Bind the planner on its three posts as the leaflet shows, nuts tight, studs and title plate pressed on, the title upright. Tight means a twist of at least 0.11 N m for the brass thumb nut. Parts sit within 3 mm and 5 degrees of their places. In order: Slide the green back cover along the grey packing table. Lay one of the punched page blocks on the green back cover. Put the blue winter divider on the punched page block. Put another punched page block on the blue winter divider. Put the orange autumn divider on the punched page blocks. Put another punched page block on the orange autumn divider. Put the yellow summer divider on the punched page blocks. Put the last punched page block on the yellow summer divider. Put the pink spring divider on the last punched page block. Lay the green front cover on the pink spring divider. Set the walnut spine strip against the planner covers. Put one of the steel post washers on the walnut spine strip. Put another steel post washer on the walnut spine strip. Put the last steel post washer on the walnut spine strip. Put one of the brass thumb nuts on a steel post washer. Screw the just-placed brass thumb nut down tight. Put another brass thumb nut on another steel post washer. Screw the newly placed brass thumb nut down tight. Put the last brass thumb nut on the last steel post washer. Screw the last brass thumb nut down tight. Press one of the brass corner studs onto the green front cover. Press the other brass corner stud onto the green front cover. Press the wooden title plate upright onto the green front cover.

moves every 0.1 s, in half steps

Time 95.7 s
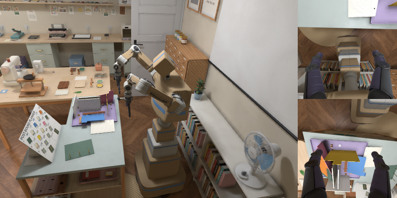C532 R440734658500600500525500403126t500426646i500574647e474653695 L469743587500600500475500597126t500575646i500426647e500661539

R498502496 L501502497
B500502496
B500506486
B501510473
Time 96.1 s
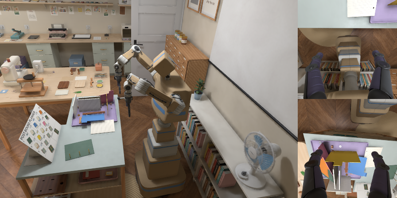C532 R442734660500600500522500402126t500426646i500574647e476654695 L469743588500600500478500598126t500575646i500426647e499661539

B502516460
B502521449
L499502494 B503524439
B504527431
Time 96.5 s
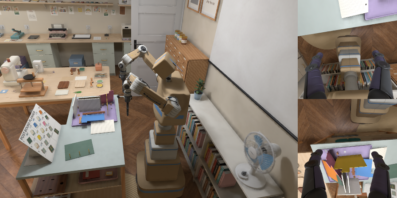C532 R451734666500600500508500400126t500426646i500574647e491653697 L468743591500600500492500600126t500575646i500426647e490661539

B504528428
B504530424
B504530426
B503527431
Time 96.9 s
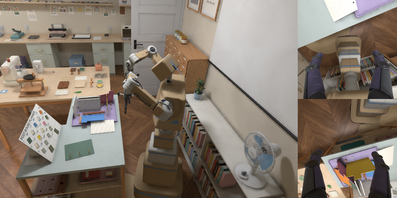C532 R469734675500600500484500401126t500426646i500574647e512654696 L467743598500600500517500599126t500575646i500426647e477661542

B503525436
B502522444
B502518455
B501513468
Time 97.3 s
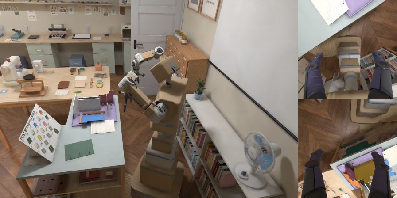C532 R481734678500600500468500405126t500426646i500574647e529654692 L467743603500600500532500595126t500575646i500426647e468661546

B500507483
R497500499
hold
hold
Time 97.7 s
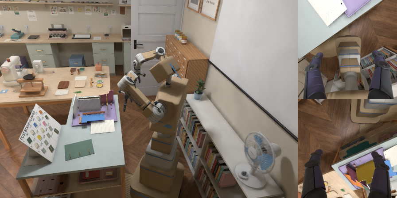C532 R483734679500600500467500406126t500426646i500574647e532654691 L467743603500600500533500594126t500575646i500426647e467661547

hold
L483510477502488499500t500496500i500505500
L468518460503474501500t500488500i500512500e490498485
L458522449504466500500t500488500i500512500e485500474
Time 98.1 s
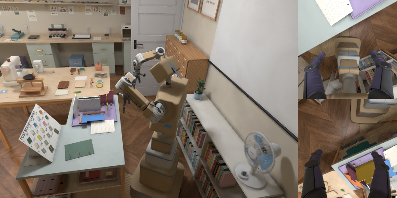C532 R483734679500600500467500406126t500426646i500574647e532653691 L463746598499600501521499598114t500566646i500435647e464661543

L455524446504464500500t500490500i500511500
L455524446504464500500t500493500i500509500
L453524447503464501500t500495500i500504500
R497502499 L453524447503464501500t500497500i500499500
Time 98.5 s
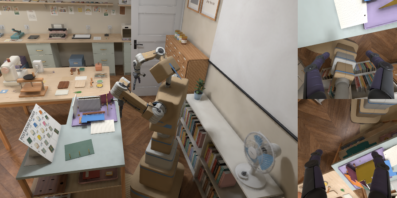C532 R483734679500600500467500406126t500426646i500574647e532654691 L455750588498600504497496600096t500557646i500444647e457664531

L455524448504464500500t500497501i500514500
L455524448504464500500t500500499i500502500
L455524448504466498500t500495500i500509500
L454524449504466498500t500499499i500495499
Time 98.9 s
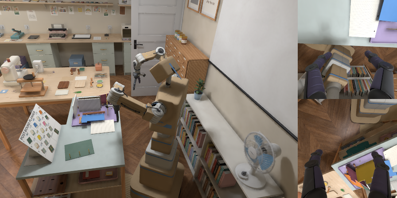C532 R483734679500600500467500406126t500426646i500574647e532654691 L444755576497600507467492594085t500553646i500451647e453669519

L453524447504464498500
L454524449506464499500t500502500
L454522449506464499500i500498500
L455524446504464498500
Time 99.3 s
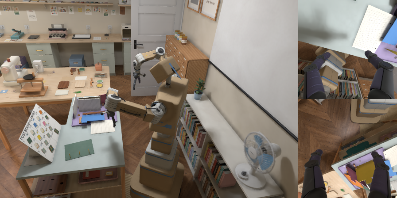C532 R483734678500600500467500406126t500426646i500574647e532654691 L435760565496599510443489581092t500555646i500446646e450674507

L455524448504464498500
L454524449505464497500
L453524447505464497500
L453524447505464497500
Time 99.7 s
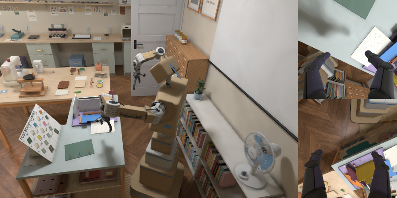C532 R483734679500600500467500406126t500426646i500574647e532654691 L426764555495599512425488565092t500555646i500446647e450679498

L453526447505464497500
L454524449505464497500
L455524448505464497500
L454524449505464496500
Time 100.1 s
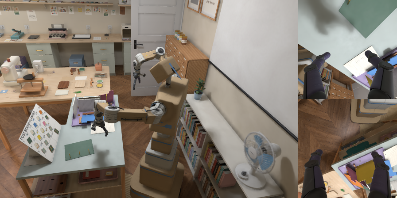C532 R483734679500600500467500406126t500426646i500574647e532654691 L416770543494599515408488538092t500555646i500446647e451684490

L454524451506466495500
L454524449507466497500
L455524448505464497500
L454524449505464496500
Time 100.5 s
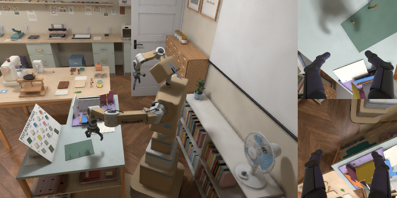C532 R483734678500600500467500406126t500426646i500574647e532654691 L406774532493598518401490512092t500555646i500446647e451689487

L454524449506464495500
L454524449506464495500
L454524449506466495500
L452524450506466495500
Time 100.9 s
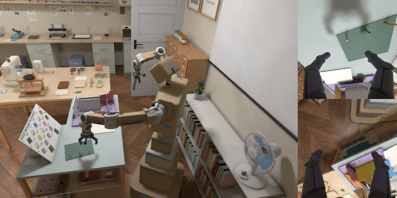C532 R483734679500600500467500406126t500426646i500574647e532654691 L397779521492597521401495485092t500555646i500446647e450694487

L452524450506466495500
L454522455505468496500
L459522460503472496500
L472516473501484497500
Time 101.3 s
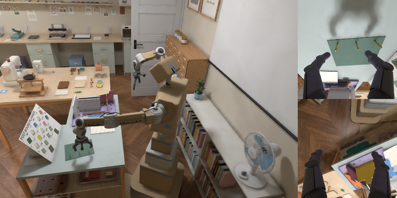C532 R483734679500600500467500406126t500426646i500574647e532654691 L389783512491597523407499464092t500555646i500446647e448700494

L484508490
hold
hold
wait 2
L490504498
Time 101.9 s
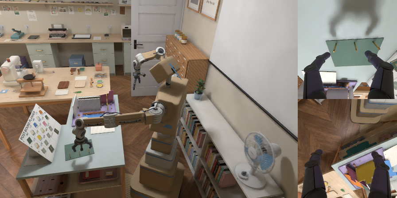C532 R483734679500600500467500406126t500426646i500574647e532654691 L389783512490597523407499464092t500555646i500446647e448701496

L488506499
hold
hold
hold
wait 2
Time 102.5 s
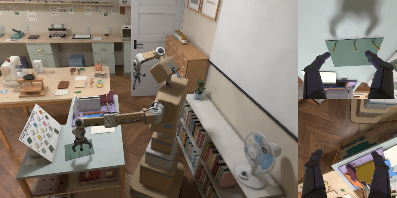C532 R483734679500600500467500406126t500426646i500574647e532654691 L388783512490597523407499464092t500555646i500446647e448701497

hold
L497518504502500499500
L502532510502498499500
L499538507
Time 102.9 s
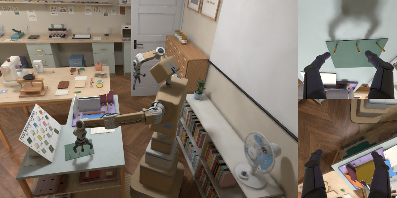C532 R483734679500600500467500406126t500426646i500574647e532654691 L390787513490597523407500463092t500555646i500446647e448702495

L494536501
L493538499
L491536500
L491522500
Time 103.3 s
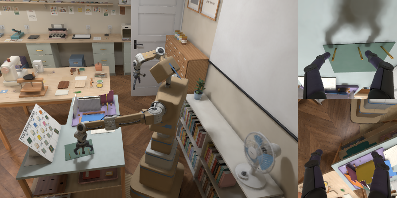C532 R483734679500600500467500406126t500426646i500574647e532654691 L390794514491597523407500463092t500555646i500446647e448707498

L492510497
hold
Lt500493500i500506500
Lt500487500i500512500
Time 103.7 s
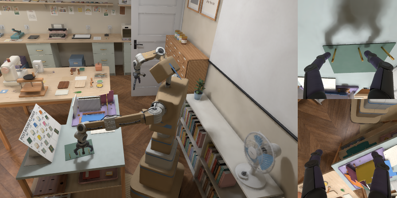C532 R483734679500600500467500406126t500426646i500574647e532654691 L390794514490597523407500463085t500551646i500449647e448708497

Li500512500
Li500511500
Lt500508500i500501500
Lt500504500i500506500
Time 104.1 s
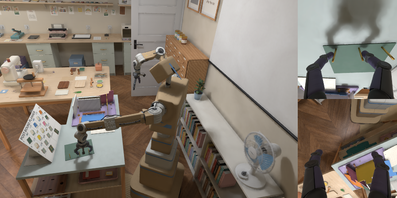C532 R483734679500600500467500406126t500426646i500574647e532654691 L390794514490597523407500463073t500546646i500456647e448708497

Lt500498500i500511499
Lt500493500i500513499
hold
Lt500489499i500514498
Li500514498
Lt500489499
Li500515498
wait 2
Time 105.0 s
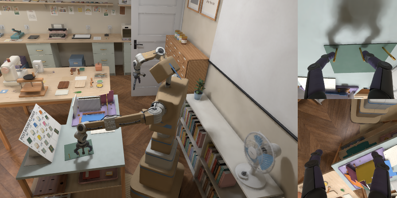C532 R483734679500600500467500406126t500426646i500574647e532654691 L390794513490597523407500463070t500547646i500461646e448708497

L514506496501506497500
L535504494501512497500
L546504494500514500500
L548504495500516500500
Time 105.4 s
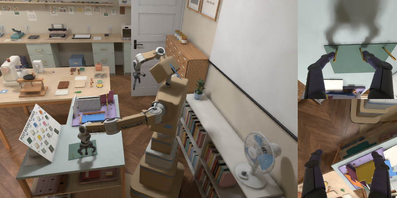C532 R483734678500600500467500406126t500426646i500574647e532654691 L398794513492597524404499471070t500547646i500461646e451705486

L548502495501516497500e519478447
L547502496501514497500e522478454
L548504495501514497500
L548504495501516497500
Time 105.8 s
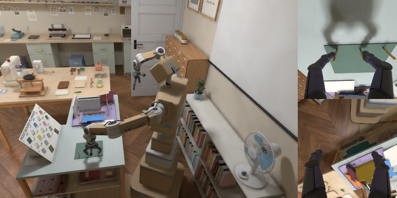C532 R483734679500600500467500406126t500426646i500574647e532654691 L410794512496597524402500481070t500547646i500461646e456702476

L548504493501516497500
L548502493501514497500
L546502494502514499500
L538504495502512499500
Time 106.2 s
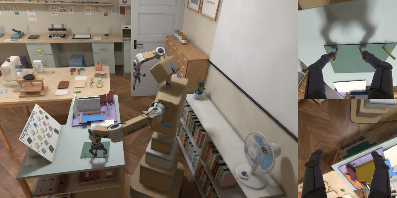C532 R483734679500600500467500406126t500426646i500574647e532654691 L420794511498597525400500492070t500547646i500461646e461701468

L521504497501508497500
hold
hold
hold
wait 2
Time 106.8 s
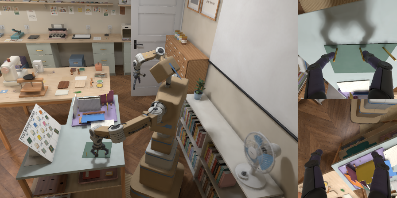C532 R483734679500600500467500406126t500426646i500574647e532654691 L422794511499597525400501494070t500547646i500461646e462701466

hold
Rt500512500i500488500 Lt500495500i500508499
L497502499t500501500i500501500
Rt500510499i500490499 Lt500502500i500498500
Rt500507499i500490499 Lt500504500i500496500
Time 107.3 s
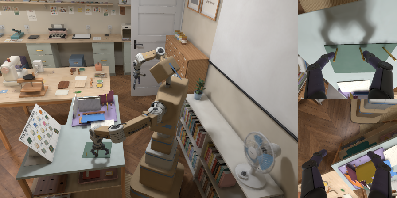C532 R483734679500600500467500406105t500439646i500561647e532654691 L423794511499597525400501494074t500549646i500459647e462701466

Rt500506500i500489500 Lt500509500i500487500
Rt500506500i500488500 Lt500507500
Rt500506500i500488500 L497504499t500501500i500492500
Rt500507500i500488500
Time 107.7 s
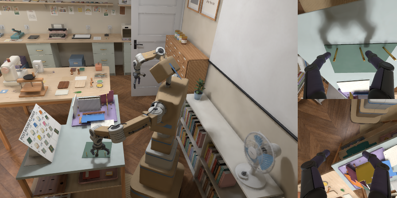C532 R483734679500600500467500406085t500446646i500548647e532654691 L423794511499597525400501494091t500556646i500448647e462701466

Rt500508500i500488500
Rt500508500i500488500
Rt500508500i500488500
Rt500508500i500488500
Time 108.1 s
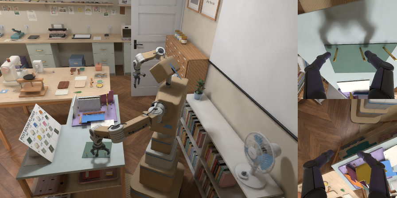C532 R483734679500600500467500406058t500457646i500532647e532654691 L423794511499597525400501494090t500554646i500447647e462701466

Rt500509500i500488500
Rt500512500i500488500
Rt500512500i500495500
Rt500512500i500495500
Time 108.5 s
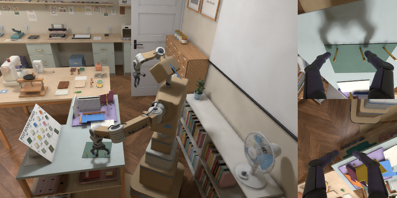C532 R483734679500600500467500406033t500471646i500521647e532654691 L423794511499597525400501494090t500554646i500447647e462701466

Rt500512500i500496500
Rt500503499i500493498
Rt500512495i500478491
Rt500505499i500494498
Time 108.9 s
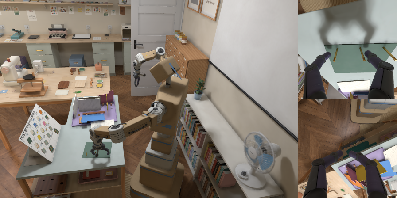C532 R483734679500600500467500406007t500483643i500507642e532654691 L423794511499597525400501494090t500554646i500447647e462701466

Rt500515496i500484493
Rt500497502i500507503
Rt500496503i500512505
Rt500494503
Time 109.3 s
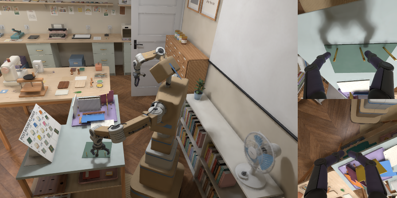C532 R483734679500600500467500406012t500484646i500512645e532654691 L423794511499597525400501494090t500554646i500447647e462701466

L497488499
L497460499
L493440503502498504500
L489432514504494509500
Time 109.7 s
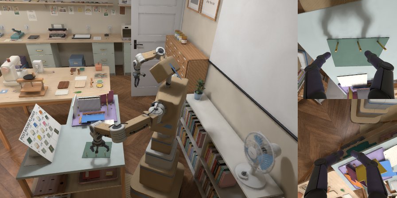C532 R483734679500600500467500406017t500483646i500516647e532654691 L422785511498597526400499493090t500554646i500447647e464698464

L483434526509490514500t500485500i500511500
L478440537513484518500
L474444543516482524500i500511500
L475442545516482525500i500505500
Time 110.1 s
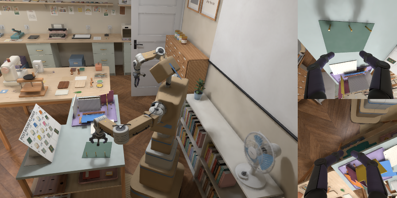C532 R483734679500600500467500406017t500483646i500516647e532654691 L418771519481593532403486482066t500540646i500457647e469695459

L477440544516482525500i500505500
L476438542518482525500t500502500i500508499
L478434542520482524500t500501500i500501500e507484497
L478430542521482525500t500499500i500499500
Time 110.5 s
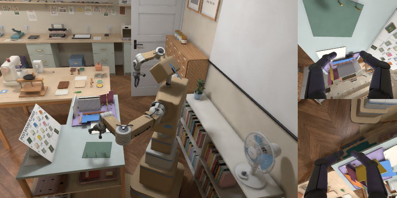C532 R483734679500600500467500406017t500483646i500516647e532654691 L413754530457581540412470464060t500540646i500463647e472694456

L480430538520484524500i500498500
L480428538521484525500
L481426535521484525500
L485424534522486523500
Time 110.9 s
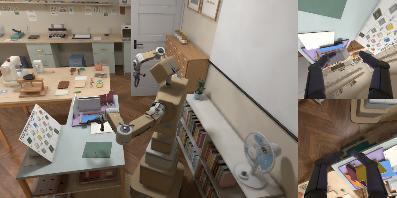C532 R483734679500600500467500406017t500483646i500516647e532654691 L409739538440566544422462451060t500539646i500462646e473692455

L487422533522486523500
L489422532523486525500
L490422529523486525500e480470523
L490420529523488525500
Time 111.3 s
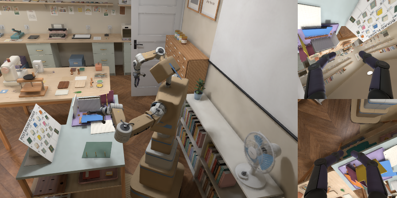C532 R483734679500600500467500406017t500483646i500516647e532654691 L407718546423544546437458434060t500539646i500462646e472689457

L491424524518490520500
L493436514514492515500
L494460507509496509500
L494484501
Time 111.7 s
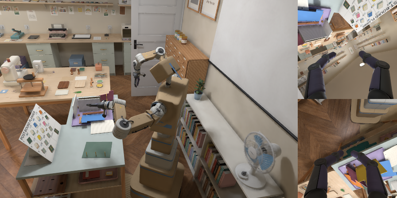C532 R483734679500600500467500406017t500483646i500516647e532654691 L407705550417531546445458428060t500539646i500462646e469685460

hold
hold
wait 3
R495500498 L494508496
hold
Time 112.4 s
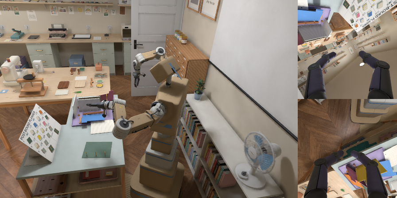C532 R483734679500600500467500406017t500483646i500516647e532654691 L407705549417531546445458428060t500539646i500462646e469685460

R495502498
hold
hold
R488500508
R479500517
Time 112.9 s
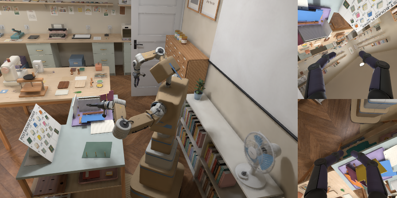C532 R482734679500600500467500406017t500483646i500516647e531654691 L407705549417531546445458428060t500539646i500462646e469685460

R482502513
hold
R497500499
hold
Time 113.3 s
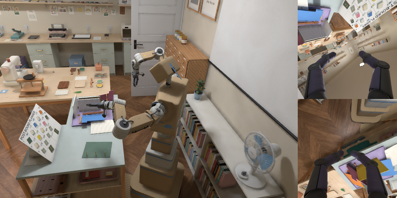C532 R480734681500600500467500406017t500483646i500516647e530654690 L407705549417531546445458428060t500539646i500462646e469685460

hold
hold
B501500503
B503499513
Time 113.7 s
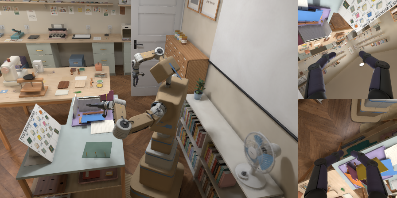C532 R479734681500600500468500405017t500483646i500516647e530654690 L407705548416531545445458428060t500539646i500462646e470685459

B506497527
B510496541
L492506497 B513495553
L491506495 B515493563
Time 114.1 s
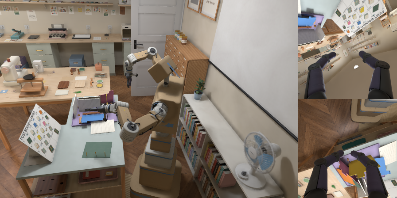C532 R464734675500600500478500402017t500483646i500516647e513654690 L408705535412531535454458422060t500539646i500462646e481685454

B516493569
B517493573
B517493571
B517493569
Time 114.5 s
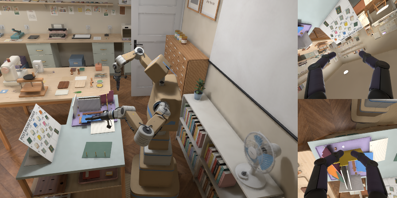C532 R436734658500600500502500400017t500483646i500516647e483654685 L414705508406531513474458413060t500539646i500462646e502685447

B515494562
B512495553
B509496542
B507497528
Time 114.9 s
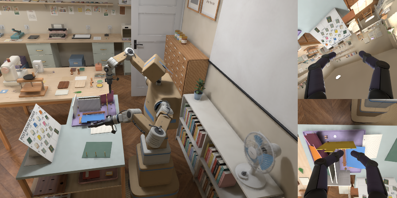C532 R423734645500600500516500401017t500483646i500516647e462654677 L421705494405531501486458410060t500539646i500462646e519685445

B504499514
hold
hold
hold
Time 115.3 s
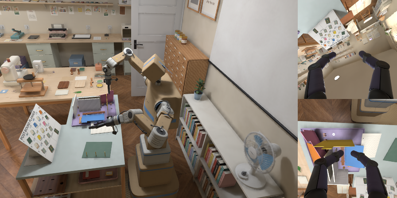C532 R420734642500600500518500402017t500483646i500516647e459654675 L423705491405531498488458410060t500539646i500462646e522685445

hold
hold
R489504496499498503500
R462514494497496512500
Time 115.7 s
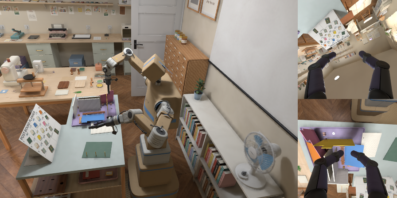C532 R418735642498600499519499402017t500483646i500516647e459654675 L422705491405531498488458410060t500539646i500462646e521685445

R423530492494494525500e484536527
R385540495494494538500e475556532
R359544505494498547500e473568537
R351542522499504554500e478572542
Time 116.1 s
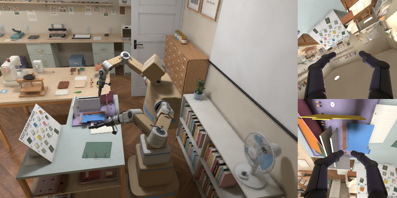C532 R397742642475597495522500403017t500483646i500516647e453664677 L422705491405532498488458410060t500539646i500462646e521685445

R362536541503510554500e485570543
R389528550506512546500e494562543
R419520549508512536500e497550537
R453510531507510523500e503532530
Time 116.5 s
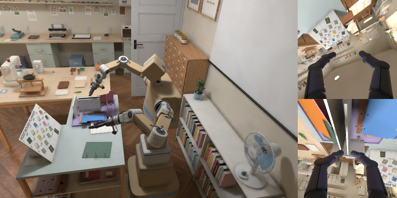C532 R371748653445583502512511401017t500483646i500517647e449676681 L422705492405531498488458410060t500539646i500462646e522685445

R479504512e505520524
hold
hold
hold
hold
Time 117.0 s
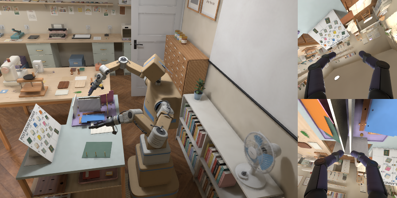C532 R370748654442582503511512401017t500483646i500517647e449678682 L422705491405531498488458410060t500539646i500462646e522685445

hold
R498502496
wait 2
R498504496
R497522495
R497540495
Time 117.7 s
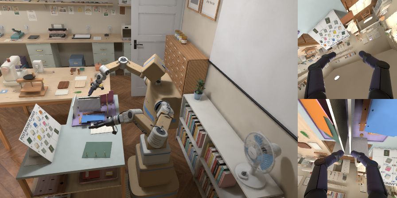C532 R369749654442582503511512401017t500483646i500517647e449679682 L422705491405531498488458410060t500539646i500462646e522685445

R498546496
R499542498
R498524496500498500500
hold
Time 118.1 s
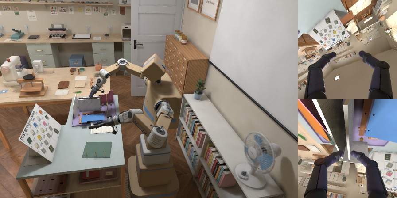C532 R370758653443582503511512401017t500483646i500517647e448683682 L422705492405531498488458410060t500539646i500462646e522685445

R498502496
hold
hold
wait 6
R489512496
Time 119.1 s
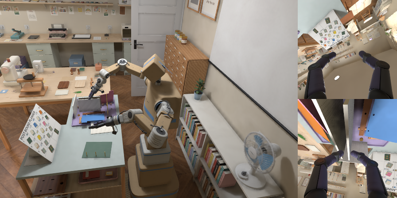C532 R369758653442582503511512401017t500483646i500517647e448683682 L422705491405531498488458410060t500539646i500462646e522685445

R482524495
R480528494501500497500
R481524493
R483524492
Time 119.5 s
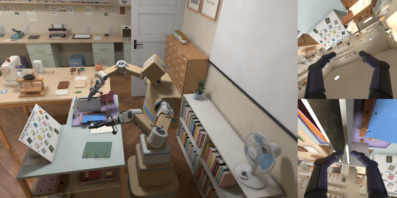C532 R366763653443582503512512401017t500483646i500517647e445687678 L422705491405532498488458410060t500539646i500462646e522685445

R484524494
R489516496
hold
hold
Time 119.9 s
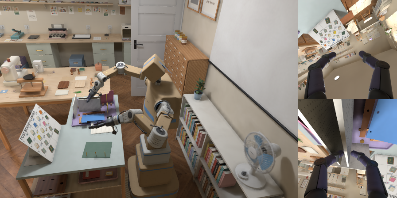C532 R364766652443582503512512401017t500483646i500517647e444689676 L422705492405531498488458410060t500539646i500462646e522685445

Rt500505500i500494500
hold
R496502497t500505500i500494500
Rt500505500i500494500
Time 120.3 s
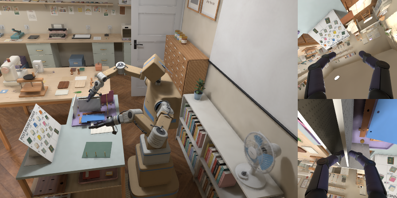C532 R364767652443582503512512401006t500488646i500511647e444689676 L422705491405531498488458410060t500539646i500462646e522685445

Rt500505500i500494500
Rt500501500i500498500
Rt500512494i500481490
Rt500524486i500465477
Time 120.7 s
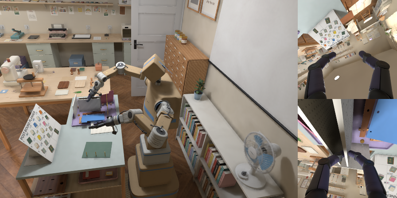C532 R364767652443582503512512401001t500491646i500508647e444689676 L422705491405531498488458410060t500539646i500462646e522685445

Rt500531479i500457465
hold
Ri500457466
Rt500529481
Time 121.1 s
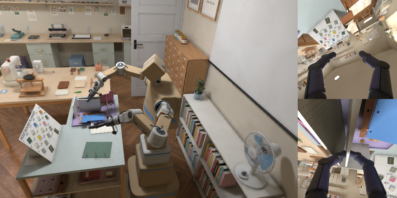C532 R364767652443582503512512401000t500492645i500508646e444689676 L422705491405531498488458410060t500539646i500462646e522685445

hold
hold
hold
R498480496
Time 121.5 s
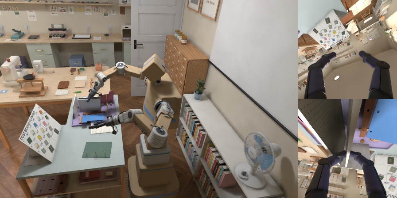C532 R364766652443582503512512401000t500492645i500508646e444689676 L422705491405531498488458410060t500539646i500462646e522685445

R498456496
R501434497
R499420498e515454513
R498408496
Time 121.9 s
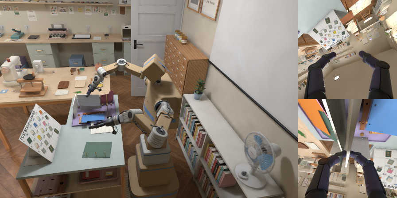C532 R364751652443582503512512401000t500492645i500508646e446681677 L422705492405531498488458410060t500539646i500462646e522685445

R498406496
R498404496
R497408499
R496424497
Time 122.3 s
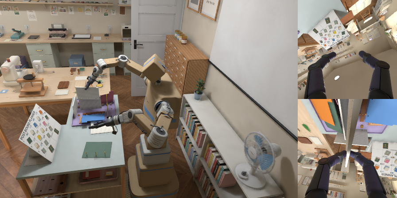C532 R364730652443582503512512401000t500492645i500508646e449671674 L422705492405531498488458410060t500539646i500462646e522685445

R497440495
R498470496
hold
Rt500528482i500456465
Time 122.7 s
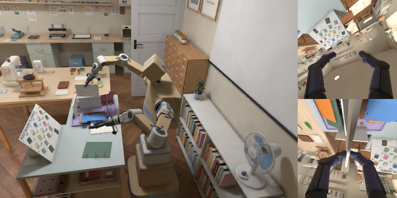C532 R364725652443582503512512401000t500492645i500508646e449667672 L422705492405531498488458410060t500539646i500462646e522685445

hold
hold
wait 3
R503502470490502502500
R509506440478504506500
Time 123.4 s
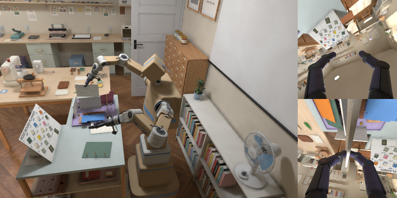C532 R364725650443582501511509401000t500492645i500508646e450668673 L422705492405531498488458410060t500539646i500462646e522685445

R515508420470504507500e508514540
R520510411466504507500
R522512406466504507500
R522518407465504506500
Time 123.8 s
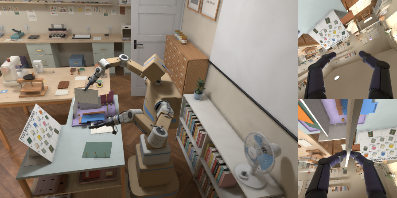C532 R368726634438577487508490401000t500492645i500508646e449671677 L422705491405531498488458410060t500539646i500462646e522685445

R523532409464502504500
R524546411464500504500
R525554413464502504500e495552527
R525554413463502502500e494554520
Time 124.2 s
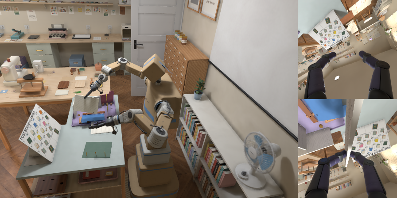C532 R373734614435569469506464407000t500492645i500508646e447680678 L422705491405532498488458410060t500539646i500462646e522685445

R526552415465500501500e496560520
R528552414464498499500e493566514
R530552413464498499500e498568510
R531552412464498499500e496570506
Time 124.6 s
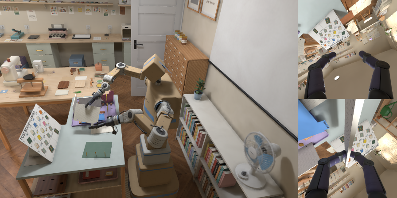C532 R380746593435557451505439421000t500492645i500508646e444693676 L422705491405531498488458410060t500539646i500462646e522685445

R534552413463496497500e500574504
R534550413463496496500e502578495
R536552417463496496500e506580493
R536550417463496497500
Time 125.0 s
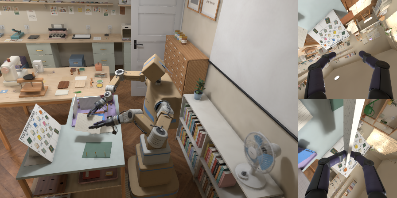C532 R387754577437546438504422438000t500492644i500508646e443708671 L422705491405531498488458410060t500539646i500462646e522685445

R538550418463494496500
R537546420464492495500t500528483i500456464
R540548421464492495500
R543548422466492494500e527576459
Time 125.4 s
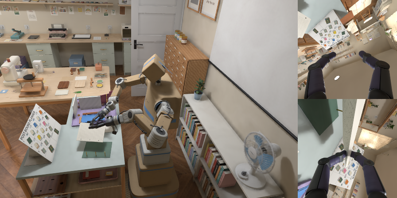C532 R396764560442531425502408461000t500493644i500508646e446726661 L422705491405531498488458410060t500539646i500462646e521685445

R540544430468492493500e529566458
R534538437471492494500
R532534447476492496500
R526528457480492496500
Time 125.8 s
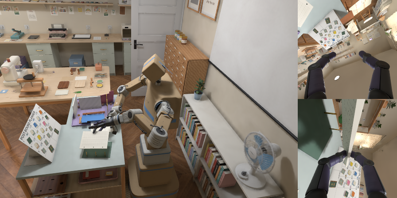C532 R406773544448514416498401484000t500493644i500508646e452739650 L422705491405532498488458410060t500539646i500462646e521685445

R514518473
R504506489496498500500
hold
hold
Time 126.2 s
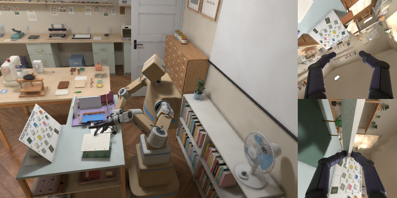C532 R408774541450510414498401489000t500493644i500508646e455742647 L422705491405531498488458410060t500539646i500462646e521685445

R496504497
hold
Rt500527483i500456463
hold
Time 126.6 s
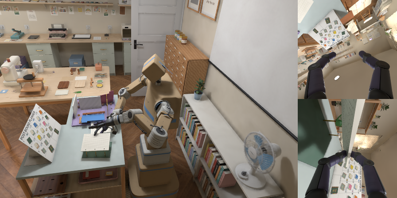C532 R408775541450510414498401489000t500493644i500508646e455742647 L422705491405531498488458410060t500539646i500462646e521685445

hold
hold
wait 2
R502514495503500505500
R506526493505500511500
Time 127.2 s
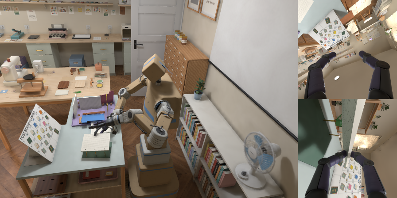C532 R408776541450510414499401488000t500493644i500508646e455742646 L422705491405531498488458410060t500539646i500462646e521685445

R504526494504500509500
R500522496
R498516496
R498514496
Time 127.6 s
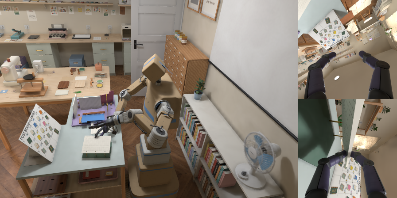C532 R409780540449510414504401487000t500493644i500508646e458745644 L422705491405531498488458410060t500539646i500462646e521685445

R499514498
R497516499
R496514497
R498512496
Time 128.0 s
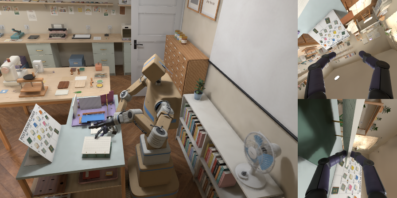C532 R409782541449510414504401487000t500493644i500508646e459746643 L422705491405531498488458410060t500539646i500462646e521685445

R498510496
Rt500527484i500455462
hold
hold
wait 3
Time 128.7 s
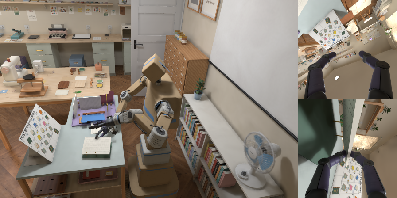C532 R409783540449510414503401487000t500492645i500508646e459747642 L422705491405531498488458410060t500539646i500462646e521685445

R497516499
R498530501
R500534500
R497532499t500521489i500463474
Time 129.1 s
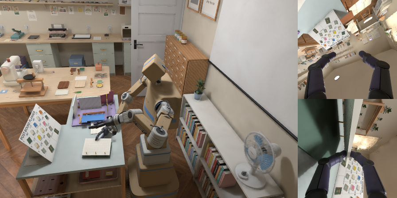C532 R409788541450510414504401487000t500492645i500508646e462749640 L422705491405531498488458410060t500539646i500462646e521685445

R497522499t500507497i500486493
Rt500499500i500501500
R498504496t500497500i500503500
Rt500496500i500504500
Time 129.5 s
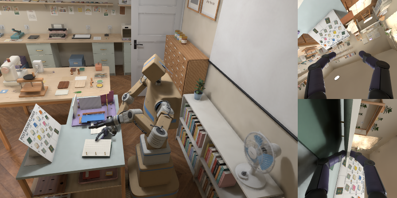C532 R409790541449510414503401487005t500489645i500510647e464750639 L422705491405531498488458410060t500539646i500462646e521685445

R498504496t500492500i500508499
Rt500491500i500507500
Rt500492500i500504500
R499508498504500498500t500493501
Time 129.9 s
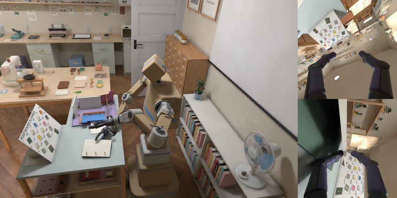C532 R409789541449510414503401487018t500482645i500517646e463750639 L422705491405531498488458410060t500539646i500462646e521685445

R497512499510500493500
R495514498517502485500t500495501e467472529
R495516498522502481500
R496516497525502477500
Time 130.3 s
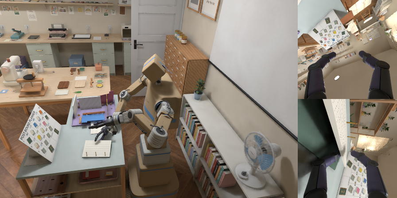C532 R408791540450523417495403476021t500479646i500517646e458744641 L422705491405531498488458410060t500539646i500462646e521685445

R496516497526502476500 L497504495
R496514497527502478500t500499500
R494512496525502479500
R494508496525502479500t500500501
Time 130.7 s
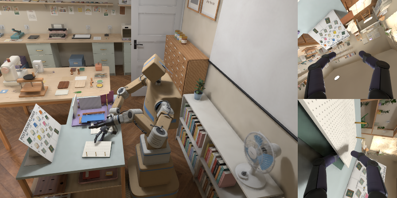C532 R408794541455549425477413456021t500478646i500517646e452737641 L422705492405531498488458410060t500539646i500462646e521685445

R493506508519502484500t500501500
R494504520513500490500
R496492529
R496476529503500496500t500500501e480476551
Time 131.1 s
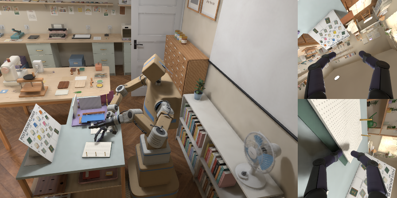C532 R407794545458558430471419450021t500479646i500517646e449732643 L422705492405531498488458410060t500539646i500462646e521685445

R494450520t500502500e477466549
R496430511t500503500e478458546
R498430501e481460535
R498446496e486470527
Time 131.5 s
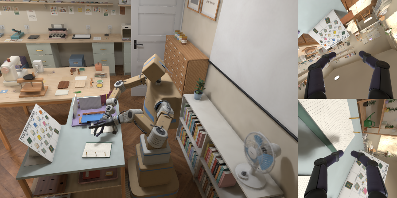C532 R407779549459558430471419450018t500482646i500517646e445724649 L422705492405531498488458410060t500539646i500462646e521685445

R498472496e492484521
R498490496
hold
hold
hold
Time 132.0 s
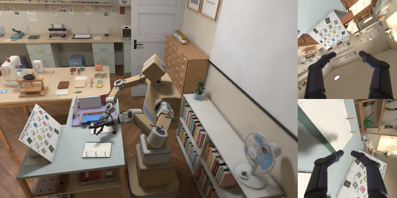C532 R407776549459559430470419449018t500482646i500517646e444722649 L422705492405531498488458410060t500539646i500462646e521685445

B500506501
B500518501
B500530500
B500540500
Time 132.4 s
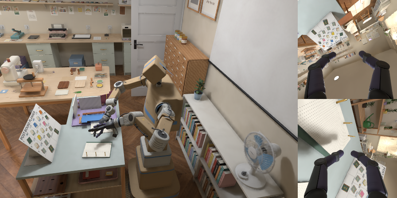C532 R409776539459558430471419449018t500482646i500517646e445722641 L424705482405531498488458410060t500539646i500462646e524686438

R497502495 B500550500
L496506495 B500557501
B500562501
B500564501
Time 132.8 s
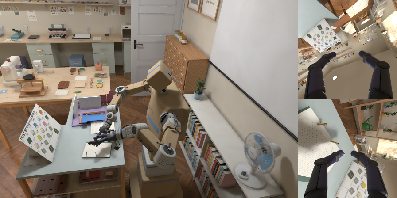C532 R416775513459559430471419449018t500482646i500517646e450722619 L432705455405531498489459410060t500539646i500462646e527685415

B500565502
L476506516 B500559501
B500553500
B500546500
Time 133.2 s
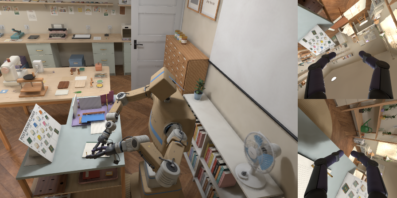C532 R418776490459559430471419449018t500482646i500517646e454722594 L433705432405532498488458410060t500539646i500462646e528684391

B499536500
B499523500
B500511500
hold
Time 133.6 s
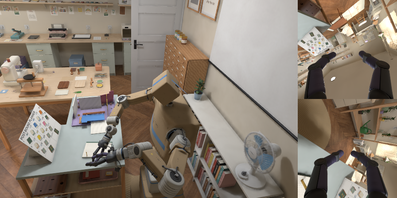C532 R420776481459559430471419449018t500482646i500517646e456722584 L436705424405532498488459410060t500539646i500462646e530683380

hold
hold
hold
hold
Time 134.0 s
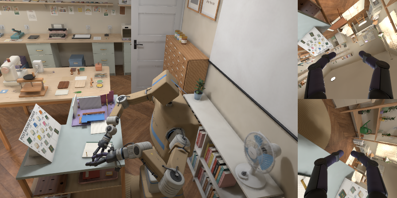C532 R420776481459559430471419449018t500482646i500517646e456722583 L436705424405531498488458410060t500539646i500462646e531684380

hold
hold
R489502505499504498500
R466498523498520496500
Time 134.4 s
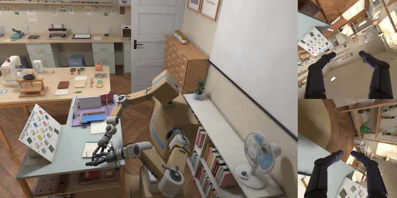C532 R418776482458559431469419450018t500482646i500517646e456722584 L436705424405532498488458410060t500539646i500462646e531684380

R434494551494542492500e505514529
R402492591490564489500e511528541
R380492639490584487500e516532552
R377494684489600485500e519532559
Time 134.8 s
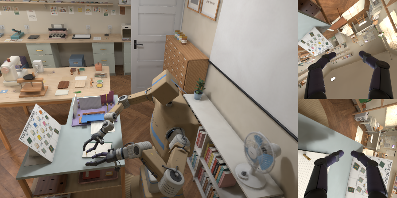C532 R400774501437559450446420473018t500482646i500517646e458727591 L435705424405532498488458410060t500539646i500462646e531684380

R385498729488612488500e525536566
R412500759492616493500e528534569
R445498772496612497500e532530567
R477496759498604501500e534526562
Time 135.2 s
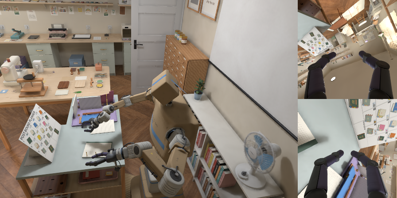C532 R381773556422563507441424529018t500482646i500517646e464733604 L435705424405532498488458410060t500539646i500462646e531684380

R503494720502588504500e530520550
R514492666506566504500e524514537
R513494607506542504500e518512525
R504500547504520503500e511508515
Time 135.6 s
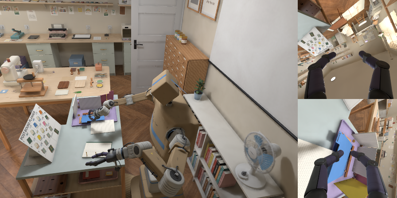C532 R384770596434560545465423553018t500482646i500517646e468736612 L436705424405532498488458410060t500539646i500462646e531684380

R499504512503508501500
hold
hold
R495528498
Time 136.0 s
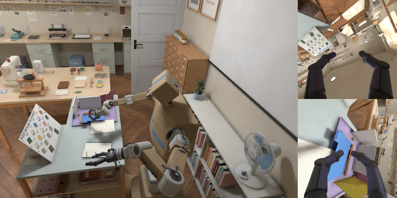C532 R384771596435560546466422553018t500482646i500517646e468735612 L435705424405532498488458410060t500539646i500462646e531684380

R496550500
R494562501
R496566500
R497560499
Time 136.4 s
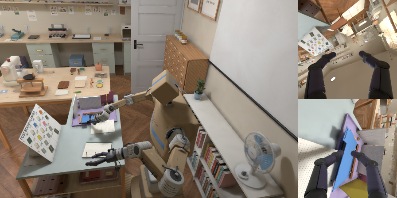C532 R384783597435560547466422552018t500482646i500517646e467735612 L435705424405532498488458410060t500539646i500462646e531684380

R497550499
R496532500
R496514500501500497500
hold
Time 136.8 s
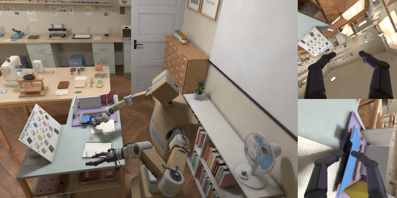C532 R384788597435560547466422552018t500482646i500517646e467735611 L435705424405532498488458410060t500539646i500462646e531684380

L496504497
hold
hold
R496508500
hold
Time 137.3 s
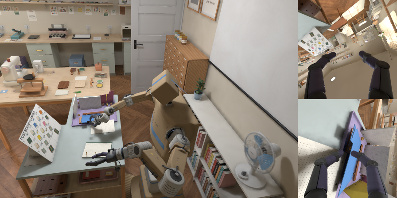C532 R384788597435560547466422552018t500482646i500517646e467735611 L436705424405532498488458410060t500539646i500462646e531684380

R496508500
hold
hold
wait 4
R489506510498500501500
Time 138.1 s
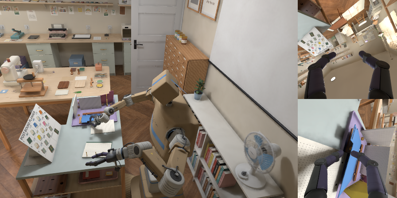C532 R384788597435560547466422552018t500482646i500517646e467735611 L436705424405532498488458410060t500539646i500462646e531684380

R480508518
R475508521
R475510518
R475510518
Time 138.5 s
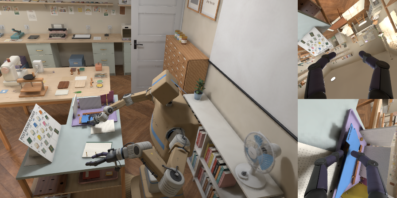C532 R380789601435560547466422553018t500482646i500517646e466734611 L436705424405532498488458410060t500539646i500462646e531684380

R475512518
R475512518
R476510516
R483508510
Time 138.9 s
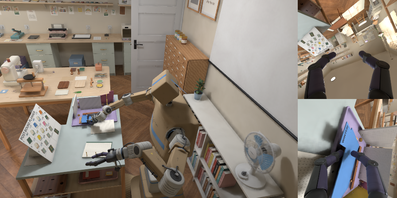C532 R376790605435560547466422553018t500482646i500517646e465732609 L436705424405532498488458410060t500539646i500462646e531684380

hold
hold
Rt500506500i500495500
hold
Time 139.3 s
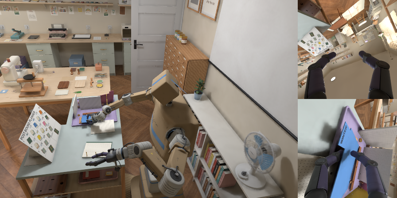C532 R375790605435560547466422553012t500485646i500515647e465732609 L436705424405532498488458410060t500539646i500462646e531684380

Rt500506500i500495500
Rt500506500i500495500
Rt500506500i500495500
Rt500506500i500495500
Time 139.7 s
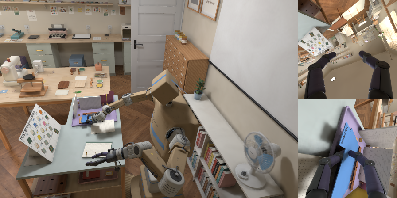C532 R375790605435560547466422553001t500492647i500510647e465732609 L436705424405532498488458410060t500539646i500462646e531684380

Rt500502499i500498499
Rt500513493i500481490
Rt500524485i500465477
Rt500531478i500457466
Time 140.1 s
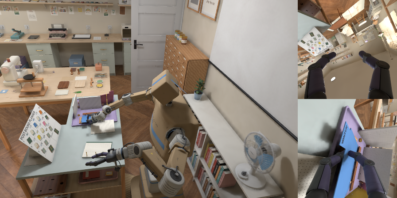C532 R375790606435560547466422553000t500494645i500508646e465732609 L436705424405532498488458410060t500539646i500462646e531684380

hold
R496504497
R496484497t500529480
R495458498e504484531
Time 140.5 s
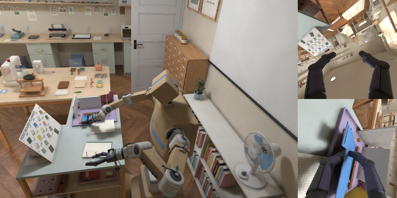C532 R375787605435560547466422552000t500495645i500507645e465732610 L436705424405532498488458410060t500539646i500462646e531684380

R496432500e503480534
R496414500e504482531
R495420503
R493438503
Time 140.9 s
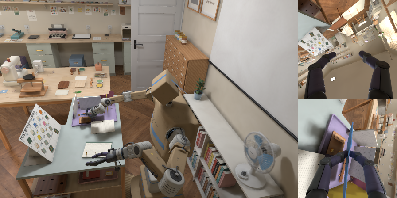C532 R375769605435560546466422553000t500496644i500508645e464728614 L436705424405532498488458410060t500539646i500462646e531684380

R494466501
hold
hold
hold
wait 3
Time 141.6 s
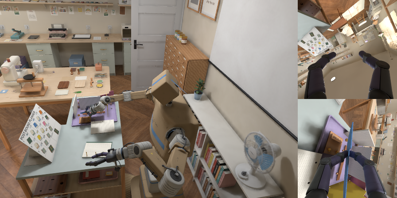C532 R375766605435560547466422553000t500496644i500508645e464727613 L436705424405532498488458410060t500539646i500462646e531684380

L495506503499502498500
Rt500527482i500458467 L495512522497508495500
L496524557495520485500
L501538595492534473500
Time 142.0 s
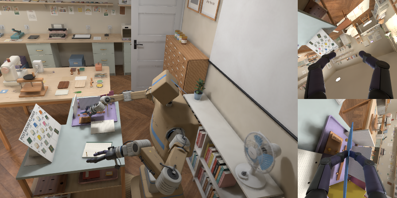C532 R375766605435560547466422553000t500496644i500508645e464727613 L436709433408539506476457413060t500539646i500462646e528683381

L514552624486546462500e448452536
L537566639480554452500
L565576642472558447500
L589578626468556442500
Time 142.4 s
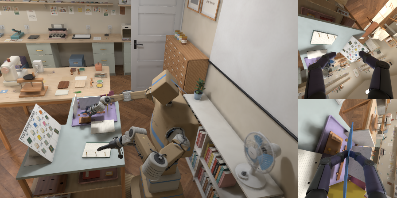C532 R375766605435560547466422553000t500496644i500508645e464727613 L447724463435570528431461439060t500539646i500462646e513673392

L608576602464554438500e436438590
L620568576458550436500e446436596
R495504498 L617552546458540440500e457444596
L603536522463530449500e469456588
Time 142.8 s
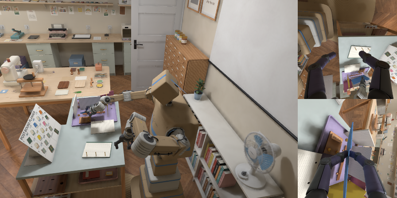C532 R375766606435560547466422553000t500496644i500508645e464727613 L474737477480597517404485475060t500539646i500462646e500662411

L588526509467524458500
L562516499475516470500
R495506498500500500500 L536508496484510481500
L512504497
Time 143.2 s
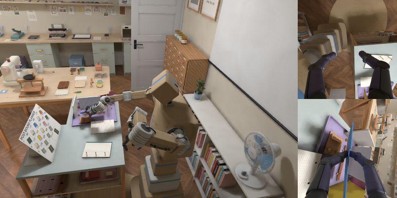C532 R375766606435560547466422553000t500496644i500508645e464727613 L486740477499600502401500486060t500539646i500462646e496658423

hold
R496504497
hold
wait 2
L498502501
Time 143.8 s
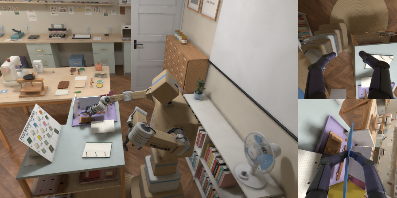C532 R375766606435560547466422553000t500496644i500508645e464727614 L487740477500600502401500486060t500539646i500462646e496658424

L498500501
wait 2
Rt500526483i500457466
hold
B499500502
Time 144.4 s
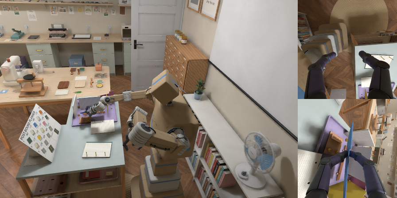C532 R375766606435560547466422553000t500496644i500507645e464727614 L487739477500600503401500486060t500539646i500462646e496658424

B498498509
B496495518
B493491527
B490488536
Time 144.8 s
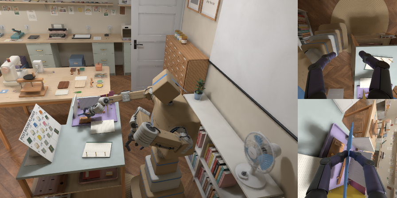C532 R372766598432560542463422551000t500496644i500507645e461727612 L491739477500600503402500480060t500539646i500462646e502658424

B488486544
B487484552
B485481560
B483479565
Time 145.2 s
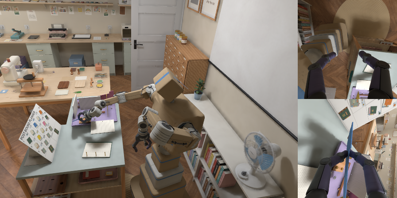C532 R366766580427560532456422545000t500496644i500507645e451727606 L501739477499600503406500466060t500539646i500462646e521658427

B482477570
B481476574
B481475578
B480473582
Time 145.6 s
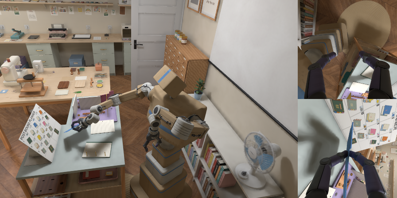C532 R362766550421560515447422534000t500496644i500507645e440727595 L517739481499600502416500446060t500539646i500462646e548658436

B480474580
B479473582
B480474579
B481475578
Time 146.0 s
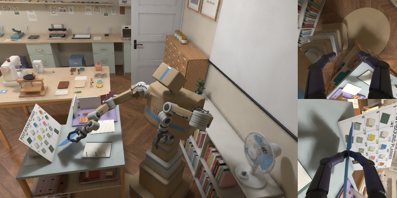C532 R366766518420560496441422520000t500496644i500507645e430727580 L533739488498600502432500427060t500539646i500462646e574658452

B482476573
B482477569
B484479563
B486482555
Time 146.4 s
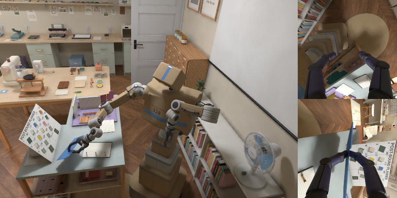C532 R377766489423560478438422506000t500496644i500507645e424727567 L547740498497600502450500413060t500539646i500462646e591657472

Ri500457465 B487484549
B489487542
B491490533
B494493523
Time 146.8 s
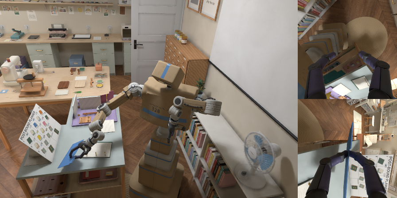C532 R384766476426560469437422499000t500496644i500507645e422727559 L552740505498600501461500408060t500539646i500462646e599657485

B497496514
hold
hold
R496504497525480510500
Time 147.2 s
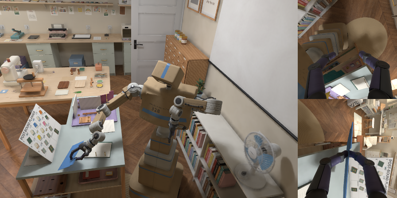C532 R385767474427560468438422494000t500496644i500507645e422727557 L552740506498600501462500407060t500539646i500462646e600657488

R495504498551458523500
R495504498559452525500
R497504499555454523500
R501512506532460511500
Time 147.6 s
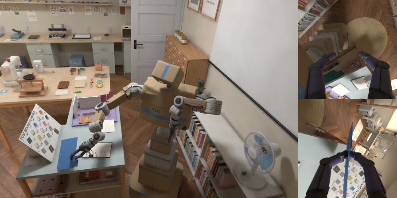C532 R385767475428560466463425445000t500496644i500507645e421723556 L552740506498600501462500408060t500539646i500462646e600656488

R505522515508466498500
R508526523495470489500
R512526525491468486500
R515526526491466486500
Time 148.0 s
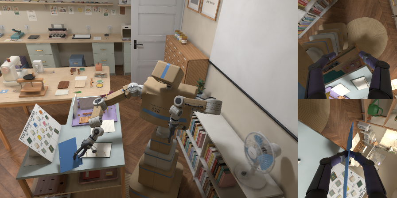C532 R389771480442563448473425440000t500496644i500507645e413722570 L552740506498600501462500408060t500539646i500462646e600656488

R518526529490466487500
R521522530490466487500t500525484i500457464
R522520532490466489500
R521518534489466490500
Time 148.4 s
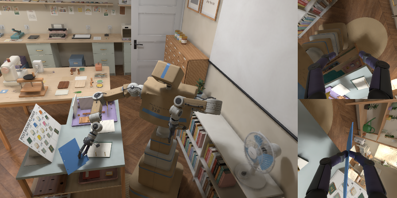C532 R394775486461563432483423439000t500496644i500507645e408719587 L552740506498600501462500408060t500539646i500462646e600657488

R522514536486466489500
R522510538486466489500
R524510542486464489500
R525508543485466492500
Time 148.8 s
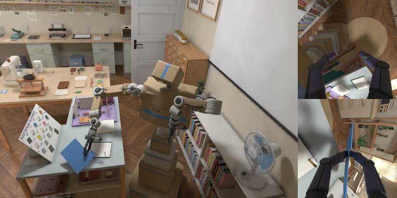C532 R401777495485557420492418443000t500496644i500507645e406714601 L552740506498600501462500408060t500539646i500462646e600657488

R525506543485468492500
R526504550484466490500
R524502551482466491500
R524502555483468492500
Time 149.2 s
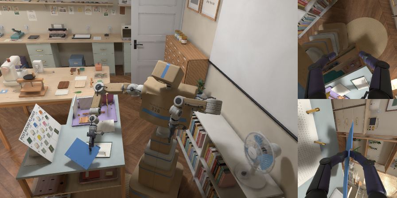C532 R408777506509548413500412452000t500496644i500507645e407709609 L552740506498600501462500408060t500539646i500462646e600657488

R525500557483468492500
R525500557482468491500
R523500562480468492500
R522498565479468492500
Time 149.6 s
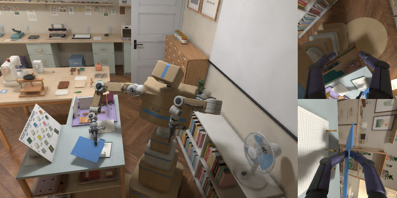C532 R415775520531536412505407464000t500496644i500507645e407707614 L552740506498600501462500408060t500539646i500462646e600657488

R520498566480470492500
R518504567480470492500
R516510566480472492500
R511518557483476492500
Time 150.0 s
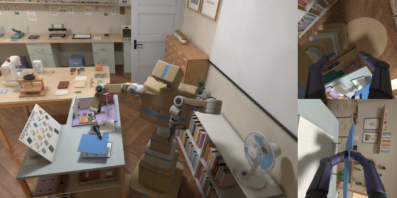C532 R420775535551522417507403478000t500496644i500507645e408712614 L552740506498600501462500408060t500539646i500462646e600657488

R507524548487482495500
R502518528492490497500
R497510508496496497500
hold
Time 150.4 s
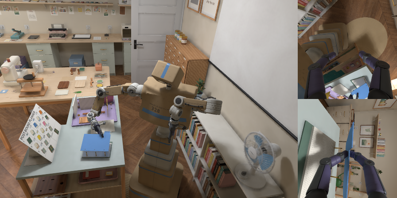C532 R421777540557518420507402483000t500496644i500507645e410720614 L552740506498600501462500408060t500539646i500462646e600657488

hold
Rt500525485i500457463
hold
R492502502
R490502502
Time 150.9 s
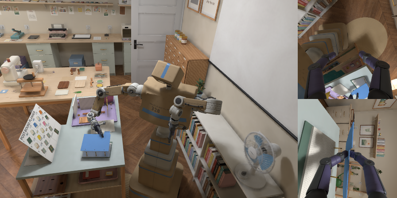C532 R421777540557517420506402483000t500496644i500507645e410720614 L552740506498600501462500408060t500539646i500462646e600657488

hold
hold
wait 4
R496516500496500497500e501512493
R497528499494498496500
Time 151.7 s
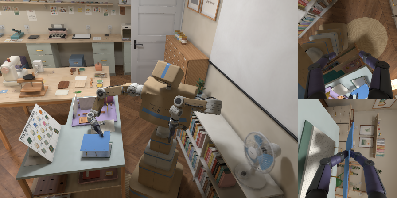C532 R421778540557516419506401484000t500496644i500507645e411722613 L552740506498600501462500408060t500539646i500462646e600657488

R497532499494498496500
R498532501494500496500
R496526500
R493522499
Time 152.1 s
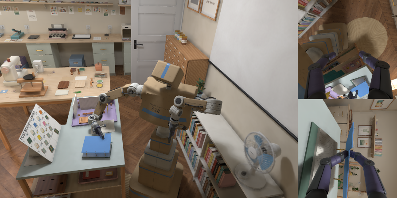C532 R422783540558512419504401487000t500496644i500507645e415733611 L552740506498600501462500408060t500539646i500462646e600657488

R491518500
R492518502
R491518500
R491518500
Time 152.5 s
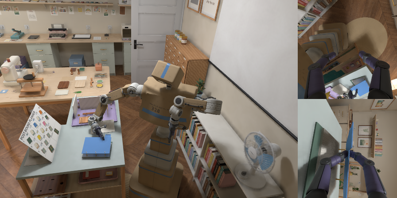C532 R423786540557512419504401488000t500496644i500507645e417736611 L552740506498600501462500408060t500539646i500462646e600657488

hold
hold
hold
hold
hold
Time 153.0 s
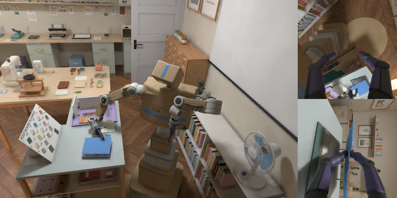C532 R422786540557512419504401488000t500496645i500507645e418737611 L552740506498600501462500408060t500539646i500462646e600657488

R489508501
Ri500456462
hold
hold
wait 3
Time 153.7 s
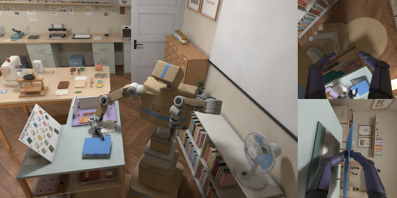C532 R422786540557512419504401488000t500496645i500507645e418737611 L552740506498600501462500408060t500539646i500462646e600657488

R491520504
R491530504t500519490i500464474
R492524502t500507497i500486493
Rt500499500i500501500
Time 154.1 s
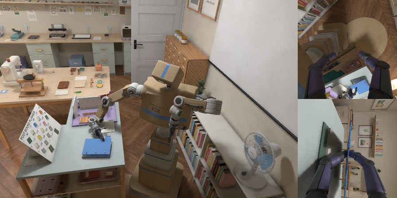C532 R422789541558512419504401488000t500495645i500507646e421741610 L552740506498600501462500408060t500539646i500462646e600657488

Rt500497500i500503500
Rt500495500i500504500
Rt500490500i500508500
Rt500490500i500507500
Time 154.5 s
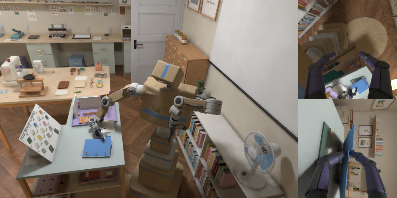C532 R422790541558512419504401488004t500490645i500511646e420741610 L552740506498600501462500408060t500539646i500462646e600657488

hold
R491510500503498501500t500494501i500501501
R492512497510498506500t500494502i500500501e464446499
R494512496515498513500t500493502e446408493
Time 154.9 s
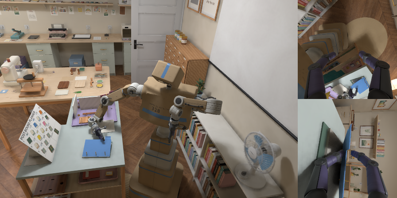C532 R423789540558516420506401484016t500484646i500517647e417737610 L552740506498600501462500408060t500539646i500462646e600657488

R493514499522500518500
R492516502527500520500t500497500
R497514504528500522500
R502512504528498522500t500500499
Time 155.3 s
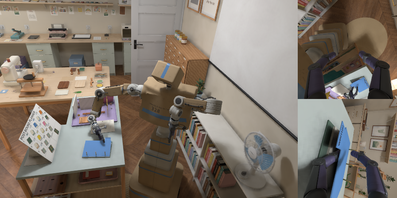C532 R423792539553538424520407468021t500479647i500517647e408715609 L552740506498600501462500408060t500539646i500462646e600657488

R504510503528496522500t500501500
R502508504526496521500t500502500
R498506519518498514500t500502500
R495506536t500502500
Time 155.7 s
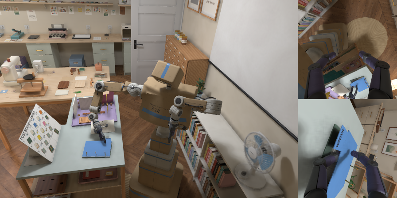C532 R424793541548557433533418454019t500480646i500517647e408705615 L552740506498600501462500408060t500539646i500462646e600657488

R494504543t500502500
R495504545
R495504545
R494498543
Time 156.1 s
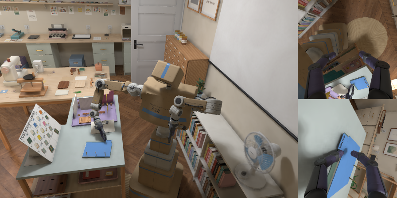C532 R423793550548558434533418453018t500482646i500517647e409702619 L552740506498600501462500408060t500539646i500462646e600657488

R495476536
R494450525
R495426513
R495414504
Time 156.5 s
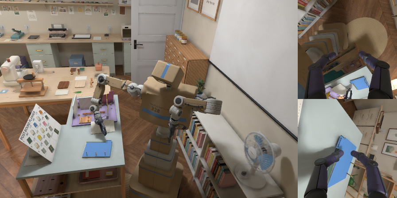C532 R423782557547558433533418453018t500482646i500517647e412693627 L552740506498600501462500408060t500539646i500462646e600657488

R497424499e533446546
R497444499e528462535
R497470499
hold
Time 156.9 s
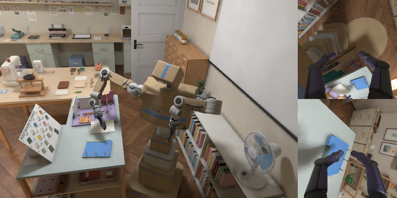C532 R423769557547558433533418453018t500482646i500517647e417686633 L552740506498600501462500408060t500539646i500462646e600657488

hold
hold
B499501496
B496504483
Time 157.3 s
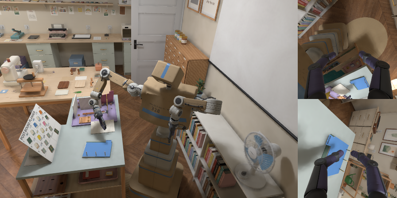C532 R423769558547557433533418453018t500482646i500517647e417686634 L552740506498600501462500408060t500539646i500462646e600657488

B494509465
B492512450
B490514442
B489515441
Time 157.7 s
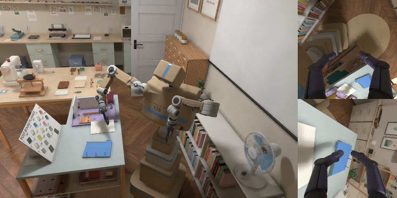C532 R428769576538558427526418449018t500482646i500517647e432686652 L548740507498600502449500414060t500539646i500462646e593657482

B491513448
L495502498 B493510459
B496505478
B499502489
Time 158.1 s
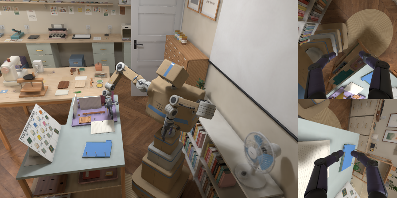C532 R433769592529557423520418446018t500482646i500517647e446686666 L545740509498600502439500420060t500539646i500462646e586657479

B502499488
B505498478
B507497467
B509496457
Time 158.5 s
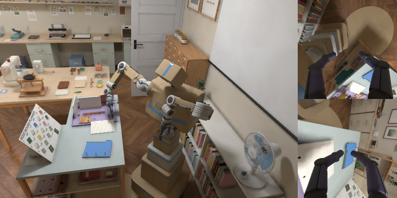C532 R433769599524557422516418445018t500482646i500517647e451686673 L539740509498600502434500425060t500539646i500462646e578657476

B510495447
B512494439
B515493429
B515493427
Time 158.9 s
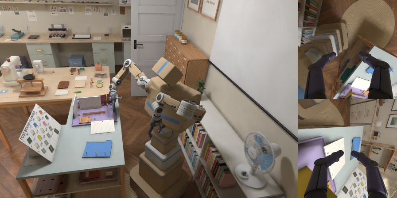C532 R433769620509557418506418443018t500482646i500517647e464686688 L521739513499600502422500438060t500539646i500462646e556658469

B515493424
B515493421
B514493424
B514493425
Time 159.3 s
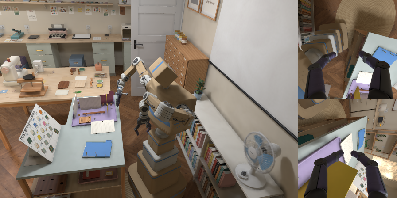C532 R439769644490557419492418443018t500482646i500517647e486686703 L499740518499600502409500458060t500539646i500462646e524658469

B514494430
B513495435
R509490487503500501500 B512495442
B510496451
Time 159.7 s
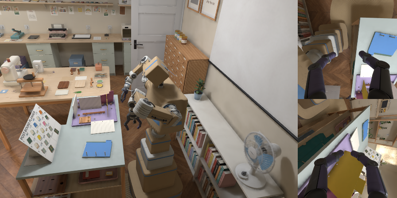C532 R447770661476557422482418446018t500482646i500517647e508684711 L483740527500600502403501475060t500539646i500462646e499658472

B507496460
B505497470
R497502499 B504498482
hold
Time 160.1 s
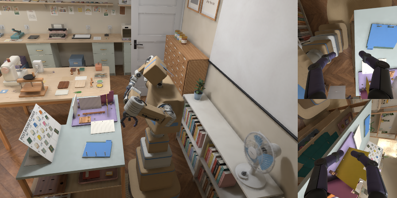C532 R455770671467558425476418448018t500482646i500517647e518684714 L476740534500600502401500486060t500539646i500462646e487658476

hold
hold
hold
hold
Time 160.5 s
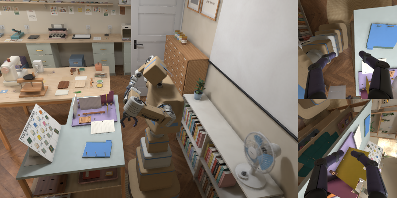C532 R455769671467558425476418448018t500482646i500517647e519684714 L476740534500600503401500486060t500539646i500462646e486658476

hold
hold
R474484492510498506500 L498502496
R446468488518498514500
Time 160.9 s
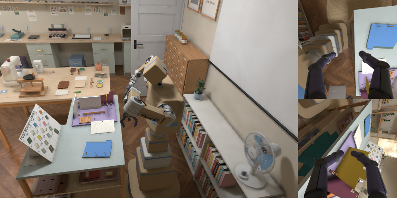C532 R454769671467558426476419447018t500482646i500517647e518683714 L476740534500600502401500486060t500539646i500462646e486658476

R422458484524496517500 L498502496
R412452482526496518500
R406448483529496519500
R408446484531494519500
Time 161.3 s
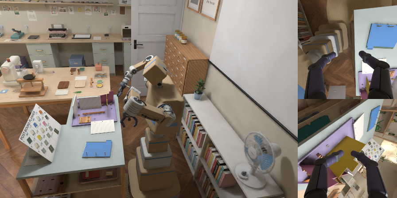C532 R435758668460567438491429430017t500482646i500517647e514684714 L476740534500600502401500486060t500539646i500462646e486658476

R408444484533494518500
R408448484532494516500
R407456486532494516500
R407468486532492516500
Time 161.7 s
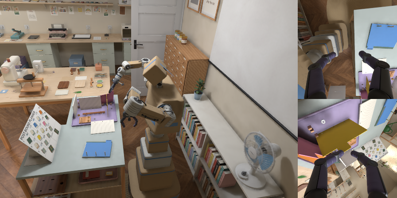C532 R415748667454575452503447415017t500482646i500517647e499692713 L476740534500600502401500486060t500539646i500462646e486658476

R407492486534492515500
R411516485535492512500e409556461
R412528487536492510500
R413530488536492510500e430518456
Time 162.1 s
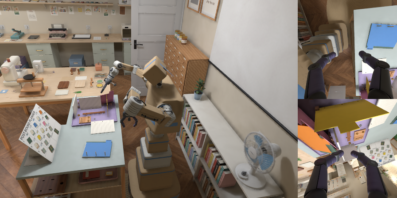C532 R396749665449579467513470406017t500482646i500517647e477706704 L476740534500600502401500486060t500539646i500462646e486658476

R413534490536492510500e439512456
R417534493536492510500e449506458
R430532493530494508500
R449526495525496506500
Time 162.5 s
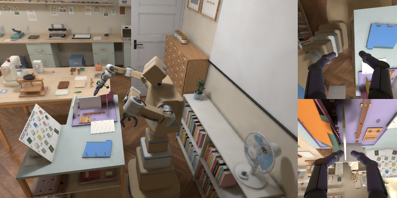C532 R378756664446582483521493403017t500482646i500517647e463708693 L476740534500600502401500486060t500539646i500462646e486658476

R471516496515498504500
hold
R497502499
hold
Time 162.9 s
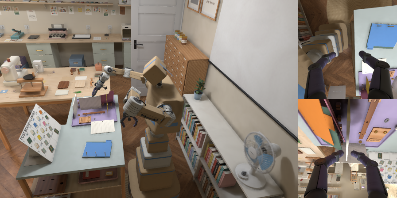C532 R375758664445582487523500403017t500482646i500517647e460708690 L476740534500600502401500486060t500539646i500462646e486658476

hold
R498502496
R498502496
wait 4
R501500493
R503500492
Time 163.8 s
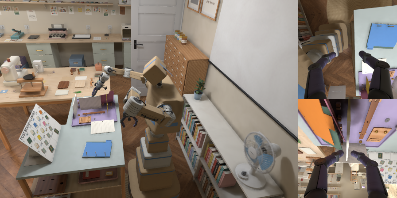C532 R375758664445582488522500403017t500482646i500517647e460708690 L476740534500600502401500486060t500539646i500462646e486658476

R501500493
hold
hold
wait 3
R490512498499498498500
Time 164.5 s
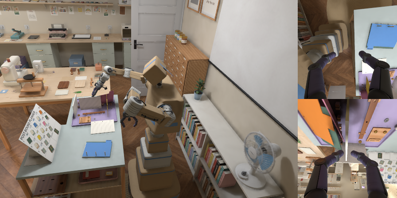C532 R375758663445582488522500403017t500482646i500517647e460708690 L476740534500600502401500486060t500539646i500462646e486658476

R482522500
R480526496
R483526492
R485526492
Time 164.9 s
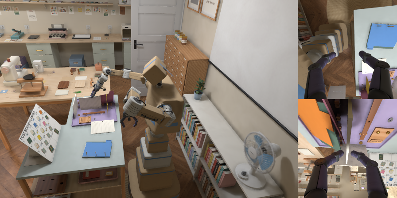C532 R371763663445583486523499403017t500482646i500517647e458710687 L476740534500600502401500486060t500539646i500462646e486658476

R484526494
R484526494
R485524492
R490514494
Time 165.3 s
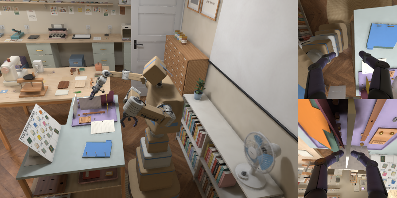C532 R368768662445583486523499403017t500482646i500517647e456712684 L476740534500600502401500486060t500539646i500462646e486658476

hold
hold
Rt500506500i500495500
hold
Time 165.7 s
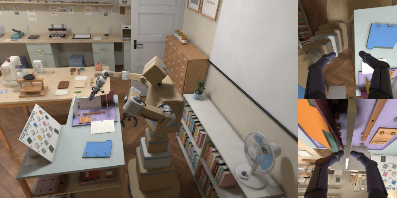C532 R367768662445583487523500403015t500484646i500516647e456712684 L476740534500600502401500486060t500539646i500462646e486658476

R499502498t500506500i500494500
Rt500506500i500494500
Rt500506500i500494500
Rt500502499i500498499
Rt500512493i500481490
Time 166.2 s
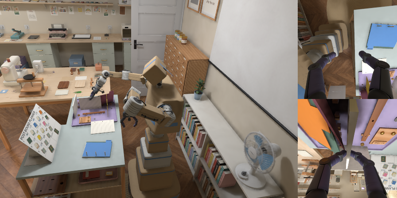C532 R367768662445583487523500403003t500491647i500510648e456712684 L476740534500600502401500486060t500539646i500462646e486658476

Rt500524486i500465477
Rt500531479i500456466
hold
hold
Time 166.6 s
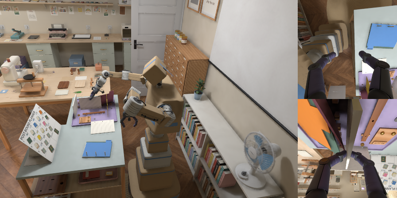C532 R367769662445583487523500403000t500493645i500509646e456712684 L476740534500600502401500486060t500539646i500462646e486658476

R500478496
R500454496
R500434496
R500420496
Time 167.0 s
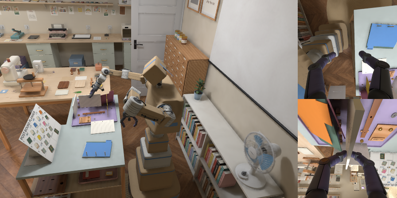C532 R367762662445582487523500403000t500493645i500509646e455708684 L476740534500600502401500486060t500539646i500462646e486658476

R500410496
R498404496e495438498
R500406496e498428496 Le491494528
R500406496e498428492
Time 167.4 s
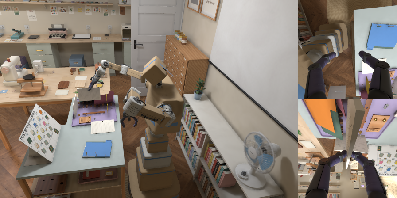C532 R367739662445582487523500403000t500493645i500509646e453695682 L476740534500600502401500486060t500539646i500462646e486658476

R500424496e500438491
R498442496e504450494
R499468498
hold
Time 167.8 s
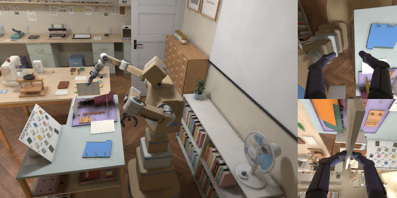C532 R367726662445583486523499403000t500493645i500509646e453684679 L476740534500600502401500486060t500539646i500462646e486658476

hold
hold
hold
hold
hold
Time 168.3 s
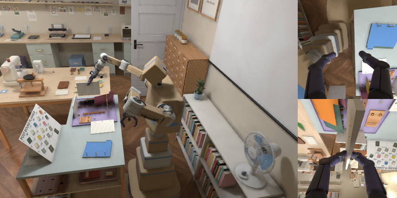C532 R367726662445583487523500403000t500493645i500509646e453684679 L476740534500600503401500486060t500539646i500462646e486658476

R506514471492502502500e516516528
R514528440482504504500
R520538420475506503500
R522542410471506505500
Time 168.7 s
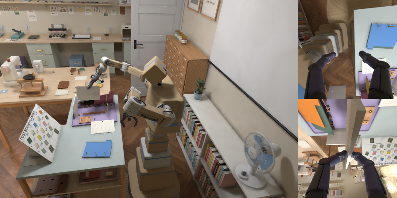C532 R370731652443580479520489403000t500493645i500509646e455689683 L476740534500600503401500486060t500539646i500462646e486658476

R525546404470506503500
R525546404468506502500
R526544401468506502500
R526542401468506502500
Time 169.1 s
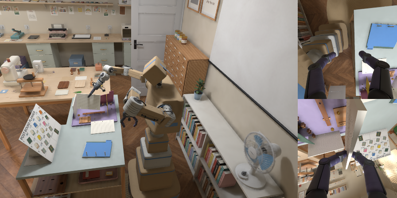C532 R376742629439571464515466407000t500493645i500509646e456701686 L476740534500600503401500486060t500539646i500462646e486658476

R527542403467504500500
R529544402467504500500
R530542404467502500500t500528481i500456465
R532540403466502498500e516550506
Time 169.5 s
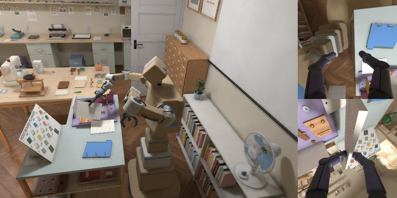C532 R382750611438562452513448416000t500493645i500509646e457712685 L476740534500600503401500486060t500539646i500462646e486658476

R532540403466502498500
R533542402464502499500
R533542402465502497500
R536538403465500497500
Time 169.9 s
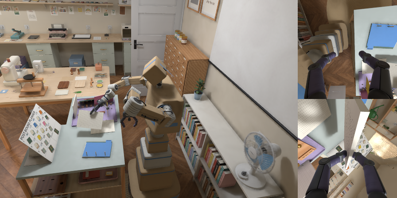C532 R390758590438550439510428431000t500493645i500509646e457724680 L476740534500600503401500486060t500539646i500462646e486658476

R537538405465500497500
R539540404464500495500
R537540405464498495500e526564466
R538538407464498495500
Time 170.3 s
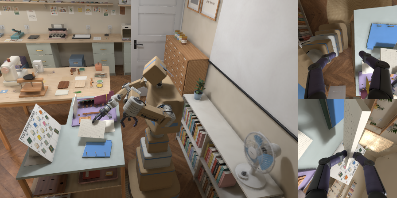C532 R398765569441535428507413451000t500493645i500509646e461739670 L476740534500600502401500486060t500539646i500462646e486658477

R541540405466496494500
R541540410466496494500
R540536417468496493500
R537532425472496493500
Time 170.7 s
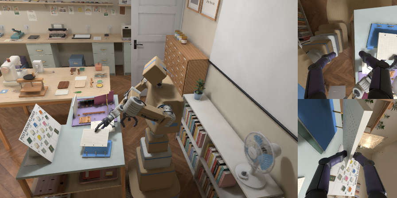C532 R407773550444520419503403474000t500493645i500509646e467752656 L476740534500600502401500486060t500539646i500462646e486658477

R530526437478496495500
R523522451482496495500
R515514471489498496500
hold
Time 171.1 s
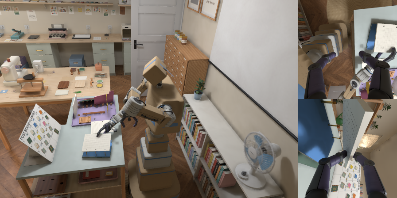C532 R413777540447511416500401487000t500494645i500509646e472757647 L476740534500600502401500486060t500539646i500462646e486658477

R498504496
hold
hold
hold
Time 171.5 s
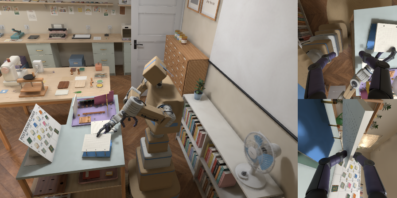C532 R413777540447511416500401487000t500494645i500509646e472757647 L476740534500600502401500486060t500539646i500462646e486658477

hold
R498502496498500501500
Rt500527482i500456464
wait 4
R497502499
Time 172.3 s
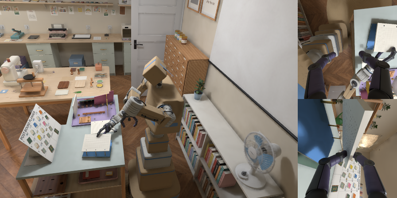C532 R413777540447510416501401488000t500493645i500509646e472758646 L476740534500600502401500486060t500539646i500462646e486658477

hold
R496502497
hold
hold
hold
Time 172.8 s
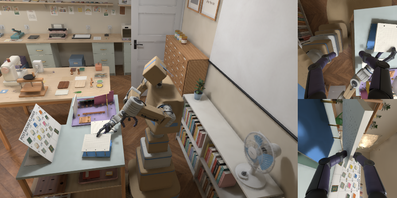C532 R413777540447510416501401488000t500493645i500509646e472757646 L476740534500600502401500486060t500539646i500462646e486658477

hold
hold
R498510496504496505500
R497518495507496510500
R497520495
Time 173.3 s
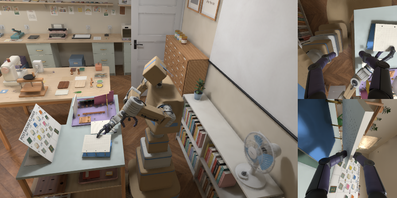C532 R413779539448510415505401485000t500493645i500509646e471757646 L476740534500600502401500486060t500539646i500462646e486658477

R498516496501498502500
R499514498
R497512499
R498514496
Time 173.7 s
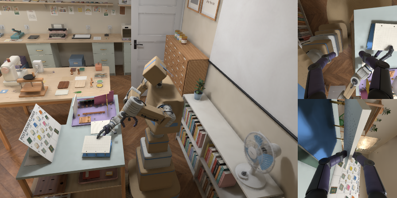C532 R413781539449510415506401485000t500493645i500509646e472758645 L476740534500600502401500486060t500539646i500462646e486658477

R498514496
R497514499
R499512498
hold
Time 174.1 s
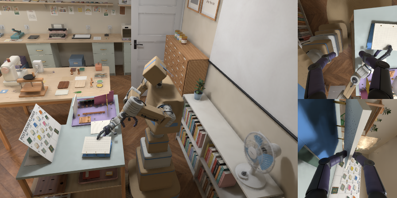C532 R413784539449510415506401485000t500493645i500509646e472758644 L476740534500600502401500486060t500539646i500462646e486658477

R498506496
R498504496
Rt500527483i500455463
hold
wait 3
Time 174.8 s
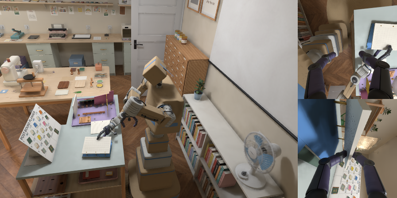C532 R413784539449510415506401485000t500493645i500509646e472758644 L476740534500600502401500486060t500539646i500462646e486658477

R499512498
R499524498
R499528498
R497526499t500521488i500464475
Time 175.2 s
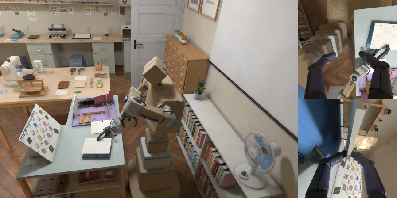C532 R413788540449510415506401485000t500493645i500508646e474759643 L476740534500600502401500486060t500539646i500462646e486658477

R497516499t500508497i500486494
Rt500499500i500501501
Rt500498499i500503500
R497502499t500496499i500505499
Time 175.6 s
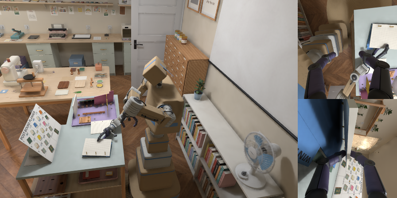C532 R413789540449510415506401485005t500489646i500510646e474759642 L476740534500600502401500486060t500539646i500462646e486658477

Rt500493499i500508499
Rt500493500i500506500
R499504498t500494501i500504501
R499508498504502498500t500495501
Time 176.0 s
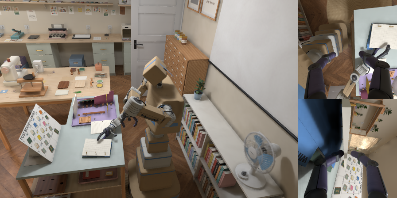C532 R413789540449510415506401485017t500483646i500517646e474759642 L476740534500600502401500486060t500539646i500462646e486658477

R496510497511502490500
R496510497518502482500e480484527
R496510497522502476500t500497500e473478526
R495510494524502475500t500499500
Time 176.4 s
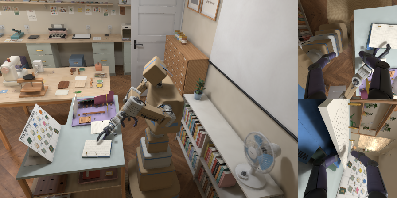C532 R412790540449525418494404474022t500479646i500517647e470756644 L476740534500600502401500486060t500539646i500462646e486658477

R493508494526502475500t500501500
R495508494526504475500
R495506494526504476500t500502500
R494506496526502476500
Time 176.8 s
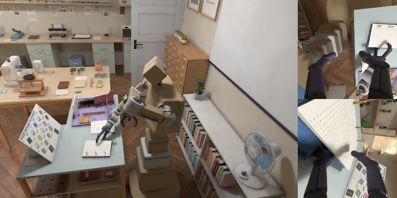C532 R412792539454549426477413457021t500480646i500517647e464751641 L476740534500600502401500486060t500539646i500462646e486658477

R493504514516502483500t500503500
R493502532507500492500
R497492539
R497476537502500499500
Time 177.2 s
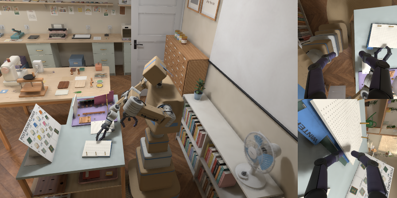C532 R411791547458558430470419450019t500482647i500517647e461748644 L476740534500600502401500486060t500539646i500462646e486658477

R496448524t500502499
R496420511t500501500e475468536
R496404502
R498398496t500499500
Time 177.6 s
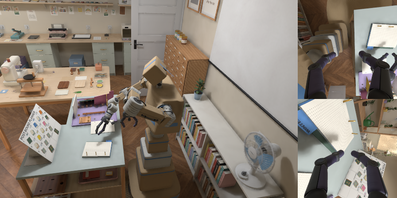C532 R411774549457558431470419450017t500483646i500517647e457743649 L476740534500600503401500486060t500539646i500462646e486658477

R498396496
R497400495
R497416495
R497436495
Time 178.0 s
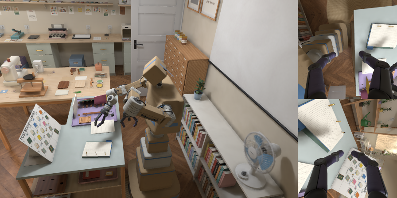C532 R411753550457558431470418450018t500482646i500517647e450733646 L476740534500600502401500486060t500539646i500462646e486658477

R497466495
R497490495
hold
hold
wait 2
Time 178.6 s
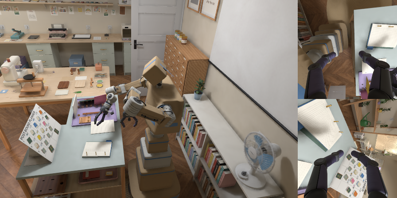C532 R411751549458558431470419450018t500482646i500517647e448730645 L476740534500600502401500486060t500539646i500462646e486658477

B500498500
B500493500
R497502499 B500486500
B500479500
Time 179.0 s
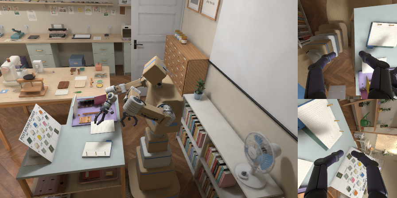C532 R410751552458558431470419450018t500482646i500517647e448730648 L475740536500600503401500486060t500539646i500462646e486658480

B500471500
B499464500
B499458500
B500451500
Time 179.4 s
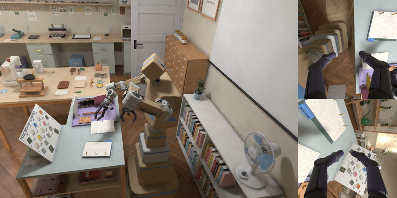C532 R408751567458558431470419450018t500482646i500517647e445730663 L473740552500600503401500486060t500539646i500462646e483658495

B500446500
B499441500
B499437500
B499434500
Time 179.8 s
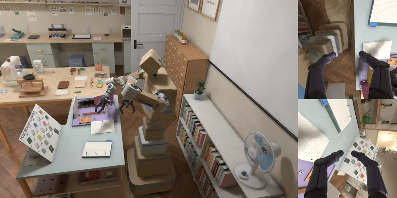C532 R403751592458558431470419450018t500482646i500517647e441730687 L468740576500600502401500486060t500539646i500462646e479658519

B499430500
B499428500
B499429500
B499427500
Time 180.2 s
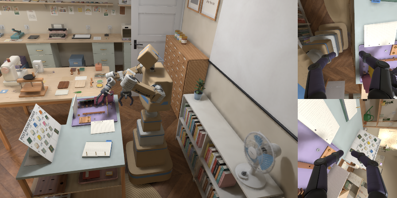C532 R398751618458558431470419450018t500482646i500517647e435730718 L464740603500600503401500486060t500539646i500462646e473658550

B499430500
B500432500
B500432500
B499436500
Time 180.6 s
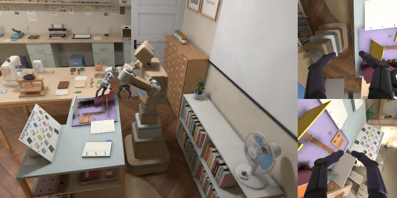C532 R391751651458559431470419450018t500482646i500517647e430730750 L456740635500600503401501486060t500539646i500462646e467657582

B499440500
B499442500
B499449500
B500456500
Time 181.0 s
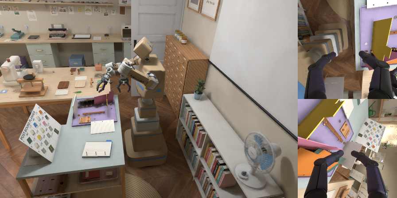C532 R387751677458558431470419450018t500482646i500517647e426730775 L453740661500600502401501486060t500539646i500462646e463657607

B500462500
B499467500
B499475500
B500482500
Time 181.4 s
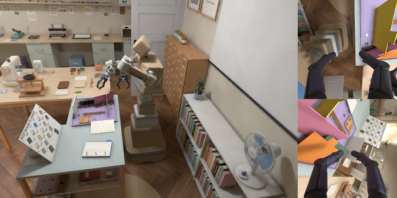C532 R385751691458558431470419450018t500482646i500517647e424730789 L450740675500600502401501486060t500539646i500462646e461657621

B500490500
hold
hold
hold
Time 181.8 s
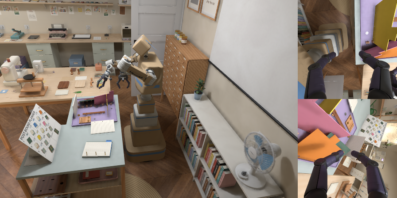C532 R385751693458558431470419450018t500482646i500517647e423730791 L450740677500600503401501486060t500539646i500462646e460657624

hold
R511516504492510497500
R520536506485518492500
R528546509480524490500
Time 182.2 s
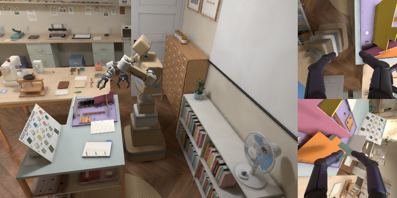C532 R386754693456557431466418455018t500482646i500517647e426736793 L450740677500600503401501486060t500539646i500462646e460657624

R528550509478526491500
R528550509478524491500
R529552510475524490500
R532552511473524491500
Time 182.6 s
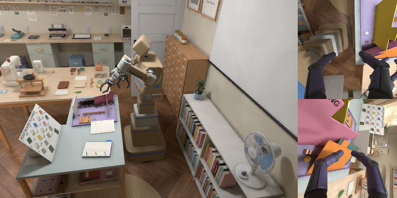C532 R391765695448550431452416475018t500482646i500517647e439750799 L450740677500600503401501486060t500539646i500462646e460657624

R532552511473524491500
R530554512473524491500e563544512
R530558512473524491500e564540505
R526556512477520493500
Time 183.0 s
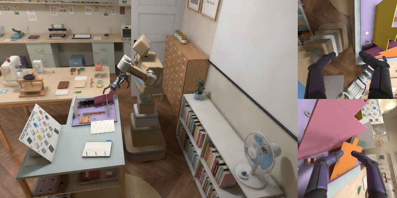C532 R398779698439541432442419504018t500482646i500517647e453760802 L450740677500600503401501486060t500539646i500462646e460657624

R522548509480516496500
R513530505488510497500
R505510502
hold
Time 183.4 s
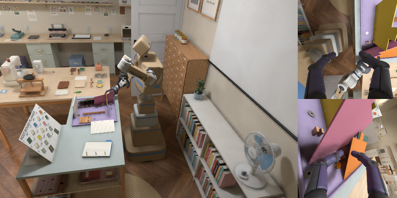C532 R401786699435536433440421516018t500482646i500517647e461764802 L450740677500600503401501486060t500539646i500462646e460657624

hold
hold
hold
R504496500
R505492502
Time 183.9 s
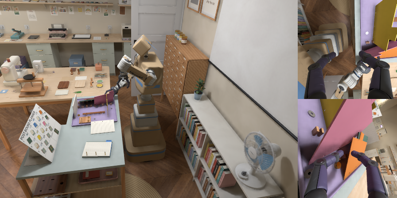C532 R401786699435536433440421516018t500482646i500517647e461764801 L450740677500600503401501486060t500539646i500462646e460657624

hold
hold
hold
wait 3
R489502492
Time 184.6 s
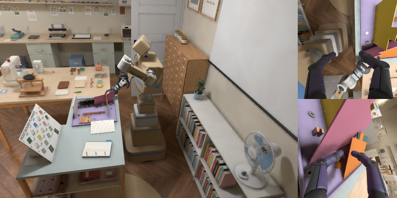C532 R401785699435536433440421516018t500482646i500517647e461764802 L450740677500600503401501486060t500539646i500462646e460657624

R476506483
R471502481 L502498499
R472496482
R473492484
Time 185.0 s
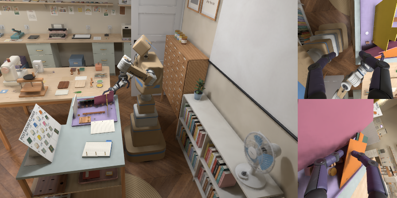C532 R394786695435536433440421516018t500482646i500517647e458763797 L450740677500600503401501486060t500539646i500462646e460657624

R472490487
R484494490
hold
hold
Rt500505500i500495500
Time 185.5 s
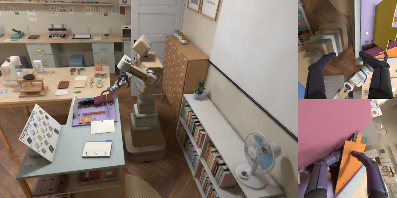C532 R391785693435536433440421516018t500482646i500517647e455763795 L450740677500600503401500486060t500539646i500462646e460657624

hold
Rt500505500i500495500
Rt500505500i500495500
Rt500505500i500495500
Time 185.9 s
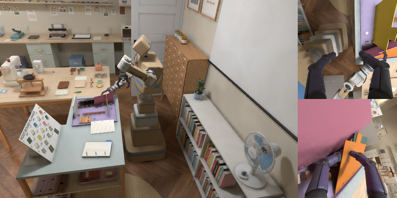C532 R391785693435536433440421516007t500488646i500512647e455763795 L450740677500600503401501486060t500539646i500462646e460657624

Rt500501500i500494500
Rt500511494i500482491
Rt500523486i500466478
Rt500531479i500457465
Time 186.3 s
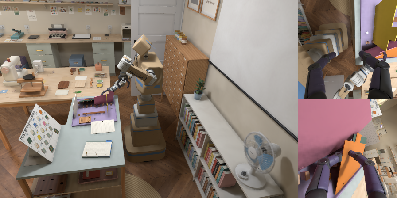C532 R391785693435536433440421516002t500491645i500510647e455763795 L450740677500600503401501486060t500539646i500462646e460657624

R502498504500500500500t500529481
R502500504
Rt500528482
hold
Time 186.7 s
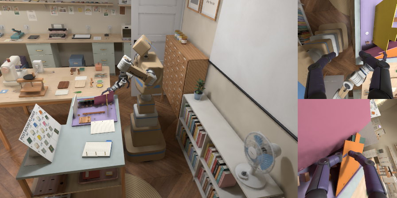C532 R391785693434534433442420517000t500492644i500509647e456763794 L450740677500600503401500486060t500539646i500462646e460657624

R502496504
R502480504
R502458504
R504438503e475484508
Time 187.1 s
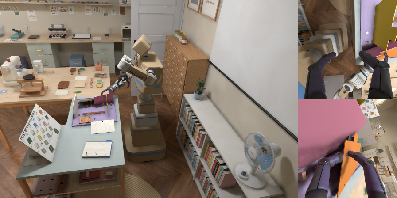C532 R391781693434535434442421517000t500493644i500507645e455762795 L450740677500600503401501486060t500539646i500462646e460657624

R504422500i500460469e469482504
R502410499e467480500
R501406497e468480493
R502404499t500524485i500460469e467480487
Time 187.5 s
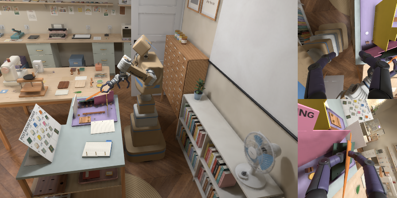C532 R391763693434536434441421516000t500495643i500507645e449759795 L450740677500600503401501486060t500539646i500462646e460657624

R502408499e469480481
R502424499
R502442499
R504466498i500459467
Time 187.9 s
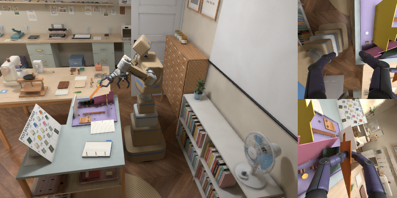C532 R391747693434536433441421516000t500496642i500507646e444755791 L450740677500600503401501486060t500539646i500462646e460657624

hold
hold
hold
Rt500521487i500459466
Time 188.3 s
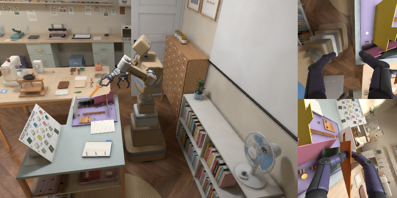C532 R391745693435536433440421516000t500496642i500507645e443755790 L450740677500600503401501486060t500539646i500462646e460657624

R503498501
hold
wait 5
R494494505491498509500 L503498501500526500500t500488500i500512500e511484504
R484492512481496516500 L503498501501550502500
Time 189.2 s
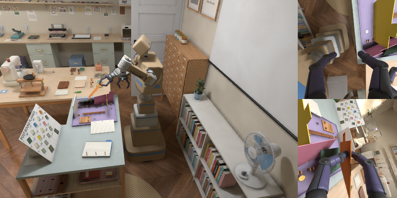C532 R390745693434533432442420518000t500496642i500507645e444755792 L450740677500600503400501493055t500536646i500464647e461655624

R479490521476494520500 L503496501501558502500t500488500i500512500
R480490523474494524500t500521488i500458465 L498496501500556504500t500488500i500512500
R481488525473494526500e524508542 L476498505503538512500t500498500i500503500
R484486527472494524500 L451498508508518521500t500495498i500508498
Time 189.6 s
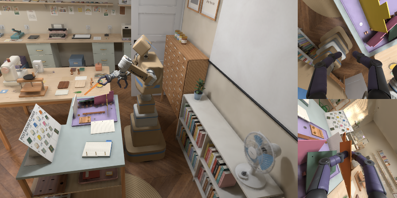C532 R385742698435506425456416532000t500496643i500507645e448757802 L446740678495600505405494532028t500522646i500478647e462655624

R486488531472494524500 L432496510509510529500t500499500i500501500e503502492
R489488532472494524500 L426492511512508534500t500495499i500506499
R492488535472492524500 L423488515513508536500t500493499i500508498
R493488537474492524500 L422486513511508537500t500500501i500501500
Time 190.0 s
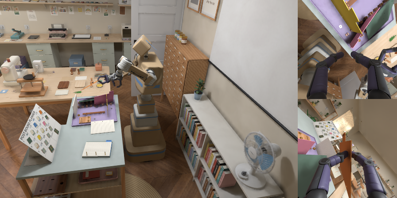C532 R383740705439482423466418546000t500496643i500507645e453758808 L431739680476596513411473537016t500517645i500484645e462656622

R494490534475494521500 L424482512511508537500t500498499i500504499
R497490530478496519500 L423480510511508537500t500501500i500499501
R501494517488498512500 L425478509509508538500t500496499i500505499
R502496504 L429474509508506536500t500502501i500498501
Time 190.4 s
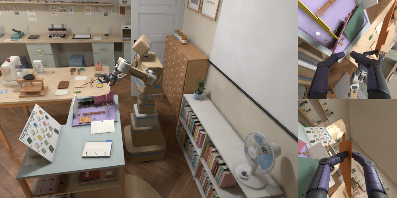C532 R382738711445464425475421556000t500496643i500507645e455759809 L411735683450584522426446540011t500515645i500487645e461659619

R502496499498500501500t500520488i500458463 L431472508508506536500t500499500i500503500
L431468508509506538500t500503501i500496501
L431466508507506539500i500497501
L435466507507506539500
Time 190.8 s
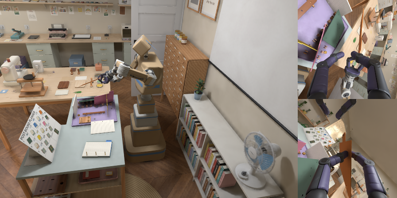C532 R382738711445463425475421557000t500496643i500507645e455759809 L395728685432567529445427540017t500517646i500484646e459664616

L445468506507506534500
L457470503507504528500
L476480500504502518500
hold
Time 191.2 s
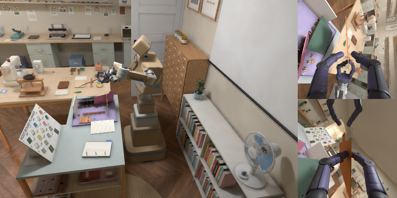C532 R382738711445463425475421557000t500496643i500507645e455759809 L387723686423555533459418539018t500518646i500483646e458669613

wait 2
L503498501
hold
L505496502
Rt500519489i500457462 L508494503
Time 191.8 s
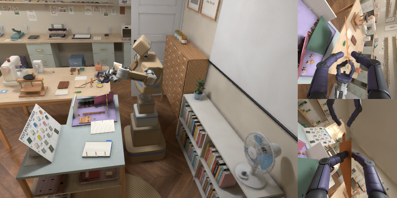C532 R382738711445463425475421557000t500496643i500507645e455759809 L387723686422554533459417539018t500518646i500483646e458669613

L506494504
hold
hold
hold
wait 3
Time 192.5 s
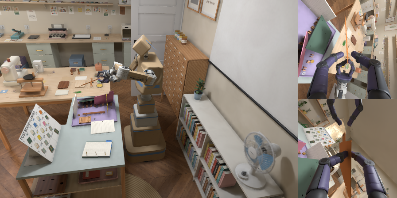C532 R382738711445463425475421557000t500496643i500507645e455759809 L387722686422554533459417539018t500518646i500483646e458669613

L491506500501500497500
L479514501505502496500
L471518505503502496500
L473518508
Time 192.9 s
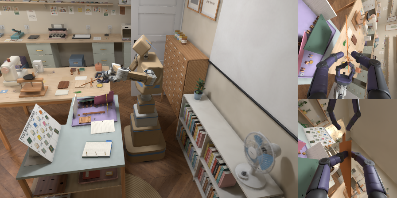C532 R381738711445464425475421557000t500496643i500507645e455759809 L383725687424555534457418538018t500518646i500483646e457672613

L476518514
L476516514
L477516511
L479516512
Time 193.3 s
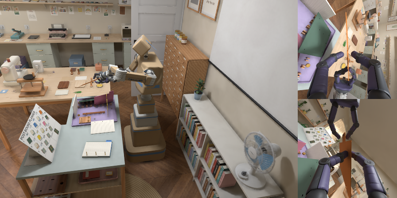C532 R382738711445463425475421557000t500496643i500507645e455759809 L378729689424555534457418538018t500518646i500483646e453676617

Rt500519490i500457461 L477516511
L477516511
L477514511
L480512509
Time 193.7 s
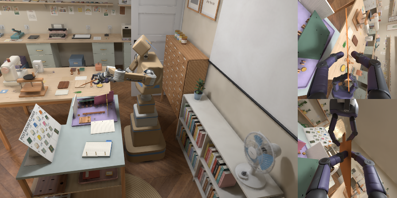C532 R382738711445463425475421557000t500496643i500507645e455759809 L371734692424555534457418538018t500518646i500483646e450680621

L489508505
hold
hold
Lt500496500i500504500
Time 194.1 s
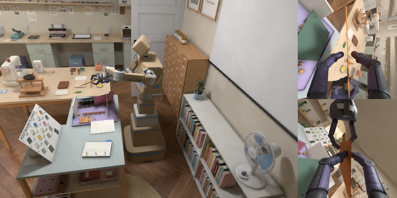C532 R382738711445463425475421557000t500496643i500507645e455759809 L369735693424555534457418538018t500518646i500483646e449681622

L503496501
Lt500495500i500505500
Lt500496500i500505500
Lt500496500i500505500
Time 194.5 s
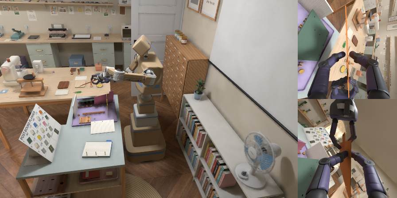C532 R382738711445463425475421557000t500496643i500507645e455759809 L369735693424555534457418538009t500513646i500488646e449681622

Lt500496500i500505500
Lt500496500i500505500
Rt500519490i500457460 Lt500496500i500505500
Lt500495498i500508497
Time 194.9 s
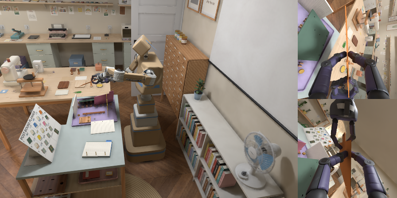C532 R382738711445463425475421557000t500496643i500507645e455759809 L369735693424555534457418538000t500509646i500492647e449681622

Lt500483491i500525485
Lt500473482i500538470
Lt500470479i500542465
hold
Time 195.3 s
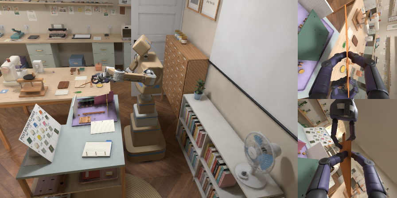C532 R382738711445463425475421557000t500495643i500507645e455759809 L369735693424555534457418538000t500506645i500495646e449681622

Li500541467
Lt500471481
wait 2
Rt500510496i500474483
Rt500499500i500499500
Rt500498500i500502500
Rt500496500i500503499
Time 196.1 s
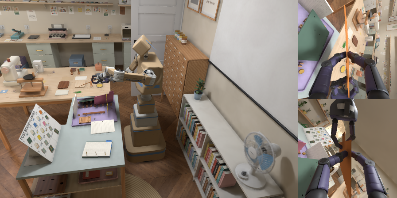C532 R382738711445463425475421557000t500493643i500510646e455759809 L369735693424555534457418538000t500506645i500495646e449681622

Rt500491501i500507499
Rt500488502i500509500
Rt500492502i500507501
hold
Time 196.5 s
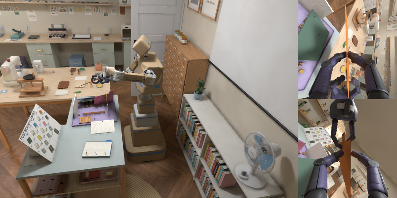C532 R382738711445463425475421557018t500482645i500517646e455759809 L369735693424555534457418538000t500506645i500494646e449681622

R508502507
R519508522
R526512532
R528514535t500499500
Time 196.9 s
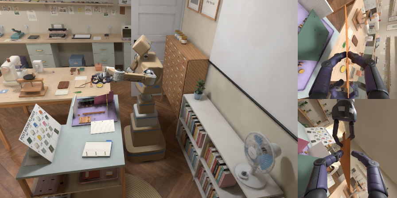C532 R385740715445463425475421557019t500482646i500518646e458759812 L369735693424555534457418538000t500506645i500494646e449681622

R525510539
R520502542
R506488550
R491468560
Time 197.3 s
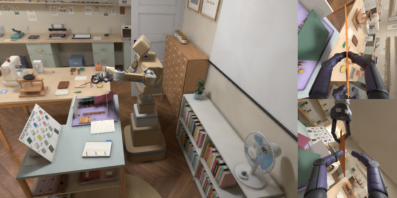C532 R387740726445464425475421556020t500481646i500518646e463757821 L369735693424555534457418538000t500506645i500494646e449681622

R481458558
R482462546
R490474529
hold
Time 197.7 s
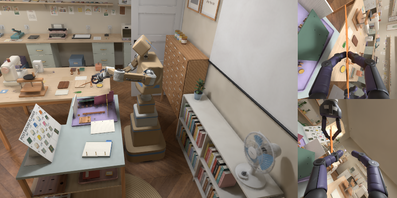C532 R384734735445464425475421556020t500481646i500518646e462751829 L369735693424555534457418538000t500506645i500494646e449681622

R500494500
R501496497500500500500
hold
R505496497
R508492489501496502500e488494497
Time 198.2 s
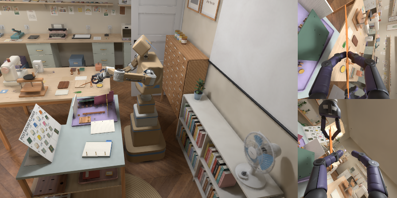C532 R384733735445463425475422557020t500481646i500518646e462751829 L369735693424555534457418538000t500506645i500494646e449681622

R514482473500490504500
R521468457499484507500
R533458440501478511500
R548448429502470514500
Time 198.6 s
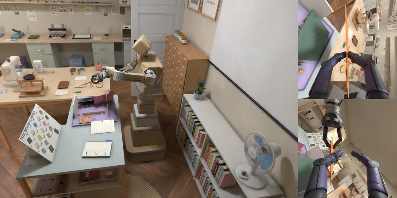C532 R388728726456461419473420554020t500481646i500518646e457750826 L369735693424555534457418538000t500506645i500494646e449681622

R563440417504464518500
R580436411506458522500e437474470
R598434409510452526500
R614440415514448529500
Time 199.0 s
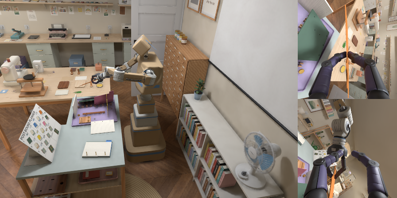C532 R406715707489460409471414542020t500481646i500518646e445746820 L369735693424555534457418538000t500506645i500494646e449681622

R631450422518444533500
R645464433524440537500e421432455
R650482449530440541500e420416454
R643506470535442545500e429410454
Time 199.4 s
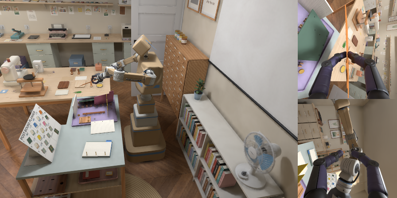C532 R436708693536478409483403517020t500481646i500518646e430733811 L369735693424555534457418538000t500506645i500494646e449681622

R634528488540446547500e437400450
R615546505546450549500e445386449
R591560519549456552500e456376450
R560568529551464556500e470378446
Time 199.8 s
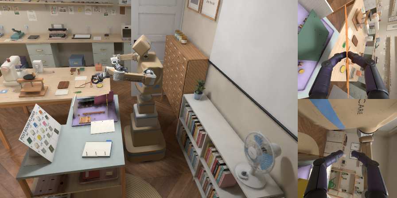C532 R462719694566523429519403485020t500481646i500518646e418711801 L369735693424555534457418538000t500506645i500494646e449681622

R529570537550474554500e483380450
R504568545550480554500e496374453
R483562552550486554500e509378454
R464552559550492554500e520382457
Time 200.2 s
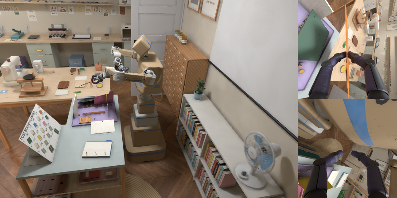C532 R464734702559565453553424463020t500481646i500518646e417685791 L369735693424555534457418538000t500506645i500494646e449681622

R450538562545496552500e529394462
R442524561540500547500e533406467
R438512560537502545500e538416469
R443500553532504540500e536430474
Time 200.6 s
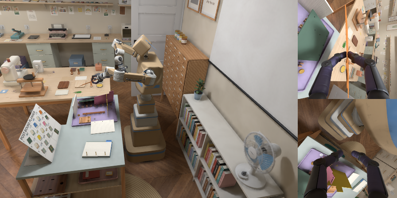C532 R449742718527595482576468444020t500481646i500518646e424665785 L369735693424555534457418538000t500506645i500494646e449681622

R450494548528506535500e535442477
R459488539522506527500e532454483
R469488532517504521500e524466486
R478490524511504515500e517478490
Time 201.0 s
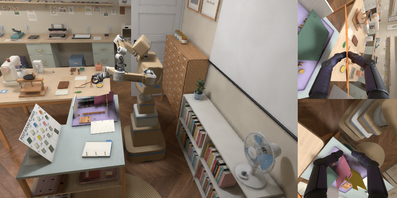C532 R439741727506600498578494437020t500481646i500518646e430654782 L369735693424555534457418538000t500506645i500494646e449681622

R490494511506502508500
hold
hold
hold
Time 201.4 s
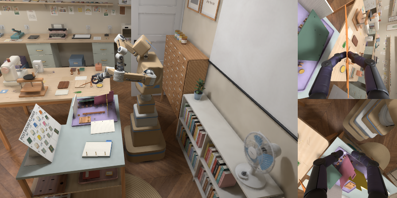C532 R437741729502600500577498437020t500481646i500518646e432653781 L369735693424555534457418538000t500506645i500494646e449681622

hold
hold
R504498503
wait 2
L503498501533476486500e497510499
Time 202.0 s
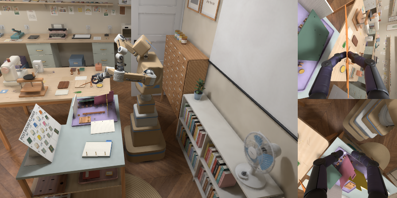C532 R437741729502600500577498437020t500481646i500518646e432653781 L369735693424555534455417534000t500506645i500494646e449681622

L503498501568450470500
L503498501579442465500
L502498499579442465500
L502496499580442464500
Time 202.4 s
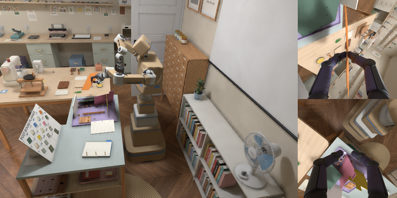C532 R437741729502600500577498437020t500481646i500518646e432653781 L369735693424555534435433464000t500506645i500494646e448688620

L503496501580442464500
L503496501580442464500
L503498501579442465500
L503498501579442465500
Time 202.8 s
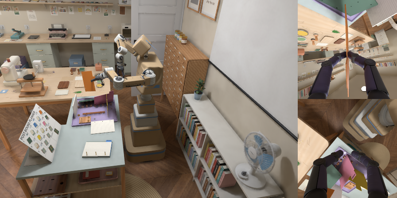C532 R437741729502600500577498437020t500481646i500518646e432653781 L369735693424555534449480416000t500506645i500495646e448697620

L504496503580442464500e498534505
L503496501579444465500
L503496501580442464500
L502496499580442464500
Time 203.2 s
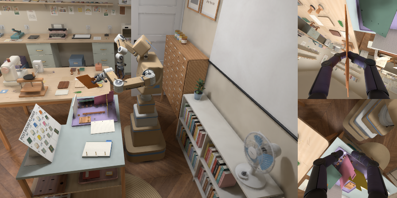C532 R437740729502600500577498437020t500481646i500518646e432653781 L370735693424556534498550414000t500506645i500495646e448704621

L503500496575444467500
L504506471548454480500
L505512445516466492500
L505516422505468496500
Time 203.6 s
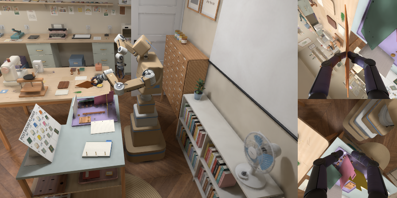C532 R437741729502600500577498437020t500481646i500518646e432653781 L370738684422556526531572437000t500506645i500495646e449711620

L508518410503466496500e517504470
L510520404503464496500
L510520404503462496500
L513520405502462499500
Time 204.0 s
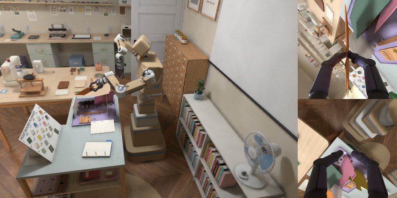C532 R437741729502600500577498437020t500481646i500518646e432653781 L371743663419558506548572450000t500506645i500495646e453713613

L514522403503462501500
L514526405503462501500
L516530404503462501500e521514474
L519534405502462504500e525516473
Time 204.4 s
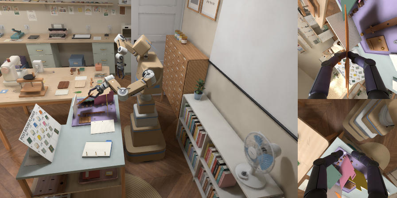C532 R437741729502600500577498437020t500481646i500518646e432653781 L374749641420557485559574467000t500506645i500495646e458716606

L522534406503462505500e527520474
L522530407502462508500e528520476
L524530407502462508500e529518473
L527528408502464508500
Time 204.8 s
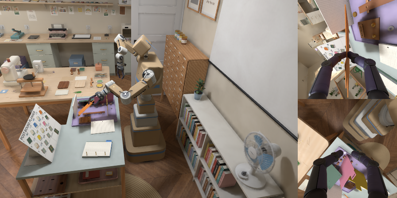C532 R437741729502600500577498437020t500481646i500518646e432653781 L379757619424554464561578486000t500506645i500495646e465720600

L527528408501464511500t500472481i500542466
L530528410500464513500
L531526412500464513500
L532524414501466515500
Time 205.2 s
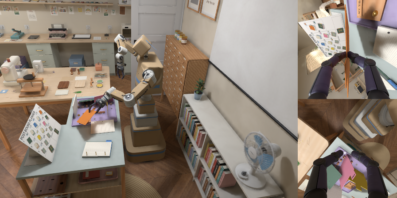C532 R437740729502600500577498437020t500481646i500518646e432653781 L385764598432547445556583503000t500506645i500495646e472722594

L534522413501466515500e518478478
L535520415499466516500
L534520417497468517500
L536522417498468519500
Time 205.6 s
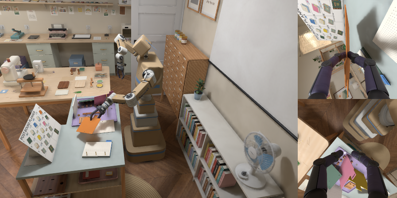C532 R437741729502600500577499437020t500481646i500518646e432653781 L391768581441540430545588513000t500506645i500495646e476718590

L537518418496468520500
L538518422496470520500
L539518424496470520500
L541518423494470520500
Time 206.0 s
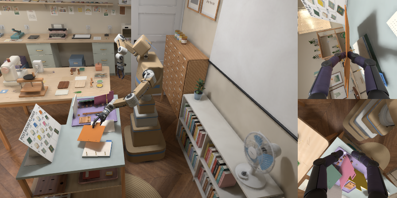C532 R437741729502600500577499437020t500481646i500518646e432653781 L401774560456529415524595520000t500506645i500495646e478718589

L541518427492472521500
L540514435492474521500
L538514440492474521500
L534512446493478519500
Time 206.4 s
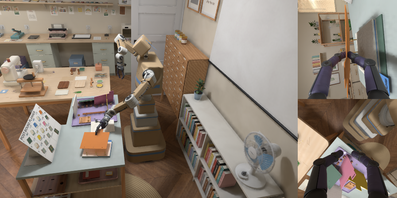C532 R437741729502600500577499437020t500481646i500518646e432653781 L409778545470518406505598518000t500506645i500495646e478722590

L529508458494484516500
L518502478497490508500
hold
hold
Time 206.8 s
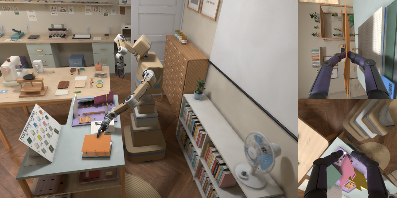C532 R437741729502600500577499437020t500481646i500518646e432653781 L412779540475515404499599516000t500506645i500495646e478724591

L501496502
hold
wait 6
L502492504
hold
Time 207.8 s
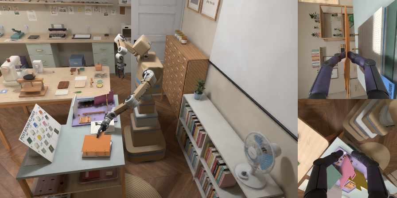C532 R437741729502600500577499437020t500481646i500518646e432653781 L412779540475516404499599516000t500506645i500495646e478724591

hold
hold
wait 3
L501508502496500502500
L501518502493498503500
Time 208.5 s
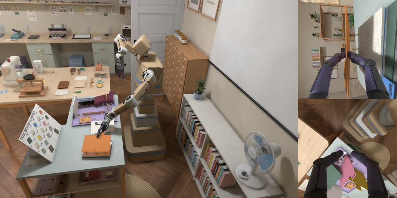C532 R437740729502600500577499437020t500481646i500518646e432653781 L412779540475515404499599515000t500506645i500495646e477725592

L501516502
L501512502496500502500
L501510502
L502508504
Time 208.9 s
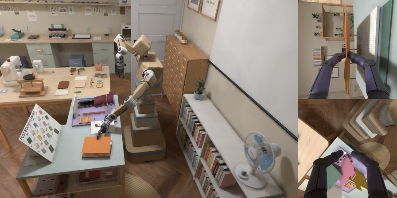C532 R437741729502600500577499437020t500481646i500518646e432653781 L412783540475511404497599512000t500506645i500495646e475728595

L504506503
L504504503
L502504504
L502504504
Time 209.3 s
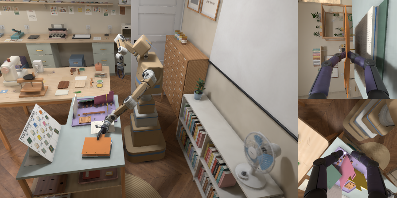C532 R437741729502600500577499437020t500481646i500518646e432653781 L412786540475511404497599512000t500506645i500495646e474730597

hold
hold
hold
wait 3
L502508504e487508515
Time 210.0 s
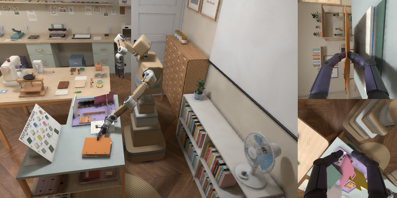C532 R437741729502600500577499437020t500481646i500518646e432653781 L412786540475511404497599512000t500506645i500495646e474730597

L501516506t500478487i500534476
L502510508t500492496i500513494
L503500505t500501500i500499500
Lt500503500i500497500
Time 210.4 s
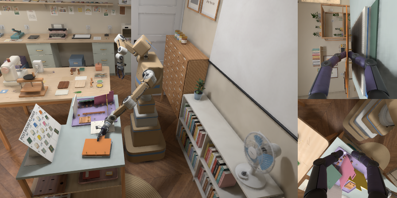C532 R437740729502600500577499437020t500481646i500518646e432653781 L412789541475511404497599512000t500508645i500493646e473732599

Lt500504500i500496500
Lt500509500i500490500
Lt500509500i500491500
Li500494500
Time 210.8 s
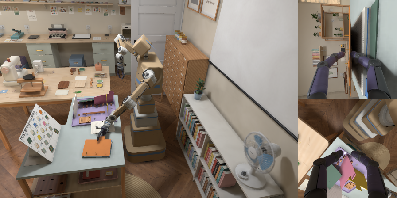C532 R437741729502600500577498437020t500481646i500518646e432653781 L412789541475511404497599512016t500517645i500484646e473732599

L503496501502500499500t500502501
L502498499513500494500
L501498497523500492500
L501498497531502490500t500502501
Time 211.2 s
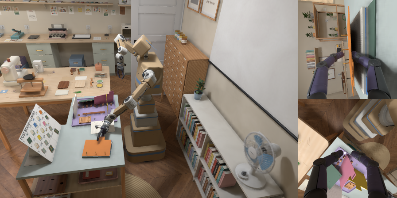C532 R437741729502600500577498437020t500481646i500518646e432653781 L412790540476524406502597524018t500518646i500483646e475730596

L499498498534502488500
L498496496533502486500
L498496496533502486500t500501500
L499498503532502489500
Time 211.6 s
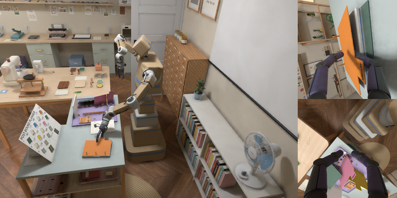C532 R437741729502600500577498437020t500481646i500518646e432653781 L411791540478549416511587548020t500520647i500483646e480726591

L500496509529500491500
L500496524517500494500t500499499
L500496542
L499496549e487508510
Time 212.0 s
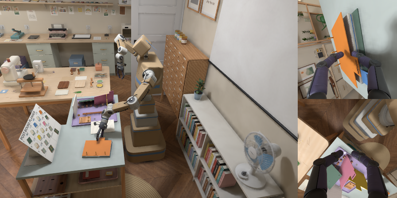C532 R437741729502600500577498437020t500481646i500518646e432653781 L411791546479558422514581557019t500519646i500483646e481726590

L500494551e485508514
L499486549
L500476542
L501460530e500516509
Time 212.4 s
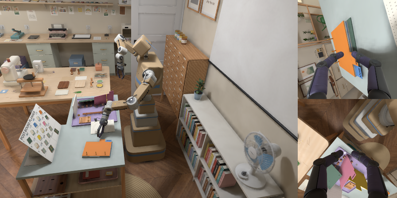C532 R437741729502600500577498437020t500481646i500518646e432653781 L410788555479558421514581557019t500519646i500483646e479728592

L500448520t500499500e503516507
L502464508
L504484503
hold
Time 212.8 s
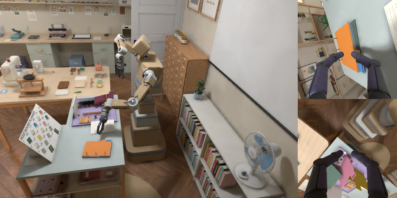C532 R437741729502600500577498437020t500481646i500518646e432653781 L410782557480558421514581557018t500518646i500483646e480731593

hold
B499500501
B493500510
B483501527
B473502544
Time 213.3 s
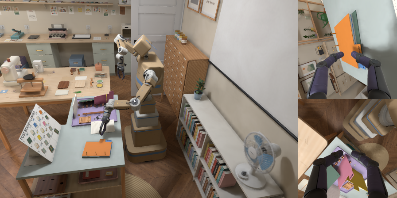C532 R439741727503600500580498440020t500481646i500518646e433653779 L420783553483558421512581557018t500518646i500483646e489731592

B466502554
B462502558
B464502556
B470501546
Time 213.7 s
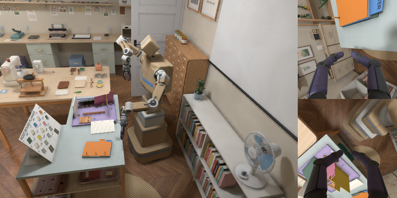C532 R456740718502600501589499454020t500481646i500518646e439653768 L465782543496558419502581558018t500518646i500483646e526731593

B481501529
B492501514
B499499510
L498498501 B501497517
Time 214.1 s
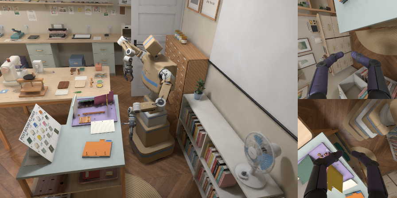C532 R459741715502600501591498459020t500481646i500518646e440653764 L479782542501558419499581558018t500518646i500483646e537731595

B501496529
B501495540
B502494550
B502493559
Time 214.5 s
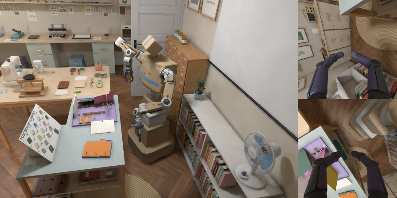C532 R460740708502600501596499471020t500481646i500518646e435653755 L500782539511558420492581558018t500518646i500483646e551731599

B502492565
B502490572
B502490576
B503490578
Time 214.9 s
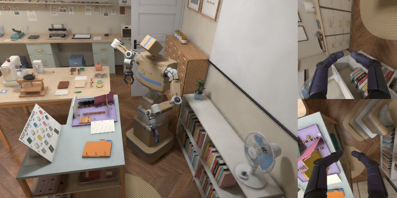C532 R462741698502600502599499488020t500481646i500518646e428653737 L532782539525558423482581555018t500518646i500483646e574731609

B503490578
B502490577
B502491573
B502492567
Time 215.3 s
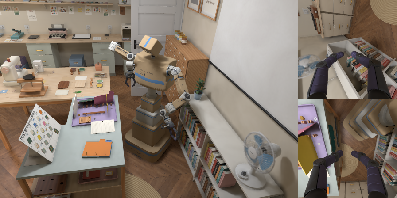C532 R467741685501600502599499514020t500481646i500518646e425653716 L576782549544558432468581549018t500518646i500483646e597731625

B502493561
B501494551
B501494542
B501496530
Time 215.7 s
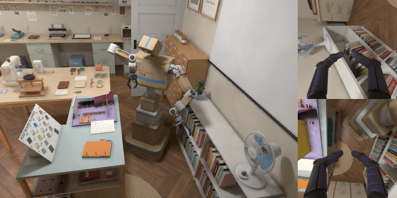C532 R473741678501600502595499530020t500481646i500518646e426653702 L602782560554558440461581543018t500518646i500483646e610731639

B501498519
B500499508
hold
hold
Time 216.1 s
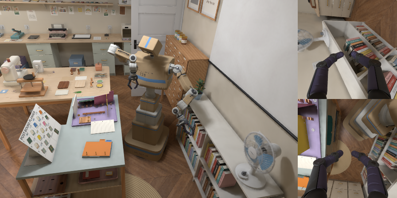C532 R474741676501600502594499533020t500481646i500518646e426653699 L607782563557558442459581542018t500518646i500483646e612731642

hold
hold
R471500498496502502500
R438504496492504502500t500505498i500492497
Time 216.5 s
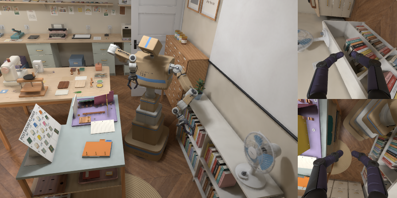C532 R471741676500600501595499532020t500481646i500518646e424653699 L607783563557558442459581542018t500518646i500483646e612731642

R416506496488504503500t500500501i500499500
R404508493486504504500t500507498i500489496
R403506491486504504500t500498501i500502501
R401506492487506506500t500499501i500504502e442512545
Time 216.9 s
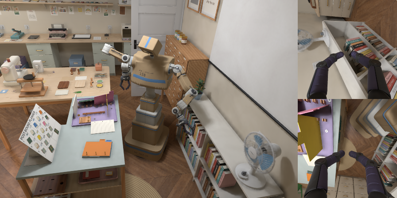C532 R454742673499600493595503530009t500486645i500511644e410656708 L606782563557558442459581542018t500518646i500483646e612731642

R399506493487506506500e445514548
R398504491485506505500i500503501
R400504490485506505500
R401504492485506505500
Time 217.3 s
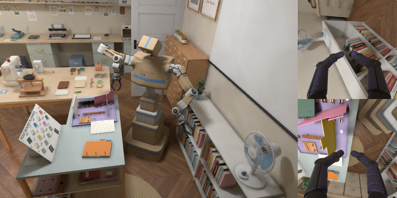C532 R429744670495598482597509524017t500483646i500517647e397660720 L607782563557558442459581542018t500518646i500483646e612730642

R399504493487506506500
R398502491485506505500
R397504489485506505500e466532554
R398506491485506505500
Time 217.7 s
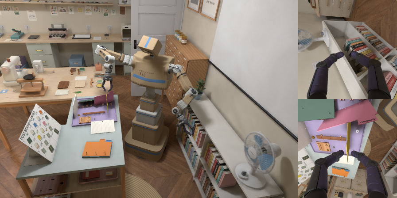C532 R408746668492596473597514519017t500483646i500517646e388668732 L606782563557558442459581542018t500518646i500483646e612730642

R398510491485506505500
R400514490485506505500
R400516490485504505500
R402516489485504505500
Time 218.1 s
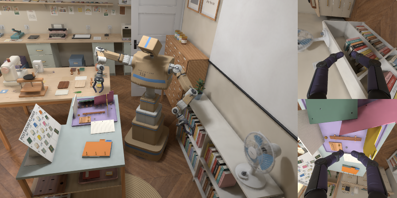C532 R385749665488592463597518514017t500483646i500517646e382677743 L606782563557558442459581542018t500518646i500483646e612731642

R400516490485506505500
R400514490485506505500
R403514491484506503500
R401514492484506503500e494534510
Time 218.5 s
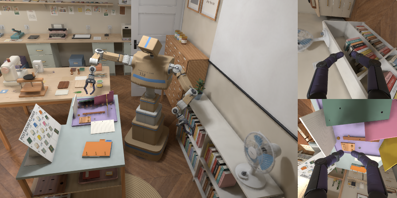C532 R364753662485588454597521508017t500483646i500517646e380684748 L606782563557558442459581542018t500518646i500483646e612731642

R401512492484506503500
R403512491484506503500
R413508490485504505500
R428506492486504504500
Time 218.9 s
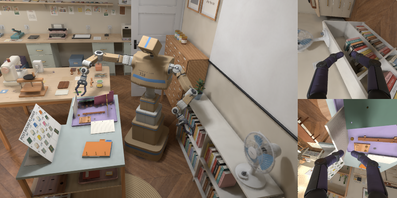C532 R344756661483583447597522503017t500483646i500517646e379689747 L606782563557558442459581542018t500518646i500483646e612731642

R442504494490504502500
R454502495492502502500
R473498495
R493496499496502502500
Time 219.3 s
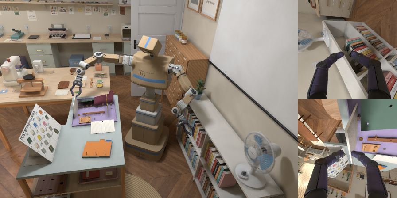C532 R332758659481579442597523500017t500483646i500517646e379691744 L606782563557558442459581542018t500518646i500483646e612731642

hold
R503496501499500503500
hold
R503496501
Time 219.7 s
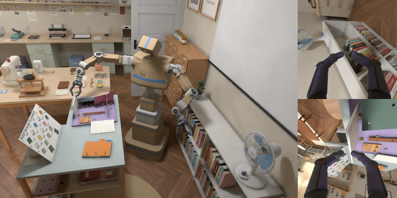C532 R332758659480579442597525500017t500483646i500517646e379691744 L606782563557558442459581542018t500518646i500483646e612731642

hold
hold
R504494500
R505494497
hold
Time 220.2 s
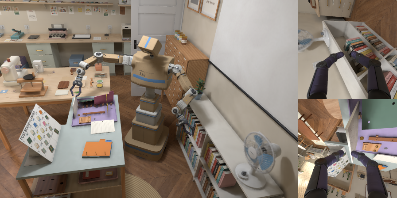C532 R332758659480579442597525500017t500483646i500517646e379691744 L606782563557558442459581542018t500518646i500483646e612731642

hold
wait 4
R505508496499500498500
R506520488
R506524484
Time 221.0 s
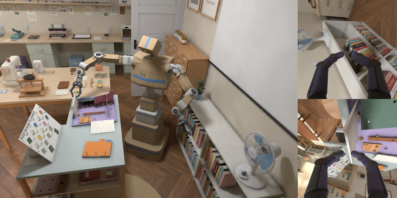C532 R332760657481579442597524500017t500483646i500517646e379692742 L606782563557558442459581542018t500518646i500483646e612731642

R507520486
R505520487
R505518487
R505520487
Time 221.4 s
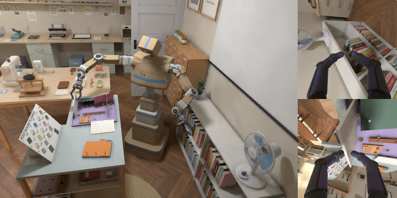C532 R333766654481579442597523500017t500483646i500517646e380694738 L606782563557558442459581542018t500518646i500483646e612731642

R505518487
R506510493
hold
hold
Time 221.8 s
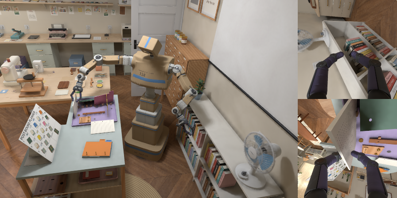C532 R333769652481579442597524500017t500483646i500517646e380696736 L606782563557558442459581542018t500518646i500483646e612731642

Rt500506500i500495500
hold
Rt500506500i500495500
Rt500506500i500495500
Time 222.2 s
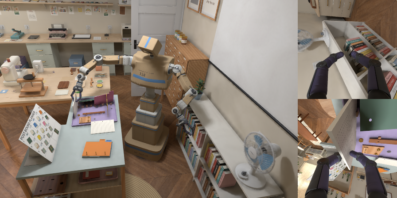C532 R333769652481579441597524500007t500489646i500513647e380696736 L606782563557558442459581542018t500518646i500483646e612731642

Rt500506500i500495500
Rt500502499i500498499
Rt500512493i500481490
Rt500524485i500465477
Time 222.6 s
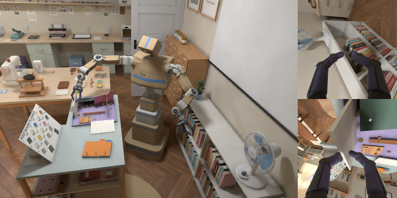C532 R333768652481579441597524500003t500491647i500511647e380696736 L606782563557558442459581542018t500518646i500483646e612731642

Rt500531479i500457467
Rt500529480i500458468
hold
Ri500458469
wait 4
R501494502
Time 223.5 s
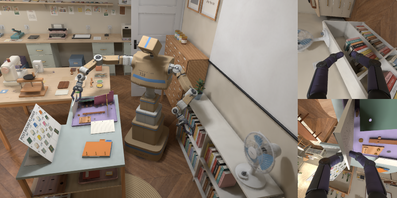C532 R333769652481579442597524500000t500494645i500510645e380696736 L606782563557558442459581542018t500518646i500483646e612731642

hold
hold
hold
R504472503
R504450503
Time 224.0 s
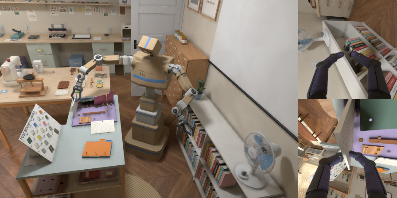C532 R333767652481579442597524500000t500494645i500510645e380695737 L606782563557558442459581542018t500518646i500483646e612731642

R501440502
R501444502
R504462503
hold
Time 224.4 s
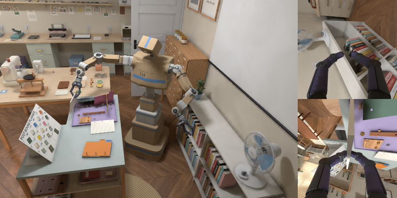C532 R333756652481579441597524500000t500494644i500510646e380691738 L606782563557558442459581542018t500518646i500483646e612731642

Rt500527482i500457467
R503496501
hold
hold
hold
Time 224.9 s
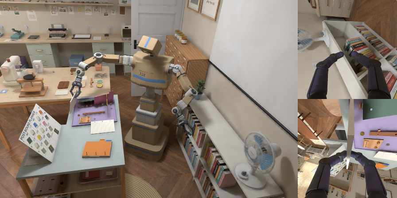C532 R333756652481579442597524500000t500494644i500510646e380691738 L606782563557558442459581542018t500518646i500483646e612731642

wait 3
R504496503
hold
hold
R503496501
hold
hold
R504496503
hold
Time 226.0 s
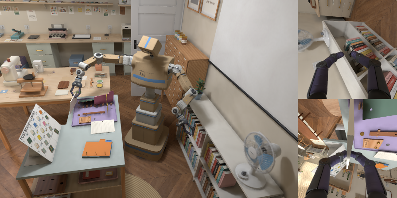C532 R333757652481579442597524500000t500494644i500510646e380691738 L606782563557558442459581542018t500518646i500483646e612731642

hold
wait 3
L498496501500502500500
L479494497502510504500
Rt500526483 L444490489505522506500
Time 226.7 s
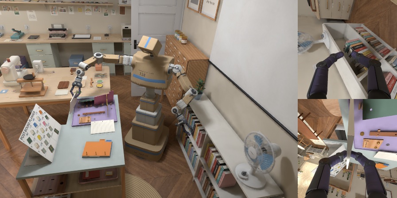C532 R333757652481579442597524500000t500494644i500510646e380691738 L602782562553560439460580545018t500518646i500483646e612730642

L402484485506538508500e482482482
L363476486510556511500e478472477
L326466498513574509500e475462474
L299458520516588506500e471458472
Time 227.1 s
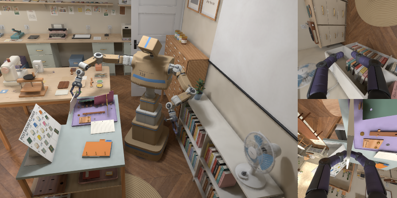C532 R333757652481579442597524500000t500494644i500510646e380691738 L568777560518567428482574565018t500518646i500483646e608725637

L285454556516602501500e469452473
L283452598518616496500e469442473
L293454647519628489500e467436473
L314458697523630487500e461434474
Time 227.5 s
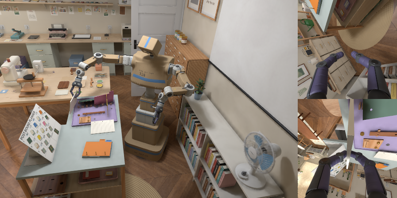C532 R333757652481579442597524500000t500494644i500510646e380691738 L521768585465577446545564562018t500518646i500483646e601713631

L348462736525628488500e448430478
L390450745521630483500e445418482
Re501500493 L441432698503624479500e443400492
L481424646486612476500e445388502
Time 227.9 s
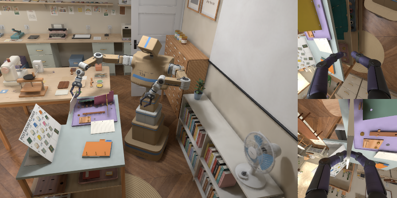C532 R333757652481579441597524500000t500494644i500510646e380691738 L500756632450586494587550500018t500518646i500483646e590695628

Ri500457466 L508432611481602474500e447388514
L532446591479594470500e455388526
L549456576480584467500e461394534
L557466559484570466500e464410537
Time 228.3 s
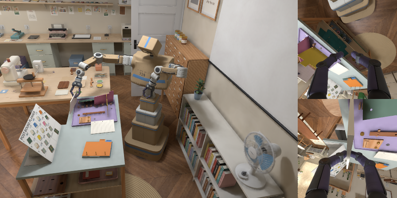C532 R333757652481579442597524500000t500494644i500510645e380690738 L508746651472596506574526438018t500518646i500483646e581671633

L562470546486562465500e466420540
L559476532490548469500e475434541
L552480522492536475500e481448535
L540484514495526480500e482462528
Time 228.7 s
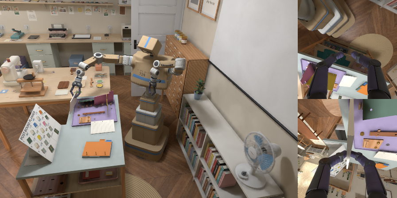C532 R333757652481579442597524500000t500494644i500510645e380690738 L520742657494600503554506416018t500518646i500483646e577656641

L527488509498518486500
L516492506498508492500
hold
hold
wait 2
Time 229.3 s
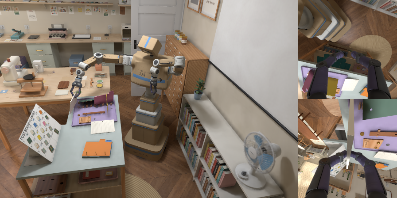C532 R333757652481579442597524500000t500494644i500510645e380690737 L523741657499600502549503413018t500518646i500483646e575653644

hold
L505500502
L507502501
hold
Rt500526484i500456465
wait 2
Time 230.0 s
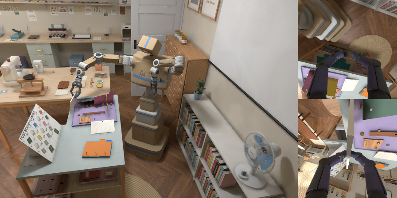C532 R333757652481579442597524500000t500494644i500510645e380690738 L523741657499600502549503413018t500518646i500483646e575653643

B502501503
B508502508
B516504515
B524506522
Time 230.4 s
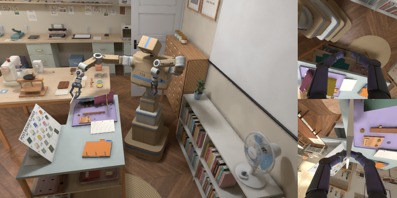C532 R335756644482579441597524502000t500494645i500510645e380690730 L525741654499600502551502414018t500518646i500483646e577653641

B530508528
B534510532
B539511536
B541512538
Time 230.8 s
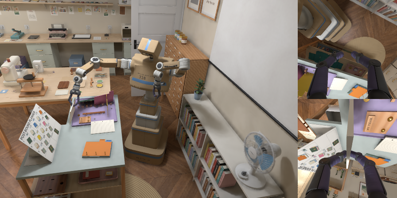C532 R342757616487579440597524510000t500494645i500510645e379690701 L530741641499600502558503419018t500518646i500483646e585653631

B540512537
B539511537
B536510534
B531509529
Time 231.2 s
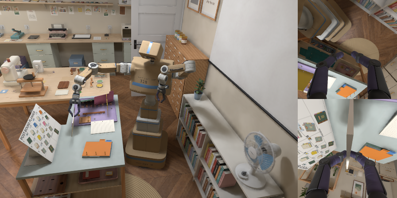C532 R356757575494579439595524522000t500494645i500510645e382690670 L540741623498600502568503426018t500518646i500483646e594653622

B526507524
B518504516
B510503509
hold
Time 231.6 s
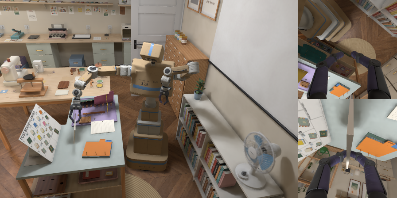C532 R364757559498579439593524527000t500494645i500510645e385690654 L545741616498600502571503430018t500518646i500483646e599653618

hold
hold
hold
hold
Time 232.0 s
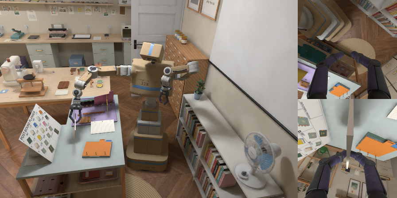C532 R364757558498579438593524527000t500494645i500510645e385690654 L545741617498600502571503430018t500518646i500483646e599653618

hold
hold
R504494503499532474500
R504496503497566448500
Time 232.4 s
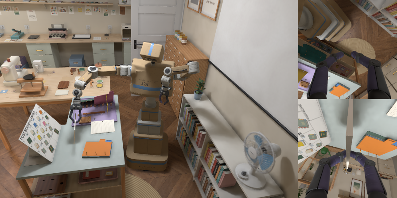C532 R364757558498579438597516517000t500494645i500510645e385691653 L545741617498600502571503430018t500518646i500483646e599653618

R504496503499578441500
R504494503499578441500
R504494503498578439500
R502496504497578437500
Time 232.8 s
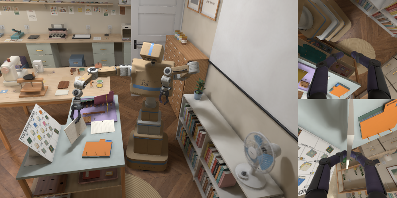C532 R364757558497579439588473461000t500494645i500509645e385694653 L545741616498600502571503430018t500518646i500483646e599653618

R502496504498578439500
R504496503498578439500t500525485i500456464
R505494502496578440500
R506496499496576444500
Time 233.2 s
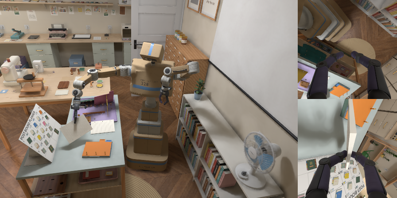C532 R364757558498579439531442424000t500494645i500509645e385696653 L545741616498600502571503430018t500518646i500483646e599653618

R523504489489552468500e495512509
R544512477480530494500
R559514474476520509500
R566512471472518511500
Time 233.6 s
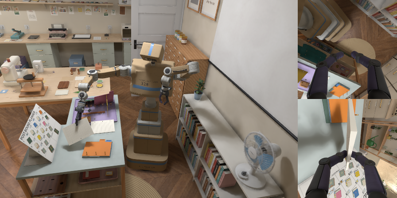C532 R372759554487572431502431428000t500494645i500509645e383700657 L545741617498600502571503430018t500518646i500483646e599653618

R569512472472518511500
R571512473472520511500
R570508476469520510500
R569508478469518510500
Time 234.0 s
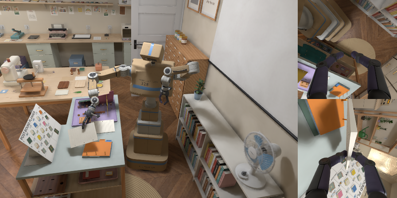C532 R385762547471555421498418443000t500494645i500509645e385707654 L545741616498600502571503430018t500518646i500483646e599653618

R570508480469518510500e530538457
R571506482469518510500e540538448
R568510485470516512500e550538438
R570520489470516512500e567534426
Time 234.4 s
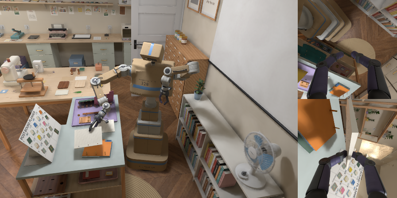C532 R398764543459537417498408460000t500494645i500509645e393715644 L545741616498600502571503430018t500518646i500483646e599653617

R569532492469516510500e589536416
R567540492469516510500
R557538495474512510500
R543530497481508507500
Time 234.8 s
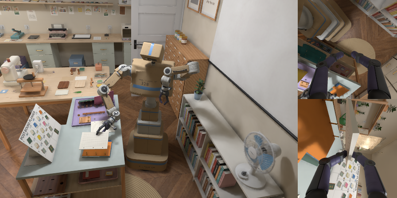C532 R413773540446515417502402481000t500494645i500509646e412723629 L545741616498600502571503430018t500518646i500483646e599653618

R525518501488504503500
hold
hold
hold
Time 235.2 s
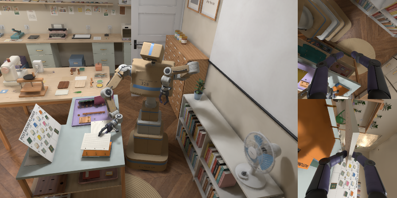C532 R416776540445510417503401486000t500494645i500509646e418727627 L545741617498600502571503430018t500518646i500483646e599653618

hold
hold
hold
hold
hold
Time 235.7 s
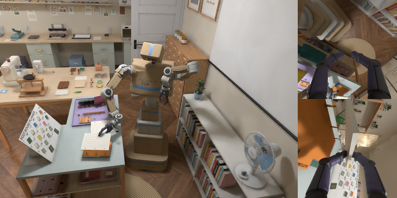C532 R416776540445510417503401486000t500494645i500509646e418727627 L545741616498600502571503430018t500518646i500483646e599653618

R503508501i500456463
R504520503497498499500
R502526504
R500524504497498499500
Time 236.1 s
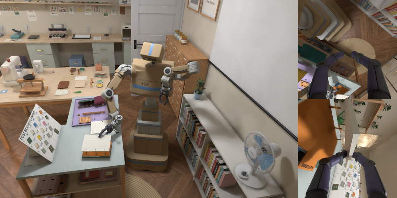C532 R416779540445510417502401487000t500494645i500509645e420730628 L545741616498600502571503430018t500518646i500483646e599653618

R502518504
R502510504
R502508504
R502506504
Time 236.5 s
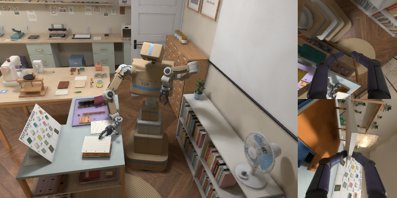C532 R416784540446510416502401487000t500494645i500509645e422734629 L545741616498600502571503430018t500518646i500483646e599653618

R504506503
R502508504
R502508504
R501504502
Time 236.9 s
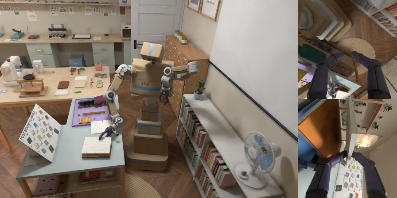C532 R416786540446509416502401487000t500494645i500509645e423736629 L545741616498600502571503430018t500518646i500483646e599653618

R501502502
hold
R502498504
hold
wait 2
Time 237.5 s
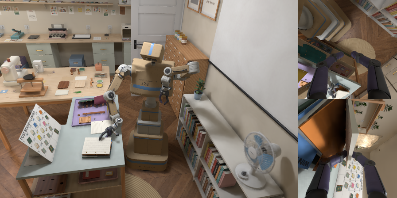C532 R416787540446510416502401487000t500494645i500510646e423736630 L545741616498600502571503430018t500518646i500483646e599653617

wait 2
Rt500513494i500474485
Rt500501500i500499500
Rt500498500i500502500
Rt500496499i500503499
Rt500491500i500505499
Rt500489501i500505500
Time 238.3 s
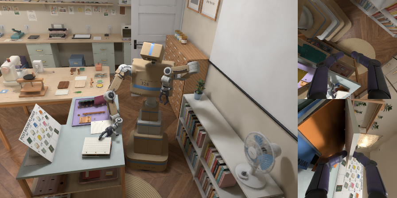C532 R416786540446510416502401487005t500492644i500514646e423736629 L545741617498600502571503430018t500518646i500483646e599653617

Rt500487502i500503501
Rt500487502
R501508506505500497500t500488501
R500512504515500489500t500489501
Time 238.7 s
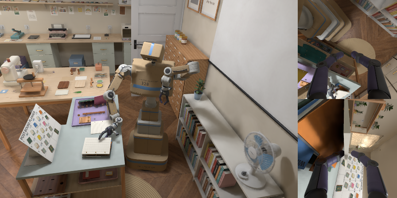C532 R416786540446512417500401485016t500484645i500517647e422735630 L545741617498600502571503430018t500518646i500483646e599653617

R499516503520500482500t500490501
R499516503525500477500t500490501
R502514504525500479500t500491501
R501512502525502479500t500493501
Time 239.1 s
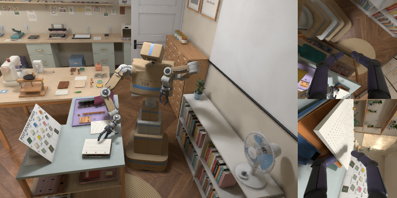C532 R415788539449535422484407468021t500479646i500517647e413733634 L545741616498600502571503430018t500518646i500483646e599653617

R500510500525502477500
R498506501526500475500t500498501
R498504514520500482500t500499501e489506514
R498502534509500491500e480502518
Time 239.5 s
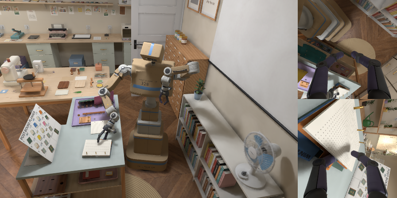C532 R415791540456556430470417452020t500480646i500517647e410735638 L545741616498600502571503430018t500518646i500483646e599653618

R499490545t500498501e472500524
R498474547502500499500e471498527
R503450539500496500500t500501500i500495500
R512422525496488500500t500503499
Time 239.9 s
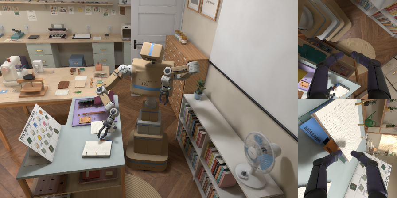C532 R415786549458558430469418451021t500478647i500516647e403734644 L545741617498600502571503430018t500518646i500483646e599653618

R518406520492482502500i500495500
R524398517490476502500i500495500
R526396518490474502500i500495500e475486523
R529394519490474502500i500495500e483488515
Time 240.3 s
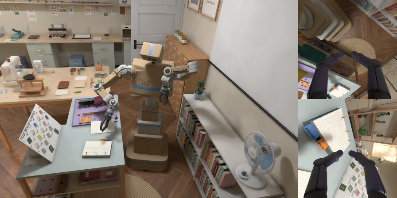C532 R420765553469553421478415452012t500481646i500510647e396731651 L545741617498600502571503430018t500518646i500483646e599653618

R529394519490474502500i500494500e490490507
R528396522488474503500t500509497i500489495e494482501
R528396522488476503500t500505500i500497500e491474491
R529396524488476503500t500504501
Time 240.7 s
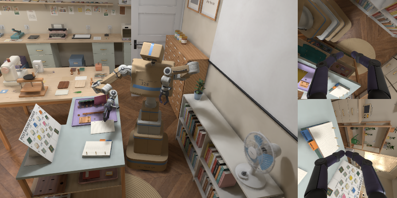C532 R426743557484545412489411457000t500486645i500501645e393727652 L545741617498600502571503430018t500518646i500483646e599653618

R527398525488478503500t500502501e485448487
R528396527488478503500t500505500e475426494
R529398528489476505500t500505500e470412507
R530398530488476503500t500505500e475420516
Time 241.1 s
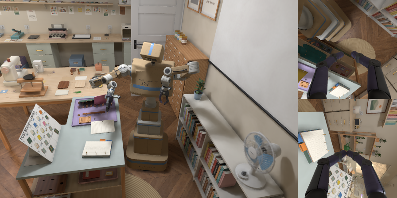C532 R432722562498536407499407464000t500490646i500504647e388713651 L545741616498600502571503430018t500518646i500483646e599653617

R524406528490480502500t500506500e481436516
R518422520494486501500t500512494i500483490e491448509
R512446512496492502500t500506497i500490495e495464503 L503498501
R507474506498496501500t500502499i500495498
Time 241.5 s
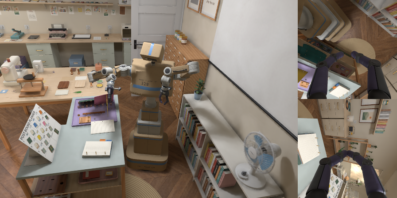C532 R435707566507531405503405469000t500493646i500505647e385701654 L545741617498600502571503430018t500518646i500483646e599653618

Rt500502499i500495498
R504496503
Rt500503498
B500501497
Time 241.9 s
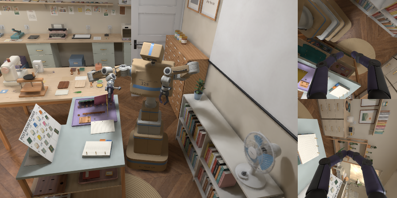C532 R435706566508531405503405469000t500492646i500505647e385701654 L545741616498600502571503430018t500518646i500483646e599653618

B499502487
Ri500495498 B497504473
Rt500503499 B495506458
Ri500496498 B493507447
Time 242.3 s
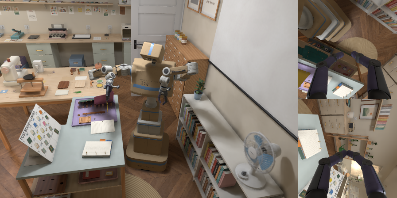C532 R430706572503531405502405469000t500492646i500505647e384701665 L542741616498600502567503426018t500518646i500483646e595653613

B492509437
Rt500502498 B491510430
B491510427
Ri500496498 B491511427
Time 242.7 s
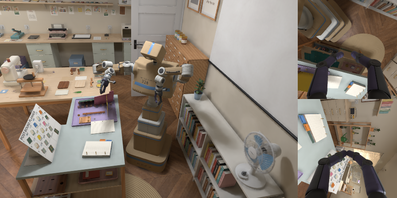C532 R412706599482531407495405469000t500491645i500505647e387701697 L531741616499600502549503413018t500518646i500483646e583653602

B492510431
Rt500503499 B493509436
B493508446
B494506458
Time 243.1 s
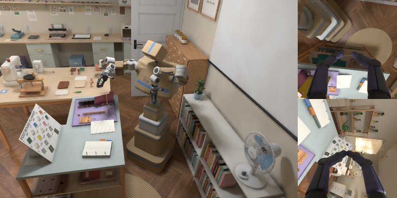C532 R402706623465531412489405471000t500491645i500504646e396701724 L522741618499600503532503405018t500518646i500483646e571653595

B496504471
B499502487
B500500491
B501497483
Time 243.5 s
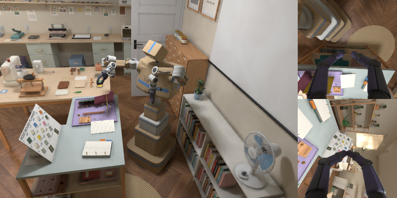C532 R399706631459531414487405471000t500491645i500504646e400701733 L519741619500600503526503404018t500518646i500483646e566653593

B502495470
Rt500502499 B503493456
Ri500497498 B504491445
B504490436
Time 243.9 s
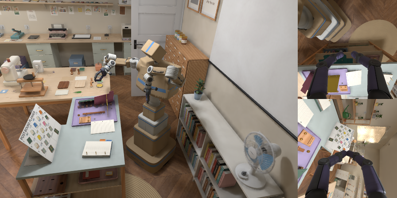C532 R391706646451531419485405473000t500491645i500504646e403701750 L509741622500600503516503401018t500518646i500483646e550653591

B504489430
B504488427
B504488429
B504489431
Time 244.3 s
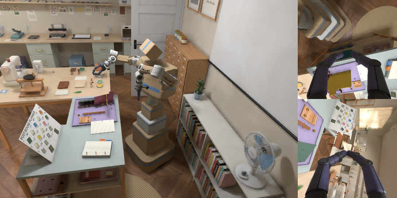C532 R379706683433531433479405477000t500491645i500505646e413701779 L488741632500600503492503400018t500518646i500483646e523653591

B504490440
B503492449
B502494460
B502496474
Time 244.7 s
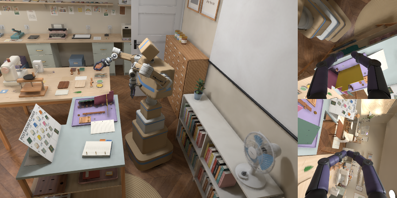C532 R375706709423531444475405481000t500491645i500505646e424701797 L475741641501600503477503403018t500518646i500483646e504653595

B501498488
hold
hold
hold
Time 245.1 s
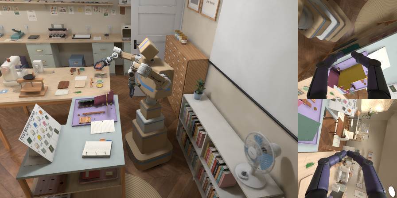C532 R375706712422531446475405482000t500491645i500505646e426701799 L473741642501600503475503403018t500518646i500483646e501653596

hold
L503498501500460500500
L504498498499422498500
L504498498499406498500
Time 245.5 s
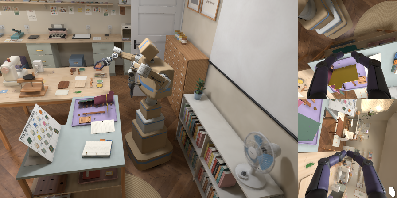C532 R375706712422531446475405482000t500491645i500505646e426701800 L473741642501600502504502400018t500518646i500483646e501654595

L504498498499408498500e496506500
L504498498499406498500
L502498499499406498500
L502498499501404497500
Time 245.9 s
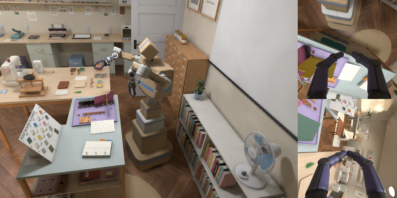C532 R375706712422531446475405482000t500491645i500505646e426701799 L473741642501600502567501426018t500518646i500483646e500656595

L504498500501408497500e497504499
L504498498499430498500
L504498498499448498500
L503498501500456500500
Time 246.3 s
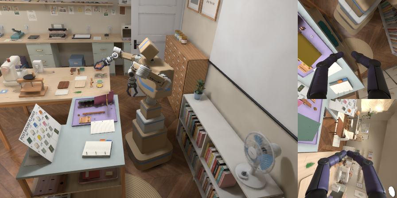C532 R375706712422531446475405482000t500491645i500505646e426701800 L473741642501600502595500468018t500518646i500483646e499656594

L503498501500460500500e483528492
L490506498506468499500e474558477
L463518493517480503500e490552465
L441528488525488506500e507542459
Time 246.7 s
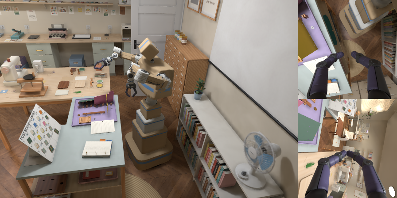C532 R375706712422531446475405482000t500491645i500505646e426701799 L469743642500600509600500496018t500518646i500483646e497665590

L428532488533490509500e509548458
L422532489536490510500
L422528484535490508500
L420526485537488507500
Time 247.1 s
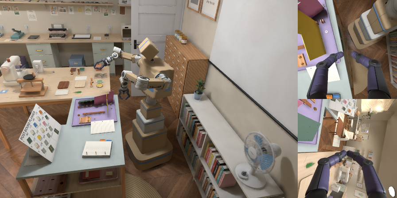C532 R375706712422531446475405482000t500491645i500505646e426701800 L452750640495594533600504505018t500518646i500483646e498676582

L422522484537488509500
L421518482537490509500
L422514480537490507500
L419514479537490507500
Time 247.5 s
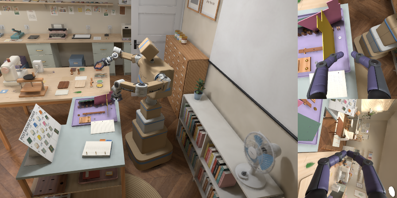C532 R375706712422531446475405482000t500491645i500505646e426701800 L437754637489583554599505513018t500518646i500483646e496688579

L421512478536492505500
L429512476534492506500
L441516479529492506500
L463514487520496504500
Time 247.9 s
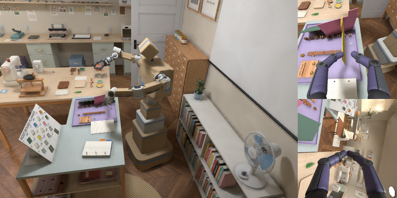C532 R375706712422531446475405482000t500491645i500505646e426701800 L419758632482565574598502521018t500518646i500483646e489697586

L482506495
hold
L504498498501498502500
hold
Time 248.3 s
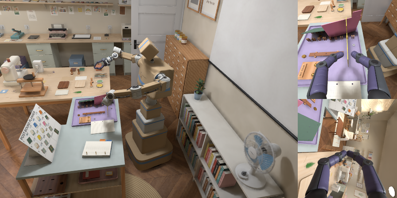C532 R375706712422531446475405482000t500491645i500505646e426701800 L416759631481562576598502522018t500518646i500483646e487699589

hold
hold
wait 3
L505496502
hold
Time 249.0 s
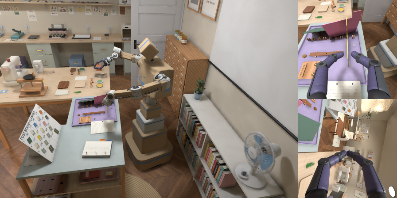C532 R375706712422531446475405482000t500491645i500505646e426701800 L416759631481562576597503522018t500518646i500483646e487699589

L505496502
hold
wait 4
L502508513
L499518525
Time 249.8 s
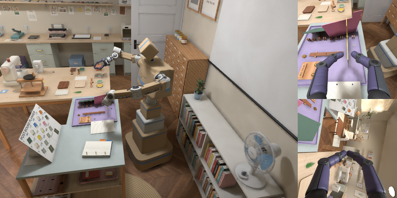C532 R375706712422531446475405482000t500491645i500505646e426701800 L416760633481562576597503522018t500518646i500483646e487700589

L498520529
L498520528
L498520528
L499520525
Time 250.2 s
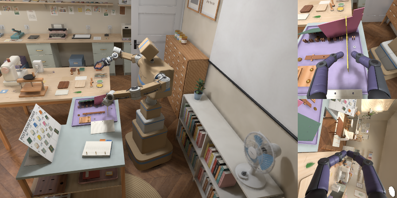C532 R375706712422531446475405482000t500491645i500505646e426701800 L414765639481562576597502522018t500518646i500483646e485704592

L498518528
L499516525
L501510515
L504502505
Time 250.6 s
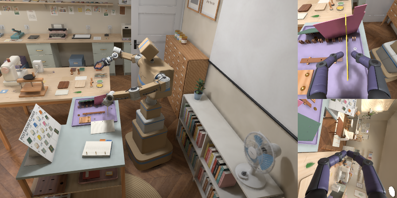C532 R375706712422531446475405482000t500491645i500505646e426701800 L413768644481562576597502522018t500518646i500483646e484706595

hold
Lt500496500i500504500
hold
Lt500496500i500504500
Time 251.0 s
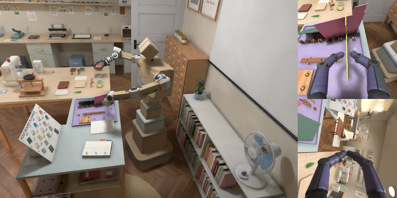C532 R375706712422531446475405482000t500491645i500505646e426701800 L413769644481562576597502522014t500516646i500485646e484707595

Lt500496500i500504500
Lt500496500i500504500
Lt500496500i500504500
Lt500496500i500504500
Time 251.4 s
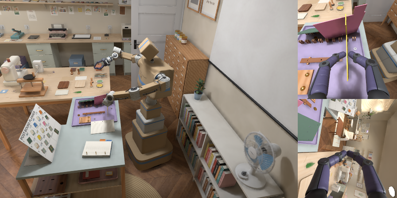C532 R375706712422531446475405482000t500491645i500505646e426701800 L413769644481562576597502522005t500511646i500489646e484706595

Lt500496500i500504500
Lt500496500i500504500
Lt500495498i500508497
Lt500483491i500526485
Lt500473482i500539471
Lt500471479i500541466
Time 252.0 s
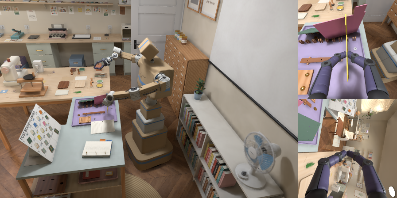C532 R375706712422531446475405482000t500491645i500505646e426701800 L413769644481562576597503522000t500505645i500494646e484707595

L504494500t500471480i500542467
L504476500e500486496
L504454500
L504430500
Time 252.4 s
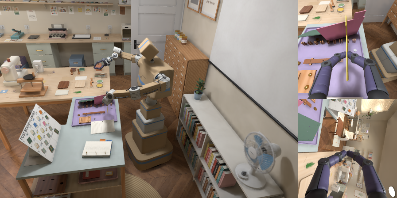C532 R375706712422531446475405482000t500491645i500505646e426701800 L413762644481562576597503522000t500505645i500494646e485704593

L504416500
L504406500
L504404500
L504400500
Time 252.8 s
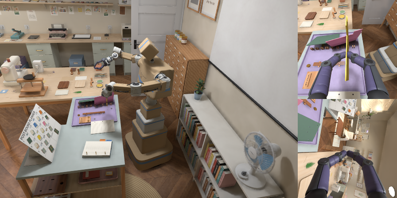C532 R375706712422531446475405482000t500491645i500505646e426701800 L413742644481562576597503523000t500505645i500494646e486693591

L504402500
L505420502
L505440502
L504466500
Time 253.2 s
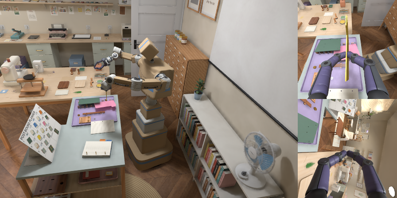C532 R375706712422531446475405482000t500491645i500505646e426701800 L413727644481562576597503522000t500505645i500494646e486683593

hold
hold
hold
hold
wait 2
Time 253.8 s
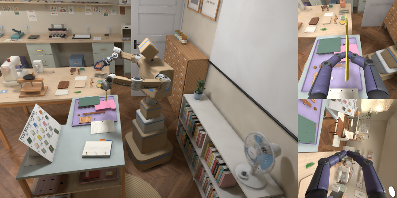C532 R375706712422531446475405482000t500491645i500505646e426701800 L413727644481562576597503522000t500505645i500494646e486682593

hold
L500518480493492508500
L493536461485484516500e527522454
L489546445483480521500e536528445
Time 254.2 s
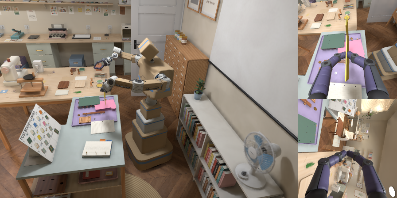C532 R375706712422531446475405482000t500491645i500505646e426701800 L411732638471565570595512529000t500505645i500494646e489685588

L490546441483478521500
L489544439482476522500
L491542438480476523500
L491542435480476523500
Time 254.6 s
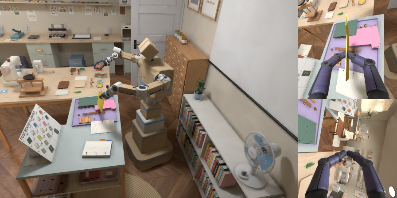C532 R375706712422531446475405482000t500491645i500505646e426701800 L408742626452567556587529540000t500505645i500494646e498692577

L493540435481476520500
L496538431479476521500
L497536428479476521500
L498532430479476521500
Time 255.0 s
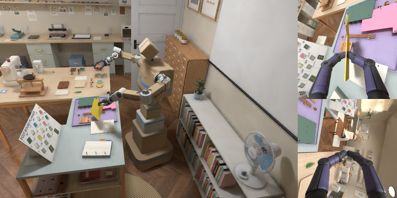C532 R375706712422531446475405482000t500491645i500505646e426701800 L405750611433566535573548549000t500505645i500494646e506698571

L501530428478476519500e527520483
L504528429480476518500
L505528427479476521500
L510528427478476519500
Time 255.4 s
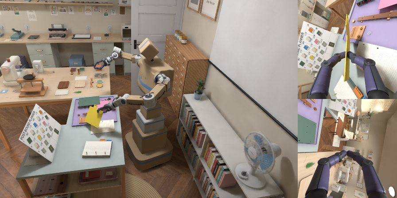C532 R375706712422531446475405482000t500491645i500505646e426701800 L405758592419558509554567551000t500505645i500494646e513704567

L511528426478476519500
L514526427476476520500
L519524427476476520500e521532497
L521522428477474517500e515528499
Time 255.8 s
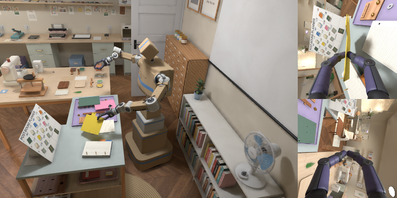C532 R375705712422531446475405482000t500491645i500505646e426701800 L408764575412546485535582546000t500505645i500494646e519711565

L523522427477474517500e512534503
L526522428477474517500e510540506
L529522431477474517500e504540509
L534526431477474517500e496544515
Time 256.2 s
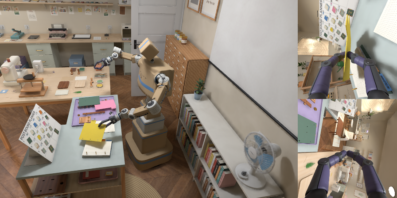C532 R375706712422531446475405481000t500491645i500505646e426701800 L414769559413531461517592536000t500505645i500494646e522718565

L534528433477474517500e490548520
L534526437477476517500e483548526
L537526443478476515500
L534520451480478514500
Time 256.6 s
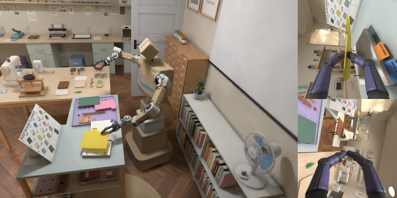C532 R375706712422531446475405481000t500491645i500505646e426701800 L422775544419515443501597523000t500505644i500494646e521727570

L530516461484482512500
L517506479491490509500
L506500495497496504500
L501496502t500472481i500542466
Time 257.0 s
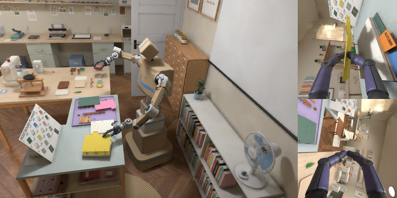C532 R375706712422531446475405482000t500491645i500505646e426701800 L425777540423508437496598517000t500505644i500494646e519733573

hold
hold
hold
L500496500
L498496501
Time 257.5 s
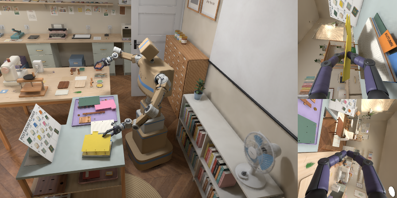C532 R375706712422531446475405482000t500491645i500505646e426701800 L424777540423508437495598517000t500505644i500494646e519733574

hold
hold
hold
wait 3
L503502501505496506500
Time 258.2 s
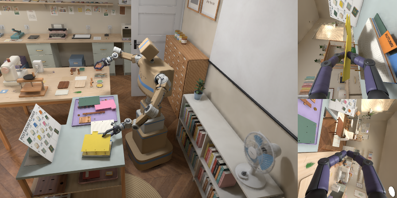C532 R375706712422531446475405482000t500491645i500505646e426701800 L424777540423507437495598518000t500505644i500494646e519733574

L504506500512494512500
L504508500511496510500
L504510500507498506500
L503508501
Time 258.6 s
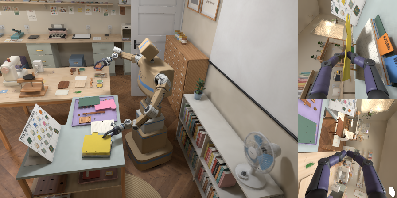C532 R375706712422531446475405482000t500491645i500505646e426701800 L424779540424508435488596524000t500505644i500494646e519736576

L503508501
L503508501
L501506502
L501506502
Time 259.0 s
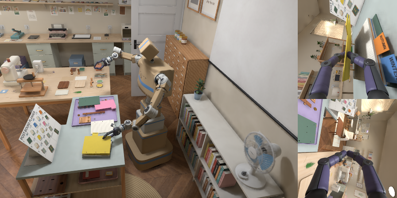C532 R375706712422531446475405482000t500491645i500505646e426701800 L424781540424507435488596524000t500505644i500494646e518738577

L503506501
hold
hold
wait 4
L502510504
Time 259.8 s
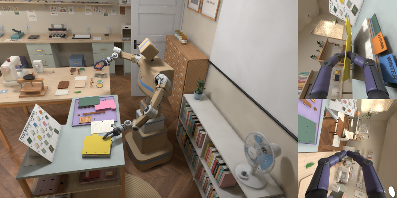C532 R375706712422531446475405482000t500491645i500505646e426701800 L424782540424508435489596524000t500505644i500494646e518738578

L503520505t500479487i500535476
L503514505t500492497i500513494
Lt500501500i500499500
Lt500503500i500497500
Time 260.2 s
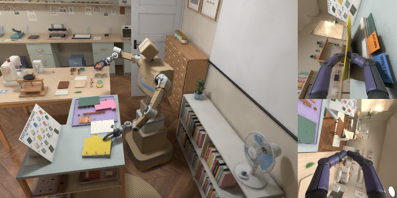C532 R375706712422531446475405482000t500491645i500505646e426701800 L424786540424507435489596524000t500506645i500492646e517741580

Lt500504499i500496499
Lt500510500i500492500
Lt500509501
hold
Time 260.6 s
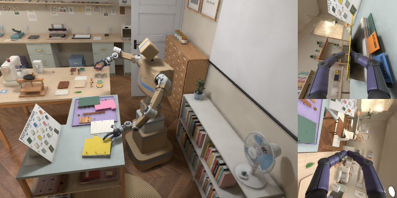C532 R375706712422531446475405482000t500491645i500505646e426701800 L424786540424507435489596524011t500514645i500487646e517741580

L502498499501500497500
L500500500503502488500e499478483
Rt500503499 L499500498505504478500
L499502498509504472500
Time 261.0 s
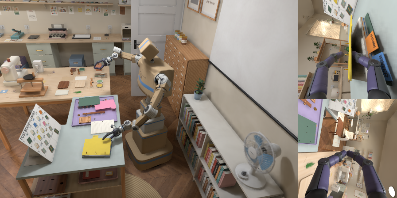C532 R375706712422531446475405482000t500491645i500505646e426701800 L424786540425515436497596527017t500517646i500483647e518737576

L499502498510504469500t500501501
Rt500502499 L497500499509506467500t500502501
L496500500511506466500
L496500500511506466500
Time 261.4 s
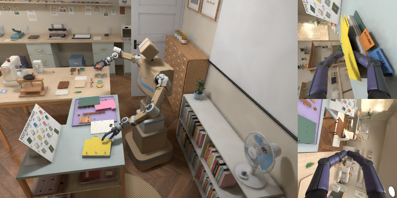C532 R375706712422531446475405482000t500491645i500505646e426701800 L423788540429538440521592533019t500518647i500483647e521728570

L498500501509506467500
L498500505510506469500e482472495
L497500512509504473500t500499499
L499498525506502484500
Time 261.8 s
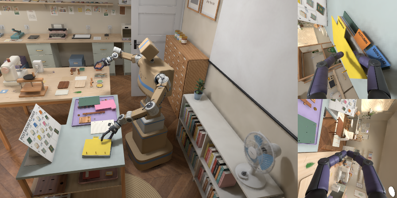C532 R375706712422531446475405482000t500491645i500505646e426701800 L422789541437556446542583537019t500519647i500483647e519723569

L501494539
L500476542t500499500
L500452533
L500428520
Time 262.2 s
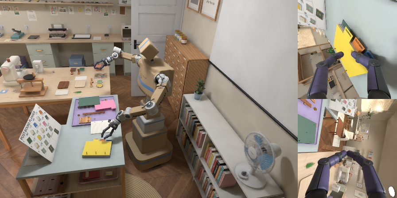C532 R375706712422531446475405482000t500491645i500505646e426701800 L422784549438558447544582538018t500518646i500483647e519722568

L500414509e499468489
L501418502
L502436499
L502466499
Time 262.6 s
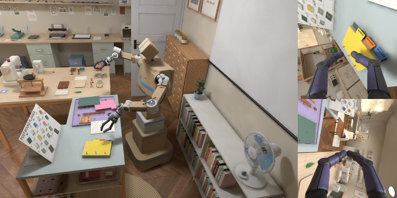C532 R375706712422531446475405482000t500491645i500505646e426701800 L422769550438558447544582537018t500517646i500483647e520716566

L502484499
hold
hold
hold
hold
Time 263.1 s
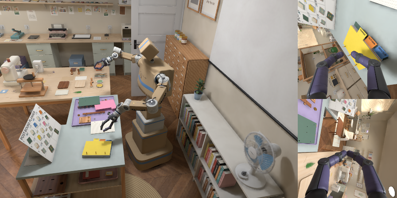C532 R375706712422531446475405482000t500491645i500505646e426701800 L422767550438558447544581538018t500517646i500483647e519716566

R504502500 L501504502e499518503
R503514501e493530490 L501516502e507558510
R502530499e492550488 L503532501e511592515
R502544499e492562488 L503546501e514608520
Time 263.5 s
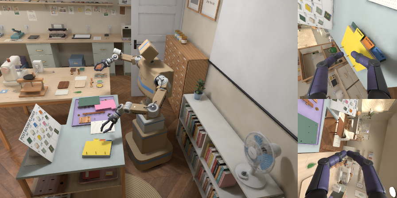C532 R375710712422531446475405481000t500491645i500505646e426706799 L422771550439558447544581538018t500517646i500483647e521727568

R502550499e494564492 L503550501e513606523
R503546501e495558494 L504546500e510596522
R504538500e493552490 L503538501e507590523
R504530500e490546487 L502528499e501586526
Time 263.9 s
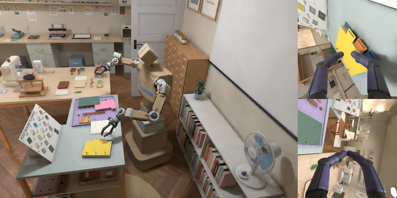C532 R375720712422531446475405482000t500491645i500505646e425719797 L422782550439558447544581538018t500517646i500483647e524748572

R503516501e489532485 L503516501e498576529
R503502501e493516490 L501502502e498546523
hold
L503496501
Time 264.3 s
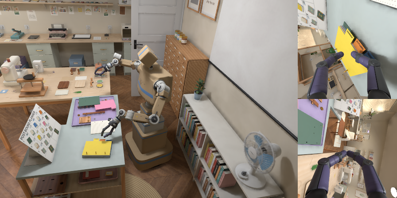C532 R375722712422531446475405482000t500491645i500505646e424723796 L422784550438558447544581538018t500517646i500483647e524759577

hold
hold
L502498499489510492500
L503498501474526477500
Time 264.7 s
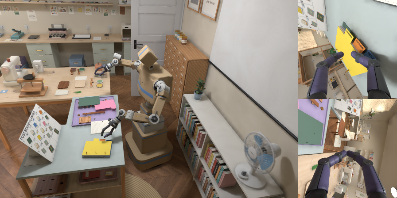C532 R375723712422531446475405482000t500491645i500505646e424723796 L422784550438558447547581534018t500517646i500483647e524758576

L503498501462536467500
L503496501459538464500
L497498504474536473500
L488498512498532486500
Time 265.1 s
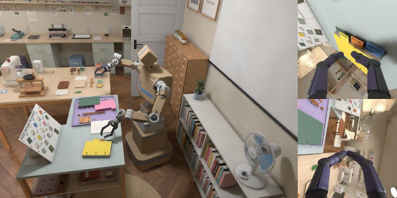C532 R375723712422531446475405482000t500491645i500505646e424723796 L421784551437559450570571496018t500517646i500483647e524753573

L483498519513530494500
L481498525518532496500
L482500526518534496500
L483504526519534498500
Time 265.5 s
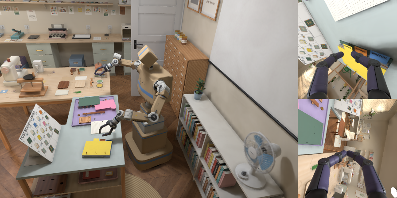C532 R375723712422531446475405482000t500491645i500505646e424723796 L417785556430566471571570489018t500517646i500483647e521751572

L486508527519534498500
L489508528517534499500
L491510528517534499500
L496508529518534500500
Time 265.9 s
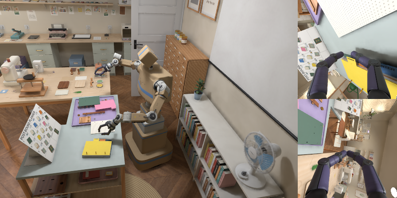C532 R375723712422531446475405482000t500491645i500505646e424723796 L413788564427569501567571479018t500517646i500483647e518749572

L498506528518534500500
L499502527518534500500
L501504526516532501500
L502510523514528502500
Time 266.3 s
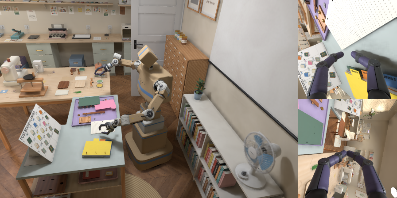C532 R375723712422531446475405482000t500491645i500505646e424723796 L413789569430566525561575473018t500517646i500483647e511743573

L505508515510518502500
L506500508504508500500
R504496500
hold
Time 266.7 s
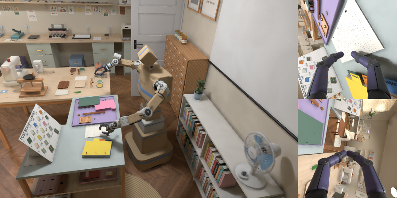C532 R375723712422531446475405482000t500491645i500505646e424723796 L413790571432565534558576472018t500517646i500483647e507740574

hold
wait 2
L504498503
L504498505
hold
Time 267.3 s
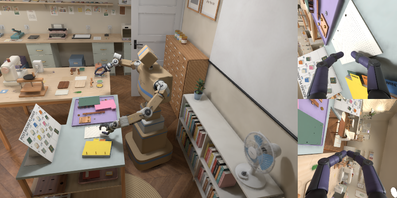C532 R375723712422531446475405482000t500491645i500505646e424723796 L413791571432565534558576471018t500517646i500483647e507740574

hold
hold
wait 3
L503474501
L503450501
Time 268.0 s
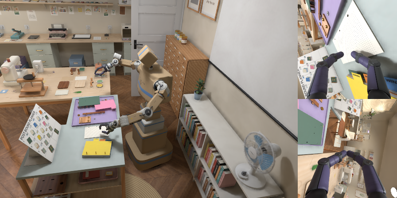C532 R375723712422531446475405482000t500491645i500505646e424723796 L413787571432565534558576472018t500517646i500483647e508739573

L504430503
L504422503
L504430503
L504446503
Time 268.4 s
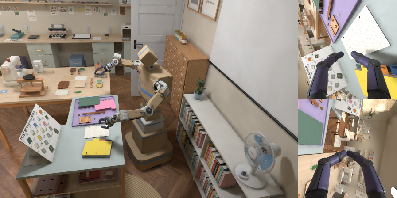C532 R375723712422531446475405482000t500491645i500505646e424723796 L413773571432565534558576472018t500517646i500483647e508734571

L504470503
hold
hold
hold
Lt500503501i500497501
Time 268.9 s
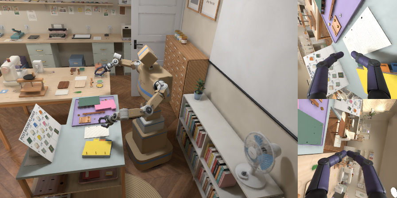C532 R375723712422531446475405482000t500491645i500505646e424723796 L413771571432565534558576472018t500517646i500483647e508732571

Lt500517505i500484505
Lt500537505i500463505
Lt500545500i500452499
Lt500538495i500460495
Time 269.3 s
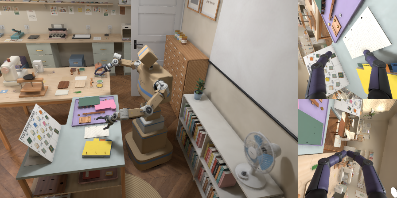C532 R375723712422531446475405482000t500491645i500505646e424723796 L413771571432565534558576472086t500553651i500450652e508732571

Lt500522495
hold
Lt500503499
hold
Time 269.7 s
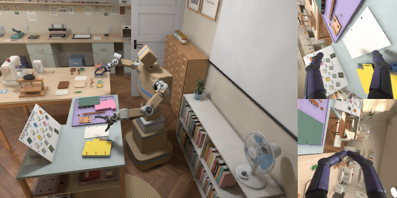C532 R375723712422531446475405482000t500491645i500505646e424723796 L413771571432565534558576472126t500575646i500427647e508732571

B500503498
B500511493
B499523487
B499535480
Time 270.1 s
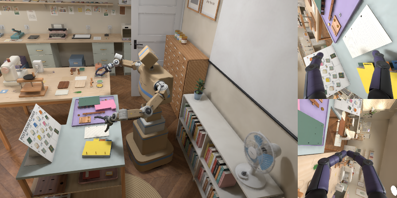C532 R379723710421531448474405482000t500491645i500505646e428722793 L412771569433565536558576470126t500575646i500427647e507732567

L506498495501500502500 B500545475
L504498498 B500554470
L503498501 B500560466
B500563465
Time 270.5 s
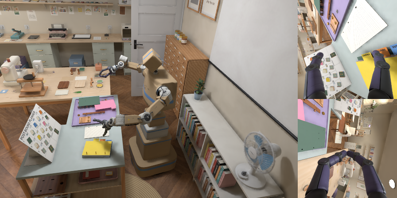C532 R391723701416531455473405485000t500491645i500505646e446722781 L411771557436564542554576465126t500575646i500427647e505732548

B499564465
B499562465
B500556469
B500551472
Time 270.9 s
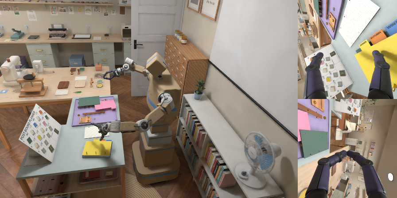C532 R401722691412531463472405487000t500491645i500505646e466723764 L409771547440564548550577460126t500575646i500427647e501732526

B499540478
B499529484
B501519490
hold
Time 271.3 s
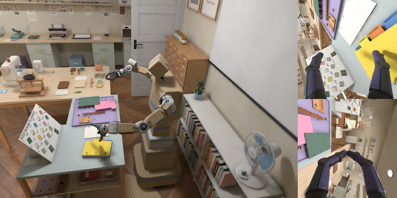C532 R408722687410531468471405489000t500491645i500505646e474723754 L408769542443564551548576457126t500575646i500427647e498732516

hold
hold
hold
hold
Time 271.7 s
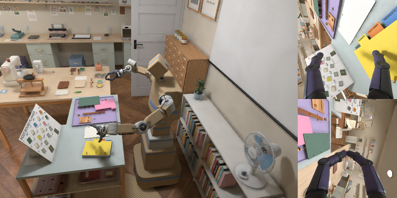C532 R407722686410531468471405489000t500491645i500505646e473722752 L407770541443564551548577457126t500575646i500427647e498732515

hold
R501500493
hold
hold
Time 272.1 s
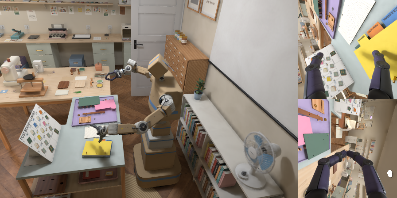C532 R407722686410531468471405489000t500491645i500505646e472722752 L408770541443564551548577457126t500575646i500427647e498732515

R500498491 L496502495475528523500t500496500i500503500
L496502495449558546500t500488500i500512500
R501500493 L496504495441568552500t500488500e505486491
L496504497439568553500t500490499i500510499
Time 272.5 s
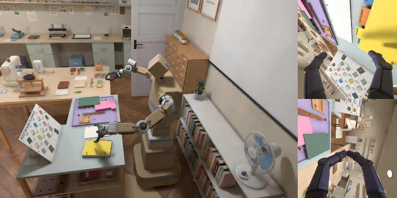C532 R407722686411531468471405489000t500491645i500505646e472722751 L407770541442564551508566426110t500564646i500437647e499730514

L496504497439568553500t500493499i500510499
L498504496441568552500t500495500i500511500
L496502495437570554500t500495500i500512500
L496504497437568554500t500494500i500512497
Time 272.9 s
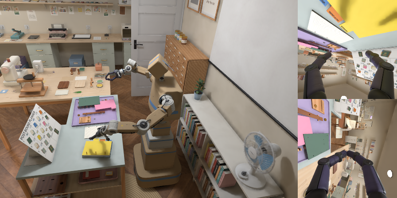C532 R407722686410531468471405489000t500491645i500505646e472722751 L407770541443564551441510420087t500555646i500452646e500727511

L496504495439568553500t500492500i500512493
L497502495441568552500t500492500i500513486
L496502497439568553500t500492498i500512487
L496504497439568553500t500492495i500509491
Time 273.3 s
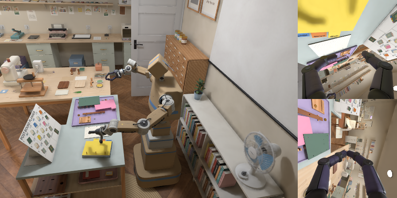C532 R407722686410531468471405489000t500491645i500505646e472722751 L407770541443565550418452468059t500545645i500469632e502724510

L497504495439570553500t500492492i500503497
L498504496441568552500t500490489i500502499
L496502497439568553500t500489489
L496502497439568553500t500491497i500505499
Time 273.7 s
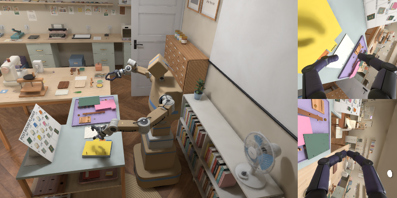C532 R407722686410531468471405489000t500491645i500505646e472722751 L407770541443565550440425527045t500533633i500471630e503721508

L496504497441568552500t500494503i500515495
L497506499442566550500t500504502i500500501
L500520520455544526500t500502496i500495502
L504538540466518498500t500500495
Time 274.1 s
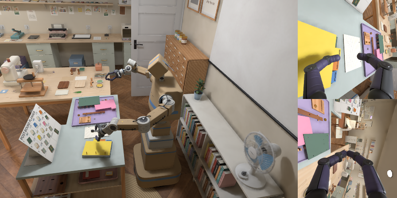C532 R407722686410531468471405489000t500491645i500505646e472722751 L408772543444567549486434574039t500532633i500475630e502718508

L506548555469506486500
L508550558469504481500t500501500i500503499
L512548558468504480500t500499500i500500499
L513544556468504480500i500499500
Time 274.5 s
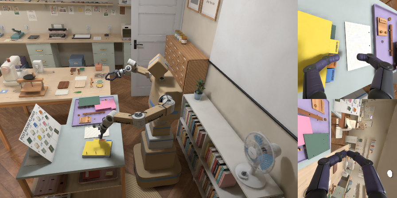C532 R407722686410531468471405489000t500491645i500505646e472722751 L411783557457585531482459589040t500530631i500473630e494716517

L515544555468506480500t500498499
L515542555468506480500
L515542546474506482500
L512540534480504485500
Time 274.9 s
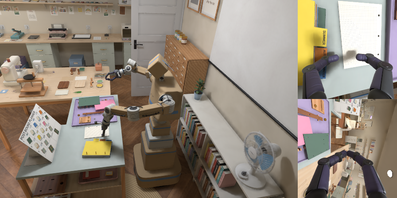C532 R407722686410531468471405489000t500491645i500505646e472722751 L415792567470595514482481597040t500528630i500472631e484714533

L507526519488502493500
hold
L500504500
hold
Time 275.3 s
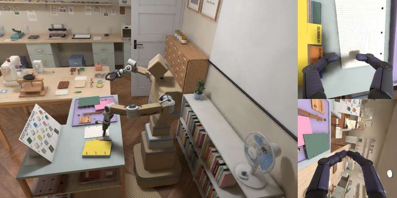C532 R407722686410531468472405489000t500491645i500505646e472721751 L415795569472596510483485597040t500528630i500472631e482715538

hold
hold
L497504495
L497506493
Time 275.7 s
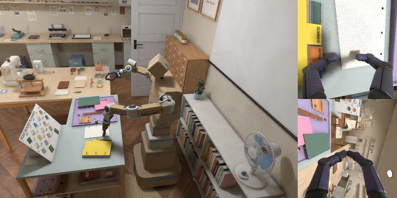C532 R407722686410531468471405489000t500491645i500505646e472722751 L415795569472596510483485597040t500528630i500472631e482715538

L495506494
hold
hold
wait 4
L503520501
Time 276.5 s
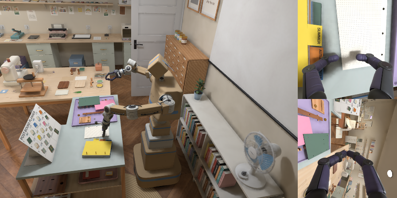C532 R407722686410531468471405489000t500491645i500505646e472722751 L415795569472596510483485597040t500528630i500472631e481715538

L505536502501502497500
L504538503
L501528502500500500500
L499516507
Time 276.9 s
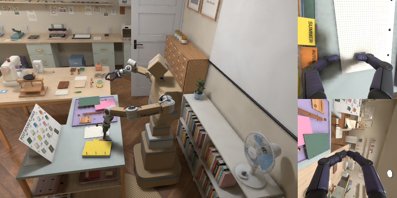C532 R407722686410531468471405489000t500491645i500505646e472722751 L416802570473596510483485597040t500528630i500472631e481719539

L495506513
L495504518
L494504520
L493504519
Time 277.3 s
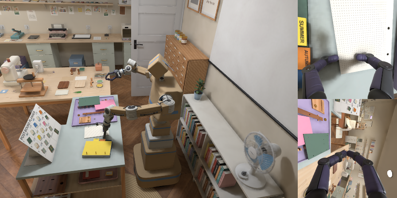C532 R407722686410531468471405489000t500491645i500505646e472722751 L415802573473596510483485597040t500528630i500472630e480719542

L495504518
L495504518i500501501
L495504518
L497496512
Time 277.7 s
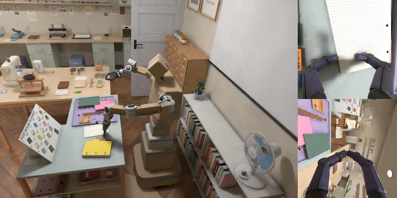C532 R407722686410531468471405489000t500491645i500505646e472722751 L414802577473596510483485597041t500528630i500471630e479719546

L497488508
L496484506i500505500
L498482505i500506499
L498478505i500507498
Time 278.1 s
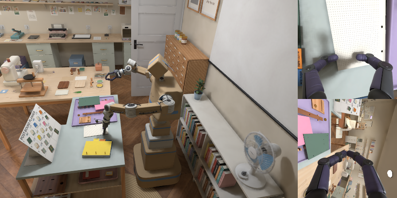C532 R407722686410531468471405489000t500491645i500505646e472722751 L414798579473596510483485597040t500528630i500471632e479717546

L498474501i500501499
L497470504
L496470506
L498470510i500499500
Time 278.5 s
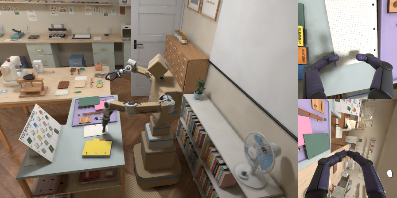C532 R407722686410531468471405489000t500491645i500505646e472721751 L413792580473596510483485597039t500528630i500473631e479713547

L496470511
L496470511
L496474511
L498486505
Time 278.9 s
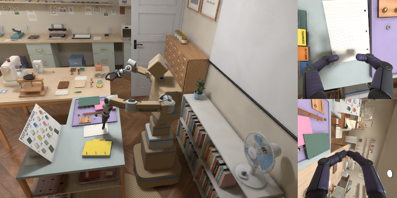C532 R407722686410531468471405489000t500491645i500505646e472721751 L413786583473596510483485597039t500528630i500472631e478709550

L500496500
hold
hold
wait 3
B501504496
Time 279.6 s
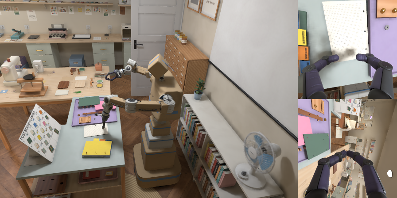C532 R407722686410531468471405489000t500491645i500505646e472721751 L413784583473596510483485597039t500528630i500472631e478709550

R501500493 B504515485
R501500488 B507529470
B510541457
B513549449
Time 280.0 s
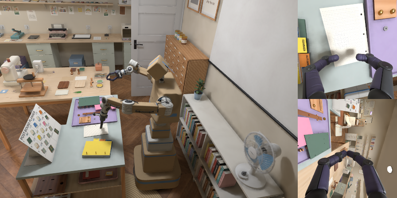C532 R411721684408530474471405492000t500491645i500505646e480721744 L408784582474596512491485598039t500528630i500472631e471709543

B514551446
B513548449
B511542456
B507529469
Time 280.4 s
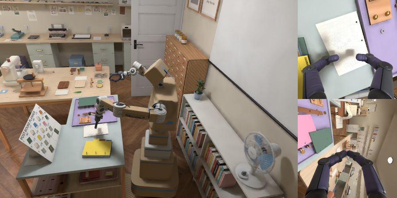C532 R417722684406531488470405495000t500491645i500505646e496722732 L400784583476596516505485599039t500528630i500472631e456709535

B503513486
hold
hold
R498498490
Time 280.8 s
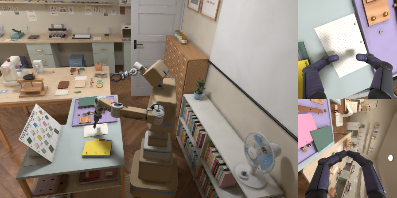C532 R419722684405531492469405497000t500491645i500505646e498722730 L398784583477596517509485599039t500528630i500472631e453709534

hold
hold
hold
hold
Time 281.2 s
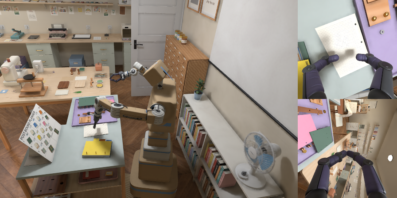C532 R419722683405531492470405497000t500491645i500505646e498721730 L398784583477596517509485598039t500528630i500472631e453709534

R498500492
L499500494502494499500e502488514
L501498488503484496500e501476511
L505498478505476491500e504466509
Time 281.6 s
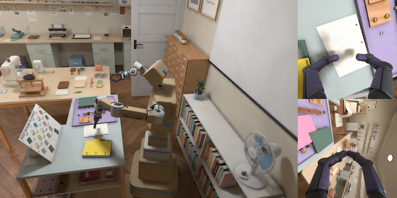C532 R419721683405530491470405497000t500491645i500505646e497721730 L398784582476596517505484599039t500528630i500472631e453707533

L512502465503470488500e507456506
L519506456502468486500e509454505
L519508456499472485500e508466507
L511504466499482489500e506476513
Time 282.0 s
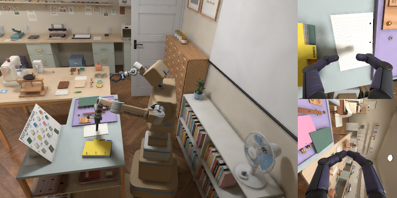C532 R419721683405530491470405497000t500491645i500505646e497721730 L402784574483598513479483596039t500528630i500472631e455698530

L504504485
hold
hold
L499506498
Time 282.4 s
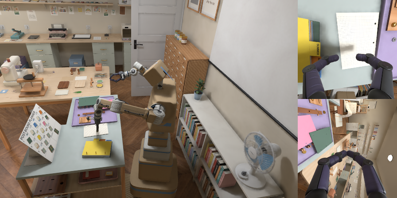C532 R419721683405530491470405497000t500491645i500505646e497721730 L403785572484598513476484596039t500528630i500472631e455697529

L499522498499500498500
L499540498
L499548498
L499544498
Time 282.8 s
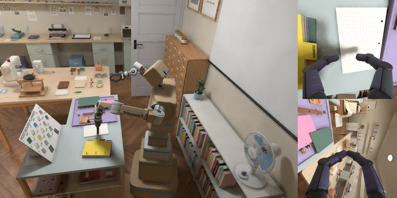C532 R419721683405530491470405497000t500491645i500505646e497721730 L403792572485598512476485596039t500528630i500472631e454702530

L499526498
L499512498
hold
hold
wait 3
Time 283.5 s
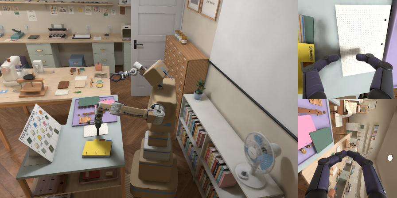C532 R419721683405530491470405497000t500491645i500505646e497721730 L403795572485598512476484596039t500528630i500472631e453704531

L499520498
L498538496e497532517
L498540496
L499530498
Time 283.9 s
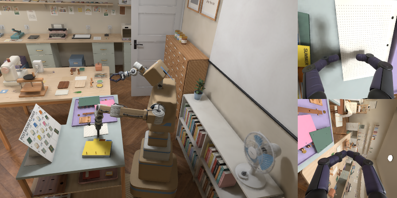C532 R419721683405530491470405497000t500491645i500505646e498721730 L403800572485598512476484596039t500528630i500472631e453709531

L498518505
L494506512
L493504514
Ri500497499 L495504513
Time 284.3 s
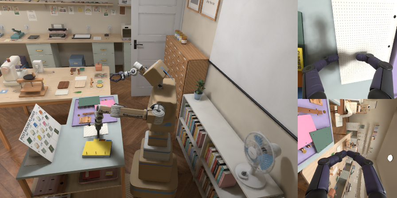C532 R419721683405530491470405497000t500491645i500505646e498721730 L402802574485598512476485596040t500528630i500471630e453711534

L496504511
hold
hold
Li500504500
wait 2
Li500505501
hold
Li500506501
hold
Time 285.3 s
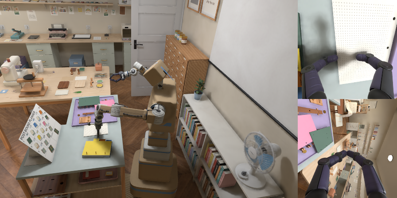C532 R419721683405531492470405497000t500491645i500505646e498721730 L402802575485598511476485596042t500528630i500470631e453711535

Li500506500
L499506503i500507500
hold
hold
Li500507500
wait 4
Li500507499
hold
Ri500496498
hold
L498504505i500508499
L498496505
L498490505
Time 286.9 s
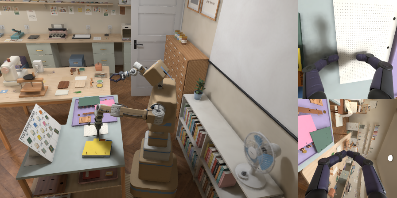C532 R419722683405531492470405497000t500491645i500505646e498721730 L402801575485598512476485596040t500528630i500472631e453711535

L498484505
R500500496500500500500 L498482505
L498480505
L496476506i500508497
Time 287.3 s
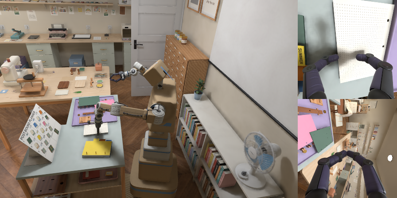C532 R419722684405530492470405496000t500491645i500505646e498722730 L402797576485598512476485596040t500528630i500472632e453708535

L495470509
Ri500497499 L496466511
L495466513i500508496
L493468514
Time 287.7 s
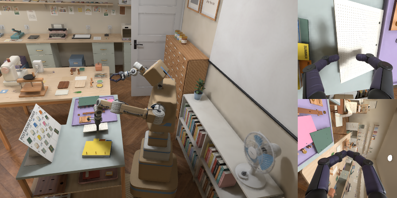C532 R419722683405530492470405496000t500491645i500505646e498722730 L401790578485598512476485596039t500528630i500473630e454704536

L494468516i500506497
L494472516
L496484511
L498496505i500505499
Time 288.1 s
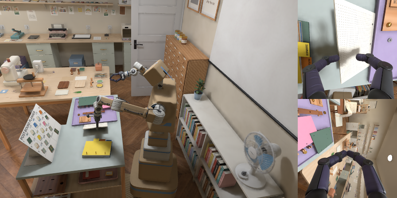C532 R419722683405530492470405496000t500491645i500505646e498722730 L401785580485598512476485596038t500528630i500474629e455701539

Li500504499
hold
Li500504500
hold
Li500504500
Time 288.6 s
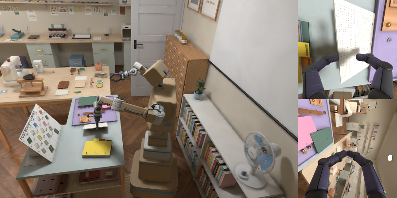C532 R419722683405530491470405496000t500491645i500505646e498722730 L401784580485598512476485596039t500528630i500473630e455701539

Li500504500
hold
hold
R501518469496498500500t500501500i500498499e525508515 Li500504499
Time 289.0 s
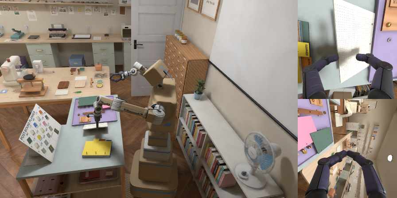C532 R419722683405530491470405497000t500491645i500505646e498722730 L401784580485598512476485596040t500528630i500472631e455701539

R501538442491494500500t500496500i500504500e524510513
R502550426489490501500t500491501i500511501e521526508
R504558416487490502500t500490501i500513501e513546500
R506562411487490502500t500494500
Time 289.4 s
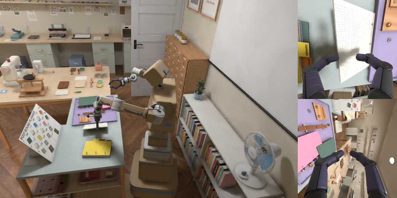C532 R420734667406528483471404503017t500482646i500515647e496726728 L401784580485598512476485596040t500528630i500472631e455701539

R505562409487488502500t500498500i500505500
R506560411487488500500
R507560412487488500500e561656460
R508558414487488502500t500501500i500499500e585674431
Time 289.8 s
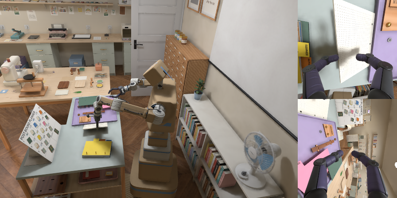C532 R421748648408527471470405509020t500481646i500518647e498751719 L401785580485598512476485596040t500528630i500472631e455701539

R507558421487490502500e598660409 Li500504498
R503560423486490502500e596626404
R503562423486492504500e586588411
R505562422486492504500e570558429
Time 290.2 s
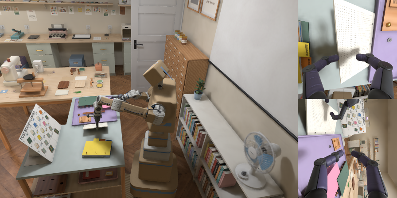C532 R423759633410524463468406515018t500482646i500517647e513778696 L401784580485598512476485596039t500528630i500473630e455701539

R507564417486490504500
R507564417487490502500
R508564414487488502500 L498502501i500503500
R508564414487488502500
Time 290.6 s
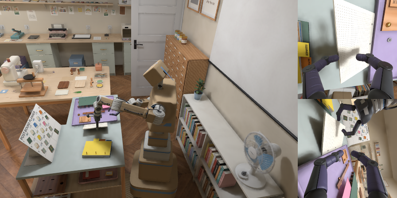C532 R425775612414519452468408522018t500482646i500517647e521785682 L401784580485598512476485596040t500528630i500472630e455701540

R509564416488488499500
R511560420488488499500
R510556427488488499500
R507544444490490498500
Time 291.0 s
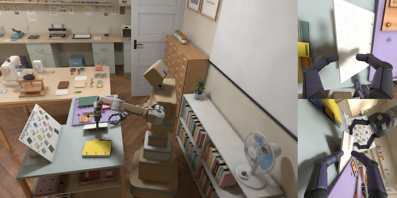C532 R428787596418515444465410527018t500482646i500517647e524787673 L401784580485598512476485596040t500528630i500472631e455701540

R505534455495494498500
R502522472497496499500
hold
hold
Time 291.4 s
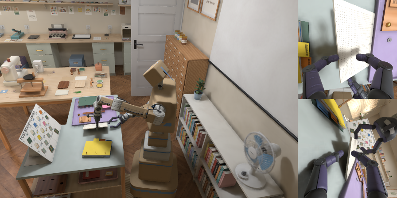C532 R428790592420514442464411528018t500482646i500517647e524787670 L401784580485598512476485596040t500528630i500472631e455701540

hold
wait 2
R496504497
R495506498
R493506499
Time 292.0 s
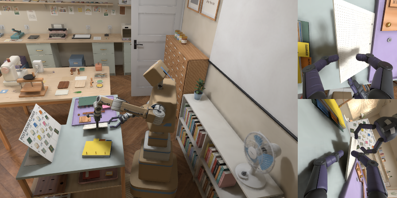C532 R428790592420514442464411528018t500482646i500517647e523787670 L401784580485598512476485596040t500528630i500472631e455701540

hold
hold
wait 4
R485500492
R472498482
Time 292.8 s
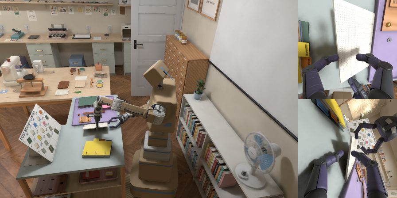C532 R427791591420514442464411528018t500482646i500517647e522787669 L401784580485598512476485596040t500528630i500472631e455701540

R468496480
R469496481
R468498484
R470498483
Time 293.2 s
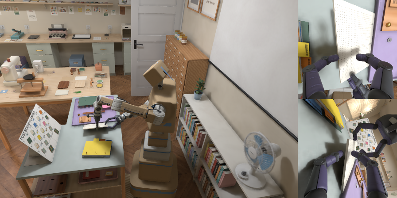C532 R420789588420514442464411528018t500482646i500517647e516785665 L401784580485598512476485596040t500528630i500472631e455701540

R481500489
hold
hold
Rt500505500i500495500
hold
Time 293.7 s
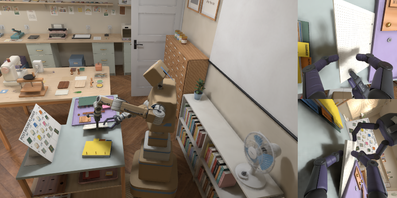C532 R418789587420514442464411528016t500483646i500516647e514785664 L401784580485598512476485596040t500528630i500472631e455701540

Rt500505500i500494500
Rt500505500i500494500
Rt500505500i500494500
Rt500505500i500499500
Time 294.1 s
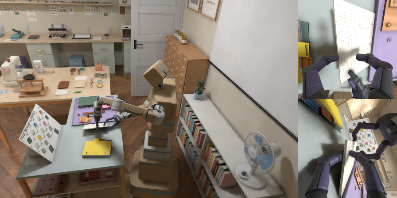C532 R418789587420514442464411528005t500489646i500511647e514785664 L401784580485598512476485596040t500528630i500472631e455701540

Rt500511495i500482491
Rt500522487i500466478
Rt500530479i500455465
Ri500457466
Rt500530480i500457467
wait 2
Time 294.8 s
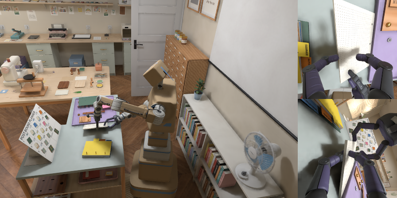C532 R418789586420514442464411528000t500492645i500508646e514785664 L401784580485598512476485596040t500528630i500472631e455701540

L503492488
L505478478
L503458474i500501500
L502442477i500498500
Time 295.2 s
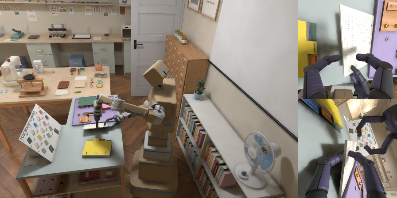C532 R418789586420514442464411528000t500492645i500508646e514785664 L401779577484598512476484596037t500528630i500475630e455697535

L503426470
L504412456
L505410449i500498500
L504408447
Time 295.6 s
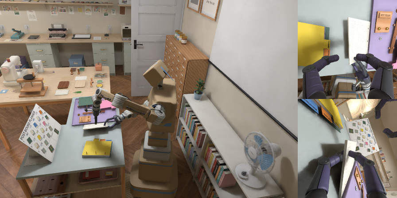C532 R418789586420514442464411528000t500492645i500508646e514785664 L403761569484598512476484596039t500528630i500473630e459685528

L504410447
L504408447
L504410447
L505410449
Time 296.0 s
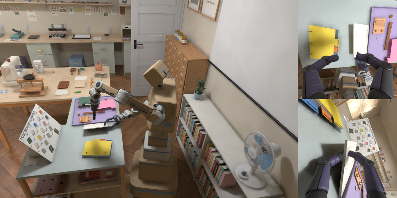C532 R418789586420514442464411528000t500492645i500508646e514785664 L404740558484598512477484596040t500528630i500472630e465674524

L504424456
L501444469
L499470483
hold
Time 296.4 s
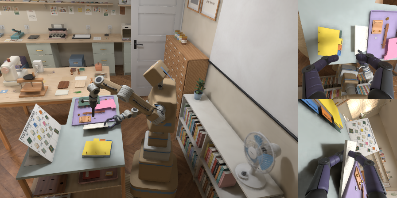C532 R418789587420514442464411528000t500492645i500508646e514785664 L405727551484598512476484596040t500528630i500472630e469669528

hold
hold
hold
R499482498
R499460498
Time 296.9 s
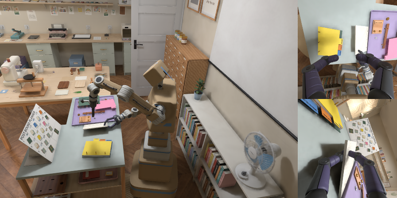C532 R418789587420514442464411528000t500492645i500508646e514785664 L405727551485598512476484596040t500528630i500472630e469669528

R497440499e489496519
R496424497
R498416496
R498414496
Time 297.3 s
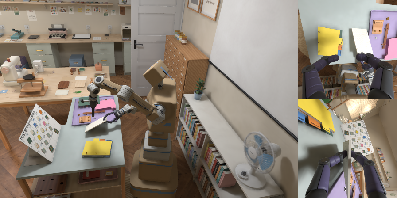C532 R418772587420514442464411528000t500494644i500509647e511783664 L405727551485598512476485596040t500528630i500472630e469669528

R496426497t500526483i500455465
R496446497
R498472496
hold
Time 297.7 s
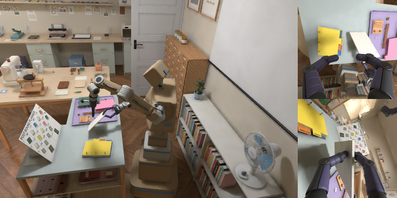C532 R418759587420514442464411528000t500496643i500510648e506781662 L405727551485598512476485596040t500528630i500472630e469669528

Rt500524485i500454463
hold
R496502497501500502500
hold
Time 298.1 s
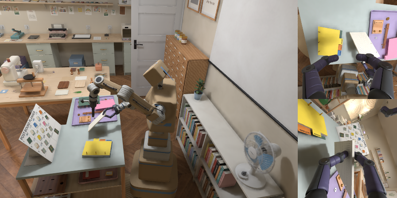C532 R418759587420514442464411528000t500496643i500510648e506781662 L405727551485598512476485596040t500528630i500472630e469669528

hold
hold
hold
Rt500523486i500454462
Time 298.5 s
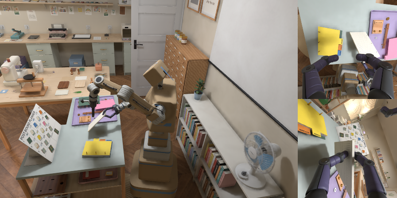C532 R418759587420514442464411528000t500496643i500510648e506781662 L405727551485598512476485596040t500528630i500472630e469669528

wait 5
Rt500523487i500453461 Lt500502502i500499502
Lt500511510i500489510
Lt500528517i500472517
Lt500536514i500466514
Lt500532505i500472506
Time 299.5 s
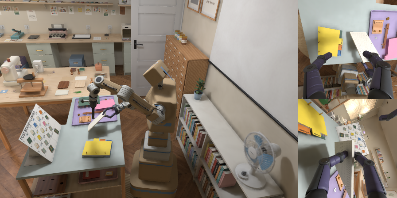C532 R418759587420514442464411528000t500495643i500510648e506781662 L405727551485598512476485596094t500556647i500445647e469669528

Lt500518499i500481500
Lt500508498
hold
Rt500522487i500453460
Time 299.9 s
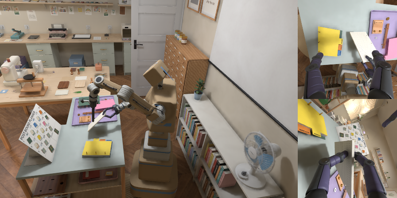C532 R418759587420514442464411528000t500495643i500510648e506781662 L405727551485598512476485596126t500574646i500426647e469669528

R501500506495500504500 L502512508506500499500t500488500i500512500
R507500523488500512500 L507526530518500500500t500487500
R514498538483502519500 L512534548527498501500t500489500i500510499
R518498547478502524500 L515536559534496502500t500493500i500510499
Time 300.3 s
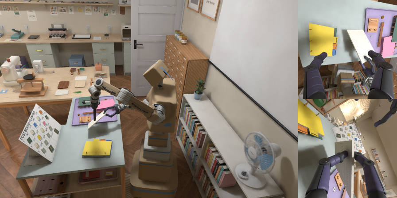C532 R420758592419503442471411535000t500495643i500510647e511783667 L407731558484596522476474594107t500562646i500438647e468671519

R520498552478502524500 L517536565538498502500t500494500i500511500
R523500553478502524500i500453459 L517534565538498502500t500495500i500512500
R523498553476502525500 L518530560538498500500t500494500i500512500
R525500557476502525500 L519528559539498499500t500493500i500512500
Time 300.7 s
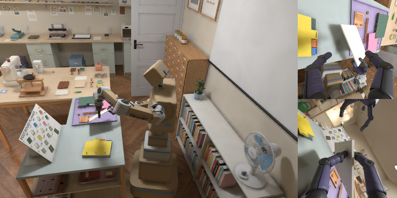C532 R425757604420479444487414550000t500495643i500510647e522786676 L411738573483587546474450583086t500554646i500452647e466682503

R527500558476502525500 L521528559539498497500t500492500i500512500
R528500560479500526500 L520524557539498497500t500492500i500512500
R528502555480500523500 L519522555539500497500t500492500i500512500
R525502548481500520500t500521488i500453458e532496534 L520520552539500497500t500492500i500512500
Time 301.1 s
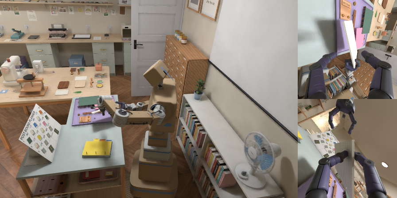C532 R433756617425457449501423563000t500495643i500510647e531786683 L416742586483571568473430566061t500544646i500466647e464696494

R515502533487500515500 L520518548536500496500t500492500i500512500
R506502513 L520516542534500497500t500489500i500512500
L513512527525500497500t500488500i500505500
R496502497 L504506509t500488500i500505500
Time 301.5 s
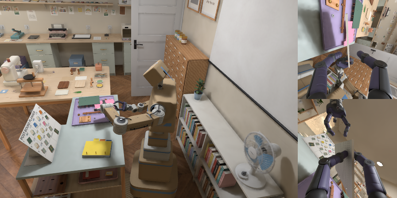C532 R435756622428450452506427568000t500495643i500510647e533786686 L420745595484555582471418549035t500531646i500479647e464707490

Lt500487500i500504500
Lt500496499i500507498
Lt500487495i500523491
Lt500495498i500506498
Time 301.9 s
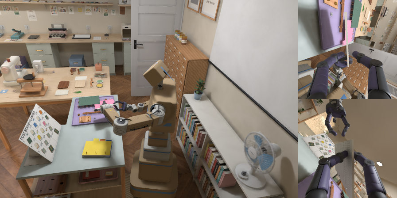C532 R435756622428450452506427568000t500495643i500510647e533786686 L420744596484554583471417548014t500519645i500489644e464708490

Lt500486496i500514494
Rt500521489i500452457 Lt500503503i500488505
hold
R496500497
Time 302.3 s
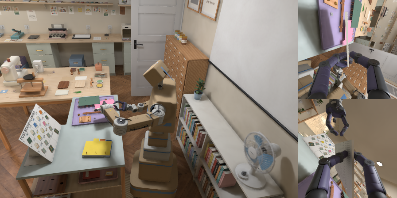C532 R435756622428450452506427568000t500495644i500510647e533786686 L420745596484554583471417548011t500515645i500488645e464708490

hold
Li500498500
hold
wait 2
Rt500521489i500452456
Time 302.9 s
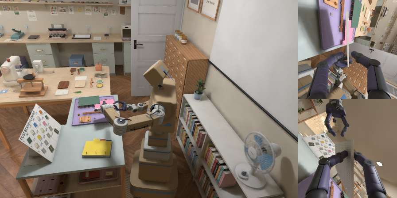C532 R435756622428450452506427568000t500495644i500510647e533786685 L420745596484554583471417548018t500518646i500483647e464708490

hold
hold
L490508507499506498500
L484512518499512494500
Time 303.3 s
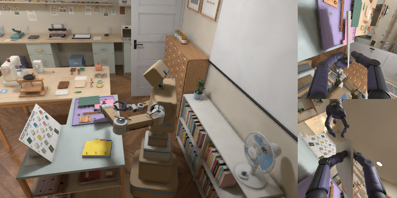C532 R435756622428450452506427568000t500494644i500509647e533786685 L420745597486554583471418549018t500518646i500483647e463708491

L486518527500510496500
L492524530
L494524529
L493522528
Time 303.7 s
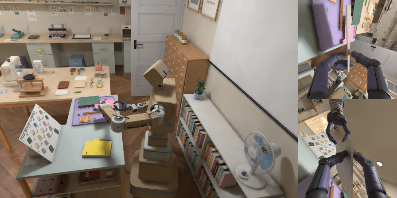C532 R435756622428450452506427568000t500494644i500509647e533786685 L418749604491555583472418550018t500518646i500483647e459709498

Rt500521489i500453455 L493522528
L495520527
L495512513
hold
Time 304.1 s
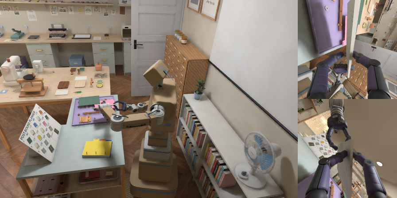C532 R435756622428450452506427568000t500494644i500509647e533786685 L417753609491555583472418550018t500518646i500483647e457711503

L499502498
Lt500494500i500505500
hold
Lt500494500i500505500
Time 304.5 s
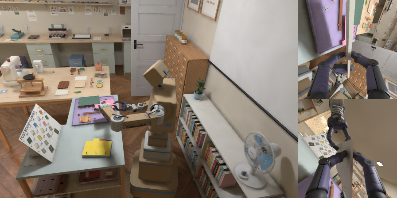C532 R435756622428450452506427568000t500494644i500509647e533786685 L418752609490554583472418550010t500513647i500487647e457711503

Lt500501499i500505500
Li500505500
Li500505500
Rt500521489i500453454 Li500505500
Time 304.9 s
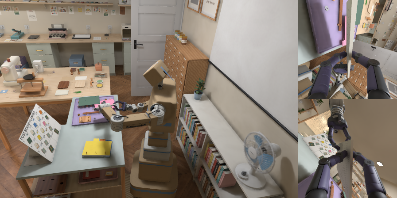C532 R435756622428450452506427568000t500494644i500509647e533786686 L418753609490555583472418550006t500516646i500492647e457711503

Lt500496499i500505498
Lt500486495i500518490
Lt500475488i500531478
Lt500470481i500539467
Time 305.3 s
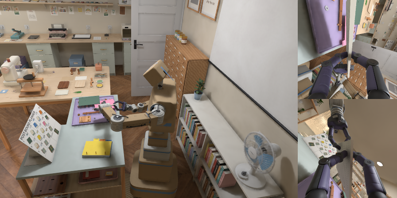C532 R435756622428450452506427568000t500494644i500509647e533786685 L418753609490554583472418550000t500512645i500496645e457711503

Li500539468
Lt500470481i500540468
R497502499 Lt500471482
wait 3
L496502495
R497500499498502501500
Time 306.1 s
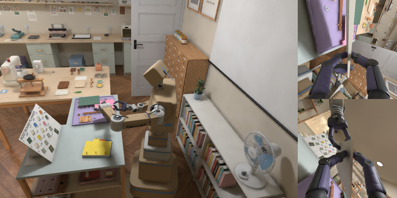C532 R435756622428450452506427568000t500494644i500509647e532786686 L418753609490555583472418550000t500511645i500496645e457711503

hold
hold
R499502498500500500500t500516493i500460468
Rt500505498i500484492
Rt500499500i500501500
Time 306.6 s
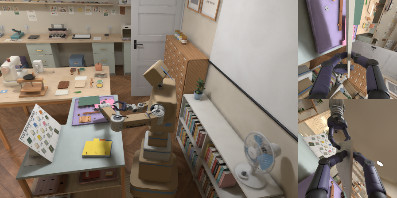C532 R435756622428450452506427568000t500493645i500510648e533786685 L417753609490555583472418550000t500511645i500496645e457711503

Rt500497500i500503500
Rt500495500i500504499 L498500496
Rt500490501i500508499
Rt500490501i500507499
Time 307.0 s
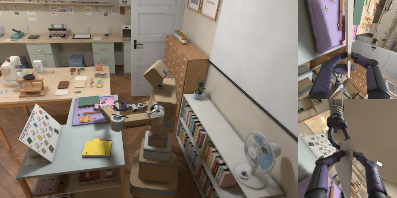C532 R435756622428450452506427568015t500484645i500516647e533786685 L417753608490555583472418550000t500511645i500496645e458711502

Rt500495501i500504500
R499504498
R510512506
R523520516
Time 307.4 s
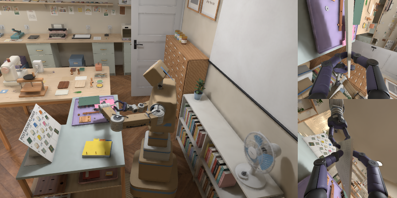C532 R437757623428450452506427568020t500481646i500518647e534786686 L417753608490555583472418550000t500511645i500496645e458711502

R532524520
R533524522
R524516528
R515506537
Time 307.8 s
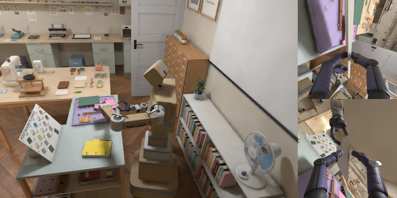C532 R443761628428450452506427568020t500482646i500518647e541785691 L418752608490555583472418550000t500511645i500496645e458711502

R496488548
R478470557
R473468550
R480474536
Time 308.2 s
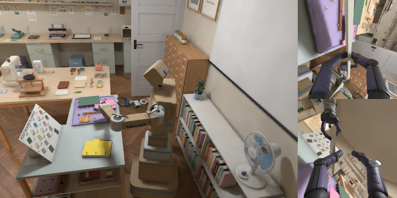C532 R440756641428450452506427568020t500482646i500518647e541782698 L417753608490555583472418550000t500511645i500496645e458711502

R487486519
hold
hold
hold
R497500495500500500500
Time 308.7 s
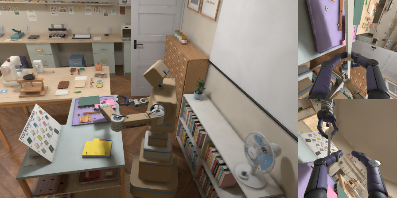C532 R439754642428450452506427568020t500482646i500518647e540781700 L417753608490555583472418550000t500511645i500496645e458711502

R498496487501496502500 Li500539469
R501490473499490503500
R503484459500484504500
R506476442501478506500
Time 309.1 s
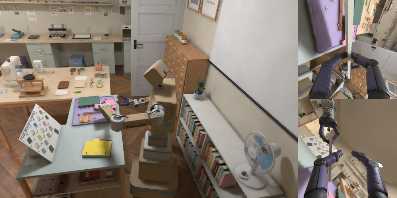C532 R440752637432448448503427568020t500482646i500518647e537781699 L417753608490555583472418550000t500511645i500496645e458711502

R511468426502470508500e460492514
R521464415504462509500e450488517
R533464402507456510500e442486514
R545464394511450510500e435482513
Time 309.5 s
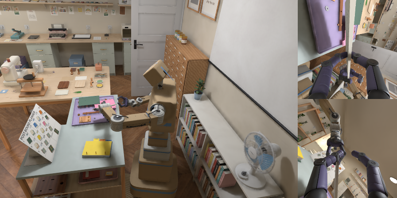C532 R446744619453445431490425566020t500482646i500518647e525780699 L417753608490555583472418550000t500511645i500496645e458711502

R559470395517446512500e429474514
R574478394522442514500e421466515
R586490402527440516500e416458515
R595504415534438515500e415448516
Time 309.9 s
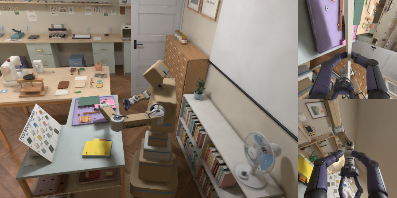C532 R460739599485452413476417550020t500482646i500518647e507774699 L417753608490555583472418550000t500511645i500496645e458711502

R598518431540440519500e414438514
R592528452544444523500e417428513
R584530471547450529500e418416510
R574530487546454536500e421406506
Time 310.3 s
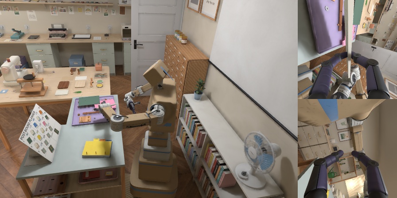C532 R482744585529481406476404512020t500482646i500518647e488760698 L417752608490555583472418550000t500511645i500496645e458711502

R559528499542458542500e427398499
R546528509541460549500e434388496
R533530522540464552500e445382495
R520532533540468552500e457380494
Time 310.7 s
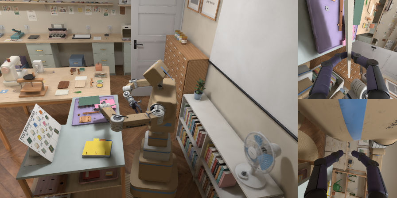C532 R496752588556528422516404476020t500482646i500518647e472737694 L417753608490555583472418550000t500511645i500496645e458711502

R504534542542472551500e470380492
R490534549544474550500e481378489
R477530555543478548500e491382491
R466524563543482548500e506384493
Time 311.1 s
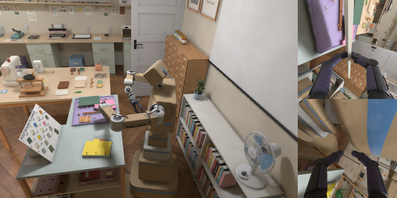C532 R495760600550569448554428457020t500482646i500518647e467712689 L417752608490555583472418550000t500511645i500496645e458711502

R458518566541486545500e516392492
R453508564539490541500e522402494
R452500563538492537500e526414494
R454492557533494533500e528426498
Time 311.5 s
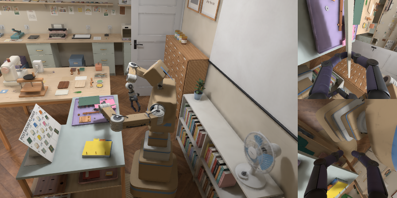C532 R487763613530591471574459447020t500482646i500518647e470690684 L417753608490555583472418550000t500511645i500496645e458711502

R458488551529496528500e529436500
R462486545525498526500e528446502
R468486535521500521500e527456505
R475486527517500516500
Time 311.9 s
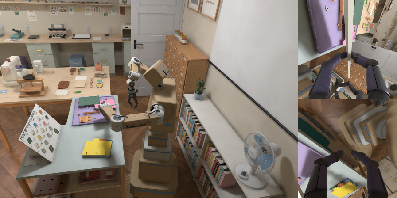C532 R477760626509599493581488442020t500482646i500518647e476677681 L417753608490555583472418550000t500511645i500496645e458711502

R483490519512500512500
R489496510507500506500
R492500502
R495500498
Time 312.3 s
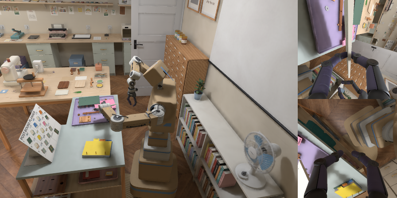C532 R475758629504600498581496442020t500482646i500518647e477675680 L417752608490555583472418550000t500511645i500496645e458711502

hold
hold
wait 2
Lt500470481i500539470 B500499500
B501493502
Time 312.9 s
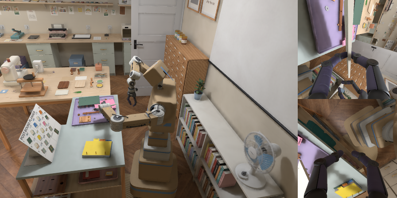C532 R475758629504600499581496442020t500482646i500518647e477674680 L417752608490555583472418550000t500511645i500496645e458711503

B503485504
R496502502500500500500 B505478506
B506471508
B508463510
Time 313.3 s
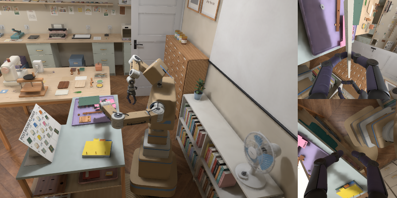C532 R473758638504600499582496443020t500482646i500518647e475675688 L416753616489555583471418550000t500511645i500496645e458711511

B509457511
B510451513
B512444515
B512440516
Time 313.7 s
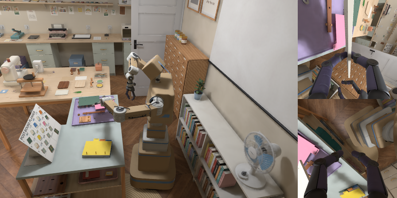C532 R469758657504600499585496447020t500482646i500518647e468674707 L413752632486555583469418549000t500511645i500496645e459711529

B513438517
B514434518
B514432518
B515430518
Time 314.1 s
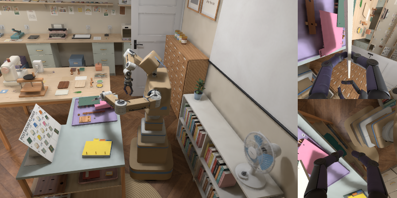C532 R462758677504600500587497451020t500482646i500518647e459674732 L407753650482554582467418547000t500511645i500496645e458711554

B515432518
B515430518
B514433518
B514434518
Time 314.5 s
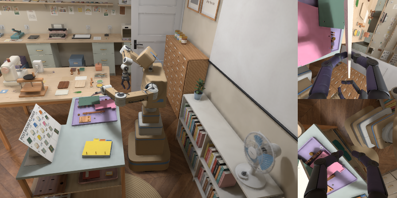C532 R453759704504600499589496455020t500482646i500518647e447674760 L400753675478555581464418545000t500511645i500496645e456711581

B513437517
B512443515
B511448514
B510452512
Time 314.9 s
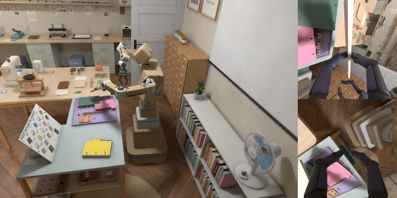C532 R444759727504600499592496460020t500482646i500518647e436674781 L393753694474555579462418543000t500511645i500496645e454711603

B508459511
B507466509
B506473507
B504480505
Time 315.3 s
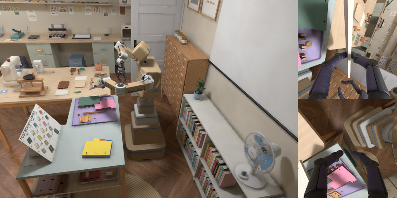C532 R438759741504600500593496463020t500482646i500518647e429674794 L388753707471555579460418542000t500511645i500496645e451711616

B502488503
hold
hold
hold
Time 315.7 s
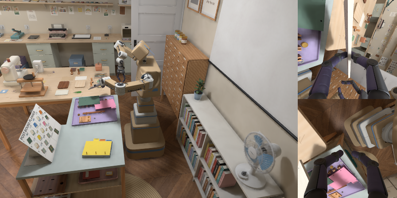C532 R436759745504600500593496464020t500482646i500518647e427674797 L386753710470555578460418542000t500511645i500496645e451711619

hold
hold
L503484501
L503472501
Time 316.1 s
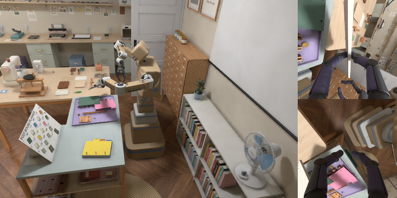C532 R436759744504600500593496464020t500482646i500518647e427674797 L386753710471555578460418542000t500511645i500496645e451710618

L503468501
L503472501502496495500
L503480501512476465500
L501492502526454433500
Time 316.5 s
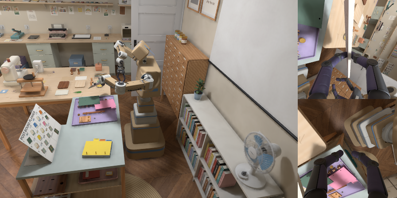C532 R437759744504600500593496464020t500482646i500518647e427674797 L386747710470555578448422535000t500511645i500496645e451708619

L501498502530444419500i500539471
L503498496528444423500
L500496471513456452500
L496498444492470484500
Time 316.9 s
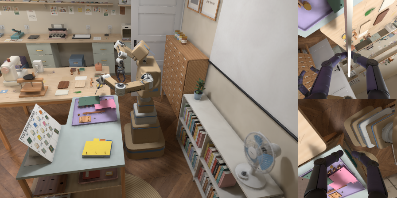C532 R436759744504600500593496464020t500482646i500518647e427674797 L386747707469556576410456496000t500511645i500496645e451712618

L493500424480472496500
L490504414477472498500
L490508409475470499500
L494514408475470499500
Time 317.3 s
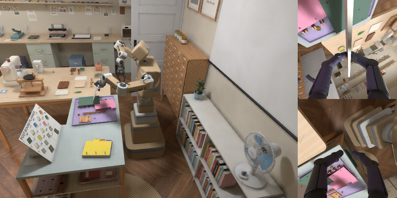C532 R437759744504600500593496464020t500482646i500518647e427674797 L383749688455568558412457483000t500511644i500496645e456707612

L496518407476470500500e523480478
L497520404476470500500
L500520402476470500500
L500518402477470502500
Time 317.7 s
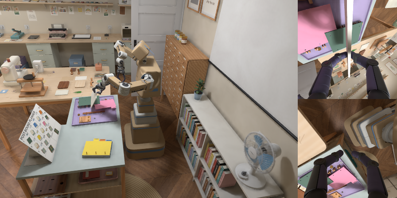C532 R437759744504600500593496464020t500482646i500518647e427674797 L382754666445576534417453471000t500511644i500496645e462704607

L502516402478470504500
L503514399477468502500
L506514402479468503500
L509514403478468504500
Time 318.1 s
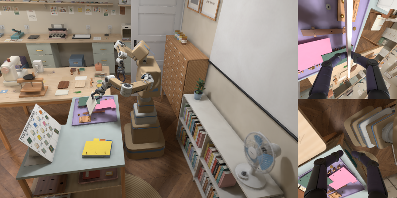C532 R437759744504600500593496464020t500482646i500518647e427674797 L382758643438578509426446461000t500511644i500496645e466703603

L510514400478468504500e515500489
L511512402478470506500e513502490
L515510402477470508500e513504490
L519510400477468508500
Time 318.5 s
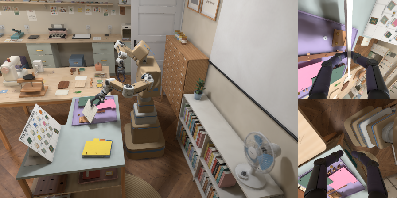C532 R437759744504600500593496464020t500482646i500518647e427674797 L384762620436575482438436454000t500511644i500496645e470704600

L517506401477468508500
L520508402477470508500
L523510403476470509500
L526514406477470511500
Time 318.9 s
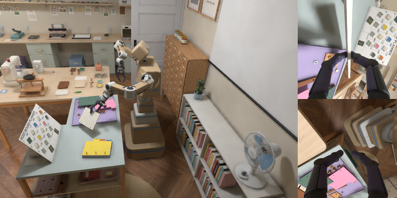C532 R437759744504600500593496464020t500482646i500518647e427674797 L388764598439566456453425453000t500511644i500495645e473707597

L527512408477470511500
L528510409477470511500e500516496
L530508413477470513500e499512498
L532508414476472514500e503518496
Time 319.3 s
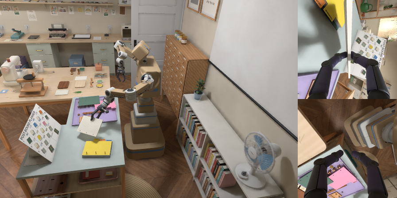C532 R437759744504600500593496464020t500482646i500518647e427674797 L393767579445554436468416457000t500511644i500495645e475710596

L535512415476472514500
L537514418476472514500
L539516419476472514500
L540516426476474516500
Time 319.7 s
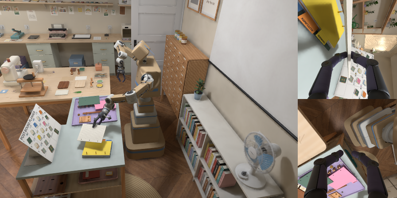C532 R437759744504600500593496464020t500482646i500518647e427674797 L402770557458534416486406468000t500511644i500495645e476716595

L537516434476478516500
L536518441477480513500
L531518450481482511500
L527516459483484510500
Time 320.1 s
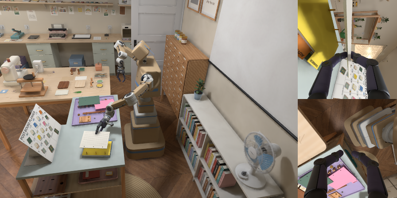C532 R437759744504600500593496464020t500482646i500518647e427674797 L410775543470517406500402482000t500511644i500495645e475721596

L515506480490492507500
L507500497
hold
hold
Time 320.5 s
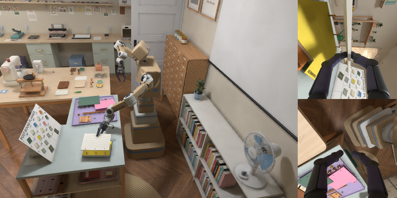C532 R437759744504600500593496464020t500482646i500518647e427674797 L412776540473512404504401487000t500511644i500495645e474723597

hold
hold
L502494504
L503492507497498499500
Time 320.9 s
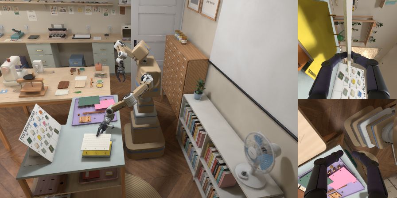C532 R437759744504600500593496464020t500482646i500518647e427674797 L412776540473512405503401487000t500511644i500495645e474723597

L504490509
hold
hold
L502494504
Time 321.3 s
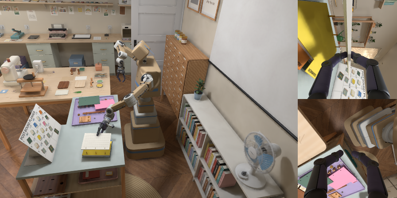C532 R437759744504600500593496464020t500482646i500518647e427674797 L412775541474511404503401487000t500511644i500495645e474724597

hold
hold
hold
hold
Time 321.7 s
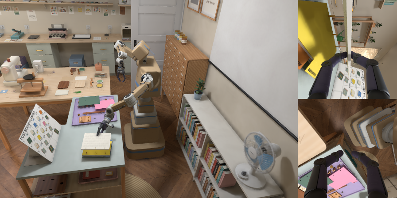C532 R437759744504600500593496464020t500482646i500518647e427674797 L412775541474511404503401487000t500511644i500495645e474724597

hold
hold
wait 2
L504508503500502500500
L503522501
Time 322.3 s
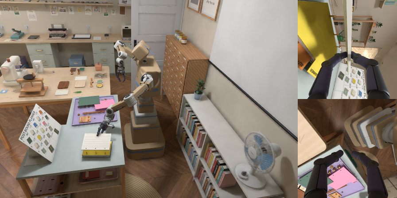C532 R437759744504600500593496464020t500482646i500518647e427674797 L412776541473512404503401487000t500511644i500495645e474724597

L501526502500502500500
L503526501
L504520503
L502512504
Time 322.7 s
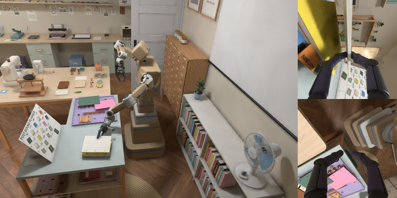C532 R437759744504600500593496464020t500482646i500518647e427674797 L412783541472512405503401487000t500511644i500495645e472727599

L502510504
L502508504
L502506504
L504506503
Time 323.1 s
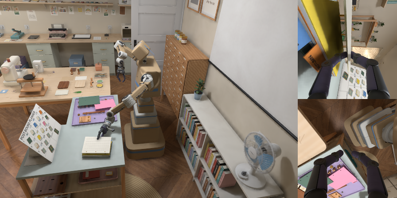C532 R437759744504600500593496464020t500482646i500518647e427674797 L412786541472512405503401487000t500511644i500495645e471729600

L504506503
L504506503
L502502504
hold
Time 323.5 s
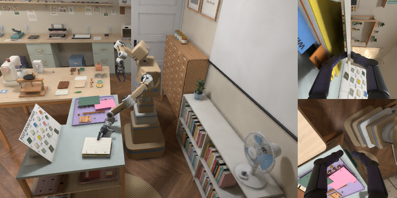C532 R437759744504600500593496464020t500482646i500518647e427674797 L412787541473512405503401487000t500511644i500496645e470730601

Lt500470480i500538472
hold
L501496502499500498500
hold
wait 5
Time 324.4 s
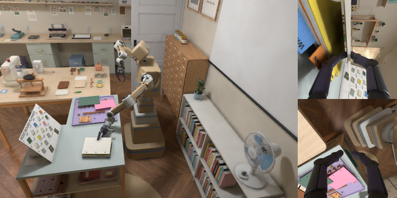C532 R437759744504600500593496464020t500482646i500518647e427674797 L412787541473512405502401487000t500511644i500495645e470730601

Lt500484492i500521489
Lt500501500i500501500
Lt500502500i500498500
Lt500503500i500496500
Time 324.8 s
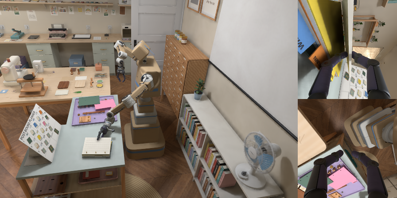C532 R437759744504600500593496464020t500482646i500518647e427674797 L412787541473512405502401487003t500514645i500495646e470730601

Lt500504500i500490500
Lt500506500i500487500
Lt500503501i500485501
Lt500499501i500485502
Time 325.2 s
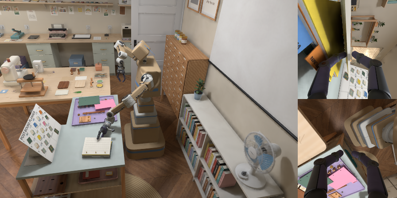C532 R437759744504600500593496464020t500482646i500518647e427674797 L412786540473512405502401487012t500519645i500491644e470729601

L502504504505502497500i500484502
L502506504515502495500i500483503
L503506501523502492500i500482503
L502504499527502487500i500481503
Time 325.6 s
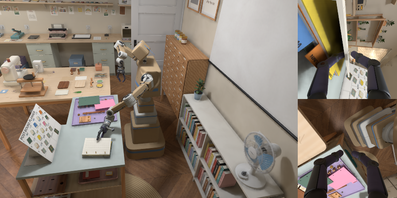C532 R437759744504600500593496464020t500482646i500518647e427675796 L412787540472526407498403474012t500517646i500488645e473726598

L501504497529502486500i500481503e506474493
L501504497531502485500i500481503
L502504499532500487500i500481504
L502504499532500487500i500481504
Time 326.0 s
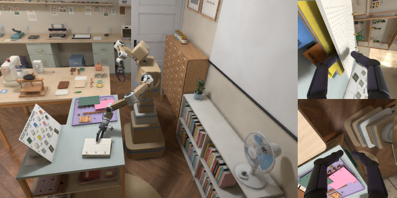C532 R437759744504600500593496464020t500482646i500518647e427675797 L411788539475546415490411456015t500517646i500485645e475720596

L502502508525502488500i500481504
L502502523516502492500
L500500538
L501494544
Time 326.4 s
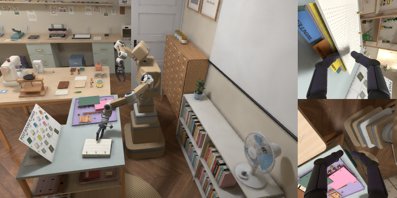C532 R437759744504600500593496464020t500482646i500518647e427675797 L411788543477558422485418445022t500517646i500479647e475718596

L501482539i500488502
L500466529i500491501
L501464517i500497500
L502476508i500510499
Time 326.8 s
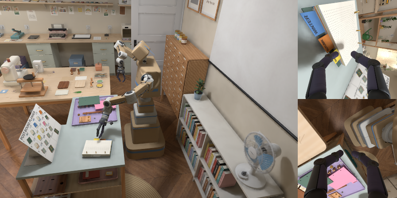C532 R437759744504600500593496464020t500482646i500518647e427675797 L411783549477558422484418445031t500517646i500469649e475716596

Li500513498
Li500512498
hold
L504496503496512482500
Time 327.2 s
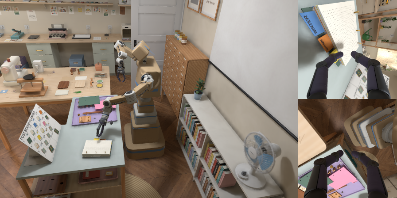C532 R437759744504600500593496464020t500482646i500518647e427675797 L411783549477558422483418445018t500517646i500482647e475715596

L504496503485536450500
L502496504478554426500
L502496504478558422500
L503494501477560420500
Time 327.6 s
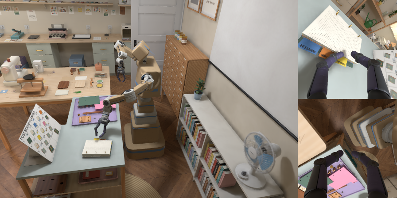C532 R437759744504600500593496464020t500482646i500518647e427675797 L411783549477558422426438475018t500517646i500483647e473713597

L501496502475560419500e490496507
L501496502476558421500
L504496503477558420500e495502503
L504496503477560420500
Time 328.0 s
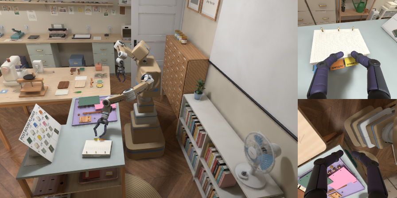C532 R437759744504600500593496464020t500482646i500518647e427675797 L411783549478558422403491521018t500517646i500483647e472711598

L504496503477560418500e496504502
L500500513487550435500e500508500
L501510530508532465500e512506492
L499514545523520487500e517498490
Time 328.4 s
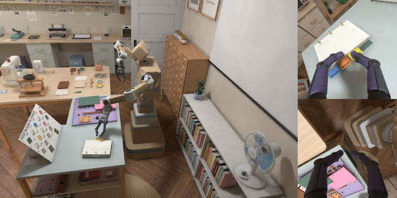C532 R437759744504600500593496464020t500482646i500518647e427675797 L411784552477563426417527549018t500517646i500483647e474712597

L499516554529516491500
L500516560533516491500
L501512562533518491500
L501510564533518491500
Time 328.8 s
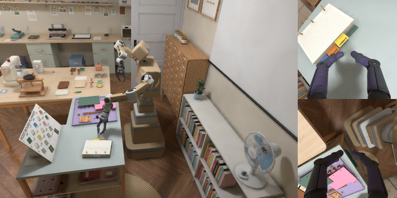C532 R437759744504600500593496464020t500482646i500518647e427675797 L410789566473581448427518566018t500517646i500483647e477710595

L502508565533518491500
L503506567534518493500
L504502569534518493500
L506498568532520494500
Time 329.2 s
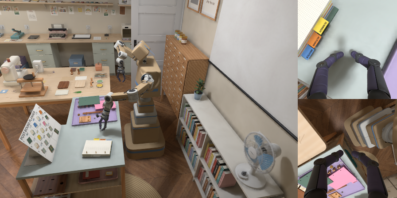C532 R437759744504600500593496464020t500482646i500518647e427675797 L410791581473592473438505579018t500517646i500483647e480710594

L505498571533520495500
L507496570533518495500
L507492570533520495500
L509490571534520497500
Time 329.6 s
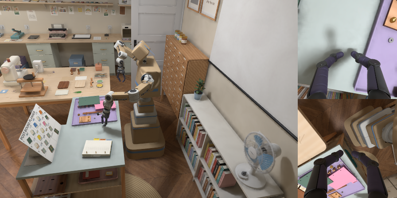C532 R437759744504600500593496464020t500482646i500518647e427675797 L411791597474597500451487586018t500517646i500483647e481710593

L510488573534520497500
L511484570534520497500
L510480568535518499500
L512482567533518500500
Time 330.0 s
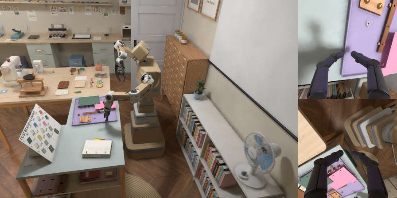C532 R437759744504600500593496464020t500482646i500518647e427675797 L413788611477594524462468587018t500517646i500483647e483710592

L512488567533520500500e495500503
L513494569534520502500e496502500
L514500566534518502500
L516506561534518502500
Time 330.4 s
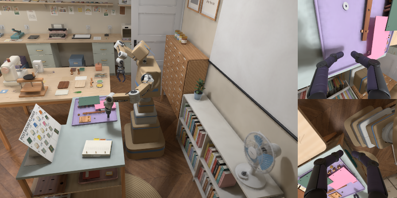C532 R437759744504600500593496464020t500482646i500518647e427675797 L416787627482584552476445580018t500517646i500483647e483712592

L514506562537518503500
L515504559535518503500
L517506558533516504500
L518510556536516505500
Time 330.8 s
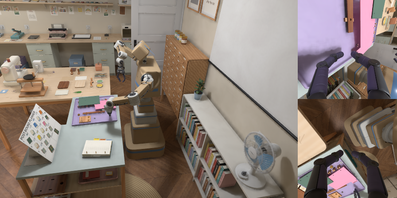C532 R437759744504600500593496464020t500482646i500518647e427675797 L419789641489567573487426566018t500517646i500483647e482717593

L519516553536516505500
L516520548532514507500
L515518541529512506500
L512510530521508503500
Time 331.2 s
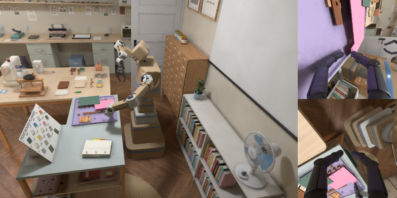C532 R437759744504600500593496464020t500482646i500518647e427675797 L422792650495548587496412548018t500517646i500483647e479725595

L507504514510504502500
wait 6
Li500498501
L502498504
hold
hold
Li500497500
hold
hold
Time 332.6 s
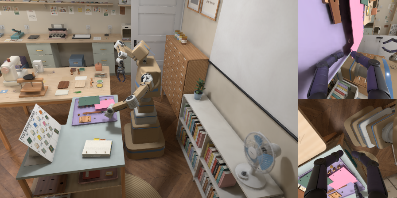C532 R437759744504600500593496464020t500482646i500518647e427675797 L423793651495546588497411546016t500517646i500484646e478727595

L501498517
L500500533503500501500i500496501
L499500540
L500500538
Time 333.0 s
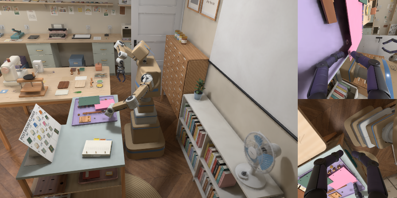C532 R437759744504600500593496464020t500482646i500518647e427675797 L422793656495545589498411545016t500517646i500485646e478728596

L500500538
L501500535500500500500i500495502
L500500522i500494502
hold
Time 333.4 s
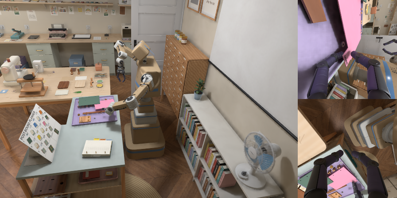C532 R437759744504600500593496464020t500482646i500518647e427675797 L422793662496546589498411546016t500517646i500485646e477729596

L502500504
Lt500495500i500502501
Li500504500
Lt500495500i500505500
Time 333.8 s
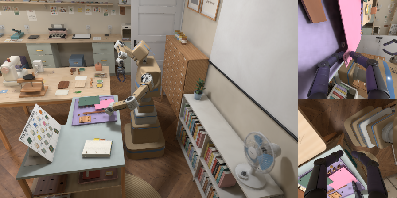C532 R437759744504600500593496464020t500482646i500518647e427675797 L422793662496546589498411546008t500513646i500487647e478730596

Lt500495500i500505500
Lt500495500i500505500
Lt500494500i500505500
Lt500498499i500502499
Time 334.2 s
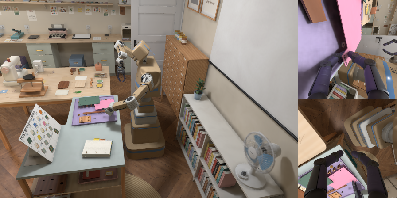C532 R437759744504600500593496464020t500482646i500518647e427675797 L422793662495545589498411545001t500508647i500491648e478730596

Lt500488493i500520489
Lt500477485i500535476
Lt500470479i500543466
Li500542467
Lt500473482
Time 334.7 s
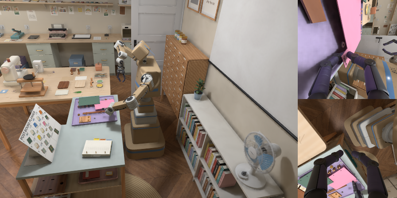C532 R437759744504600500593496464020t500482646i500518647e427675797 L422793663495545589498411545000t500505644i500493646e478730596

hold
L504496498500500500500
L508496485506500499500
L514494469512500501500
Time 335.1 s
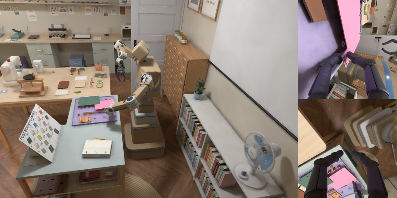C532 R437759744504600500593496464020t500482646i500518647e427675797 L423793661496543590497410543000t500505644i500493646e478730596

L518492458514500502500
L517492457512500501500
L517492457507500501500
L519486456504500500500
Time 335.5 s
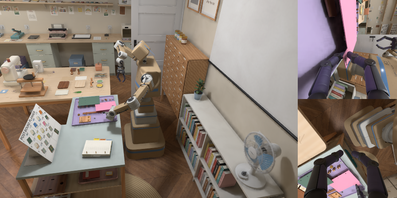C532 R437759744504600500593496464020t500482646i500518647e427675797 L426792651495535593498406535000t500505644i500494646e481730595

L514472469
L509454482
L506436495
L503424501
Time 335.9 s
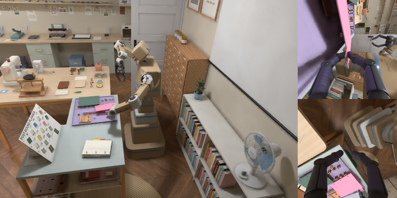C532 R437759744504600500593496464020t500482646i500518647e427675797 L428785646495535594498406535000t500506644i500494645e485724592

L502428504
L502440504
L501464502
L501484502
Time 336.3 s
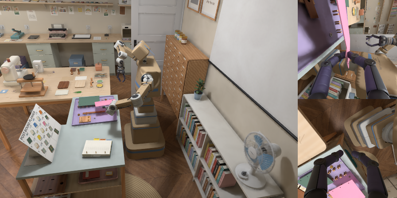C532 R437759744504600500593496464020t500482646i500518647e427675797 L428772646495535594498406535000t500506644i500494645e488719590

hold
hold
hold
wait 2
L492488493488494499500
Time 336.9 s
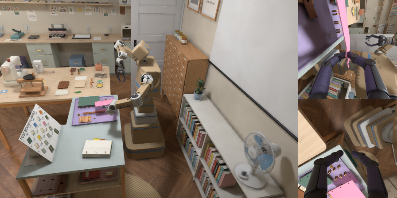C532 R437759744504600500593496464020t500482646i500518647e427675797 L428771646495535594498406535000t500506644i500494645e488719590

L480476481479488497500
L475468474471484496500
L473468471469484495500
L471464467469482495500
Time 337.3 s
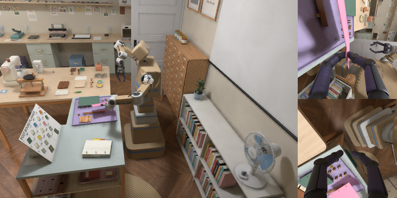C532 R437759744504600500593496464020t500482646i500518647e427675797 L422766640487552584491415551000t500506644i500494645e489713590

L472462465469482495500
L474462464469482495500
L473464462469480495500
L473472457469480495500
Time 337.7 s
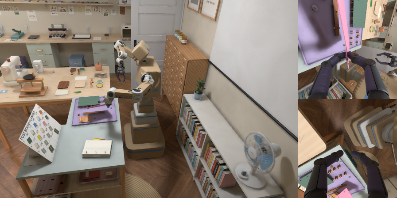C532 R437759744504600500593496464020t500482646i500518647e427675797 L416759631478570568479429567000t500506644i500494645e488706591

L475482457470480497500
L474488455468478498500
L475490452469478499500
L478488453471480498500e485468514
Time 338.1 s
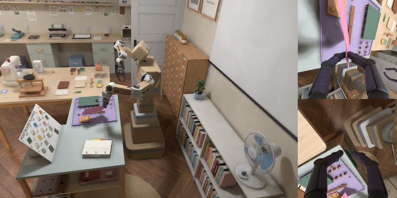C532 R437759744504600500593496464020t500482646i500518647e427675797 L410757620471584546466446577000t500506644i500494645e485700593

L479486450471478498500e485464516
L478484449469478499500
L480486448470478501500
L482494449470478501500
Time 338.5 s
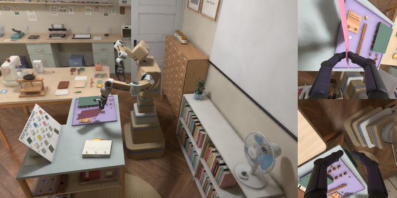C532 R437759744504600500593496464020t500482646i500518647e427675797 L404755607466591522452463580000t500506644i500494645e483694596

L484502448470478501500
L483506446470476503500
L483510446469476504500
L485510445469476504500
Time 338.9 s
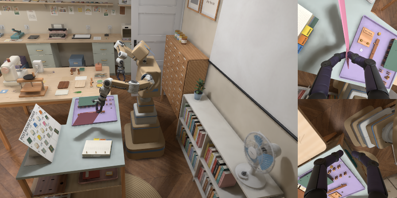C532 R437759744504600500593496464020t500482646i500518647e427675797 L401756596463593499441477577000t500506644i500494645e480692598

L488510446469478506500
L488510446469478506500
L489512450470478507500
L489510450470478507500
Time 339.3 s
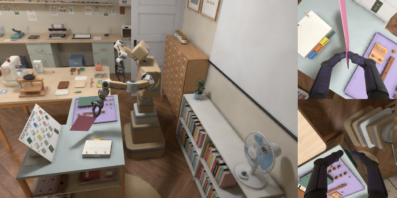C532 R437759744504600500593496464020t500482646i500518647e427675797 L397759581463588470427493568000t500506644i500494645e477693599

L492508451470478507500
L493508452470478507500
L494506454469480510500
L496506453469480510500
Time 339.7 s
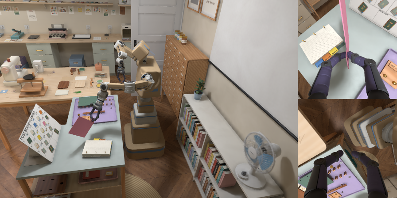C532 R437759744504600500593496464020t500482646i500518647e427675797 L395761569465577446417502556000t500506644i500494645e472695601

L496506455469480510500
L496512458469480510500
L497518461469480510500
L501520464470482512500
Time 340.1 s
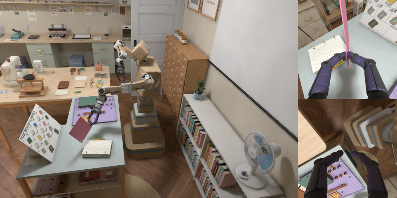C532 R437759744504600500593496464020t500482646i500518647e427675797 L394762560469563429410506544000t500506644i500494645e465700605

L501520464468482513500
L502518466468482513500e461556525
L502516471468482513500e465566528
L504514476470484512500
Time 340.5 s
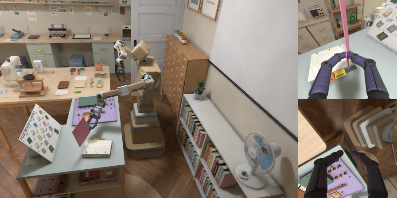C532 R437759744504600500593496464020t500482646i500518647e427674797 L394766550476540411404506528000t500506644i500494645e458710610

L505510482476486516500
L505506491495480546500
L504500500513474578500
L505498502518472593500
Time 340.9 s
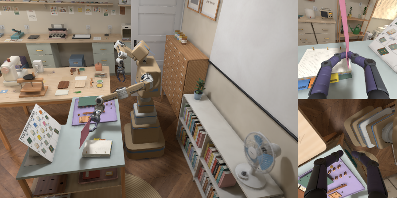C532 R436759744504600500593496464020t500482646i500518647e427674797 L394768547480529406403482515000t500506644i500494645e456717611

L504498503519472597500
L504496503519472597500
L502496504519472597500
L502496504519472597500
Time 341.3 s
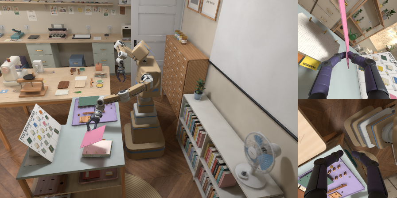C532 R437759744504600500593496464020t500482646i500518647e427674797 L394768547480528406447417486000t500506644i500494645e460721607

L504498503519472591500
L504504503511484555500
L504508503503496521500
L502504504
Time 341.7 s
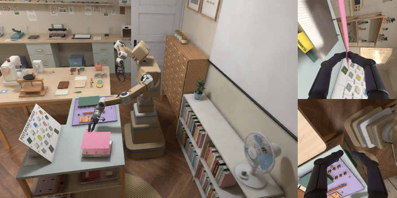C532 R437759744504600500593496464020t500482646i500518647e427675797 L395770547480528406490404474000t500506644i500494645e463725605

hold
hold
L504496503499500498500
hold
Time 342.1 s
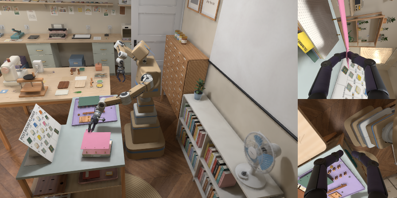C532 R437759744504600500593496464020t500482646i500518647e427674797 L395770547480528406490404474000t500506644i500494645e463725605

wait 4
L504494503
hold
hold
hold
Lt500472481i500540469
hold
hold
L504508505
L505522506496498502500
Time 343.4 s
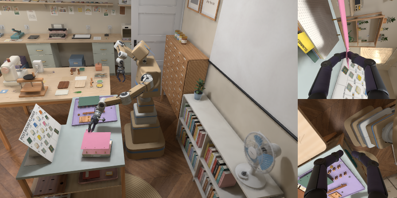C532 R437759744504600500593496464020t500482646i500518647e427674797 L395771547480528406489404474000t500506644i500494645e463726605

L503528505
L503526505497500504500
L504526505495500504500
L504524505
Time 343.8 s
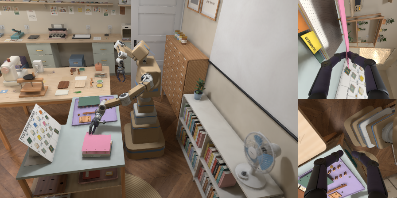C532 R436759744504600500593496464020t500482646i500518647e427674797 L395777548480525405492403476000t500506644i500494645e462730608

L503520505
L503512505
L504508503
L504508503
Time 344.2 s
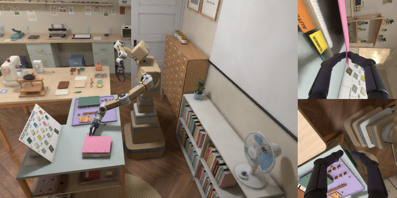C532 R437759744504600500593496464020t500482646i500518647e427674797 L395782548480524405492403477000t500506644i500494645e461732609

L502508504
L502506504
L504502503
hold
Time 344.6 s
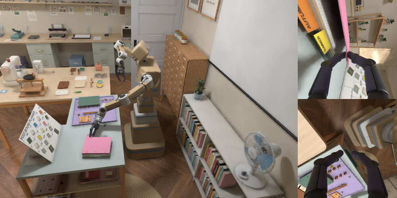C532 R437759744504600500593496464020t500482646i500518647e427674797 L395784548480524405492403477000t500506644i500494645e461733610

hold
hold
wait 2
L503504505
L502512508t500478487i500532479
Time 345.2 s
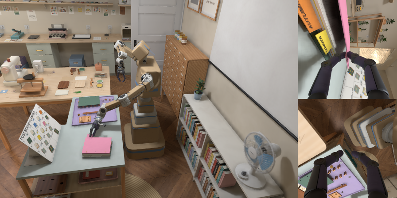C532 R437759744504600500593496464020t500482646i500518647e427674797 L395786548480524405492403477000t500506644i500494645e460734610

L503508507t500492496i500512494
L503500505t500501500i500499500
Lt500503500i500497500
Lt500504500i500496500
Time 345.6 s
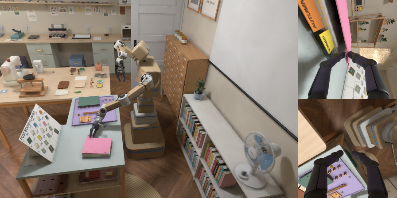C532 R437759744504600500593496464020t500482646i500518647e427674797 L395787548480524405492403477001t500509645i500491646e460735611

Lt500509500i500492500
Lt500508501i500492501
Lt500505501i500495501
hold
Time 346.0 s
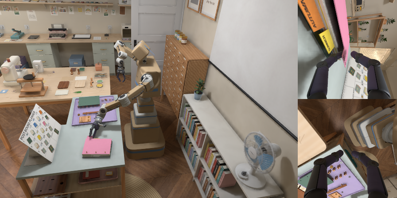C532 R437759744504600500593496464020t500482646i500518647e427674797 L395787549480524405492403477017t500517646i500483647e460735611

L503496501510498498500
L502494499522498496500
L501494497531500496500
L502494495533500495500
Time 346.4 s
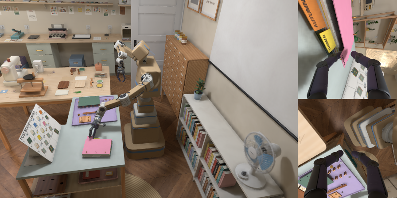C532 R437759744504600500593496464020t500482646i500518647e427674797 L395787548481541411490409460017t500517646i500483647e461732609

L500494496535498494500
L501496502533498495500
L500494520521500497500
L502492537508500498500
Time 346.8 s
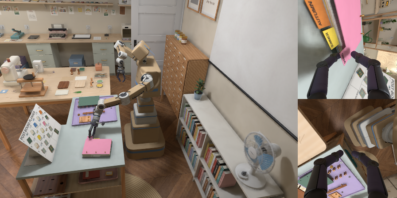C532 R437759744504600500593496464020t500482646i500518647e427674797 L394787550483557420487418444017t500517646i500483647e461728608

L501480544
L501464539
L501438526
L502416514
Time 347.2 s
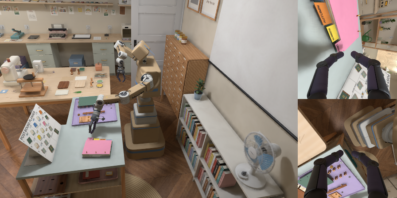C532 R437759744504600500593496464020t500482646i500518647e427675797 L394778557483558420487418444017t500517646i500483647e460725608

L503418507
L504434503
L504462503
hold
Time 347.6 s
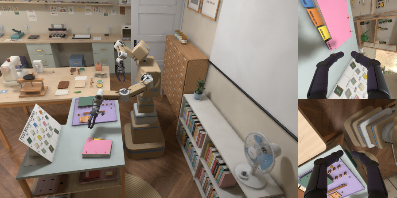C532 R437759744504600500593496464020t500482646i500518647e427674797 L394767557483558420487419443017t500517646i500483647e460719608

hold
hold
R504502503e493516499 L504500503
R502516504e481546498 L504514503e495520503
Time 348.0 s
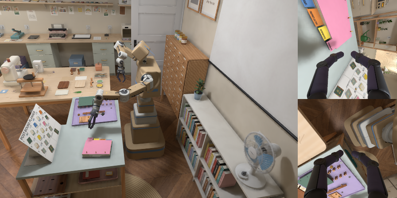C532 R437759744504600500593496464020t500482646i500518647e427676797 L394768557484558420487418443017t500517646i500483647e460720608

R501534502e475572494 L502530504e496540502
R501546502e473584491 L501544502e497554499
R503548501e478578491 L503548501e499556498
R504546503e486566493 L504544503e499556498
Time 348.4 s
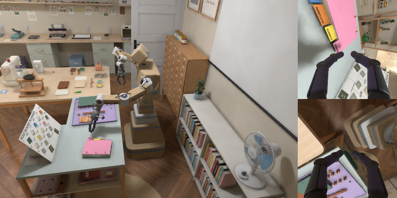C532 R436770744504600500593496464020t500482646i500518647e422692795 L394779557484558420487418443017t500517646i500483647e460730607

R504534503e495546498 L504530505e498550496
R504518503e499526498 L504514503e497534499
L504502503e498516501
hold
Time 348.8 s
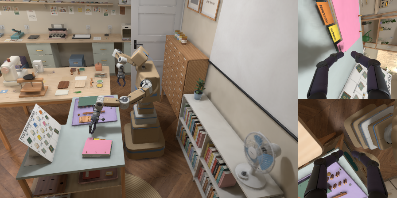C532 R437773744504600500593496464020t500482646i500518647e421698795 L394782557483558420488418443017t500517646i500483647e460737606

hold
hold
hold
L502496504493526466500
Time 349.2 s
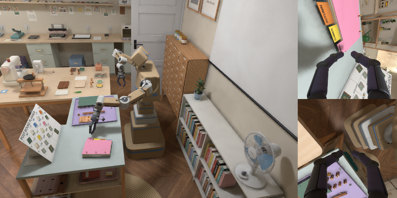C532 R437774744504600500593496464020t500482646i500518647e421698795 L394782557484558420488418444017t500517646i500483647e460737606

L502496504484552430500
L504494503482560416500
L504496503482560416500
L504496503482562416500
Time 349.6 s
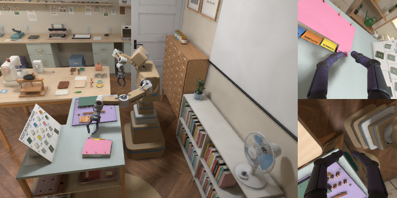C532 R437774744504600500593496464020t500482646i500518647e421698795 L394782557483558420419445477017t500517646i500483647e459733607

L502496504482560416500
L502496504482560416500
L502496508487558422500
L496502524500544449500
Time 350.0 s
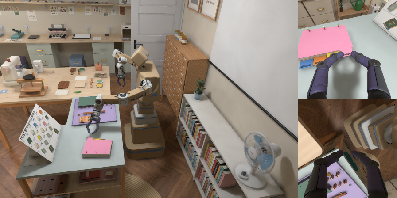C532 R437774744504600500593496464020t500482646i500518647e421698795 L394783558483559421402500521017t500517646i500483647e458730608

L485508543516526482500
L478512557526520494500
L479512563530520497500
L479512568531522496500
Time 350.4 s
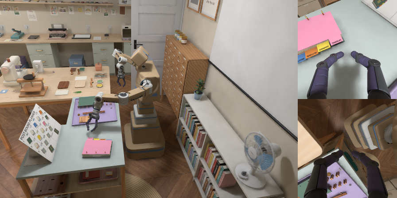C532 R437774744504600500593496464020t500482646i500518647e421698795 L388786570475573437407500537017t500517646i500483647e458728608

L479508568531522496500
L479506572530522499500
L481504571529522500500
L481502571530522499500e493488508
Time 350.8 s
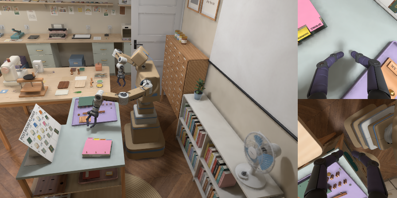C532 R437774744504600500593496464020t500482646i500518647e421698795 L384788584468584456413493550017t500517646i500483647e458728608

L481498576530522499500e493478508
Re500500500 L483494577529524502500e494476507
L485492576529524502500e497484504
L488490577531524501500
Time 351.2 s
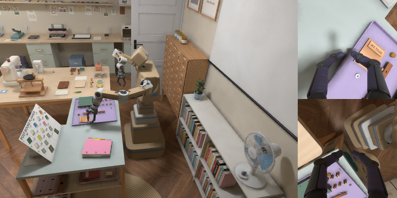C532 R437774744504600500593496464020t500482646i500518647e421698795 L379788603462591485425479562017t500517646i500483647e458723609

L488490577529522502500
L488494577528522502500
L489496576529524504500
L489496576529524506500e495504504
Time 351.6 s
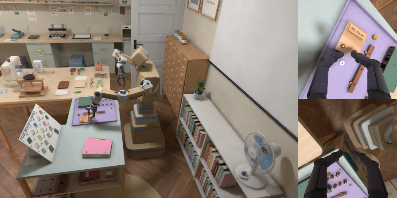C532 R437774744504600500593496464020t500482646i500518647e421698795 L375788620460591512437464569017t500517646i500483647e457724610

L492496577529524506500
L494492576529522504500
L495490573529522506500
L495488573530522508500
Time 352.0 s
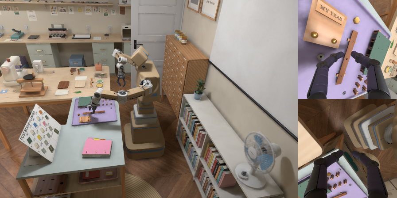C532 R437774744504600500593496464020t500482646i500518647e421698795 L373786637461584537451447569017t500517646i500483647e455726611

L499490572528522509500
L499496573528522509500
L500504571528522509500
L499514569528522509500
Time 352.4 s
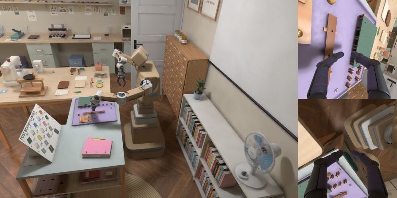C532 R437774744504600500593496464020t500482646i500518647e421698795 L372786651463573557463432564017t500517646i500483647e454731612

L502524565529520510500
L504524556527518509500
L504520545521514508500
L502510528512508506500
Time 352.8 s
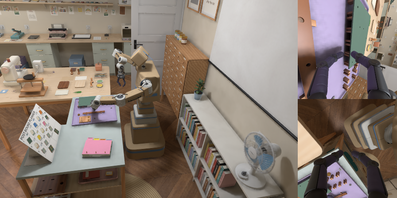C532 R437774744504600500593496464020t500482646i500518647e421698795 L372791664469558575477418553017t500517646i500483647e451738617

hold
hold
L505496502
hold
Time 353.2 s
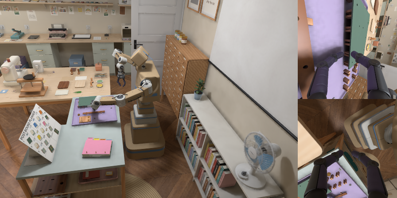C532 R437774744504600500593496464020t500482646i500518647e421698795 L372791664468557576478418553017t500517646i500483647e451739617

hold
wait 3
L497506512
L493514523503500501500
L491510528
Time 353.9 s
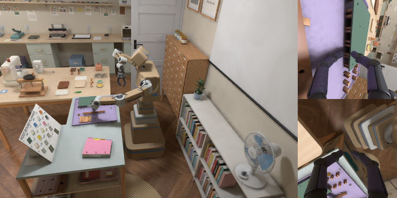C532 R437774744504600500593496464020t500482646i500518647e421698795 L371793666468556576478417552017t500517646i500483647e450740619

L491502528
L492498530i500498500
L493498528
L498498519i500497501
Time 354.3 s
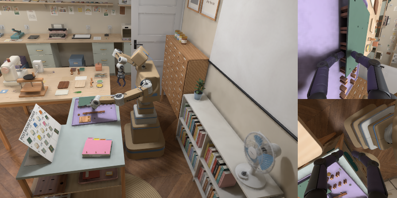C532 R437774744504600500593496464020t500482646i500518647e421698795 L369794672469556577478417552015t500517646i500485646e447741623

hold
L504498503i500496501
Lt500495500i500503501
Li500504500
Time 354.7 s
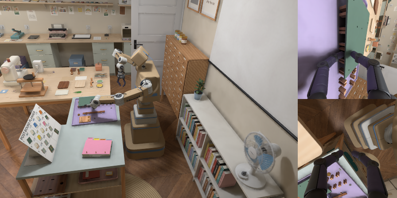C532 R437774744504600500593496464020t500482646i500518647e421698795 L368794672468556576478417552012t500515646i500486647e447741623

Lt500495500i500504500
Lt500500499i500505500
Lt500501500i500505500
Li500505500
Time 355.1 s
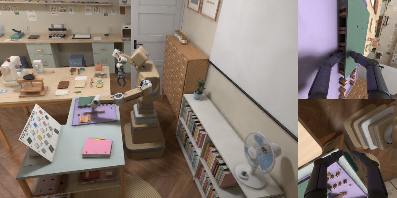C532 R437774744504600500593496464020t500482646i500518647e421698795 L368794673468556577478417552006t500514646i500491647e447741623

Li500505500
Lt500494497i500508496
Lt500492497i500509495
Lt500490497i500511495
Li500511495
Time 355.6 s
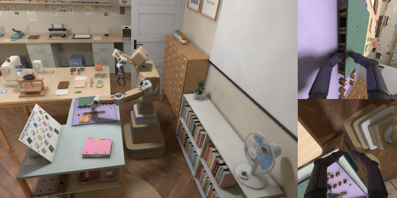C532 R437774744504600500593496464020t500482646i500518647e421698795 L368794673468556577478417552002t500513645i500494646e447741623

Lt500491497i500513494
Lt500491496i500515492
Lt500490496i500516492
Li500518491
L505498502t500489495i500519490
hold
Lt500487494i500521489
hold
Lt500486493i500523487
L505498502
L505486502t500484493i500525485
L504464500
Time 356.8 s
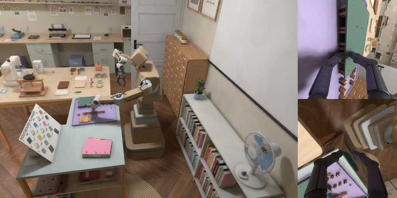C532 R437774744504600500593496464020t500482646i500518647e421698795 L369793673468556577478417551000t500511645i500494646e448741622

L503436501t500483492i500527483
L505414502t500482491i500528483
L504398505t500481490i500527483
L504394503t500480489i500527483
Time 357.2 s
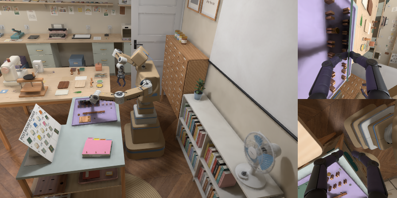C532 R437774744504600500593496464020t500482646i500518647e421698795 L369777672468556576478417552000t500511646i500497645e448732620

L504392505t500478488
L504392505
L506402504t500476487i500527483e489440534
L505420502t500475486i500528482e491448537
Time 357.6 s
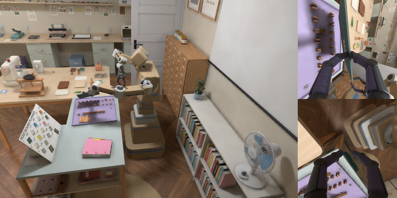C532 R437774744504600500593496464020t500482646i500518647e421698795 L369754672468556576478417552000t500511646i500497644e448719622

L504448505i500529481
L504474505t500474485i500530480
hold
Lt500472483i500531478
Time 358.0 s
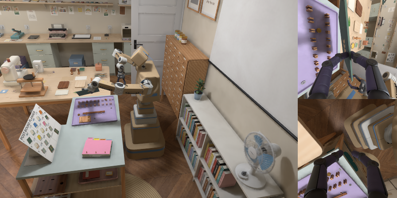C532 R437774744504600500593496464020t500482646i500518647e421698795 L369748672468556576478417552000t500511646i500498644e447714625

Li500532478
Lt500471482i500533477
hold
Lt500470480i500534475
Lt500469480i500535474
hold
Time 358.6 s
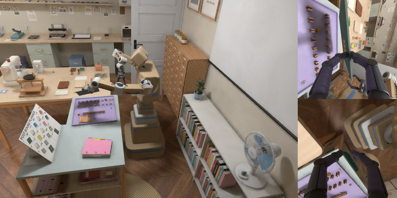C532 R437774744504600500593496464020t500482646i500518647e421698795 L369748672468556576478417552000t500511646i500498644e447714625

Lt500468479i500536473
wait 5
L492500497492490502500
L480504490485480501500
L474504483482474500500
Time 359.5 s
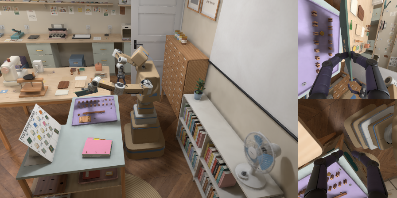C532 R437774744504600500593496464020t500482646i500518647e421698795 L366749671463560571474420555000t500511646i500498644e447714625

L473502480480472500500t500468478i500536474
L473500475479470501500
L474498473479468503500
L474496473479468503500
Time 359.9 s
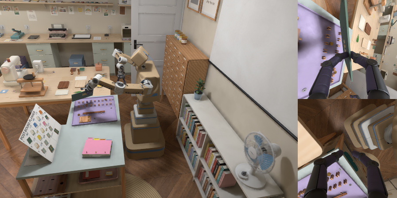C532 R437774744504600500593496464020t500482646i500518647e421698795 L359750665449569551462429559000t500511645i500497644e448712625

L476494472481468502500
L476492469480468505500
L480490467480468505500
L483488468482468504500i500535475
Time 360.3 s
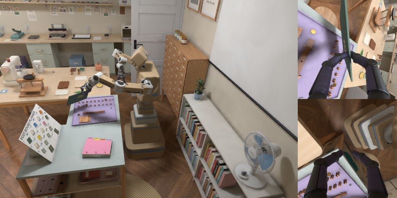C532 R437774744504600500593496464020t500482646i500518647e421698795 L353749658439573531451435558000t500511645i500497644e447710627

L485486467480468505500
L486482467481468507500
L488480466481468507500
L488478466481468507500
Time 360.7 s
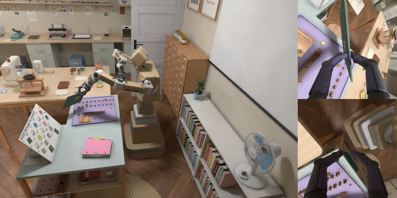C532 R437774744504600500593496464020t500482646i500518647e421698795 L349746648432573502439441553000t500511645i500497644e446706632

L491476467482468509500
L495474467480468509500
L497472466480470509500
L498470468481470511500
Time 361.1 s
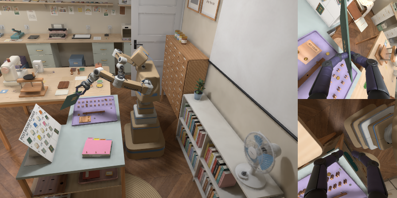C532 R437774744504600500593496464020t500482646i500518647e421698795 L346741640430568477431444545000t500511645i500497644e445703639

L501468469481470511500
L504468471483472510500t500468477i500535476
L506474480490474511500
L506484488520462524500
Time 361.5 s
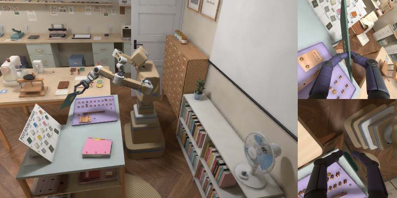C532 R437774744504600500593496464020t500482646i500518647e421698795 L346735633432559456427442536000t500510645i500497644e443702648

L505494496552448540500
L504498500564442547500
L504498500567442548500
L505498502567442548500
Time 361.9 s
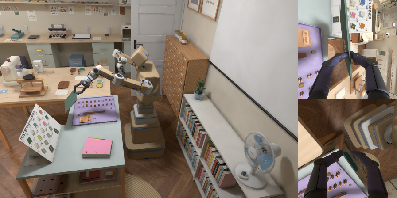C532 R437774744504600500593496464020t500482646i500518647e421698795 L346734632433557453447419477000t500510645i500497644e443704647

L504498500567442548500
L504496500567442548500
L504498500567444548500
L503498501568442550500
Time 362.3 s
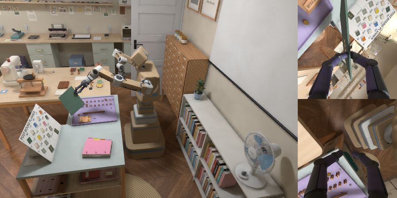C532 R437774744504600500593496464020t500482646i500518647e421698795 L346734632433557453490430429000t500510645i500497644e442706646

L503498501567442548500
L504496503567444548500t500468477i500535477
L505498502568444550500
L505498502568442550500
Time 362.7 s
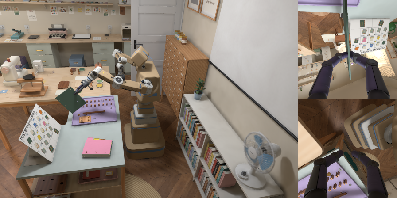C532 R437774744504600500593496464020t500482646i500518647e421698795 L346734632432557453549486414000t500510645i500496645e441710644

L504498500563446545500
L504496500540466528500t500469478i500537474
hold
hold
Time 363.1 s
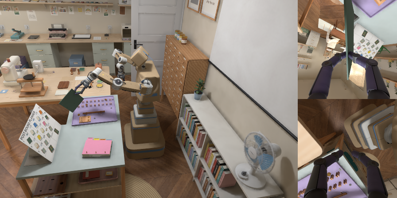C532 R437774744504600500593496464020t500482646i500518647e421698795 L346735632433557453569523431000t500509644i500495646e441712643

L504496503
B500500501
B498500510
B494501527
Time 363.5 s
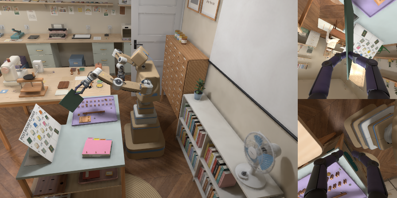C532 R437774744504600500593496464020t500482646i500518647e421698794 L346735632433557452569523431000t500509644i500495646e442712642

B491502543
L508496498501500502500t500470479i500538472 B488502555
B487502561
B488503558
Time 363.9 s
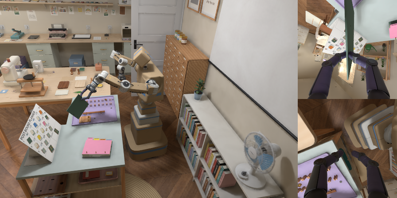C532 R441774733504600500598496480020t500482646i500518647e417698780 L370734607441557442579524443000t500509644i500495645e461712633

B490503549
B493502535
B496501516
hold
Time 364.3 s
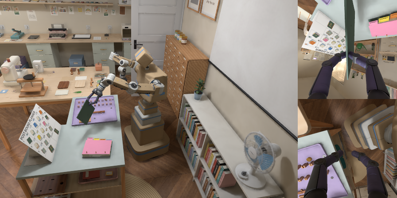C532 R444774725504600501599496490020t500482646i500518647e415698770 L387735593448557437584524452000t500509644i500495646e475712629

hold
hold
hold
L505496502517480523500
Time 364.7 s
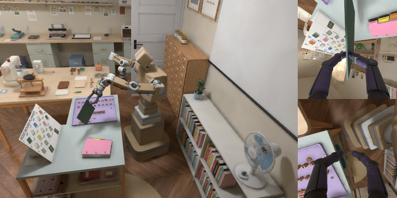C532 R444774725504600501599496490020t500482646i500518647e415698770 L387735593448557436584524452000t500509644i500495646e475712629

L504496503538460546500
L504498503544452555500
L504498503544450555500
L504498503543452553500
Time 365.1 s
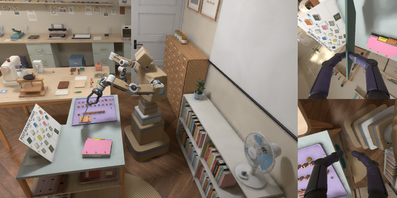C532 R444774725504600501599496490020t500482646i500518647e415698770 L387734593448557436580559487000t500509644i500495646e475716628

L506500499540454552500
L516510482522464538500
L526522461504472522500
L533530449494474516500
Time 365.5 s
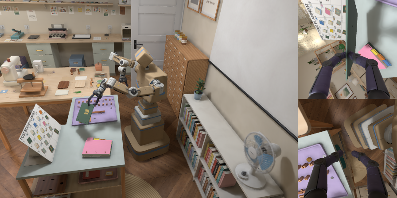C532 R444774725504600501599496490020t500482646i500518647e415698770 L389737589451554432554581525000t500509644i500495646e476724624

L539534442492474515500
L541536441490472516500t500471480i500539471
L541536443489472519500
L540532445489474519500
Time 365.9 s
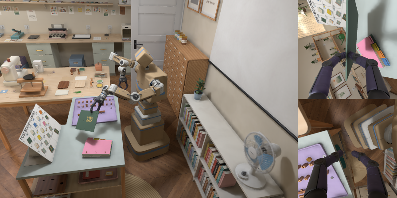C532 R444774725504600501599496490020t500482646i500518647e415698770 L397745575460544419537588529000t500509644i500495646e481733616

L542532445489474519500
L543532446487474519500
L544532448487476519500
L546532447486476522500
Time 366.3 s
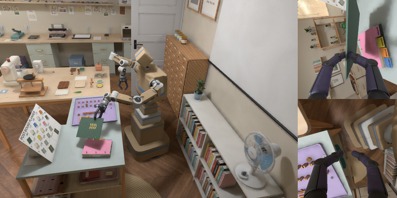C532 R444774725504600501599496490020t500482646i500518647e415698770 L406753562471532410519594527000t500509644i500495646e488738610

L545532450486476522500
L544534453486478522500
L543538455483478521500
L537536462484482518500
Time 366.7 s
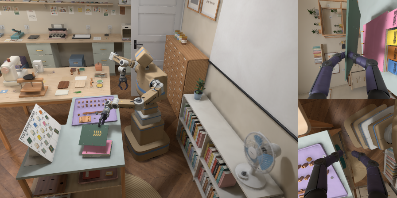C532 R444774725504600501599496490020t500482646i500518647e415698770 L415760552482520404501598520000t500509644i500495646e492740607

L531528472490486516500t500471481i500540469
L518514487495492509500
L506500499
hold
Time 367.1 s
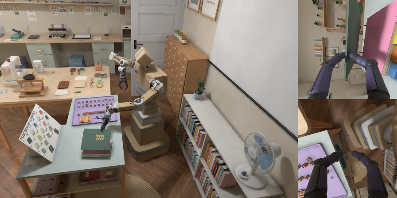C532 R444774725504600501599496490020t500482646i500518647e415698770 L420765546489512401491599513000t500509644i500495646e492742607

hold
hold
L504496503498500501500
hold
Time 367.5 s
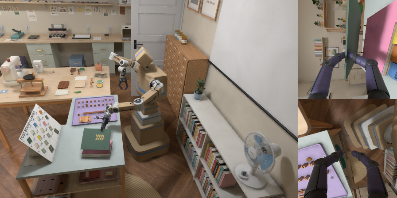C532 R444774725504600501599496490020t500482646i500518647e415698770 L420765546489512401491599513000t500509644i500495646e492742607

hold
hold
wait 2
L501494502
L503492501
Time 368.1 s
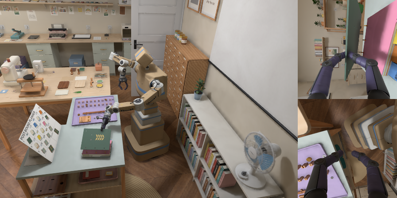C532 R444774725504600501599496490020t500482646i500518647e415698770 L420765546489512401491599513000t500509644i500495646e492741607

L503492501
hold
Lt500472482i500541468
L502496504
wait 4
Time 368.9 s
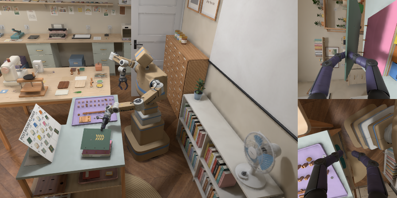C532 R444774725504600501599496490020t500482646i500518647e415698770 L420765546489512401491599513000t500509644i500495646e492741607

L502510504496498500500
L504522503491498500500
L502528504488498499500
L502528504488498499500
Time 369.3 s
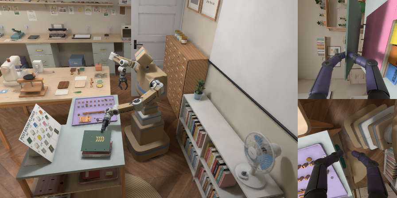C532 R444774725504600501599496490020t500482646i500518647e415698770 L420770546491506401491599507000t500509644i500495646e490743609

L503526505491498500500
L504522505494498501500
L504516505
L504508503498500501500
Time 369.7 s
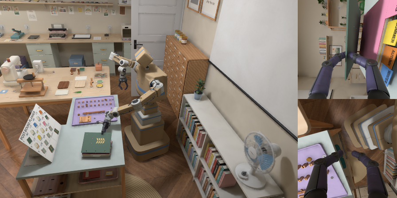C532 R444774725504600501599496490020t500482646i500518647e415698770 L420775546492502400491600503000t500509644i500495646e487747612

L502508504
L502508504
L502506504e487504515
L502504504t500472483i500541467
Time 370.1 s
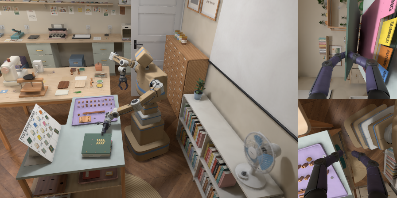C532 R444774725504600501599496490020t500482646i500518647e415698770 L420778546492502400491600503000t500509644i500495646e486748614

L504502503
hold
hold
hold
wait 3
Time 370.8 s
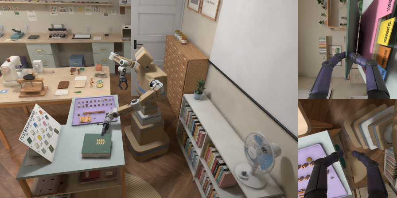C532 R444774725504600501599496490020t500482646i500518647e415698770 L420778546492502400491600503000t500509644i500495646e486748614

R501498502498466501500t500488500i500511500e511474510 L502500504
R501498502497430499500t500476500i500523500e526448517 L503504505t500478488i500533477
R502498504497416499500t500467500i500533500e530444517 Lt500492497i500513494
R504496503496418500500t500464499i500537499 L504498503502500499500t500501500i500499500
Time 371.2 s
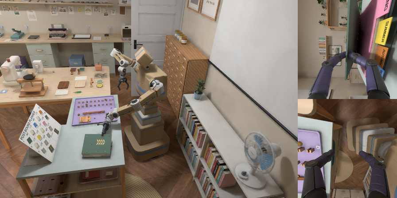C532 R444774725504600501595496530064t500458647i500539648e420689772 L420779547492502400491600503000t500510645i500495646e486749615

R501496502495416498500t500467499i500534499 L503502505514500496500t500503500i500497500
R497498499496422497500t500478499i500523499e504496503 L502506504526502494500t500504499i500496499
R485506483496440500500t500491500 L501506502532502494500t500508500i500489500
R470510465493462503500t500498500 L501506502534502493500t500509501
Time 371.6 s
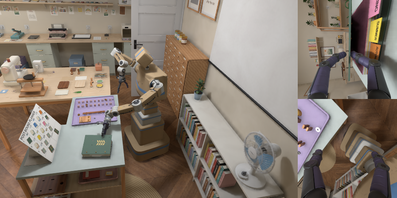C532 R442774723504600500564497577126t500425646i500573647e421688772 L420782547491518402495598519009t500516644i500490646e488748611

R458514454490468502500 L501508502536502492500t500508502i500493501
R454516449488468503500 L501508502536502492500t500506501
R453518447489468505500 L501508502536502492500
R453516447489468505500 L502508504536502492500t500501500
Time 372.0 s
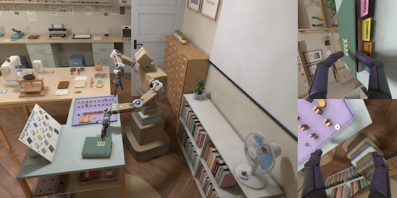C532 R431779710503600494541504591126t500425646i500574647e420691767 L420786547492548412502588548026t500526646i500483647e489747611

R452516445489466505500 L501506517530502493500t500499500e479484517
R452516445488466508500 L501498530520502495500t500498500e484486512
R453516447488468508500 L500478538t500497500
R457514452490470507500 L502460537t500496500
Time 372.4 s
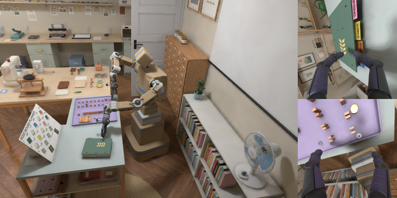C532 R421783698502599488517512598126t500425646i500574647e421695761 L419784553492558419505581558024t500523646i500483647e487745612

R472506469494480505500 L502468523t500495500e501512502
Lt500495500e507528501
R501498502 L504496505e510532502
R502498504 L504496505e510530502
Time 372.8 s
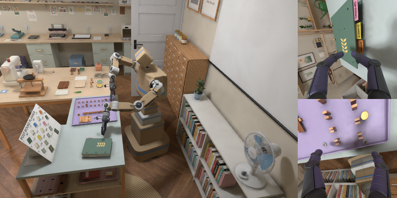C532 R418783695501599486510514598126t500425646i500574647e421696758 L419782554493559419505581559018t500518646i500483647e489750612

Le506524504
R502498504498500501500 Le503522507
hold
Le494514512
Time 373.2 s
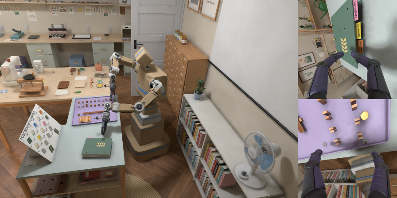C532 R418783695500599485510515598126t500425646i500574647e421696759 L419782554493559419505581558018t500518646i500483647e491755612

hold
Le486510518
Le481508525
R501498502 Lt500497500i500502500e477506526
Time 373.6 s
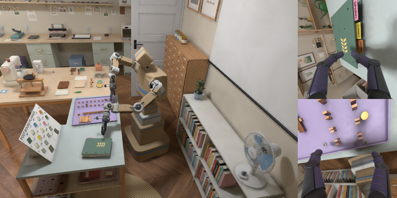C532 R418783695500599485510515598126t500425646i500574647e421696759 L419782554493559419505581559018t500518646i500483647e489757615

R491502491498494501500 L503486516498510501500t500494500i500505500
R476506474495484504500 L504470531499524503500i500505500
R480506476495484504500 L508462540500532504500t500494500i500505500
R493500490 L507460543501536506500t500494500i500505500
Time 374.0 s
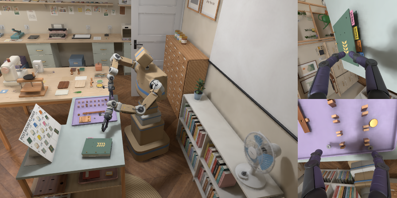C532 R415785691500599483502517599126t500425646i500574647e422698756 L419777560479559422512581557007t500511646i500488647e495762612

R498498501 L507460548499538507500t500494500i500505500
L508458549496538506500t500495500i500505500
L509458551496536506500i500505500
R502498504 L510456553497536508500t500493497i500510496
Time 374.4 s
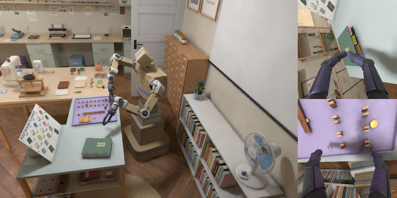C532 R414785691500599483501517599126t500425646i500574647e422698756 L420768572452556432525583550000t500506647i500492648e504770612

L511454555495536509500
L513454556493536508500t500496498i500506497
L514452558491536509500t500496498i500506497
L515450559492534511500t500497498e474536570
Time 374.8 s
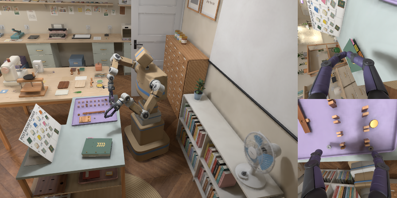C532 R414785691500599483502517599126t500425646i500574647e422698756 L422759582434550444531586540000t500505646i500493647e504781622

L518450560492534511500e462526578
L520448561490534511500i500505498e452516585
L524448564490534511500i500505498e447504585
L525446566490532511500e448488573
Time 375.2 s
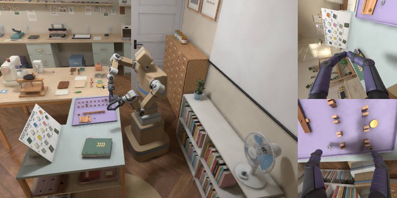C532 R414785691500599483502517599126t500425646i500574647e422698756 L426749596417540461532591525000t500506646i500493647e494785640

L523450562490528511500
L520456552491524509500t500497498
L514468535494518505500
Li500504498
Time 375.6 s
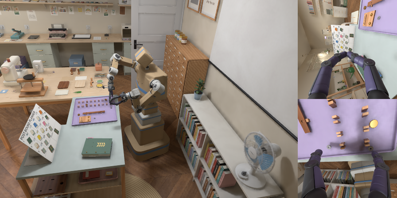C532 R414785691500599483502517599126t500425646i500574647e422698756 L430740607409531475529595513000t500506646i500493647e487781649

hold
L502496504t500497499
L502496504
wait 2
R502496504
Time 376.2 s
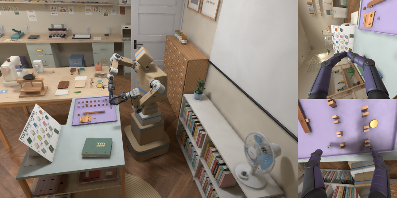C532 R414785691500599483502517599126t500425646i500574647e422698756 L430740607409532475529595513000t500506646i500493646e487781649

R504494505 L501496502
R505494506 Lt500498498
L501498502
hold
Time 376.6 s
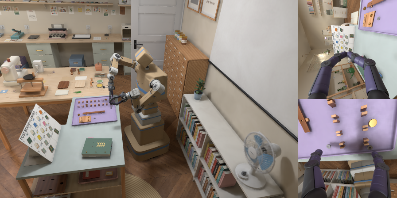C532 R415784692500599483502517599126t500425646i500574647e421698757 L430740607409532475529595513000t500506645i500493646e487781649

hold
L501496502t500497499
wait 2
R503512501
R502526499
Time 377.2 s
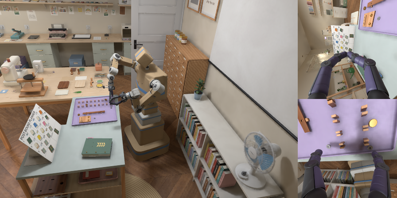C532 R415785691500599483502517599126t500425646i500574647e421698756 L430740607409532475529595513000t500506645i500493646e486781649

R500534500 Li500503499
R500532500 Lt500498499
R500526500
R501516502
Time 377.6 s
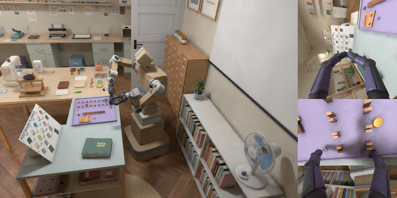C532 R415792691500599483501517599126t500425646i500574647e420703755 L430740607409532475529595514000t500507645i500493646e487781649

R504508503
R501502502
hold
hold
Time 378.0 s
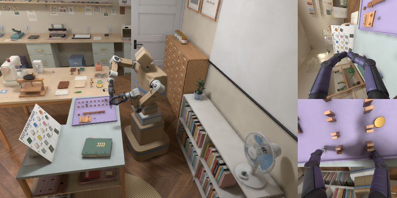C532 R414794691500599484502516599126t500425646i500575646e420703754 L430740607409532475529595513000t500507645i500493646e487781649

R500500496
R498500490
R498500487
R498498487i500496501
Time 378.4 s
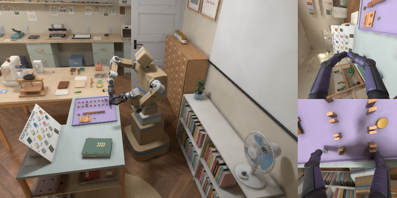C532 R414794689500599484502516599126t500425646i500577645e421704752 L430740607409532475529595514000t500507645i500493646e487781649

R498498492i500495502
R501496497498498501500
R501482502i500495502
R501464502
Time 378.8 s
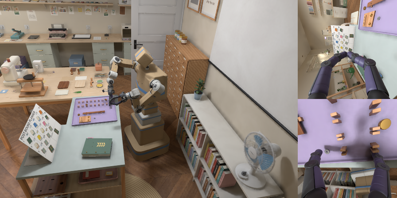C532 R414794688500599484501516599126t500425646i500574646e422704751 L430740607409532475529595514000t500507645i500493646e487781649

R501452502i500499500
R502448504i500502499 Lt500497499
R504464503
hold
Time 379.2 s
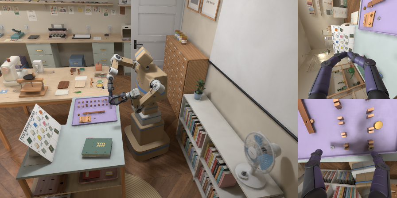C532 R414784688499599483501517599126t500425646i500573647e423698753 L430740607409532475529595513000t500506645i500493646e486781649

R501498502i500501500
hold
hold
hold
Lt500498499
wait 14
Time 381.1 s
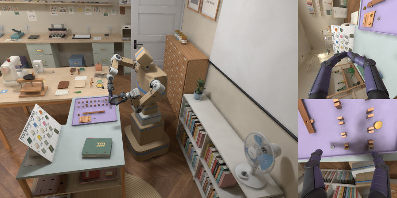C532 R414784688500599483501517599126t500425646i500574647e423698753 L430740607409532475529595513000t500506645i500493646e487781649

R501498517t500512500i500488500
R503498530
R502496523t500511499i500489499
Rt500507499i500490499
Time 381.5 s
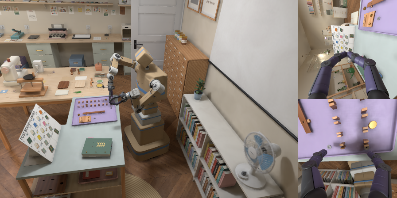C532 R414784691500599483501517599105t500439646i500560647e422698756 L430740607409532475529595513000t500506645i500493646e486781649

Rt500506500i500489500
Rt500506500i500488500
Rt500506500i500487498
R502496504t500507500i500488494 L502494504
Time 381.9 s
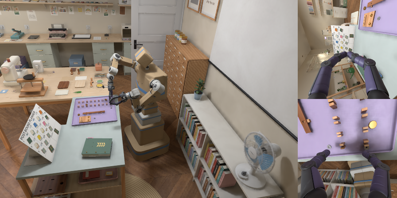C532 R414784691500599483501517599085t500446646i500547646e422698756 L430740607409532475529595514000t500506645i500493646e486781649

R502490504t500508500i500487487 L502488504e498492505
R501482502t500508500i500488487e499492498 L504480503e497482508
R501472502t500508496i500489491e498486496 L504472503e498474510
R501466502t500508492i500491496e501478497 L501464502e500466509
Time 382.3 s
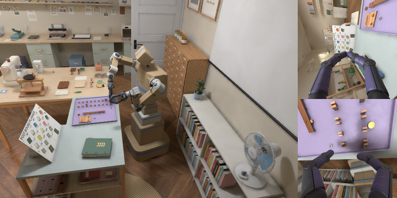C532 R414780691500599483501517599058t500456645i500531632e422695756 L430736607409532475529595513000t500506645i500493646e486777650

R501458502t500509489i500498498e503468496 L501456502e501458506
R504450503t500512488i500497499e504462498 L502448504e499454503
R504446503t500510492e504462498 L502446504e497454499
R501450502t500507496e505462497 L501448502e499454498
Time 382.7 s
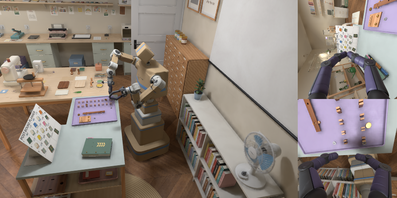C532 R414768691500599483501517599038t500471631i500526630e422687757 L430725607409532475529595513000t500506645i500493646e486768649

R501456502t500501502e503464496 L501454502e500456504
R502458504i500490497e503466496 L503458501e502460508
R502456504t500510496i500481491e503464496 L502456504e501458506
R502456504t500503498i500502501e503464496 L502456504e501458506
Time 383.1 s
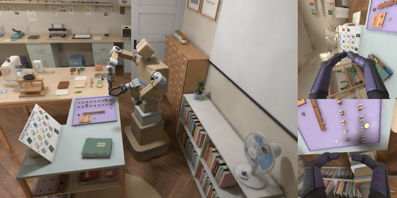C532 R414759691500599483501517599020t500477630i500513626e423678757 L430716607409532475529595513000t500506645i500493646e486758650

R501458502e503466496 L501458502e502458508
R503458501e503464496 L501456502e501458506
R503458501t500499500e503464496 L502456504e501458506
R502456504e503462496 L504454503e501456506
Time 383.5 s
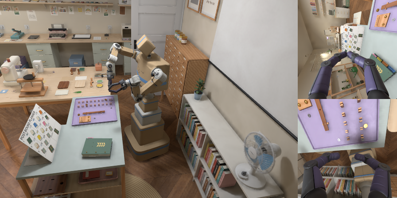C532 R414750691500599483501517599033t500475630i500525631e423669756 L430707607409532475529595513000t500506645i500493646e486748651

R502454504e503462496 L504454503e500456504
R502456504e503464496 L502456504e500458504
R503454501e503462496 L501454502e500458504
R501456502e503462496 L501454502e500456504
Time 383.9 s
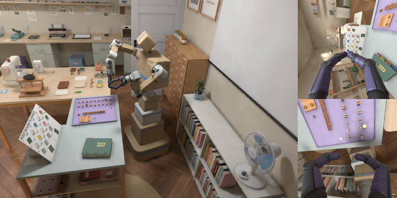C532 R414741691500599483501517599034t500475630i500525631e424661756 L430697607409532475529595513000t500506645i500493646e487739651

R502456504e501464497 L502454504e500456504
R502456504e501464497 L502456504e500458504
R502456504e501462497 L501456502e500458504
R504460503e500466496 L501458502e501460506
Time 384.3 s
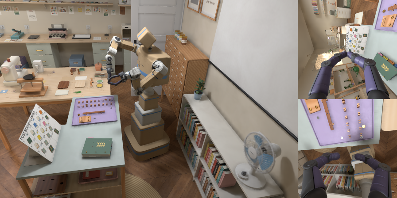C532 R414732691500599483501517599034t500475630i500525631e424652756 L430688607409532475529595513000t500506645i500493646e487730652

R504458503e500464496 L502456504e499458507
R501456502e503462496 L504454503e498458505
R501458502e502464495 L504458503t500497499e498458505
R502456504e500466496 L501456502e500458504
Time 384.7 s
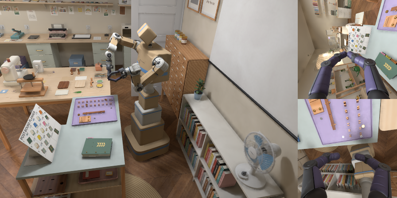C532 R414723691500599483501517599034t500475630i500525631e424643756 L430680607409532475529595514000t500506645i500493646e487720653

R502458504e498466496 L501458502e501458506
R502464504e498468496 L502462504e502460513
R504472503e498476496 L502472504e501468515
R502482504e500486496 L502480504e500480509
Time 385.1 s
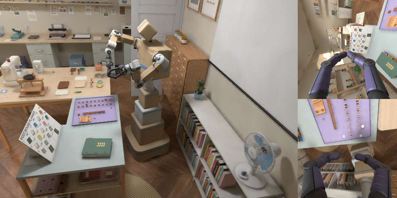C532 R414717691500599483501517599034t500475630i500525631e423636756 L430673607409532475529595513000t500506645i500493646e487712655

R502490504e500498496 Lt500498499
Re500504496
hold
hold
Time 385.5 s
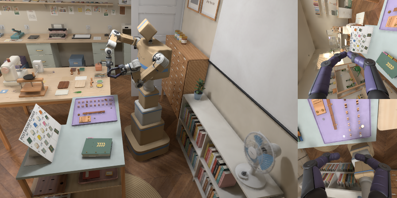C532 R414716691500599483501517599034t500475630i500525631e423636756 L430673607409532475529595514000t500506645i500493646e487711655

B499503501
B495512501
B490524500
B487534500
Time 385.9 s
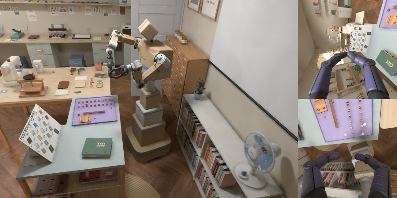C532 R417716688500598483501517598034t500475630i500525631e427636752 L433672604409532474529595513000t500506645i500493646e492711651

B486537500
B487534500
B490524500
L494496510 B495511500
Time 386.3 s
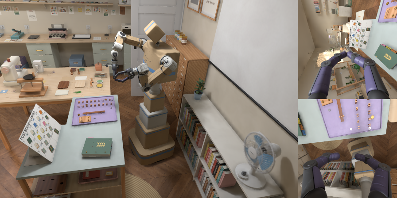C532 R430716676499599484501516599034t500475630i500525631e438636742 L446673591409531475529595514000t500506645i500493646e502711641

B499503504
B501499511
B502499519
R509496496 B502499526
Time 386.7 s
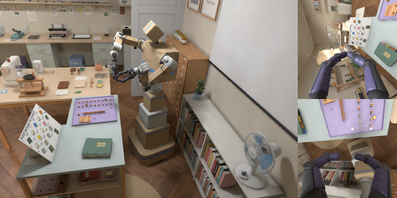C532 R430716673501599483497517598034t500475630i500525631e437636739 L450672589410532471529595515000t500506645i500493646e505711639

B503499534
B504499542
B504498548
B504498554
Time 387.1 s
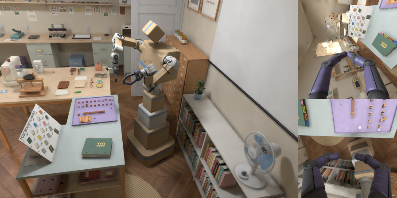C532 R435716659503599483483517597034t500475630i500525631e434636727 L466673579414532459526595518000t500506645i500493646e513711636

B505498560
B505498565
B505498571
B506498575
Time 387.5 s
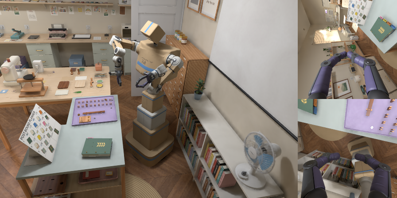C532 R446716641506599484464517592034t500475630i500525631e431636708 L493672568425532442522595523000t500506645i500493646e526711634

B507498579
B506498580
B506498583
B507498584
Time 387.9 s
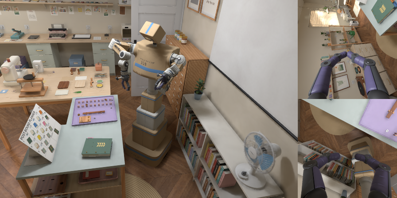C532 R462716624509599486446517582034t500475630i500525631e433636683 L522672563438532428517595527000t500506645i500493646e543711635

B507498584
B506498582
B506498580
B507498580
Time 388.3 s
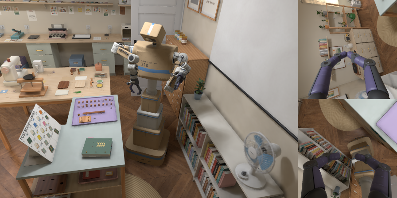C532 R487716608513599489425517564034t500475630i500525631e442636659 L562672566461532414508595531000t500506645i500493646e560711640

B506498575
B506498573
B506498568
B505498564
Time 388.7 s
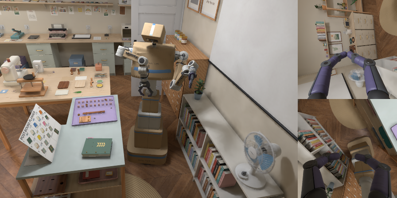C532 R509716600515599492413517546034t500475630i500525631e454636640 L591672576480532407501595532000t500506645i500493646e573711648

B504499557
B504499551
B504499545
B503499538
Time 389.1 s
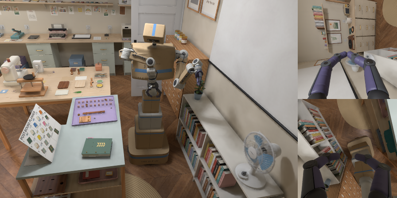C532 R525716598516599494407517532034t500475630i500525631e465636629 L610672586495532405497595532000t500506645i500493646e582711655

B502499530
B502499523
B501499515
B500500508
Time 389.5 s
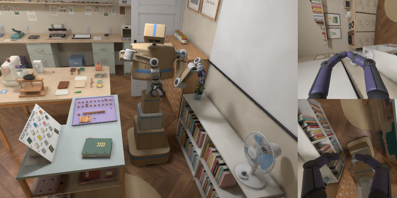C532 R531716598516599495405517527034t500475630i500525631e470636624 L617672591501532405495595532000t500506645i500493646e585711659

hold
hold
hold
hold
R497500504502502499500
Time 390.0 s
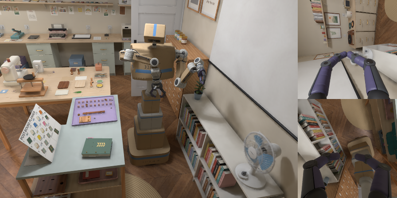C532 R531716598516599495405517527034t500475630i500525631e471636624 L617672592501532405495595532000t500506645i500493646e586711659

R497504504505506496500
R496514506510514493500
R494524507516524488500
R490534507524534484500
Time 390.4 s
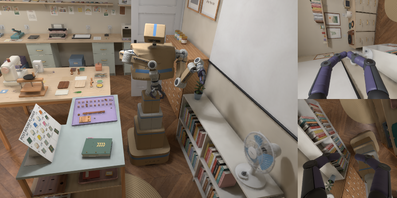C532 R531721599523597502411520541034t500475630i500525631e467640621 L617672592501532405495595532000t500506645i500493646e586711659

R485544510529544482500
R480550509535554481500
R472560507543566479500
R462566505549572481500
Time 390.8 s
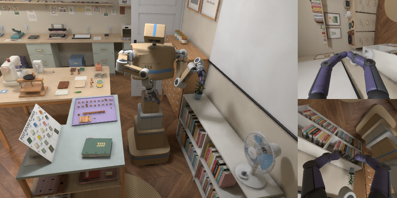C532 R527733600540590516440512579034t500475630i500525631e454655616 L617672592501532405495595532000t500506645i500493646e586711659

R448576503554582483500
R432584501558590486500
R411592504560598491500
R390598506563602497500
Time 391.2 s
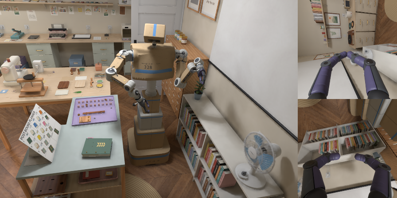C532 R511752600559579518505474596034t500475630i500525631e432677620 L617672591501532405495595532000t500506645i500493646e586711659

R366604512565606502500
R347604522564608509500
R323604538565612516500
R308592553560610520500
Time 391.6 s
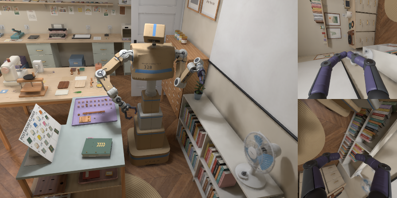C532 R476775605562578504571442541034t500475630i500525631e407691639 L616672592501532405495595532000t500506645i500493646e586711659

R296578568559608525500
R286560581556608529500
R293536587549602532500e433456592
R298514592540596534500e443438580
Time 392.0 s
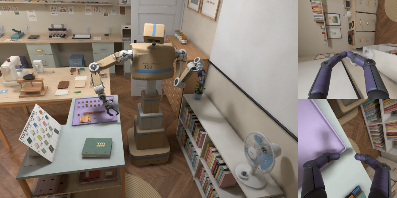C532 R429787622542591495580461455034t500475630i500525631e388685661 L616672592501532405495595532000t500506645i500493646e585711659

R315492586534586535500e458428564
R339476576527576534500
R356466570522568532500
R383462558516558528500
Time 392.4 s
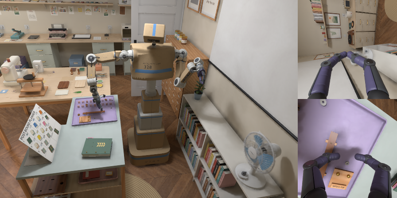C532 R394782638516599497549489413034t500475630i500525631e381668672 L616672592501532405495595532000t500506645i500493646e585711659

R405460547512548525500
R430464533508536521500e499454503 Le500500500
R448470527505528515500e502464499
R467478518503520512500e502476499
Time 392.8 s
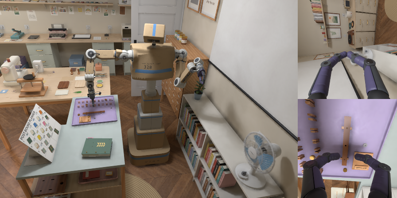C532 R379775645502600499525499403034t500475630i500525631e381657674 L616672592501532405495595532000t500506645i500493646e585711659

R482484509e502490495
R495492504501502502500e500498500
Re499504503
hold
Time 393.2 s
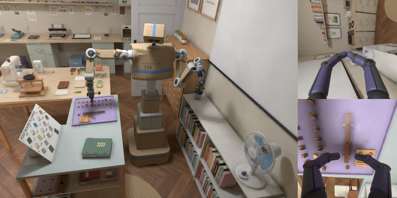C532 R377774645500600500523500403034t500475630i500525631e381656674 L616672592501532405495595532000t500506645i500493646e585711659

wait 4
R504496503
hold
hold
R501500502
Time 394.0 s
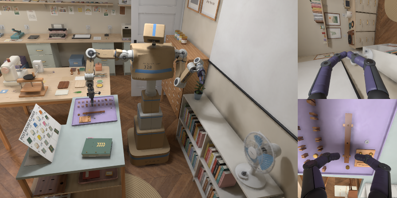C532 R378774645500600500523500403034t500475630i500525631e381655674 L616672592501532405495595532000t500506645i500493646e585711659

R501518502
R501538502
R503552501
R503556501499502503500
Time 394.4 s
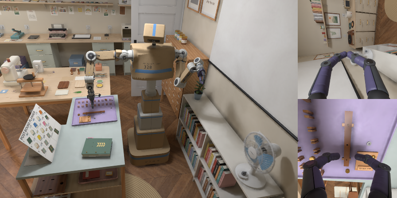C532 R377782645501600500523500403034t500475630i500525631e380663673 L616672592501532405495595532000t500506645i500493646e585711659

R502550504
R502540504
R503524501
hold
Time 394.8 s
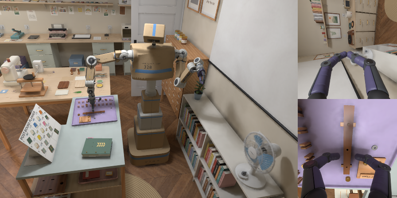C532 R377792645500600500522500402034t500475630i500525631e381673673 L616672592501532405495595532000t500506645i500493646e585711659

hold
hold
R502496504
hold
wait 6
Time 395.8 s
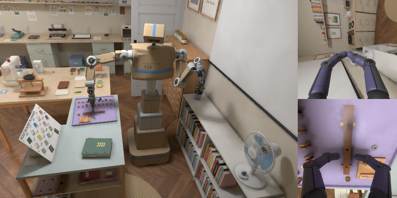C532 R378792645499600500522500402034t500475630i500525631e381672673 L616672592501532405495595532000t500506645i500493646e585711659

R501518502
R501536502499498498500
R502536504
R502524504500500500500
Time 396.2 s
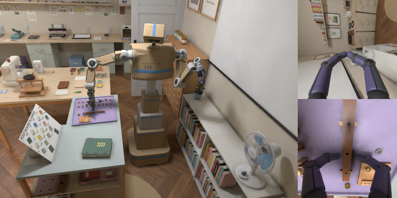C532 R377799645501600500523500403034t500475630i500525631e382679673 L616672591501532405495595532000t500506645i500493646e585711659

R501510502
R503500501
hold
Rt500507500i500495500
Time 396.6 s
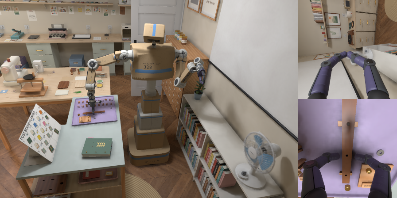C532 R378800645500600500523500403033t500475630i500525631e383681672 L616672592501532405495595532000t500506645i500493646e585711659

hold
Ri500495500
Ri500495500
Rt500501500i500495500
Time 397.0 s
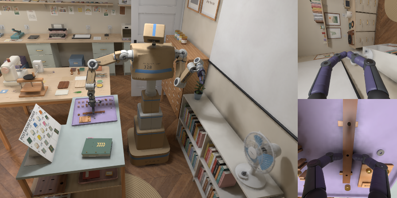C532 R378800645500600500523500403021t500481630i500519631e383681672 L616672592501532405495595532000t500506645i500493646e585711659

Rt500502500i500495500
Rt500499499i500498499
Rt500501498i500496497
Ri500496497
Rt500503499i500495498
R502498504
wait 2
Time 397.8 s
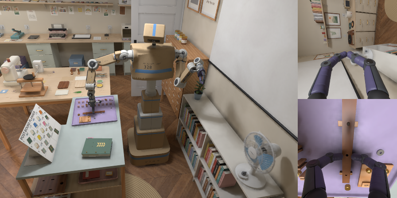C532 R378799645500600500523500403018t500482629i500517630e383680672 L616672592501532405495595532000t500506645i500493646e585711659

R501490502
R501482502
R501468502
R502458504t500504498i500494498
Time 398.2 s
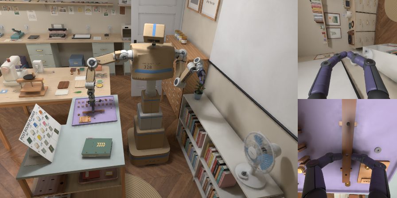C532 R377795645500600500523500403018t500481630i500516630e382677673 L616672592501532405495595532000t500506645i500493646e585711659

R504448503
R503448501t500506498i500492497
R501468502
hold
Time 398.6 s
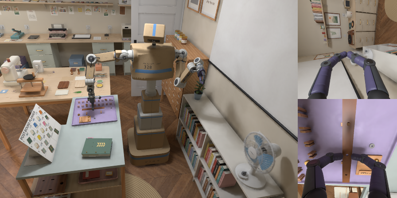C532 R378787645500600500523500403018t500482630i500516631e381668673 L616672592501532405495595532000t500506645i500493646e585711659

R502496504
hold
R504496498
R514494482500502500500
R527494463500506500500
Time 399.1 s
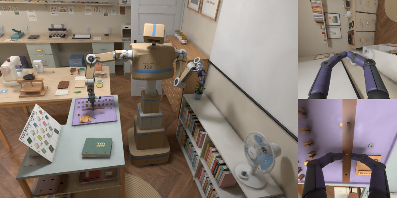C532 R378787644500600500522500403018t500482630i500516631e381669672 L616672592501532405495595532000t500506645i500493646e585711659

R540492444500510500500
R545492432501512502500
R549492430501510502500
R552490427500510500500
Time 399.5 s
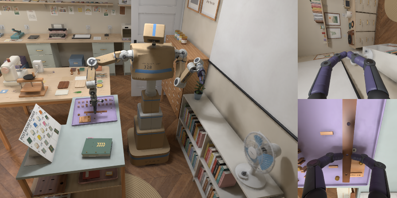C532 R386786631500600500515500401018t500482630i500516631e383678669 L616672591501532405495595532000t500506645i500493646e585711659

R550490428500512500500
R548492433501512502500
R542492445501508502500
R531492459501506502500
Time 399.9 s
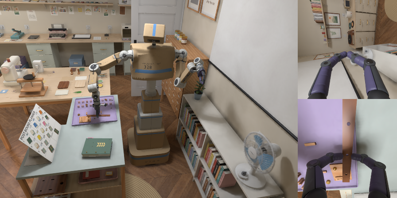C532 R397785614500600501507501400018t500482630i500516631e390688660 L616672591501532405495595532000t500506645i500493646e585711659

R517494479
R506496495498502501500
hold
hold
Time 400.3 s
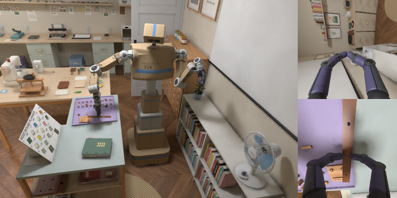C532 R399785611500600500505500400018t500482630i500516631e392689657 L616672592501532405495595532000t500506645i500493646e586711659

hold
B502500500
B507500500
B512500500
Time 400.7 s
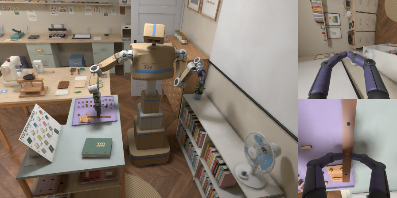C532 R400784610500600500505500400018t500482630i500516631e392689656 L617672591501532405495595531000t500506645i500493646e586711658

B516499500
B521499500
B525499500
B529499500
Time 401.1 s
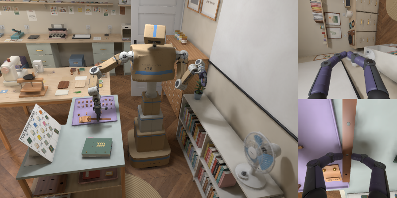C532 R401785601500600500505500400018t500482630i500516631e393689647 L618672581501532405495595532000t500506645i500493646e587711649

B533499499
B537498499
B539498500
B541499500
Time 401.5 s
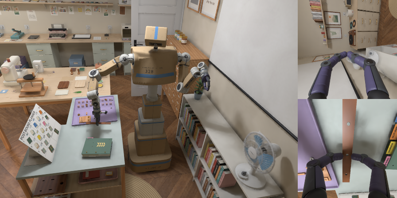C532 R403785586500600500505500400018t500482630i500516631e395689632 L620672566501532405495595532000t500506645i500493646e589711634

Ri500491495 B544499499
B545498499
B547498500
R501498502 B546498500
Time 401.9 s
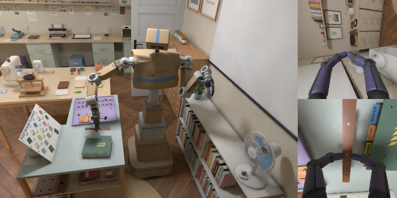C532 R405785569500600500504500400018t500482630i500516631e398689613 L622672549501532405495595532000t500506645i500493646e591711614

B547498499
B547498499
B546498499
B544499500
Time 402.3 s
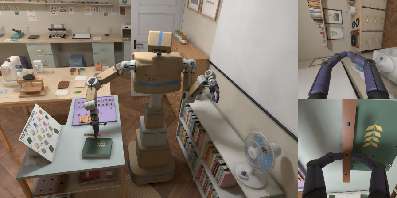C532 R409783549499600500504500400018t500482630i500516631e400689594 L627672528500531405494595531000t500506645i500493646e594711594

B542498501
B539498500
B536498499
B533499499
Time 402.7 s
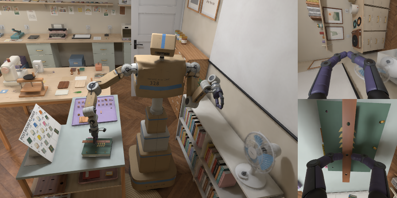C532 R410784530500600500504500400018t500482630i500516631e403690575 L627672509500532405495595532000t500506645i500493646e596712577

B528499499
B524499499
B521500500
B516500500
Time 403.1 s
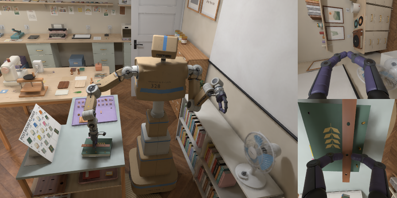C532 R412784520499600500504500400018t500482630i500516631e405690564 L629672498500531405495595531000t500506645i500493646e598712566

B511499500
B506500500
hold
hold
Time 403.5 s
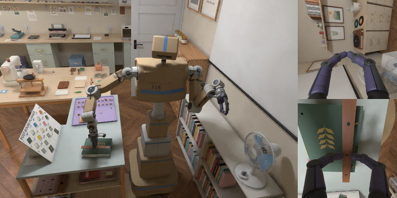C532 R412784517499600500504500400018t500482630i500516631e405690562 L629672495500531405495595531000t500506645i500493646e598712563

hold
hold
hold
hold
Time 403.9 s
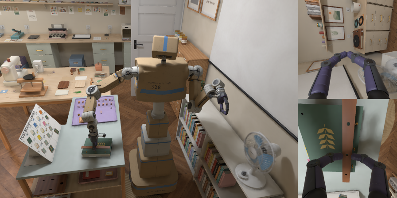C532 R412784517499600500504500400018t500482630i500516631e405690561 L629672495500531405495595531000t500506645i500493646e598712563

hold
R499514494
R500524491
R500518491502498499500
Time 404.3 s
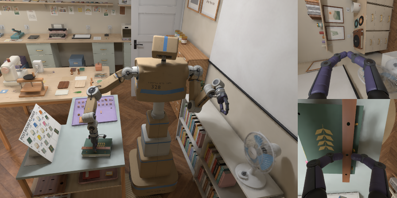C532 R413786516500600500504500400018t500482630i500516631e406691561 L629672495500531405495595531000t500506645i500493646e598712563

hold
R496504495500500500500
hold
hold
hold
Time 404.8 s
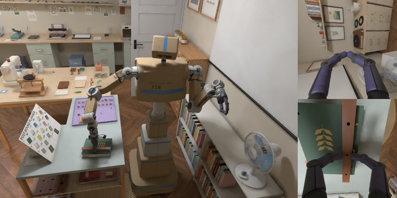C532 R413786516500600500505500400018t500482630i500516631e407692560 L629672495500531405495595531000t500506645i500493646e598712563

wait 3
R497506495
R495508494
R494510492
R494510492
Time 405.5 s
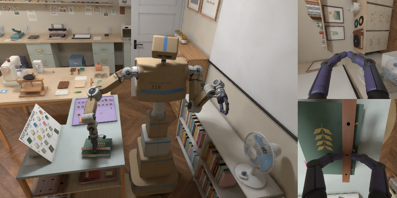C532 R412787516500600500505500400018t500482630i500516631e407692560 L629672495500531405495595531000t500506645i500493646e598712563

hold
R497504493
hold
hold
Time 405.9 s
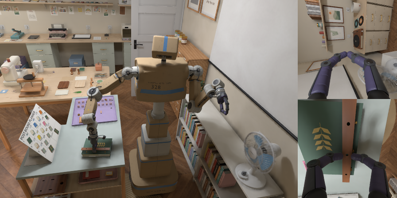C532 R412787516500600500505500400018t500482630i500516631e407692559 L629672495500531405495595531000t500506645i500493646e598712563

hold
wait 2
R499506485
R503508474
R501510475
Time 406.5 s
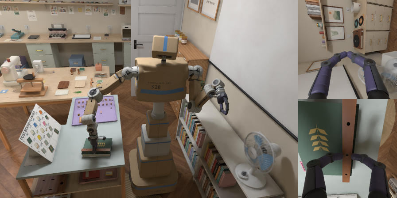C532 R413787513500600500505500400018t500482630i500516631e409693557 L629672496500531405495595531000t500506645i500493646e598712563

R500512482
R499516489
R498518492 L495500498
R495516494
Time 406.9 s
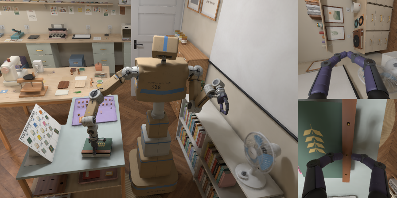C532 R413790512500600500505500400018t500482630i500516631e411695556 L629672495500531405495595531000t500506645i500493646e598712563

R496516495
R497518495
R497518495499500498500
hold
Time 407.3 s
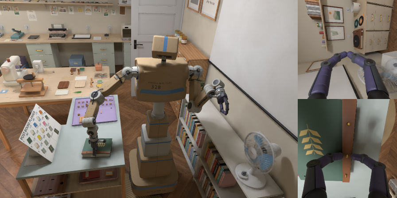C532 R413792512500600500505500400018t500482630i500516631e412696555 L629672495500531405495595531000t500506645i500493646e598712563

hold
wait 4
Rt500503498i500496498
Rt500500499i500499500
Rt500498500i500502500
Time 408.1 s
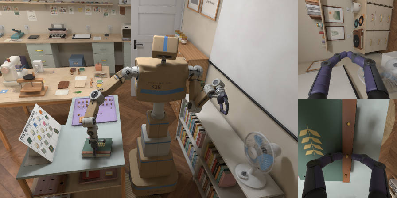C532 R413792512500600500505500400018t500482630i500516631e412696555 L629672495500531405495595531000t500506645i500493646e598712563

Rt500496500i500504500
Ri500505500
Rt500498500
hold
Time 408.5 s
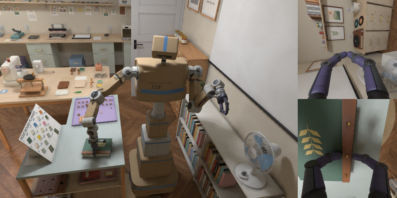C532 R413792512500600500505500400025t500478630i500520631e412696555 L629672495500531405495595531000t500506645i500493646e598712563

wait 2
Rt500501500
R496488497
R497462499
R498456523500502500500t500499500i500501500
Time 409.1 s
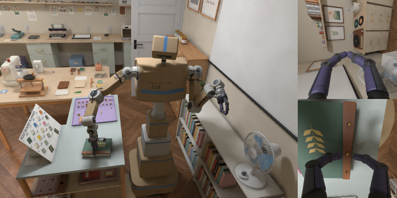C532 R413788512500600500505500400026t500479630i500521631e410694557 L629672495500531405495595531000t500506645i500493646e598712563

R497474563502504499500
R498494594502504499500
R501504606
R502506607501504497500
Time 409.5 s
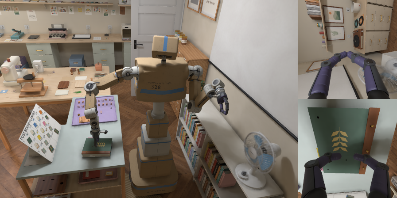C532 R413784530499600500502500400028t500478630i500522631e399685570 L629672496500531405495595531000t500506645i500493646e598712563

R502508607
R503508609501504497500
R502506607501504497500
R500506608501504497500
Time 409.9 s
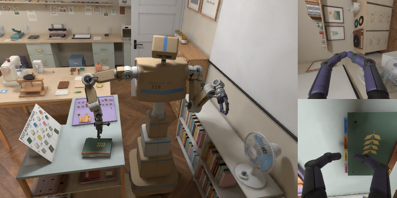C532 R414785551499600500500500400028t500478630i500522631e394671577 L629672495500531405495595531000t500506645i500493646e598712563

R500506608501504497500
R500506608501504497500
R501506604500504500500
R501506604500504500500
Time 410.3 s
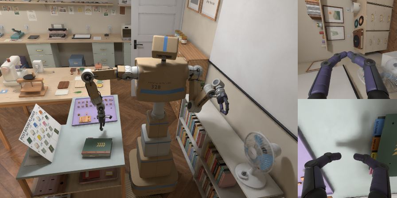C532 R415786578500600500496500400028t500478630i500522631e393664579 L629672495500531405495595531000t500506645i500493646e598712563

R500506606499504498500
R500506606499504498500
R500506606500504500500
R500506606
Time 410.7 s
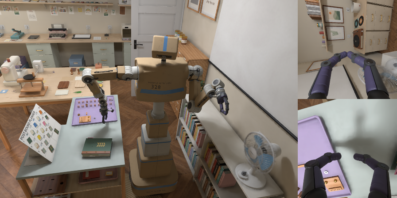C532 R416786602501600501493501400028t500478630i500522631e393667582 L629672496500531405495595531000t500506645i500493646e598712563

R501506606498504501500
R501506606
R501506604500504500500
R502506607
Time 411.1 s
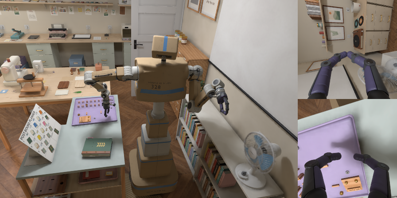C532 R416787623500600500491500400028t500478630i500522631e393677593 L629672496500531405495595531000t500506645i500493646e598712563

R503506605500504500500
R502506603e523548582
R502506603498504501500e530546586
R501508601
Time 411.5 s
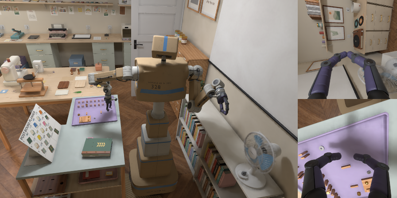C532 R417788649501600500487500401028t500478630i500522631e397686608 L629672496500531405495595531000t500506645i500493646e598712563

R501510601500504500500
R503520585
R501534557
R498532529
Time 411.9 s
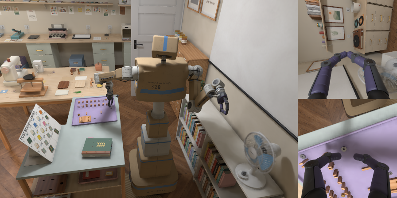C532 R418791666501600499486499401028t500478630i500522631e405692623 L629672496500531405495595531000t500506645i500493646e598712563

R498518510
hold
hold
hold
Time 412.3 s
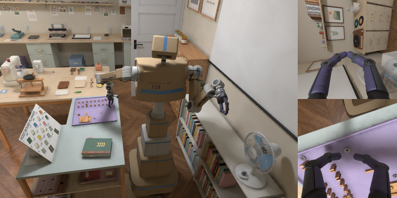C532 R418794669501600500486500401028t500478630i500522631e406693625 L629672495500531405495595531000t500506645i500493646e598712563

hold
hold
R497500499
hold
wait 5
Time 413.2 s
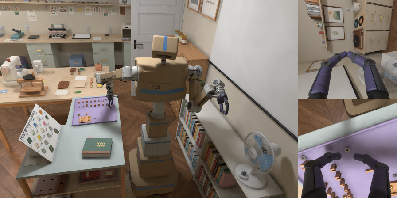C532 R417794669501600500486500401028t500478630i500522631e406693625 L629672496500531405495595531000t500506645i500493646e598712563

R498516496
R498530496501502502500
R498534496
R497530499
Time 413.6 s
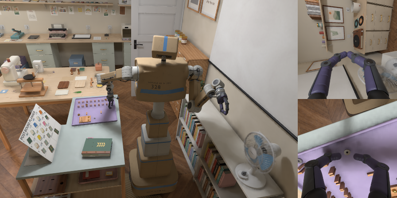C532 R417798669500600500485500401028t500478630i500522631e408695626 L629672495500531405495595531000t500506645i500493646e598712563

R497524499
R499518498
hold
hold
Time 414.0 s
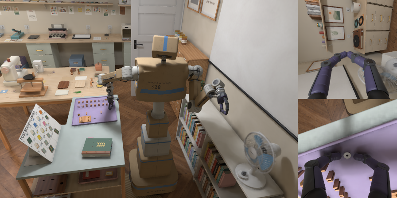C532 R417802669500600500485500401027t500478630i500522630e410697627 L629672495500531405495595531000t500506645i500493646e598712563

Rt500505500i500495500
hold
hold
Rt500502500i500496500
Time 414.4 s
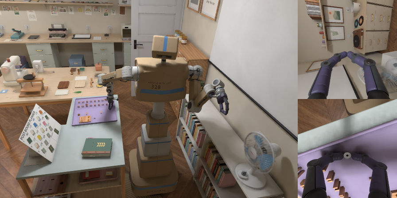C532 R417802669500600500485500401018t500482630i500517630e410697627 L629672496500531405495595531000t500506645i500493646e598712563

Rt500502500i500496500
R498504496t500502501i500496501
Rt500503501i500496501
Rt500503501i500496501
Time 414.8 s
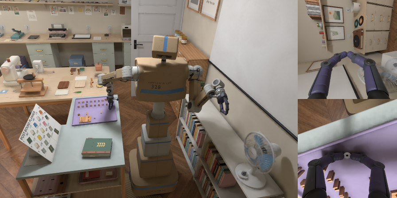C532 R417802669500600500485500401013t500484630i500514630e410697627 L629672495500531405495595531000t500506645i500493646e598712563

Rt500500499i500499499
Rt500501498i500496497
hold
Rt500503499i500495498
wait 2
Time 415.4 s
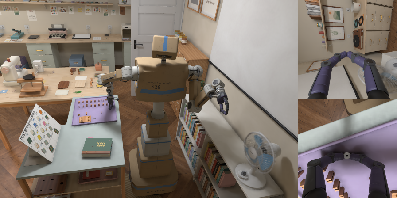C532 R417802669500600500485500401012t500484629i500513630e410697627 L629672496500531405495595531000t500506645i500493646e598712563

R499494498
R499484498
R497474499
R499466498
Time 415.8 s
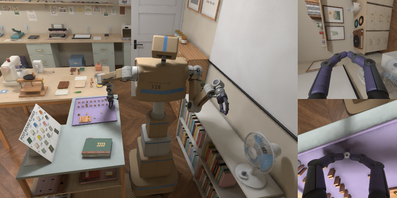C532 R417798669499600500485500401011t500485630i500512630e408695626 L629672496500531405495595531000t500506645i500493646e598712563

R498454496e490482498
R497448499
R496468497
hold
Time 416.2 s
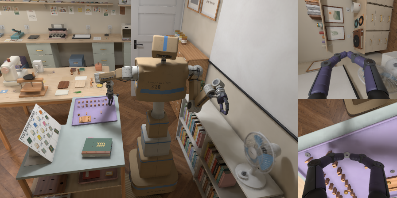C532 R417789669499600501485500401011t500485630i500512630e404691624 L629672495500531405495595531000t500506645i500493646e598712563

hold
hold
R499500498
R501492497e504470527 L496490495e497484495
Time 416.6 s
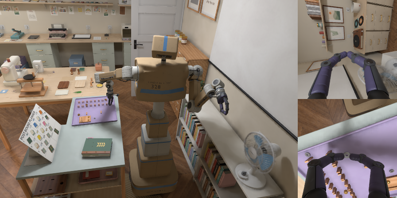C532 R417789669500600500485500401011t500485630i500512630e405691624 L629672496500531405495595531000t500506645i500493646e598712563

R499478498e504436540 L496476495e495468494
R497466499e506428537 L496466497e493458494
R496470497e508450525 L496470497e494460496
R498482496e508474516 L496482495e494472496
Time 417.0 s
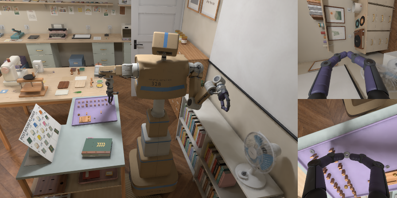C532 R417782669500600500485500401011t500485630i500512630e404678628 L629665496500531405495595531000t500506645i500493646e597705563

hold
hold
hold
hold
R496502469e494504487
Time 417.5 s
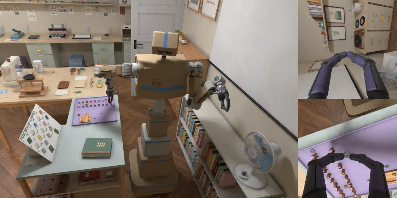C532 R417782669500600500485500401011t500485630i500512630e404677628 L629665495500531405495595531000t500506645i500493646e596704563

R496502436e480510452
R496502411e474510431
R494502399501498497500e475506423 L496500495
R493502397e478496426
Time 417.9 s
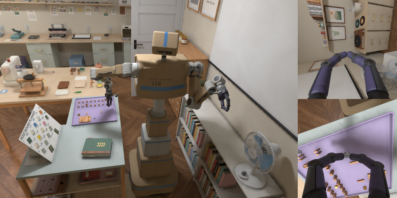C532 R417782652500600500485500401011t500485630i500512630e398678612 L629665495500531405495595531000t500506645i500493646e596704563

R493502397
R494502394
R494502394
R493502393
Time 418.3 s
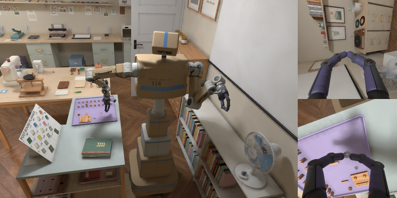C532 R416782629500600500486500401011t500485630i500512630e394672596 L629665495500531405495595531000t500506645i500493646e596704563

R494502394
R493502393
R494502394
R495502392
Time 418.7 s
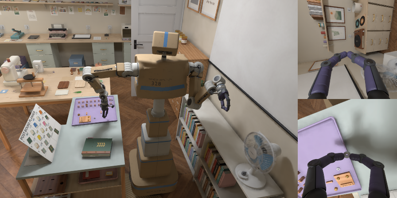C532 R415781607500600500486500401011t500485630i500512630e393664585 L629665495500531405495595531000t500506645i500493646e596704563

R494502394
R495504392
R494504394
R493502393
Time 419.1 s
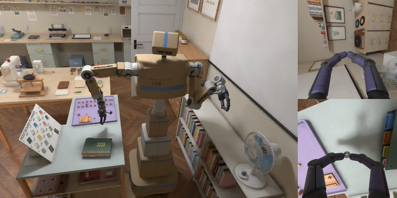C532 R414781584501600500486500401011t500485630i500512630e393659580 L629665495500531405495595531000t500506645i500493646e596704563

R492502395
R493502397
R493502393
R493502393
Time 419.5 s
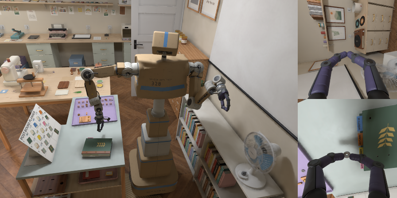C532 R413781561501600500486500401011t500485630i500512630e394663578 L629665495500531405495595531000t500506645i500493646e596704563

R494504394
R493504393
R492504395
R492504395
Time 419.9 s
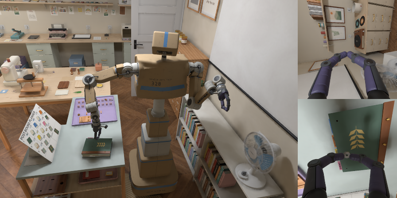C532 R413781541501600500486500401011t500485630i500512630e397676575 L629665495500531405495595531000t500506645i500493646e596704563

R493504393
R492508395
R494516403
R494528427
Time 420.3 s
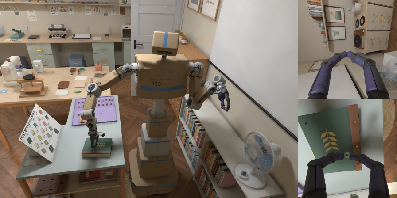C532 R412782517502600500486501401011t500485630i500512630e408687561 L629665495500531405495595531000t500506645i500493646e596704563

R493538452 L496500497
R492530475
R492516488
hold
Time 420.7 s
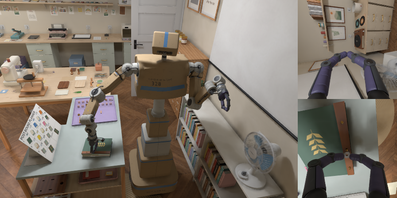C532 R412786511501600500486501401011t500485630i500512630e414690555 L629665495500531405495595531000t500506645i500493646e596704563

hold
hold
hold
Rt500504498i500496499
hold
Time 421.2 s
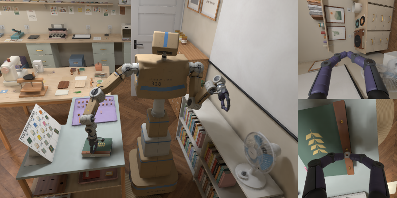C532 R412787511500600500486500401011t500485629i500513630e414690555 L629665495500531405495595531000t500506645i500493646e596704563

R496504495500500500500
hold
hold
R497506493
hold
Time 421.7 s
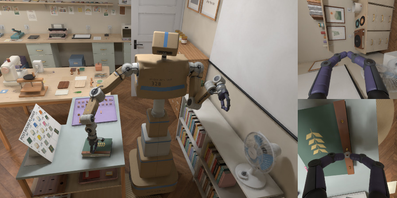C532 R411786512500600500486500401011t500486629i500513631e413690555 L629665495500531405495595531000t500506645i500493646e596704563

hold
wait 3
Ri500494497
hold
hold
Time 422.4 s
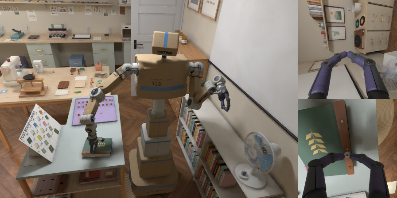C532 R411786511500600500486500401011t500486629i500513631e414690555 L629665495500531405495595531000t500506645i500493646e596704563

R502510495498500501500
R507512497
R505514496499500503500
R502516495
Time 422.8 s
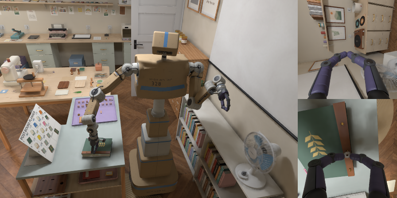C532 R413788512499600499486499401011t500486629i500513631e413691556 L629665495500531405495595531000t500506645i500493646e596704563

hold
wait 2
R496506495
R495506494
R495506494
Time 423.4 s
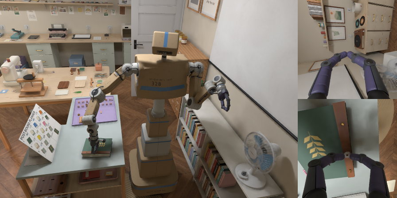C532 R413789512499600499486498401011t500486629i500513631e414692556 L629665495500531405495595531000t500506645i500493646e596704563

hold
R496512495
R496516495
R497518493
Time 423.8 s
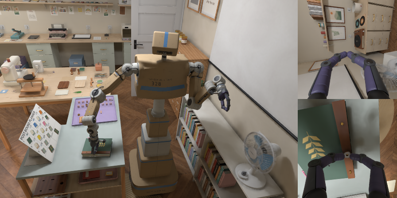C532 R413790512499600499486498401011t500486629i500513631e414692556 L629665495500531405495595531000t500506645i500493646e596704563

R497518495
R497514495
hold
hold
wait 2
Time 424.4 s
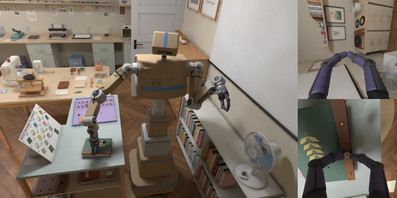C532 R413791512499600499486499401011t500486629i500513631e415693555 L629665495500531405495595531000t500506645i500493646e596704563

R497508493
hold
hold
hold
Rt500503499
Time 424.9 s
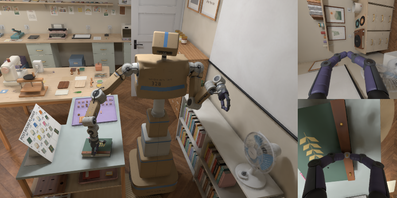C532 R413792511499600499486498401011t500485629i500513631e416693555 L629665495500531405495595531000t500506645i500493646e596704563

hold
hold
Rt500501499i500497498
Rt500500499i500500501
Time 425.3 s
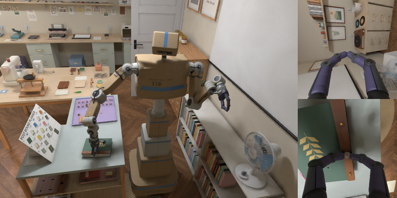C532 R413792511499600499486498401011t500485630i500513631e416693555 L629665495500531405495595531000t500506645i500493646e596704563

Rt500498500i500502500
Rt500496500i500505500
Rt500497500i500504500
Ri500503500
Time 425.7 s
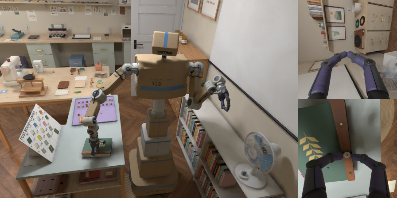C532 R413792511499600499486498401018t500482629i500517631e416693555 L629665495500531405495595531000t500506645i500493646e596704563

Ri500502500
hold
Rt500500501
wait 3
R496490497
R496462502
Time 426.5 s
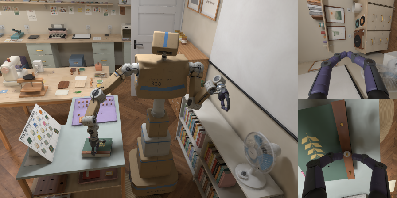C532 R413790512499600499486498401020t500482630i500518631e415693556 L629665495500531405495595531000t500506645i500493646e596704563

R499458525500498500500t500496500i500504500
R502476561500494500500
R506496588501492497500
R508504600501492497500
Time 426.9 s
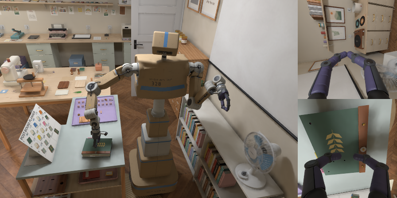C532 R414784527498600498490498401027t500478630i500522631e404686567 L629665496500531405495595531000t500506645i500493646e596704563

R509508602501492497500
R508510605503490496500
R508510605503490496500
R509510607501492497500
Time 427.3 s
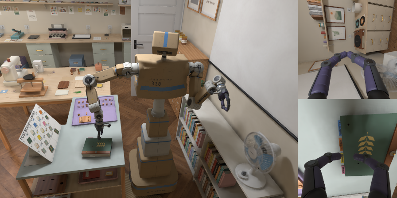C532 R416785547499600499496499400027t500478630i500522631e396675578 L629665495500531405495595531000t500506645i500493646e596704563

R509510604501492497500
R507508603502492499500
R507508603502490499500
R507510603499490498500
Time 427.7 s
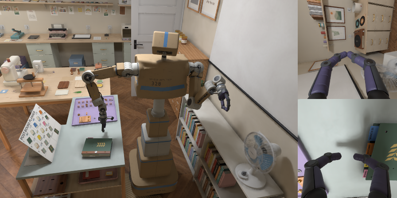C532 R419786574499600499504499400027t500478630i500522631e394667581 L629665495500531405495595531000t500506645i500493646e596704563

R506510601499492498500
R505508604500492500500
R507508603500492500500
R509508602500490500500
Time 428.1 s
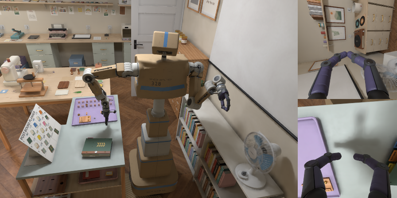C532 R421788597500600500510500400027t500478630i500522631e393668586 L629665495500531405495595531000t500506645i500493646e596704563

R507510603500490500500
R507510603500492500500
R508510605499492498500
R507508603499490498500e513538565
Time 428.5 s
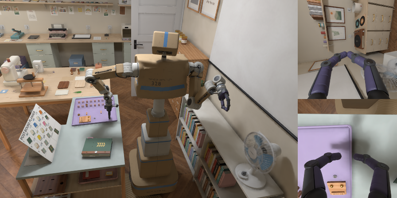C532 R422789617500600500515500401027t500478630i500522631e394674596 L629665495500531405495595531000t500506645i500493646e596704563

R507508603500490500500
R509510602500492500500
R508508596500492500500
R506506577500494500500
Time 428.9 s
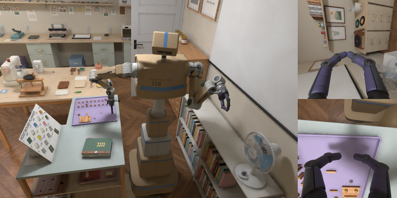C532 R424790642500600500523500403027t500478630i500522631e398680610 L629665496500531405495595531000t500506645i500493646e596704563

R503504547500496500500
R500504520
hold
hold
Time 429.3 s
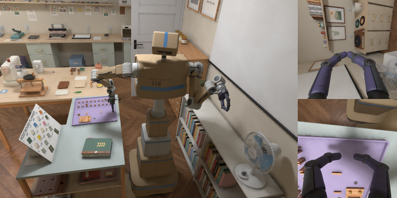C532 R425790647500600500524500403027t500478630i500522631e400682614 L629665495500531405495595531000t500506645i500493646e596704563

hold
hold
Le520500500
Le534504502
R499502498
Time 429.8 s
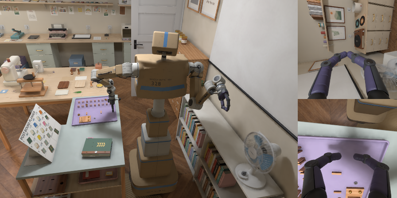C532 R425791647500600500524500403027t500478630i500522631e400682614 L629665495500531405495595531000t500506645i500493646e600705564

hold
hold
hold
B496500500
B487500500
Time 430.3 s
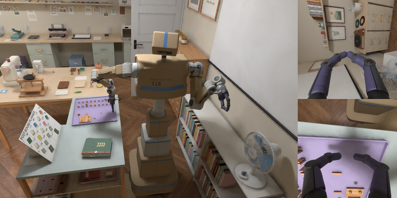C532 R425790647500600500524500403027t500478630i500522631e400682615 L629665496500532405495595532000t500506645i500493646e600705564

B474500501
R497504504500500500500 B462500501
B452500501
B444499502
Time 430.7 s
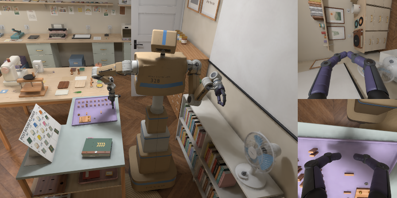C532 R422791663500600500524500403027t500478630i500522631e397682630 L627665512500531405495595531000t500506645i500493646e598706580

B439499502
B438500502
B438500502
B443499502
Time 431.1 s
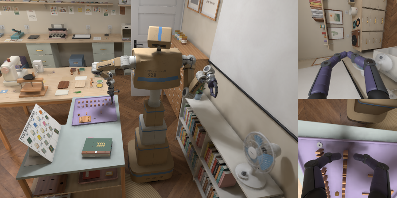C532 R416791687501600500525500403027t500478630i500522631e392682656 L621665537501532405495595532000t500506645i500493646e593705606

B452500501
B462500501
B474500501
B486500500
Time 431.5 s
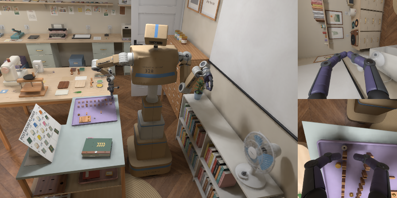C532 R414791705500600500525500403027t500478630i500522631e390682673 L620665556501531405494595531000t500506645i500493646e590705623

hold
hold
hold
hold
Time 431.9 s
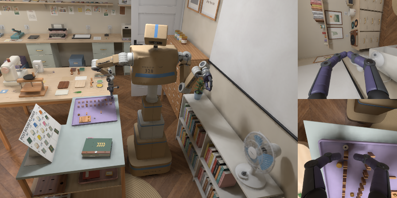C532 R413791704500600500525500403027t500478630i500522631e390682674 L619665555501532405495595532000t500506645i500493646e590705624

hold
hold
hold
hold
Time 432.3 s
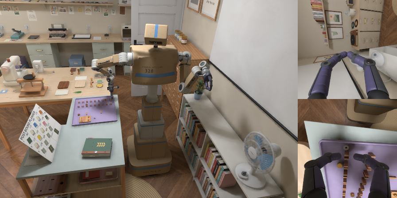C532 R413791705500600500525500403027t500478630i500522631e390682674 L619665556501532405495595532000t500506645i500493646e590705624

hold
hold
hold
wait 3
R503494505
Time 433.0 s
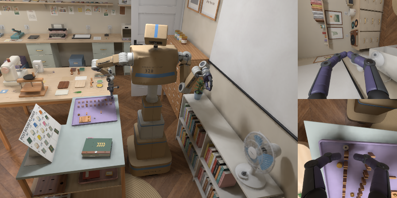C532 R413791705500600500525500403027t500478630i500522631e390682674 L619665555501532405495595532000t500506645i500493646e590705624

R505492506
hold
hold
R501498502
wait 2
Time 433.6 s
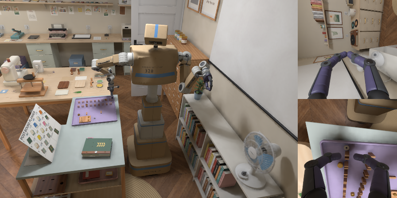C532 R414790705500600500525500403027t500478630i500522631e390682674 L619665556501532405495595532000t500506645i500493646e590705624

hold
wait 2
R502516504
R501536506
R503542507
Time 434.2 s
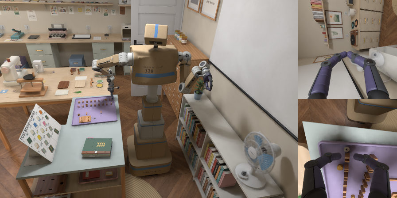C532 R414794706501600500525500403027t500478630i500522631e391684676 L619665555501532405495595532000t500506645i500493646e590705624

R502540504
R501530502
R503518501
R503508501
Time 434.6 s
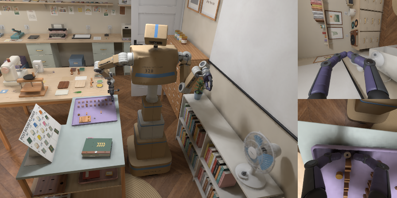C532 R414801706501600500525500403027t500478630i500522631e394689678 L619665556501532405495595532000t500506645i500493646e590705624

hold
hold
Rt500506500i500495500
hold
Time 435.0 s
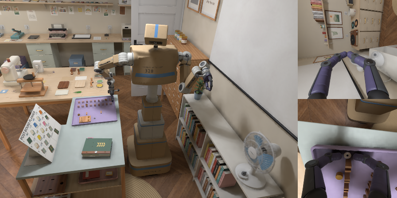C532 R414802706500600500525500403022t500481630i500520630e394689677 L619665555501532405495595532000t500506645i500493646e590705624

hold
Rt500502501i500496501
Ri500496501
Rt500502501i500496501
Rt500503500i500495500
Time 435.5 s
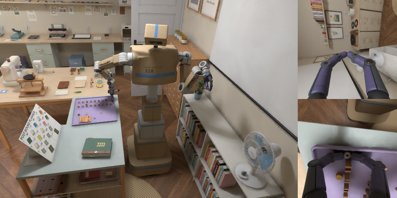C532 R414802706500600500525500403015t500484630i500515630e394689677 L619665555501532405495595532000t500506645i500493646e590705624

Rt500500499i500498499
Rt500501498i500496497
Ri500496498
Rt500503499
Ri500496499
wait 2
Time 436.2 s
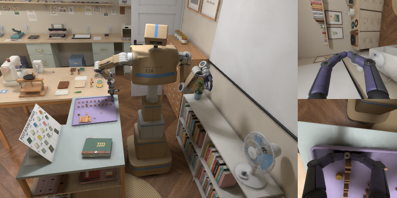C532 R414802706500600500525500403013t500484629i500514630e394689678 L619665555501532405495595532000t500506645i500493646e590705624

R501490502
R501480502
R501470502
R501462502
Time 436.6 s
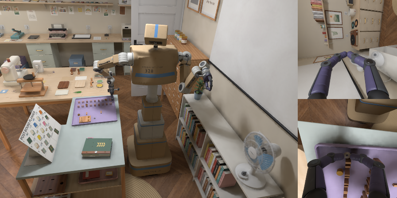C532 R414797706500600500525500403012t500485629i500514630e393687677 L619665556501532405495595532000t500506645i500493646e590705624

R503452501
R503446501e484476485
R501464502e490488489
R501486502e498498496
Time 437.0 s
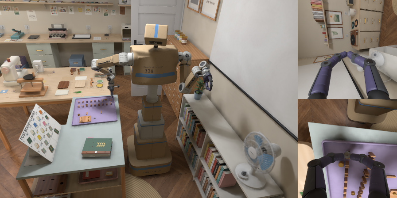C532 R414789706500600500525500403012t500485629i500514630e390682674 L619665555501532405495595532000t500506645i500493646e590705624

hold
hold
R505496473
R507494441
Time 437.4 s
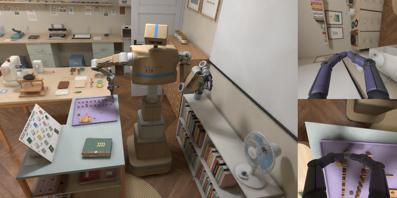C532 R414789704500600500525500403012t500485629i500514630e389682673 L619665556501532405495595531000t500506645i500493646e590705624

R509494416 Lt500498499
R509494403
R510492396
R512492399
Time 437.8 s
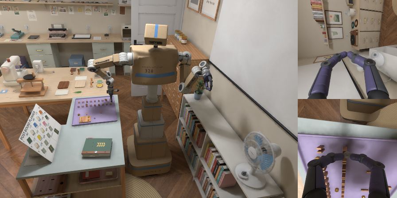C532 R416788680500600500525500403012t500485629i500514630e385678660 L619665555501532405495595532000t500506645i500493646e590705624

R513492401
R511492402
R511492397
R512494399
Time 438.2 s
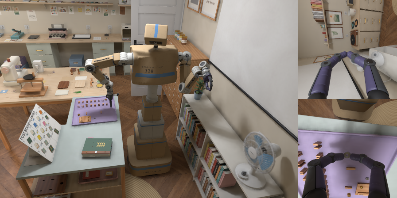C532 R418787658500600500525500403012t500485629i500514630e383672648 L619665555501532405495595532000t500506645i500493646e590705624

R512494399
R509492398i500495498
R510490400
R510492400
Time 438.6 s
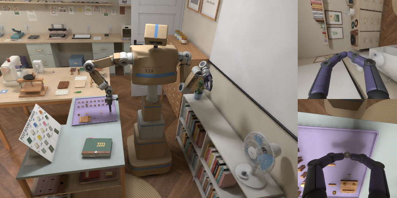C532 R421785635500600499525499403012t500485629i500513630e384670641 L619665555501532405495595532000t500506645i500493646e590705624

R510492400501500502500
R509492403
R510492400
R509492398
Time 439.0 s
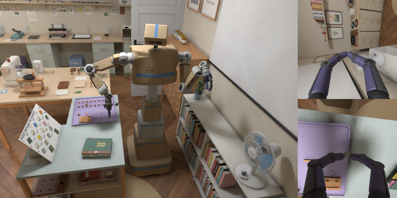C532 R423784612500600499525499403012t500485629i500513630e386677636 L619665555501532405495595532000t500506645i500493646e590705624

R511492402
R511492406
R509492421
R508494438
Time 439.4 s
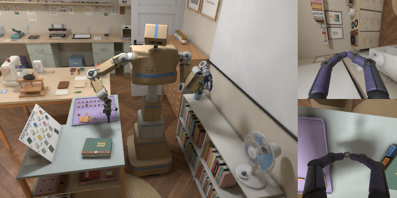C532 R424783593500600500525500403012t500485629i500513630e392686629 L619665555501532405495595532000t500506645i500493646e590705624

R506496466
hold
hold
hold
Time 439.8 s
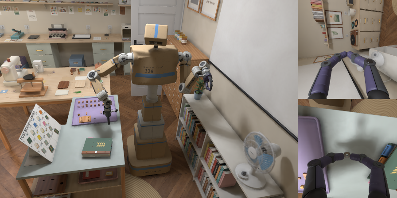C532 R425783590500600500525500403012t500485629i500513630e394688626 L619665556501532405495595532000t500506645i500493646e591705624

hold
hold
B501500500
B505499500
B511499500
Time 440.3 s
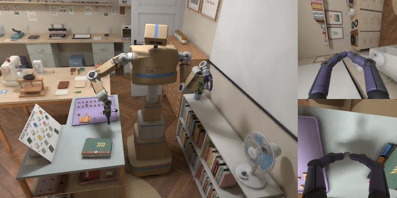C532 R425783589500600500525500403012t500485629i500513630e394688625 L619665555501531405495595531000t500506645i500493646e590705623

B517498499
B522497499
B527497499
B532497499
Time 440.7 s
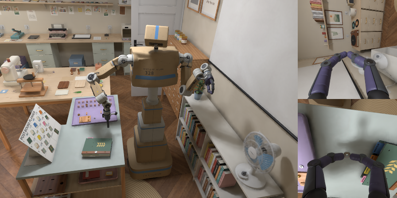C532 R425783580500600500525500403012t500485629i500513630e395688616 L619665545501532405495595532000t500506645i500493646e591705613

B536496500
R501496502 B539495500
B543495499
B545495499
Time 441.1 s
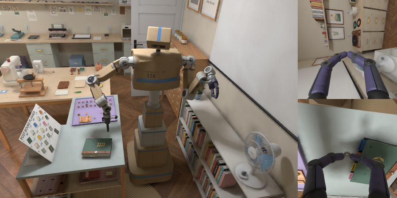C532 R429781563499600499525499403012t500485629i500513630e396688600 L624665529501531405494595531000t500506645i500493646e592705596

B546494500
B547494499
B545494498
B544495498
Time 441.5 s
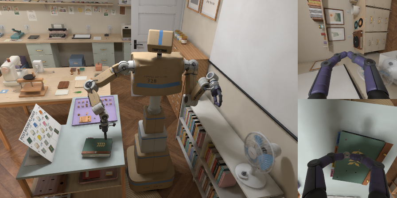C532 R427783543500600500524500403012t500485629i500513630e397688580 L621665507500532405495595532000t500506645i500493646e593706577

B543495499
B540496499
B537496499
B534496499
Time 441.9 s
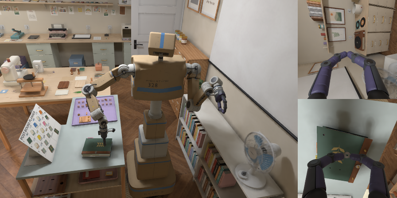C532 R428782525499600500524500403012t500485629i500513630e398688563 L622665488500531405495595531000t500506645i500493646e594705558

B529497500
B524497500
B519497499
B513499499
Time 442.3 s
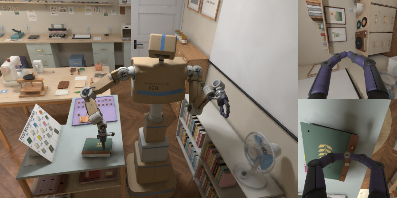C532 R428782516499600500524500403012t500485629i500513630e398688552 L623665479500531405495595531000t500506645i500493646e594706547

B507500500
hold
hold
hold
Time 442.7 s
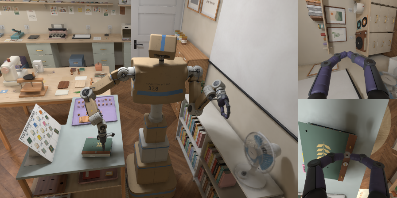C532 R429782514499600500524500403012t500485629i500513630e398688550 L623665477500531405495595531000t500506645i500493646e595706546

hold
hold
hold
hold
Lt500497499
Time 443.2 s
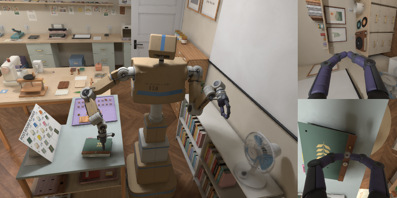C532 R429782514499600500524500403012t500485629i500513630e398688550 L623665477500531405495595531000t500506645i500493646e594705546

hold
hold
R500520487
R501534479502498499500
R501526484 Lt500498499
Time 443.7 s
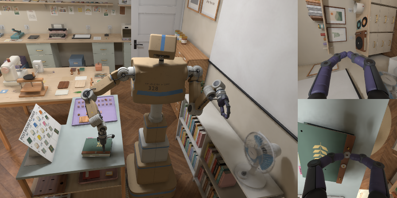C532 R429786512500600500524500403012t500485629i500513630e400691549 L623665477500531405495595531000t500506645i500493646e594705546

R499512494 L494500496
L495500498
hold
hold
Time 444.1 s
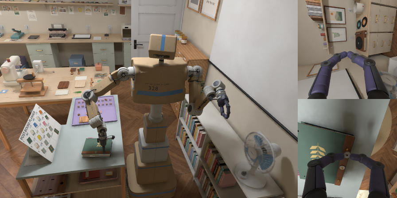C532 R429787512500600500525500403012t500485629i500513630e401692548 L623665477500531405495595531000t500506645i500493646e594706546

R498504496
R497506495
R497508493
R497508493
R497506493
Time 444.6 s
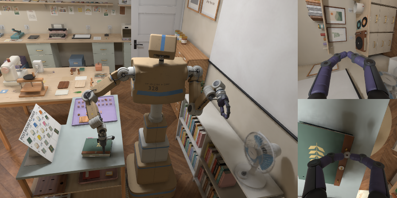C532 R429787511500600500525500403012t500485629i500513630e402692548 L623665477500531405495595531000t500506645i500493646e594706546

hold
R496504497
hold
hold
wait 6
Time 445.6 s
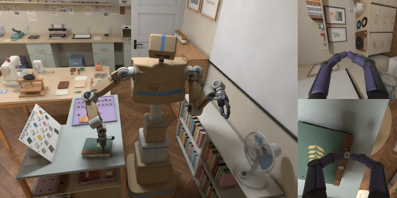C532 R429787511500600500525500403012t500485629i500513630e402692548 L623665477500531405495595531000t500506645i500493646e594706546

R503506501499500498500
R508508503
R506510504501500497500
R504512503
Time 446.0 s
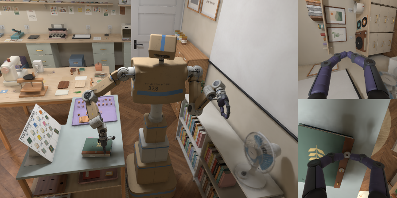C532 R431788512501600500525500403012t500485629i500513630e402692549 L623665477500531405495595531000t500506645i500493646e594706546

hold
hold
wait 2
R496504495
hold
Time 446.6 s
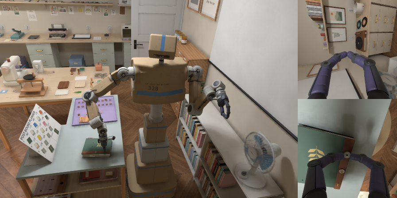C532 R431789512501600500525500403012t500485629i500513630e402693549 L623665477500531405495595531000t500506645i500493646e594706546

R498506496
R498510496
R498514496
R499516498
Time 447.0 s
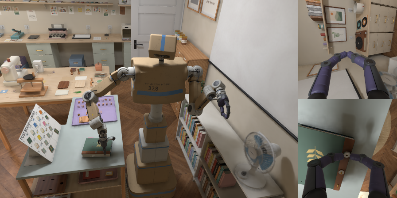C532 R431790512501600500525500403012t500484630i500513630e402693549 L623665477500531405495595531000t500506645i500493646e594706546

R499518498
hold
hold
R496504497
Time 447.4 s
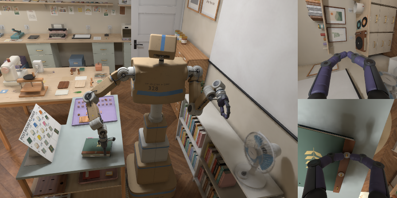C532 R431792512501600500525500403012t500484630i500513630e403694549 L623665477500531405495595531000t500506645i500493646e594706546

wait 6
Rt500501500i500497499
Rt500500499i500499500
Rt500498500i500502500
Rt500496500i500505500
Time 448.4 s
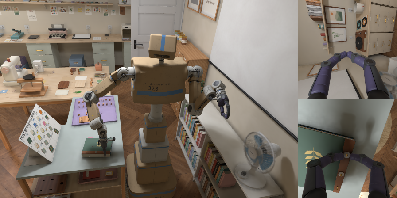C532 R431792512501600500525500403013t500484629i500513630e403694549 L623665477500531405495595531000t500506645i500493646e594706546

hold
Ri500504500
hold
hold
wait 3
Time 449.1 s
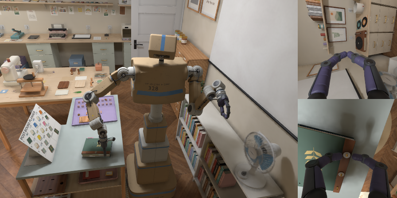C532 R431792512501600500525500403022t500480630i500519630e403694549 L623665477500531405495595531000t500506645i500493646e594706546

hold
R497488499
R496460502
R487456524t500497500i500503500
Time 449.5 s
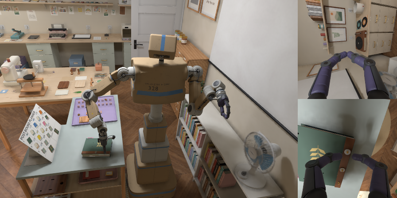C532 R430786513501600499525499403022t500480630i500519630e401692549 L623665477500531405495595531000t500506645i500493646e594706546

R470476558500502500500
R462496587500504500500i500503500
R459504595
R456508598501504497500
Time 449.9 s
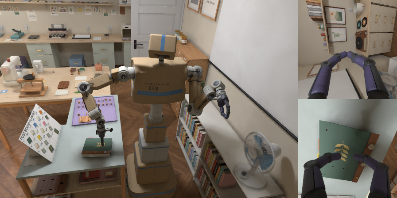C532 R422784532500600499522499403028t500477630i500522630e392680558 L623665477500531405495595531000t500506645i500493646e594706546

R456508598
R457508596502502499500
R456508598500504500500
R456508598500504500500
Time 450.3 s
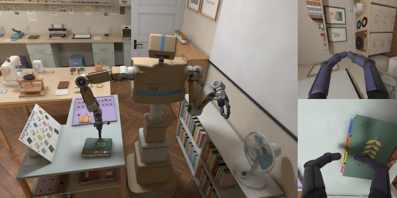C532 R413785554501600500520500402028t500477630i500522630e388667563 L623665477500531405495595531000t500506645i500493646e594705546

R455506597500504500500
R453508597
R457508596500502500500
R456508598500504500500
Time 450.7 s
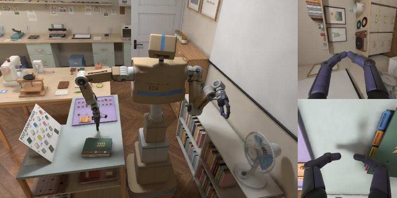C532 R404786576501600500517500401028t500477630i500522630e387663565 L623665477500531405495595531000t500506645i500493646e594705546

R457508596
R456508598498502501500
R456508598498504501500
R457508596
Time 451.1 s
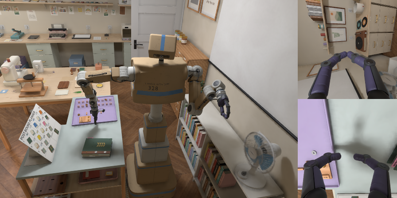C532 R395787597500600500514500401028t500477630i500522630e386667571 L623665477500531405495595531000t500506645i500493646e594705546

R458510598500502500500
R458510598500504500500
R459512595
R467522575
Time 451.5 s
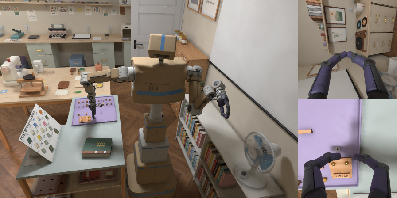C532 R387789616501600500513500401028t500477630i500522630e388674584 L623665477500531405495595531000t500506645i500493646e594705546

R476534551
R486532527501502502500
R494520510
hold
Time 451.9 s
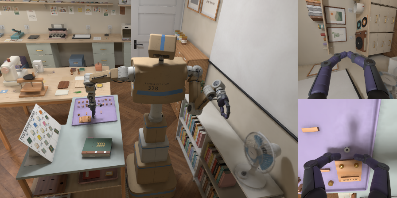C532 R384794624501600500512500401028t500477630i500522630e392680592 L623665477500531405495595531000t500506645i500493646e594705545

hold
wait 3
R497502499
R496502500
hold
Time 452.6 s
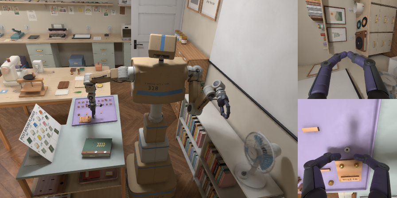C532 R384794624500600500512500401028t500477630i500522630e392680592 L623665477500531405495595531000t500506645i500493646e594705546

hold
hold
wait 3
R500526500
R502546499
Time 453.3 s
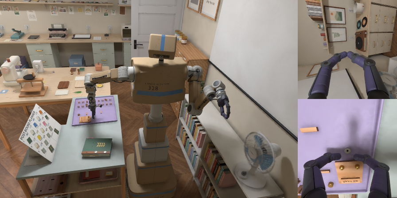C532 R384797624500600500512500401028t500477630i500522630e392681593 L623665477500531405495595531000t500506645i500493646e594705546

R501544497
R497528499
R496516497
hold
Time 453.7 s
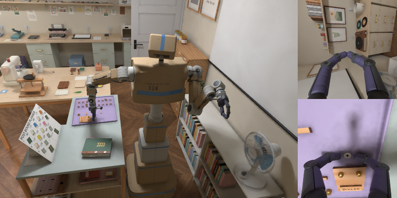C532 R384802624500600500512500401028t500477629i500522630e395686595 L623665477500531405495595531000t500506645i500493646e594705546

Rt500500501
Rt500506501i500496501
hold
Ri500496500
Rt500502500i500495500
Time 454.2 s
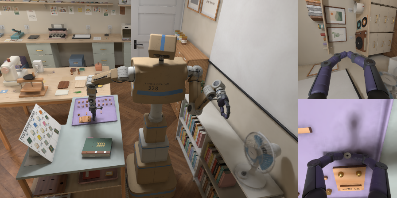C532 R384802624500600500512500401020t500482630i500519630e395686595 L623665477500531405495595531000t500506645i500493646e594705546

Rt500502500i500495500
Rt500502500i500495500
Rt500503500i500496500
Rt500499500i500499500
R499506498t500501499i500496498
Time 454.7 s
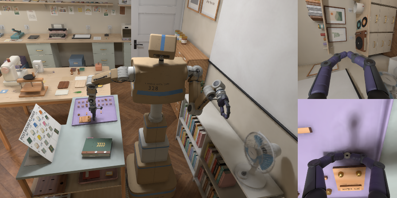C532 R384802624500600500512500401013t500484630i500514630e395686595 L623665477500531405495595531000t500506645i500493646e594705546

hold
Rt500503499i500495498
hold
hold
R497496499
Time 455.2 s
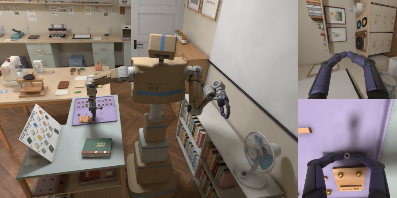C532 R384802624500600500512500401013t500484629i500514630e395686595 L623665477500531405495595531000t500506645i500493646e594705546

R497486499
R497476499
R497468499
R499456498
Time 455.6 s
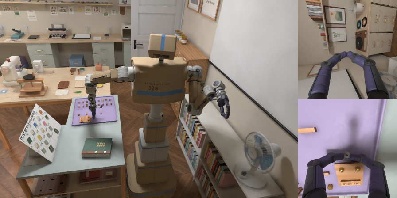C532 R384796624500600500512500401012t500484630i500513630e393682593 L623665477500531405495595531000t500506645i500493646e594705546

R499450498e482464480
R498468496e490480487
R496490497
hold
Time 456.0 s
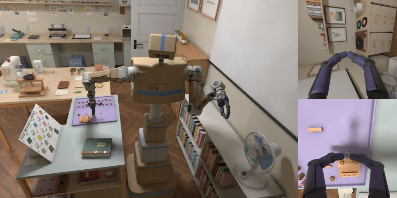C532 R384789624500600500512500401011t500485629i500512630e390677589 L623665477500531405495595531000t500506645i500493646e594705546

hold
R501502469
R505498436
R506496411
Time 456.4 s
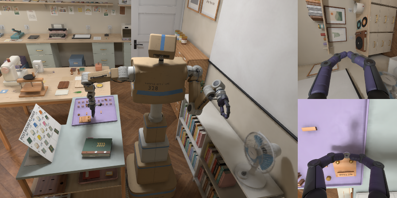C532 R385789618500600500512500401011t500485629i500512630e389675585 L623665477500531405495595531000t500506645i500493646e594705546

R507496397
R507496393
R508496395
R508496395
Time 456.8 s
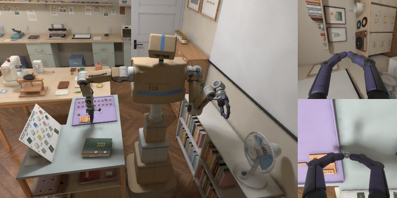C532 R387787595500600500512500401011t500485629i500512630e387667572 L623665477500531405495595531000t500506645i500493646e594705546

R508496395
R508496395
R507496393
R506496391
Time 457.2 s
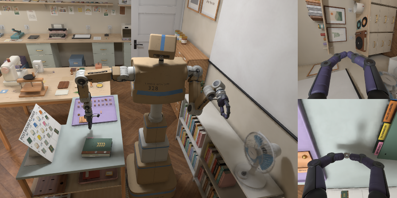C532 R389785576500600500512500401011t500485629i500512630e387661564 L623665477500531405495595531000t500506645i500493646e594705546

R507496393500498500500
R507498393t500503499
R506498391
R507496393
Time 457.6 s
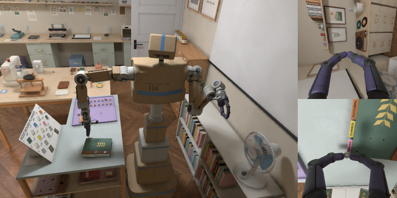C532 R391784550500600499512499401011t500485630i500512630e387661561 L623665477500531405495595531000t500506645i500493646e594705546

R507496393
R507498393
R505498389
R504502396
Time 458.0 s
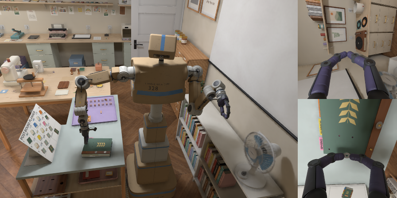C532 R393782527500600499512499401011t500485630i500512630e389671560 L623665477500531405495595531000t500506645i500493646e594705546

R503508403
R502524426
R500536453
R497528475 Lt500498499
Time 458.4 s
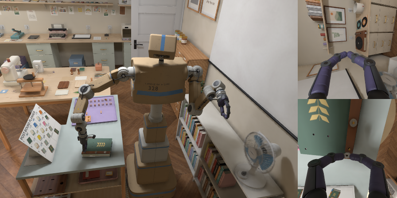C532 R394785512501600500513500401011t500485630i500512630e396685552 L623665477500531405495595531000t500506645i500493646e594705546

hold
R496506495
hold
Rt500504498i500496499
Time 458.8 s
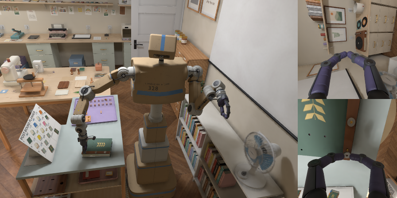C532 R394787511500600500513500401011t500485630i500512630e396686552 L623665477500531405495595531000t500506645i500493646e594705546

hold
hold
hold
hold
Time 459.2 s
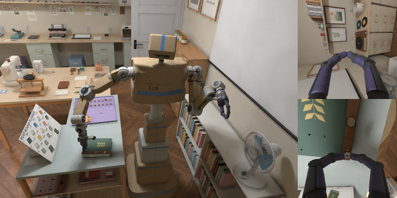C532 R394787511500600499513499401011t500486630i500513631e396686552 L623665477500531405495595531000t500506645i500493646e594705546

hold
Ri500494497
hold
hold
R502506495500500504500
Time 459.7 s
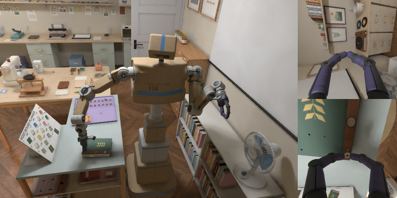C532 R394787511500600499513500401011t500486630i500513631e396686552 L623665477500531405495595531000t500506645i500493646e594705546

R506508495499500507500
R505512496500500504500
R500514496501500502500
R498512496501500502500
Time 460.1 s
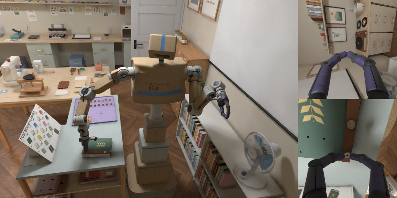C532 R396788511496600499513500401011t500486630i500513631e397687552 L623665477500531405495595531000t500506645i500493646e594705546

hold
hold
R497504495
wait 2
R497506493
hold
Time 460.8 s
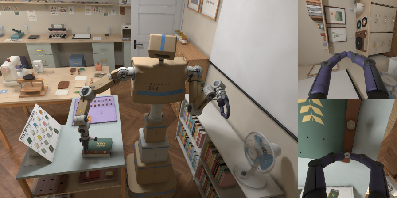C532 R396788511496600499513500401011t500486630i500513631e397687552 L623665477500531405495595531000t500506645i500493646e594705546

hold
hold
R496502495
hold
hold
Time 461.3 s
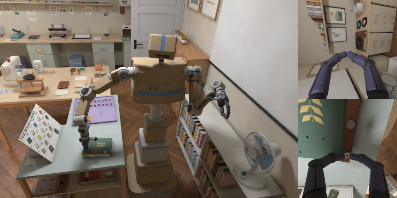C532 R396788511496600499513500401011t500486630i500513631e397687552 L623665477500531405495595531000t500506645i500493646e594705546

R496506495
R496512495
R496516495
R496518495
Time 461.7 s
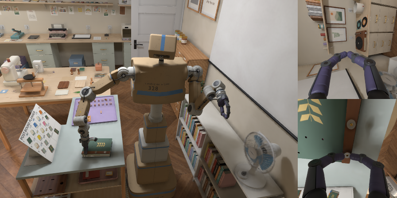C532 R396790511496600499513500401011t500486630i500513631e398688552 L623665477500531405495595531000t500506645i500493646e594705546

R497516495
R497512495
hold
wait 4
Rt500501499i500497498
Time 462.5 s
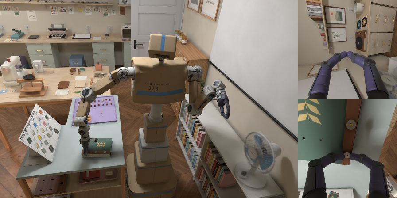C532 R396791511496600499513500401011t500486630i500513631e398689551 L623665477500531405495595531000t500506645i500493646e594705546

Rt500499500i500499500
Rt500498500i500502500
Rt500496500i500505500
Rt500497500
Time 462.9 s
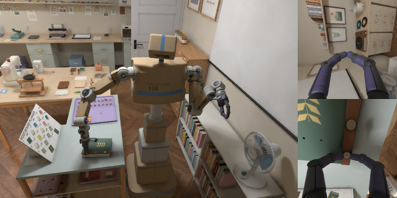C532 R396791511496600499513500401013t500484630i500514631e398689551 L623665477500531405495595531000t500506645i500493646e594705546

hold
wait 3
R496504495
hold
hold
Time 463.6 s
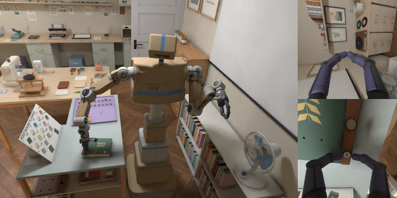C532 R396791511496600499513500401019t500482630i500518631e398689551 L623665477500531405495595531000t500506645i500493646e594705546

R497488499
R498462501500498500500
R498458519502490499500t500494500i500506500
R498478547502476499500
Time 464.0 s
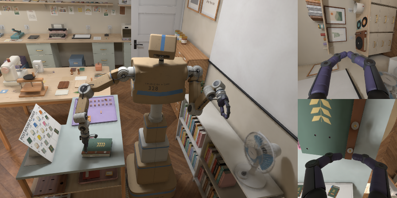C532 R396784514495600499518500402025t500479630i500520631e394683554 L623665477500531405495595531000t500506645i500493646e594705546

R500496564502466499500i500505500
R503506572501464497500
R504510573501462497500
R504510573504462498500
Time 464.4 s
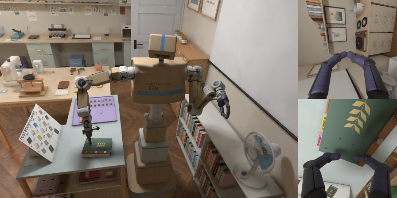C532 R397784531496600499545501411031t500476630i500524631e389672560 L623665477500531405495595531000t500506645i500493646e594705546

R502508574502464499500
R501508572501464497500
R502510574501462497500
R502510574502462499500
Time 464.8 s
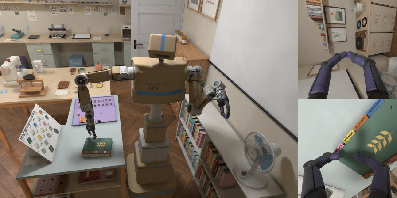C532 R398785548497600499568501427031t500476630i500524631e387664562 L623665477500531405495595531000t500506645i500493646e594705546

R500510575502464499500
R499510573502464499500
R502510574500462500500
R503508576499462498500
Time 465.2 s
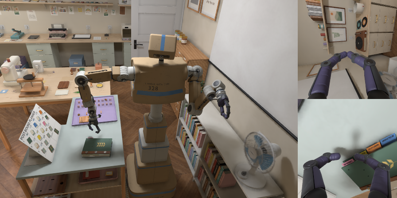C532 R399786565497600499586502449031t500476630i500524631e387662563 L623665477500531405495595531000t500506645i500493646e594705546

R503508576501462497500
R502510574502462499500
R502510574500464500500
R502510574500464500500
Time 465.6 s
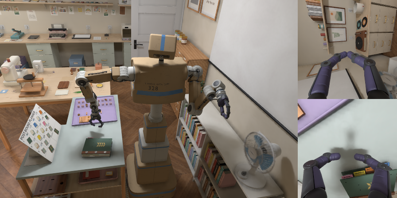C532 R400788582499600499597501475031t500476630i500524631e387665567 L623665477500531405495595531000t500506645i500493646e594705546

R502510574500462500500
R504510573502462499500
R503510576502462499500
R502508574500464500500
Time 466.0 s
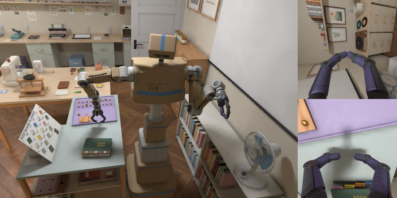C532 R401789597499600500600501500031t500476630i500524631e387670574 L623665477500531405495595531000t500506645i500493646e594705546

R503508572500464500500
R503508563502468499500
R501506544502478499500
R500504518500490500500
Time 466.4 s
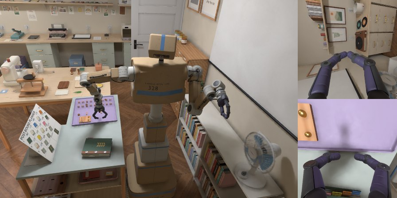C532 R402790611500600500597500523031t500476630i500524631e388674581 L623665477500531405495595531000t500506645i500493646e594705546

R498504501
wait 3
Lt500497499
R497502499
hold
hold
R499504498 Lt500498499
hold
hold
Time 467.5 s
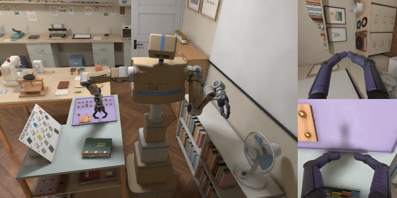C532 R402790612499600500597501524031t500476630i500524631e388675582 L623665477500531405495595531000t500506646i500493646e594705546

B495501500
B486502500
B476502500
B466503500
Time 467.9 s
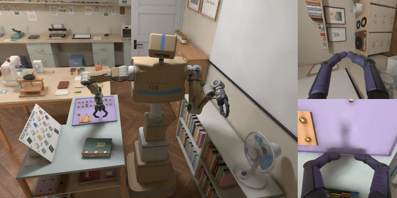C532 R402790615499600500597501524031t500476630i500524631e388675588 L623665481500532405495595532000t500506645i500493646e594706551

B457505500
B450506501
B444506501
B438507500
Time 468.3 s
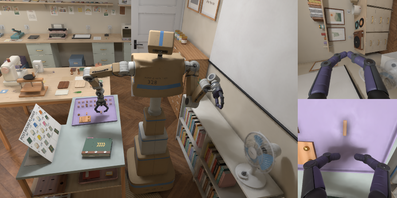C532 R400790638499600500597501524031t500476630i500524631e387675609 L621665504500531405495595531000t500506645i500493646e593705573

B436507500
B432507500
B432507500
B434507501
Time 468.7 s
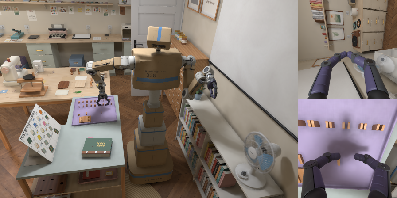C532 R398790667499600500597501524031t500476630i500524631e385675638 L619665533500531405495595531000t500506645i500493646e591705601

B435507501
B442507500
B446506500
B452505500
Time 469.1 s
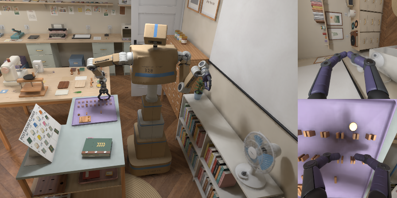C532 R396791690500600500597500524031t500476630i500524631e384675665 L617665556500531405495595531000t500506645i500493646e589705627

B461504500
B471503500
B480502500
B490501500
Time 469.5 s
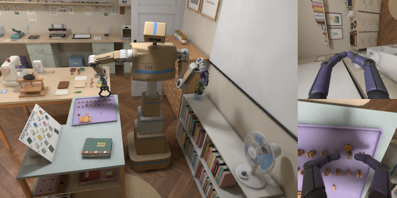C532 R396791706500600500597500524031t500476630i500524631e383675678 L616665572500531405495595531000t500506645i500493646e588705641

hold
hold
hold
hold
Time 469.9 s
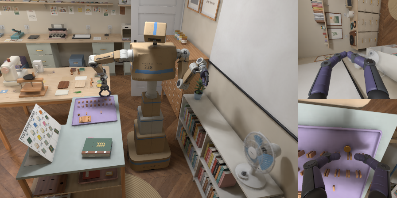C532 R396791707499600500597500524031t500476630i500524631e383675679 L617665573500532405495595532000t500506645i500493646e588705642

hold
hold
hold
hold
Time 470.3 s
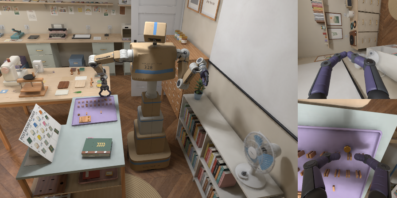C532 R396791707499600500597500524031t500476630i500524631e383675679 L617665573500532405495595532000t500506645i500493646e589705641

hold
hold
R503494505
R505492506
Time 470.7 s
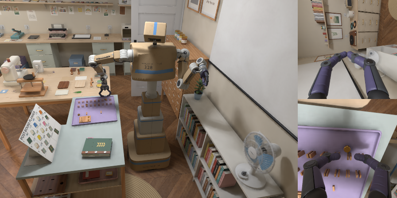C532 R396790707500600500597500524031t500476630i500524631e383675679 L616665573500532405495595532000t500506645i500493646e589705641

hold
hold
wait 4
R498514501
R496530497499498498500
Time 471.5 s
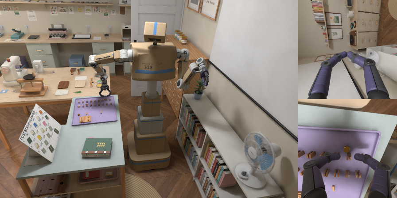C532 R396791707500600500597500524031t500476630i500524631e383675679 L617665573500532405495595532000t500506645i500493646e589705641

R497540499
R501540502
R501532502
R501520502
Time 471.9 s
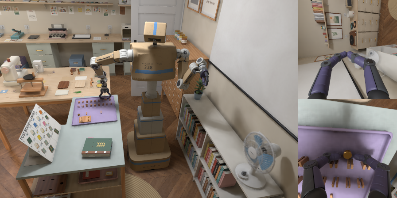C532 R395800707501600500597499525031t500476630i500524631e385681682 L616665573500532405495595532000t500506645i500493646e589705641

R503508501
hold
hold
Rt500506500i500495500
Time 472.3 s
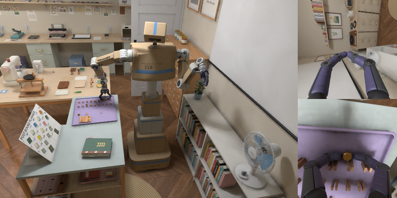C532 R396801707500600500597500525031t500476630i500524631e386682683 L617665573500532405495595532000t500506645i500493646e589705641

hold
R501498502i500495500
Rt500502500i500495500
Rt500502500i500495500
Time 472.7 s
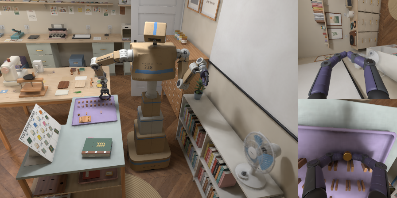C532 R395801707500600500597500525020t500482630i500518631e386682683 L617665573500532405495595532000t500506645i500493646e588705641

Rt500499500i500499500
Rt500500499i500496498
Rt500504497i500491495
Rt500507496i500488493
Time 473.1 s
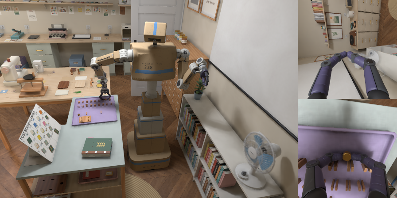C532 R395801707500600500597500525017t500481629i500515630e386682683 L616665573500532405495595532000t500506645i500493646e589705641

Ri500490495
Rt500508497i500489495
hold
hold
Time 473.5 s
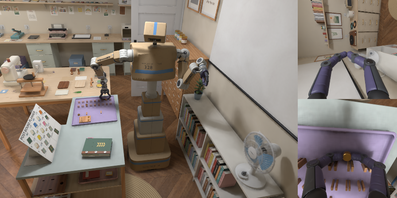C532 R395801707500600500597500525016t500483629i500516630e386682683 L617665573500532405495595532000t500506645i500493646e589705641

R501490502
R501480502
R501468502
R501458502
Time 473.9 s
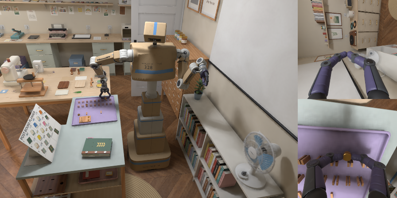C532 R396797707500600500597500525016t500483629i500516630e384679681 L616665573500532405495595532000t500506645i500493646e588705641

R501450502
R502450504
R501468502
R503488501
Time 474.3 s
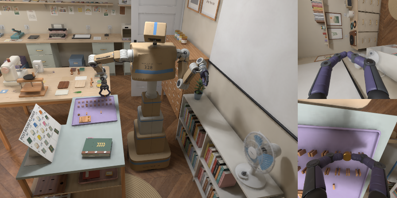C532 R395789707500600500597500525016t500483629i500516630e382674678 L617665573500532405495595532000t500506645i500493646e588705641

hold
hold
R501498502500462500500
R501498502500422500500
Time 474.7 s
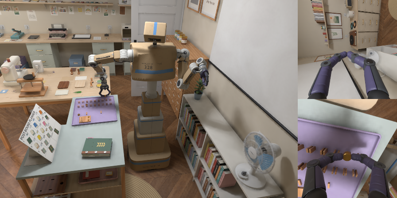C532 R396789707500600500593500536016t500483629i500516630e382674678 L616665573500532405495595532000t500506645i500493646e589705641

R501498502498408501500
R501498502498408501500
R502498504500408500500
R501498502500408500500
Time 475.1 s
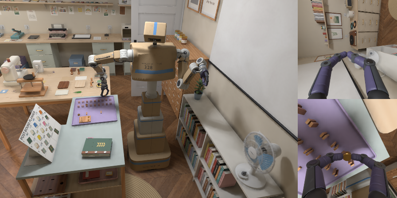C532 R395789707500600500548500588016t500483629i500516630e382674677 L617665573500532405495595532000t500506645i500493646e589705641

R501496502500408500500
R503496496498412501500
R507496472498434501500
R510494447500456500500
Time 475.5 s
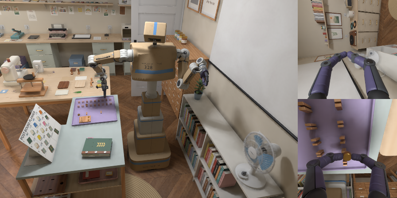C532 R396789703500600500485500599016t500483629i500516630e382674675 L617665573500532405495595532000t500506645i500493646e589705641

R516492431500466500500
R516492422500464500500
R517492419500464500500
R518492421500464500500
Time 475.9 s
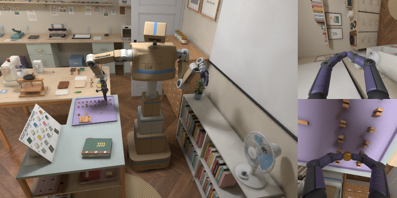C532 R399787685500600500459500591016t500483629i500516630e381669667 L616665573500532405495595532000t500506645i500493646e589705641

R516492417499464498500
R516492417501464497500
R517492419502464499500
R514490418500464500500
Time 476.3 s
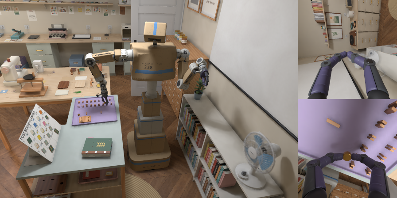C532 R403786667500600500436500576016t500483629i500516630e381664661 L617665573500532405495595532000t500506645i500493646e589705641

R517490419500464500500
R516492422500464500500
R517492419500464500500
R515492420500464500500
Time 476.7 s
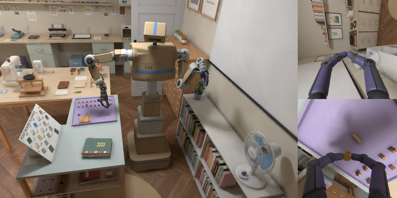C532 R406785649501600500417500556016t500483629i500516630e381664658 L617665573500532405495595532000t500506645i500493646e589705641

R515492420500464500500
R517492419500464500500
R517490419500464500500
R516490422500464500500
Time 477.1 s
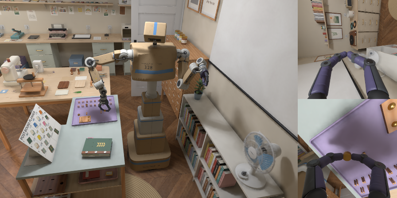C532 R409784633501600500406501535016t500483629i500516630e383669656 L617665573500532405495595532000t500506645i500493646e589705641

R513492430501468502500
R512494441501474502500
R509494467500484500500
hold
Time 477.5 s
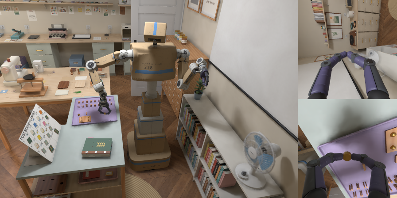C532 R411783620501600501401501516016t500483629i500516630e385676652 L617665573500532405495595532000t500506645i500493646e589705642

hold
hold
hold
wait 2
B504500500
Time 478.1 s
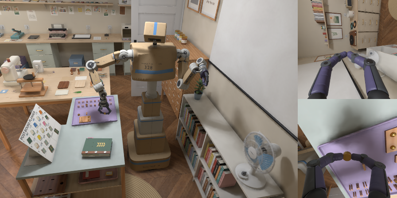C532 R411783620501600500401501516016t500483629i500516630e385676652 L617665573500532405495595532000t500506645i500493646e589705641

B509500500
R502498499 B513500500
B518500500
B523500501
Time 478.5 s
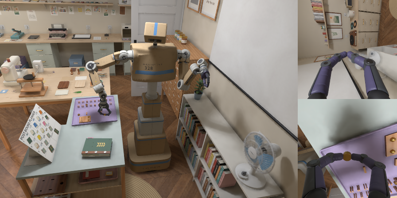C532 R412783616501600500401501516016t500483629i500516630e386677647 L617665569500532405495595532000t500506645i500493646e589705636

B527500501
B530500500
B533501500
B538501501
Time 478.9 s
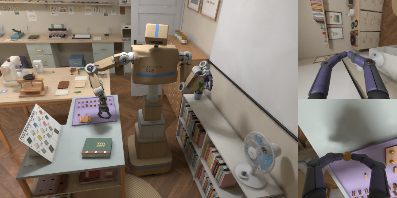C532 R414783602501600500401501515016t500483629i500516630e389677634 L620665555501532405495595531000t500506645i500493646e592705623

Lt500498499 B540500501
B542500501
B544500501
B546500501
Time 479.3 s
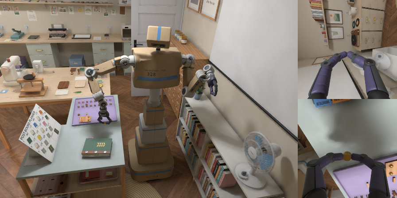C532 R418783583501600500401501515016t500483629i500516630e392677615 L624665537501532405495595532000t500506645i500493646e595705605

B547500501
B548501501
B549500502
R481516483502500499500 B549500501
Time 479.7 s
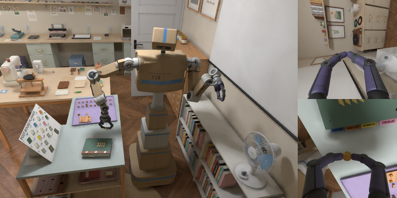C532 R424781564500600500401500515016t500483629i500516630e397677594 L631665519501531405494595531000t500506645i500493646e599705586

B548500501
B546500501
B544500501
B542501501
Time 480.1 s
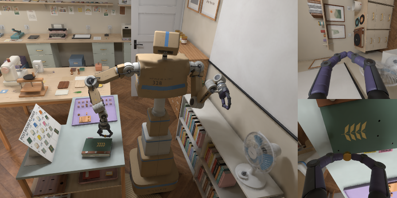C532 R426782543500600500401500514016t500483629i500516630e400677573 L633665498501531405494595531000t500506645i500493646e603706566

B538501500
B537500500
B533500501
B531500501
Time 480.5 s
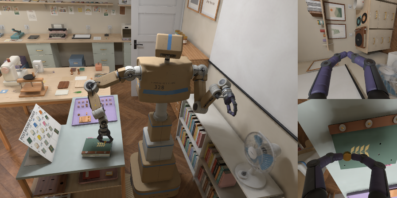C532 R429782528500600500401500514016t500483629i500516630e403677558 L635665484501531405494595531000t500506645i500493646e606706550

B526500500
B522500500
B517500501
B512500501
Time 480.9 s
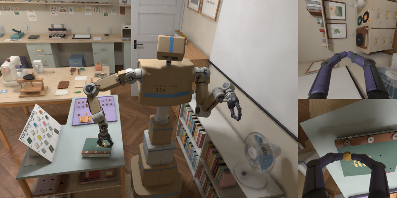C532 R431782517500600500401500514016t500483629i500516630e405677548 L638665473502531405494595531000t500506645i500493646e608706541

B508500500
hold
hold
hold
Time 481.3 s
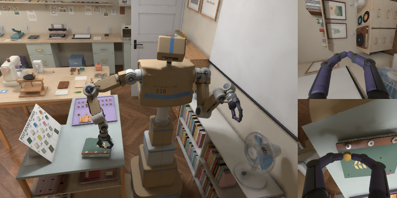C532 R431782515500600500401500514016t500483629i500516630e405677546 L638665471502531405494595531000t500506645i500493646e609706539

hold
hold
R494520496 L496502495
R491532495
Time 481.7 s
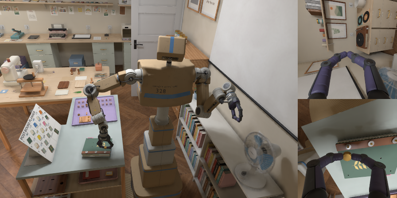C532 R431783515500600500401500514016t500483629i500516630e406678546 L638665471502531405494595531000t500506645i500493646e608706539

R494524496
hold
R496506497
hold
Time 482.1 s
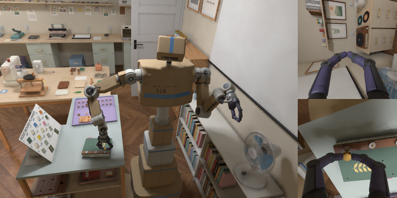C532 R430787515500600500401500514016t500483629i500516630e407680546 L638665471502531405494595531000t500506645i500493646e608706539

hold
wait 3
R497506493
R496508491
hold
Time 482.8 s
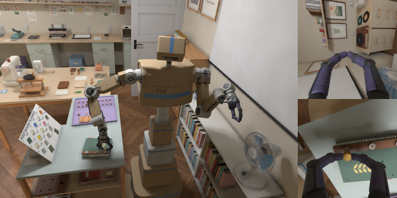C532 R430787514500600500401500514016t500483629i500516630e407681545 L638665471502531405494595531000t500506645i500493646e608706539

hold
R496504497
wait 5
R498508492
R498512487
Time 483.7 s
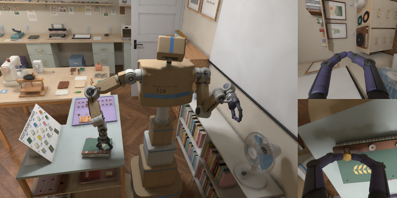C532 R430788514500600500401500514016t500483629i500516630e407681545 L638665471502531405494595531000t500506645i500493646e608706539

R499512489
R499512494
R498512496
R498510496
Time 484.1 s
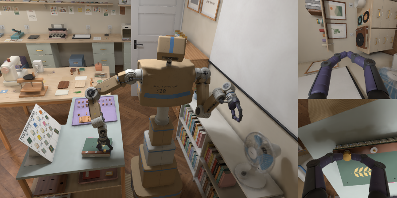C532 R430789512500600500401500514016t500483629i500516630e408683545 L638665471502531405494595531000t500506645i500493646e608706539

R498508496
R498508496
R496508497
R496508497
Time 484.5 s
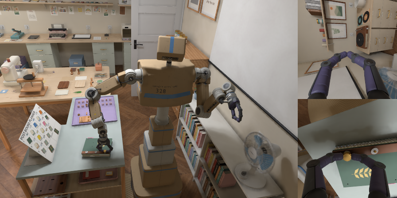C532 R430791512500600500401500514016t500483629i500515630e408684545 L638665471502531405494595531000t500506645i500493646e608706539

hold
hold
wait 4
R496504497500544500500
R496504497500586500500
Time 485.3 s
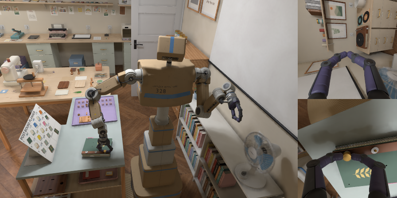C532 R430791512500600500403500526016t500483629i500515630e409684545 L638665471502531405494595531000t500506645i500493646e608706539

R498504496502602499500
R498504496502604499500
R498504496500604500500
R498504496500602500500
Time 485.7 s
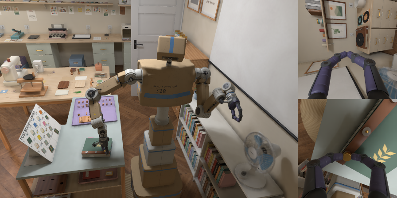C532 R430791512500600500449500586016t500483629i500515630e409686546 L638665471502531405494595531000t500506645i500493646e608706539

R498504496500604500500
R498504496500604500500
R498504496500602500500
R498504496502602499500
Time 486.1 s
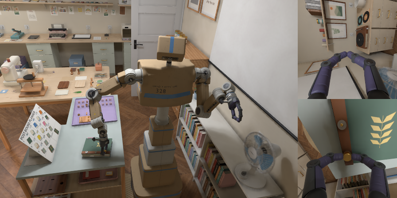C532 R431791513500600499524500597016t500483629i500515630e409687548 L638665471502531405494595531000t500506645i500493646e608706539

R496504497502602499500
R496504495500600500500
R497502495500602500500
R498502496500602500500e502514519
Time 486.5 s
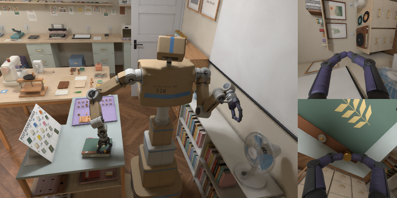C532 R431791513500600499580500561016t500483629i500516630e410689550 L638665471502531405494595531000t500506645i500493646e608706539

R496504497500602500500
R496504497502602499500
R498504496502604499500
R496504497500602500500
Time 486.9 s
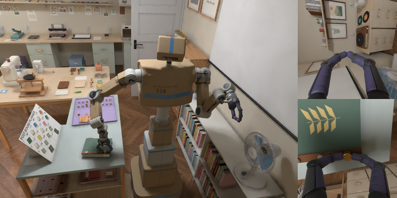C532 R431791512500600500597500477016t500483629i500516631e411693553 L638665471502531405494595531000t500506645i500493646e609706539

R496504497499602498500
R496504497499602498500
R496504497502600499500
R496504497502602499500
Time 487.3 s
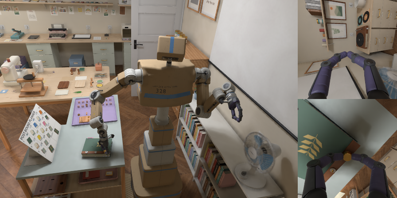C532 R431791512500600499554499416016t500483629i500516631e413697556 L638665471502531405494595531000t500506645i500493646e609706539

R496504497500602500500
R496504497500602500500
R496504497500604500500
R496504497502604499500e512514512
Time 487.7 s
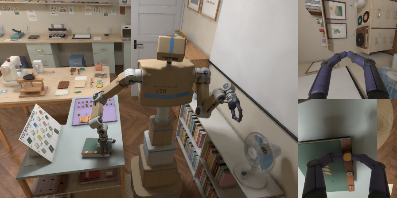C532 R431791512500600499480499402016t500483629i500516631e416702559 L638665471502531405494595531000t500506645i500493646e609706539

R496504497502604499500e503504505
R496504497500604500500e501502506
R496502497500602500500
R496502497500598500500
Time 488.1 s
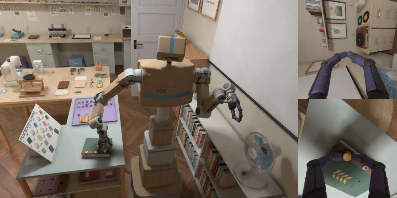C532 R430791512500600500417500444016t500483629i500516631e418703559 L638665471502531405494595531000t500506645i500493646e608706539

R496504497500588500500
R498504496500574500500
R498504496500566500500t500505498i500491495e542542518
R498504496500542500500t500502499i500497498e546544518
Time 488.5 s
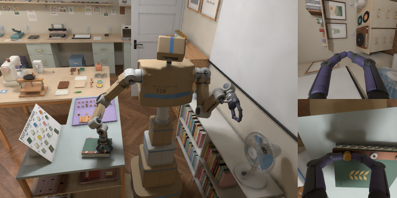C532 R430791512500600500400500500016t500483629i500515631e423709561 L638665471502531405494595531000t500506645i500493646e608706539

R499504498500516500500t500499500i500501500
R498506496t500497500i500503500
R498508496500492500500t500496500i500504500
R498506496500454500500e479482501
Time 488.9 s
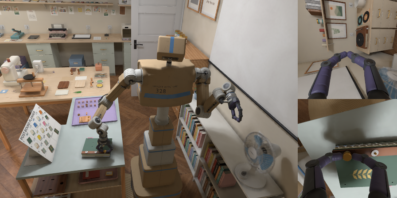C532 R430791512500600500400500505022t500480630i500519631e426711562 L638665471502531405494595531000t500506645i500493646e608706539

R498504496500414500500t500499500e458460496
R499504498502396499500 Lt500497499
R499504498502394499500
R498504496499392498500
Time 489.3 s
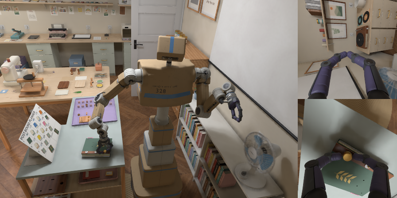C532 R431791512499600500422499438025t500479630i500521631e418704559 L638665471502531405494595531000t500506645i500493646e608706539

R498504496499392498500
R496504497500394500500 Lt500498499
R496504497500392500500
R498504496502394499500
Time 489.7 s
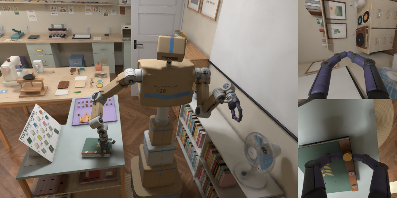C532 R430791512499600499492499400025t500479630i500521631e414699557 L638665471502531405494595531000t500506646i500493646e608706539

R498504496502394499500
R496504497500394500500
R496504497500392500500
R498504496500392500500
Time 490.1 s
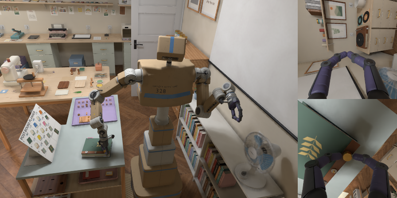C532 R430791512499600499565500424025t500479630i500521631e412694554 L638665471502531405494595531000t500506646i500493646e608706539

R498504496502390499500
R496504497500392500500
R496504497500394500500
R498504496500390500500
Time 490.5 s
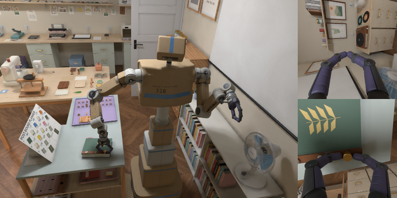C532 R430791512500600499600500497025t500479630i500521631e410691551 L638665471502531405494595531000t500506646i500493646e608706539

R496504497502392499500
R496504497500390500500
R498504496500392500500
R498502496500392500500
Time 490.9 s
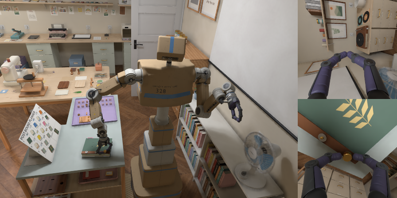C532 R430791512500600500571500571025t500479630i500521631e409688548 L638665471502531405494595531000t500506646i500493646e608706539

R496504497500394500500
R496504497500394500500
R496504497500392500500
R498504496500392500500
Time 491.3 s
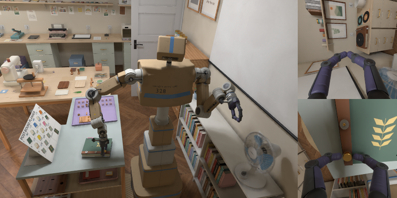C532 R430791512501600500499500600025t500479630i500521631e409686546 L638665471502531405494595531000t500506646i500493646e608706539

R498504496500390500500
R498504496500392500500
R498504496500394500500
R496504497500394500500
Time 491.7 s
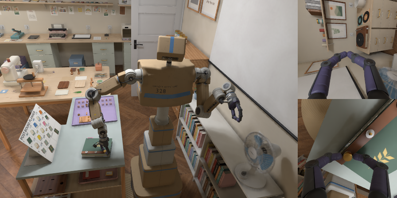C532 R431791512500600500433500574025t500479630i500521631e409684544 L638665471502531405494595531000t500506646i500493646e608706539

R496504497500400500500t500506500i500495499
R498504496500434500500
R498502496500474500500i500495500
Rt500499499i500498499
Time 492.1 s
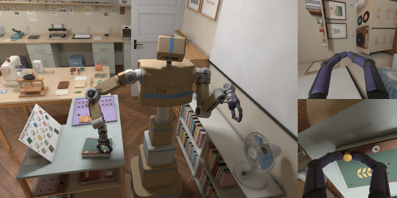C532 R430791512500600500403500524019t500483630i500518631e409684544 L638665471502531405494595531000t500506646i500493646e608706539

R497504499500502500500t500502498i500494497
Rt500506496i500489494
Rt500507496i500489494
Rt500508496i500488494
hold
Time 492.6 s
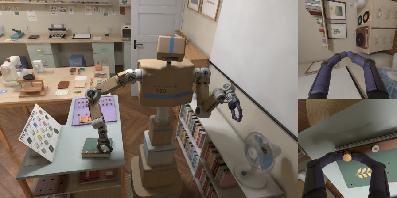C532 R430791512500600500403500525016t500483629i500516630e409683544 L638665471502531405494595531000t500506646i500493646e608706539

R498502496500508500500
R498502496500546500500
R498504496502586499500
R498504496502602499500
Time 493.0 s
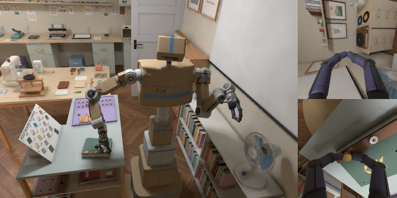C532 R430791512500600500423500563016t500483629i500516630e409684544 L638665471502531405494595531000t500506646i500493646e608706539

R498502496500608500500
R498502496500608500500
R498502496500608500500
R497502495500608500500
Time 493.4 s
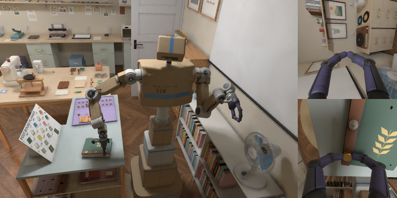C532 R430791512500600500492500600016t500483629i500516630e409685546 L638665471502531405494595531000t500506646i500493646e608706539

R497502495500608500500
R497502495500610500500
R498504496500608500500e500510518
R496504497500606500500
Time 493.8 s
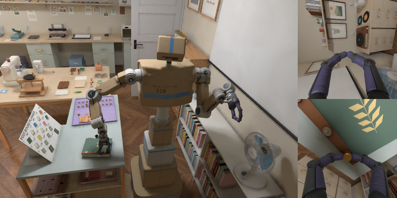C532 R430791512500600499567501574016t500483629i500516630e409688548 L638665471502531405494595531000t500506646i500493646e608706539

R496502497500606500500
R496502495500608500500
R496502497502608499500
R496502497502608499500
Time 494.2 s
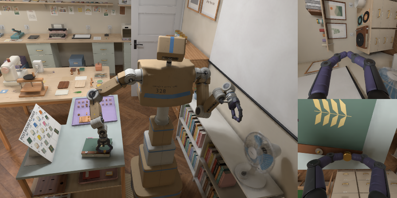C532 R430791512500600499600500502016t500483629i500516630e410690550 L638665471502531405494595531000t500506646i500493646e608706539

R496504497500610500500
R496502497500608500500
R497502499500606500500
R496504497500608500500
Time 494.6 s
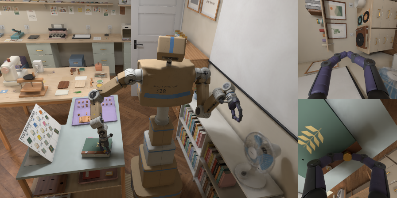C532 R430791512499600499570500429016t500484629i500516630e411693553 L638665471502531405494595531000t500506646i500493646e608706539

R497502499500608500500
R497502499500608500500
R496504497500608500500
R498502496500606500500
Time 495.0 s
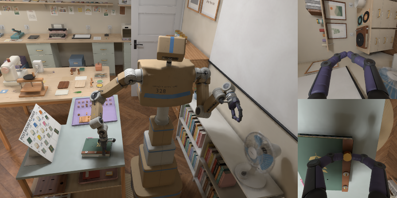C532 R430791512499600500496500400016t500484629i500516630e414698556 L638665471502531405494595531000t500506646i500493646e608706539

R498502496500606500500
R498504496499608498500
R498502496499606498500
R498502496500608500500
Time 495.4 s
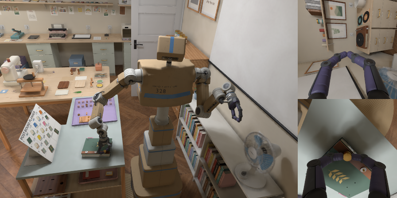C532 R430791512500600500425500434016t500483630i500516630e417702559 L638665471502531405494595531000t500506646i500493646e608706539

R498504496500606500500
R498502496500592500500
R498502496502578499500
R497502495500568500500t500505497i500491495e539538517
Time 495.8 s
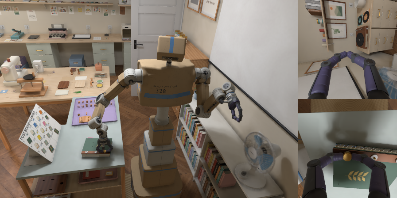C532 R430791512500600500400500494016t500483630i500516630e421707560 L638665471502531405494595531000t500506646i500493646e608706539

R498504496500542500500t500502499i500496498e544542519
R499504498500516500500t500499500i500501500
R498504496501504502500t500497500i500503500
R498506496501496502500t500496500i500504500
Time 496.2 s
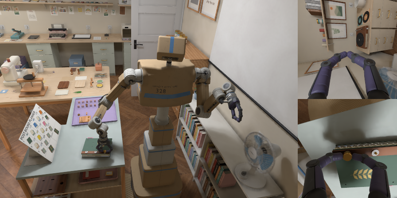C532 R430791512499600500400500508021t500481630i500518631e426712562 L638665471502531405494595531000t500506646i500493646e608706539

R498506496500458500500e481484502
R498504496502416499500e458462496
R497504499502396499500
R497504499502394499500
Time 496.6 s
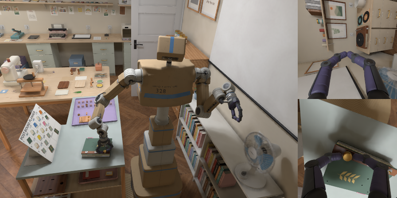C532 R430791512499600500414499449025t500479630i500521631e420706560 L638665471502531405494595531000t500506646i500493646e608706539

R498504496501392497500
R498504496499394498500
R496504497500394500500
R496504497500392500500
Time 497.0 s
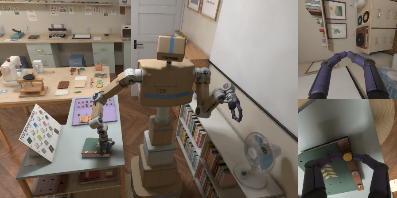C532 R430791512499600500478499402025t500479630i500521631e416701558 L638665471502531405494595531000t500506646i500493646e608706539

R498504496502392499500
R498504496502392499500
R496504495500392500500
R496504497500392500500
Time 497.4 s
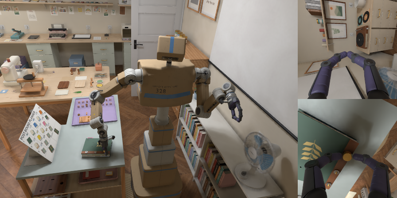C532 R430791512499600499556500417025t500479630i500521631e412696555 L638665471502531405494595531000t500506646i500493646e608706539

R498504496502392499500
R498504496502394499500
R497504495500392500500
R498504496500392500500
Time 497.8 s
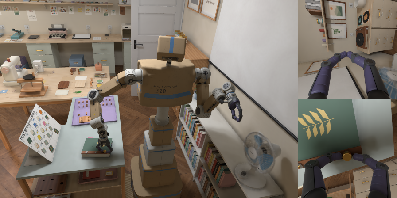C532 R430791512500600499596500473025t500479630i500521631e411692552 L638665471502531405494595531000t500506646i500493646e608706539

R496502497500390500500 Lt500498499
R496504497502394499500
R498504496502394499500
R498504496500392500500
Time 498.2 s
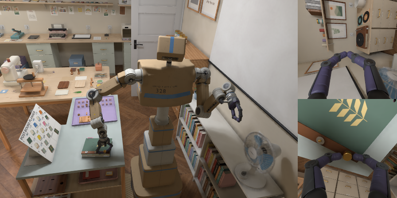C532 R430791512500600500580500560025t500479630i500521631e410689549 L638665471502531405494595531000t500506645i500493646e608706539

R496504497500390500500
R498504496500392500500
R498504496500394500500
R496504497500392500500
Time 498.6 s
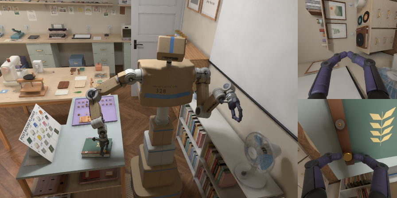C532 R430791512500600500511500599025t500479630i500521631e409687547 L638665471502531405494595531000t500506645i500493646e608706539

R496502497500392500500
R499502498500392500500
R499504498500390500500
R498504496500392500500
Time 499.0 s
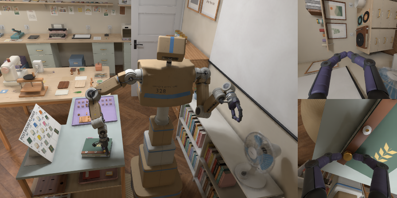C532 R431791512500600500436500577025t500479630i500521631e409685545 L638665471502531405494595531000t500506645i500493646e608706539

R496504497500392500500
R496504497501396502500t500506500i500495500
R498504496500434500500
R498504496500474500500t500505500i500495500
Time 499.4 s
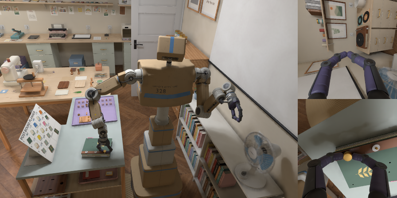C532 R430791512500600500403500526018t500483630i500518631e409684544 L638665471502531405494595531000t500506645i500493646e608706539

Rt500499499i500498499
Rt500502498i500494497
Rt500505496i500490494
Rt500507497i500488494
Rt500508496i500488494
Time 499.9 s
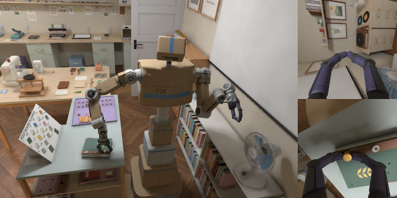C532 R430791512500600500403500525016t500483629i500516630e409684544 L638665471502531405494595531000t500506645i500493646e608706539

Rt500507497
hold
hold
hold
R499500498
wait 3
R498502496502546499500
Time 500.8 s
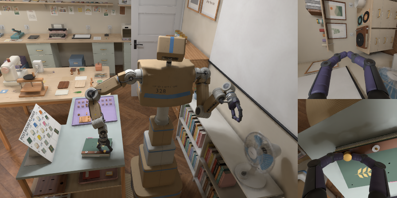C532 R430791512500600500405500530015t500484630i500516630e409684544 L638665471502531405494595531000t500506645i500493646e608706539

R497502495500592500500
R497502495500606500500
R498502496500606500500
R497502495500608500500
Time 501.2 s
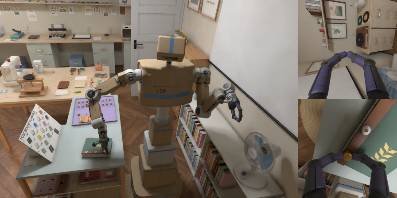C532 R430791512500600500454500589015t500484630i500516630e409685545 L638665471502531405494595531000t500506645i500493646e608706539

R497500495500608500500
R497500495500608500500
R496502497500608500500
R496502497500608500500
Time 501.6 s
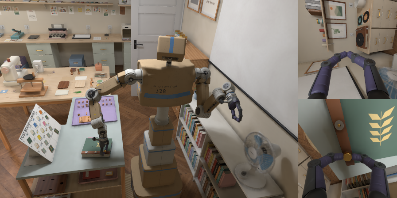C532 R430791512500600499534501594015t500484630i500516630e409686547 L638665471502531405494595531000t500506645i500493646e608706539

R496502497500608500500
R496502497500608500500
R496502497500608500500
R496502497500606500500e500508518
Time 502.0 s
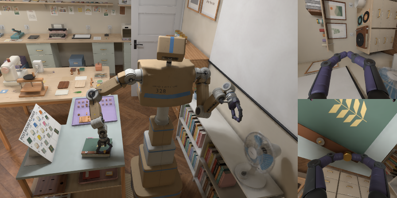C532 R430791512499600499591501541015t500484630i500516630e409688548 L638665471502531405494595531000t500506645i500493646e608706539

R497502499500608500500
R497502499500610500500
R497502499500608500500
R497500499500608500500
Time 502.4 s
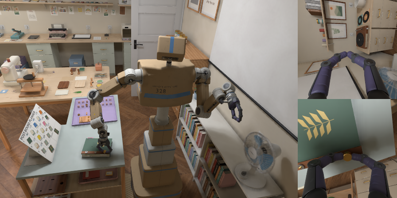C532 R430791512499600499592501462015t500484630i500516630e410692551 L638665471502531405494595531000t500506645i500493646e608706539

R496502497500608500500
R496502497499610498500
R497500499499606498500
R499502498500606500500
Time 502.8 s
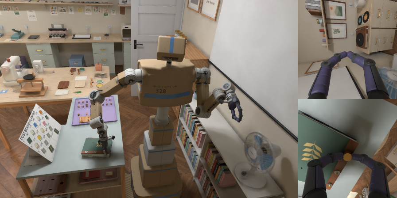C532 R430791513499600500536500407015t500484630i500516630e412695554 L638665471502531405494595531000t500506645i500493646e608706539

R498502496500608500500
R498500496500610500500
R498502496500608500500
R498502496500608500500
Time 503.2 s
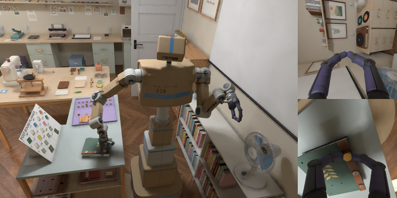C532 R430791513499600500465500406015t500484630i500516630e415700557 L638665471502531405494595531000t500506645i500493646e608706539

R498500496500606500500e519528522
R498502496500608500500
R500502496500606500500
R500502496500590500500
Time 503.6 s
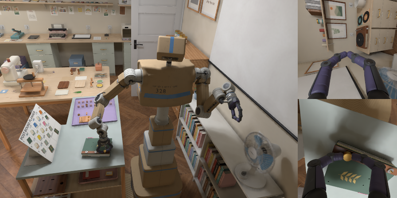C532 R430791513500600500405500468015t500484630i500516631e419705560 L638665471502531405494595531000t500506645i500493646e608706539

R499502494500576500500
R497500495500570500500t500506496i500491495e542540518
R497502495500546500500t500502499i500496499e549544519
Rt500499500i500501500
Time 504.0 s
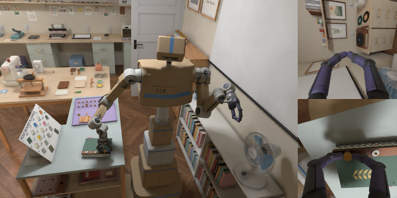C532 R430791512500600500400500509017t500483630i500516631e426712562 L638665471502531405494595531000t500506645i500493646e608706539

Rt500497500i500503500
R498504496501494502500t500496499i500504499
R498504496501458502500e472478502
R497504499500416500500t500498500e454458497
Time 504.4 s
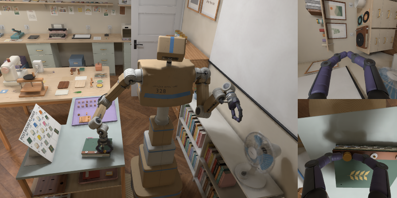C532 R430791512499600500401499488024t500479630i500520631e424710561 L638665471502531405494595531000t500506645i500493646e608706539

R498504501502396499500e457456494
R497504499502390499500e462458489
R497504499502390499500
R497504499501392497500
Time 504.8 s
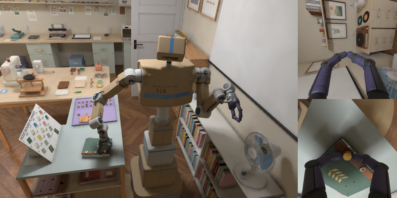C532 R430791513498600500442499419026t500478630i500521630e416702558 L638665471502531405494595531000t500506645i500493646e608706539

R496504497501394497500
R496504497502394499500
R498504496502394499500
R498504496500392500500
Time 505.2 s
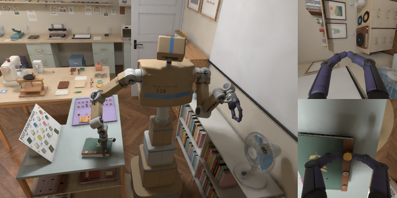C532 R430791513499600500508500400026t500478630i500521630e413697555 L638665471502531405494595531000t500506645i500493646e608706539

R496504495500392500500
R496504495502394499500
R496504497502392499500
R497504495500394500500
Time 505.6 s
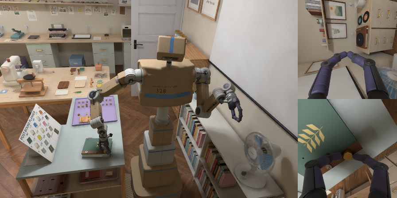C532 R430791513499600499584500446026t500478630i500521630e411692552 L638665471502531405494595531000t500506645i500493646e608706539

R498504496500394500500
R498504496500392500500
R496504497502392499500
R497504495503392501500
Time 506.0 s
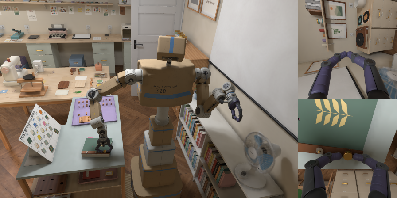C532 R430791512500600499597500524026t500478630i500521630e409689550 L638665471502531405494595531000t500506645i500493646e608706539

R498504496501392502500
R498502496500392500500
R498504496500392500500
R498504496500394500500
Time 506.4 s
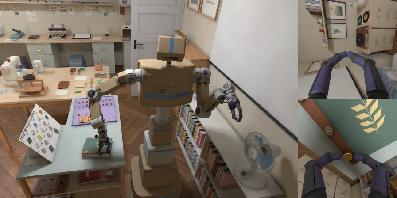C532 R430791512500600499558501582026t500478630i500521630e409687547 L638665471502531405494595531000t500506645i500493646e608706539

R498504496502392499500
R498504496502392499500
R498504496500392500500
R499504498500392500500
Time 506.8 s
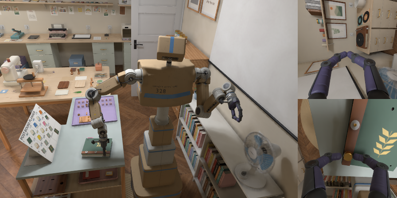C532 R430791512500600500470501596026t500478630i500521630e409685545 L638665471502531405494595531000t500506645i500493646e608706539

R499502498500392500500
R496502497500394500500
R496504497501394502500
R498504496501396502500
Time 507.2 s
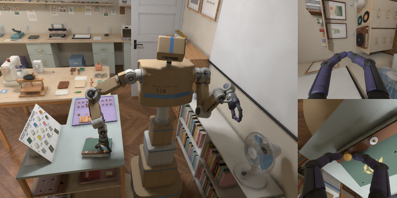C532 R430791512500600500415500553026t500478630i500521630e409684544 L638665471502531405494595531000t500506645i500493646e608706539

R499504498502434499500
R496504497502474499500t500506500i500495500
R495504498500494500500
R496504497t500505500i500495500
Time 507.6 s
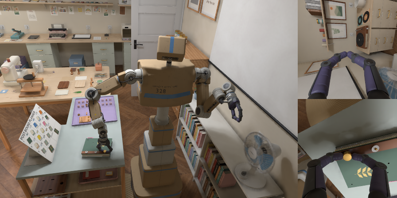C532 R430791512500600500403500525019t500482631i500518631e409683543 L638665471502531405494595531000t500506645i500493646e608706539

Rt500499499i500499499
Rt500502497i500494497
Rt500506496i500490495
Rt500508496i500489494
Ri500489495
Rt500508497
R498504496500506500500
R498504496500542500500
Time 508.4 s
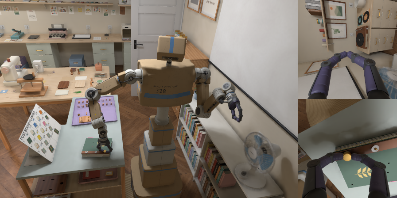C532 R430791512500600500403500526016t500483630i500516630e409683543 L638665471502531405494595531000t500506645i500493646e608706539

R496504497500584500500
R496504497500604500500
R496504497500606500500
R499504498500606500500
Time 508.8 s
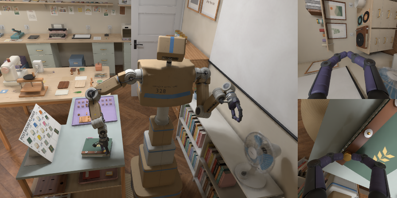C532 R430791512500600500436500577016t500483630i500516630e409684545 L638665471502531405494595531000t500506645i500493646e608706539

R498504496500608500500
R498504496499606498500
R498502496499608498500
R498502496500610500500
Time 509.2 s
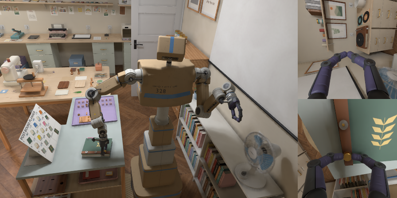C532 R430791512500600499522501598016t500483630i500516631e409685546 L638665471502531405494595531000t500506645i500493646e608706539

R498504496500610500500i500488493
R498504496500608500500
R498504496502608499500
R498504496502606499500
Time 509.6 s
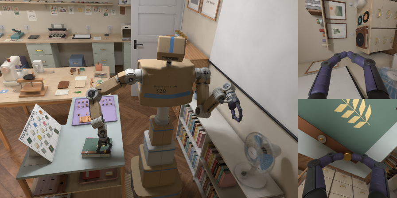C532 R430791513500600500586500551016t500483630i500516630e409687548 L638665471502531405494595531000t500506645i500493646e608706539

R498504496500608500500
R497504495500608500500e502514519
R497502495500608500500
R497504495500608500500
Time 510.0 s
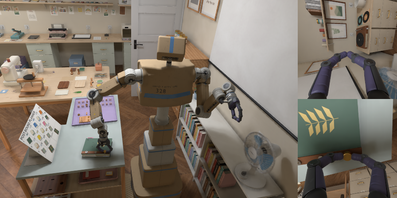C532 R430791513500600500596500472016t500483630i500516630e410691551 L638665471502531405494595531000t500506645i500493646e608706539

R497504495500608500500
R496504497500610500500
R496504497500608500500
R496504497500606500500
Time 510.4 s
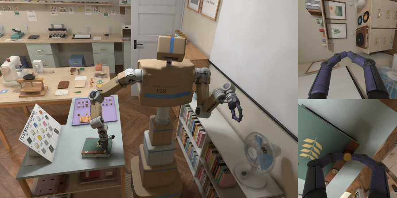C532 R430791512499600500554500416016t500483630i500516630e412694554 L638665471502531405494595531000t500506645i500493646e608706539

R496504497500608500500
R496504497500610500500
R496504497500610500500
R496504497500608500500
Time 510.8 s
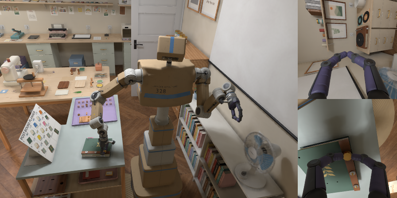C532 R430791512499600500467500406016t500483630i500516630e414699556 L638665471502531405494595531000t500506645i500493646e608706539

R496504497499608498500
R496504497499608498500
R496506497500606500500t500506497i500490495
R498504496500570500500t500502499i500496499
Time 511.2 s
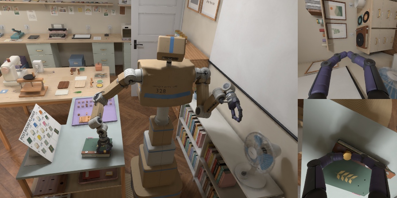C532 R430791512500600500414500450016t500483630i500516630e418703559 L638665471502531405494595531000t500506645i500493646e608706539

R499504494500528500500t500499500i500501501
R499506494t500497500i500503500
R500508496500496500500t500497500i500504500
R498508496502458499500
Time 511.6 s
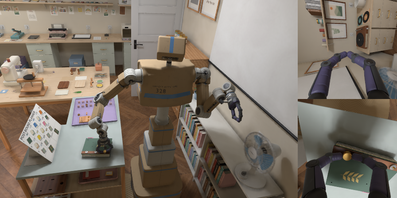C532 R430791512500600500405500469022t500480630i500519630e418704559 L638665471502531405494595531000t500506645i500493646e608706539

R498506496502418499500
R498504496500398500500
R499504498500392500500
R497504499502392499500
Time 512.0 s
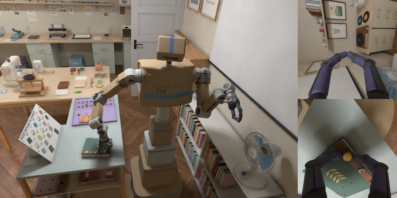C532 R430791512499600500439499421025t500479630i500520631e415700557 L638665471502531405494595531000t500506645i500493646e608706539

R496504497502394499500
R498504496500396500500
R498504496500396500500
R496504497502394499500
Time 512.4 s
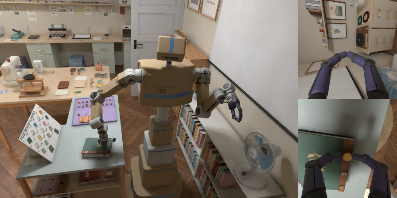C532 R430791512499600500514500401025t500479630i500520631e412696554 L638665471502531405494595531000t500506645i500493646e608706539

R496504497502394499500
R498504496502394499500 Li500504498
R496504497502394499500
R498504496500396500500
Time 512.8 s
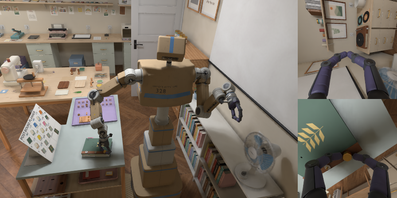C532 R430792512499600500586501450025t500479630i500520631e411692551 L638665471502531405494595531000t500506646i500493646e608706539

R497504499500394500500
R496504497502396499500
R496504497502394499500
R498504496500394500500
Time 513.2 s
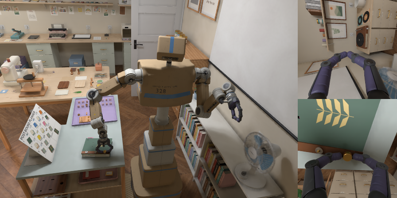C532 R430792513500600500596500528025t500479630i500520631e410689549 L638665471502531405494595531000t500506645i500493646e608706539

R498504496500396500500
R496504497500394500500 Li500503499
R496502495500392500500
R498504496502394499500
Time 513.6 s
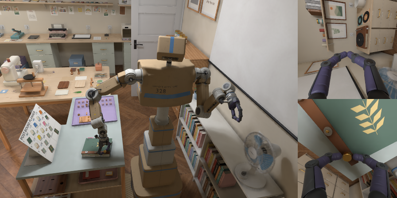C532 R430792513500600499557501582025t500479630i500520631e409686547 L638665471502531405494595531000t500506645i500493646e608706539

R498504496502392499500
R498504496500394500500
R498504496500396500500
R496504497500394500500
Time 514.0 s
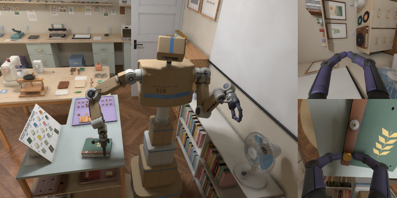C532 R430792512500600500471500596025t500479630i500520631e409685545 L638665471502531405494595531000t500506645i500493646e608706539

R496504497500396500500t500507500i500495500
R498504496500434500500
R498504496500472500500i500495500
Rt500500499i500498499
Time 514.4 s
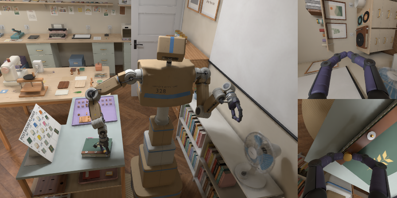C532 R430792512500600500428500570018t500483631i500518631e409684544 L638665471502531405494595531000t500506645i500493646e608706539

R497504499502502499500t500503496i500493496
Rt500506495i500489494
R498504496500502500500t500508495i500488494
Rt500508496
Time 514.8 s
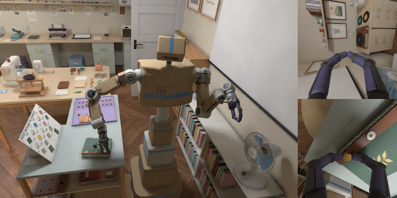C532 R430792512500600500429500570016t500483630i500516630e409684544 L638665471502531405494595531000t500506645i500493646e608706539

Rt500508496
Rt500510495i500487493
Rt500515491i500478487
Rt500519487i500472480
hold
Rt500519487i500472481
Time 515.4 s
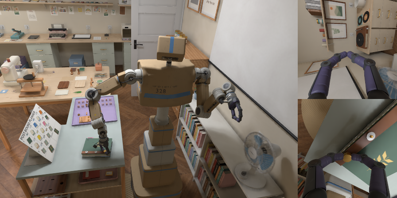C532 R430792512500600500429500570014t500485630i500515629e409684544 L638665471502531405494595531000t500506645i500493646e608706539

hold
Rt500516490i500477485
Rt500512493i500482490
Rt500508495i500487493
R496502497i500488494
R496504497500504500500
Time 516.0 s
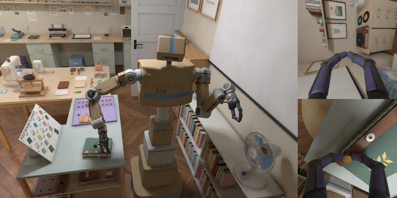C532 R430792512500600500429500570013t500485630i500514630e409684544 L638665471502531405494595531000t500506645i500493646e608706539

R496506497500532500500
R498504496500566500500
R498504496502582499500
R501504497502584499500t500510494i500484491
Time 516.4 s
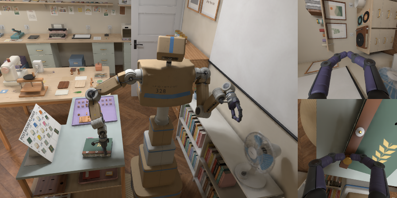C532 R430792512500600500469500595005t500489628i500511628e409685545 L638665471502531405494595531000t500506645i500493646e608706539

R503504496500588500500t500510494i500482489
R500502496500588500500t500508495i500486490
R500504496500588500500t500511495i500483490
R498504496500584500500t500513493i500481487
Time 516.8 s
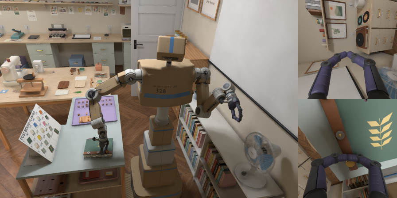C532 R430792512500600500526500597000t500494625i500505626e409686546 L638665471502531405494595531000t500506645i500493646e608706539

R500504496500554500500t500500505i500500505
Rt500501504i500499504
Rt500502500i500495499
R498504496500500500500t500512491i500482487
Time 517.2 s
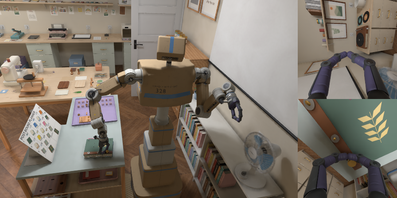C532 R430792512499600500548501588000t500494630i500506630e409687547 L638665471502531405494595531000t500506645i500493646e608706539

Rt500518485i500473477
R498504496
Rt500516487i500475479
Rt500515487i500476479 Lt500497499
Rt500514487i500477479
R498500496t500510490i500482484
R498492496t500506493i500487489
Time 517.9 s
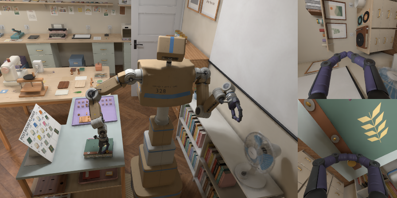C532 R430792512499600499549501587000t500495628i500505629e409686547 L638665471502531405494595531000t500506646i500493646e608706539

R498482496t500503495i500491492 Lt500498499
R499472498t500492500i500505498
R496476497t500481503i500520503
R496490497t500479505i500524505 L495500498
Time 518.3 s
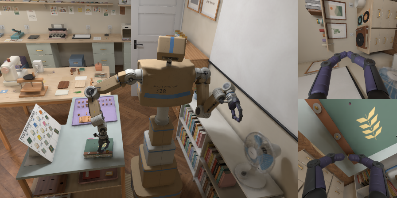C532 R430786512499600499548501587017t500481629i500515628e407682547 L638665471502531405494595531000t500506645i500493646e608706539

Rt500486503i500518504
Rt500496500i500507501
Rt500501499i500501500
Ri500499500
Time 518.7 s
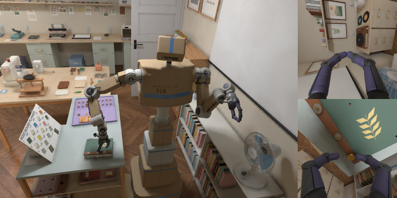C532 R430785512499600499548501588037t500473630i500526631e407682547 L638665471502531405494595531000t500506645i500493646e609706539

Rt500502500i500498500
R497506499
hold
R496506497t500501500i500499500
Ri500499500
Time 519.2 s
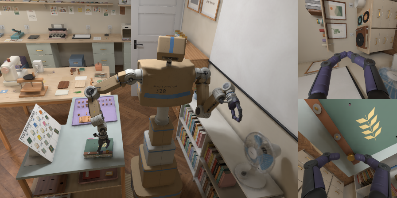C532 R430786512499600499548501588032t500475630i500524631e407682547 L638665471502531405494595531000t500506645i500493646e608706539

R498504496t500501500
Ri500499500
Rt500501500i500499500
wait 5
R515504499502508499500
R531504501502516499500
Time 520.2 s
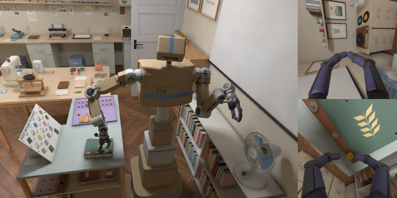C532 R432786513500600500552500586030t500476630i500523631e407683547 L638665471502531405494595531000t500506645i500493646e608706539

R524504500
R508504498500504500500
hold
hold
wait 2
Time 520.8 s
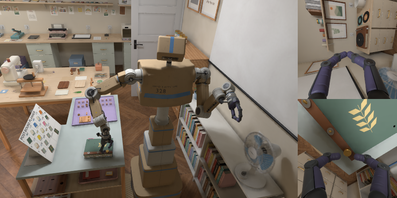C532 R435786513500600500555500584030t500476630i500523631e408684546 L638665471502531405494595531000t500506645i500493646e609706539

hold
R498516496501500497500
R499526498
R497528499
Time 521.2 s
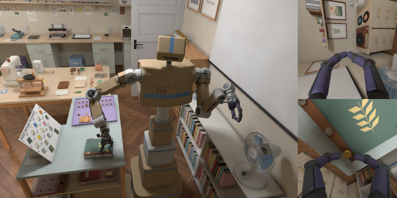C532 R435789513501600500555499584030t500476630i500523631e409686546 L638665471502531405494595531000t500506645i500493646e609706539

R496526497
hold
R496508497
hold
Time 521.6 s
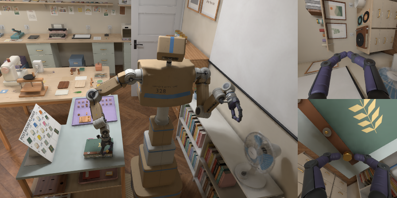C532 R435791513501600500555499584030t500476630i500523631e410688547 L638665471502531405494595531000t500506645i500493646e609706539

hold
Rt500504500i500495500
hold
Rt500504500i500495500
Rt500503500i500495500
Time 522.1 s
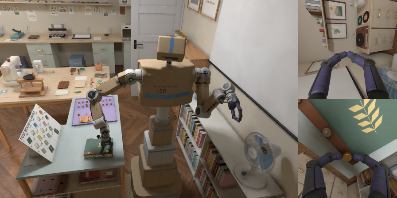C532 R435791513501600500555500584021t500480630i500518631e410688547 L638665471502531405494595531000t500506645i500493646e609706539

Ri500495500
Rt500503500i500498500
Rt500500499i500497498
Rt500503498i500493496
Rt500505496i500488493
Rt500506497
Rt500507497i500488494
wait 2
Ri500488494
hold
R497500495
hold
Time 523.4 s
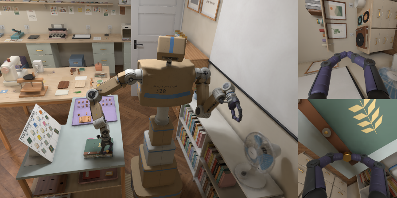C532 R435791513501600500555500584016t500483630i500515630e410688547 L638665471502531405494595531000t500506645i500493646e608706539

hold
hold
Rt500512493i500480488
Rt500518489i500472480
Rt500518488i500472479
Rt500519488i500471479
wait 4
R499502498
R499504498502506499500
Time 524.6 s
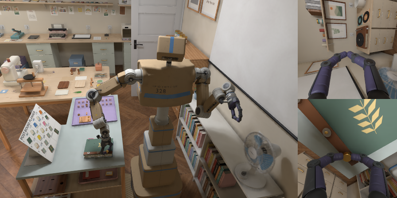C532 R434792513501600500555500584014t500483630i500514631e410688547 L638665471502531405494595531000t500506645i500493646e608706539

R501504497502534499500
R501504497500558500500
R499504498500546500500
R496502497i500475481
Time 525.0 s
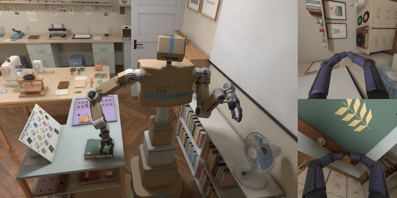C532 R435792513501600500575500566011t500484630i500512630e410689547 L638665471502531405494595531000t500506645i500493646e608706539

Rt500514491i500479486
Rt500516490i500477483
R496502497500506500500t500518487i500473479
R496502497502532499500
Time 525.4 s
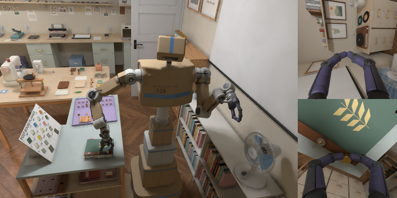C532 R435792513501600500577499564011t500484630i500512630e410689547 L638665471502531405494595531000t500506645i500493646e608706539

R498502496502560499500
R499502494502574499500t500518489i500474481
R498502496503572501500t500513494i500480487
R498504496500542500500t500514493i500479485
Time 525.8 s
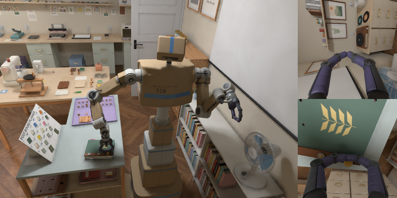C532 R435791513501600500598499518000t500492626i500503626e410690548 L638665471502531405494595531000t500506645i500493646e608706539

R499504498500514500500t500501504i500501504
Rt500502503
Rt500503502
R498502496500500500500t500505497i500492496
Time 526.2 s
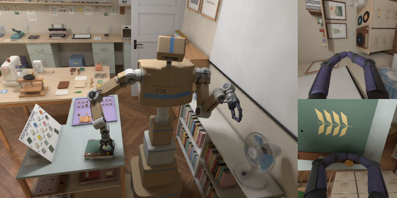C532 R435791513501600500599499512000t500493631i500506631e410690549 L638665471502531405494595531000t500506645i500493646e608706539

R498496496t500505496i500489494
R496486497t500503497i500492496 L495500498
R496474497t500497499i500501498
R496472497t500488500i500513500
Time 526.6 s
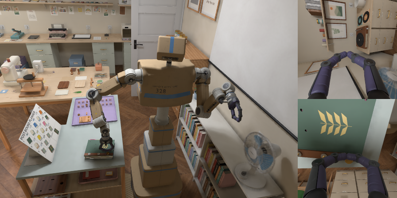C532 R435789513501600500599499512000t500492630i500504630e409687549 L638665471502531405494595531000t500506645i500493646e609706539

R498484496t500484500i500519500
hold
L496500495
hold
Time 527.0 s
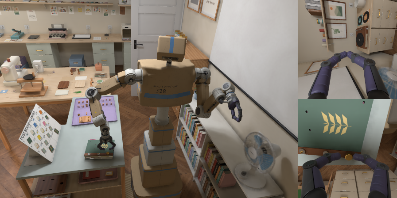C532 R435785513501600500599499512029t500476630i500522630e408686548 L638665471502531405494595531000t500506645i500493646e609706539

Rt500501500
Rt500501500
hold
Lt500499499
hold
Lt500498499
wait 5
R497504499500466500500
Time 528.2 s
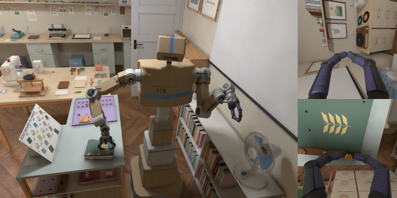C532 R435785513501600500599499515030t500477630i500523630e408686548 L638665471502531405494595531000t500507645i500493646e609706539

R497504499500432500500
R498504496500420500500
R498504496500420500500
R498504496500420500500
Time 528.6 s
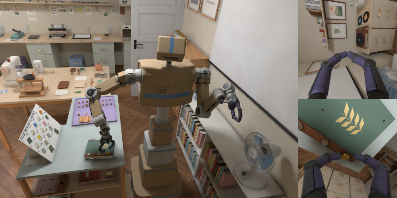C532 R435785513501600500573500568030t500477630i500523630e408685547 L638665471502531405494595531000t500507645i500493646e609706539

R498504496500422500500
R498504492500440500500
R500506487500458500500
R504508485500466500500
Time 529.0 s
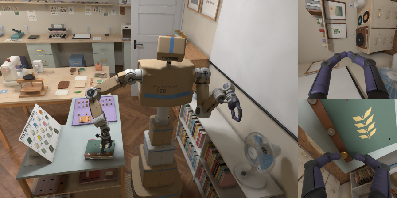C532 R436786511501600500540500592030t500477630i500523630e408685546 L638665471502531405494595531000t500507645i500493646e609706539

R503506483500466500500
R501506484501468502500
R502506486501474502500
R499504489500486500500
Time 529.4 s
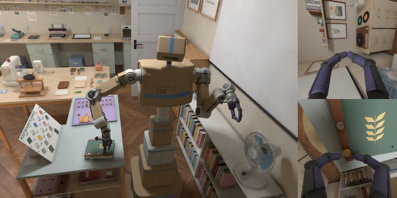C532 R436786509500600500520500598030t500477630i500523630e410686544 L638665471502531405494595531000t500507645i500493646e609706539

R497504495
hold
hold
Lt500497499
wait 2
R498516496
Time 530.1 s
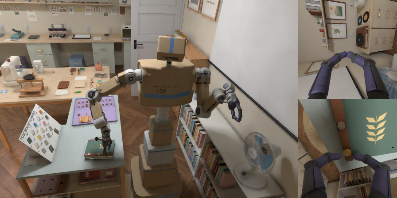C532 R436786508500600500519500598030t500477630i500523630e410686544 L638665471502531405494595531000t500506645i500493646e609706539

R499526498
R499528498
R496526497
R496516497 Lt500498499
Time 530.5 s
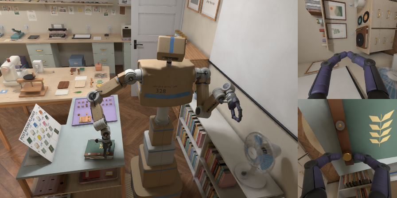C532 R436791509500600500519500598030t500477630i500523630e412689544 L638665471502531405494595531000t500506645i500493646e609706539

hold
hold
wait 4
R498506496
R498508496t500505500i500495500
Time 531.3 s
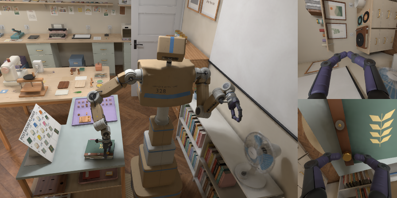C532 R437792509500600500519500598030t500477630i500523630e412690544 L638665471502531405494595531000t500506645i500493646e609706539

hold
hold
Rt500502500i500495500
Rt500502500
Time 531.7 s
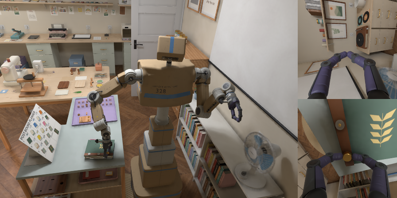C532 R437792509500600500519500598019t500481630i500518630e412690544 L638665471502531405494595531000t500506645i500493646e609706539

Rt500498500i500495500
Rt500500499i500498499
Rt500503498i500494497
Rt500506497i500491495
Rt500503499i500495497
Rt500503499i500495498
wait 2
Rt500505498i500491496
Rt500508496i500486493
Rt500508496
Rt500509496i500485493
hold
Rt500509495i500485492
Rt500511494i500482490
Rt500513492i500479487
R498506496t500515491i500477485
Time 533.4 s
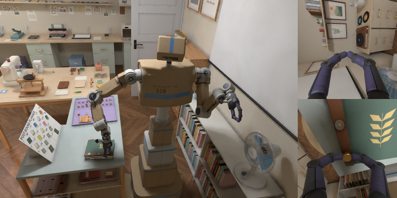C532 R437792509500600500519500598015t500483629i500515630e412690544 L638665471502531405494595531000t500506645i500493646e609706539

Rt500517490i500475483
Rt500518488i500472480
hold
hold
R498506496502516499500
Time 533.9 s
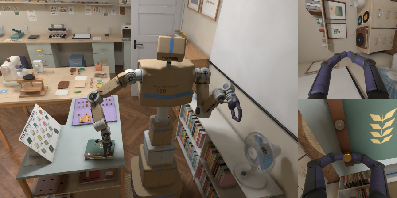C532 R437792509500600500519500598014t500484629i500514629e412690544 L638665471502531405494595531000t500506645i500493646e609706539

R498504496502530499500
R498504496500522500500
hold
hold
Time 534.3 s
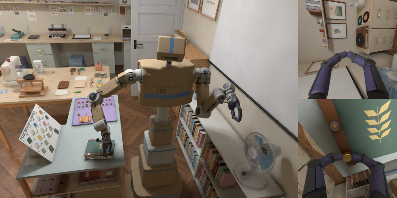C532 R437792509500600500533500594013t500484629i500514629e412691544 L638665471502531405494595531000t500506645i500493646e609706539

R498504496500512500500
R498504496500522500500
hold
hold
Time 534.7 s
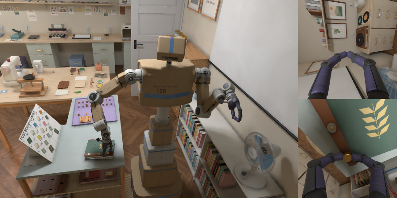C532 R437792509500600500542500591013t500484629i500514629e412691544 L638665471502531405494595531000t500506645i500493646e608706539

R498504496500502500500
hold
hold
R498504496502534499500
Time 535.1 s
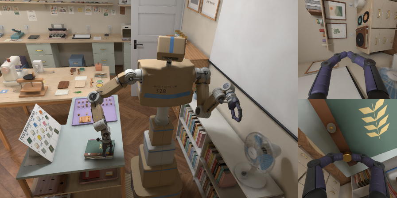C532 R437792509500600500542500591013t500484629i500514629e412691544 L638665471502531405494595531000t500506645i500493646e608706539

R498504496502566499500
R498504496500578500500
R498504496500574500500
R498504496500546500500
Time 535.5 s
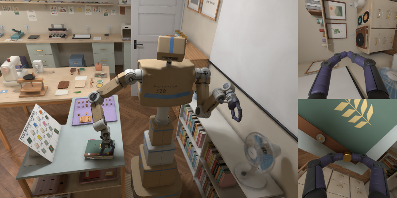C532 R437792509501600500582500557013t500484629i500514629e413693546 L638665471502531405494595531000t500506645i500493646e608706539

R498504496500516500500
hold
hold
R498504496502544499500
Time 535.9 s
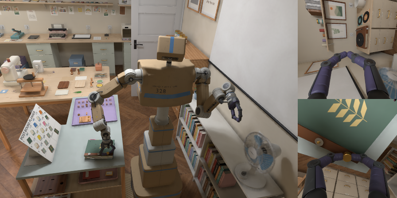C532 R437792508501600500586500551013t500484629i500514629e413693546 L638665471502531405494595531000t500506645i500493646e608706539

R497504495502582499500
R497504495501560502500
R496504497501522502500
hold
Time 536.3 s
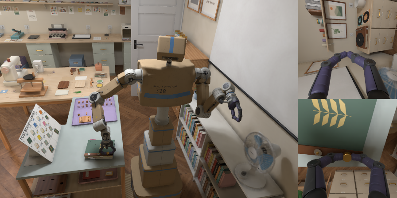C532 R437792508500600500599500514013t500484629i500514629e414694547 L638665471502531405494595531000t500506645i500493646e608706539

hold
R497504495500544500500
R497504495500582500500
R496504495500560500500
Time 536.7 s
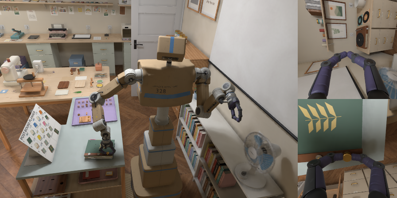C532 R437792508500600500599500483013t500484629i500514629e414696548 L638665471502531405494595531000t500506645i500493646e609706539

R496504497
R496504497502504499500
hold
hold
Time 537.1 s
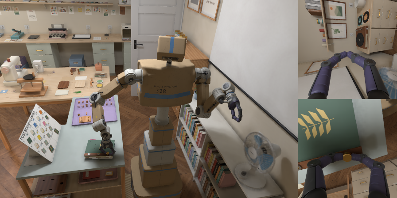C532 R437792508501600500596499474013t500484629i500514629e414696548 L638665471502531405494595531000t500506645i500493646e609706539

R498504496500544500500
R498504496500582500500
R496504497500562500500
hold
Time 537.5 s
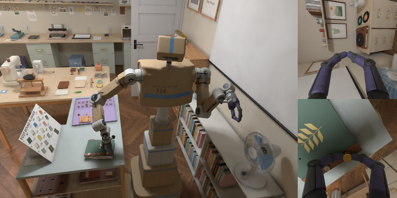C532 R437792508501600500580499440013t500484629i500514629e415697549 L638665471502531405494595531000t500506645i500493646e609706539

hold
hold
R496504497502546499500
R496504497502582499500
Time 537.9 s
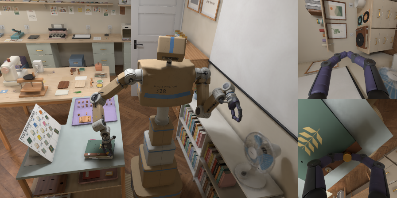C532 R437792508501600500570499428013t500484629i500514629e415698550 L638665471502531405494595531000t500506645i500493646e609706539

R496504497502558499500
R496504497500522500500
hold
hold
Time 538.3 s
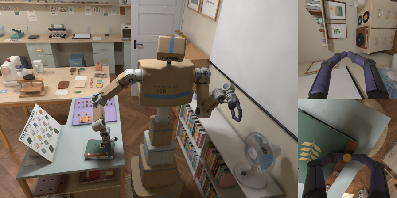C532 R437792508501600500549499413013t500484629i500514629e416699551 L638665471502531405494595531000t500506645i500493646e609706539

R496504497502544499500e510514511
R496504497502582499500
R496504497502562499500
hold
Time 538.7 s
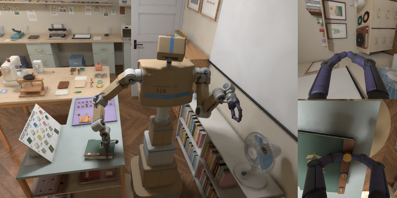C532 R437792508501600500512500401013t500484629i500514629e418702553 L638665471502531405494595531000t500506645i500493646e608706539

R498504496500504500500
hold
hold
R498504496502512499500
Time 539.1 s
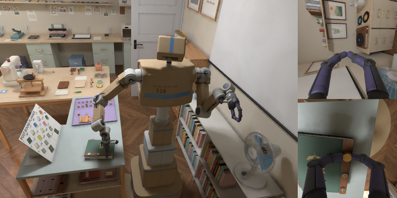C532 R437792508501600500510500401013t500484629i500514629e418702553 L638665471502531405494595531000t500506645i500493646e608706539

R498504496502522499500i500473482
R496504497500516500500
hold
hold
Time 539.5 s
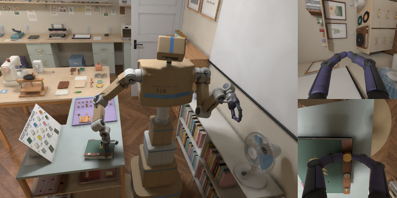C532 R436792508501600500502500400013t500484629i500514629e418703553 L638665471502531405494595531000t500506645i500493646e608706539

R498504496501480502500
R498504496501464502500t500514491i500478487
R498502496500472500500t500505498i500491497
Rt500499500i500500501
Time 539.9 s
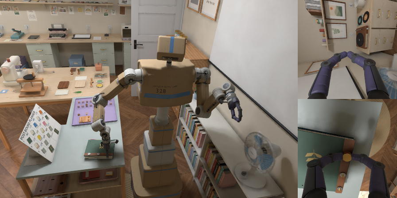C532 R436792508501600500520500402015t500483630i500515630e417702552 L638665471502531405494595531000t500506645i500493646e608706539

Rt500497500i500502500
Rt500496499i500504499
Rt500493500i500508499
Rt500495500i500508499
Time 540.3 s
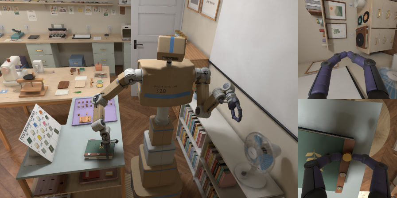C532 R436792508501600500520500402027t500477629i500521630e417701552 L638665471502531405494595531000t500506645i500493646e608706539

Rt500498501i500504501
Ri500501501
hold
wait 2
R496500497
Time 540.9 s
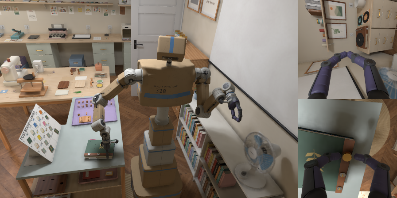C532 R437792508501600500520500402030t500476630i500523631e417702552 L638665471502531405494595531000t500506645i500493646e608706539

R496484497
R498470496e483478497
R496466497e478470491 Lt500498499
R499470498502494499500t500499500i500501500e477464489
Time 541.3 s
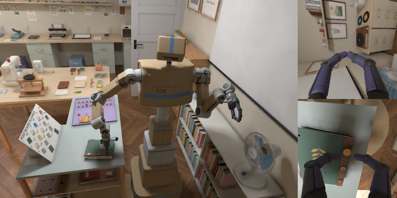C532 R436786508500600499520499402030t500476630i500523631e414697551 L638665471502531405494595531000t500506645i500493646e608706539

R499482498502468499500e479462483
R496496497502438499500e485470487
R496504497500424500500
R498504496499422498500
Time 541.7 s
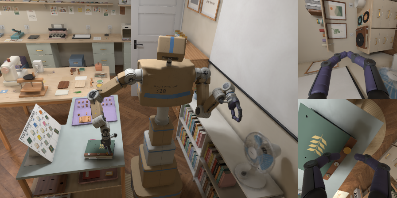C532 R437783508500600500562500422032t500476630i500524631e411691548 L638665471502531405494595531000t500506645i500493646e608706539

R498504496500422500500
R494506501500426500500
R477506511500442500500
R458508524500462500500
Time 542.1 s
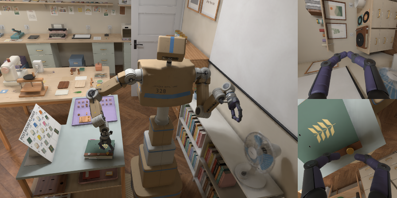C532 R435783509500600500590499456032t500476630i500524631e409688548 L638665471502531405494595531000t500506645i500493646e608706539

R446512535500468500500
R442512536500468500500
R439510535500466500500
R439510535500466500500
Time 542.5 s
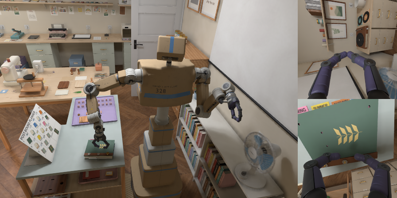C532 R423785518500600500598500480032t500475630i500524631e405679552 L638665471502531405494595531000t500506645i500493646e608706539

R438512536500466500500
R439512535500466500500
R438512536500466500500
R438512536498466501500
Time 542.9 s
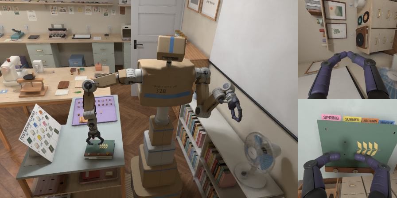C532 R408787528501600500600499509032t500475630i500524631e402671553 L638665471502531405494595531000t500506645i500493646e608706539

R438514536499466503500
R438514536499464503500
R438514534500466500500
R437512534500466500500
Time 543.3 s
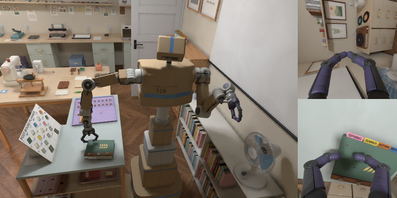C532 R396789536500600499594500534032t500475630i500524631e401668554 L638665471502531405494595531000t500506645i500493646e608706539

R442512532499468503500
R450512526499474503500
R472510511501486502500
R489508501
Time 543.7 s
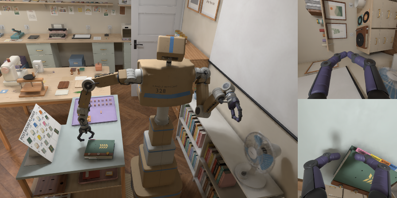C532 R388790542499600499587501549032t500475630i500524631e401669555 L638665471502531405494595531000t500506645i500493646e608706539

hold
R496506495500500500500
hold
hold
hold
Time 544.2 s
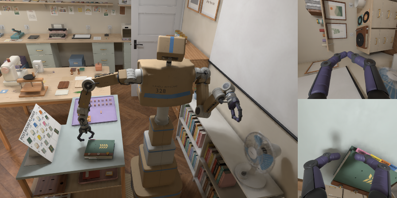C532 R388790542499600499587501549032t500475630i500524631e401669556 L638665471502531405494595531000t500506645i500493646e608706539

B496500500
B489499500
B482498500
B474498500
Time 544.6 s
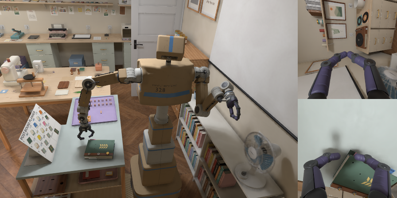C532 R386790547499600499587501549032t500475630i500524631e400669560 L636665476502531405494595531000t500506645i500493646e607706544

B467497500
B460496500
B454496500
B448496500
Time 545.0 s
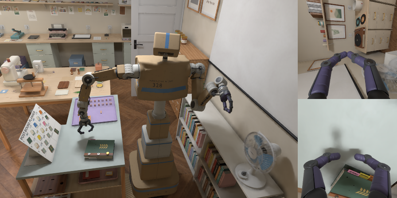C532 R381790565499600499587501549032t500475630i500524631e395669576 L631665494502531405494595531000t500506645i500493646e603706560

B442495500
B438494499
B435494499
B431494500
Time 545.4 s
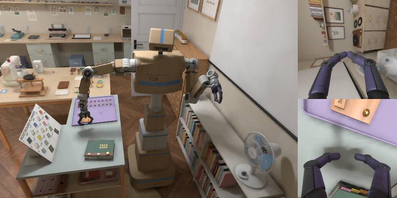C532 R375790588499600499587501548032t500475630i500524631e388669602 L624665517501531405494595531000t500506645i500493646e595706585

B430494500
B429494500
B430494500
B430494500
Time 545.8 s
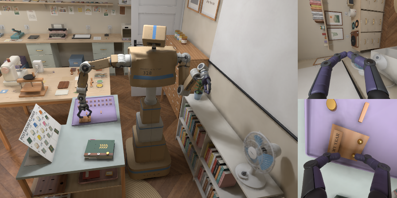C532 R365792616500600499587500548032t500475630i500524631e380668631 L614665545502532405495595532000t500506645i500493646e587705615

R513488509 B431494500
B434494499
B438495499
R499498498 B440495500
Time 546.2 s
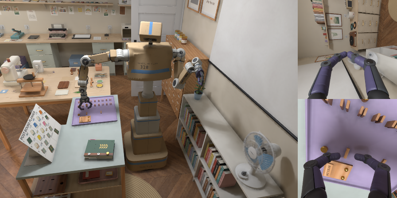C532 R358790649499600499587501549032t500475630i500524631e372666659 L607665577501532405494595531000t500506645i500493646e579705642

B445495500
B451496499
L505500502 B457496499
B464496500
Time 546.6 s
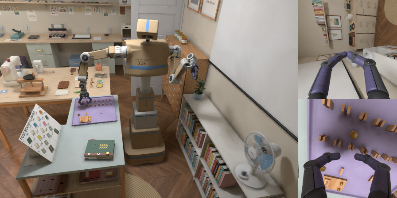C532 R352790669499600499588501548032t500475630i500524631e366666680 L601666597501532405494595531000t500506645i500493646e573705663

B470497500
B479499500
B486499500
B493499500
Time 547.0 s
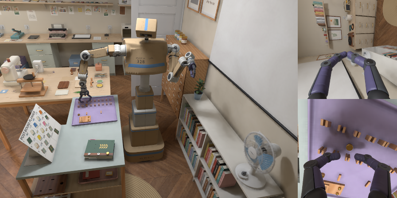C532 R350790677499600499588501548032t500475630i500524631e363666690 L599666605501532405494595531000t500506645i500493646e570705673

hold
hold
hold
hold
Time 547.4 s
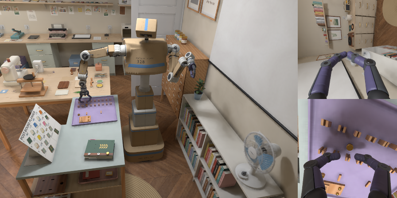C532 R350791677499600499588501548032t500475630i500524631e363666690 L599666605501532405494595532000t500506645i500493646e570705673

hold
hold
hold
hold
hold
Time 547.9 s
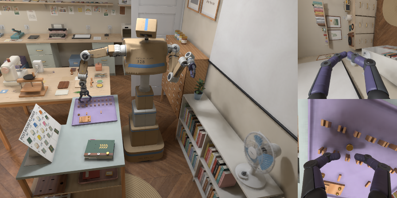C532 R350791677499600499588501548032t500475630i500524631e363666690 L599666605501532405495595532000t500506645i500493646e570705673

hold
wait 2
R502494504
R503492507
R506490508
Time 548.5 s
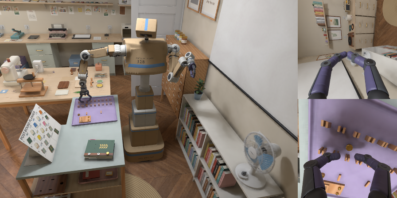C532 R350790678499600499587501548032t500475630i500524631e363666690 L599666605501532405495595532000t500506645i500493646e570705673

hold
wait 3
R501496502
hold
hold
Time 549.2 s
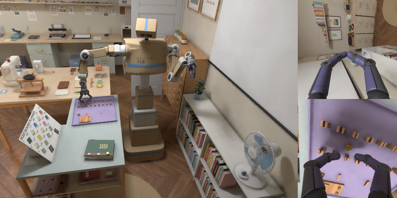C532 R350790678499600499588501548032t500475630i500524631e363665689 L599666605501532405495595532000t500506645i500493646e570705673

R501512506
R502530510502498499500
R504540509
R503540505500500500500
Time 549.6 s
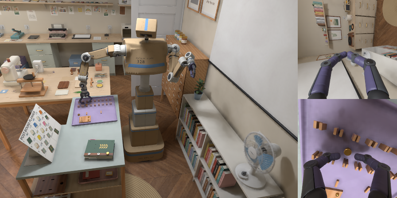C532 R350796679500600500587500549032t500475630i500524631e364672693 L599666605501532405495595532000t500506645i500493646e570705673

R502532504
R501522502
R501510502
Lt500497499
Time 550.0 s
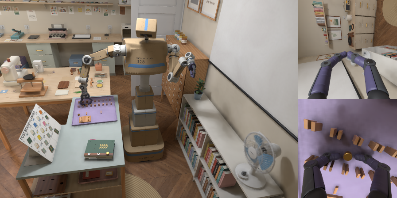C532 R350801679500600500587500549032t500475630i500524631e366679696 L599666605501532405494595532000t500506645i500493646e570705673

hold
Rt500506500i500495500
hold
Ri500495500 Lt500498499
Rt500502500i500495500
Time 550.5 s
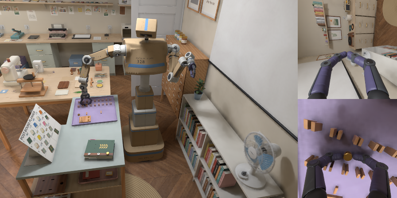C532 R350801679500600500587500549022t500481630i500520631e366679696 L599666605501532405495595532000t500506645i500493646e570705673

Rt500502500i500495500
Rt500502500i500498500
Rt500499499i500497498
Rt500502497i500493496
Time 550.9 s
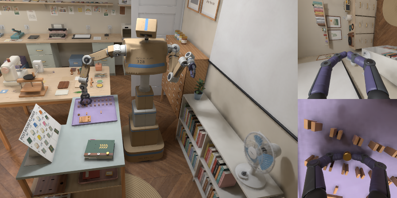C532 R350801679500600500587500549019t500482630i500517631e366679696 L599666605501532405495595532000t500506645i500493646e570705673

Rt500506496i500488494
Ri500490495
Rt500508497i500489495
hold
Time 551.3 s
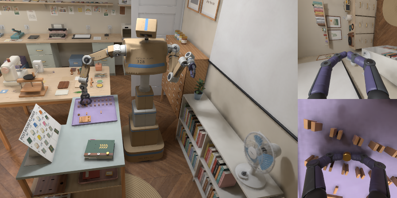C532 R350801679500600500587500549016t500482629i500515630e366679696 L599666605501532405495595532000t500506645i500493646e570705673

hold
R501488502
R501478502
R501466502
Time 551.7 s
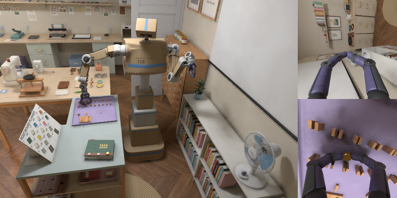C532 R350799679500600500587500549016t500483629i500516630e365677695 L599666605501532405495595532000t500506645i500493646e570705673

R502458504
R502450504
R503450501
R503466501
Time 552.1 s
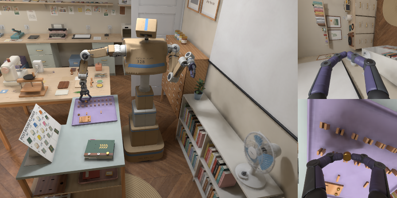C532 R350790679499600500587500549016t500483629i500516630e363665690 L599666605501532405494595532000t500506645i500493646e570705673

hold
hold
hold
R502496504500460500500
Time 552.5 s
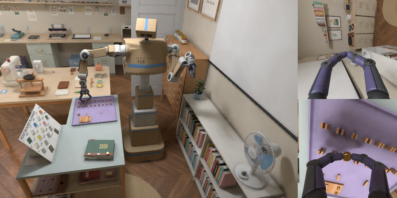C532 R350789679500600500585500552016t500483629i500516630e363664689 L599666605501532405495595532000t500506645i500493646e570705673

R504496503500422500500
R503496501500408500500
R501496502500408500500
R502496504500406500500
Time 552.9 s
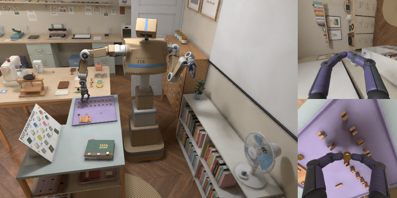C532 R350789679500600500534500594016t500483629i500516630e363664689 L599666605501532405494595532000t500506645i500493646e570705673

R501496502500406500500
R501496502500406500500
R504496500500412500500
R515494486500436500500
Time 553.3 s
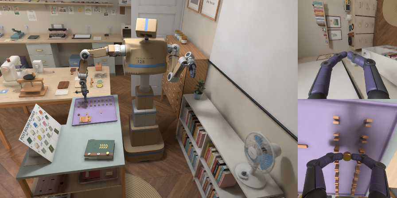C532 R350789679500600501474499596016t500483629i500516630e363664689 L599666605501532405495595532000t500506645i500493646e570705673

R527490472500458500500
R537488460500468500500
R538488455498470501500
R540488454500468500500
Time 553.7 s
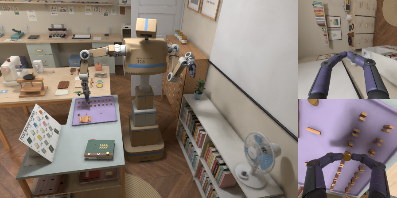C532 R358787669500600500445500584016t500483629i500516630e363663687 L599666605501532405494595532000t500506645i500493646e570705673

R538490455500468500500
R540490454500468500500
R540488454500468500500
R541488456499468498500
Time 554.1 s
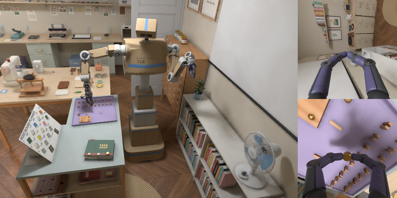C532 R367785659500600500426500568016t500483629i500516630e364667687 L599666605501532405495595532000t500506645i500493646e570705673

R539488457500468500500
R540488454500466500500
R540488454500468500500
R537490460500472500500
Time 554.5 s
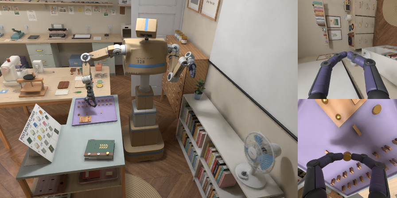C532 R375784648500600500412500548016t500483629i500516630e365673686 L599666605501532405495595532000t500506645i500493646e570705673

R529490468500476500500
R516492483500486500500
R507496497
hold
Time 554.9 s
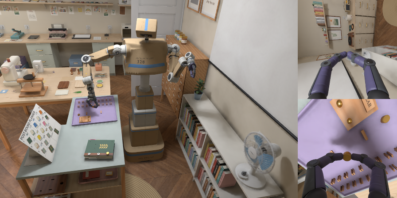C532 R378783645500600500408500540016t500483629i500516630e367677684 L599666605501532405495595532000t500506645i500493646e570705674

hold
hold
B502500500
R501496502 B505500500
B509500500
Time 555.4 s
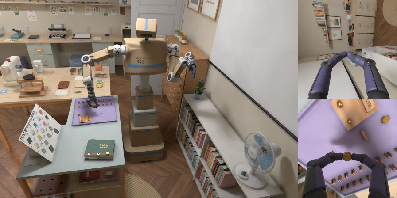C532 R378783644500600500408500540016t500483629i500516630e367677683 L599666604501532405495595531000t500506645i500493646e571705673

B512500500
B516500500
B520500500
B524500500
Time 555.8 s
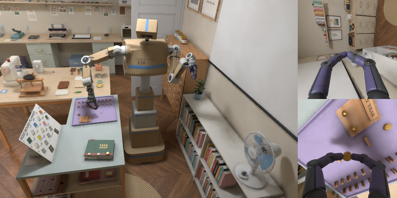C532 R379783638500600500408500540016t500483629i500516630e368677676 L600666599501532405494595531000t500506645i500493646e572705666

B526500500
B530500500
B533500500
B536500500
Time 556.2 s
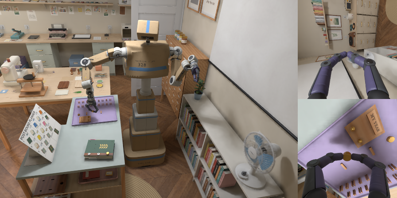C532 R382783625500600500408500540016t500483629i500516630e371677664 L603666585501532405495595532000t500506645i500493646e574705653

Lt500498499 B538500500
B540500500
B542500500
B545500500
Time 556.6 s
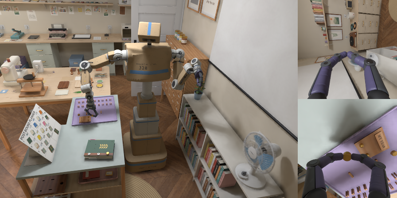C532 R385783608500600500408500540016t500483629i500516630e374677647 L606666568501532405495595532000t500506645i500493646e577705636

B547500500
B548500500
B547500500
B548500500
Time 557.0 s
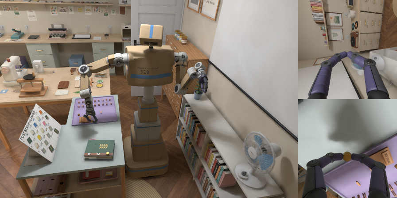C532 R388783587500600500408500540016t500483629i500516630e377677627 L610666547501532405494595532000t500506645i500493646e581705616

B549500500
B549500500
B550500501
B550499502
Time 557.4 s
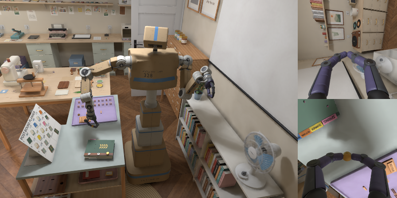C532 R394781571499600499408500540016t500483629i500516630e382677605 L616665532501531405493595531000t500506645i500493646e585705595

B549499500
Ri500488493 B548499499
B545500499
B544501500
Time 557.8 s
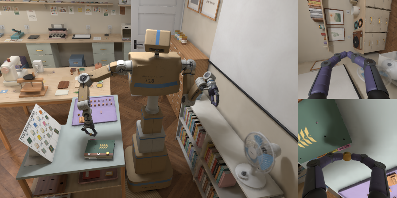C532 R396782546500600500408500540016t500483629i500516630e385678585 L617665506501532405495595531000t500506645i500493646e589706575

B542501500
B540500500
B539500500
B536500500
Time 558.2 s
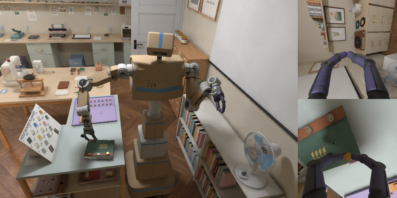C532 R400782529500600500408500540016t500483629i500516630e389678567 L621665489501531405494595531000t500506645i500493646e592706557

B533500500
B530500500
B527500500
B524500500
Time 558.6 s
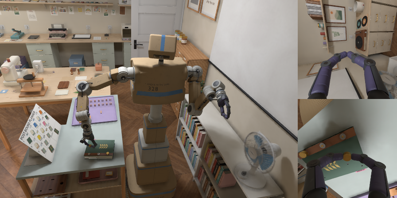C532 R402782516500600500408500540016t500483629i500516630e391678554 L624665476501531405494595531000t500506645i500493646e594706544

B520500500
B517500500
B513500500
B509500500
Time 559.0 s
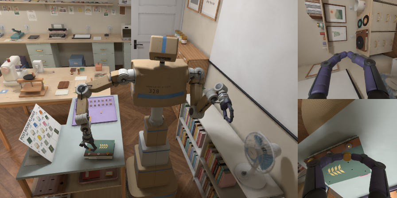C532 R404782508500600500408500540016t500483629i500516630e393678546 L625665468501531405494595531000t500506645i500493646e596706537

B506500500
hold
hold
hold
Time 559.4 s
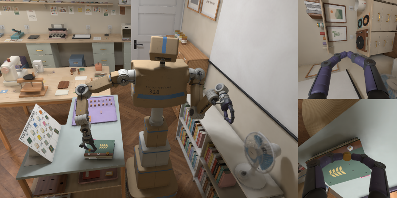C532 R404782507500600500408500540016t500483629i500516630e393678545 L625665467501531405494595531000t500506645i500493646e596706535

R491520504
R485536510 L496502495
R487528506
hold
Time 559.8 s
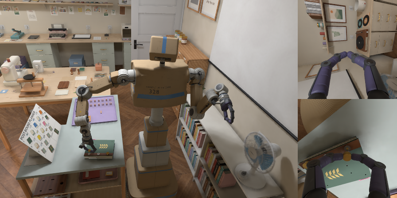C532 R402786509500600500408500540016t500483629i500516630e393680546 L625666467501531405494595531000t500506645i500493646e596706535

R496504495
hold
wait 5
R497506495
R497508493
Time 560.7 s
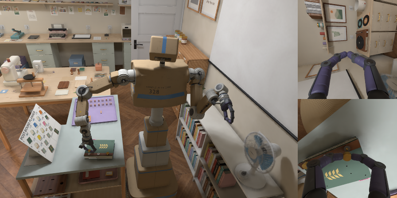C532 R402787509500600500408500540016t500483629i500516630e394681546 L625666467501531405494595531000t500506645i500493646e596706535

R496508491
R493508490
R494508492
hold
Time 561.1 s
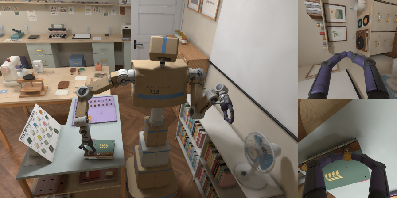C532 R402787508500600500408500540016t500483629i500516630e394682545 L625666467501531405494595531000t500506645i500493646e596706535

hold
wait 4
R496508491
R493512486
R494514487
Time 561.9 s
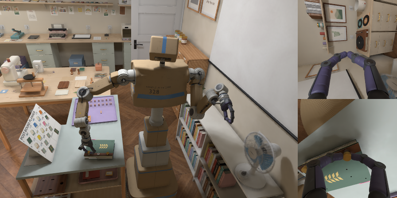C532 R401789506500600500408500540016t500483629i500516630e395683545 L625666467501531405494595531000t500506645i500493646e596706535

R496512491
R497510493
R496510495
R496510495
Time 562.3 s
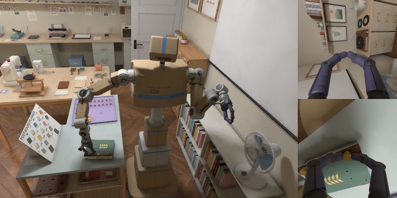C532 R401790506500600500408500540016t500483629i500516630e396685544 L625666467501531405494595531000t500506645i500493646e596706535

hold
R497508495
R497510495
hold
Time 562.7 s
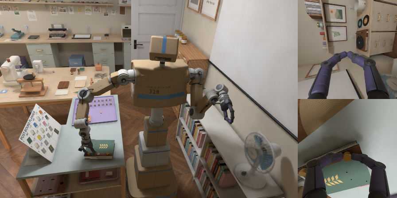C532 R401791506500600500408500540016t500483629i500516630e396685544 L625666467501531405494595531000t500506645i500493646e596706535

hold
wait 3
R496506495500546500500
R496506495500590500500
R496506495500608500500
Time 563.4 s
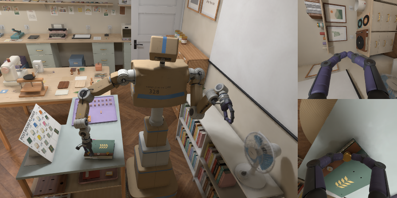C532 R401791506500600500434500575016t500483629i500516630e396686545 L625666467501531405494595531000t500506645i500493646e596706535

R496506495499608498500
R496506495499606498500
R497506495500608500500e500512520
R497506495500608500500
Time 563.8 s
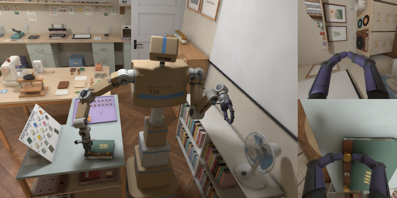C532 R401791507500600499508501600016t500483629i500516630e397689547 L625666467501531405494595531000t500506645i500493646e596706535

R497506495500606500500
R497506495500608500500
R497506495500608500500
R497506495500608500500e510522522
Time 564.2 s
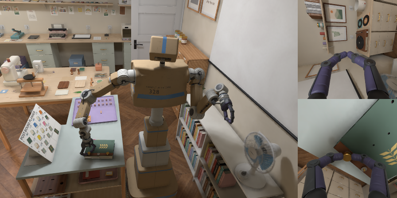C532 R401791507499600499577501563016t500483629i500516630e398692550 L625666467501531405494595531000t500506645i500493646e596706535

R497506493500606500500
R497506493499606498500
R497506493500608500500
R497506493500608500500
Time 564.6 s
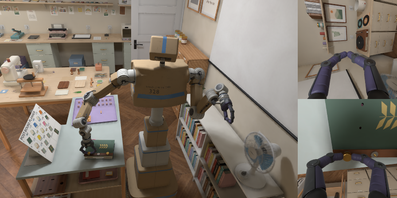C532 R402791507499600499599501488016t500483629i500516630e401698553 L625666467501531405494595531000t500506645i500493646e596706535

R497506493500610500500
R495506494500606500500
R495506494500608500500
R495504494500608500500e524530513
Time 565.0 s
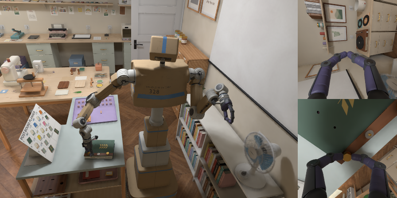C532 R402791507499600499561500421016t500483629i500516630e405703554 L625666467501531405494595531000t500506645i500493646e596706535

R495504494500610500500e517522512
R495506494500608500500e518520509
R495506494500606500500e524524509
R495504494499606498500e527526509
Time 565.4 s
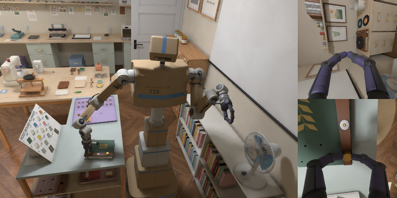C532 R402791506499600500484500401016t500483629i500516630e409707554 L625666467501531405494595531000t500506645i500493646e596706535

R495506494499606498500
R496506495500608500500
R496506495500604500500
R496506495500606500500
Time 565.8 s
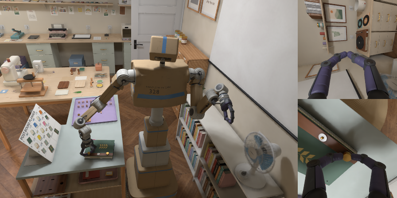C532 R401791506500600500417500444016t500483629i500516630e414712554 L625666467501531405494595531000t500506645i500493646e596706535

R496506495500606500500
R496506495500606500500
R496506495500608500500
R496506495500606500500e550532498
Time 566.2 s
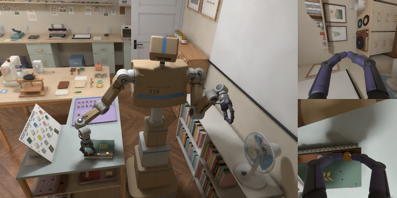C532 R401791506500600500401500511016t500483629i500516630e420716553 L625666467501531405494595531000t500506645i500493646e596706535

R495508494500598500500t500505498i500491496e570538493
R497508495500560500500t500502500i500497499e560530496
R498508496500524500500t500499500i500501500e539520499
R498510496t500497500i500503500e526514503
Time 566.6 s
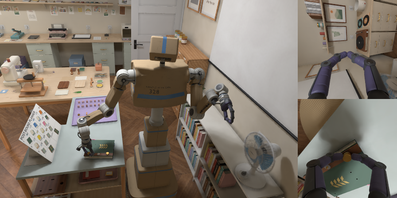C532 R401791506501600500417501556018t500482630i500516630e429720551 L625666467501531405494595531000t500506645i500493646e596706535

R498512496500492500500t500496500i500503500
R499510494500454500500t500498499
R499508494500414500500i500502500
R497506495500396500500
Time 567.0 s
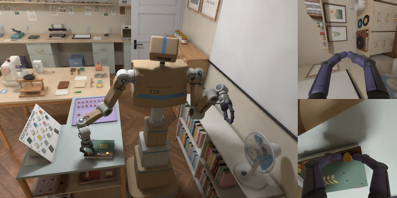C532 R401792506500600500401500517024t500479629i500520630e426719552 L625665467501531405494595531000t500506645i500493646e596706535

R498506496502390499500t500500501
R500506496502390499500i500501500
R498506496499392498500
R498506496499394498500
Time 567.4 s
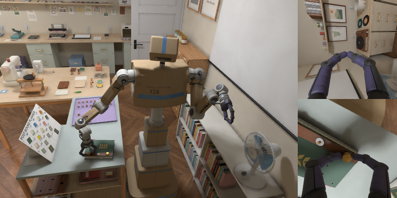C532 R401792506499600500415499448025t500479630i500520630e418715553 L625666467501531405494595531000t500506645i500493646e596706535

R499506498502392499500
R498504496502392499500
R496504497501392497500
R496504497501392497500
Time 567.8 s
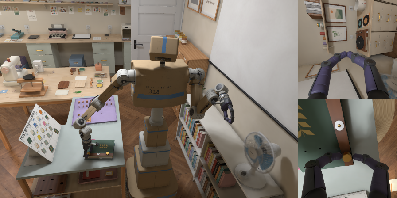C532 R401791506499600500489500401025t500479630i500521630e412710554 L625666467501531405494595531000t500506645i500493646e596706535

R496506497499392498500
R496504497499392498500
R496504497502392499500
R496504497502394499500
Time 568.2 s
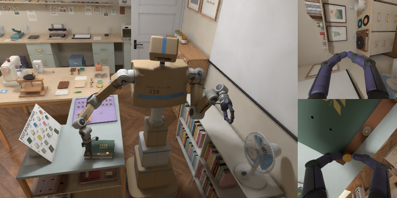C532 R401792506499600500565501424025t500479630i500521630e407705554 L625665467501531405494595531000t500506645i500493646e596706535

R497504495500392500500e482480509
R496506497500390500500
R496506497500392500500
R496504497502392499500
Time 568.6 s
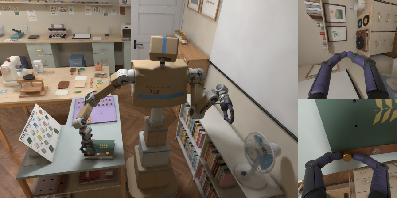C532 R401792507499600499600501495025t500479630i500521630e403700553 L625666467501531405494595531000t500506645i500493646e596706535

R496504495502392499500
R495504494500394500500
R496504495500394500500e485478501
R496504495500392500500 Lt500497499
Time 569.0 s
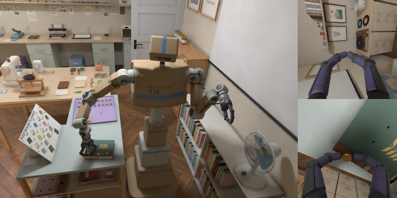C532 R401792507499600499572501569025t500479630i500521630e400695551 L625666467501531405494595531000t500506645i500493646e596706535

R495506494500390500500
R496506495502392499500
R496504495502394499500
R495504494500392500500 Lt500498499
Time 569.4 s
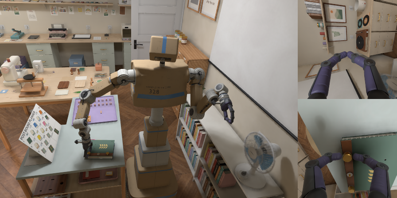C532 R401792506500600500510500600025t500479630i500521630e398690548 L625666467501531405494595531000t500506645i500493646e596706535

R497504495500392500500
R497504495500394500500
R497506495500400500500
R497506495500436500500
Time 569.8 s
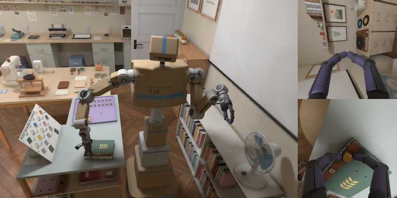C532 R401792506500600500436500577025t500479630i500521630e397687545 L625666467501531405494595531000t500506645i500493646e596706535

R498504496t500505500i500495501
R496504497500496500500
Rt500505500i500495500
Rt500498499i500499499
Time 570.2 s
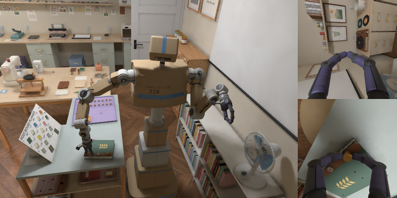C532 R401792506500600499428501569018t500483631i500517631e396687545 L625666467501531405494595531000t500506645i500493646e596706535

R496504495502502499500t500501498i500495497
Rt500504497i500491495
Rt500507496i500488494
hold
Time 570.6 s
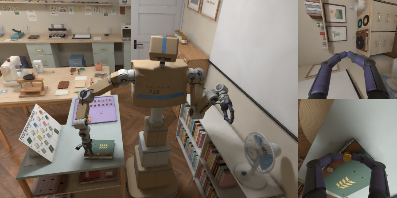C532 R401792507501600500429500570016t500483629i500515630e397687545 L625666467501531405494595531000t500506645i500493646e596706535

Rt500508497i500489495
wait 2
R497504495i500488494
R497502495
hold
R497504495
hold
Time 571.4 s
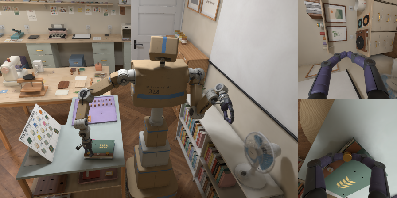C532 R401792506500600500429500570015t500484630i500516630e397687545 L625666467501531405494595531000t500506645i500493646e596706535

hold
R497504495500546500500e496502515
R497504495500590500500
R497504495500608500500
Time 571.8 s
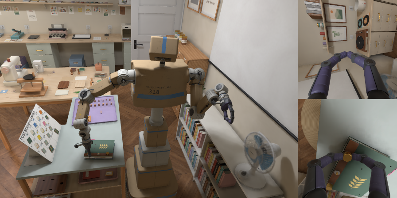C532 R401792506501600500464501593015t500484630i500516630e397688546 L625666467501531405494595531000t500506645i500493646e596706535

R497504493502608499500
R497504493503608501500
R497504493503606501500
R495504494500608500500e506516522
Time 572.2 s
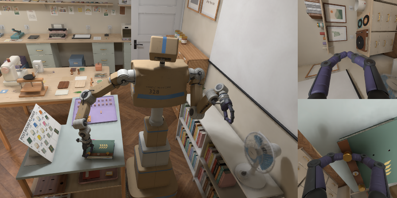C532 R401792506501600500543500590015t500484630i500516630e398692548 L625666467501531405494595531000t500506645i500493646e596706535

R495504494500608500500e507518523
R496504495503610501500e508518521
R496504495503606501500
R496504495502608499500
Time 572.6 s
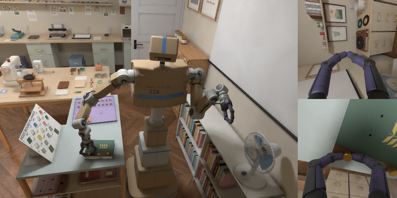C532 R401792506501600500595499530015t500484630i500516630e401697550 L625666467501531405494595531000t500506645i500493646e596706535

R494504496500608500500
R494504496500606500500
R494504496502608499500
R496504495502608499500e519526517
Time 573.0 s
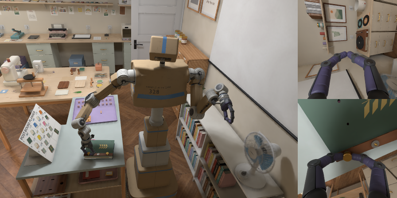C532 R401792506501600500592499460015t500484630i500516631e404701552 L625665467501531405494595531000t500506645i500493646e596706535

R496504495503606501500
R496504495502608499500
R496504495500608500500
R496504497500608500500e513518518
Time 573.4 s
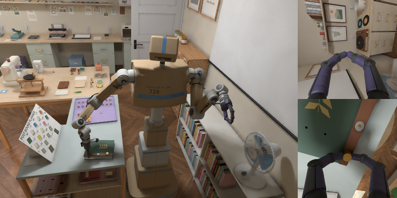C532 R401792506501600500525499403015t500484630i500516631e408706554 L625666467501531405494595531000t500506645i500493646e596706535

R496504497502608499500
R496504497502608499500
R498504496502610499500e533530513
R498504496501608502500
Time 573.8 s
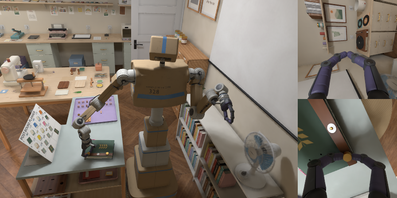C532 R401792506501600500447500415015t500484630i500516631e412710554 L625665467501531405494595531000t500506645i500493646e596706535

R498504496501606502500
R498504496502608499500
R500504496502606499500
R500504496500608500500
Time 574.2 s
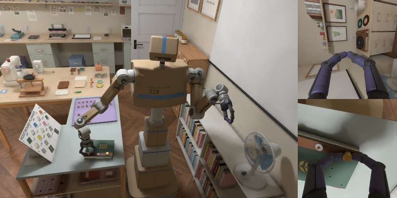C532 R401791506501600500402501481015t500484630i500516631e418714553 L625666467501531405494595531000t500506645i500493646e596706535

R500506496500608500500
R497506495501606502500e559536494 Lt500498499
R498506492501598502500t500505497i500491496e581542488
R500506496502564499500t500502499i500497499e569532492
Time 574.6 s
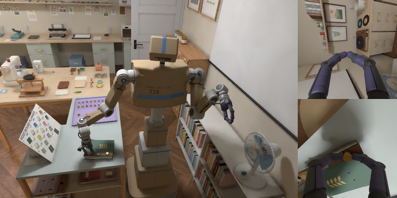C532 R401792506501600499415501553015t500484630i500516631e428720552 L625666467501531405494595531000t500506645i500493646e596706535

R500504496502524499500t500499500i500501500
R497506495t500497500i500503500
R497508495501492502500t500495500i500504500
R497508495498454501500i500503499
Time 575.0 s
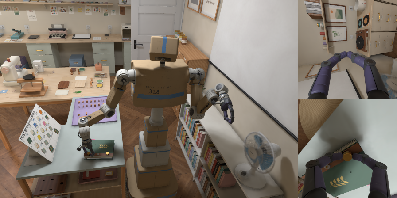C532 R401791506500600500417500555022t500480630i500519631e431721551 L625666467501531405494595531000t500506645i500493646e596706535

R497506495497414499500
R496506495499394498500
R496506495500392500500
R498506496500394500500
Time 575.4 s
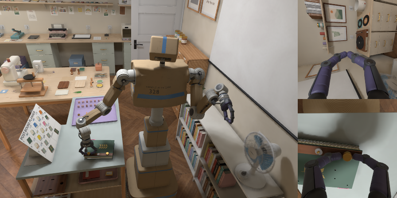C532 R401791506500600500403499476026t500478630i500521630e423718553 L625666467501531405494595531000t500506645i500493646e596706535

R498506496499394498500
R496506495501394497500
R496506495501392497500
R497504495499392498500
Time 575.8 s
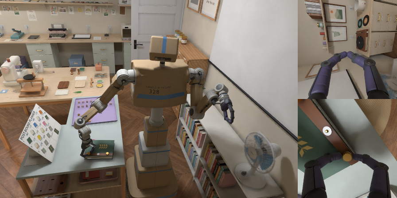C532 R401792506500600500450500413026t500478630i500521630e416713554 L625666467501531405494595531000t500506645i500493646e596706535

R498504496499394498500e482488513
R496504495499392498500
R495504494499392498500e464468508
R497506495500394500500e461464507
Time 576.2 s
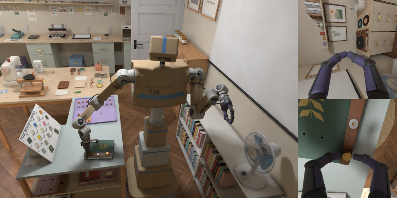C532 R401791506500600500529500404026t500478630i500521630e410708554 L625665467501531405494595531000t500506645i500493646e596706535

R498506496502394499500
R498504496501392497500
R497504495499394498500
R497504495499392498500
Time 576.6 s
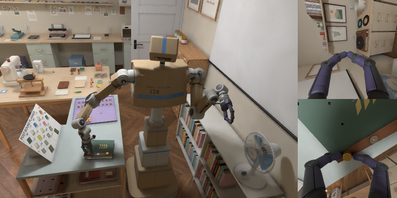C532 R401791506500600500584500446026t500478630i500521630e404701552 L625666467501531405494595531000t500506645i500493646e596706535

R497504495499392498500
R497504495500392500500
R497506495500392500500e486480502
R497506495500392500500
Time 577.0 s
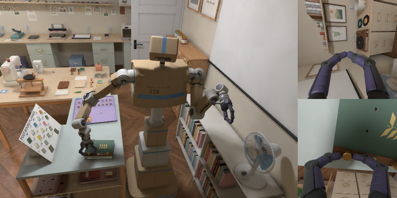C532 R401792506500600500594500534026t500478630i500521630e401697550 L625666467501531405494595531000t500506645i500493646e596706535

R496504497500392500500
R496504497500394500500
R498504496499394498500
R497504495499392498500
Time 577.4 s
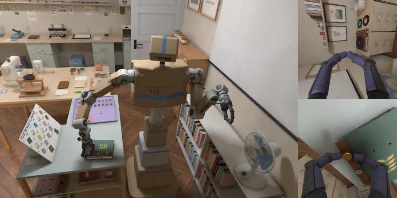C532 R401791506501600500540500592026t500478630i500521630e399692548 L625666467501531405494595531000t500506645i500493646e596706535

R496504495500392500500
R496506495500394500500e489480501
R496506497500394500500
R496504497500394500500
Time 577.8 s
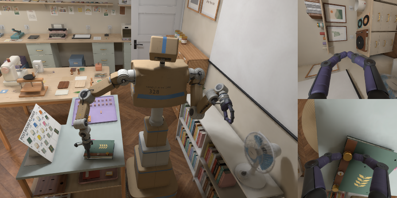C532 R401791506500600500461500592026t500478630i500521630e397689546 L625666467501531405494595531000t500506645i500493646e596706535

R496504497500402500500
R496504495499436498500
R495504494500478500500t500507499i500495500
R495504494500496500500
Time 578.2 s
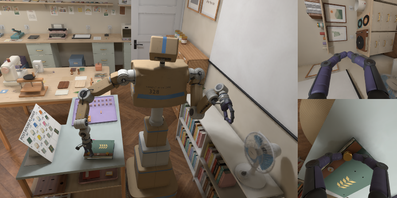C532 R401791506500600500429500570020t500482630i500519630e396687545 L625666467501531405494595531000t500506645i500493646e596706535

Rt500506500i500495500
Rt500499499i500498499
Rt500502498i500494497
Rt500505496i500490494
Rt500507496i500489494
Rt500507497i500488495
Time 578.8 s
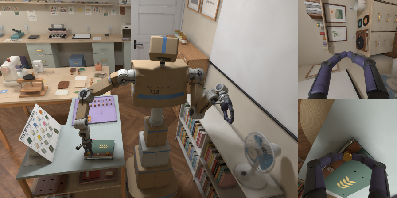C532 R401792506500600500429500570016t500484629i500516630e396687545 L625666467501531405494595531000t500506645i500493646e596706535

Ri500489495
R497504495500508500500t500507497
R497504495500546500500
R497504495502586499500
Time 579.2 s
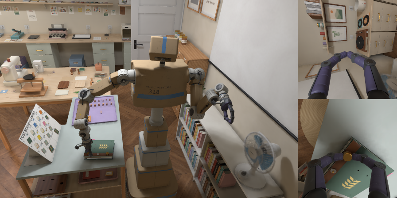C532 R401792506500600500447501585015t500484630i500516630e397687545 L625665467501531405494595531000t500506645i500493646e596706535

R497504495502606499500
R497504493500608500500e502512519
R497504493500606500500e503514521
R497504493502608499500e502512519
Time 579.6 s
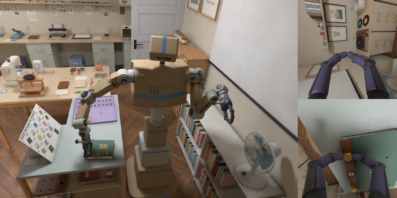C532 R401792506501600500516500599015t500484630i500516630e398691547 L625665467501531405494595531000t500506645i500493646e596706535

R497504493502608499500e504514518
R494504492500606500500
R495504494501608502500
R495504494503608501500
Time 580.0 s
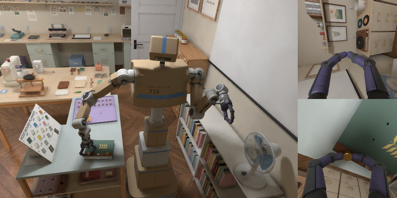C532 R401792506500600500588500547015t500484630i500516630e400695550 L625666467501531405494595531000t500506645i500493646e596706535

R495504494502608499500
R495504494500606500500
R493504494500608500500
R493504494502610499500e515526522
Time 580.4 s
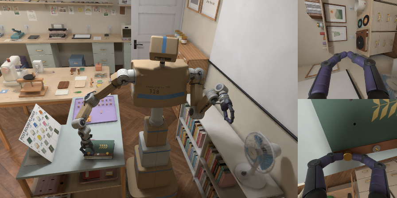C532 R401792506501600499595499469015t500484630i500516630e403699552 L625666467501531405494595531000t500506645i500493646e596706535

R494504496502606499500
R494504496502606499500
R494504496500608500500
R494504496500608500500
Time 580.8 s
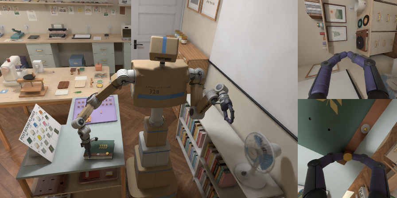C532 R401792506501600499552499414015t500484630i500516630e406704554 L625666467501531405494595531000t500506645i500493646e596706535

R496504497502608499500
R496504497502608499500
R496504497502608499500
R496504497502608499500e532530511
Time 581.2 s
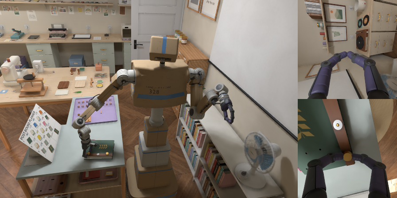C532 R400792506501600499463500407015t500484630i500516630e411709554 L625666467501531405494595531000t500506645i500493646e596706535

R498504496502606499500
R498504496501606502500
R498504496501608502500
R498504496500606500500
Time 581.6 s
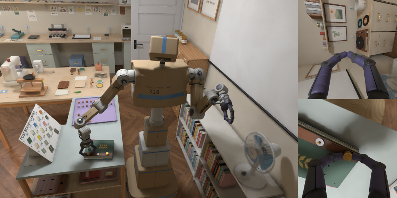C532 R401792506500600499407500462015t500484630i500516630e417714554 L625666467501531405494595531000t500506645i500493646e596706535

R500506496502606499500
R499506494502608499500e549528497
R498506492500606500500e572538493
R499504494500598500500t500505497i500491496e589542491
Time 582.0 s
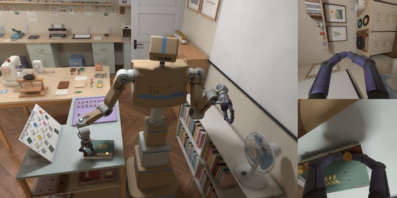C532 R401792506501600499409501541015t500484630i500516630e426719552 L625666467501531405494595531000t500506645i500493646e596706535

R500504496500562500500t500502499i500497499
R500506496503524501500t500499500i500501500e544518499
Rt500497500i500503500
R498508496500492500500t500496500i500504500
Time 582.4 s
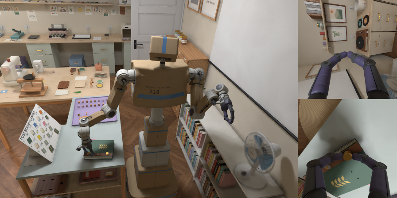C532 R401791506501600500419500558019t500482630i500518631e433722551 L625666467501531405494595531000t500506645i500493646e596706535

R497508495498454501500
R497508493498412501500
R496506495500394500500
R496506497499390498500
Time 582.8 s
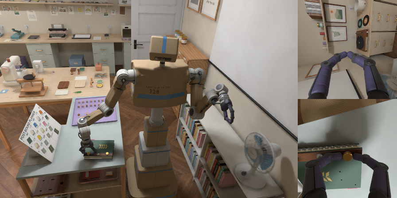C532 R401792506499600500400499497025t500479630i500521631e428720552 L625666467501531405494595531000t500506645i500493646e596706535

R496506497499392498500
R496506495501394497500t500499500
R496506495501394497500
R496506495499394498500
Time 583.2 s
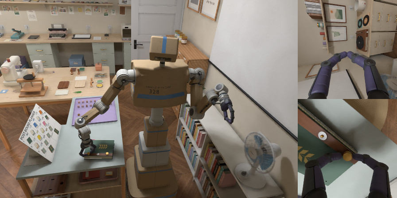C532 R401792506500600500432500426026t500478630i500521631e419715553 L625666467501531405494595531000t500506645i500493646e596706535

R496506495499390498500
R497504495499392498500
R497506495500394500500
R497506495500394500500
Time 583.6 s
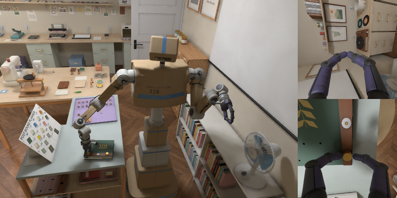C532 R400792506500600500508500400026t500478630i500521631e413710554 L625666467501531405494595531000t500506645i500493646e596706535

R497504495499392498500
R497504495499392498500
R497506495500392500500e483484506
R497506495500390500500
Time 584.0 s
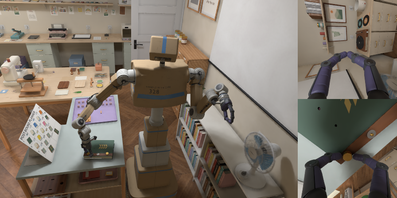C532 R401792506500600499578499437026t500478630i500521631e408706554 L625665467501531405494595531000t500506645i500493646e596706535

R499504494500392500500
R497504495500392500500
R497504495502392499500
R497504495502394499500
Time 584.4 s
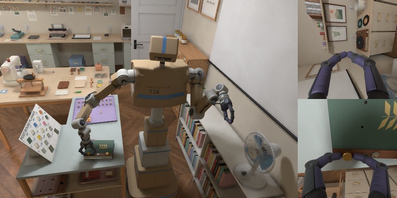C532 R401792505500600500599500514026t500478630i500521631e404700552 L625666467501531405494595531000t500506645i500493646e596706535

R497504495500392500500e484480503
R498504496499394498500
R498506496499392498500
R498506496500392500500
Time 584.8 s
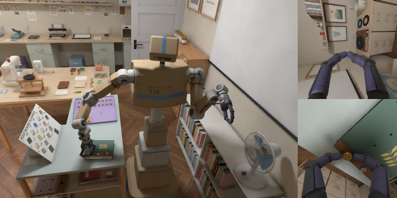C532 R401792506501600500566500575026t500478630i500521631e401696550 L625666467501531405494595531000t500506645i500493646e596706535

R498504496500392500500
R498504496500392500500
R496504497500394500500e486478502
R496504497500394500500
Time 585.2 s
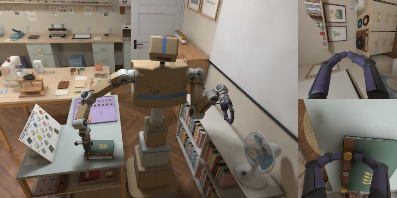C532 R401792506500600500482500598026t500478630i500521631e398692547 L625666467501531405494595531000t500506645i500493646e596706535

R496506497500392500500
R496506495500398500500
R493504494500438500500
R494504496499480498500t500506500i500495500
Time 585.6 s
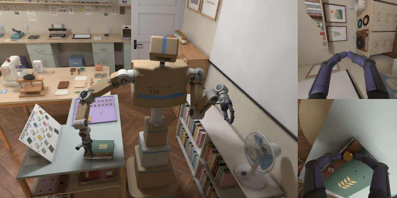C532 R401792506500600500431500573026t500478630i500521631e397689545 L625666467501531405494595531000t500506645i500493646e596706535

R493504494499496498500
R495504494500498500500i500495500
Rt500499499i500498499
R496506495500502500500t500502497i500493496
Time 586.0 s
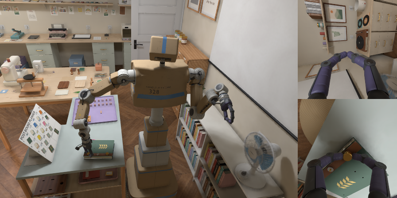C532 R401792506500600500429500571019t500482630i500518631e397688545 L625666467501531405494595531000t500506645i500493646e596706535

Rt500505496i500489494
R497504495t500507496i500488493
Rt500507497
Rt500507497i500488495
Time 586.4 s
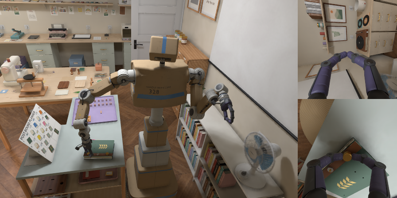C532 R401792506500600500430501571016t500483629i500516630e397688546 L625665467501531405494595531000t500506645i500493646e596706535

R497504495500508500500t500505498i500491497
R497504495500544500500t500502499i500495498
R497504495502584499500
R497504493502602499500t500503499i500494497e504514518
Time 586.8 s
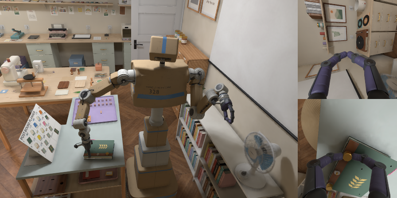C532 R401792506501600500466500594017t500483630i500517631e397689546 L625665467501531405494595531000t500506645i500493646e596706535

R497504493502606499500t500504498i500492496
R497504493500604500500t500505498i500491496
R497504493501606502500t500505497i500489495
R497504493502608499500t500506497i500488494
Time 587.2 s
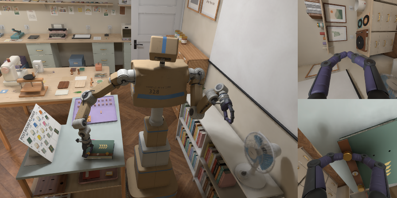C532 R401792506500600500533500594016t500483630i500517631e399694549 L625666467501531405494595531000t500506645i500493646e596706535

R496504491502606499500i500487493
R496504491502606499500e511522519
R495504494500604500500e513524523
R494504496501606502500
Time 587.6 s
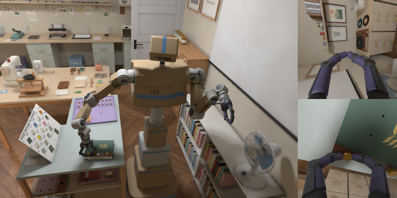C532 R401792505501600499594500533016t500484630i500516630e402699551 L625665467501531405494595531000t500506645i500493646e596706535

R493504494503604501500
R493504494502604499500
R496504495500604500500
R494504496500604500500
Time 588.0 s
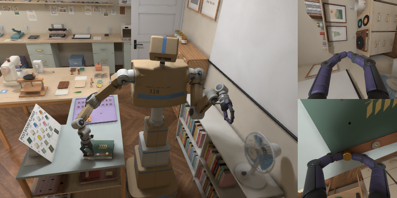C532 R401792505500600499590499456016t500483630i500516630e406703552 L625666467501531405494595531000t500506645i500493646e596706535

R494504496502604499500
R496504497502604499500e523528516
R496504497500606500500
R496506497500606500500
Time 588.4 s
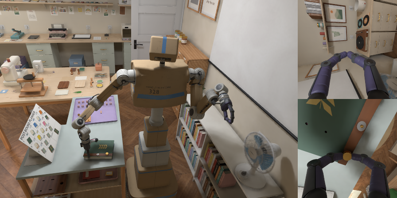C532 R400792505500600499531499405016t500483630i500516630e410708553 L625666467501531405494595531000t500506645i500493646e596706535

R496506497502604499500
R499504498502602499500
R499506498500604500500
R498506496500604500500
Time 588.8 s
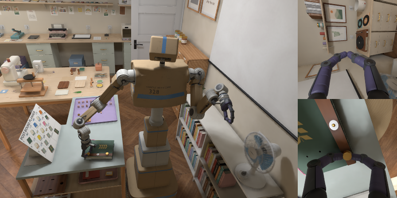C532 R400792506500600499455500411015t500483630i500515630e415712554 L625666467501531405494595531000t500506645i500493646e596706535

R500504496502604499500e540530505
R500506496500606500500
R500506496500606500500
R499506494500606500500
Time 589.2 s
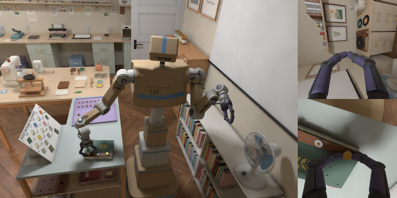C532 R400792506501600499405501470015t500483630i500515630e422717553 L625666467501531405494595531000t500506645i500493646e596706535

R498506492500596500500t500505497i500492496e567534492
R497506495501562502500t500502499i500497499e564530494
R498506496503524501500t500499500i500501500
Rt500497500i500503500
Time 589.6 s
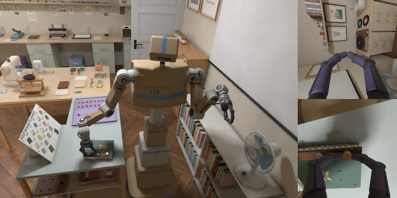C532 R401792506501600500400501508018t500482630i500516631e429721551 L625666467501531405494595531000t500506645i500493646e596706535

R497506493500490500500t500496500i500504500
R497506493500454500500
R497508495500416500500i500503500
R496506495500398500500
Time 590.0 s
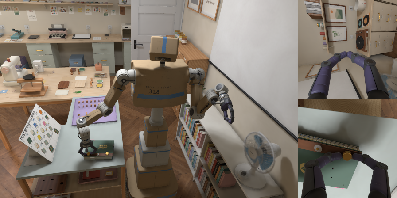C532 R400792506500600500406500465025t500478630i500520630e426719552 L625666467501531405494595531000t500506645i500493646e596706535

R496506495499396498500
R497506495499398498500
R497506495499400498500
R496504495499398498500
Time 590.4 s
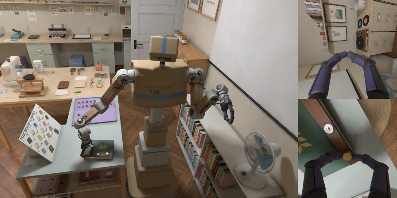C532 R400792506500600500448499414026t500478630i500521630e418715553 L625666467501531405494595531000t500506645i500493646e596706535

R496506495499396498500e481488511
R497506493499396498500
R497504495500400500500
R497504495500396500500
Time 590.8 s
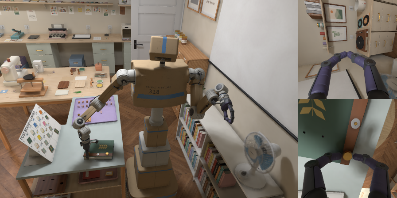C532 R400792505500600499532499405026t500478630i500521630e413710554 L625666467501531405494595531000t500506645i500493646e596706535

R497506495500396500500
R497506495502396499500
R500504496501398497500
R499504494499396498500e482484509
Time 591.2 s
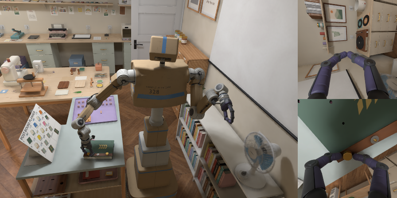C532 R400792505500600500585500448026t500478630i500521630e408705552 L625666467501531405494595531000t500506645i500493646e596706535

R498506496500400500500
R498506496500400500500
R498504496500396500500
R497504495500398500500
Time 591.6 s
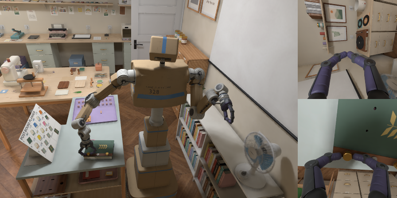C532 R401792505500600500598500522026t500478630i500521630e404701552 L625666467501531405494595531000t500506645i500493646e596706535

R498504496500398500500e485480505
R498504496499396498500
R498506496500396500500
R497506495500398500500
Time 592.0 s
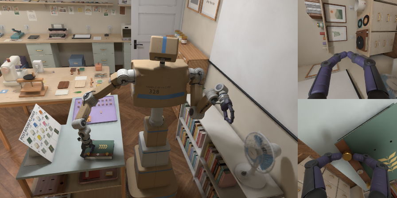C532 R401792505500600500546500589026t500478630i500521630e401696550 L625666467501531405494595531000t500506645i500493646e596706535

R496504497500398500500
R496504497500396500500e486478502
R496504497500406500500
R494504496500442500500
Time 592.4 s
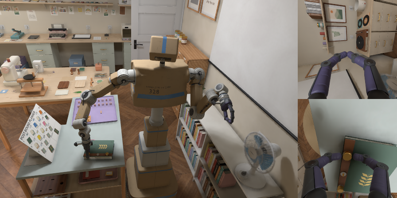C532 R401792506500600500477500597026t500478630i500521630e399693548 L625666467501531405494595531000t500506645i500493646e596706535

R493506494500478500500t500507500i500495500
hold
R496504495500500500500i500495500
Rt500499499i500499500
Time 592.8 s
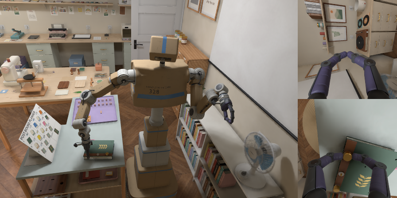C532 R401792505500600500472500596018t500483631i500518631e399692548 L625666467501531405494595531000t500506645i500493646e596706535

Rt500502497i500495497
Rt500505496i500490495
Rt500508496i500488494
hold
Rt500509496
Rt500510495i500486493
R496504495502502499500t500516490i500478485
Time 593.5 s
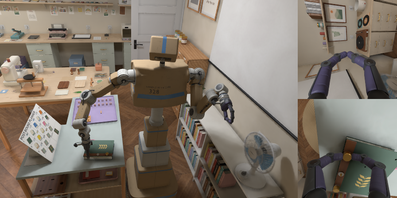C532 R401792506500600500473500596016t500483630i500515630e399692548 L625666467501531405494595531000t500506645i500493646e596706535

Rt500519487i500473480
Rt500519487
Rt500519488i500473481
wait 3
R496504495500498500500
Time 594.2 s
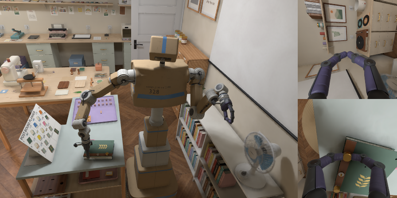C532 R401792506500600500473500596014t500484630i500515629e399692547 L625666467501531405494595531000t500506645i500493646e596706535

hold
R496506495500504500500
R497506495500534500500
R497506495500558500500
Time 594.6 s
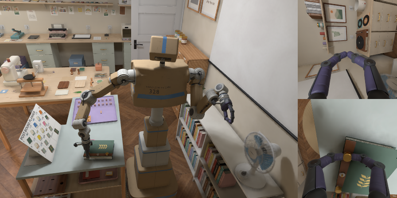C532 R401792505500600500483500599014t500485629i500515629e399693548 L625666467501531405494595531000t500506645i500493646e596706535

R496506495499544498500
hold
hold
R497506495502538499500
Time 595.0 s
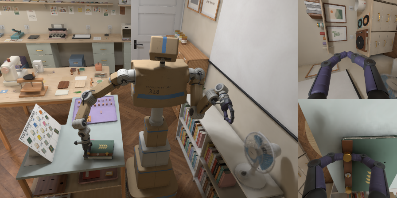C532 R401792505501600499502501600014t500485629i500515629e399693548 L625666467501531405494595531000t500506645i500493646e596706535

R497506495502574499500
R497506495502586499500e508518521
R497506495502588499500
R497506495500588500500
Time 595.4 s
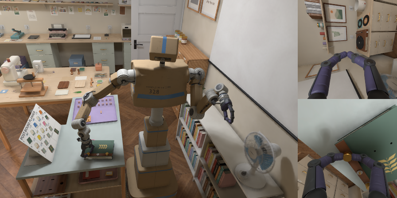C532 R401792505501600500558499581013t500485629i500515629e402697550 L625666467501531405494595531000t500506645i500493646e596706535

R497506495500584500500
R496504495502552499500
hold
R497504495500502500500
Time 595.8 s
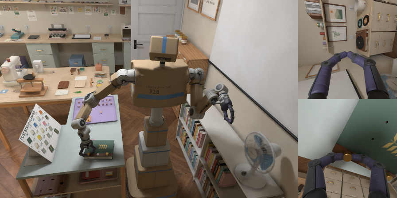C532 R401792505501600500585499552013t500485629i500515629e403699551 L625666467501531405494595531000t500506645i500493646e596706535

hold
hold
R497504495500540500500
R497504495500578500500
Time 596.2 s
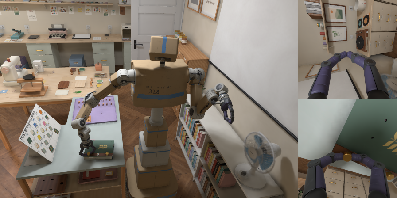C532 R401792505501600500587499549013t500485629i500515629e403700551 L625665467501531405494595531000t500506645i500493646e596706535

R497506495501592497500
R496506495501586497500e518524518
R497504495502556499500
hold
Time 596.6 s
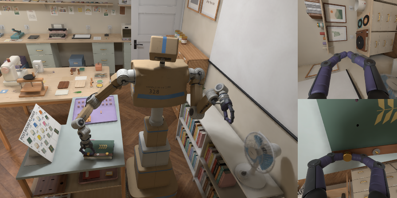C532 R401792505501600499599498486013t500485629i500515629e406704552 L625666467501531405494595531000t500506645i500493646e596706535

hold
R497504495500500500500
R497504495500508500500
R497504495500542500500
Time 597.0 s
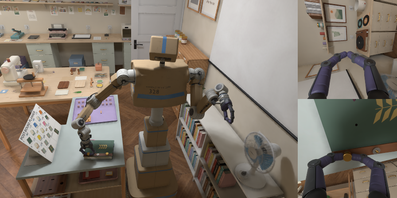C532 R401792505501600499599499484013t500485629i500515629e406704553 L625666467501531405494595531000t500506645i500493646e596706535

R497504495502572499500
R496504495502556499500
R497504495500522500500
hold
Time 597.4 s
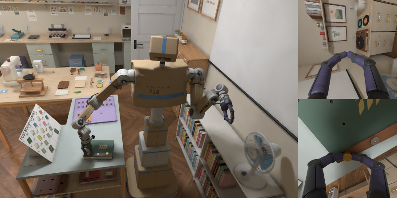C532 R401792505501600499586499450013t500485629i500515629e408706553 L625666467501531405494595531000t500506645i500493646e596706535

Lt500497499
R497504495501504497500
R497504495501522497500
R497504495500540500500
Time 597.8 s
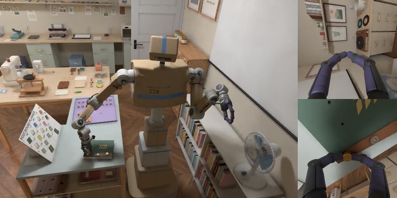C532 R401792505501600499585498447013t500485629i500515629e409706553 L625665467501531405494595531000t500506645i500493646e596706535

R497504495500532500500 Lt500498499
hold
hold
R497504495502518499500
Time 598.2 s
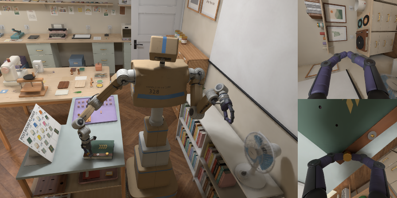C532 R401792505501600499574498433013t500485629i500515629e409707553 L625666467501531405494595531000t500506645i500493646e596706535

R497504495502532499500
R497504495500524500500
R497504495500510500500
hold
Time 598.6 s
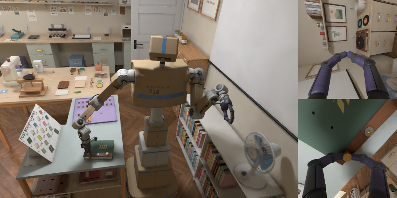C532 R401792505501600499563499422013t500485629i500515629e410708553 L625666467501531405494595531000t500506645i500493646e596706535

hold
R496504495499522498500
R497504495499538498500
R498504496502528499500
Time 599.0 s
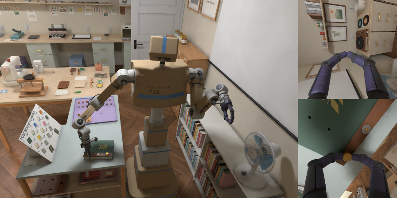C532 R401792505501600498551498414013t500485629i500515629e411709554 L625666467501531405494595531000t500506645i500493646e596706535

hold
hold
R496504495500502500500
hold
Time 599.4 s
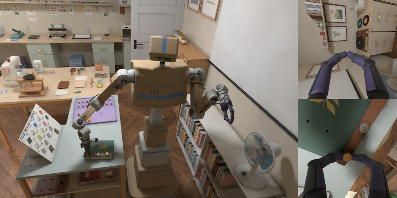C532 R401792505501600499548499412013t500485629i500515629e411709553 L625666467501531405494595531000t500506645i500493646e596706535

R497504495500524500500
R497504495502564499500
R496504495501568497500
R497504495500536500500
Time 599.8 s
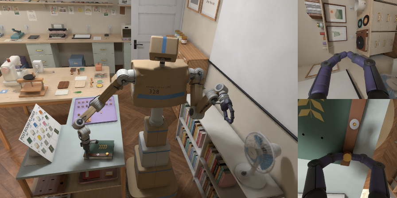C532 R401792505502600499516499401013t500485629i500515629e413710553 L625666467501531405494595531000t500506645i500493646e596706535

R497506495500510500500
Re510510513
hold
hold
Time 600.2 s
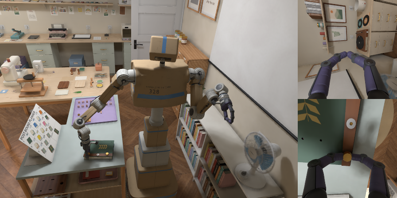C532 R401792505501600499511499401013t500485629i500515629e414711553 L625665467501531405494595531000t500506645i500493646e596706535

hold
R496504495502544499500
R496504495502578499500
R497506495500560500500
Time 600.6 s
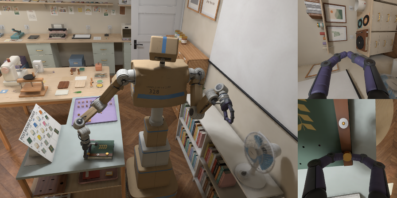C532 R400792505501600499483499401013t500485629i500515629e416713553 L625666467501531405494595531000t500506645i500493646e596706535

hold
R501506497t500516490i500476482
Rt500512494i500480487
Rt500498506i500501506
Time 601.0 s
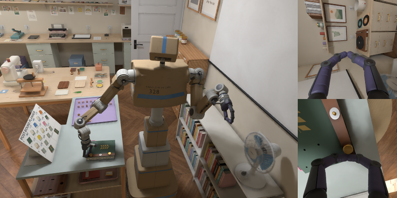C532 R401792505501600498473499404000t500494625i500505625e417713553 L625666467501531405494595531000t500506645i500493646e596706535

Rt500500505i500500505
Rt500502503i500499503
Rt500505497i500492496 L495500498
R496502495t500512491i500481486
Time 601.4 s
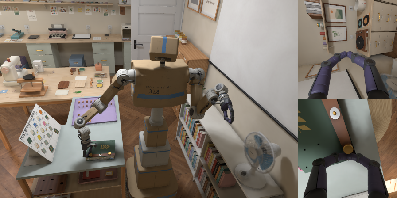C532 R401792505501600498474499404000t500493630i500506631e417713554 L625666467501531405494595531000t500506645i500493646e596706535

R496494495t500517486i500474478
R495480494498500501500t500512490i500480483e475482512
R496472495500500500500t500498498i500497494e450460515
R500480500t500486502i500514500e459466513 L496500495
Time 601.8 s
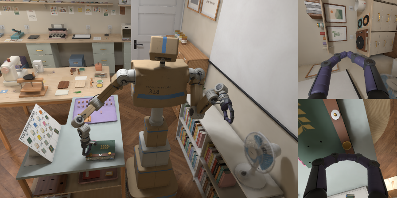C532 R400787505500600498474498404000t500492628i500505628e411709554 L625665467501531405494595531000t500506645i500493646e596706536

R500496500t500483502i500519502
hold
Rt500494500
hold
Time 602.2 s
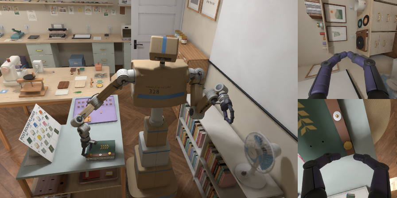C532 R400786505501600498474498404028t500477630i500522630e409707554 L625666467501531405494595531000t500506645i500493646e596706535

Lt500498499
hold
R496506497
hold
R496506497
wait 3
Re496498511
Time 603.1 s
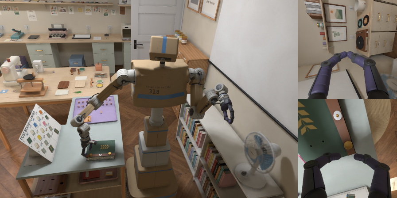C532 R400786505501600498474498404030t500476630i500523631e409707554 L625666467501531405494595531000t500506645i500493646e596706535

hold
hold
hold
R497504495500460500500t500499500i500501500e475474508 L496500497
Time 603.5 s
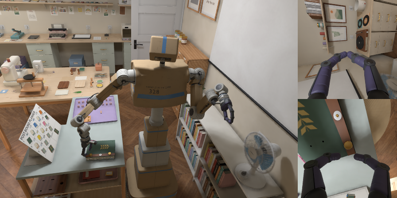C532 R400786505501600498474498404030t500476630i500523631e408706554 L625666467501531405494595531000t500506645i500493646e596706535

R497504495501420502500e456450505
R499506498500406500500
R499506498500404500500
R496504497500402500500
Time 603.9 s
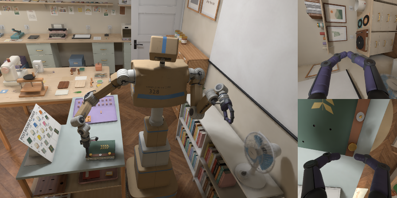C532 R400786505500600498529498404031t500475630i500524631e401698553 L625666467501531405494595531000t500506645i500493646e596706536

R496504495500406500500
R497504495501404502500
R497504495499406503500
R496504495498406501500
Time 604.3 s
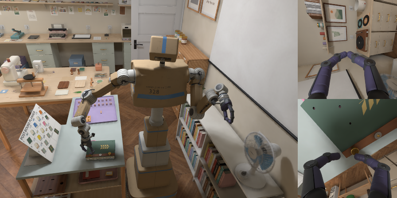C532 R400786505500600498590500456032t500475630i500524631e398693552 L625666467501531405494595531000t500506645i500493646e596706536

R493504499500410500500
R478500515501432502500
R462498536501454502500
R450496548500466500500
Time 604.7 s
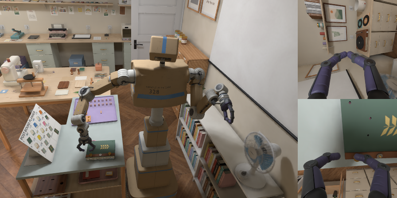C532 R398786508500600498600501504032t500475630i500524631e394686553 L625666467501531405494595531000t500506645i500493646e596706535

R444496551500466500500e473444537
R444496551500464500500e478446537
R445496553502464499500e481448531
R445496553503462501500e488460539
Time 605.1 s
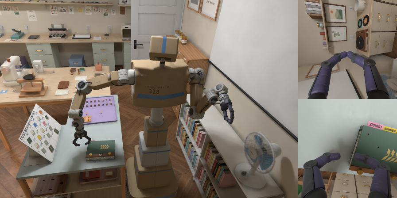C532 R385783523500600499594500533032t500475630i500524631e390676559 L625665467501531405494595531000t500506645i500493646e595706536

R445496553501462502500e494478552
R442496556501464502500e498488561
R443496558501464502500e501494564
R443496558503464501500e506498559
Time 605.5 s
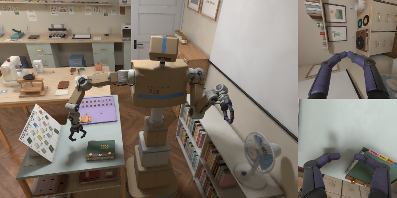C532 R375781534500600499583501555032t500475630i500524631e389673568 L625666467501531405494595531000t500506645i500493646e596706535

R445496557503464501500e504498551
R445498557500464500500e506498550
R446498554500464500500e509502547
R451498550501466502500e508502540
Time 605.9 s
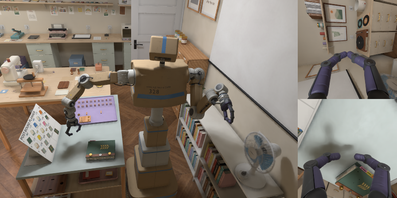C532 R362778548500600499562501578032t500475630i500524631e390674575 L625665467501531405494595531000t500506645i500493646e596706535

R459502539503472501500e508500531
R473506522502484499500
R487508506
hold
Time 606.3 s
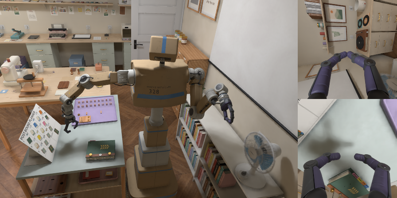C532 R357777554500600499551501586032t500475630i500524631e391675575 L625666467501531405494595531000t500506645i500493646e596706535

hold
hold
hold
B497500500
B490500500
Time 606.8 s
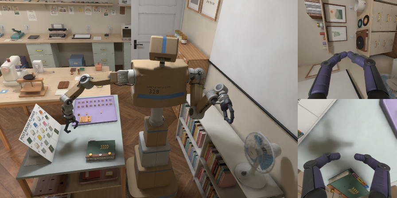C532 R357777555500600500552501586032t500475630i500524631e391675576 L625666467501531405494595531000t500506645i500493646e596706536

B480500500
R495508503500500500500 B468500500
B458500500
B450500500
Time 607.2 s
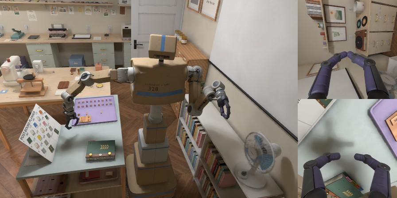C532 R355777568499600500551501586032t500475630i500524631e388675589 L623666480501531405494595531000t500506645i500493646e594706549

B443500500
B438500500
R497508493 B435500500
B433500500
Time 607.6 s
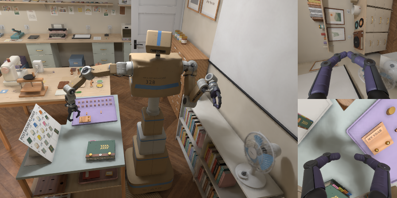C532 R351777590499600500552501586032t500475630i500524631e384675615 L618666502501532405494595531000t500506645i500493646e588706575

B435500500
B437500500
B440500500
B448500500
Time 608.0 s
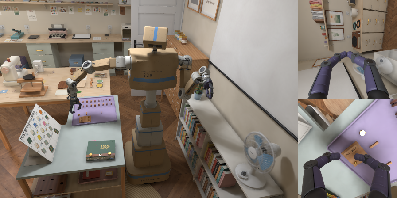C532 R345777621499600499552501586032t500475630i500524631e379675642 L613665533501531405494595531000t500506645i500493646e583706601

B457500500
B467500500
R512488507 B477500500
R514486507 B488500500
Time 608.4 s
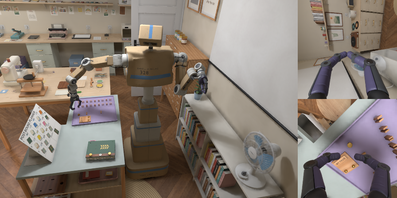C532 R341779633500600500551500586032t500475630i500524631e376674660 L608665546501532405495595531000t500506645i500493646e580705616

hold
hold
hold
hold
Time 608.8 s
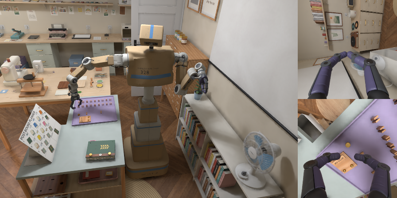C532 R342778635499600500551500586032t500475630i500524631e376674661 L609666548501532405495595532000t500506645i500493646e581705617

hold
hold
hold
hold
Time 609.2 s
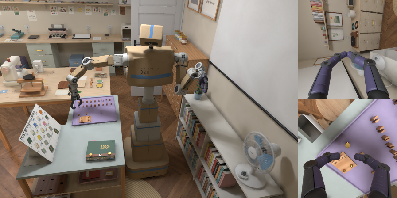C532 R342778636500600500552500586032t500475630i500524631e376673661 L609666548501532405494595531000t500506645i500493646e581705617

R501496502
hold
R504502503 L503504505
R504516503e501522497 L504518503e493518499
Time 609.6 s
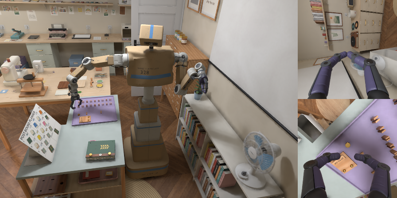C532 R342778635500600500552500586032t500475630i500524631e376674661 L609666548501532405495595532000t500506645i500493646e580706617

R501532502e501538497 L504534503e490534498
R501544502e499546494 L501544502e489544501
R501548502e500548491 L502548504e486544502
R503544501e500546496 L502546504e489544501
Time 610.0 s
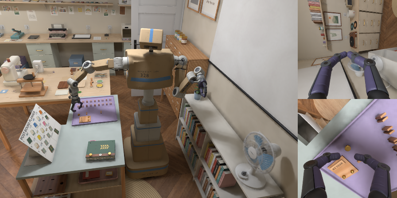C532 R342788635500600500552500586032t500475630i500524631e376683660 L609676548501532405494595532000t500506645i500493646e577714617

R503530501e499538503 L504532503e502540495
R502514504e500524504 L504516503e510526493
Le505510497
hold
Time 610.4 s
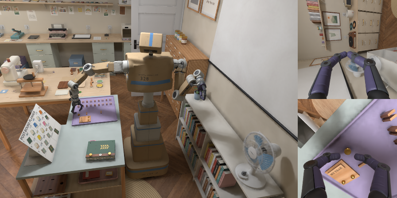C532 R342793636500600500551500586032t500475630i500524631e376688661 L609681548501532405494595532000t500506645i500493646e578720616

hold
hold
hold
hold
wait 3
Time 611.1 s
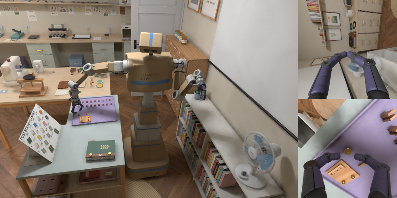C532 R342793635500600500552500586032t500475630i500524631e376688661 L609681548501532405494595532000t500506645i500493646e578719616

R504494505e503506505
R505492506e504506509
R505490506
hold
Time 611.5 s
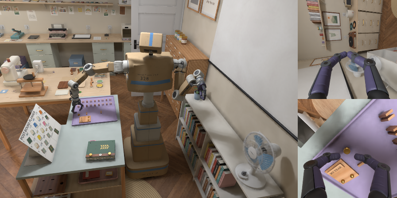C532 R342792636499600500551501586032t500475630i500524631e377689663 L609681548501532405495595532000t500506645i500493646e578719616

hold
hold
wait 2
Re503508501
hold
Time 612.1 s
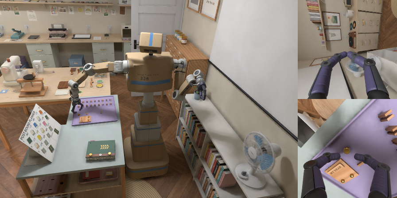C532 R342792636499600500552500586032t500475630i500524631e377689663 L609681548501532405494595532000t500506645i500493646e578720616

hold
hold
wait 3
R504510498e506524493
R505526496e508540485
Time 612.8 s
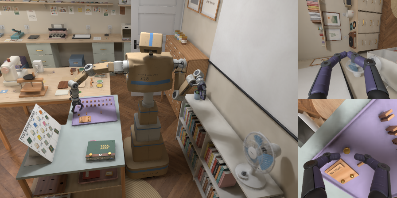C532 R342793636499600500551501586032t500475630i500524631e378691663 L609681548501532405494595532000t500506645i500493646e578719616

R505534497e508542480
R502532499e508536480
R503524501e506526484
R504516503
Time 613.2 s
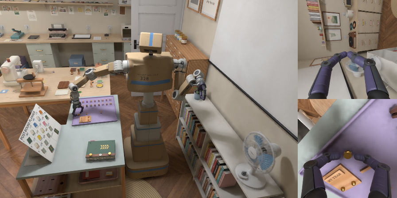C532 R343799635500600500552500586032t500475630i500524631e380699660 L609681548501532405494595532000t500506645i500493646e578719616

R502506504500500500500
hold
hold
Rt500506500i500495500
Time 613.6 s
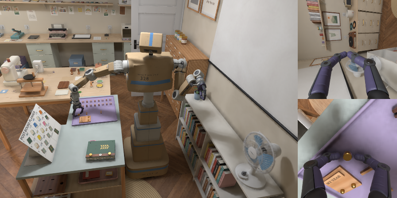C532 R343801635500600500551500586032t500475630i500524631e380700659 L609681548501532405494595532000t500506645i500493646e578719616

hold
Ri500495500
Rt500502500i500495500
Rt500502500i500495500
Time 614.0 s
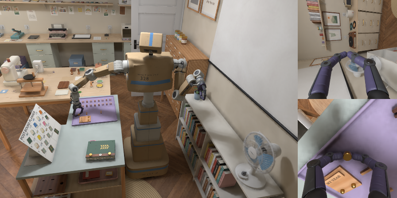C532 R343801635500600500551500586020t500481630i500518631e380700659 L609681548501532405494595532000t500506645i500493646e578719616

Rt500502500i500499500
Rt500500499i500496498
Rt500503497i500492495
Rt500506496i500488493
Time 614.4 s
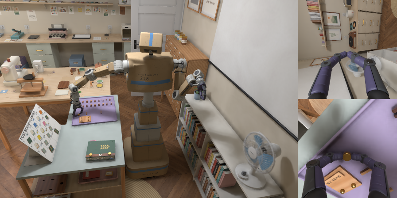C532 R343801635500600500551500586017t500482629i500515630e380700659 L609681548501532405494595532000t500506645i500493646e578719616

Ri500490495
Rt500507497i500489496
Ri500489495
Rt500507497
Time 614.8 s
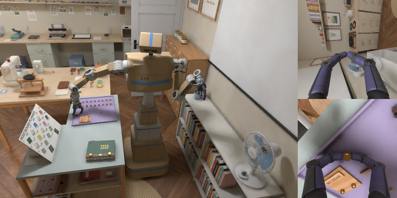C532 R343801635500600500551500586016t500482629i500515630e380700659 L609681548501532405494595532000t500506645i500493646e578719616

hold
R503490501
R503480501
R504468503
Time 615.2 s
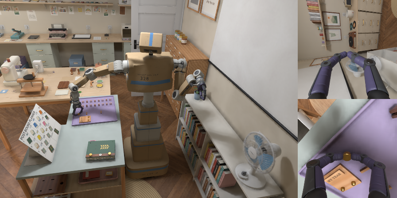C532 R343799635500600500551500586016t500482629i500515630e380699660 L609681548501532405494595532000t500506645i500493646e578719616

R502458504e498484519
R502450504e501486521
R503450501e500484518
R503466501
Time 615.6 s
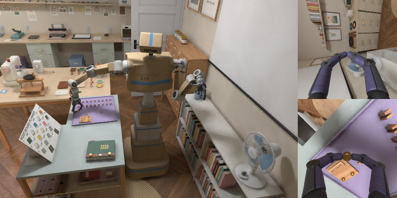C532 R343790635500600500551500586016t500482629i500515630e379695665 L609681548501532405494595531000t500506645i500493646e578719616

hold
hold
hold
hold
L504496503
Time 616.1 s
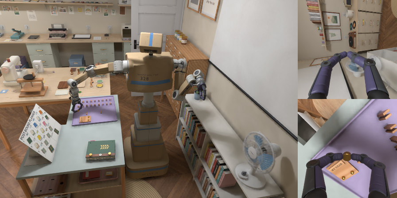C532 R343789635500600500551500586016t500482629i500515630e379694665 L609681548501532405495595532000t500506645i500493646e578720616

R501490502e496484495 L504490503e498492501
R501476502e493462494 L502478504e496478502
R503460501e491444495 L502462504e496464502
R504450503e491436495 L502452504e501456497
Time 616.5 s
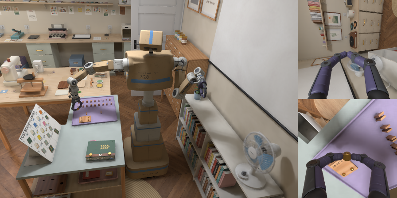C532 R343783635500600500551500586016t500482629i500515630e378687665 L609675548501532405495595531000t500506645i500493646e578715616

R504444503e493438499 L504446503e506454495
R501450502e496450497 L504452503e504456498
R501452502e498456496 L502454504e500458500
R502456504e499458498 L502456504e496460502
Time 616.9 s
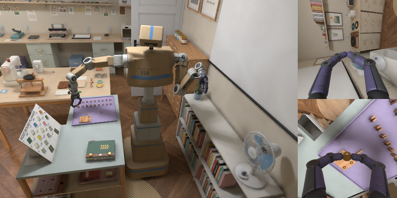C532 R343774635500600500551500586016t500482629i500515630e377675665 L609665548501532405494595532000t500506645i500493646e578705615

R504458503e498460496 L502458504e496460502
R504456503e498460496 L502458504e496460502
R501454502e499460498 L504456503e498458501
R502454504e499460498 L504456503e498458501
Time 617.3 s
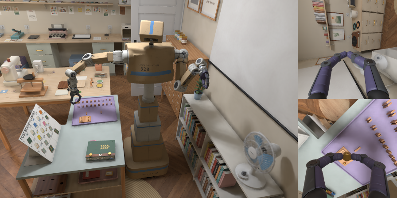C532 R343764635500600500551500586016t500482629i500515630e377666665 L609655548501532405495595532000t500506645i500493646e578696615

R502458504e497458495 L502460504e495460503
R502470504e498464490 L502472504e488466508
R501484502 L504486503e490482507
hold
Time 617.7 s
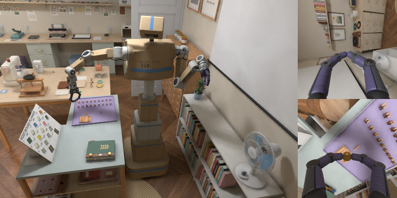C532 R343759635500600500551500586016t500482629i500515630e377659664 L609651548501532405494595532000t500506645i500493646e576689616

hold
R504494503
hold
R504496503
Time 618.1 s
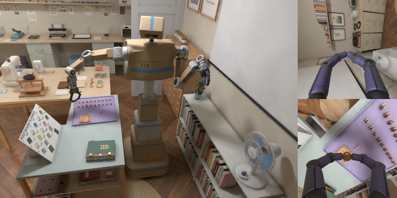C532 R343759635500600500551500586016t500482629i500515630e377659664 L609651548501532405494595532000t500506645i500493646e576689616

R520504500500490500500e505510506
R538514495500478500500e512522516
R549520492500470500500e516530519
R557524490500466500500e521538521
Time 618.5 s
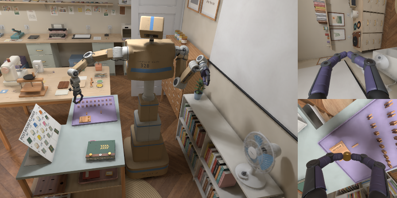C532 R351763634500600500536500593016t500482629i500515630e379663668 L609651548501532405494595532000t500506645i500493646e576689616

R558524492500466500500e526544521
R557524490497466499500e528546518
R557526490499466498500e524536513
R557526490500466500500
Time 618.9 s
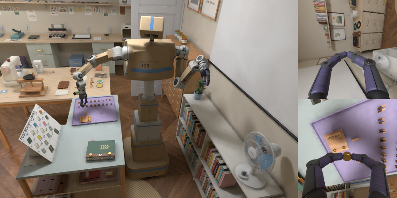C532 R363769631500600500510500599016t500482629i500515630e385672672 L609651548501532405494595532000t500506645i500493646e576689616

R557524490500466500500
R560526491499466498500
R558526492497466499500
R558526492498466501500
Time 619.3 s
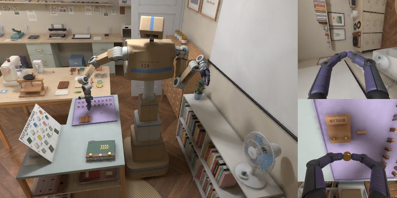C532 R376776629500600500484500599016t500482629i500515630e387675673 L609651548501532405494595532000t500506645i500493646e576689616

R560524491500466500500
R557524490499466498500e513522494
R553522490499470498500
R546518494500474500500
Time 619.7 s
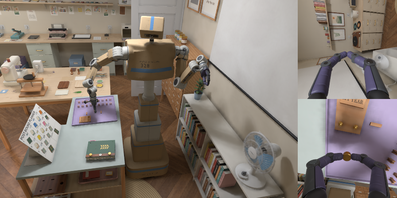C532 R388782626500600500461500592016t500482629i500515630e390679672 L609651548501532405494595532000t500506645i500493646e576689616

R530510497498484501500e498502492
R511502499498494501500
hold
hold
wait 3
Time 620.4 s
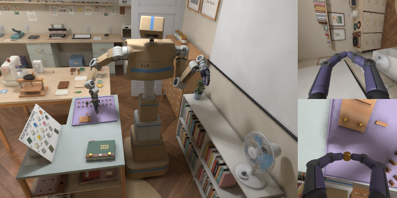C532 R390783626500600500456500590016t500482629i500515630e390680671 L609651548501532405494595532000t500506645i500493646e576689616

Le519506502
Le534510506
hold
hold
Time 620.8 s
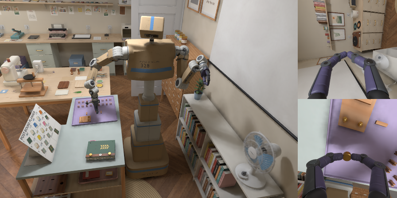C532 R390783626500600500456500590016t500482629i500515630e390680671 L609651548502532405495595532000t500506645i500493646e581690617

hold
hold
B502500500
B506501500
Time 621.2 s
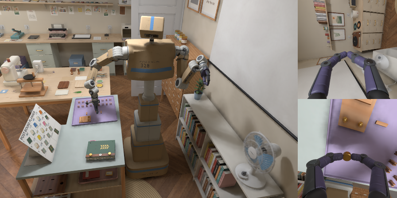C532 R390783626500600500456500590016t500482629i500515630e390680671 L609651548501532405495595532000t500506645i500493646e581690616

L503498501 B510501500
B514501500
B519502500
B524503500
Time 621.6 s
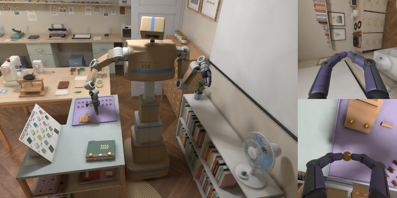C532 R392783620500600500456500590016t500482629i500515630e392680665 L611650542501532405495595531000t500506645i500493646e582690610

R503496501 B528503500
B531503500
B535503501
B539503501
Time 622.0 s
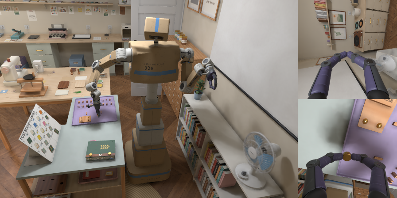C532 R397781611499600499456501590016t500482629i500515630e395680652 L617650534501531405494595531000t500506645i500493646e586690598

B542504500
B544504499
B545504499
B546505500
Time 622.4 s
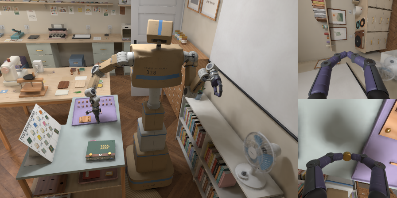C532 R400782591500600500456500590016t500482629i500515630e400680632 L619650512501532405495595532000t500506645i500493646e591691580

B549506500
B551506500
B552506500
B551505500
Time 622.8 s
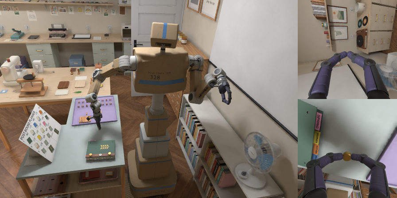C532 R407782568500600500456500590016t500482629i500515630e406680611 L627650490501532405494595531000t500506645i500493646e597690559

B552505500
B551505500
B550505500
Ri500488494 B549505500
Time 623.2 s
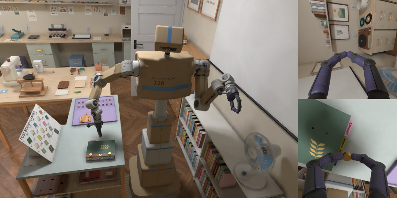C532 R413782550500600499456500590016t500482629i500515630e412680589 L632650472501531405494595531000t500506645i500493646e604691537

B547505500
B544505500
B542504500
B540504500
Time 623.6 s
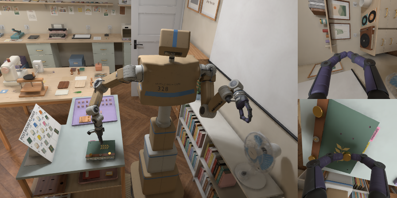C532 R419782528500600499456500590016t500482629i500515630e418680570 L639650450501531405494595531000t500506645i500493646e609691519

B538504500
B534503500
B530503500
B526503500
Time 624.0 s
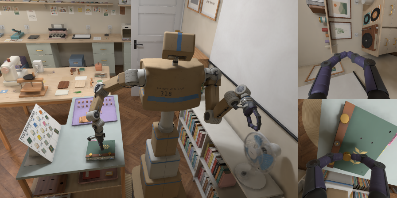C532 R423782513500600499456500590016t500482629i500515630e422680556 L643650435501531405494595531000t500506645i500493646e614691504

B521502500
B517502500
B513501500
B509501500
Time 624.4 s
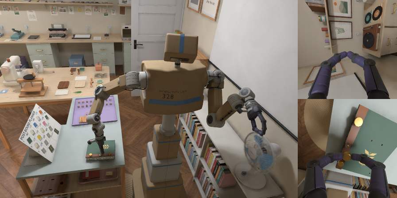C532 R425782506500600499456500590016t500482629i500515630e424680548 L645650428501531405494595531000t500506645i500493646e616691496

hold
hold
hold
hold
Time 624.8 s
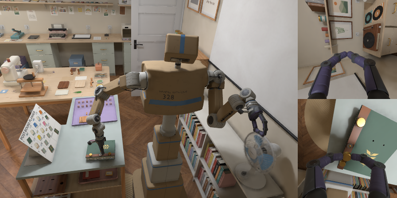C532 R426782505500600499456501590016t500482629i500515630e425680547 L645650427501531405494595531000t500506645i500493646e616691495

hold
hold
hold
hold
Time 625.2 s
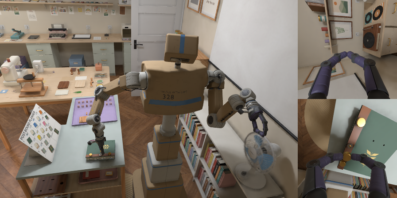C532 R426782505500600499456500590016t500482629i500515630e425680547 L645650427501531405494595531000t500506645i500493646e616690495

R492522506
R486538513
R489530510
hold
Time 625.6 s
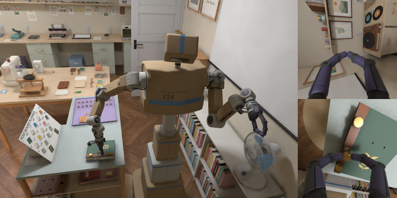C532 R424786507500600499457500590016t500482629i500515630e426682547 L645650427501531405494595531000t500506645i500493646e616691495

hold
hold
hold
R496504497
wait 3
R498504496
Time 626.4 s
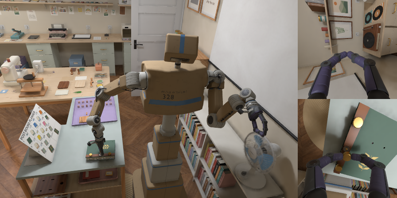C532 R424786507500600499456500590016t500482629i500515630e426682547 L645650427501531405494595531000t500506645i500493646e616691495

R498504496502500499500
hold
hold
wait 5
R496506495
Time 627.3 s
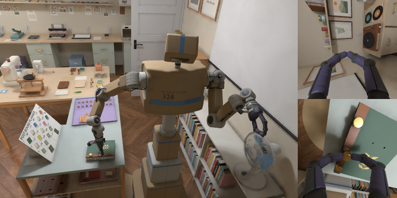C532 R424786507500600500457500590016t500482629i500515630e426682547 L645650427501531405494595531000t500506645i500493646e616691495

R495510494
R495510494
hold
hold
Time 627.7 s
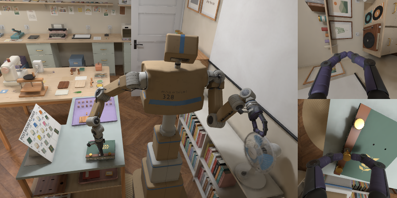C532 R424787506500600500456500590016t500482629i500515630e426683546 L645650427501531405494595531000t500506645i500493646e616691495

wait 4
R493506494
R488510493
R490512494
R494512496
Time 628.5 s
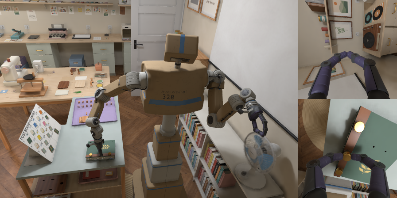C532 R423788506500600500457500590016t500482629i500515630e426683544 L645650427501531405494595531000t500506645i500493646e616691495

R496510497
R496510497
R496510497
R498508496
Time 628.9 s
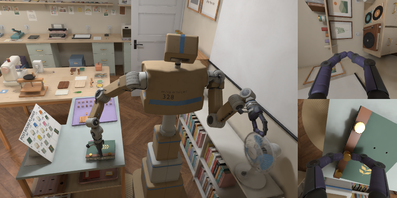C532 R422790506500600500456500590016t500482629i500515630e426684544 L645650427501531405494595531000t500506645i500493646e616691495

R499508498
R499508498
hold
R498506496
hold
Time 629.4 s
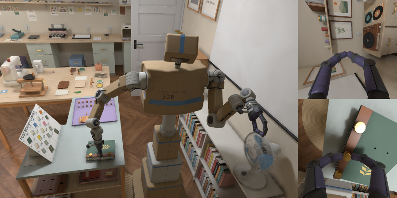C532 R422790506500600500457500590016t500482629i500515630e426684543 L645650427501531405494595531000t500506645i500493646e616691495

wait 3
R498506496500502500500
hold
R497506499500500500500
hold
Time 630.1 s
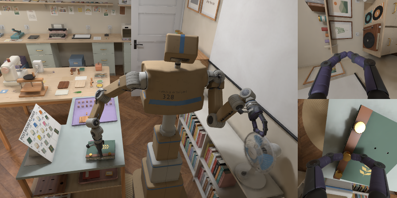C532 R422790506500600500457500590016t500482629i500515630e426684544 L645650427501531405494595531000t500506645i500493646e616691495

hold
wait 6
R499506498500544500500
R499506498500590500500e538526533
R499504498502604499500
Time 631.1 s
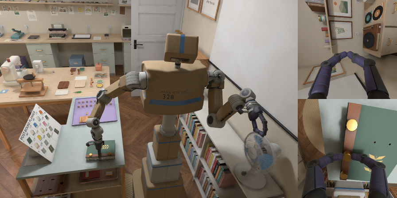C532 R422790506500600500488501599016t500482629i500515630e430687546 L645650427501531405494595531000t500506645i500493646e616691495

R499504498502606499500
R498506496500610500500e551532529
R498506496500610500500t500506498i500487493
R498504496500608500500
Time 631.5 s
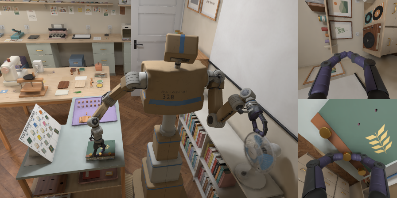C532 R423790506501600499563500577016t500482629i500515630e438694548 L645650427501531405494595531000t500506645i500493646e616691495

R498504496502608499500e556532515
R497506495502608499500
R497506495502610499500
R497504495501608502500e563530503
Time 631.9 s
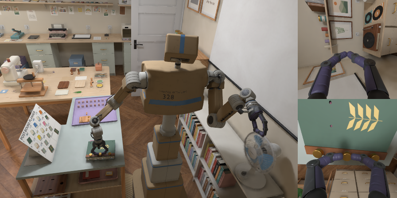C532 R423791506501600499598499518016t500482629i500515630e448700547 L645650427501531405494595531000t500506645i500493646e616691495

R496504495501606502500
R496504495502610499500
R496506495502610499500e565528487
R496506495500608500500 L494500496
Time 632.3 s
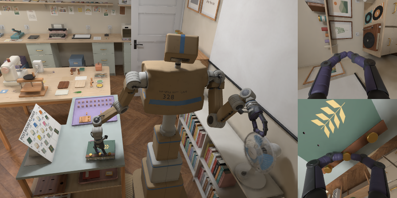C532 R423790506501600499581499442016t500482630i500515630e458706543 L646650427501531405494595531000t500506645i500493646e616691495

R496504495500608500500
R494504496502610499500
R494506496502610499500e567518473
R494506496502610499500
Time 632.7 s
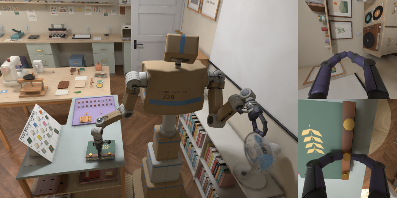C532 R423791505500600499503499400016t500482630i500515630e469711536 L645650427501531405494595531000t500506645i500493646e616691495

R496504497503606501500
R495504498501608502500
R495504498500606500500
R497504499500606500500
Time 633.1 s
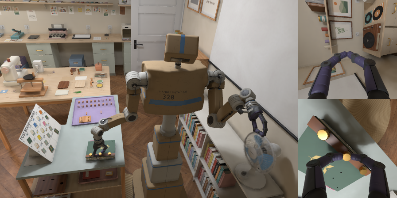C532 R423790505500600499430499429016t500482630i500515630e476712530 L645650427501531405494595531000t500506645i500493646e616691496

R497506499502606499500
R497506499502604499500
R497504499503608501500
R497504499503604501500
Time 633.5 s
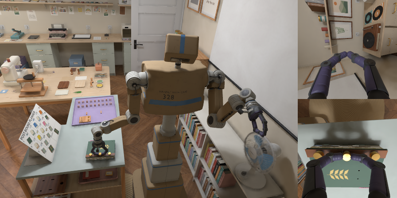C532 R422790505500600499400500491016t500482630i500515630e480713525 L645650427501531405494595531000t500506645i500493646e616691495

R497504499500606500500
R497504499500606500500
R499504498503608501500 Lt500497499
R499504498503608501500
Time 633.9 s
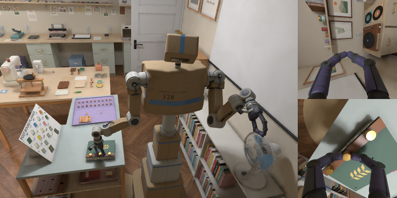C532 R422790505500600499425501566016t500482630i500515630e482713519 L645650427501531405494595531000t500506645i500493646e616691495

R499506498502598499500t500505498i500491495
R499506498502560499500t500502499i500497498
R499506498502522499500t500499500i500501500 Lt500498499
R498508496t500497500i500503500
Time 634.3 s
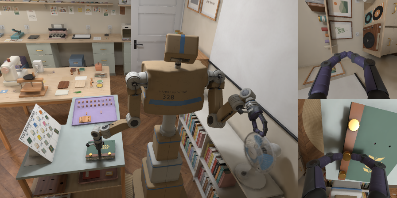C532 R422791506501600500474500596018t500481630i500516630e481713516 L645650427501531405494595531000t500506645i500493646e616691495

R498510496501492502500t500496500i500503500
R496508497501454502500
R496506497500414500500t500499500i500503500
R496504495500394500500
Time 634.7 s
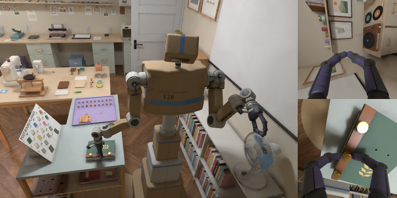C532 R422792506500600500444500583025t500478630i500519630e482713518 L645650427501531405494595531000t500506645i500493646e616691495

R496502495498392501500t500501500
R498502496498392501500
R498504496500394500500
R497504495499394498500
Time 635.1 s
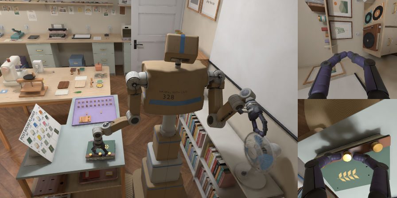C532 R422791505499600501401499516025t500478630i500521630e481713524 L645650427501531405494595531000t500506645i500493646e616691495

R497504495499392498500
R498504496497392499500
R498504496497394499500e498496532
R499504498499392498500
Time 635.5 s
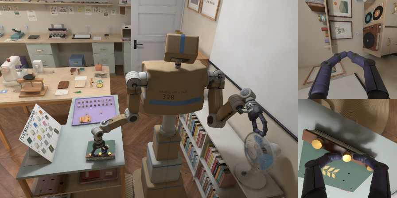C532 R423791505499600500421499439025t500478630i500521630e477712530 L645650427501531405494595531000t500506645i500493646e616691495

R498504496499394498500
R498504496497396499500
R498504496497394499500
R498504496499394498500
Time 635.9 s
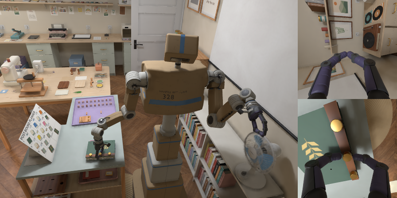C532 R423791505499600499480499402025t500478630i500521630e470711537 L645650427501531405494595531000t500506645i500493646e616691496

R498504496499394498500
R499504498499392498500
R499506498500394500500
R497506499500392500500e465478539
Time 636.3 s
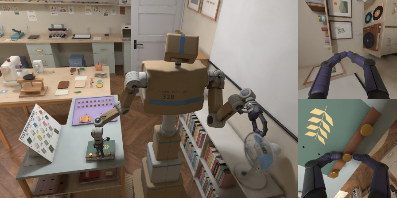C532 R423791506499600500566500425025t500479630i500521630e459706543 L645650427501531405494595531000t500506645i500493646e616691495

R496504497499394498500
R496502497499394498500
R497504499499394498500e465472530
R497504499500392500500
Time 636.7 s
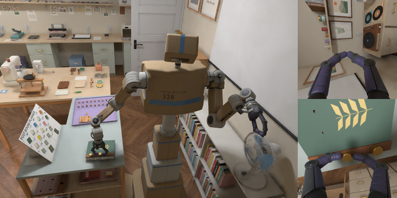C532 R423792506500600499600500496025t500479630i500521630e448701547 L645650427501531405494595531000t500506645i500493646e616691495

R496504497500394500500
R496504497500394500500
R496504497500392500500e465468514
R496504497500390500500
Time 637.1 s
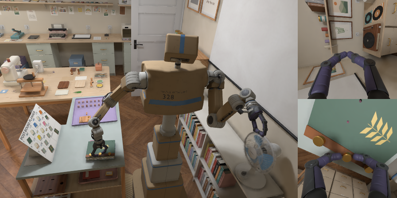C532 R423792506500600500572500570025t500479630i500521630e438694548 L645650427501531405494595531000t500506645i500493646e616691495

R496504497499394498500
R498502496501394497500e467466505
R498502496500400500500
R498504496500436500500
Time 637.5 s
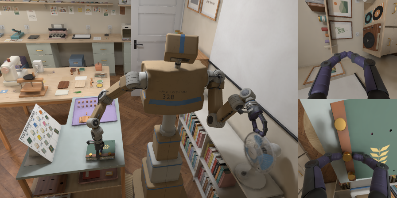C532 R423791506500600500501500600025t500479630i500521630e430688545 L645650427501531405494595531000t500506645i500493646e616691495

R498504496t500505500i500495500
R497504495500496500500
Rt500504500i500495500
Rt500499499i500498499
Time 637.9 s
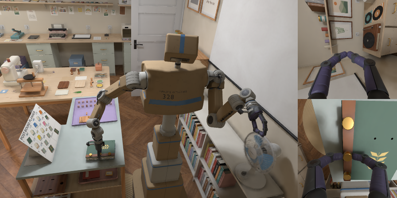C532 R423791505500600500491500600019t500482630i500518631e429687544 L645650427501531405494595531000t500506645i500493646e616691495

Rt500502498i500494497
R496504497500502500500t500505497i500490494
Rt500507497i500489494 Lt500498499
Rt500507497i500488495
hold
Rt500507497
Ri500488494
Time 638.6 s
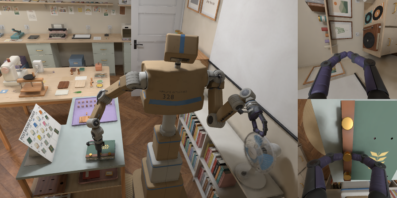C532 R423791506500600500492500600016t500483629i500516630e429687545 L645650427501531405494595531000t500506645i500493646e616691495

R498504496500524500500
R498504496499568498500
R496504497499596498500e541528531
R496504497502608499500
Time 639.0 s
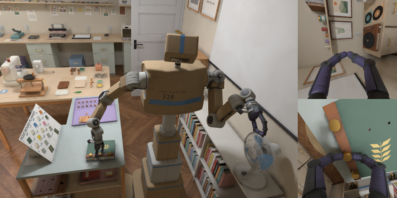C532 R423791505500600499535501594016t500484629i500516630e434690547 L645650427501531405494595531000t500506645i500493646e616691495

R496504497502606499500
R497504495500608500500e555530523
R497504495500606500500
R496504497500608500500
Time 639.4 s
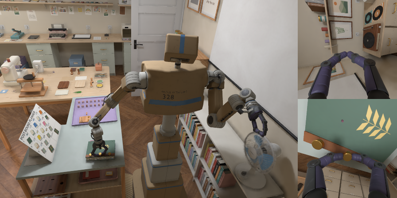C532 R423791505500600499587500548015t500484629i500516630e443697548 L645650427501531405494595531000t500506645i500493646e616691495

R496504497500606500500e561530511
R496504495500606500500
R496504495500608500500
R496504495500608500500e566528495
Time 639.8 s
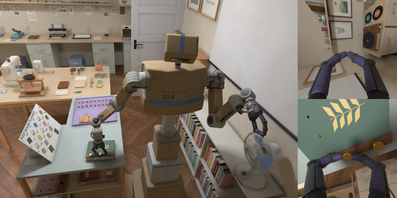C532 R423792505500600498592500460015t500484629i500516630e453703546 L645650427501531405494595531000t500506645i500493646e616691495

R496504497500606500500
R496504497502606499500
R496504495502610499500
R496504497500608500500
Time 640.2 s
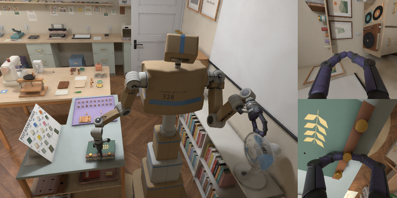C532 R422792505500600499534499406015t500483630i500515630e463709540 L645650427501531405494595531000t500506645i500493646e616691495

R496502497501606502500e571518477
R496502497501608502500
R496504497500606500500
R496504497500606500500
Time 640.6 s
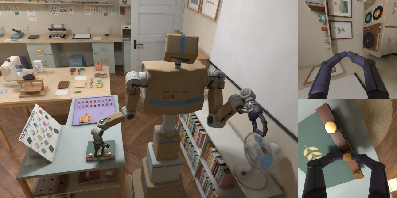C532 R422792505500600499455499411015t500483630i500515630e473712533 L645650427501531405494595531000t500506645i500493646e616691495

R496504497501606502500
R496502497501608502500
R496502497500606500500
R496504497502606499500
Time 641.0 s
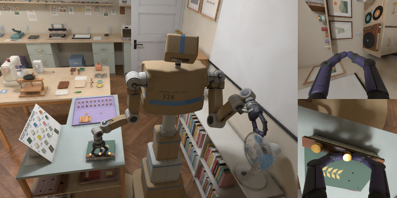C532 R422792506500600499404500471015t500483630i500515630e479713527 L645650427501531405494595531000t500506645i500493646e616691495

R496504497503606501500
R496502497501606502500
R498502496500608500500
R498502496502608499500
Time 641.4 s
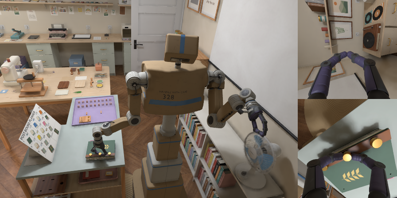C532 R423792506500600499413500549015t500483630i500515630e482713521 L645650427501531405494595531000t500506645i500493646e616691495

R496502497502608499500
R496504497503606501500
R498502496503584501500t500503498i500495498
R498502496502542499500t500501500i500499500
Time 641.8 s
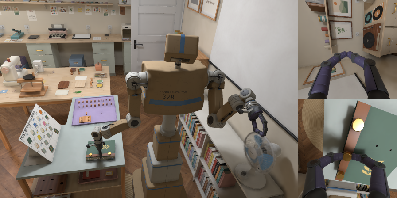C532 R423792506500600500470500595016t500483630i500515630e482712515 L645650427501531405494595531000t500506645i500493646e616691495

Rt500498500i500502500
R496504497t500496500i500503500
R496504497501472502500i500503499
R497504499501430502500
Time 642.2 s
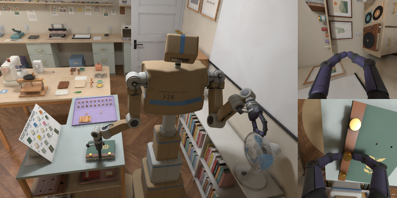C532 R423791505500600500468500595022t500480630i500519630e482713515 L645650427501531405494595531000t500506645i500493646e616691495

R497504499500400500500
R496504497500390500500i500501500
R496504497500392500500
R496504497500392500500
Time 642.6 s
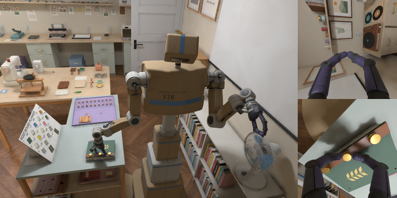C532 R423792506499600501415499553024t500479630i500520630e482713522 L645650427501531405494595531000t500506645i500493646e616691495

R496502497500394500500i500501501
R496502495499394498500
R496504495499394498500
R496504497499394498500e500496533
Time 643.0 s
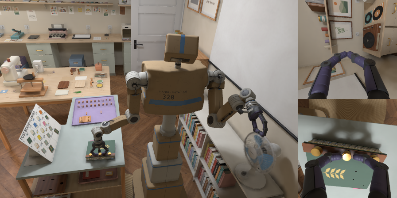C532 R422791506499600501406499466025t500479630i500521631e479713528 L645650427501531405494595531000t500506645i500493646e616691495

R498504496499392498500
R497504495499394498500
R497504495497392499500
R497504495499394498500
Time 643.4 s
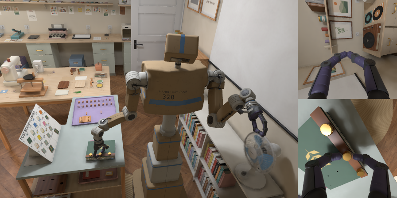C532 R422791506498600500461500408025t500479630i500521631e473711534 L645650427501531405494595531000t500506645i500493646e616691496

R497504495499394498500
R496504497499392498500
R498504496499394498500
R498506496499394498500
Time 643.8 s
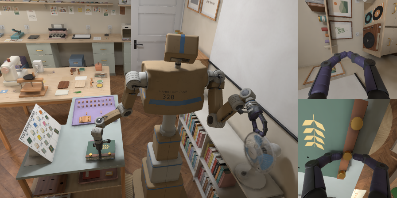C532 R422791505498600500531500405025t500479630i500521631e464708541 L645650427501531405494595531000t500506645i500493646e616691495

R498506496500394500500
R498504496500394500500
R498504496501394497500e464474532
R499504498501392497500
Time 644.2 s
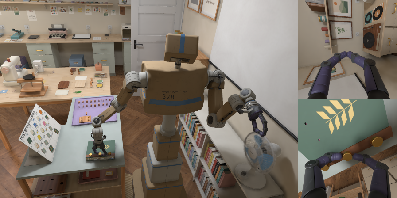C532 R422792505499600499594501465025t500479630i500521631e452703546 L645650427501531405494595531000t500506645i500493646e616691495

R499504498499392498500
R499502498500392500500e464470526
R496502497500392500500
R496504497500394500500
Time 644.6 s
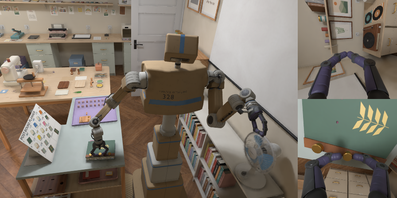C532 R423791505499600499594501535025t500479630i500521631e442697548 L645650427501531405494595531000t500506645i500493646e616691495

R499504498502392499500e464468513
R499504498502392499500
R496504497499394498500
R496504497499394498500e467464505
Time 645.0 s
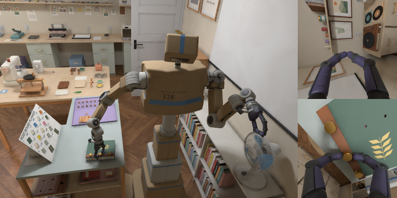C532 R423792505500600500530500596025t500479630i500521631e432690546 L645650427501531405494595531000t500506645i500493646e616691495

R496504497500416500500
R496504497500462500500
R496504497500490500500t500505500i500495500
hold
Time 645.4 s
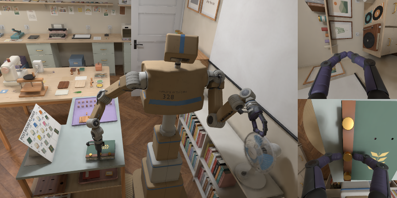C532 R423792505500600500491500600025t500479630i500521631e429687544 L645650427501531405494595531000t500506645i500493646e616691495

Rt500504500i500495500
Rt500498500i500499500
R496504497t500501498i500495497
Rt500504497i500491495
Rt500507496i500488493
Rt500506497i500489494
Rt500507497i500488494
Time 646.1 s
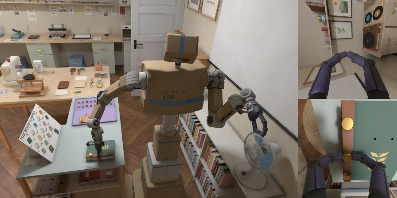C532 R423792506500600500491500600015t500483629i500515630e429687544 L645650427501531405494595531000t500506645i500493646e616691495

R496502497502526499500
R497502495502568499500
R497502495500596500500e542526533
R496502495500608500500
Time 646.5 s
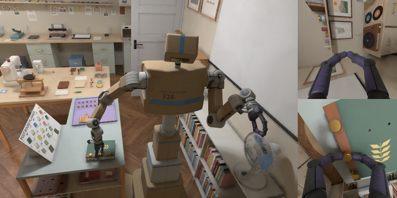C532 R423792505500600500534500594015t500484629i500515630e433690546 L645650427501531405494595531000t500506645i500493646e616691495

R496502497500608500500
R496502495500610500500e553530523
R496502495500608500500
R496502497500608500500
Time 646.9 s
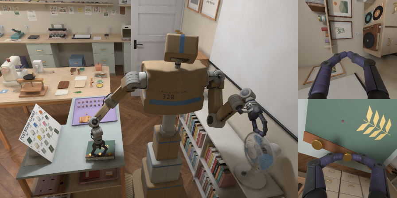C532 R423792505501600499592500540015t500484629i500515630e442697547 L645650427501531405494595531000t500506645i500493646e616691495

R496502497500608500500e559530512
R496502495500608500500
R496502497502608499500
R496502497502606499500e564526496
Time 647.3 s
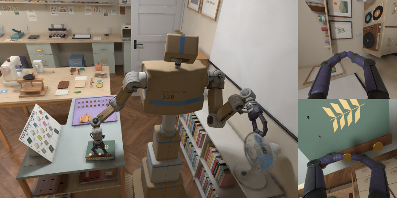C532 R422792505500600499595499470015t500484629i500515630e452703545 L645650427501531405494595531000t500506645i500493646e616691495

R496502497500606500500
R496502497500608500500
R496502497500606500500
R496502497502608499500e570522480
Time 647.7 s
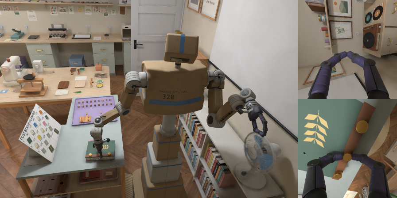C532 R422792505500600498535498406015t500484629i500515630e463708541 L645650427501531405494595531000t500506645i500493646e616691496

R497502499502608499500
R497502499500604500500
R497502499501606502500
R497502499503608501500
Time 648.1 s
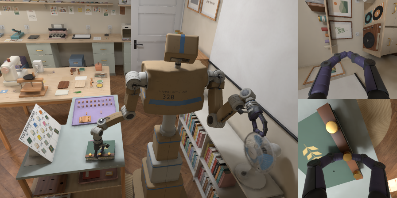C532 R422792505500600499456499410015t500484629i500515630e472711534 L645650427501531405494595531000t500506645i500493646e616691496

R499502498502608499500
R499502498500608500500
R499502498501604502500
R499502498501606502500
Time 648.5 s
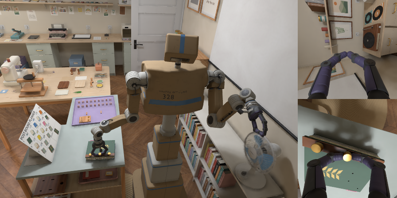C532 R422792505500600499404499471015t500484629i500515630e479712528 L645650427501531405494595531000t500506645i500493646e616691496

R499502498502608499500
R498502496502608499500
R498502496500606500500
R498502496501606502500
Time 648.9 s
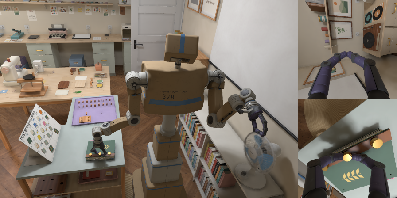C532 R422792506500600499413501550015t500484629i500515630e482713521 L645650427501531405494595531000t500506645i500493646e616691496

R498502496503606501500
R498502496502606499500
R498502496502582499500t500503498i500494497
R498502496502540499500t500500499i500499500
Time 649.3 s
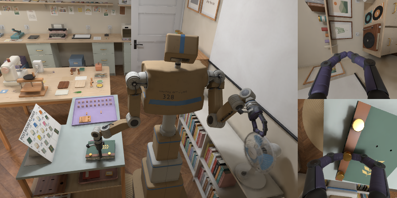C532 R422792506500600499465501594015t500484630i500515630e482712515 L645650427501531405494595531000t500506645i500493646e616691496

Rt500498500i500502500
Rt500496500i500504500
R496504497501472502500t500496500
R496504497501430502500t500498500
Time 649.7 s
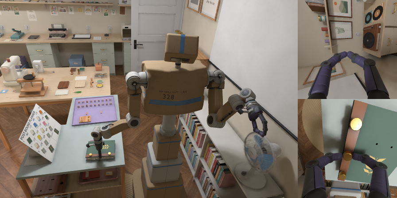C532 R423792506500600500467500594023t500479630i500519631e482712516 L645650427501531405494595531000t500506645i500493646e616691496

R496504497500402500500t500499500i500502500
R496504497500392500500
R496502497498394501500
R496502495498394501500
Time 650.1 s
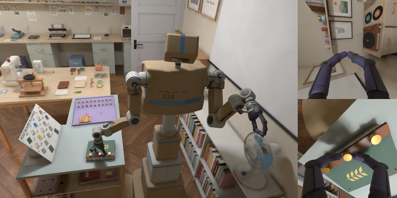C532 R422792506500600501415499553026t500479630i500521631e482713522 L645650427501531405494595531000t500506645i500493646e616691496

R496504495500394500500
R496504495500394500500
R496504497499394498500
R498504496499392498500
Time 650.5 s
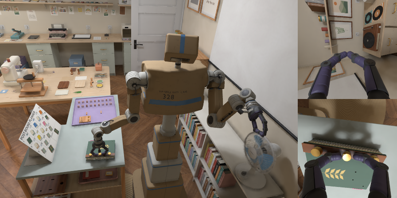C532 R422791506499600501406499465026t500478630i500521631e479712528 L645650427501531405494595531000t500506645i500493646e616691496

R498504496499394498500e494498534
R496504495499394498500
R496504497499392498500
R497504495497394499500
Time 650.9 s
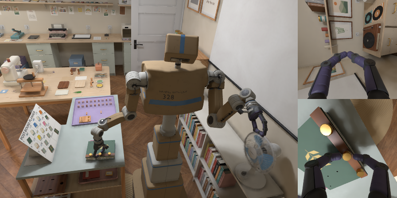C532 R422791506499600500460500408026t500478630i500521631e472711534 L645650427501531405494595531000t500506645i500493646e616691495

R497504495499392498500
R498504496499394498500
R498504496499394498500
R498506496499396498500
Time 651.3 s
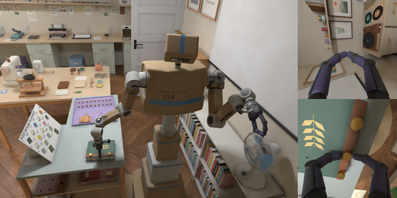C532 R422791505499600499540500408026t500478630i500521631e462708541 L645650427501531405494595531000t500506645i500493646e616691495

R498504496499394498500
R498504496499392498500e465476534
R498504496500392500500
R498504496500394500500
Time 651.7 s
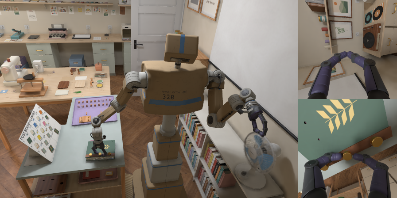C532 R422791505499600499594500467026t500478630i500521631e452703546 L645650427501531405494595531000t500506645i500493646e616691495

R499504498502396499500e464472526
R497504499502392499500
R496504497499394498500
R497504499499392498500e467466518
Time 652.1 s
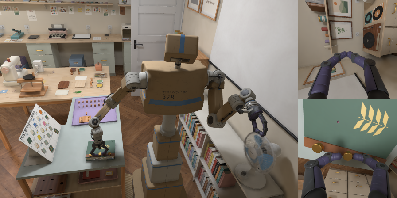C532 R422792505500600500593500536026t500478630i500521631e441696547 L645650427501531405494595531000t500506645i500493646e616691495

R499504498500394500500
R498502496500394500500
R497504499500392500500e464466508
R497504499500392500500
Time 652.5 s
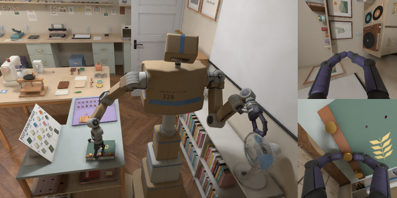C532 R422792505500600500529500596026t500478630i500521631e432689546 L645650427501531405494595531000t500506645i500493646e616691495

R498504496500418500500t500506501i500495500
R496504497502460499500
R496504497t500505500i500495500
Rt500498499i500499499
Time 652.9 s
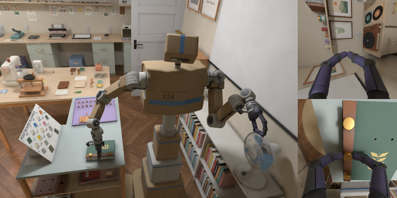C532 R422792505500600500490500600018t500483631i500518632e428686544 L645650427501531405494595531000t500506645i500493646e616691495

R496504497499502498500t500501498i500494497
Rt500504496i500490494
R498504496500502500500t500507496i500487493
Ri500489494
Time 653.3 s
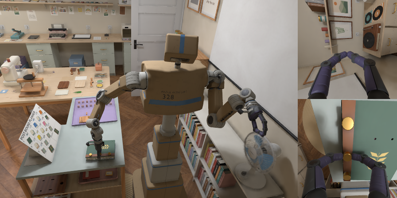C532 R422792506500600500491500600016t500483629i500516630e428686544 L645650427501531405494595531000t500506645i500493646e616691495

Rt500507497i500488494
R497502495500522500500e516504524
R497502495500564500500
R497502495500592500500
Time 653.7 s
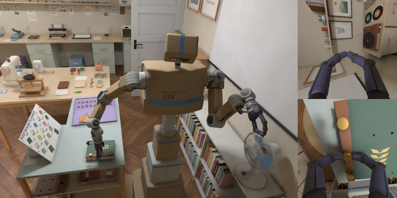C532 R422792505500600500513500599015t500484629i500516630e431688545 L645650427501531405494595531000t500506645i500493646e616690495

R497502495500602500500e542528529
R497502495502604499500
R496502495502602499500
R496502495503602501500e551528520
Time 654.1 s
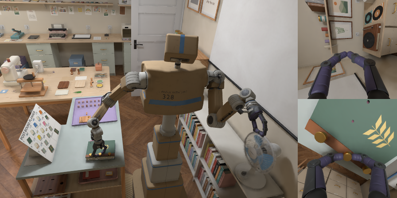C532 R423792505501600500577499563015t500484629i500516630e438694547 L645650427501531405494595531000t500506645i500493646e616691495

R496502495501604502500
R495502498501604502500
R495502498502604499500e556528507
R494502496502602499500
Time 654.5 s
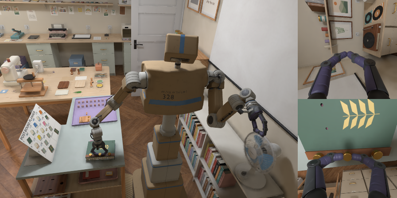C532 R422792505501600500600499491016t500484629i500516630e448701546 L645650427501531405494595531000t500506645i500493646e616691495

R495502498503602501500
R495502498501602502500
R497502499500602500500e565526493
R497502499502602499500
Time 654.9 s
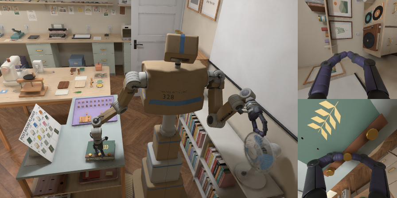C532 R422792505501600499565499424016t500484630i500516630e457706542 L645650427501531405494595531000t500506645i500493646e616691495

R497504499503600501500
R497504499503600501500
R497502499500602500500
R497502499500600500500
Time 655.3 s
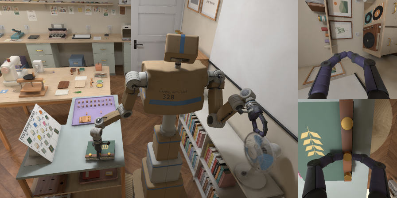C532 R422792505501600500495500400016t500484630i500516631e466710537 L645650427501531405494595531000t500506645i500493646e616691495

R497502499503602501500
R497502499503600501500
R500502500501602502500
R500502500501600502500
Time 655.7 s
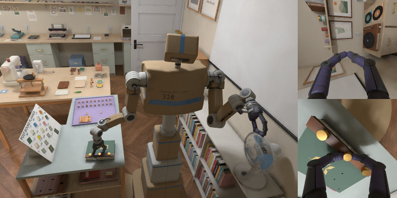C532 R422792505501600500427500432016t500484630i500516630e474712531 L645650427501531405494595531000t500506645i500493646e616691496

R499502498500602500500
R498502496500600500500
R498502496503598501500
R498502496503600501500
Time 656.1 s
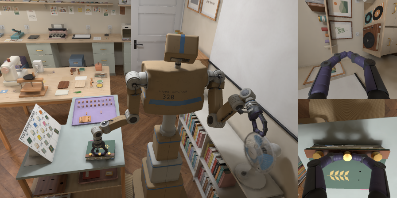C532 R422792506501600499400501502015t500484630i500516630e479713526 L645650427501531405494595531000t500506645i500493646e616691496

R498502496503602501500
R498502496502600499500
R500502496502600499500
R500502496503576501500t500503498i500494497
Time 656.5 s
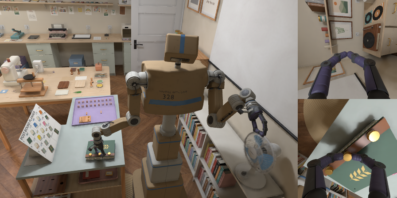C532 R422792506501600499423501564015t500484630i500516630e481713520 L645650427501531405494595531000t500506645i500493646e616691496

R500502496503540501500t500499500i500499500
Rt500498500i500502500
Rt500496500i500504500
R497504499500474500500t500496500
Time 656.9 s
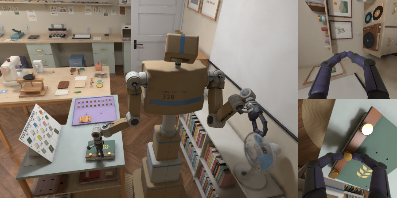C532 R423792505501600500443500582021t500481630i500519631e482713519 L645650427501531405494595531000t500506645i500493646e616691496

R496504500500432500500
R495504498500402500500t500499500
R496504497498392501500
R496504497497392499500
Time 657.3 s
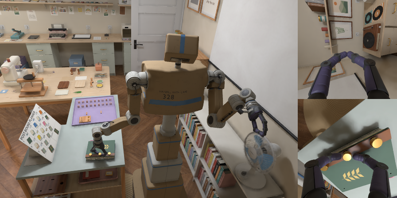C532 R422792506500600501409500542025t500478630i500521631e481713524 L645650427501531405494595531000t500506645i500493646e616691496

R496504497499394498500
R496504495499394498500
R497504495497394499500
R497504495497396499500
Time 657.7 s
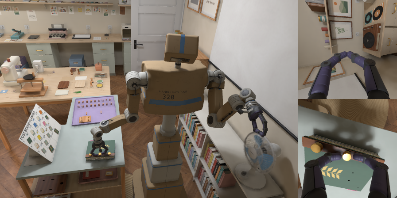C532 R422792506500600501407500463025t500478630i500521631e477712529 L645650427501531405494595531000t500506645i500493646e616691496

R498504496499394498500
R496504497499394498500
R496504495499394498500
R497504495499396498500
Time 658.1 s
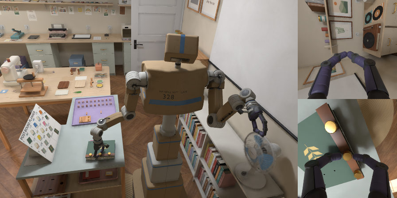C532 R422792506500600501473501404025t500478630i500521631e470711535 L645650427501531405494595531000t500506645i500493646e616691496

R497504495499396498500
R497504495499396498500
R498504496499394498500
R498506496498394496500
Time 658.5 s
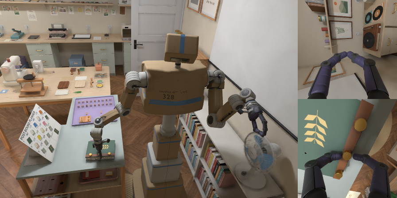C532 R422791505499600501550501413025t500478630i500521631e460707541 L645650427501531405494595531000t500506645i500493646e616691495

R498506496498394496500
R498504496499394498500
R499504498499392498500
R499504498499394498500e468474531
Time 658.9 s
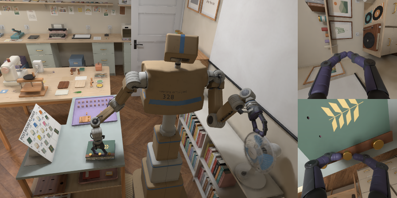C532 R422792505500600500597500476025t500478630i500521631e449701545 L645650427501531405494595531000t500506645i500493646e616691495

R499504498499394498500
R498502496500396500500
R498502496500392500500e466466521
R498504496499394498500
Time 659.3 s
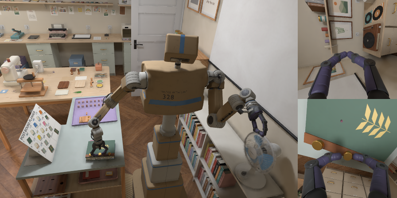C532 R422792505499600501590500544025t500478630i500521631e440695547 L645650427501531405494595531000t500506645i500493646e616691495

R499504498499392498500
R497504499499418498500e477474513
R497504499499460498500
R496504500500490500500t500505500i500495499
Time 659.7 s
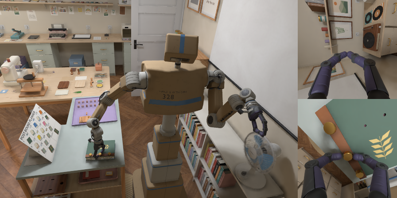C532 R422792505500600500541500591025t500478630i500521631e434691546 L645650427501531405494595531000t500506645i500493646e616691495

R496504497500498500500
Rt500505500i500495500
Rt500499499i500498499
R496504497500502500500t500502498i500494497
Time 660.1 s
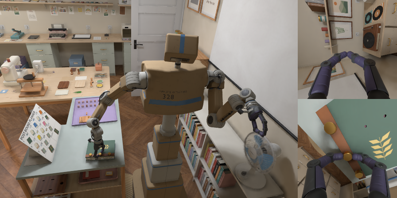C532 R422792505500600500541500591019t500482630i500518631e433690546 L645650427501531405494595531000t500506645i500493646e616691495

Rt500505497i500489494
Rt500506497i500488494
Rt500507497i500488494
hold
Rt500512494i500481489
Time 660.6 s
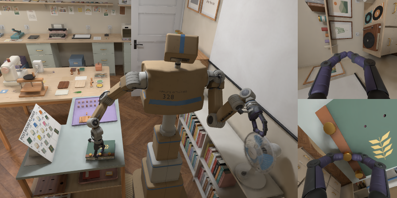C532 R422792505500600500541500591016t500483629i500516630e434690546 L645650427501531405494595531000t500506645i500493646e616691495

Rt500517489i500473481
Rt500518489i500472480
Rt500518489i500471480
hold
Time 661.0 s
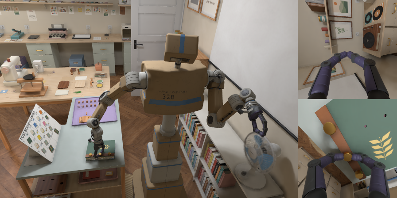C532 R422792505500600500541500591014t500485629i500515629e434691546 L645650427501531405494595531000t500506645i500493646e616691495

hold
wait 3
R496504497
R496506497502518499500
R496506497502550499500
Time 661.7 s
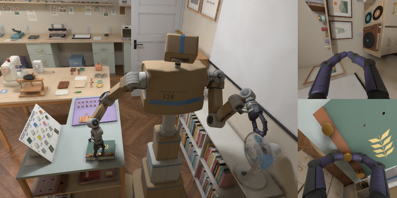C532 R422792505500600500546500589014t500485629i500515629e434691546 L645650427501531405494595531000t500506645i500493646e616691495

R496504497500554500500
R498504496500528500500
hold
hold
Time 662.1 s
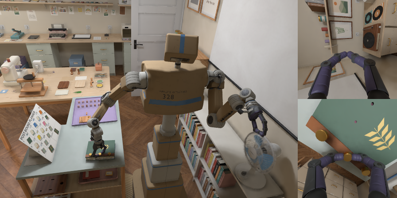C532 R422792505500600500566500575014t500485629i500515629e436693546 L645650427501531405494595531000t500506645i500493646e616691495

R496504495500544500500
R496504495500588500500e547526520
R496504495500604500500
R496504495502608499500
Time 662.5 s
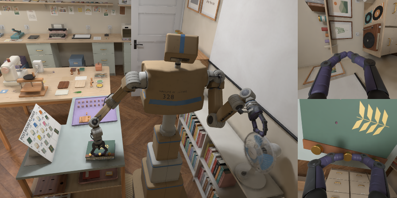C532 R422792505500600499595500532014t500485629i500515630e443697547 L645650427501531405494595531000t500506645i500493646e616691495

R496504495502606499500e557530508
R496504495500608500500
R496504497500606500500
R496504497502602499500
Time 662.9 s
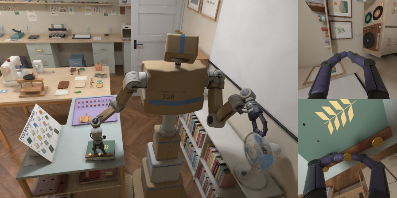C532 R422792505501600499589499454014t500485629i500515630e452703545 L645650427501531405494595531000t500506645i500493646e616691495

R497504499503562501500
R496504497501522502500
Re524506513
hold
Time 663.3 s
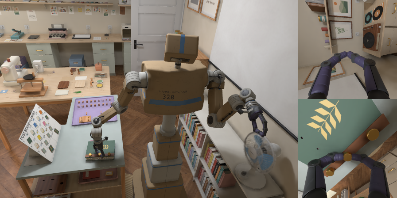C532 R422792505500600499573500431013t500485629i500515630e456705543 L645650427501531405494595531000t500506645i500493646e616691495

hold
R496504497502526499500
R496504497502548499500
R499504498500538500500
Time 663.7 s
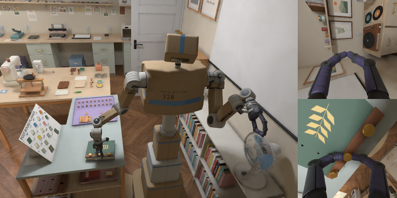C532 R422792505500600500557500418013t500485629i500515629e458707542 L645650427501531405494595531000t500506645i500493646e616691495

hold
hold
R496504497500518500500
R496504497500530500500
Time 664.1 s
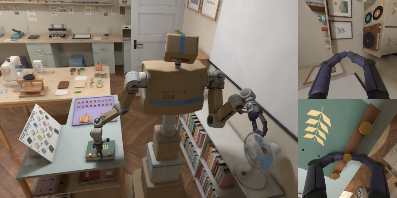C532 R422792505500600499548499412013t500485629i500515630e459707542 L645650427501531405494595531000t500506645i500493646e616691495

R496504497502524499500
hold
hold
R497504499500522500500
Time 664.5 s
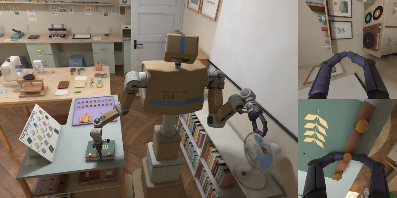C532 R422792505500600500540500408013t500485629i500515630e460708541 L645650427501531405494595531000t500506645i500493646e616691495

R497504499500542500500
R499504498500530500500
R499504498500512500500
hold
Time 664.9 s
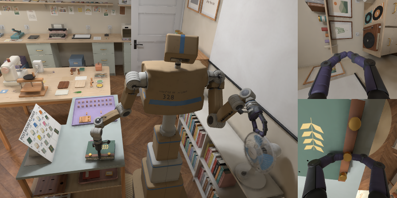C532 R422792505500600499523499403013t500485629i500515630e463709539 L645650427501531405494595531000t500506645i500493646e616691495

hold
R496504497500516500500
R496504497500530500500
R499504498502522499500
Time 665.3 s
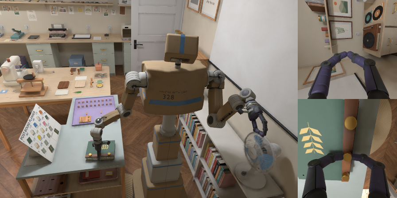C532 R422792505500600499513499401013t500485629i500515630e464709539 L645650427501531405494595531000t500506645i500493646e616691495

R499504498502508499500
hold
hold
R498504496500516500500
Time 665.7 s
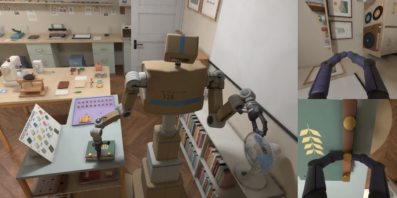C532 R422792505501600500509499400013t500485629i500515630e464709538 L645650427501531405494595531000t500506645i500493646e616691495

R498504496500530500500
R498504496500522500500
Rt500518487i500472481
hold
hold
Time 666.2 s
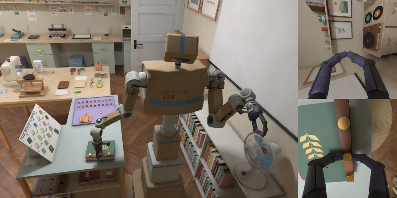C532 R422792505501600499496499400013t500485629i500515630e466710537 L645650427501531405494595531000t500506645i500493646e616691495

R498504496501518502500
R498504496503532501500
R498502496502522499500
R498502496500508500500
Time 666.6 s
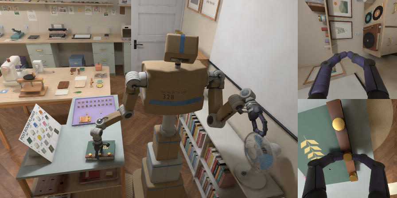C532 R422792505501600500482500402013t500485629i500515630e468711536 L645650427501531405494595531000t500506645i500493646e616691495

hold
hold
R498504496500524500500
R498504496500544500500
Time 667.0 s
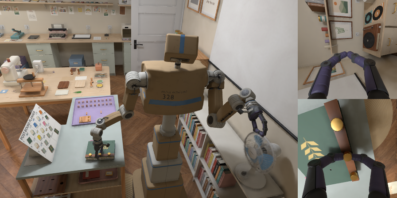C532 R422792505500600499474500403013t500485629i500515630e469711536 L645650427501531405494595531000t500506645i500493646e616691495

R498502496500532500500
hold
R496504497
hold
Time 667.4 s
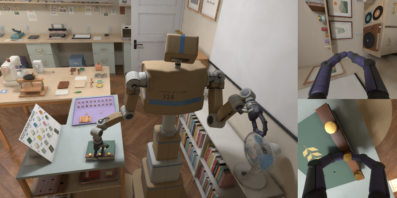C532 R422792505500600499462499407013t500485629i500515630e470711535 L645650427501531405494595531000t500506645i500493646e616691495

R496504497502500499500
R496504497502482499500
R498504496500466500500t500514491i500478487
R496502497500474500500t500505497i500491496
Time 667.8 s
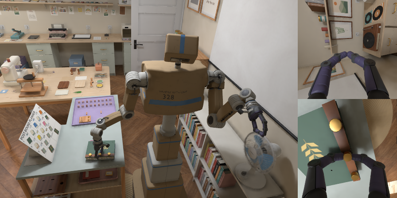C532 R422792505500600500475500403013t500485629i500515630e469711536 L645650427501531405494595531000t500506645i500493646e616691495

Rt500499500i500500501
Rt500497500i500502500
Rt500495500i500504500
Rt500493500i500507500
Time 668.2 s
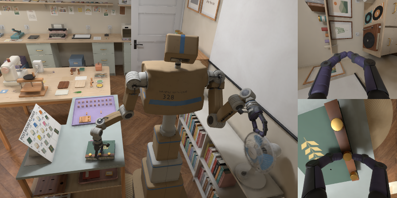C532 R422792505500600500479500402022t500480630i500519631e468711536 L645650427501531405494595531000t500506645i500493646e616691495

Ri500507500
R498504496t500498500i500504500
Ri500501500
hold
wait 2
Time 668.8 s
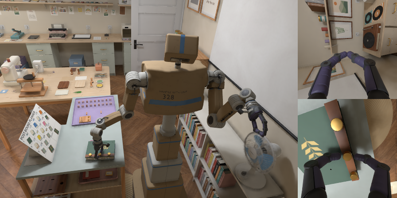C532 R422792505500600500479500402030t500477630i500524631e468711536 L645650427501531405494595531000t500506645i500493646e616691495

R498498496
R496476497
R490456502500504500500i500499500e542510471
R469458524500514500500t500504499i500494498e529508462
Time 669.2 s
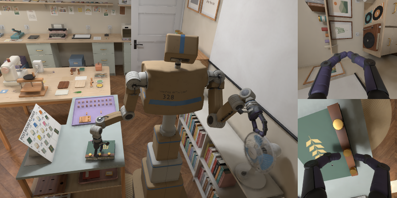C532 R421786505500600499478499403030t500477630i500523631e471712533 L645650427501531405494595531000t500506645i500493646e616691495

R445468544502524499500t500501500i500499500
R430480553502530499500t500505498i500492497
R425486558502534499500t500500501i500501501
R424488558502536499500t500499501
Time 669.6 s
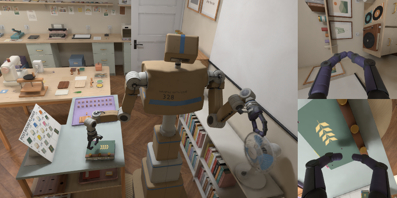C532 R408780517500600499457500410021t500481629i500518629e464711529 L645650427501531405494595531000t500506645i500493646e616691495

R423486557502536499500
R425486556503534501500
R426488553501532502500
R434488547501528502500
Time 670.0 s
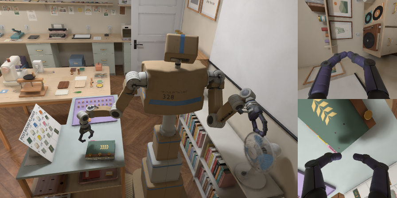C532 R394776529501600500437500422026t500479630i500521631e450706533 L645650427501531405494595531000t500506645i500493646e616691495

R452492534501520502500
R470498516501510502500
hold
hold
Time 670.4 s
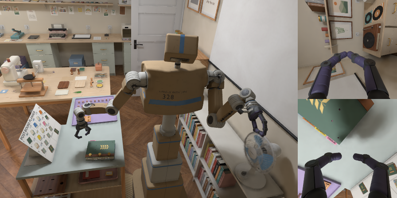C532 R386774535500600500428500430026t500478630i500521631e445702535 L645650427501531405494595531000t500506645i500493646e616691495

hold
hold
B494500500
B484500500
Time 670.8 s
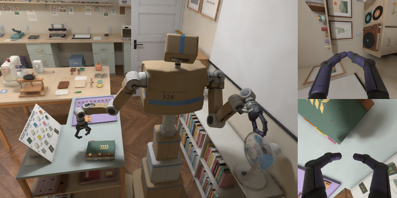C532 R386774536500600500428500430026t500478630i500521631e445703536 L645651427501532405494595532000t500506645i500493646e616691496

B473500500
B462500500
B454500499
B446500499
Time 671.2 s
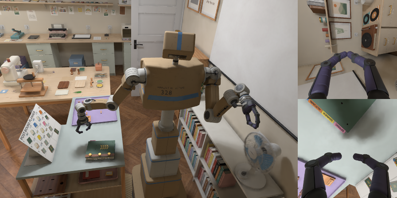C532 R383774552500600500428500430026t500478630i500521631e442702552 L642650443501531405494595531000t500506645i500493646e613691512

B440500500
B435500500
B435501499
B434501499
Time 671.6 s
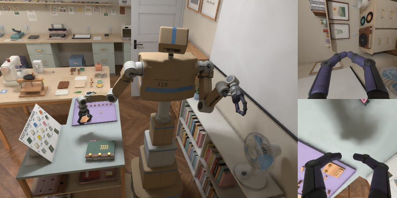C532 R379774576500600500428500430026t500478630i500521631e437702579 L638650467501531405494595531000t500506645i500493646e608691539

B438500500
B443500500
B448500499
B456500499
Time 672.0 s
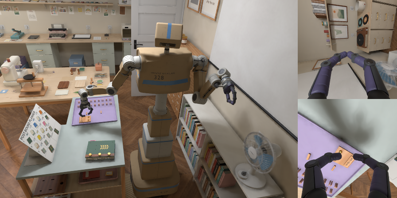C532 R374774604500600500428500430026t500478630i500521631e433703603 L633650495501531405494595531000t500506645i500493646e604690563

B466500500
B478500500
B488500500
hold
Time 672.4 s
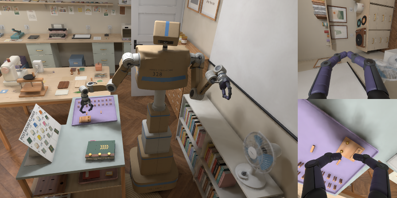C532 R372774615500600500428500431026t500478630i500521631e431703614 L631650505501531405494595531000t500506645i500493646e601690573

R496504495
hold
hold
hold
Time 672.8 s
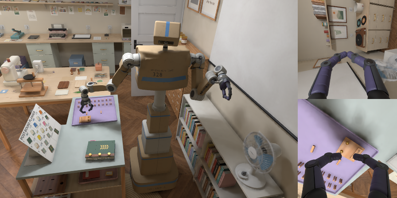C532 R372774615500600500428500431026t500478630i500521631e431703614 L631650505501531405495595531000t500506645i500493646e602691574

hold
hold
hold
hold
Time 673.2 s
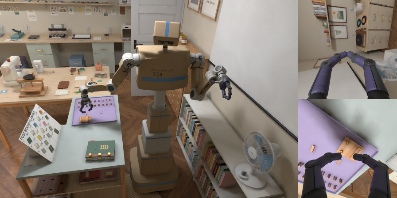C532 R372774615500600500428500431026t500478630i500521631e431703614 L631650505501531405495595531000t500506645i500493646e602691574

L495500498
R496512500e514514498 L495506498e496502495
R495526498e516530497 L496522495e491514495
R496542495e517546494 L496538495e488530494
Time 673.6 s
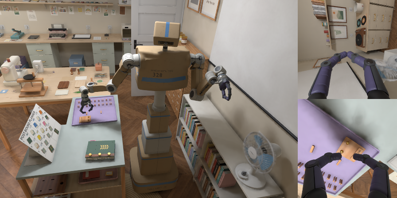C532 R372776615500600500428500431026t500478630i500521631e431704614 L631652505501531405494595531000t500506645i500493646e601692574

R496552495e518554496 L496548495e488538497
R494554496e516552497 L496550497e488538497
R496552495e516552497 L496548497e489538496
R496542495e519554493 L496536497e498534492
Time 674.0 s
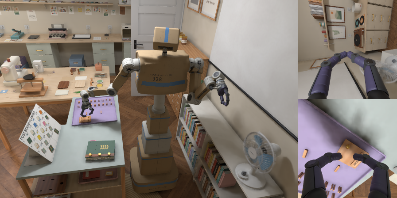C532 R372786615500600500428500430026t500478630i500521631e432714614 L631662505501531405494595531000t500506645i500493646e598702574

R496526497e521548488 L496522497e507524488
hold
hold
L496500495
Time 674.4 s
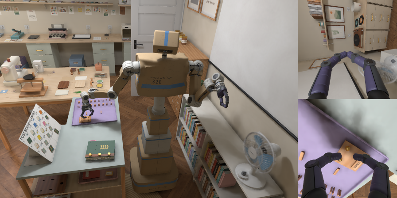C532 R372790615500600500428500430026t500478630i500521631e433719612 L631666505501531405495595531000t500506645i500493646e599706573

hold
hold
hold
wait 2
R495522494
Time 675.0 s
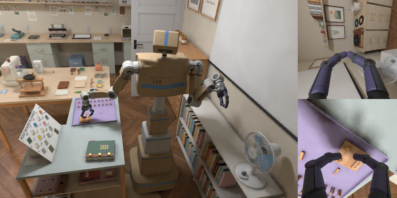C532 R372790615500600500428500431026t500478630i500521631e433719612 L631666505501531405494595531000t500506645i500493646e599706573

R494540492
R493544494
R494540496
R496532495
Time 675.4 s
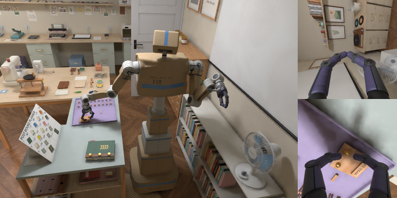C532 R372797614500600500428500431026t500478630i500521631e430718614 L630666505501531405495595531000t500506645i500493646e599706573

R496524495
R496514497
hold
hold
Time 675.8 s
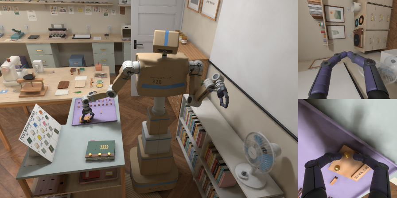C532 R372800614500600500428500431025t500479630i500521630e430717614 L631666505501531405494595531000t500506645i500493646e599706573

R496508497t500505500i500495500
hold
hold
Rt500503501i500496501
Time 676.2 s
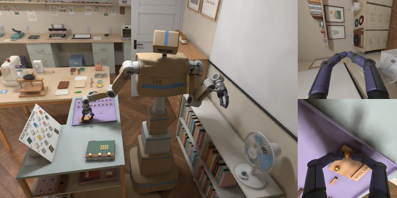C532 R372800614500600500428500431017t500483629i500517630e430717614 L631666505501531405494595531000t500506645i500493646e599706573

Ri500496501
Rt500502501i500496501
Rt500498500i500495500
Rt500500499i500498499
Rt500502498i500496497
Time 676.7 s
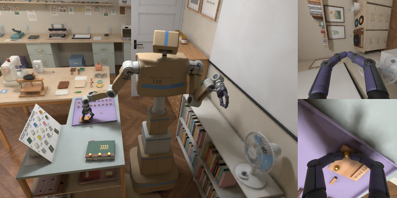C532 R371800614500600500428500431012t500484629i500513630e430717614 L630666505501531405495595531000t500506645i500493646e599706573

Ri500497498
Rt500504499i500496499
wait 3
R496500497
R496492495
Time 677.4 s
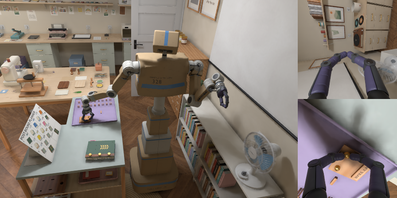C532 R372799614500600500428500430010t500485629i500512630e430717614 L631666505501531405494595531000t500506645i500493646e599706573

R496484495
R496478497t500503499i500495497
R496466497
R495462498
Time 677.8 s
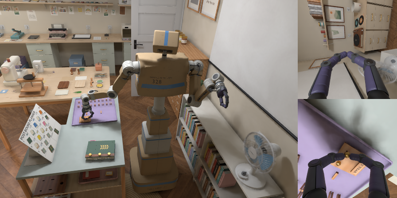C532 R372793614500600500428500430010t500486630i500512630e432719613 L631666505501531405494595531000t500506645i500493646e599706573

R495478498
R496496497
hold
hold
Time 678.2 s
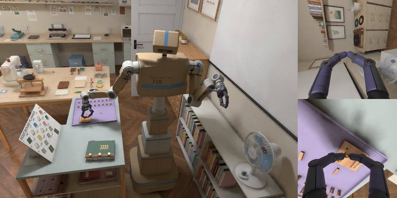C532 R372790614500600500428500431010t500486630i500512630e433719612 L631666505501531405495595531000t500506645i500493646e599706573

R516502477
R536500454
R551498436
R562498426
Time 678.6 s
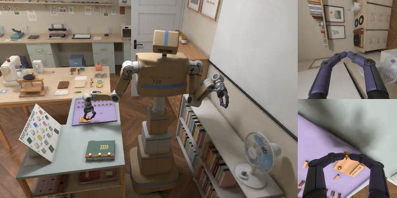C532 R381788604499600500428500431010t500486630i500512630e440724607 L631666505501531405494595531000t500506645i500493646e599706573

R565500423
R563500423
R563498423
R567498422
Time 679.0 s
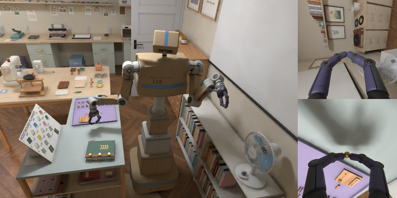C532 R396787588499600500428500430010t500486630i500512630e455727598 L631666505501531405495595531000t500506645i500493646e599706573

R567498422
R565500423
R565500423
R565498423
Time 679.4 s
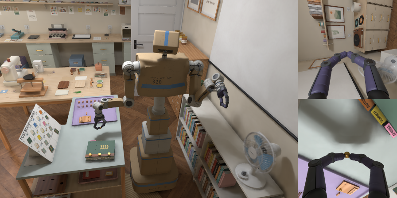C532 R410786574499600501428500431010t500486630i500512630e467728596 L631666505501531405494595531000t500506645i500493646e599706573

R565498423
R563498423
R565498423
R566500424498500496500
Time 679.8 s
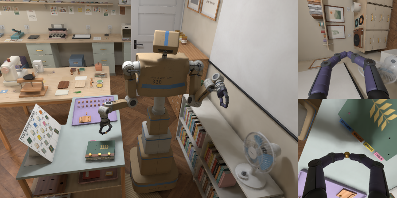C532 R426784556499600501428500430010t500486630i500512630e472728597 L631666505501531405495595531000t500506645i500493646e599706573

R567504426
R557510433
R542524449
R527534467
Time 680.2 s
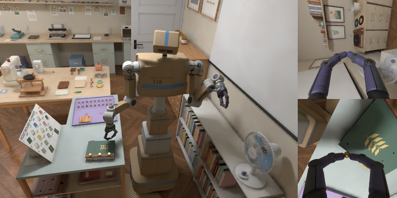C532 R438787544500600501428501431010t500486630i500512630e470728597 L631666505501531405494595531000t500506645i500493646e599706573

R510526484
hold
hold
hold
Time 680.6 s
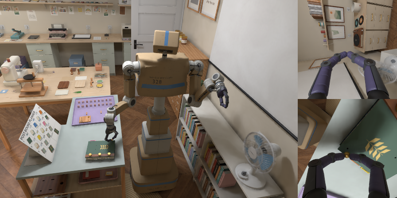C532 R439789543501600500428500431010t500486630i500512630e468728597 L631666505501531405495595531000t500506645i500493646e599706573

hold
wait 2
R503508492
R507512488501500502500
R504514489
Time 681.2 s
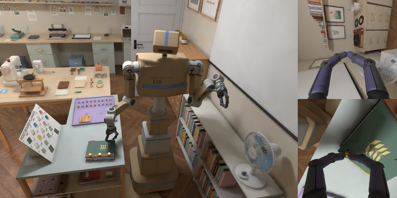C532 R440790542500600500428500431010t500486630i500512630e467728597 L631666505501531405494595531000t500506645i500493646e599706573

R500514491
R501514493
R500510496
R496508497
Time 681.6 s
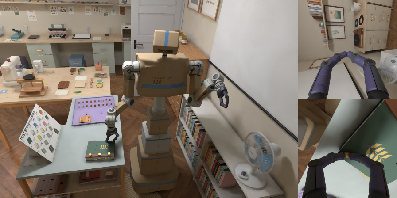C532 R440792541500600500428500431010t500486630i500512630e465728598 L631666505501531405494595531000t500506645i500493646e599706573

R496508497
hold
hold
R497512499t500506497i500490496
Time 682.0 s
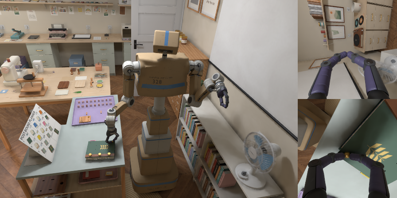C532 R440793541500600500428500431010t500486630i500512630e465728598 L631666505501531405494595531000t500506645i500493646e599706573

R497518499t500511494i500484491
R497524499t500513493i500481489
R497526499
R497526499
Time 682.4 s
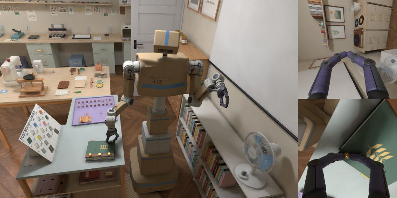C532 R440793541500600500428499431010t500485628i500513629e464728598 L631666505501531405494595531000t500506645i500493646e599706573

hold
hold
hold
R497510499t500512496i500483492
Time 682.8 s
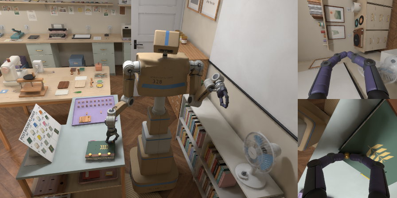C532 R440794541500600500428500431011t500485628i500512628e464728598 L631666505501531405494595531000t500506645i500493646e599706573

R497500499t500510497i500485494
R497500499t500508497i500488495
R497500499t500507497i500489495
R499500498i500491495
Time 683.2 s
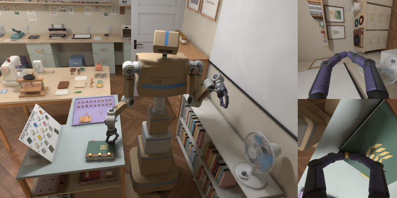C532 R440793541500600500428500431010t500485630i500512630e465728598 L630666505501531405495595531000t500506645i500493646e599706573

R497498499t500506497i500491495
Rt500505497i500492495
Ri500492495
hold
Rt500504497
R498502496t500503498i500494497
Rt500501499i500498499
Rt500499500i500501500
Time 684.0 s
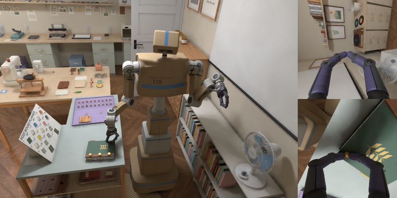C532 R440792541500600500428500431010t500486630i500512631e465728598 L631666505501531405494595531000t500506645i500493646e599706573

Rt500497500i500504500
Rt500496500
Rt500498500i500504500
hold
hold
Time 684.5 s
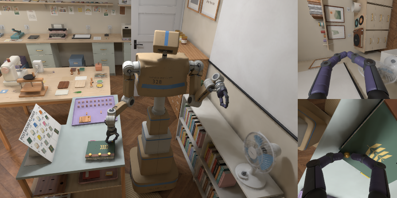C532 R440792541500600500428500431018t500482630i500517631e465728598 L631666505501531405494595531000t500506645i500493646e599706573

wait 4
R497498499
R496476500
R491456504500504500500t500496500i500504500e547498491
R475466532502514499500
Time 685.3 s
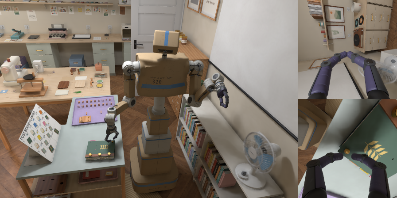C532 R440788541500600500428500431018t500482630i500517631e470728596 L631666505501531405495595531000t500506645i500493646e599706573

R458488560503524501500
R446500577503530501500
R441506581502532499500
R441508581502532499500
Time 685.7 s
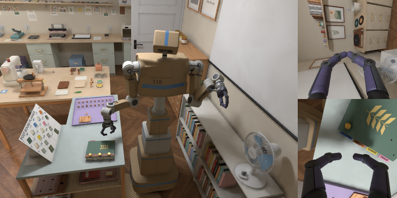C532 R429785557501600500415500448025t500479630i500521631e475728598 L631666505501531405495595531000t500506645i500493646e599706573

R441510581503532501500
R439510582501532502500
R439508582501532502500
R439508582503532501500
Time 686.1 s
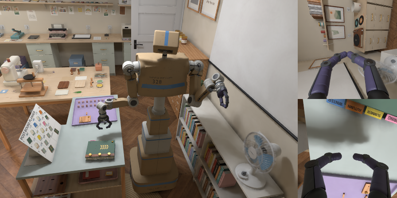C532 R417786575501600499405501470026t500479630i500521631e475728598 L631666505501531405494595531000t500506645i500493646e599706573

R440510579504532503500
R439510582503534501500
R439508582503534501500
R441508581503532501500
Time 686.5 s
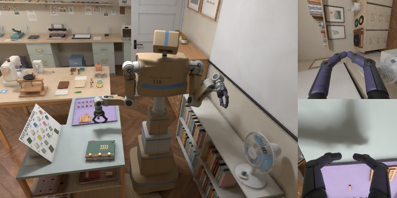C532 R406787591501600499400501491026t500479630i500521631e467728598 L631666505501531405494595531000t500506645i500493646e599706573

R441510581501532502500
R442510578501532502500
R440508579503532501500
R440508579503532501500
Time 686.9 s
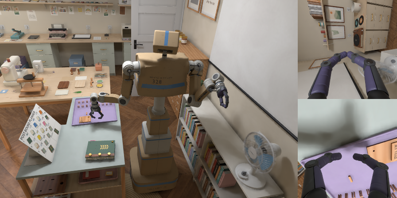C532 R392789612501600500402501518026t500479630i500521631e455728602 L631666505501531405494595531000t500506645i500493646e599706573

R442508578501532502500
R451508565501526502500
R462506547500520500500
R476504525
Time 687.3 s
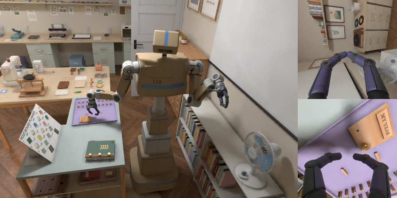C532 R382790627501600499407501538026t500479630i500521631e444724609 L631666505501531405495595531000t500506645i500493646e599706573

R491502504
R497502499503500501500
hold
hold
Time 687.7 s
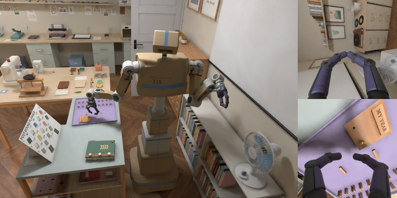C532 R381790628500600500408500539026t500479630i500521631e443724610 L631666505501531405494595531000t500506645i500493646e599706573

hold
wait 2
Le514498498
hold
hold
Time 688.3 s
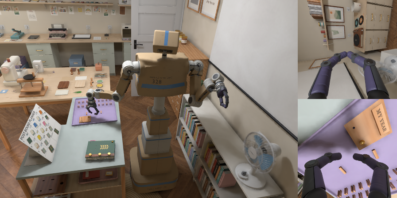C532 R381790628500600500408500539026t500479630i500521631e443724610 L631666505501531405495595531000t500506645i500493646e601706573

hold
B500499500
B500491499
B500479498
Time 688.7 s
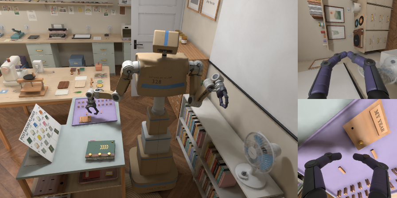C532 R380790628500600500408500539026t500479630i500521631e442724610 L629666504500531405494595531000t500506645i500493646e599706573

B500471498
B499471498
B499481498
hold
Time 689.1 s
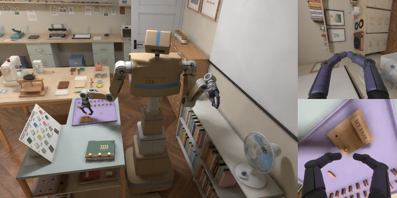C532 R368791627501600500408501539026t500479630i500521631e431724609 L616665502500531405495595531000t500506645i500493646e588706571

hold
hold
hold
hold
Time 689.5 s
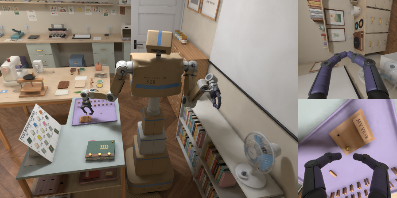C532 R369790627500600500408500539026t500479630i500521631e431724609 L618666502500531405495595531000t500506645i500493646e588706571

hold
hold
hold
hold
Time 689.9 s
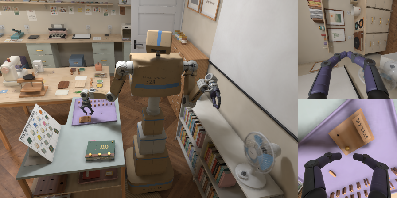C532 R369790627500600500408500539026t500479630i500521631e431724609 L617666502500531405495595531000t500506645i500493646e588706571

hold
R497504499 L495500498
hold
hold
R496502497
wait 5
R495502498
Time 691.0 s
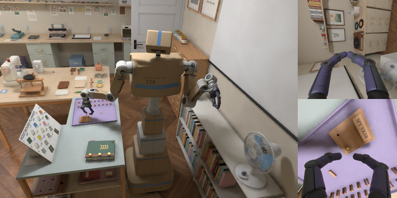C532 R369790627500600500408500539026t500479630i500521631e431724609 L617666502500531405495595531000t500506645i500493646e588706571

hold
hold
hold
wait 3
R497520493
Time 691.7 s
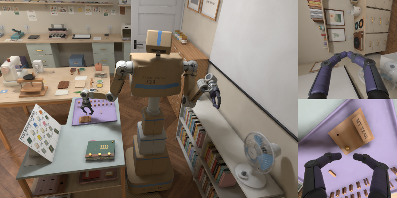C532 R369790627500600500408500539026t500479630i500521631e431724609 L617666502500531405495595531000t500506645i500493646e588706571

R496538491
R495542494
R496538497
R496530497
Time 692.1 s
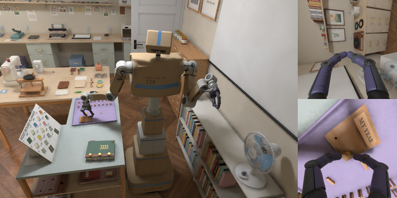C532 R369798626501600500408501539026t500479630i500521631e430724610 L617666502500531405495595531000t500506645i500493646e588706571

R496522497
R496512497
hold
Rt500507500i500495500
hold
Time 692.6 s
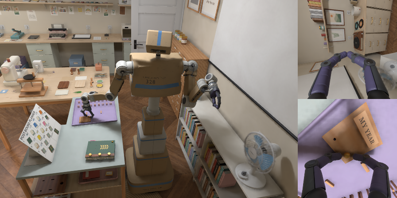C532 R369800626500600500408500539025t500479630i500520630e429723610 L617666502500531405495595531000t500506645i500493646e588706571

hold
Ri500495500
Rt500502500
Ri500496500
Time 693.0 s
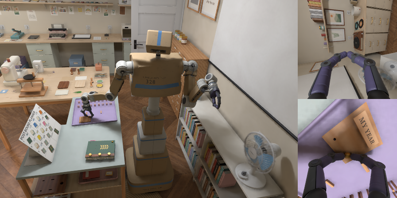C532 R369800626500600500408500539012t500485630i500514630e429723610 L617666502500531405495595531000t500506645i500493646e588706571

Rt500499499i500498499
Rt500500499i500496498
Rt500501499
Rt500503499i500496498
Ri500496499
R496506497
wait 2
R496498497
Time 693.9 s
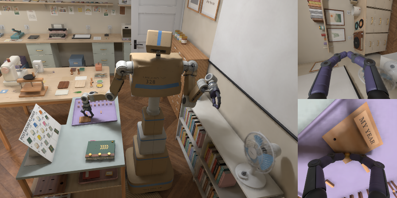C532 R369800626500600500408500539011t500486629i500513630e429723610 L617666502500531405495595531000t500506645i500493646e588706571

R496488497
R496482497
R496476497
R497466499
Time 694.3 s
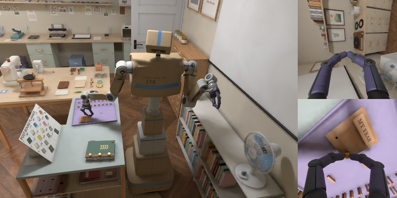C532 R369794626500600500408500539010t500486629i500513630e431724609 L617666502500531405495595531000t500506645i500493646e588706571

R497462499
R496476497
hold
hold
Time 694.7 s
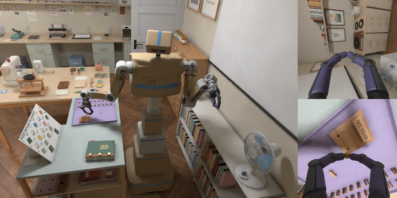C532 R369790626500600500408500539010t500486629i500513630e431724608 L617666502500531405495595531000t500506645i500493646e588706571

hold
R504500467
R514498436
R523498414
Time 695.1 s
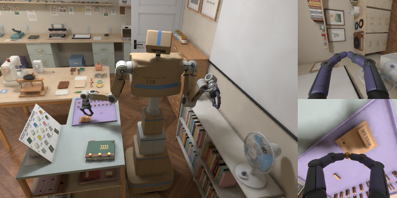C532 R372789618500600501408500539010t500486629i500513630e434725605 L617666502500531405495595531000t500506645i500493646e588706571

R527498403
R528498396
R528496396
R528496396
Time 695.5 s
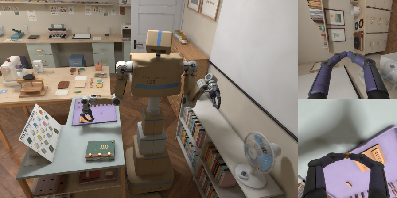C532 R378788598500600501408500539010t500486629i500513630e443727600 L617666502500531405495595531000t500506645i500493646e588706571

R529498398t500503499i500495498
R528498396
R529498393498500501500
R528496396
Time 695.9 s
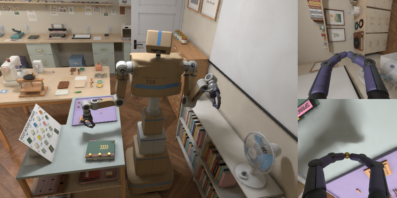C532 R386786574499600501408499539010t500486630i500513630e446728597 L617666502500531405495595531000t500506645i500493646e588706571

R529496398
R529496393
R530498395
R530502400
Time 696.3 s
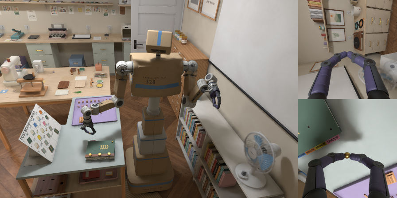C532 R393785551499600501408499539010t500486630i500513630e444727593 L617666502500531405495595531000t500506645i500493646e588706571

R526508406
R518522431
R512534455
R505526478
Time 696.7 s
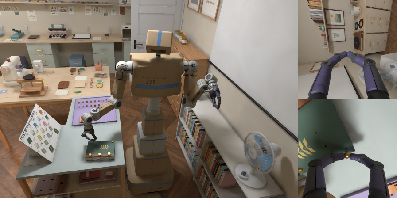C532 R397789539500600501408499539010t500486630i500513630e441726586 L617666502500531405495595531000t500506645i500493646e588706571

R498512492
hold
hold
hold
R496504497
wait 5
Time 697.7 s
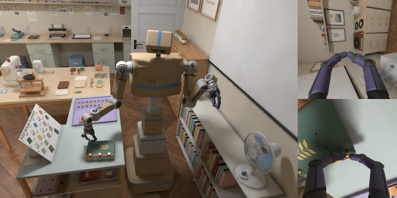C532 R397789538500600500408500539010t500486630i500513630e441726586 L617666502500531405495595531000t500506645i500493646e588706571

R496508491
R493512486
R493514486
R496514491
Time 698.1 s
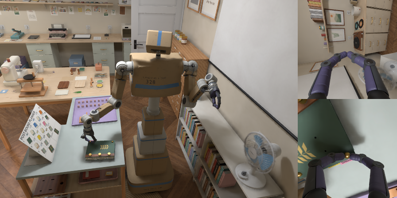C532 R396791537500600500408500539010t500486630i500513630e440725584 L617666502500531405495595531000t500506645i500493646e588706571

R497512495
R496512497
R496510497
R496510497
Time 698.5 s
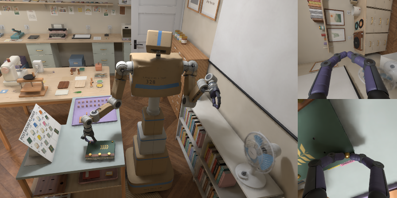C532 R396793536500600500408500539010t500486630i500512630e439725584 L617666502500531405495595531000t500506645i500493646e588706571

hold
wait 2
R496512497t500507497i500490495
R496518497t500511494i500484490
R496524497t500513493i500481488
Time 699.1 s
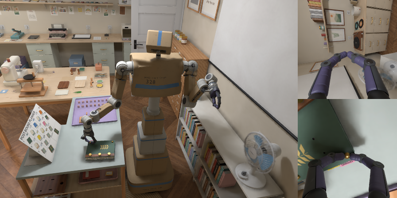C532 R396793536499600500408500539010t500486629i500513630e439725584 L618666502500531405495595531000t500506645i500493646e588706571

R496528497
R496526497
Ri500480490
hold
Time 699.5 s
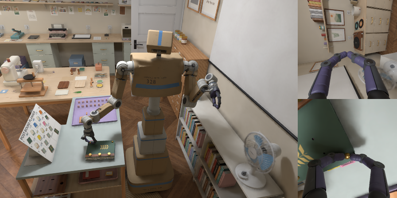C532 R396794536499600500408500539011t500486628i500513629e439725583 L618666503500531405495595531000t500506645i500493646e588706571

hold
R496512497t500511495i500482491
R496502497t500509497i500485494
R496500497t500508497i500487495
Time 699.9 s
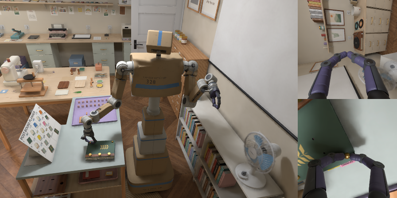C532 R396793536500600500408500539010t500486629i500513630e439725583 L617666502500531405495595531000t500506645i500493646e588706571

R496500497t500507497i500489495
R499500498i500491495
R498500496t500506496i500492495
Rt500505497
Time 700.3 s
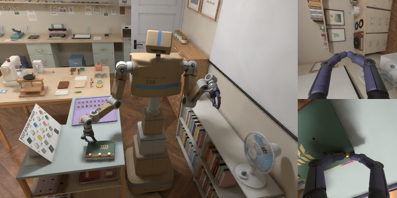C532 R396793536500600500408500539010t500486630i500512631e439725584 L617666502500531405495595531000t500506645i500493646e588706571

R496500497i500492496
Ri500493496
hold
Rt500504498i500495497
Rt500501499i500498499
Rt500499500i500501500
Rt500496500i500503500
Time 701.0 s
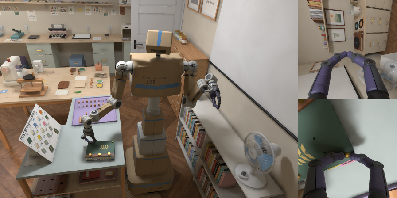C532 R396792536500600500408500539011t500485630i500513631e439725584 L617666502500531405495595531000t500506645i500493646e588706571

Rt500496500i500504500
Rt500498500i500504500
hold
hold
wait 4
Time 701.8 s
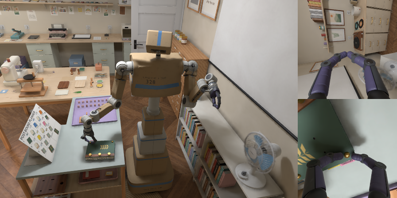C532 R396792536500600500408500539018t500482630i500517631e439725584 L617666502500531405495595531000t500506645i500493646e588706571

R496500497
R496478500
R493458508501498497500t500495500i500505500
R479466534501492497500t500492500i500508499
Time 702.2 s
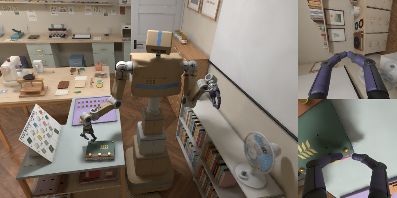C532 R395786538500600500408500538023t500480630i500519631e440725585 L617666502500531405495595531000t500506645i500493646e588706571

R463484562500484500500
R453496582500480500500i500504500
R449504588502478499500
R449508588503478501500
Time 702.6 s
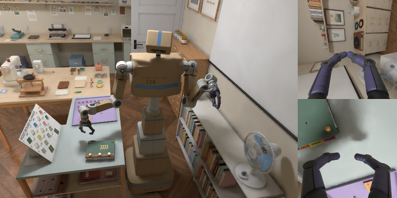C532 R386784556501600499403501524033t500474630i500525631e441726590 L617666502500531405495595531000t500506645i500493646e588706571

R451508588503480501500 L496500495
R451506588503480501500
R452506585503480501500
R451506588500478500500
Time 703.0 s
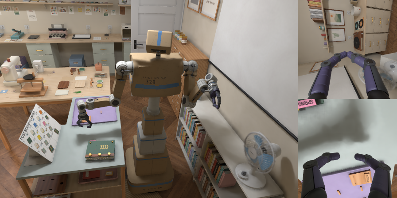C532 R376785576500600500400500508034t500474630i500525631e438726594 L617666502500531405495595531000t500506645i500493646e588706571

R449506588500478500500
R452508585503480501500
R452508585503480501500
R452506585503480501500
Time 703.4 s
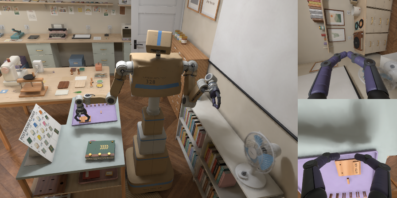C532 R365786596500600500400500492034t500474630i500525631e431725598 L617666502500531405495595531000t500506645i500493646e588706571

R452506585501480502500e464486537
R451510583500480500500e461482543
R455516577500482500500
R466528554
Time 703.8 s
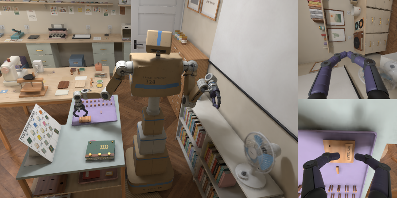C532 R356788614500600500402500478034t500474630i500525631e420719608 L617666502500531405495595531000t500506645i500493646e588706571

R477534531
R486526513
hold
hold
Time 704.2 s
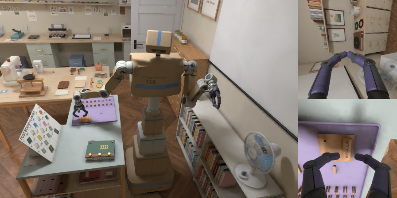C532 R354792617500600500402500478034t500474630i500525631e416717611 L617666502500531405495595531000t500506645i500493646e588706571

R496504495500498500500
hold
hold
hold
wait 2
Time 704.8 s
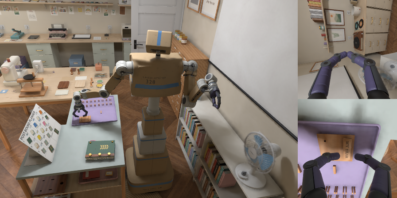C532 R354792617500600500403500478034t500474630i500525631e416717611 L617666502500531405495595531000t500506645i500493646e588706571

R496524495500502500500
R496544495
R494544496
R494532496
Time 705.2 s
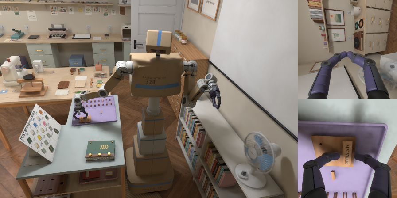C532 R354798617500600500402500478034t500474630i500525631e414715612 L617666502500531405495595531000t500506645i500493646e588706571

R496520497
hold
hold
Rt500506500i500495500
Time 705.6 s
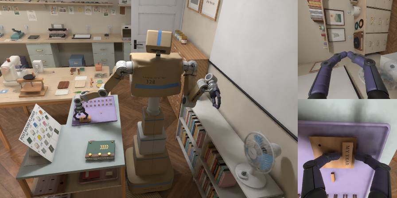C532 R355800617500600500402500478033t500475630i500525631e413715612 L617666502500531405495595531000t500506645i500493646e588706571

hold
Ri500500499
Rt500502500i500501499
Rt500502500
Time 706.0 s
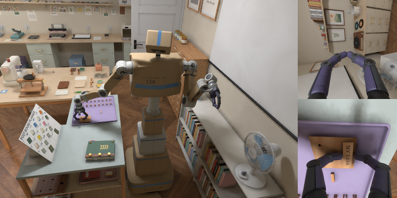C532 R355800617500600500402500478027t500481630i500525631e413715612 L617666502500531405495595531000t500506645i500493646e588706571

hold
Rt500502500
Rt500502500
Rt500498500
Rt500499499i500496499
Rt500502498i500493497
Rt500504498i500491497
hold
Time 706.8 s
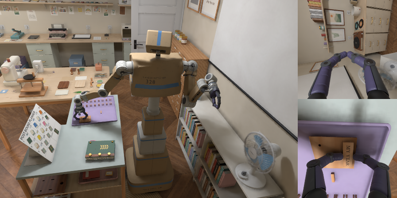C532 R355800617500600500402500478020t500483629i500519628e413715612 L617666502500531405495595531000t500506645i500493646e588706571

Rt500504499i500495499
Rt500502500i500499501
Ri500498500
Rt500503499
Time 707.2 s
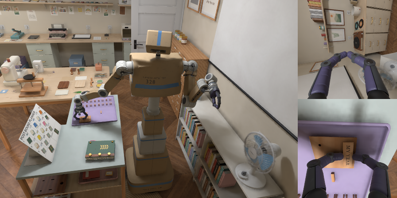C532 R355799617500600500402500478019t500483630i500519629e413715612 L617666502500531405495595531000t500506645i500493646e588706571

hold
Ri500497500
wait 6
R494498496
R494488496
R495478498t500504499i500497499
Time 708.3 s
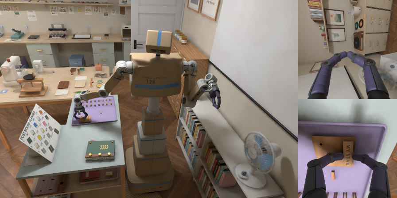C532 R354797616500600500402500478018t500484629i500519630e414716612 L617666502500531405495595531000t500506645i500493646e588706571

R497470499t500504498i500495498
R496460497t500505498i500494497
R496454497i500493497
R497472499i500492496
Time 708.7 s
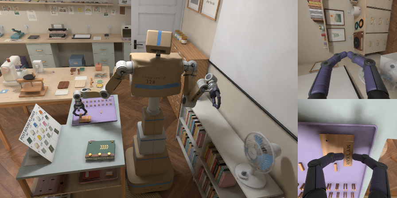C532 R355788616499600500402499478018t500484630i500519630e417718610 L617666502500531405495595531000t500506645i500493646e588706571

R497494499t500505497
hold
hold
R512500470
R530496442499502498500
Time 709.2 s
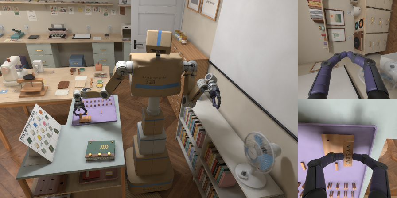C532 R356787615500600500402500478018t500484630i500519630e419719609 L617666503500531405495595531000t500506645i500493646e588706571

R543494422500504500500
R551494412502504499500
R556494407
R556494407499504498500
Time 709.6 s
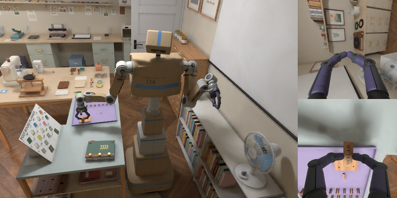C532 R368784597500600501402500481018t500484630i500519630e431725600 L617666502500531405495595531000t500506645i500493646e588706571

R555494405
R552494409499502498500
R554492408499504498500
R554492408
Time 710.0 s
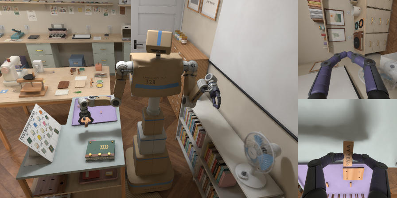C532 R380782578500600501401500484018t500484630i500519630e441727594 L617666502500531405495595531000t500506645i500493646e588706571

R557494405497504499500
R555494405
R554494408499504498500
R554494408e529500482
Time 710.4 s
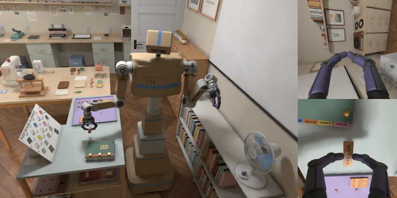C532 R391780560500600501401500486018t500484630i500519630e447728591 L617666502500531405495595531000t500506645i500493646e588706571

R554496408498502496500
R557500405499504498500
R554502408497504499500
R555506410497502499500
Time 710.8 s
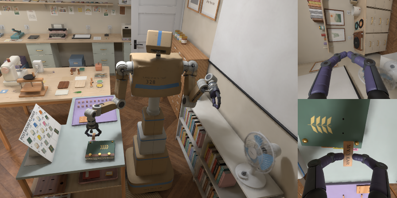C532 R406778538500600501401500489018t500484630i500519630e447727586 L617666502500531405495595531000t500506645i500493646e588706571

R543524427499502498500
R529544449499502498500
R517554465
R508552480
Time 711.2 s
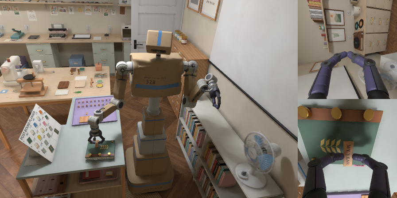C532 R413785526500600501400500490018t500484630i500519630e444726582 L617666502500531405495595531000t500506645i500493646e588706571

R502534490
hold
R496506497
hold
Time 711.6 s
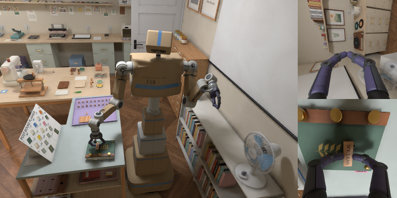C532 R414789525501600500400501490018t500484630i500519630e443725582 L617666502500531405495595531000t500506645i500493646e588706571

hold
hold
hold
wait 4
R489506496
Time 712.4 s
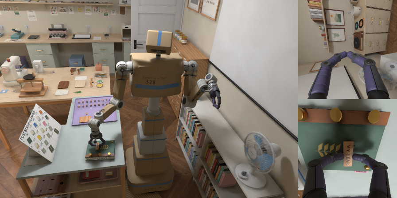C532 R414789525501600500400501490018t500484630i500519630e443725582 L617666502500531405495595531000t500506645i500493646e588706571

R480510496
R480512494
R482514495501500502500
R489512496
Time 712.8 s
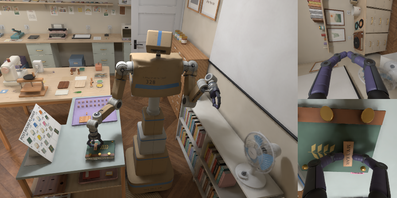C532 R410791525500600500400500490018t500484630i500519630e441725581 L617666502500531405495595531000t500506645i500493646e588706571

R496510497
R499510498
R497510499
hold
R496508497500500500500
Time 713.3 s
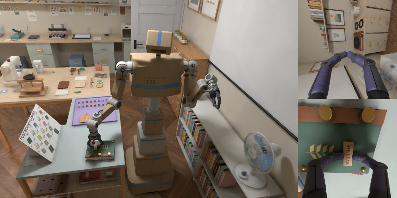C532 R410792525500600500400500490018t500484630i500519630e440725581 L617666502500531405495595531000t500506645i500493646e588706571

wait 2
R498512496t500507497i500489494
R498516496t500513493i500480488
R498520496t500519489i500472481
R496524497
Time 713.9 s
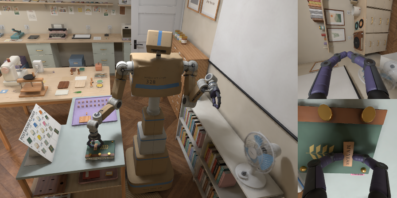C532 R410792525500600500400500490018t500484629i500519629e440725581 L617666503500531405495595531000t500506645i500493646e588706571

R496528497t500520488i500472482
R496530497
R496530497
hold
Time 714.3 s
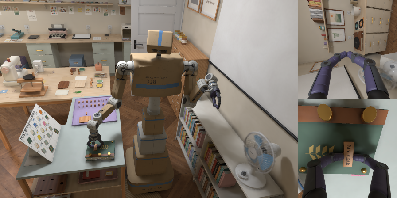C532 R410793525499600499400499490019t500484628i500520628e440724581 L618666503500531405495595531000t500506645i500493646e588706571

hold
R496514497t500516492i500475488
R497502499t500513495i500480492
R497500499t500510496i500484494
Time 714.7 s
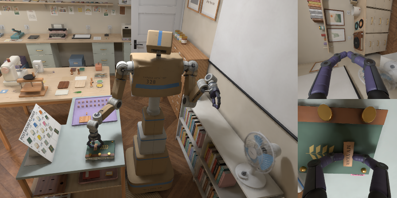C532 R410793525500600500400500490018t500484629i500519629e440725581 L617666502500531405495595531000t500506645i500493646e588707571

R497500499t500509496i500487495
R499498498t500508496i500490495
R499498498t500507496i500491495
R496498497t500506496i500492495
Ri500492496
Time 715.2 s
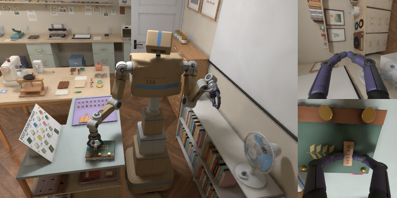C532 R410792525500600500400500490018t500484630i500519630e441725581 L617666502500531405495595531000t500506645i500493646e588706571

Rt500505496i500493496
Rt500505497
Rt500504498i500495498
Rt500498500i500501501
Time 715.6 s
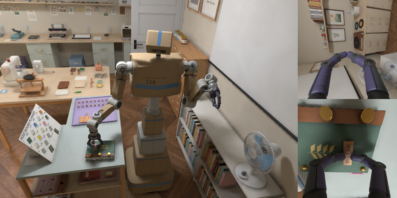C532 R410791525500600500400500490009t500488628i500514628e441725581 L617666502500531405495595531000t500506645i500493646e588706571

Rt500490502i500509503
Ri500507502
hold
Rt500498500
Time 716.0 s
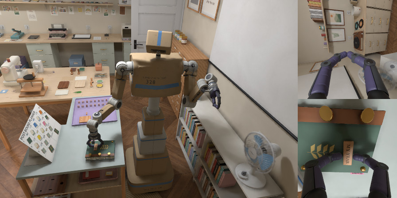C532 R410791525500600500400500490024t500479630i500520630e441725581 L617666502500531405495595531000t500506645i500493646e588706571

hold
hold
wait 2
R498500496
R498480496
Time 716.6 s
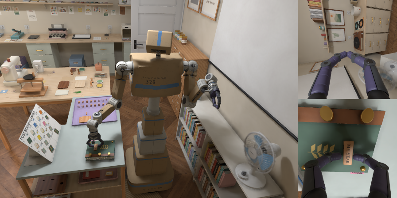C532 R410790525500600500400500490026t500478630i500521630e441725581 L617666502500531405495595531000t500506645i500493646e588706571

R501458497t500495500i500506500
R513444500t500488503i500517508
R528436502t500486507
R538432506i500511506
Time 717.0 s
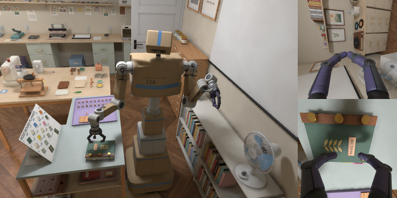C532 R415777526499600499400499490054t500465635i500536638e446726582 L617666502500531405495595531000t500506645i500493646e588706571

R543436506e551504505
R537448504
R527464501
R515482499
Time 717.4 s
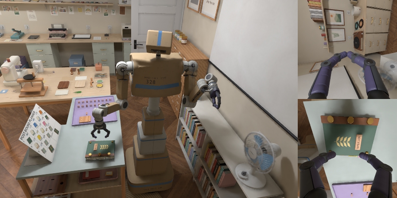C532 R422766527499600499400499490058t500463637i500538639e453726581 L617666502500531405495595531000t500506645i500493646e588706571

R504496498t500498501
hold
hold
hold
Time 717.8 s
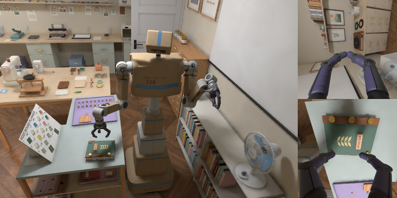C532 R423766527500600500400500490060t500461638i500538639e453726581 L617666502500531405495595531000t500506645i500493646e588706571

hold
hold
R496502497
hold
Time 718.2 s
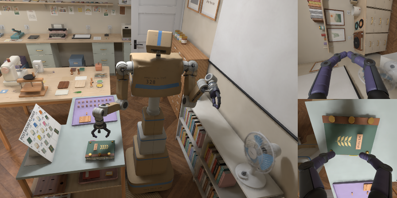C532 R422766527500600500400500490060t500461638i500538639e453726581 L617666502500531405495595531000t500506645i500493646e588706571

done
